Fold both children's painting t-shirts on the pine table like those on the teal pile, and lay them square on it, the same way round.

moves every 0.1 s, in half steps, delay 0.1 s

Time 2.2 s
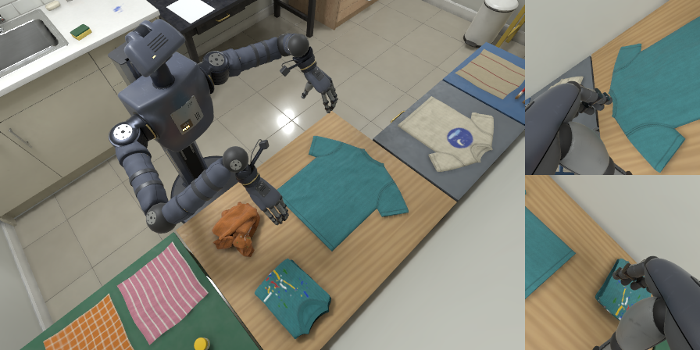C560 R490718345500600500577500436096t515488623i521606624m504606625r487607622l472604602e405708332 L535710447500600500423500563096t515512623i521394624m504394625r488393622l472396602e510706529

hold
B500500503
B500500510
B500500521
B500500531
R502500503 L501500504 B500500540
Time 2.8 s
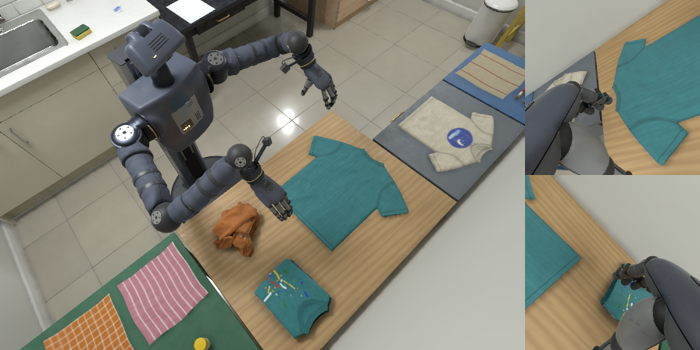C560 R494718349500600500580500440096t515488623i521606624m504606625r487607622l472604602e409708333 L535710453500600500420500560096t515512623i521394624m504394625r488393622l472396602e507706532

B500500548
L500500503 B500500556
R500498503 B500500563
B500500568
B500500572
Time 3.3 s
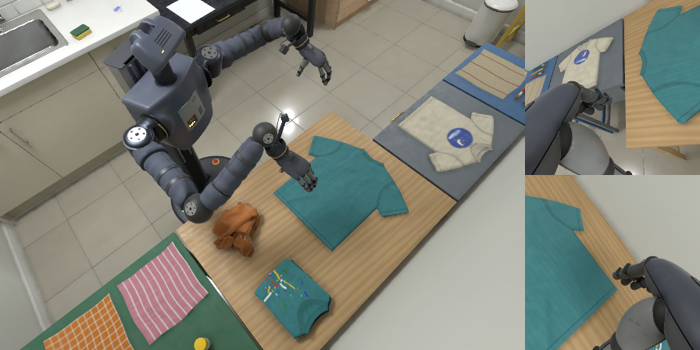C560 R515718375500600500591500458096t515488623i521606624m504606625r487607622l472604602e433708339 L533710484500600500409500542096t515512623i521394624m504394625r488393622l472396602e490706555

R501500502 B500500576
L498500501 B500500578
B500500579
B500500578
B500500576
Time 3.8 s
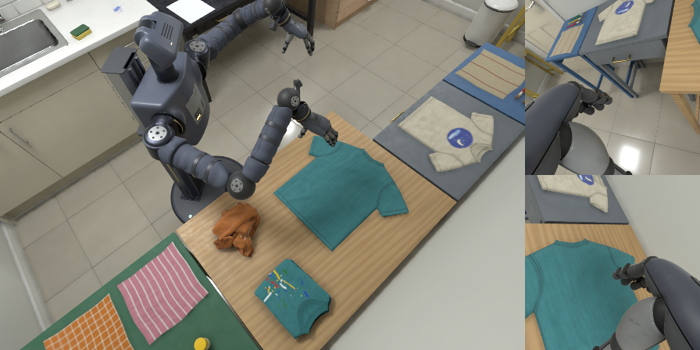C560 R534718416500600500599500486096t515488623i521606624m504606625r487607622l472604602e466708358 L519710526500600500401500513096t515512623i521394624m504394625r488393622l472396602e458706581

B500500572
B500500568
B500500562
R499500498 B500500555
L500498497 B500500547
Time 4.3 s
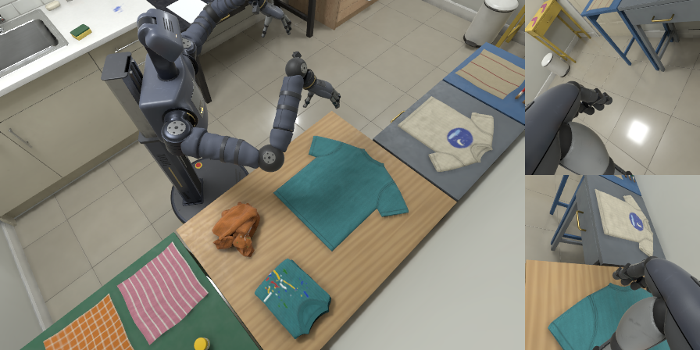C560 R540718456500600500599500513096t515488623i521606624m504606625r487607622l472604602e490708383 L496710558500600500401500487096t515512623i521394624m504394625r488393622l472396602e422706595

R499500496 B500500539
B500500530
L502500499 B500500520
R500500497 B500500509
R502500496 L502500496 B503500502
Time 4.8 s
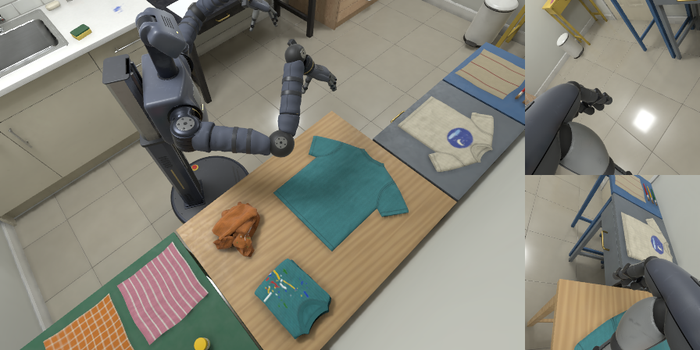C560 R539718474500600500597500525096t515488623i521606624m504606625r487607622l472604602e500708398 L484710571500600500403500475096t515512623i521394624m504394625r488393622l472396602e403706599

B513500499
B525500499
B537500500
B547500500
B554500500
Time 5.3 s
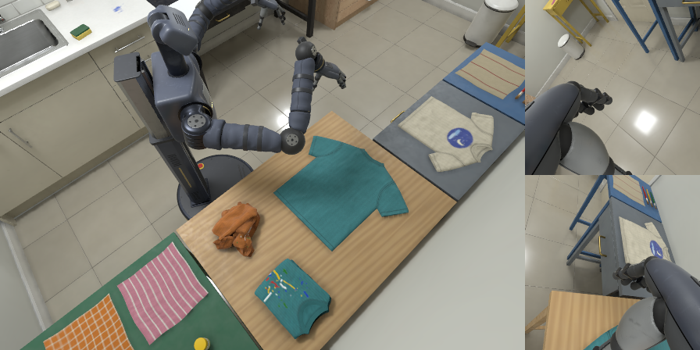C560 R548718476500600500597500525096t515488623i521606624m504606625r487607622l472604602e509708401 L493710572500600500403500475096t515512623i521394624m504394625r488393622l472396602e413706601

L503500500 B559500500
B562500500
R500500500 B562500500
B560500500
B555500500
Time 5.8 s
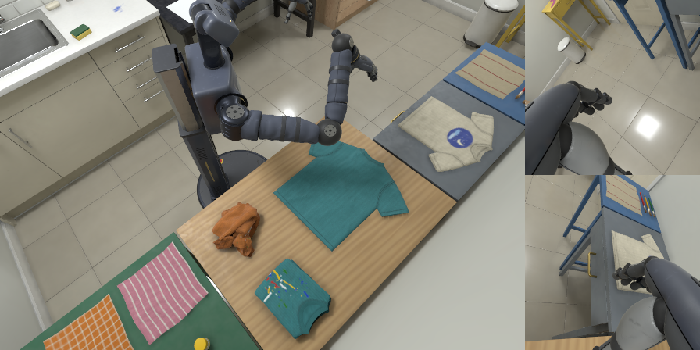C560 R584718485500600500597500525096t515488623i521606624m504606625r487607622l472604602e541708409 L529710582500600500403500475096t515512623i521394624m504394625r488393622l472396602e444706609

B548500500
B538500501
B527500501
B515500500
B504500498
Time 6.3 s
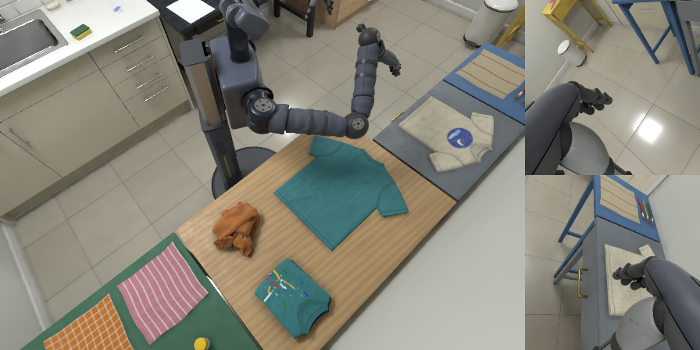C560 R605719491500600500597501525096t515488623i521606624m504606625r487607622l472604602e565708415 L550710587499600500403499475096t515512623i521394624m504394625r488393622l472396602e468706615

B499500492
B499500484
B500500474
L506502498 B500500466
R502502496 B500500458
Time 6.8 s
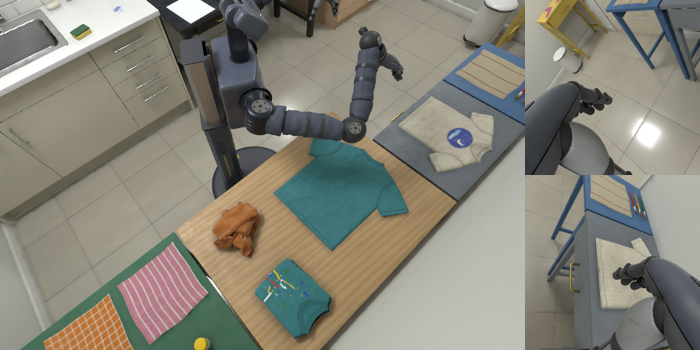C560 R605718482500600500598500519096t515488623i521606624m504606625r487607622l472604602e563708410 L556710581500600500402500481096t515512623i521394624m504394625r488393622l472396602e475706615

B500500450
R498498497 L498498497 B500500443
B500500438
B500500433
L502500499 B500500428
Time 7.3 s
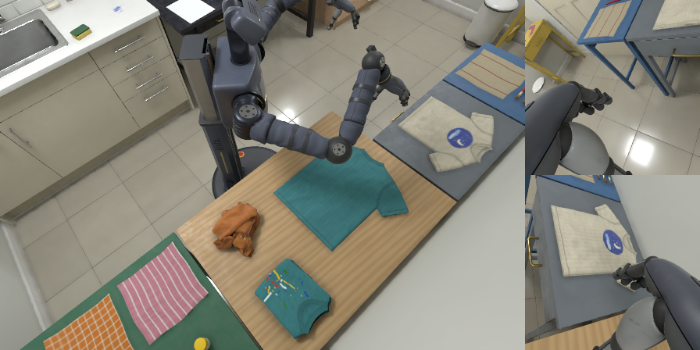C560 R603718449500600500600500498096t515488623i521606624m504606625r487607622l472604602e547708389 L576710557500600500400500502096t515512623i521394624m504394625r488393622l472396602e503706607

B500500425
B500500422
R499500498 L499498498 B500500420
B500500420
B500500421
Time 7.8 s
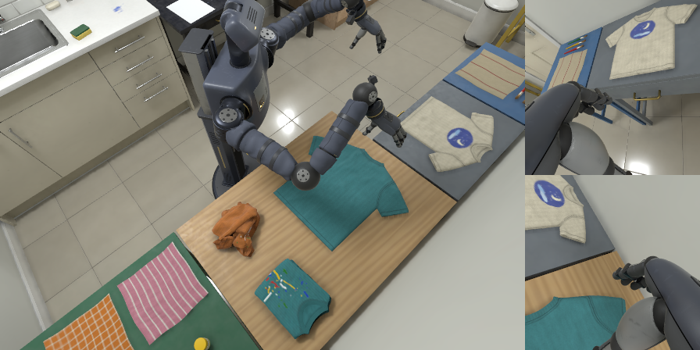C560 R589718406500600500595500468096t515488623i521606624m504606625r487607622l472604602e518708365 L595710516500600500405500531096t515512623i521394624m504394625r488393622l472396602e539706587

B500500422
B500500424
B500500428
B500500432
B500500437
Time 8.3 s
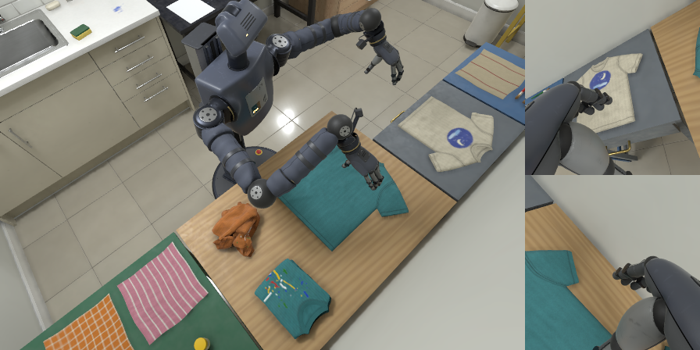C560 R563718369500600500582500442096t515488623i521606624m504606625r487607622l472604602e483708351 L601710473500600500418500557096t515512623i521394624m504394625r488393622l472396602e568706557

B500500444
L500500503 B500500451
R501498502 B500500458
B500500466
R501500502 B500500475
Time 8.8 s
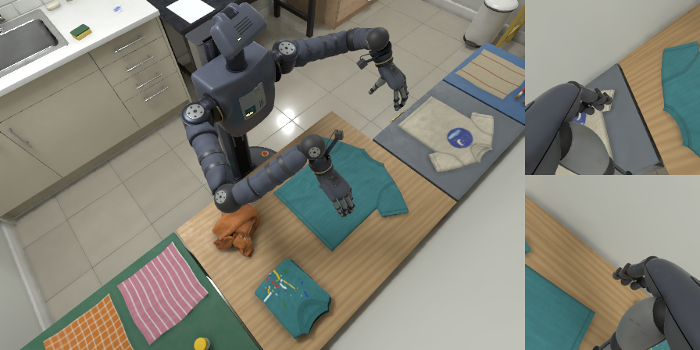C560 R540718350500600500569500427096t515488623i521606624m504606625r487607622l472604602e457708347 L598710445500600500431500572096t515512623i521394624m504394625r488393622l472396602e583706531

R501500502 B500500484
R502500503 L501500504 B500500492
hold
hold
hold
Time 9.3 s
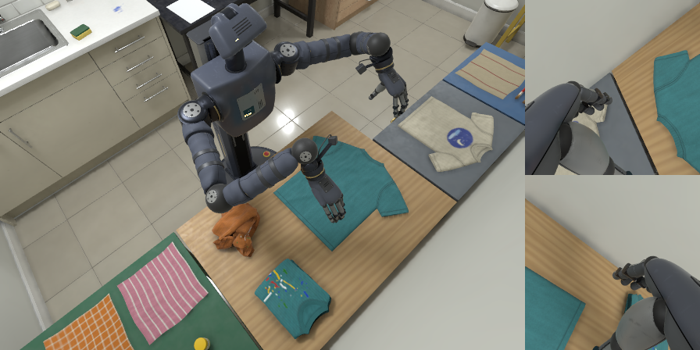C560 R535718347500600500566500425096t515488623i521606624m504606625r487607622l472604602e450708347 L597710439500600500434500575096t515512623i521394624m504394625r488393622l472396602e585706524

hold
R500502497t500505501i500495501m500494500r500494500l500496502 L500500493t500495501i500505501m500506500r500506500l500504502
R502506496t500512501i500488501m500488500r500488500l500491505 L502502486t500489501i500512501m500512500r500512500l500509505
R504510492t500512501i500486501m500488500r500488500l500493504 L506504474t500488501i500514501m500512500r500512500l500507504
R505514489t500512500i500489500m500488500r500488500l501494503 L508506463t500487500i500511500m500512500r500512500l500506503
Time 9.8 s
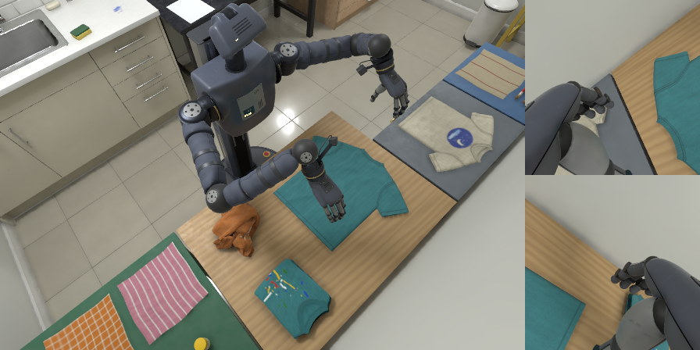C560 R536719346500600500566500425085t515497624i521596626m504597625r488597622l472598606e450708347 L597710437500600500434500575085t515504624i521404626m504403625r488402622l472402606e586707523

R505520487t500512500i500489500m500488500r500488500l501490503 L510510451t500488500i500511500m500512500r500512500l501510503
R507524483t500512500i500489500m500488500r500488500l500489502 L512514440t500488500i500511500m500512500r500512500l501511502
R509530479t500512500i500489500m500488500r500488500l500489501 L513520429t500488500i500511500m500512500r500512500l500512501
R510536476t500511500i500488500m500488500r500488500l500488500 L516526422t500489500i500512500m500512500r500512500l500512500
R510536476t500509500i500495500m500495500r500495500l500489500 L517528420t500491500i500505500m500505500r500505500l500505500
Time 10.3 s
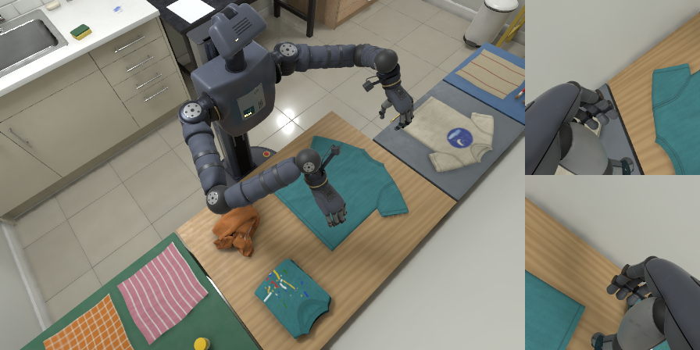C560 R538725342500600500566500425052t515513624i521579626m504580625r488580622l472584609e450711348 L600714423500600501434499575051t515487625i521421626m504420625r488420622l473417609e589709508

R511538477t500502500i500495500m500495500r500495500l500495500 L517532420t500498500i500504500m500505500r500504500l500505500
R511538480t500503500m500496500l500497500 L516536422t500497500l500503500
R509538481t500502499i500497499m500499499 L517538427t500495499i500505499r500502500
R509540481t501513497i500492498m500497499l500499500 L515542431t500498500i500501500
R508540484t500502500i500498500m500499500 L513544432
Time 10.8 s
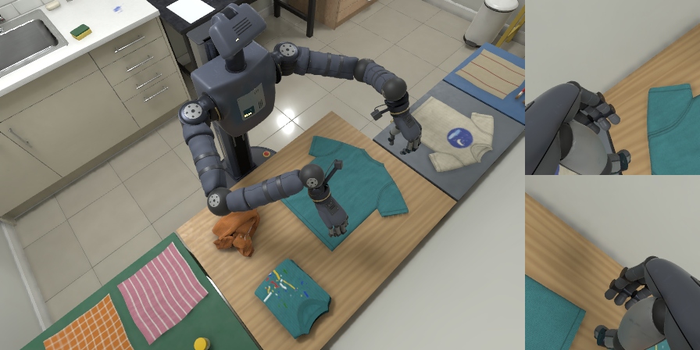C560 R541737335500600500566500425033t515523624i521570625m504571625r488571622l472573609e449716348 L605724399500600501434499575032t515477624i521430625m504429625r488428622l473426609e588713490

R510540486t500507499i500496500m500497500 L513546435
R510540486t499495502i500504501m500501501 L513548439
R507540490t500496501 L513550442e487510458
R506542491t500495501m500501500 L512552445e487510460
R507540493 L512552447e484514460
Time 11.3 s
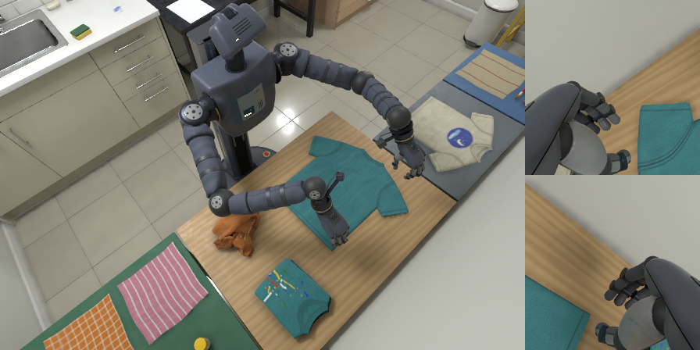C560 R543748332500600500566500425031t515524624i521570625m504570626r488571622l472573609e449721350 L609738382500600501434499575034t515478624i521429626m504429625r488428622l473426609e585717476

R507542493 L510554449e481516459
R508542494 L508554453e482512464
R507542495 L509556457e480514465
R505542497 L509556461
R503540498 L507558465
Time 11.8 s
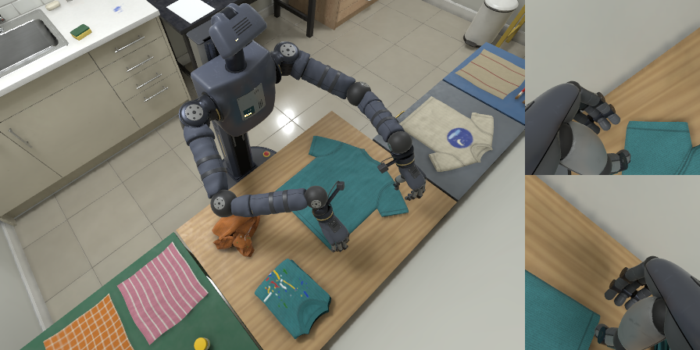C560 R545760330500600500566500425032t515523625i521570625m504570625r488571622l472573609e449726351 L612753368500600501434499575034t515478624i521429626m504429625r488428622l473426609e580720465

R502536496 L505558472
R502530496 L504552478
R502524499 L503542483
R500518500e497502500 L502534489
R500512500 L501522492
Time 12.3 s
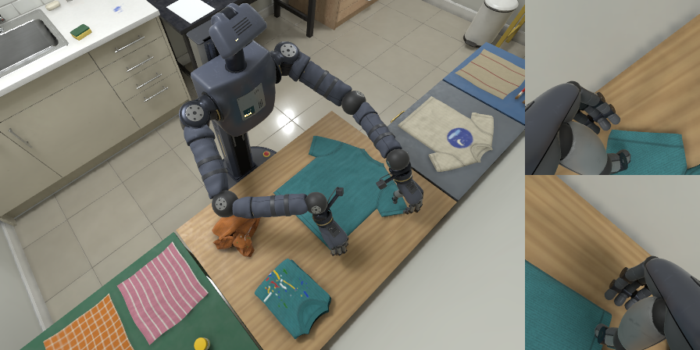C560 R546769329500600500566500425032t515523625i521570625m504570625r488571622l472573609e450730353 L613767362500600501434499575034t515478624i521429626m504429625r488428622l473426609e574724457

R500508500 L502514496
L500506497
hold
hold
hold
hold
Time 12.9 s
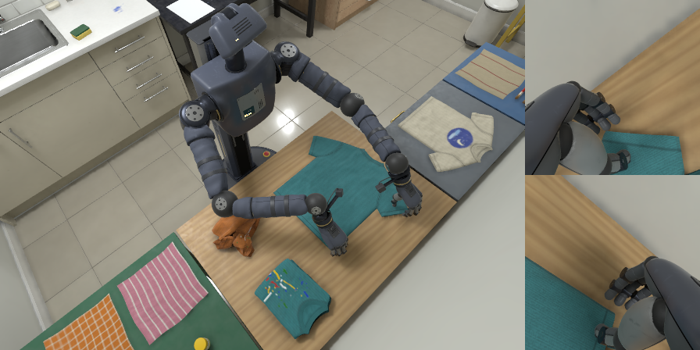C560 R546770329500600500566500425032t515523625i521570625m504570625r488571622l472573609e449730353 L613770361500600500434500575034t515478624i521429626m504429625r488428622l473426609e573726456

R500500500 L500500500
R500508500 L500508500
R498516501 L498514501
R498520501 L498516501
R498520501 L500514500497502500500
R500516503 L500510500
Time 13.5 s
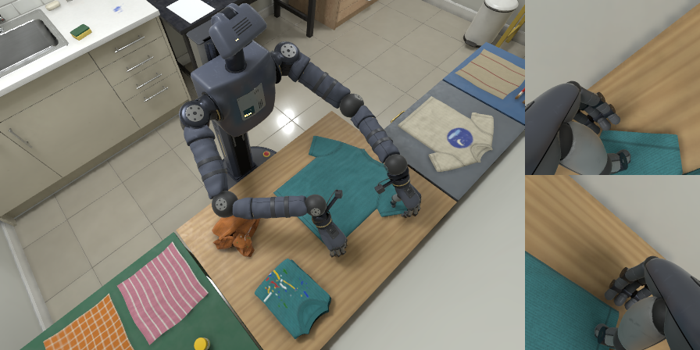C560 R546774329500600500566500425032t515523625i521570625m504570625r488571622l472573609e449732353 L613773361500600500434500575034t515478624i521429626m504429625r488428622l473426609e572727456

R500510503 L500508500500500500500
R498508501 L500506500
hold
hold
R500510500 L502504499
hold
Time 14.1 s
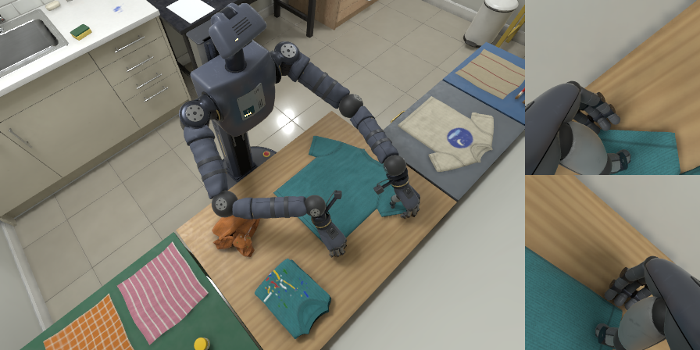C560 R546775329500600500566500425031t515524624i521570625m504570625r488571622l472573609e449733354 L613775361500600499435501576033t515477624i521429626m504429625r488428622l473426609e572728456

Rt501499500 L500504500
Rt501498500 L500506500
hold
Rt502498501
L502506499t500501500
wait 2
Rt501499500i500499500r500497500l500497500 Li500501500r500504500l500504500
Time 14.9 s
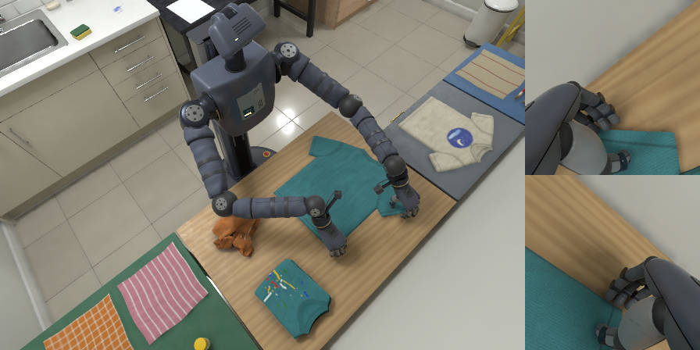C560 R546775329500600500566500425032t515524624i521570625m504570625r488571622l472573609e449733354 L613775361500600499435500576034t515477624i521429626m504429625r488428622l473426609e572728456

R498510501t501505499i500497499m500499500r500494500l500494500 L498506501t501492499i500505499m500502500r500507500l500507500
R497510502t500503500i500496500m500497500r500497500l500497500 Lt501483496i500510498m500505499
R497508502t501507499i500496499m500499500r500497500l500497500 L500508503t503471490i500516495m500508497r500504500l500504500
R497508502t502519495i500490498m500495499r500497500l500498500 L500506503t504468486i499518494m500510496r500503500l500503500
R497510502t504532487i499483494m500491497l500497500 L497504502t502479491m500508498r500504500l500504500
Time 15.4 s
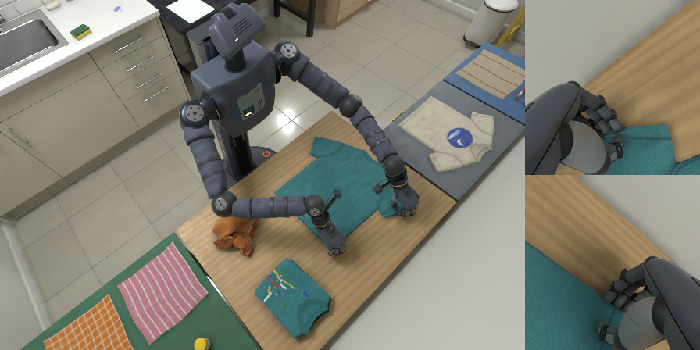C560 R545775330500600500566500425023t515529623i521565625m504568625r488566622l472568609e449733354 L613776361500600500435500576002t517456618i521442622m504436623r488435622l473433609e572728456

R497508502t504531486i499483494m500490497r500497500l500497500 L497504502m500506499l500504500
R495506503t503520490i500488495m500492497r500496500l500496500 L497506502t502487494i500512496m500504500r500504500l500504500
R495506503t503519491i500486495m500494498r500496500l500496500 L496508505t502488495i500513496m500504500r500504500l500504500
R495508503t503520490i499484495m500493498r500496500l500496500 Ll500504500
Rm501492498 L496510505t502485493i499516495m500504499r500503500l500503500
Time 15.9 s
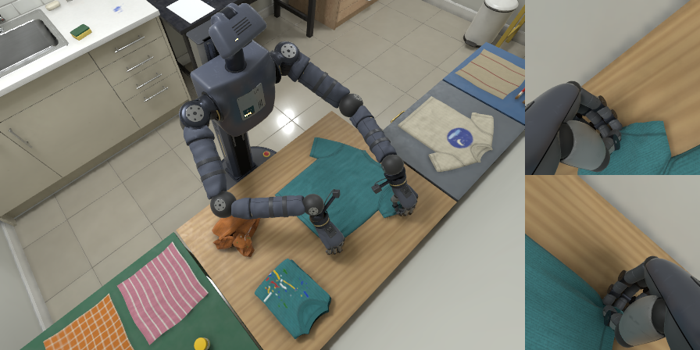C560 R545776331500600500566499425000t517546619i521560624m504561623r488560622l472562609e447734353 L612776362501600499435501576000t516453619i521440624m504443623r488442621l472439609e573729458

R495510503t503521489i499482494m501491498r500497500l501497500 L496510505t503481490i499519493m500505498l500502500
R493512505t503522488i500481493r500497500 L496512505t503480489i499520493m500506498r500502500l500502500
Rt503523487m500491497r500497500l500497500 L497512507t504479488i500520492m501506498r500502500l500502500
R495512503t503524487i499480492m500490496l500497500 L497512507t504478488i501521492m501506498r500502500l500502500
R496512505r500498500 Lm501507498r500502500l500502500
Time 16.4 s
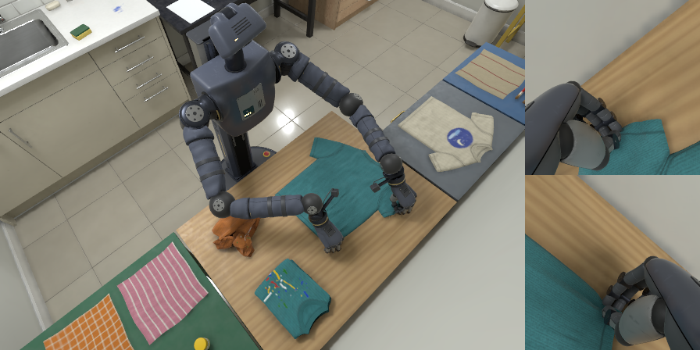C560 R544775331501600499566499425000t517545620i521559625m504559624r488555622l472558609e447734353 L611775363501600498435502576000t516453619i520441625m504444623r488445621l472443609e573730460

Rt503525486 Lt503477487i498521491r500502500l500502500
Ri501479491m501490496l500499500 Li495519492m500508497r500502500l500502500
R496512498r500499500 Lt503477487r500502500l500502500
R497512500t504525486 L497512500i495519492
Ri497479491m500489495 Lm501509496r500501500
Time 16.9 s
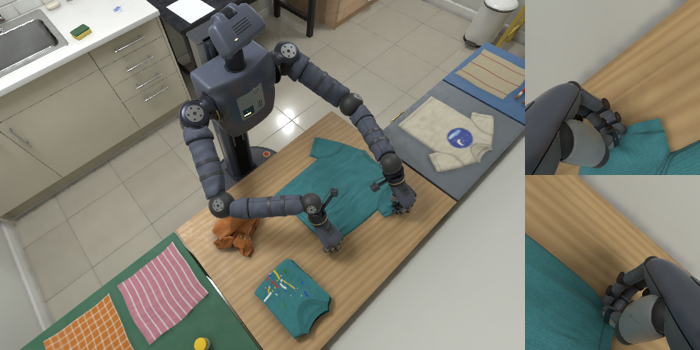C560 R543775332501600499565499424000t518545620i523559625m505559625r488554622l472555609e446734353 L611775363501600499435502576000t515451619i523445625m504445624r488448621l472446609e573730460

R502512503 L502514503t505477487i498521491r500501500l500501500
R501512502501500502500t503526485l500499500 L505514504i502522490
Ri502478491r500499500 Li501522490r500501500l500501500
R498512497 Lm500512494r500501500
Rm501489495 Lt505478487
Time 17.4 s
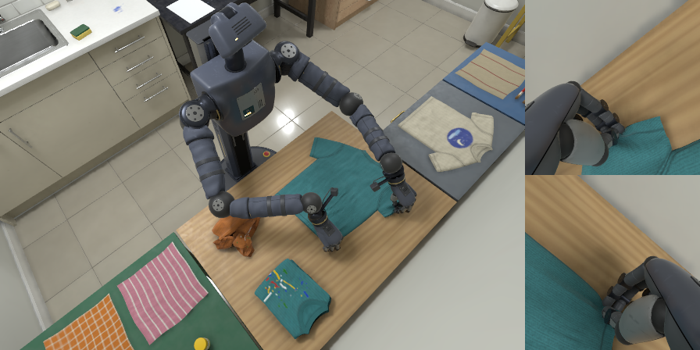C560 R543775332501600499566499424000t518545621i525557625m504559625r488553622l472555609e446734353 L611775363501600498434502576000t514448619i522444626m504443625r488450621l472448609e574730460

Rt501528485i492481492m501488495r500499500l500499500 Lr500501500l501501500
Rt502519489i493489495 Li497522490m502511495
Rm500490496
Rt504519489i497485493r500499500l500499500 Lr500501500l500501500
R497510495m501489496 Li496522489m501512494
Ri497484492 Lt504478486
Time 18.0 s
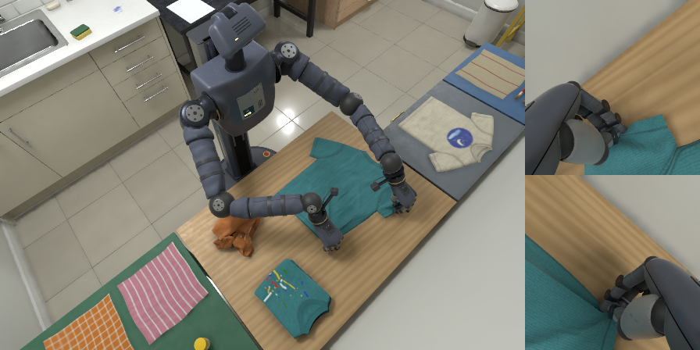C560 R544775333501600500566499425000t514554618i522551624m503557624r488552622l472553609e446734353 L611775364501600498434502575000t516448619i524445626m504445625r488451622l473449609e574730460

Rt505519488r500499500l500499500 L499514498
Rt505520488
R500510497 L501514502
R500508497i496485493 L501512502
R499504498 L501508502i498523489
R500498500502500503500m501488495 L500498503
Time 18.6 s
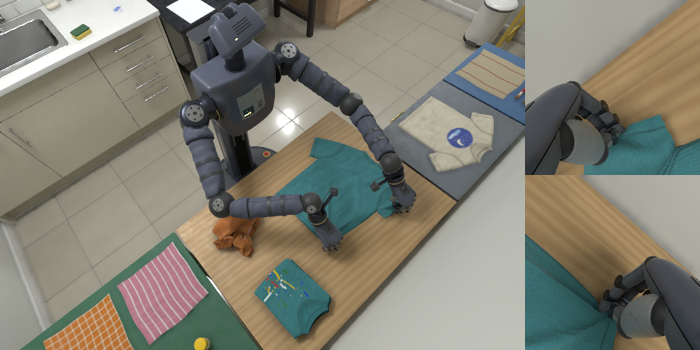C560 R543775332501600500566499425000t515554619i523550624m503557625r488550622l472552609e446734353 L611775363500600498435501576000t514448619i521444626m504445625r488452621l473449609e574730460

R498488501t505520487i497484492r500499500 L499486506506500501500
R495480503500500500500 L497474507503500500500
R493478505495500496500l500499500 L493466507498500497500
R495482506493500493500 L488468511495500493500
R495486506493500493500i496487493 L488472514493500493500
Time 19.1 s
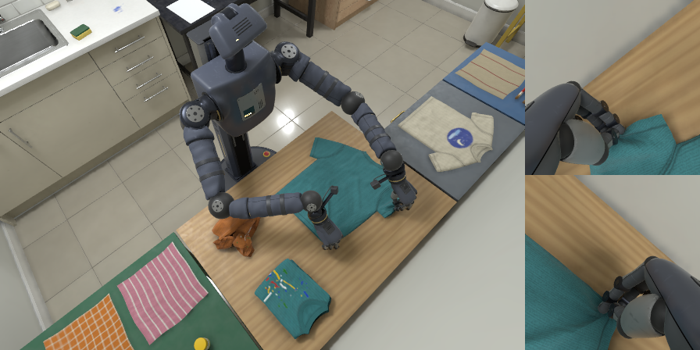C560 R543772333501600499566499425000t515555618i524548623m502557625r488549622l472552609e445733353 L610770365501600500435501576000t515448619i521445626m504445625r488452621l473449609e575729462

R495488506493500493500 L489474515491500494500
R495490506491500494500 L486476515491500494500
R496494505494500495500i498486493 L486480515493500493500
R497496502495500496500 L491486511
L495492506496500498500
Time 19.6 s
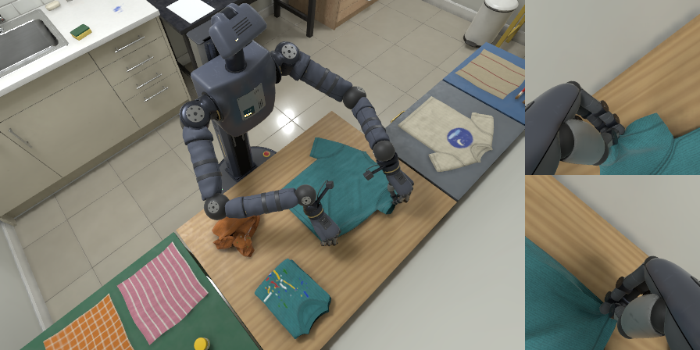C560 R542769334507599492565489425000t513555618i521549623m502557625r488549622l472551609e442734352 L607763368508599492435511575000t515448619i521445626m504445625r488452621l473449609e578731470

hold
L500500500500500500500
hold
hold
hold
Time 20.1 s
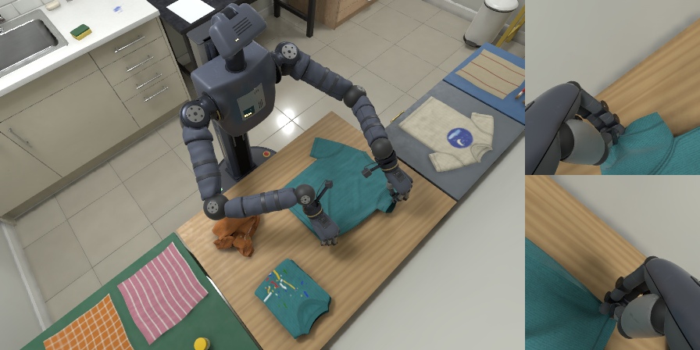C560 R541768334508599490565488425000t513555618i521548623m502557625r488549622l472551609e441734352 L606762369509599491435513575000t515448619i521445626m504445625r488452621l473449609e579731472

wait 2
R500500503499500498500 L498496501
R500498503 L495492503499500498500
R498498501499500498500 L495488506498500497500
R497496502498500497500 L493486510496500498500
R496496505495500496500 L490480514495500496500
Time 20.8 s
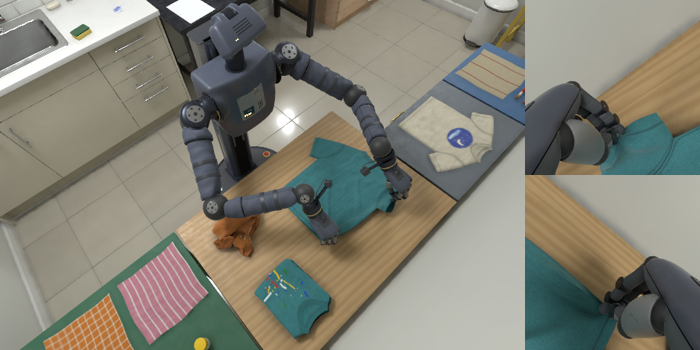C560 R541768335509599490565486425000t513555618i521548623m502557625r488549622l472551609e441734352 L605760370510599489435515575000t515448619i521445626m504445625r488452621l473449609e579731473

R496494505495500496500 L486476518494500495500
R495492506494500495500 L481474521493500493500
R493492507493500493500 L479474525493500493500
R494492509493500493500 L475476530491500494500e511500539
R493494510493500493500 L473478534491500494500e510500542
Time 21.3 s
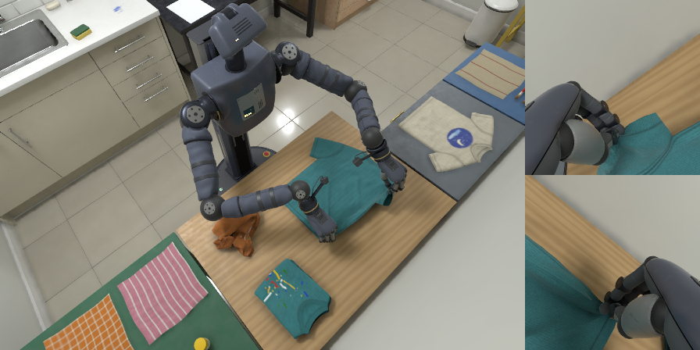C560 R540766336514598484564479426000t513555618i521548623m502557625r488549622l472551609e438736352 L601754375515597483436523574000t515448619i521445626m504445625r488452621l473449609e581732480

R491494511493500493500 L469482536491500491500e507504544
R491494511493500493500 L466484539491500491500
R491494511493500493500 L466492539493500493500
R489496513493502493500 L468498538491500494500
R489498513491500494500e484502499 L466504539491500494500
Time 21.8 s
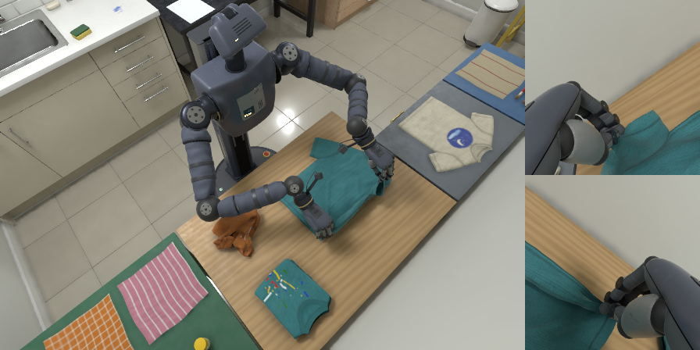C560 R538764339520595477562470428000t513555618i521548623m502557625r488549622l472551609e434738352 L593749384523594475438534571000t515448619i521445626m504445625r488452621l473449609e583733491

R489500513491500494500 L466506539493500493500
R489500513493500493500 L466510539493500493500
R488504511493500493500 L468514538493500493500
R488504511493500493500 L469516536493500493500
R488504514493500493500 L468518535494502495500
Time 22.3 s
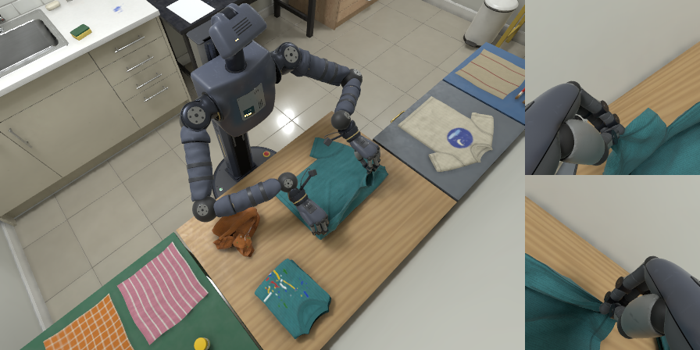C560 R536764342526592470560460431000t513555618i521548623m502557625r488549622l472551609e430740352 L584751395529590467441544568000t515448619i521445626m504445625r488452621l473449609e581737503

R489506515493500493500 L470524534494500495500
R489508515491500494500 L472530532494500495500e490508534
R488510514491500494500 L473534531494500495500
R486512515493500493500 L476534529495500496500
R486514515493500493500 L479534525497500495500
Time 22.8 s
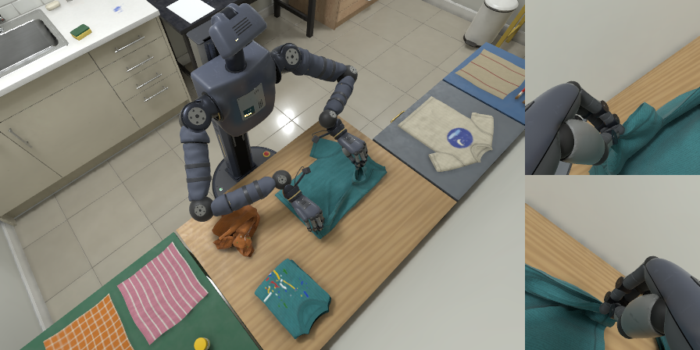C560 R532766346533587462557450435000t513555618i521548623m502557625r488549622l472551609e426743354 L575759405534585460444552564000t515448619i521445626m504445625r488452621l473449609e578740513

R488514514494500495500 L481532521497500495500
R491514511495500496500 L484530519496500498500
R493514510495500496500 L488528514496500498500
R494512509 L493524510
R495510506498500497500 L493520507499500498500
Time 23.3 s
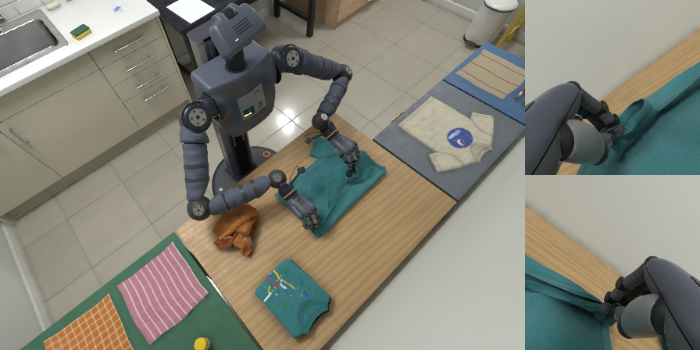C560 R529770349537583458554444437000t513555618i521548623m502557625r488549622l472551609e422747357 L571767410537583457446556563000t515448619i521445626m504445625r488452621l473449609e574744520

R497506502 L496514505
R498504501 L497508502
R498502501
hold
L500500500
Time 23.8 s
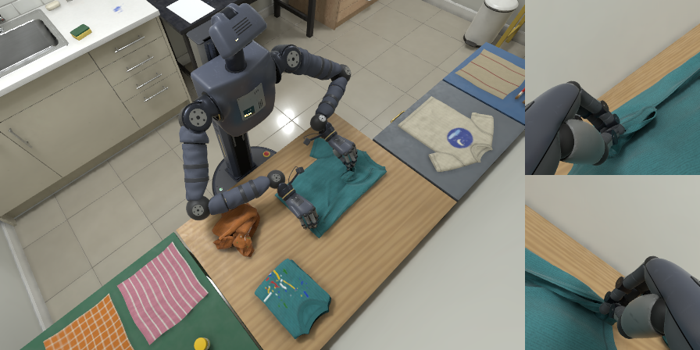C560 R529771350538582457554443438000t513555618i521548623m502557625r488549622l472551609e421748358 L570770411537582457446557562000t515448619i521445626m504445625r488452621l473449609e573745521

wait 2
L502496499
L503490498499500498500
L505484494
L510478490
L515474487
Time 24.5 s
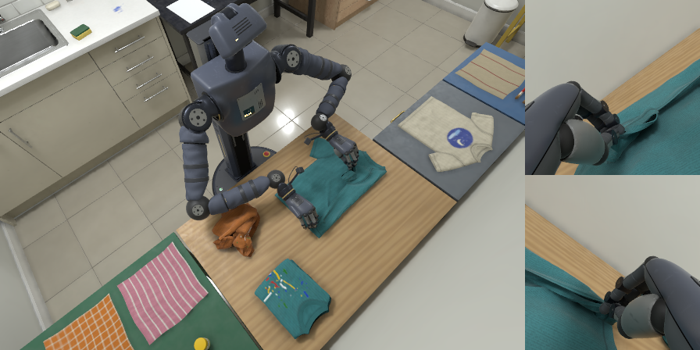C560 R529771350538582457554443438000t513555618i521548623m502557625r488549622l472551609e421748358 L571767410538582457447557562000t515448619i521445626m504445625r488452621l473449609e573745521

L518470484e514486485
Re502494496 L521470481e514486482
L523472477e511490480
L528472473e509492479
L528476473e511492477
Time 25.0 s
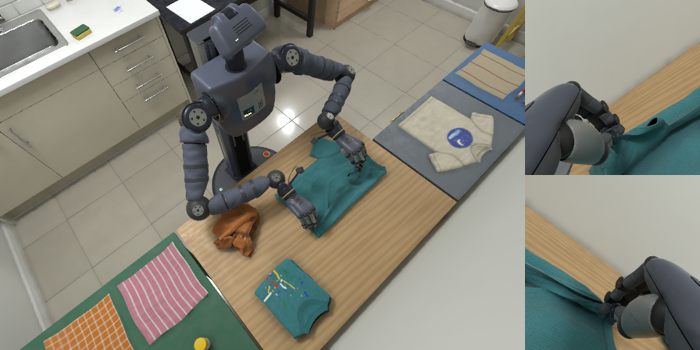C560 R529771350538582457553443438000t513555618i521548623m502557625r488549622l472551609e421748357 L577760404537582457447557562000t515448619i521445626m504445625r488452621l473449609e576742516

L517488483e505496487
L505504497e499500498
L491522511e494506512
L482536520e489512520
L482538520e487514519
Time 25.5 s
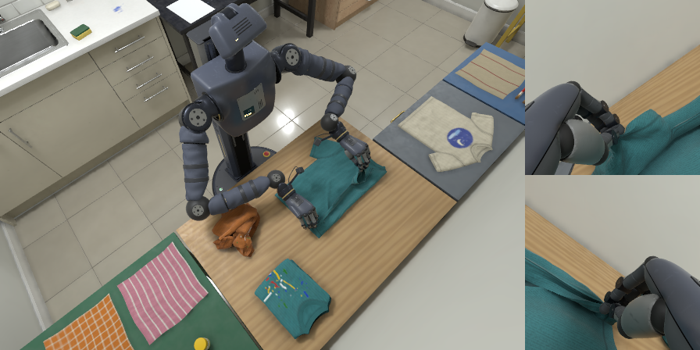C560 R529771350538582457554443438000t513555618i521548623m502557625r488549622l472551609e421748357 L579761403538582457447557562000t515448619i521445626m504445625r488452621l473449609e577741514

L486536518e488512518
L489532513e492508513
L493526510
L495516506
L495510503
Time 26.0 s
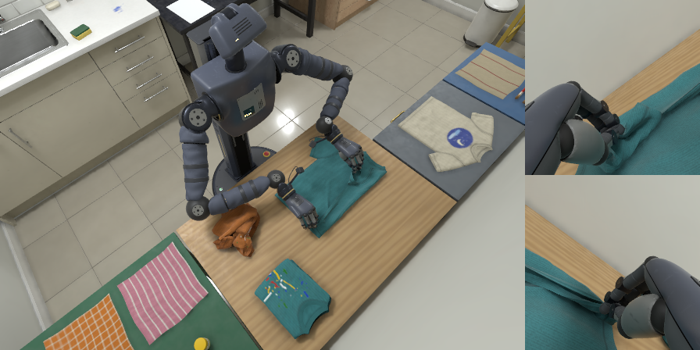C560 R529771350538582457554443438000t513555618i521548623m502557625r488549622l472551609e421748357 L576769407538582457447558562000t515448619i521445626m504445625r488452621l473449609e574744519

hold
L500502500
hold
hold
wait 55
L493498507
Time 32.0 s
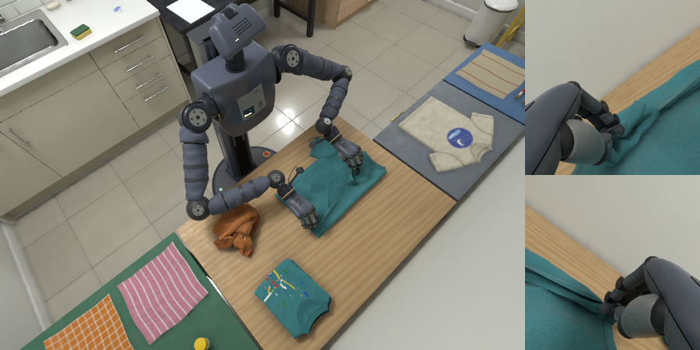C560 R529771350538582457554443438000t513555618i521548623m502557625r488549622l472551609e421748357 L575770407538582457447557562000t515448619i521445626m504445625r488452621l473449609e574745519

R499500498498500501500 L487498516
R498500501 L484500519
R497500502t506518489 L486500518t505478488i498522490m501511495
R496500505t504508496i499494497m502494497r499505500l500505501 L489502513500498500500t503489495i499513494m500505497r499494501l499495501
R495500503t502486504i500509501m502505499r500510500l499513501 L493502507t501511502i500495499m500493499r500489501l498489501
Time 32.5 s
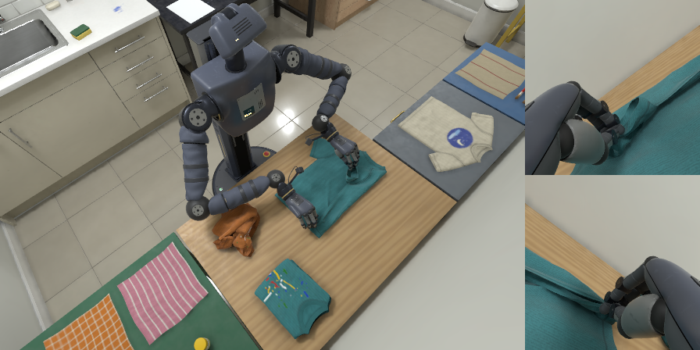C560 R528771350537582456554443438000t513555618i522548623m502557625r488549622l472551609e421748357 L572770411538582457446558562000t515448619i521445626m504445626r488451622l473449609e573744522

R495500503t501470506i501518502m501513500r500522501l500520500 L495502506t500528505i500490499m500485500r500479500l499482500
R496498505t502466507m502513500r500516500 L495500506t500532506i500487500m501485500l501483499
R496496505t503473504i499515501m501509500r500509499l501509499 L493498507t500522503i499488501r500489499
R495496506t501491501m501503500r500503499 L493498510t500508500m500497500l501494499
R491496509t500499500 L493498510t500501500
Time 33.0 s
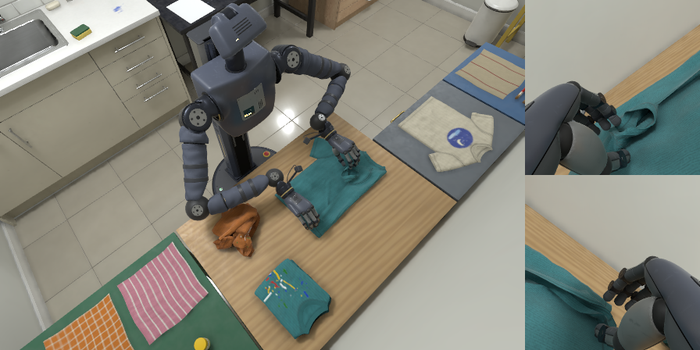C560 R527771351537582456554443438033t516522624i522568625m504571625r487570622l472572609e420748357 L570770413538582457446558562034t515478625i521431626m504428625r487429621l472428609e572745523

R491496511t499502500m500499500 L490498510l500499500
R491496511 L488496511t500499500
R489494513 L488496514
R487492516 L487496516
R486492518 L487492516
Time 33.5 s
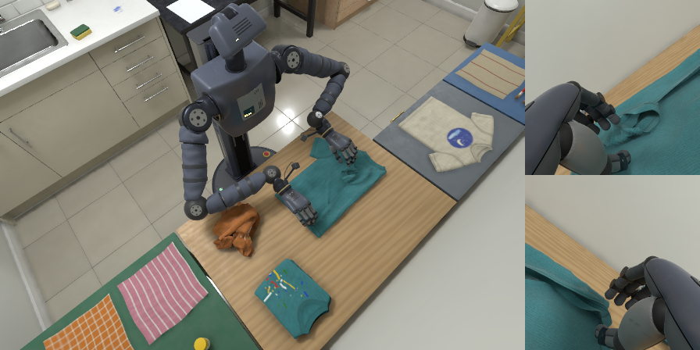C560 R524769354537582456554443438033t515523624i521571625m504571625r487571621l472573609e419748358 L567769416538582457446558562034t515478624i521429626m504428625r487428621l472426609e572744525

R486488515506500505500 L488486514506500505500e510484500
R489484513513500511500 L489484513513500511500e515480494
R493488507511500509500 L495490506509500509500
L498496501
L500498500501500502500
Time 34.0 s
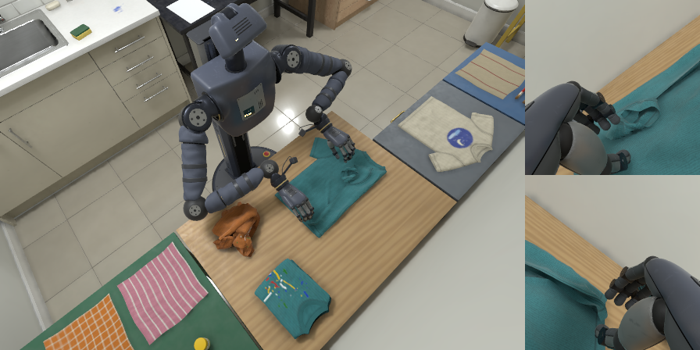C560 R521767358533587462557450435033t515523624i521571625m504571625r487571621l472573609e419747357 L565767419534586462443551565034t515478624i521429626m504428625r487428621l472426609e574741525

hold
hold
R500498500
R500492500e502490496 L500494500
R500480500e502478496 L500482500e500482500
R500468500e502466499 L500468500e500468500
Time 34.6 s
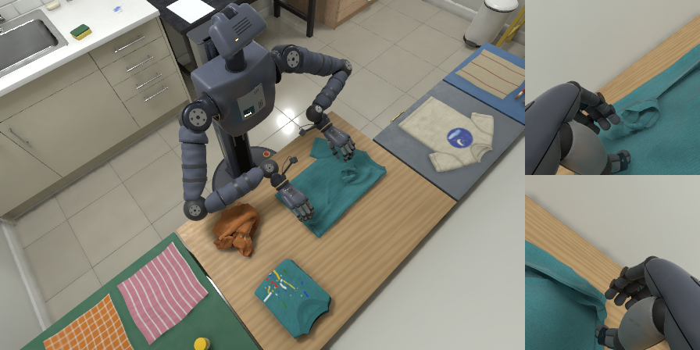C560 R521766358533587462557450435033t515523624i521571625m504571625r487571621l472573609e419746356 L564766419533586462443550565034t515478624i521429626m504428625r487428621l472426609e574741525

R500456500e502460499 L498456501e500460500
R500452500e502458499 L498450501e502458499
R500452500e502458499 L500452500e502458499
R500458500e500460500 L500458500e500458500
R500462500e500460500 L500460500e500460500
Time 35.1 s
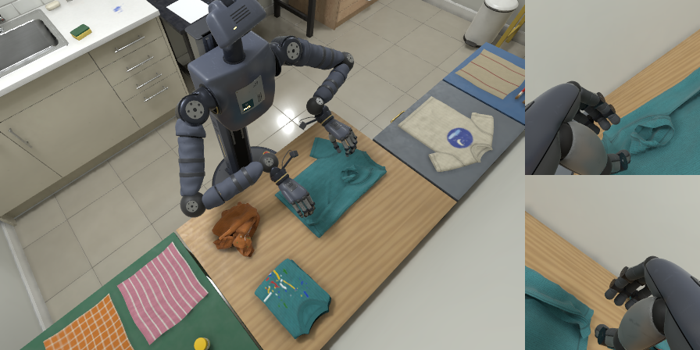C560 R521754358533587462557450435033t515523624i521571625m504571625r487571621l472573609e419735356 L564754419533586462443550565034t515478624i521429626m504428625r487428621l472426609e574730525

R498462501e500462500 L500462500e500460500
R498460501e500462500 L500462500e500462500
R500462500e500462500 L500462500e500462500
R500462500e500462500 L499462498e500462500
R500462500e500460500 L499462498e500460500
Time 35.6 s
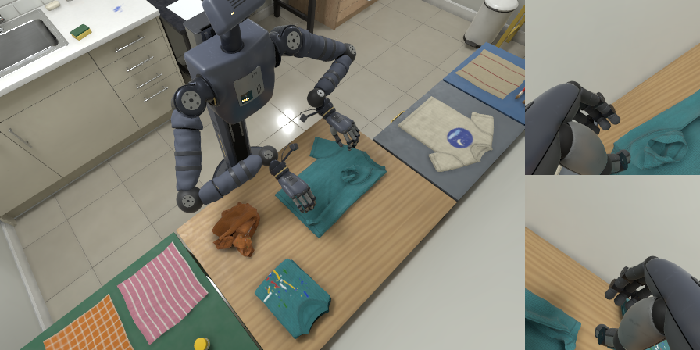C560 R521743358533587462557450435033t515523624i521571625m504571625r487571621l472573609e419724356 L564743419533586462443550565034t515478624i521429626m504428625r487428621l472426609e574719525

R500460500e500460500 L500460500e498460501
R500460500e500460500 L500460500e500460503
R500466500e498462501 L500466500e498460501
R500480500e500470503 L500478500e497468502
hold
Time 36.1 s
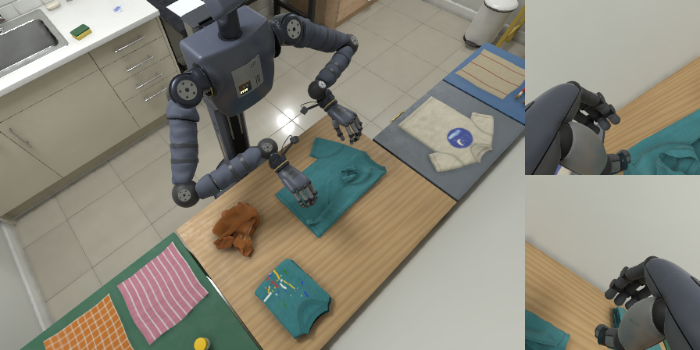C560 R521733358533587462557450435033t515523624i521571625m504571625r487571621l472573609e419713356 L564733419533586462443551565034t515478624i521429626m504428625r487428621l472426609e574708525

R500498500
R500498500
hold
hold
R498500501t500505500i500497500m500495500r500495500l500495500 L502498496501500502500t500505500i500495500m500495500r500495500l500495500
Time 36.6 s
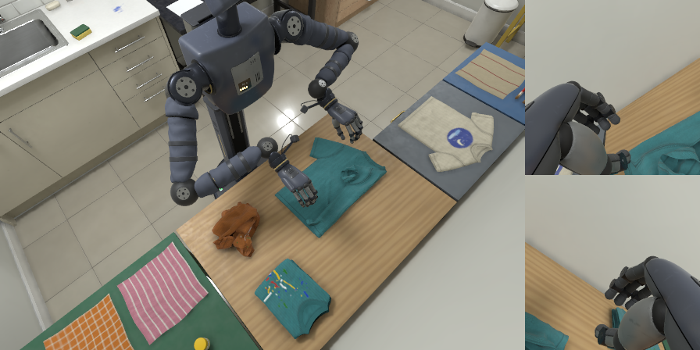C560 R521732358533587462557450435033t515523624i521571625m504571625r487571621l472573609e419712356 L564732419533586462443550565034t515478624i521429626m504428625r487428621l472426609e574707525

R497502502 L504498492505500504500t500513500i500487500m500487500r500487500l501490500
R495504503501500502500t500504500i500497500m500495500r500495500l500495500 L510502486510500507500
R495504506502500503500t500503500i500497500 L515504480514500512500
R493506507503500505500i500497500 L518508473518500514500l500497500
R491510509505500504500t501506499m500499500 L520514469522502517500l499497500
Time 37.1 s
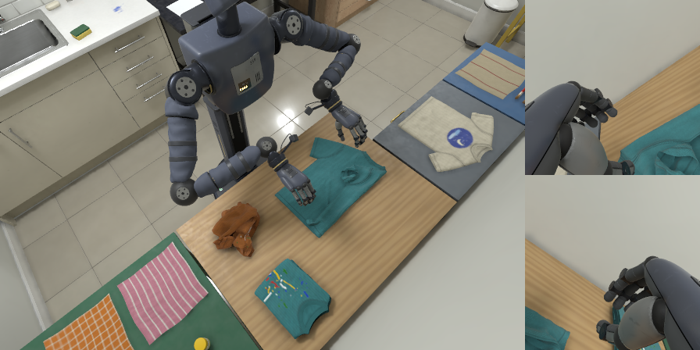C560 R520733359531587463558452434022t515529624i521566625m504565625r487565621l472567609e419712357 L567733416526592470439540569059t515490624i521416626m504416625r487416621l473416609e575706521

R488512511505500504500t500501500 L521522468524502520500
R486512515506500505500t500505499i500498500m500498500 L520526469522500521500
R486514515507500507500t500497500i500499500m500501500 L519532472522500521500
R484516516507500507500m500501500 L519538474524500520500
R483518517507500507500t500497501 L517542476524500520500
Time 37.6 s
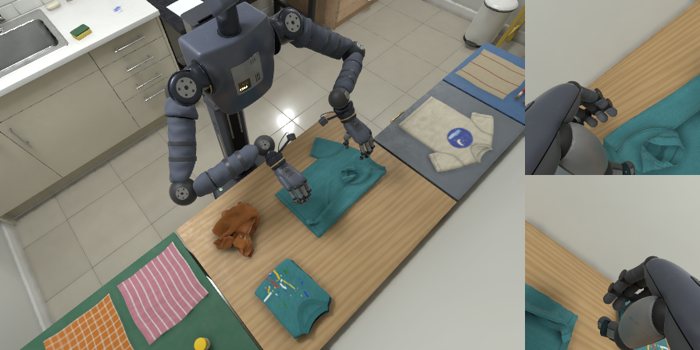C560 R517737363527591468560459431018t515531624i521564625m504564625r487565621l472567609e417713357 L572741408508599491435512575060t515491624i521416626m504416625r487416621l472414609e578707509

R484520519509500506500 L514544475524500520500e502500454
R486520518510500507500 L515548477523500518500
R484520516509500509500 L515550480523500518500
R484520516507500507500 L513554484521500519500
R484522516507500507500e496500501 L511558485519500516500
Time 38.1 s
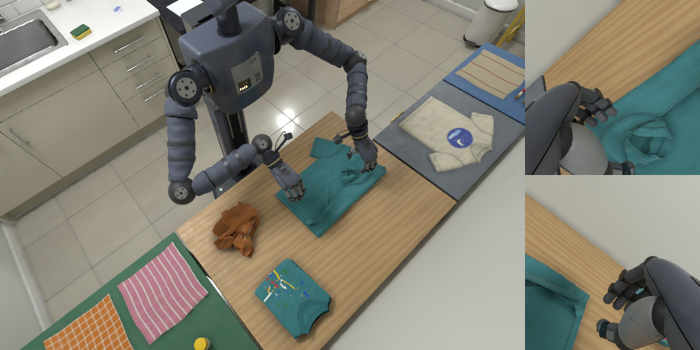C560 R512742368520595476562468428020t515530625i521564625m504564625r487565621l472567609e416714359 L575754403489598514436482574060t515491624i521416626m504416625r487416621l472414609e578708496

R484522516509500509500 L506558488515500514500
R486520515510500507500 L504550492511500509500
R487522516509500506500 L505538497506500505500
R487522516507500507500 L502524499505500504500
R486522515507500507500 L498510504
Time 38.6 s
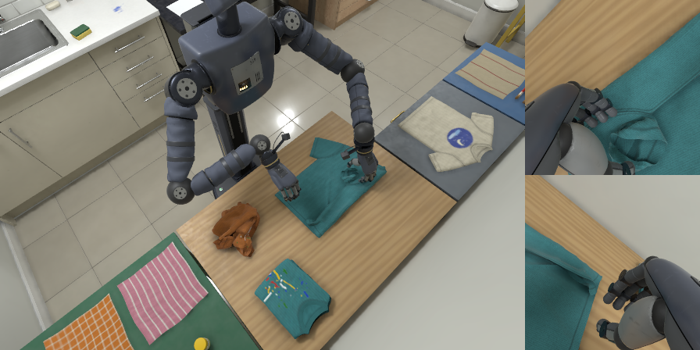C560 R508749373514598484564479426020t515530625i521564625m504564625r487565621l472567609e414715359 L576767401478594525439467572060t515491624i521416626m504416625r487416621l472414609e575711487

R488522514509500509500 L491502509
R488524514507500507500 L486500518
R488524514506500505500 L480500524
R486524515506500505500 L477500526
R488524514505500504500 L475502527
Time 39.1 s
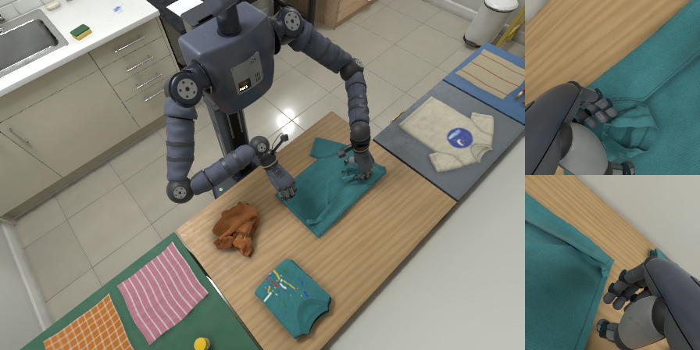C560 R504755377508599491565488425020t515530625i521564625m504564625r487565621l472567609e413717361 L573768405478594526439466571060t515491624i521416626m504416625r487416621l472414609e575712490

R489526513505500504500 L476502529
R488526514505500504500e497504502 L476500529
R489526513505500504500e497502502 L475500527e505496524
R491524511505500504500 L477500526
R491524511503500505500 L477500526
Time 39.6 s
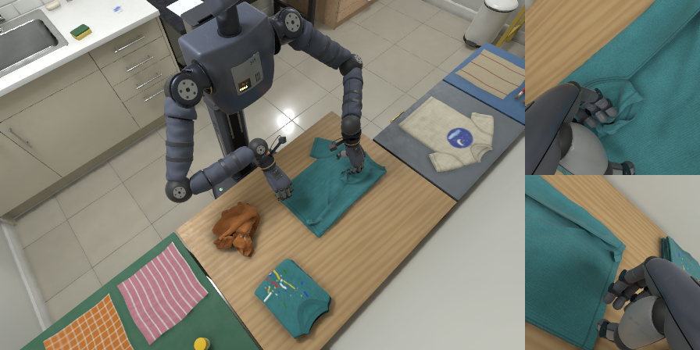C560 R501763380504600496565494425020t515530625i521564625m504564625r487565621l472567609e411719362 L566769413478594526439466571060t515491624i521416626m504416625r487415621l472414609e575713497

R491520509502500503500 L475502527
R493518507504500502500 L477500526
R495516506504500502500 L478498528
R496512505 L478492528
R498508504501500502500 L481488526
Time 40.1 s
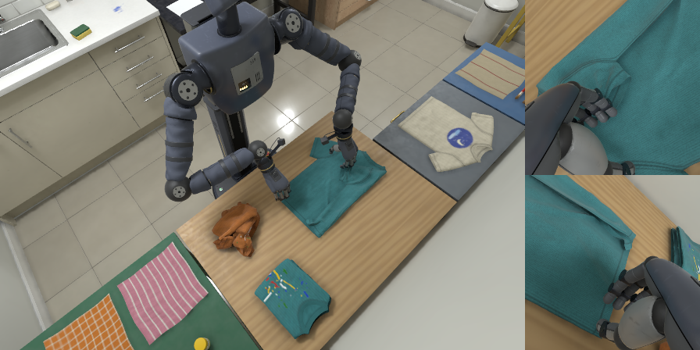C560 R498768383501600499566498424020t515530625i521564625m504564625r487565621l472567609e410720364 L560768420478594526439466571060t515491624i521416626m504416625r487415621l472414609e575713504

R497506502 L487490519
R498504501501500502500 L492494513
L496496505
hold
R500500500
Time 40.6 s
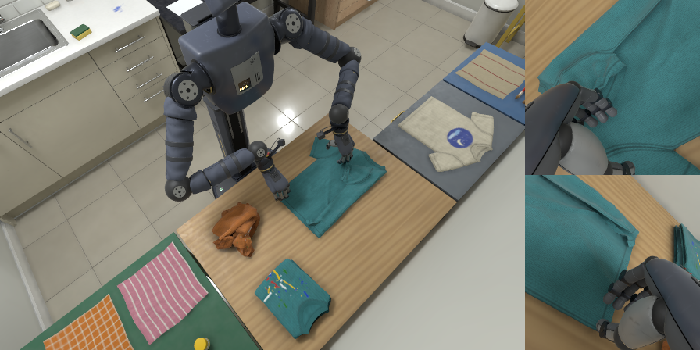C560 R498769383500600500566500425020t515530625i521564625m504564625r487565621l472567609e410721365 L557766424478594526439466571060t515491624i521416626m504416625r487415621l472414609e575712507

hold
Lt500495500i500503500m500504500r500504500l500504500
L498498504t500487500i500511500m500512500r500512500l500512500
L497494510497500500500i500511500m500512500r500512500l500512500
L493492515495500496500t500489500i500512500m500512500r500512500l500511500
L488490521494500495500t500490500i500507500m500505500l500505500
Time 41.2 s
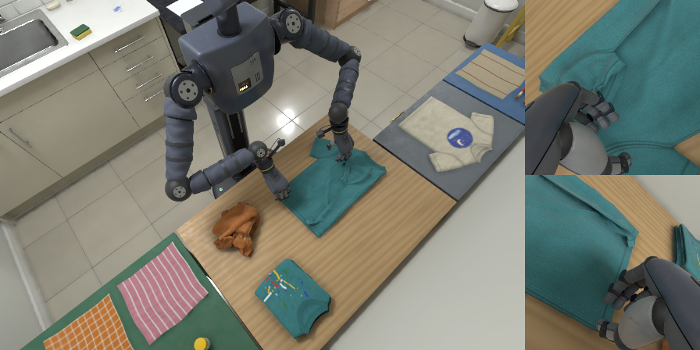C560 R498769383500600500566500425020t515530625i521564625m504564625r487565621l472567609e410721365 L556765425479594525438467572037t515479624i521427626m504427625r487427621l472426609e575711508

L484488529494500495500t500496500i500507500m500505500r500505500l500505500
L483488532493500493500t500497500m500505500r500504500l500504500
L483492534490498493500t500497499i500504499m500502499
L480494534490498493500t501488497i500508498m500503499
L478496535490500493500t500498500i500502500m500501500
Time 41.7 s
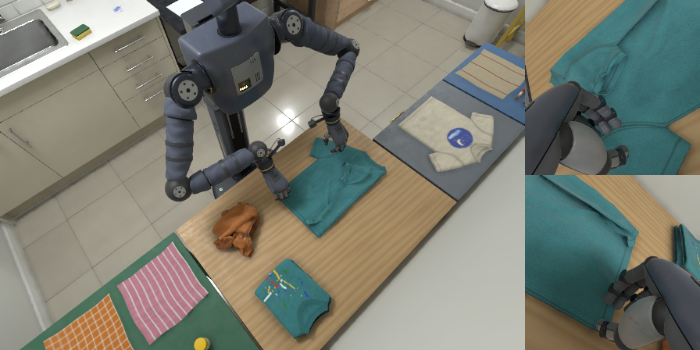C560 R498769383500600500566500425020t515530625i521564625m504564625r487565621l472567609e409721365 L552763433485597517436477573020t515471624i521436625m504435625r487435621l472433609e574709518

L480498534491500491500t500494499i500503499m500503500
L480500531491500491500t499505502i500496501m500500501
L479504529490500493500
L479510529493500493500m500499500e494492529
L479514529493500493500t500502500
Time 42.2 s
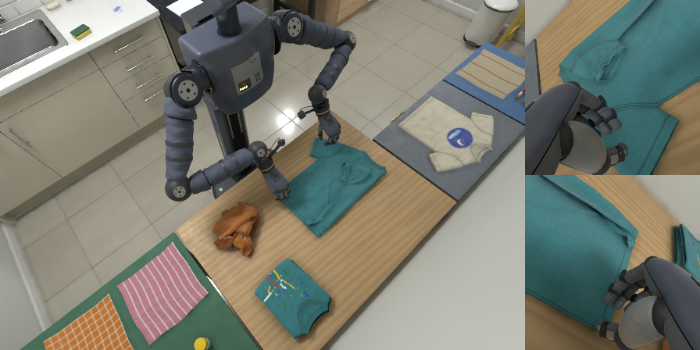C560 R498769383500600500566500425020t515530625i521564625m504564625r487565621l472567609e410721365 L547763442493599508435489575019t515470625i521436626m504436626r487435621l472433609e572707528

L479518529493500493500
L481522528494500495500
L483522522494500495500
L487518516495500496500
L491514511496500498500
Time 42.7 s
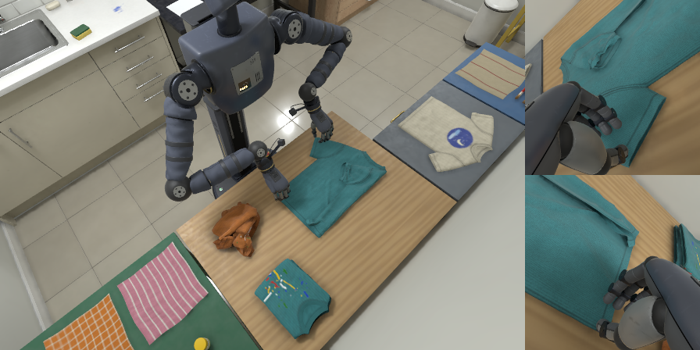C560 R498769383500600500566500425020t515530625i521564625m504564625r487565621l472567609e410721365 L542768449499600501434498575020t515471624i521436626m504436625r487435621l472433609e569707535

L495508506499500498500
L497504502
hold
hold
hold
R498506501 L501504502
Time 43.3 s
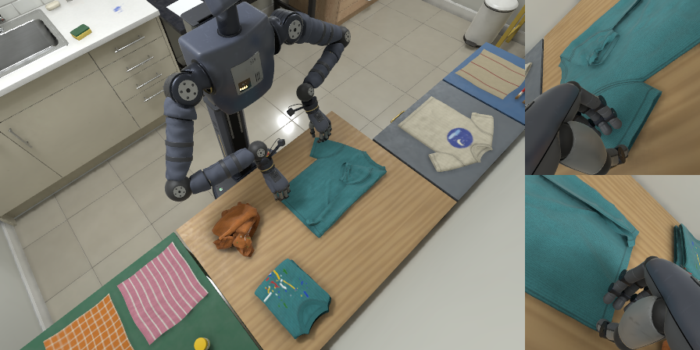C560 R498769383500600500566500425020t515530625i521564625m504564625r487565621l472567609e409721365 L541770450500600500434500575020t515471624i521436626m504436625r487435621l472433609e567707536

R496518505 L500514503
R495526506 L498522504
R494526509 L498524504499500498500
R495522506 L500518503
R497514502 L498512501
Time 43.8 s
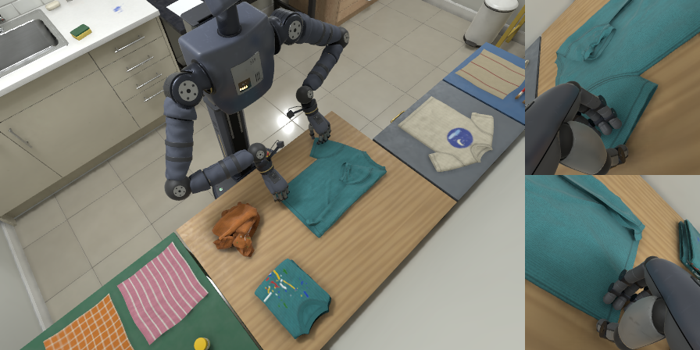C560 R497775385500600500566500425020t515530625i521564625m504564625r487565621l472567609e408722366 L541775450500600500434500575020t515471624i521436626m504436625r487435621l472433609e566709537

R498510501i500501501 L500508500
hold
R498508501
Lm500499501
R498506501t500499500m500501501 Li501499500
Ri500502501 L500506503
Li501498500
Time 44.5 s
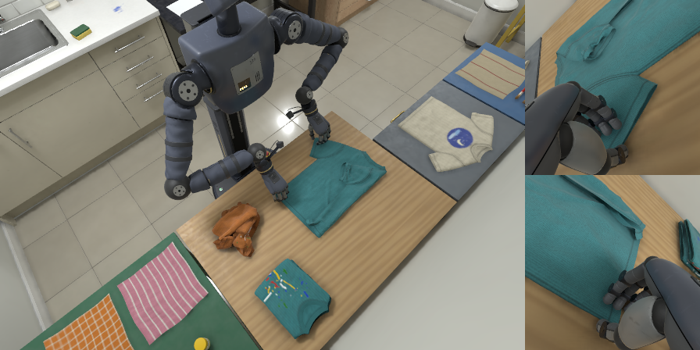C560 R497775385501600499566499424020t515529625i521563626m504564625r487565621l472567609e408723367 L541775450501600499434501575020t515471624i521436625m504436625r487435621l472433609e566709537

Ri500502500
Rt500501500
hold
Rm499500501 Li500499501m500498501
R500506500503500500500t500503499i501500500m500499500r500494500l501494500 L500506500t501496499m500501500r500505500l500505500
R500506497t501509497i500497499m500498499 L502504499t501487497i499505499m500503499
R502506496t500501500i500501500m501500500 L503506498t503476492i499511497m500506498l500504500
Rt501510497i500495499m500497499l500499500 L503506498t504468485i499517493m500509496r500502500l500502500
R500504497t499498501i500500501m500499501r500497500l500497500 L503504498t503475486i500515494m500509497r500502500l500502500
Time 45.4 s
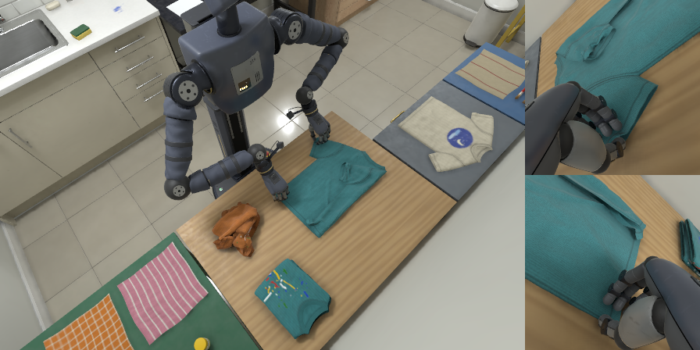C560 R497775384501600500566499424013t516535623i521562624m504562624r487560622l473561609e408722367 L541775450501600499434501575003t516458621i521441624m504439624r487440621l472438609e566709537

R502506496t499500501i500499501m500498501r500495500l500495500 L503502498i500515494r500502500l500503500
R502506496t499498502i500499501m500498501r500495500l500495500 L503502498t504485492m501504499r500502500
R502506496t500502501i500498501m500497501r500495500l500495500 L504502495i498514494m501505499r500503500l501503500
R500500500500500500500t500504500i500498501m500497501r500495500l500495500 L500500500t500513508i499498502m500499503r500505500l501506500
Rt500505500i500497501m500497501r500495500l500494500 Lt500512508i499499502m500500503r500505500
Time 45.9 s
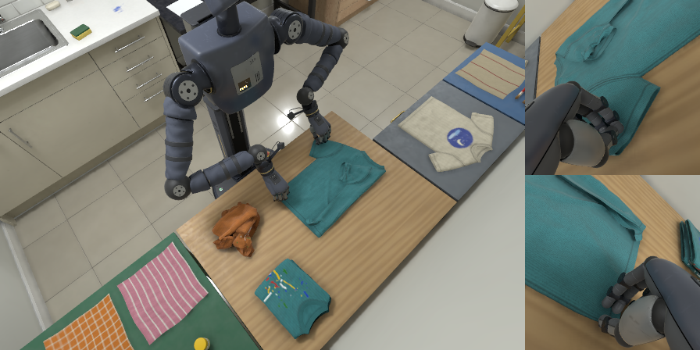C560 R498775384501600500566499425007t515535624i521557625m504558624r487554622l472555609e408722366 L542775449500600499434501575000t515447617i522444623m504446622r487443621l472442609e566709536

Rt500505500i500496500m500496500r500495500 Lt500510506i499501501m500501502r500505500l500506500
Rt500505500i500494500m500495500 Lt500503503i500503501m500504501r500505500l500505500
Rt500506500i500494500m500495500 Lt500498501i500503501m500504501r500505500
Rt500506500i500493499m500495500 Lt500497500i500505500m500505500
Rt500506499m500495500 Li500506499m500505499
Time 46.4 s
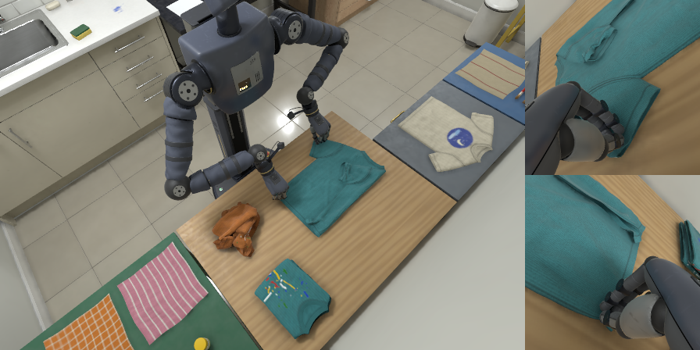C560 R498775384501600500566499424000t515541625i521552626m504552625r487547622l472549609e408722367 L542775449501600499434501575000t515456625i521445626m504449626r487451622l472450610e566709536

Rt501512495i499492497m500497498 Li500507498m500504499
R500502500t503529488i498483493m501492496 L500502500i500507498
R499498498t506541478i497476488m501489494 L500496500t501486495i499509497m500504498
R500492497501500502500t507540478i497475487 L502484499t503471486i498516493m501508495
R503486498 L505474497t505461477i497522489m501511493
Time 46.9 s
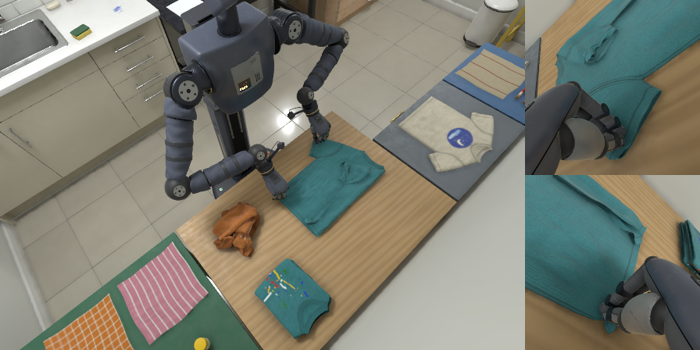C560 R498775384501600500566499425000t513546624i521550626m505550626r487547622l472549609e408722366 L541774449500600500434500575000t515457625i522448626m504452626r487453622l473451609e566709536

R505482497i496476488 L507470493i495521489
R504482495i496477488m501487493 L507470490501500502500t505469481i494518491
R504484495 L509470489i496519490m500511494
R505484494 L509470489t502493496i498507497m499502498r500496500l500496500
R505484494t503493502i499502501m502502500r500504500l500504500 L511472487t502495497i498506497
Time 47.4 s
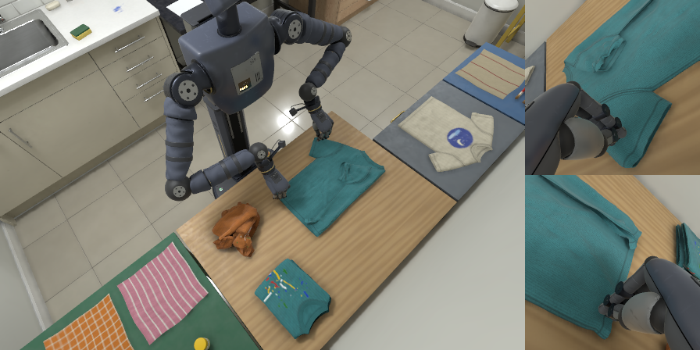C560 R499770383500600500566500424000t512551623i522548625m502549625r487547622l472549609e409721365 L543767447500600500434500575000t515448622i523450625m505452625r487453622l473451609e569707535

R505486494 L512476486t502492496i498508497
R505490494t503494501 L509482489t504484492i497512495m501504498
R505494497t502499500i499497499m501499499 L505488494t502489494i498510496m501503499
Rt502502498i500495498 L502494496t501497498i500505498m500501500
Rt502503498 Lt500504500i501501500m500500501
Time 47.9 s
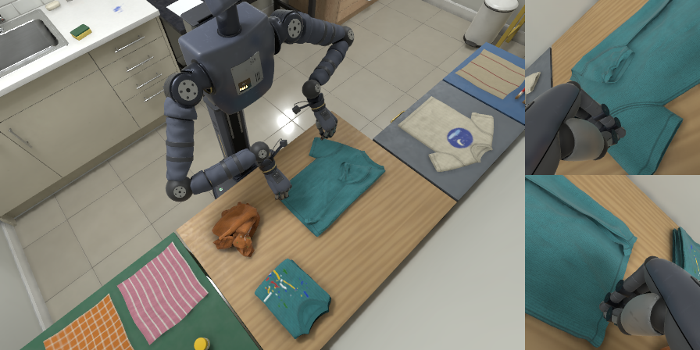C560 R500767381500600500566500425000t513547623i521552626m504551626r487551622l472553609e411720364 L546761444500600500434500575000t513449622i522449626m504451624r487449622l473447609e570706533

Rt501499499i500498499 Lt500505500i500500501m499499501
Rt501498500m499500500 Lt499505500
Rt501499500
Ri500499500m499501500 Li501498500
R498500501t500494501i501504501m499506501r500505500l499504500 L500502503t499508501i501494501m499492502r500495501l499496500
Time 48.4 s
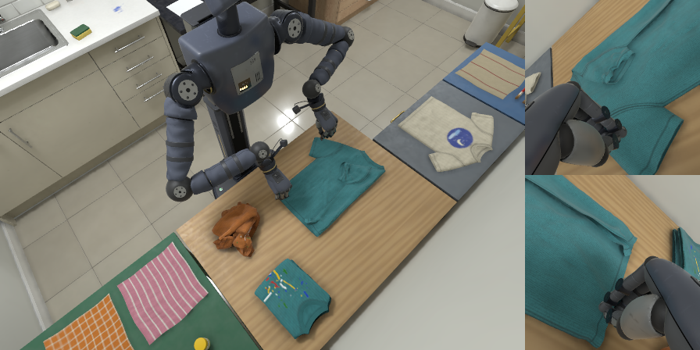C560 R500767381500600500566500425000t513546622i522551626m503550625r487551622l472553609e411720364 L546760444500600500434500575000t514453621i523450626m503452624r487449622l473447609e570706533

R497500502t500482501i502514502m499515502r500511500l499512501 L498504504t498520502i502485503m498483503r500488500l499490501
R495502503t500475501i502520501m499521502r500515500l500518500 L495508506t498528502i502476503m498480503r500485500l500483500
R495504506t501480501i500518500m500517500r500516500 L491510509t500521501i502479501m500487500r500484500
R495506506i498510499m502509499l501508499 L490514510i500485500m500491500r500490500
R495506506r500506500l501505499 L490516510t501503500i498494497m501494499l500494499
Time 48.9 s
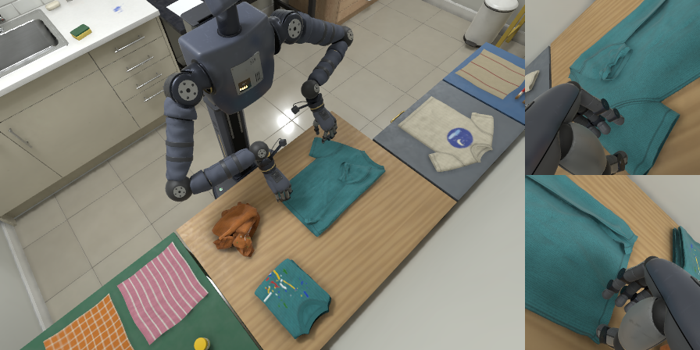C560 R499768382500600500566500425035t514522624i524572627m502572627r487569622l472571610e410721365 L545762446500600500434500575033t512479623i525430629m502432626r487431622l472430610e570706534

R495508506m501500499 L491516509t501500501r500498500
R495508506t501500500i499500499l500502500 L491516509499502498500t502499501i498501498m502498499l500497500
R495508503i499499499 L493518507
R497508502 L495520506m501500500
R498510501t500501501m501500500 L496520505
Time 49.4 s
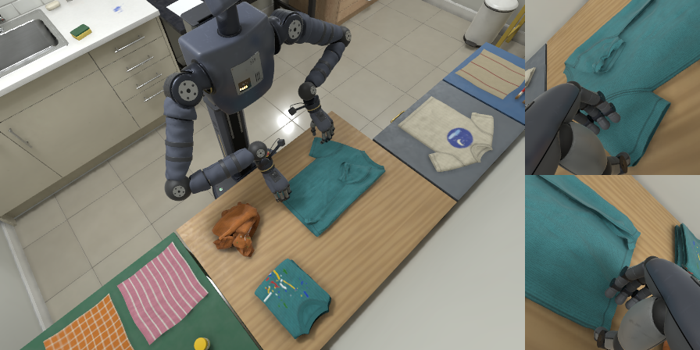C560 R498770384500600500566500425038t515520624i521573625m503573625r487573622l472575609e409721366 L542767448501600500435500576038t514480624i522427626m504427625r487428622l472425609e568707536

R500512503 L498520504t501499501i499501500
R500510503t500501500 L497518502
R498508501 L498516501e502502496
R500506500 L501512502
R500504500 L500506500
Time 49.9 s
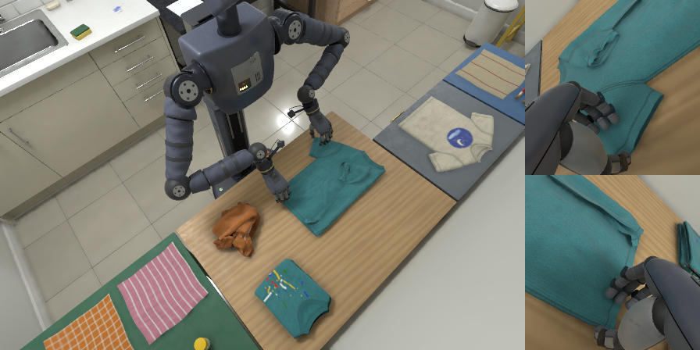C560 R498772384500600500566500425037t515521624i521573625m504573625r487573622l472575609e408722366 L542772449501600500435501576036t515479625i521428626m504427626r487428622l472425609e567708536

R500502500
hold
L501500502
hold
hold
hold
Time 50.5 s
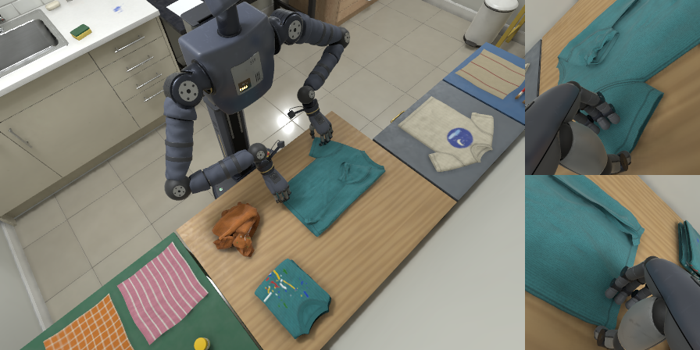C560 R498773384500600500566500425037t515521624i521573625m504573625r487573622l472575609e408722367 L542773449500600500435500576036t515479625i521428626m504427626r487428622l472425609e567708536

R500506500498500501500 L499506498500498500500
R501514502 L500510497
R501514502 L502510499
R500508500 L500504500501500502500
L500504500
hold
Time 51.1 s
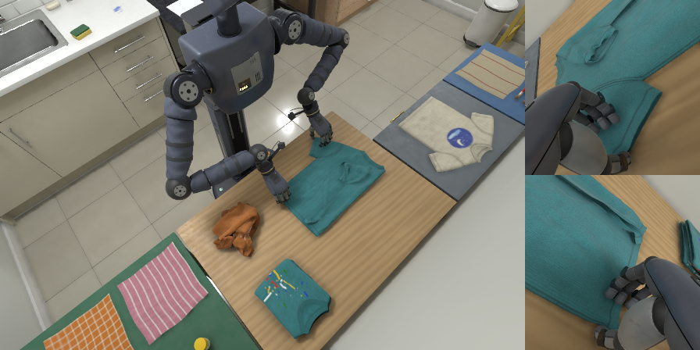C560 R498775384500600499566499424036t515521624i521572625m504572625r487573622l472575609e409723367 L542775449500600500434500575036t515479625i521428626m504427626r487428622l472425609e567709536

R500506500 L500504500
Rm499500500 Li500499500m501500500
L500506500
hold
Rm500500501 Li500498500
hold
Ri500501501 Lm500499500
Rm500501501
hold
Rt500502500i500499500m500499500r500498500l500498500 Lt500498500i500500501m500501501r500501500l500502500
Rt500504499i500497499r500493500l500493500 L502506499t500492499i500502500m500501500r500505500l500505500
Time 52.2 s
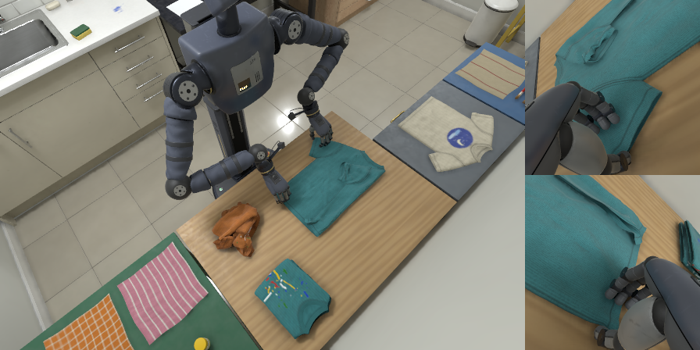C560 R498775384500600499566499425036t515521624i521572626m504572625r487573622l472575609e409723367 L542775448500600500434500575036t515479625i521428625m504428625r487428622l472425609e566710536

R500506497t500502500i500497500m500497500r500497500l500497500 Lt501483496i500507498m500503499l500505500
R502506496t500504500i500496500m500498500r500496500l500495500 L503506498t502473491i500513496m500507498r500505500l500505500
R502506496t501514497i500492498m500496499r500497500 Lt503472489i499516496m500508498
R502506496t500503500i500498500m500497500r500499500l500499500 L503504498t503479491i499513497m500508499r500503500l500503500
Rt501509498i500494499m500497500r500496500l500496500 L502504496t502488495i500510497m500506499r500503500l500503500
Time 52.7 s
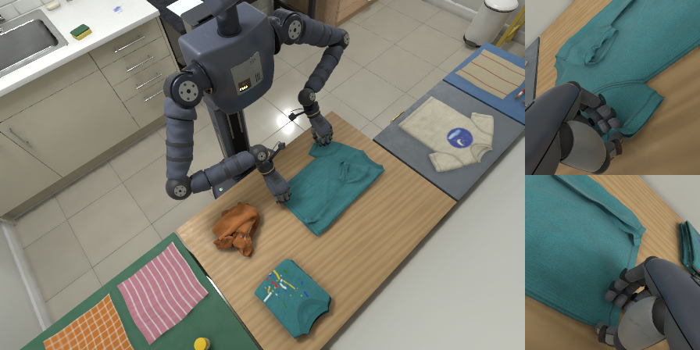C560 R499775383500600499566499425028t515526624i521568625m504569625r487567622l472569609e409723367 L543775448500600500434500575005t516456619i521439623m504434623r487433622l472431609e567710535

R500504497t502520493i500488497m501494499 L502504496t501490496i500510497r500504500l500504500
R502506496t504532486i499482494m501490497r500496500l501496500 L502504496t501492497i500510498m500503500r500504500l500505500
R502506496501500502500i499484494m500491497r500496500l501497500 L505506497t501493498r500503500
R502504496t502517491m500493498r500496500l500496500 L505506497t501490496i499511497m500504500r500503500l501503500
R504504495t502513493i500485495m500495499r500496500l500496500 L505506497t501488495i499512496m500504499r500503500l501502500
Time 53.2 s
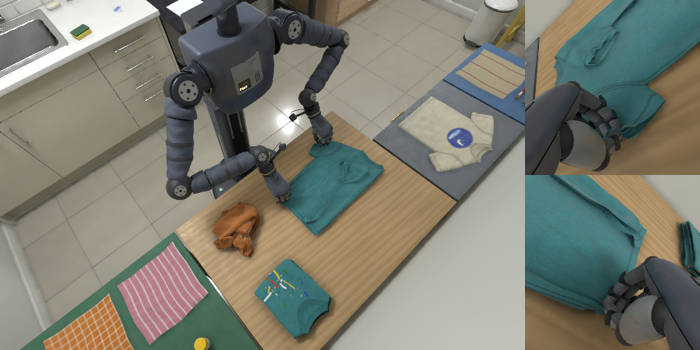C560 R499775382500600499566500425000t516549617i520558623m504558622r487561622l473563609e409723367 L543775447500600500434500575000t517453619i521440624m504440623r487439622l472438609e567710535

R504506495t502512494i500485495m500495499r500496500l500496500 L505506497t501486494i499513496m500505499l500502500
R504506495t503514493i500484494m500496499l500497500 L505506497t503480490i500517494m500506498r500502500l500502500
R504506495t504516492i499484494m500495499r500497500l500497500 L507506495t503478488i500518493m500506498
R505506497t504517491i498484493m500495499r500497500l500497500 L505508494t503477487i499519492m500507497r500502500l500502500
R505506497i498484493m501494498r500497500l500497500 L505506494i498520492r500502500l500502500
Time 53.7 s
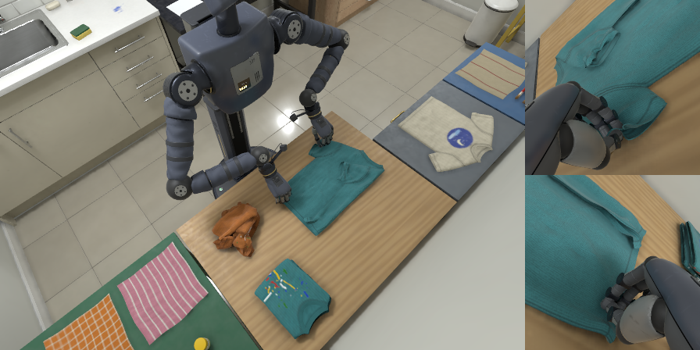C560 R500775381500600499566500425000t515551617i522554623m504554622r487556622l472557609e410723367 L544775446500600500434500575000t518453620i522440625m504444623r487443622l473441609e567710534

R500502497t501490507i501499502m500500503r500494500l500495500 L502500499500500500500t502477487
Rm500499503r500494500l500495500 L501502502m501505498r500501500l500501500
Rt500492505i499496500m500498501l500495500 Lt502477487i497521492r500502500l500502500
R500506500500500500500t500498502i500494499m500495500 Lm501506498
Rt501503501i500494499m500495500 Lt502476486
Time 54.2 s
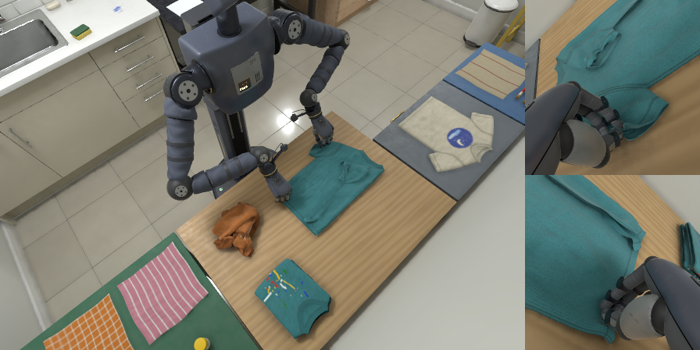C560 R501775381500600499566500425000t514543624i521554626m504552625r487548622l472551609e410723367 L544775446500600499434500575000t518452620i523441625m504445623r487445622l472444609e567710535

Ri500494499m500495500 Li497522491r500501500l500501500
Rt501505500m500499500 Lm500507498
Rt502518493i498488496m501494497 Lt502476486m500507497r500501500l500501500
Rt504534484i497480491m501490495 Li490515493m500508497r500502500l500502500
Rt507541477i496475488m501488494 Lt503478487
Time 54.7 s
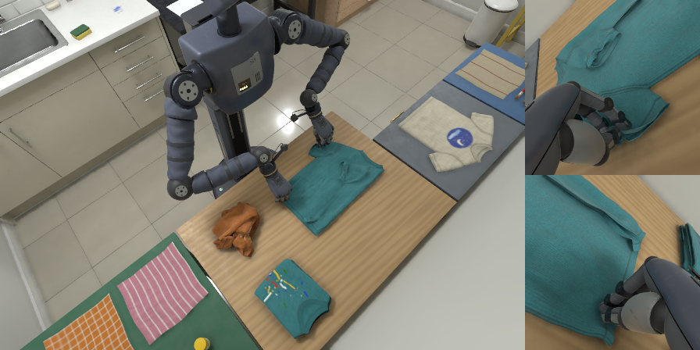C560 R501775381500600499566499425000t514544625i522551626m504548625r487548622l472549609e410723367 L544775446500600499434500575000t517448619i529447624m504445624r487447622l472445609e567710534

Li493517492
Li499521491m502510496
R498504501 Li501522490
hold
Lt508478487r500501500
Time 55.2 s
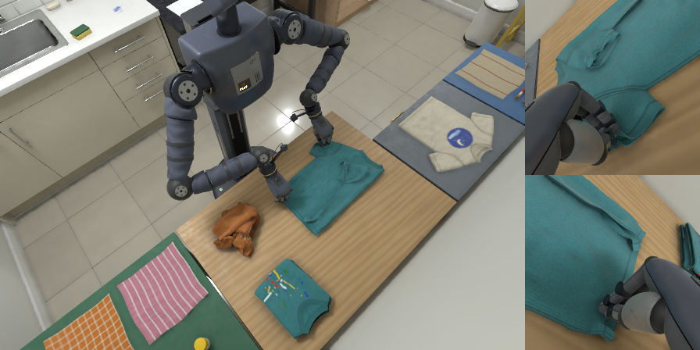C560 R501775381500600499566499425000t514549624i523550625m505547625r487548622l472549609e410723367 L544775446500600499434500575000t512447619i519443626m503443625r487449622l472447609e567710534

hold
Ll500501500
Lm501512494
R500502500
R498496501t506534481i496479490m500491495r500501500l500501500
R498490501499500498500t503515492i498492496m499503499r500509501l499509501
R499486498t501486501i499510500m499514501r500515501l499521501
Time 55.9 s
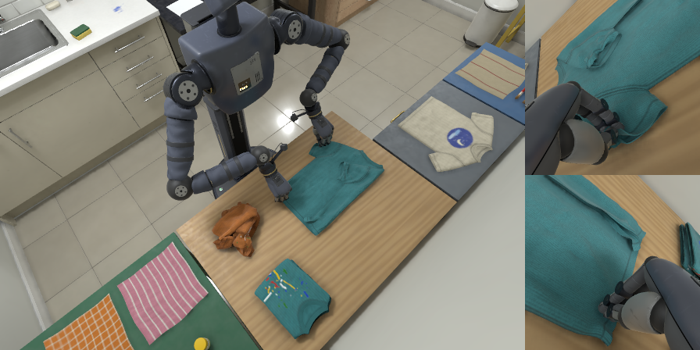C560 R500774381500600499566499425000t514549624i522550626m504547625r487548622l472550609e410723367 L544775446500600500434500575000t513447619i522443626m504443626r487450622l472448609e567710535

R497484500499500498500t501475501i499521500m500522500r499522500l500521500
R498486501499500498500t501477502i499518500m500517501r501516500l501513499
R498492504499500498500t500483500m500512499r501509499l502507499
R496496505498500497500m500505500r501503499
R491498509498500497500i499501499
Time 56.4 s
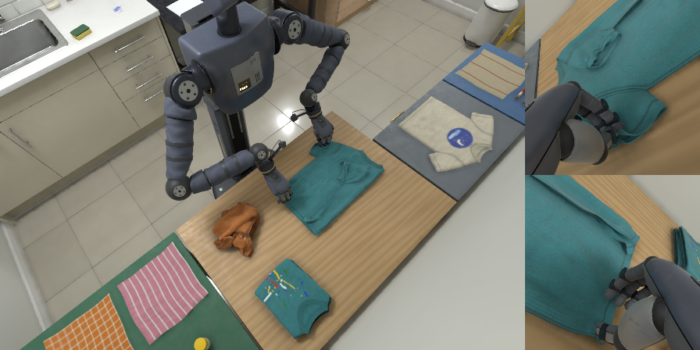C560 R500771382502600498566497425032t515524624i522571626m504570625r488572622l472573609e409722366 L544775446500600500434500575000t513447619i522443626m504443626r487450622l472448609e567710535

R491500509496500498500r500501500
R495504506496500498500
R498506504
R498512504
R498514501
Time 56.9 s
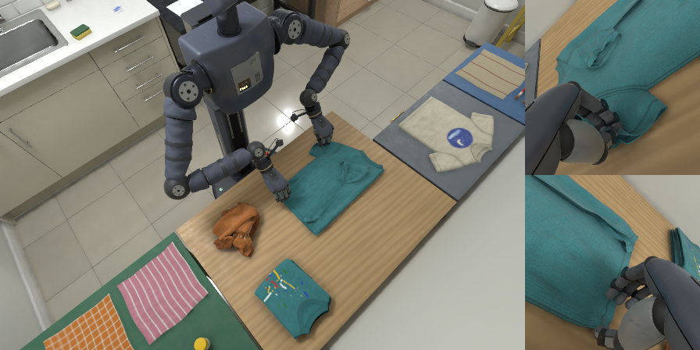C560 R498771384504600495566494425036t515522624i521572625m504572626r488573622l473574609e407723368 L544775446500600500434500575000t513447619i522443626m504443626r487450622l472448609e567710534

R500510500
R502506499
hold
hold
hold
R502504499
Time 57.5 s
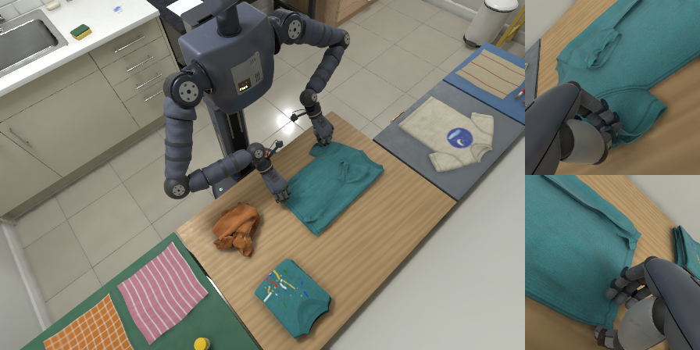C560 R498773384504600495566494425036t515522624i521572625m504572626r488573622l473574609e407724368 L544775446500600500434500575000t513447619i522443626m504443626r487450622l472448609e567710534

R504508499499502498500
R503508500
R502506499
hold
R499506498
hold
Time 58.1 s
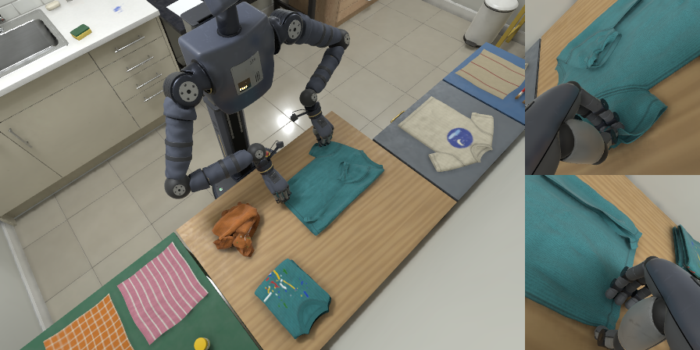C560 R498775384505600495565493424036t515521624i521572625m504572626r488573622l473574609e407724369 L544775446500600500434501575000t513447619i522443626m504443626r487450622l472448609e567710534

R499508498
Rt501500501
hold
hold
Rt501499500
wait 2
Rt501501500i500498500m500498499r500498500l500498500
R500508497t501506499r500494500l500494500
R502508496t501514497i500494499m500496499
R504506492t503526493i500489497m500494498
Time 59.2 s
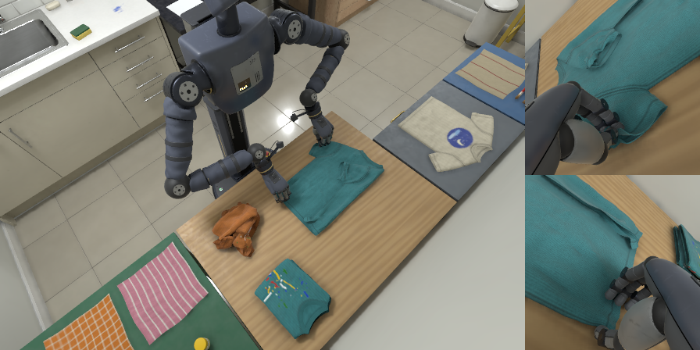C560 R498775384505600495565493424033t515523624i521570625m504570625r488569622l473570609e407724369 L544775446500600499434501575000t513447619i522443626m504442626r487450622l472448609e567710534

R504504492t504534487i500483495m500490497r500498500l500498500
R504504495i500485496m500491498r500497500l500497500
R504504495t501513495m501493499r500495500l500495500
R504504495t501510496r500495500l500495500
R504506495t500509496i499490497m500495499r500495500l500496500
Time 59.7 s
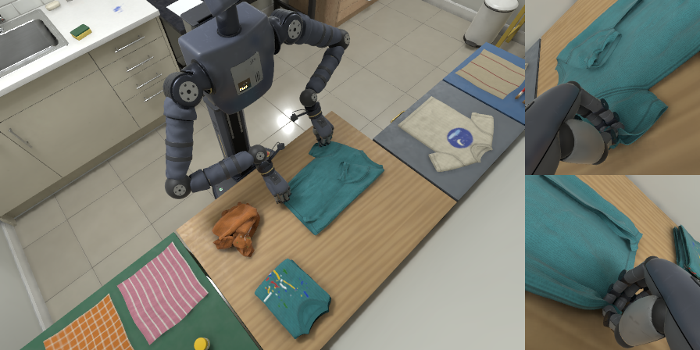C560 R500775382505600495565493424000t517546619i521561623m504562623r488563622l473565609e408725369 L544775446500600499434501575000t513447619i522442626m504442626r487450622l472448609e567710534

R504506495t500508497i499491497m500495499l500497500
R504506495t500509497i499490497m500495499r500498500
R504506495t501514494i499487496m500494498r500498500l500498500
R503506493t502517492i500485495m500493498
R503506493t502521489i500483493m500491497r500498500l500498500
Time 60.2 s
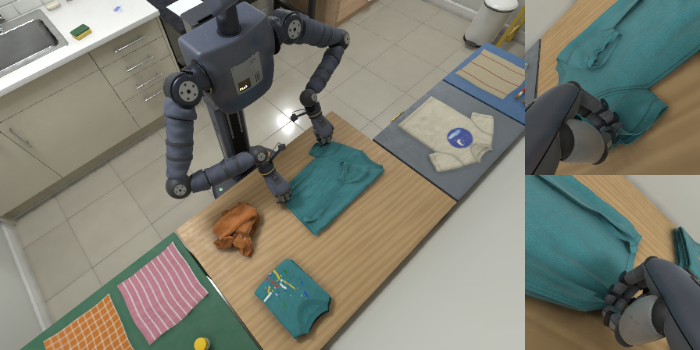C560 R501775381505600494565492424000t517545619i520560624m504560624r488558622l472560609e408725369 L544775446500600499434501575000t513447619i522442626m504442626r487450622l472448609e567710534

R503508493t502522488i499482493
R504508495m501491497r500498500l500498500
R503506493t503523488m501491497
R501508494i501481493m501491497
Rt503524487i501480492m501490496r500499500l500499500
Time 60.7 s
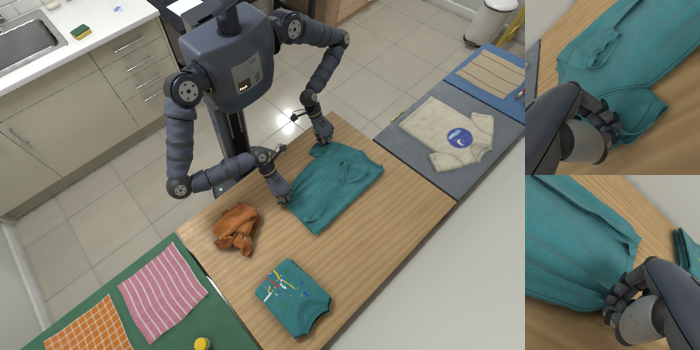C560 R502775380505600494565492424000t516546620i519561625m504558624r488556622l472558609e409724368 L544775446500600499434501575000t513447619i522442626m504442626r487450622l472448609e567710534

Rr500499500l500498500
Ri500479492r500499500
Rr500499500
Rm500489496
Rt502525486r500499500
Rl500499500
Rt501526486i496479491r500499500
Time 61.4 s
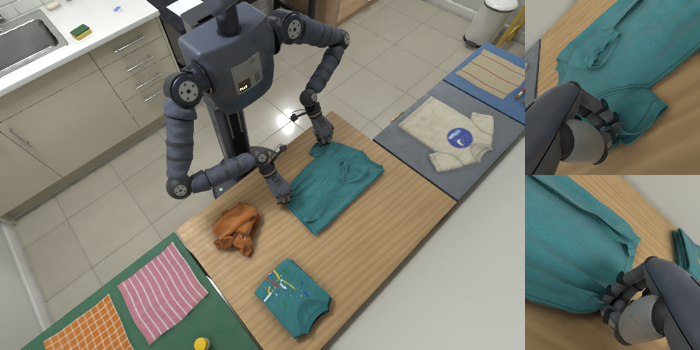C560 R502775380506600494565492424000t519545620i524560625m505558625r488554622l472556609e409724368 L544775446500600499434501575000t513447619i522442626m504442626r487450622l472448609e567710534

Rm500488495
hold
Rt504526485i502477491r500499500
Rl500499500
hold
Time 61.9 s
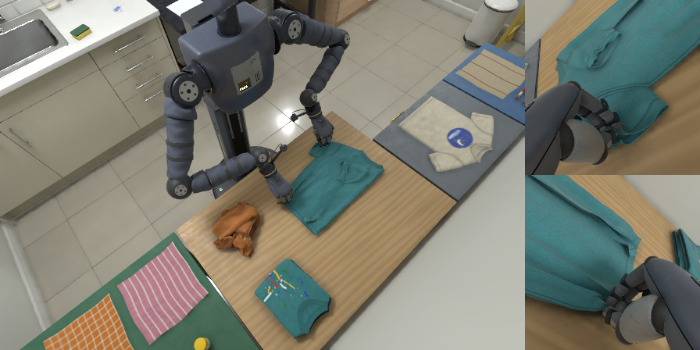C560 R502775380506600494565492424000t516546621i518560626m503558625r488553622l472555609e409724368 L544775446500600499434501575000t514447619i522442626m504442626r487450622l472448609e567710534

Rt503527485m501488495r500499500
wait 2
L500502497
R498508501 L500500497
R498506501t502528484 L500494497
R497502500502498503500l500499500 L502488496
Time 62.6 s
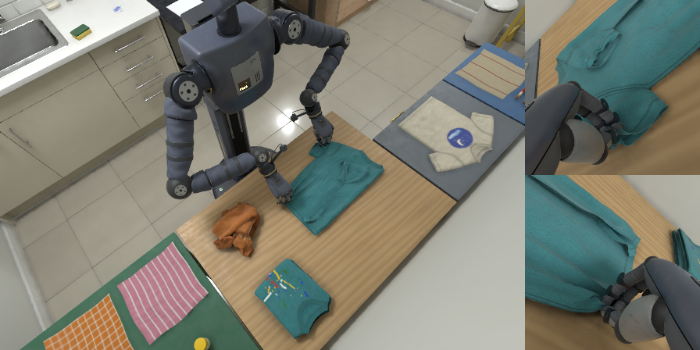C560 R502775380505600494565492424000t518545621i522560626m503558626r488551622l472554609e409724368 L544774446500600500434500575000t514447619i522442626m504442626r487450622l472448609e567710534

R499498498i497477490 L505482497
R499494498504500502500m501487494 L505476497
R502490499504500502500t501528484r500499500 L505470494503500500500
R503486498502500503500i490483493m501489495r500498500l501499500 L509466489504500502500
R504484495503500505500 L513464484
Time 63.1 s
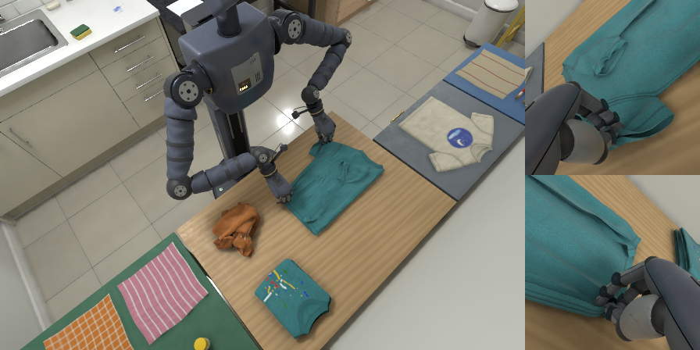C560 R502773380503600496566495425000t516550619i530554625m503555625r488551622l472553609e409724367 L546768445500600501434499575000t514447619i522442626m504442626r487450622l472448609e569708534

R507482493505500504500t504524486 L516462481502500503500
R507482493505500504500l500499500 L521462478505500504500
R509484491505500504500i490483492m502488495r500499500 L521466475505500504500
R510488490505500504500l500499500 L524472471505500504500
R509490489506500505500t504523486m502487494 L525476470505500504500
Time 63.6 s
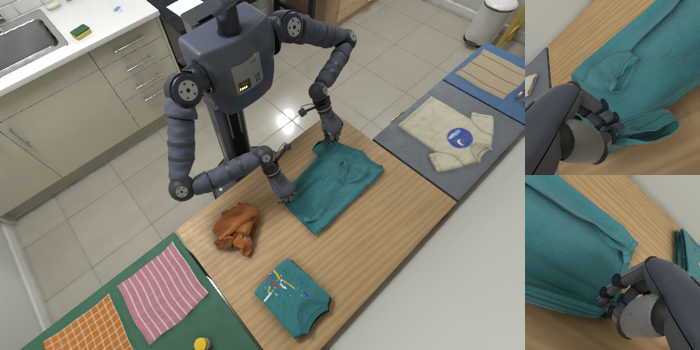C560 R504769378499600501566501425000t515552619i529554625m503556626r488549622l473551609e412722365 L551758439496600505434494575000t514447619i522442626m504442626r487450622l472448609e572706529

R509490489506500505500 L528480468505500504500
R509492489505500504500 L530484466503500505500e514494468
R509494489505500504500i491482491 L531486464503500505500e515494465
R509496489506500505500 L531490464506500505500
R511498487506500505500i494480490 L531496464505500504500
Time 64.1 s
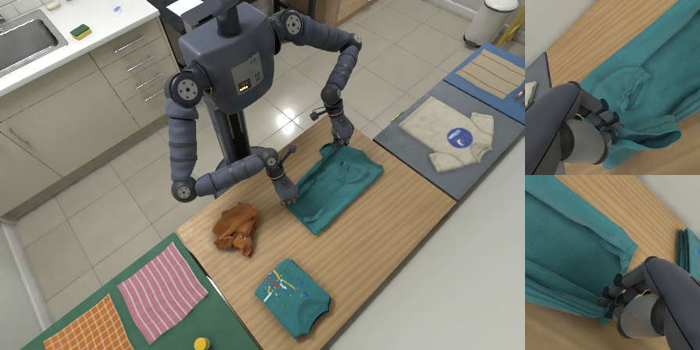C560 R506766375495600506565508425000t513553619i523557626m503557627r488549622l473551609e415720363 L559753429492599509435488575000t514447619i522442626m504442626r487450622l472448609e576705520

R511500487505500504500i498476489 L531502464505500504500
R511502487505500504500m502483491 L532506465505500504500
R511504487506500505500 L532510465504500502500
R511504487506500505500 L531514464502500503500
R509504489503500505500i496482491l500499500 L530516466503500505500
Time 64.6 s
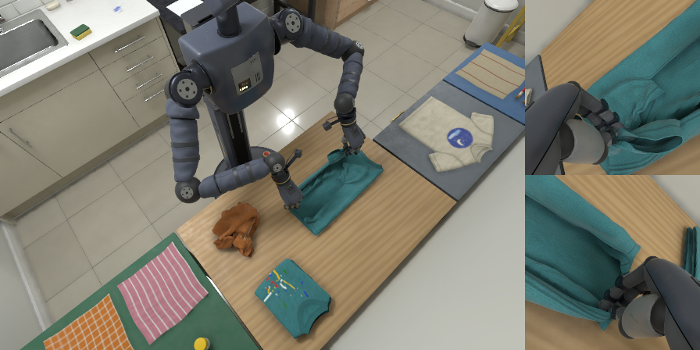C560 R509767372490599512565516425000t510555618i523552624m502559628r488549622l473551609e419719362 L567755420488598514436481574000t514447619i522442626m504442626r487450622l472448609e578707511

R509506489503500505500e514490492 L527520469505500504500
R510506490505500504500e514492495 L524522471504500502500
R509508489505500504500 L523524474
R507510490505500504500 L521526478501500502500
R507508493505500504500 L516526481502500503500
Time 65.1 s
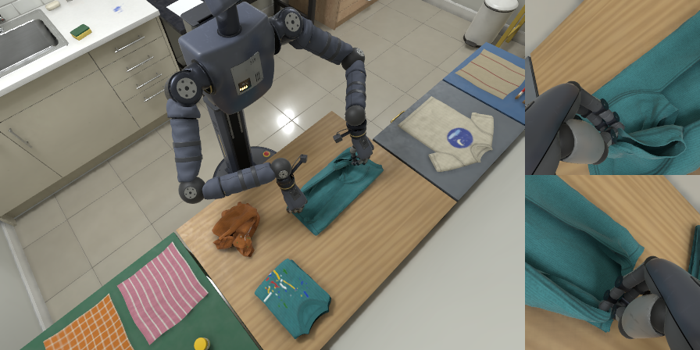C560 R512769369485598517564522426000t510555618i523551624m501559628r488549622l473550609e423718361 L574761411485597518436477573000t514447619i522442626m504442626r487450622l472448609e577709502

R505508494505500504500 L514524485
R505508494 L511520487501500502500
R505506497501500502500 L509516491
R502504496501500502500 L505512494
L502508496502500499500
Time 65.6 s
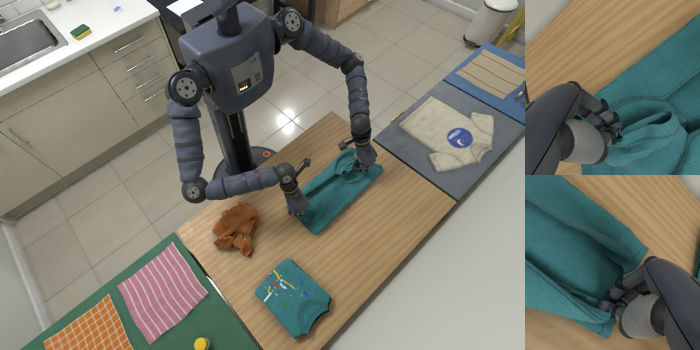C560 R513771367483596520563526427000t510555618i523551624m501559628r488549622l473550609e425718361 L578766408483597519437474573000t514447619i522442626m504442626r487450622l472448609e576711498

L500504497
hold
hold
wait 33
R500502500499500498500 L502502499497500500500
R500502500495500496500 L505502497495500496500
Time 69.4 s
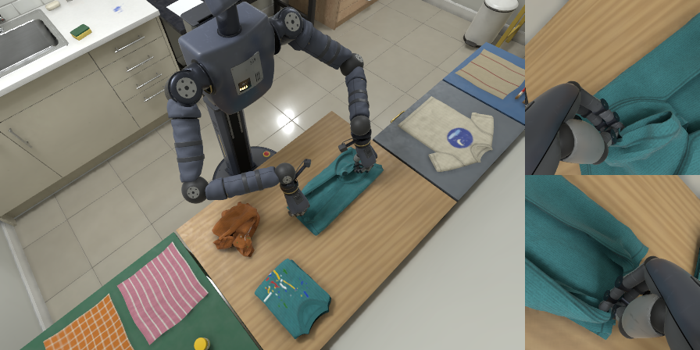C560 R513771367483596520563527427000t510555618i523551624m501559628r488549622l473550609e425718361 L578767407483596520437474573000t514447619i522442626m504442626r487450622l472448609e576711497

R498504501490500493500 L507504493491500491500
R500504503487500489500 L509504491487500489500
R500504503486500488500 L507506493485500489500
R500502503486500488500 L505506494485500489500
R498504501486500488500 L505508494486500488500
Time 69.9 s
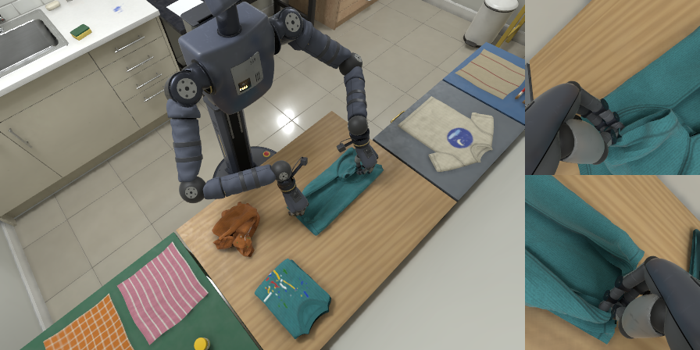C560 R513772367490599511565515425000t510555618i523550624m501559628r488549622l473550609e422720362 L580769405490599511435486575000t514447619i522442626m504442626r487450622l472448609e575713499

R500504500487500489500 L505508494487500489500
R498504501491500491500 L502506496489500491500
R498500501493500493500 L502504499493500493500
hold
L500502500
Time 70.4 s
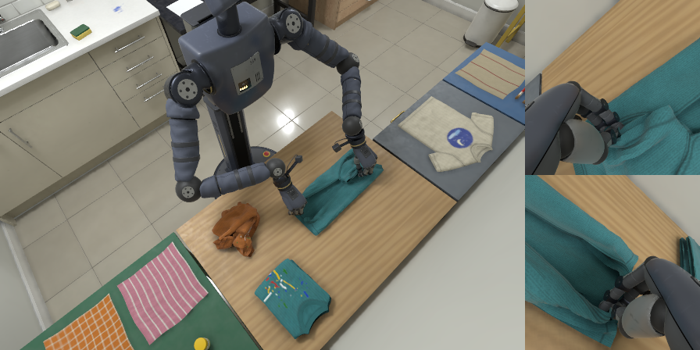C560 R513772367500600501566501425000t510555618i523550624m501559628r488549622l473550609e419721364 L581770404499600500435500576000t514447619i522442626m504442626r487450622l472448609e573715503

R500502500
hold
hold
hold
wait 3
R502502499498500497500t509519489i497485492l500501500 L502500499498500497500t506480488i497522490m501512494r500499500l500499500
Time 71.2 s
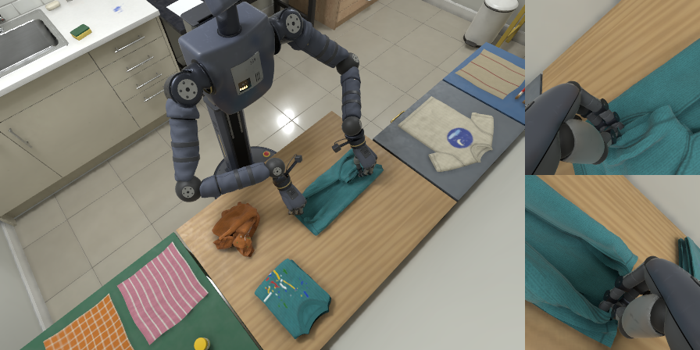C560 R513773367500600500566500424000t510555618i523550624m501559628r488549622l473550609e418722364 L581771403500600500434500576000t513447619i522442626m504442626r487450622l472448609e573715503

R503502498494500495500t508506496i497494496m503492494r499506501l499506501 L503500498494500495500t504493495i498512494m501505496r500493500l499494501
R503502498490500493500t506483505i499510501m502505498r499518501l498514501 L502500496493500493500t502516504i498496499m500493499r500486500l499485501e500500507
R505500497489500491500t507467507i501518501m502511497r500520500l499522500 L505498497491500491500t501531506i497486500m500487500r500482500l501482500
R504498495491500491500t508463508i500522502m502512498r501513499l501517499 L505498497489500491500t501536507i498484500m500486500r501489499l501488499
R502498496491500491500t508468505i500519501m501510499r501509499 L502498496489500491500r500491500l501492499
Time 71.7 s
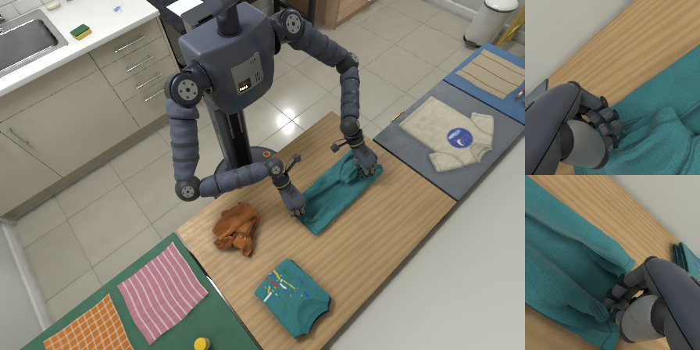C560 R515773366505600494565492425003t510544620i521559624m503565626r487564623l471564610e417723365 L582771403505600495435507575008t515459621i522438625m504435625r487436622l472434610e573716504

R503498498489500491500t502490501i500506500m500504500l501504499e496500501 L503496493489500491500t500507501i500496500m500497500r500495500l500495499
R507498495489500491500t499500500i500499500m500499500r500503500 L504496492490500493500
R509496489490500490500t498505499 L507498490491500491500t500498500i500501500
R509498489491500491500t499503500m500499500 L509498489491500491500
R511498485493500493500 L512498486493500493500
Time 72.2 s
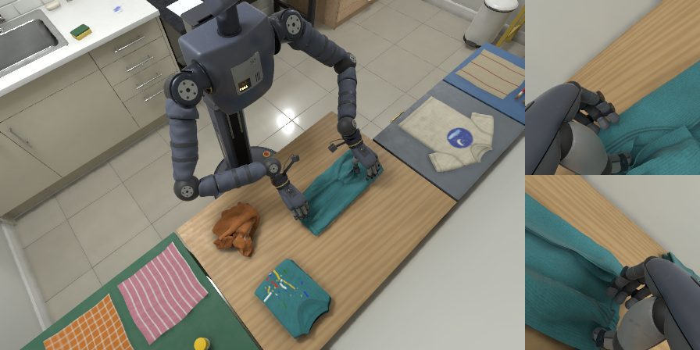C560 R516772364514598484564479426039t515520624i521573625m504572625r488573622l472575609e416723366 L584770400513598485436520574037t515480625i521427625m504427625r487427622l472425609e571718506

R513498484495500496500t500501500 L516498484495500496500
R516498484 L517498483
R517498483 L516498481
R514498482 L514498482
R511498485 L513498484499500498500
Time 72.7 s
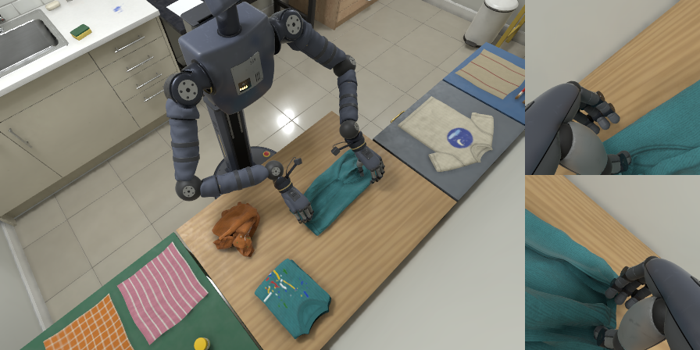C560 R520772359517597481563474427036t515521624i521573625m504572625r488573622l472575609e418723366 L588769396516597481437525573036t515479624i521428625m504427625r487427622l472425609e570718503

R512498486 L514498485
R512494486 L512496486
R511490487 L512490486
R511484487 L511482487
R509474489505500504500 L509472489505500504500e516480484
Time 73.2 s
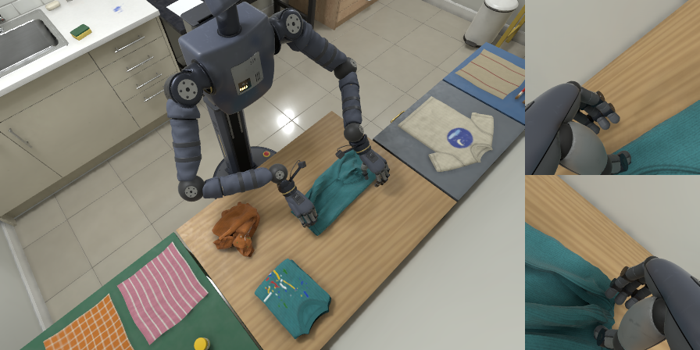C560 R524770355517597481563474427036t515521624i521573625m504572625r488573622l472575609e421723365 L592768391517597481437526573036t515479624i521428625m504427625r487427622l472425609e571718499

R509462489509500509500 L509464489509500509500e521472478
R510452490510500510500 L512454489511500509500e523468477
R509450491511500509500 L509452491513500511500
R504468495509500506500 L504466495
R502488499 L499488498502500503500
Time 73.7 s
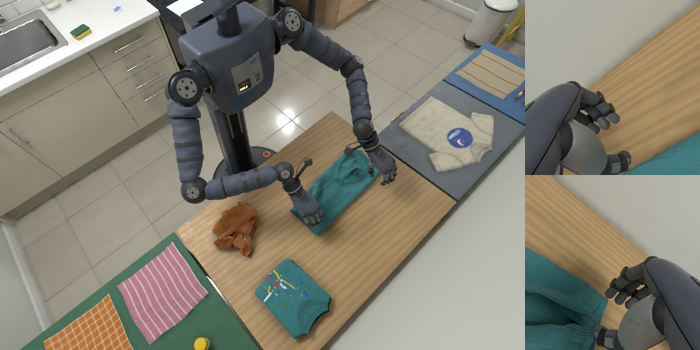C560 R526760352510599488565484425036t515521624i521573625m504572625r488573622l472575609e425717361 L595758389510599488435516575036t515479624i521428625m504427625r487427622l472425609e576711494

hold
hold
hold
R498500501500498500500t500498500i500502500m500502500r500502500l500502500 L499500498502502499500t500502500i500498500m500498500r500498500l500498500
R497500502500494500500e494490492 L497500495502504499500
R494500502498492501500 L490498490500508500500
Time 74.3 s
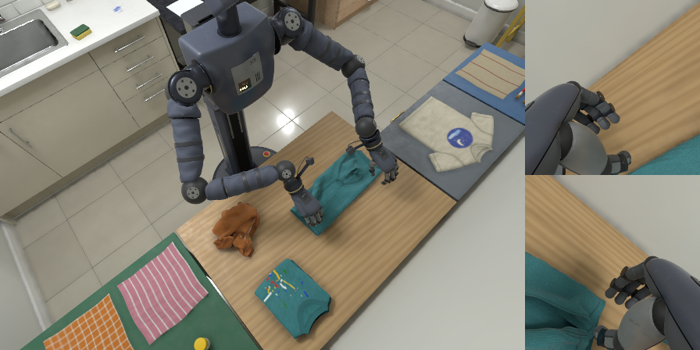C560 R526758352509599490565486425037t515521624i521573625m504573625r488573622l472575609e426717360 L594756388509599490436514575037t515479624i521427625m504427625r487427622l472425609e576710493

R494498502498488501500 L485498486500512500500
R493498505501484502500 L481498484500514500500
R492498506501482502500 L478498479503518500500
R490498507500478500500 L471498474503524500500
R489498508500474500500 L466496470503526500500
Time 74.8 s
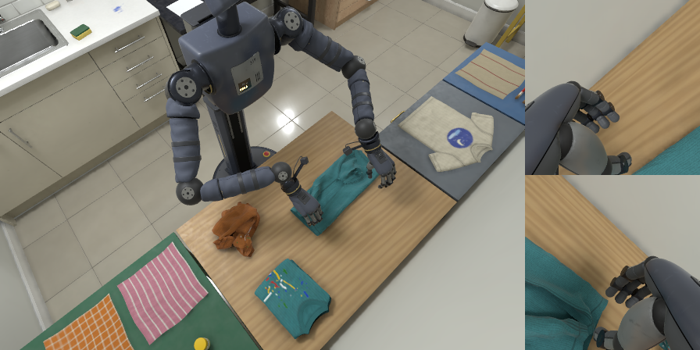C560 R525758354509599491574487434040t515520624i521574626m504574625r488575622l472577609e422714358 L590756384508599490445513583040t515481624i521426625m504425625r487425622l472423609e576710490

R490498510501470502500 L464496469503530500500
R490498510501468502500 L461498466503532500500
R489498508501466502500 L460498465503532500500
R487498509501466502500 L457498467503534500500
R489500508501468502500 L457498467503534500500
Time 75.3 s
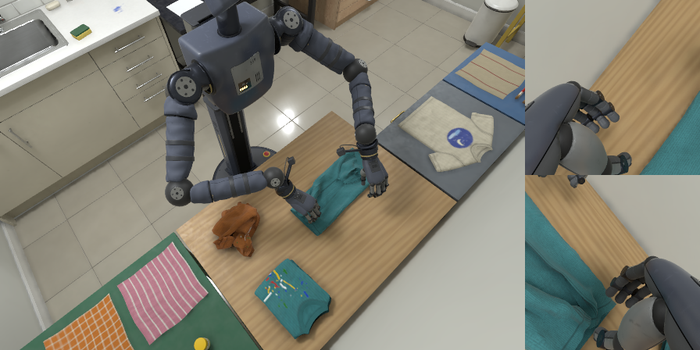C560 R522758356510599494590488459040t515520624i521575626m504574625r488575622l472577609e415708354 L580756375504600491471510595040t515481624i521426625m504425625r487425622l472423609e576708483

R490500510501468502500 L457500467504532502500e498484462
R490500510501466502500 L458498466503532500500
R492498506501466502500 L457498467503534500500
R492500506501466502500 L455500468503534500500
R491500509501466502500 L455500468503532500500
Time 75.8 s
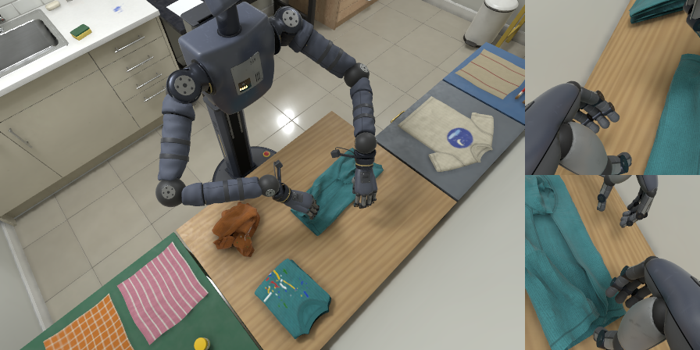C560 R519758359510599498599490489040t515520624i521575626m504574625r488575622l472577609e411701351 L568755366501600494503506600040t515481624i521426625m504425625r487425622l472423609e575704472

R492500506501468502500 L455500468504532502500
R492498506501468502500e508472487 L455500468503534500500
R493500507501466502500 L454502469503534500500
R495500506500466503500 L451502469503532498500
R495502506500466503500 L448504468502532499500
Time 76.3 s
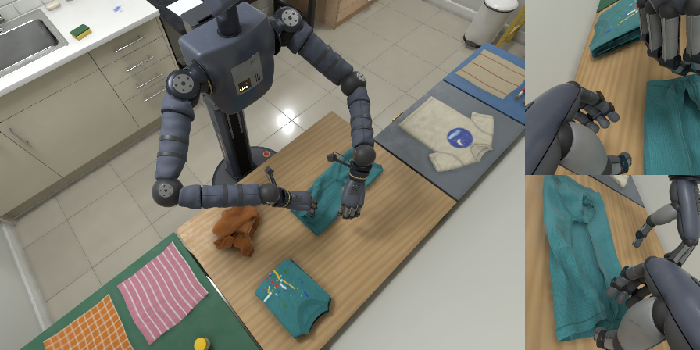C560 R517758361508600501597491521040t515520624i521575626m504574625r488575622l472577609e412694348 L555756357499600497535503594040t515481624i521426625m504425625r487425622l472423609e569703459

R493506507501466502500 L444510469502534499500
R495508506500466500500 L445512471502534499500
R495508506500468500500 L448514471502532499500
R496510505500470500500 L455518475502530499500
R498512504498472501500 L464520481502528499500
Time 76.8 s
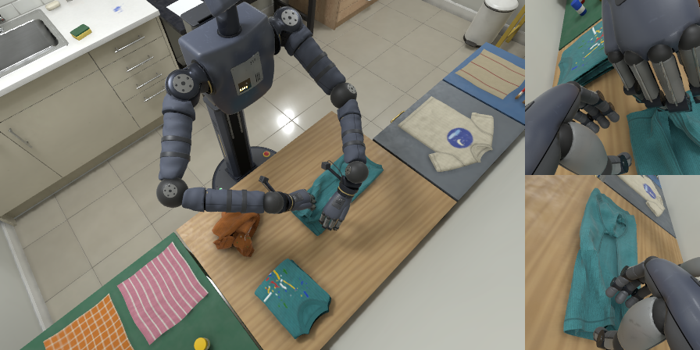C560 R515759362506600504586493551040t515520624i521575626m504574625r488575622l472577609e416695348 L540758348500600499562501578040t515481624i521426625m504425625r487425622l472423609e557702444

R500514503498478501500 L474520487502522499500e460482465
R501516502500484500500 L479520491499514498500e474484470
R501524502 L488524494499506498500e478492479
R501530502 L492530496500502500500e478496486
R500526500 L494524499e485500489
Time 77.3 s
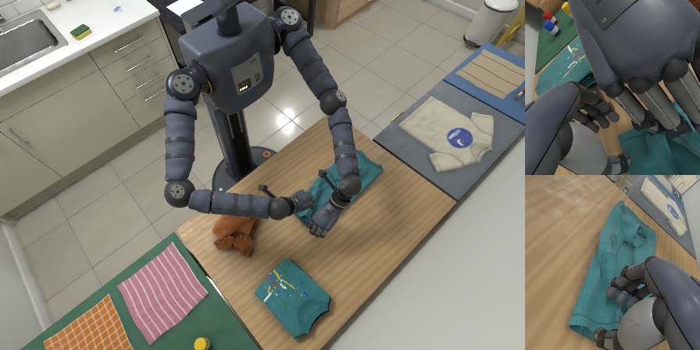C560 R515764363506600505575493566040t515520624i521575626m504574625r488575622l472577609e420698349 L533764345501600500575500566040t515481624i521426625m504425625r487425622l472423609e547699434

R500516500 L497516500e490500493
R498508501
L500502500
hold
R500500500
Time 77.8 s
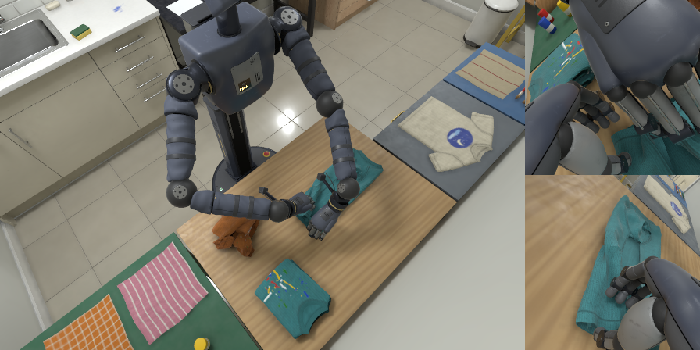C560 R515768363506600505575493565040t515520624i521575626m504574625r488575622l472577609e421700350 L532768344500600500575500566040t515481624i521426625m504425625r487425622l472423609e544698433

hold
L500502500
R500508500 L498510501
R500520500 L496518501
R497526500 L496524501
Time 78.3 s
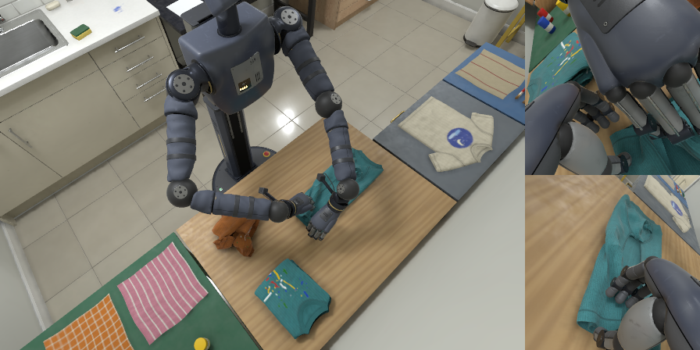C560 R515770363505600505575493565040t515520624i521575626m504574625r488575622l472577609e421700350 L532770344500600500575500566040t515481624i521426625m504425625r487425622l472423609e543699432

R497528500498498501500 L494526499
R497526500 L496526501
R498522501500500500500 L497522500
R499518498 L498512501
R499516498 L498508501
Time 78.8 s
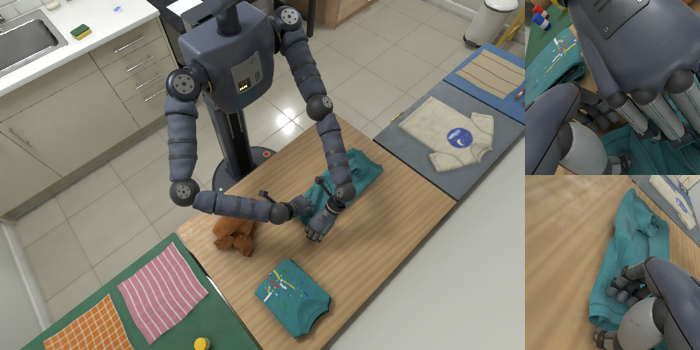C560 R514775363505600504575494566040t515519624i521574625m504574625r488575622l472577609e422703351 L531775344501600500575499566041t514482624i521426625m504425625r487425622l472423609e535699429

R499512498
Lt502498500
R497510500 L503510500
R497508500t499500501m500500501 Lt502497500
Ri500499500
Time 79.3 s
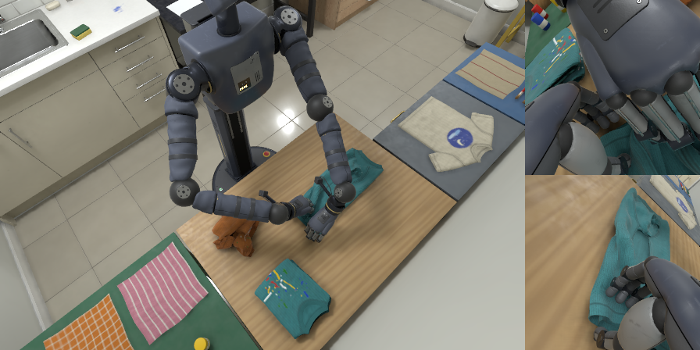C560 R514775363505600504575494566040t515520624i521575625m504574625r488575622l472577609e422703351 L531775344501600500575499566041t515482624i521426625m504425625r487425622l472423609e535699429

Rt500499501 L501508502
hold
Lt501497500
R499510498
Rt500499500m500501500
Rt500501500i500499500m500499500r500496500l500496500 Lt501496500i500502500m500502500r500502500l500502500
R500510500i500498500m500498500r500498500l500498500 L501508502t501493500i500503500r500506500l500506500
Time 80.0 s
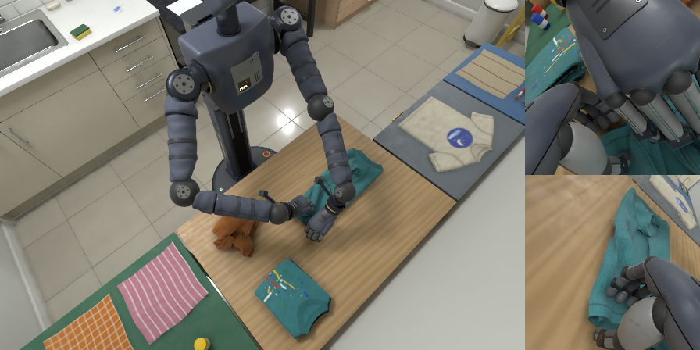C560 R514775363505600504575494566040t515520625i521574625m504574626r488575622l472577609e422703351 L531775344501600500575499566041t515481624i521426625m504425625r487425622l472423609e536699429

R501508502t500503500i500496500m500496500r500497500l500497500 L504510502t500497500m500503500r500503500l500503500
R502508503t500508498i500496499m500498499r500495500l500496500 L505510504t501493499i500503500r500505500l500505500
R505508504t501521495i500491498m500495498l500495500 L503510505t501483497i500508499m501505499
R505508504t503533489i499484496m500492497r500496500 L506508505t500498500i500501500m500501500
R504506502t504532487i499482495m500491498r500497500l501497500 L503508505t501487497i500507498m500505499r500503500l500503500
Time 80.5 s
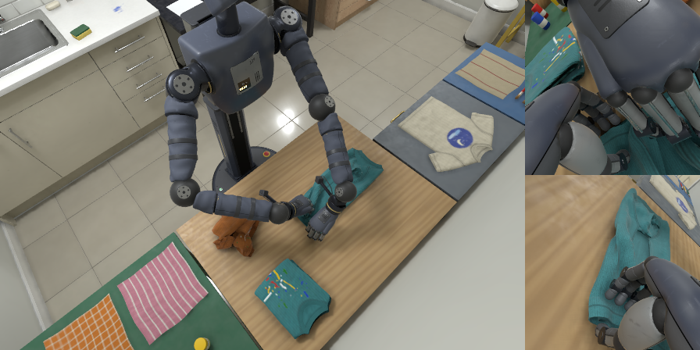C560 R515775364505600504575494566026t515529623i521569625m504570624r488569622l472571609e423704352 L532775345501600500575499566029t515475624i521431625m504430625r487432622l472430609e538700430

R501506502t503521491i500486496m500492499r500497500l501496500 L503508505t503476492i499514496m500509498r500504500l500504500
R501506502t502512495r500496500l500495500 L505510507t504469487i499518495m501511497
R502508503t501511496m500494499r500496500l500495500 L503508505t503475488i499514495m500509497r500504500l501504500
R502508503t501510496i499489497r500496500l500496500 L505504504t503481491i500515495m500507498r500504500l501504500
R502508503t500508497r500497500l500497500 L508506504t503484493r500504500l500504500
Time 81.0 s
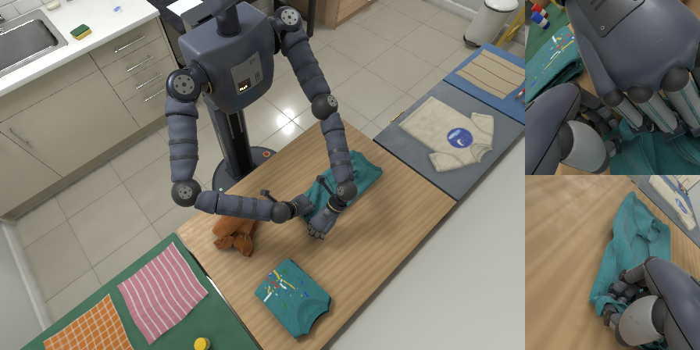C560 R516775364506600504575493566000t517546619i521561624m504562623r488563622l472564609e423704352 L532776346500600500575500566001t516456619i520439624m504439623r487437622l472435609e540701432

R504510502t501512495i499487496m501494499r500497500l500498500 L508508504t503482491i500517494m501507498r500504500l500504500
R504510502t502514494i500486496 L508508504t502482491i499517494r500504500l500503500
R503508505t502518491i500484494m501493498r500498500l500499500 L509510506t502481491i498518494m500508498l500503500
R503510505t502521489i499482493m500492497r500498500l500498500 L509510506t503479489i498520493m500508497
R503510505t502522488i499481493m500491497l500498500 L510512507t503478488i499521492m500509497r500502500l500502500
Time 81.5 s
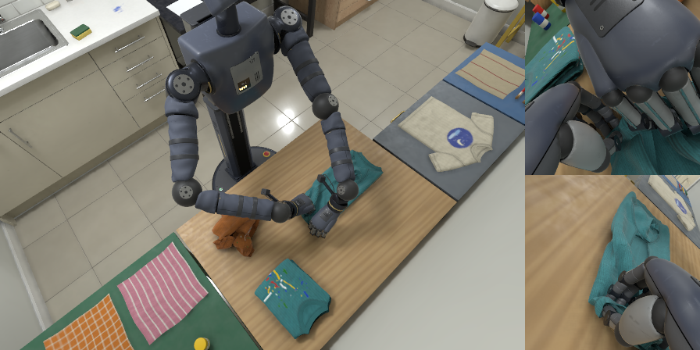C560 R517775365506600504575493566000t517546619i521561625m504560624r488559622l472561609e424704352 L533775347500600500575500566000t517455619i521439625m504441624r487443622l472441609e541702433

R505510504t503523488r500499500 L512512506t503477488i500522492r500502500l500502500
R505510504r500499500l500499500 L512512506m500509497
R502510503t503524487i499480492m501491496r500498500l500498500 Lt503476487i498522491m501510496r500502500l500502500
Rm501490496 Lt503475487i498523491r500502500
R500508503t502524487 L508512504m501510496
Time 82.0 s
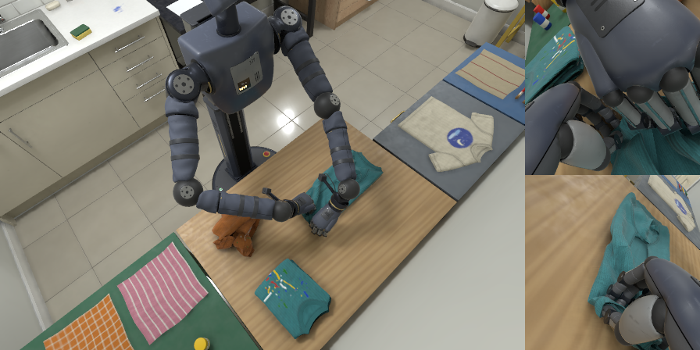C560 R518775366506600504575493566000t518546620i522561625m504559624r488556622l472558609e425704352 L534775347500600499575501566000t517455620i521439625m504442625r487445622l472444609e543702434

Ri498479491 Lt503475486r500502499l500501500
R500510500r500499500l500499500 L503510505t500474485m500512495l500502500
R498510501t502525486 Li491522491r500502500
Rm500490496 Lt500475486
Lm500508496l500501500
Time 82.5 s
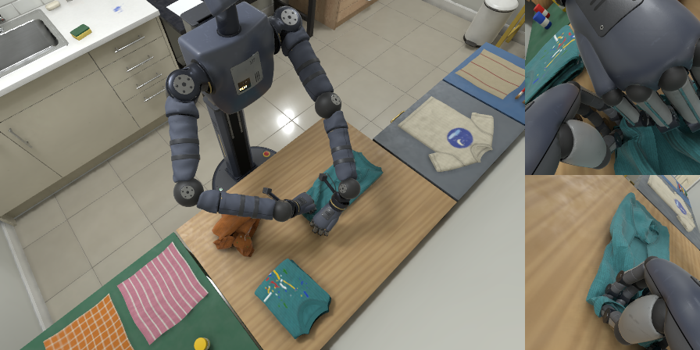C560 R518775366506600504575493566000t519546620i524560625m505559625r488555622l472556609e425704352 L534775348500600499575501566000t519453620i529442625m505446624r487448621l472446609e544702434

Rm500490496 Lt502475486i491521491m500509496r500501500
Rr499499500 Ll500501500
Lt502474485r500501500
Rr500499500 Li492522490
hold
R498506501 L506506501i495524490r500501500l500501500
R500500503m501490496 L506502501i500526489
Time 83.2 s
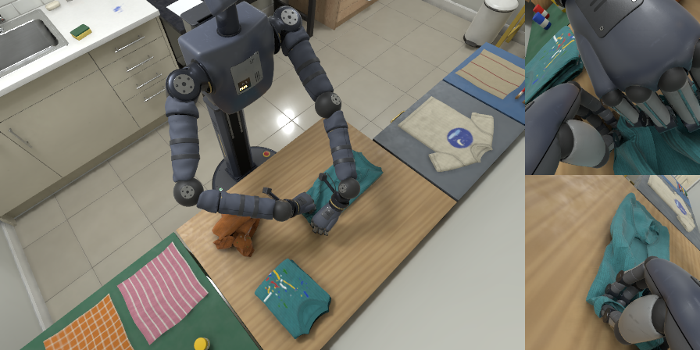C560 R518775366506600504575493566000t519546620i524560625m504558625r488554622l472556609e425704352 L534775348500600500575500566000t515452620i519439626m503446624r487450622l472448609e544702434

R502490503l500499500 L507490503e522492507
R505478504502500503500t501526486i496478491 L507478507502502499500m501509496e530486511
R507470507r500499500 L509468509500502500500
R511466512498500501500m500490496 L510466510498500504500m501509496
R511468512497500502500t501524486r500498500l500499500 L511468512496500505500
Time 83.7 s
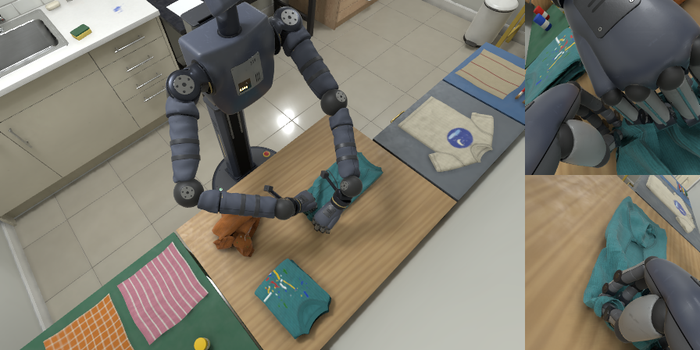C560 R519771367504600505575493566000t519548620i529559625m505556624r488554622l472555609e425703351 L536771349500600500576500565000t518452620i524440627m504448624r487450622l472449609e550700437

R512470514498500504500i490480492 L511470512496500505500t502474485
R513472515l501499500 L512470514498500504500
R513474515498500501500t502525486i492479491m500490495l501499500 L513472515498500504500i495526489
R509482513i496476490r500499500 L511480512497500502500r500501500
R507488510i499475489l500499500 L507488510497500502500t502473484l500501500
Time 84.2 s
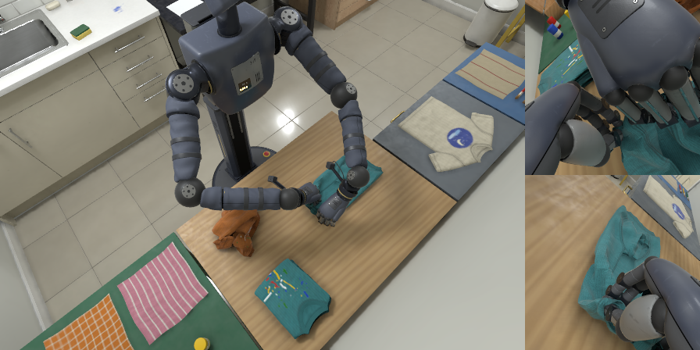C560 R522762371502600503575497566000t515549620i521561626m503555625r488552622l473554609e428699349 L539762352496600497576505565000t518452621i524440627m504448625r487450622l472449609e559699444

R503494505t505525485r500499500l500499500 L503494505m501509495
R501498502i499474489l500499500 Li495526488
hold
hold
Rm502490495 Li496527488
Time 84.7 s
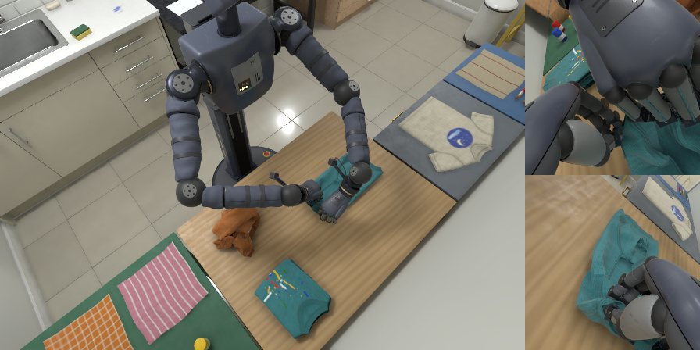C560 R523761372502600503575497566000t515549620i519561627m502555625r488551622l473553609e429698349 L540761353495600496576506565000t518453621i523440627m505448625r487451622l472450609e561699446

hold
hold
R501496502498500501500 L501496502
R503490505 L503490505
R509484509498500501500 L507484507500500503500
R511478512 L510478510498500504500
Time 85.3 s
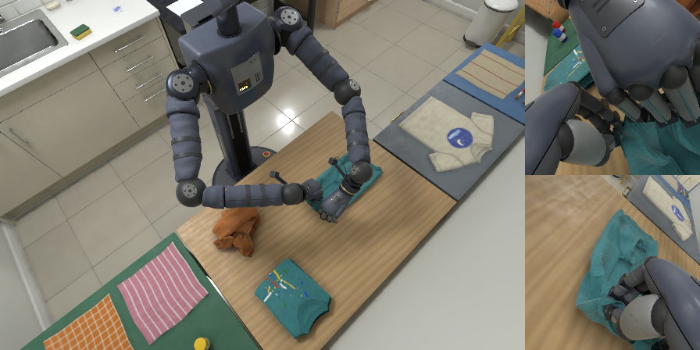C560 R524759372501600502575498566000t515549620i519561627m503555625r488551622l473552609e429698349 L540759354495600496576507565000t518453621i523440627m505448625r487451622l472450609e562699446

R513472515497500502500 L516472516495500503500
R518466519496500505500e525476494 L518466519495500503500e530486528
R525462524496500505500e531474495 L525462524496500505500
R528462529495500503500e535476497 L528462529496500508500
R532464534495500503500 L533466533496500508500
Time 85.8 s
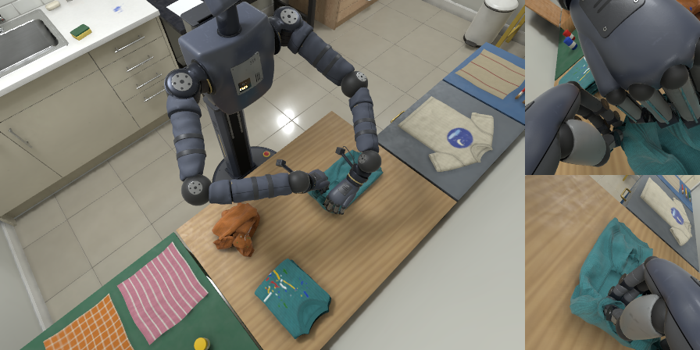C560 R529751378498600499575502566000t515549620i519561627m503555625r488551622l473552609e435693348 L546750359491599492575512565000t518452621i523440627m505448625r487451622l472450609e568696453

R538466539496500505500 L538468537495500506500
R540472543496500505500 L540472543495500506500
R542476546496500505500 L544476545495500506500
R544478548 L547478545493500507500
R545482549497500502500 L548484547496500508500e522496548
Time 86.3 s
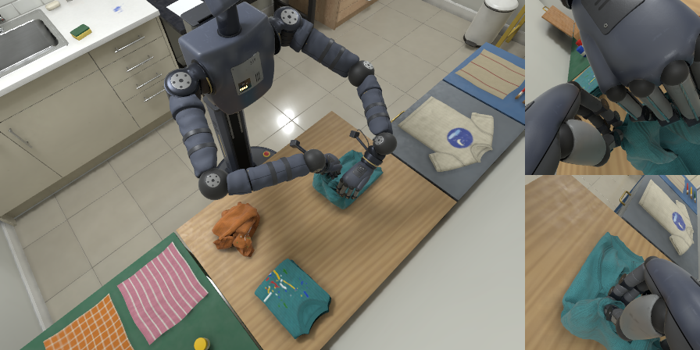C560 R540742389494600495575508566000t515549620i519561627m503555625r488551622l473552609e449688350 L556742370485598486574521564000t518452621i523440627m505448625r487451622l472450609e577696466

R545488549495500503500 L548492547496500508500
R545496549495500503500 L547496545495502506500
R546506548496500505500e560490533 L547506545496502505500
R545512546 L547514545496500505500
R545520546497500502500 L547520545496500505500
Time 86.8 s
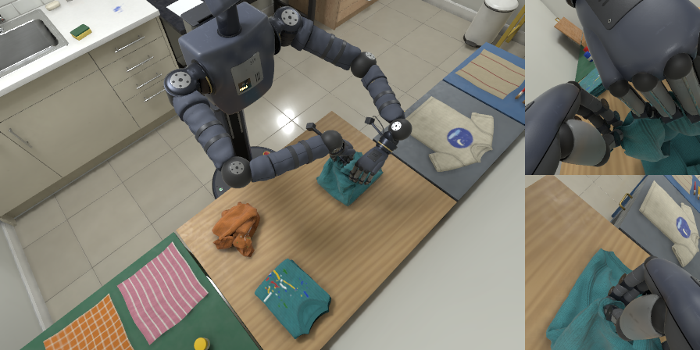C560 R552741402490599492575513565000t515549620i519561627m503555625r488551622l473552609e466686358 L569741383479596482573528563000t518452621i523440627m505448625r487451622l472450609e581696479

R544526545495500503500 L546524544496500505500
R543528543495500503500 L545528542496500505500
R541530540497500502500 L543532540496500505500e499508520
R538534537498500501500 L537534535e499506513
R534538535 L535538532e497508507
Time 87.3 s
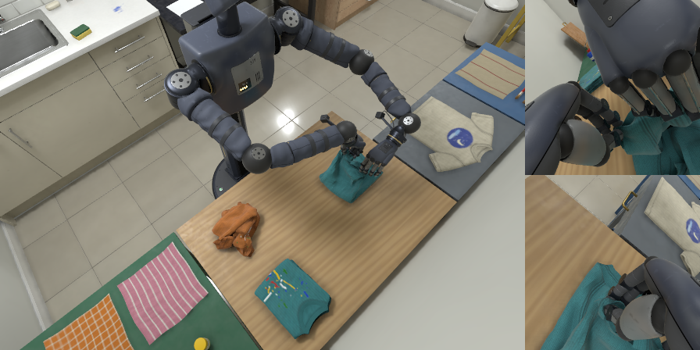C560 R564749414486598488574518565000t515549620i519561627m503555625r488551622l473552609e481688371 L582749394474594478571534561000t518452621i523440627m505448625r487451622l472450609e581700487

R529540531 L531540530
R526542526 L527542525
R522540521 L522540521
R519536516 L519536516
R514530512 L514530512
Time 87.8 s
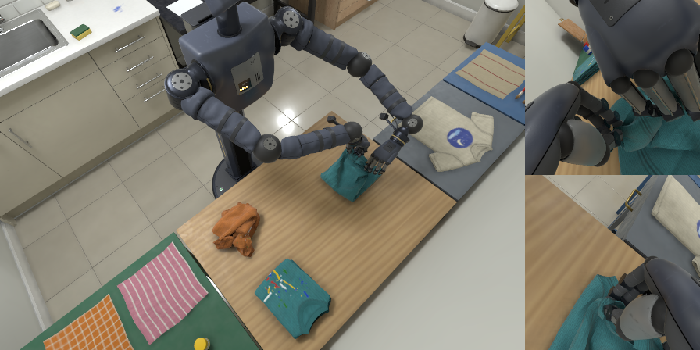C560 R572760421486598488574518565000t515549620i519561627m503555625r488551622l473552609e488694384 L589760402474594478571534561000t518452621i523440627m505448625r487451622l472450609e580703487

R510524510 L509524509
R507516507 L506516505
R502510503 L505510504
R501504502
hold
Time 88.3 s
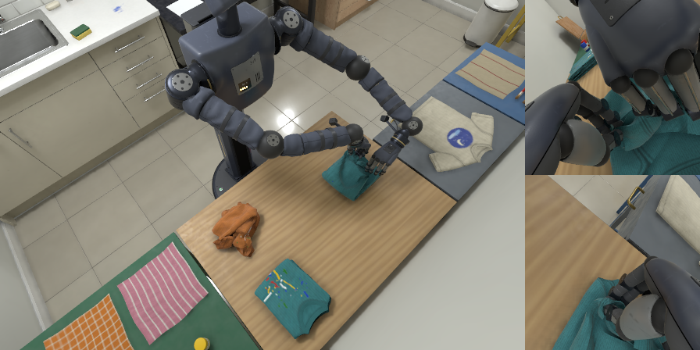C560 R574765423487598488574518565000t515549620i519561627m503555625r488551622l473552609e490697390 L592765404474594478571534561000t518452621i523440627m505448625r487451622l472450609e578705485

hold
R498500501 L500500500
hold
R500502500502500499500 L500502500500500497500
R501504502503500498500 L503504500504500495500
R503506500505500494500 L504506502509498491500
R504508502506502491500 L506508501509498489500
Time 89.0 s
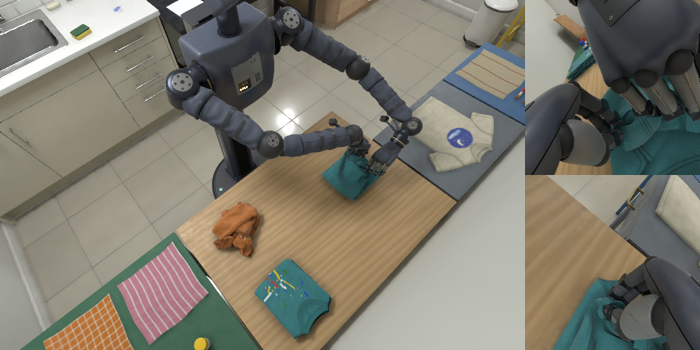C560 R574766423487599489574517565000t515549620i519561627m503555625r488551622l473552609e490697390 L592765404475594479572533561000t518452621i523440627m505448625r487451622l472450609e579705485

R502510503507502490500 L506510501511500487500
R504510502509500491500 L506510501511500487500
R504510502509500491500e491510494 L507512500510500486500
R504510502509500491500 L507510500510500486500
R502508503507500493500 L503508500507500490500
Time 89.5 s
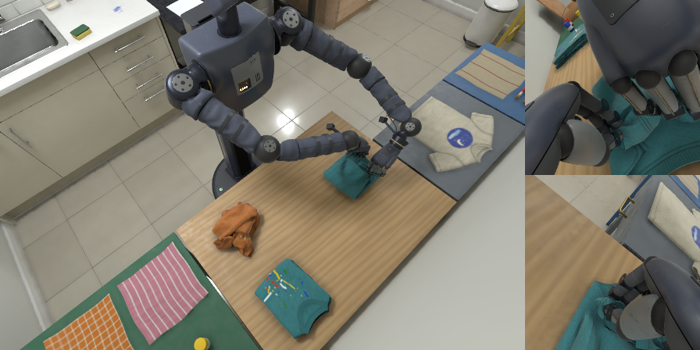C560 R576769424496600497576505565000t515549620i519561627m503555625r488551622l473552609e487701388 L594769404487599489574517565000t518452621i523440627m505448625r487451622l472450609e579703485

R501506502 L503506500505500494500
R500502500502500499500
hold
hold
hold
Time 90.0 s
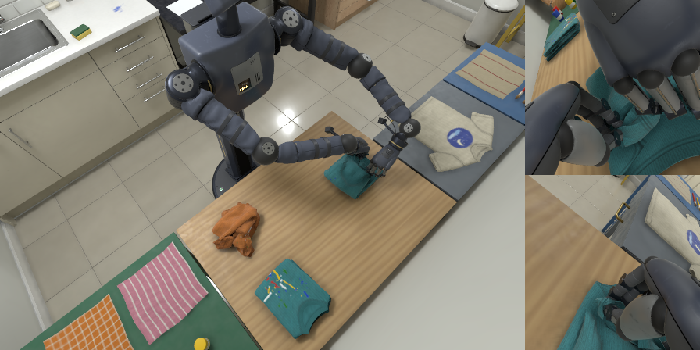C560 R577770425499600500576500566000t515549620i519561627m503555625r488551622l473552609e486703388 L595770405492599493575510565000t518452621i523440627m505448625r487451622l472450609e580702484

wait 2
Re502490496
Re505482494
R501500502i501474489e507480495
R503500505504500495500t503515491i501481492m502495497r500504500l499504501e502492496 L499500498505500497500t501483491i497519492m499503497r500495501l499495501
R507498507506500491500t501493501i502497497m501507500r500511500l499513501e495506496 L499500498509500491500t499505500i497503497m499491500r500489501l498488501
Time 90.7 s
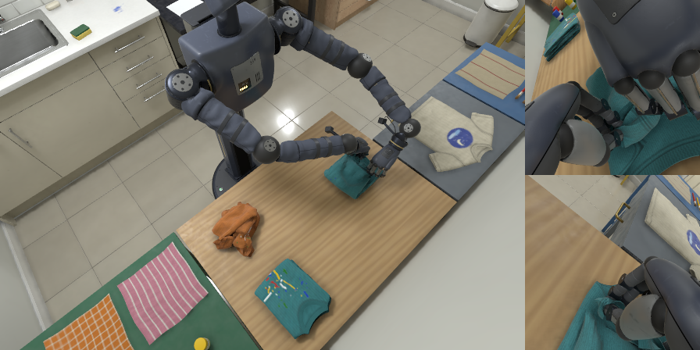C560 R577770425500600500576500566000t516549620i520561627m503556625r488551622l473553609e487700387 L595770405493600493575510565000t518452621i523440627m505448625r487451622l472449609e580702484

R507500507507500490500t499475504i501509499m501514500r500515500l500518500 L500498500509500489500t498523503i498489499m499481501r500477501l500482501
R505498504507500493500t499471504i500512499m500515500r500516500 L501498502509498489500t498527504i498488499r501484499l501482500e510484503
R504498502507500493500t499477502m500511500r500512500l501508499 L502498503510498490500t499523503i499488500m500487501r501492498
R503498505506500491500t500491500m500504500l500505500 L503498505510500490500t499509501i500496500m500495500r500495499l501494499
R506498505507500490500t500499500i500501500 L505498504509502489500t500501500i500499500m500499500
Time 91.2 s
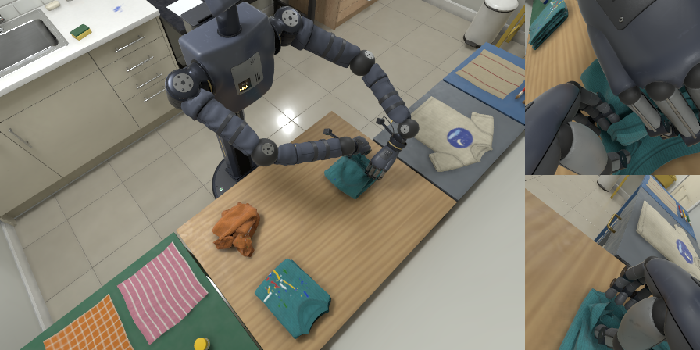C560 R579770427508599507575489565037t515521624i521572625m504572625r488572622l472572609e485702386 L596770405503600503575496566037t515480625i521428625m504428625r488431621l472427610e581699484

R506498505509500491500l500502500 L506496505509500489500
R509498509507500493500m500500501 L507496507509500489500
R513496511507500493500i500499500 L510498510507500490500
R515498514 L515498514505500494500
R516500516 L518498514
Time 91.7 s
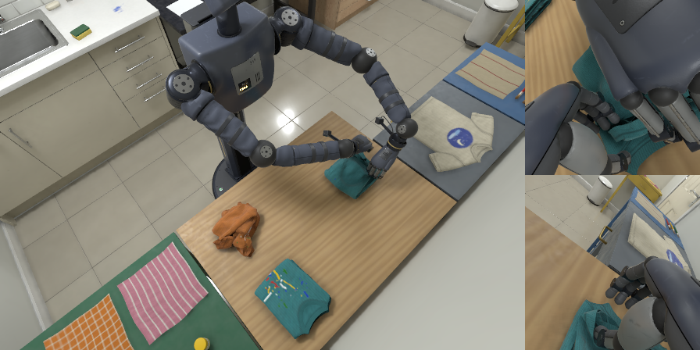C560 R582769429516598514574479564037t515521624i521572625m504573626r488573622l472575609e484706388 L598769408513599511574483565036t515479624i521427626m504428625r487427622l472425609e582696484

R517498517 L519498516
R518498514e515488521 L516498516
R515496514e516488518 L515496514
R513492511499500498500e512492514 L513494511
R510486507e507490507 L510486507
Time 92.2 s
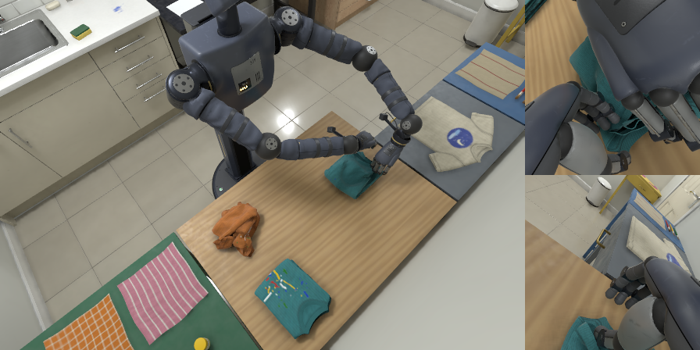C560 R586768434516598514574479564036t515521624i521572625m504572626r488573622l472575609e488705394 L603768412513599511574483565036t515479624i521427626m504428625r487427622l472425609e583695486

R507478507 L507478507
R502466503 L507468507496500505500
R497454500 L507460507493500510500
R487446492 L506452505489500513500
R478446483 L503450505488500514500
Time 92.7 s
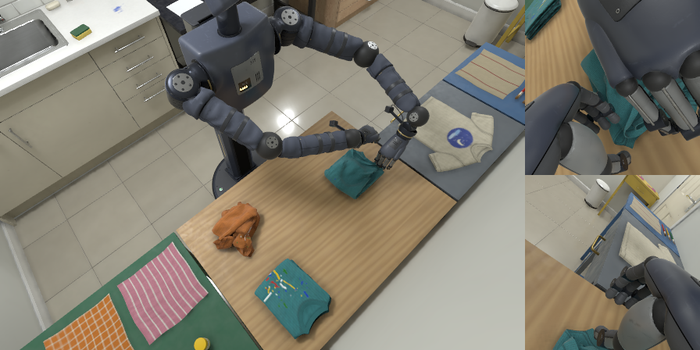C560 R587759434516598513574479564036t515521624i521572625m504573626r488573622l472575609e489701391 L605760414508599507575489565036t515479624i521427626m504428625r487427622l472425609e584693489

R482466488 L502468503491500509500
R492488496 L500490500498500504500
L500500500
hold
Rt500496500i500504500m500504499r500504500l500504500 Lt500503500i500498500m500497500r500498500l500497500
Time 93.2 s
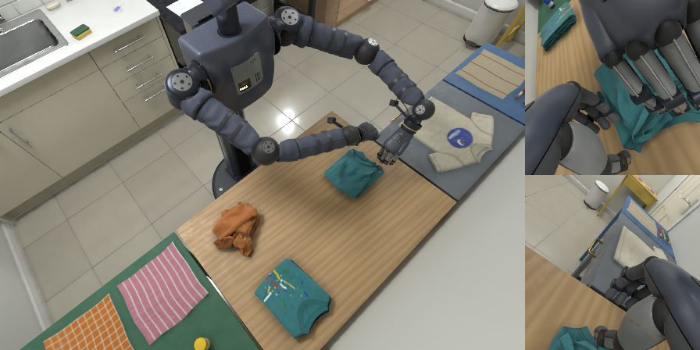C560 R584753432516598513574479564036t515521624i521572625m504572626r488573622l472575609e487697384 L606755414502600502575497566036t515479624i521427626m504428625r487427622l472425609e585692491

R497498500500502500500t500488500i500513500m500512499r500512500l500512500 Lt500511500i500489500m500489500r500489500l500489500
R492498496t500480500i500520500m500519500r500519500l500518498 L496500498t500519500i500481500m500482500r500484501l500482498
R487498492500506500500t500483500i500517500m500517500r500516500l500515497 L497500495t500524500i500476500m500478500r500482500l500479495
R483496490500508500500 L495498493498500501500t500522499i500478499m500477500r500477499l500482493
R475494486500510500500 L491498491t500514498
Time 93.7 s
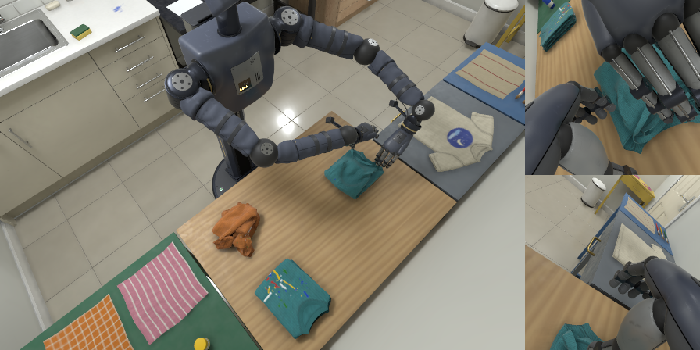C560 R582753431517598513576479562076t515502624i521593625m504593625r487593622l472594607e485696381 L605755413502600502575497566083t515502625i521403626m504405626r487407622l472402606e585692491

R468492483500512500500l500501500e471500462 L489498491
R462492481501514502500e462510461 L485498489498500501500e502496496
R456492480501518502500e458504458 L484498487r500499500
R453490475500520500500 L481498487498500501500
R448490471500522500500 L478498486498500504500
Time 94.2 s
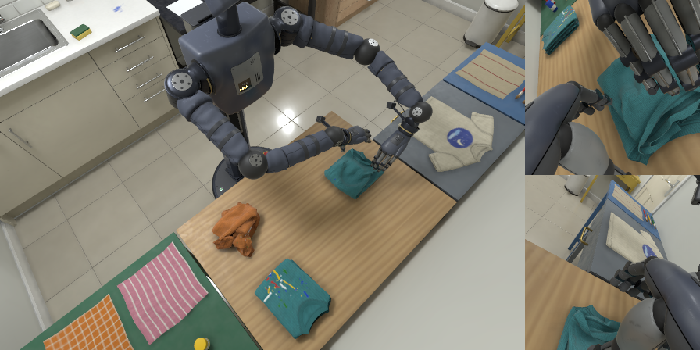C560 R573751426518598511584479550080t515499624i521594625m504594625r487594622l472596607e477696371 L602754410501600501575498566096t515512623i521396625m504394626r487393621l472397603e585691491

R444492469501524502500 L475500486
R444492469501524502500 L474500484498500501500
R447492467500524500500 L472500485498502501500
R448496468500524500500 L474500487
R447498467503524500500 L469500488498500501500
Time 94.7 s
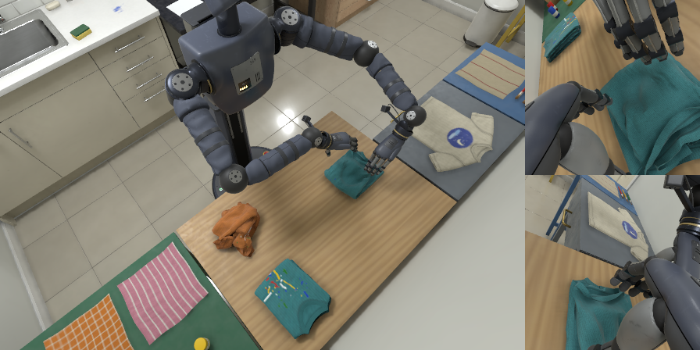C560 R558748417520598507593479530080t515499624i521594625m504594625r487594622l472596607e461700361 L595754406499600500576501565096t515512623i521396625m504394626r487393621l472397603e584693490

R447498467504524499500 L463500489
R447498467504522499500 L457502488
R448498465504522499500 L453504489
R448500465503524498500e439514490 L450506491
R448500465504524499500 L452508495
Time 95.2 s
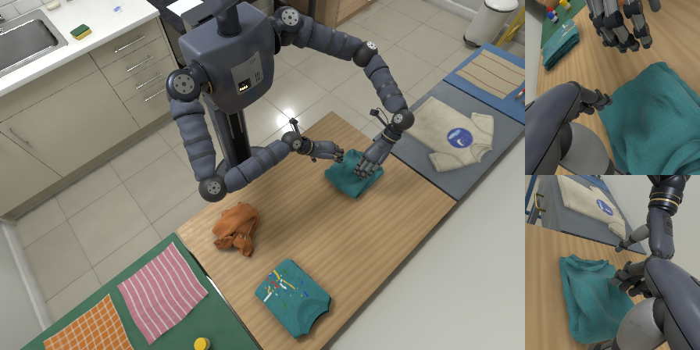C560 R543748407523597506597477507080t515499624i521594625m504594625r487594622l472595607e443707357 L583755403499600499576501565096t515512623i521396625m504394626r487393621l472397603e584694491

R448498465506524498500 L459510497
R450498464505524497500 L466510497e500502503
R451500466503524498500 L477512499e501500502
R451500466504524499500 L487512499
R450500464504524499500 L494516502
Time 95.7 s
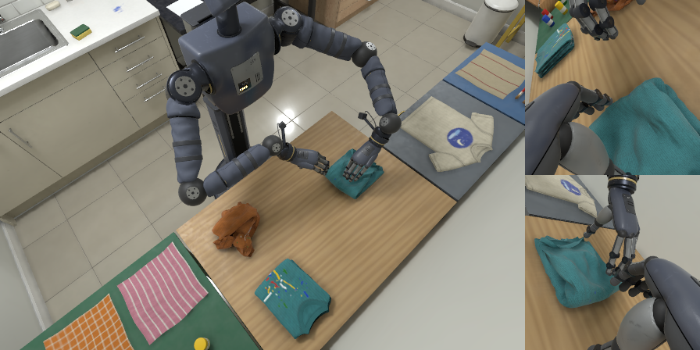C560 R529747397527596504595474483080t515499624i521594625m504594625r487594622l472595607e426711356 L574758402499600499576501565096t515512623i521396625m504394626r487393621l472397603e584695492

R450500464504524499500 L495520503
R451500466504524499500 L495526503
R454500466503524498500e448492503 L496530501
R458500468503522498500 L497530500
R462500471504518499500 L498528501
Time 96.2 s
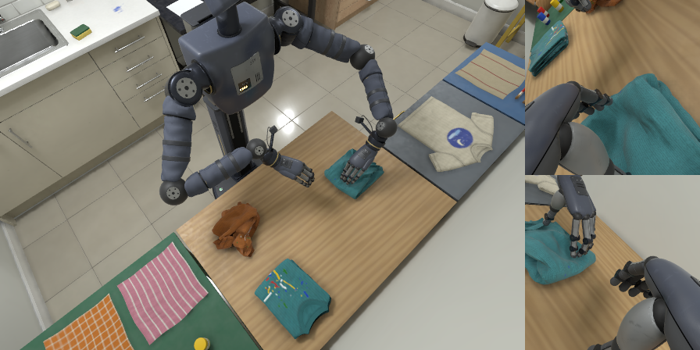C560 R516747387529596502588474460080t515499624i521594625m504594625r487594622l472595607e410711357 L573765402499600499576501565096t515512623i521396625m504394626r487393621l472397603e583698492

R467502474504516499500 L498526501
R474500477502514499500 L500522500
R478500483502512499500 L498518501
R484500487502508499500 L498514501
R489500491502506499500 L500510500
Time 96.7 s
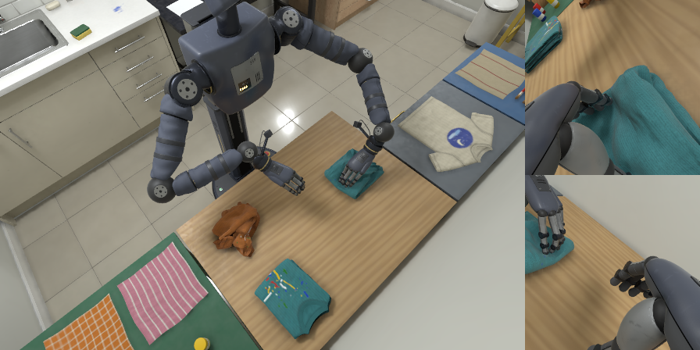C560 R508747381531595501581474448080t515499624i521594625m504594625r487594622l472595607e400709358 L572771403499600499576502565096t515512623i521396625m504394626r487393621l472397603e581701491

R493500493 L502506499
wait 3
Lt500501500
hold
L500502500
L500504503
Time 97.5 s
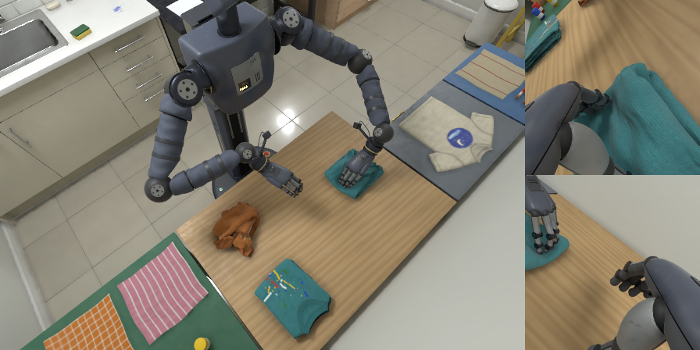C560 R507747380531595501580474446080t515499624i521594625m504594625r487594622l472595607e398709359 L573772403499600499576501565096t515513623i521396625m504394626r487393621l472397603e581702490

L498508501498500501500
L500508500
L500506500t500499500
L498504501500496500500
L497502500500492500500
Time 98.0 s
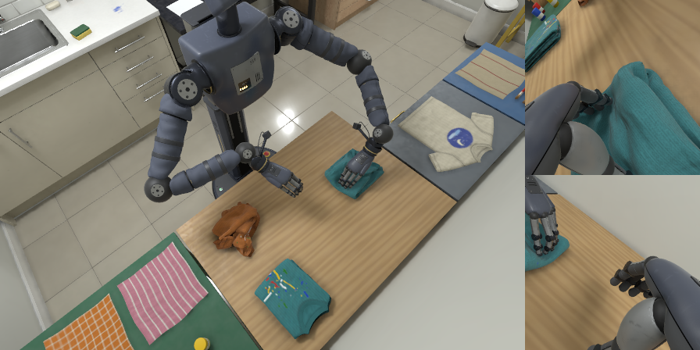C560 R507747380531595501580474446080t515499624i521594625m504594625r487594622l472595607e398709359 L572774403499600498575502566096t515513623i521396625m504394626r487393621l472397603e580703490

L496502501501486502500
L494502499500480500500t501499501
L492502499500476500500
L492502499500476500500t502498501
L492500499498476501500e506490518
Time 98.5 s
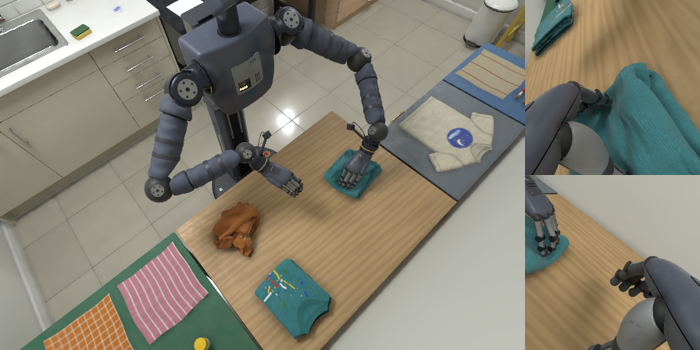C560 R507747380531595501580474446080t515499624i521594625m504594625r487594622l472595607e398709359 L571774402499600499563502578096t514513623i521396625m504394626r487393621l472397603e581703494

L492500499498474501500t503498500
L493500497500474500500m500499499
L492502499500478500500
L494502499498484501500
L497502500500488503500t501500500
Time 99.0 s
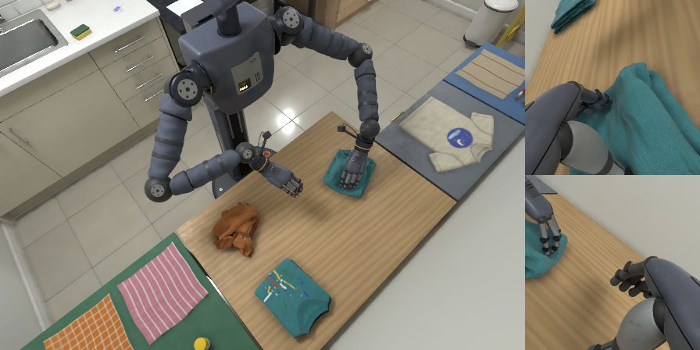C560 R507747380531595501580474446080t515499624i521594625m504594625r487594622l472595607e398709359 L569774402499600498544502590096t515512622i521396625m504393625r487393621l472397603e582701498

L497500500t501502499
L498500501500498500500t501504498
Lm500500501
hold
hold
Lt500501500
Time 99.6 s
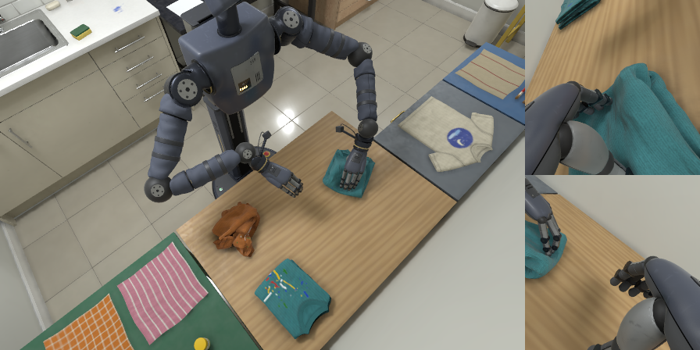C560 R507747380531595501580474446080t515499624i521594625m504594625r487594622l472595607e398709359 L568774402499600498540502591096t516516620i521396625m504393626r487393621l472397603e582701499

hold
L500502497502498499500
L499502498500496497500t499500500
L497500500500494497500
L494500499500488500500m500500499
L493500497500482500500
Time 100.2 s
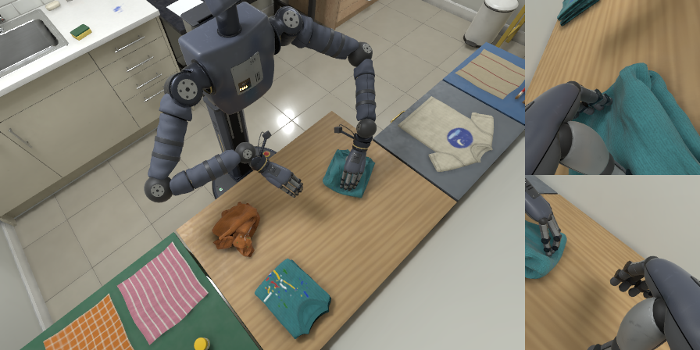C560 R507747380531595501580474446080t515499624i521594625m504594625r487594622l472595607e398709359 L568774401500600499537501593096t514517620i521396625m504394626r487393621l472397603e582700499

L489502498500480500500
L488500496500476500500
L486500498500472500500
L486500498500470500500t501499500
L485502496500470500500
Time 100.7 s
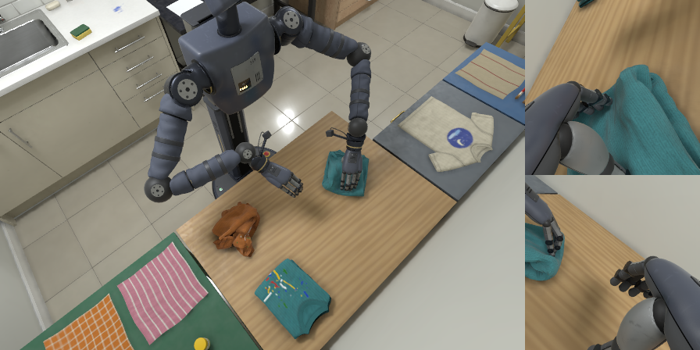C560 R507747380531595501580474446080t515499624i521594625m504594625r487594622l472595607e398709359 L565774401501600499515501599096t514516620i521396625m504394625r487393621l472397603e581702500

L485500496500470500500
L485500496500470500500
L488500496500470500500
L488500496500470500500e487522495
L485502496500470500500t501500500
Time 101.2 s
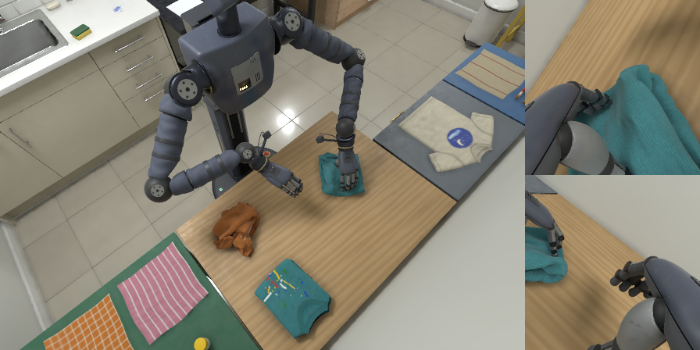C560 R507747380531595501580474446080t515499624i521594625m504594625r487594622l472595607e398709359 L562774400501600499489501599096t514516620i521396625m504394625r487393621l472397603e577709501

L485502496500470500500
L487500495498468501500
L486500498500470500500t502500500
L486500498500470500500
L488500496500470500500
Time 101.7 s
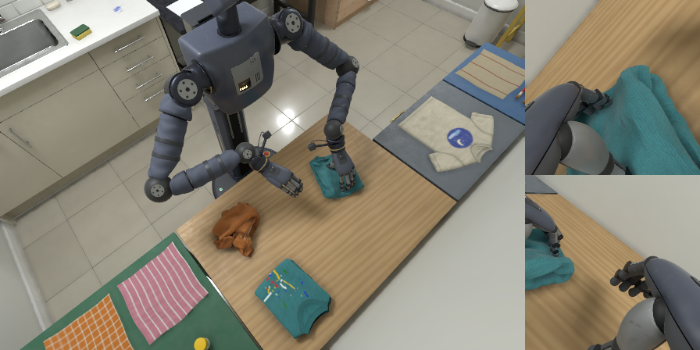C560 R507747380531595501580474446080t515499624i521594625m504594625r487594622l472595607e398709359 L558774399501600498458502591096t515516620i521396625m504394625r487393621l472397603e572716499

L488502496500474500500
L488502496500476500500
L489500498500480500500
L492500499502484499500t500500501
L494500499502490499500
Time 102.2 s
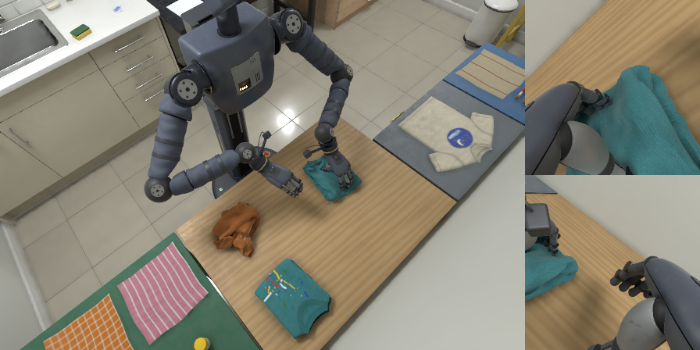C560 R507747380531595501580474446080t515499624i521594625m504594625r487594622l472595607e398709359 L555774398501600498438502578096t516516620i521396625m504394625r487393621l472397603e567722495

L497502500500494500500
hold
hold
hold
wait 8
B498500500
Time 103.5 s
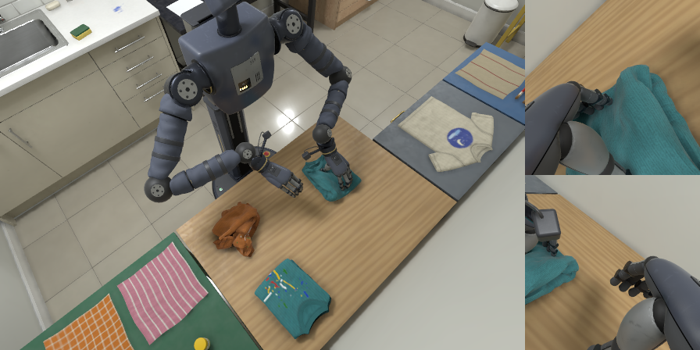C560 R507747380531595501580474446080t515499624i521594625m504594625r487594622l472595607e398709359 L554774398502600499435502576096t515516621i521396625m504394625r487393621l472397603e566724494

B496500500
Lm500500501 B495500500
B494500500
Lt500500499 B493500500
B492500500
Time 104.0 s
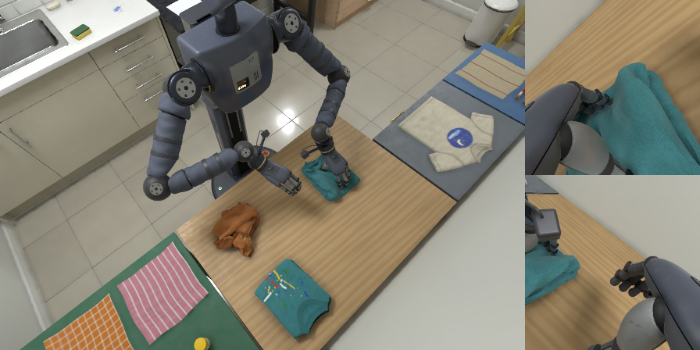C560 R505747382531595501580474446080t515499624i521594625m504594625r487594622l472595607e396709360 L552774400502600499435502576096t515516621i521396625m504393625r487393621l472397603e564724495

Lm500501500 B492500500
B491500500
Lt500500501 B490500500
Lt500498503 B490500500
B490500500
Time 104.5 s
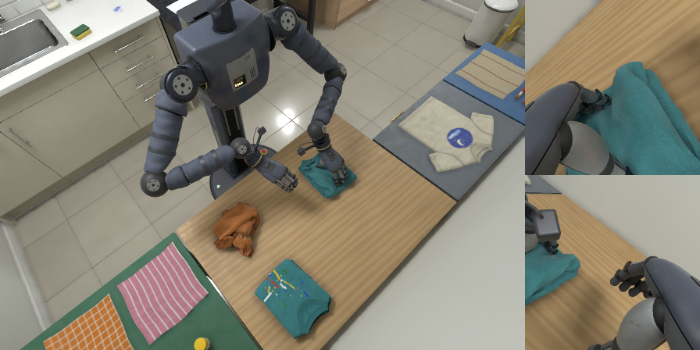C560 R502747386531595501580474446080t515499624i521594625m504594625r487594622l472595607e393709364 L549774403502600499435502576096t515515621i521396625m504393625r487393621l472397603e561724499

Lt500498501 B490500500
B490500500
B491500500
B492500500
L500500500t500500499 B492500500
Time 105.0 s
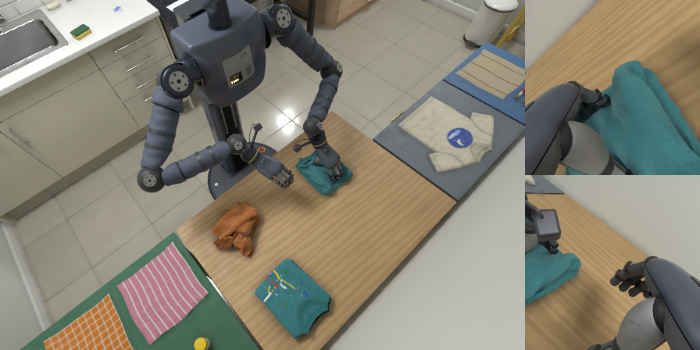C560 R498747390531595501580474446080t515499624i521594625m504594625r487594622l472595607e390709368 L546774408502600499435502576096t515513623i521396625m504393625r487393621l472397603e557724503

B493500500
Lm501501499 B495500500
Lt500502499 B496500500
Lt500503499 B497500500
Lm500500501
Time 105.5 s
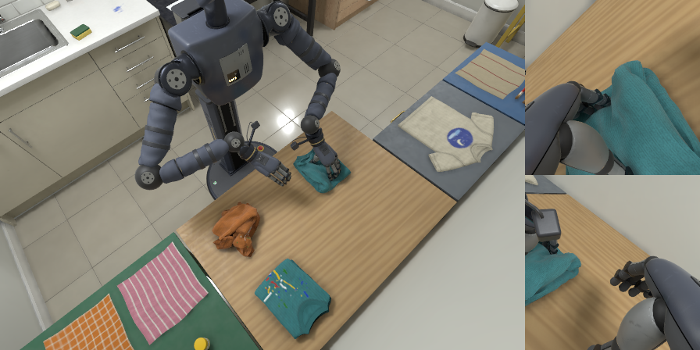C560 R496747392531595501580474446080t515499624i521594625m504594625r487594622l472595607e387709371 L544774410502600499435502576096t515514621i521396625m505394625r487393621l472397603e555724506

B499500500
Lt500499501 B498500500
Lt500497502m499500500 B497500500
B496500500
Lt500498501 B495500500
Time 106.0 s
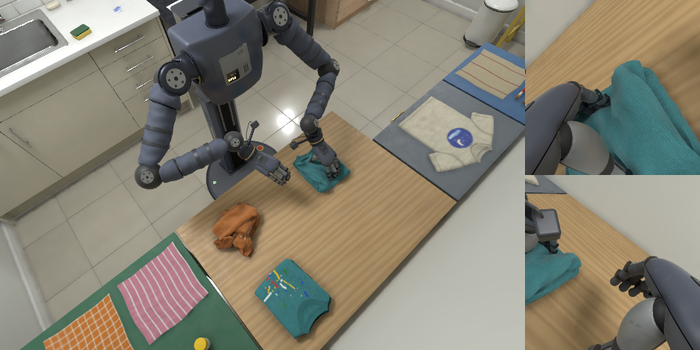C560 R495747393531595501580474446080t515499624i521594625m504594625r487594622l472595607e387709371 L543774411502600499435502576096t515513622i521396625m504394625r487393621l472397603e554724506

B493500500
B492500500
B491500500
B491500500
B490500500
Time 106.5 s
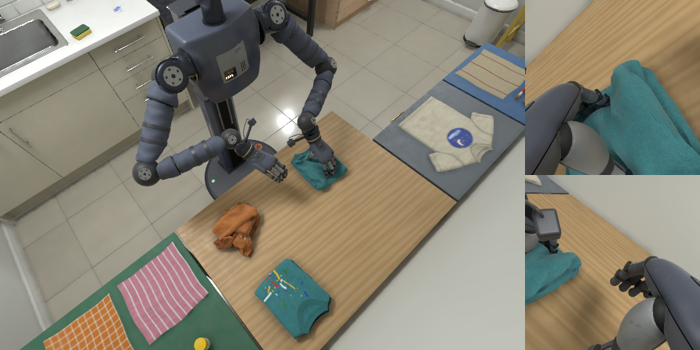C560 R493747396531595501580474446080t515499624i521594625m504594625r487594622l472595607e384709374 L540774414502600499435502576096t515512623i521396625m504393625r487393621l472397603e552724509

Lt500500499 B490500500
Lt500502499 B490500500
Lt500503498 B490500500
Lt500503498 B490500500
B491500500
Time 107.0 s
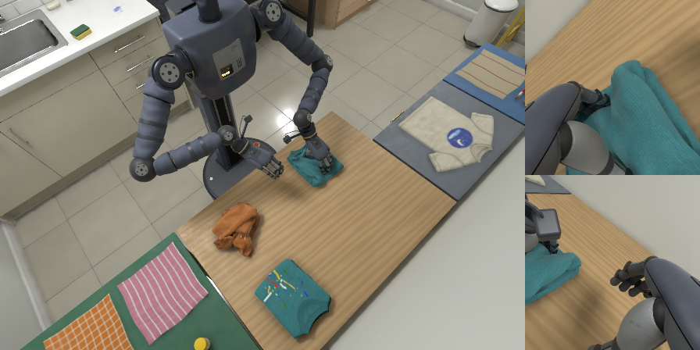C560 R489747400531595501580474446080t515499624i521594625m504594625r487594622l472595607e381709378 L536774418502600499435502576096t515514621i521396625m504393625r487393621l472397603e548724514

Lt500500501 B493500500
Lt500498502 B494500500
Lt500498502 B494500500
Lt500498501 B495500500
hold
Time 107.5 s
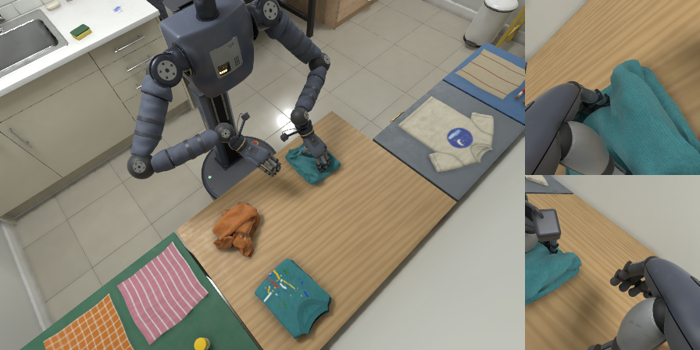C560 R486747403531595501580474446080t515499624i521594625m504594625r487594622l472595607e378709382 L534774421502600499435502576096t515513623i521396625m504393625r487393621l472397603e545724517

B499500500
hold
B498500500
B497500500
B495500500
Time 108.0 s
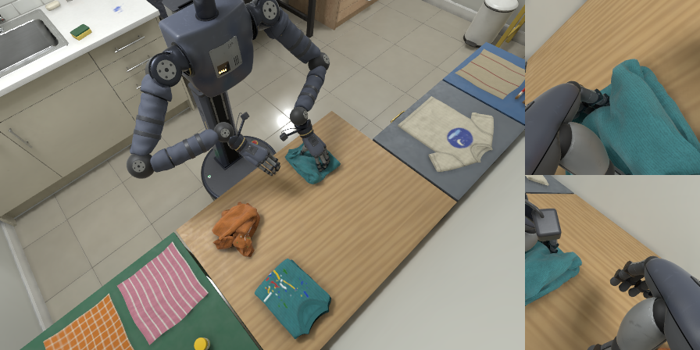C560 R486747404531595501580474446080t515499624i521594625m504594625r487594622l472595607e377709382 L533774422502600499435502576096t515512623i521396625m504393625r487393621l472397603e545724517

Lt501500500 B494500500
B493500500
B492500500
B491500500
B490500500
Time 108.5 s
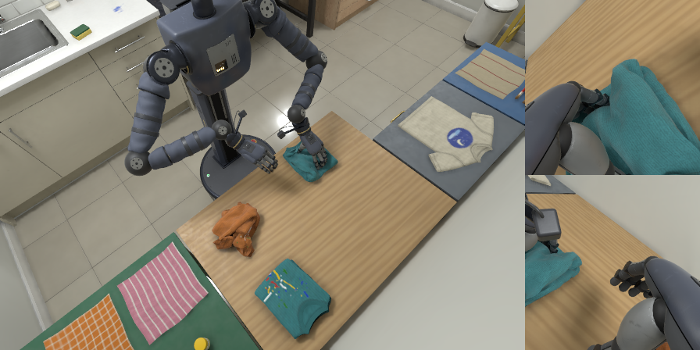C560 R483747407531595501580474446080t515499624i521594625m504594625r487594622l472595607e375709385 L531774424502600499435502576096t516512623i521396625m504393625r487393621l472397603e543724520

B490500500
B490500500
Lt499500500 B490500500
B490500500
B491500500
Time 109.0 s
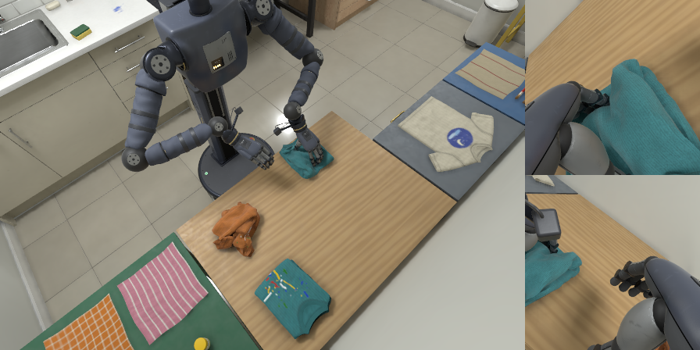C560 R480747411531595501580474446080t515499624i521594625m504594625r487594622l472595607e371709389 L527774429502600499435502576096t515512623i521396625m504393625r487393621l472397603e539724524

Lt500499499 B492500500
Lt500499500 B493500500
Lt500499500 B494500500
Lt500498500 B495500500
Lt501497500 B496500500
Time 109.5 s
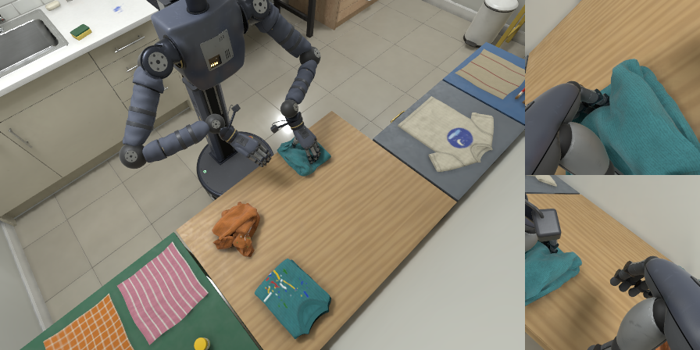C560 R477747414531595501580474446080t515499624i521594625m504594625r487594622l472595607e368709392 L524774432502600499435502576096t515511623i521396625m504393625r487393621l472397603e536724527

hold
B499500500
B497500500
B495500500
B494500500
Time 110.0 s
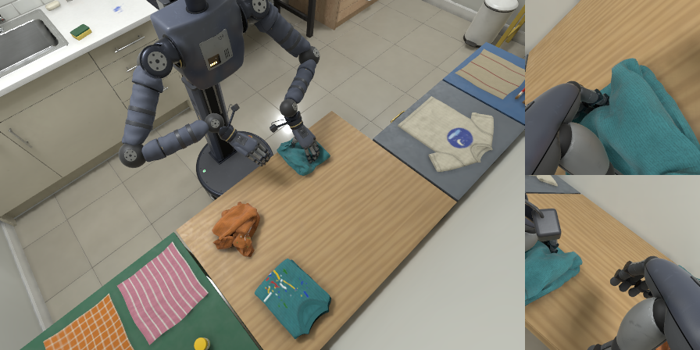C560 R476747415531595501580474446080t515499624i521594625m504594625r487594622l472595607e367709394 L524774433502600499435502576096t515508623i521396625m504393625r487393621l472397603e535724529

Li500498499 B495500500
hold
hold
hold
hold
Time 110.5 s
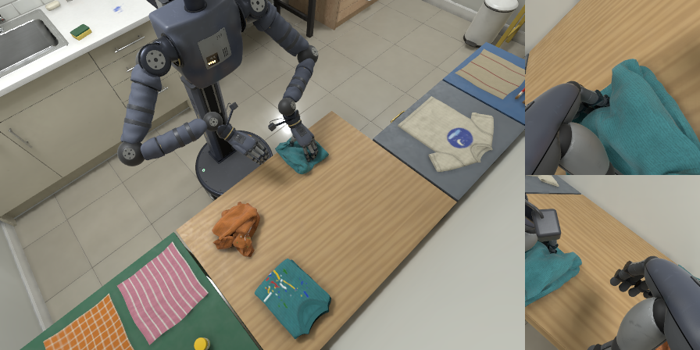C560 R475747416531595501580474446080t515499624i521594625m504594625r487594622l472595607e366709395 L522774434502600499435502576096t516509623i521397625m504393625r487393621l472397603e534724530

Lt500499501
hold
hold
hold
hold
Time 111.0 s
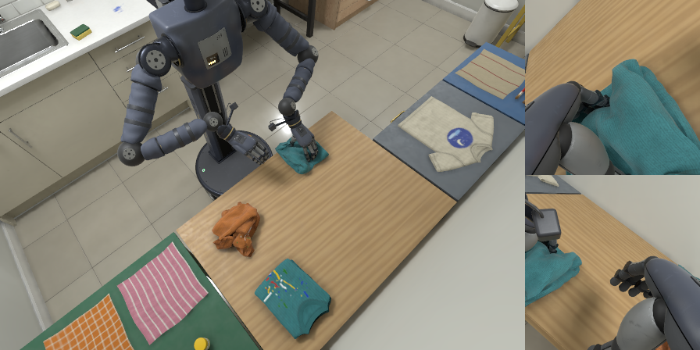C560 R475747416531595501580474446080t515499624i521594625m504594625r487594622l472595607e366709395 L522774434502600499435502576096t516508623i521397625m504393625r487393621l472397603e534724530

hold
L500500500i500497499
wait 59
Lt499500500
hold
hold
hold
hold
Lt500499500
hold
hold
hold
Lt501500500
hold
hold
hold
hold
hold
hold
hold
hold
hold
hold
hold
hold
hold
hold
hold
hold
hold
R498500504499500498500t500503500i500498500m500499500r500498500l500498501 L498500501
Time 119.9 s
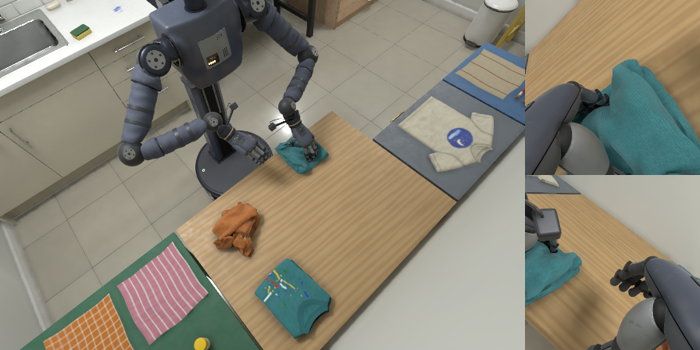C560 R475747416531595501580474446080t515499624i521594625m504594625r487594622l472595607e366709395 L522774434502600499435502576096t516508623i521396625m504393625r487393621l472397603e534724530

R496502508t500508501i500496501m500498501 L498500504
R495504513498502494500t500502500i500498500m500497500 L496502505
R492506520497502492500i500499500m500498500 L495502506
R490508527496502491500 L493502510
R488510531494504487500 L491504511
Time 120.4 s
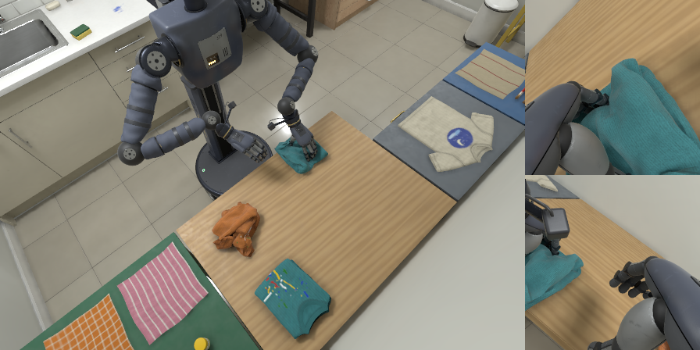C560 R474748419535594499579470446074t515503624i521591625m504592625r488592622l472594608e364711397 L521774435502600499435502576096t516508623i521395625m504393625r487393621l472397603e534724531

R487512536493506483500 L491502511
R486516542493504483500 L493502510
R488518543492504481500 L493502510
R490518541492506481500e486532542 L491502511m501500500
R493520539492506481500 L491502511
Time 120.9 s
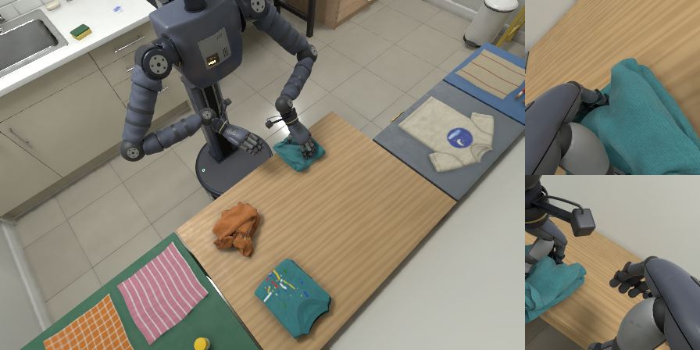C560 R471751429548587491571455445075t515502624i521591625m504592625r488592622l472593608e359720407 L519774438502600499435502576096t516508623i521395625m504393625r487393621l472397603e533724533

R498522538492504481500 L491502509
R501522536492504481500 L493502507m500501500
R503522532492506481500 L493500507
R508524529490504483500 L495500506i501498499
R511524526490502483500 Lt499501500r500501501
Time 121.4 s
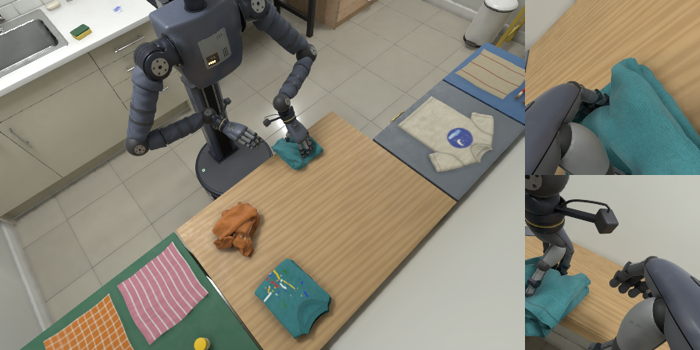C560 R471757440563575481557438446075t515502624i521591625m504592625r488592622l472593608e357728419 L517774441502600499435502576096t516508623i521395625m504394625r487393621l472397603e533725535

R513526525489502481500 Lt499504500
R516528526487500482500 Li500497499
R517530527487500485500 Lt500502500
R516530526487500485500 Li500496499
R516532526488500484500 Li500499499
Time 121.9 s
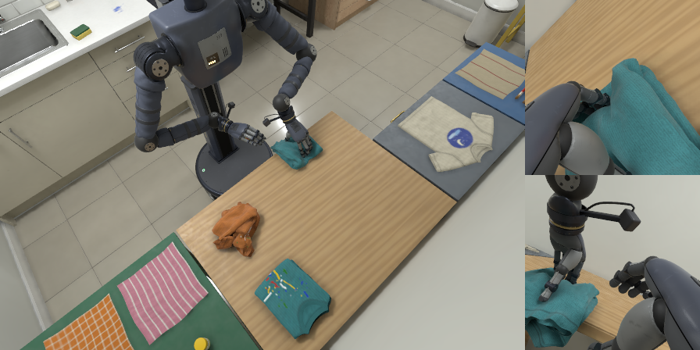C560 R475765447575561472545424454075t515502624i521591625m504592625r488592622l472593608e361735429 L517774441502600499435502576096t515512623i521395624m504394625r487393622l472397603e533725535

R517532524488500484500 Lr500500499
R516530523490500485500
R514526520492500489500
R510522515493500490500 Li500500501
R508518511494500492500 Lm499500501
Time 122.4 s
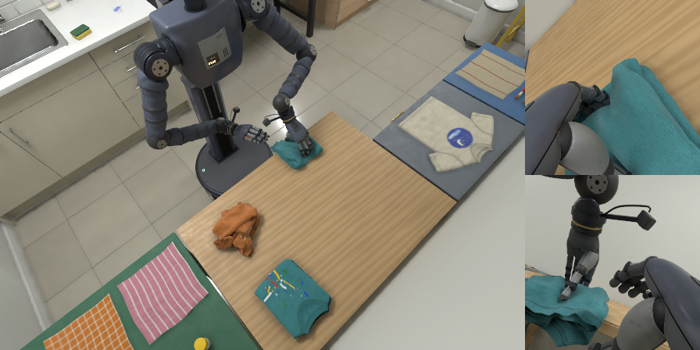C560 R480772453582547467534414462075t515502624i521591625m504592625r488592622l472593608e370741435 L517774441502600499435502576096t515512623i521394624m504394625r487393621l472397603e533725535

R506512508497500495500 Lr500500501
R503506505
R501504502
R501502502500500500500
R500500500 Lm500500499
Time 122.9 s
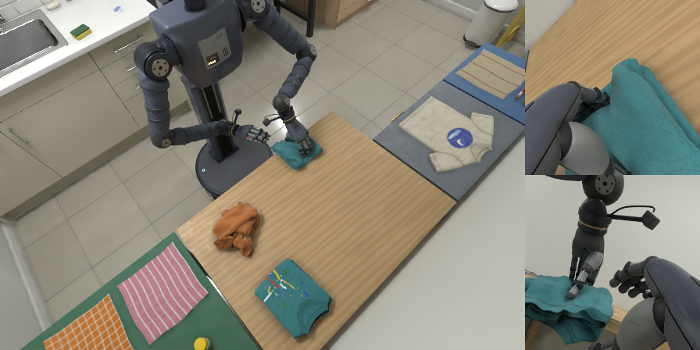C560 R481775455584543466531412464075t515502624i521591625m504592625r488592622l472593608e373743438 L517774441502600499435502576096t515512623i521394624m504393626r487393622l472397603e533725535

hold
hold
hold
Lr500501499
hold
hold
hold
Lr500500501
Lm501500501
hold
hold
Lm500501500
hold
hold
hold
hold
Lm500500499
hold
hold
hold
Lm500500501
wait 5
Lr500500499
hold
hold
Lr500500501
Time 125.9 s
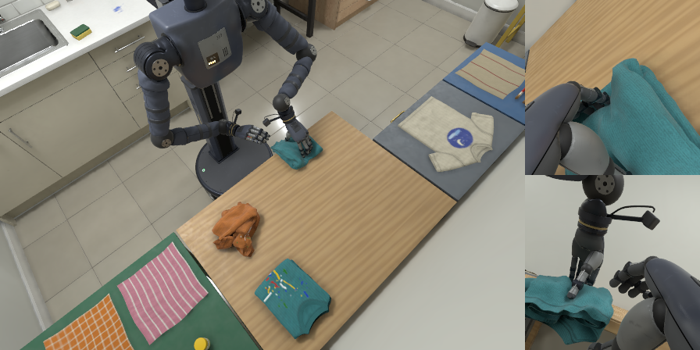C560 R481774455584543466531412464075t515502624i521591625m504592625r488592622l472593608e373743438 L517774441502600499435502576096t515512623i521394624m504393626r487393622l472397603e533725535

Lr500500501
Lm499501499
hold
hold
hold
Lm500500501
hold
hold
Lm501500500
hold
hold
Lr500501500
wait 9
R501502502497500500500t500498500i500502500m500502500r500502500l500502499 Lm499500500
R503506500496500498500t500493500i500507500m500507500r500506500l500505498
R504512502495500496500 Lr501500500
R507518503494500495500
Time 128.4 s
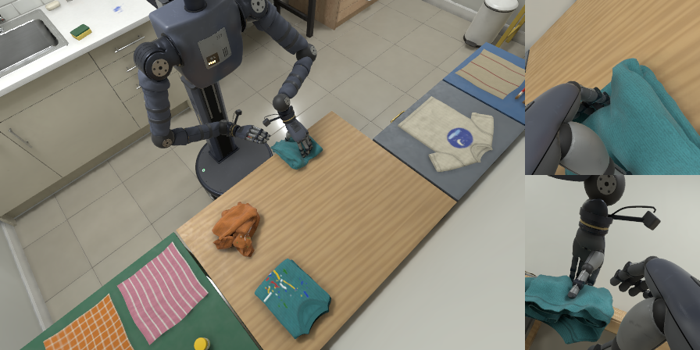C560 R481775455584541465530411466084t515497624i521596626m504596625r487597622l472596607e374743438 L517774441502600499435502576096t515512623i521394624m504394625r487393622l472397603e533725535

R509522499491500491500l500502499
R512522496490500490500
R514520495489500491500 Lm500499500r499500500
R515516494490500493500
R516512488494500495500 Lm501500500
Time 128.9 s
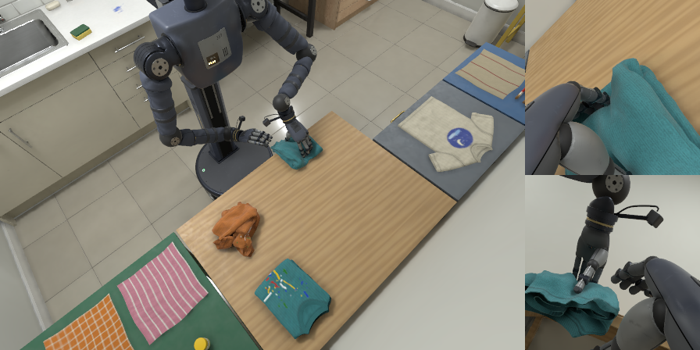C560 R485781454587531462522406475089t515495624i521598625m504598625r487598622l472598606e381745441 L517774441502600499435502576096t515512623i521394624m504393625r488393621l472397603e533725535

R519508482496500498500
R525506477
R529504472
R529502472
R526500474
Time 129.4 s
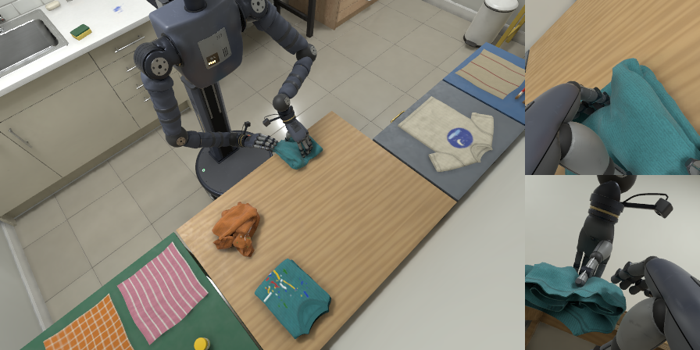C560 R491782448588528461521405477089t515495624i521598625m504598625r487598622l472598606e388745441 L517774441502600499435502576096t515512623i521394624m504394625r487393621l472397603e533725535

R523500477
R518500480
R511500485
R506500491
hold
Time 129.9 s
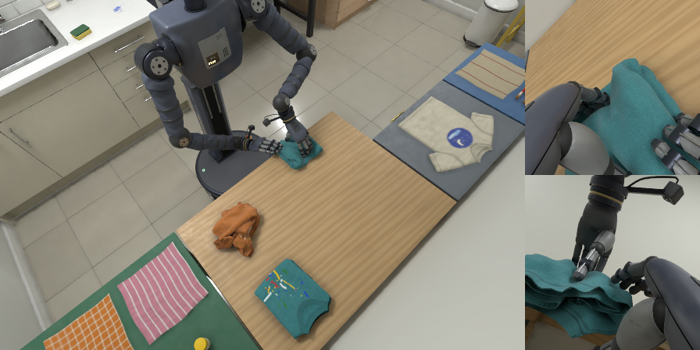C560 R496782442588528461521405477089t515495624i521598625m504598625r487598622l472598606e392745439 L517774441502600499435502576096t515512623i521394624m504394625r487393621l472397603e533725535

hold
Lm499500500
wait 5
R500498500t500503500i500497500m500497500r500498499l500499501
R500496503502500499500t500508501m500498500r500495499l500496502 Lm501500500
R500496503t500504500m500497500r500498500l500497501
R501496502t500507500i500497500m500498500r500495500l500496502
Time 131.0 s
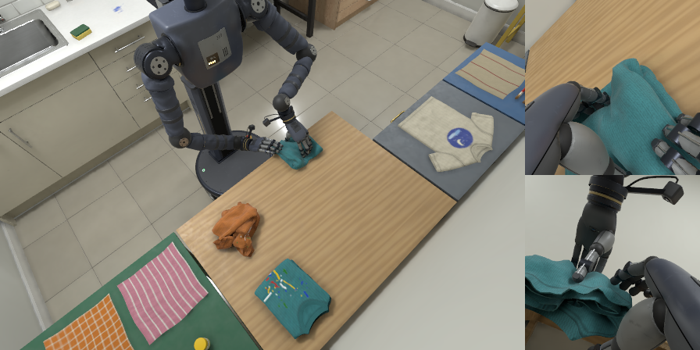C560 R496782443588528461520405476081t515500625i521595625m504596625r488595621l472596607e392745438 L517774441502600499435502576096t515512623i521394624m504394625r487393621l472397603e533725535

R500496500t500518500i500490501m500494500r500495500l500497501
R500496500t500504500i500495500r500495500l500497501
R501496502i500497500m500495500r500497500 Lr500500501
R500494503t500497499i500498499m500495500r500495500l500496501
R500494503t500501500i500497500m500495500
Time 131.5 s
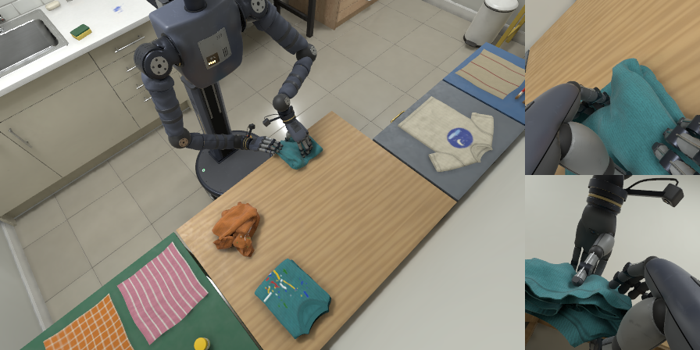C560 R496781443588528461520405476066t515508625i521589626m504590625r488589621l472590609e392745438 L517774441502600499435502576096t515512623i521394624m504393625r487393622l472397603e533725535

R501496502t500504500i500496500m500495500r500495500l500495500
R501496502t500502500i500499500m500499500r500496500l500496500 Lr500500499
Rt501517499i500491500m500496500r500496500l500497500 Lm499500500
R500496500t502532494i500483498m500492499r500497500l500498500
R501496502t503539489i500478497m500487498r500496500l500496500
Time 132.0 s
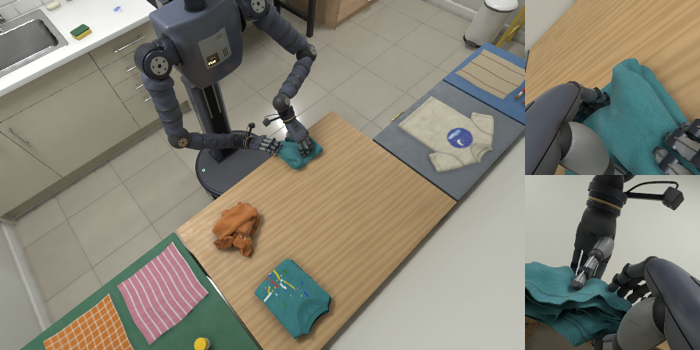C560 R497780444588528461520405476047t516519624i521580626m504583625r488581621l472583609e391745438 L517774441502600499435502576096t515512623i521394624m504393625r487393621l472397603e533725535

R501496502t502529490i500481496m500486498r500491500l500491500
R500494503t500510497i500490498m500489499r500488500l500489500
R498496501t499496503i500494499m500494500r500489500l500489500
R498496501t498494504i500496500r500492500l500493500 Lm500501501
Rt498491504i500498500m500500501r500497500l500498500
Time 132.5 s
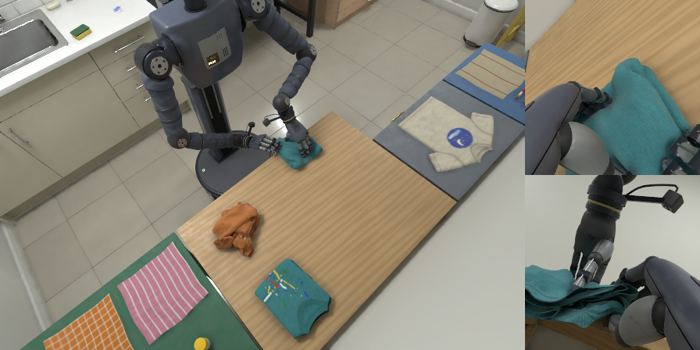C560 R496778444588528461520405476007t517544619i521564624m504567624r488568622l472569609e390745438 L517774441502600499435502576096t515512623i521394624m504393625r487393621l472397603e533725535

R500496500t498488504i500502501r500501500l500501500 Lm501501500
R500496500t499486503i500504501m500501501r500503500l500503500
R500494500t499492502i500501501m500498501r500499500l500499500
R498494501t500502500m500500501r500495500l500496500
R498496501t501512497i500496499m500499499
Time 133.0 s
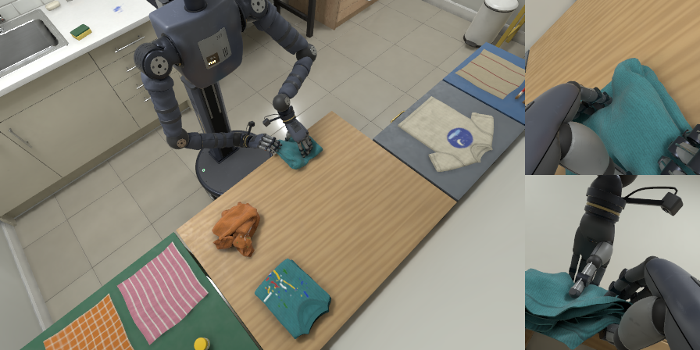C560 R496777444588528461520405476023t515529624i521566625m504567625r488567622l472569610e390744437 L517774441502600499435502576096t515512623i521394624m504394625r488393621l472397603e533725535

R498496501t502523493i500490497m500495498l500497500
R500496500t504530487i499485495m500492497 Lm500499500
R500496500t503526487i499485495m500492497r500499500l500498500
R500496500t503524487i499484494m501493497r500498500l501498500
R498496501t503524487i500482494m501492498r500497500l501498500
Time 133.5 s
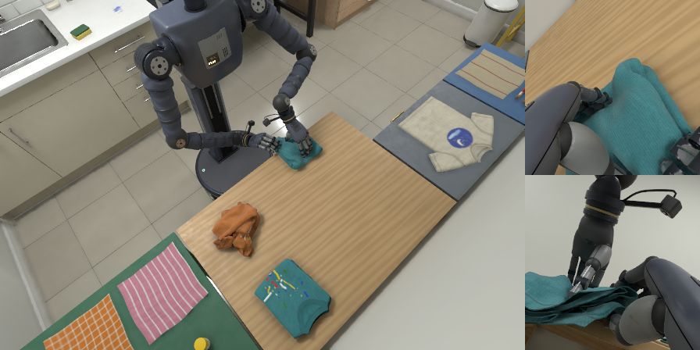C560 R496776444588528461520405476003t516545620i520562624m504563624r488562622l472564610e389744437 L517774441502600499435502576096t515512623i521394624m504393625r488393621l472397603e533725535

R498496501t503524486i500482493l500498500
Rt503525486i499481493m500492497r500498500l500498500 Lm499500500
Rt503526486i498480493m500491497r500498500l500498500
hold
Rt504526485r500498500l500498500
Rt504527485i501479492m500490497r500498500
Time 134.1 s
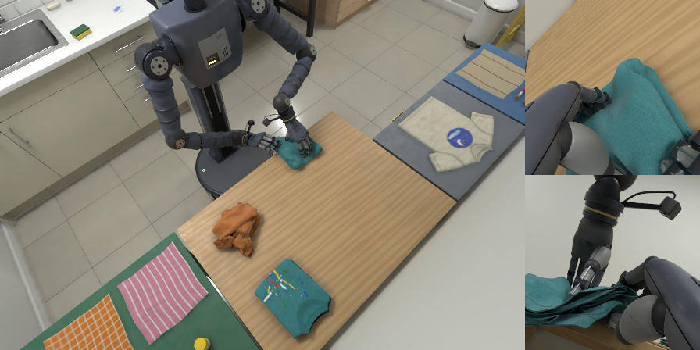C560 R496775444588528461520405476003t516545621i519562625m504561625r488559622l472560610e389744437 L517774441502600499435502576096t515512623i521394624m504393625r487393621l472397603e533725535

Rm500490496 Lm500501500
Rt504528484r500498500l500499500
Ri497479492l500499500
Rm501490496
Rt503529484i498478491 Lm501500500
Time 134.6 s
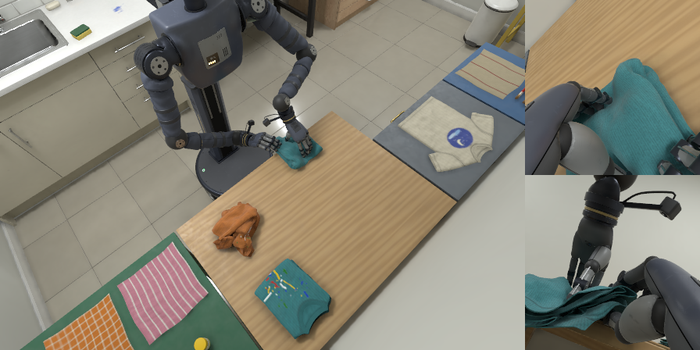C560 R496775444588528461520405476002t517544621i521562625m504561625r487557622l472558610e389744437 L517774441502600499435502576096t515512623i521394624m504394625r487393621l472397603e533725535

Rl500499500
Rr500499499
Rt503529483
Rm500489495r500498500
L498500501t500496501i500508501m500505500r500506500l500504502
L498496501498498501500
L501490502t500494501m500505500r500505500
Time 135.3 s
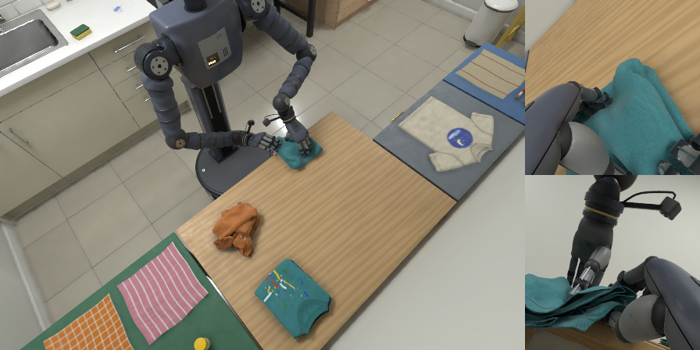C560 R496775444588528461520405476002t517544622i522562626m504561625r487556622l472557609e389744437 L517774441502600499435502576096t515511623i521397625m504395625r488395621l472398604e533725535

L501482502498500501500t500495501m500501500r500507500l499502501
L501474502498500501500t500481503i500509502m500505501r500507500l499501501
L501468504497500502500t500471502i499515502m500508501l500501501
L502464506497500502500t500504499i500497500m500502500r500498500l500497499
L500462507494500502500r500496500l500497498
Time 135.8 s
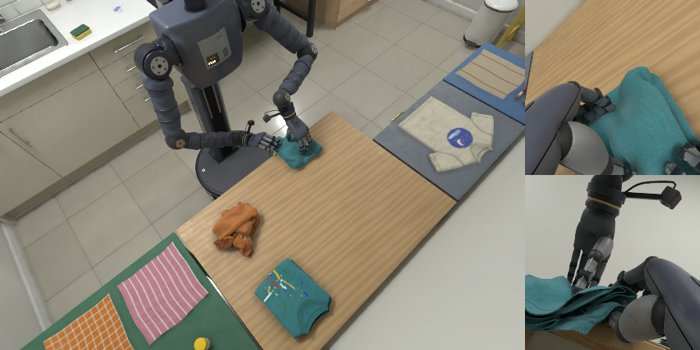C560 R496775444588528461520405476002t517544622i522562626m503561625r487556622l472557609e389744437 L517769441500600496434503575068t515490627i521411627m504403626r488405621l472405607e534724536

L501468509494500502500e514486512
L502484506496500501500l500498499
L501494502l500501501
hold
L500500500l500499500
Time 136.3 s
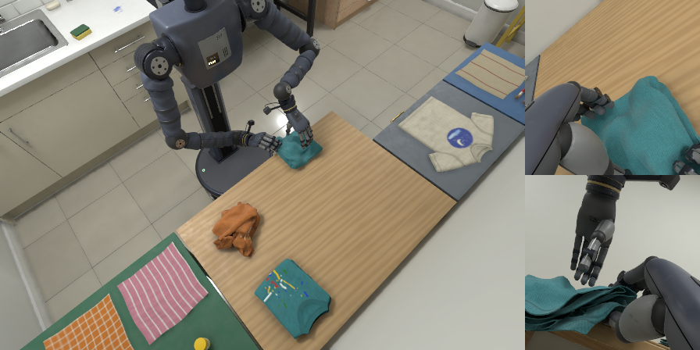C560 R496775444588528461520405476002t517544622i522562626m503561625r487556622l472557609e389744437 L517762443499600492434505575088t515505625i521402626m504402625r488402621l472401605e536721539

Ll500499499
hold
hold
hold
L501496504497500500500
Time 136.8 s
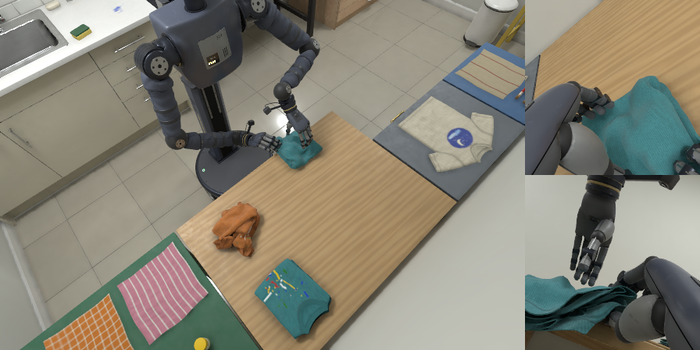C560 R496775444588528461520405476002t517544622i522562626m503561625r487556622l472557609e389744437 L517762443499600492434505575088t515505625i521402626m504402625r488401621l473405607e536721539

L503494508
L505492514493502500500
L506490518490502500500
L507488527487502499500
L509486533482502498500
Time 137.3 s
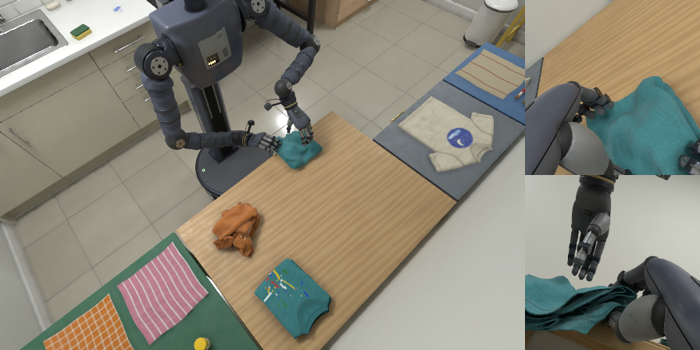C560 R496775444588528461520405476002t517544622i522562626m503561625r487556622l472557609e389744437 L518760445499599487435509575088t515505625i521402626m504402625r488401621l473405607e537720544

L511484539479502498500
L510484545477504499500
L506486547474504499500
L504488547472504498500
L500492544472504498500
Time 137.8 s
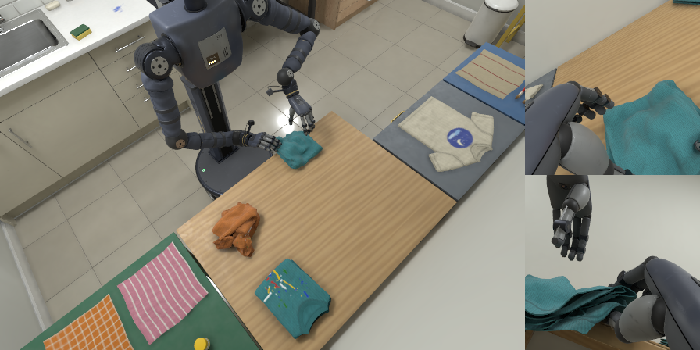C560 R496775444588528461520405476002t517544622i522562626m503561625r487556622l472557609e389744437 L520756456500594467437526574088t515505625i521402626m504402625r488401621l473405607e537712564

L495496541473504497500
L489500537474504494500
L487506536474504491500e480482544
L479510539475504489500
L472514540476504487500
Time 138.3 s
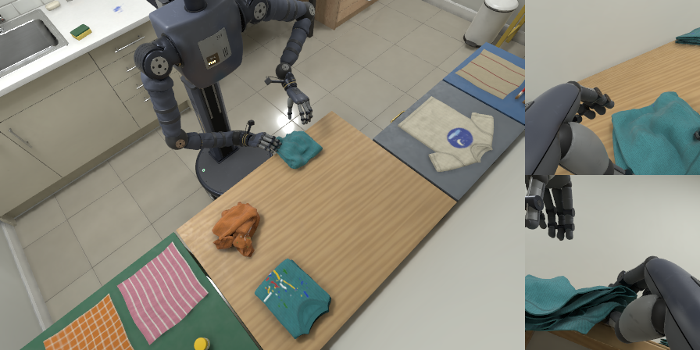C560 R496775444588528461520405476002t517544622i522562626m503561625r487556622l472557609e389744437 L519755466503583444442547567088t515505625i521402626m504402625r488401621l473405607e532704581

L470520541477504485500
L468522542477502485500
L468526538475502486500
L470528534475504486500
L475530527477504485500
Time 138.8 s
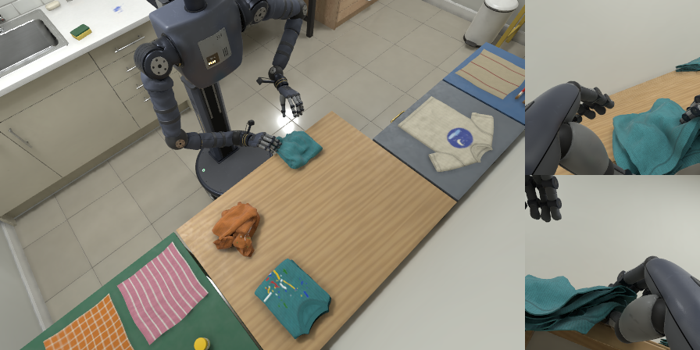C560 R496775444588528461520405476002t517545622i522562626m503561625r487556622l472557609e389744437 L511760477511567427452568555088t515505625i521402626m504402625r488401621l473405607e524706589

L482532520477504485500
L488536511478502483500
L494538502479500481500
L497542495480500482500
L495544493481498484500
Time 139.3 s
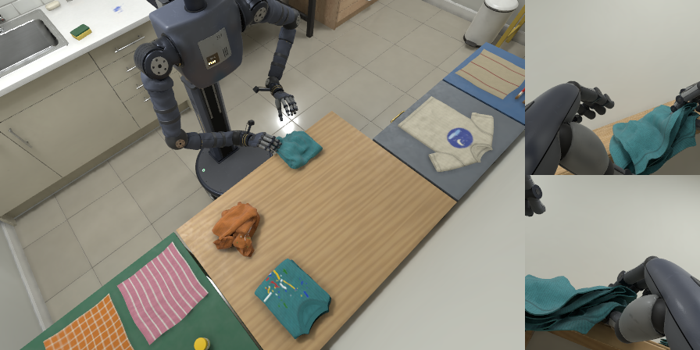C560 R496775444588528461520405476002t517545622i522562626m503561625r487556622l472557609e389744437 L506769481519547414466585539088t515505625i521402626m504402625r488401621l473405607e516716586

L494542492485498486500
L495538493489498488500
L498532494490498490500
L498526494493498493500
L498518494497498495500
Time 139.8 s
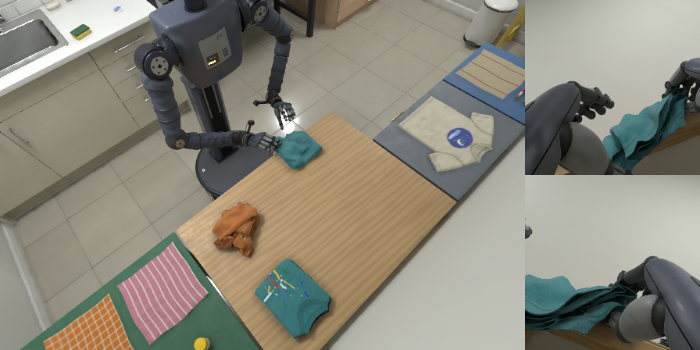C560 R496775444588528461520405476002t517545622i522562626m503561625r487556622l472557609e389744437 L505779480525531408477594526088t515505625i521402626m504402625r488401621l473405607e508728578

L498512497498500497500
hold
hold
hold
hold
hold
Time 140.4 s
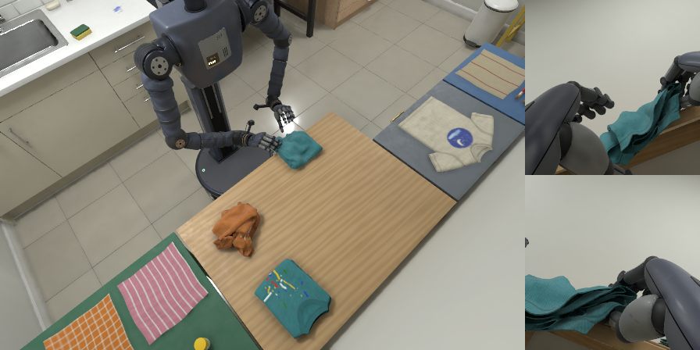C560 R496775444588528461520405476002t517545622i522562626m503561625r487556622l472557609e389744437 L505782479526528408479595523088t515505625i521402626m504402625r488401621l473405607e506731575

L502500496t500501500i500499500m500498500r500499500l499496498
L506502491
L512504482
L514506475l499496498
L516506471
L518504470
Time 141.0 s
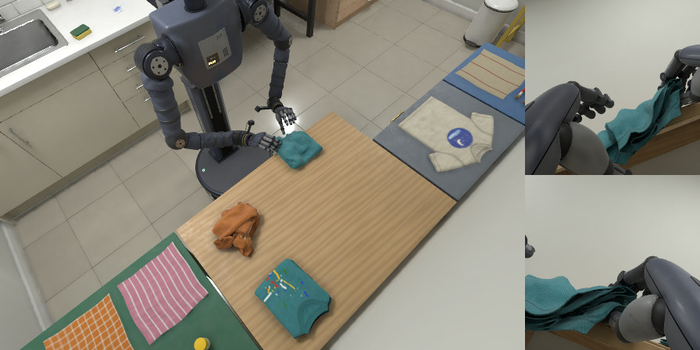C560 R496775444588528461520405476002t517545622i522562626m503561625r487556622l472557609e389744437 L507782475526528408479595523090t515506625i521400626m504400625r488401621l473404607e507732572

L520502469
L521502471500498500500
L522502469
L522500472
L521498475
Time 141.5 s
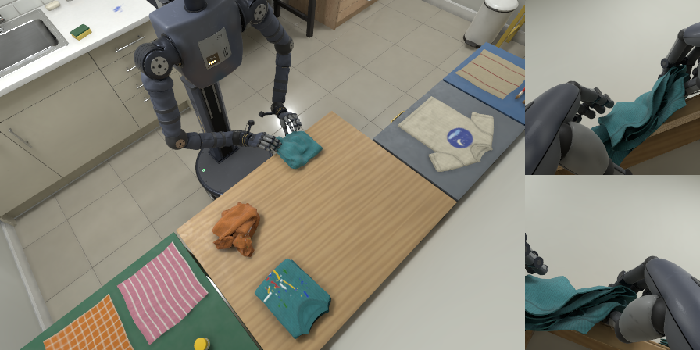C560 R496775444588528461520405476002t517545622i522562626m503561625r487556622l472557609e389744437 L513783467527528408479595523090t515506625i521400626m504400625r488401621l473404606e508735566

L520500476
L514500482
L507500490t500497500i500503500m500503500r500502500l500499500
L504498495t500492502i500503501m500502500r500504500l500501500
L500496500t500498500i500501500m500503500
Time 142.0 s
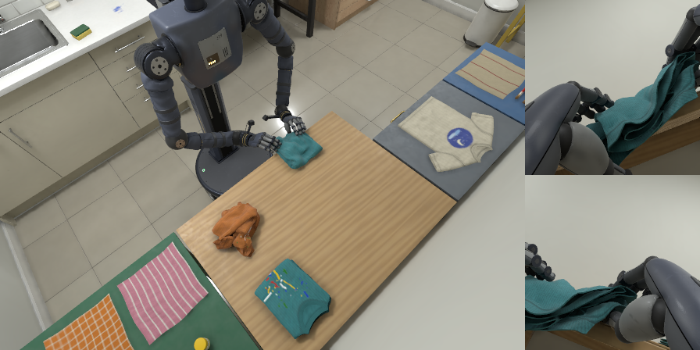C560 R496775444588528461520405476002t517545622i522562626m503561625r487556622l472557609e389744437 L517783461527528408479595523089t515505625i521402626m504401625r488401621l473404606e510735563

L500494503t500498499i500502499m500504500r500503500
Lt500501499m500505500r500504500l500502501
L500496500t500498500i500503500m500505500
L500494500t500496500i500505500m500505500r500505500l500504502
L498494501i500505500
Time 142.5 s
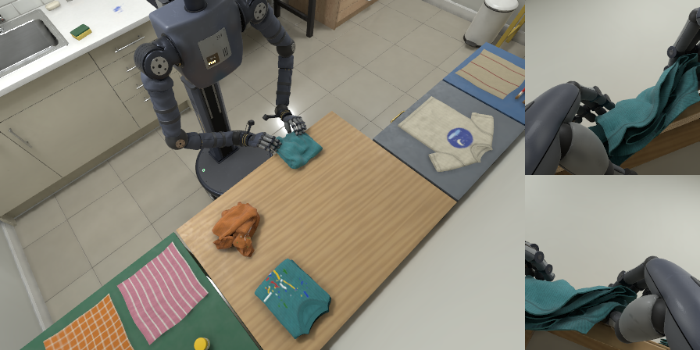C560 R496775444588528461520405476002t517545622i522562626m503561625r487556622l472557609e389744437 L518782461527528408479595523079t515501625i521405625m505408625r488407621l473406607e510735563

L498496501i500504500m499505500r500505500l500505501
L498496501t500497500i500505500
L500494500t500497500i500505500m500505500r500505500l500504500
L500494500t500497500i500504500m500504500
L500496500t500493500i500505500m500505500r500505500l500504500
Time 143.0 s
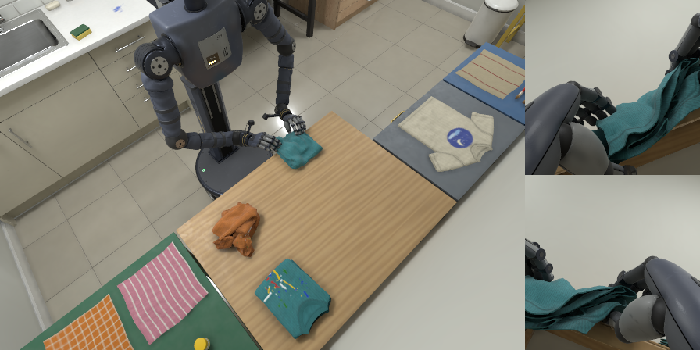C560 R496775444588528461520405476002t517545622i522562626m503561625r487556622l472557609e389744437 L517781461527528408479595523066t515495625i521414625m504414625r488414621l473413609e511734564

L498496501t500496500i500505500m500504500
L498494501t500494500i500505500m500505500r500505500l500505500
L500494500i500504500
L500496500t500493500i500505500m500505500r500505500l500505500
L498496501t500496500i500504500r500504500
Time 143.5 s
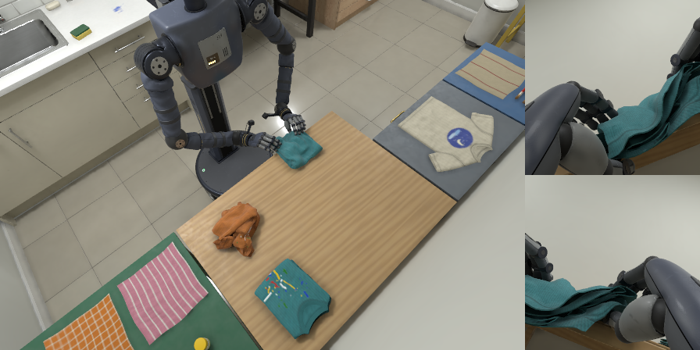C560 R496775444588528461520405476002t517545622i522562626m503561625r487556622l472557609e389744437 L517779461527528408479595523052t515488625i521421625m504421626r488421621l473419609e511734565

L498496501t500496500i500505500m500505500r500505500l500505500
L500494500t499496500i500504500r500504500
L500494500t499495500i500505500m500505500r500505500l500505500
L498496501t500495500i500504500
L500496503t500494500i500505500m500506500r500504500l500505500
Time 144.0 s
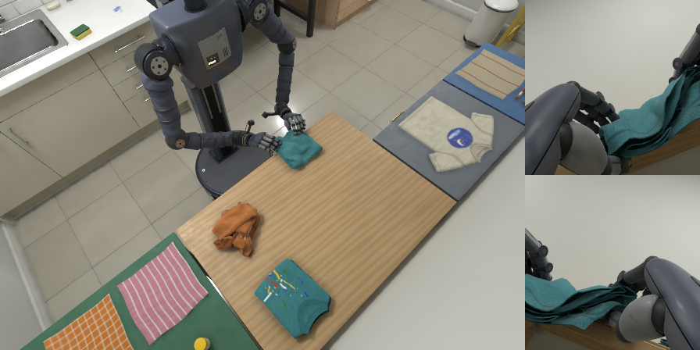C560 R496775444588528461520405476002t517544622i522562626m503561625r487556622l472557609e389744437 L517778462527528408479595523038t515481625i521428626m504428626r488428621l473426609e512733566

L501496502t500494500i500504500r500504500
L500494500t500494500i500505500m500505500r500504500l500505500
Lt500494500r500504500
L500496500t501485496i500508498m500505498r500507500l500507500
L498494501t503471489i499516495m500509497r500508500l500507500
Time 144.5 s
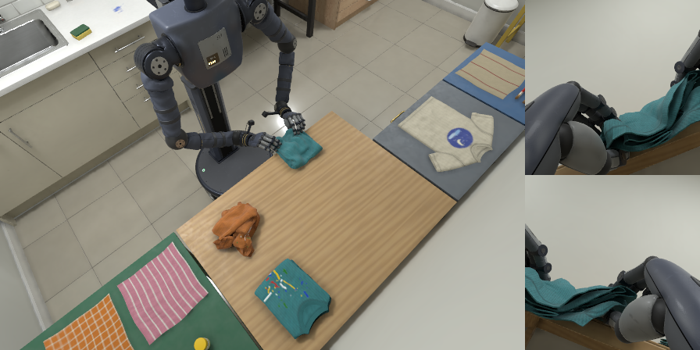C560 R496775444588528461520405476002t517544622i522562626m503561625r487556622l472557609e389744437 L517777462527528408479595523022t515472625i521435626m504435626r488434621l473433609e512732567

L498494501t504465482i499520492m501512495l500506500
L500496500t503473486r500504500
L500496500i500517493m500508497l500502500
L500496500t503473486i500518493m500508497r500502500
Li499519493m500509497r500502500l500502500
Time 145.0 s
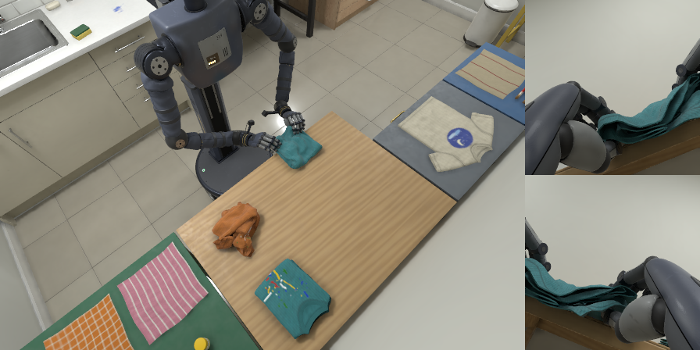C560 R496775444588528461520405476002t517544622i522562626m503561625r487556622l472557609e389744437 L517776462527528408479595523003t516459621i521441624m504441624r488443622l472441609e512732568

Lt503472486r500502500l500502500
Lt503471485i499520492m500510496r500503500l500503500
Li500521491m501510496
Lt504470484m501511496r500503500l500502500
hold
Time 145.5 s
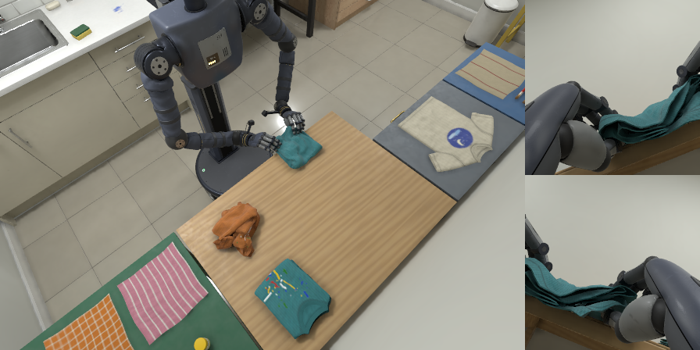C560 R496775444588528461520405476002t517544622i522562626m503561625r487556622l472557609e389744437 L517775462527528408479595523003t517459622i524441625m504442624r488446622l472444609e512732568

Ll500501500
Lt502469483i496521491m500511495l500501500
hold
Li493520492m501512495r500502499
Lt503467482l500501500
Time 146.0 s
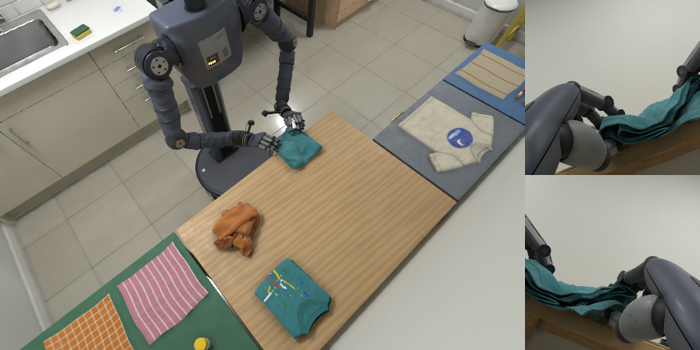C560 R496775444588528461520405476002t517545622i522562626m503561625r487556622l472557609e389744437 L517775462527528408479595523002t518460623i530445624m504442625r488447622l472446609e512732568

Lm501513494
Lt504467482i495520491r500502500l500501500
Li496521491
hold
Lm500512495
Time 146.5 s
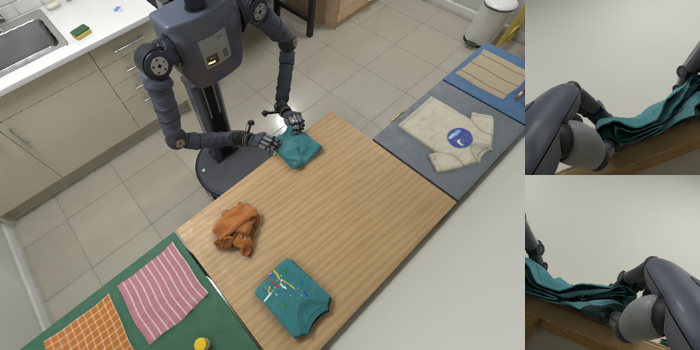C560 R496775444588528461520405476002t517544622i522562626m503561625r487556622l472557609e389744437 L517775462527528408479595523001t513459622i517442625m505443625r487448622l472447609e512732568

hold
Li504522490r500502499l500501500
hold
Lt507467482
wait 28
R500498500 L500498500
R500496500501500502500 L500496500503500500500
R500494500502500503500 L500494500
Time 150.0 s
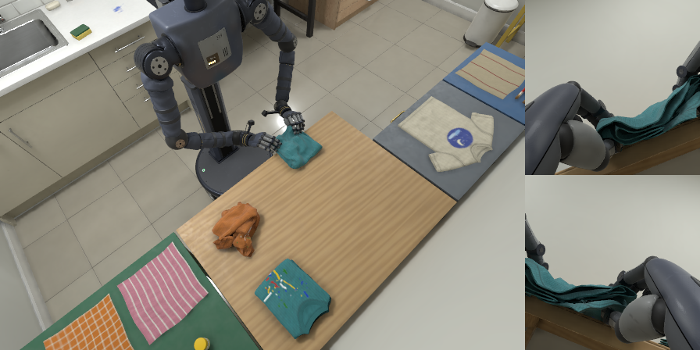C560 R496775444588528461520405476002t517545622i522562626m503561625r487556622l472557609e389744437 L517775462527528408479595523001t514460623i518443625m504444625r487449622l472448609e512732568

R500490500504500502500 L500492500504500502500
R500486500505500504500 L500488500505500504500
R499486498506500505500 L501484502505500504500
R500482497506500505500 L500480500506502505500
R500478497506500505500 L500478500507500507500
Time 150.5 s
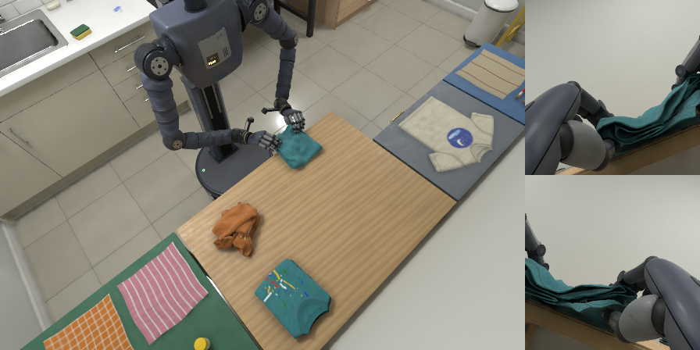C560 R496772444587533463524407472002t517544622i522562626m503561625r487555622l472557609e386744435 L517772462526533409477594527001t514460623i518443625m504444625r487450621l472448609e514729571

R499472498507500507500 L500474500509500509500
R500470497511500509500 L502468499509500509500
R502466496513500511500 L502464499511500509500e507476527
R504462495514500512500 L503462498514500512500
R506458491516500513500 L505458494515500514500
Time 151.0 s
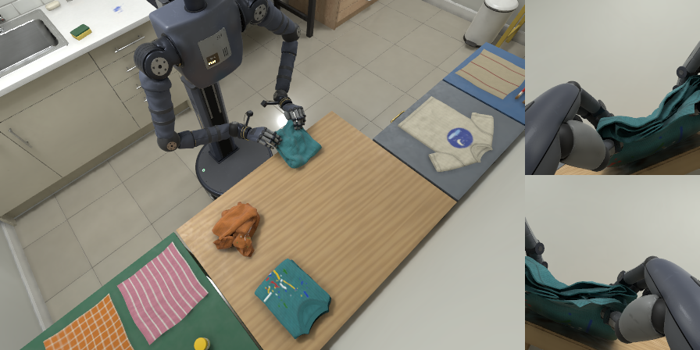C560 R496765444584543466531412464002t517544622i522562626m503561625r487555622l472557609e381743433 L517765462523543413470588535001t514460623i518443625m504444625r487450621l472448609e517724577

R508456487518500514500t503530483 L508456487518500514500
R512456482516500516500 L513454484518500514500
R515454480516500516500i497478491 L515454480518500514500
R517452478518500514500l500499500 L515454477518500514500
R515452477518500514500i499477491e520494476 L515452477517500517500
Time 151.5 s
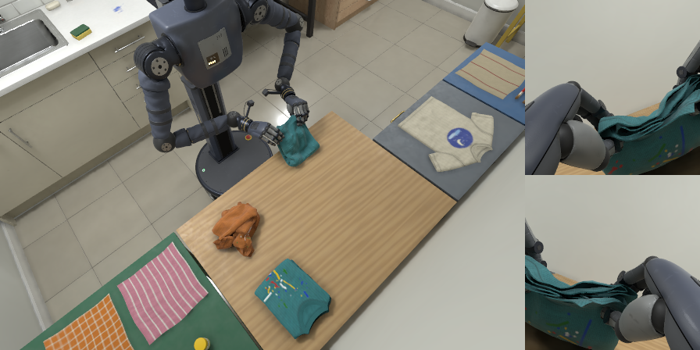C560 R499754440576559474543424451002t517544622i521562626m503561625r487555622l472557609e378741431 L520754458516559421458576549001t514460623i518443625m504445625r487450621l472448609e521717581

R515454477518500514500e526492471 L515452477517500517500
R515456477519500516500e531490471 L515454477519500516500
R517454476519500516500e537488469 L517456476519500516500t506466482
R516456474520500518500e543486467 L517458476519500516500
R518456473520500518500e546482465 L518456473520500518500i501522490
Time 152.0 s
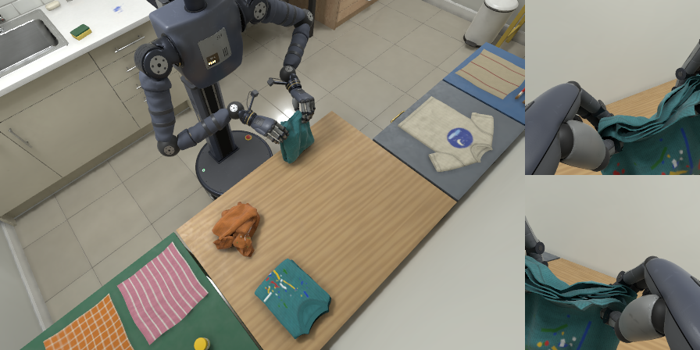C560 R503741434566573486553440439002t517544622i523561626m503560625r487555622l472556609e385739424 L524741452505573432448560561001t514460623i518443625m504445625r487450621l472448609e532710576

R518456470519500516500e548478464 L516456471520500518500i501523490m501512494
R515456470519500516500t503531482e548476464 L515456470520500518500t506466481r500501500l500501500
R514456471520500518500e549474465 L514458471520500518500
R511454470519500516500e546470468 L510454469519500516500
R507454468516500513500 L505454469518500514500
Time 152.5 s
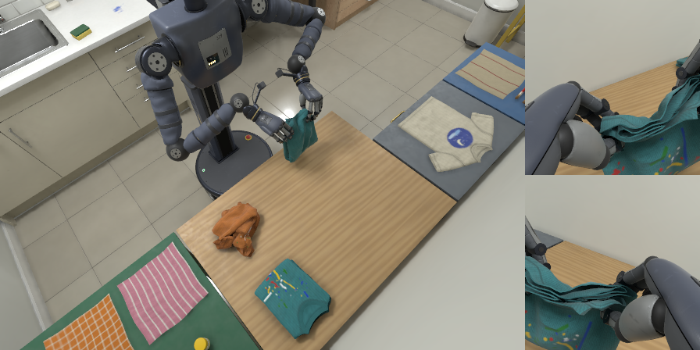C560 R507729426553585501561462430002t517544622i523561626m503560625r487555622l472556609e399733414 L528729444492584447440538570000t515460623i524444626m503445625r487451621l472449609e544701564

R501452467514500512500 L500454468514500512500
R497452465513500511500 L495452465513500511500t505465481
R492454461511500509500 L492454461511500509500
R489456461510500510500 L489456461510500507500r500501500
R488460462509500509500 L488460462509500509500
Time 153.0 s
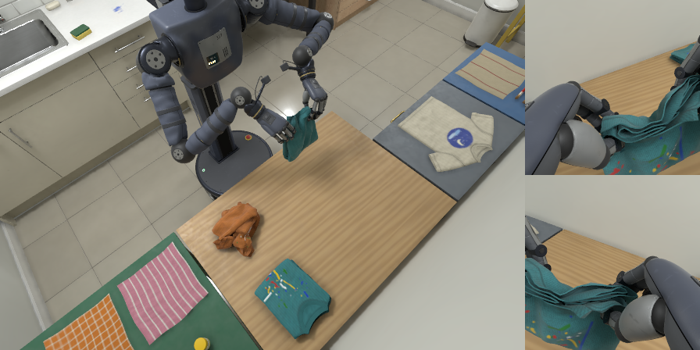C560 R507718418545589511564477426002t517544622i523561626m503560625r487555622l472556609e407725406 L528718436483589458436523574000t515460623i524444626m503445625r487451621l472449609e550698547

R488464466507500507500 L487464465507500507500
R489468471506500505500 L488468472506500505500
R489472474506500505500m501489496 L488472476506500505500
R491480480505500504500 L491478480505500504500
R492484486502500503500 L493484483502500503500
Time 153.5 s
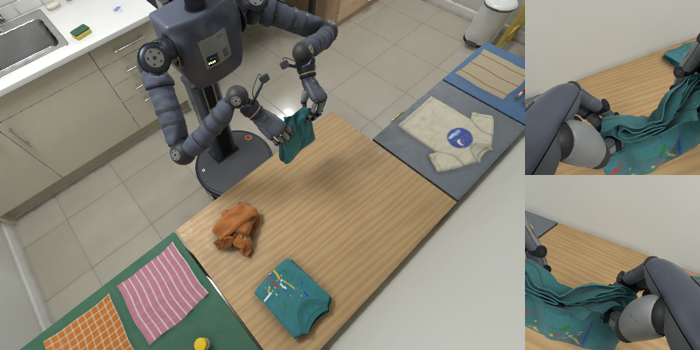C560 R504707409538591519565489425002t517544622i523561626m504560625r487555622l472556609e409718400 L524707427477591466435512575000t515460623i524444626m503445625r487452622l472449609e552696530

R495488489502500503500m501489495r500499499 L495488489502500503500
R497492492 L495490493
hold
R499498498
hold
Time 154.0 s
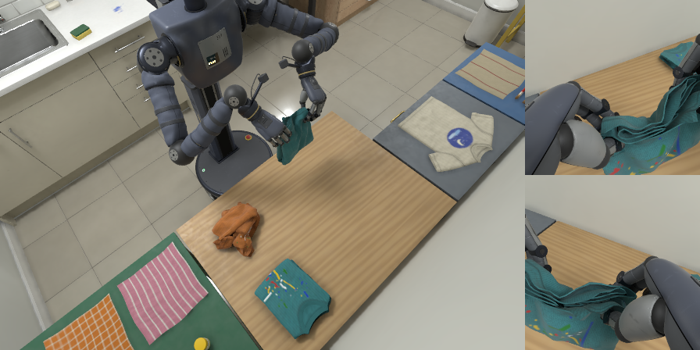C560 R502704406536591521566491425002t517544622i523561626m504560625r487554621l472556609e409716398 L522704424475591467435509575000t515460623i524444626m503445625r487452622l472449609e552695525

hold
hold
hold
hold
hold
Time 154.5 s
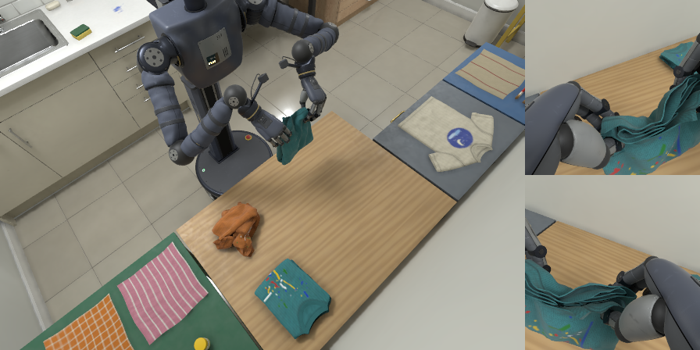C560 R502704406536591521566491425002t517544622i523561626m504560625r487554621l472556609e409716398 L522704424475591467435509575000t515460623i524444626m503445625r487452622l472449609e552695525

hold
hold
hold
B500500498
B500500492
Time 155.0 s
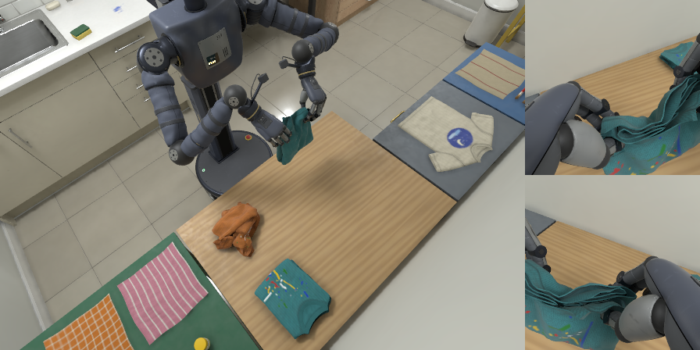C560 R502704406536591521565491425002t517544622i523561626m504560625r487554621l472556609e409716398 L522704424475591467435509575000t515460623i524444626m503445625r487452622l472449609e552695525

B500500480
R497500500 L499500498 B500500468
B500500458
R496500498 B500500449
L496498498 B500500440
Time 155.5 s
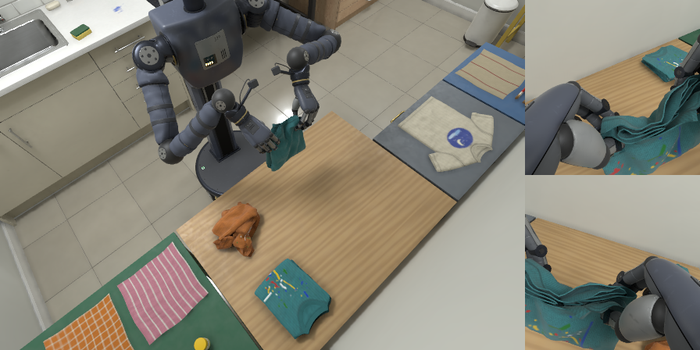C560 R490704398538591516557491418002t517544622i523561626m504560625r487554621l472556609e399716400 L512705413471591470443509582000t516460623i524444626m503445625r487452622l472449609e552695514

R497500500 B500500434
B500500429
B500500426
B500500424
B500500424
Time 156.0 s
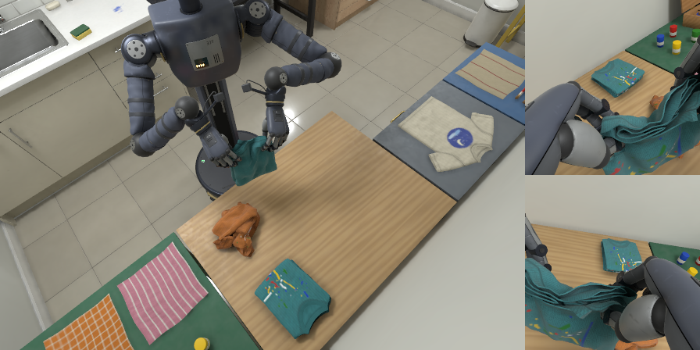C560 R457705383541591506533491406002t517544622i523561626m504560625r487554621l472556609e371716410 L482704392464591479467509594000t516460624i524444626m503445625r487452621l472449609e548695479

R500498500500502500500 B500500425
B500500429
L500500500 B500500435
B500500442
B500500449
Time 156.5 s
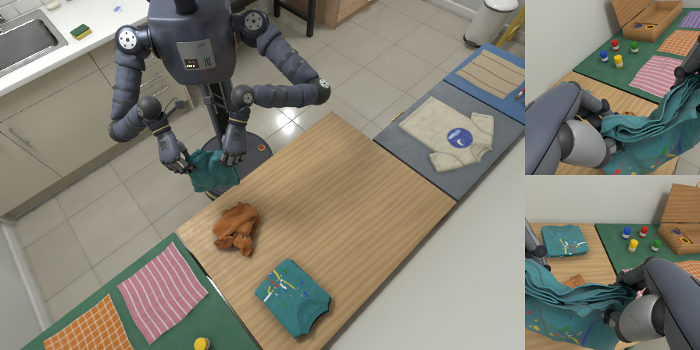C560 R421704378541591494506491401002t516544622i523561626m504561625r487554621l472556609e345716427 L448704380460591489494509599000t516460624i524444626m503446625r487452621l472449609e535695445

B500500459
R503500500 B500500470
L504500502 B500500481
B500500492
R504500502500498500500 L506498501 B505500499
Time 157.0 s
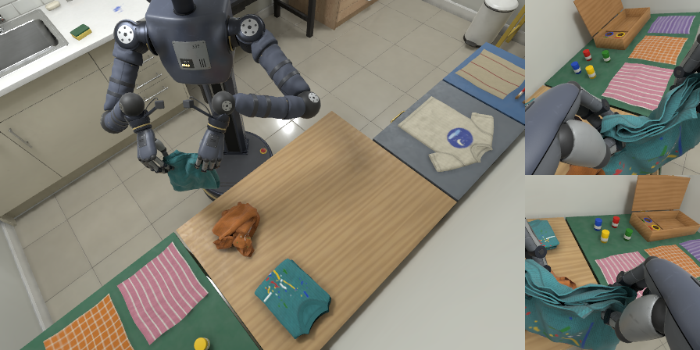C560 R404705379540591489493491401002t516544622i523561626m504561625r487554621l472556609e334716439 L432705378459591494506509599000t516460624i524444626m503446625r487452621l472449609e524695430

B514500501
B525500500
R497504490 B535500500
B544500500
B552500500
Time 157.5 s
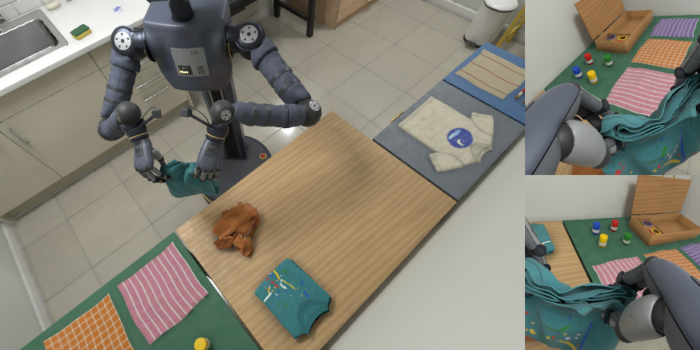C560 R404704367540591489494491401002t516544622i523561626m504561625r487554621l472556609e333716429 L431704366459591494506509599000t516460624i524444626m503446625r487452621l472449609e524695420

B558500500
B562500500
B565500500
B566500500
R500500500 B564500500
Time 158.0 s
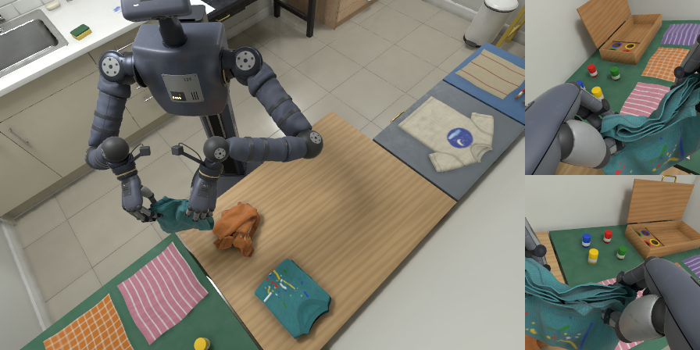C560 R402704333540591490494491401002t516544622i523561626m504561625r487554621l472556609e331716397 L429704332459591494506509599000t516460624i524444626m503446625r487452621l472449609e522695387

B561500500
L500498503 B556500500
B550500500
B543500500
B534500500
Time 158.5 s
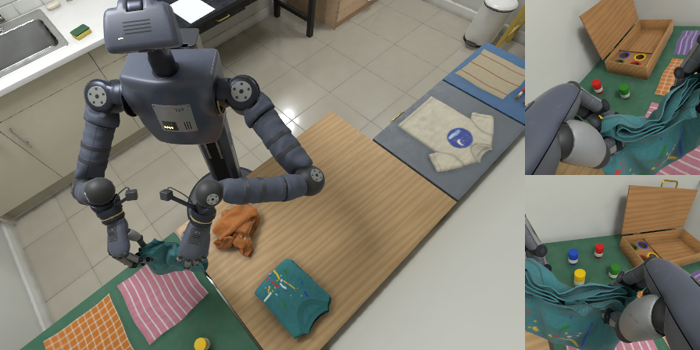C560 R400705301540591490494491401002t516544622i523561626m504561625r487554621l472556609e329716364 L427705300459591495506509599000t516460624i524444626m503446625r487452621l472449609e520695355

B523500500
B513500500
B504500502
B499500510
L501498504 B499500523
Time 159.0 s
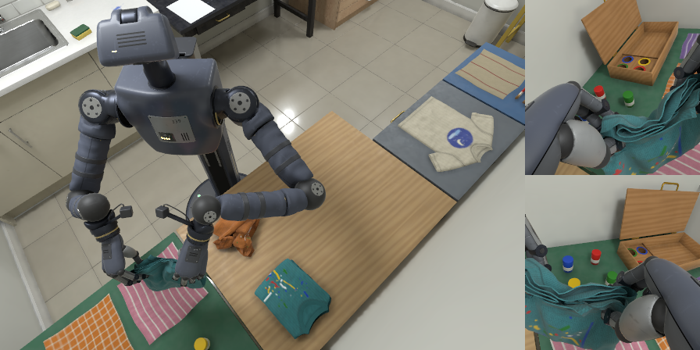C560 R400705292540591490495491401002t516544622i523561626m504561625r487554621l472556609e328716353 L427704291459591494506509599000t516460624i524444626m503446625r487452621l472449609e519695343

L504500502 B500500535
R505500497 B500500546
B500500555
B500500562
R502498503 L502498503 B500500568
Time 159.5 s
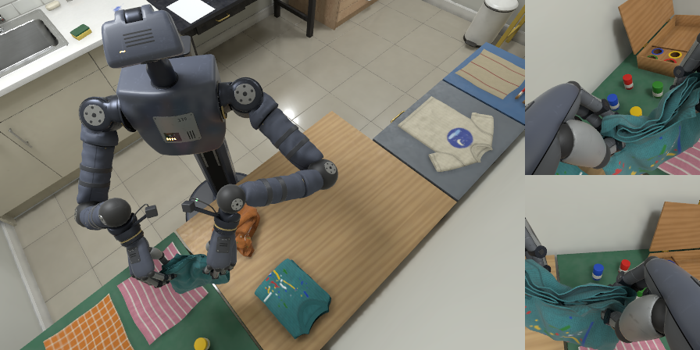C560 R423704292541591497511491401002t516544622i523561626m504561625r487554621l472556609e340716341 L450705295461591488489509599000t516460624i524444626m503446625r487452621l472449609e530695360

B500500573
B500500575
Lm501512495 B500500575
B500500573
Li496523490l500501500 B500500569
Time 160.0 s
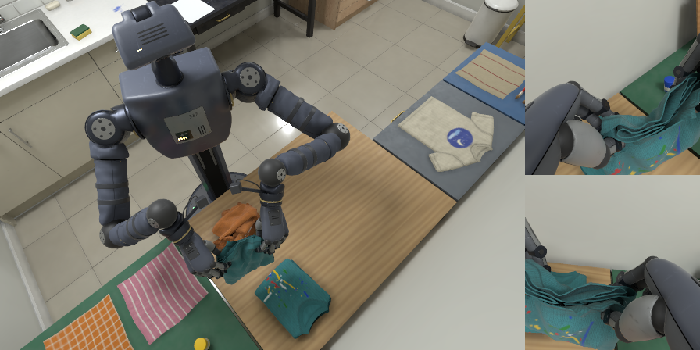C560 R460704299541591508538491408002t517544622i523561626m504561625r487554621l472556609e366716323 L485705310466591477462509592000t516460624i524444626m502446625r487452621l472449609e544695394

R498500501 B500500563
Lt505464480r500501500 B500500555
R497500500 Li499524489 B500500546
B500500536
L496500498 B500500524
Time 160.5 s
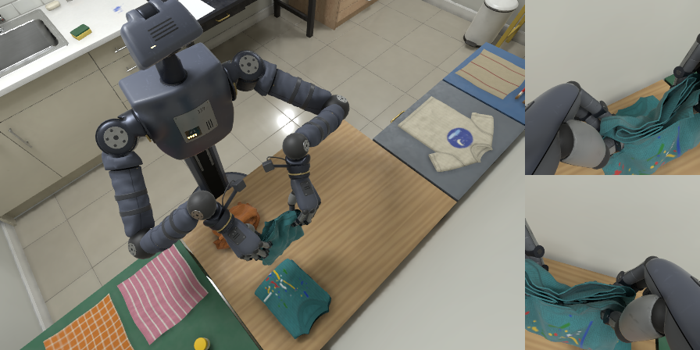C560 R486704312538591517557491419002t517544622i523561626m504561625r487554621l472556609e391716315 L508704328471591470443509582000t514460624i521444626m502447625r487453621l472450609e547695424

R496500498 B500500512
hold
L498498497
hold
hold
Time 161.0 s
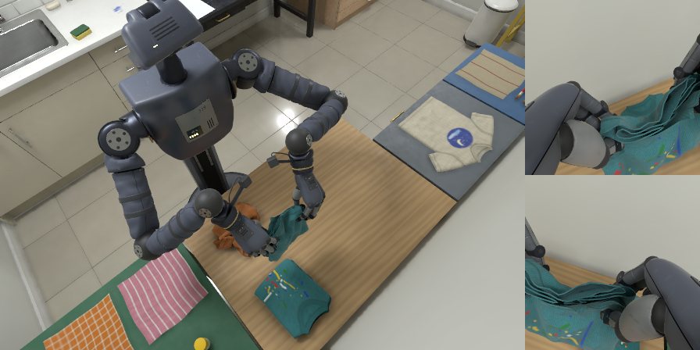C560 R489705314537591518560491420002t517544622i523561626m504560625r487554621l472556609e396716313 L511704330472591469440509580000t515460624i521444626m502447625r487453621l472450609e547695430

hold
hold
hold
hold
hold
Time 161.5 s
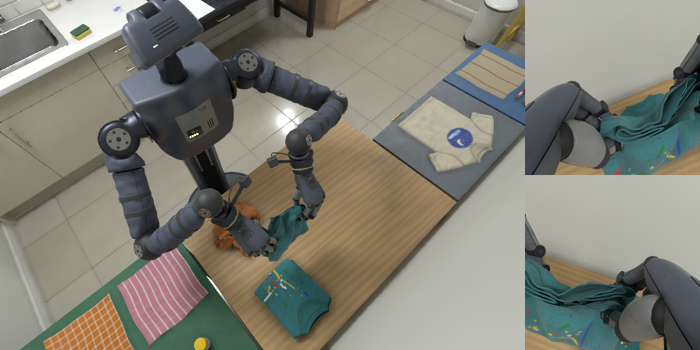C560 R489705314537591518560491420002t517544622i523561626m504560625r487554621l472556609e396716313 L511704330472591469441509580000t515460624i521444626m502447625r487453621l472450609e547695429

hold
hold
hold
hold
R498502497 L496502498
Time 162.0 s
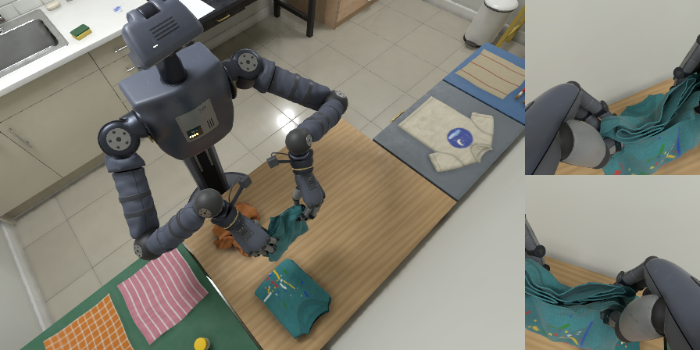C560 R489705314537591518560491420002t517544622i523561626m504560625r487554621l472556609e396716313 L511704330472591469441509580000t515460624i521444626m502447625r487453621l472450609e547695429

R494504495 L494504495
R490506490 L490506490
R488506486500498500500 L488508486501498502500
R484510482501498502500 L484512484
R484514477501498502500 L482514481500498500500
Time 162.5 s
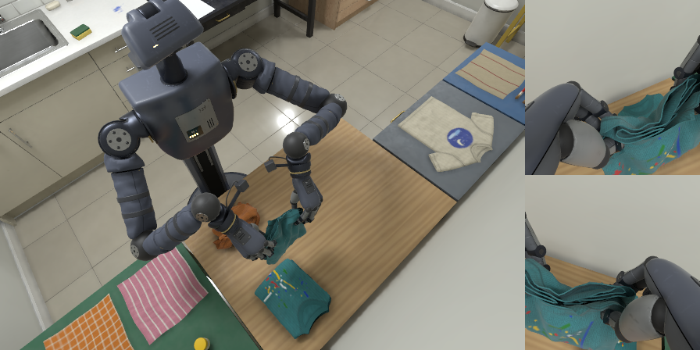C560 R487706311537591518561491421002t517544622i523561626m504560625r487554621l472556609e393716313 L508706328472591469440508579000t515460624i521444626m502447625r487453621l472450609e546696427

R483518476501496502500 L479516478500496500500
R478520472 L478518476501496502500
R476522470503496500500 L476524473503496500500
R475526469 L475526471503496500500
R476530466501496502500 L474530470501496502500
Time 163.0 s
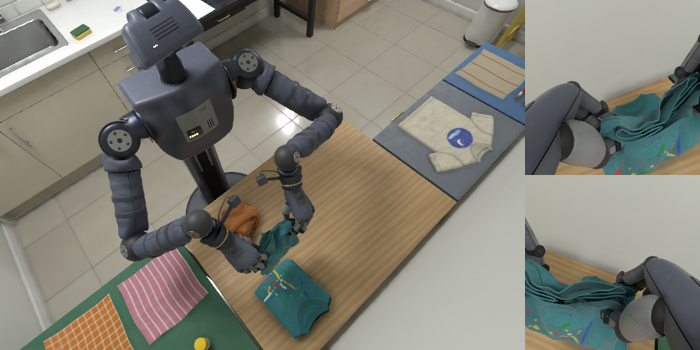C560 R482712304535591521563493423002t517544622i523561626m504560625r487554621l472556609e385718313 L503712321473591470437507578000t515460624i521444626m502447625r487453621l472450609e542700419

R477532467501494502500 L475534471501494502500
R480536468502496503500 L478538472501494502500
R482542471502496503500 L480540475502494503500
R486544473504494502500 L484544477503494505500e482514481
R490544475504494502500 L487544478505494504500
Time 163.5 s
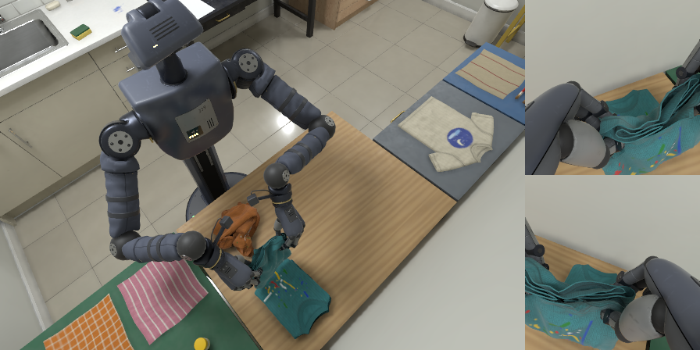C560 R476722295532591525567496426002t517544622i523561626m504560625r487554621l472556609e375719315 L496722313472591470433504574000t515460624i521444626m502447625r487453621l472450609e536705411

R497538478503496505500 L492536481504496502500
R503530480503496505500 L497530485502496503500
R512520479504498502500 L510522483502498503500
R520514476502500503500 L519514479502500503500
R528510473502500503500 L528508473502500503500m503511494
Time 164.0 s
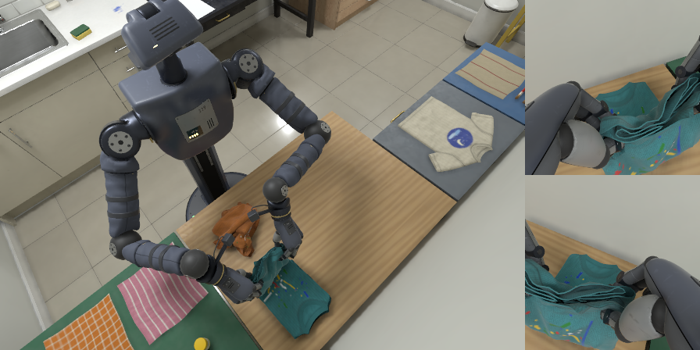C560 R476731289529591529569502428002t517544622i523561626m504560625r487554621l472556609e375719315 L496731308470591473431499572000t515460624i521444626m502447625r487453621l472450609e532708408

R531510471502500503500 L532510470504500502500
R529512472502500503500 L531512471504500502500
R526512474 L526512474502498503500m501512494
R523512474501500502500 L524512475502500503500
R524514475504500502500 L526514474502500503500
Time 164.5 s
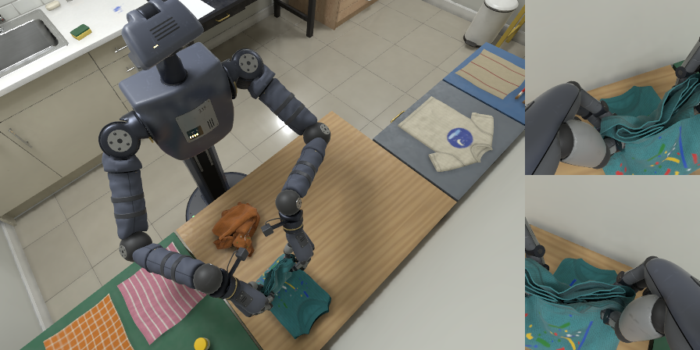C560 R484734281526591531569505428002t517544622i523561626m504560625r487554621l472556609e384717313 L504734300467591475431494572000t516460624i522444626m504446626r487453621l472450609e531707405

R524516475504500502500 L526516474
R524518475502500503500 L524518475501500502500e495492486
R523520477502500503500 L521518478504500502500e496488483
R521522478502500503500 L521520478504500502500
R519524479502502503500 L519524479502500503500
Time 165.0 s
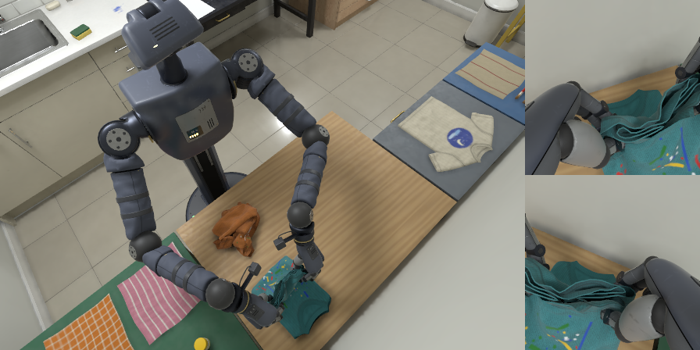C560 R491739274523591535569510429002t517544622i523560626m504560625r487554621l472556609e393715312 L510739293465591478431491572000t516460624i522444626m504446626r487453621l472450609e529705401

R519524479502502503500 L521526481502498503500
R519528482502500503500 L519528482502498503500
R517528483 L519528482502500503500
R516530484501500502500 L517530483
R516532484502500503500 L514530485503500500500
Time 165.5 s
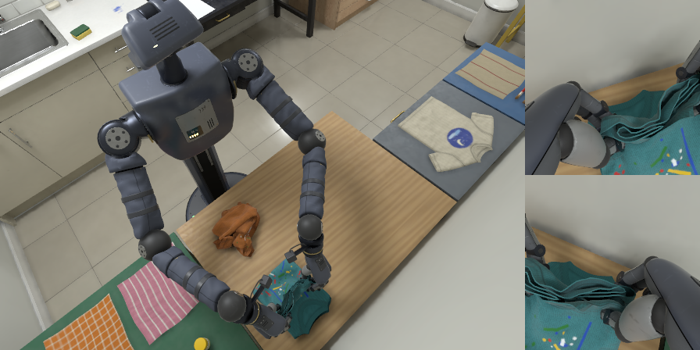C560 R496747269521591537569513429002t517544622i523560626m504560625r487554621l472556609e401712312 L516747288462590480431487571000t516460624i521444626m504446626r487453621l472450609e526705396

R515530487504500502500 L512532486504500502500
R511530487502500503500 L514530488502500503500
R509528489502500503500 L510528490
R507526493 L507526493501500502500
R504524495 L504524495
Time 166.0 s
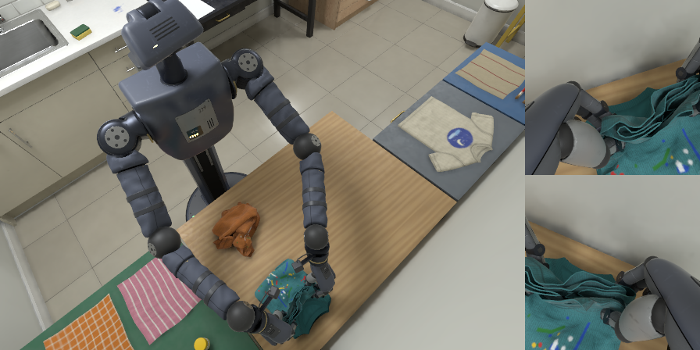C560 R499755266518590540569517429002t517544622i523560626m504560625r487554621l472556609e410709313 L519755285460590483432484571000t516460624i521444626m504446626r487453621l472450609e521705392

R503520498 L503522498
R503516498 L503518498
R503516498 L503516498
R500514497 L502512499
R502510499 L500510500
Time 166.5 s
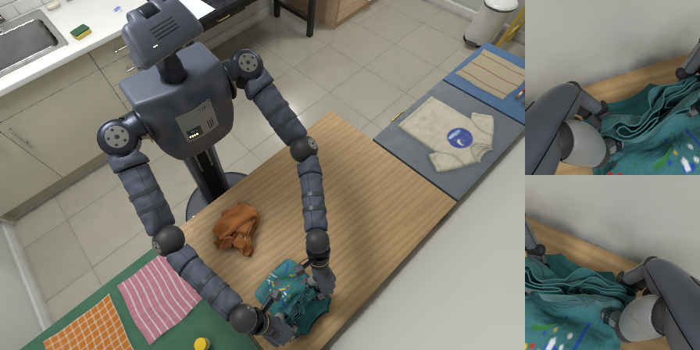C560 R500761265518590540569517429002t517544622i523560626m504560625r487554621l472556609e413708314 L520761284460590483432483571000t516460624i521444626m504447626r487453621l472450609e519706390

R500508500 L500508500
R500504500 L500506500
hold
R500502500
hold
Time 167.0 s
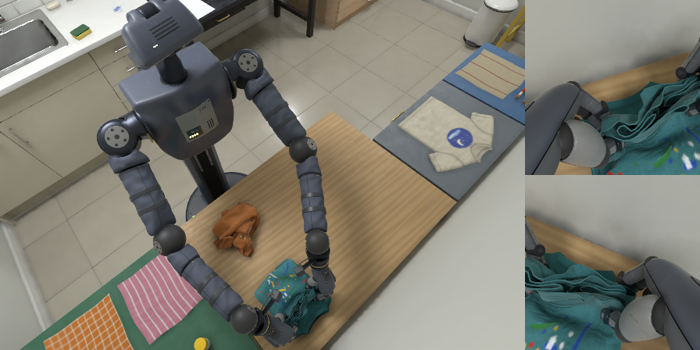C560 R500762265518590539569517429002t517544622i523560626m504560625r487554621l472556609e414708314 L520762284460590483432483571000t516460624i521444626m504447626r487453621l472450609e518706390

hold
R502498499 L503500498503498500500t505464480i498523489m500511494
R502498496t501518491i497488495m500496498r500506501l499506501 L505500497t502477489i499512494m500502497r499492502l498493502
R502500496t499491501i498506500m500510500r500514501l499514501 L503500498499500498500t500505499i500491499m500485500r498479502l496480502
R502502496499502498500t498471502i498519500m500518500r500524500l500524500 L503502498498500497500t500525501i500479500m501474500r499468501l500470500
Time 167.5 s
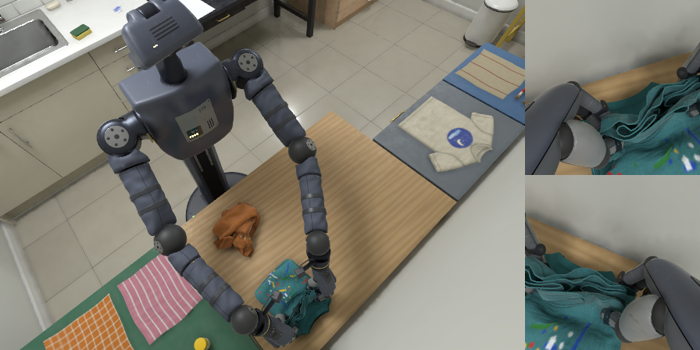C560 R500762264518590539569517429003t516544622i522561626m504562625r487558622l472560610e415707314 L520762283460590483431482571001t515459623i522442626m503444625r486448623l470446610e517706389

R503502498498502497500t499467502i499521500m500516500 L503502498498500497500t500531501i499479500m501478500r501479499
R503502498496500498500m500512500r500513499l501512499 L502500496496500498500i499483499m500486499r503491498l502488499
R504502495496500498500t500491500i500504500m500505500l501505499 L504502495496500498500t500509500i500493499m500495500r502494499l502494499
R505502494498500497500t500499500 L507502495497500495500t499501500i500498500
R505502494497500495500i500499500 L505502494497500495500
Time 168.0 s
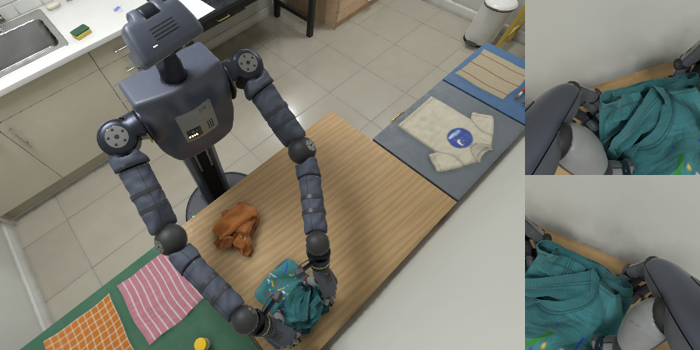C560 R501763263521591537568514428055t515511624i521582626m504581625r487582621l472583610e415708315 L522763282462591481431486571056t515489624i521418625m504418625r488420622l472417610e517706389

R507502495 L504502495498500497500
R505502497496500498500 L504500495496500498500
R507500495495500496500 L507500495496500498500
R505500494 L507500495498500497500
R504500495498500497500 L505500494497500495500
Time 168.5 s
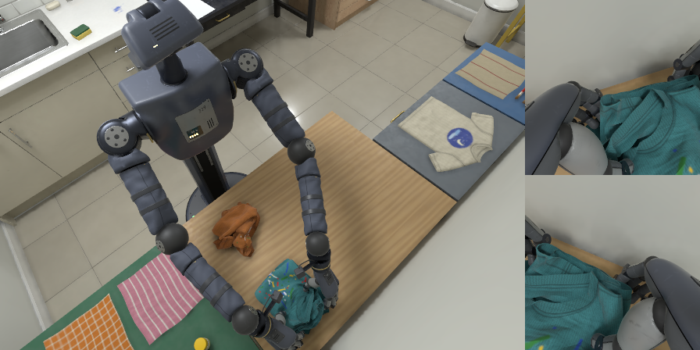C560 R503763261524591534569509428054t515512624i521581626m504581625r487582621l472584609e416708315 L523763281465591478431491571055t515488624i521418626m504418625r488418622l472416609e517706389

R505498494497500495500 L505500494
R505498494 L505500494496500498500
R508498494496500498500 L507496493495500496500
R508498494495500496500 L508498494
R507498493495500496500 L507498493495500496500
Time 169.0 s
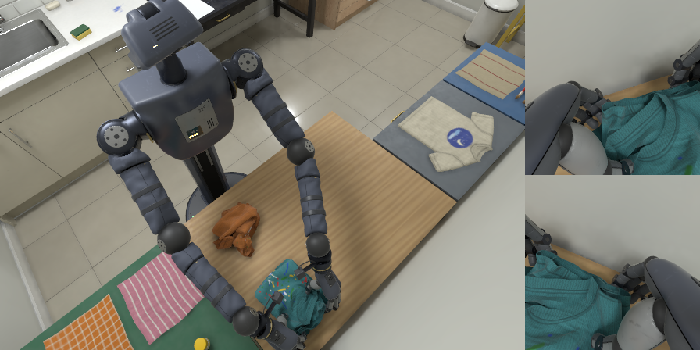C560 R505763259526591531569505428054t515512624i521581626m504581625r487582621l472584609e418707315 L525763279468591475431495572055t515488624i521418626m504418625r488418622l472416609e516706388

R506498491494500495500 L506498491493500493500
R509496491491500491500 L507498493491500491500
R507496493490500490500 L507496493491500491500
R505492494489500488500 L507494495487500489500
R504492495485500486500 L505490497484500484500t500499500e513510515
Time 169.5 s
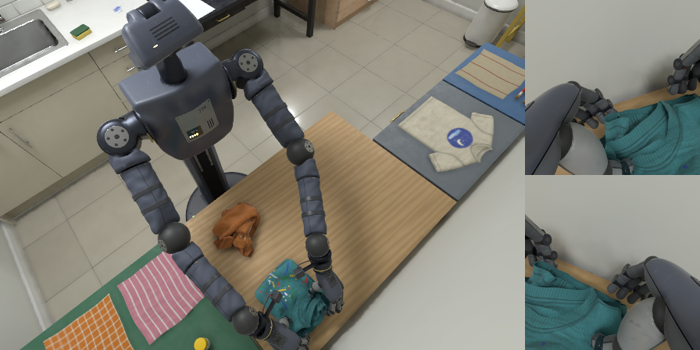C560 R507762257533591524569494428054t515512624i521581626m504581625r487582621l472584609e417708316 L527762276475591468431506572055t515488624i521419626m504418625r488418622l472416609e516706388

R504488495481500484500 L505486497483500483500
R503482498482500481500 L502482496480500482500
R501474502481500479500 L499476498480500482500
R498466501482500481500 L498466501482500481500
R495454506484500484500 L495454506484500484500
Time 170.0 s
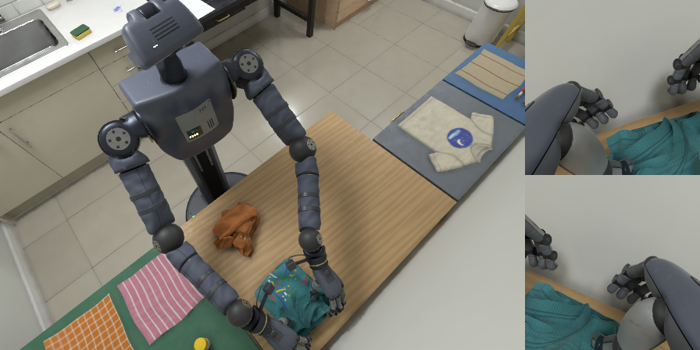C560 R509758255547588510567473431054t515512624i521581626m504581625r487582621l472584609e409716318 L529758275488588454433527569054t515487624i521419626m504418625r488418622l472416609e518711394

R488446511486500488500e457520501 L491446511486500488500
R484440519493500493500 L484438516
R479434522 L479436522e527492520
R474434526505500504500 L474434526503500505500e530482515
R474440529511500509500 L474440529509500509500
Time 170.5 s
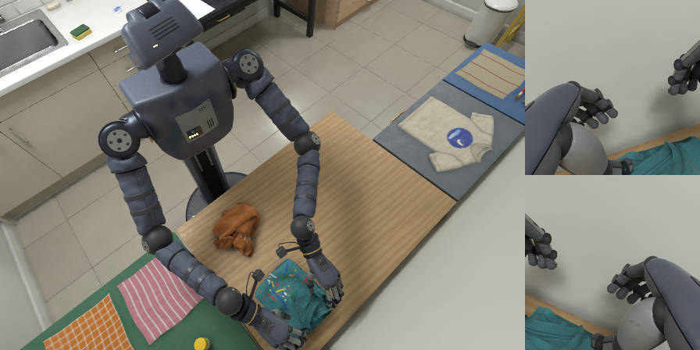C560 R505740259554584502564460434054t515512624i521581626m504581625r487582621l472584609e399721319 L525740279496584446436539566054t515487624i521419626m504418625r488418622l472416609e523713401

R482464520 L481464518507500507500
L492488506
hold
hold
hold
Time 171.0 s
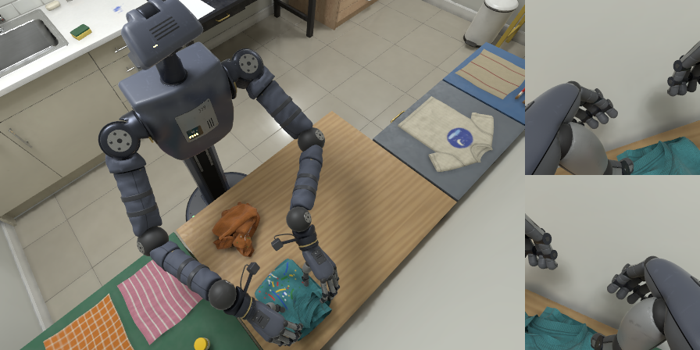C560 R501734263551586505565466432054t515512624i521581626m504581625r487582621l472584609e395721318 L521734282493586449434534567054t515487624i521419626m504418625r488418622l472416609e526710402

hold
R501498502 L501500502
R501498502 L501500502
hold
hold
hold
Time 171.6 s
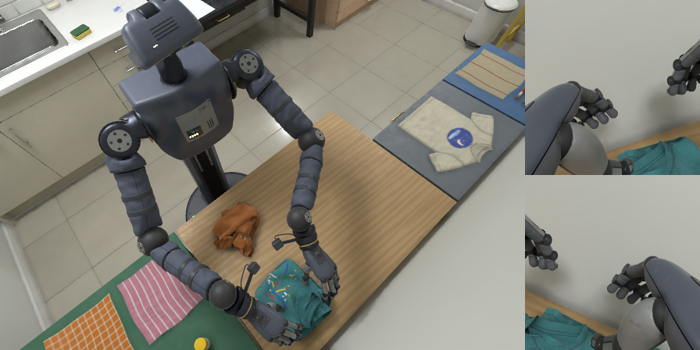C560 R502734263551586505565466432054t515512624i521581626m504581625r487582621l472584609e395721318 L522734282493586449434534567054t515487624i521419626m504418625r488418622l472416609e526710402

R494496502501500502500t500505500i500495500m500495500r500495500l500495500 L498500501502500499500
R488494504501500504500 L497502502
R479488505499500506500t500505500i500495500m500495500r500495500l500496500 L493502505502498496500
R471484508500500507500m500499500r500497500l500497500 L492502506503498493500
R459478512501500509500t501513498i500492499m500496499 L487502506503498493500
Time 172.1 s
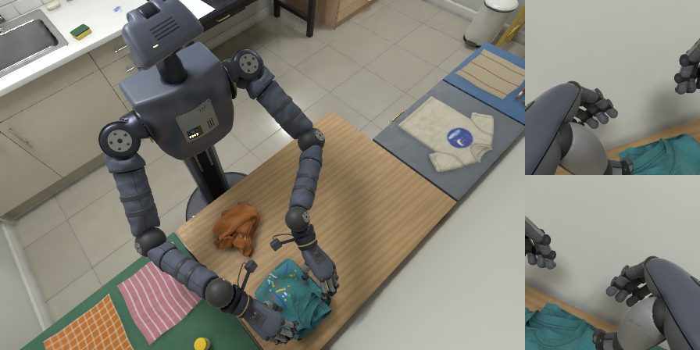C560 R498732264548587505566468432044t515517624i521576626m504576625r487576621l472579609e393721317 L521734283495587451435535567054t515487624i521419626m504418625r488418622l472416609e526710402

R450472516501498512500t500503500i500497500m500499500 L487504509504496492500
R444470518502498513500t499498500i500501500 L485506510504496492500
R441468520502500516500 L484506509505496489500
R439468521502500516500 L484506509505494489500
R439470524502500516500t500499500 L485504510505494489500
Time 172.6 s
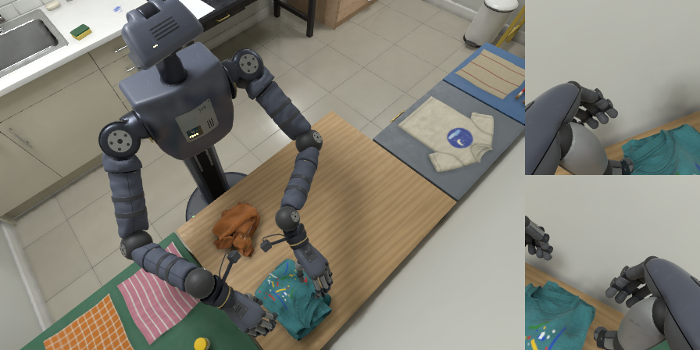C560 R483724269537593506569477432040t515520624i521574626m504575625r487575621l472577609e383719315 L517736285504589454435537566054t515487624i521419626m504418625r488418622l472416609e524712401

R440472526502498516500 L485506510505496489500
R441474527502494516500 L484506512505496489500
R441474527502492516500 L484506512505496489500
R441474527503492515500 L484506509505496489500
R439476528504492517500 L484506509505494489500e493498490
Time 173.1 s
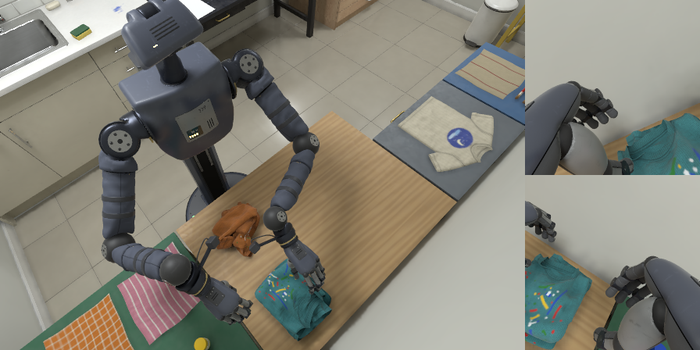C560 R465717276523597508574488434041t515519624i521574625m504575625r487575621l472577609e372714312 L514737288515590458436541565054t515487624i521419626m504418625r488418622l472416609e522713400

R440476530503490518500 L485506510505494489500
R442476532502490516500 L485506510505496489500
R442478532502492516500 L484506512505496489500
R444480532502492516500 L485506510505496489500
R449482529502492513500 L487506509504496492500
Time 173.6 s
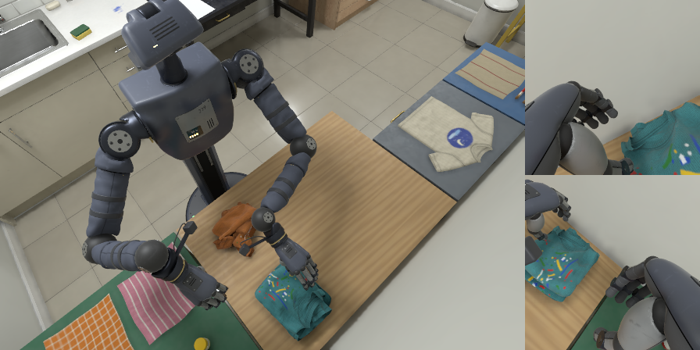C560 R450712284508599511580500440041t515519624i521574625m504575625r487575621l472577609e362708310 L510739291525589463438545564054t515487624i521419626m504418625r488418622l472416609e519714398

R460486523503494510500 L490504507503496493500
R469490519501496509500 L492502503503498493500
R479492512502496506500 L495504503502498496500
R487496509501498504500 L497502502502498499500
L498500501502500499500
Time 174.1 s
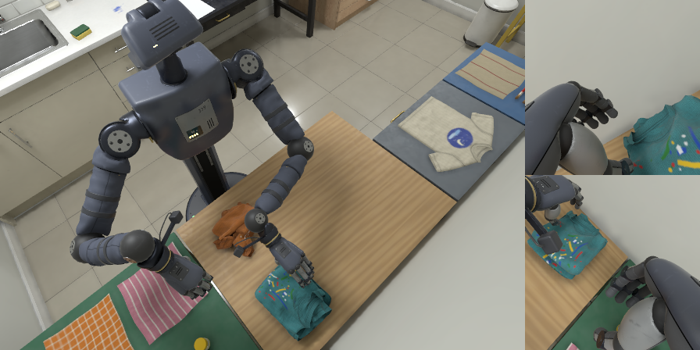C560 R439708290498599512583509444041t515519624i521574625m504575625r487575621l472577609e355704309 L508740293532588466439547563054t515487624i521419626m504418625r488418622l472416609e517715396

hold
hold
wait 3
R499500498
hold
R500500500
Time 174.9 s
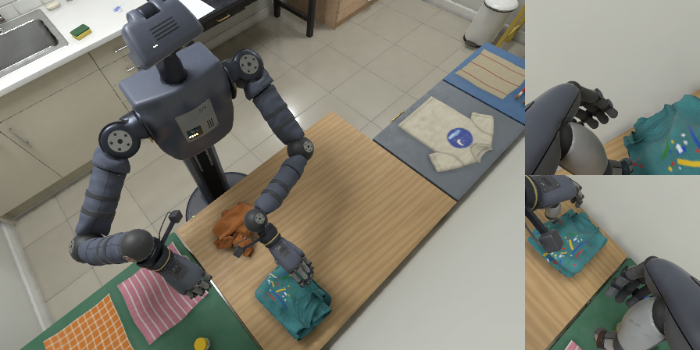C560 R438708290497599512582509444041t515519624i521574625m504575625r487575621l472577609e355704309 L508740293533588467439547564054t515487624i521419626m504418625r488418622l472416609e517715396

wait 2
Lt505498501i500496500
Lt530483499i501481498m500490501r499496500
Lt550460486i503460489m500466500r498479499l497493498
Lt547440468i505454481m500445489r497460492l493481493
Lt517433456i504462476m500446477r496453484l491472486
Lt488446462m500466478r497466483l492475483
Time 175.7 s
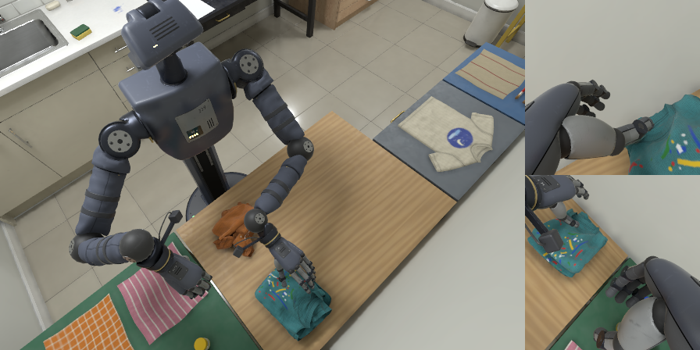C560 R438708290497599512582509444041t515519624i521574625m504575625r487575621l472577609e355704309 L508740293533588467439547564054t567449611i524379616m504382625r486395621l469407607e517715396

Lt487472479i501491491l495481483
Lt489488492i501496496m500495495r499493493
Lt494497499r499494493
L500502503i500499499r500495494
L497508507501500502500
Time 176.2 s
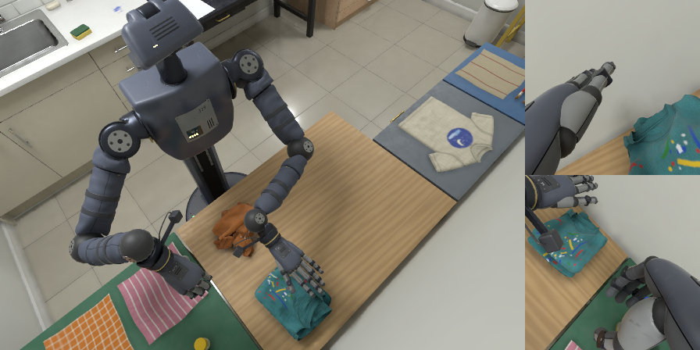C560 R438708290497599512583509444041t515519624i521574625m504575625r487575621l472577609e355704309 L508740293533588467439547564029t558396573i527357597m504347603r482358601l461378586e517715396

L494516512503500505500
L490524517506500505500
L486532522507500507500
L485540523510500510500
L486544522510498510500e497512510
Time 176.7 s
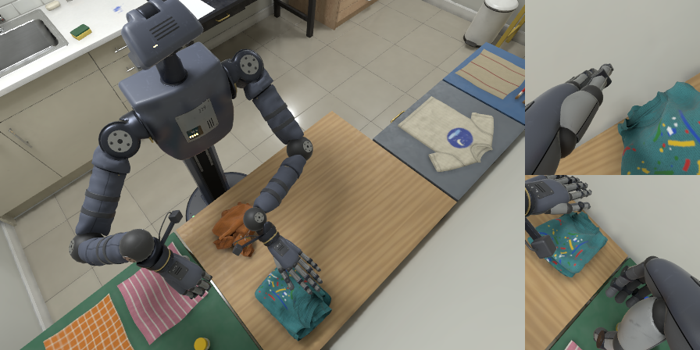C560 R438708290497599512583509444041t515519624i521574625m504575625r487575621l472577609e355704309 L505746297529591470437542566029t555396574i527356597m504347602r483355597l461377585e516717398

L488546518510498510500
L492546513510500510500
L495546511510500510500
L499548508509500509500
L501548504506500505500
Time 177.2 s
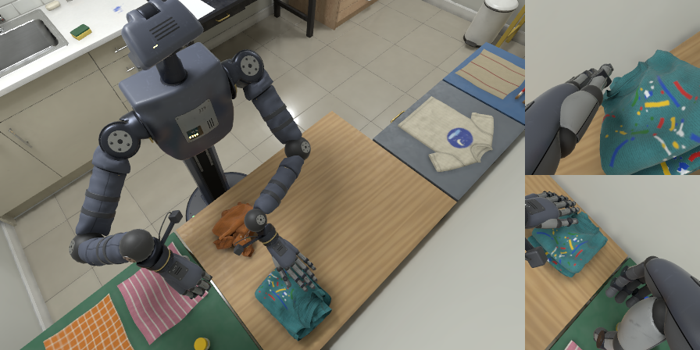C560 R438708290497599512582509444041t515519624i521574625m504575625r487575621l472577609e355704309 L502759302520596479433529568029t555396574i527356597m504347602r483355597l461377585e514721401

L500548503505500504500
L500544503e494504502
L500534500501500502500
L502520499501500502500
L502512499501500502500
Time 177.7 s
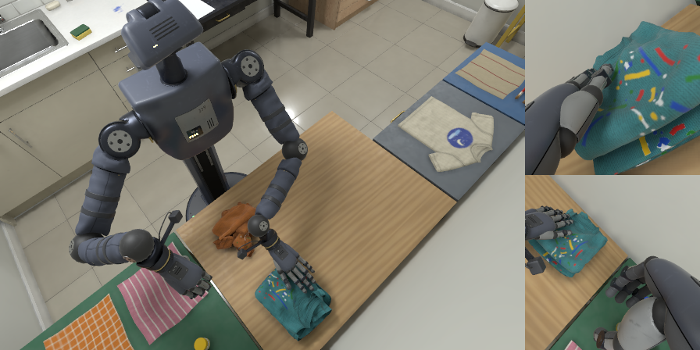C560 R438708290497599512583509444041t515519624i521574625m504575625r487575621l472577609e355704309 L502771303517597483432523570029t555396574i527356597m504347602r483355597l461377585e512723402

L505504494
L512502486
L521502478
L526502474
L528502473
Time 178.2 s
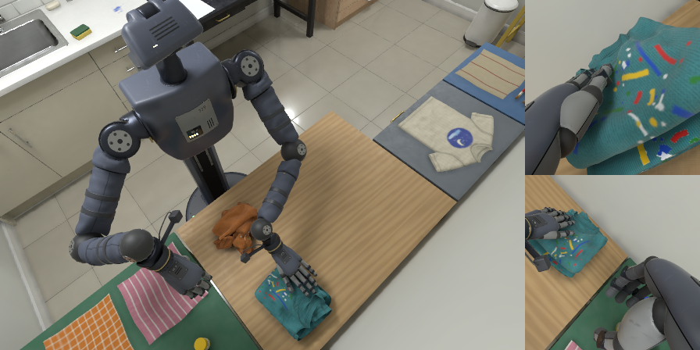C560 R438708290497599512583509444041t515519624i521574625m504575625r487575621l472577609e355704309 L505773300516597484432522570029t555396574i527356597m504347602r483355597l461377585e511722400

L526504471497500500500
L528504470496500498500
L525506473497500495500
L518506477495500493500
L514508482493500493500
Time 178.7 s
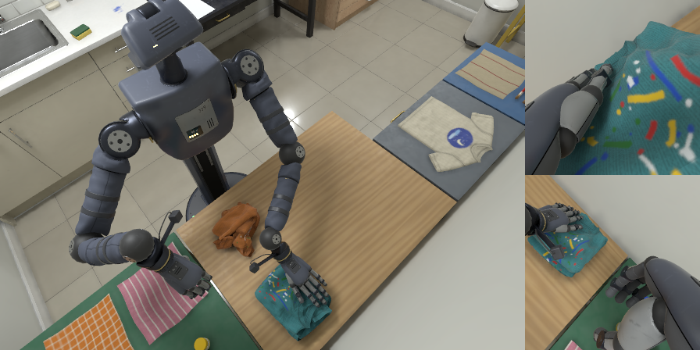C560 R438708290497599512582509444041t515519624i521574625m504575625r487575621l472577609e355704309 L512774292517597482432525569029t555396574i527356597m504347602r483355597l461377585e509720395

L512510486490500493500
L507512490489500491500
L504512492490500490500
L503514493490500490500
L503514493487500489500
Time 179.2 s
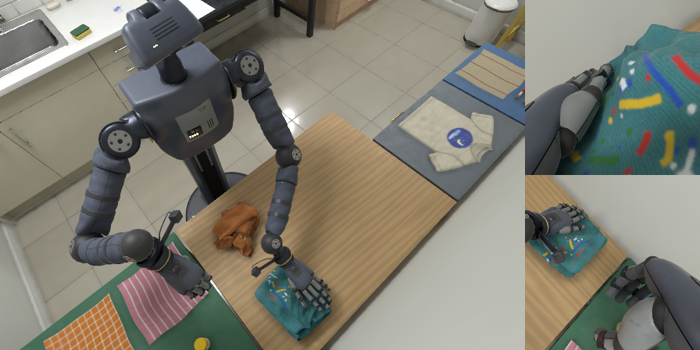C560 R438708290497599512582509444041t515519624i521574625m504575625r487575621l472577609e355704309 L515777288525593474435536567029t555396574i527356597m504347602r483355597l461377585e505720393

L500514497491500491500
L500510500494500495500
L500504500495500496500
L500502500
hold
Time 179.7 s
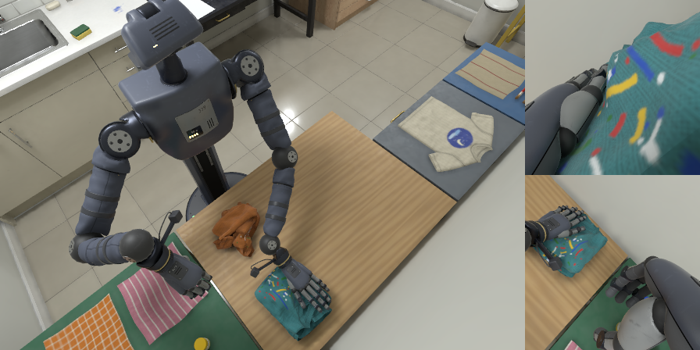C560 R438708290497599512582509444041t515519624i521574625m504575625r487575621l472577609e355704309 L516780286531589467438545564029t555396574i527356597m504347602r483355597l461377585e502722393

hold
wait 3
L500502500
L500504500t501500501
hold
L500504500
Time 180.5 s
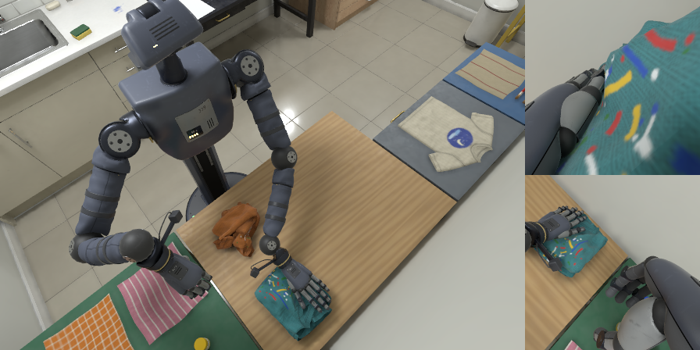C560 R438708290497599512582509444041t515519624i521574625m504575625r487575621l472577609e355704309 L516780286532589467438545564030t556396574i527356597m504347602r483355597l461377585e502722393

L500504500
hold
L500504500
L501506502t498499500
hold
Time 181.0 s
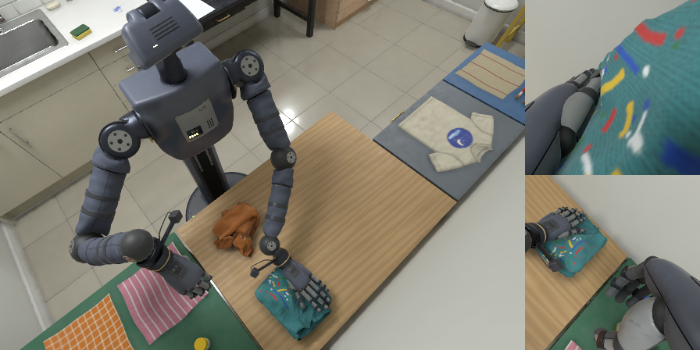C560 R438708290497599512582509444041t515519624i521574625m504575625r487575621l472577609e355704309 L516781286532589467438545564030t557397575i527356597m504347602r483355597l461377585e501722392

L500504500t499500500
L500504500
hold
L500504500
L500504500
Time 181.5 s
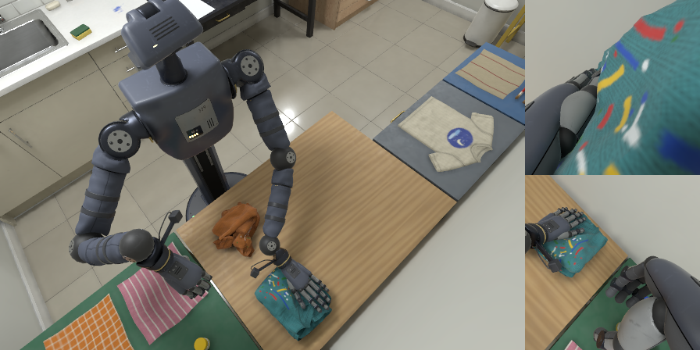C560 R438708290497599512582509444041t515519624i521574625m504575625r487575621l472577609e355704309 L516782286532589467438545564030t555396574i527356597m504347602r483355597l461377585e501722392

hold
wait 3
L500496500
L501492502e512494499
L501484502e519488499
L502474499e520488501
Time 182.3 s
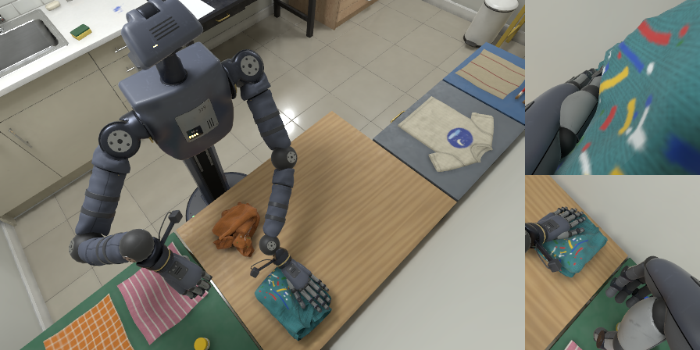C560 R438708290497599512582509444041t515519624i521574625m504575625r487575621l472577609e355704309 L516781287531589467438545564030t556396574i527356597m504347602r483355597l461377585e502722392

L500466500t500499500e521490502
L500464500
L499466498
L499472498502502499500t498499500
L492482496502508499500t496498500
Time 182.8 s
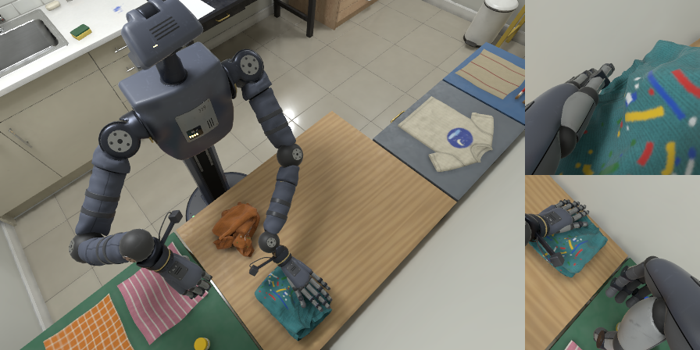C560 R438708290497599512582509444041t515519624i521574625m504575625r487575621l472577609e355704309 L516772286532589467438546564030t556396574i527356597m504347602r483355597l461377585e507719393

L481492491500514500500
L468496483500516500500t498500500
L458496478500516500500t502501500
L450496474500516500500
L449496473500516500500e482492481
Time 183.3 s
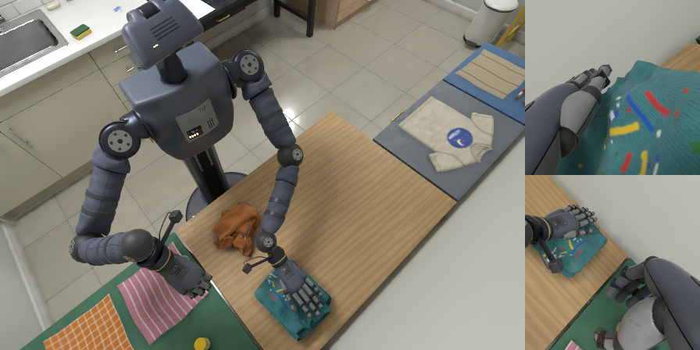C560 R438708290497599512582509444041t515519624i521574625m504575625r487575621l472577609e355704309 L508770282527589464447545572029t554396574i527356597m504347602r483355597l461377585e507718392

L450496474498516501500e487484478
L455498478498514501500e491480477
L466500483500514500500e494486485
L479502488500514500500e497494492
L487514492500510500500
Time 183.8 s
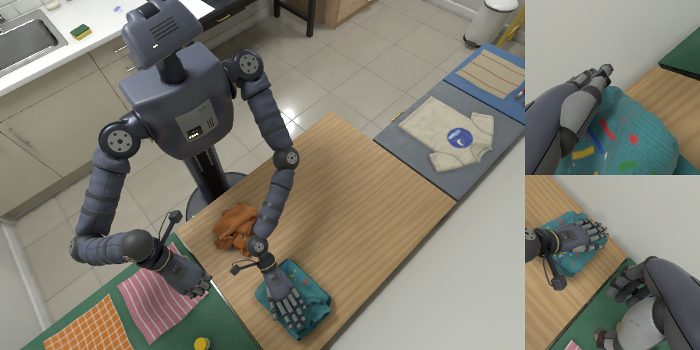C560 R438708290497599512582509444041t515519624i521574625m504575625r487575621l472577609e355704309 L496770276522589460458546579029t555396574i527356597m504347602r483355597l461377585e504715387

L491524494500506500500
L492534496
L496540498500502500500
L497536500
L500528500500502500500e487498492
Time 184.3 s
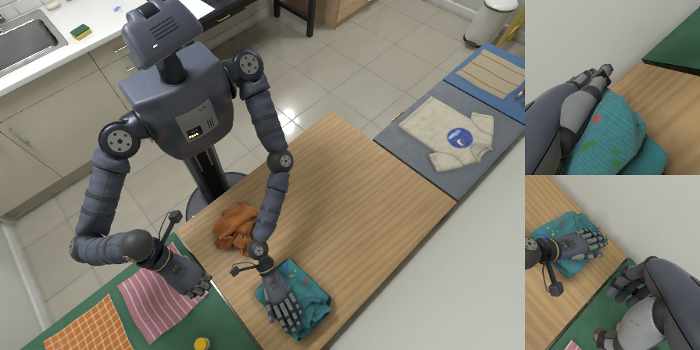C560 R438708290497599512582509444041t515519624i521574625m504575625r487575621l472577609e355704309 L494778274520589459462545581029t555396574i527356597m504347602r483355597l461377585e498716385

L498520501
L503512500
Lt501500500
L500502500
hold
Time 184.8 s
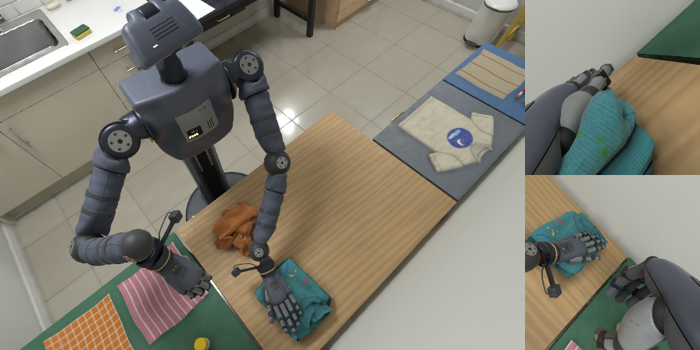C560 R438708290497599512582509444041t515519624i521574625m504575625r487575621l472577609e355704309 L493782274520589459463545581030t556396574i527356597m504347602r483355597l461377585e496716384

hold
Lt501501500
hold
Lt500500501
L500502500
L500504500
L500506500t499499500
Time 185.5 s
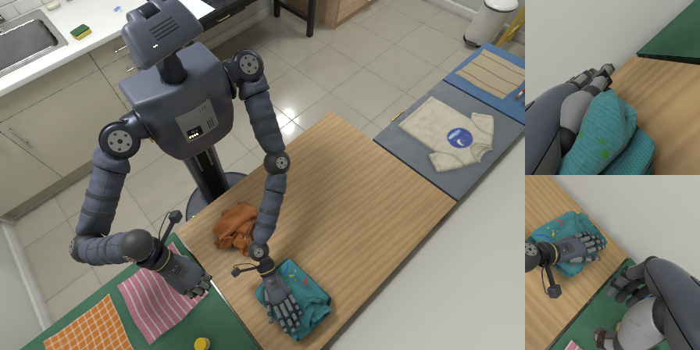C560 R438708290497599512582509444041t515519624i521574625m504575625r487575621l472577609e355704309 L493782274520589459463545581030t557397575i527356597m504347602r483355597l461377585e495716384

hold
L501504502l499500500
L501504502
L503506500
L500506500
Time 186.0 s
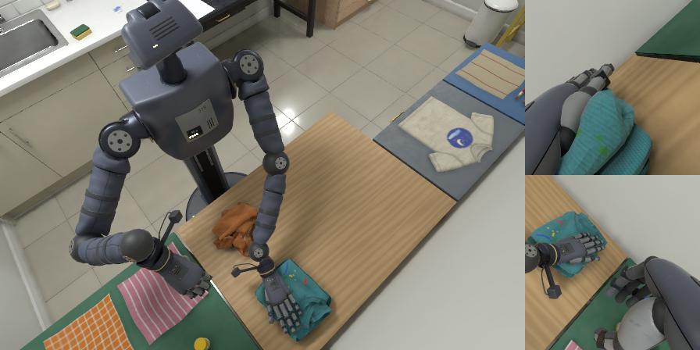C560 R438708290497599512583509444041t515519624i521574625m504575625r487575621l472577609e355704309 L493783274520589459463545581030t556396575i527356597m504347602r483355597l460377585e495716384

L500506500t499500500
Lm501500500
L501506502r499500500
Lt501500500l500501501
L500504500
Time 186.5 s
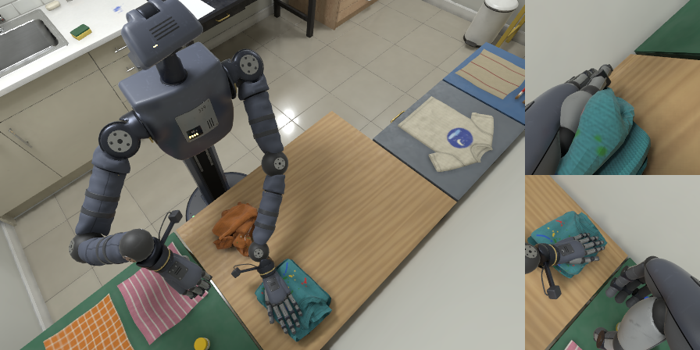C560 R438708290497599512583509444041t515519624i521574625m504575625r487575621l472577609e355704309 L493784274520589459463545581030t554396574i527356597m504346602r483355597l460377585e494717384

Lr500500501
L500504500t501500500
L500506500l500500501
Lt502500500r500501500
Lr500501501
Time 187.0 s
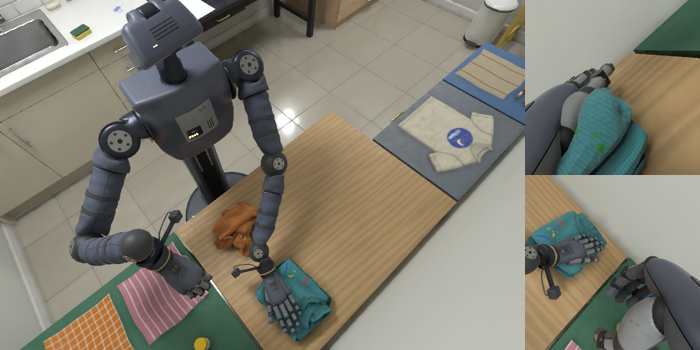C560 R438708290497599512582509444041t515519624i521574625m504575625r487575621l472577609e355704309 L493784274520589459463545581030t557396574i527356597m505346602r482354597l460377585e493717384

Lm500501500l500500499
Lt498499500
Lt497499500
Ll500499499
Lt498500500l500498498
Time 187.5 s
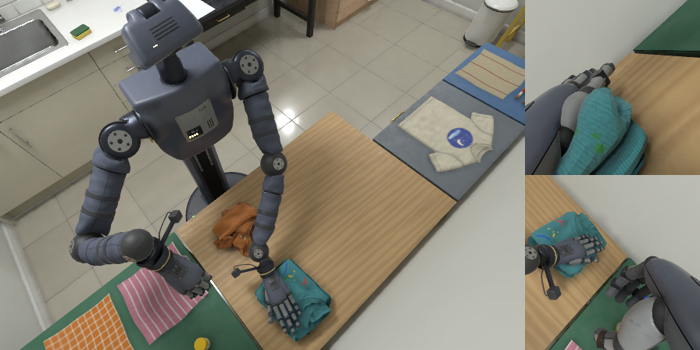C560 R438708290497599512583509444041t515519624i521574625m504575625r487575621l472577609e355704309 L493784274520589459463545581030t556396574i527356597m505347601r482355598l460378587e493717384

Lr500501500
Ll499498497
Lm500500501
Lt500500501
L500498500l500500498
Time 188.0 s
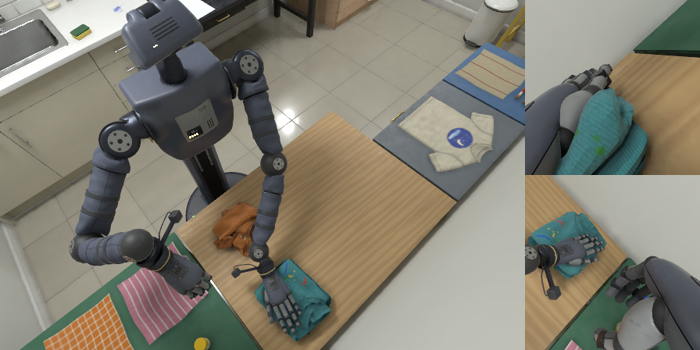C560 R438708290497599512583509444041t515519624i521574625m504575625r487575621l472577609e355704309 L493784274520589459463545581029t554396574i527356597m504347601r482356597l460376584e493717384

L500494500t501500501l500499497
L503486500t501500500r500499500l499498496
L503474500t501500500l499498494
L503460500t502500500l499498497
L500446500l500501501
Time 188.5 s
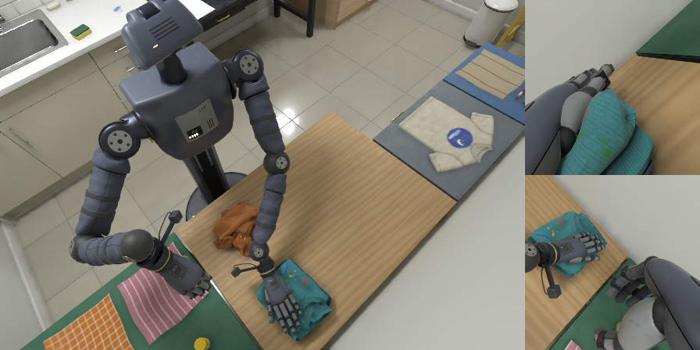C560 R438708290497599512583509444041t515519624i521574625m504575625r487575621l472577609e355704309 L494781274520589459462545581030t556396575i527356597m505347602r482354597l459375583e496716385

L500438500l501502504
L501432502501500502500t498499500e540476501
L502430506505498504500t499499500e543472502
L504430519508496504500t498499500l500500499e546474506
L505434535509494506500e550478516
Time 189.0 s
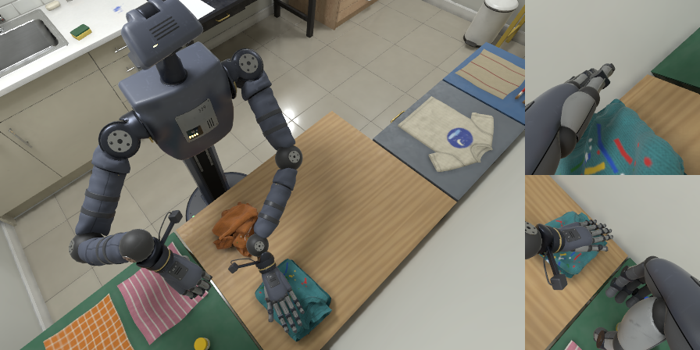C560 R438708290497599512583509444041t515519624i521574625m504575625r487575621l472577609e355704309 L494764275519590461461544581030t557396574i527356597m505347602r482355597l460377585e507711386

L509436550509494506500t498499500e555480525
L511440561509496506500t499500500l500499499e555482532
L513442570511496505500t501500500e554482535
L516442574511494505500l499498498e553482536
L517444576509494506500t501500500l499498498e549482539
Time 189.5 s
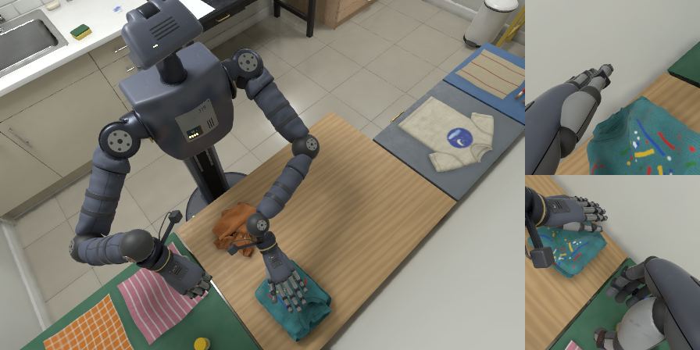C560 R438708290497599512583509444041t515519624i521574625m504575625r487575621l472577609e355704309 L496747290516594469455535583029t555396574i527356597m505347602r482355597l460377586e522706393

L518444573509496506500t501500500e547478538
L520446569512496506500e540474533
L522448565515496507500t499500500l500501500e538472529
L524448561516498508500l500501501
L524448559517500510500
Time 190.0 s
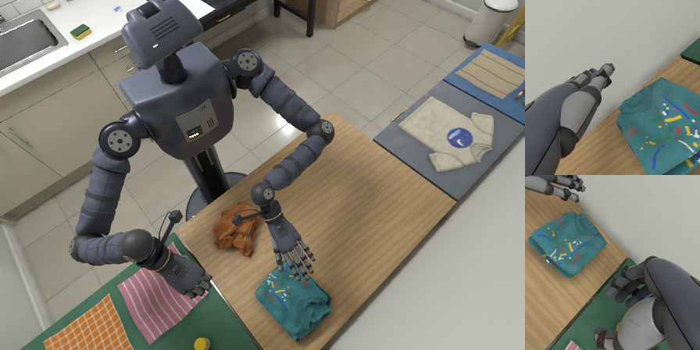C560 R438708290497599512583509444041t515519624i521574625m504575625r487575621l472577609e355704309 L501732310512597479450524583030t556396574i527356597m505347602r482355597l460376584e534700403

L527450559517500510500
L528454556516498508500
L526460550513500508500
L523466543513500508500
L520474535511500505500
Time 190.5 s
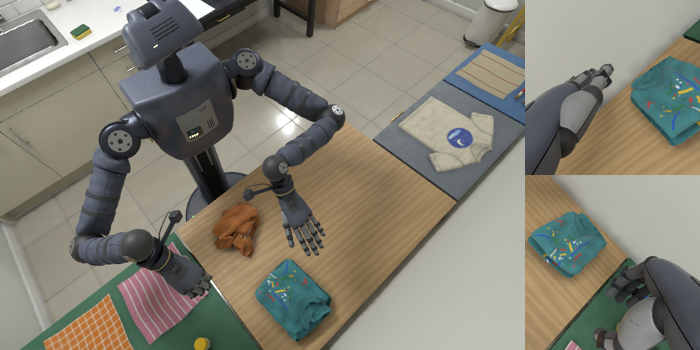C560 R438708290497599512582509444041t515519624i521574625m504575625r487575621l472577609e355704309 L507719327503600493449508586030t556396574i527356597m505347602r482355597l460377585e543692412

L514480527508500504500e514478517
L510486517e509486513
L505492511504500502500e505494507
hold
L500498500500500500500
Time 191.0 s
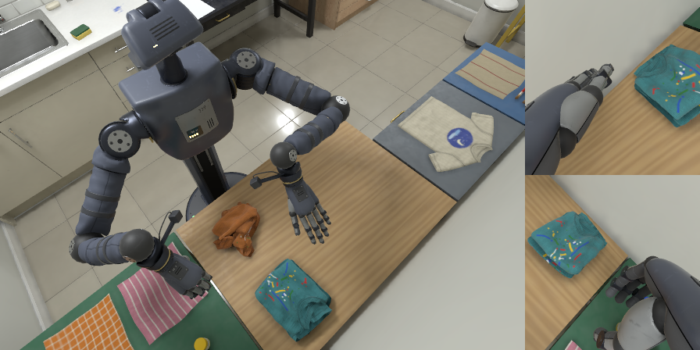C560 R438708290497599512583509444041t515519624i521574625m504575625r487575621l472577609e355704309 L511714334500600500449500586030t556396574i527356597m505347602r482355597l460377585e546688417

hold
L500500500
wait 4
Lt501500500i500501500
L500500500t514512507i499507507m500503503r500501501
Lt522538524i497518517m500515512r501507507l502502503
Lt508567540i496527521m499529518r503516515l504506507
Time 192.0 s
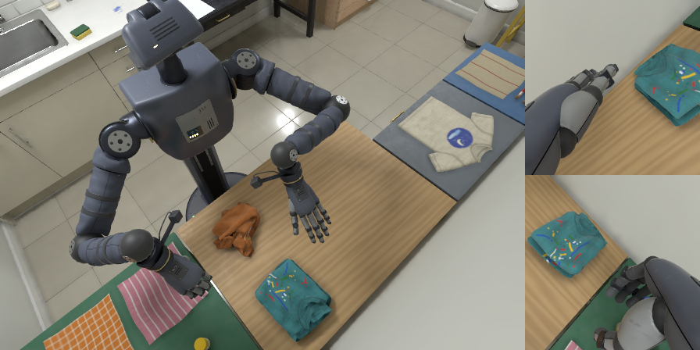C560 R438708290497599512582509444041t515519624i521574625m504575625r487575621l472577609e355704309 L511714334500600500449500586033t564403579i526361602m505349605r482356598l460377585e546688417

Lt470586542i496526517m499533517r504529520l508512512
Lt441578525i498517509m500529510r504528515l509513512
Li499510505m500518504r502517508
L500500500t474523497r501509503l503504503
Lt490508497l502505503
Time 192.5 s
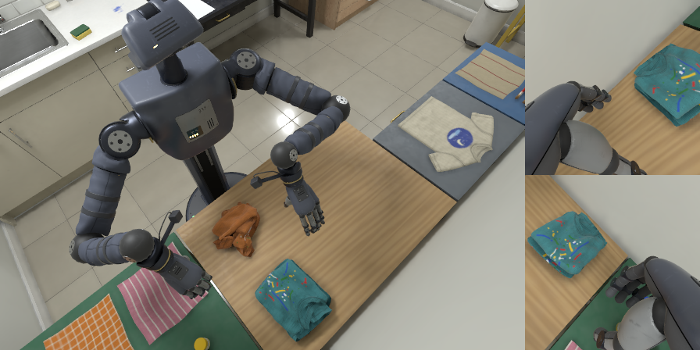C560 R438708290497599512582509444041t515519624i521574625m504575625r487575621l472577609e355704309 L511714334500600500449500586096t521507625i522392623m504393625r487389621l470392599e546688417

Lt496503499
B498500500
B491500500
B479500500
B466500500
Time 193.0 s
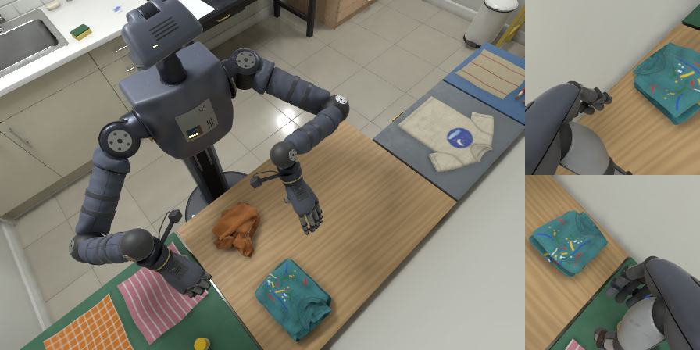C560 R437708292497599512582509444041t515519624i521574625m504575625r487575621l472577609e354704310 L510714335499600500449499586096t515512623i521394624m504394625r487393622l472396602e545688418

B454500500
B446500500
B441500500
B439500500
B441500500
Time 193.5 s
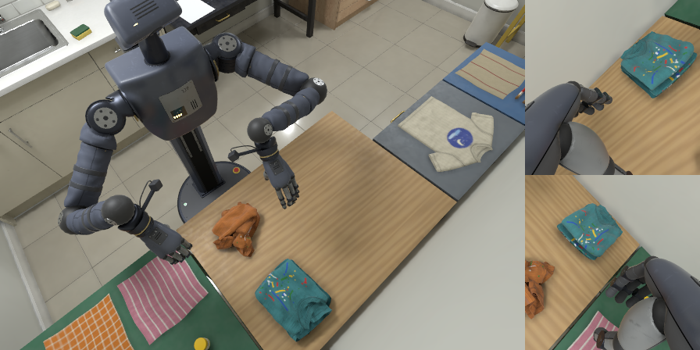C560 R420708315497599512583509444041t515519624i521574625m504575625r487575621l472577609e339704331 L492714358500600500449500586096t515512623i521394624m504394625r487393622l472396602e530688439

B445500500
B452500500
B462500500
B475500500
B488500500
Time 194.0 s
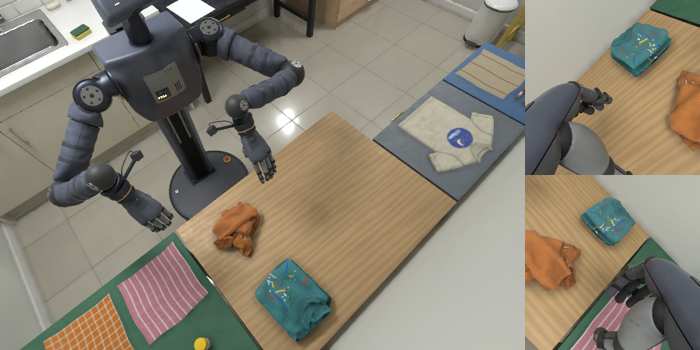C560 R403707337498599512583509444041t515519624i521574625m504575625r487575621l472577609e321704354 L476713380500600499449500586096t515512623i521394624m504394625r487393622l472396602e512688461

hold
hold
hold
hold
hold
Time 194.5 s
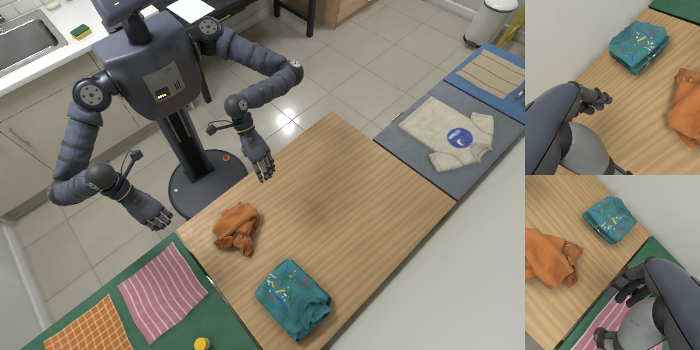C560 R403708337497599512582509444041t515519624i521574625m504575625r487575621l472577609e320704356 L476714380499600500449500586096t515512623i521394624m504394625r487393622l472396602e511688464

hold
hold
R506502498500502500500t500501500i500498500m500498500r500499500l500499500
R510502500500506500500t500504500i500495500m500495500r500495500l500495500
R516504501498510501500i500495500m500495500
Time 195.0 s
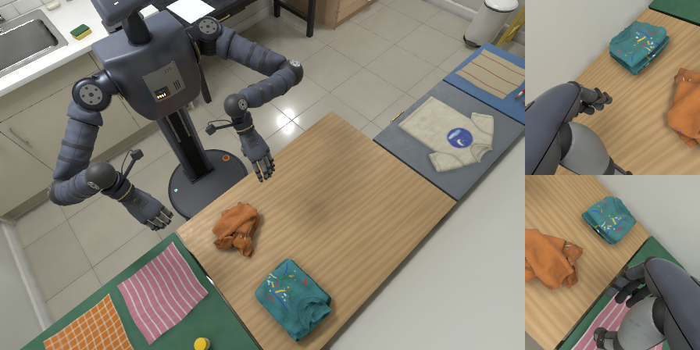C560 R404708337497599512582509443039t515520624i521573625m504573625r487575621l472576609e320704356 L476714380500600500449500586096t515512623i521394624m504394625r487393622l472396602e511688464

R523508498496514501500t500504500i500495500m500495500r500496500l500495500
R533512498496518501500t500504500i500496500m500496500r500496500l500496500
R540518498497522500500
R544524496496526501500t500501500i500498500m500499500
R545528498496530501500t501509498i500494499m500497499
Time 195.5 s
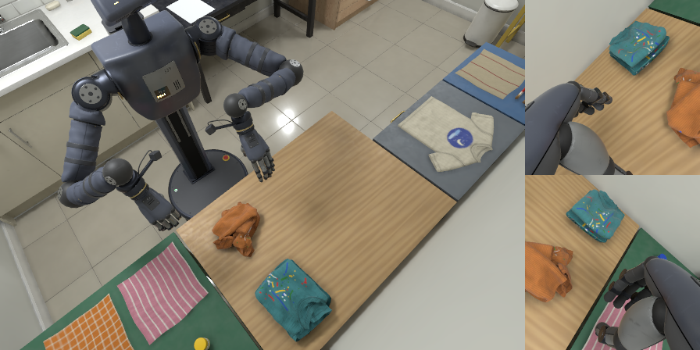C560 R412712336499600510571508430026t515526624i521566626m504567625r487568621l472569609e328706355 L476714380500600500449500586096t515512623i521394624m504394625r487393622l472396602e511688464

R547532496496530501500t500502500i500499500m500499500
R547534496494528502500i500502500m500501500
R545538495494528502500
R544540496494530499500m500501500
R544544496494530499500
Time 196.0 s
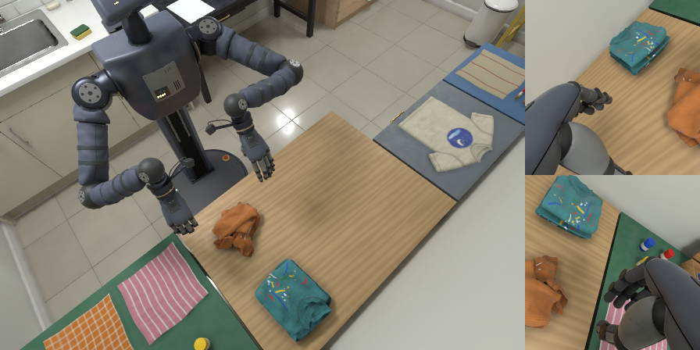C560 R425721335500600505548505413024t515528624i521566625m504567625r487567621l472569609e342711355 L476714380500600500449500586096t515512623i521394624m504394625r487393622l472396602e511688464

R541546495496530501500
R541546495496528501500
R543548494496528501500
R540550494496528501500
R539552492496526501500
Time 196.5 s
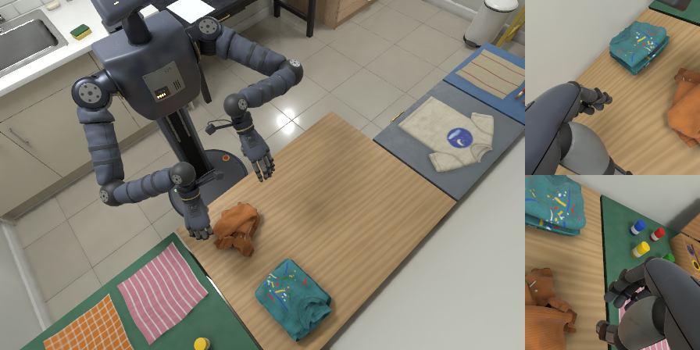C560 R437734333500600501522501402024t515528624i521566625m504567625r487567621l472569609e355717360 L476714380500600500449500586096t515512623i521394624m504394625r487393622l472396602e511688464

R535556495498524501500
R531556495500522500500
R525548494500516500500
R518538494499512498500
R512526496499510498500
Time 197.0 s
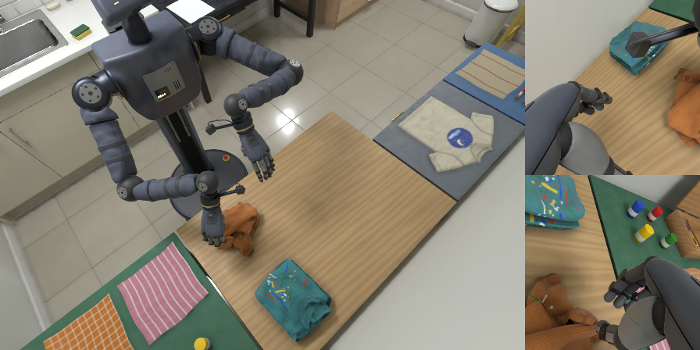C560 R445749331500600500502500400024t515528624i521566625m504567625r487567621l472569609e366721366 L476714381500600500449500586096t515512623i521394624m504394625r487393622l472396602e511688464

R508516497500506500500
R504506499
hold
hold
hold
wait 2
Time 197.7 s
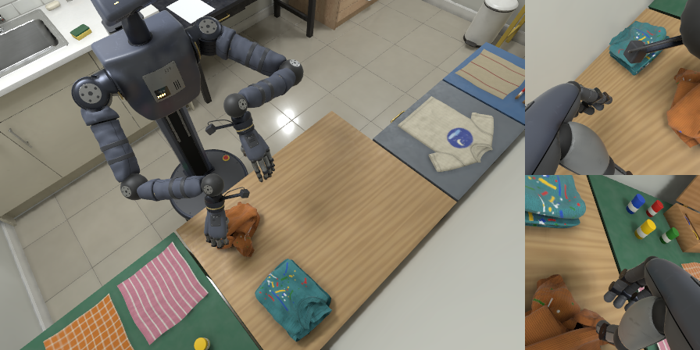C560 R447752331500600500498500400024t515528624i521566625m504567625r487567621l472569609e369721368 L476714381500600500449500586096t515512623i521394624m504394625r487393622l472396602e511688464

R497500500
hold
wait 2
R500502500
R500504500500496500500e493496493
R497508500500492500500
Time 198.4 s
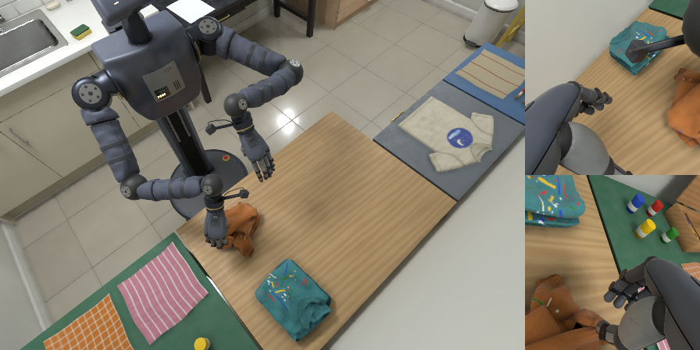C560 R447752331500600500499500400024t515528624i521566625m504567625r487567621l472569609e369722368 L476714381500600500449500586096t515512623i521394624m504394625r487393622l472396602e511688464

R496512501499490498500
R496518501499490498500
R497520500500488500500
R497524500500488500500
R496526498500488500500
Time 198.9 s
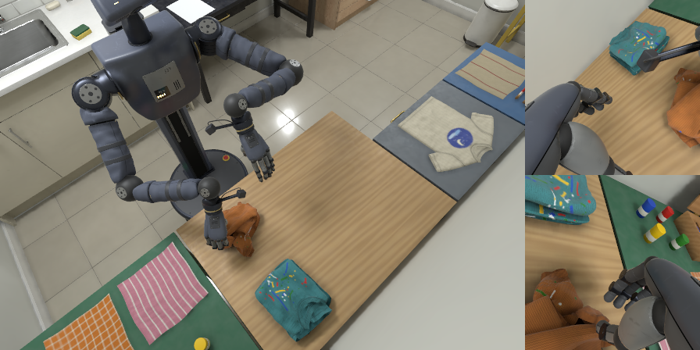C560 R446757331500600500509500400024t515528624i521566625m504567625r487567621l472569609e365722367 L476714381500600500449500586096t515512623i521394624m504394625r487393622l472396602e511688464

R498526497
R500528497
R502530496500498500500
R501526494
R501518494
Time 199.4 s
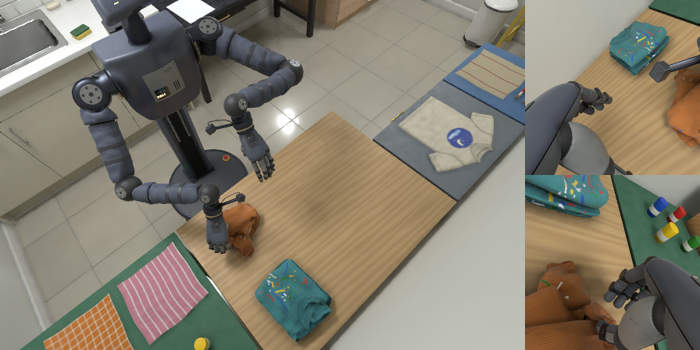C560 R446765330500600500514500401024t515528624i521566625m504567625r487567621l472569609e362724368 L476714381500600500449500586096t515512623i521394624m504394625r487393622l472396602e511688464

R500510497t500501500i500498500m500498500r500498500l500498500
R500504500t500505499i500497500m500499500r500494500l500494500
R501502504t500502500m500497500r500498500l500497500
R499500506t500506499i500497499m500498500r500495500l500496500
R497498507t501515495i500492497m500495498l500497500
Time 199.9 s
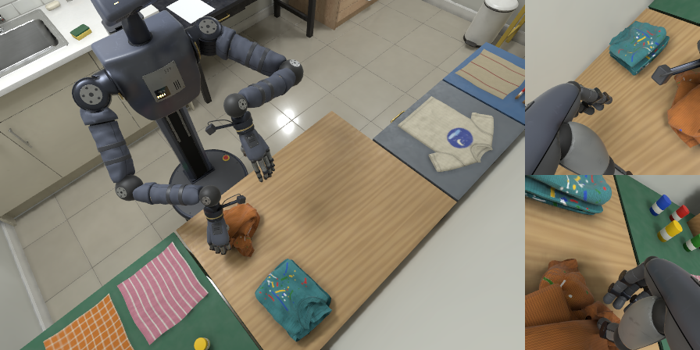C560 R446767330500600500514500401019t515531624i521564625m504564625r487564621l472565609e362725369 L476714381500600500449500586096t515512623i521394624m504394625r487393622l472396602e511688464

R497500507t500502500i500496500m500495500r500496500l500494500
R499500506t499498502i500499501r500495500l501494500
R499500506t499495503i500500502m500497501l501494500
R499500506t500500501i500497500m500496500r500495500l500494500
R499500506t500504500i500495500m500495500r500495500l500494500
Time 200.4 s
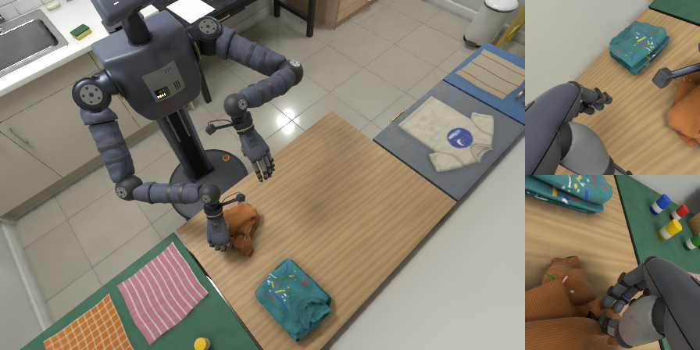C560 R446767331500600500514500401009t515535624i521559625m504558625r487556621l473556609e362725369 L476714381500600500449500586096t515512623i521394624m504394625r487393622l472396602e511688464

Rt500505500i500495500m500495500r500495500l500494500
Rt500504500i500496500m500495500r500495500
Rt500504500i500495500m500495500r500495500
Rt500504500i500495499m500495500
Rt500506500i500494499m500495500
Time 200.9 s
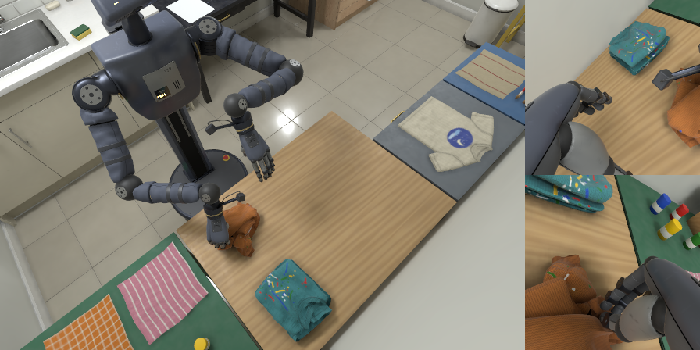C560 R445767332500600500514500401000t515539625i521553626m504551626r487548622l472549610e362725369 L476714381500600500449500586096t515512623i521394624m504394625r487393622l472396602e511688464

Rt500507499i500494498
Rt501514495i499492497m500496497
Rt503529487i498483493m501492495
Rt505540477i497476489m501488493
Rt506540477i499475488
hold
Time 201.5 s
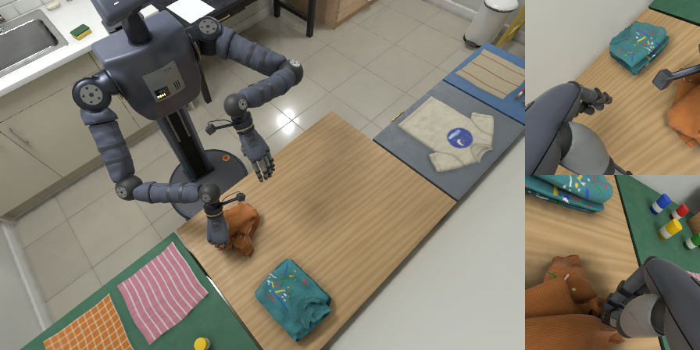C560 R445767332500600500514500401000t514541625i519552626m505548625r487547622l472549609e362725369 L476714381500600500449500586096t515512623i521394624m504394625r487393622l472396602e511688464

hold
R498496501
R498490501
R500478500
R500466500
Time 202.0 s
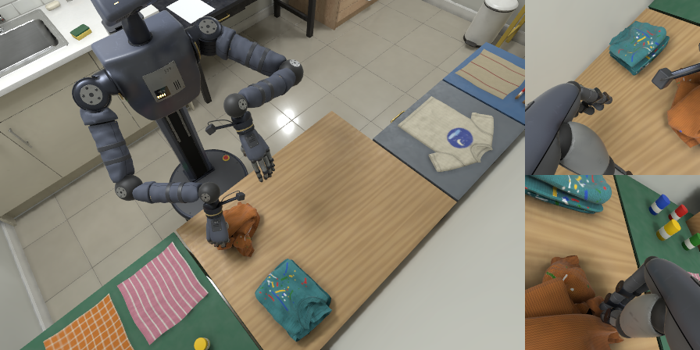C560 R445765332500600500514500401000t515542625i521552626m506548626r487547622l472549609e362725369 L476714380500600500449500586096t515512623i521394624m504394625r487393622l472396602e511688464

R500458500
R500454500e504484485
R500454500e504482485
R500454503e505486489
R501454504e506486488
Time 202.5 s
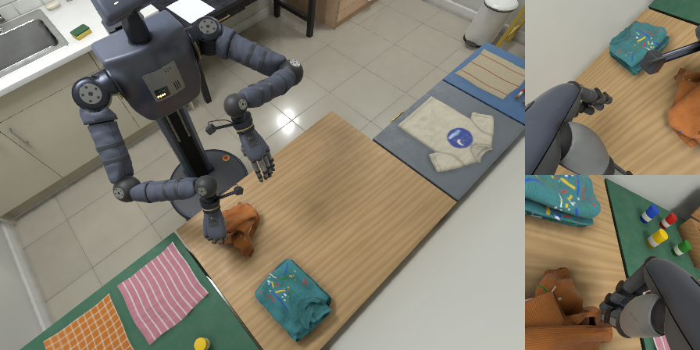C560 R445753332500600500514500401000t515542625i521552626m506548626r487547622l472549609e362722366 L476714380500600500449500586096t515512623i521394624m504394625r487393622l472396602e511688464

R499452506
R499456506
R499460506
R499468506
R500478503
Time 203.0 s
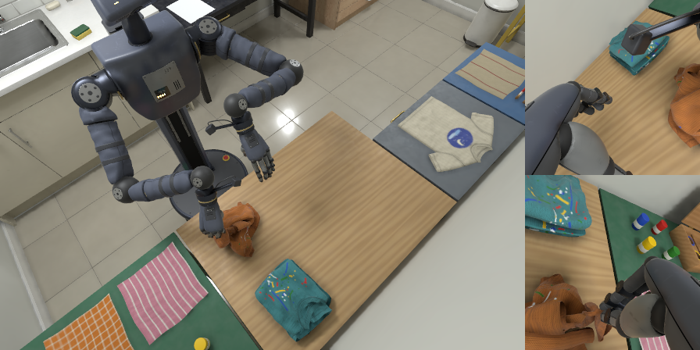C560 R445741334500600500514500401000t515542625i521552626m506548626r487547622l472549609e364719363 L476714381500600500449500586096t515512623i521394624m504394625r487393622l472396602e511688464

R500490500
R500496500
hold
hold
hold
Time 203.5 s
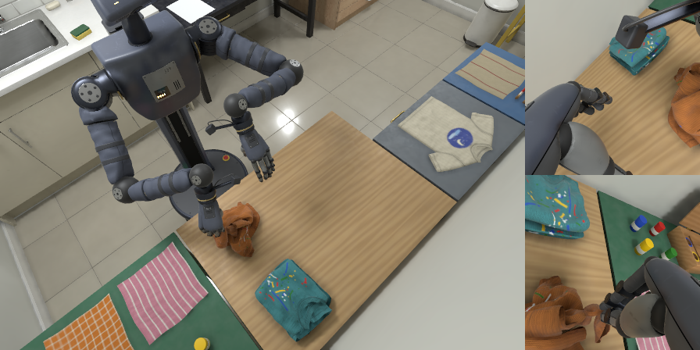C560 R445739334500600500514500401000t515542625i521552626m506548626r487547622l472549609e365718363 L476714380500600500449500586096t515512623i521394624m504394625r487393622l472396602e511688464

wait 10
R501494502 L503500505t500498501i500503501m500503500r500503500l500501501
R501486502499498498500 L505500511499502498500t500490501i500511501m500512500r500511500l500508505
R501476504496496498500 L511502519497506500500t500489501i500514501m500513500r500511500
R500466507493494497500 L516504526497508500500t500487500i500512500m500512500r500511500
R503454508492490499500 L518504536496510498500t499488500i500511500m500511500r500511500l501510504
R504444509490488497500 L523506543493512497500t500495500i500503500m500502500
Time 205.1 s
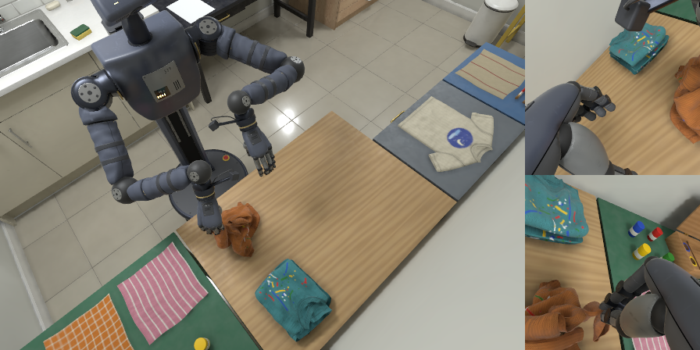C560 R445734334502600497517497401000t515542625i521552626m506548626r487547622l472549609e365717362 L478714384500600498452502588077t516500624i521409625m504407625r487405622l472403606e513689470

R504436512488488496500 L528510549493514497500t501482500i499510500m500506500r500506500l500507502
R505430514486486498500 L531514554493516497500t500495500i500502500m500501500
R506426515486484498500e506470481 L529516555490518497500t500484499i500508500m500506500
R504428517488484496500e503468480 L525518553490518497500t499506500i500498500m500501500
R504432517487482495500 L523520550492518496500
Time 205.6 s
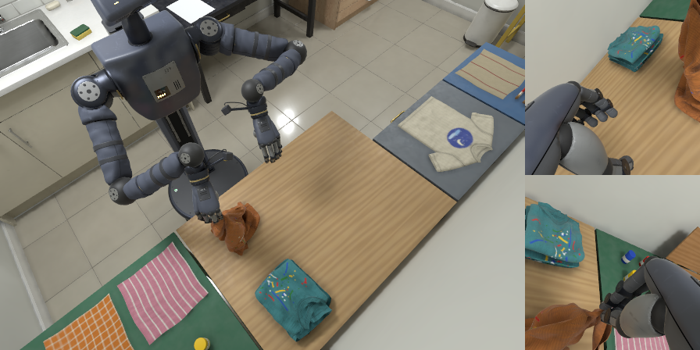C560 R447716337505599486529485406000t515542625i521552626m506548626r487547622l472549609e367711358 L486717398502600491465509593052t515483624i521418626m504415625r487415622l472413609e516688494

R504436517485480493500 L521522547493516497500
R503438515486480490500 L516522543492516499500
R504438517486480488500 L513522540489518498500
R504438517486478488500 L512526538487518499500
R506440518485476489500 L509530537486516500500
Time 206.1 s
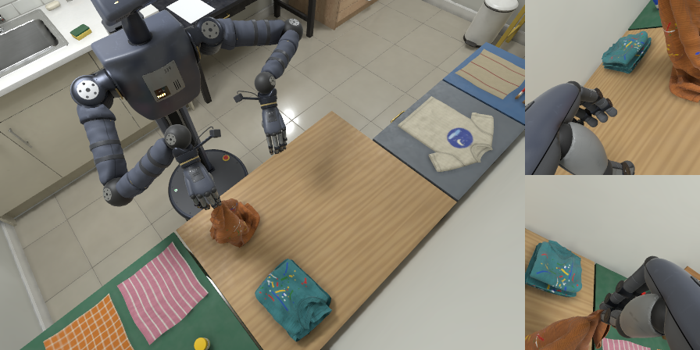C560 R449698341517595475544470415000t515543624i521552626m506548626r487547622l472549609e366705354 L491723410503598482482518597059t515490625i521416626m504416625r487415622l472413609e513682518

R506442518485476489500 L508532536483516500500
R504442517486478488500e488482486 L507534534483516500500
R503444518486478488500e485482486 L506538533483516500500
R504448519486478488500e486488490 L505540531483514500500
R504456517487482489500 L501538526486512500500
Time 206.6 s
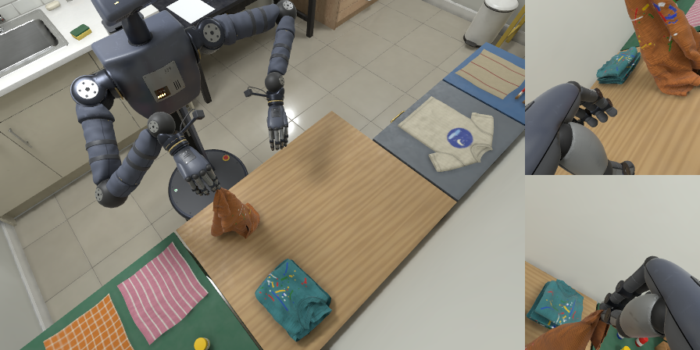C560 R451682346533588467557453432000t515543624i521552626m506548625r487547622l472549609e363700351 L493732419500594467497533594059t515490625i521416626m504416625r487415622l472413609e507673534

R505464514489484491500 L499532520487512499500
R504470512491486491500 L500528517490510500500
R501478509494490495500 L498522511493508500500
R502486506495492496500 L496516508496506501500
R501490504498494497500e497500500 L497514510496504501500e491518511
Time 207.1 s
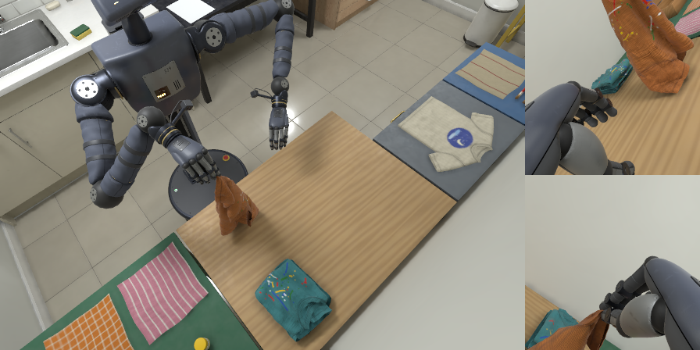C560 R452672350545582464561442446000t515544624i521552626m506547625r487547622l472549609e361698350 L493741424495590457507543590059t515490625i521416626m504416625r487415622l472413609e505672537

R501490504498494497500e496498498 L497512507494504499500e486524512
R501488504496494498500 L499516508e488524514
R500488507495494496500 L500516510496502501500e486524515
R501486509497492495500 L499518508493506500500e485530513
R503484508495492496500 L499520508494506499500e485530513
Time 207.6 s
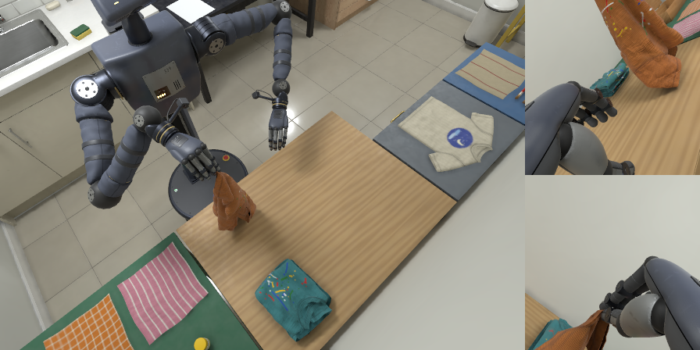C560 R453669351550579464563439452000t515544624i521552626m506547625r487547622l472549609e360698349 L492745426494588454510547588059t515490625i521416626m504416625r487415622l472413609e503678540

R502486506495494496500 L499514506496504498500e489522508
R500492503498496497500 L498510504497502500500
R500496500
hold
hold
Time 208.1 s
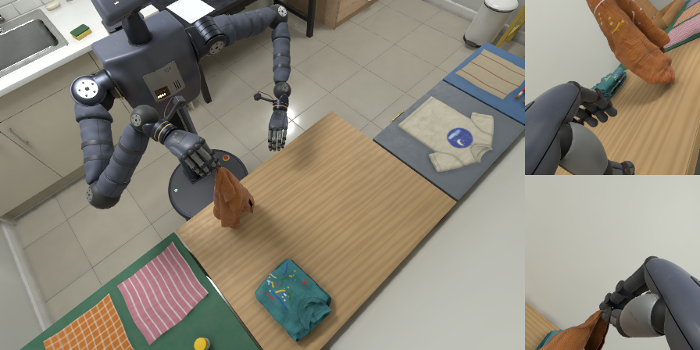C560 R454666353554577464563436457000t515544624i521552626m506547625r487547622l472549609e359697349 L492748427492587451513550586059t515490625i521416626m504416625r487415622l472413609e500683542

hold
hold
hold
hold
L497498500
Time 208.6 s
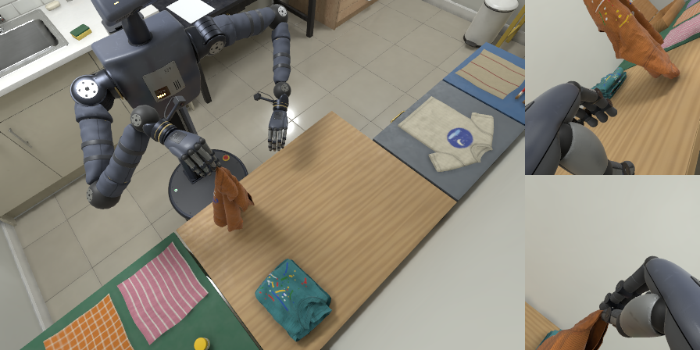C560 R454666353554577464563436457000t515544624i521552626m506547625r487547622l472549609e359697349 L492748427492587451513550586059t515490625i521416626m504416625r487415622l472413609e500683542

hold
L500500500
hold
hold
hold
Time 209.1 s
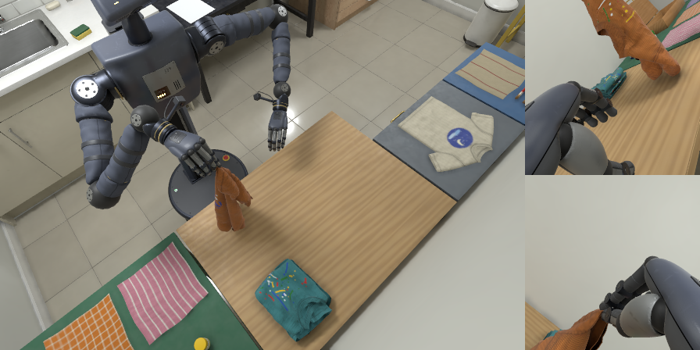C560 R454666353554577464563436457000t515544624i521552626m506547625r487547622l472549609e359697349 L492748427492587451513550586059t515490625i521416626m504416625r487415622l472413609e500683542

hold
R498494501 L500494500
R498484501e499484498 L500484500e500484500
R500472500e497470500 L500472500e500472500
R500460500e500462500 L498462501e500462500
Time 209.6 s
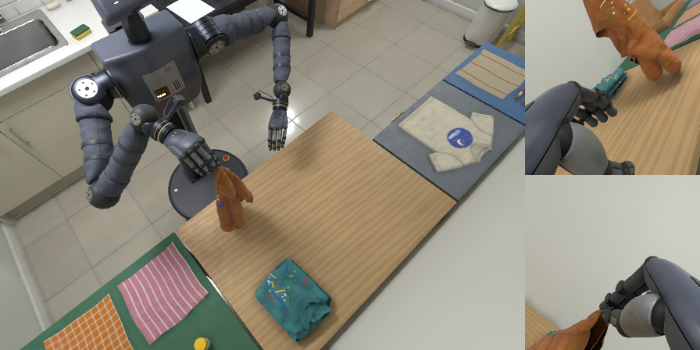C560 R454664353553577464563436456000t515544624i521552626m506547625r487547622l472549609e359696349 L492746427492587451513550586059t515490625i521416626m504416625r487415622l472413609e500681542

R498452501e504456499 L498452501e501452502
R498452501e503454498 L500452500e501452502
R500458500e500460500 L500458500e500458500
R500460500e500460500 L500458500e500458500
R500462500e500460500 L500460500e500460500
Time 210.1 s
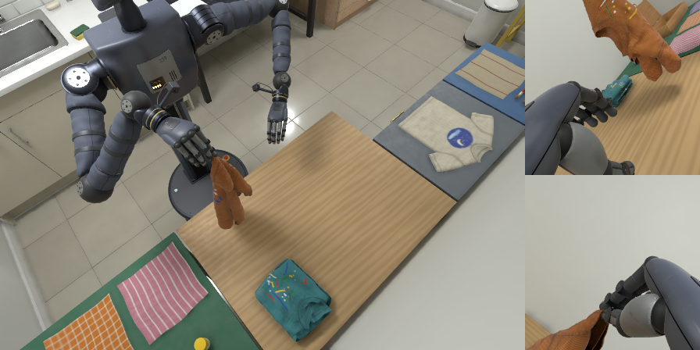C560 R454652353553577464563436457000t515544624i521552626m506547625r487547622l472549609e360684349 L492734427492587451513550586059t515490625i521416626m504416625r487415622l472413609e500669542

R498462501e500462500 L498462501e500462500
R498464501e498464501 L500464500e498464501
R500460500e500460500 L500460500e500462500
R500462500e500462500 L500462500e500464500
R500462500e500464500 L498464501e500462500
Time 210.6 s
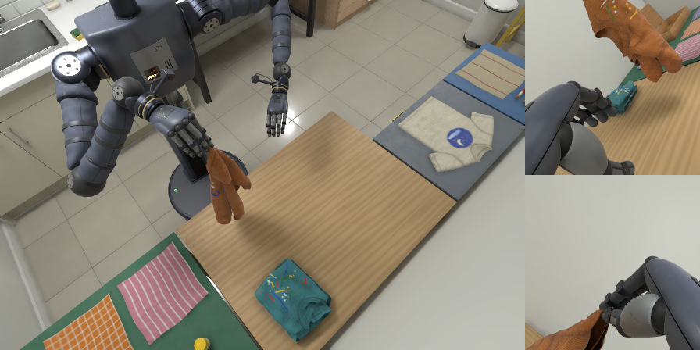C560 R454641353554577464563436457000t515544624i521552626m506547625r487547622l472549609e360673349 L492723427492587451513550586059t515490625i521416626m504416625r487415622l472413609e500658542

R500462500e500464500 L500462500e500462500
R498462501e500462500 L500462500e500464500
R498464501e498464501 L500466500e500466500
R500470500e497468502 L498470501e497470500
R500480500e494476502 L500480500e497478500
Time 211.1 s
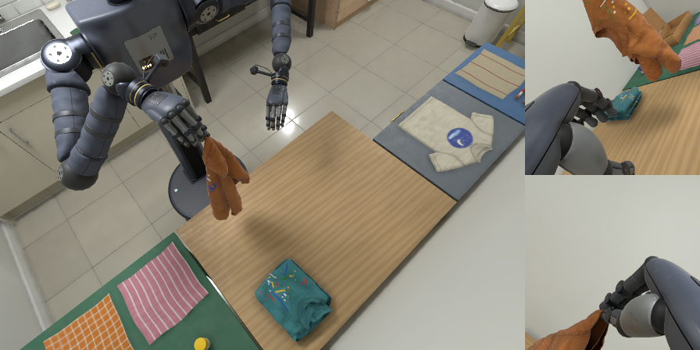C560 R453631353554577464563436457000t515544624i521552626m506547625r487547622l472549609e360663349 L492713427492587451513550586059t515490625i521416626m504416625r487415622l472413609e500648542

L500492500
hold
L500500500
hold
hold
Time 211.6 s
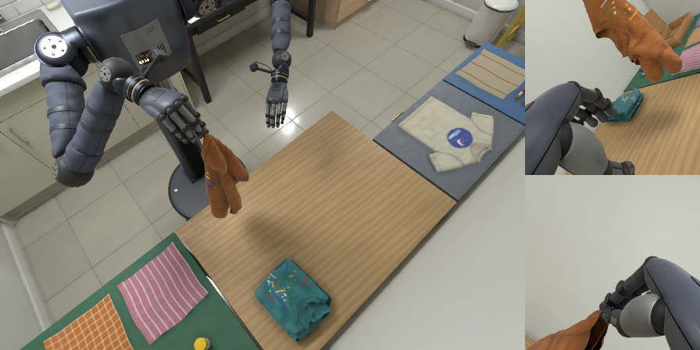C560 R454628353554577464563436457000t515544624i521552626m506547625r487547622l472549609e359660349 L492710427492587451513550586059t515490625i521416626m504416625r487415622l472413609e500645542

hold
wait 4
L499500498500500503500
R498496501500498500500 L499500496499500506500
R500492503500496500500 L500500493499502508500
R500490503499494498500 L497498490501502512500
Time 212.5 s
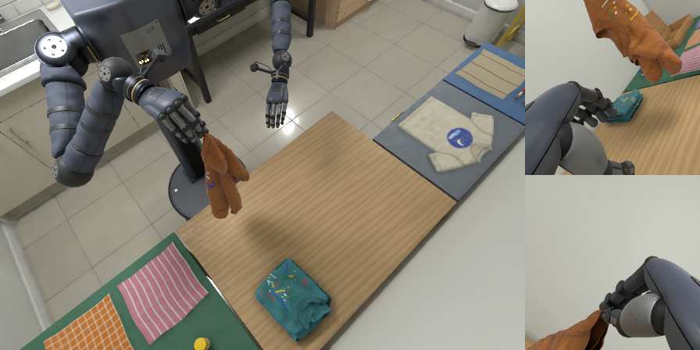C560 R453628353554577465563436457000t515544624i521552626m506547625r487547622l472549609e359660349 L492711427491586451512550586059t515490625i521416626m504416625r487415622l472413609e500646541

R501490502499492498500 L497500485502500516500
R498488501500490500500 L499502481499500520500
R498486501500488500500 L497502478499502526500
R500484503499488498500 L497502475498502528500
R499482506500486497500 L498502472499502533500
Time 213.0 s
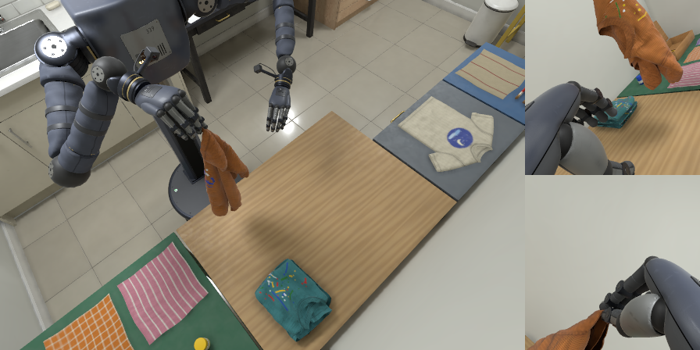C560 R454625353557576469566435463000t514544624i521552626m506547625r487547622l472549609e357658348 L491711422475583451505552585059t515490625i521416626m504416625r487415622l472413609e502649537

R500478507500484497500 L498502470500502534500
R499478506499484498500 L497504468499502537500
R498478504499484498500 L496504466499502537500
R500478503500482497500 L496504466499500537500
R501478504500482497500 L494504467499500537500
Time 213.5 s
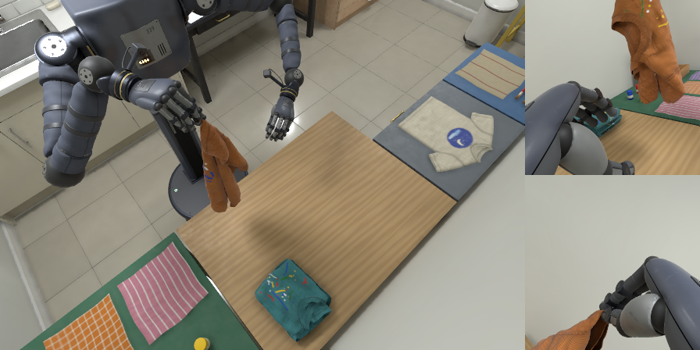C560 R454619355562575477570434473000t514544624i521552626m506547625r487547622l472549609e355656347 L489711414448570451489552585059t515490625i521416626m504416625r487415622l472413609e504660529

R499478506499484498500 L495506469499502537500
R499478506499484498500 L497506468498502538500
R501478504500484497500 L494506467498502538500
R499478506500484497500 L494506467499502537500
R499478506500482500500 L494506467499500537500
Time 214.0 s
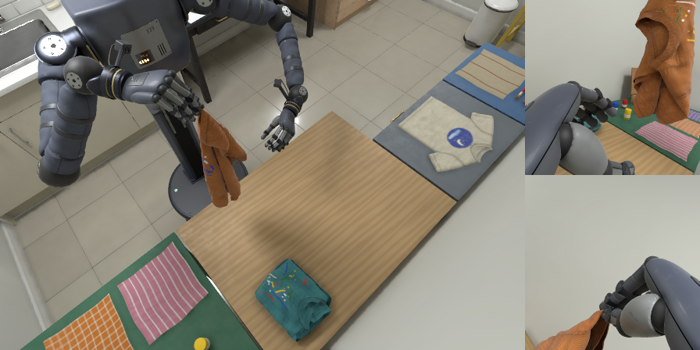C560 R454613357566574487572432484000t514545624i521552626m506546625r487547622l472549609e354654346 L487712405425545451472545585059t515490625i521416626m504416625r487415622l472413609e502671518

R499478506499482498500 L493506466499500537500
R501478504500484497500 L491506467499502537500
R501478504500484497500 L492506469499502537500
R501478504500484497500 L494508467499502537500
R499478506499484498500 L493508466499502537500
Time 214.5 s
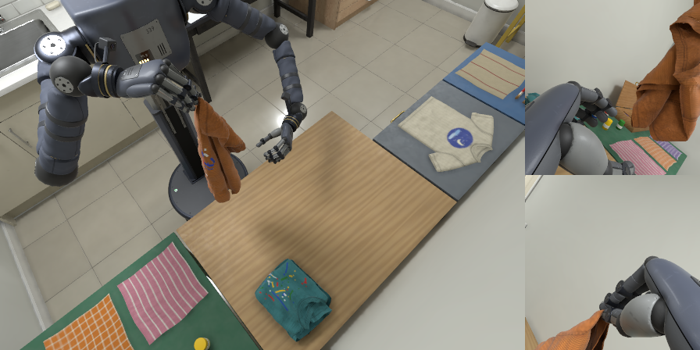C560 R454607359569573498573431496000t514545624i521552626m506547625r487547622l472549609e355651345 L484713395413515452459533585059t515490625i521416626m504416625r487415622l472413609e499681506

R499478506499482498500 L491508467499502537500
R501478504500482497500 L490506468499500537500
R501478504500484497500 L490506468499500537500
R499478506500484500500 L490506468498502536500
R499480506500486500500 L491506470499502533500
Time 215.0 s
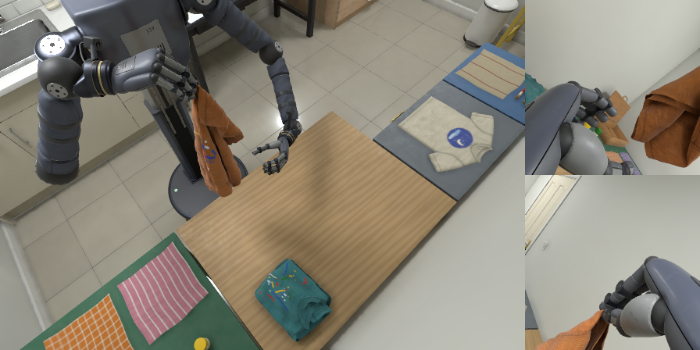C560 R455601360569571509571430508000t514545624i521552626m506547625r487547622l472549609e358648345 L482713386413483454451517585059t515490625i521416626m504416625r487415622l472413609e492689494

R501482504500488497500 L491506474499502530500
R500484503500488497500t506536479 L492504479500500524500
R500486503499490498500 L493504480501500522500
R501490504500492500500 L495504486500500517500
R501492502500494500500 L496502488499500513500
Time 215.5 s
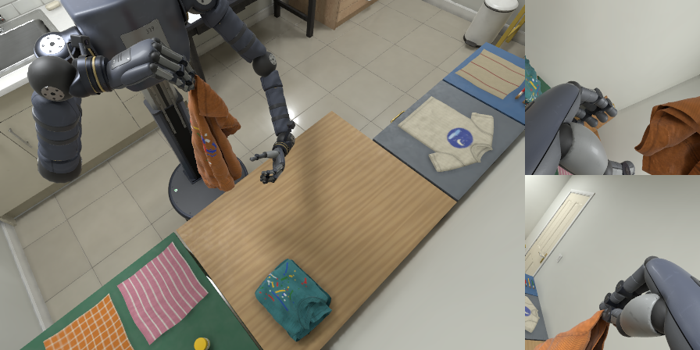C560 R455597361569571517569429517000t514545624i521552626m506547625r487547622l472549609e361646345 L480714379421459455449504586059t515490625i521416626m504416625r487415622l472413609e486694484

R501494502 L497500492500500510500
R500496503500498500500 L499500496
R498498501500498500500 L499500498500502503500
hold
hold
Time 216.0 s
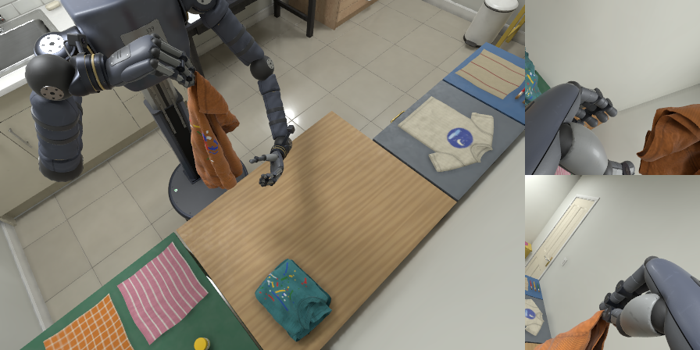C560 R455595362568571519568429519000t514545624i521552626m506547625r487547622l472549609e363645345 L480714377424453456450500586059t515490625i521416626m504416625r487415622l472413609e484695481

R500500500
hold
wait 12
L495498496
L488494494
L480488489
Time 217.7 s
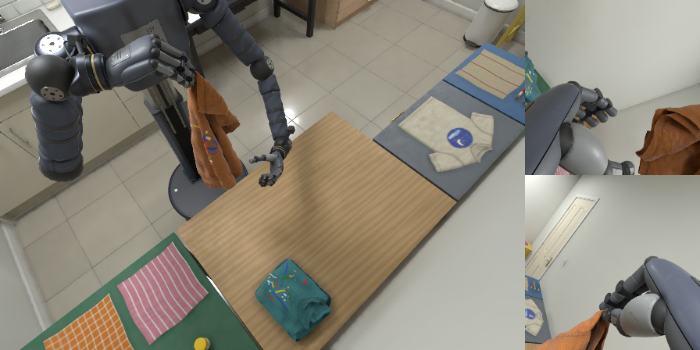C560 R455595362568571519568429519000t514545624i521552626m506547625r487547622l472549609e363645345 L480714377424453456450500586059t515490625i521416626m504416625r487415622l472413609e484695481

L472484485
L467480482501502502500
L466478480500504503500
L466480480
L465480478t500497500i500504500m500504500r500504500l500504500
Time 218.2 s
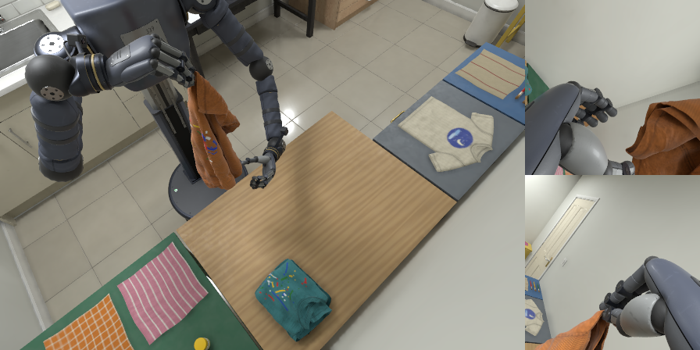C560 R455595362568571519568429519000t514545624i521552626m506547625r487547622l472549609e363645345 L472709373424452457451500587059t515490625i521416626m504416625r487415622l472413609e483696481

L465480478500502500500t500496500m500505500r500505500
L464478481500502503500t500496500l500504500
L467480482500502503500t501491499i500504500
L471482484t500499500i500501500
L479488488500502500500t500501500
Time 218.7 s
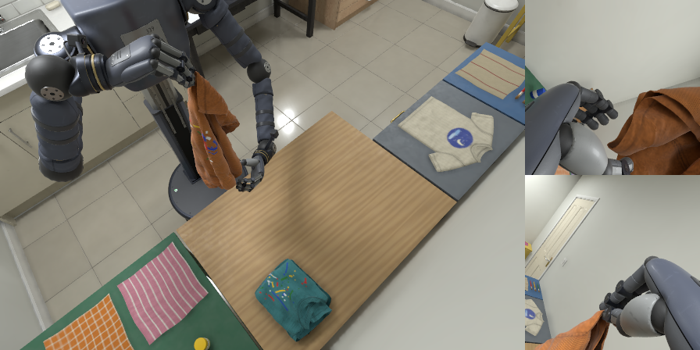C560 R455595362568571519568429519000t514545624i521552626m506547625r487547622l472549609e363645345 L462704367424450459453500588049t515485624i521421626m504420625r487420622l472418610e480697479

L487492492
L495496496
hold
hold
Lt500496500i500504500m500504500r500504500l500503500
Lt500495500i500505500m500505500r500505500l500504500
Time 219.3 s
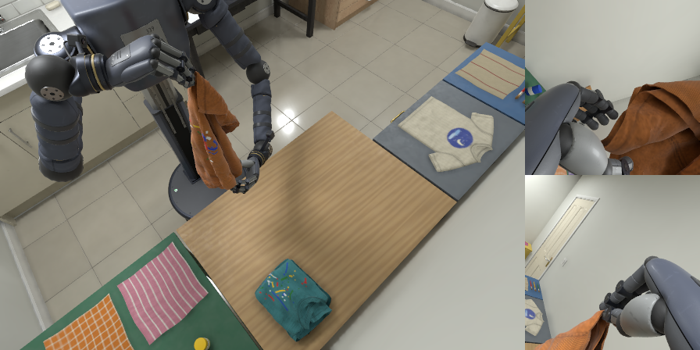C560 R455595362568571519568429519000t514545624i521552626m506547625r487547622l472549609e363645345 L459702365423450459453500588050t515485624i521421626m504420625r487420622l472418610e480697478

Lt500499500i500501500m500501500l500504500
Lt501491499i500505499m500502500
Lt500497500i500504500m500503500r500504500l500502500
Lt500496500i500505500m500505500r500506500l500504500
Lt499498500i500503500m500505500
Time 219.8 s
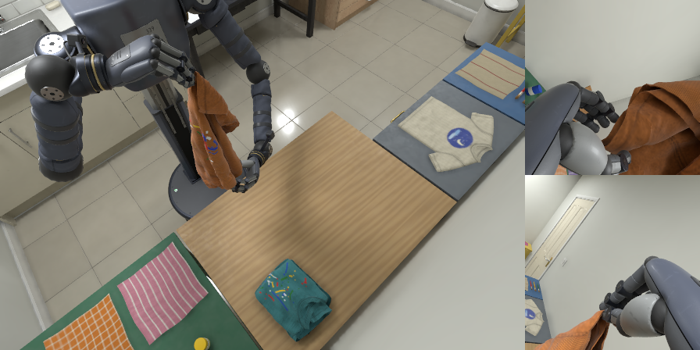C560 R455595362568571519568429519000t514545624i521552626m506547625r487547622l472549609e363645345 L459702365423450459453500588036t516478624i521428625m504425625r487426622l472423610e480697478

Lt500494499i500503499m500501500l501504500
Lt501483496i500509498m500504499
Lt500497500i500502500m500501500l500501500
Lt501493498i500504499m500504499r500505500l500506500
Lt499504502i500500501m500504501l500505500
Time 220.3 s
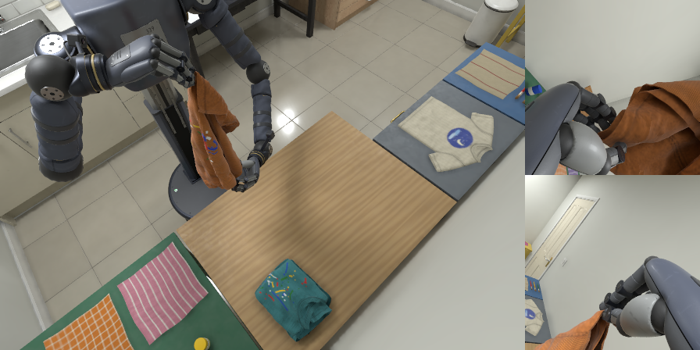C560 R455595362568571519568429519000t514545624i521552626m506547625r487547622l472549609e363645345 L459702365423450459453500588018t516467622i521435624m504431625r488431622l473428610e480697478

hold
Lt500499500m500501500r500503500l500503500
Lt502484495i500508498m500504498r500504500l500504500
Lt500498501i500504500m500505500r500504500l500505500
Lt499502502i500502501m500503501
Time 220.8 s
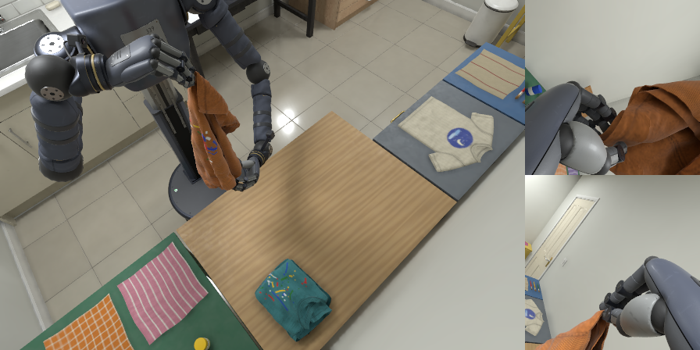C560 R455595362568571519568429519000t514545624i521552626m506547625r487547622l472549609e363645345 L459702365423450459453500588017t515467623i521436625m504435625r488436622l472434610e480697478

Li500500501m500503501
Lt501492498i500505499m500502499r500504500l500504500
Lt502482494i500510497m500505498r500505500l500504500
Lt502479491i500511496m500506497l500504500
Lt503473486i499515494m500508497r500503500
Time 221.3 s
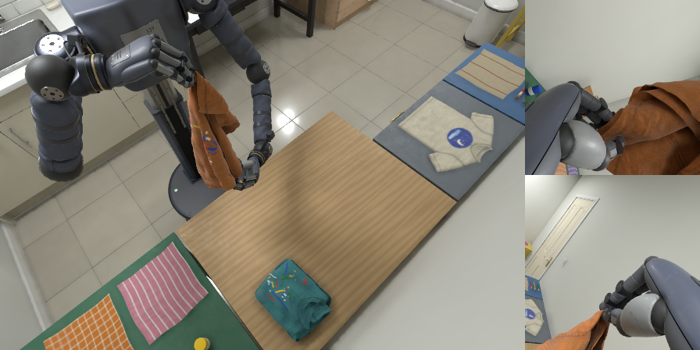C560 R455595362568571519568429519000t514545624i521552626m506547625r487547622l472549609e363645345 L459702365423450459453500588001t516458622i521444624m504441624r487443622l472441610e480697478

Lt504472484i499517492m501508497
Lt504472484i499518492l500501500
Li498519491r500502500l500502500
Lt504473485i497519492m500507497
hold
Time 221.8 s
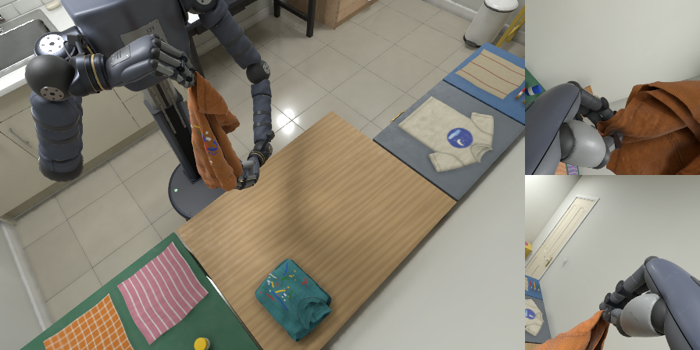C560 R455595362568571519568429519000t514545624i521552626m506547625r487547622l472549609e363645345 L459702365423450459453500588000t515454621i521442625m505445624r487446622l472444610e480697478

Li500521491
Lt504474485m500509496r500501500l500501500
hold
Li497521491
Lm502510496
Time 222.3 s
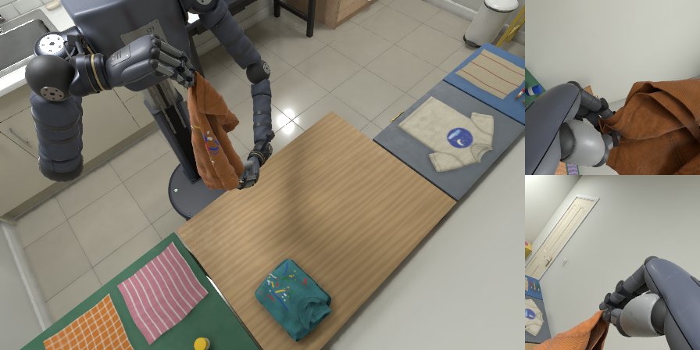C560 R455595362568571519568429519000t514545624i521552626m506547625r487547622l472549609e363645345 L459702365423450459453500588000t514451620i522442625m503444624r487448622l472446610e480697478

Lr500501500l501501500
Lt505474485
Lm500511495
hold
Li494521491l500501500
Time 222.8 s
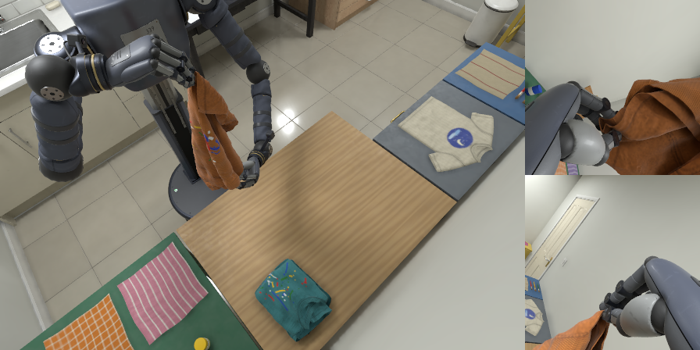C560 R455595362568571519568429519000t514545624i521552626m506547625r487547622l472549609e363645345 L459702365423450459453500588000t516451621i525443625m505443625r488449622l473447610e480697478

Lr500501500
hold
Lt504473484i494521490m501511495
hold
hold
hold
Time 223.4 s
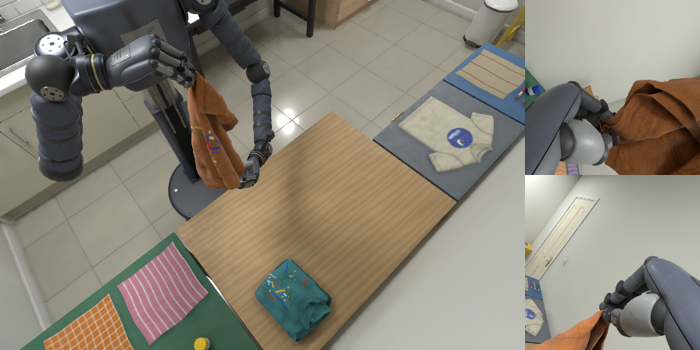C560 R455595362568571519568429519000t514545624i521552626m506547625r487547622l472549609e363645345 L459702365423450459453500588000t513451621i521443626m503444626r488450622l473448610e480697478

Li499523489
hold
hold
hold
hold
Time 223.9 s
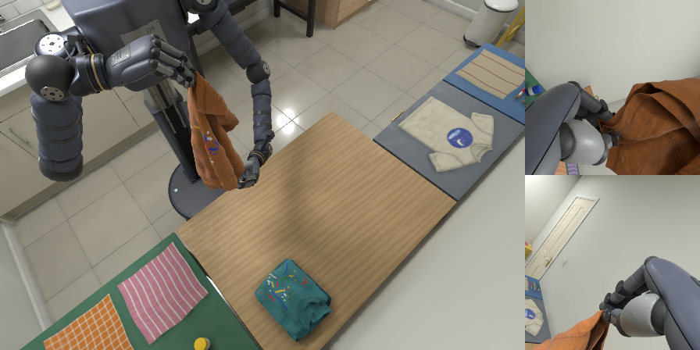C560 R455595362568571519568429519000t514545624i521552626m506547625r487547622l472549609e363645345 L459702365423450459453500588000t513451621i521443626m503444626r488450622l473448610e480697478

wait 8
R496502498 L502498503500500497500
R493506493 L506494508
R489508488 L508490511501498494500
R484510484501500502500 L512488514503496490500
R479514481 L518486519505496489500
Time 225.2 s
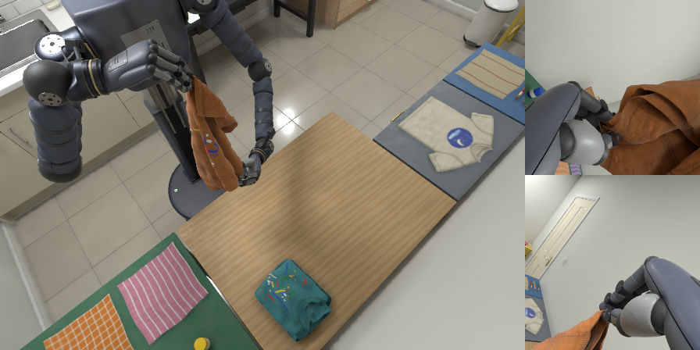C560 R453597360568571519568429519000t514545624i521552626m506547625r487547622l472549609e361646345 L460700367422454458452501588000t513451621i521443626m503444626r488450622l473448610e481697480

R475520476501500502500 L520482525504496488500
R472526471501500502500 L524476530506496484500
R467528464502502503500 L528472532506494481500
R463532462 L533468536507492478500
R459536460502502503500 L535466539507492475500
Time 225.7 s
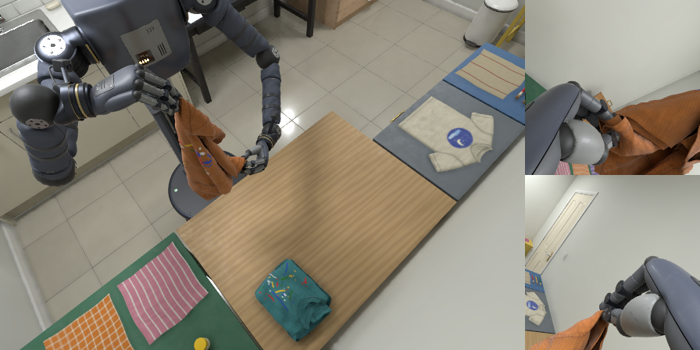C560 R445604352567572520570431517000t514545624i521552626m506547625r487547622l472549609e354650345 L467695374418468452448503585000t513451621i521443626m503444626r488450622l473448610e490692491

R458542458504502502500 L536462541508492473500
R457544457504500502500 L536458541509492471500
R460546457503500505500e455520510 L535456539508490470500
R462548461503502505500 L534454537508490470500e528446554
R466548465502502503500 L530454535509490471500
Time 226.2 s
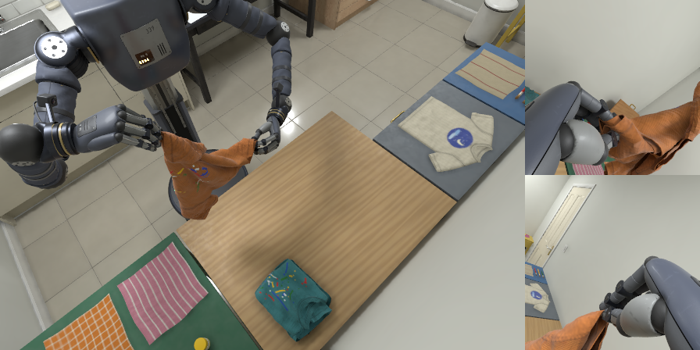C560 R434616340565573521572432514000t514545624i521552626m506547625r487547622l472549609e343658347 L477685385418495443443512581000t513451621i521443626m503444626r488450622l473448610e500678507

R469550470502502503500 L528456532509490471500
R473548472503502505500 L524456527510492469500
R478550476503500505500 L519456523510492469500
R482550481503500505500 L516454518508490470500
R485550486503502505500 L512454514509490471500
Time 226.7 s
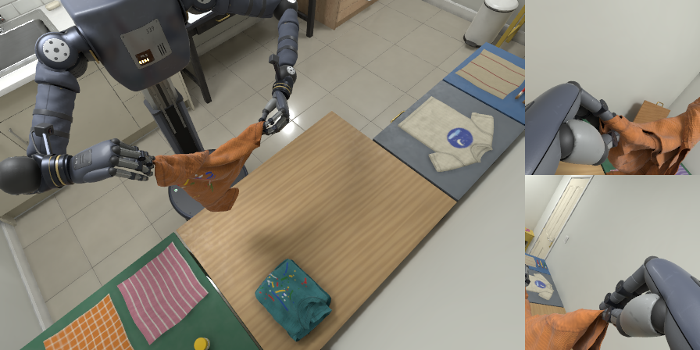C560 R426630332563575522575434511000t514545624i521552626m506547625r487547622l472549609e334664351 L484673392427524436440521577000t513451621i521443626m503444626r488450622l473448610e508660519

R490546490502502503500 L506458508509492471500
R494544495504502502500 L503460505508492473500
R498542497502502503500 L501462502507492475500
R500542500503504505500 L500462500508492477500
R501542502505504507500 L500462500509492474500e508448497
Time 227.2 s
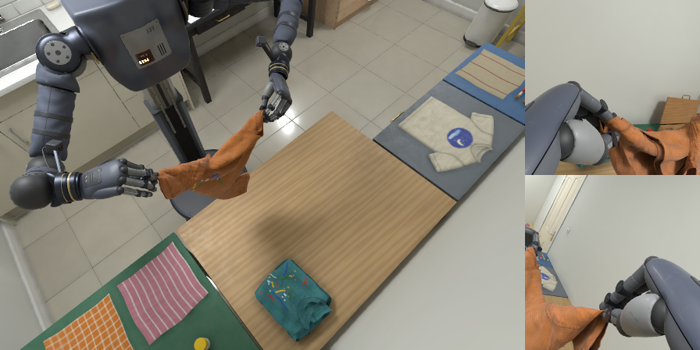C560 R424643330561576523577436507000t514545624i521552626m506546625r487547622l472549609e330670355 L486663394441546434440531574000t513451621i521443626m503444626r488450622l473448610e513640521

R502546503506504508500 L497458500509490471500
R506552505504506509500 L496456498508490470500
R507554507503506508500 L495454496510490469500
R509554509505504507500 L494454495511490470500
R511554512506504508500 L491454494510492469500
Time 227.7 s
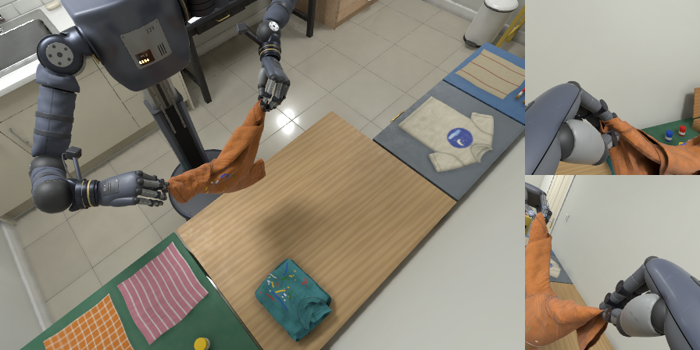C560 R425657332556579524581442500000t514545624i521552626m506546625r487547622l472549609e327674358 L486652393463566434443540572000t513451621i521443626m503443626r488450622l473448610e514629519

R512556514506506508500 L490454493510492469500
R514556517506506508500 L490454490508490470500
R517556520504506509500 L487454489508490470500
R519556523503506508500 L486454488511490470500
R520554525505504507500 L485456486511490470500e504452440
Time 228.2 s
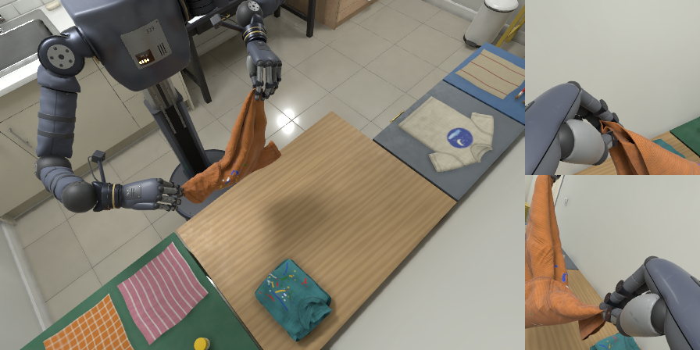C560 R429673336551582525586449493000t514546624i521552626m506547625r487547622l472549609e325679363 L484640391490578439450549571000t513451621i521443626m503443626r488450622l473448610e517622510

R521552527505504507500 L484460484508490473500e500448441
R522546524505504507500 L484462484507492475500e496454442
R520542525503504505500 L484468484508492477500
R520538525503504505500 L486472483505494479500
R519532523502504506500 L487474485506494484500
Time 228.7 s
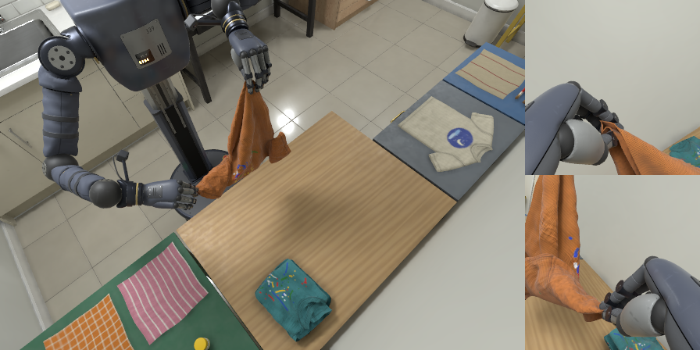C560 R435686343547584527588454488000t515546624i521552626m506547625r487547622l472549609e326684367 L481630387515582446457555572000t512450620i521443626m503443626r488450622l473448610e517609494

R517524520 L488478486505494487500
R512520516501502502500 L490484490502496489500
R509518513 L493486493501498492500
R509512509501500502500 L494490495503498493500
R506508505 L495494496
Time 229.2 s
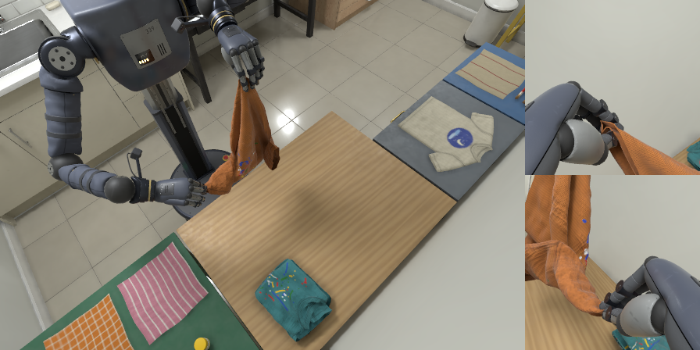C560 R439692348545585527589457486000t515546624i521552626m506546625r487547622l472549609e328687370 L479625384526582449460557572000t512450620i521443626m503443626r488450622l473448610e514602484

R502504503 L498498497500500497500
L500498500
hold
hold
R500498500
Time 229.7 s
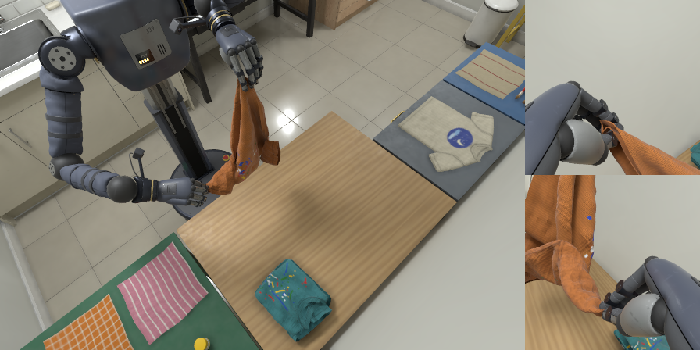C560 R439693349545585527589457486000t515546624i521552626m506547625r487547622l472549609e328688370 L479624383528582450461558572000t512450620i521443626m503443626r488450622l473448610e514601483

hold
hold
hold
hold
hold
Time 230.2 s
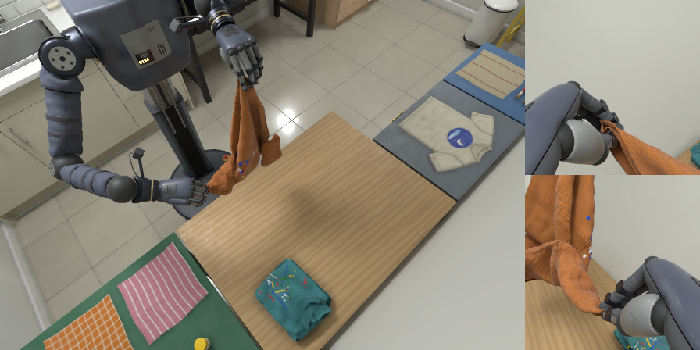C560 R439693348545585527589457486000t515546624i521552626m506547625r487547622l472549609e329688370 L479624383528582450461558572000t512450620i521443626m503443626r488450622l473448610e514601483

hold
hold
hold
hold
hold
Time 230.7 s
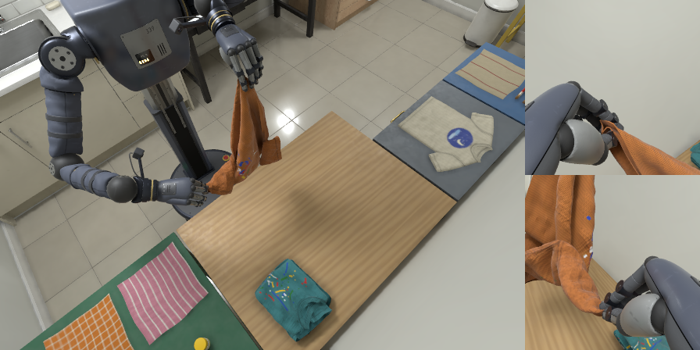C560 R439693348545585527589457486000t515546624i521552626m506547625r487547622l472549609e329688370 L479624383528582450461558572000t512450620i521443626m503443626r488450622l473448610e514601483

hold
hold
hold
hold
hold
hold
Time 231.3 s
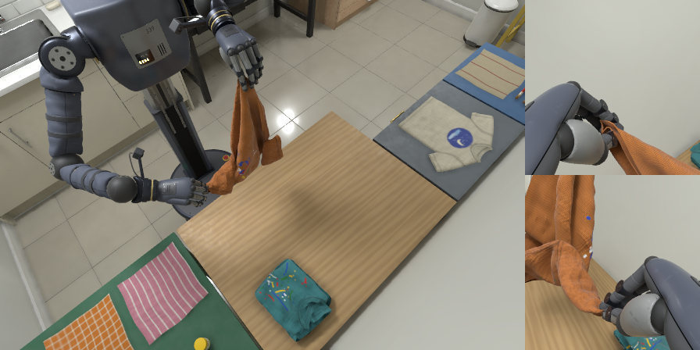C560 R439693348545585527589457486000t515546624i521552626m506547625r487547622l472549609e329688370 L479624383528582450461558572000t512450620i521443626m503443626r488450622l473448610e514601483

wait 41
Rt506535479i497476488
Rt504526486i498482492m499494496r500503500l500503500
Rt502506496i499496497m499505499r500508500l499508501
Rt501489501i500507500m499512501r500509500l500513500
Rt501485502i500512501r500511500
Rt501484502i499508499m499509501l500507499
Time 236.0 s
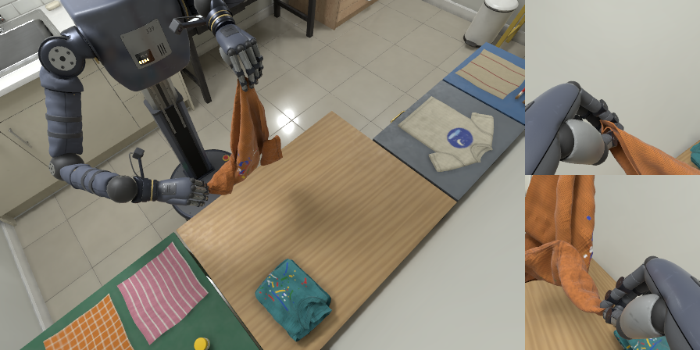C560 R439693348545585527589457486000t514545623i522556626m505552624r487554621l472557610e329688370 L479624383528582450461558572000t512450620i521443626m503443626r488450622l473448610e514601483

Rt500493501i499503499m500505500l500503500
Rt500499500i500499499
Rt500499500i500501500m500504500r500503500l501503500
Rt500494500i500506500m500507500r500507500l501507500
Rl500506500
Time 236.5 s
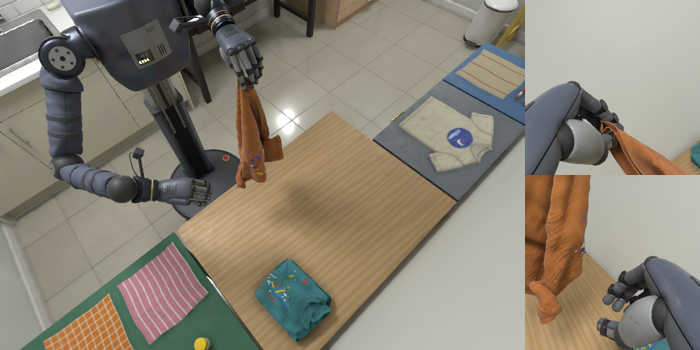C560 R439693348545585527589457486016t515531625i521563625m504562625r487562621l472565610e329688370 L479624383528582450461558572000t512450620i521443626m503443626r488450622l473448610e514601483

Rm500504500
hold
hold
Rt500498500i500502500m500502500r500502500l500502500
R497498500503502500500t500492500i500508500m500508500r500508500l500508500
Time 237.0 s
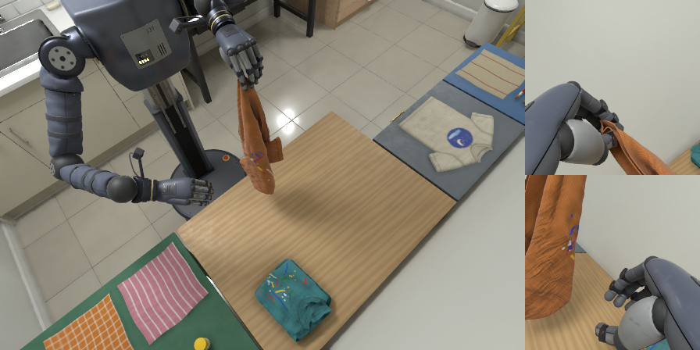C560 R439693348545585527589457486028t515525625i521568625m504568625r487568621l472571610e329688370 L479624383528582450461558572000t512450620i521443626m503443626r488450622l473448610e514601483

R496494498506504501500
R491488494509508499500
R487482492512512499500t500499500i500501500m500501500
R484480492514514500500t500492500i500508500m500508500r500508500l500508500
R483478493516514498500t500492500r500509500
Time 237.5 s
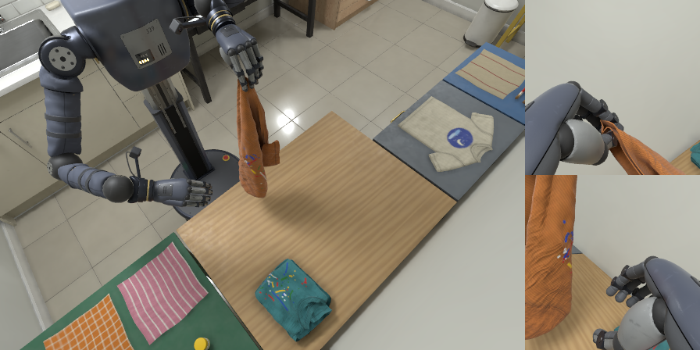C560 R438691347547583530588458478044t515518625i521576625m504576625r487576621l472578610e327687370 L479624383528582450461558572000t512450620i521443626m503443626r488450622l473448610e514601483

R483478493516514498500l500506499
R483476490516514498500
R483476490516516498500m500501500
R483478490518516497500
R484480492515514497500
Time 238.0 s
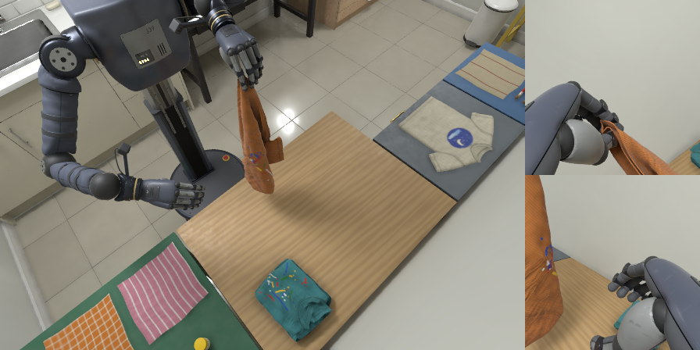C560 R433684345553577535583462459059t515510625i521584625m504584625r487585621l472587609e322686371 L479624383528582450461558572000t512450620i521443626m503443626r488450622l473448610e514601483

R485482493513512498500
R489486495510508500500
R495490496507506500500
R498496497
hold
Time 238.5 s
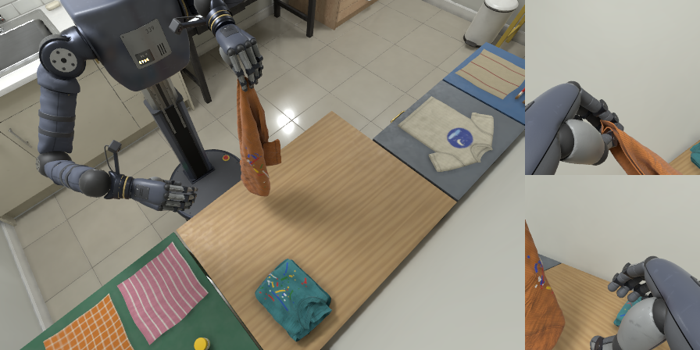C560 R430679343558572538577466447060t515510625i521584625m504584625r487585621l472587609e319685371 L479624383528582450461558572000t512450620i521443626m503443626r488450622l473448610e514601483

hold
hold
hold
hold
hold
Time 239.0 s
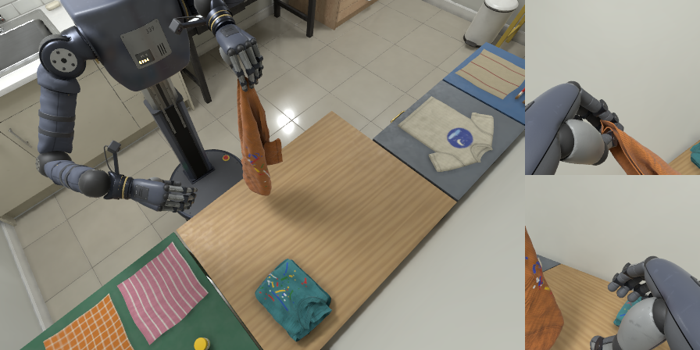C560 R430680343558572538577466446060t515510625i521584625m504584625r487585621l472587609e319685372 L479624383528582450461558572000t512450620i521443626m503443626r488450622l473448610e514601483

hold
hold
hold
hold
hold
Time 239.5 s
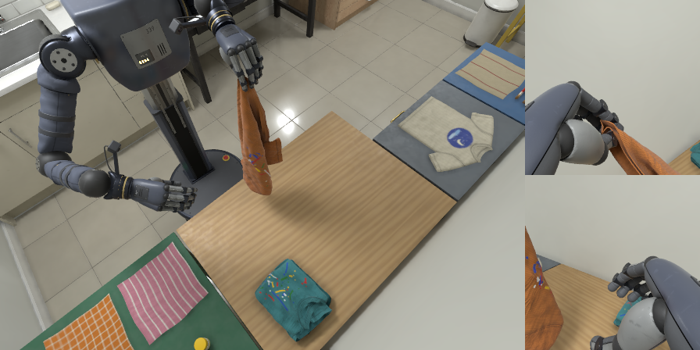C560 R430680343558572538577466446060t515510625i521584625m504584625r487585621l472587609e319685372 L479624383528582450461558572000t512450620i521443626m503443626r488450622l473448610e514601483

hold
hold
hold
hold
hold
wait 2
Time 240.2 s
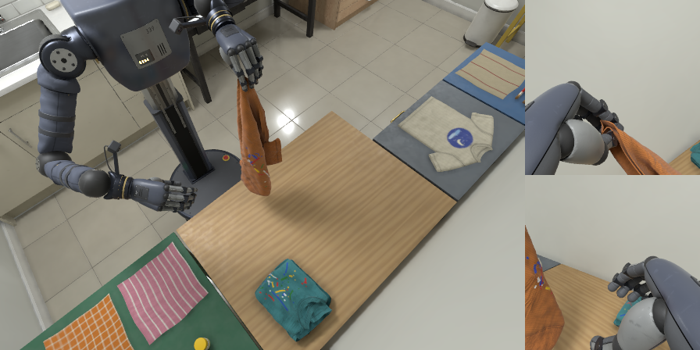C560 R430680343558572538577466446060t515510625i521584625m504584625r487585621l472587609e319685372 L479624383528582450461558572000t512450620i521443626m503443626r488450622l473448610e514601483

hold
hold
hold
hold
hold
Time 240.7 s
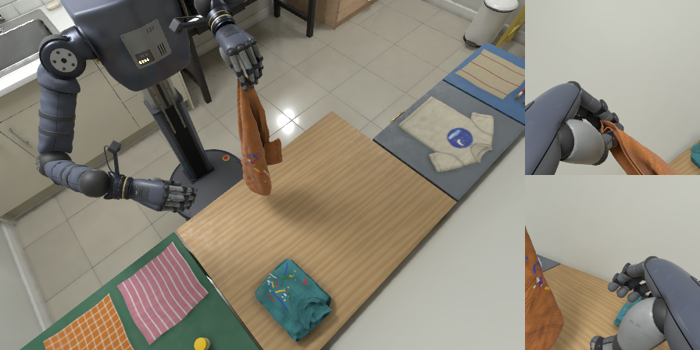C560 R430680343558572538577466446060t515510625i521584625m504584625r487585621l472587609e319685372 L479624383528582450461558572000t512450620i521443626m503443626r488450622l473448610e514601483

hold
R500498503
R498498504502502499500 L500500500500498500500
R496500508502506499500
R494500516503510498500 L497498500500494500500
R495498523508514497500e478504518 L497498500500492500500
R492498530509518496500 L497498500500490500500
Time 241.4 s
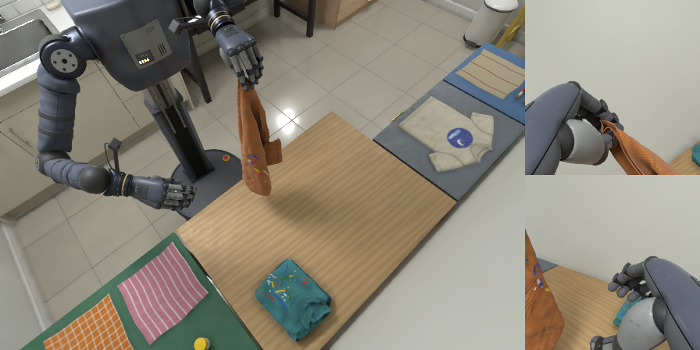C560 R429679345560571537575466443060t515510625i521584625m504584625r487585621l472587609e317686374 L479625383529582450459557571000t512450620i521443626m503443626r488450622l473448610e514601481

R491498539511522495500 L497500500500488500500
R494498546513524494500 L497500500500486500500
R498498548514526495500 L497500500500484500500
R500498549514528495500 L499500498500482500500
R504498544513528494500 L499500498500484500500
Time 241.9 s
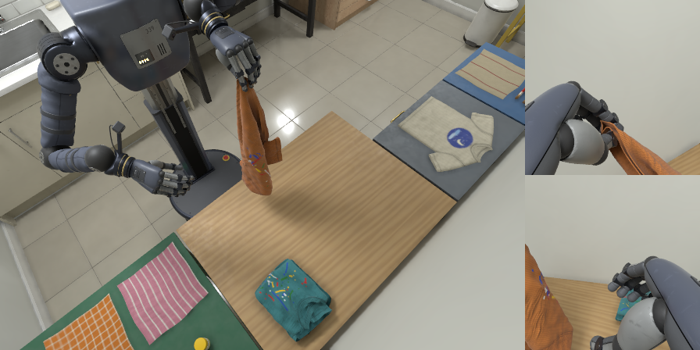C560 R428679356571564530559471425060t515510625i521584625m504584625r487585621l472587609e313693385 L478624383534582454451558565000t513450620i521443626m503443626r488450622l473448610e511598475

R503498525508518497500e498510521
R501498509e465466464
Re455446444
Re459444446
Re464444449
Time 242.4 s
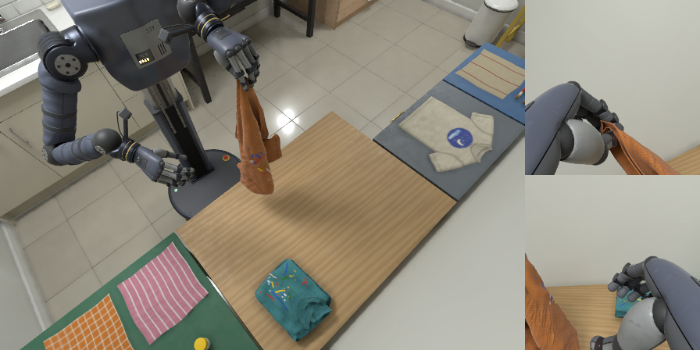C560 R429678362576561524547474416060t515510625i521584625m504584625r487585621l472587609e310692386 L478624383537582456446558562000t513450620i521443626m503444626r488450622l473448610e510596471

Re469444453
Re476444456 L501498502500498500500
Re480446458
R500500500e485448462
Re487448465
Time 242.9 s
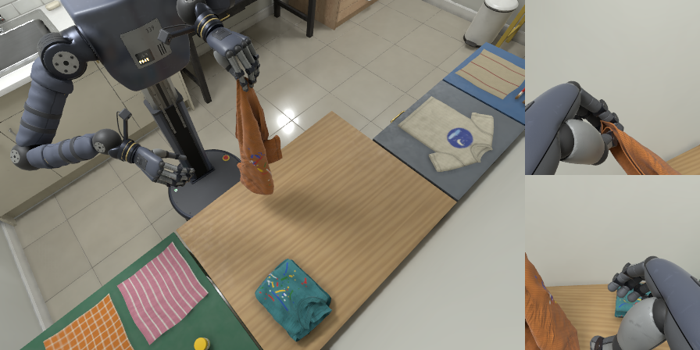C560 R429678362576561524547474416060t515510625i521584625m504584625r487585621l472587609e302676374 L478624383538582457446558561000t513450620i521443626m503444626r488450622l473448610e510596470

Re490450468
Re492454471
R502500506502502499500t500504500i500495500m500495500r501495500l501493500e498468480
R506500523507512495500e514514500 L498500501500494500500e492488489
R512500538511524495500i500495500m500495500r500495500l500494500 L497500500500486500500
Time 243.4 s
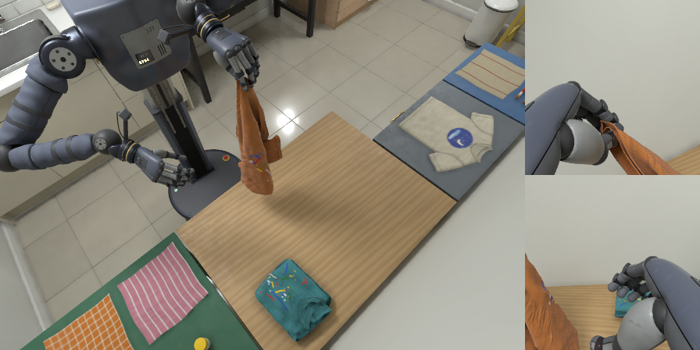C560 R429678362576560524547474415058t515510625i521583626m504583625r487584621l472585609e301664366 L478624383538582457446558561000t513450620i521443626m503444626r488450622l473448610e510596470

R517500542513528494500t500503500i500496500m500496500r500496500 L496500498500484500500
R522498541513528494500t500504500 L498500497501484502500
R528500544515528494500i500498500r500498500 L499500498501484502500e480482475
R532500546515528494500t501512498i500493499m500496499 L499500498500484500500
R531500547514530495500t500501500i501500500m499500500e595580558 L499498498500482500500e475476476
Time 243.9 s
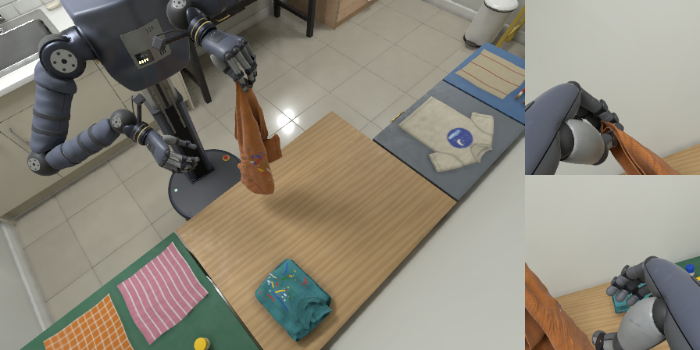C560 R434678372584553511522484404045t515516625i521576626m504577625r488578622l472579609e315686374 L478625382543582463437557553000t513450620i521443626m503444626r488450622l473448610e505592463

R532500548514528495500t500498500i500502500m500501500e597570564 L499498498500484500500e475472479
R531500547511526495500e593558566 L497498500502486499500e476476483
R530500542511524495500e585544565 L496500501502486499500e478480483
R525498536509520496500 L497500500500488500500e481480487
R520500528508514497500 L499500498500492500500e485482493
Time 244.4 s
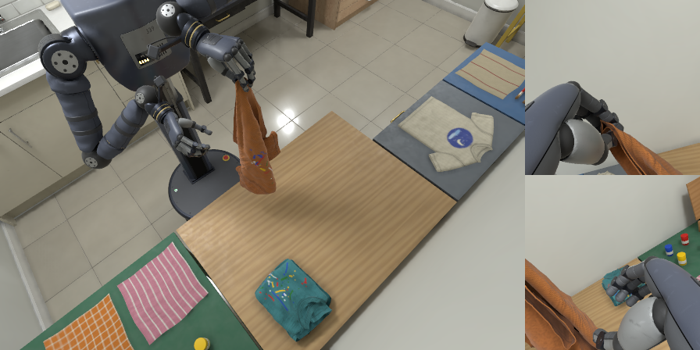C560 R443677384588548494496495400044t515518624i521576625m504576625r488577622l472579609e341704392 L477624382548582470430557544000t513450620i521443626m503444626r488450622l473448610e499586458

R514500517504510499500e533506518 L499498498500494500500e486484498
R509500509502506499500e522500499 Le488486501
R502500503e509500496
Re502500499
L500500500
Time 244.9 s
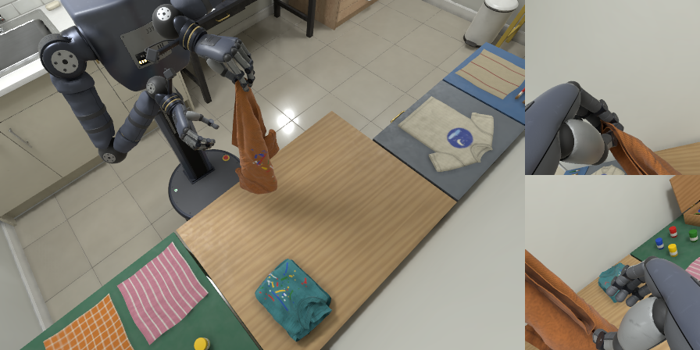C560 R446677388588547488487499401044t515517624i521576625m504576625r488577622l472579609e349706397 L477624382550582472428557540000t513450620i521443626m503444626r488450622l473448610e496583457

hold
hold
hold
hold
hold
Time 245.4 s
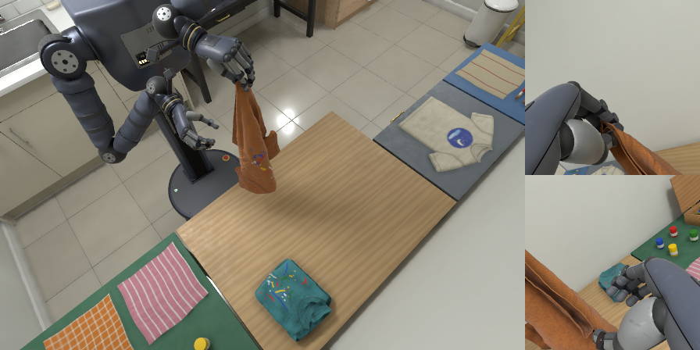C560 R447677389588547488487499401044t515517624i521576625m504576625r488577622l472579609e349706397 L477624382549582472428557541000t513450620i521443626m503444626r488450622l473448610e496583457

hold
hold
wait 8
R504502502500502500500t500502500i500499500r500498500l500498500
R510504503502504499500t500508499i500496500m500498500
R519508506502506499500t500504500i500498500m500499500
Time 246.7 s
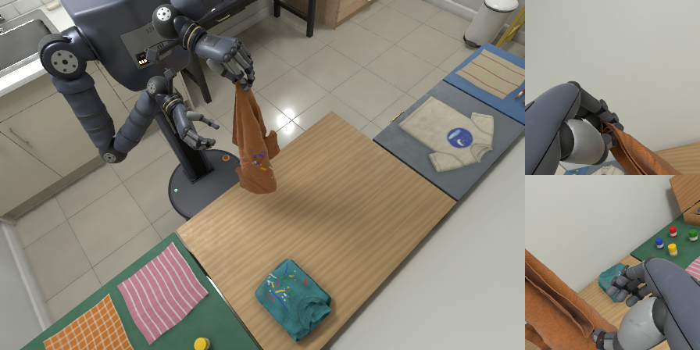C560 R447678389588547488486500401043t515519624i521576625m504576625r488576622l472578609e350706397 L477624382549582472428557541000t513450620i521443626m503444626r488450622l473448610e496583457

R525512507499508498500t501509498i500495499m500497499
R529514506500510497500t500497500i500501500m500499500
R531514505500510497500
R530516504500510497500e525500511
R529516499500508497500
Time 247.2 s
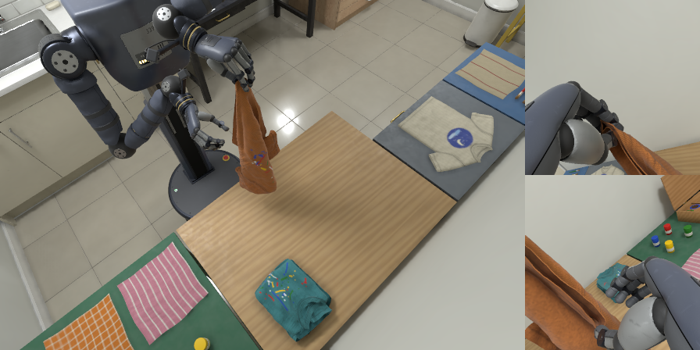C560 R455681390587545481478500402038t515521624i521574625m504574625r488575622l472577609e356707403 L478624382549582472428557541000t513450620i521443626m503444626r488450622l473448610e496583457

R529514496499504498500
R531514495
R527514493
R524512493
R518510494
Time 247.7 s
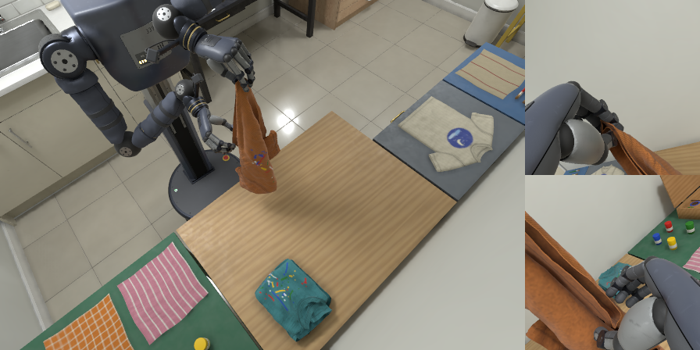C560 R463685388587544478475500403040t515520624i521574625m504574625r488575622l472577609e361707404 L477624382549582472428557541000t513450620i521443626m503444626r488450622l473448610e496583457

R510506497
R503502498
hold
hold
Rt500503500i500496500m500496500r500496500l500495500
Rt500504500i500495500m500495500r500495500
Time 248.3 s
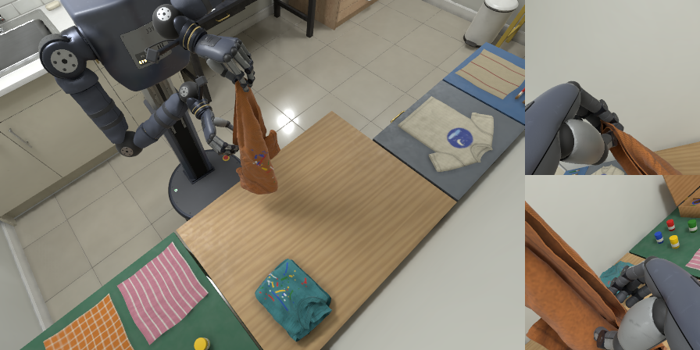C560 R465686388587544478475500403040t515520624i521574625m504574625r488575622l472577609e363707404 L477624382549582472428557541000t513450620i521443626m503444626r488450622l473448610e496583457

Rt500500501i501500500m499500500r500494500l500495500
Rt501509498i500496499m500498499r500495500l500495500
Rt500502500i500498500m500499500r500499500l501500500
Rt500507499i500496500m500497500r500497500l500497500
Rt499499501i500499501r500497500l500497500
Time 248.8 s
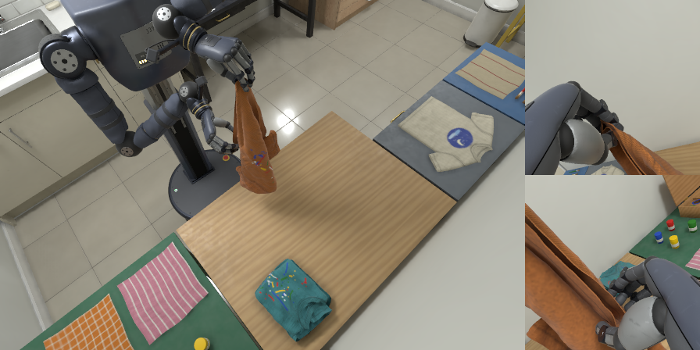C560 R465686388587544478475500403028t516527623i521569625m504570625r488568622l472570609e363707404 L477624382549582472428557541000t513450620i521443626m503444626r488450622l473448610e496583457

Rt500502500i500496500m500496500
Rt500499500i500499500m500498500r500498500l500498500
Rt501511497i500494498m500497499r500497500l500497500
Rt500501500i500498500m500498500r499500500l501500500
Rt500505499i500496499r500497500l500497500
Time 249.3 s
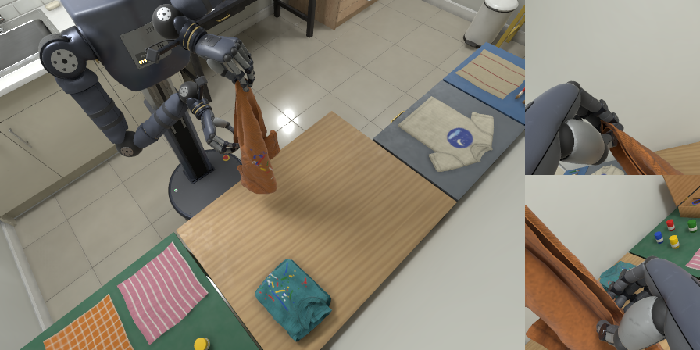C560 R465687388587544478475500403021t515530623i521565625m504566625r488564622l472566609e363707404 L477624382549582472428557541000t513450620i521443626m503444626r488450622l473448610e496583457

Rt501514496i499492498m500496499r500497500l500497500
Rt502521492i499488496m500494498r500496500l500496500
Rt502520492i500489497m500493498r500497500
Rt503521490i500487495m501492498r500497500l500497500
Rt503521489i499485494
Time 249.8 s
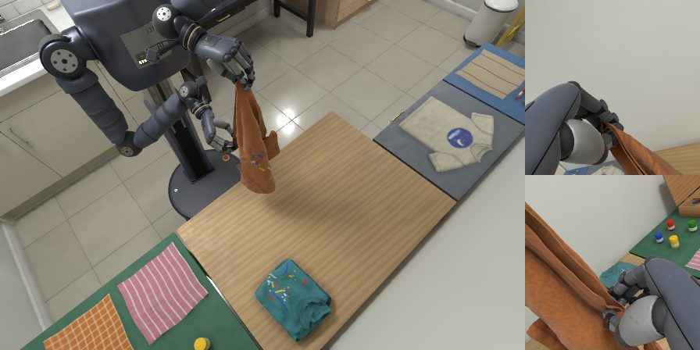C560 R465687388587544478475500403000t516545619i521557623m504559623r487560622l472562609e363707404 L477624382549582472428557541000t513450620i521443626m503444626r488450622l473448610e496583457

Rt503521489i499483493m500493498r500497500l500497500
Rt503521488i499482493r500497500l500497500
Rt504522488i499481493m500492497r500497500l500497500
Rm501492497r500497500l500497500
Rt504523488i498480492m501492497
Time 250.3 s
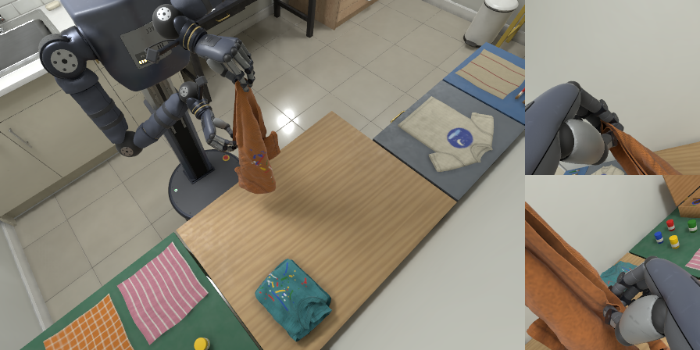C560 R465686388587544478475500403000t516547619i522558624m504557624r487555622l472557609e363707404 L477624382549582472428557541000t513450620i521443626m503444626r488450622l473448610e496583457

Rt503524487m501492497r500498500l500498500
Rt503524487m500491497r500498500
Ri493481492r500498500l500498500
Rt503524486m501491496r500498500
Rt503524486i492480491m501491496l501498500
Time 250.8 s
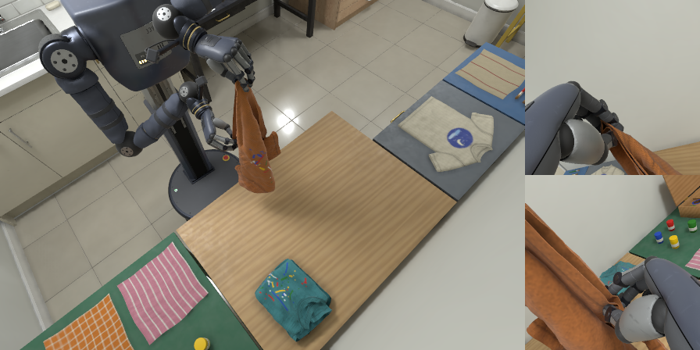C560 R465686388587544478475500403000t517548620i527556625m503555624r487552622l472554609e363707404 L477624382549582472428557541000t513450620i521443626m503444626r488450622l473448610e496583457

Rr500499500
Rr500499500
Rt504525486i493479491m501490496l500499500
hold
Rt504525485r500499500l500499500
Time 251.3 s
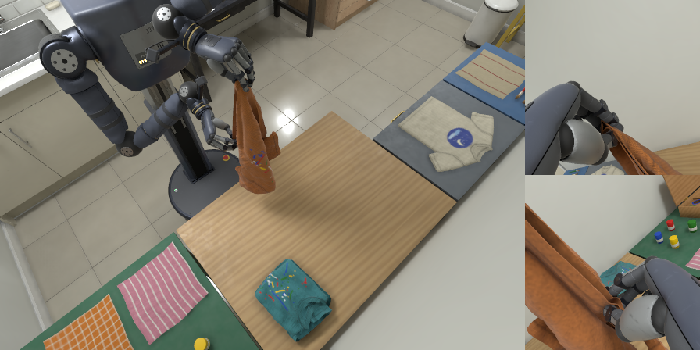C560 R465686388587544478475500403000t516548620i526556626m503555625r487550622l473552609e363707404 L477624382549582472428557541000t513450620i521443626m503444626r488450622l473448610e496583457

Rt504526485i493478490m501489495r500498500l500499500
Rl500499500
Rt504527484i494477489l500499500
hold
Ri496476489
hold
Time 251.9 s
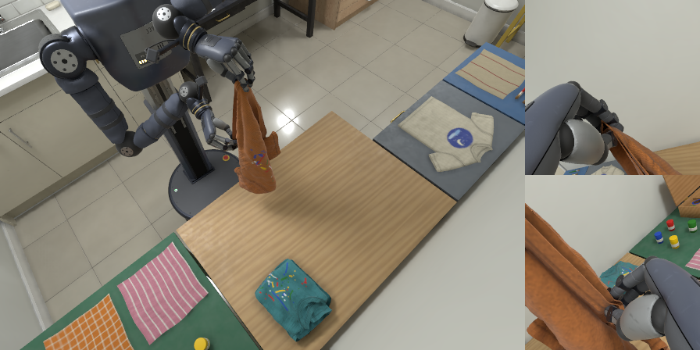C560 R465686388587544478475500403000t514549621i523556626m502555626r487548622l472550609e363707404 L477624382549582472428557541000t513450620i521443626m503444626r488450622l473448610e496583457

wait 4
R497498500 L501500502e496492505
R493498497498498504500 L502500503e494486509
R488498494496496505500 L502502506500504500500e498486514
R485496489495494506500 L502502506501506502500e501488519
R481494487493492510500 L504504509501506502500
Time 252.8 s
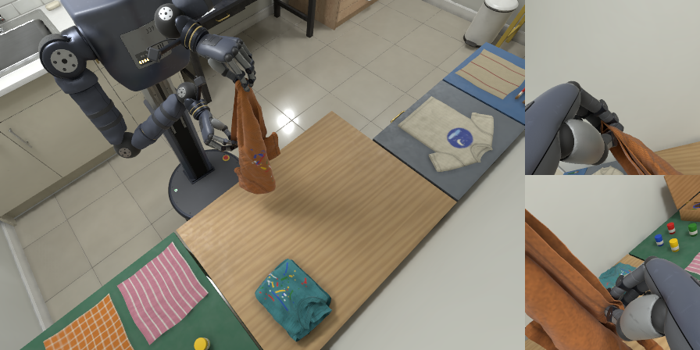C560 R463686387586546479477498403000t514549621i523556626m502555626r487548622l472550609e361706403 L478625383549582471429557542000t513450620i521443626m503444626r488450622l473448610e495580459

R477492485490490514500 L507506510501508502500
R474490481489488515500e475490459 L508508511502510503500
R469488478488486518500e472486454 L509510513505510504500
R465486475487486519500e469484453 L509512516504512502500
R464484474487484519500e468480452 L507516517502512503500
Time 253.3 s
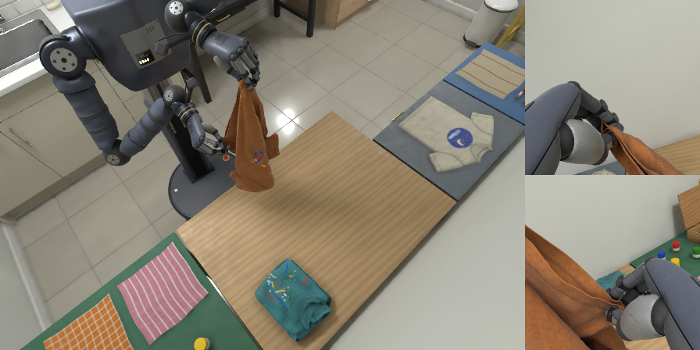C560 R455684382581556483490485402000t514549621i523556626m502555626r487548622l472550609e355704393 L480627386544584469432554550000t513450620i521443626m503444626r488450622l473448610e499581465

R465482475486484522500e470478450 L506518515502512503500
R467480477486484522500e472474451 L506518515505514504500
R468480476485484520500e472472451 L506520515505514504500
R468480476485484520500 L505520514502512503500e525530529
R469476478485484520500 L502522513502512503500
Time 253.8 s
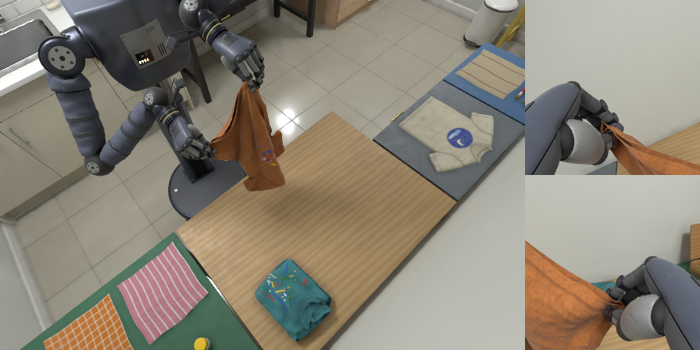C560 R446679375571569486509472405000t514549621i523556626m502555626r487548622l472550609e347698380 L481633390537587467437550560000t512450620i521443626m503443626r488450622l473448610e505586474

R472476478486484522500 L502524513505514504500
R472476478486484522500 L502524513505514504500
R473474480485482520500 L499524513502514503500
R473472480485482520500 L498526511502512503500
R475472479486484522500 L498528511504512502500
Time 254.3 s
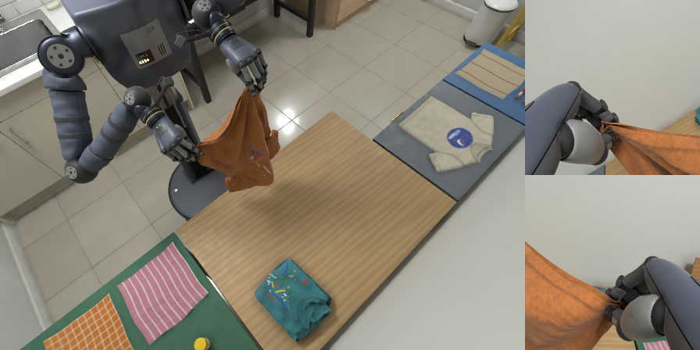C560 R437673369558581486531463412000t514549621i523556626m502555626r487548622l472550609e341688368 L481640393530589465444546569000t512450620i521443626m503443626r488450622l473448610e511593482

R478472479488484521500 L497528510504514502500
R481472479487484519500e485452464 L495528511503514505500
R483470483485484520500e487450465 L494530509503514505500
R482470486485484520500 L494530509502512503500
R482472486487484519500 L493530507502512503500
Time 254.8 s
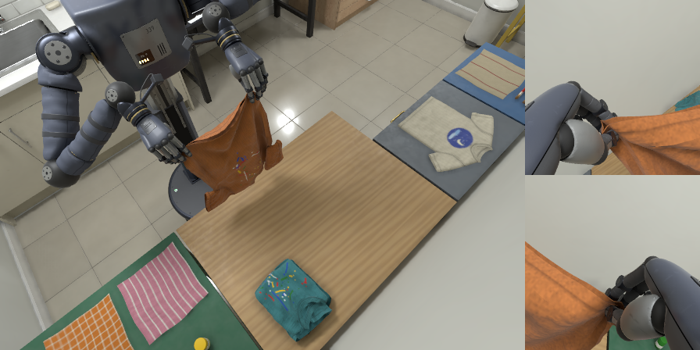C560 R431665363543589482551460424000t514549621i523556626m502555626r487548622l472550609e337676357 L480648396523591465452542577000t512450620i521443626m503443626r488450622l473448610e514600488

R482472488488486518500 L492528506504512502500
R486474490490488517500 L491524504504510502500e503508508
R490478493490490514500 L492522503502508503500e502506506
R493482493493492510500 L494516502501508502500
R494486495496492508500 L494514502501506502500
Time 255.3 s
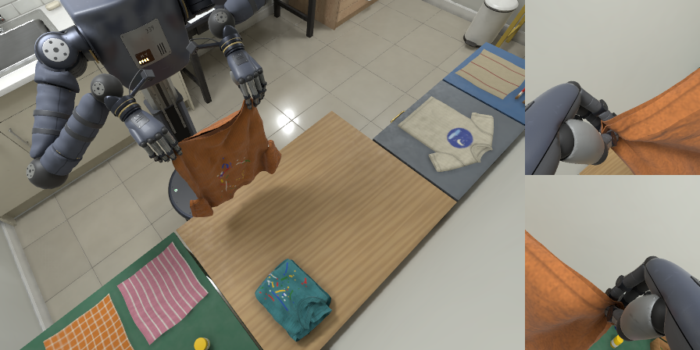C560 R427659360531592477566462435000t514549621i523556626m502555626r487548622l472550609e336666352 L478655397517592466459538583000t512450620i521443626m503443626r488450622l473448610e515604491

R496492498496494505500 L496508501501504502500
R497494500497498502500 L497506500i499522490
hold
L498500501
R500500500
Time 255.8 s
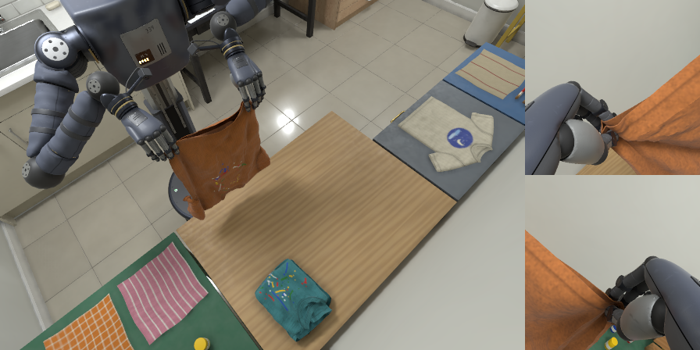C560 R426657359529593476569463438000t514549621i523556626m502555626r487548622l472550609e335663350 L477657397516593466460538584000t512450620i521443626m503443626r488450622l473448610e516605491

hold
hold
hold
hold
hold
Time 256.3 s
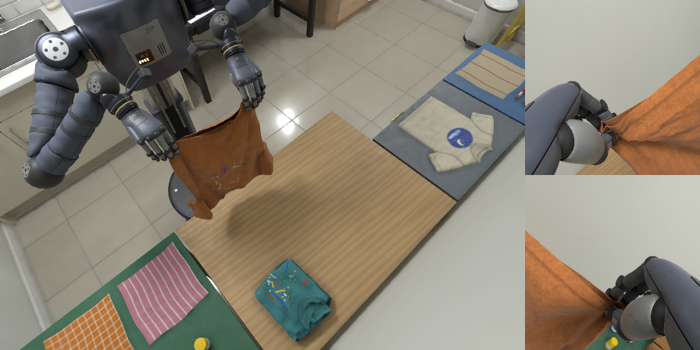C560 R426657359529593476569462438000t514549621i523556626m502555626r487548622l472550609e335663350 L477657397516593466460538584000t512450620i521443626m503443626r488450622l473448610e516605491

hold
hold
hold
hold
hold
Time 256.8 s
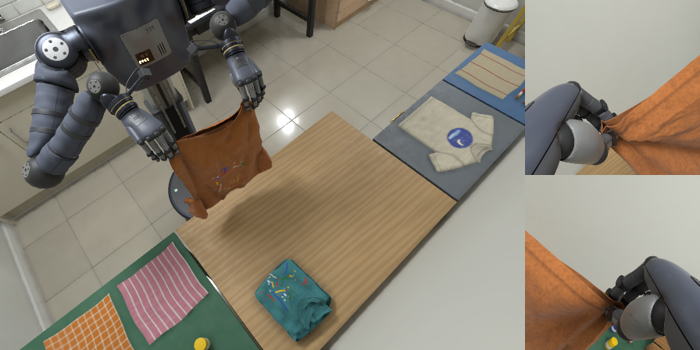C560 R426657359529593476569463438000t514549621i523556626m502555626r487548622l472550609e335663350 L477657397516593466460538584000t512450620i521443626m503443626r488450622l473448610e516605491

hold
hold
hold
hold
hold
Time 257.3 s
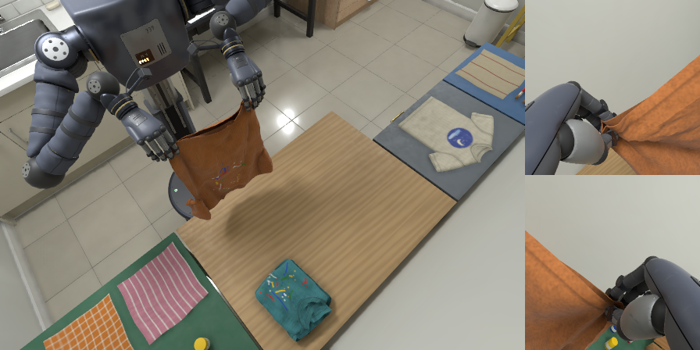C560 R426657359529593476569463438000t514549621i523556626m502555626r487548622l472550609e335663350 L477657397516593466460538584000t512450620i521443626m503443626r488450622l473448610e516605491

hold
hold
hold
hold
hold
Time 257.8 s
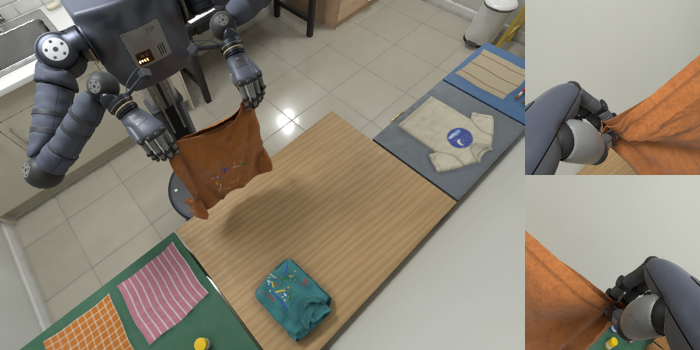C560 R426657359529593476569463438000t514549621i523556626m502555626r487548622l472550609e335663350 L477657397516593466460538584000t512450620i521443626m503443626r488450622l473448610e516605491

hold
hold
hold
hold
hold
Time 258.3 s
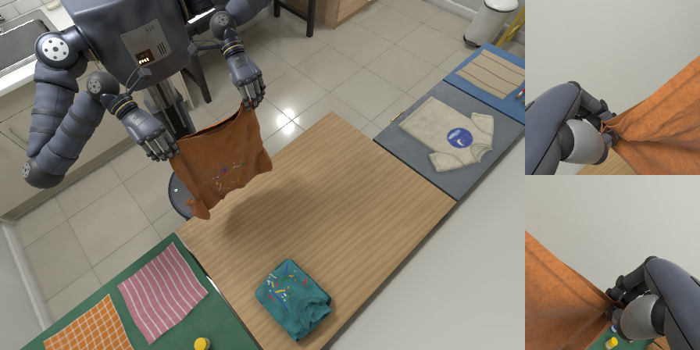C560 R426657359529593476569463438000t514549621i523556626m502555626r487548622l472550609e335663350 L477657397516593466460538584000t512450620i521443626m503443626r488450622l473448610e516605491

hold
hold
hold
hold
hold
hold
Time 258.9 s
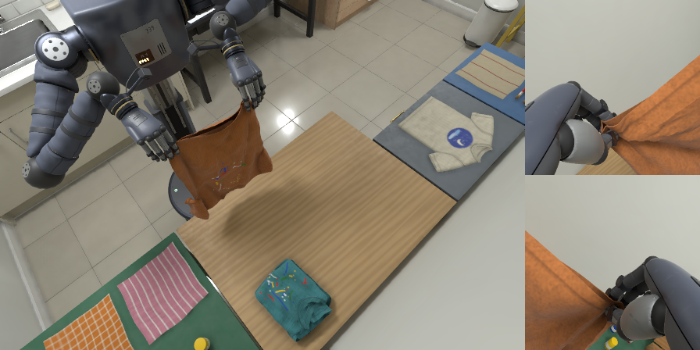C560 R426657359529593476569463438000t514549621i523556626m502555626r487548622l472550609e335663350 L477657397516593466460538584000t512450620i521443626m503443626r488450622l473448610e516605491

hold
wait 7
B500500498
B499500491
L500500500 B499500481
B498500471
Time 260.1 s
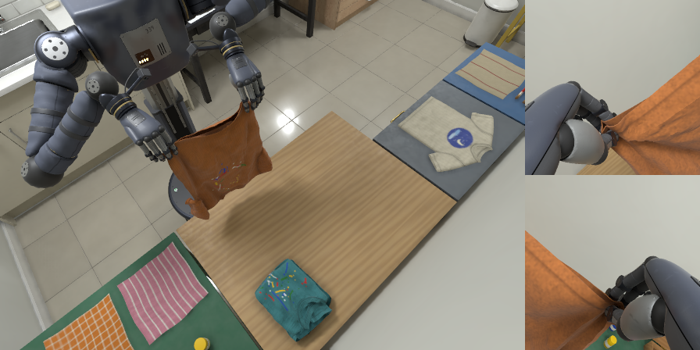C560 R424657359528593475568463437000t514549621i523556626m502555626r487548622l472550609e334663351 L476657396515593466462538584000t512450620i521443626m503443626r488450622l473448610e516605490

R496500498 B497500463
L496500498 B497500454
B497500446
R497500500 B496500440
L499498498 B495500435
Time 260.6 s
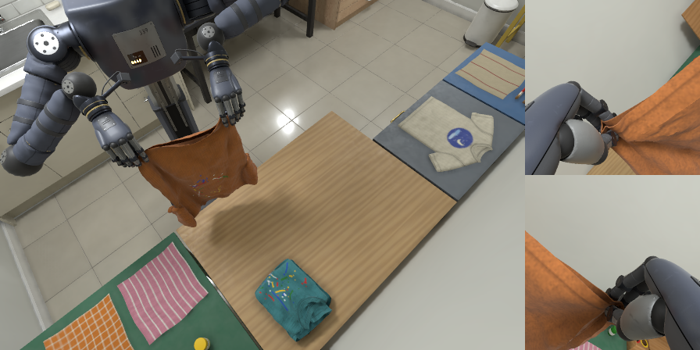C560 R406657355524593471558463428000t514549621i523556626m502555626r487548622l472550609e315663361 L462657384510593464475538589000t512450620i521444626m503443626r488450622l473448610e516605470

L497498500499502498500 B495500429
B495500425
R498498501 L498500501500500500500 B494500423
B494500421
B495500420
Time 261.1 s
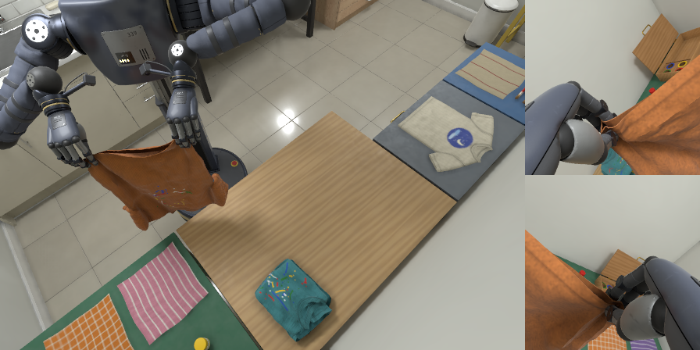C560 R367657355515593466534463414000t514549621i523556626m502555626r487548622l472550609e285663386 L430657366499593462503538593000t512450620i521444626m503443626r488450622l473448610e509605435

Rm502488494 B495500421
B494500424
B494500427
Rl500499500 B495500430
R501500502501500502500 B496500436
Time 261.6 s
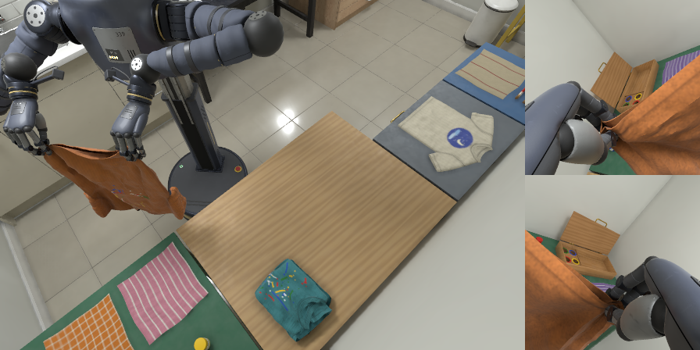C560 R336657365505593463510463408000t514549621i523556626m502555626r487548622l472550609e263663420 L399657359489593464528538588000t511450620i521444625m503442626r488450622l473448610e491605402

L501500502 B496500443
R502500499 L503500500 B496500451
B497500458
R503498500 B498500467
B498500476
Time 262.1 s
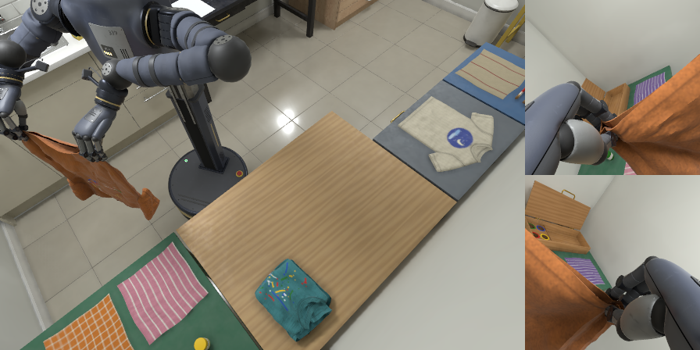C560 R312657380496593463489463408000t514549621i523556626m502555626r487548622l472549609e254663448 L372657360481593467547538580000t511450620i521445625m503442626r488450622l473448610e473605382

R502500499 L502500499 B499500486
R503500498 L504500499 B498500495
B491500500
R503498500 B478500501
B464500500
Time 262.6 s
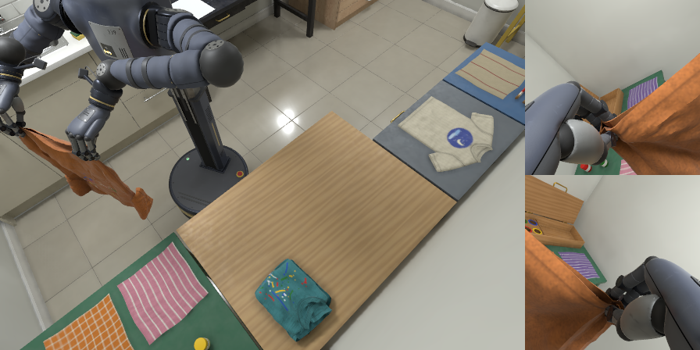C560 R309658384495593464486464408000t514549621i523556626m502555626r487548622l472549609e253663455 L369658362480593469550537578000t511450620i521445625m503442626r488450622l473448610e469605380

B452500499
L504492517 B445500498
B442500498
B444500499
R498502494500500500500 B449500499
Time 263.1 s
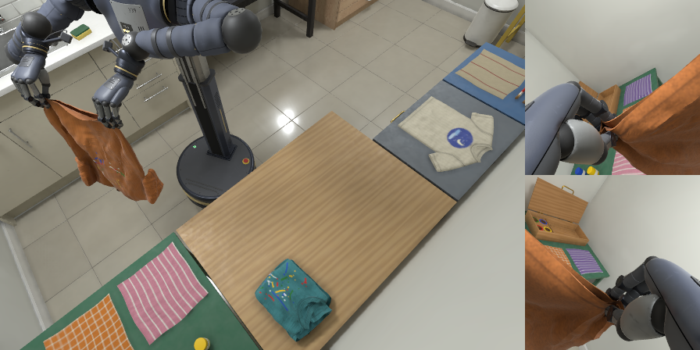C560 R320656413495593463486463408000t514549621i523556626m502555626r487548622l472549609e262663480 L379656391480592468550538578000t511450620i521445625m503442626r488450622l473448610e478605404

B458500499
B471500500
B485500500
B496500503
B500500510
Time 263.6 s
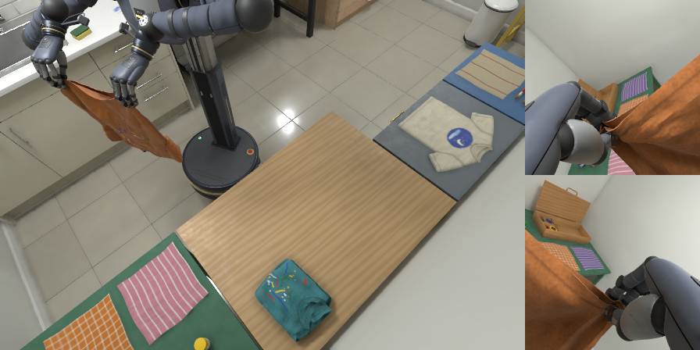C560 R326656429494593463486462408000t514549621i523556626m502555626r487548622l472549609e269663499 L385656407479592468550538578000t511450620i521445625m503442626r488450622l473448610e485605423

B500500520
R504500499 B499500530
L509496509 B498500538
B497500545
B496500551
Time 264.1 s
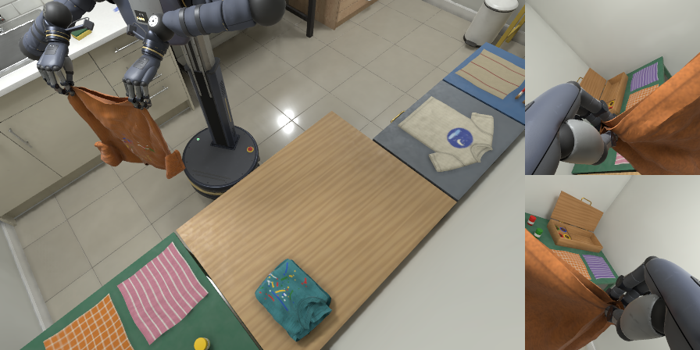C560 R336657422498593463495463407000t514549621i523556626m502555626r487548622l472549609e272663489 L397657406483593466542538583000t511450620i521445625m503442626r488450622l473448610e493605431

R499502496 B496500558
B496500564
L502500499500498500500 B496500569
B495500573
B495500576
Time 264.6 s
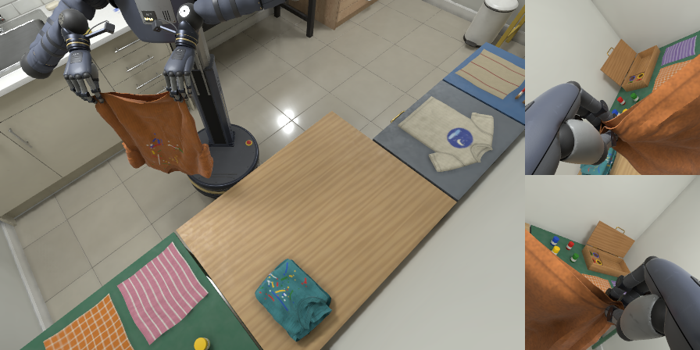C560 R363657412507593464517463409000t514549621i523556626m502555626r487548622l472549609e285663463 L427657411492593463520538590000t511450620i521445625m503442626r488450622l473448610e513605458

R502498503i497476489 B495500578
B495500580
L498500501 B495500580
B495500579
B495500576
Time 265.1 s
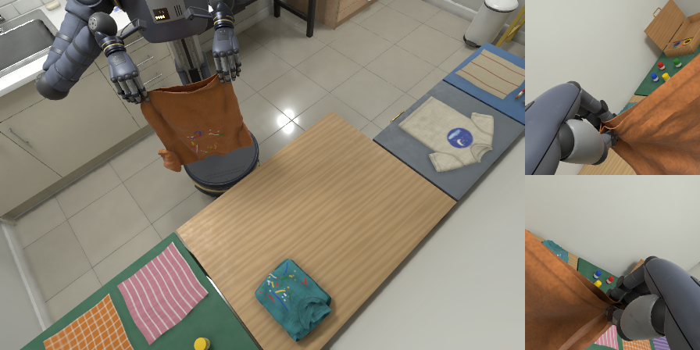C560 R400657410518593468544463418000t513549621i521556626m502555626r487548622l472549609e309663435 L461657429503593462492538592000t512450620i521445625m503442626r488450622l473448610e529605499

B496500573
B496500569
R497500500 B496500564
B496500558
B496500552
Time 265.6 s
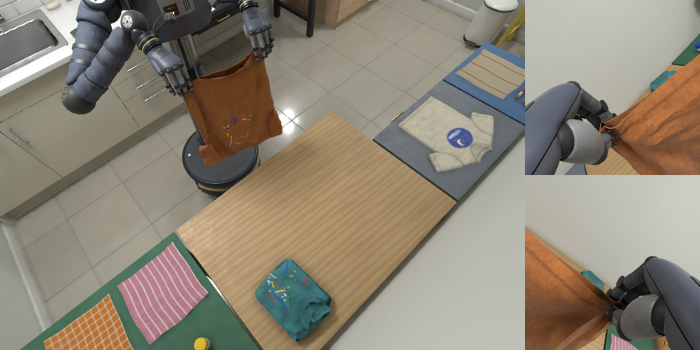C560 R431657418526593473564463433000t513549621i521556626m502555626r487548622l472549609e338663418 L485657452513593464468538587000t512450620i521444626m503442626r488450622l473448610e532605539

B497500545
Rr500499500 B498500536
L498500497 B498500527
R498500497 B499500518
B499500510
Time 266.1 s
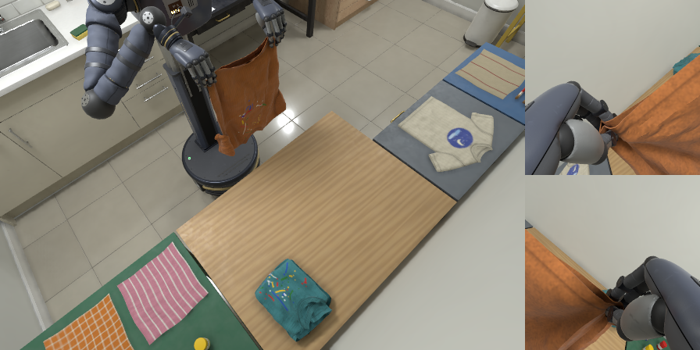C560 R447657426529593477573463443000t513549621i521556626m502555626r487547622l472549609e356663411 L495657467518593467455538581000t512450620i521444626m503442626r488450622l473448610e528605562

R496500498
hold
hold
hold
hold
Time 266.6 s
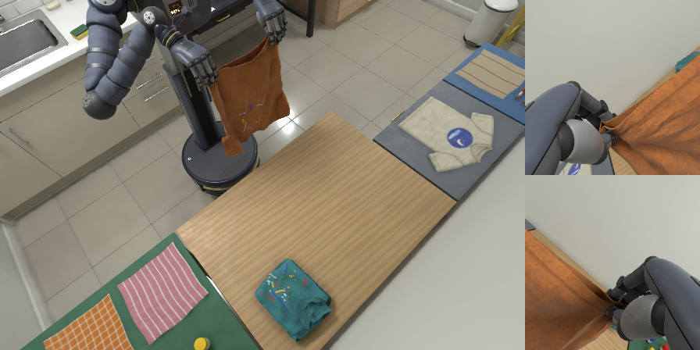C560 R447657426530593478574463444000t513549621i521556626m502555626r487547622l472549609e358663411 L495657468519593467455538581000t512450620i521444626m503442626r488450622l473448610e528605564

hold
hold
hold
hold
hold
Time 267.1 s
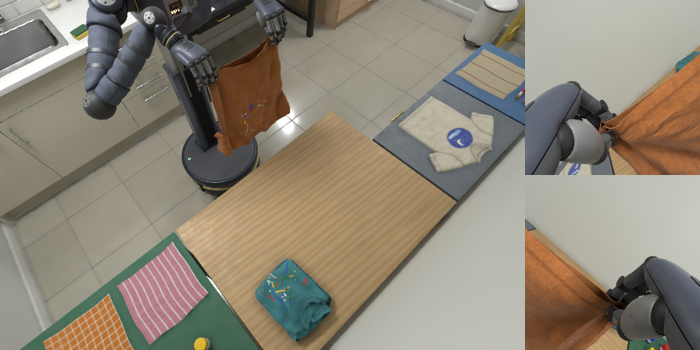C560 R447657426530593478574463444000t513549621i521556626m502555626r487547622l472549609e358663411 L495657468519593467455538581000t512450620i521444626m503442626r488450622l473448610e528605564

hold
L500502500
R500508500e500508500 L500508500e500508500
R500518500e500518500 L500518500e500518500
R500530500e500530500 L500528500e500530500
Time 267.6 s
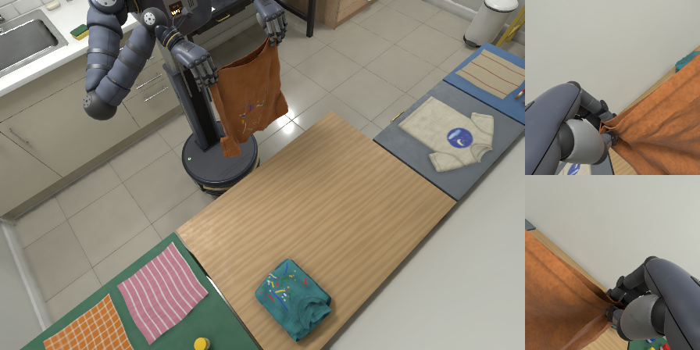C560 R447658426530593478574463444000t513549621i521556626m502555626r487547622l472549609e358664411 L495659468518593467455538581000t512450620i521444626m503442626r488450622l473448610e528606564

R500538500e500538500 L500538500e500538500
R500548500e497544502 L500546500e502544499
R500548500e495546503 L500548500e502546499
R498546501e497544502 L498546501e502544499
R498542501e500542500 L498542501e500542500
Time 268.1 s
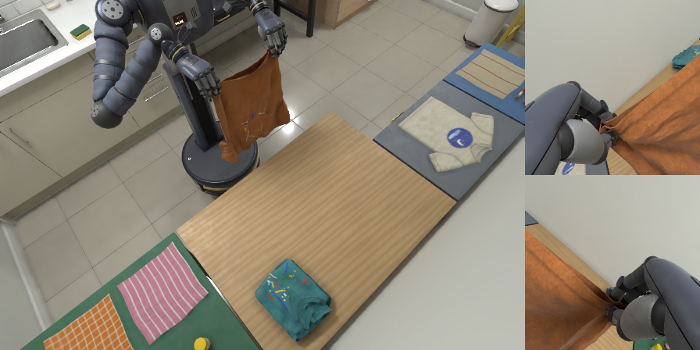C560 R447670426530593478574463444000t513549621i521556626m502555626r487547622l472549609e357675411 L495670468518593467455538581000t512450620i521444626m503442626r488450622l473448610e528617564

R500540500e502540499 L500540500e500542500
R500538500e502540499 L500540500e500542500
R500540500e500542500 L500542500e500542500
R501542502e500542500 L500542500e500542500
R501542502e500540500 L500540500e500540500
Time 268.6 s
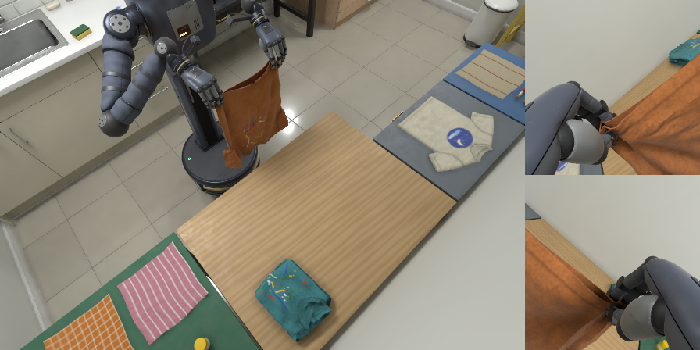C560 R447681426530593478574463444000t513549621i521556626m502555626r487547622l472549609e357686411 L495681468519593467455538581000t512450620i521444626m503442626r488450622l473448610e528629564

R500540500e500540500 L500540500e500540500
R497538500e500540500 L500540500e500540500
R498540501e500542500 L498540501e500540500
R500540500e500540500 L498540501e500540500
R500540500e500540500 L500538500e500540500
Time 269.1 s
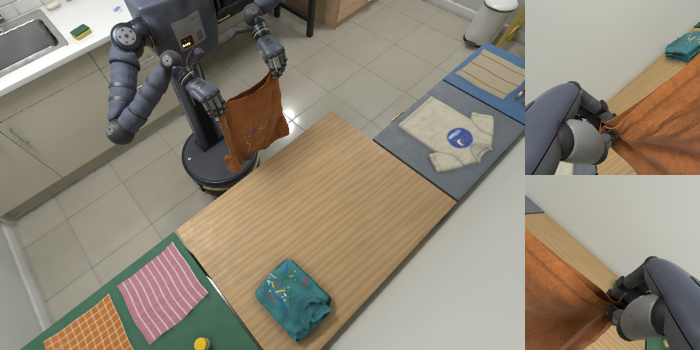C560 R447694426530593478574463444000t513549621i521556626m502555626r487547622l472549609e357698411 L495694468518593467455538581000t512450620i521444626m503442626r488450622l473448610e528640563

R500538500e500540500 L500540500e500540500
R500538500e502538499 L500538500e500538500
R500532500e505536497 L500532500e498536504
R500522500e508528497 L500522500e498528504
R498510501
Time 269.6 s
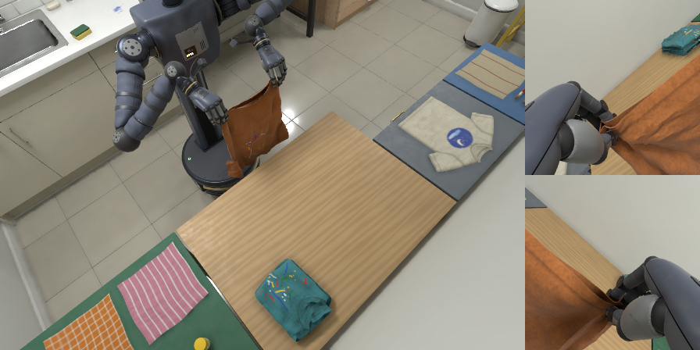C560 R447704426530593478574463444000t513549621i521556626m502555626r487547622l472549609e357709411 L495704468518593467455538581000t512450620i521444626m503442626r488450622l473448610e528651564

R498502501
hold
hold
hold
L500502500
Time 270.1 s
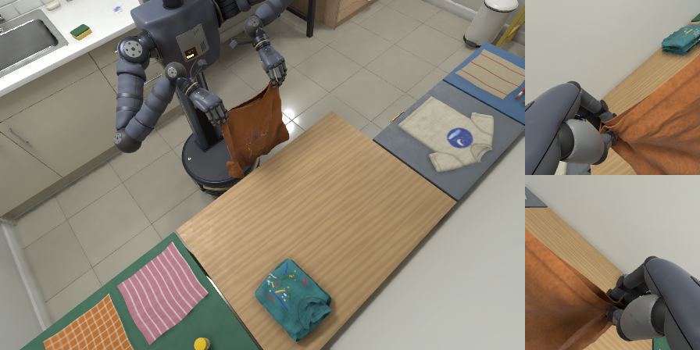C560 R447704426530593478574463444000t513549621i521556626m502555626r487547622l472549609e358710411 L495704468519593467455538581000t512450620i521444626m503442626r488450622l473448610e528653564

hold
hold
L501500502
R499500498 L502500503
R498500497 L502500503
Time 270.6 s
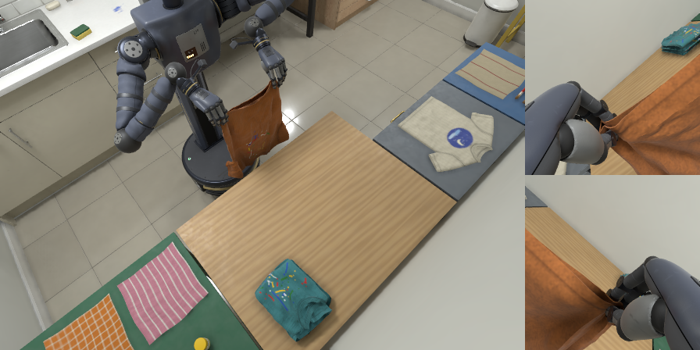C560 R447704426530593478574463444000t513549621i521556626m502555626r487547622l472549609e358710411 L495704468518593467455538581000t512450620i521444626m503442626r488450622l473448610e528653564

R495500496 L503500505
R492500496 L506500505
R494500495 L506500505
R495500496 L505500504
R496500498 L504500502
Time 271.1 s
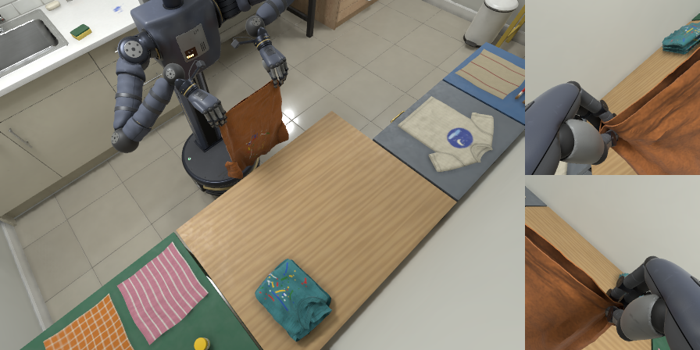C560 R446704425530593478574463444000t513549621i521556626m502555626r487547622l472549609e355710411 L497705469518593467455538581000t512450620i521444626m503442626r488450622l473448610e528654566

L502500503
R499500498
hold
hold
hold
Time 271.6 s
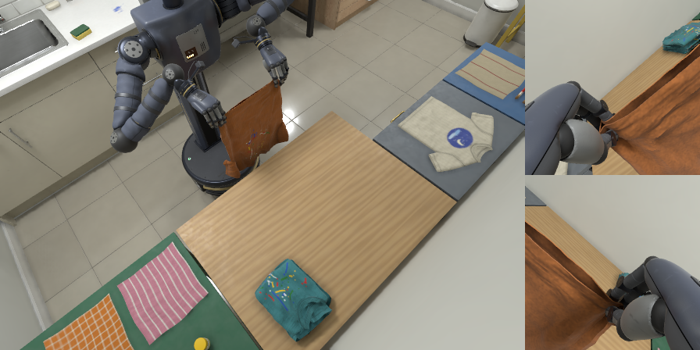C560 R445704425530593478574463444000t513549621i521556626m502555626r487547622l472549609e354710411 L497705470518593467455538581000t512450620i521444626m503442626r488450622l473448610e528654567

hold
hold
hold
hold
hold
hold
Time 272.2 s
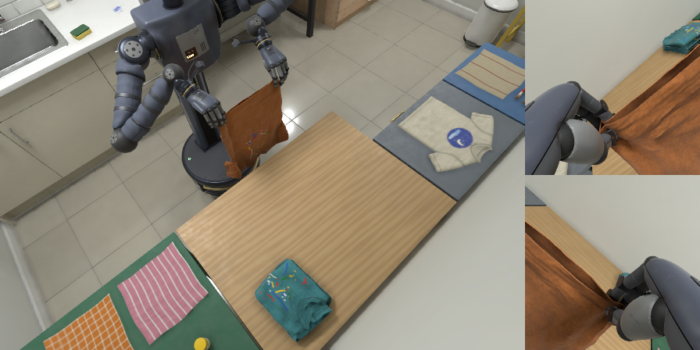C560 R445705425530593478574463444000t513549621i521556626m502555626r487547622l472549609e354710411 L497705470518593467455538581000t512450620i521444626m503442626r488450622l473448610e528654567

hold
hold
hold
hold
R500508500 L500508500
R500518500 L500518500
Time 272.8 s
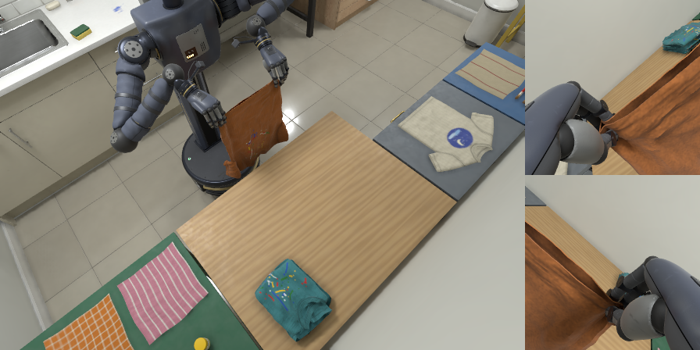C560 R445705425530593478574463444000t513549621i521556626m502555626r487547622l472549609e354710411 L497705470519593467455538581000t512450620i521444626m503442626r488450622l473448610e528654567

R500534500501500502500 L500532500503500500500
R500548500502502503500 L502548499504498502500
R500562497502502503500 L503564498504498502500e507526478
R503574498502502503500 L503574498504498502500e507530475
R502576496503502505500 L502576496505498504500e507534475
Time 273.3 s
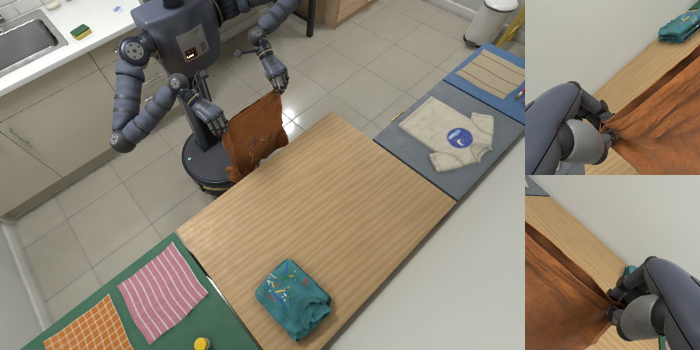C560 R446718424527594479574466442000t513549621i521556626m502555626r487547622l472549609e350715414 L497718469518594470453535581000t512450620i521444626m503442626r488450622l473448610e529659564

R502574496503502505500 L502576496505498504500e506536474
R505574497503502505500 L504572495505498504500e504538475
R507570495503502505500 L505568494505498504500e503536476
R509566491502502503500 L510568490507498503500e500534473
R513564484502502503500 L516564484504496502500e501530474
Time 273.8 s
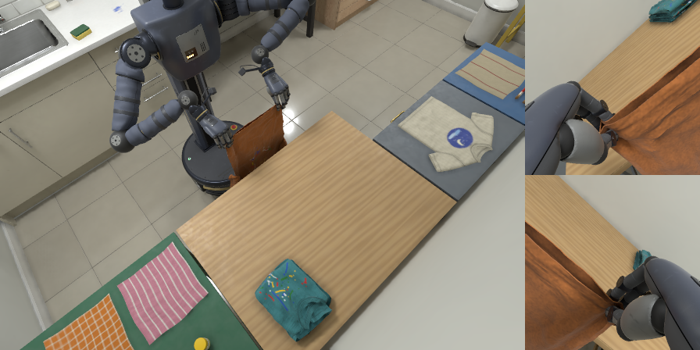C560 R447738423522596482574471439000t513549621i521556626m502555626r487547622l472549609e345722420 L498738468515596475451529582000t512449620i521444626m503442626r488450622l473448610e531669557

R522562472505502504500 L523562474504496502500e501522470
R531560464505502504500 L529560465505498504500
R538556456503502505500 L536556457505498504500
R539550455503502505500 L541550454504498502500
R537540459502502503500 L539538458504498502500
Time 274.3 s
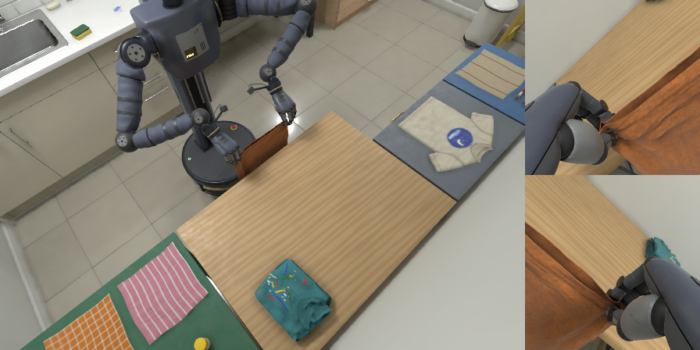C560 R455755414518597485574477437000t513549621i521556626m502555626r487547622l472549609e348726423 L506755459512597480448524582000t512449620i521444626m503442626r488450622l473448610e530676548

R531530464501502502500 L530530466504498502500e495508472
R521520475501500502500 L520518476e494504475
R512510486 L513510484
R507502493
R500500497
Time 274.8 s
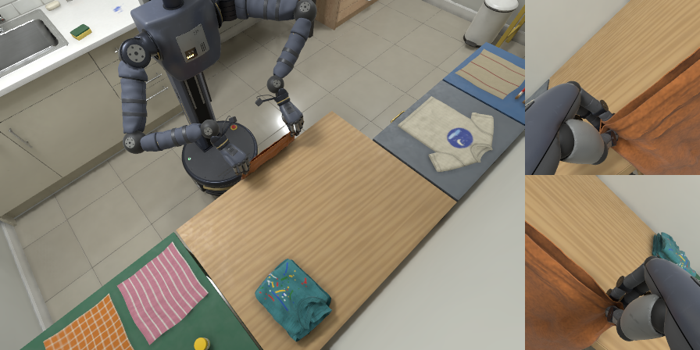C560 R461762407516598486574479436000t513549621i521556626m502555626r487547622l472549609e354728422 L513762451512598482447521582000t512449620i521444626m503442626r488450622l473448610e529679541

hold
L500500500
hold
hold
hold
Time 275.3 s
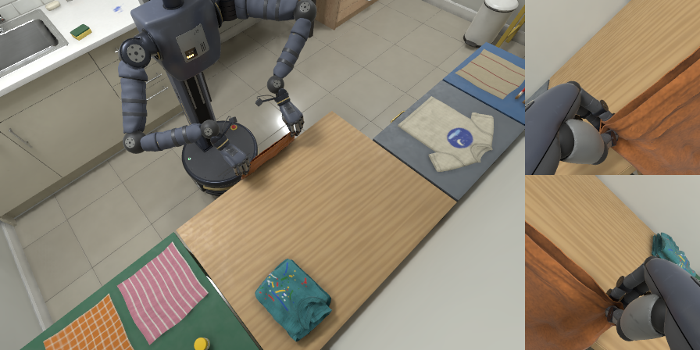C560 R461762407516598486574479436000t513549621i521556626m502555626r487547622l472549609e354728422 L513762451512598482447521582000t512449620i521444626m503442626r488450622l473448610e529679541

B504500500
B513500500
B524500500
B535500500
B544500500
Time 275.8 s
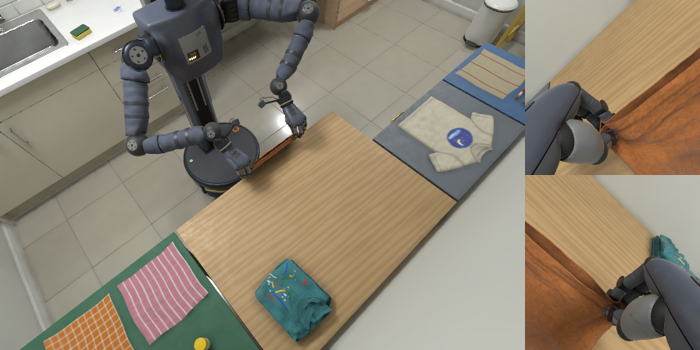C560 R465761402516598486574479436000t513549621i521556626m502555626r487547622l472549609e358728418 L517761446512598482447522582000t512449620i521444626m503442626r488450622l473448610e532679537

B552500500
B558500500
B562500500
B564500500
B565500500
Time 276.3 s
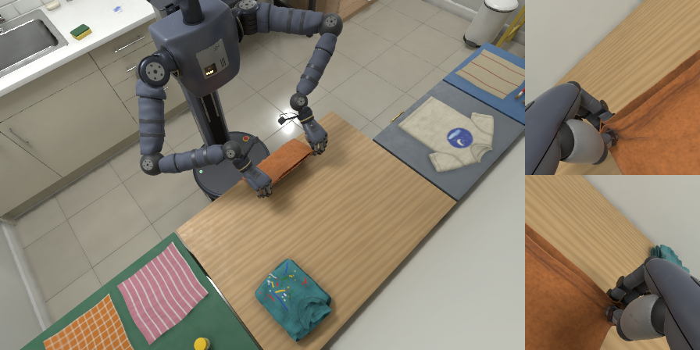C560 R486762378516598486574479436000t513549621i521556626m502555626r487547622l472549609e377728396 L538762422512598482447521582000t512449620i521444626m503442626r488450622l473448610e552679515

B564500500
B561500500
B555500500
B548500500
B540500500
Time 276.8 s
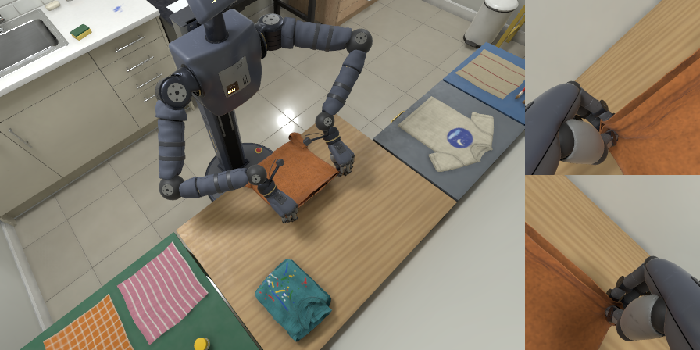C560 R509762352516598486574479436000t513549621i521556626m502555626r487547622l472549609e400728370 L560762397512598482447521582000t512449620i521444626m503442626r488450622l473448610e574679489

B531500500
B521500500
B510500500
hold
hold
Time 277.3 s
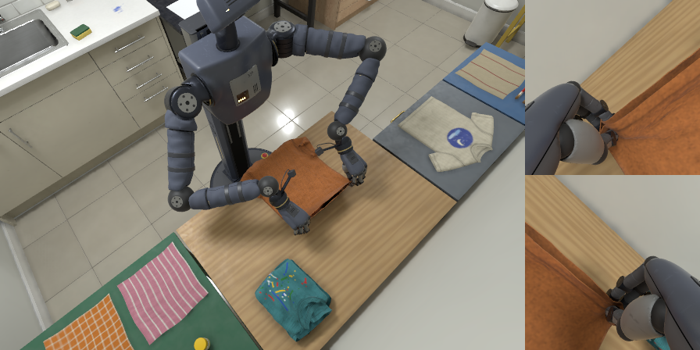C560 R517762343516598486574479436000t513549621i521556626m502555626r487547622l472549609e410728359 L569762387511598482447521582000t512449620i521444626m503442626r488450622l473448610e584679478

B500500500
hold
hold
hold
hold
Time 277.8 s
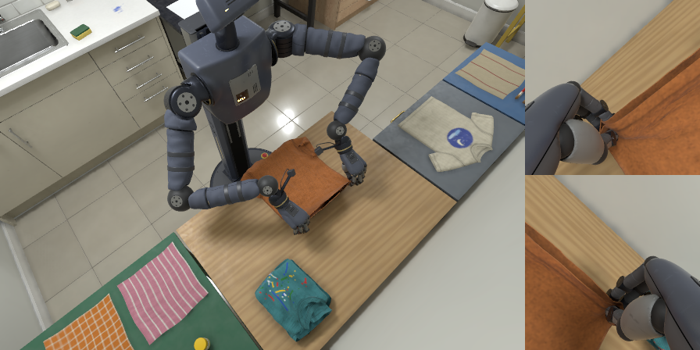C560 R517762343516598486574479436000t513549621i521556626m502555626r487547622l472549609e410728359 L568762388512598482447521582000t512449620i521444626m503442626r488450622l473448610e584679478

hold
hold
hold
hold
hold
hold
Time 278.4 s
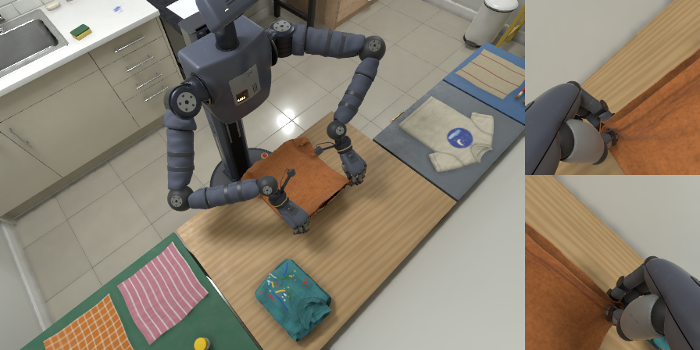C560 R516762343516598486574479436000t513549621i521556626m502555626r487547622l472549609e410728359 L568762388512598482447521582000t512449620i521444626m503442626r488450622l473448610e584679478

R502502496 L502502496
R509506491 L507508493
R514512485501502502500 L514514485501498502500
R518518477 L519518479
R523520474501502502500 L520520473503498500500
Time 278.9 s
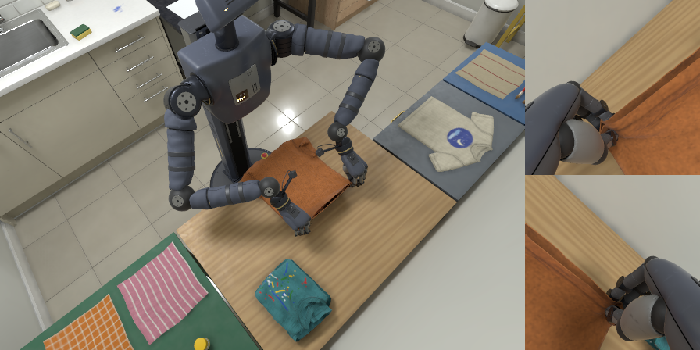C560 R518763341515598486574480436000t513549621i521556626m502555626r487547622l472549609e412729359 L570763386511598483446521582000t512449620i521444626m503442626r488450622l473448610e584680476

R524520471503504500500 L524520471504496502500
R524520471503504500500 L525518470e491502470
R524520471502504503500 L524520471501496502500
R526518471503504505500 L525518470504496502500
R526516471503504505500 L526518471506496505500
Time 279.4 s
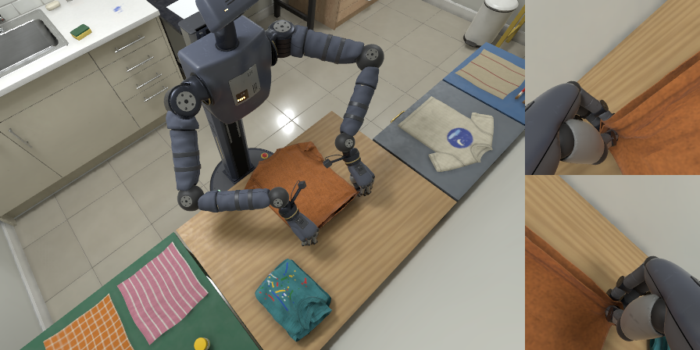C560 R524769334513598488572483433000t513549621i521556626m502555626r487547622l472549609e419729359 L576769378510598485444518581000t512449620i521444626m503442626r488450622l473448610e582682469

R525516473503504505500 L525516473506496505500
R521514475505504504500 L520514476505496504500
R516510481505502504500 L514508482504498502500
R509504489 L509504489503498500500
R504502495 L505502494
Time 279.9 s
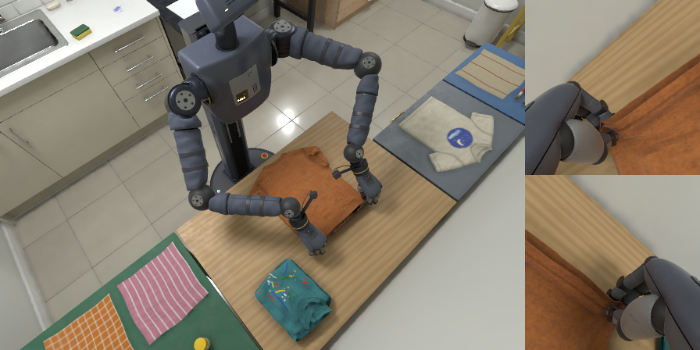C560 R531773327508599492570489430000t513549621i521556626m502555626r487547622l472549609e429728359 L582773371506599491441511580000t512449620i521444626m503442626r488450622l473448610e579683462

L502500499
hold
hold
hold
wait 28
R505500497 L504500495
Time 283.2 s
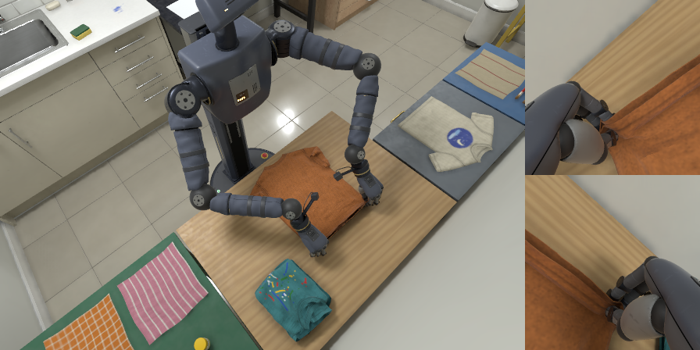C560 R531774326508599492570489430000t513549621i521556626m502555626r487547622l472549609e430728359 L583774371506599491440511579000t512449620i521444626m503442626r488450622l473448610e578684461

R509500491t506521489i498480491m503490495r500502500l500502500 L507500493t507482490i499518492m502511495r500499500l500499500
R510500490t504500499i499496497m502501498r500508500l499510501 L507500490t504502499i500503497m501500497r500492500l499492500
R510500490t501490503i498500499m502502499r500510500l500507500 L509500489t503513503i499499499m501500498l500492500
R509498491t500478504i497510500m501511500r500513500l500513500 L507500490t503525505i498489500m501491499r500486500l499487500e495496489
R509498491t501469503i497518498m501516499r501514500l500514500 L507500490t504533504i499482500m501485499r500485500l500485500e495496489
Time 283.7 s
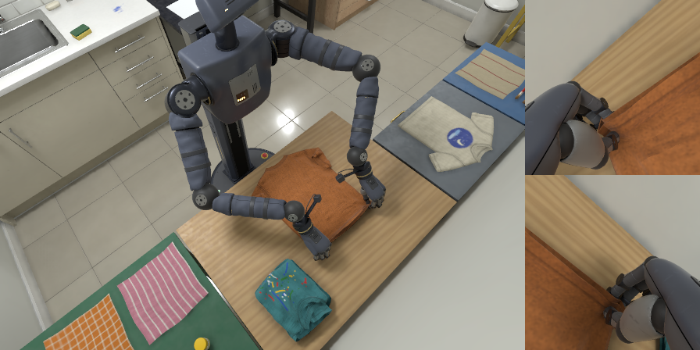C560 R533774324508599492570489430000t514543622i522557626m504558625r487556622l472557609e432727359 L585774368506599491440511579000t514457621i521442625m504441625r488443622l472440610e577684459

R512500489t501478501i498516499m500515500l500515500 L508498487t501521502i500485500m500487500e494496487
R514500488t500492500i499508500m500507500r500510500 L511498487t500507500i500494500m500494500r500493500l501492499e494498487
R511498487t500501500i501501501m500501500l501505500 L511498485t499499500
R512498489m500499500 L510500486t499497500m500501500
R514494488i500499500 L510496486i500501500
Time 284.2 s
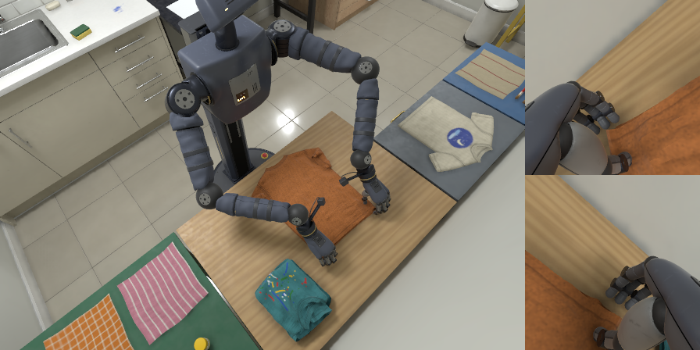C560 R537773320508599492571489430038t515520624i521573625m504573625r488572622l472574610e436726359 L587773365506599491440511579038t515480624i521427625m504427625r487428622l473425609e576683456

R511492487i500499500 L510492486e497504495
R507492493 L506492491e499504498
Le500500500
hold
hold
R498496501 L500498500500502500500
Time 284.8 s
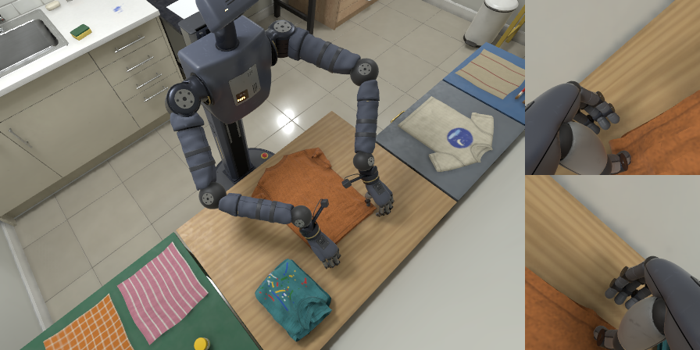C560 R539772319508599492571489430037t515521624i521572625m504572625r488573622l473575610e439725358 L589772362506599491440511579036t515479624i521428625m504428625r487428622l473425609e575684454

R498488501501498502500 L501496502500504500500
R500476503501496502500e496484488 L501492502500506500500
R498468504501494502500 L501492502500506500500
R496460505501490502500 L501490502500508500500
R495458511501488502500 L501488502500512500500
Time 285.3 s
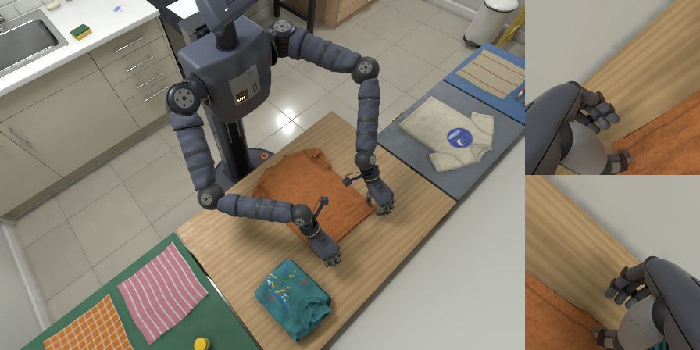C560 R538767319507600493573490432037t515521624i521572625m504572625r488573622l473575610e438722356 L589771362506599491443511582036t515479624i521428625m504428625r487428622l473425609e575682455

R494462516501488502500 L501484502500514500500
R492472523501486502500 L501482502500516500500e509494516
R487478536501482502500 L503480500500518500500e510500517
R480480551502482503500 L501482502500520500500
R473482566502482503500 L501484502500522500500e505486507
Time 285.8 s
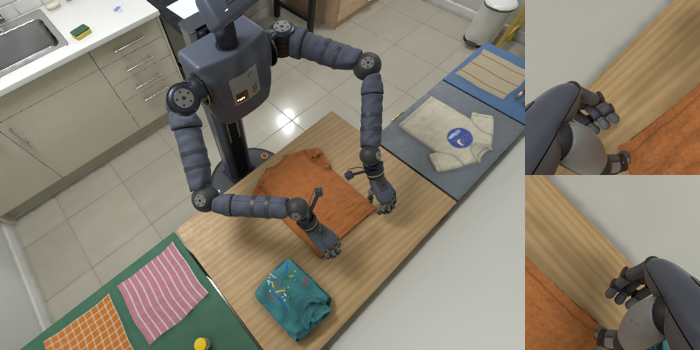C560 R536758325506600495581492442037t515521624i521572625m504572625r488573622l473575610e434720353 L590767363505599491455511589036t515479624i521428625m504428625r487428622l473425609e577680458

R470484575501480502500 L501490502501522502500e503494505
R469486584501480502500 L501494502501524502500e504502509
R468488589502480503500 L498496504500528500500
R468488594502482503500 L497496507502530499500
R471490597501482502500e478502503 L495496506502530499500
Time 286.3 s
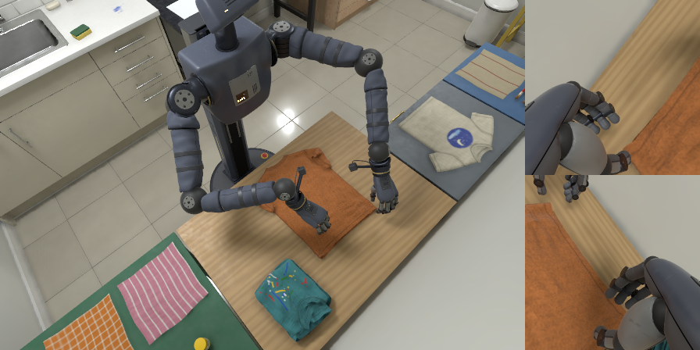C560 R528754346505600497591494458037t515521624i521572625m504572625r488573622l473575610e424721353 L589764363502600490477510597036t515479624i521428625m504428625r487428622l473425609e578679460

R474492595501480502500 L490498510502532499500
R478494594502480503500 L488498511502532499500
R486498588502480503500 L488500511500530500500
R493498583502482503500 L489498513500530500500
R500500579502484503500 L488498511502532499500
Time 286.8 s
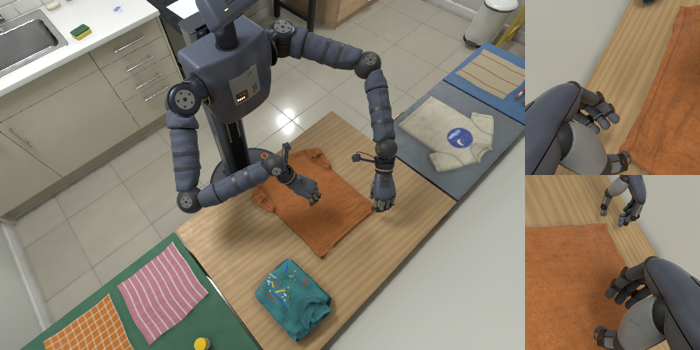C560 R521752372504600498597496476037t515521624i521572625m504572625r488573622l473575610e421723354 L587763366500600491506509599036t515479624i521428625m504428625r487428622l473425609e580687466

R504502575501484502500 L488498511503532500500
R507504576501486502500 L488500511503530500500
R513506577501486502500 L488500511500530500500
R517510579501486502500 L490502510500526500500
R520512579501488502500 L493504507500522500500
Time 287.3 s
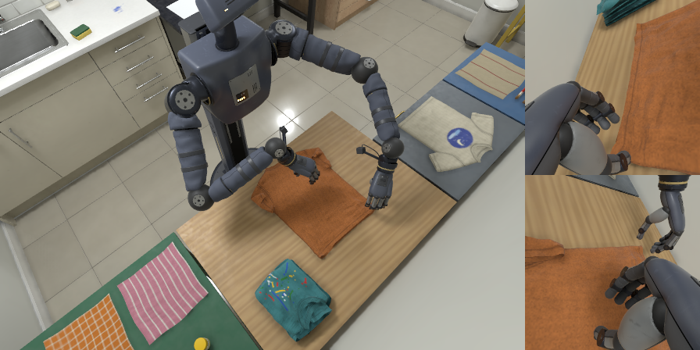C560 R523753394502600500599498490037t515521624i521572625m504572625r488573622l473575610e430728359 L583763369497600493535507594036t515479624i521428625m504428625r487428622l473425609e579693467

R521514578501488502500 L490506507500522500500
R526514578500486500500e552512529 L490508507500520500500
R525516573498488501500e550508529 L493510507500518500500
R524516564498490501500 L495512506500516500500
R524514554500490500500 L493510505500514500500
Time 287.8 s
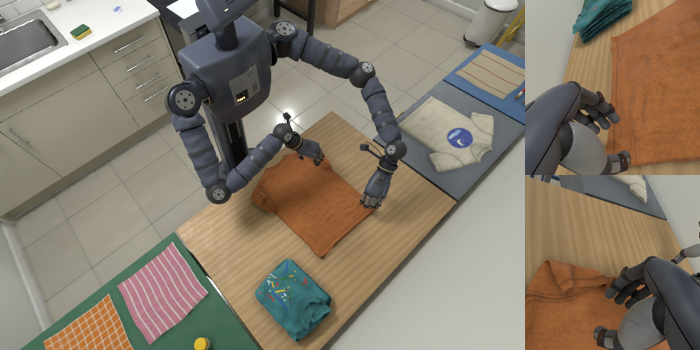C560 R529757416500600500600500502037t515521624i521572625m504572625r488573622l473575610e444732367 L581765371496600494553507585036t515479624i521428625m504428625r487428622l473425609e577697465

R521512547501492502500 L493508505502512499500
R517510534501494502500 L496506505502510499500
R512508528 L498506504500508500500
R509506520502498499500 L498504501500506500500
R506504513502498499500
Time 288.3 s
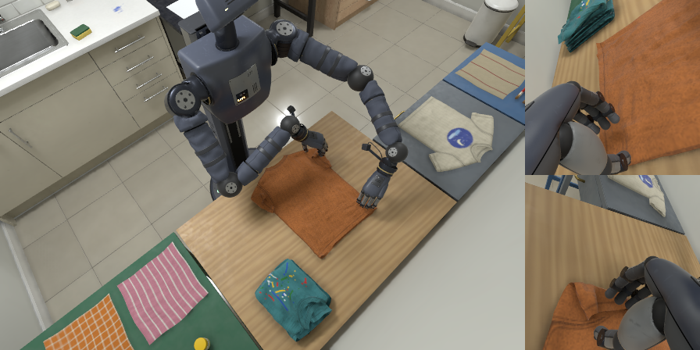C560 R534760428499600500600501509037t515521624i521572625m504572625r488573622l473575610e452734374 L580767372496600494562507578036t515479624i521428625m504428625r487428622l473425609e576699463

R503502505500498500500 L497500500
R501500502
hold
hold
R500500500500502500500t500503500i500498500r500498500l500498500 L500500500500502500500
R500500500500504500500t500510498i500495499m500498499 L502502499
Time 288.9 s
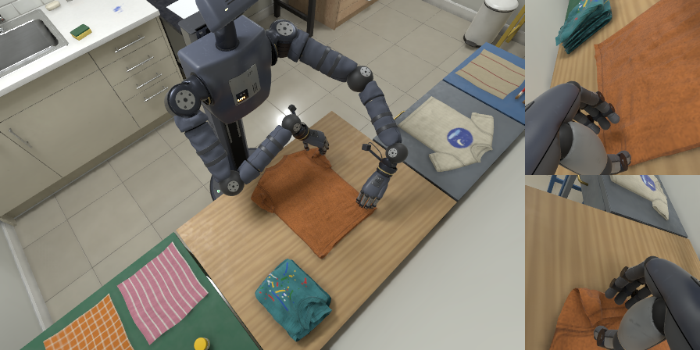C560 R535761429499600500599501510037t515521624i521572625m504572625r488573622l473575610e453734375 L580768372496600495563507578036t515479624i521428625m504428625r487428622l473425609e576699463

R500504500500508500500t500504500i500498500m500499500 L502506499500502500500
R500508497500510500500t501509498i500495499m500497500 L503508500500502500500
R502512496499512498500t500496501i500502501m500499501 L504508499500502500500
R502514496499514498500i500502500 L504508499500504500500
R502518499500514500500 L502510499
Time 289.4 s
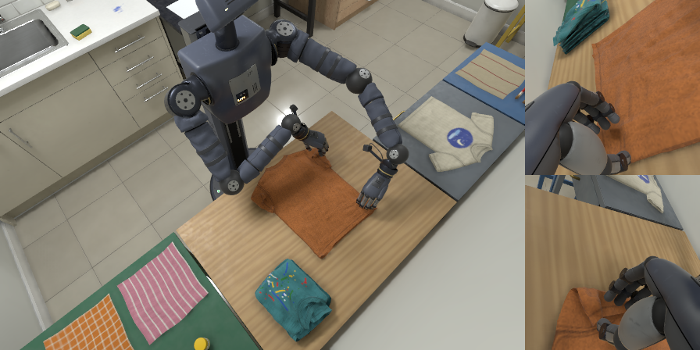C560 R535762429500600500600500502025t516529623i521567625m504570625r488571622l473573610e453736377 L581769372496600495564507576036t515479624i521428625m504428625r487428622l473425609e575700461

R502522499500512500500i500501500 L502510499500504500500
R503522498500512500500 L504510499
R503524498502512499500 L504510499500504500500
R502528496500512500500 L502508499
R502528496500510500500 L502508499500502500500
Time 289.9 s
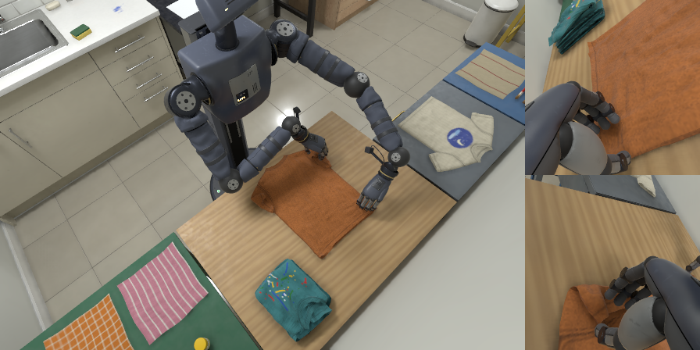C560 R536768428500600501599500490032t515524624i521570625m504570626r488571622l473573610e451739380 L581772372495600495567507574036t515479624i521428625m504428625r487428622l473425609e572702458

R502520499500506500500 L502506499500502500500
R500514500
R500506500 L502500499
hold
L500500500
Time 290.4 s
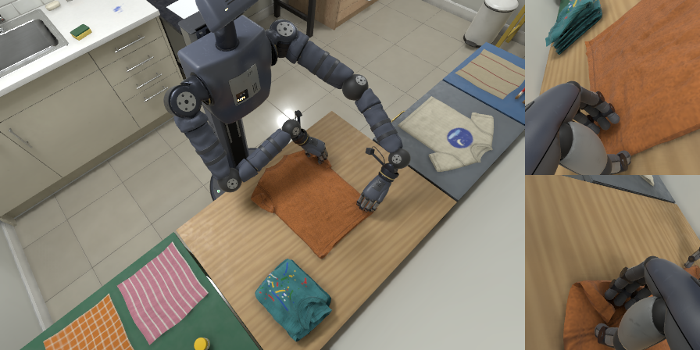C560 R537773428500600500599500485032t515524624i521570625m504570626r488571622l473573610e450741382 L582773372495600495568507573036t515479624i521428625m504428625r487428622l473425609e571703456

Rt500504500i500496500m500496500r500496500l500497500
Rt500508498i500496499m500497499r500494500l500494500
Rt500503500i500497500m500497500r500497500l500498500
Rt501508498i500495499m500497499r500495500l500495500
Rt500499501i500498500m500497500r500497500
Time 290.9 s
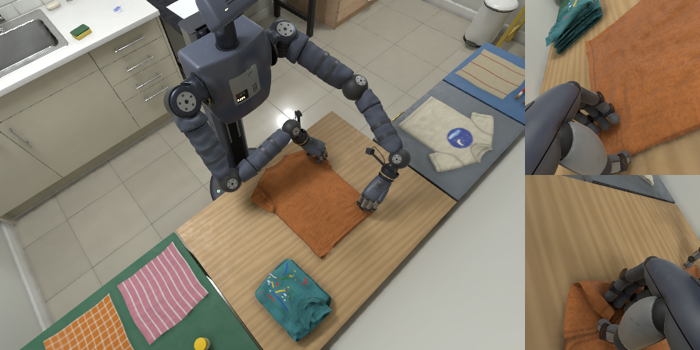C560 R537773428500600500599500485023t515529624i521566625m504567625r488566622l472569610e450741382 L582773372495600495568507573036t515479624i521428625m504428625r487428622l473425609e571703456

Rt500500501i500498500m500499500r500497500l500496500
Rt501512497i500494499m500496499r500497500l500497500
Rt503528489i499485495m500492497r500497500l500497500
Rt504533484i499482493m500489496r500497500l500497500
Ri499485494r500497500l500497500
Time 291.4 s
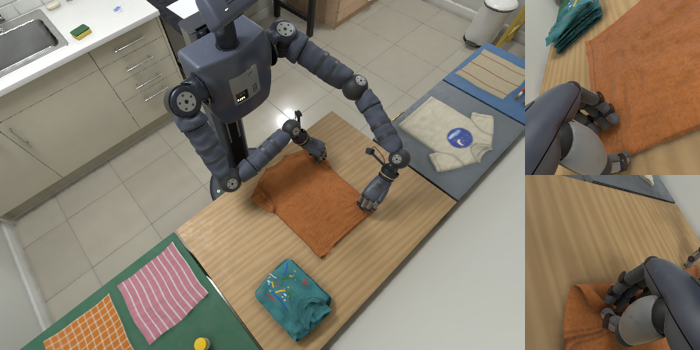C560 R537773428500600500599500485000t517543620i521558623m504559623r488560622l472562610e450741382 L582773372495600495568507573036t515479624i521428625m504428625r487428622l473425609e571703456

Rm500494498r500497500l500497500
Rt503522488i500482493m500495498r500497500l500497500
Rt503522488m500495499
Rt502523488i499481493m501494499r500498500l500498500
Rt502522488i497480493r500498500l500498500
Rt502522488i497479492m501494498r500498500l500498500
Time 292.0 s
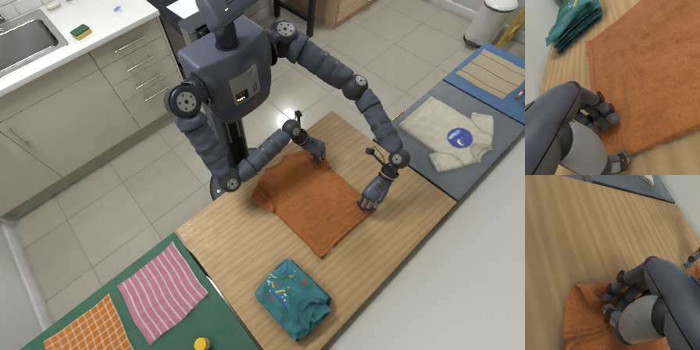C560 R537773428500600500599500485000t518547619i523560625m504554623r488556622l472558610e450741382 L582773372495600495568507573036t515479624i521428625m504428625r487428622l473425609e571703456

Rt502524487i497478491m500493497r500497500l500497500
Ri497477491
Rm500493497r500498500
Rt504524486
Rt504525486i504475490m501493497r500499500l501499500
hold
Rt504526485r500499500 L498506501
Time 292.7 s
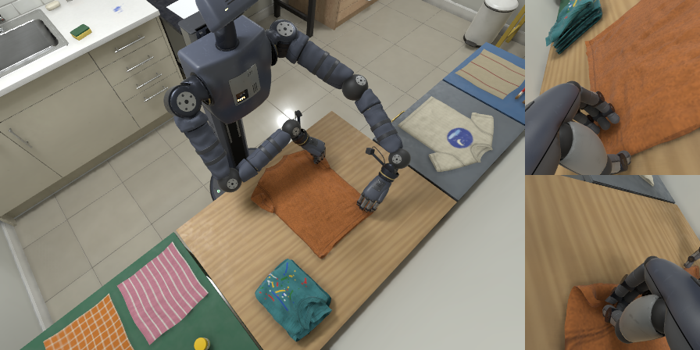C560 R537773428500600500599500485000t516547620i517561626m503553623r488552622l472554610e450741382 L582773372495600495568507573036t515479624i521428625m504428625r487428622l473425609e571703456

Rm501492497l500499499 L498512501
hold
hold
Ri503474489r500499500 L500504500
L500506500
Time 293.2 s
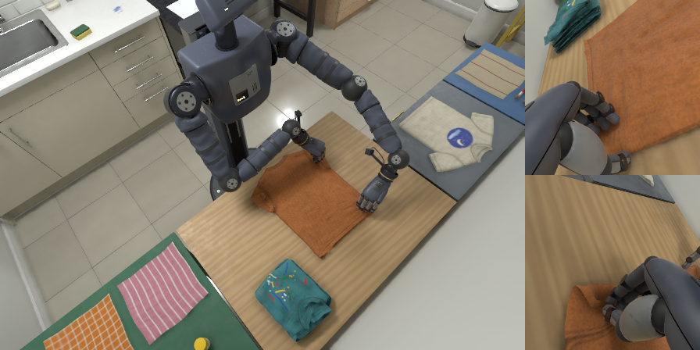C560 R537773428500600500599500485000t517547621i517561626m503553624r488551622l473553609e450741382 L582775372495600495568507573036t515479624i521428625m504428625r487428622l473425609e570704456

Rt503526485l500499500
Rm501494497 L497508500
Ri500473489
Rt502526484r500499500
Rt502527484
Rl500499500
hold
Ri498472488
Lt500498500i500502500m500502500r500502500l500502500
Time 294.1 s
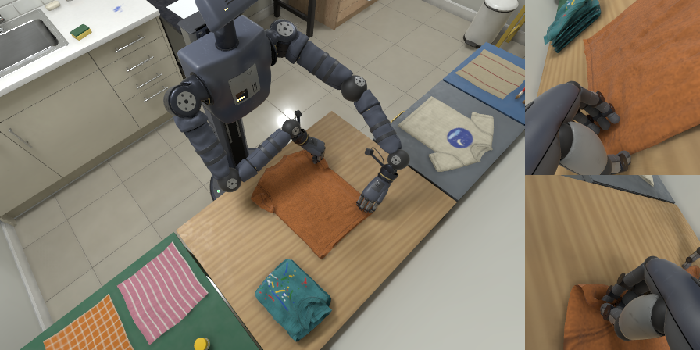C560 R536773428500600500599500485000t519548621i521561627m504547622r488549622l472551609e450741382 L582775372495600495568507573036t515479624i521428625m504428625r487428622l473425609e570704456

L497508500t501491499i500504500m500501500r500505500l500506500
L496508498t501481495i500509498m500504499
L494508495t503468490i500515496m500508498r500504500l500504500
L493506493t503469487i500517495m500510497r500503500l500503500
L495504496t502481492m500508498r500504500l500504500
L496504498t501489495r500504500l500505500
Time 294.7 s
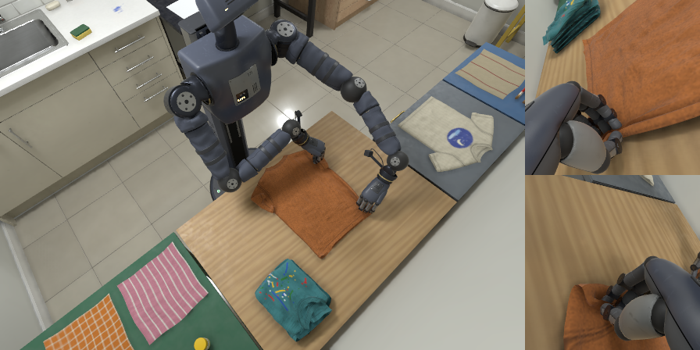C560 R537773428500600500599500485000t519548621i521561627m504547622r488549622l472551609e450741382 L581776371495600495568507573001t517454618i521439623m504436623r487434622l473431609e569704455

L498504497t501491497i499510498m500504500r500504500l500505500
L497506495r500504500l500504500
L497508495t501492497m500504500r500504500l500503500
L495508496t501490497i499511497m500504500r500504500l500503500
L495508496
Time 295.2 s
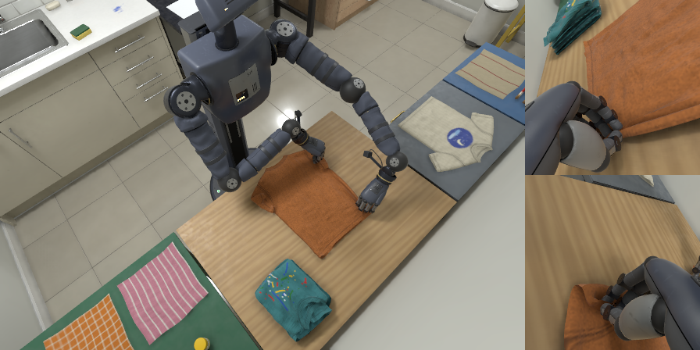C560 R536773428500600500599500485000t519548621i521561627m504547622r488549622l472551609e450741382 L580775370495600495568508573000t517454619i521440624m504440623r487440622l472438609e569704454

L497508495t502485493i499513495m500505498r500502500l500502500
L495510493t503478488i499518493m501508497r500502500l500502500
L494510495t503477487
L495508496t503476487i500519492
L495508496i501520492m500508497r500502500l500502500
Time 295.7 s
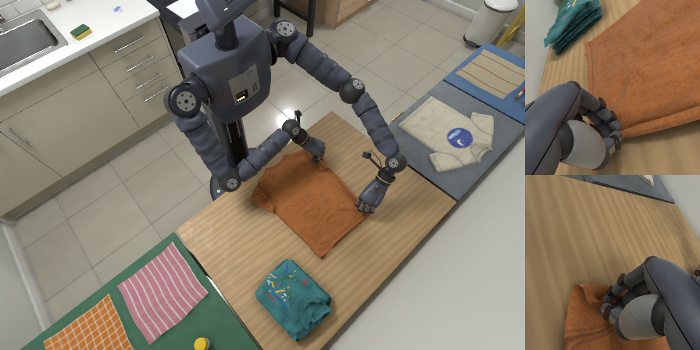C560 R536773428500600500599500485000t519548621i521561627m504547622r488549622l472551609e450741382 L579775368495600494568508573000t516454620i519441625m505442624r487444622l472442609e568704453

L496510498
L497510500t503475486i498521491m500509496
Lr500502499l500502500
Lm500509496
Li498521491r500501500
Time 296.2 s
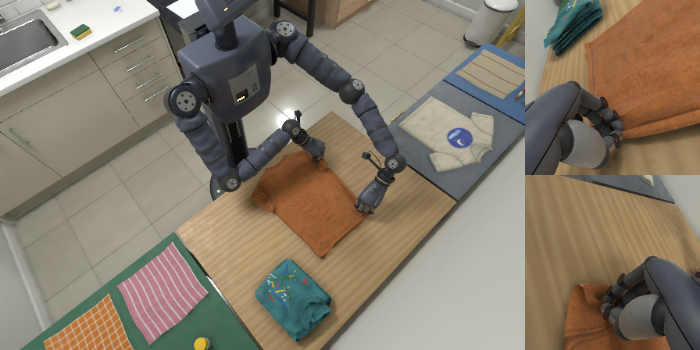C560 R536773428500600500599500485000t519548621i521561627m504547622r488549622l472551609e450741382 L578775368495600494568508573000t516453620i521441625m504443624r487446622l472444609e568704452

hold
Li502522491
Lt505475486
L501512502
Lt502476486m501509496r500501500
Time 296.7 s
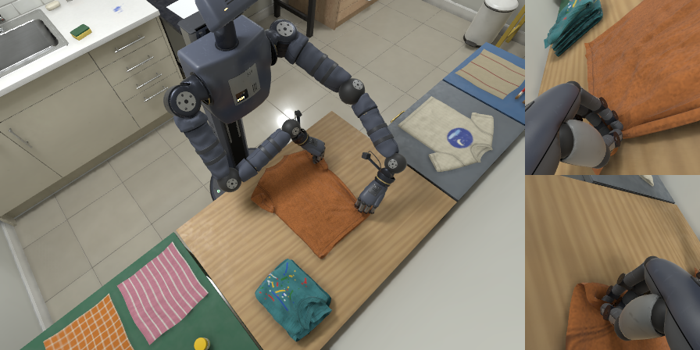C560 R536773428500600500599500485000t519548621i521561627m504547622r488549622l472551609e450741382 L578775368495600494568508573000t518452620i523442625m503444624r487447622l472445609e568704452

Lt502475486l501501500
hold
Lr500501500
Li494519492m502510496l500501500
Lt503475485
Lr500501500
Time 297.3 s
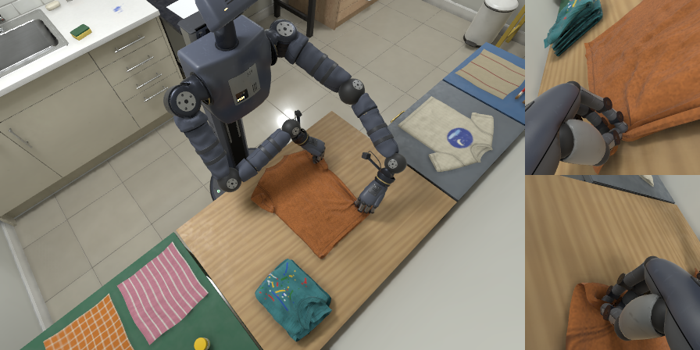C560 R536773428500600500599500485000t519548621i521561627m504547622r488549622l472551609e450741382 L578775368495600494568508573000t518450620i528448624m504444625r487449622l473447609e568704452

Li491514493m500511495l500501500
Lt502475485m500511495r500501500
Li494517492
Li499520491
hold
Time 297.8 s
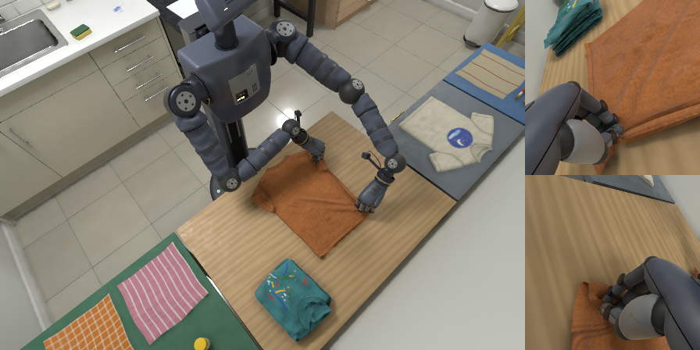C560 R536773428500600500599500485000t519548621i521561627m504547622r488549622l472551609e450741382 L578775368495600494568508573000t515448619i522445625m502444625r487450622l473448609e568704452

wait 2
R502498499 L500510503r500501500
R502492499 L501508504
R500486500 L502504503503502498500
R499480498 L502500503l500501500
R499472498e509490489 L502494503
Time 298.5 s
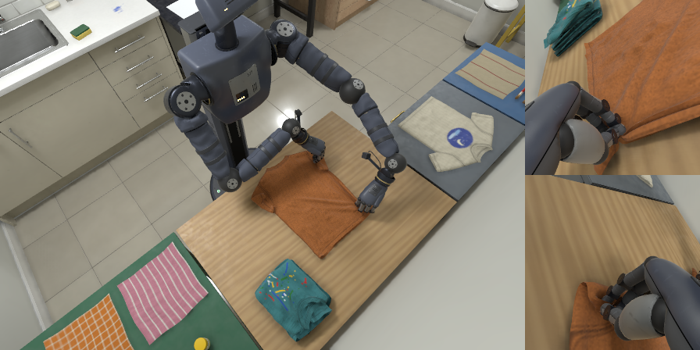C560 R536772428500600500599500485000t519548621i521561627m504547622r488549622l472551609e450741382 L578775368495600495568507573000t515448619i523446625m503444625r487451622l473448609e568704453

R497466500500498500500 L502488503502500499500
R494462499 L501484502503500498500
R492456496500498500500 L501480502
R488456496 L500478500502500496500
R487456495500498500500 L500480500502500496500
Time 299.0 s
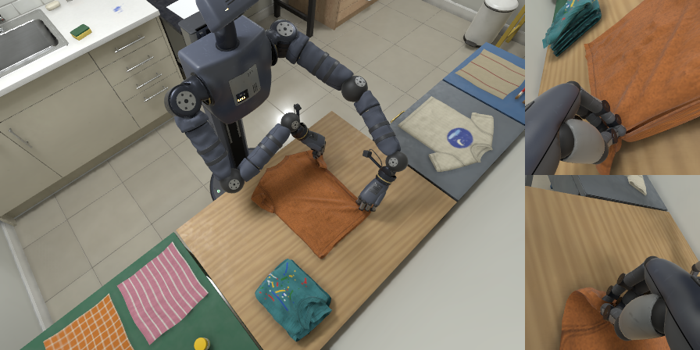C560 R535762427500600500599500486000t519548621i521561627m504547622r488549622l472551609e453738379 L579772369497600497569504572000t515447619i523448624m503444625r487451622l472449609e570702454

R483456490500496500500 L495480496505500497500
R478456483 L493480493507500495500
R471456479500496500500 L487480489505500494500
R464460474 L485482486507500493500
R460470472498498501500 L482484486507500493500
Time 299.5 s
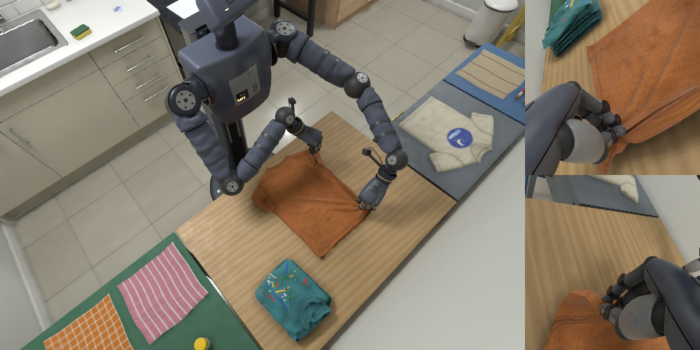C560 R530749424501600500599499489000t519548621i521561627m504547622r488549622l472551609e452735375 L577766367501600501569498573000t515447619i523448624m503444625r487451622l472449609e571698454

R459480470500498500500e467488467 L481490484505500494500
R458494468502496499500 L483496483507500495500
R457506464502496499500 L481502484507500495500
R452516460503496498500 L481506484507500493500
R449520460 L481506484507500493500
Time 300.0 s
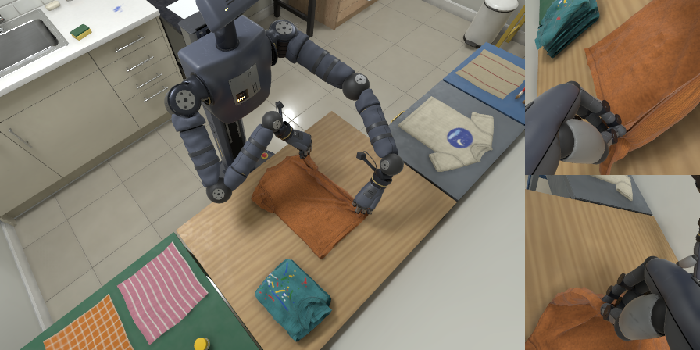C560 R518745415502600500600498492000t519548621i521561627m504547622r488549622l472551609e441733366 L573764363507599508568489572000t515447619i523448624m503444625r487451622l472449609e568695448

R452522460503498498500 L482506486505500494500
R457526464503496498500 L484506487505500494500
R462532468503496498500 L487508489504500495500
R465534471502498496500 L490512490503500498500
R470538475502498496500 L490514493502500499500
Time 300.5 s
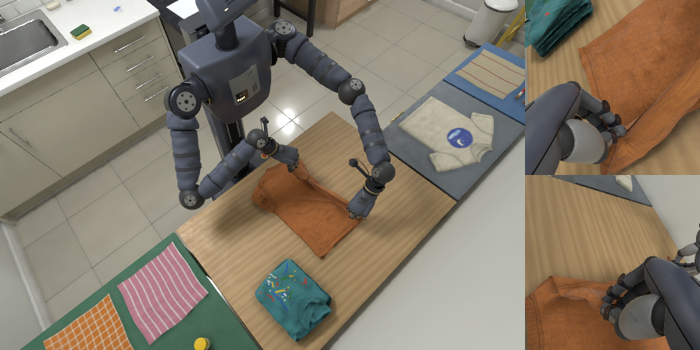C560 R506752404504600504600496495000t519548621i521561627m504547622r488549622l472551609e416731361 L568766360513598513567481571000t515447619i523448624m503444625r487451622l472449609e564694442

R475542479503498498500 L491514494502500499500
R480540482503498498500 L494514495502500499500
R485536486 L495514496
R487530489502498499500 L495510496500500497500
R491524494 L498508497
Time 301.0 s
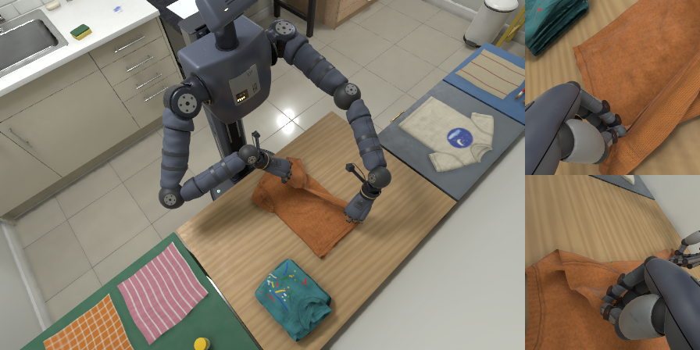C560 R500763399507600506600494497000t520548621i521561627m504547622r488549622l472551609e400729362 L566770358514598515567480571000t515447619i523448624m503444625r487451622l472449609e560696439

R493516497 L500506497
R496510498 L500504500
R499506498
hold
hold
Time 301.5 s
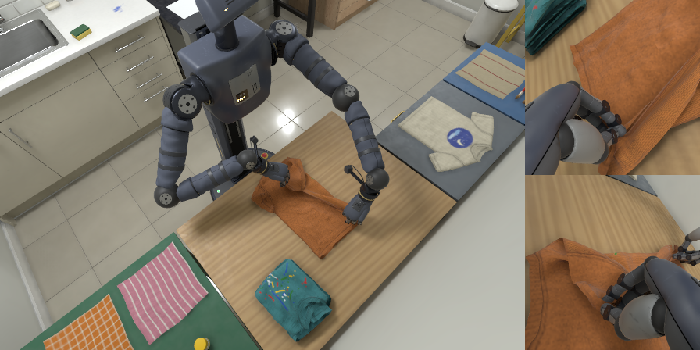C560 R498767398507600507600493497000t520548621i521561627m504547622r488549622l472551609e397729362 L566771357515598515567479571000t515447619i523448624m503444625r487451622l472449609e559697438

hold
R503494500 L500496500
R506488501 L500494500500498500500
R511478505 L503488500498498501500e510488503
R516470506498500501500 L504484502498496504500
R523462511497502502500 L505480504496494505500
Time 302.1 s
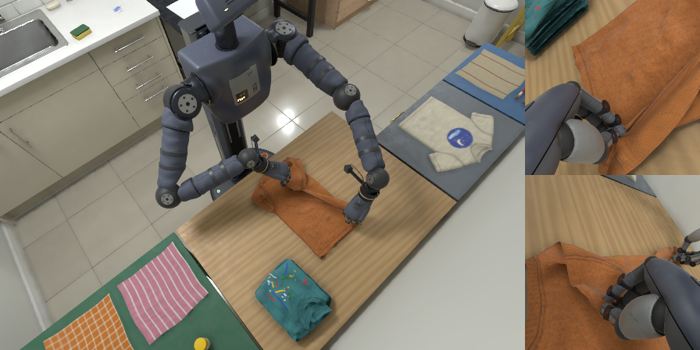C560 R500765398507600507600493497000t520548621i521561627m504547622r488549622l472551609e399729362 L566770357515598515566479572000t515447619i523448624m503444625r487451622l472449609e560696439

R530456515497502502500 L506478505495494503500
R538452519497502502500 L510476507495494503500
R546452526496502505500e590504492 L511478509495494506500
R550456533496502505500 L515484514493494507500
R557460538495502503500m500497498 L520486518493494507500
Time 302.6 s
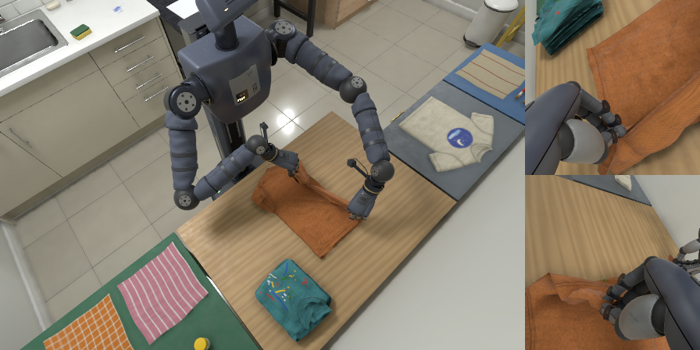C560 R509753403504600504600496496000t519548621i521561627m504547622r488549622l472551609e417731360 L568764359510599511563485576000t515447619i523448624m503444625r487451622l472449609e566693444

R562464546495500503500 L522488521490496507500
R564468553498500504500r500499500 L526492523490496507500
R564480553498500504500 L527496525493496507500
R564496553498498501500 L526500523493496507500
R564512553 L526508523490498507500e516508533
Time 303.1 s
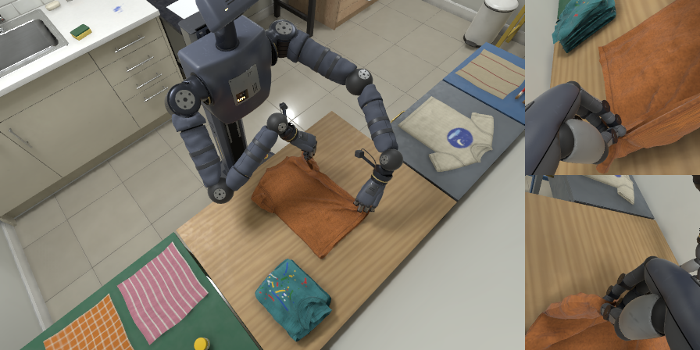C560 R525744415500600501600500495000t519548621i521561627m504546621r488548622l472551609e447731367 L574761364503600504560495580000t515447619i523448624m503444625r487451622l472449609e573694454

R563522551499496498500 L526516523490498507500
R559528549 L525520521492496506500
R554532545500496500500 L522520521492496506500
R547534538502496499500e532494524 L518518519492496506500
R538534532502496499500e530478504 L516518516493496505500
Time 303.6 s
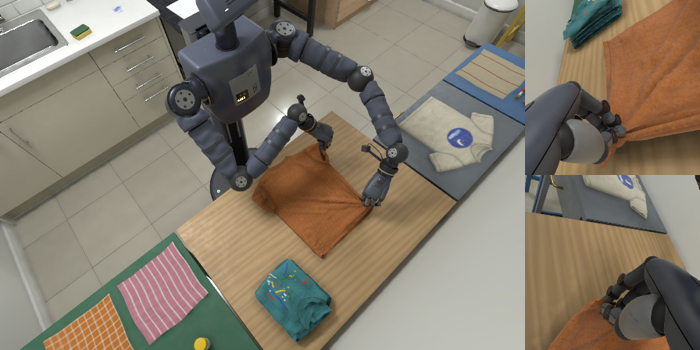C560 R543750429500600500600500498000t519548621i521561627m504546621r488548622l472551609e462731379 L581765370496600495558506582000t515447619i523448624m503444625r487451622l472449609e576698462

R530534525e527472496 L513516511495496503500
R524532520499496498500e520476498 L510516507497496502500
R518528514e514484500 L507512507497498502500
R511522512e510490497 L503508505497498502500
R507514507e508490497 L502506503
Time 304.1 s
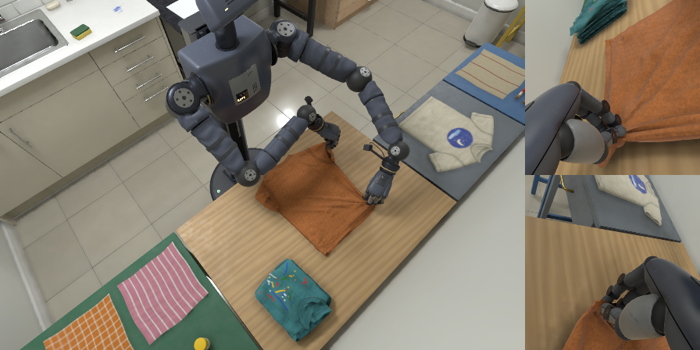C560 R551759436500600499600500502000t519548621i521561627m504546621r488548622l472551609e469725380 L584770373493599490554512583000t515447619i523448624m503444625r487451622l472449609e576702466

R505508504e505490494
R501504502502498499500e502494496 L500500500
hold
L500500500
L500500500498500501500
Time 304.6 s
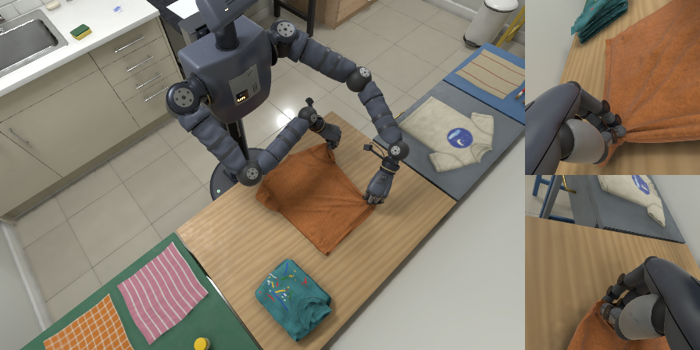C560 R552762437501600500600499503000t519548621i521561627m504545621r488548622l472551609e471723379 L585770373492599489554513583000t515447619i523448624m503444625r487451622l472449609e576703467

hold
L500500500
hold
hold
R499496498e504492495 L497498500
R495494496500502500500e506484488 L497498500502500499500
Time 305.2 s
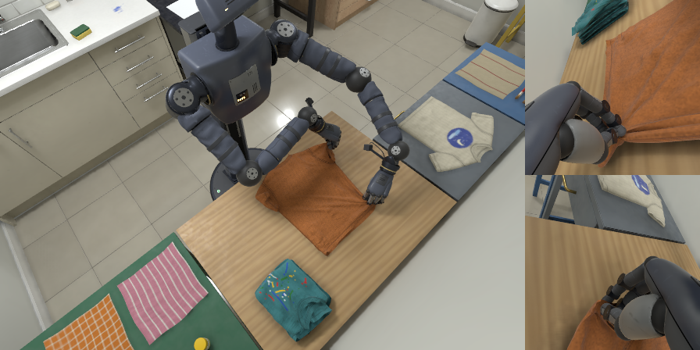C560 R552762437501600500600499502000t519548621i521561627m504545621r488548622l472551609e470723379 L585771373492599489554514583000t515447619i523448624m503444625r487451622l472449609e576703467

R494490495e504480485 L498496497
R490488493e501480484 L497494495500502497500
R486484488501502502500e497486482 L494492495502502496500
R484480484 L490490493503502498500
R477476482500504503500 L489488491505502497500
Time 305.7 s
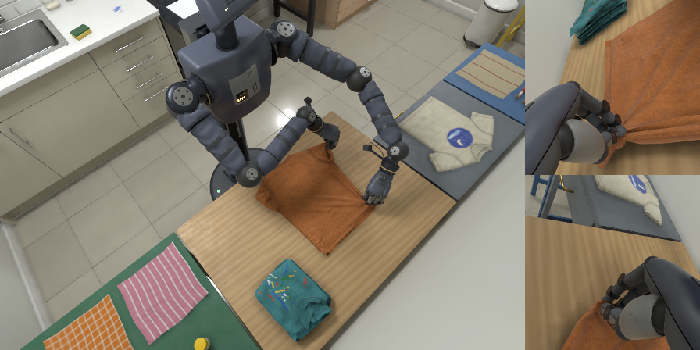C560 R550759435501600500600499501000t519548621i521561627m504545621r488548622l472551609e471719374 L584769373494599490555512583000t515447619i523448624m503444625r487451622l472449609e576702466

R472476478 L487488489505504497500
R470478475500504500500 L486488488505504497500
R468480472500504500500 L486490488505504497500
R465480468 L484490487505502497500
R462482468500502500500 L482490486505502497500
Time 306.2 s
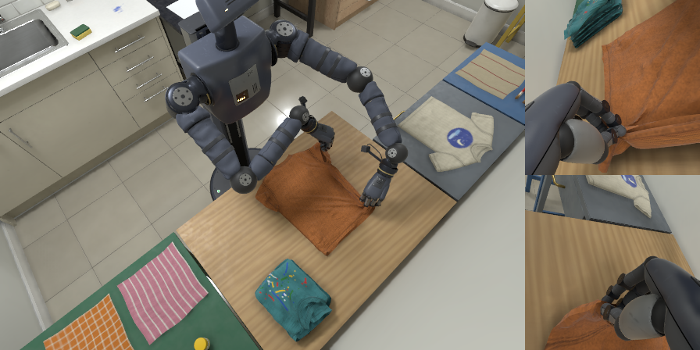C560 R543753429500600500600500498000t519548621i521561627m504546621r488548622l472551609e466718368 L581767370496600494557507582000t515447619i523448624m503444625r487451622l472449609e575699462

R458486466500504500500 L481492484505504497500
R456488465 L481494484507504495500
R460494467501502502500 L482496486507502495500
R461500469498504501500 L482498486504504495500
R461510469 L484502487505504497500
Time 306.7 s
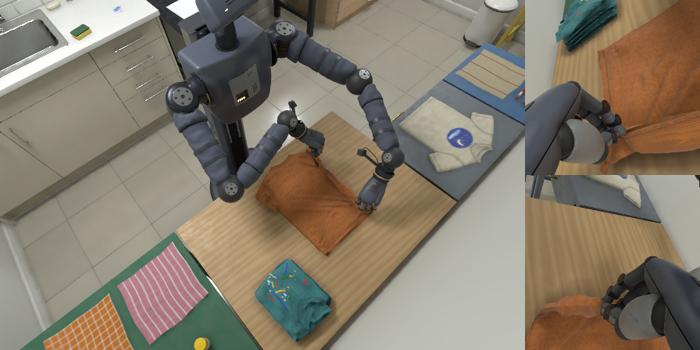C560 R531749419500600500600500495000t519548621i521561627m504546621r488548622l472551609e455717360 L575764366500600500560500580000t515447619i523448624m503444625r487451622l472449609e573697457

R464518469500502500500 L485504486505502497500
R464526469 L485504486505502497500
R466530473 L485504486505504497500e485492476
R470530475 L486506488504502495500e488492476
R471532476502502499500 L487508489504502495500
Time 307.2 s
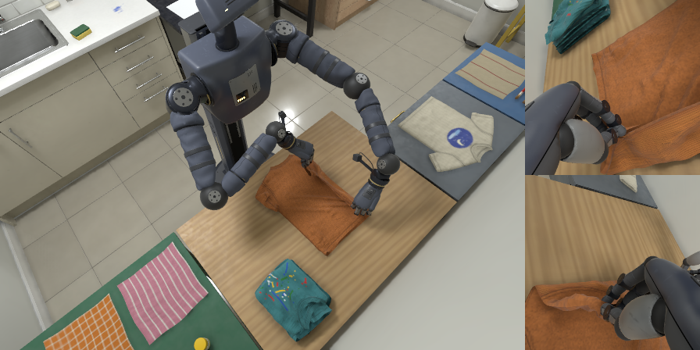C560 R521754411500600500600500493000t519548621i521561627m504546621r488548622l472551609e441719355 L571766362504600505562494578000t515447619i523448624m503444625r487451622l472449609e570696450

R472532478503502498500 L490510493503500498500
R476532480503500498500 L489512491503500498500
R481530484 L490512493503500498500
R485528486500500497500 L494510495
R489524491502500496500 L498508497502500499500
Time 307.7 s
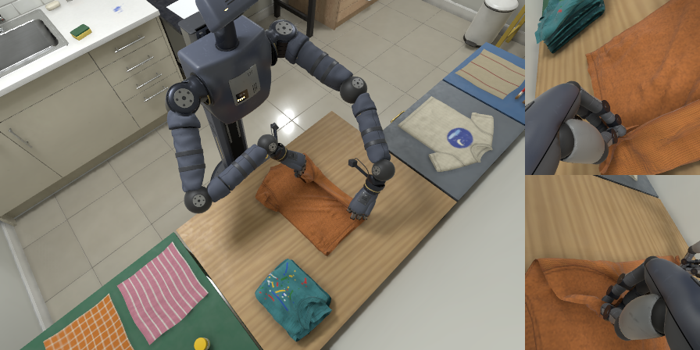C560 R514763405501600502600499492000t519548621i521561627m504546621r488548622l472551609e427721353 L568768359507599508563489577000t515447619i523448624m503444625r487451622l472449609e566696446

R491518494 L498506497
R495512496 L496504498502500499500
R498508497 L497504500
R499504498 L500502500
hold
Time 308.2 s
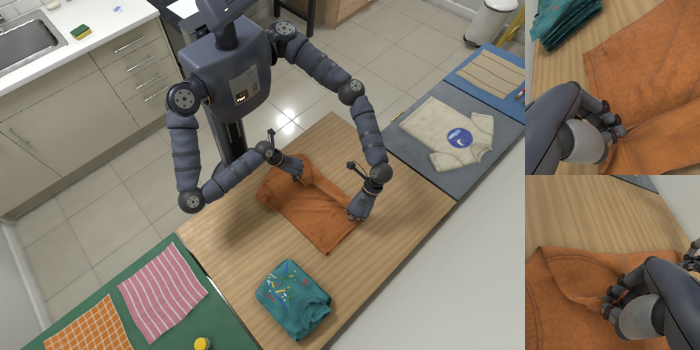C560 R512768403503600503600497492000t519548621i521561627m504546621r488548622l472551609e422722353 L568770359508599510562488577000t515447619i523448624m503444625r487451622l472449609e565697444

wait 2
R499502498
R496502498 L499500498
R493504493 L496502498
R491506491 L496504498
R489506491502500499500 L496504498
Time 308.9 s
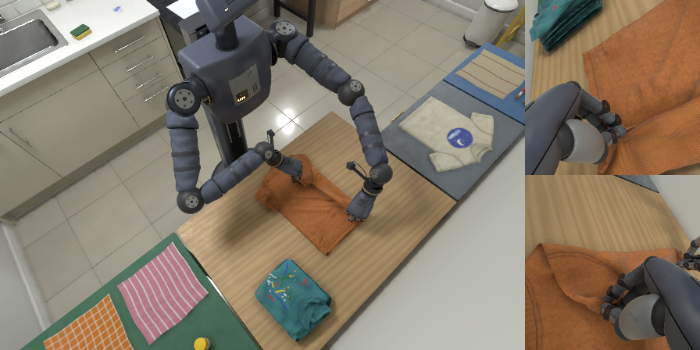C560 R511768402503600503600497492000t519548621i521561627m504546621r488548622l472551609e421722353 L567770359508599510562488577000t515447619i523448624m503444625r487451622l472449609e564697444

R489506491 L496502498
R490506490 L496502498
R491506491500498500500 L496502498
R493504493 L496502498
R495504496
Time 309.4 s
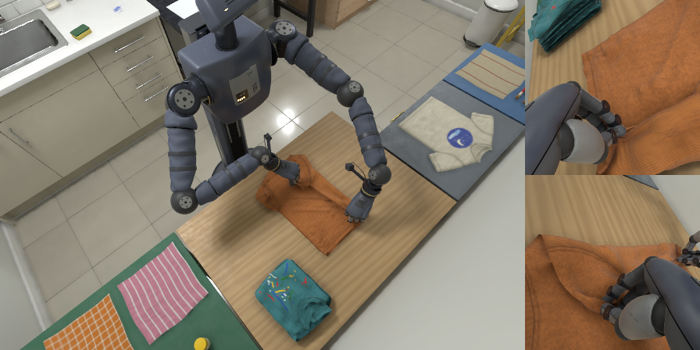C560 R508770400504600504600497493000t519548621i521561627m504546621r488548622l472551609e416721353 L566771358508599510562488577000t515447619i523448624m503444625r487451622l472449609e564698443

hold
L500500500
hold
hold
L495500496t505479487
L491500491t503487493i497512494m502508496r500497500l500497501
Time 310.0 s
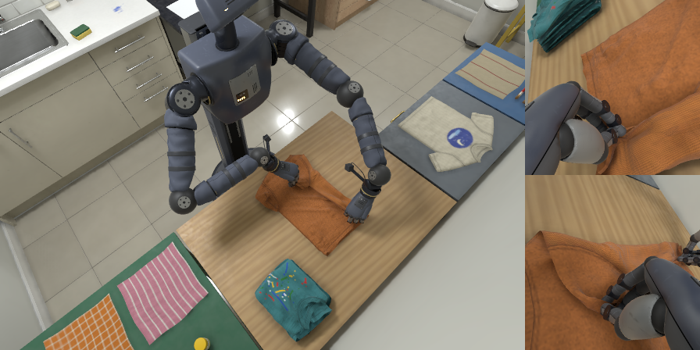C560 R508771399504600504600497493000t519548621i521561627m504546621r488548622l472551609e415721353 L566771358508599510562488577000t515447619i523448624m503444625r487451622l472449609e563698443

L492500489t501509502i498498499m501497499r500492500l499488501
L492500489t500516505i499495501m501497500l500491500
R496500501 L491500491t500527505i499487501m500488500r500484500l500486499
R491500504 L493500493t501526504i500485501m500487501r500489500l500491500
R487500506 L494500492t500515501i499489500r500491500l500490500
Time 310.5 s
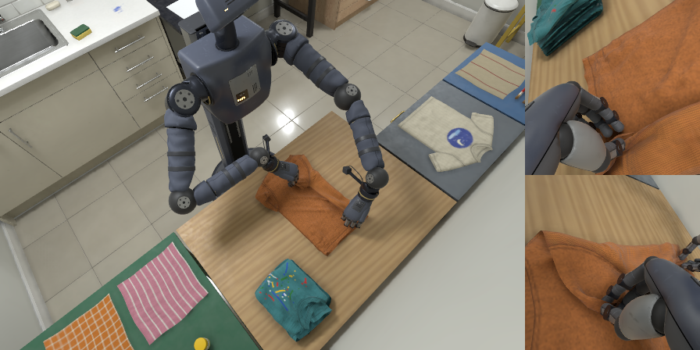C560 R507771399504600504600497493000t519548621i521561627m504546621r488548622l472551609e415721353 L564771355508599510562488577016t515468624i522438625m504436625r487437622l472434609e561698440

R487502506 L490500490t500505500r500494500
R488502504 L489500488i499498500r500496500
R490500503t501527484 L492500489
R494500502t499518491i499478492m500503501r500504500l500503501 L490496490
Rt497502499i499488496m500508503r500507500l500506501 L490490490
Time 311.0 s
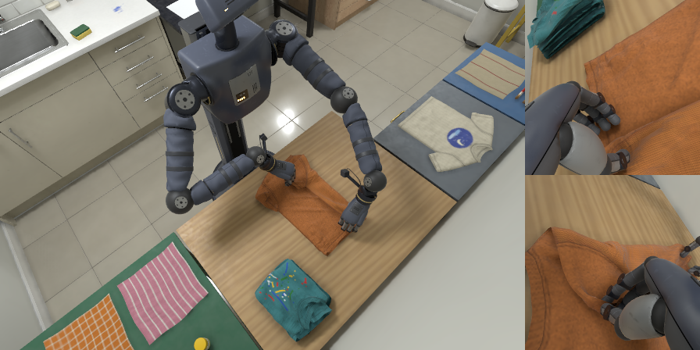C560 R504771401504600504600497493000t520548621i522561627m504546621r488548622l472551609e412721353 L561772352508599510562488577032t515477624i521430625m504429625r487429622l472427609e557699437

R500498503t495481503i499504498m500518504r500517500l500513500 L494486492
R501494502t495475503i498509498m500522503l500514500 L494482495
R500482500t497474502i499512499m500518502 L494476495
R500472500t499489500i500506500m500507500r500507500l500509500 L497472495
R500478500t500499500i500501500 L499480498
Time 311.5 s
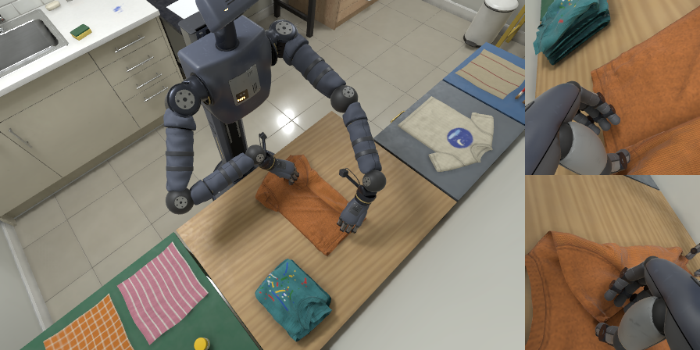C560 R504768401504600504600497493033t515522624i521570625m504571625r488566622l472567609e412720353 L559767350508599510562488577032t515477624i521430625m504429625r487429622l472427609e557696436

hold
Ri500499500m500499500
Rt500501500
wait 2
R498498497t500497500i500503500m500503500r500503500l500503500 L500498503
R495494493 L502494506500498500500
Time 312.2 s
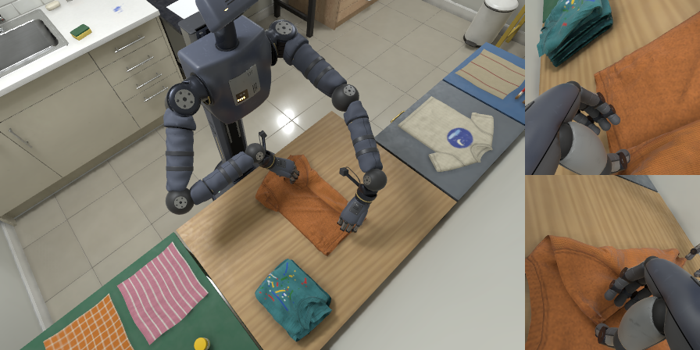C560 R504766401504600504600497493031t515524624i521569625m504570625r488570622l472572609e413719352 L559765350508599510562488577032t515477624i521430625m504429625r487429622l472427609e558695436

R492488489t500498500 L507488510498496501500e523484518
R487484485499498498500 L509484516498494501500e530482525
R485478479497498500500 L511478522498492501500
R485472472 L510474527497492502500
R482470464498498501500 L509472533497490502500
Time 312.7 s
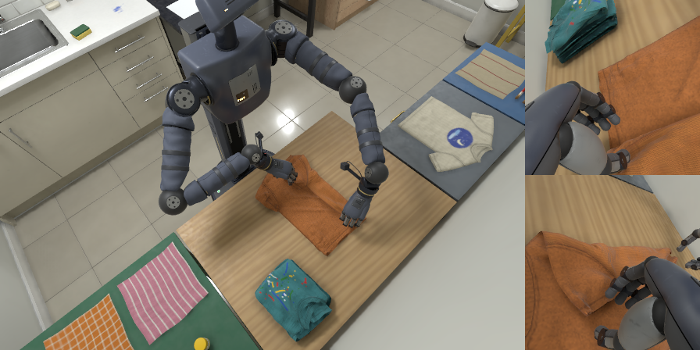C560 R501762396504600503600496494036t515521624i521572625m504572625r488573622l472575609e409716350 L561761354507599508558489580032t515477624i521430625m504429625r487429622l472427609e564692442

R481468459497496500500 L505470538497488502500
R482468454497496500500 L499470540497486502500
R485472452e467452489 L492472540495486503500
R490482451498496501500 L482478537495486503500
R496490449497492500500 L474484533497486502500
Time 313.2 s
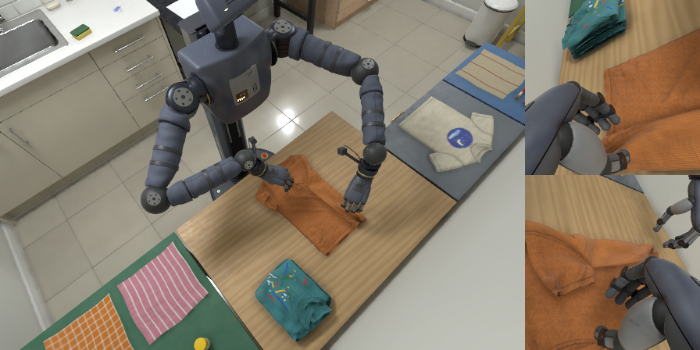C560 R496754384504600501600496497036t515521624i521572625m504572625r488573622l472575609e399704347 L561753364504600505548494588032t515477624i521430625m504429625r487429622l472427609e576686457

R503496442497488500500 L463492534500488503500e516470530
R513500435500486500500 L452492536500488503500
R524500427502486499500 L441492542497488502500
R532498421499486498500 L435494546497488502500
R538498422499486498500 L430496550498488501500
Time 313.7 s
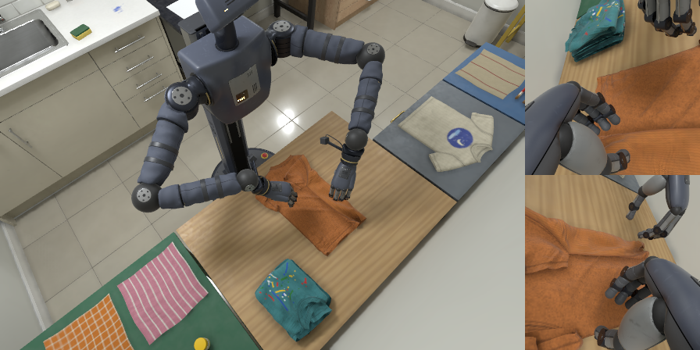C560 R500753366504600501599495509036t515521624i521572625m504572625r488573622l472575609e396697345 L548750375502600502537497593032t515477624i521430625m504429625r487429622l472427609e581678467

R542500424500486500500 L427496549498488501500
R545500429500486500500 L426498548498488501500
R548500436499484498500 L428500544500488503500
R548500446499484498500e528506498 L432500536500488503500e498518497
R545502456499486498500e554504496 L435500529498488501500e497520485
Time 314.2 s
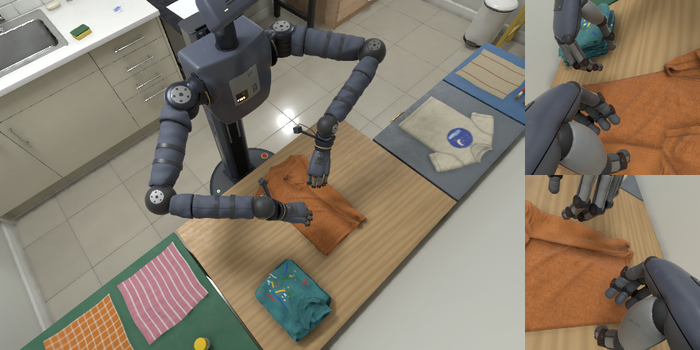C560 R512753346505600501597495523036t515521624i521572625m504572625r488573622l472575609e407696343 L528750387500600500527499596032t515477624i521430625m504429625r487429622l472427609e582677471

R544508462500486500500 L432504521498488501500e489528474
R542516465500486500500 L429512511500488500500e484534460
R538524468499486498500 L426518499500490500500e472540444
R537528469499486498500 L421522492500490500500e463542433
R532530472500486500500 L423524488500490500500
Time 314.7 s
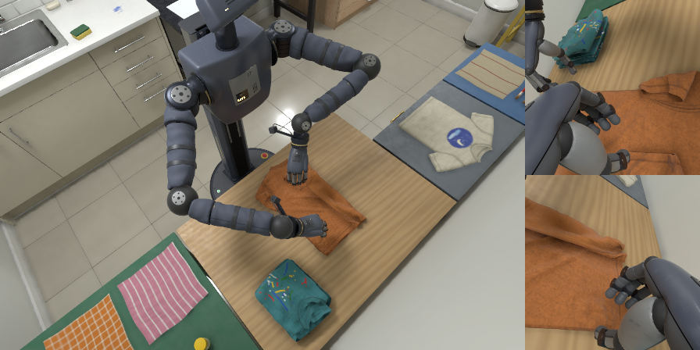C560 R524757336506600502593494536036t515521624i521572625m504572625r488573622l472575609e423699343 L508753391500600499516501599032t515477624i521430625m504429625r487429622l472427609e578685462

R529530475500488500500 L430522484500492500500
R523528481497490500500 L438522482500494500500
R520524486497492500500 L447520484500494500500
R515520487500494500500 L457516488500494500500e463518462
R510516490500494500500 L466512490500496500500
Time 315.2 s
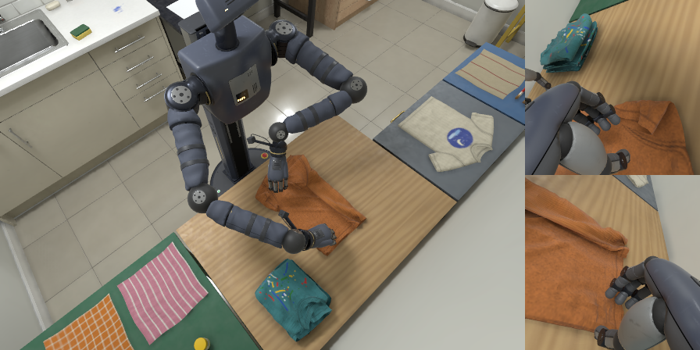C560 R531765330505600503589494546036t515521624i521572625m504572625r488573622l472575609e437704346 L491759386500600500509500600032t515477624i521430625m504429625r487429622l472427609e566696446

R508510494 L477508492
R506506498499498498500 L485506496
R503502498
hold
hold
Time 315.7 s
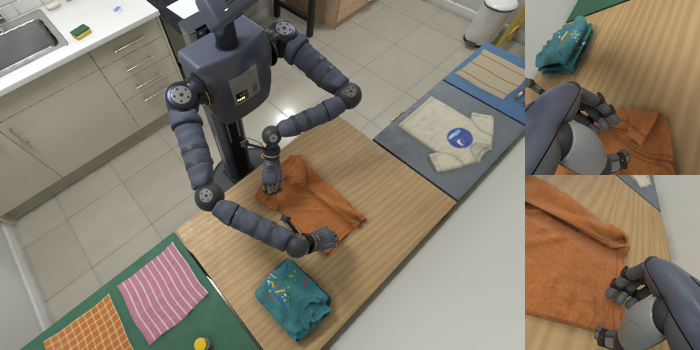C560 R533767329506600503587493548036t515521624i521572625m504572625r488573622l472575609e442705348 L486760385500600500507500600032t515477624i521430625m504429625r487429622l472427609e562698441

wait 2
L499500498500498500500t500503500i500496500m500497500r500497500l500496500
R500502500500498500500 L495502496500496500500
R500506500 L494506495500492500500
R500508500501498502500 L493510493500490500500
R500510500501496502500 L493512493500488500500
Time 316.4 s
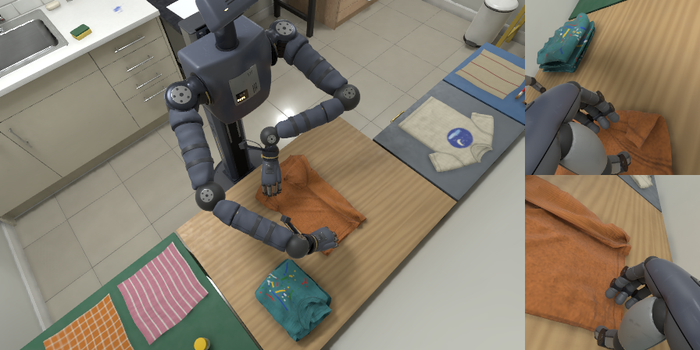C560 R533768329506600503587494549036t515521624i521572625m504572625r488573622l472575609e442705348 L485761384500600500503500600038t515480624i521426625m504426625r487426622l472423609e560699440

R500510500500496500500 L493516493500488500500
R498512501500496500500 L494518495500488500500
R500510500500496500500 L494520495500488500500
R500510500 L495522496500488500500
R500510500498498501500 L498526497500490500500
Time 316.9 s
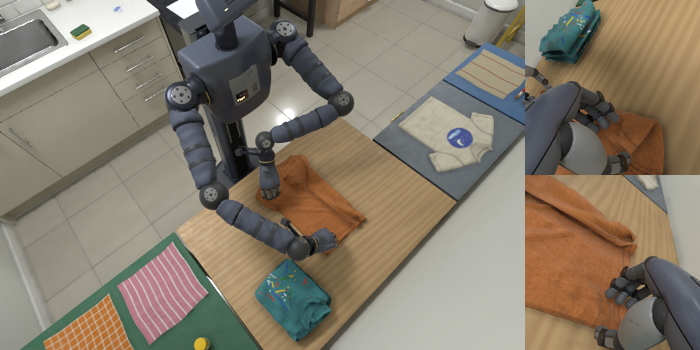C560 R533771329505600504585494552036t515521624i521572625m504572625r488573622l472575609e445707350 L483766382500600500491500600039t515480624i521426625m504426625r487426622l472423609e556704438

R500510500498496501500 L499526496500494500500e489514498
R500510500500496500500 L499526498500496500500e492510499
L499520498500496500500
R500504500 L500512500
L500506500
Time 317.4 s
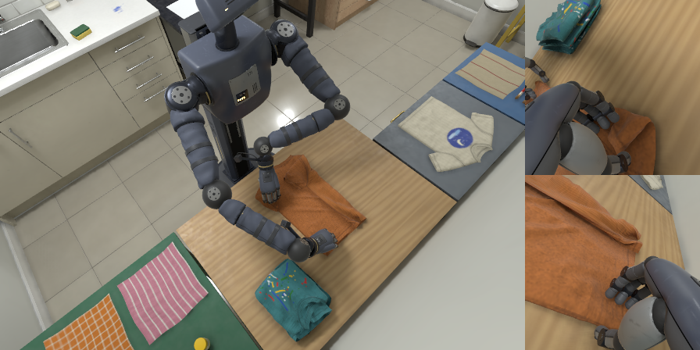C560 R533773329505600503584494554036t515521624i521572625m504572625r488573622l472575609e447707351 L483773381500600500486500599039t515480624i521426625m504426625r487426622l472423609e553708438

hold
hold
Lt500496500i500504500m500505500r500505500l501504500
Li500505500l501505500
Lt500496500i500502500m500501500r500505500l500506500
Lt501486498i500506499m500503499r500504500l500506500
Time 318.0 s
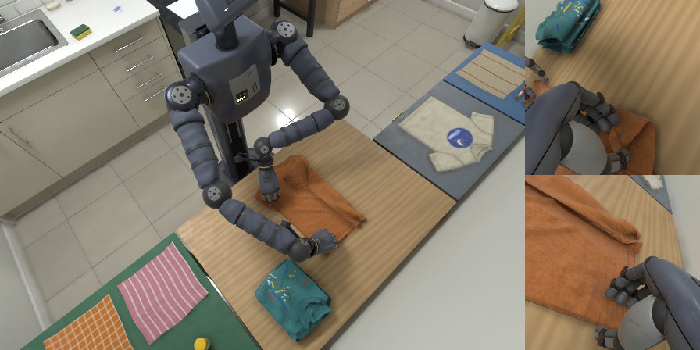C560 R533773329505600503584494554036t515521624i521572625m504572625r488573622l472575609e447708351 L483773381500600500486500599031t515476624i521430625m504430626r487431622l473428609e553709438

Lt502477494i500511497m500506498r500504500
Lt504468487i499518495m500510497r500503500l500503500
Lt503472487i499517495m501510497r500504500l500504500
Li500513496m501508498r500504500l500504500
Li500516495m500506499r500504500l500504500
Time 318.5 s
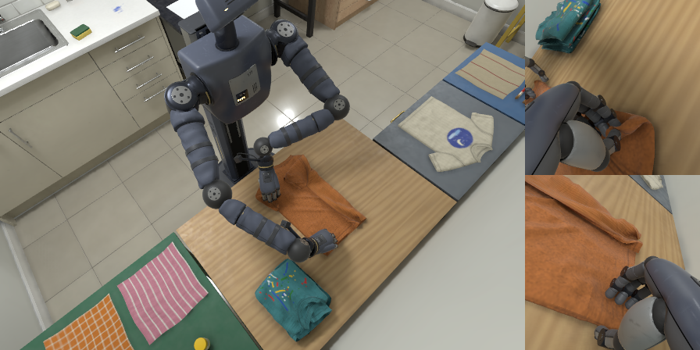C560 R533773329505600503584494554036t515521624i521572625m504572625r488573622l472575609e447707351 L483773381500600500486500599000t516451618i520438624m504440622r487437622l472435609e553709438

Lt503484491i499518493m500506498r500504500l500504500
Lt503483491i499519493m500506498r500504500l500504500
Li499520493r500504500l500504500
Lm500506499
Lt502482490i498521492m500506499r500502500l500502500
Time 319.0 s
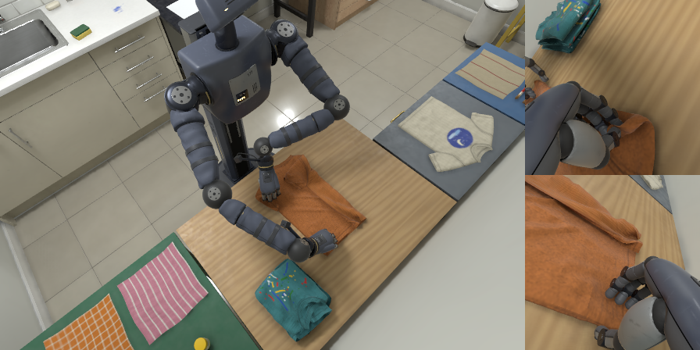C560 R533773329505600503584494554036t515521624i521572625m504572625r488573622l472575609e447707351 L483773381500600500486500599000t517450618i522438625m504445623r487443622l472441609e553709438

Lt503481489i498522491r500502500l500502500
Lt503480489m501505498r500502500l500502500
Li498523491m501505498r500502500
Lt503480489l500501500
R500508500500498500500 Lt503479488m500506497r500501500l500501500
R500516500 Li500525490r500501500l500502500
R501514502
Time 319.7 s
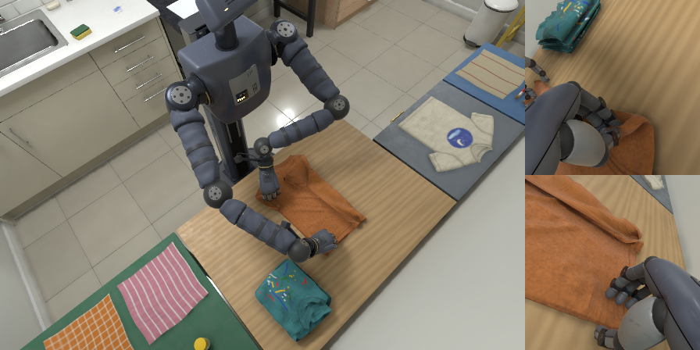C560 R532775329505600503583494555036t515521624i521572625m504572625r488573622l472575609e448708351 L483773381500600500486500599000t515449619i520437626m504447623r487446622l472444609e553709438

R501512502
Lr500501500
hold
R500510500
hold
L502500499
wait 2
Rt500503500r500495500l500495500
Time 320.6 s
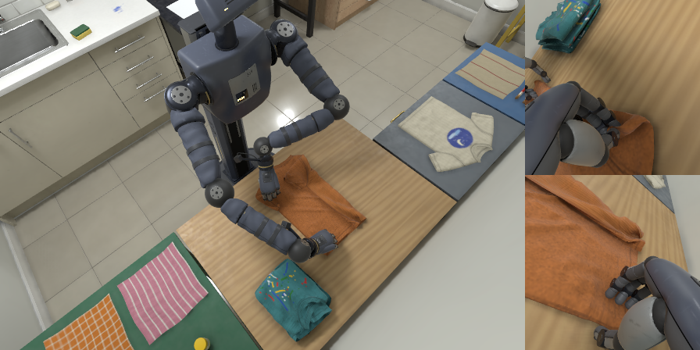C560 R533775329505600503584495555037t515521624i521572625m504572625r488573622l472575609e449708352 L483773381500600500486500599000t515449619i518438626m504447623r487448622l472446609e553709438

R502510503t501511498i500495499m500498499
R503510505t501521495i500490498m500495499
R506508505t503532489i499485496m500492498r500498500
R505506504t503527490i499486496m500491498r500497500l500498500
R504504502t502519491i499487496m500492498r500496500l500496500
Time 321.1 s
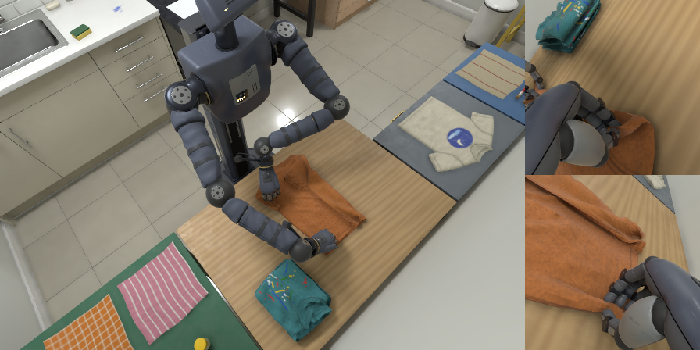C560 R534776329505600503583494555003t517546617i521561622m504566623r488567622l472570609e450708352 L483773381500600500486500599000t515449619i518438626m504447623r487448622l472446609e553709438

R502504503t502514494i500488497m501493499r500496500l500495500
R505506504t501512495r500496500l501495500
R505508504t502514494i500486496m500494499r500496500l501496500
R505508504t501512495i500488496m500495499r500496500l500496500
R505510504t501514494i499486496m500494499r500497500l500497500
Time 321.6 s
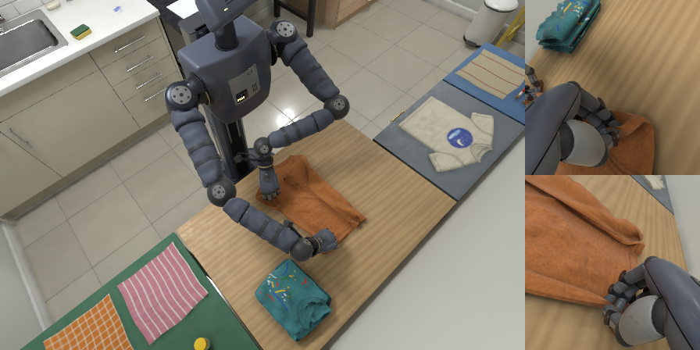C560 R535775330505600503584494555000t517547618i521560624m504560623r488561622l473563609e451708353 L483773381500600500486500599000t515449619i518438626m504447623r487448622l472446609e553709438

R505510504r500497500l500497500
R503510505t502519490i499483494m500493498
R505510504t502522489i500482493m500492498r500498500l500498500
R505510504t503522488m500492497r500498500l500498500
R505510507t502523488i499481492r500498500l500498500
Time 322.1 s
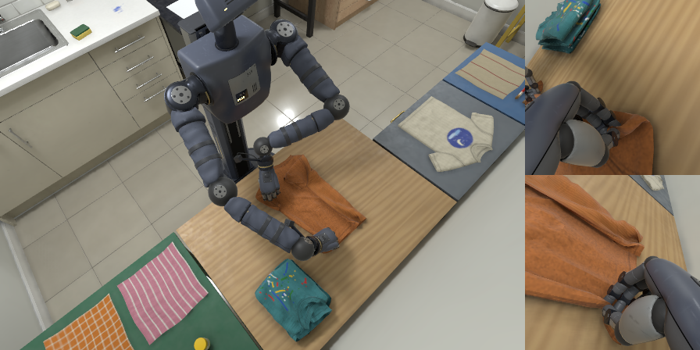C560 R536775331506600504584493555000t518547619i521560625m504556624r488557622l472559609e452708354 L483773381500600500486500599000t515449619i518438626m504447623r487448622l472446609e553709438

R503510505t502523487i498479492m501493497r500498500l500498500
Rr500498500l500498500
Rt502523487
Rt502524486i498478491m500494497r500498500l500498500
Rt502525486
Rm500494498
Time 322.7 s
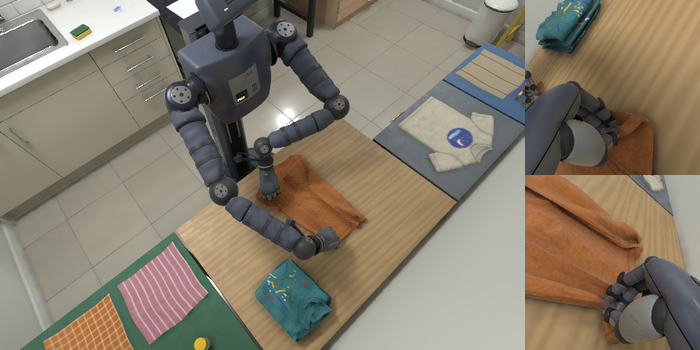C560 R537775331506600504584493555000t518548620i523559625m504553623r488554622l472555609e452708354 L483773381500600500486500599000t515449619i518438626m504447623r487448622l472446609e553709438

Rr500499500l500499500
hold
Ri494479491r500499500
Rm501496498l500499500
Rr500499500
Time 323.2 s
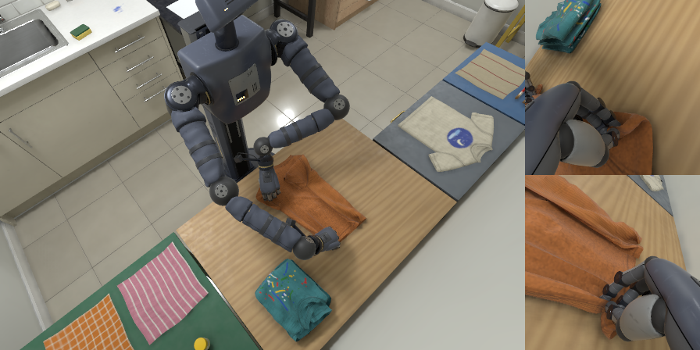C560 R537775331506600504584493555000t516553618i527557625m504550622r488552622l472554609e452708354 L483773381500600500486500599000t515449619i518438626m504447623r487448622l472446609e553709438

Rt504518489i491484493
Rr500499500
Ri494483493
Rt506517490i497480491
hold
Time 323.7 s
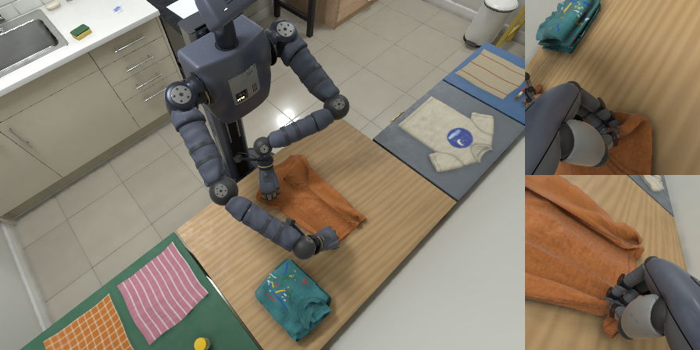C560 R537775332506600504583493555000t513556617i520557625m503552623r488551622l472553609e452708354 L483773381500600500486500599000t515449619i518438626m504447623r487448622l472446609e553709438

Ri498478490m501493497l500499500
Ri495485493r500499500
hold
hold
Rt507512493i501489495
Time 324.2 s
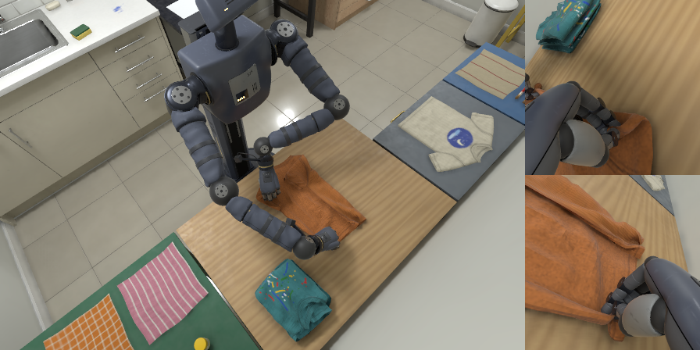C560 R537776332505600503583494555000t512561615i519547622m503551623r488550622l472552609e452709354 L483773381500600500486500599000t515449619i518438626m504447623r487448622l472446609e553709438

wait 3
R496506498 L500496497
R496504498 L499490496
R495502496 L497486495
R495500496500502503500l501499500 L497482495500502500500
R495496496 L497478495
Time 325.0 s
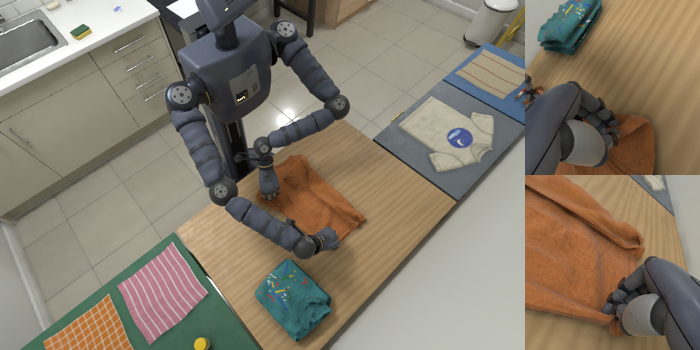C560 R537775331505600503583494555000t512561615i519547622m502551623r488550622l472552609e452709354 L483771381500600500486500599000t515449619i518438626m504447623r487448622l472446609e553708438

R495492496 L498472497500502500500
R496490498500502500500 L498468497500504500500
R497488500498502501500 L500466497500504500500e507474493
R498488501500502503500 L503464500500504500500
R501488502500502503500 L505462504
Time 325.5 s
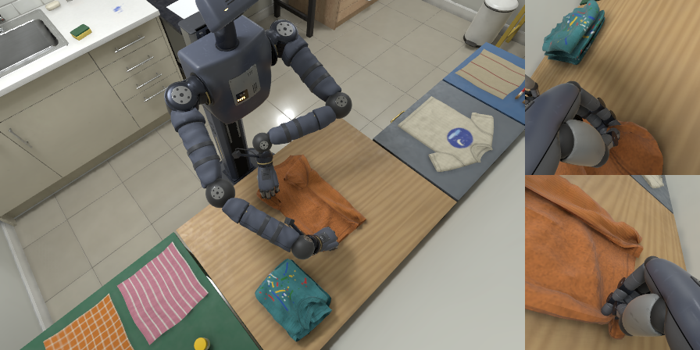C560 R535774331504600502584495553000t512561615i519547622m502551623r488550622l473551609e449708352 L482763379500600500489500599000t515450619i518438626m504447623r487448622l472446609e554703436

R504488502498502501500 L513460508500504500500
R505488504497502502500 L518464514
R506488508498502504500 L520470518500504500500
R506490508 L521478519
R505494504498500501500 L514488512
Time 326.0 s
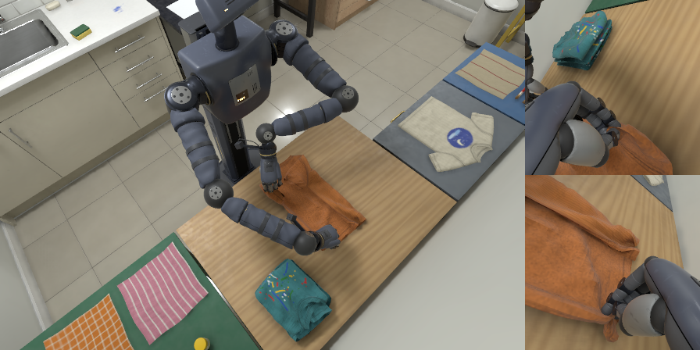C560 R536770332501600501586498552000t512561615i519547622m502551623r488550622l473551609e449706351 L486753382500600500492500600000t515450619i518438626m504447623r487448622l472446609e559698438

hold
hold
hold
hold
hold
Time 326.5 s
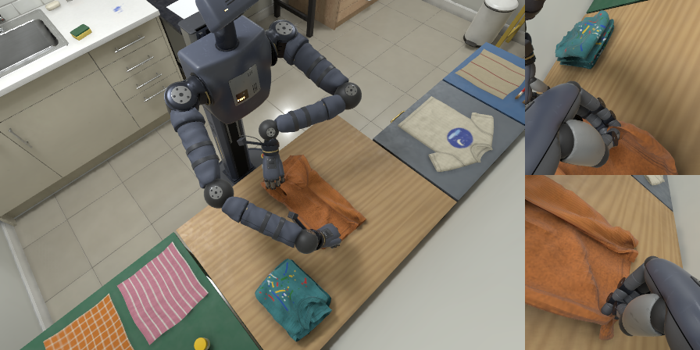C560 R537770332501600500586499552000t512561615i519547622m502551623r488550622l473551609e449705351 L488752384500600500493500600000t515450619i518438626m504447623r487448622l472446609e561697440

hold
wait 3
R501498502 L502498503
R502496503 L505496507
R505494504498500501500 L511494509500502500500
R505492504 L515492514
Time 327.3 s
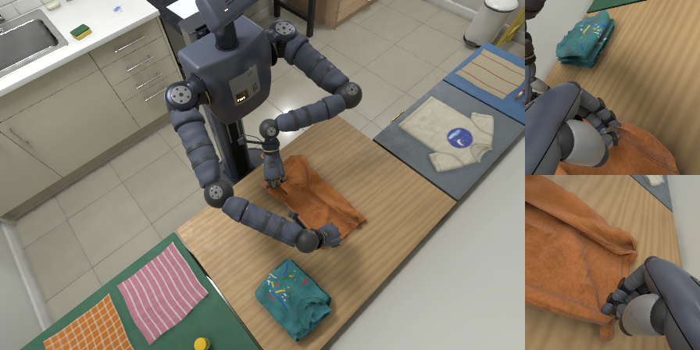C560 R537769332501600500586499552000t512561615i519547622m502551623r488550622l473551609e449705351 L488751385500600500493500600000t515450619i518438626m504447623r487448622l472446609e561697440

R510490507500500503500 L519492521500502500500
R511490509498500504500 L526494523500504500500
R513492511 L527496525
R511494509498500504500 L529500526500504500500
R511496512498500504500 L530504528500504500500e529492538
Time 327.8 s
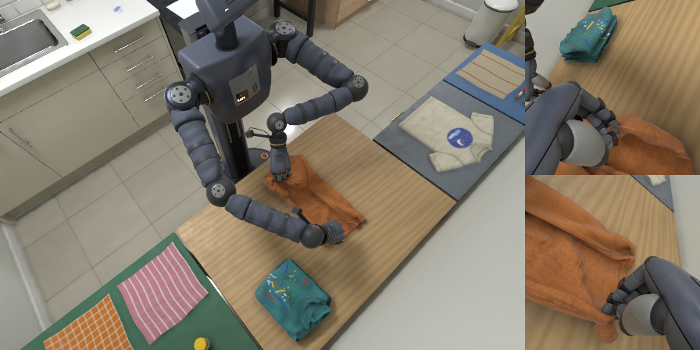C560 R540767335498600499586502552000t512561615i519547622m502551623r488550622l473551609e451704351 L495750391500600500496500600000t515450619i518438626m504447623r487448622l472446609e568695447

R511500512498500504500 L531508530e532492541
R514502512498500504500 L532514531498502501500
R514502512498502504500 L532522531498504501500
R514502512496500505500 L531524530500504503500
R514502512 L529526526500504503500
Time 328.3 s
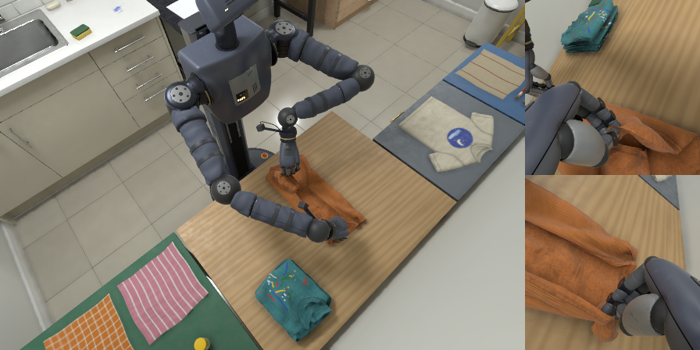C560 R543767338494600497586507551000t512561615i519547622m502551623r488550622l473551609e455703353 L504754399499600499499501600000t515450619i518438626m504447623r487448622l472446609e575695459

R510504510497500502500 L525528524498504501500
R510506510 L522528521
R511508509500500503500 L518530519498502501500
R510510507500500503500 L516530516498504501500e508508531
R507508507498500501500 L514526512e506504523
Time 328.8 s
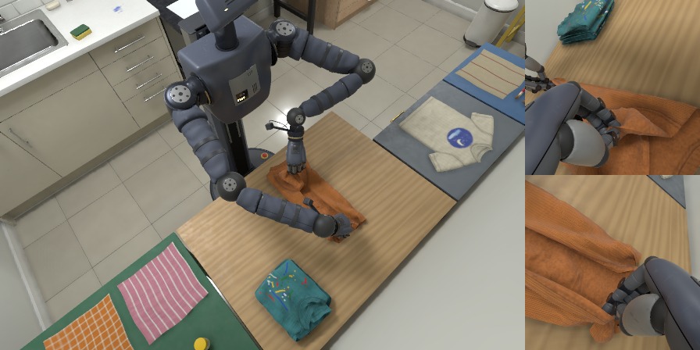C560 R546769340491599495585511551000t512561615i519547622m502551623r488550622l473551609e459703355 L510762405497600497502503600000t515450619i518437626m504447623r487448622l472446609e579698472

R503506505498500501500 L509520509498502501500e503506518
R501504502 L503516505
R503502500498500501500 L502510503
hold
hold
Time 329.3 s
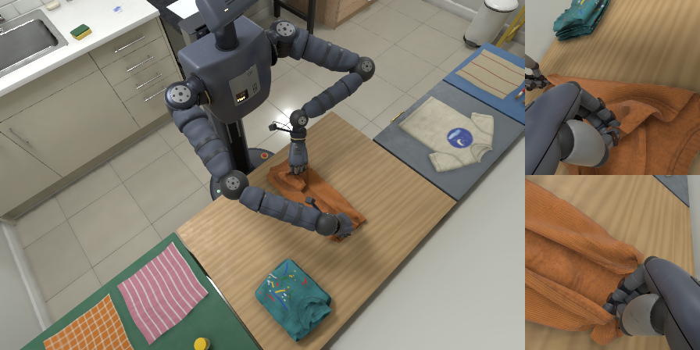C560 R547770341490599493585512551000t512561615i519547622m502551623r488550622l473551609e461703356 L512766407497600497504503600000t515450619i518437626m504447623r487448622l472446609e580700476

hold
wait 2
L504498502
R501498502 L508496504
R504496502 L510494507
R505496504 L515492511
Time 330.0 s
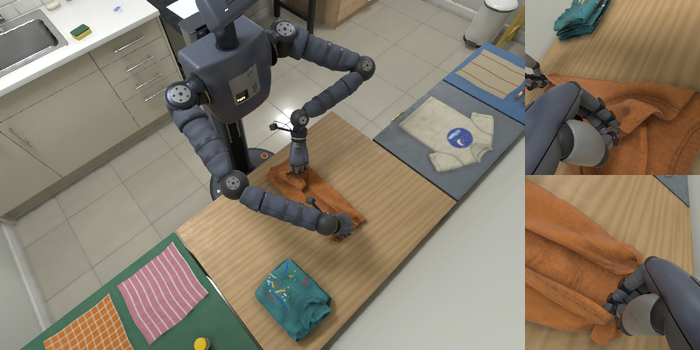C560 R547770341490599493585512551000t512561615i519547622m502551623r488550622l473551609e462703356 L512766407497600497503503600000t515450619i518437626m504447623r487448622l472446609e581699477

R508498504501500502500 L518494512
R507498503 L516496513
R507498503 L518500514500500503500
R505500504 L518504514
R505502504 L515508514500500500500
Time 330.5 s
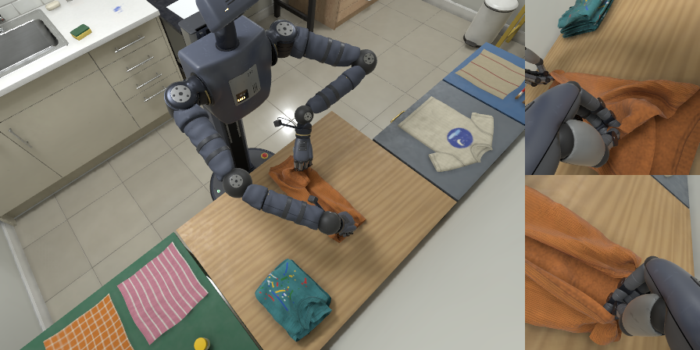C560 R549769342489599494585512551000t512561615i519547622m502551623r488550622l473551609e464702358 L517765410496600496503504600000t515450619i518437626m504447623r487448622l472446609e583697484

R506504501 L514510512
R504504502 L510510507
R503502500 L508508504
hold
hold
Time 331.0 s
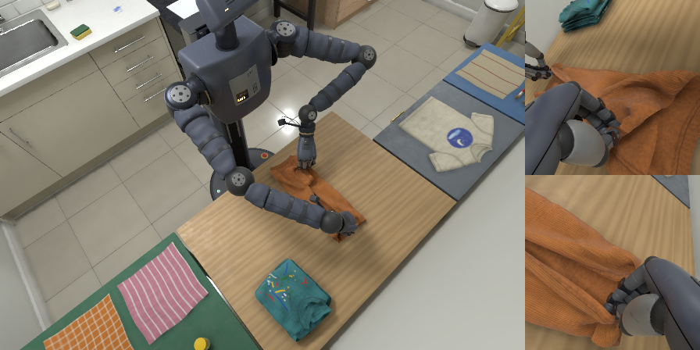C560 R551770343489599494585513551000t512561615i519547622m502551623r488550622l473551609e466702359 L520767413496600496503504600000t515450619i518437626m504447623r487448622l472446609e583697489

hold
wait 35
R498498501502500499500 L495494496
R496496498 L490486493e499490478
R492494496500500497500 L480478485502498499500
R490490493 L471470476
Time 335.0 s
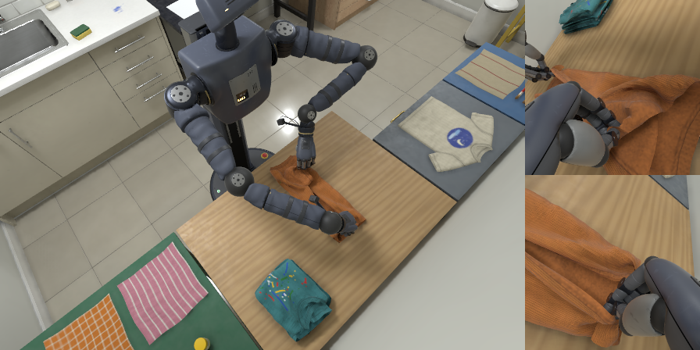C560 R550769343490599495585512551000t512561615i519547622m502551623r488550622l473551609e465703359 L519765412496600497503504600000t515450619i518437626m504447623r487448622l472446609e583696487

R485490489502500496500 L462464468502496496500
R485490489 L457464464502496496500
R482494488502500496500 L453468462503496498500
R481496487502500496500 L452474460e474494422
R481498484502500496500 L451478459502496499500
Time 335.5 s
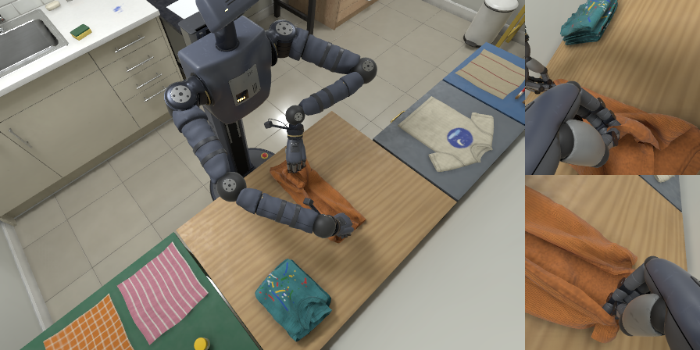C560 R546767340493600496585508551000t512561615i519547622m502551623r488550622l473551609e459703355 L508756403498600499500501600000t515450619i518437626m504447623r487448622l472446609e580696470

R481498484502500496500 L451480459500496497500
R480500485502502496500 L452488460500496497500
R480502485502500496500 L456496462502496499500
R482504488505500497500 L462502468e466504453
R486506490503500498500e488500494 L470506475500498500500e472504464
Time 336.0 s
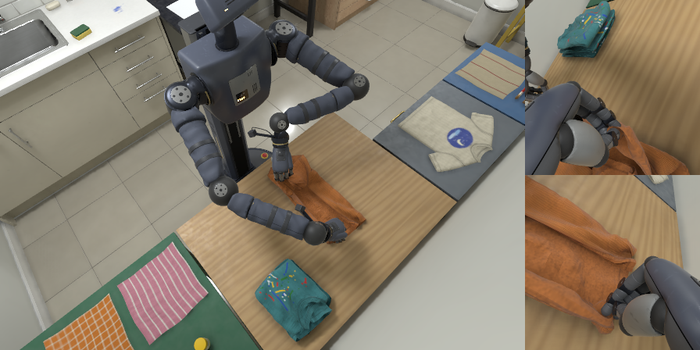C560 R541767336497600498586503551000t512561615i519547622m502551623r488550622l473551609e453704352 L495753392500600500496500600000t515450619i518438626m504447623r487448622l472446609e569696450

R491504494500500497500 L480506482e479506478
R497502495 L489504491e490504490
L497500500
R502498503 L506496505
R506494505 L516492513
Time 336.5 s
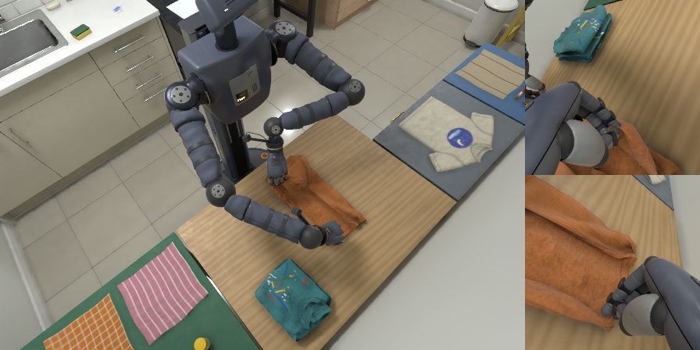C560 R539768334499600499586501551000t512561615i519547622m502551623r488550622l473551609e451705351 L491754389500600500495500600000t515450619i518438626m504447623r487448622l472446609e565697445

R507494507500500503500 L521490519
R510494510498500504500 L526490526500502500500
R514496512498500504500 L531494530
R514498512498500504500 L534502530500504500500
R514500512498500504500 L535508532498504501500e530496550
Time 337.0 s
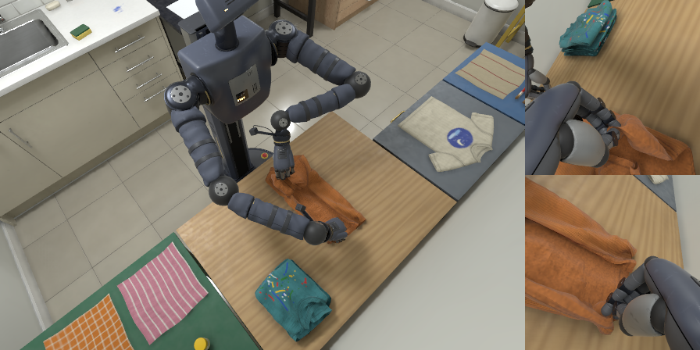C560 R542767337496600498586504551000t512561615i519547622m502551623r488550622l473551609e453703352 L498752395500600500496500600000t515450619i518438626m504447623r487448622l472446609e571695452

R514502512498500504500 L533516533498504501500e530498552
R512502514 L533524533498504501500e527504555
R511504512497500502500 L531528530500504503500e522508555
R511504509497500502500 L529528526500504503500e518508553
R511506509498500504500t507509494i501490495m502494497r500501500l500502500 L525530524497504502500e516508550
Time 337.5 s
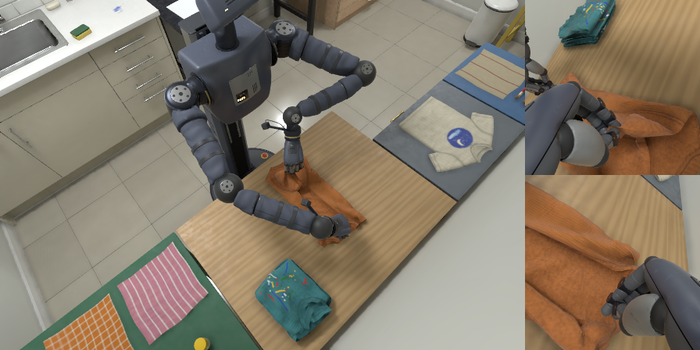C560 R545768340493600496586508551000t512561615i519547622m502551623r488550622l473551609e457703354 L507757403498600499500501600000t515450619i518438626m504447623r487448622l472446609e578696466

R510508510t505502500i502495497m502496499 L521532522
R507508507500500503500t503494504i501499498m501499500 L517530517498502501500
R506508505t500487507i500504500m501501501 L514526512
R504506502498500501500t499481509i500507501m500503501 L509518509498502501500
Ri501507502m500502501 L505512504
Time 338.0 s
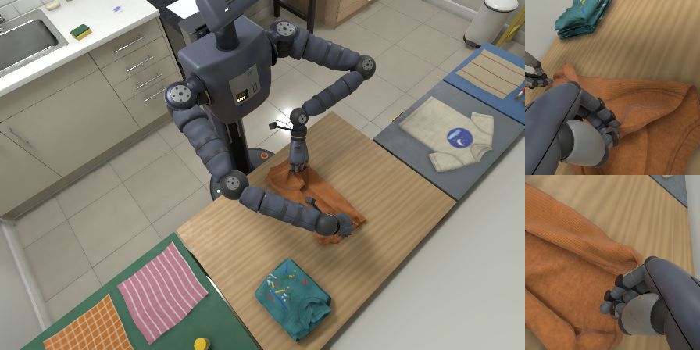C560 R547770342490599495585511551000t514560616i522548621m503551624r488551622l473553609e461703356 L512765408497600497503503600000t515450619i518437626m504447623r487448622l472446609e581699477

R501500502 L501506502
Rt498481507i502505503m500502501
hold
Rt497482506
Rt497482506i502504502
R497498500500502500500t497479507i503507503m499505502r500504500l499503500
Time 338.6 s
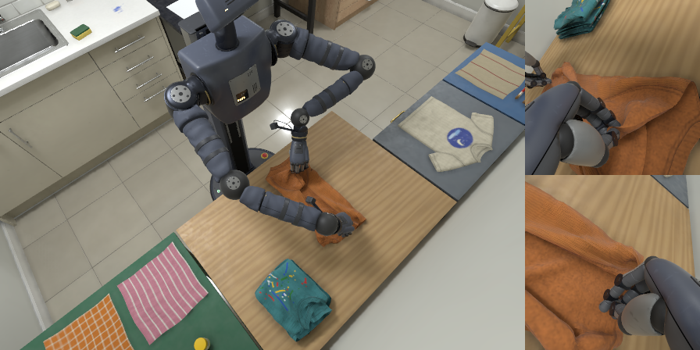C560 R548770342490599494585511551000t514559617i523550622m503551624r488551622l473553609e462703357 L513767408496600497503504600000t515450619i518437626m504447623r487448622l472446609e581700479

R496494498500506500500t496473507i503512504m499510502r500508500l499508500
R494488495500512497500t496471506i502516503r500513500l500511500
R493482493500518497500t498485503i499506501m500504501r500506500l500506500
R491480491502522496500t501489501i499507500m501509500r500509500l500510500
R489478488501526494500t502486500i499513499m501513499r500513500l499514500
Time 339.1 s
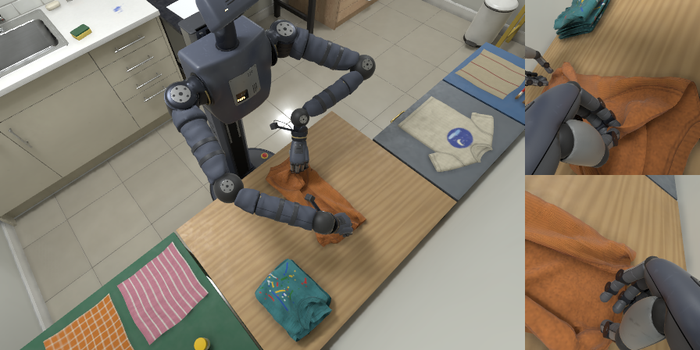C560 R546767341491600496591510541017t511530624i525564626m502560626r488562622l472563609e457702354 L513766408496600497503504600000t515450619i518437626m504447623r487448622l472446609e581700479

R486484488503530493500t502488500m501513499r500513500l500513500
R486490488503532493500i498507500m501508500e462490478
R485496486502534496500t501498500i497502500
R486498483500534497500i498500500l501501500 L501500502
R486502483499534496500
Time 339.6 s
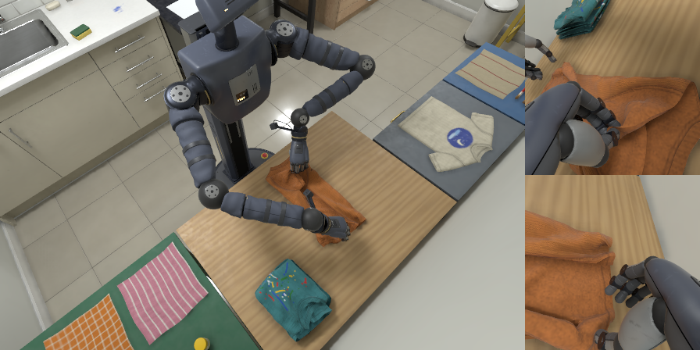C560 R543764337496600499599505512043t513518624i523576626m504575626r488576622l472578610e446700348 L513766408496600497503504600000t515450619i518437626m504447623r487448622l472446609e581700479

R484502484499536496500t501500500i499500500
R484502484499536496500
R486502483499534496500i499499500
R487504485499534496500
R489508488499534496500
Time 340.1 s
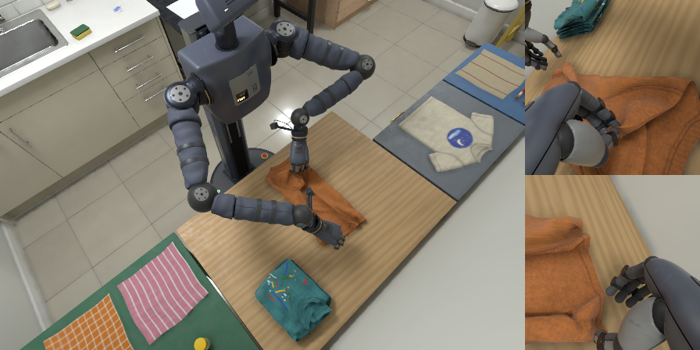C560 R539765332500600499598500479043t514518624i521576625m504575626r488576622l473578610e438699345 L513766409496600497503504600000t515450619i518437626m504447623r487448622l472446609e581700479

R490514490500528497500
R493518493502522499500
R495520493500518500500
R498518497500512500500e504504502
R499514498500508500500
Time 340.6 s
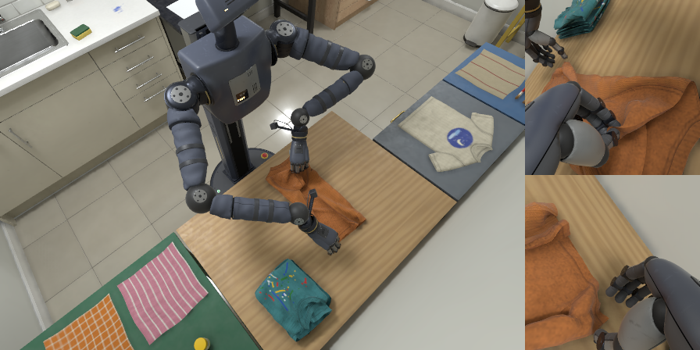C560 R537769330501600499591498459043t514518624i521575625m504575626r488576622l473578610e436702345 L513767409496600497503504600000t515450619i518437626m504447623r487448622l472446609e581700479

R498510497
R497506500500502500500
hold
hold
R500502500
R500508500
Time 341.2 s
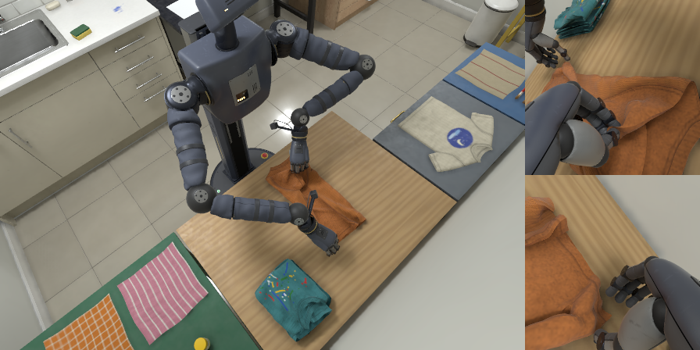C560 R537771330501600499589498455043t514518624i521575625m504575626r488576622l473578610e436703346 L513766409496600497503504600000t515450619i518437626m504447623r487448622l472446609e581700479

R500516503
R498522504
R498520504500502500500
R500514503
R500510503t501501501
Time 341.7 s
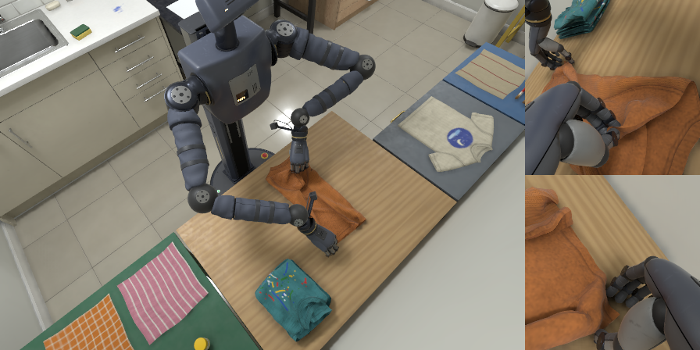C560 R536775330501600499589498454043t514517624i521575625m504575626r488576622l473578610e437705347 L513766409496600497503504600000t515450619i518437626m504447623r487448622l472446609e581700479

R500508503
Rt502501501
Rm500500499
Rt503501500
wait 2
Rt502505499i500498499r500494500l500494500
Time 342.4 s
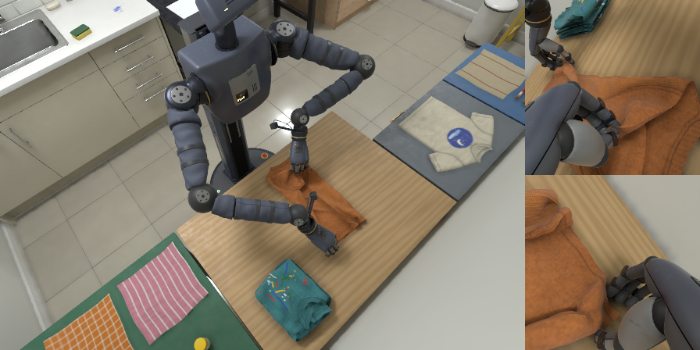C560 R536775330501600499589499454042t514518624i521575625m504575625r488576622l473578610e437705347 L513766409497600497503504600000t515450619i518437626m504447623r487448622l472446609e581700479

Rt502514498i500493499m500497500
R501506502t503524495i500489498m500494499
Rt503526494i499488498m500493499r500498500l500498500
R500504500t503523492i499487497m500492498r500496500l500496500
Rt501508498i500493499r500495500l500494500
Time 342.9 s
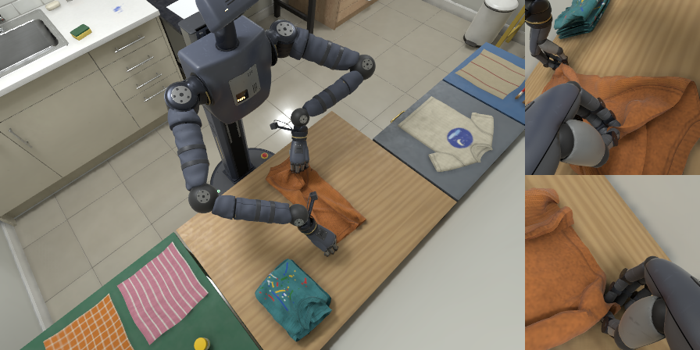C560 R537776330501600499589498454008t517543619i520562623m504569624r488569622l472572610e437705347 L513767409496600497503504600000t515450619i518437626m504447623r487448622l472446609e581700479

R498502501t499497502i500498500m500496500r500494500l500494500
R500504500t499494503i500499501m500499501r500495500l500495500
Rt499492503i500500501r500496500l500496500
Rt499493502i500501501m500500501r500497500
R498506501t500495502i500502501r500499500
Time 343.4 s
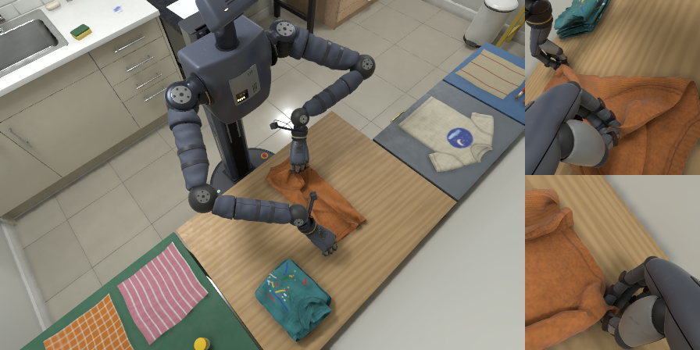C560 R537776330502600499589498454009t516538622i520560624m504564624r488561622l472563610e437705347 L513766409497600497503504600000t515450619i518437626m504447623r487448622l472446609e581700479

Rt500493502i500505501m500502501r500503500l500503500
Rt499490502i501507501m500503501r500507500l500507500
Rt499489502i501507501m500504501r500507500l500507500
R497506500t499488502i500506501
R497506500t499488502i500505501m500503501
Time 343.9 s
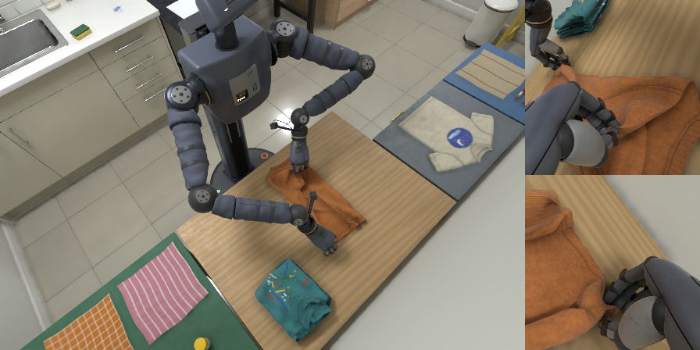C560 R537775331502600499589498454019t515533623i521566625m504567625r488567622l472569610e437705347 L513766409497600497503504600000t515450619i518437626m504447623r487448622l472446609e581700479

Rt500498501i500501500m500500501r500495500l500495500
Rt500507499i500496499m500498499
Rt502518495i500490497m500495498
Rt503525491i499487496m500493497
R502504499t504529486i499485495m500491497
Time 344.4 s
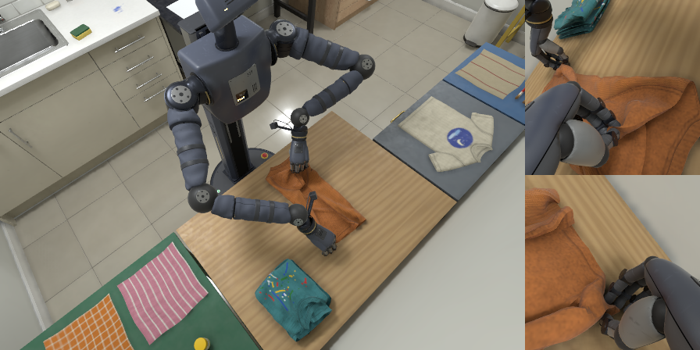C560 R536776331501600499589498454007t516541621i521561623m504564624r488563622l472565610e437705347 L513766409497600497503504600000t515450619i518437626m504447623r487448622l472446609e581700479

Rt502520490r500499500l500499500
Rt502518491i500489497m500496499r500498500l500498500
R500504500t502514494i500490497m500498500r500497500l500497500
Rt501508497i500492499m500499501r500497500l500497500
Rt500503499i500495499m500500501r500497500l500497500
Rt500506498i500493499m500499500
R500506500t500505499i500494499m500499500r500498500l501498500
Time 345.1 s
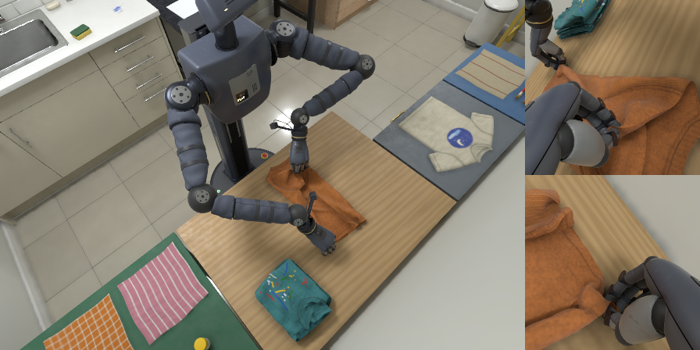C560 R536776330502600499589498454000t516545620i521559624m504559624r488558622l472560610e437705347 L513766409497600497503504600000t515450619i518437626m504447623r487448622l472446609e581700479

Rt502514494i499489497m500496499
Rt503525486i499484493m501493497
Rt503526485i499483493m501493497r500499500l500499500
Ri499482493
Rr500499500l500499500
R500506500t504526485m500493497r500498500l500499500
Ri499481492
Rt504527485l500499500
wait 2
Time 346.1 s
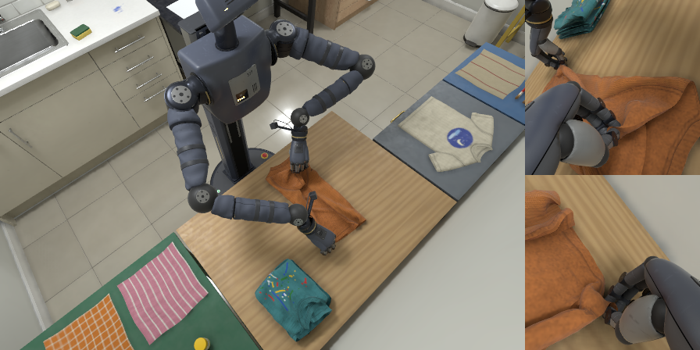C560 R536775331502600499589498454000t515546621i519560625m504557623r488555622l473557610e437705347 L513766409497600496503504600000t515450619i518437626m504447623r487448622l472446609e581700479

hold
Rm500493497
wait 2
R499504496500500503500i501480492
R498502494498500504500
R498498494497500502500m501493497l500499500
R498492497497500502500t504526485r500499500
R498486494495502503500m501492497
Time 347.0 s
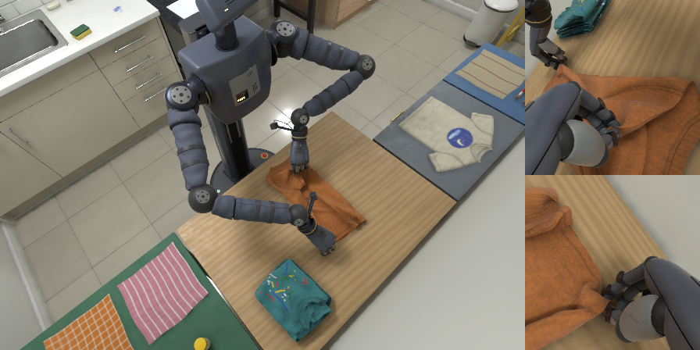C560 R536775330501600498589499454000t516548620i524559625m504556623r488555622l472557610e437705347 L513767409496600497503504600000t515450619i518437626m504447623r487448622l472446609e581700479

R500482493493502505500i496480492
R504482495492502503500r500499500l500499500
R509480496491502504500
R516478501487502506500t504527484i497479491m500492496
R520478508484504509500r500499500
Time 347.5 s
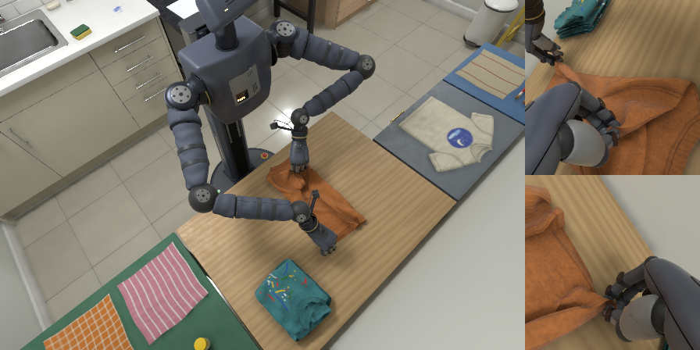C560 R537771328497600492588499453000t516548621i523559625m504556624r488553622l472555610e438703346 L513766409497600497503504600000t515450619i518437626m504447623r487448622l472446609e581700479

R524484513484504509500m500491496l500499500
R528488515484504509500i491483493
R525496514484504509500r500499500
R524500517484504509500
R524502520484504509500i493481491
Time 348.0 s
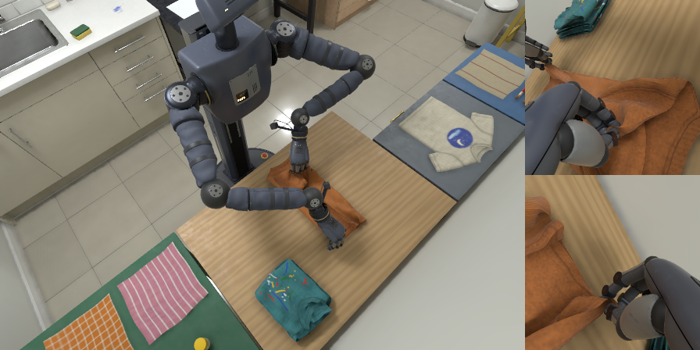C560 R543767331488597477587499450000t515550620i526557625m503555624r488552622l472554610e448701349 L513766409497600497503504600000t515450619i518437626m504447623r487448622l472446609e581700479

R524504520484504509500l500499500 L501500502
R521506519487504509500i498479491e546500524 L502502503
R519508516489504508500t509524486m503488495e541498523 L503502505
R516510513489504505500i502477490 L503502505
R514512512492504506500 L502502503
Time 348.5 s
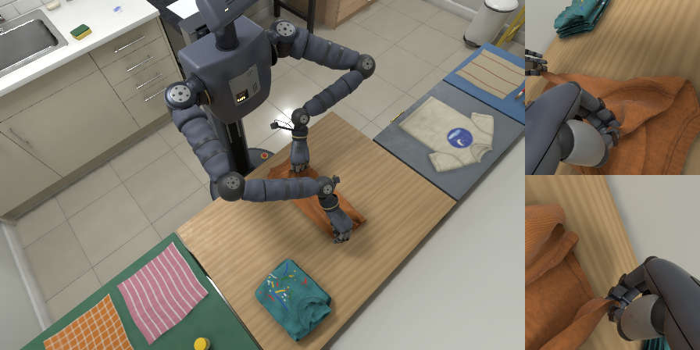C560 R549768335479591465585499447000t512551620i520559626m503559626r488552622l472553610e460702355 L513767409496600497503504600000t515450619i518437626m504447623r487448622l472446609e581700480

R510512510493504505500 L501500504
R507510507493502505500 L502500503
R503508505
R502506503498500501500
L498500501
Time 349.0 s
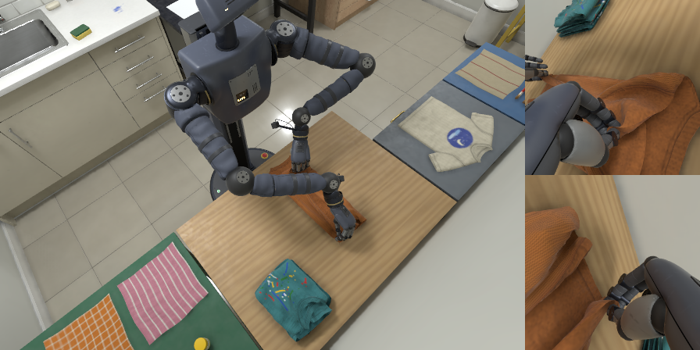C560 R551771337474588460583499444000t512551620i520559626m503559626r488552622l472553610e466703360 L514767410496600497503504600000t515450619i518437626m504447623r487448622l472446609e581700481

hold
R500500500 L500500500
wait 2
R497500502 L500502500
R495500506 L500506500
R493502507 L497508500
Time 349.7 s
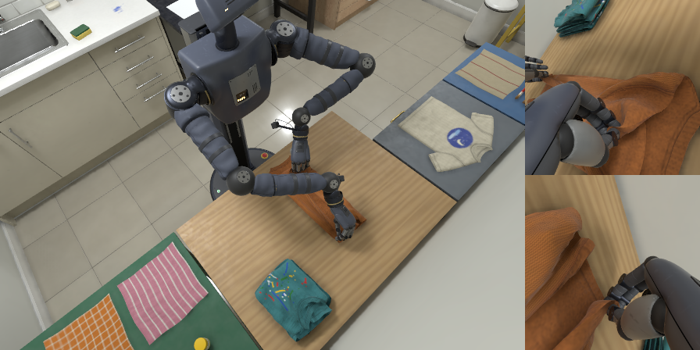C560 R551771338474588460583499444000t512551620i520559626m503559626r488552622l472553610e466704360 L514767410496600497503504600000t515450619i518437626m504447623r487448622l472446609e581700481

R495504506 L495506496
Rt506515492i500483493m501491496r500502500l500503500 Lt503488494i502519493m501502499r500497500l500497500
R498500501t504497501i501494497m501498498r500507500l500505500 Lt501505502i502508497m501495501r500492500l500493500
Rt503483504i501501499m501502499r500508500l500509500 Lt500518505i502500499m500491502r500489500l502493500
Rt503481505i500502500m501502500r500508500l500508500 Lt499521505i500499499m500490502l501493500
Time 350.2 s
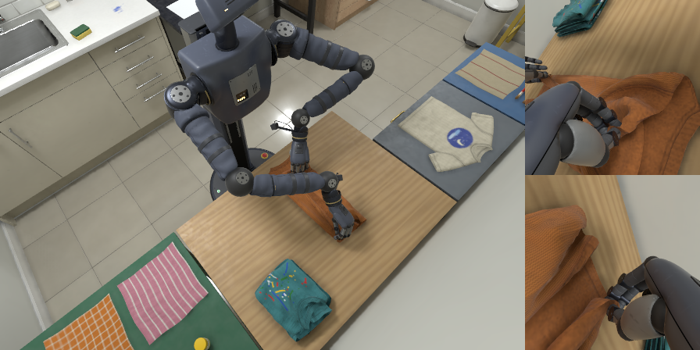C560 R550772339474588460583499444000t513550620i521560626m503559626r488554622l472556610e465704360 L513769409496600497503504600000t516450619i521438626m504445623r487444622l472443609e581701480

Rt502482504m500503500r500504500 Lt499519504l500494500
Rt500493501m500501500 Lt500507501m500498500
Rt500499500 Lt500501500
Rt500499500i500504500m500504500r500504500l500504500 Lt500502500i500496500m500497500r500496500l500496500
Rt500495500i500507500m500507500r500507500l500507500 Lt500505500i500493500m500493500r500493500l500493500
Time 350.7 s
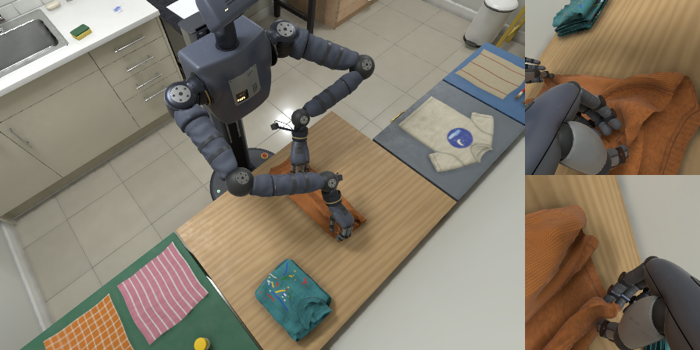C560 R550772339474588460583499444017t515530624i521561626m504561625r488562622l472564610e465704360 L513769410496600497503504600020t515471624i521437625m504436625r487436622l472434609e581701481

R501496502 L500496500t500505500m500494500
R503488505 L500482500
R507480507 L500470500
R506486505 L498478501
hold
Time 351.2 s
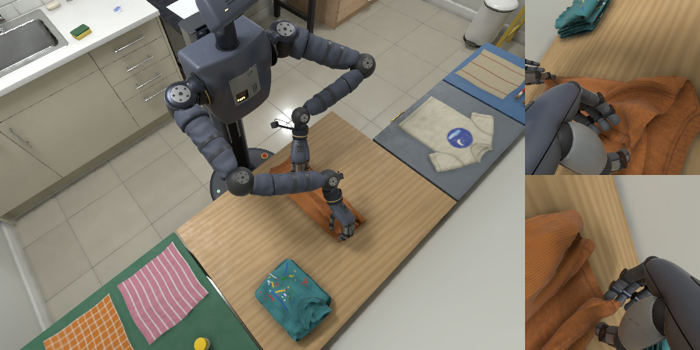C560 R551769340474588460583499444028t515525624i521568626m504568625r488568622l472571610e466703360 L513765410496600496503504600032t515476624i521430625m504430625r487429622l472427609e581699481

R500500500
hold
Rt500497500i500503500m500503500r500504500l500504500 L502498499t500504500i500496500m500496500r500496500l500496500
R499496498502500499500t500494500i500506500m500506500r500506500l500506500 L504494499
R499490498503498498500 L512488499
R498486497508496494500r500503500 L522480499501500502500t500502500e511468512
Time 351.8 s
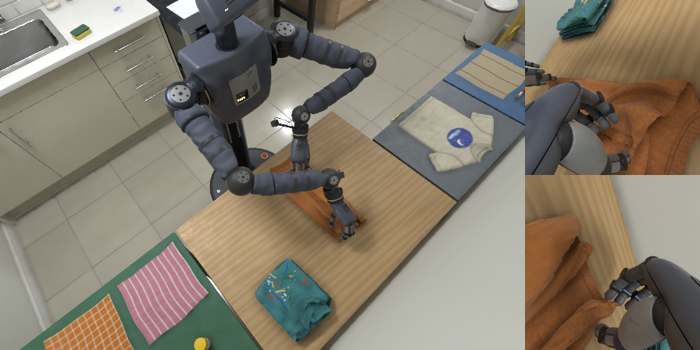C560 R551769340475588461583499444034t515523624i521571626m504571625r488572622l472574610e466703360 L514764410496600497503504600037t515479624i521427625m504426625r487426622l472424609e582698481

R496482498514494492500 L530470501501498502500
R495476496517494490500 L540462498501496502500
R497476495519492489500 L547458494502496503500
R497480495521492488500e468488476 L554464483502496503500
R497486495522492489500 L556476472502494503500
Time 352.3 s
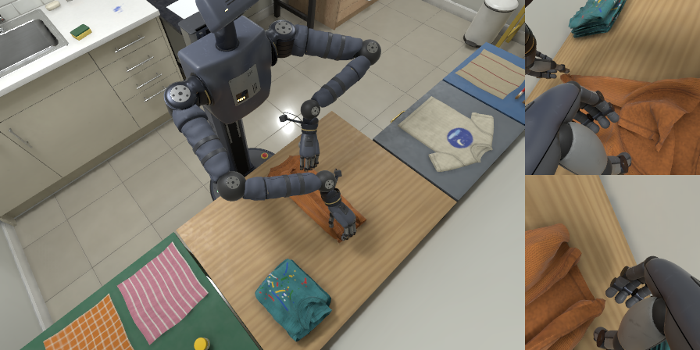C560 R551764340482594470586499448040t515520624i521574626m504574625r487575622l472577610e459701354 L522756409495600497501503600040t515481624i521426625m504426625r487425622l472423609e585688487

R498492494522492489500 L558488461501492504500
R497498492522492489500 L557496452501492504500
R497502492522492489500 L559500448501492502500e500484483
R498502494522492489500 L560502443501492502500e499484474
R498500494522492489500 L560502440500490503500e498488472
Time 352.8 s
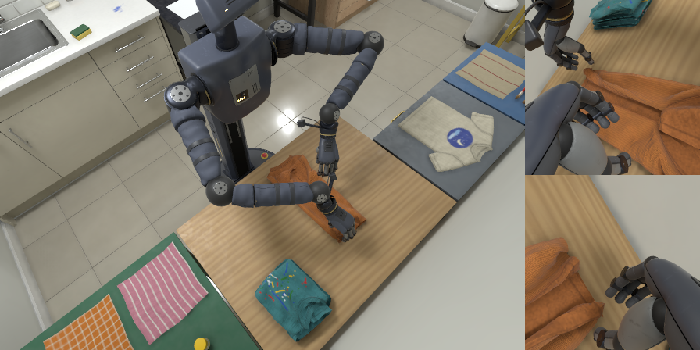C560 R550762339495599491590500456040t515520624i521574626m504574625r487575622l472577610e451700350 L539752398492600499494501600040t515481624i521426625m504426625r487425622l472423609e586681488

R498502494522492489500 L560504440500490503500e496492471
R498502494519492492500 L560504440500492503500e495492465
R499502496515494494500 L558504440500492503500
R499502496511496495500 L556504441501492502500
R499502498507498495500 L552506441501492502500
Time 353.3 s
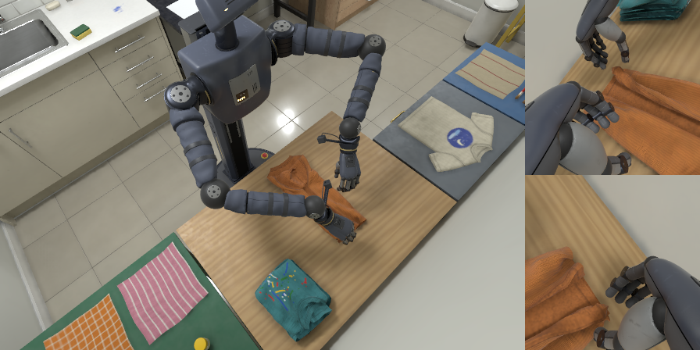C560 R550762338503599509593500463040t515520624i521574626m504574625r487575622l472577610e447702349 L556753381488599498486500599040t515481624i521426625m504426625r487425622l472423609e584679478

R499500498 L543514440498494501500
L536522437498494501500
R500500500 L530528439
L523528447498496501500e477520447
L518524456
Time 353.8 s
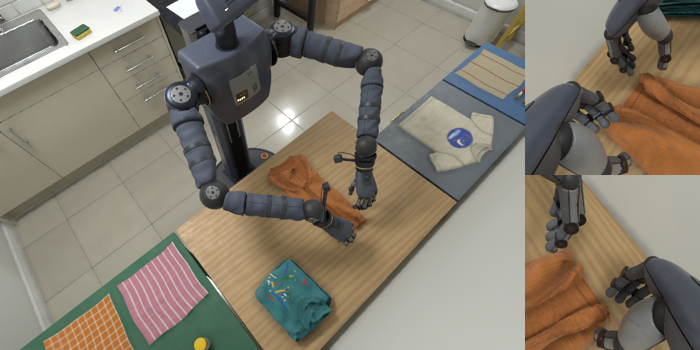C560 R550762338505599512593499464040t515520624i521574626m504574625r487575622l472577610e446703349 L567758364487599498480499598040t515481624i521426625m504426625r487425622l472423609e580683464

L513518466499496498500
L508512477
L504508485
hold
L500502497
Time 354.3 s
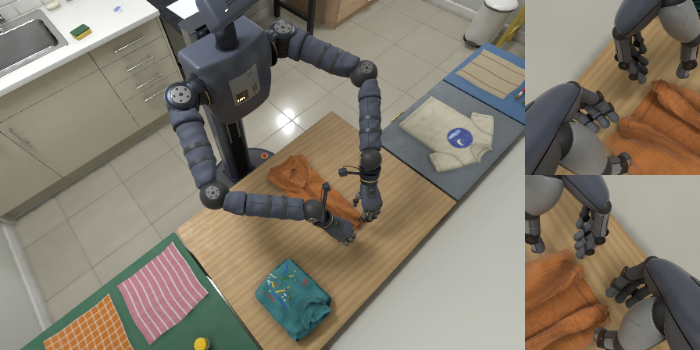C560 R550762338505599512593499464040t515520624i521574626m504574625r487575622l472577610e446703349 L571762356486599497478500598040t515481624i521426625m504426625r487425622l472423609e575688456

hold
hold
R500502500t500499500i500501500m500501500r500501500l500501500 L503502500
R502506499 L504506499
R505512497t500499500 L505510497
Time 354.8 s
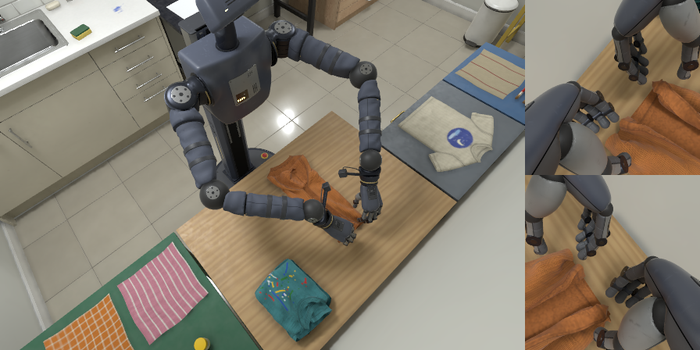C560 R550763338505599512593499464040t515519624i521574626m504575625r487575622l472577610e446703349 L571763355487599497478500598040t515481624i521426625m504426625r487425622l472423609e575688456

R505516497500498503500 L504516495
R505520497 L504518495500500497500
R504520499 L503518498
R502520499 L502520499
R500520500 L502520499
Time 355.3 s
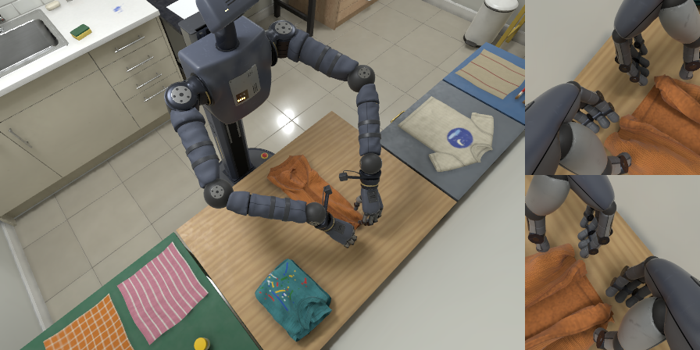C560 R552767337504599512594501465042t515519624i521575626m504575625r487576622l472577610e449705351 L572767354488599497478500598040t515481624i521426625m504426625r487425622l472423609e573691454

R501520502 L500520497
R501518502 L499518498
R500514500 L499514498
R500508500 L499508498
hold
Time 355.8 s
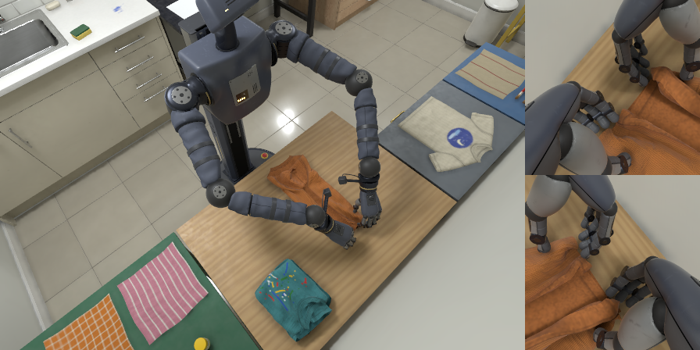C560 R552772337504599512593501465042t515519624i521575626m504575625r487576622l472577610e450708352 L572772354488599497478500598040t515481624i521426625m504426625r487425622l472423609e572694453

hold
L501500502
hold
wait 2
R500504500 L498504501500498500500
R500514500497502500500 L497514500
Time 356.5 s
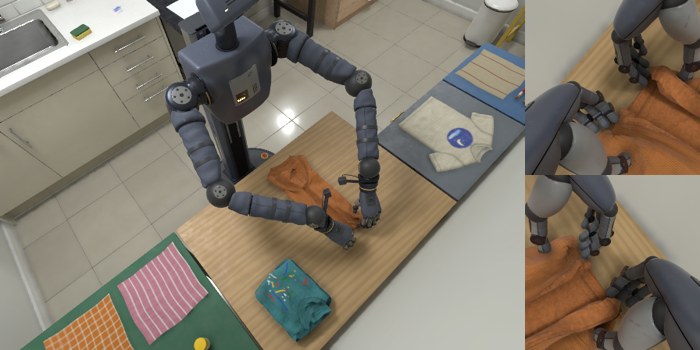C560 R552773337504599512594501465042t515519624i521575626m504575625r487576622l472577610e450708352 L572773354488599497478500598040t515481624i521426625m504426625r487425622l472423609e572695453

R501516502 L496518498
R501512502 L499512498499500498500
R500512500 L498512501
hold
R500510500 L500510500
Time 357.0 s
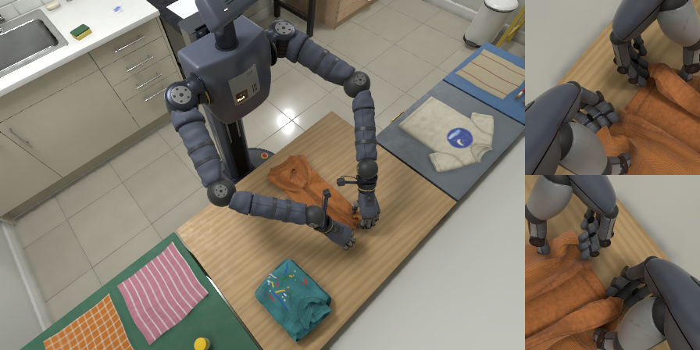C560 R552775337504599511593500464042t515518624i521575626m504575625r487576622l472577610e451709353 L572775353489599497477501597040t514481624i521426625m504426625r487425622l472423609e571696452

Li501499501
Lt501499501
Rt501500500
hold
Lt501499500
Li500499500
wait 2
Rt501504500i500496499m500499500r500493500l501494500 Lt501496500i500502500m500501500r500506500l500506500
R498510501t501515497i500490498m500496499 L500510503t501491499i499505499m500502500
R497512502t502528493i500485497m500492498 L498510504t501482496i499510498m500504499l500505500
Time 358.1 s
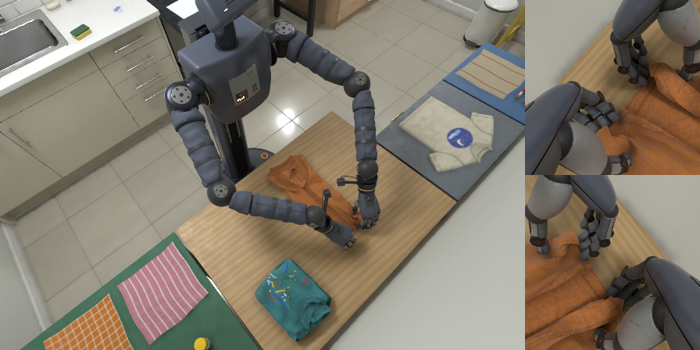C560 R552775337504599511593500464041t515519624i521574626m504575625r487574622l472576610e451709353 L572774353489599497477501597040t515481625i521426626m504426625r487427622l472425609e571696452

R496510501t503536487i499481495m500489497r500497500l500497500 L498510504t502472492i499515496m500508498r500503500l500503500
R496508501t503527489i499484495m500490498r500496500l500496500 L501510504t503471489i500517496m500509498r500503500l500503500
R494508502t501512496i500490497m500493499r500494500l500494500 L500508507t502482493i500512497m500508498r500504500l500504500
R491510501t501508498i500490498r500493500l500494500 Lt501491497m500505499r500505500l500505500
R491510501t500504499i500491498m500497500r500494500l500494500 L497508507t500496499i499508498m500503500r500505500l500505500
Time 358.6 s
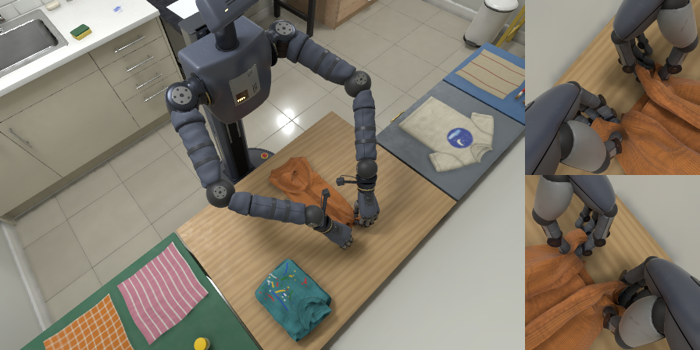C560 R551775338505599510593499464003t517545618i520561623m504564623r487566622l473568610e449709353 L572775354489599496477501597003t517455618i521439623m504436623r487434622l472432609e572696453

R491510501t500502500i500491498m500497500r500494500l500495500 L497510507t500496499r500504500
Rt499499501i500494499m500498501 L500510507t500498500i500507499m500502500r500503499l501503500
R494512502t499502500i500492498m500497500r500497500l500498500 L500512507t501494498i500509498m500503500r500503499
R492512503r500498500l500498500 L500512510m500503500r500502500l500502500
R491512501t500511496i499489497m500495499r500498500 L500512510t502484493i499514495m500506498r500502500l500502500
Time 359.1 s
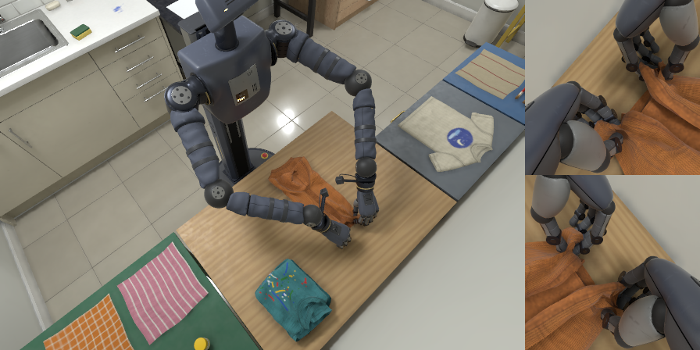C560 R550775338505599510593499464004t517542621i521560624m504562624r487559622l473561610e448710352 L571775355489599496477502597003t517456620i521439624m504438624r487440621l473438609e572696454

R491512501t501513495i499488496 L500512510
R491514501t502522489i499482493m500492497 Lt502479489i499518493m501507497
R490514500t502524487i499480492m501491497r500498500l500498500 L501512509t503478488i499520493m501507498r500502500l500501500
R490514500t502525487i499479492m501491497 L501512509t503478488m501508498
R490514500 L503512510t503477487i499521492m500508497r500502500l500502500
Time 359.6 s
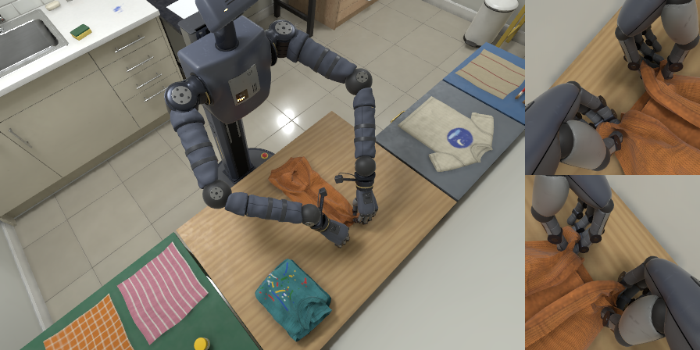C560 R549775339506599510593498464002t517544621i521560625m504560624r487557622l472559610e447710352 L571775356488599495477502597000t517454620i520439625m504440624r487442621l473440609e573695455

Rt502526486i499478491m500490496r500498500l500498500 L501514509t503476487i500522492m500508497r500502500l500503500
R493514500i498477490m500489496
Rr500498499 Lt503475486i499522491m500509496r500502500
Rt501527485i495477491 Lt502474486i495522491r500502500l500502500
Rr500498500l500499500 L501512504t502474485m501507497
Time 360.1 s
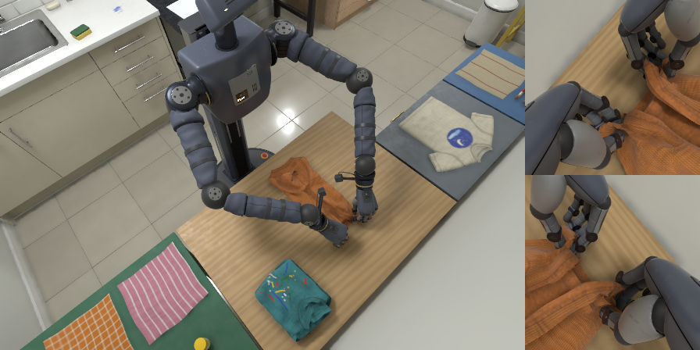C560 R549775339506599510593498464001t519544621i525560626m504560624r487554622l472556610e446710351 L571775357488599495477502597000t518454621i524440625m504444623r487445622l472444609e573695456

Li501524491
Rt500529484m501488496r500498500l500498500 Lr500501500
Lt504474485m501506498
Li504524490m501507497r500501500l500501500
Rm500488495 Lt504473484
Rr500499500 Lr500501500
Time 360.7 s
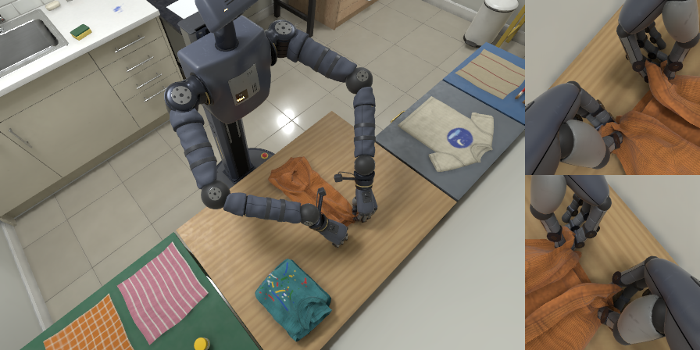C560 R548775339506599510593499464001t521543622i530558626m505559625r487552622l472553610e446710351 L570775357489599496477502597000t517454621i517440626m504445623r487447622l472445609e573695456

Rm500488495
Lt501473484
hold
Ll500501500
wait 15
R496510501 L498506504
R494502502501500502500 L496500505502500499500
R492486503497500500500 L496486508500500497500
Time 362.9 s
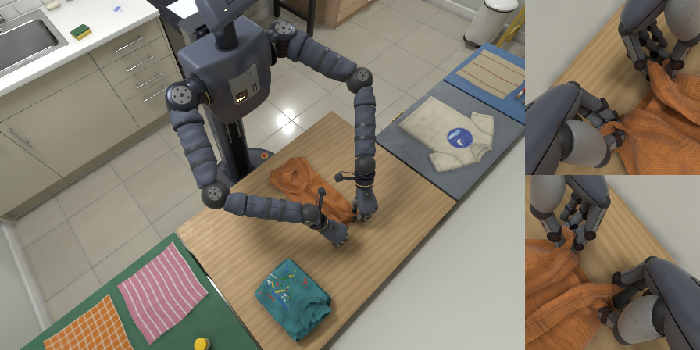C560 R548775339505599510593499464001t521542622i530557626m504559625r487551622l472553610e446710351 L571775358488599496477501597000t519454621i522440626m505447623r487448622l472447609e574695456

R490470507496498498500 L492470513499500496500i497525489
R489456513495498496500t500531483i490479491m500487494 L489456515495500493500t501473484
R486452518494500495500t498524488i490483493m500489496 L484452519493500493500
R482454520493500493500t498517493i492485495m501492497r500499500l500499500 L481454521493500493500
R479458522493500493500t499512496i497487496m501494498 L481458521493500493500e515482528
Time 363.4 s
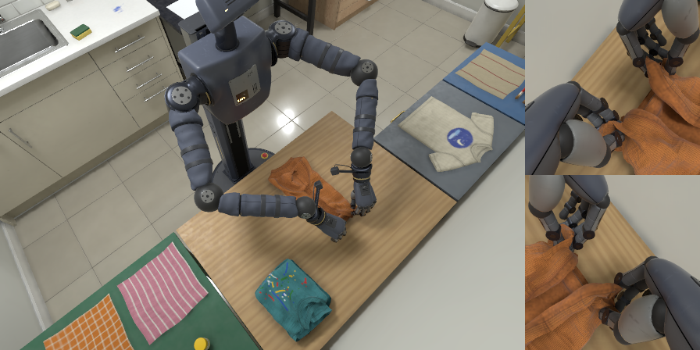C560 R546766341508599506593495465001t518543622i524559626m503558625r487551622l472553610e440707348 L568766361493600493477506597000t519454621i522440626m505447623r487448622l472447609e578690462

R477462526493500493500i499486495 L479462525493500493500e515484531
R475464527491500491500m500493497l500499499 L475464527493502493500
R475466530490500493500t500514495 L472466530490502493500
R473468531490500493500 L473468531490500493500
R475476530491500491500e468498496 L475476530491500491500
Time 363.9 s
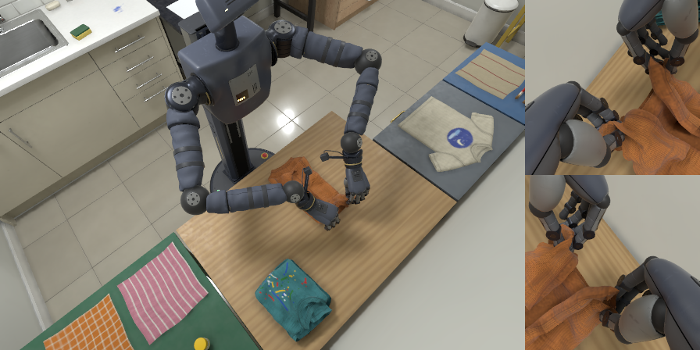C560 R540755348516599498593484465002t517541623i521558626m503557626r487550622l472552609e430706346 L562755367501599484478516596000t519454621i522440626m505447623r487448622l472447609e582687471

R477480526493500493500r500499500 L477480526493500493500
R482488520495500496500 L482488520495500496500
R489494513 L488494514498500497500
R495498506
hold
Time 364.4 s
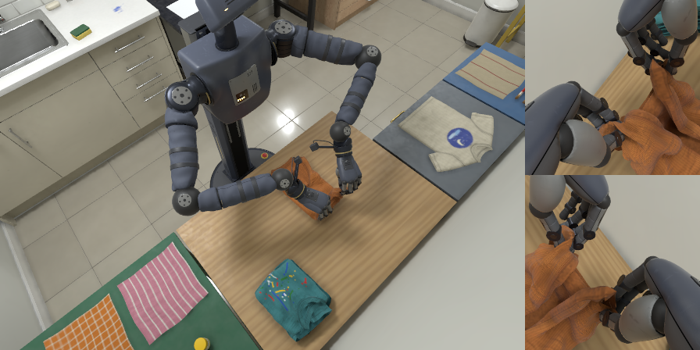C560 R535751354521597492591477466001t517541623i520558626m503557626r487549622l472552609e424706345 L557750374506597478479523595000t519453621i522440626m505447623r487448622l472447609e583689478

R500500500499498498500 L500500500
hold
R500500500500500500500
hold
hold
hold
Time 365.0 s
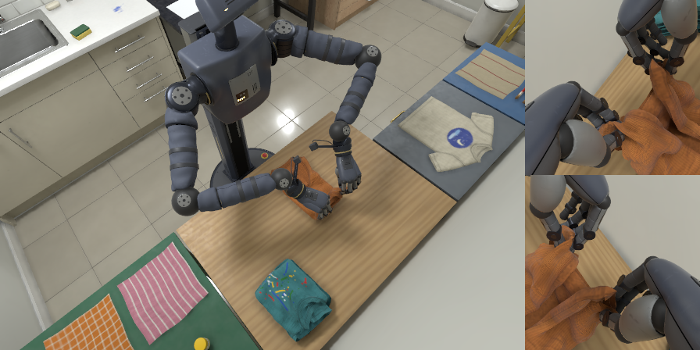C560 R534750355521597491592477467001t517541623i520558626m503557626r487549622l472552609e423707345 L557750374507597478479523595000t519453621i522440626m505447623r487448622l472447609e583689478

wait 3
B493500500
B480500500
B466500500
B455500500
B447500500
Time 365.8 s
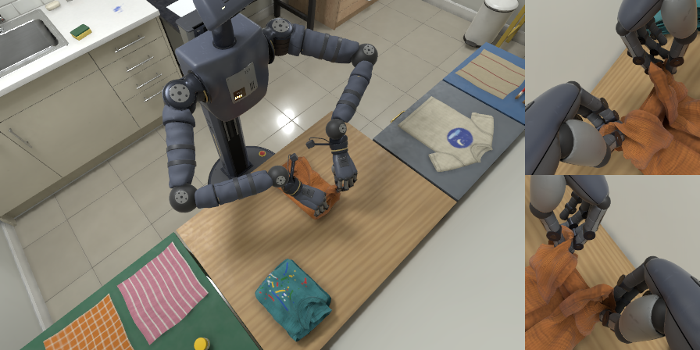C560 R532751358521597492592478467001t517541623i520558626m503557626r487549622l472552609e418706351 L554751377506598479479522595000t519453621i522440626m505447623r487448622l472447609e578689484

B442500500
B443500500
B448500500
B457500500
B468500500
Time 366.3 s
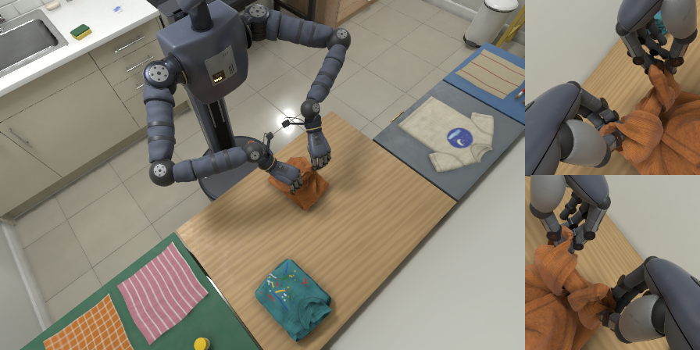C560 R509750384522597491591477467001t517541623i520558626m503557626r487549622l472552609e398707374 L531750403507597478479523595000t519453621i522440626m505447623r487448622l472447609e558689507

B482500500
hold
hold
hold
hold
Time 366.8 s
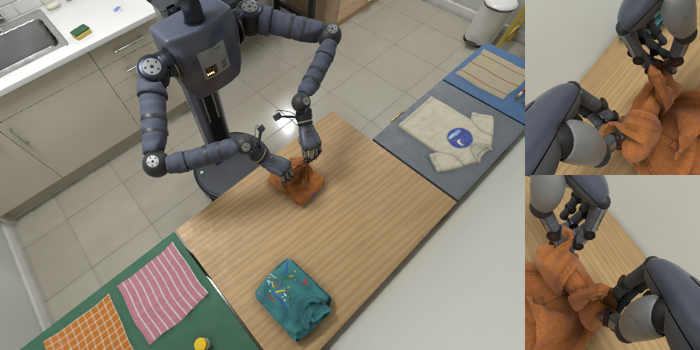C560 R503751390521597491591477467001t517541623i520558626m503557626r487549622l472552609e392707381 L526750409507597478479523595000t519453621i522440626m505447623r487448622l472447609e552689514

hold
hold
hold
hold
hold
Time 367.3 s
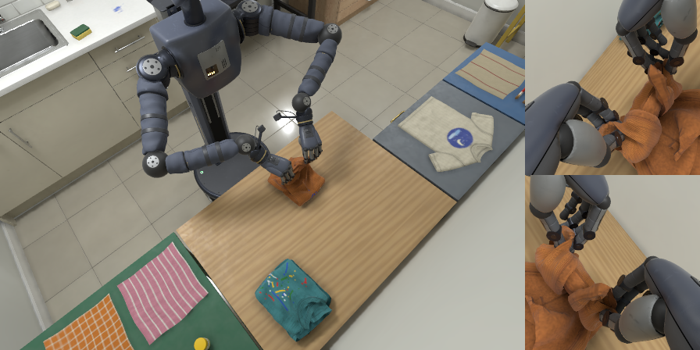C560 R503750390521597491592477467001t517541623i520558626m503557626r487549622l472552609e392707381 L526750409507597478479523595000t519453621i522440626m505447623r487448622l472447609e552689514

hold
hold
hold
R498502501499500498500 L498502501499500498500
R496504505495500496500 L496504505496500498500
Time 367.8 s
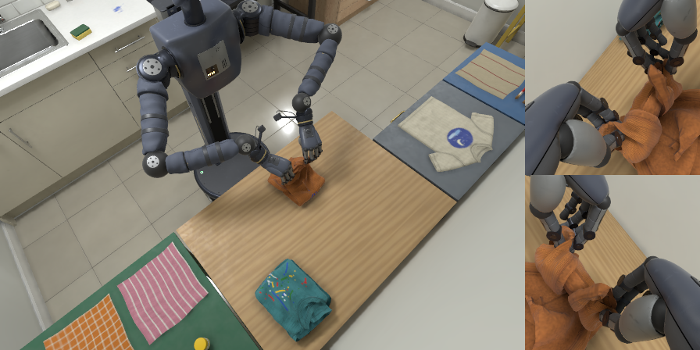C560 R503750390521597491592477467001t517541623i520558626m503557626r487549622l472552609e392707381 L526750409507597478479523595000t519453621i522440626m505447623r487448622l472447609e552689514

R491506509493500493500 L491508509492500496500
R488510514491500491500 L491512511490500493500
R486516515489502491500 L488516514489500491500
R484520516487502489500 L486520515487500489500
R484522519487500489500 L484522516485502489500
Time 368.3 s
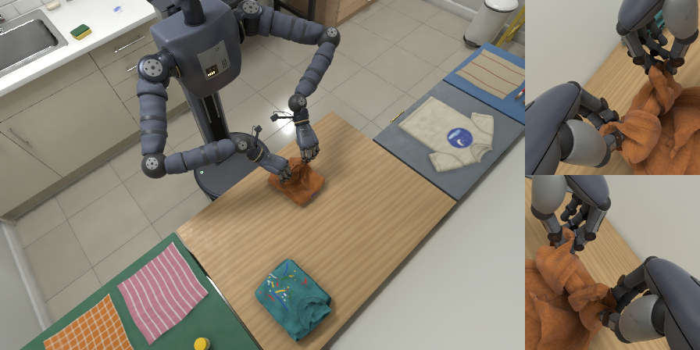C560 R502752392527595486590470469001t517541623i520558626m503557626r487549622l472552609e389711383 L524752411511595472481530594000t519453621i522440626m505447623r487448622l472447609e552695517

R482524520487500489500 L486524518486500490500r500501500
R482526520486500488500 L486528518487500489500
R481530518487500489500 L486530515487500489500
R483532517489500491500 L488530514487500489500e488534514
R486530515489500491500 L491530511489500491500
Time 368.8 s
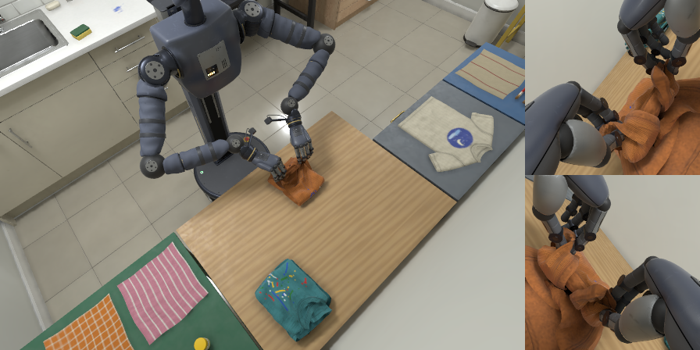C560 R497760397537589473586456473001t517541623i520558626m503557626r487549622l472552609e382721389 L520760415521589459485544588000t519453621i522440626m505447623r487449622l472447609e549706523

R491524509493500493500 L493524507493500493500
R493516505497500495500 L496516505497500495500
R497506502498500497500
hold
hold
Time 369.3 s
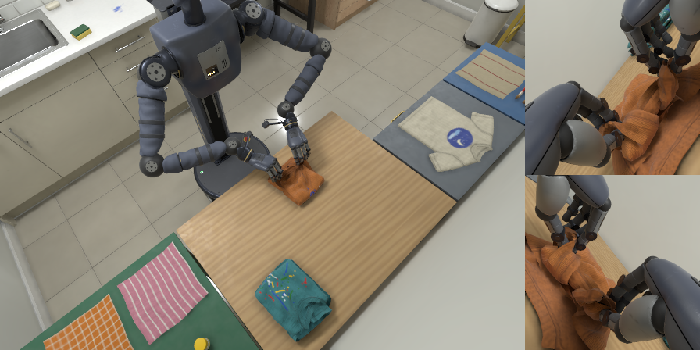C560 R495765400542585468583449476001t517541623i520558626m503557626r487549622l472552609e378726393 L518765417526585454488550585000t519453621i522440626m505447623r487449622l472447609e546712525

hold
hold
R500500500
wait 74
R502498499505500507500e508486487 L500500500505500504500t501474485
R500496497511498512500t500509496i500490496m501496498r500503500l500502501e514474478 L502498499510500510500t499482491i498520492m500503499r500497500l500498500
R502496496515498514500t499494500i501502499m501505500r500511500l499511501 L502496496515500514500t497504500i499503497m499492501r500492500l500490500
R502496496518500514500t498493501i500501499m501502500l500508500 L503496498518500514500t496512503i499501499m499493502r500492500l500492500
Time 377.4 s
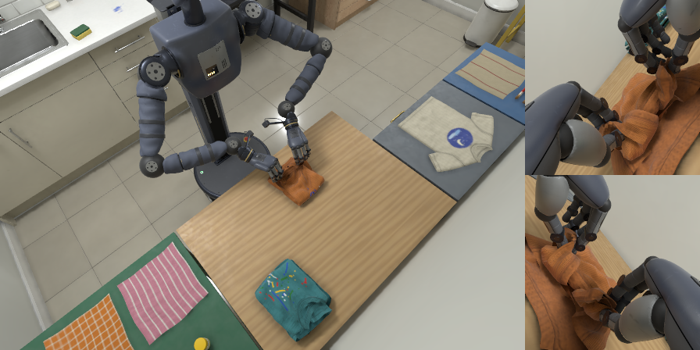C560 R495765399539588471585454475002t517541623i521558626m503557626r487550622l472552609e380724391 L518765417523587457486547587000t519453621i522440626m505447623r487449622l472447609e547710524

R504496495520502518500t498484502i500511500m500511500r501512500l501515500 L504496495520500518500t496523503i499491499m499485502r500485500l500489500
R505498494522500521500t499492501i500505500m500503500r500506500l501506500 L505498494522500521500t497517503i499495500m500494501r500494500l500495500
R507500495524500520500t500489500i500510500m500509500r500510500l500509500 L507500493524500520500t499514501i500490500m500490500r500490500l500489500
R507502495524500520500t500487500i500513500m500513500r500514500l500513500 L505502494524500520500t500513500i500487500m500487500r500489500l499485500e510452469
R502504499525500521500r500513500l500513500 L502504499525500521500i500489500r500489500l500487500
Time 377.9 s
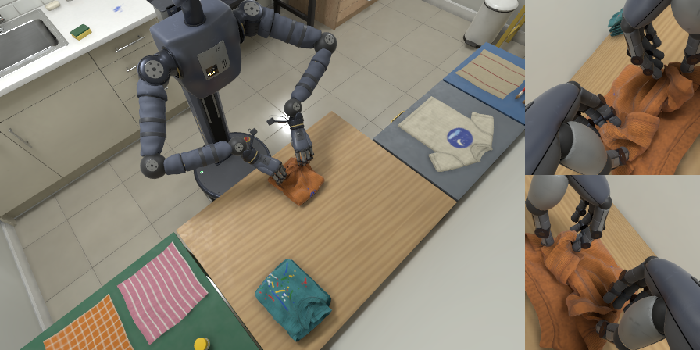C560 R495765399523597489591475467024t515527625i521566625m504566626r487566622l472568610e386716385 L519765416507597475480526595027t515475624i521433625m504433625r487434622l472432610e550701518

R497506502524500520500 L497506502524500520500t500506500m500494500r500492500
R490506510521500519500e516476488 L490506510521500519500
R486504518518500514500e509482491 L486502518516500516500
R480502524510500507500 L480502524510500507500
R474502529 L475502530504500502500
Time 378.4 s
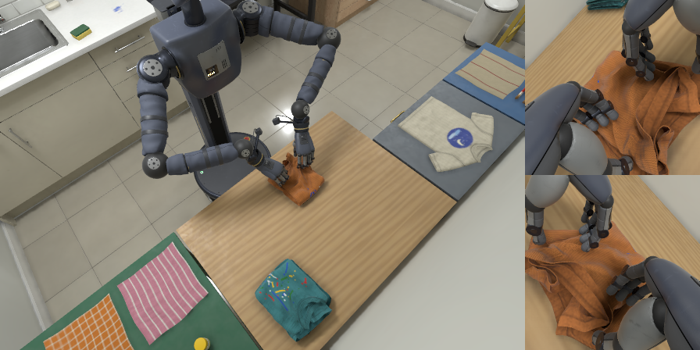C560 R493766401505599510593498464048t515516625i521578626m504578626r487579622l472581610e390710382 L517766419489599495477502597048t515485624i521422625m504422625r487421622l472420610e551691513

R472504532 L472504532
R473502534 L472504532
R473502531 L473502531
R475498527 L476498529e502500513
R479490522 L480490524
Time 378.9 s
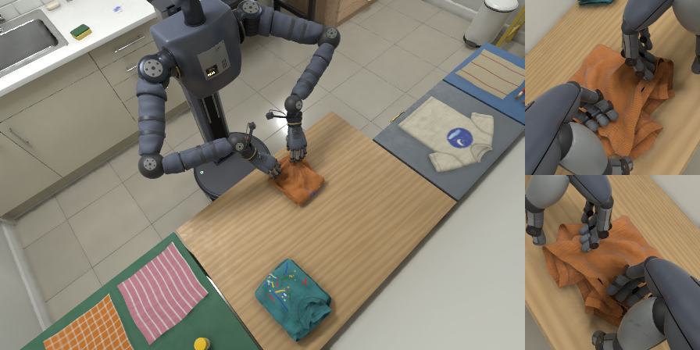C560 R486767410504599511593500464048t515515625i521578626m504578626r487579622l472581610e386712383 L510767427488599497477501597048t515485624i521422625m504422625r487421622l472420610e552694517

R484482519 L483480517
R489472513 L489470513
R495466506 L493466507
R498476504 L498478504
L498494501
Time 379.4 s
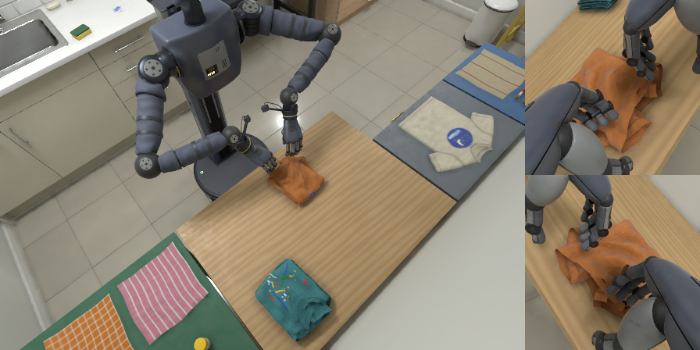C560 R482761414504599511593500464048t515515625i521578626m504578626r487579622l472581610e383710383 L506761432488599497477501597048t515485624i521422625m504422625r487421622l472420610e553691520

hold
hold
R497498502499500498500 L500498497t500503500i500496500m500496500r500496500l501496500
R492498503499502496500 L504496495500498500500t500512500i500487500m500487500r500487500l501491499
R485498503499504491500 L505494489500494497500t500520500i500480500m500480500r500482500l501486497
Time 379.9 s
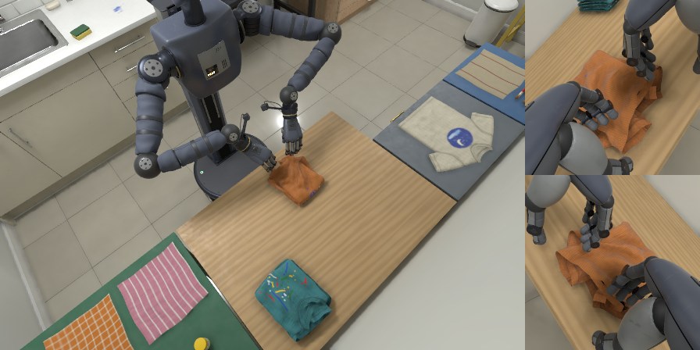C560 R481760414505599511593499464048t515515625i521578626m504578626r487579622l472581610e383710382 L506760432488599497477500597053t515487624i521419625m504419625r487419622l472417610e553691520

R477496506498506487500 L505492487500492497500t500521499i500483500m500479500r500482500l500485495
R470494506497508482500 L508488480500490497500i500491500l500489495
R465496510495508479500t500497500i500503500m500503500r500503500l500503500e443506513 L509488474500486497500i500496500r500493500l499493496
R462496512494510475500t500488500i500512500m500512500r500512500l500511499 L510490469499484496500i500496500
R460498513495512472500t500480500i500519500m500519500r500519500l500517496 L512492462501482494500
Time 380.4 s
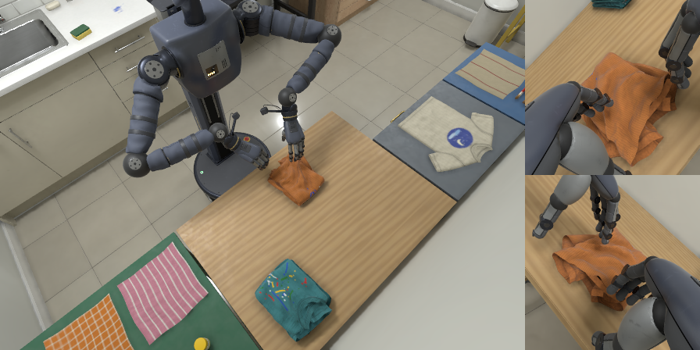C560 R475759416522597507589483458052t515514625i521580626m504580626r487581622l472583610e372712385 L508757426491600496467501595096t515510624i521398625m504396625r487396622l473401605e552690515

R461500518495512472500 L510494456501480494500e487498450
R464500518495512472500 L510498451501480494500
R468502520492510471500l500502499 L509502444502478496500
R472504522490508473500i500501500r500501500 L510504439504478495500
R472508522487508475500 L509506437503478493500
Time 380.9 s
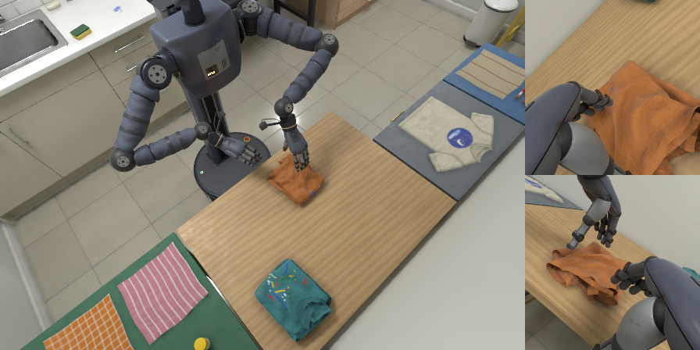C560 R466758421547588497576457451088t515495625i521598626m504598626r487598622l472598606e354717395 L511757412496600497449501586096t515510624i521397625m504396625r487395622l473400605e548691502

R475512523484508474500 L507506444501478494500
R476516525484506474500 L504508460502480496500e472506454
R480518527486506473500 L503510476502484496500e480504468
R481522528484506474500 L502516489500490497500e487506482
R484526529484506474500 L501524494
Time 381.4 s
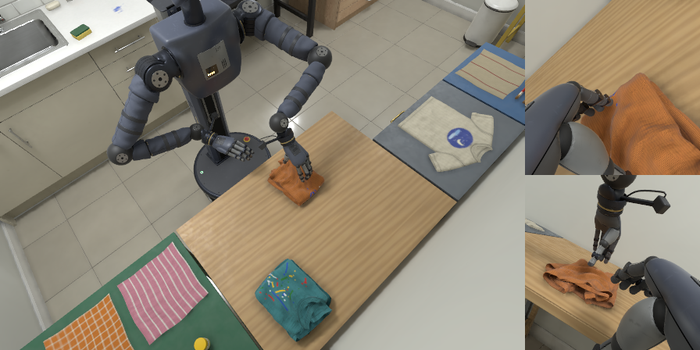C560 R459762427567572483559434454089t515495625i521598626m504598626r487599622l472598606e345724407 L513759401501600499435501576096t515510624i521397625m504396625r487395622l473400605e540693487

R486530529484506474500 L502530496
R488532531485506476500e513536532 L500536497
R491530529487506478500 L499538498
R494528526489504481500 L500536497
R496526522491504484500 L502530499
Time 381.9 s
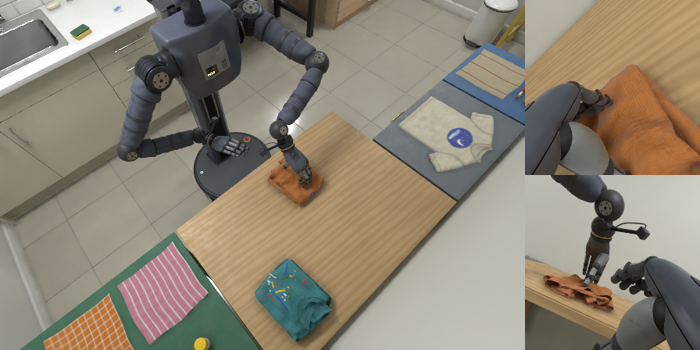C560 R456769435580552470540417461089t515495625i521598626m504598626r487599622l472598606e346734417 L513769400501600499434502575096t515510624i521397625m504396625r487395622l473400605e538698486

R497520517494504487500 L501524502
R498514511494502492500 L498516501
R500508507497500495500 L498512501
R501504504
hold
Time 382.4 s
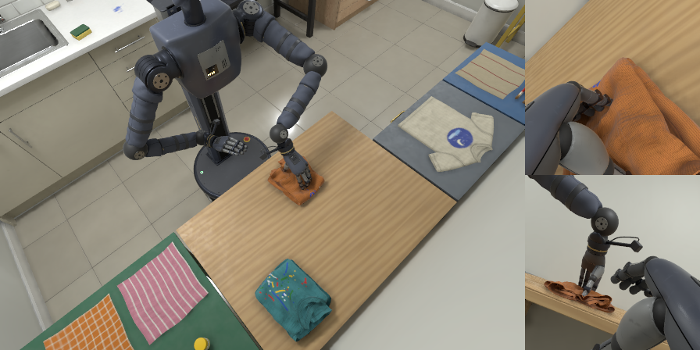C560 R456773438584543466531412465089t515495625i521598626m504598626r487599622l472598606e349739422 L513774400501600499434502575096t515510624i521397625m504395625r487395622l473400605e536702486

R500500500 L500502500
Li500498499m501501500
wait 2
L498502501
L495502506
L491502511i501496499e504494502
L487502516m500501501
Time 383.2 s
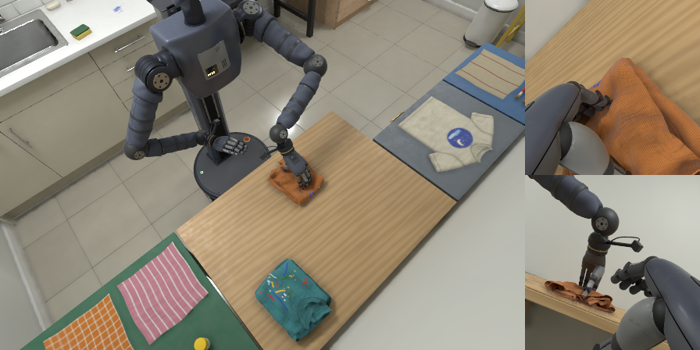C560 R456773439584543466531412465089t515495625i521598626m504598626r487599622l472598606e349739422 L513774400502600498434502575096t515510624i521398625m504395625r487395622l473400605e537702486

L482502520
L480502524
L480502527m499502500
L478502528
L477502526i500501500
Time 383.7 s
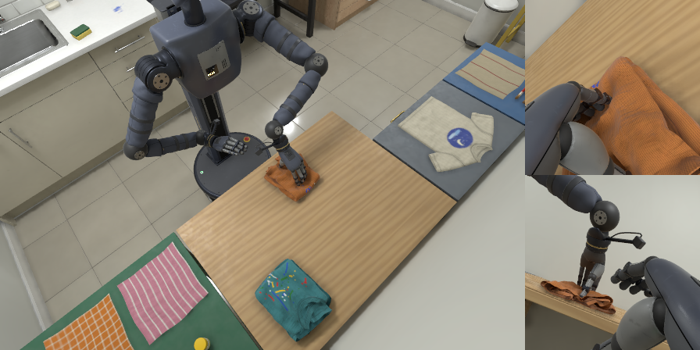C560 R456773439584543466531412465089t515495625i521598626m504598626r487599622l472598606e349739422 L508774406502600498434502575096t515510624i521394624m504395626r487395622l473400605e538702488

L477504526
L477504526m500502500e503500505
L478502528
L478502528
L478504528
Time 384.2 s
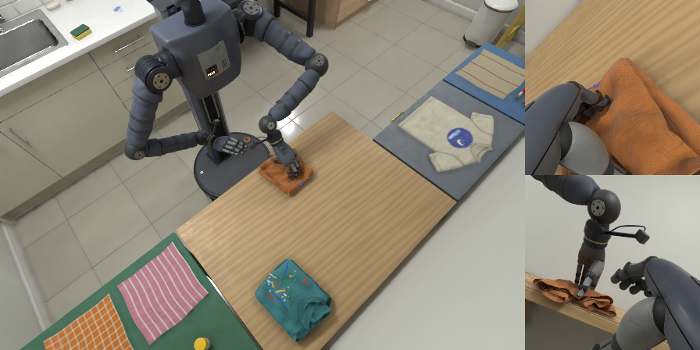C560 R456773439584543466531412465089t515495625i521598626m504598626r487599622l472598606e349739422 L502774413502600498434503575096t515510624i521398625m504396625r487395622l473400605e538703489

L480504527
L480502524i500497499
L482502523
L486504518
L489504513i500498499m500501501
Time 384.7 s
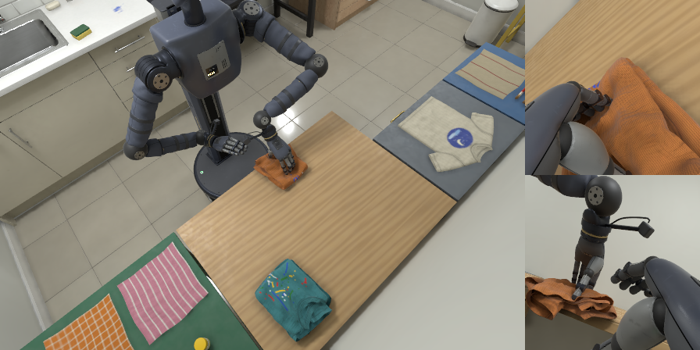C560 R456773439584543466531412465089t515495625i521598626m504598626r487599622l472598606e349739422 L496774419502600498434503575096t515510624i521396625m504396625r487395622l473400605e538705491

L493502510
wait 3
Li501497498
Li501496498m500502500
hold
Li501495498
R502502499
R505504497 Li501495498
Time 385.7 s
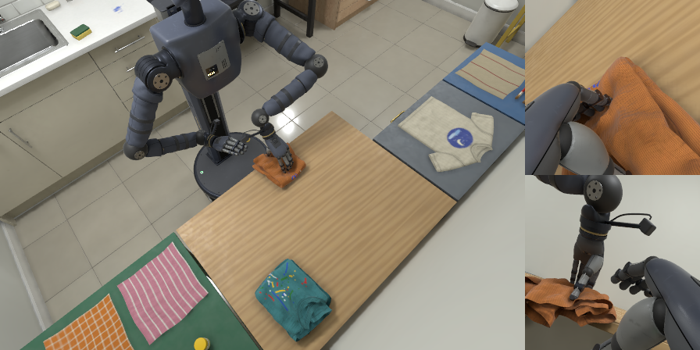C560 R456773439584543466531412465089t515495625i521598626m504598626r487599622l472598606e349739422 L495774421502600498434502575096t515510624i521396625m504396625r487395622l472400605e538706491

R508506494496500498500 L500504500501500502500
R515512490495500496500 Li500495498e500494497
R521516485494502495500 L500502500
R524518483493502493500 Li500495498
R526518481493500493500
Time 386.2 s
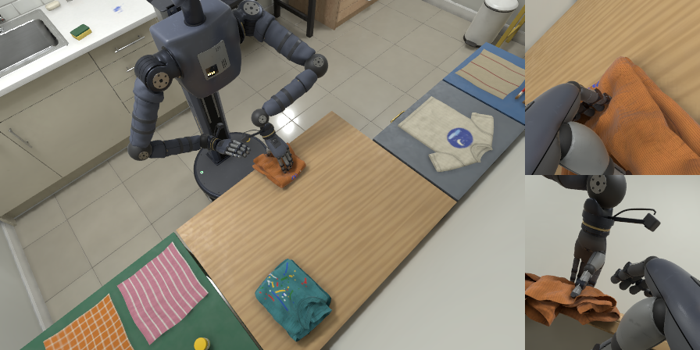C560 R460776436585539464528409468089t515495625i521598626m504598626r487599622l472598606e353741422 L495774421501600498434502575096t515510624i521393624m504395625r487395622l472400605e538705491

R528514480493500493500 Li500497498
R528510478494500495500 Li500499499r501500499
R528508478495500496500
R529506479496500498500 Li501498499
R529504479496500498500
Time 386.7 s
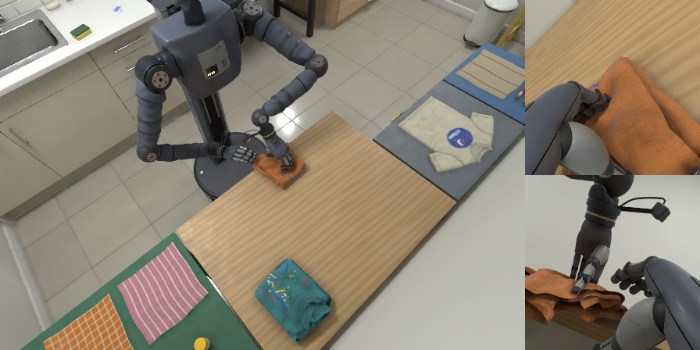C560 R468779430587532462523406474089t515495625i521598626m504598626r487599622l472598606e360745422 L495774421501600498434502575096t515510624i521394624m504395625r488395621l472400604e538705491

R527504479498500497500 Lr500500501
R525502480498500497500
R520500483
R515500490499500498500
R508498494t500504500i500496500m500496500r500496500l500497501 Li500497498
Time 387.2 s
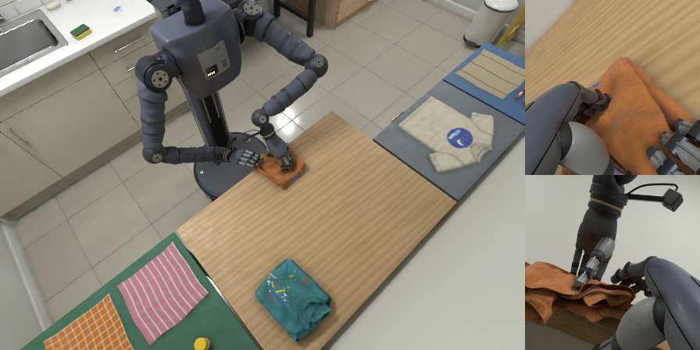C560 R474780425588529461521405476089t515495625i521598626m504598626r487599622l472598606e366746421 L495774421501600498434502575096t515510624i521394624m504396625r488395622l472400604e538705491

R503498498
R500496500t500509500i500491500m500496500r500496500l500495502 Lr499500500
R500494503t500503500i500497500m500495500r500496500l500498501
R500496503t500508500i500492500m500489500r500490500l500495501
R500496503t500508500i500497500m500495500r500490500
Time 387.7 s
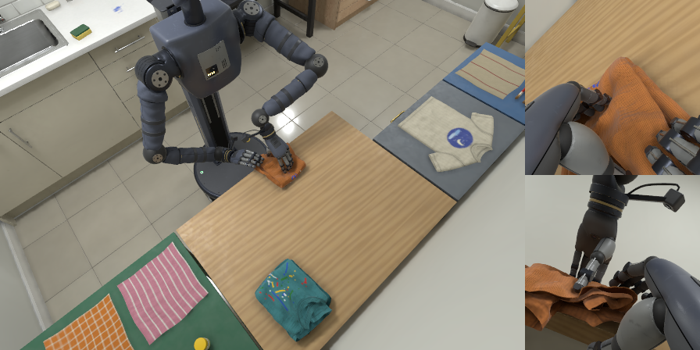C560 R475779424588528461520405476073t515503625i521590626m504591626r487592622l473590609e367747421 L495774421501600498434502575096t515510624i521394624m504396625r487395622l472400604e538705491

R500494503t500509500i500491500m500492500r500492500l500496500
Rt500508500i500492500r500495500l500496500
R500496500t500509500i500490500m500489500r500490500l500490500
R500494500t500508500i500495500m500495500r500495500l500496500 Li501496498
R500494503t500510500i500494500m500490500r500491500l500493500
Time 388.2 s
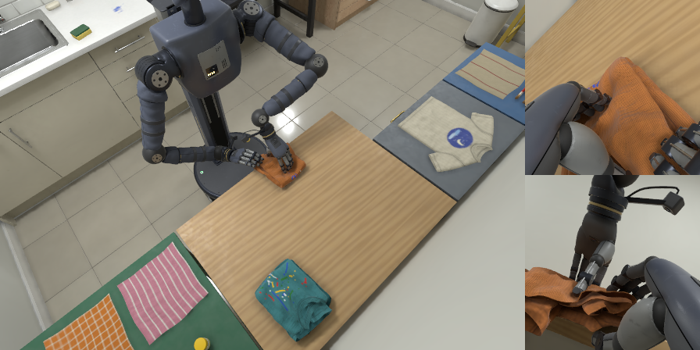C560 R475777425588528461520405476046t515516625i521577626m504577626r487577622l473579610e366746421 L495774421501600498434502575096t515510624i521394624m504396625r487395622l472400604e538705491

R500496503t500504500i500494500m500494500l500497500
R500496503t500508499i500488499m500489499r500489500l500491500
R500494500t500505499i500493499m500494499r500494500l500490500
R500494500t500511500i500490500m500490500r500494500l500489500
R501496502t500509500i500496500m500496500r500494500l500494500
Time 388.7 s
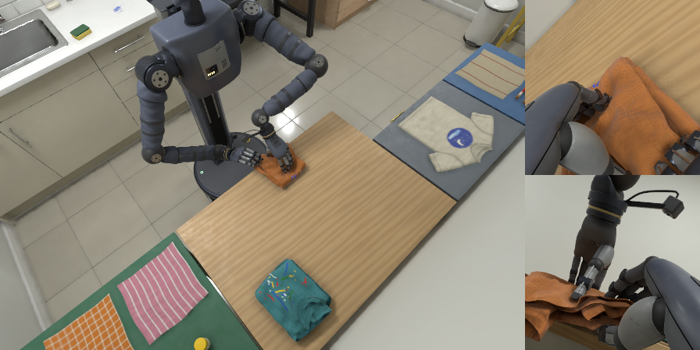C560 R475776425588528461520405476024t515527624i521566625m504565625r487566622l473567610e366746421 L495774421501600498434502575096t515510624i521394624m504396625r487395622l472400604e538705491

R500496503t500504500i500495500m500495500r500494500l500495500 Li500497498
Rt500503499m500498500r500492500l500494500
Rt501516494i500490497m500495498
Rt503529488i499484494m500492497r500496499l500496499
Rt504532483i499482492m500490496
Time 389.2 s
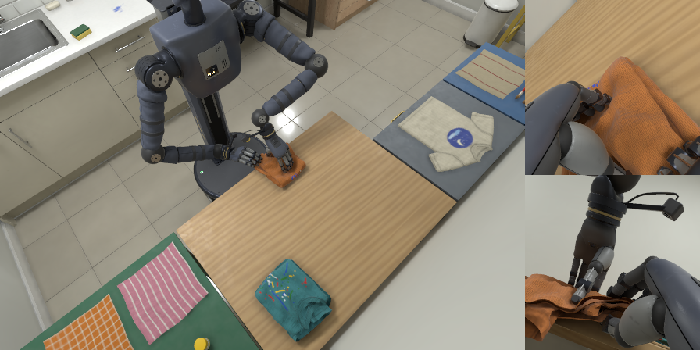C560 R475775426588528461520405476004t515539622i521557625m504558625r487556622l472558610e365746420 L495774421501600498434502575096t515511624i521394624m504396625r487395622l472400604e538705491

Ri499482492r500498500 Lm500502500
Rt505530484i499481492m501490496l500499500
Ri498480492r500498500l500498500
Rt504531483m501489495r500498500 Lr501500500
Ri497479491m501488495r500498500l500498500
Ri499478491r500498500
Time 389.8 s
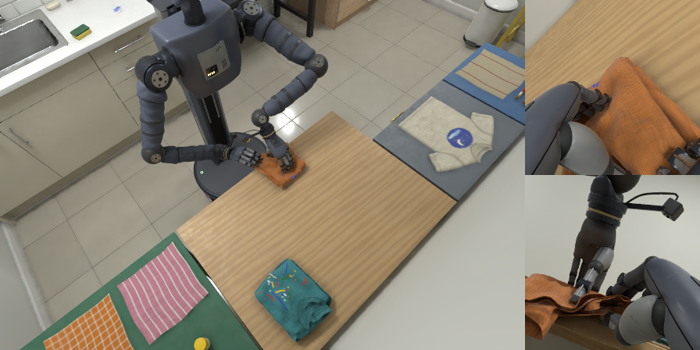C560 R475775426588528461520405476002t516541622i521558625m504558625r487553622l472555609e365746420 L495774421501600498434502575096t515511624i521394624m504396625r487395622l472400604e538705491

Rt504532483l500499500 Lr500500499
Rt504532482i498478490l500499500
Rm500488495r500499500
Lm500502501
Rt504533482r500498499l500499500 Lr500500501
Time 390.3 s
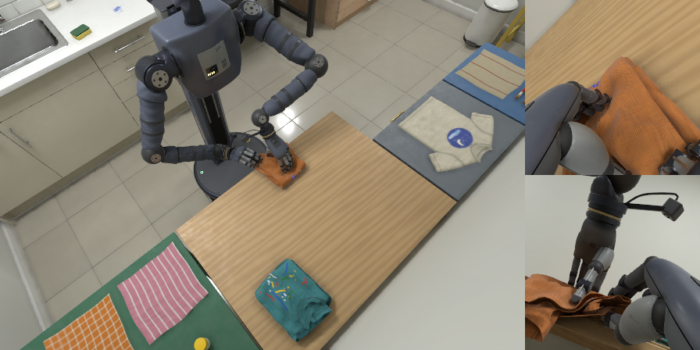C560 R475775426588528461520405476002t516541623i520558626m505557625r487552622l472553609e365746420 L495774421501600498434502575096t515511624i521394624m504396625r488395621l472399604e538705491

Rt504533482
Ri498477490
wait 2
Rt503534481m500487494
Rl501499500 Lt500502499i501495497m500500501r500498500l500496498
L500500500
Rr500498500 L500498500i501494497m500499500
L500494500
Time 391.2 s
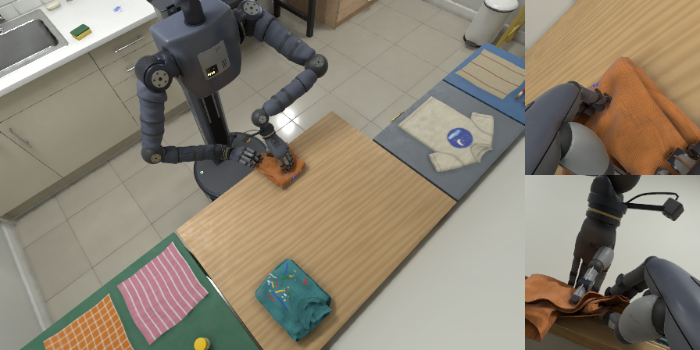C560 R475775426588528461520405476001t517541623i523557626m504557626r487551622l473551609e365746420 L495774421501600498434502575096t515512623i521393624m504395626r488393622l472397603e538705491

L503492500
L503486500498500501500i500497499
L501478502i500501500
L502468503496500501500i499502501m500499500
L505464507496500501500
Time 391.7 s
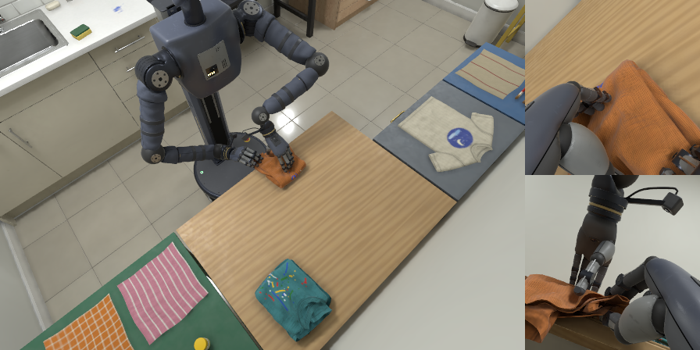C560 R475775426588528461520405476001t517541623i523557626m504557626r487550622l473551609e365746420 L495770421501600498434502575096t515512623i522391623m504394626r488393622l472396602e539704492

L507462510496500501500i500502501
L506464513493500500500e517482517
L510474525486502498500e521486529
L514484537478506493500t500495502i500501501m500502500r500502500l500501501e525496549
L515490556473506492500t500494502i500505501m500505500r500505500l500503502e526506568
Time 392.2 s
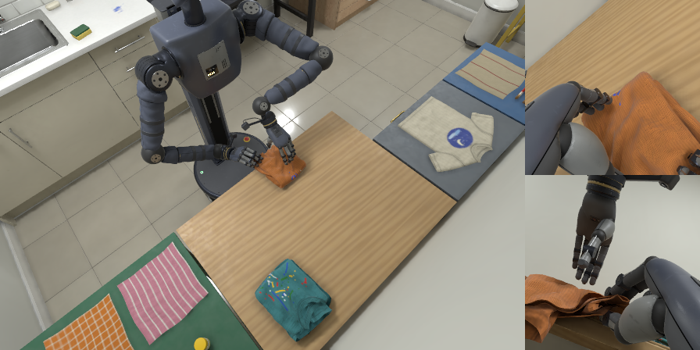C560 R475775426588528461520405476001t517541623i523557626m504557626r487550622l473551609e365746420 L497761424501599490435509576096t515512623i521394624m504394626r488393622l472396602e544700497

L513492574470506492500e526512585
L512494582469508490500t500498501m500499500r500503500l500503501e523514594
L509496585469508490500t500494501i500504501m500499500e515516597
L500498576469506490500t501500500i500501500e506522589
L491500563469506490500t500494501i500503501m500502500e497526571
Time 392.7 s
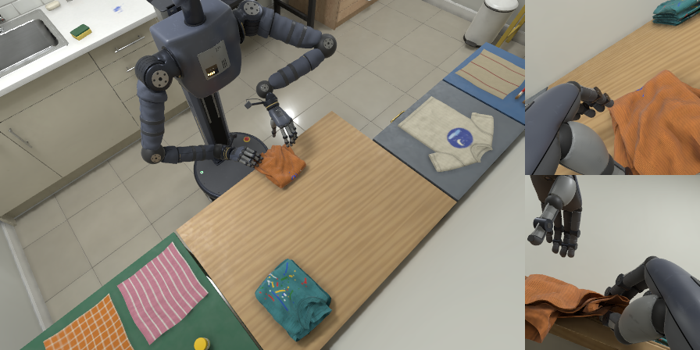C560 R475775426588528461520405476001t517541623i523557626m504557626r487550622l473551609e365746420 L501758443508592462442536573093t515506625i521400626m504396626r488399622l472400604e550702520

L479508549470506489500t500488502i500506501m500504500e488536545
L471516538471504486500t500482502i499509501m500506500e478554531
L467526533470504485500m500504500e467568533
L463534534470504485500t500514498i500492499m500499500l500502501e457574543
L463542534470502485500e451572545
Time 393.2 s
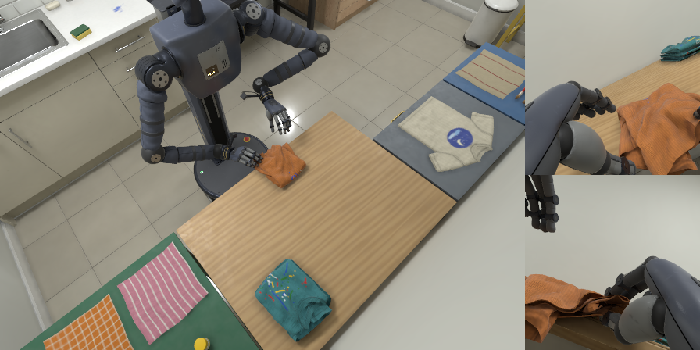C560 R475775426588528461520405476001t517541623i523557626m504557626r487550622l473551609e365746420 L495760456515576436451562562067t515488627i520410627m504402626r488399622l472400604e545715534

L466546532471502484500e450564533
L473546524471504484500e455554520
L480544517470504485500e456548514
L486540508472504485500e461540503
L491536501477504485500e466532497
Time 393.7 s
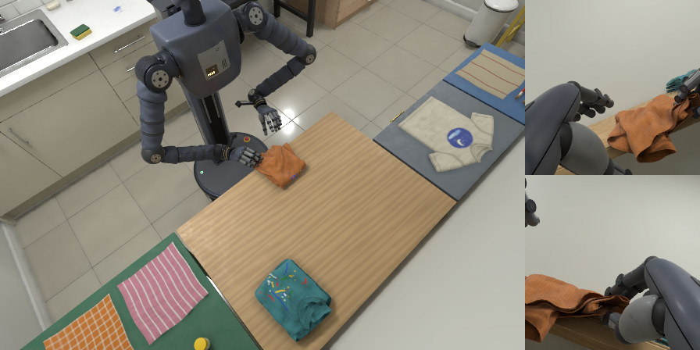C560 R475775426588528461520405476001t517541623i523557626m504557626r487550622l473551609e365746420 L487772463523552417464583542092t515506625i521400626m504400626r488399622l472402605e532732542

L494530495481504487500e470528496
L494524492485502489500e473526497
L493520493489502491500e478520493
L494516495493502493500
L495510493494500495500
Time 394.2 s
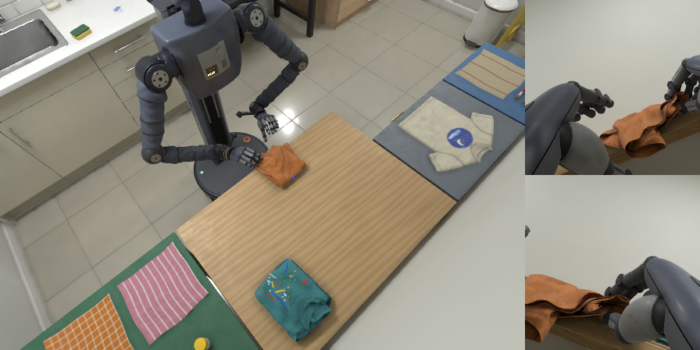C560 R475775426588528461520405476001t517541623i523557626m504557626r487550622l473551609e365746420 L485779462525533409476593527092t515506624i521400626m504400626r488399622l472402605e524739541

L497508495495500496500
hold
hold
L502500496t500501500i500499500m500499500r500499500l500499500
L507502490
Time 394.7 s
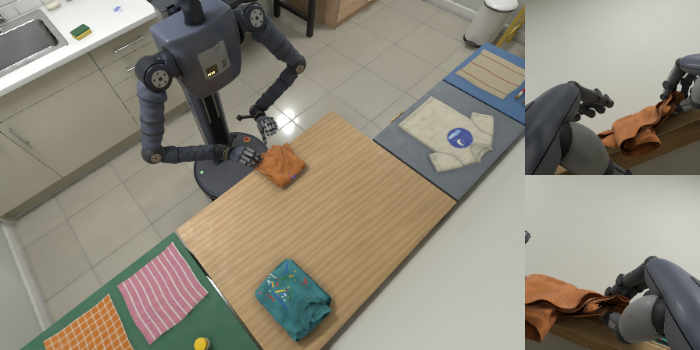C560 R475775426588528461520405476001t517541623i523557626m504557626r487550622l473551609e365746420 L484780461526529408479595524092t515506624i521400626m504400626r488399622l472402605e522741539

L512502482
L515502477l500499500
L519502472l500498499
L521502468500500497500
L521502468
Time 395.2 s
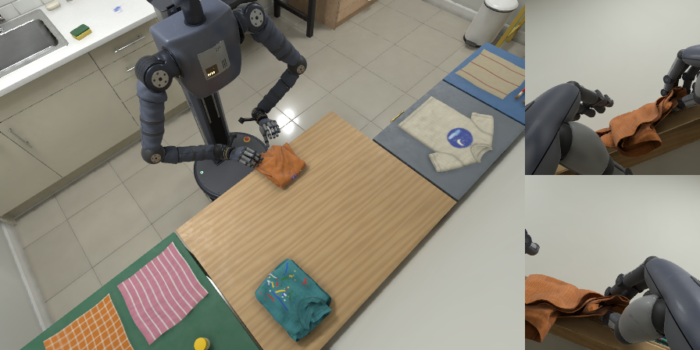C560 R475775426588528461520405476001t517541623i523557626m504557626r487550622l473551609e365746420 L487781455526529408479595524094t515508624i521399626m504399626r488398622l472400605e523741537

L520502469
L520500469
L521500471
L522498472
L519498474e506494481
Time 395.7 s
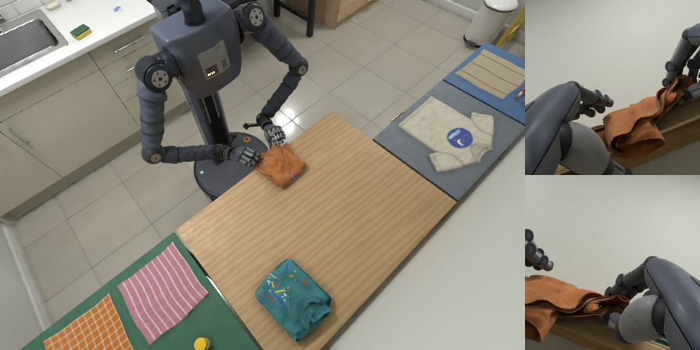C560 R475775426588528461520405476001t517541623i523557626m504557626r487550622l473551609e365746420 L493781446526529408480595524094t515507624i521399626m504399626r488398622l472399604e524740533

L513500481e506496484
L507500490
L504498495
hold
hold
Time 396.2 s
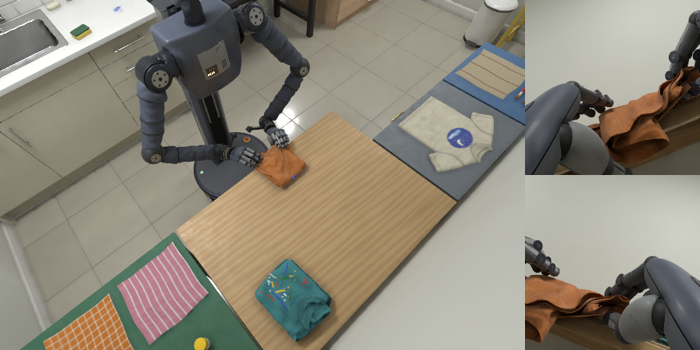C560 R475775426588528461520405476001t517541623i523557626m504557626r487550622l473551609e365746420 L496781442526529408480595524094t515507624i521399626m504399626r488398622l472399604e525739530

Lt500497500i500501500m500503500r500503500
Lt500496500i500502500m500504500r500504500
Li500503500
Lt500497501i500501500m500501500r500505500l500505503
Lt500488502i500506501m500503500r500505500l500506503
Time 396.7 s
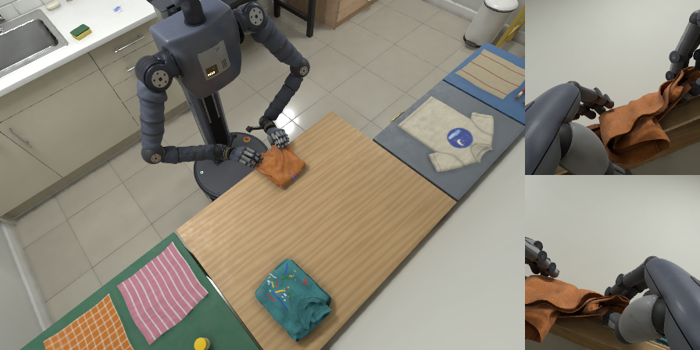C560 R475775426588528461520405476001t517541623i523557626m504557626r487550622l473551609e365746420 L497781442526529408480595524086t515503625i521402626m504403626r488402622l472399604e525739530

L498498501t500497500i500503500m500504500l500501501
L498496501t500497499i500506500m500504500r500504500l500503502
L498494501t500498499i500506499m500505500r500504500
L498492501t500497499m500508500r500508500l501507503
L498492501t500497499i500507499m500505499r500504500l501508502
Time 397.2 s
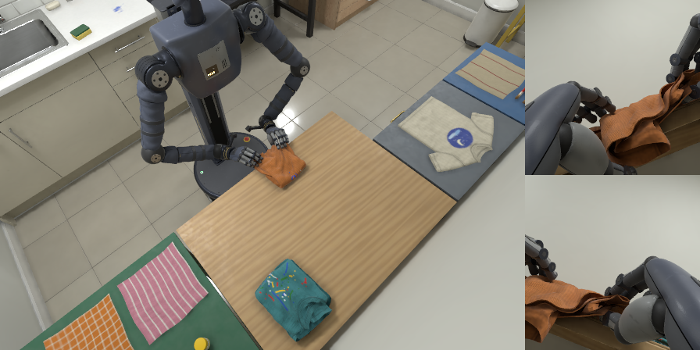C560 R475775426588528461520405476001t517541623i523557626m504557626r487550622l473551609e365746420 L496780442526529408480595524071t515496625i521411626m504409626r488409622l472406607e526739530

L498494501t500495500i500507500m500507500r500507500l500509501
L498494501t500491500
L498494501i500508500m500508500r500508500l500507500
L498494501t500490500i500505500m500510500
L497492500t500490500i500508500r500508500l500509500
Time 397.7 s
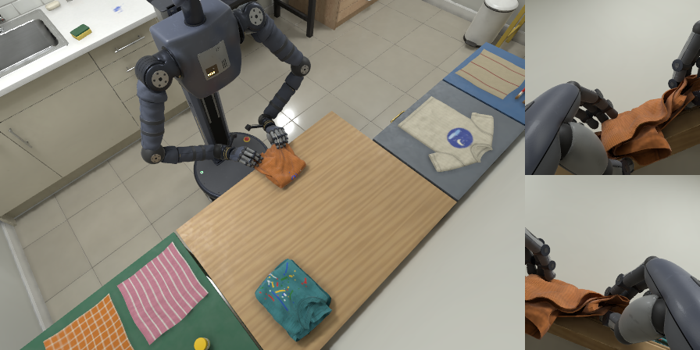C560 R475775426588528461520405476001t517541623i523557626m504557626r487550622l473551609e365746420 L496778443527529408480595524050t515486625i521421625m504420625r488420622l472419609e526738531

L497492500t500490500m500507500r499507500l500505500
L500494500t500490500i500508500m500508500r500508500l500507500
L500494500t500498500i500504500m500502500r500507500l500505500
L498494501t501483495i500511498m500506498r500507500l500507500
L498494501t503469488i500518495m500510497r500507500l500506500
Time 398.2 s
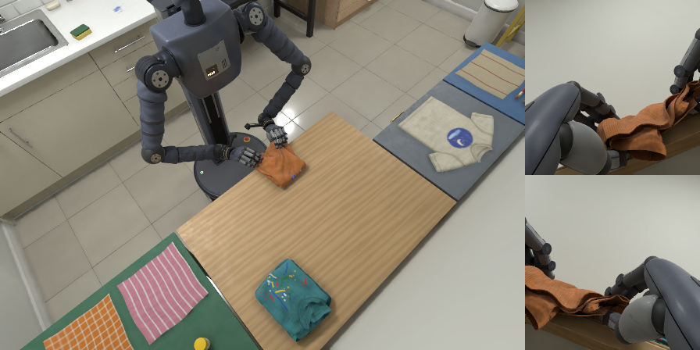C560 R475775426588528461520405476001t517541623i523557626m504557626r487550622l473551609e365746420 L495776443526529408480595524028t515474624i521431625m504430625r488432622l472429609e527737531

L498494501t504466484i500520493m500512496
Lt503478489i500514495m500509498r500504500l500504500
Lt503480490i499515495m500507498r500503500l500504500
Lt502480490r500503500l500504500
Lt502478489i499517494m501508498r500503500l500503500
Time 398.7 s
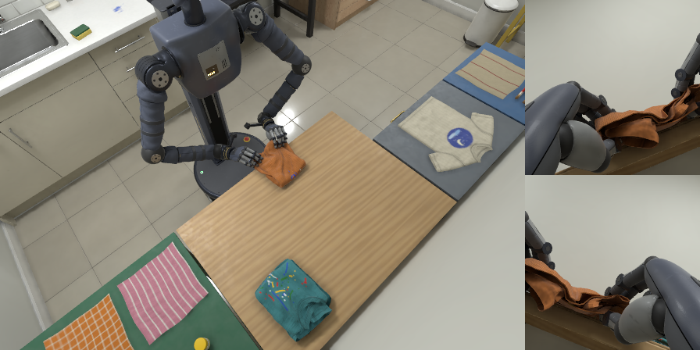C560 R475775426588528461520405476001t517541623i523557626m504557626r487550622l473551609e365746420 L495775443526529408480595524001t517455620i521440624m504439623r488439622l472437609e528737532

Lt503477488i499518493m501509497r500504500l500503500
Li499519493l500503500
Lt502476487i498520492m500510496r500503500
Ll500502500
Li499521492
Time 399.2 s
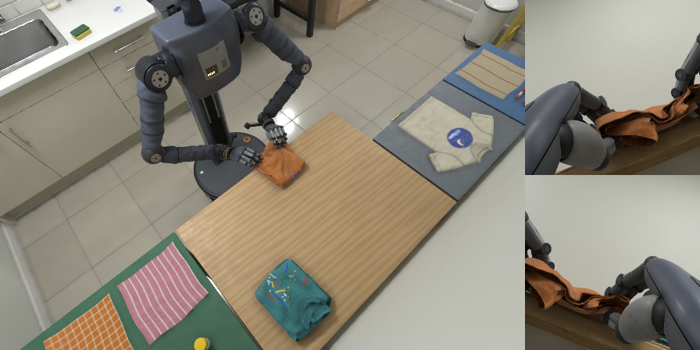C560 R475775426588528461520405476001t517541623i523557626m504557626r487550622l473551609e365746420 L495775443526529408480595524000t517455620i520439625m504441624r488444622l472442609e528737532

hold
Lt503475486r500501500l501501500
Li498521491m501510496
Lt502474486l500501500
Lm500511496r500501500l500501500
Li496521491l500501500
Lt501473485i496522491r500501500l500501500
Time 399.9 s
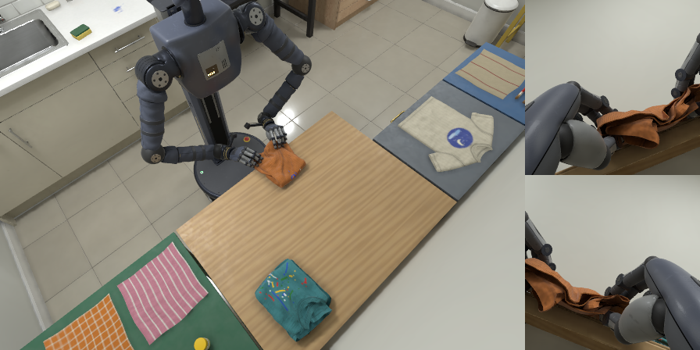C560 R475775426588528461520405476001t517541623i523557626m504557626r487550622l473551609e365746420 L495775443526529408480595524000t519455621i524440625m504441625r488446622l472444609e527737532

Lm501510496r500501500l500501500
Li496523491r500502500l500501500
Lt502474485m501511495l500502500
hold
Li490516493m501512495r500501499
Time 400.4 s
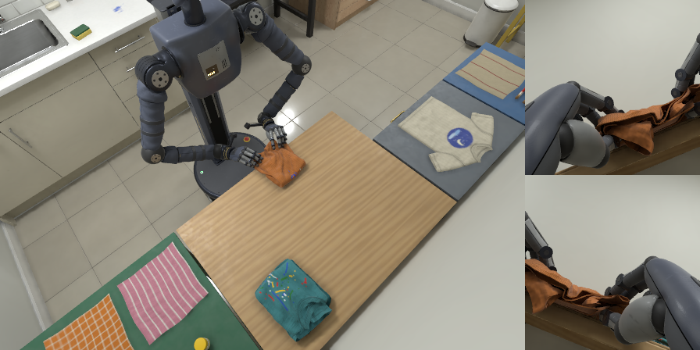C560 R475775426588528461520405476001t517541623i523557626m504557626r487550622l473551609e365746420 L495775443526529408480595524000t516452620i530445625m504442625r488448622l472446609e528737532

Lt504474485
Li491518492l500501500
Li493520491r500501500
Lm501513494
L500498500i494521491
R500496500501500502500 L500494500501500502500t506474485
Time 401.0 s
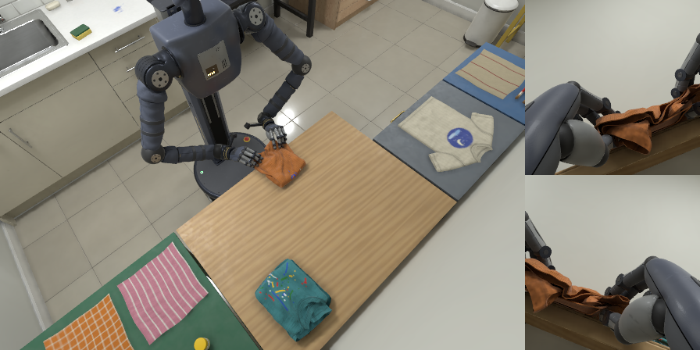C560 R475775426588528461520405476001t517541623i523557626m504557626r487550622l473551609e365746420 L495775443526529408480595524000t514452620i526443626m503442626r488449621l472447609e527737532

R500488500502500503500 L501488502502500503500i496522490r500501500l500501500
R500482500502500503500 L501482502502500503500i501525489
R500476500505500504500 L500476500503500505500m503514494
R500470497506500505500t503534481 L500470500506500505500r500501500
R500464497507500507500 L500462500507500507500t507473484
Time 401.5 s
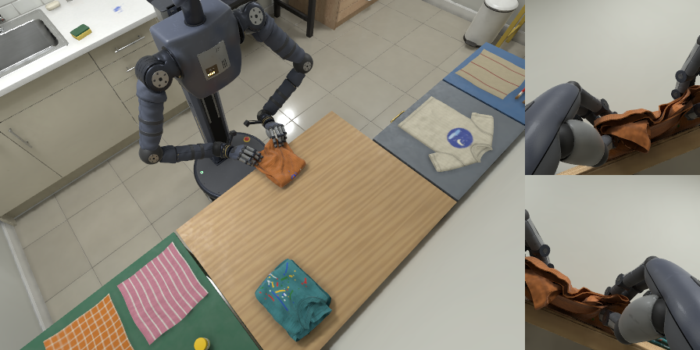C560 R475772426587531462522406474000t518541623i523557626m504556625r487549622l473551609e363745419 L495772443526532409477594526000t512452620i522442626m503442626r488450622l472448609e530735533

R502456499509500509500 L500456500509500509500m501514493e523476508
R500452497513500511500i496477489 L502452499510500510500
R503446493514500512500 L505448497514500512500
R507444490515500514500 L509444491515500514500
R512442486516500513500e497484478 L511442487516500513500
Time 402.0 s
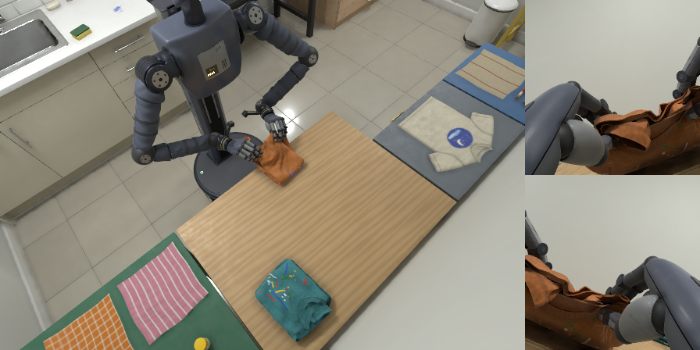C560 R475762425584542465530411466000t517541623i522557626m504555625r487549622l473551609e357741416 L495761443523541412470589534000t512452620i522442626m503442626r488451622l472448609e536728537

R516444481518500514500i498476489 L514442482518500514500
R519446479518500514500 L519446479516502516500e528458498
R518446477518500514500 L521446478516502516500
R520446476518500514500 L523446477518500514500
R521448478518500514500 L520448476518500514500
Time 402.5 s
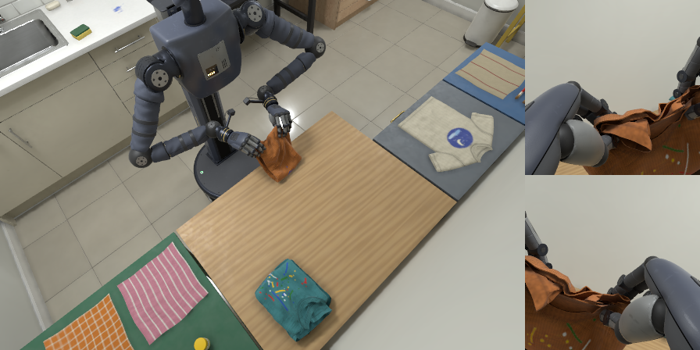C560 R480745420576559474543424451000t516541623i520558626m504555625r487549622l473551609e359737410 L500745438514559421457576549000t512452620i522442626m503442626r488451622l472448609e543718538

R519450479518500514500 L519450479518500514500
R517452478517500517500e545476456 L519450479518500514500e523454481
R518452480517500517500e549472455 L518450480518500514500e524450478
R518452480518500514500e550472460 L518452480518500514500e521450481
R518452480518500514500e549470462 L519454482518500514500e517450483
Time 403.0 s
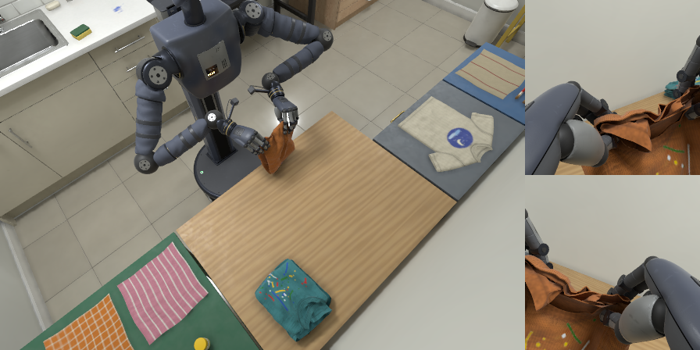C560 R485732414566573485553440440000t516541623i520557626m504555625r487549622l473551609e370731399 L505731432505573432448560560000t512452620i522442626m503442626r488451622l472448609e549706534

R518454480519500516500e551468464 L519454482519500516500e517448483
R518454480519500516500e552466466 L518454480519500516500e513448484
R518456480518500514500e550464470 L519454479518500514500e510448483
R519456479516500516500 L519456479518500514500e508450484
R518456477516500516500 L518456480516500516500e506450484
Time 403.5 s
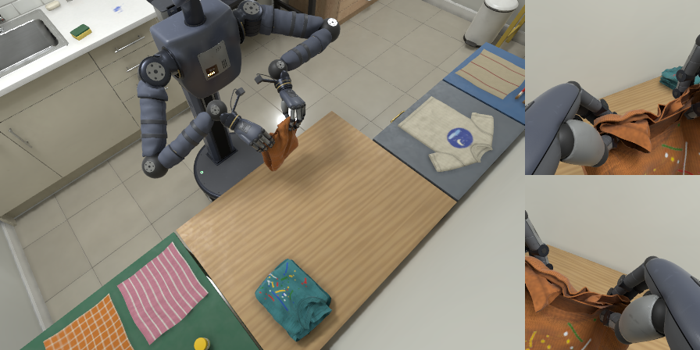C560 R489719409555583498560459431000t516541623i520557626m504555625r487549622l473551609e384722389 L510719427494583445440541569000t512452620i522442626m503442626r488451622l472448609e554692529

R518456480518500514500 L518458480516500516500e504456485
R516460481518500514500 L518460480518500514500e504462485
R516464481515500514500 L516464481516500513500e502464482
R514470482513500511500 L513470484513500511500
R512474486511500509500 L512474486511500509500
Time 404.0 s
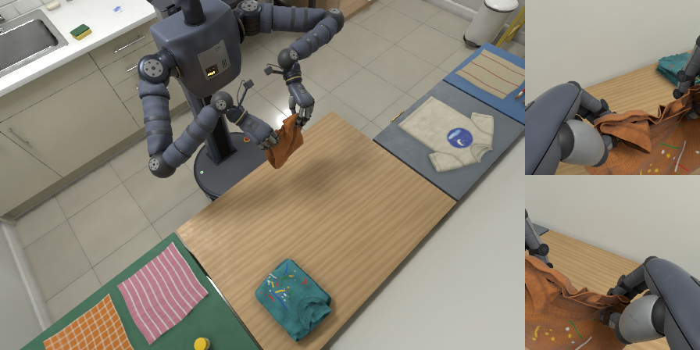C560 R494708404543590512564479426000t516541623i520557626m504555625r487549622l473551609e396712384 L514708422482589459436521574000t512452620i522442626m503442626r488451622l472448609e555680525

R509478489509500509500 L510478490509500509500
R507482493507500507500 L507484493507500507500
R505488494505502504500 L505488494505500504500
R504492495504502502500 L504490495504500502500
R502496496502500503500
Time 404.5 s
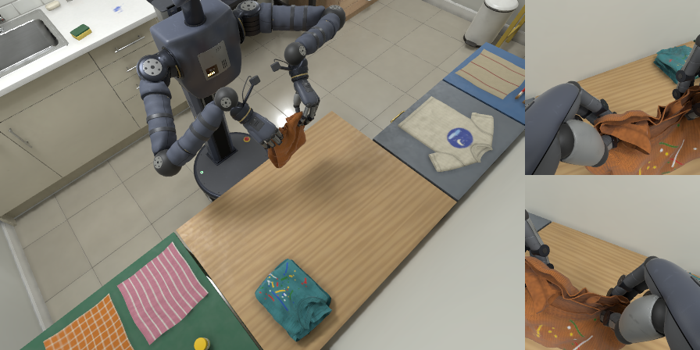C560 R496703402537591519565489425000t516541623i520557626m504555625r487549622l473551609e402707382 L516703419475591466435511575000t512452620i522442626m503442626r488451622l472448609e555676522

L502498499
R500498500500500500500
hold
hold
L498500501501500502500
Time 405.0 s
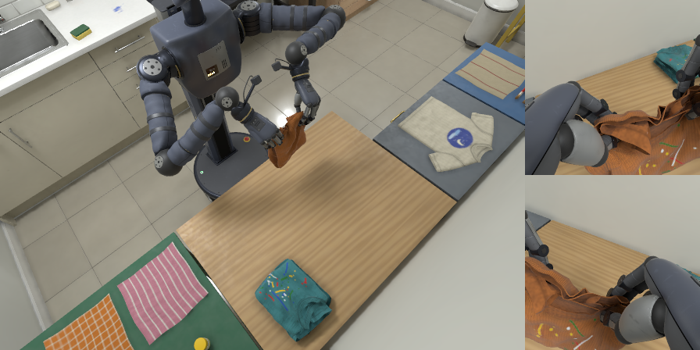C560 R497702401536591520565491425000t516541623i520557626m504555625r487549622l473551609e403707382 L517702418475591467435509575000t512452620i522442626m503442626r488451622l472448609e555675521

hold
hold
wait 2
L500498500
hold
hold
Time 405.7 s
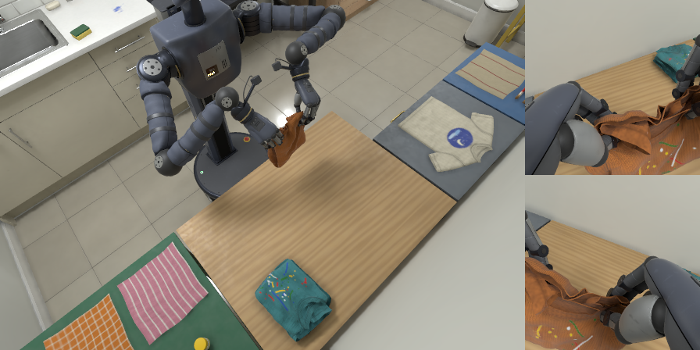C560 R497702401536591520565491425000t516541623i520557626m504555625r487549622l473551609e403707382 L516702418474591467435509575000t512452620i522442626m503442626r488451622l472448609e555675521

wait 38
B500500498
B501500491
B503500481
B504500470
R498502497 B505500461
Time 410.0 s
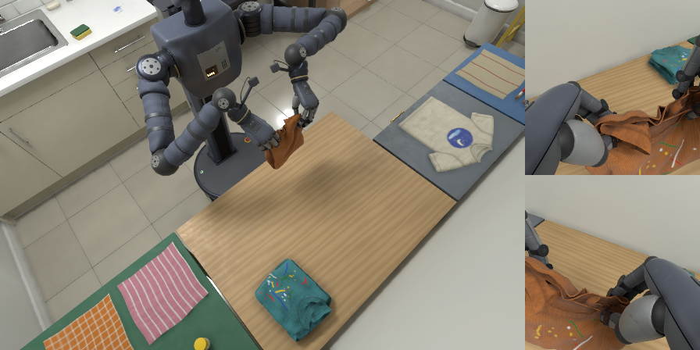C560 R493702398536591519562491422000t516541623i520557626m504555625r487549622l473551609e400707382 L514702414473591468438509578000t512452620i522442626m503442626r488451622l472448609e555675517

R496500498 L498500497 B506500452
B508500444
R497500500 L497500500 B509500437
B509499432
B509499427
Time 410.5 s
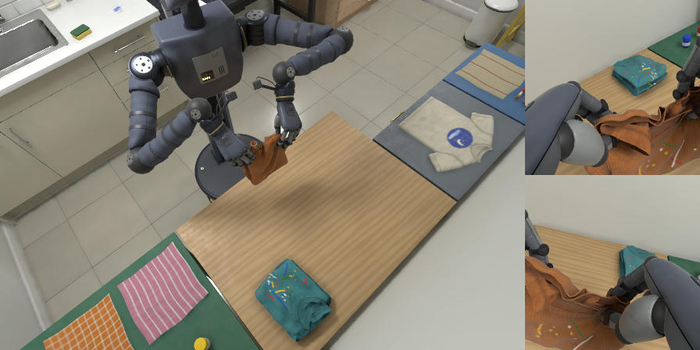C560 R471702381539591511545491411000t516541623i520557626m504555625r487549622l473551609e378707385 L494702393467591475455509589000t512452620i522442626m503442626r488451622l472448609e557675487

R497498500 B510499424
L498498501 B511499423
B511499422
B510499423
B510499426
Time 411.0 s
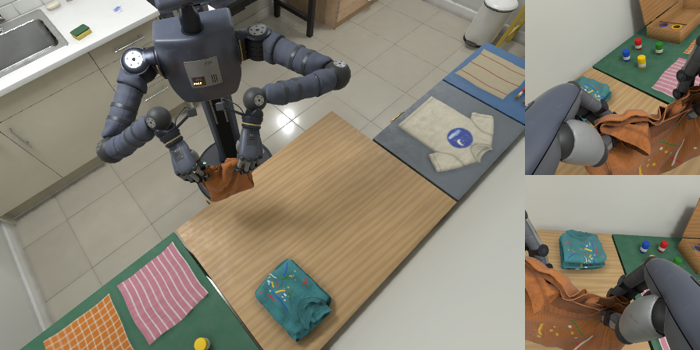C560 R434702366541591499517491402000t515541623i520557626m504555625r487549622l473551609e347707398 L460702371461591486483508598000t512452620i522442626m503442626r488451622l472448609e548675443

B510499430
B509499435
B508499441
R501500502 B507499448
B506500457
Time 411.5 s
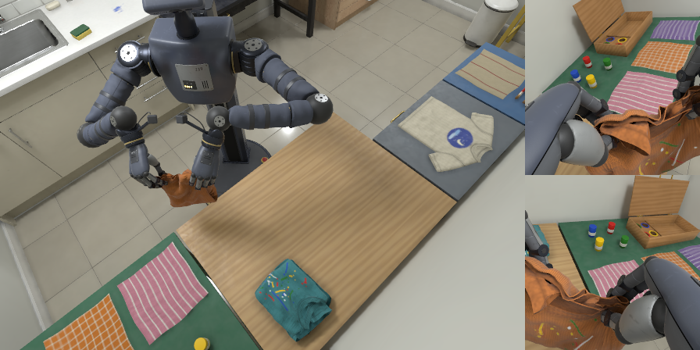C560 R400702363539591489491491401000t515541623i520557626m504555625r487549622l473551609e323707416 L427702361459591496509508599000t512452620i522442626m503442626r488451622l472448609e529675407

B504500466
R503498500 L504498502 B503500475
B502500485
R504500499 L504500499 B502500495
L504500499 B510500500
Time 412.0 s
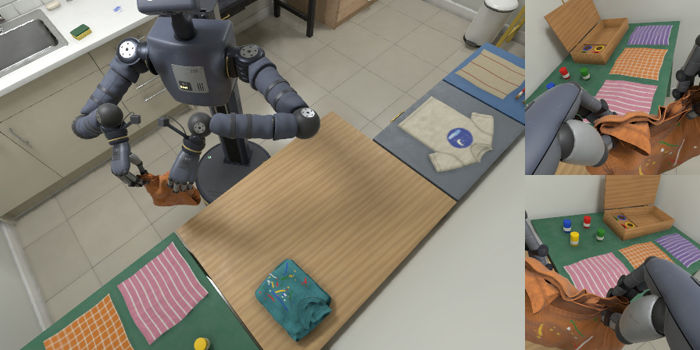C560 R387702364538591485481491402000t515541623i520557626m504555625r487549622l473551609e315707426 L413702359458591500519508598000t512452620i522442626m503442626r488451622l472448609e518675393

B523500501
R498502494 B536500501
B547500501
B555500501
B558500501
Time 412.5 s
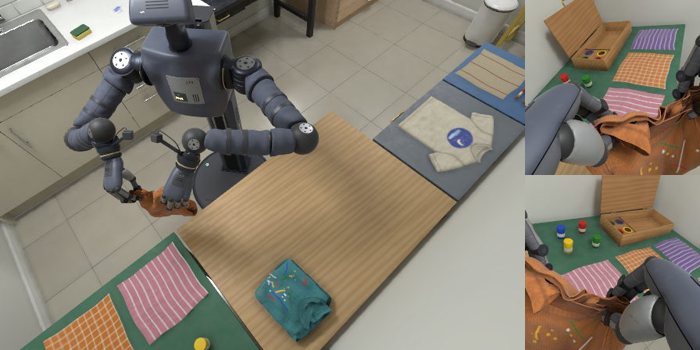C560 R384702346538591484481491402000t515541623i520557626m504555625r487549622l473551609e312707412 L410702342458591500519509598000t512452620i522442626m503442626r488451622l472448609e515675378

B558500501
B554500500
B546500500
B534500500
B521500500
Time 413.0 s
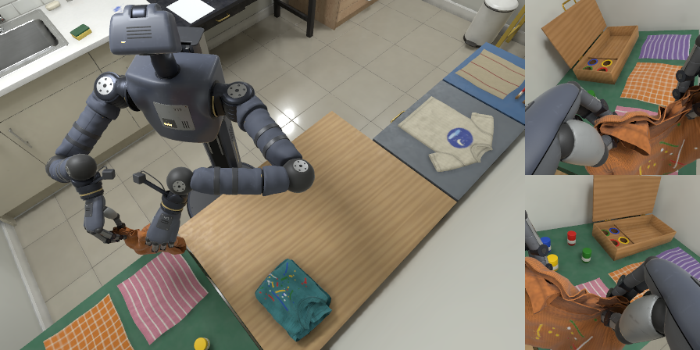C560 R379702317538591485481492402000t515541623i520557626m504555625r487549622l473551609e307707382 L405702312458591500519508598000t512452620i522442626m503442626r488451622l472448609e510675349

B508500501
B502500506
B501500515
B504500527
B506500538
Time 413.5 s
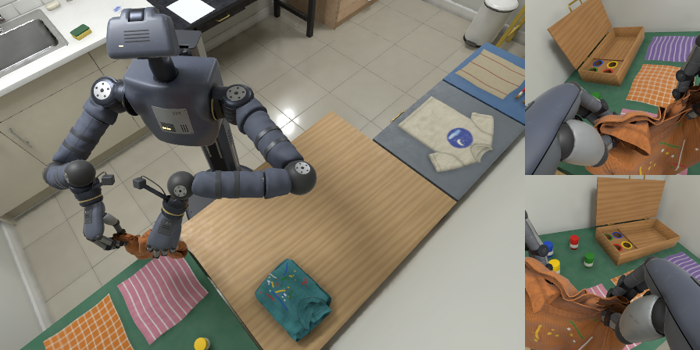C560 R383702313539591486485491402000t515541623i520557626m504555625r487549622l473551609e307707374 L409701309458591498515509598000t512452620i522442626m503442626r488451622l472448609e511675345

R504502495 L504502495 B507500547
B508500555
L503498505 B509500563
R502498503 B510500569
B511501573
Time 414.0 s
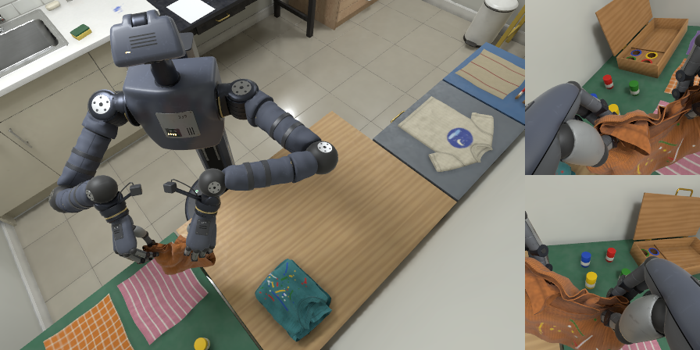C560 R410702305541591494505491401000t515541623i520557626m504555625r487549622l473551609e322707351 L436702306459591490495509600000t512452620i522442626m503442626r488451622l472448609e527675361

L502500499 B511501576
B511501577
B511501577
B511501576
B511501573
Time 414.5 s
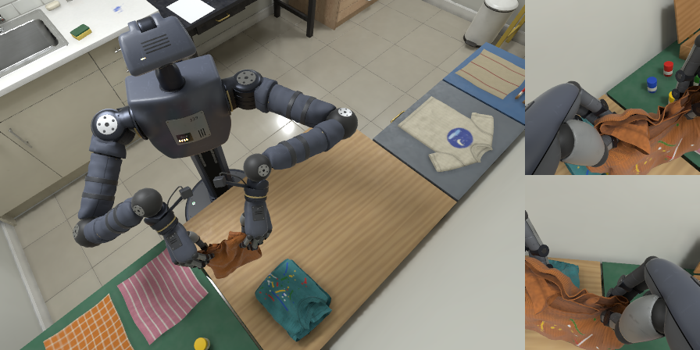C560 R449702303541591506534491406000t516541623i520557626m504555625r487549622l473551609e351707322 L474702312464591479466508594000t512452620i522442626m503442626r488451622l472448609e545675391

B510501567
B509501560
B508500553
B506500544
R497500500 B505500535
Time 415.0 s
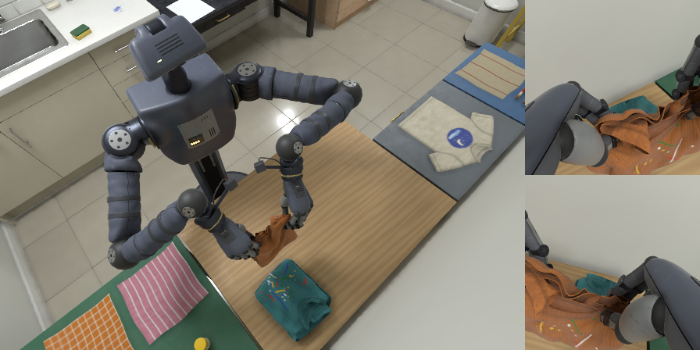C560 R481702311538591515555491417000t516541623i520557626m504555625r487549622l473551609e383707305 L503702325470591471445508583000t512452620i522442626m503442626r488451622l472448609e553675420

B504500525
R496500498 B502500514
L498500497
hold
R497498500
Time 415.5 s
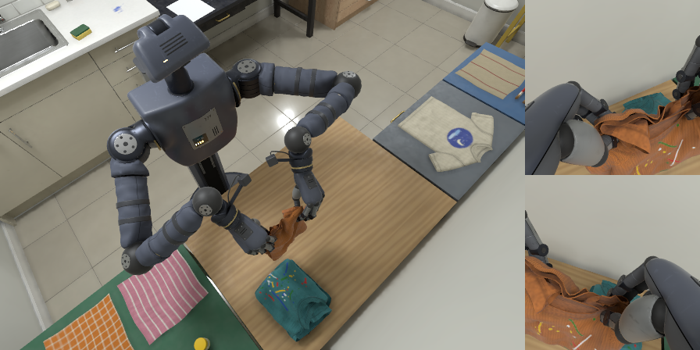C560 R489702314537591518560491421000t516541623i520557626m504555625r487549622l473551609e394707301 L510702330472591469440508579000t512452620i522442626m503442626r488451622l472448609e554676430

hold
hold
hold
L498498501
hold
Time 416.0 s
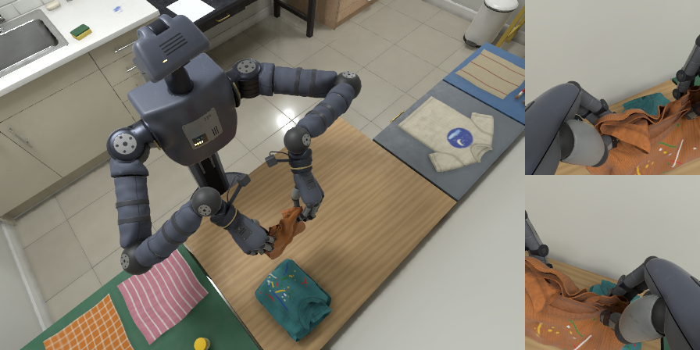C560 R488702314537591518560491420000t516541623i520557626m504555625r487549622l473551609e393707301 L509702330472591469440508579000t512452620i522442626m503442626r488451622l472448609e554676430

hold
hold
hold
hold
hold
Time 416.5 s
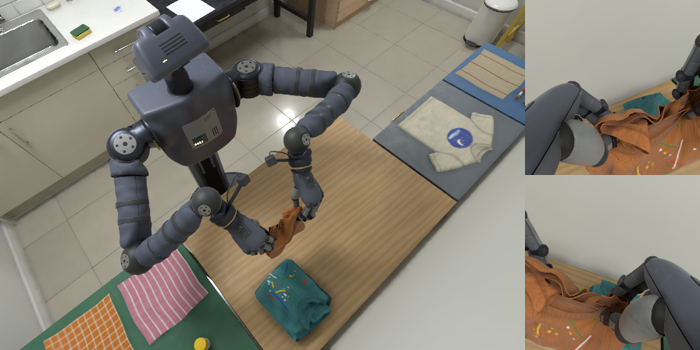C560 R488702314537591518560491420000t516541623i520557626m504555625r487549622l473551609e393707301 L509702330472591469440509580000t512452620i522442626m503442627r488451622l472448609e554675430

hold
hold
hold
hold
hold
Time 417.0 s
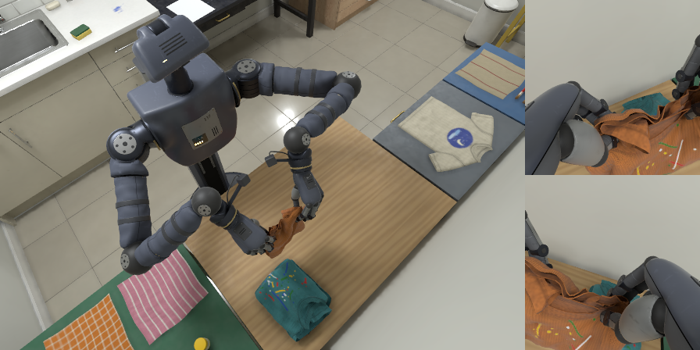C560 R488702314537591518560491420000t516541623i520557626m504555625r487549622l473551609e393707301 L509702330472591469440509580000t512452620i522442626m503442627r488451622l472448609e554675430

hold
hold
R498500497 L496500498
R494500495 L494500495
R490502490 L490502490500498500500
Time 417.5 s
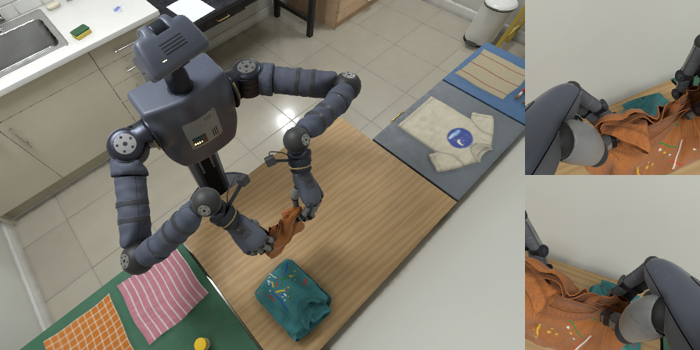C560 R488702313537591518560491420000t516541623i520557626m504555625r487549622l473551609e393707301 L509702329472591469440509580000t512452620i522442626m503442626r488451622l472448609e554675429

R487502485500498500500 L486502488
R483502480501496502500 L482504486501498502500
R481504477 L479504481
R479506473503498500500 L477506477500496500500
R475508471503496500500 L473508475502496499500
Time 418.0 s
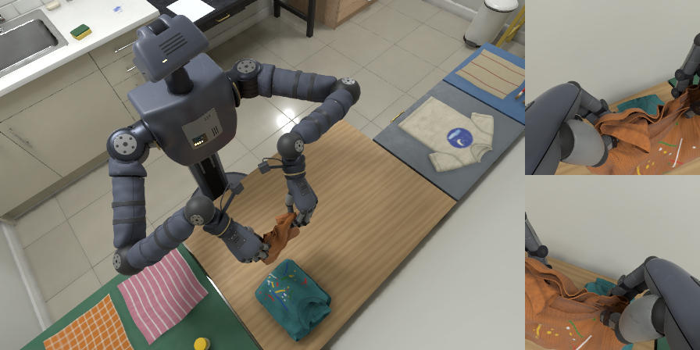C560 R484703308536591519562492422000t516541623i520557626m504555625r487549622l473551609e388707301 L504703325472591469439508578000t512452620i522442626m503442627r488451622l472448609e553676423

R474510470500496500500 L470510472503496500500
R472514468500496500500 L472514471501494502500
R474516467503494500500 L473518472501494502500
R476518470504494502500 L474518474501496502500e483498463
R480520475501496502500 L478520476501496502500
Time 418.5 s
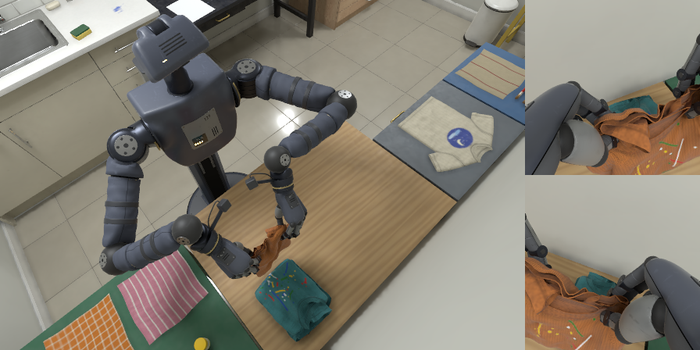C560 R477707300535591523565494424000t516541623i520557626m504555625r487549622l473551609e377708301 L497707317473591469435506576000t512452620i522442626m503442627r488451622l472448609e548677411

R483524480501496502500 L483522480503494500500
R489530481502496503500 L487530485504494502500
R493536483505496504500 L491536487503496505500
R498536484505496504500 L495536486503498505500
R501532484502496503500 L501532487502498503500
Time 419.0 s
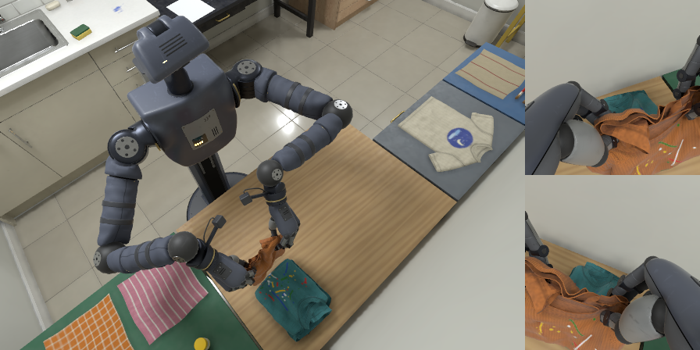C560 R473715294531591527568498427000t516541623i520557626m504554625r487549622l473551609e371711303 L493715312471591471432502573000t512452620i522442626m503442627r488451622l472448609e545680404

R506522484502498503500 L504520488504498502500
R512510482502498503500 L508510484504498502500
R519504479502500503500 L518504480
R526502474502500503500 L528504473502500503500
R529502472502500503500 L531502471502500503500
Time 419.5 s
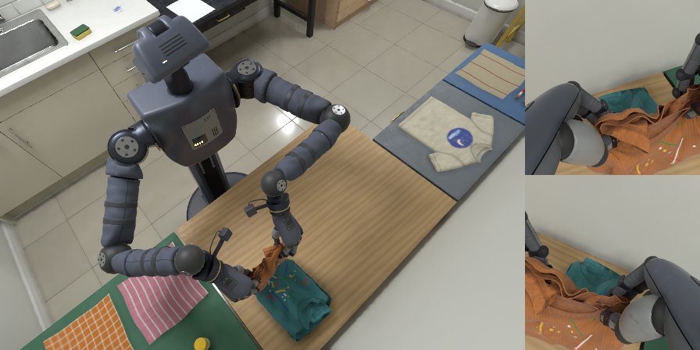C560 R476719289528591529569502428000t516541623i520557626m504554625r487549622l473551609e374712303 L495719307470592473431498572000t512452620i522442626m503442627r488451622l472448609e543683402

R529504472 L531504471502500503500
R528506473501500502500 L528506473e498498497
R523508474504500502500 L524508475501500502500e497498495
R523512477 L523510477502498503500e495500493
R524514475501500502500 L523514477
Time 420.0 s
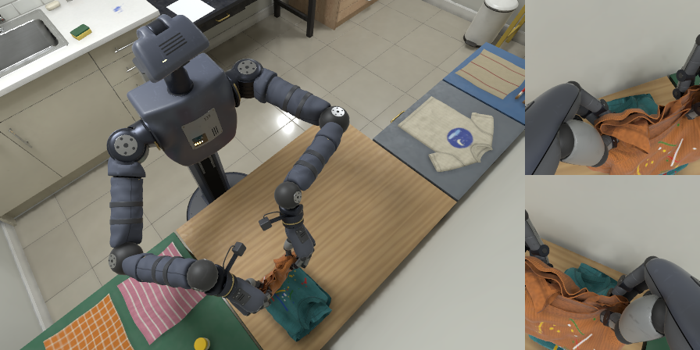C560 R484721281526591532570506428000t516541623i520557626m504554625r487549622l473551609e383710302 L503721300467591475431495572000t512452620i522442626m503442627r488451622l472448609e542683400

R524514475502500503500 L524516475503500500500
R523518477 L523518477504500502500
R521518478501502502500 L522518479
R519518479502502503500 L521518481501500502500
R518520480502500503500 L521518481502500503500
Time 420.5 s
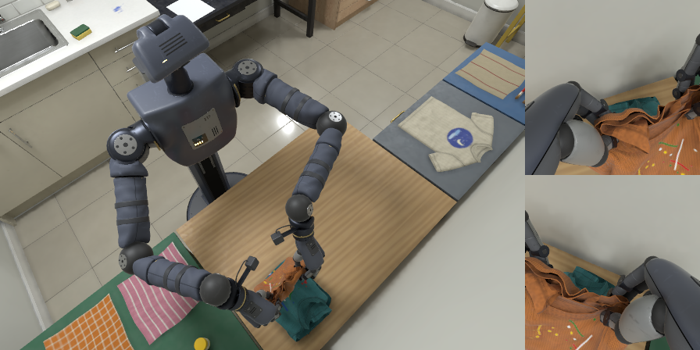C560 R490726275524591534569509428000t516541623i520557626m504554625r487549622l473551609e390709302 L509726293465591478431491572000t512452620i522442626m503442627r488451622l472448609e540685397

R519522482 L519520482
R517520483501500502500 L517522483501500502500
R514520485502500503500 L516520484501500502500
R512518486 L512518486501500502500
R512516489501500502500 L510516490
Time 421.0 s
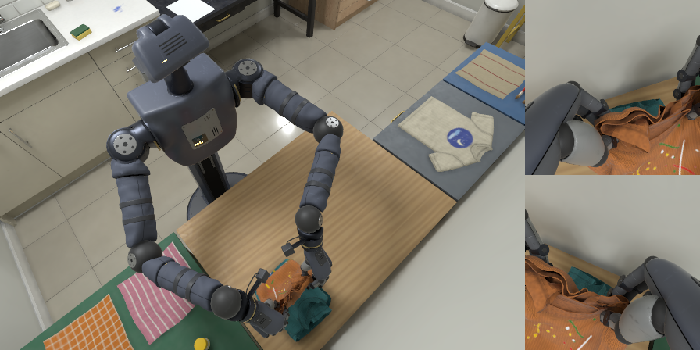C560 R495732270521591536569512429000t516541623i520557626m504554625r487549622l473551609e397709303 L514732288463591479431488572000t512452620i522442626m503442627r488451622l472448609e537688395

R507516490 L509514491501498502500
R507514493 L507512493
R507510495 L505510494503500500500
R504508495501502502500 L505508497
R502504496 L503506498500500500500
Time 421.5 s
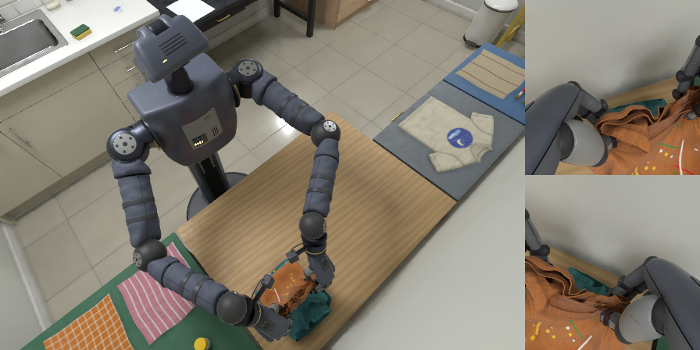C560 R497736268521591537569513429000t516541623i520557626m504554625r487549622l473551609e401709303 L516736286462591481431486571000t512452620i522442626m503442627r488451622l472448609e535689393

R502502499 L502504499
L502502499
R500500500
hold
R500500500
hold
R502502499 L502500499
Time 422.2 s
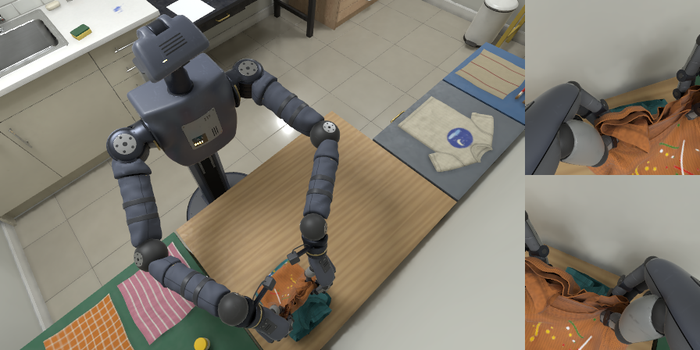C560 R498736267521591537568513428000t516541623i520557626m504554625r487549622l473551609e402709304 L517737285462591481431486571000t512452620i522442626m503442627r488451622l472448609e535690392

R503504498503498500500 L503504498
R505508494 L507510495501500502500
R509514491 L509514491
R510520490501500502500 L509518489501500502500
R509522489 L510522490502500503500
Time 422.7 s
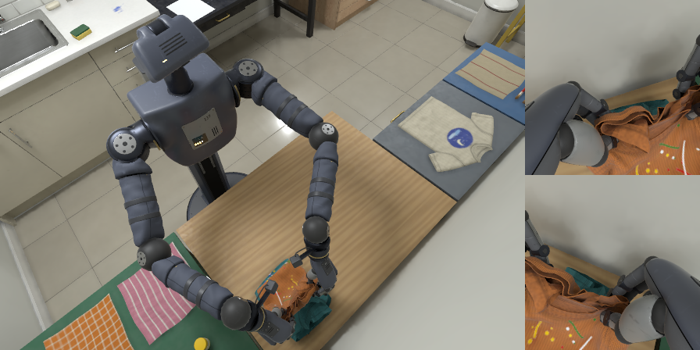C560 R499739266520590538569515429000t516541623i520557626m504554625r487549622l473551609e404708304 L518739284461590481431485571000t512452620i522442626m503442627r488451622l472448609e534691391

R511524487501500502500 L510524490
R509524489502500503500 L510524490501500502500
R509524491 L510524490501500502500e488502486
R509526491501500502500 L510526490503500500500
R509526491501500502500 L509524491503500500500
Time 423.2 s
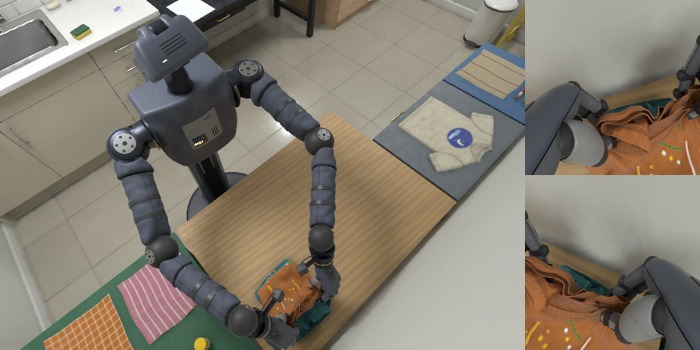C560 R502746263518590540569518429000t516541623i520557626m504554625r487549622l473551609e410707306 L521746281459590483432483571000t512452620i522442626m503442627r488451622l472448609e530693388

R507526493501500502500 L507526493502500503500
R507526493501500502500 L507526493
R507526495501500502500 L505528494501500502500
R505524497502500503500 L505524497
R502520496 L503518498501498502500
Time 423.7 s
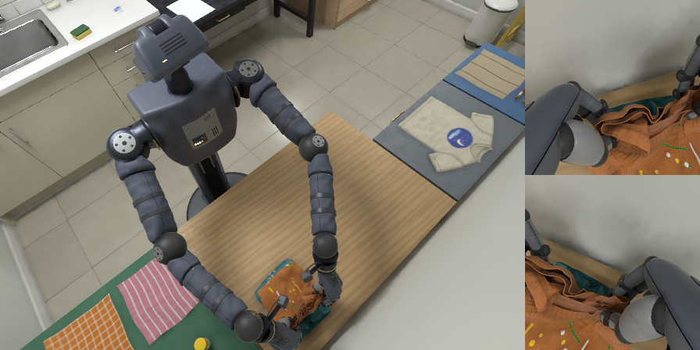C560 R504753261516589542569520430000t516541623i520557626m504554625r487549622l473551609e416706308 L523753279458589485432480571000t512452620i522442626m503442627r488451622l472448609e525696385

R502512496 L502512499
R502506499 L502508499
R500502500 L500504500
hold
hold
hold
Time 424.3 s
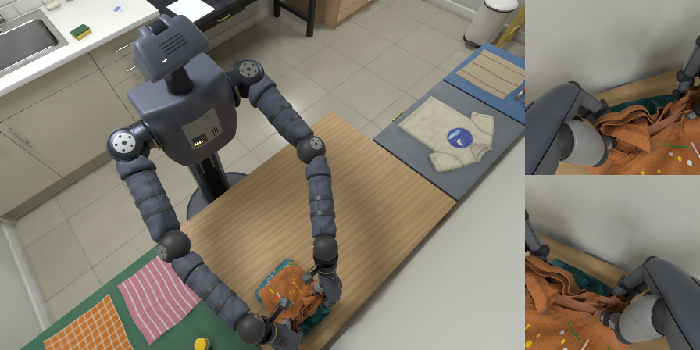C560 R504756260516589542568521430000t516541623i520557626m504554625r487549622l473551609e419705309 L523756279457589485432479570000t512452620i522442626m503442627r488451622l472448609e524698384

hold
hold
hold
hold
R500500500
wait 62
R498496501 L498496501
R498492501 L498492501
R497486502 L497484502
R495480503 L496478505499502498500
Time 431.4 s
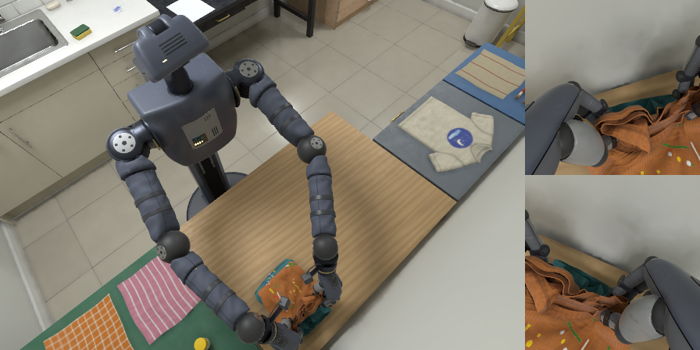C560 R504755261516589542568521430000t516541623i520557626m504554625r487549622l473551609e418706309 L523755279457589485432479570000t512452620i522442626m503442627r488451622l472448609e524697384

R493474505499500498500 L496474508
R491468509498500497500 L493468507500500497500
R488462511498502497500e462504485 L490460510499500496500
R485456513 L488456514498500497500
R483450517498500497500 L483452517496500498500e527478520
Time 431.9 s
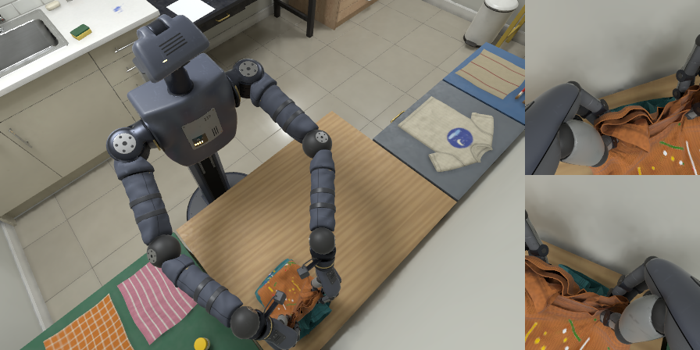C560 R502746262518590540568518429000t516541623i520557626m504554625r487549622l473551609e411707306 L521746281460590484432482571000t512452620i522442626m503442627r488451622l472448609e528694387

R481450521 L481448521496500498500e528472522
R476452525498500497500 L477452526498500497500
R474452526498500497500 L475454527498500497500
R474456529498498497500 L474454529498502497500
R472456530497498495500 L472454530496502498500
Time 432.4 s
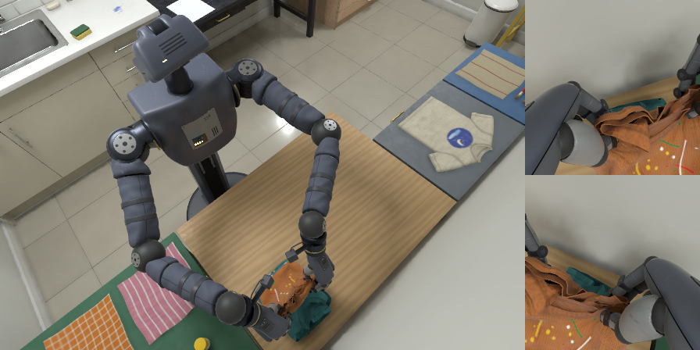C560 R496733269521590537568514428000t516541623i520557626m504554625r487549622l473551609e400708303 L515733287463591481431487571000t512452620i522442626m503442627r488451622l472448609e535688393

R472458532497500495500 L469460532496500498500
R468462535498500497500 L470462534497500495500
R467466536496500498500 L468464535497500495500e517478520
R465468537495500496500 L465468537495500496500
R465470537497498495500 L465472540497500495500
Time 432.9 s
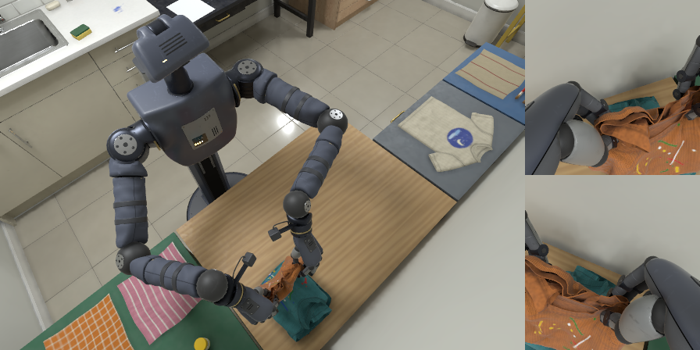C560 R487722278525591533569508428000t516541623i520557626m504554625r487549622l473551609e389709302 L506722296466591477431492572000t512452620i522442626m503442627r488451622l472448609e540683398

R465474540498498497500 L463474541498502497500
R463480541498500497500 L463478541496502498500
R463482541497500495500 L463482541495500496500
R463484541495498496500 L463486541497500495500e505488507
R463488538495498496500 L465490540497500495500
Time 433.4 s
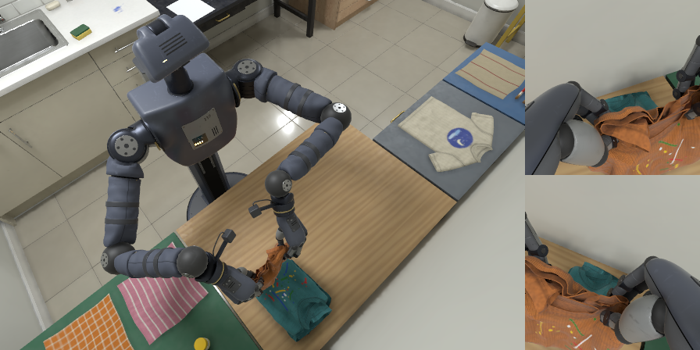C560 R477716289529591529569501428000t516541623i520557626m504554625r487549622l473551609e377710302 L496716307470591473431499572000t512452620i522442626m503442627r488451622l472448609e543681402

R467500533498500497500 L470498534
R474510526498500497500e461502508 L475510527498500497500
R484518516 L483520517
R493524510 L490524510
R498524504501500502500 L497524502501502502500
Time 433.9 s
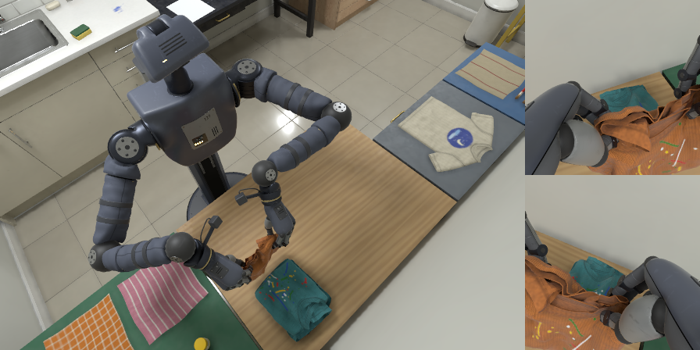C560 R470718296531591527569497428000t516541623i520557626m504554625r487549622l473551609e366711304 L490718315473592471431503572000t512452620i522442626m503442627r488451622l472448609e544681403

R502522499502500503500 L502522499502502503500
R503518498504500502500 L503516498502500503500
R503514498 L503514498
R500510497501500502500 L502510499503500500500
R500506497 L502506499
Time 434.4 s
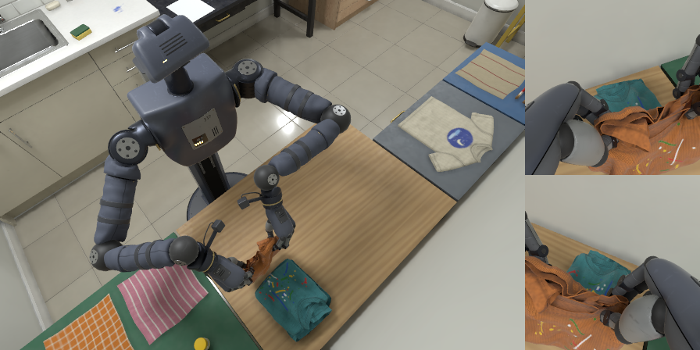C560 R471723296530591529569500428000t516541623i520557626m504554625r487549622l473551609e365713306 L490723314471592472431500572000t512452620i522442626m503442627r488451622l472448609e544685403

hold
hold
hold
hold
hold
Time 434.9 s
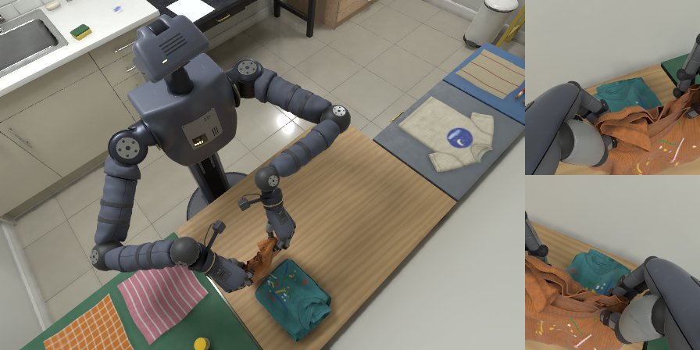C560 R471724296529591529569500428000t516541623i520557626m504554625r487549622l473551609e366713306 L490724314471592473431500572000t512452620i522442626m503442627r488451622l472448609e544685403

hold
hold
hold
hold
R502502499 L502502499
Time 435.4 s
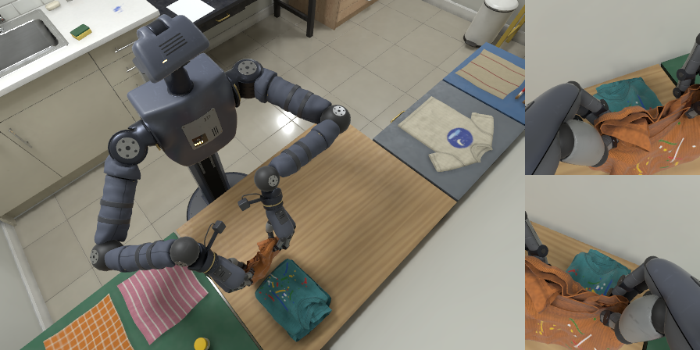C560 R471724296529591529569500428000t516541623i520557626m504554625r487549622l473551609e366713306 L490724314471592473431500572000t512452620i522442626m503442627r488451622l472448609e544685403

R503504498 L502504499
R503506498 L503506498498500501500
R505508497 L507508495
R507510493 L510512493500498500500e500500500
R510512490 L510512490
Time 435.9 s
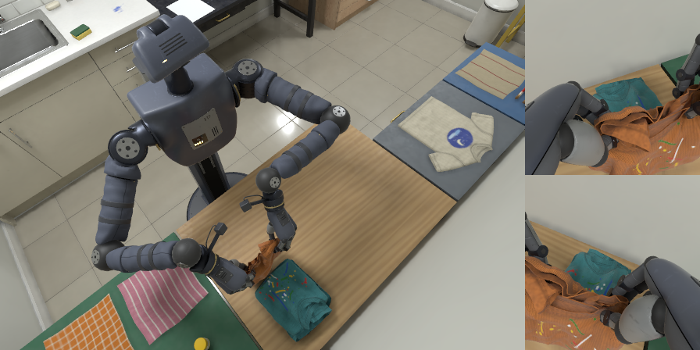C560 R472726295529591529569500428000t516541623i520557626m504554625r487549622l473551609e366714306 L491725313470591472431500572000t512452620i522442626m503442627r488451622l472448609e544686404

R514512488 L512512486
R516512484 L516512484498500501500
R519508479501498502500 L521508481500500503500
R524506475 L523506477502500503500
R528504473502500503500 L528504473502498503500
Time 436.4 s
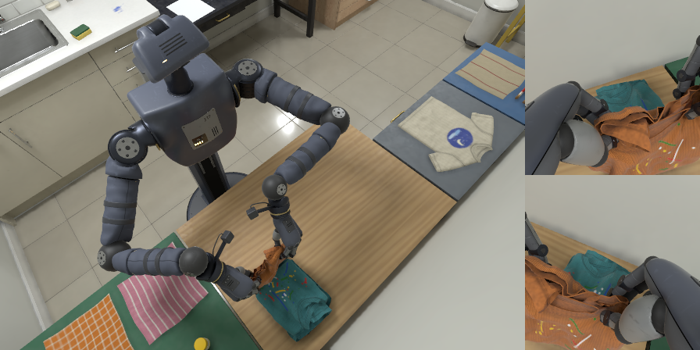C560 R476728290528591530570501428000t516541623i520557626m504554625r487549622l473551609e370715305 L495728309470591472431499572000t512452620i522442626m503442627r488451622l472448609e544687404

R526504471503502505500 L528504473502500503500
R528504473502500503500 L528504473504500502500e496490491
R526506474502500503500 L526506474505500504500
R525508473504500502500 L526508474
R523512474504500502500 L526512474502500503500
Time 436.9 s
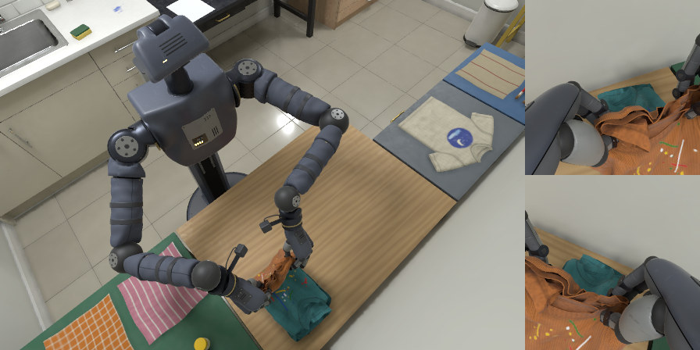C560 R484730283525591532570506428000t516541623i520557626m504554625r487549622l473551609e380714304 L503730301467591476431494572000t512452620i522442626m503442627r488451622l472448609e542686402

R524512475502500503500 L524514475503500505500
R524516475503500505500 L523516477
R523518477 L523516477502498503500
R521520478502502503500 L523518477505498504500
R519522479502502503500 L521522478504500502500
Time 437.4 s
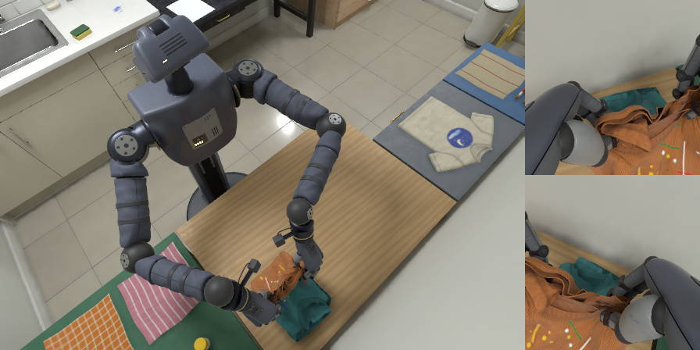C560 R490735276522591536569511429000t516541623i520557626m504554625r487549622l473551609e390713303 L509735294463591479431489571000t512452620i522442626m503442627r488451622l472448609e540688399

R521524481502500503500 L521524481502500503500
R519526482503500505500 L519526482502500503500
R517526483 L517528483502500503500
R516526484503500500500 L516526484
R511526485501500502500 L512524486503500500500
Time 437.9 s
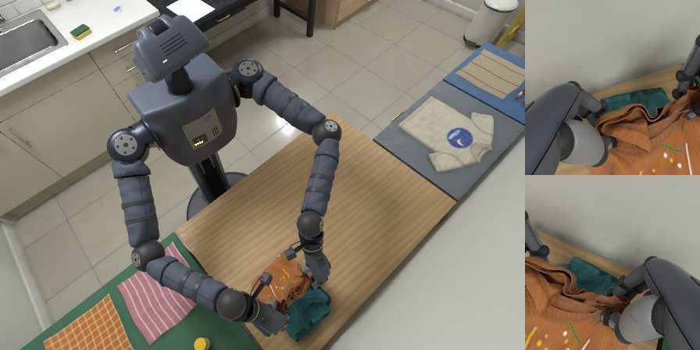C560 R495742271519590538569515429000t516541623i520557626m504554625r487549622l473551609e398712304 L514742289460590481432484571000t512452620i522442626m503442627r488451622l472448609e537692395

R509522489501500502500 L510524490e490502490
R509520491 L509520491
R508516494 L508514494
R505514497 L505512497
R502508496 L505508497501498502500
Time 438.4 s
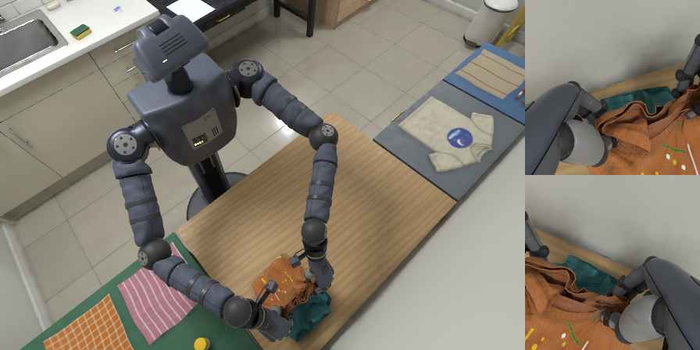C560 R498748268519590539569517429000t516541623i520557626m504554625r487549622l473551609e403712305 L517748286460590483432484571000t512452620i522442626m503442627r488451622l472448609e534693392

R500506497501500502500 L502506496
L500502500500500500500
hold
hold
L500500500
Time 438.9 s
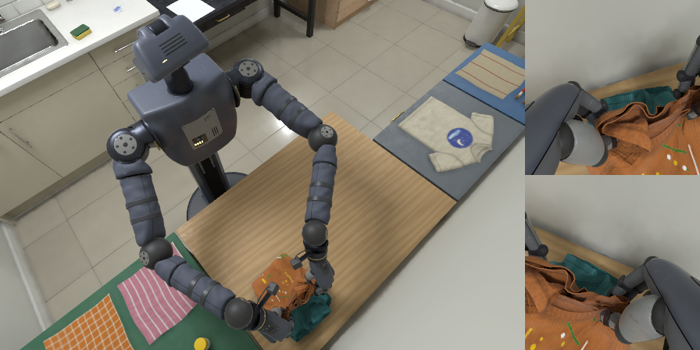C560 R498749267518590540569517429000t516541623i520557626m504554625r487549622l473551609e404712306 L517749286460590483431483571000t512452620i522442626m503442627r488451622l472448609e533694392

hold
hold
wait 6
R502500499 L502498499
R503500498 L503498498
R507498495 L505500494
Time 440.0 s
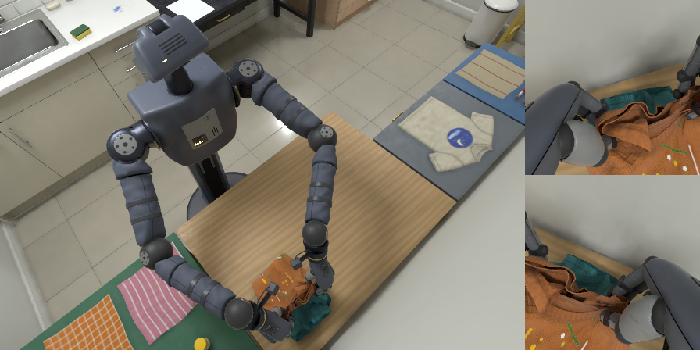C560 R498749267518590540569517429000t516541623i520557626m504554625r487549622l473551609e404712306 L517749286460590483431483571000t512452620i522442626m503442627r488451622l472448609e533694392

R507500493 L507500493501500502500
R507500490501500502500 L507500493
R507500490 L509500491
R507500493 L509502491501500502500
R505502494501502502500 L507504493
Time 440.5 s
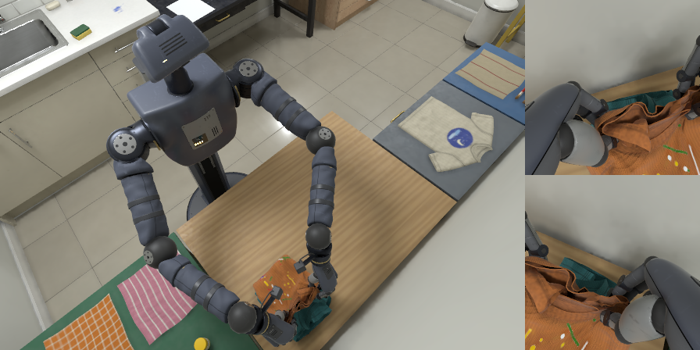C560 R500749265518590540568518429000t516541623i520557626m504554625r487549622l473551609e408710306 L520749284459590483432482571000t512452620i522442626m503442627r488451622l472448609e532694390

R505504494 L505506494
R507508495 L505510494502500499500
R507514495501500502500 L507514495
R504520495 L505518497501500502500
R502522496 L503522498
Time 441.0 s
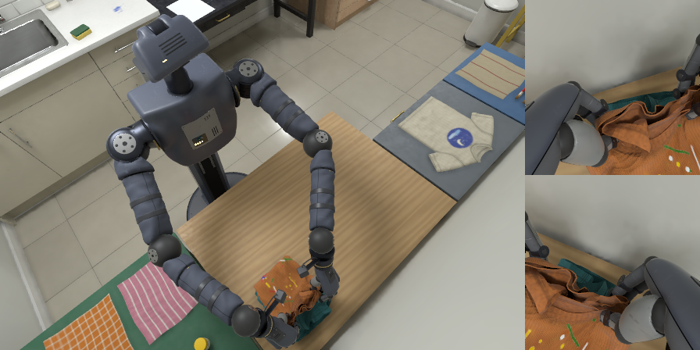C560 R502751264517590541568520429000t516541623i520557626m504554625r487549622l473551609e411709307 L521752282459590485432481571000t512452620i522442626m503442627r488451622l472448609e529695388

R503520498 L503520498
R502516499 L502514499500500500500
R500510500501500502500 L500508500
L500504500
hold
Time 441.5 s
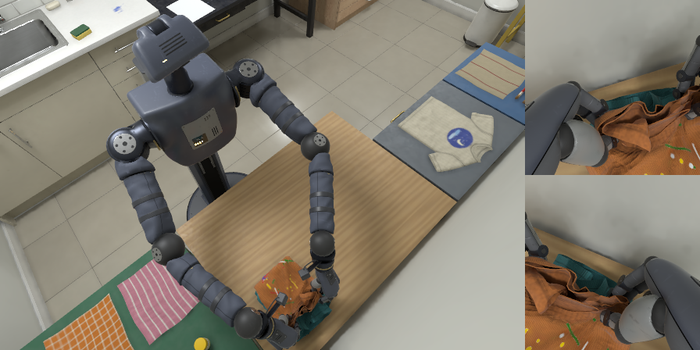C560 R503756263516589542567521429000t516541623i520557626m504554625r487549622l473551609e414709308 L522756281458589485432480571000t512452620i522442626m503442627r488451622l472448609e527698387

hold
hold
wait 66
R500500497500498500500t503529484i500480491m500492496r500503501l499502501 L502500499501500502500t507478488i498520491m502511494r500497501l500498501
R502500496t501508496i501497498m500506500r499515502l497513502 L505500497t505500499i499503497m501497498r500491501l498489502
R505500497499500498500t498482501i499517499m500517500r499526501l499527501 L505500497499500498500t503526504i500484499m501485499r499475501l499476501
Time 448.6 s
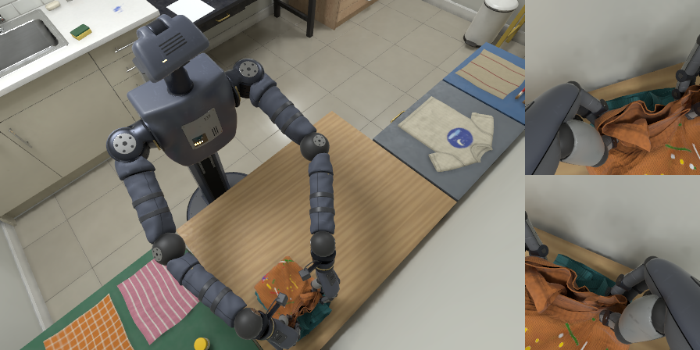C560 R503756263516589542568521430000t518541623i525557626m504555625r487551622l472553610e414709308 L522756281457589485432479570000t512452620i521442626m503441627r488449622l472447610e527698386

R505500497498500497500t497471502i496523500m500521501r501525500l501526500 L503500498498500497500t503536504i500482499m501480499r500473500l500477500
R503502498495500496500t498468501i497523499m500517500r502514498l501515499 L503502498498500497500t502535503i500478500m500481500r500481499l501484499
R503502498495500496500t499484500i499511500m500512500r501509498l501508498 L502502496498500497500t501516500i500489500m500490500r501490499l502490498
R502502496495500496500t500496500i500503500m500506500r500505499l501504499 L502502496497500495500t500504500i500496500m500497500r500496499
R504502495495500493500 L504502495494500495500l501496499
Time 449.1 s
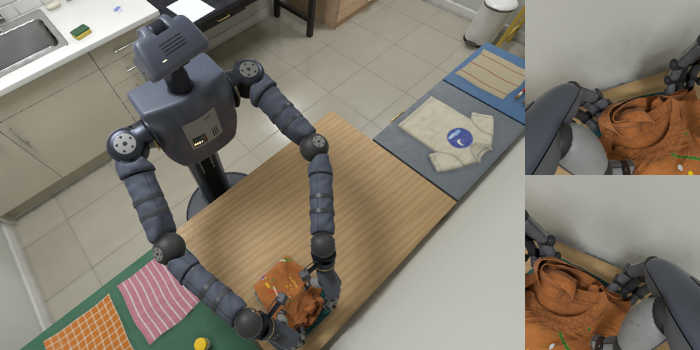C560 R504756262519590539569516429056t515511624i521583625m504580625r488580621l472582609e414709308 L523756280460590484432482571056t515489624i521418625m504418625r488419622l472419610e526698386

R505502497497500495500i500499500 L507502495494500495500
R507500495495500496500t500501500 L505502497495500496500
R505500494495500496500 L504500495495500496500
R504500495494500495500 L505500494494500495500
R507498495495500493500 L505498494
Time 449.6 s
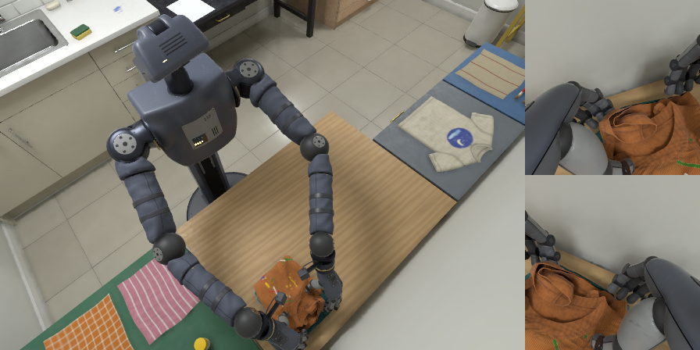C560 R505757260522591535569511429055t515512625i521582625m504581625r487582621l473584609e414710308 L524757279463591479431489572055t515488624i521418625m504419625r487418621l472416609e527699387

R504500495497500495500 L505498497497500495500
R505500494 L505498494497500495500
R507500493496500498500 L507500493498500497500
R510498493 L507498493496500498500
R507498493498500497500 L507498493495500496500
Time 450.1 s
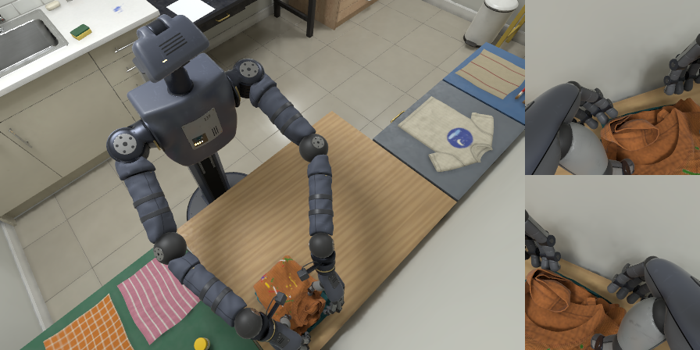C560 R507757258526591531570505428055t515512625i521582625m504581625r487582621l473584609e414711309 L526757277467591476431494572055t515488624i521418625m504419625r487418621l472416609e526699386

R509496491495500493500 L509498491495500496500
R509496491493500493500 L509498491494500495500
R509496491490500493500 L509496491490498490500e504496502
R509496491487500489500 L509496491489498488500e505494504
R507492493485500486500 L507492493486500488500
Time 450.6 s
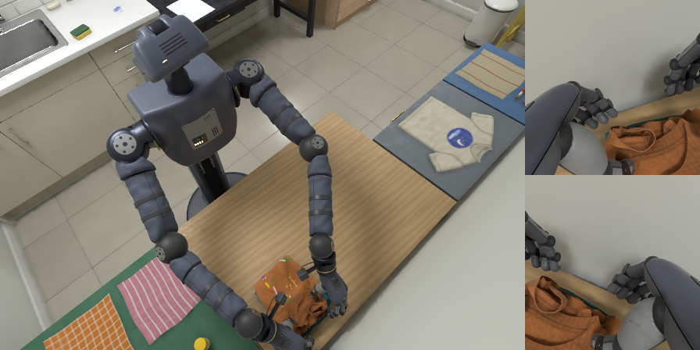C560 R510756255531591525570496428055t515512625i521582625m504581625r487582621l473584609e415711309 L529756274474591469430504572055t515488624i521418625m504419625r487418621l472416609e526699386

R504490495484500484500 L505490494484500484500
R504486495483500483500 L505486497483500483500
R502482496482500481500e467520499 L503482498480500482500
R502474499481500479500 L502474499480500482500
R501466502482500481500 L500466500480500482500
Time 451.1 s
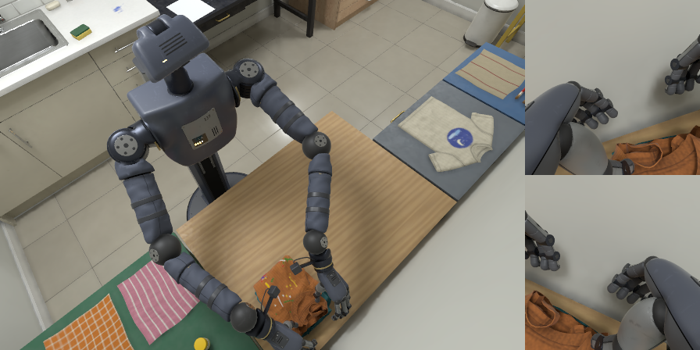C560 R512752253546588510567473431055t515512625i521582625m504581625r487582621l473584609e408717310 L531752272488588455433526569055t515488624i521418625m504419625r487418621l472416609e529700389

R496456505484500484500 L495454503483500483500
R490446510488500486500 L491446509486500488500
R484436516493500493500 L484436516493500493500e524478517
R479430522499500498500 L479430522499500498500e526464513
R470430531506500505500 L470428531507500507500e528454515
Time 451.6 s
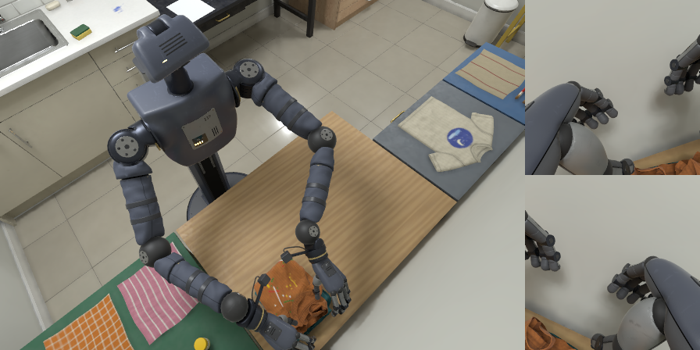C560 R510737255556583500563458435055t515512625i521582625m504581625r487582621l473584609e399720309 L529737274498583444437542565055t515488624i521419625m504419625r487418621l472416609e534700394

R465436537513500511500 L467436536514502512500e525454514
R476460525510500510500 L477462523e514472510
R491488509 L491488509e505488504
L500502500501500502500e501498502
hold
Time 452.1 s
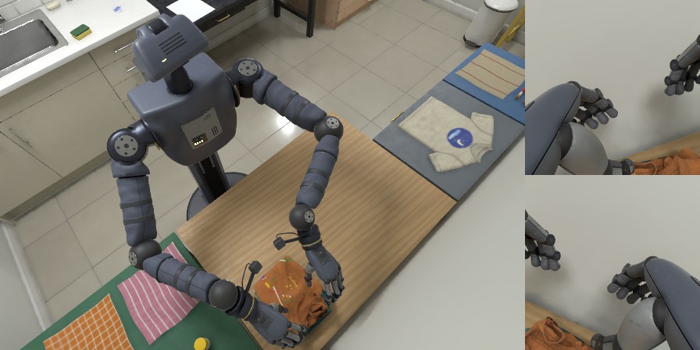C560 R504726262551586505565466432055t515512625i521582625m504581625r487582621l473584609e393717306 L523726280493586449435534568055t515488624i521419625m504419625r487418621l472416609e539691397

hold
hold
R501498502
R501498502
hold
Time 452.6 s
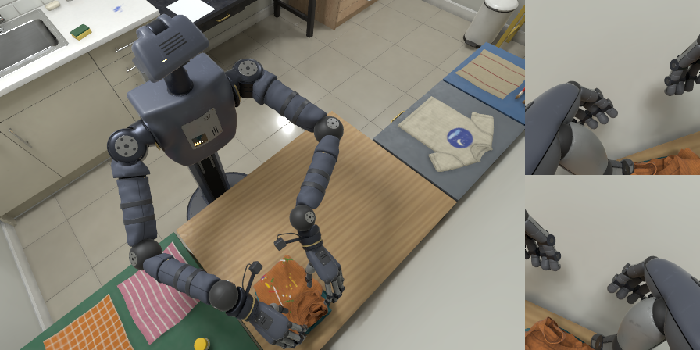C560 R504726262551586505565466433055t515512625i521582625m504581625r487582621l473584609e393717306 L523726280492586449435534568055t515488624i521419625m504419625r487418621l472416609e539691397

hold
hold
R494496502 L497498502
R488494504501500502500 L497500502502500499500
R479490505501500504500 L493502505503498498500
R467484506500500507500 L490502507504498495500
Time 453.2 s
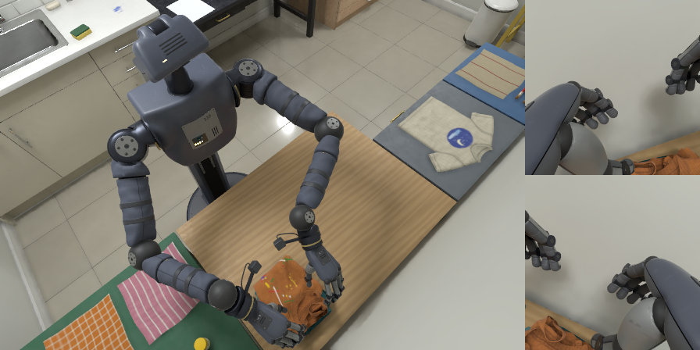C560 R503725262550586506566466433055t515512625i521582625m504581625r487582621l473584609e392717306 L523726280493586450435534568055t515488624i521419625m504419625r487418621l472416609e538691397

R454478511501500509500 L487500509505498494500
R444476515503500510500t500496500i500504500m500505500r500504500l500505500 L484502512505496494500
R439474518502500513500t500487500i500512500m500513500r500513500l500509499 L481504511507496493500
R436474521500500514500t500480500i500520500m500520500r500520500l500514496 L481504511509496491500
R436474524500500514500t500481498i500516499m500519500r500519500l500512495 L480502514509496491500
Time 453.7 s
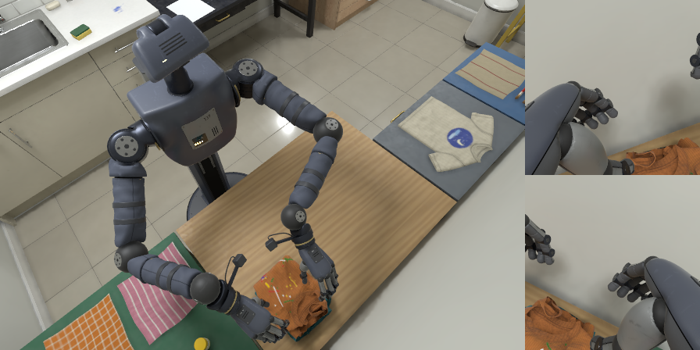C560 R489720265542591506568473432065t515507625i521587626m504587626r487587622l472590609e382714304 L519727283499589454435534568055t515488624i521419625m504419625r487418621l472416609e537691396

R434478525503500515500i500509499l500509496 L480504514507496493500
R435478526503498515500i500505499l499507496 L480504514507496493500
R436480528502496516500 L480504514509496491500
R436482528502494516500 L480504514509496491500e492490489
R436482531502492516500 L480504514509496491500e490490485
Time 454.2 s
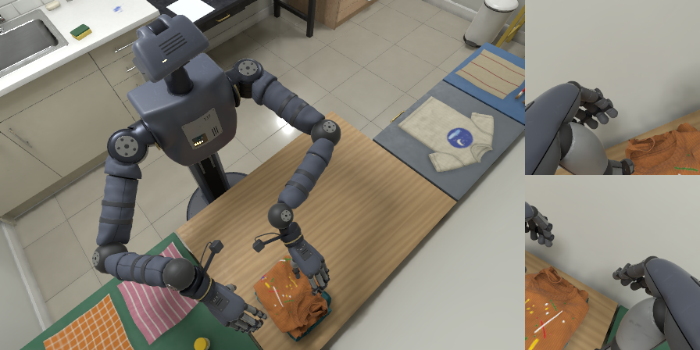C560 R471714272529595507572484432096t515488623i521605624m504606626r487606622l472602604e370709303 L514728287508592461435534568055t515488624i521419625m504419625r487418621l472416609e535690393

R437482532503490518500 L482504513509496491500e490492485
R437484532503490518500 L482504513507496493500e490492485
R437486532502490516500e455470502 L480504514507496493500e485496486
R438486534502490516500 L480504514509496491500e484500484
R441488534502492516500 L481504511507496493500e484500484
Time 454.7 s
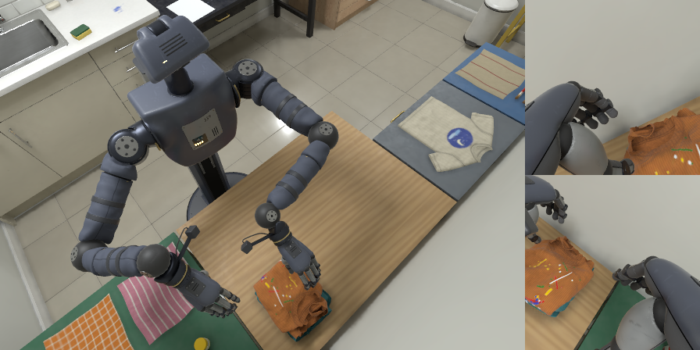C560 R452710281513599510579496438096t515488623i521604625m504606626r487606622l472602604e357702303 L509730291516593468435534568055t515488624i521419625m504419625r487418621l472416609e532688389

R447492533503494515500 L484504512505496494500e488496486
R458494527504494512500 L487504509505498494500
R468494520501494509500 L492502506505498497500
R478496513500496507500 L495502503503498498500
R487498509 L495500503
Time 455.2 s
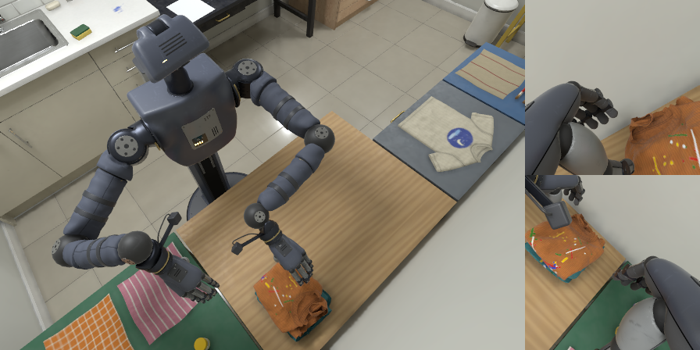C560 R438707289500599512582507444096t515488623i521604625m504606626r487606622l472602604e348696305 L506731294523594474435534567055t515488624i521419625m504419625r487418621l472416609e529687386

R493500505 L497500502502500499500
hold
hold
hold
Rl500502499
hold
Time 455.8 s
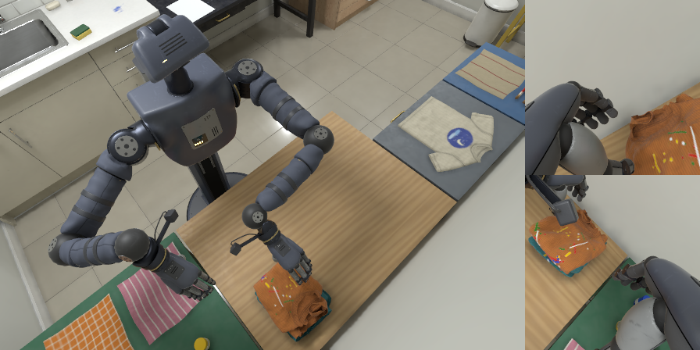C560 R436707291499599512583508444096t515488623i521604625m504606626r487606622l472602603e347696306 L505731294524594476435534568055t515488624i521419625m504419625r487418621l472416609e529687385

Rl500502499
R502500499
hold
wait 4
Lt501499500i500499500
Lt521488500i501488500m500493501r500498500
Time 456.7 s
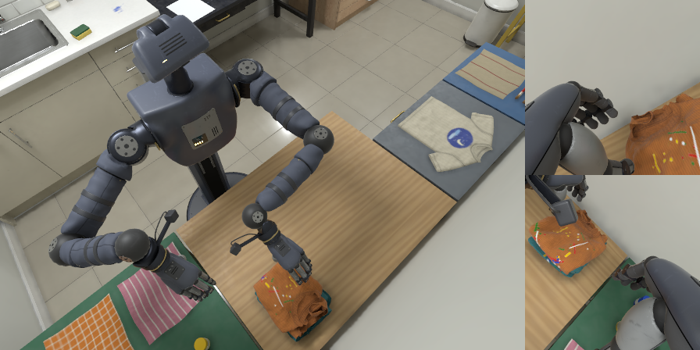C560 R436707290499599512583508444096t515488623i521604625m504606626r487606622l472604602e347696306 L505731294524594476435534568055t515488624i521418625m504419625r487418621l472416609e529687385

Lt546466491i502468493m500473501r499485501l498495499
Lt551445474i504451481m500449492r498466496l495486496
Lt528433458i504456475m500447482r496451484l491472486
Lt497441459i503476484m500464481r497461481l491472482
Lt485464474i501492492l493478482
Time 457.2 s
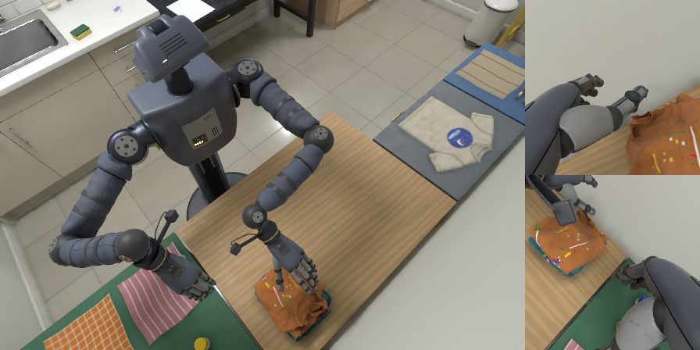C560 R436707290499599512583508444096t515488623i521604625m504606626r487606622l472604602e347696306 L505731294524594476435534568044t574421591i525364605m504361615r484373613l465393600e529687385

Lt487486491i501495494m500491492r499490491
Lt491495499m500494494r499494494l499495494
Lt495498500r499495496
Lr500497497
hold
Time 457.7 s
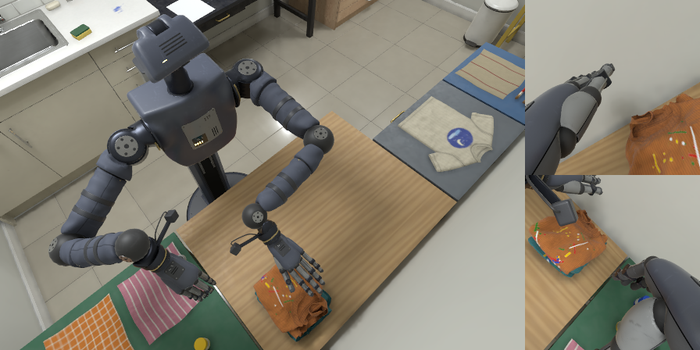C560 R436707290499599512583508444096t515488623i521604625m504606626r487606622l472604602e347696306 L505731294524594476435534568028t556396575i526359600m504347603r482356598l460377585e529687385

Li500501500
Li500497496
hold
hold
hold
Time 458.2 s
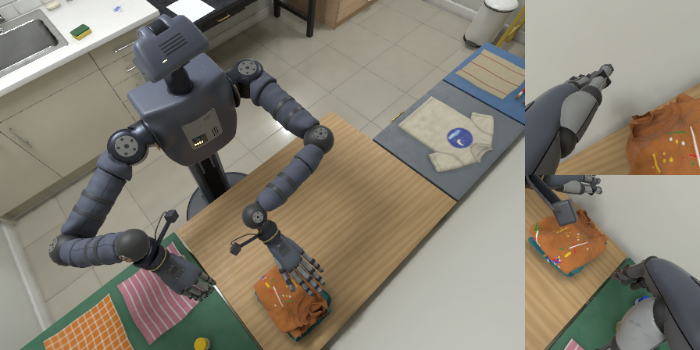C560 R436707290499599512583508444096t515488623i521604625m504606626r487606622l472604602e347696306 L505731294524594476435534568028t555396574i526359600m504347602r483355597l460377585e529687385

Li500501500
Li501497496
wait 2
Li500497496
hold
Li500501500
Li500497496
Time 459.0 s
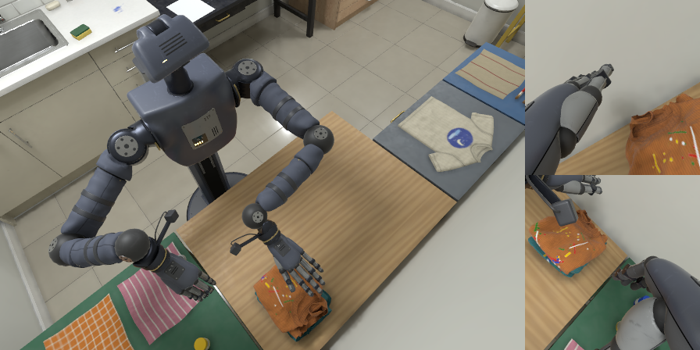C560 R436707290499599512583508444096t515488623i521604625m504606626r487606622l472604602e347696306 L505731294524594476435534568028t555396574i526359600m504347602r483355597l460377585e529687385

hold
hold
hold
hold
Li500501500
Li501497496
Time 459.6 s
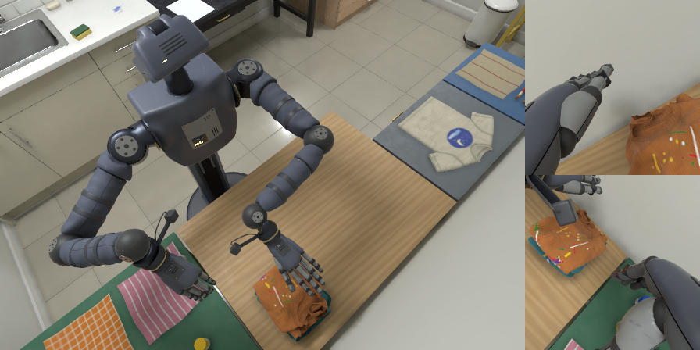C560 R436707290499599512583508444096t515488623i521604625m504606626r487606622l472604602e347696306 L505731294524594476435534568028t555396574i526359600m504347602r483355597l460377585e529687385

hold
hold
hold
Li500501500
Li500497496
hold
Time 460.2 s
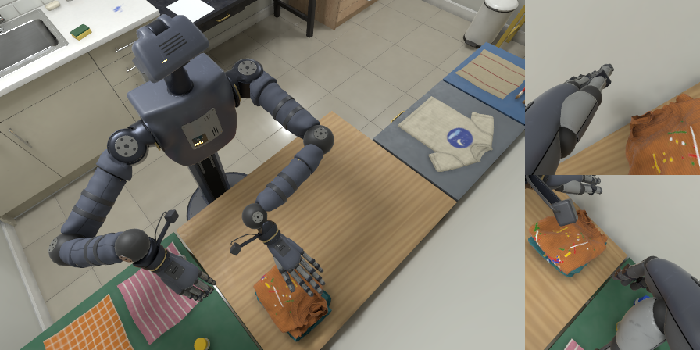C560 R436707290499599512583508444096t515488623i521604625m504606626r487606622l472604602e347696306 L505731294524594476435534568028t555396574i527360601m504347602r483355597l460377585e529687385

hold
hold
hold
Li500501500
hold
Li500497496
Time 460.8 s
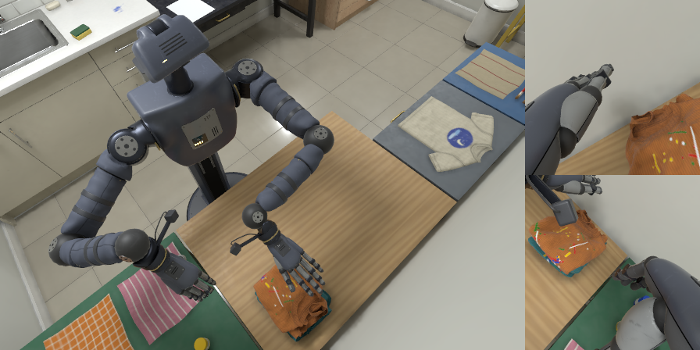C560 R436707290499599512583508444096t515488623i521604625m504606626r487606622l472604602e347696306 L505731294524594476435534568027t555396574i526361602m504347602r483355597l460377585e529687385

hold
hold
hold
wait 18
L500504500
L499510498
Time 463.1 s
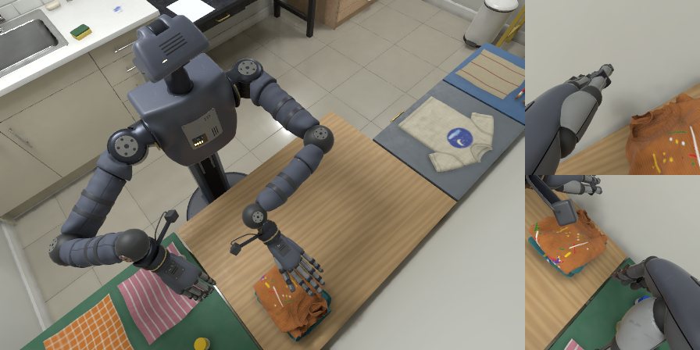C560 R436707290499599512583508444096t515488623i521604625m504606626r487606622l472604602e347696306 L505731294524594476435534568028t555396574i526360601m504347602r483355597l460377585e529687385

L497516500
L496522498501500502500
L495530496
L495536496501500502500
L495542496502500503500
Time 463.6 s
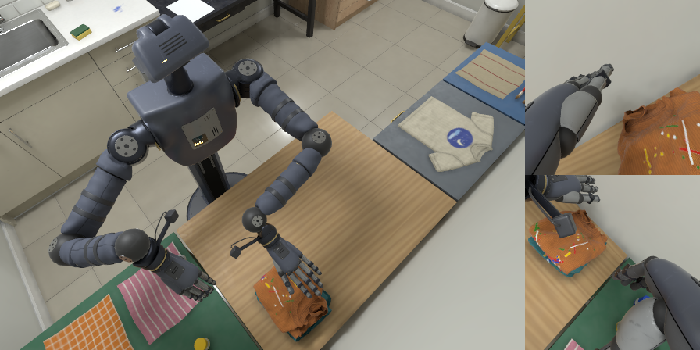C560 R436707290499599512583508444096t515488623i521604625m504606626r487606622l472604602e347696306 L504737293523594476435533568028t555396574i526360601m504347602r483355597l460377585e528690385

L495546496502500503500e489518495
L494546495502500503500e489514495
L494548495502500503500
L497546495502500503500
L498542497504500502500
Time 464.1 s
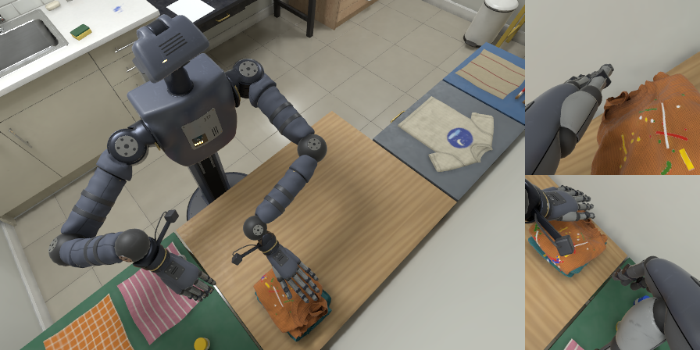C560 R436707290499599512583508444096t515488623i521604625m504606626r487606622l472604602e347696306 L502749292520596479434530569028t555396574i526360601m504347602r483355597l460377585e524696384

L498540497504500502500
L498536497502500503500
L500534497502500503500
L503532498
L505530497
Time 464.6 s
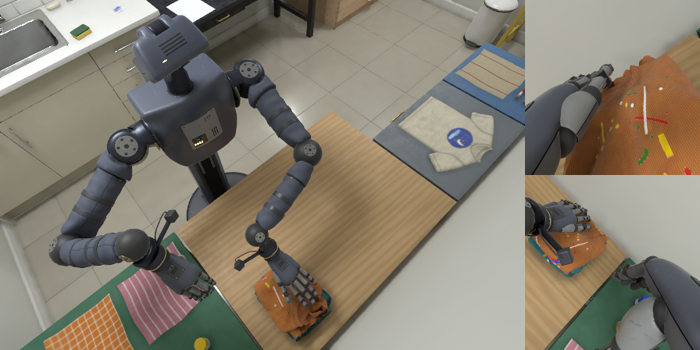C560 R436707290499599512583508444096t515488623i521604625m504606626r487606622l472604602e347696306 L502761291518597482433525570028t555396574i526360601m504347602r483355597l460377585e521702383

L505524494e492504496
L509518491
L510514490497500500500
L512512489496500498500
L514510485497500495500
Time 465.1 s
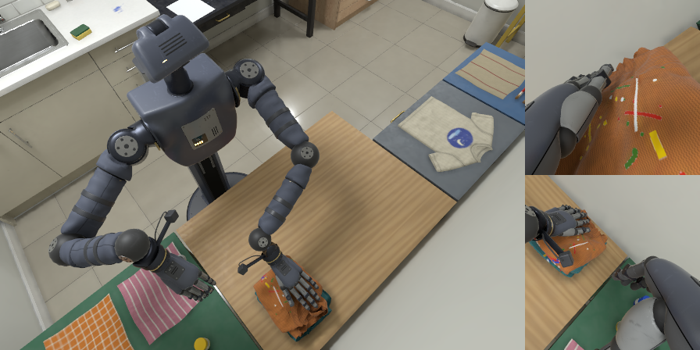C560 R436707290499599512583508444096t515488623i521604625m504606626r487606622l472604602e347696306 L504767289518596481433526569028t555396574i526360601m504347602r483355597l460377585e519704383

L516510484497500495500
L514510485494500495500
L514510488493500493500
L512510489493500493500
L510508490494500495500
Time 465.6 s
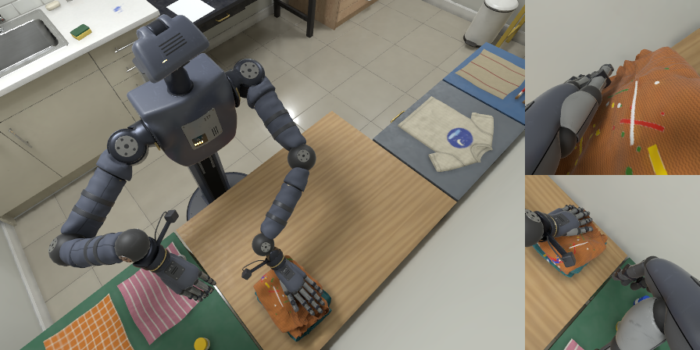C560 R436707290499599512583508444096t515488623i521604625m504606626r487606622l472604602e347696306 L508769285523594476435533568028t555396574i526360601m504347602r483355597l460377585e516706382

L507506493495500496500
L505506494495500496500
L505504494
L502502496498500497500
L503502498
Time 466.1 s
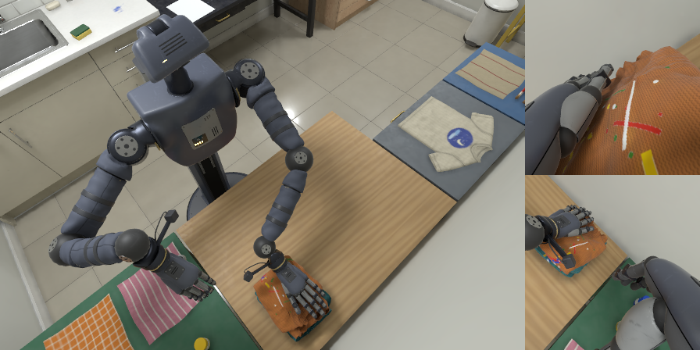C560 R436707290499599512583508444096t515488623i521604625m504606626r487606622l472604602e347696306 L510771282526592472436538566028t555396574i526360601m504347602r483355597l460377585e514708381

hold
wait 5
L500502500
L498504501
L498504501
L500504500
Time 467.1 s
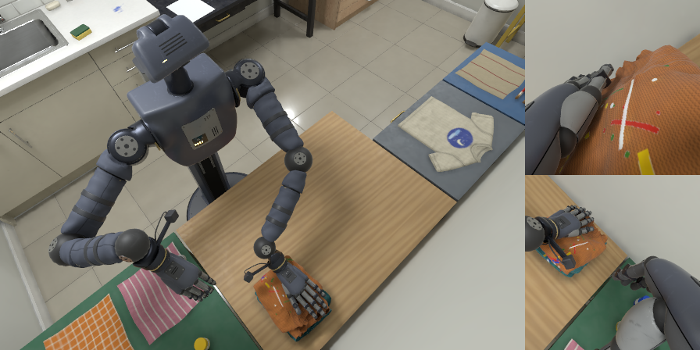C560 R436707290499599512583508444096t515488623i521604625m504606626r487606622l472604602e347696306 L511772282527592472436539566028t555396574i526360601m504347602r483355597l460377585e514709381

L500504500
hold
L500504503
L500506503
L500506500
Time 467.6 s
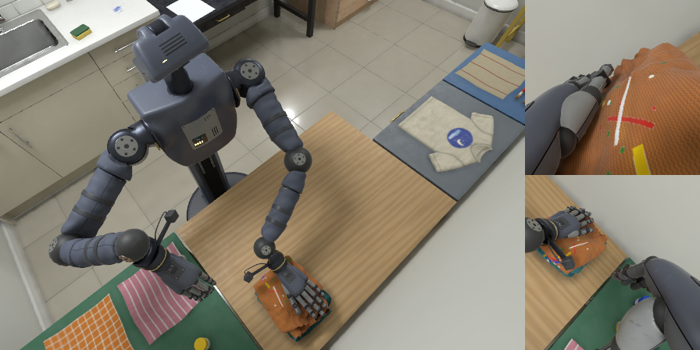C560 R436707290499599512583508444096t515488623i521604625m504606626r487606622l472604602e347696306 L510773282527592472436539566028t555396574i526360601m504347602r483355597l460377585e513709381

L500506500
L500506500
L500506500i501497496
L498506501
L498506501
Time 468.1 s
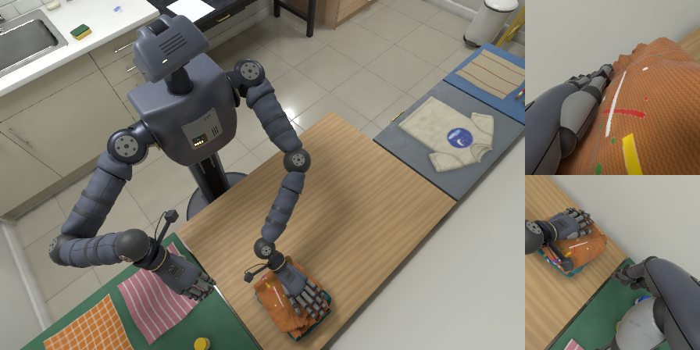C560 R436707290499599512583508444096t515488623i521604625m504606626r487606622l472604602e347696306 L510775282527592472436539566028t555396574i526360601m504347602r483355597l460377585e512710381

L500506500
hold
hold
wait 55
L500504500497500500500
L500508500
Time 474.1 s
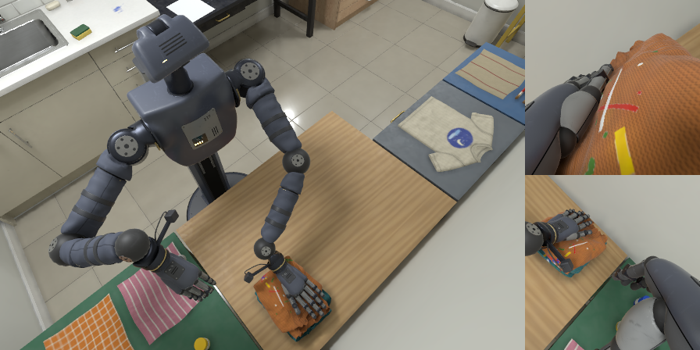C560 R436707290499599512583508444096t515488623i521604625m504606626r487606622l472604602e347696306 L510776282527592472436539566028t555396574i527360601m504347602r483355597l460377585e512711381

L500510500498500497500
L502508499497500495500
L502508499495500496500i500497496
L502506499495500496500
L502506499
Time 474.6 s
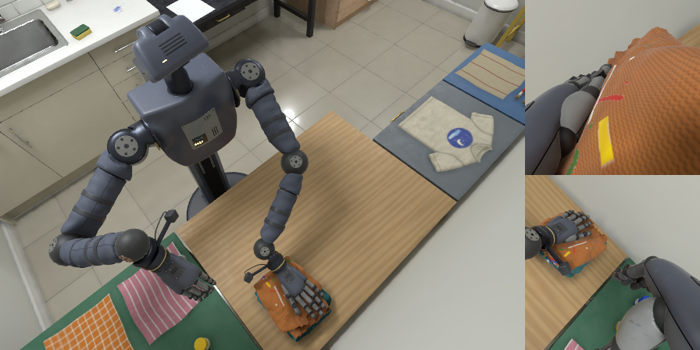C560 R436707290499599512583508444096t515488623i521604625m504606626r487606622l472604602e347696306 L511778282530590469437543565028t555396574i526359601m504347602r483355597l460377585e510713381

L502506499499500498500i500501500
Li501497496
L500504500t501500500
L500504500i501495493
L500506500i500496494
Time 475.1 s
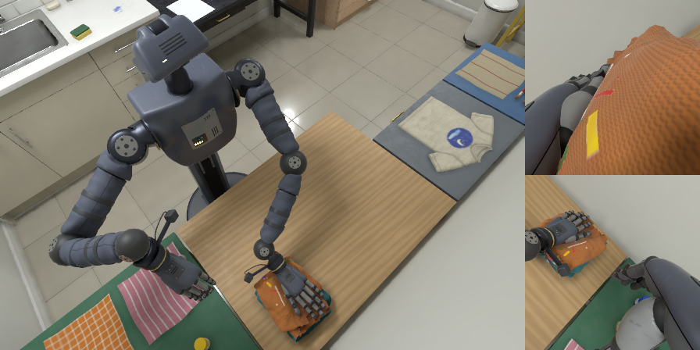C560 R436707290499599512583508444096t515488623i521604625m504606626r487606622l472604602e347696306 L511779282531589467438545564028t556396574i527360601m504347602r483355597l460377585e510714381

Lt501500500i500499498
Li500500499
L500504500t502501500
Li501496493
L500504500t499500500i501495492
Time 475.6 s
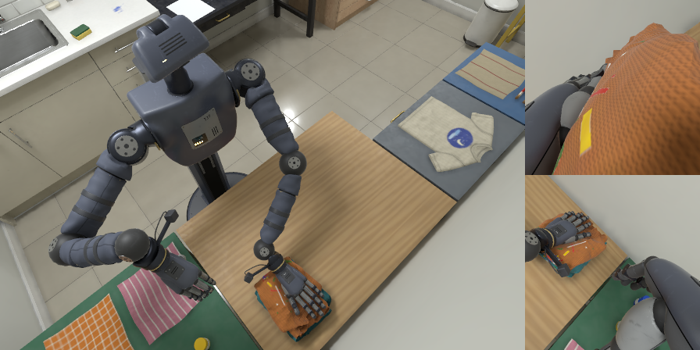C560 R436707290499599512583508444096t515488623i521604625m504606626r487606622l472604602e347696306 L511779282531589467438545564028t557396574i526360601m504347602r483355597l460377585e509714381

L500504500i501495491
L500504500i500498495
L500504500i500500499
Li500501503
Li500501502
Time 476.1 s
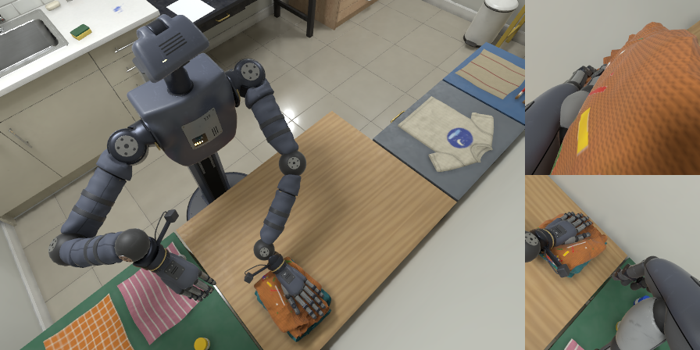C560 R436707291499599512583508444096t515488623i521604625m504606626r487606622l472604602e347696306 L511780282531589467438545564030t555396574i527356594m504347602r483355597l460377585e509714381

Li500501502
hold
hold
hold
Li500499499
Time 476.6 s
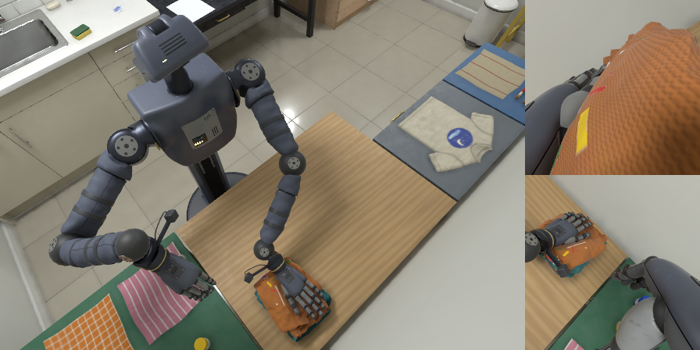C560 R436707291499599512583508444096t515488623i521604625m504606626r487606622l472604602e347696306 L511780282531589467438545564030t555396574i527355596m504347602r483355597l460377585e509714381

hold
Li500499499
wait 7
Lt500500501
Lt499500500
hold
Lt499500500
hold
Lt499500500
hold
Lt499500500
Lt498499500
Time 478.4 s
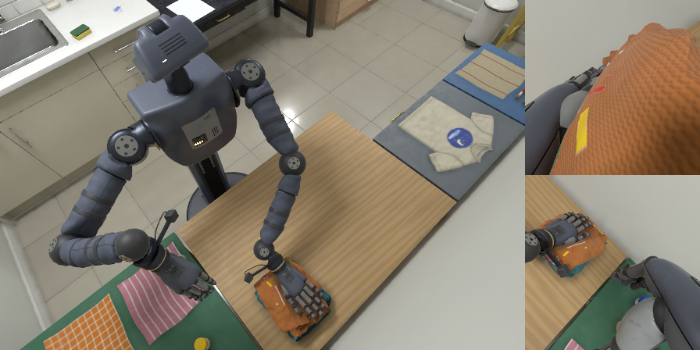C560 R436707291499599512583508444096t515488623i521604625m504606626r487606622l472604602e347696306 L511780282531589467438545564029t552395574i527355595m504347602r483355597l460377585e509714381

Lt498499500
hold
Lt501500500
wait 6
Lt500501501
hold
hold
hold
Lt499500500
hold
hold
Lt501500500
hold
Lt500499499
Lt500500499
hold
hold
hold
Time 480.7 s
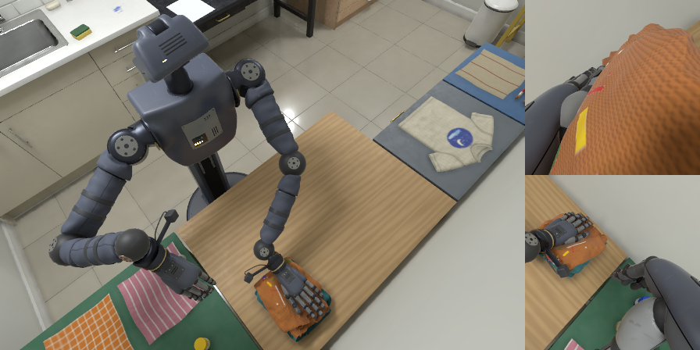C560 R436707290499599512583508444096t515488623i521604625m504606626r487606622l472604602e347696306 L511780282531589467438545564029t550395574i527355595m504347602r483355597l460377585e509714381

hold
Lt501500501
hold
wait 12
L500498500
L500494500t501501500e501506504
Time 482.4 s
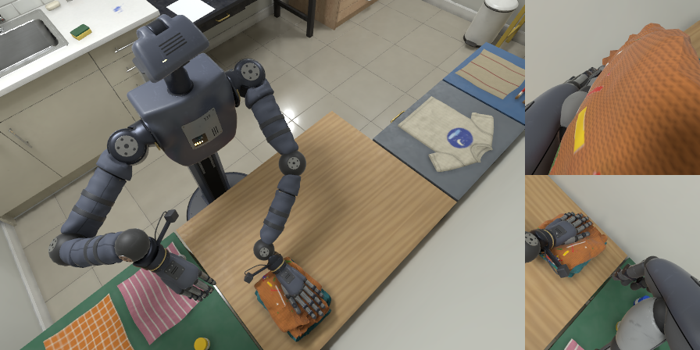C560 R436707290499599512583508444096t515488623i521604625m504606626r487606622l472604602e347696306 L511780282531589467438545564029t551395574i527355595m504347602r483355597l460377585e509714381

L503488500e505508507
L503482500e509502506
L502474499t499500500
L502466499t498499500
L500462500t500499500
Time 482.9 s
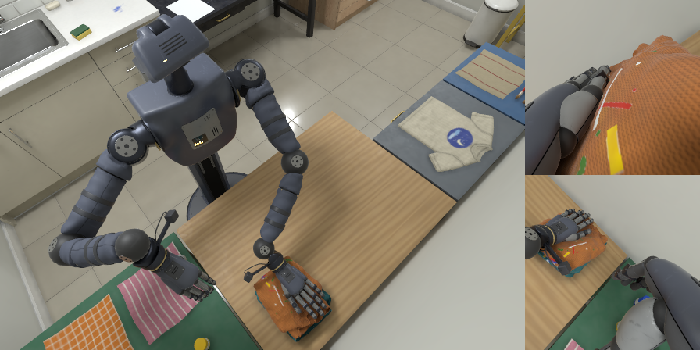C560 R437707290499599512583508444096t515488623i521604625m504606626r487606622l472604602e347696306 L511775282531589467438545564029t551395574i527355595m504347602r483355597l460377585e511714383

L500464500499500498500t502500500
L501472502t504501500
L500480500500502500500
L493486497500508500500
L487492495500512500500
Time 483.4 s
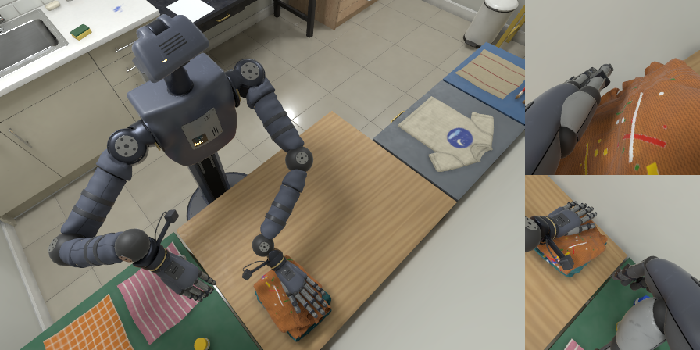C560 R436707290499599512583508444096t515488623i521604625m504606626r487606622l472604602e347696306 L511767282531589467439546565030t555396574i527355595m504347602r483355597l460377585e515711383

L477494492500514500500t501500500
L469494488500516500500
L465496485500516500500t501501500e494492492
L464496484500514500500t499500500e491492491
L464496484500514500500t499500500e490494490
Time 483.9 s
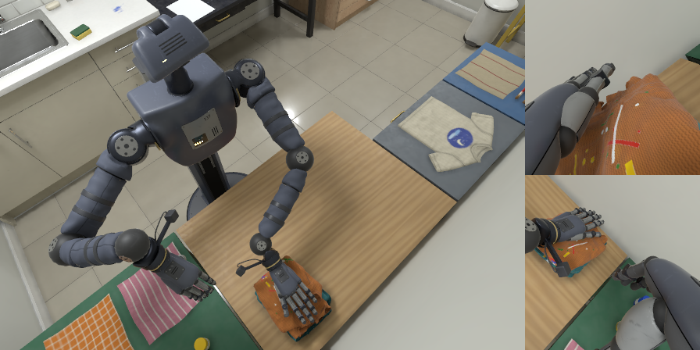C560 R436707290499599512583508444096t515488623i521604625m504606626r487606622l472604602e347696306 L503766278526589463449546573031t558397574i527355595m504347602r483355597l460377585e515710383

L466498487500516500500t498499500
L475498489500516500500
L481500491498514501500
L488506494498508501500
L492516496500504500500e490516503
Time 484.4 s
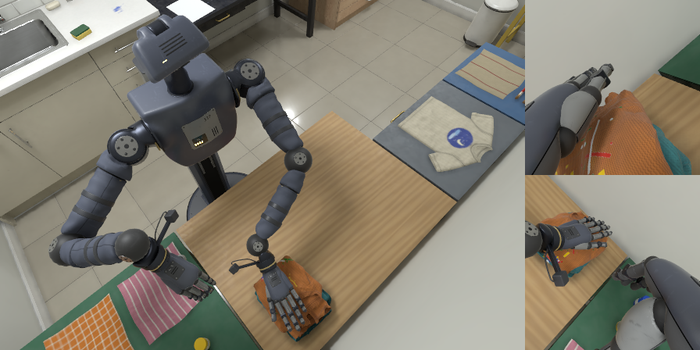C560 R436707290499599512583508444096t515488623i521604625m504606626r487606622l472604602e347696306 L495766275521589459459546579030t555396574i527355595m504347602r483355597l460377585e513709381

L494526495500504500500e483530507
L495534496e480536509
L496536498500502500500e477536509
L499534498500502500500
L500530500
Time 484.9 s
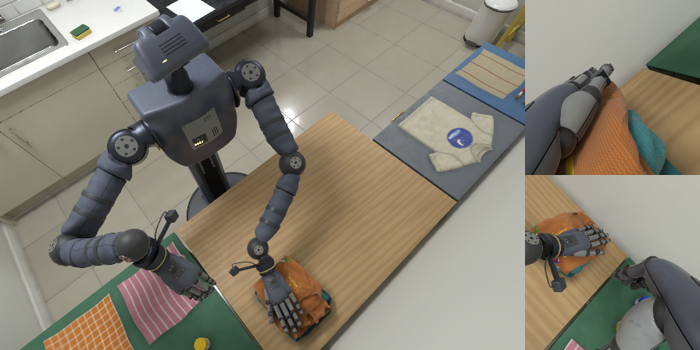C560 R437707290499599512583508444096t515488623i521604625m504606626r487606622l472604602e347696306 L494774274520589459462545580030t556396574i527355595m504347602r483355597l460377585e509716383

L498524501
L500516500500502500500
L500510500
hold
hold
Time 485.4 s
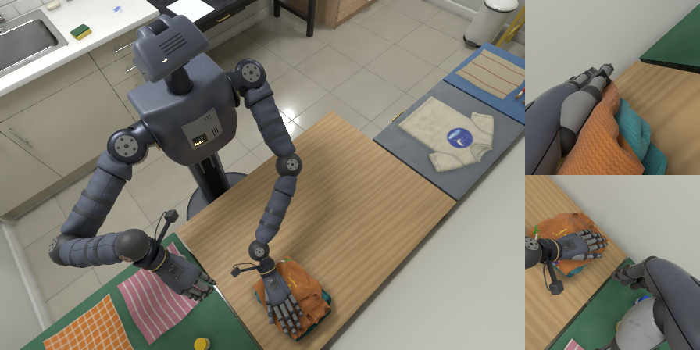C560 R436707290499599512583508444096t515488623i521604625m504606626r487606622l472604602e347696306 L494779274519589459462545581030t555396574i527355595m504347602r483355597l460377585e506719383

hold
hold
hold
L503500500
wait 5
L500502500
L500504500
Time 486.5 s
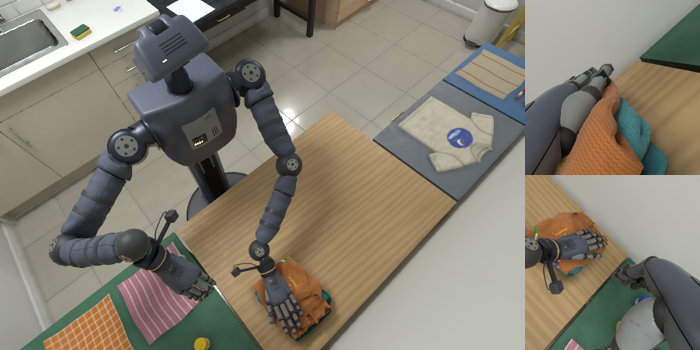C560 R436707290499599512583508444096t515488623i521604625m504606626r487606622l472604602e347696306 L494779274519589459462545581030t556396574i527355595m504347602r483355597l460377585e506719383

L500504500
L500504500
hold
L500504500
hold
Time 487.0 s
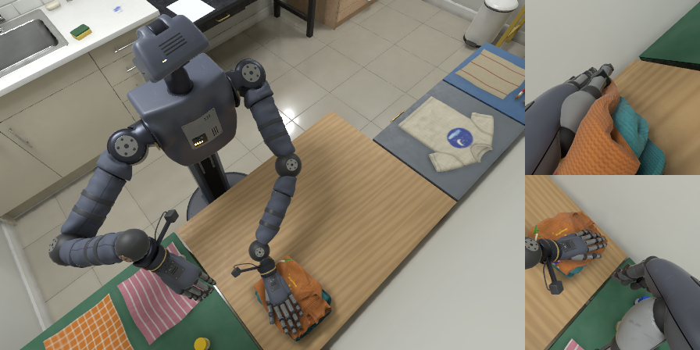C560 R436707290499599512583508444096t515488623i521604625m504606626r487606622l472604602e347696306 L494779274519589459462545581030t555396574i527355595m504347602r483355597l460377585e505719383

L500504500t500500501
hold
L501504502
Lt501500500
L500504500t498499500
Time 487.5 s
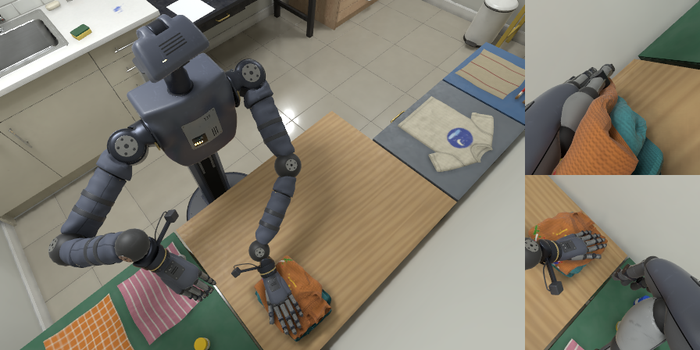C560 R436707290499599512583508444096t515488623i521604625m504606626r487606622l472604602e347696306 L494780274519589459462545581031t556397575i527355595m504347602r483355597l460377585e505720383

Lt499500500
Lt501500500
L500504500t501500500
hold
hold
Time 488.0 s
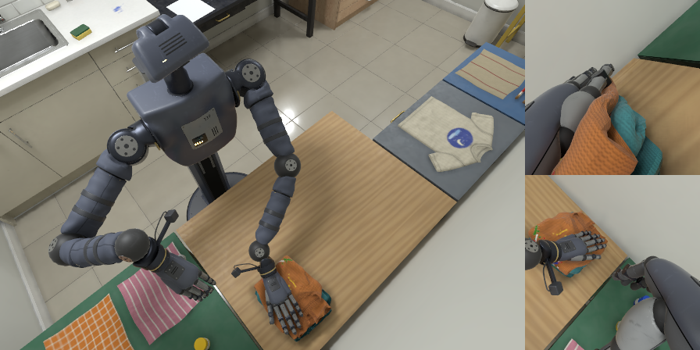C560 R436707290499599512583508444096t515488623i521604625m504606626r487606622l472604602e347696306 L494781274519589459462545581030t556396575i527355595m504347602r483355597l460377585e505720383

Lt497499500
Lt496498500l499500501
Lt498499500
Lt500500499r499500501
Lt502501499l500500499
Lt501501500
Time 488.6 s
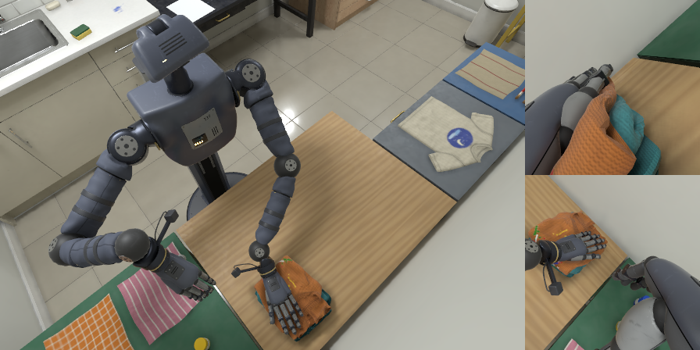C560 R436707290499599512583508444096t515488623i521604625m504606626r487606622l472604602e347696306 L494781274519589459462545581029t554395574i527355595m504347602r482355597l460377585e504720383

Lr500499499l500499498
Lt501500500r500499498
Ll500498497
hold
Lr500499498l500498496
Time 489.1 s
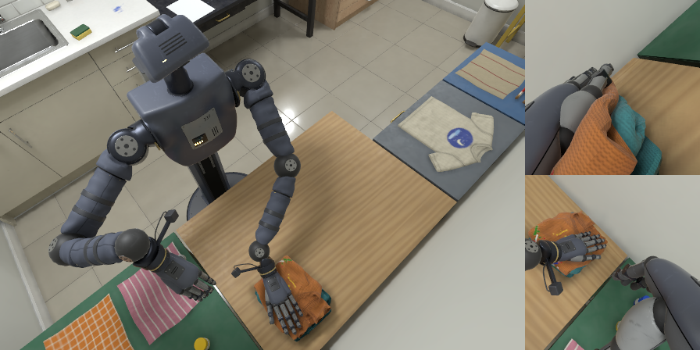C560 R436707290499599512583508444096t515488623i521604625m504606626r487606622l472604602e347696306 L494781274519589459462545581030t556396574i527355595m504347602r482355598l460378587e505720383

Ll499498495
Lr500499497l499497495
Lr500498495l499497493
Lt500500501r500497494l499496493
Lr500497494l500499497
Lr500500499l500501502
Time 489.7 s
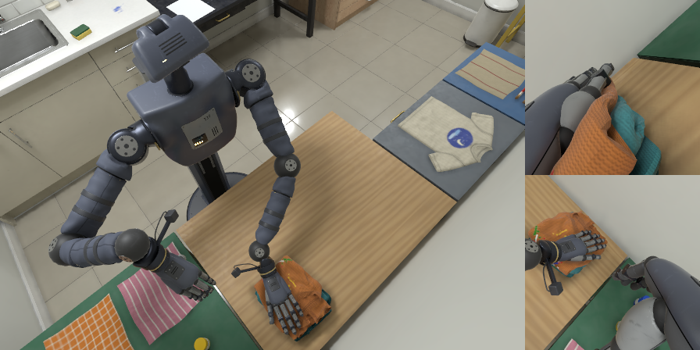C560 R436707290499599512583508444096t515488623i521604625m504606626r487606622l472604602e347696306 L494781274519589459462545581030t556396574i527355595m504347602r482354595l459374580e505720383

Lt501500500r500501502
Lt499500500r500501502l500502503
Lt501500500r500501503l501502503
Lt497499500
hold
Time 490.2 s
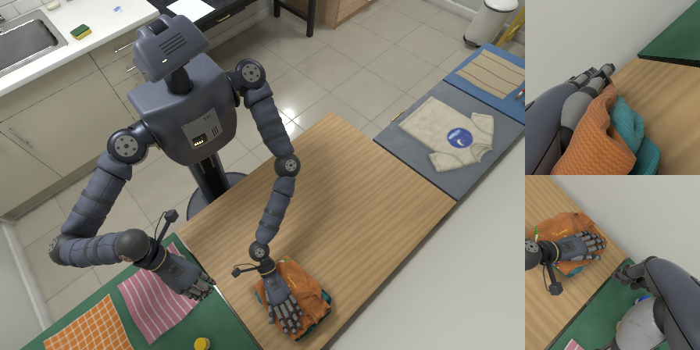C560 R436707290499599512583508444096t515488623i521604625m504606626r487606622l472604602e347696306 L494781274519589459462545581031t557397575i527355595m504347602r482354596l460377584e504720383

hold
hold
Lt501500500
hold
Lt501500500
Lt501500500l499500500
hold
Lr500501501
hold
Ll501500500
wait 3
Lr500500499
Lt499500500
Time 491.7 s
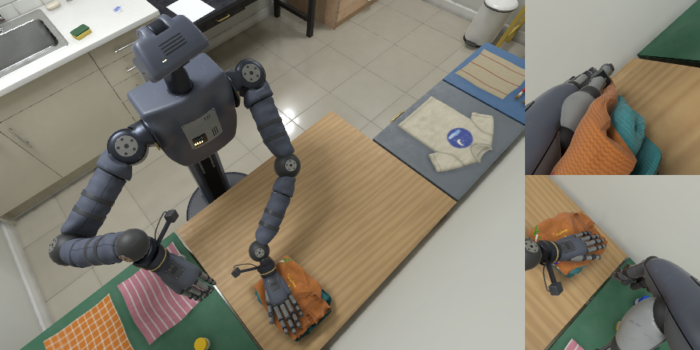C560 R436707290499599512583508444096t515488623i521604625m504606626r487606622l472604602e347696306 L494781274519589459462545581030t556396574i527355595m504347602r483356598l460377585e504720383

hold
hold
hold
Lr500500501
Lt501500500l499500501
hold
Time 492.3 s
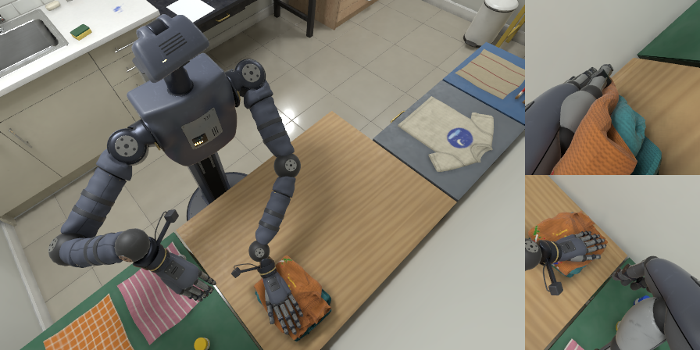C560 R436707290499599512583508444096t515488623i521604625m504606626r487606622l472604602e347696306 L494781274519589459462545581030t555396574i527355595m504347602r482355597l460377585e505720383

hold
hold
Ll500500499
Ll500499499
Ll501500500
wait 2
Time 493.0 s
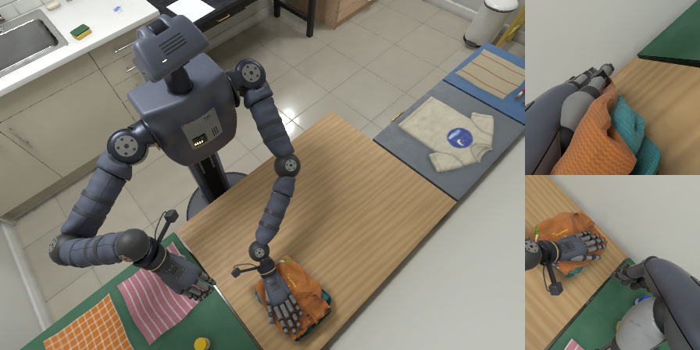C560 R436707290499599512583508444096t515488623i521604625m504606626r487606622l472604602e347696306 L494781274519589459462545581030t555396574i527355595m504347602r482355597l460377585e504720383

hold
Lt499500500
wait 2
Ll499500500
hold
Lt501500500
Ll500501500
hold
L500496500
L501492502l500500499
L503482500l500499500
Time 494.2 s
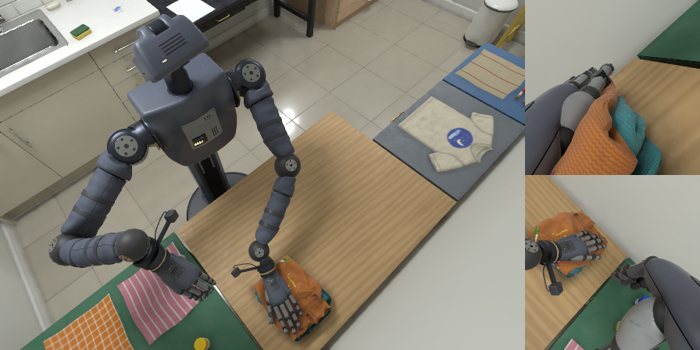C560 R436707290499599512583508444096t515488623i521604625m504606626r487606622l472604602e347696306 L494780274519589459462545581030t556396574i527355595m504347602r482355598l460378585e505720383

L502472499l500500501
L500460500l500500501
L500450500
L500440500e526474499
L501436502e528468498
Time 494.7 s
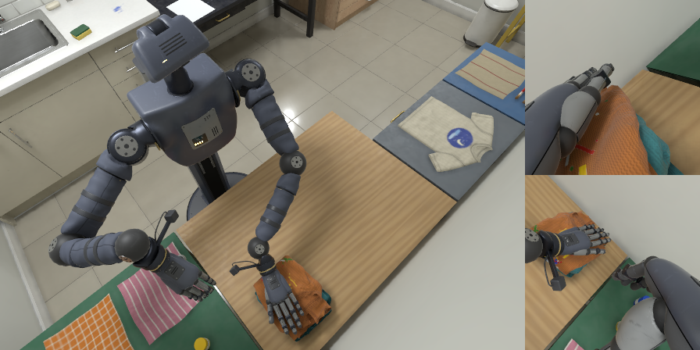C560 R436707290499599512583508444096t515488623i521604625m504606626r487606622l472604602e347696306 L494770274519589459462545581030t556396574i527355595m504347602r482355598l460377585e509717384

L502434506503498500500e528468498
L502434516505496504500e530468501
L502436528509496506500
L506438543509496506500
L506442557509494506500
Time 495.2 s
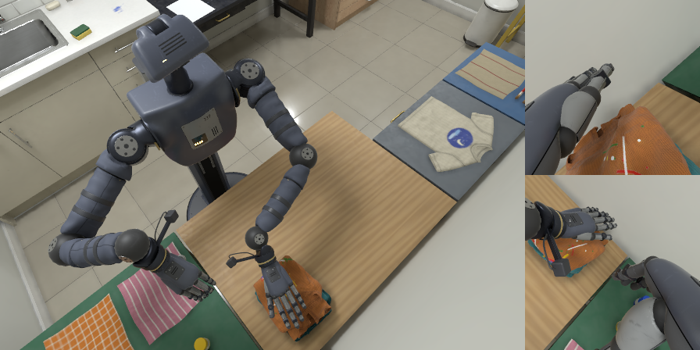C560 R436707290499599512583508444096t515488623i521604625m504606626r487606622l472604602e347695306 L494752278518591463459541582030t556396574i527355595m504347602r482355598l460377586e518708384

L509446567511494505500
L511448571511496505500e548472530
L512448575511496505500e548470532
L513448577511494505500e543472533
L513450574511494505500
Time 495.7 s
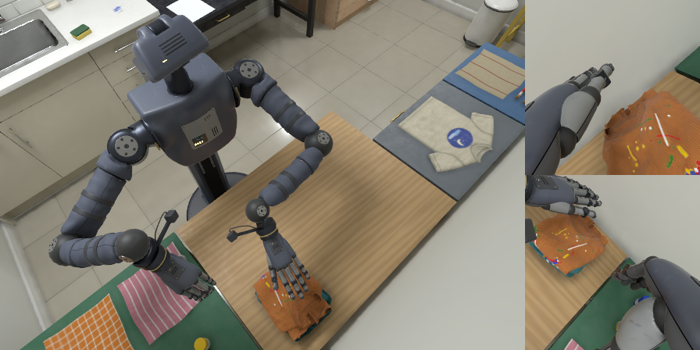C560 R436707290499599512583508444096t515488623i521604625m504606626r487606622l472604602e347696306 L497737298515595472453531583030t556396574i527355595m504347602r482355598l460377586e531702392

L516450567511496505500
L518450563513498508500
L518450561514500510500
L520450559516500508500
L520450559516500508500e526464530
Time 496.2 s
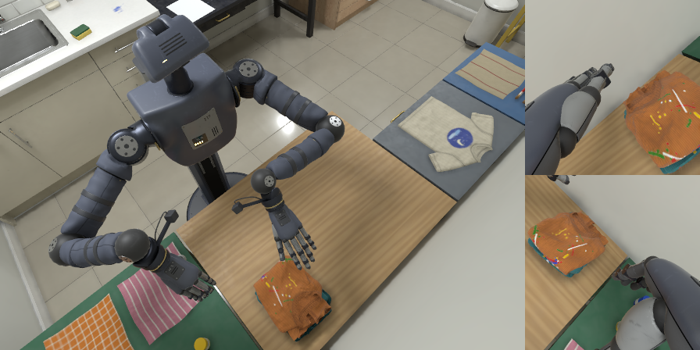C560 R437707290499599512583508444096t515488623i521604625m504606626r487606622l472604602e347696306 L501723317509598483450519584030t556396574i527355595m504347602r482355598l460377586e541695402

L521452557516500508500e524466530
L520458552513500508500e523472533
L518466546512500506500
L517472537511500505500
L514478530508500504500
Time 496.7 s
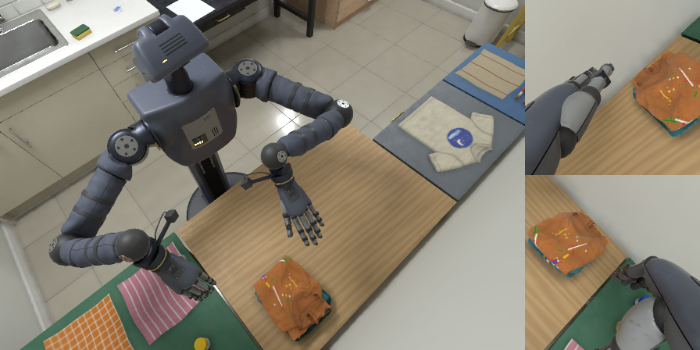C560 R437707290499599512583508444096t515488623i521604625m504606626r487606622l472604602e347696306 L506712332502600496449505586030t556396574i527355595m504347602r482355598l460377586e547687411

L511484522505500504500
L505488514504500502500
L503494508
hold
hold
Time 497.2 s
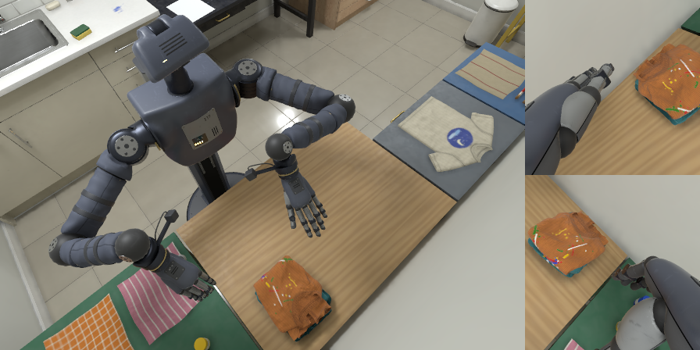C560 R436707290499599512583508444096t515488623i521604625m504606626r487606622l472604602e347696306 L508708337500600499449501586030t556396574i527355595m504347602r482355598l460377586e549685414

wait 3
Lt501501501i500501501
Lt515514508i499507508m500504504r500501501
Lt522542526i497517517m500516514r501508508l502502502
Lt506570541i495526521m500531518r503517514l505507508
Lt465587541i496526518m500534516r504528519l509513513
Lt445574524i498518510m500525509r504529515l509515513
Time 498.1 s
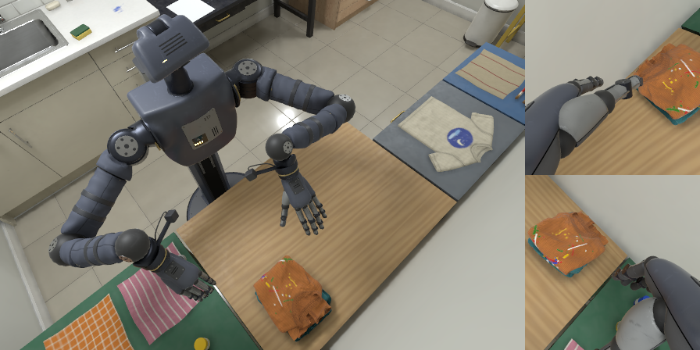C560 R437707290499599512583508444096t515488623i521604625m504606626r487606622l472604602e347696306 L508708337500600499449501586052t577436600i524372612m504365617r484364606l462380589e549685414

Lt456545506i499513506m500516504l506510508
Lt479522497i499507503m500508501
Lt488508498r500502501l501502502
Ll501500500
hold
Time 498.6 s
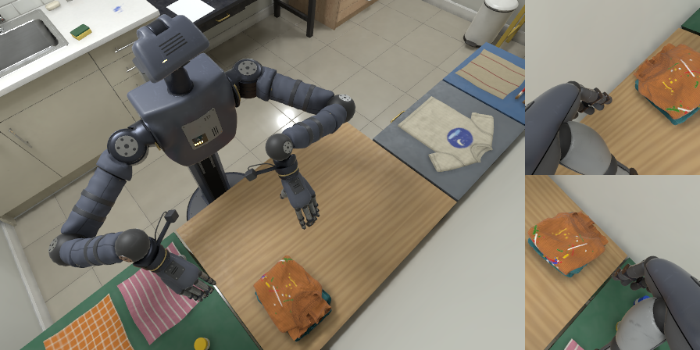C560 R437707290499599512583508444096t515488623i521604625m504606626r487606622l472604602e347696306 L508708337500600499449501586096t520512623i521394624m504394625r488393621l471397603e549685414

hold
hold
hold
hold
hold
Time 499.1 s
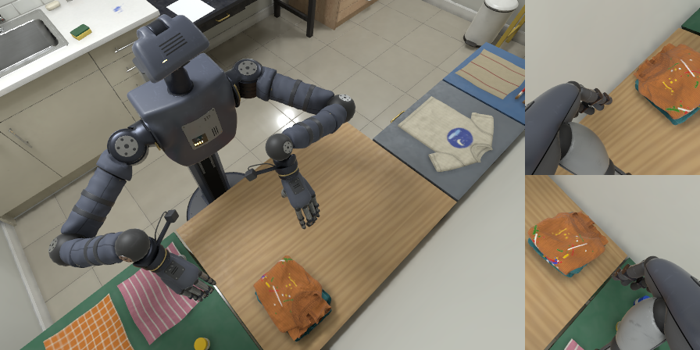C560 R437707290499599512583508444096t515488623i521604625m504606626r487606622l472604602e347696306 L508708337500600499449501586096t515512623i521394624m504394625r488393622l472396602e549685414

hold
hold
hold
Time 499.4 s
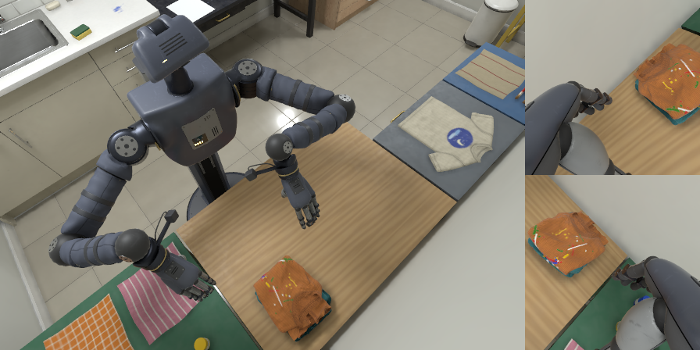C560 R437707290499599512583508444096t515488623i521604625m504606626r487606622l472604602e347696306 L508708337500600499449501586096t515512623i521394624m504394625r488393622l472396602e549685414

hold
hold
hold
hold
hold
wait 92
done
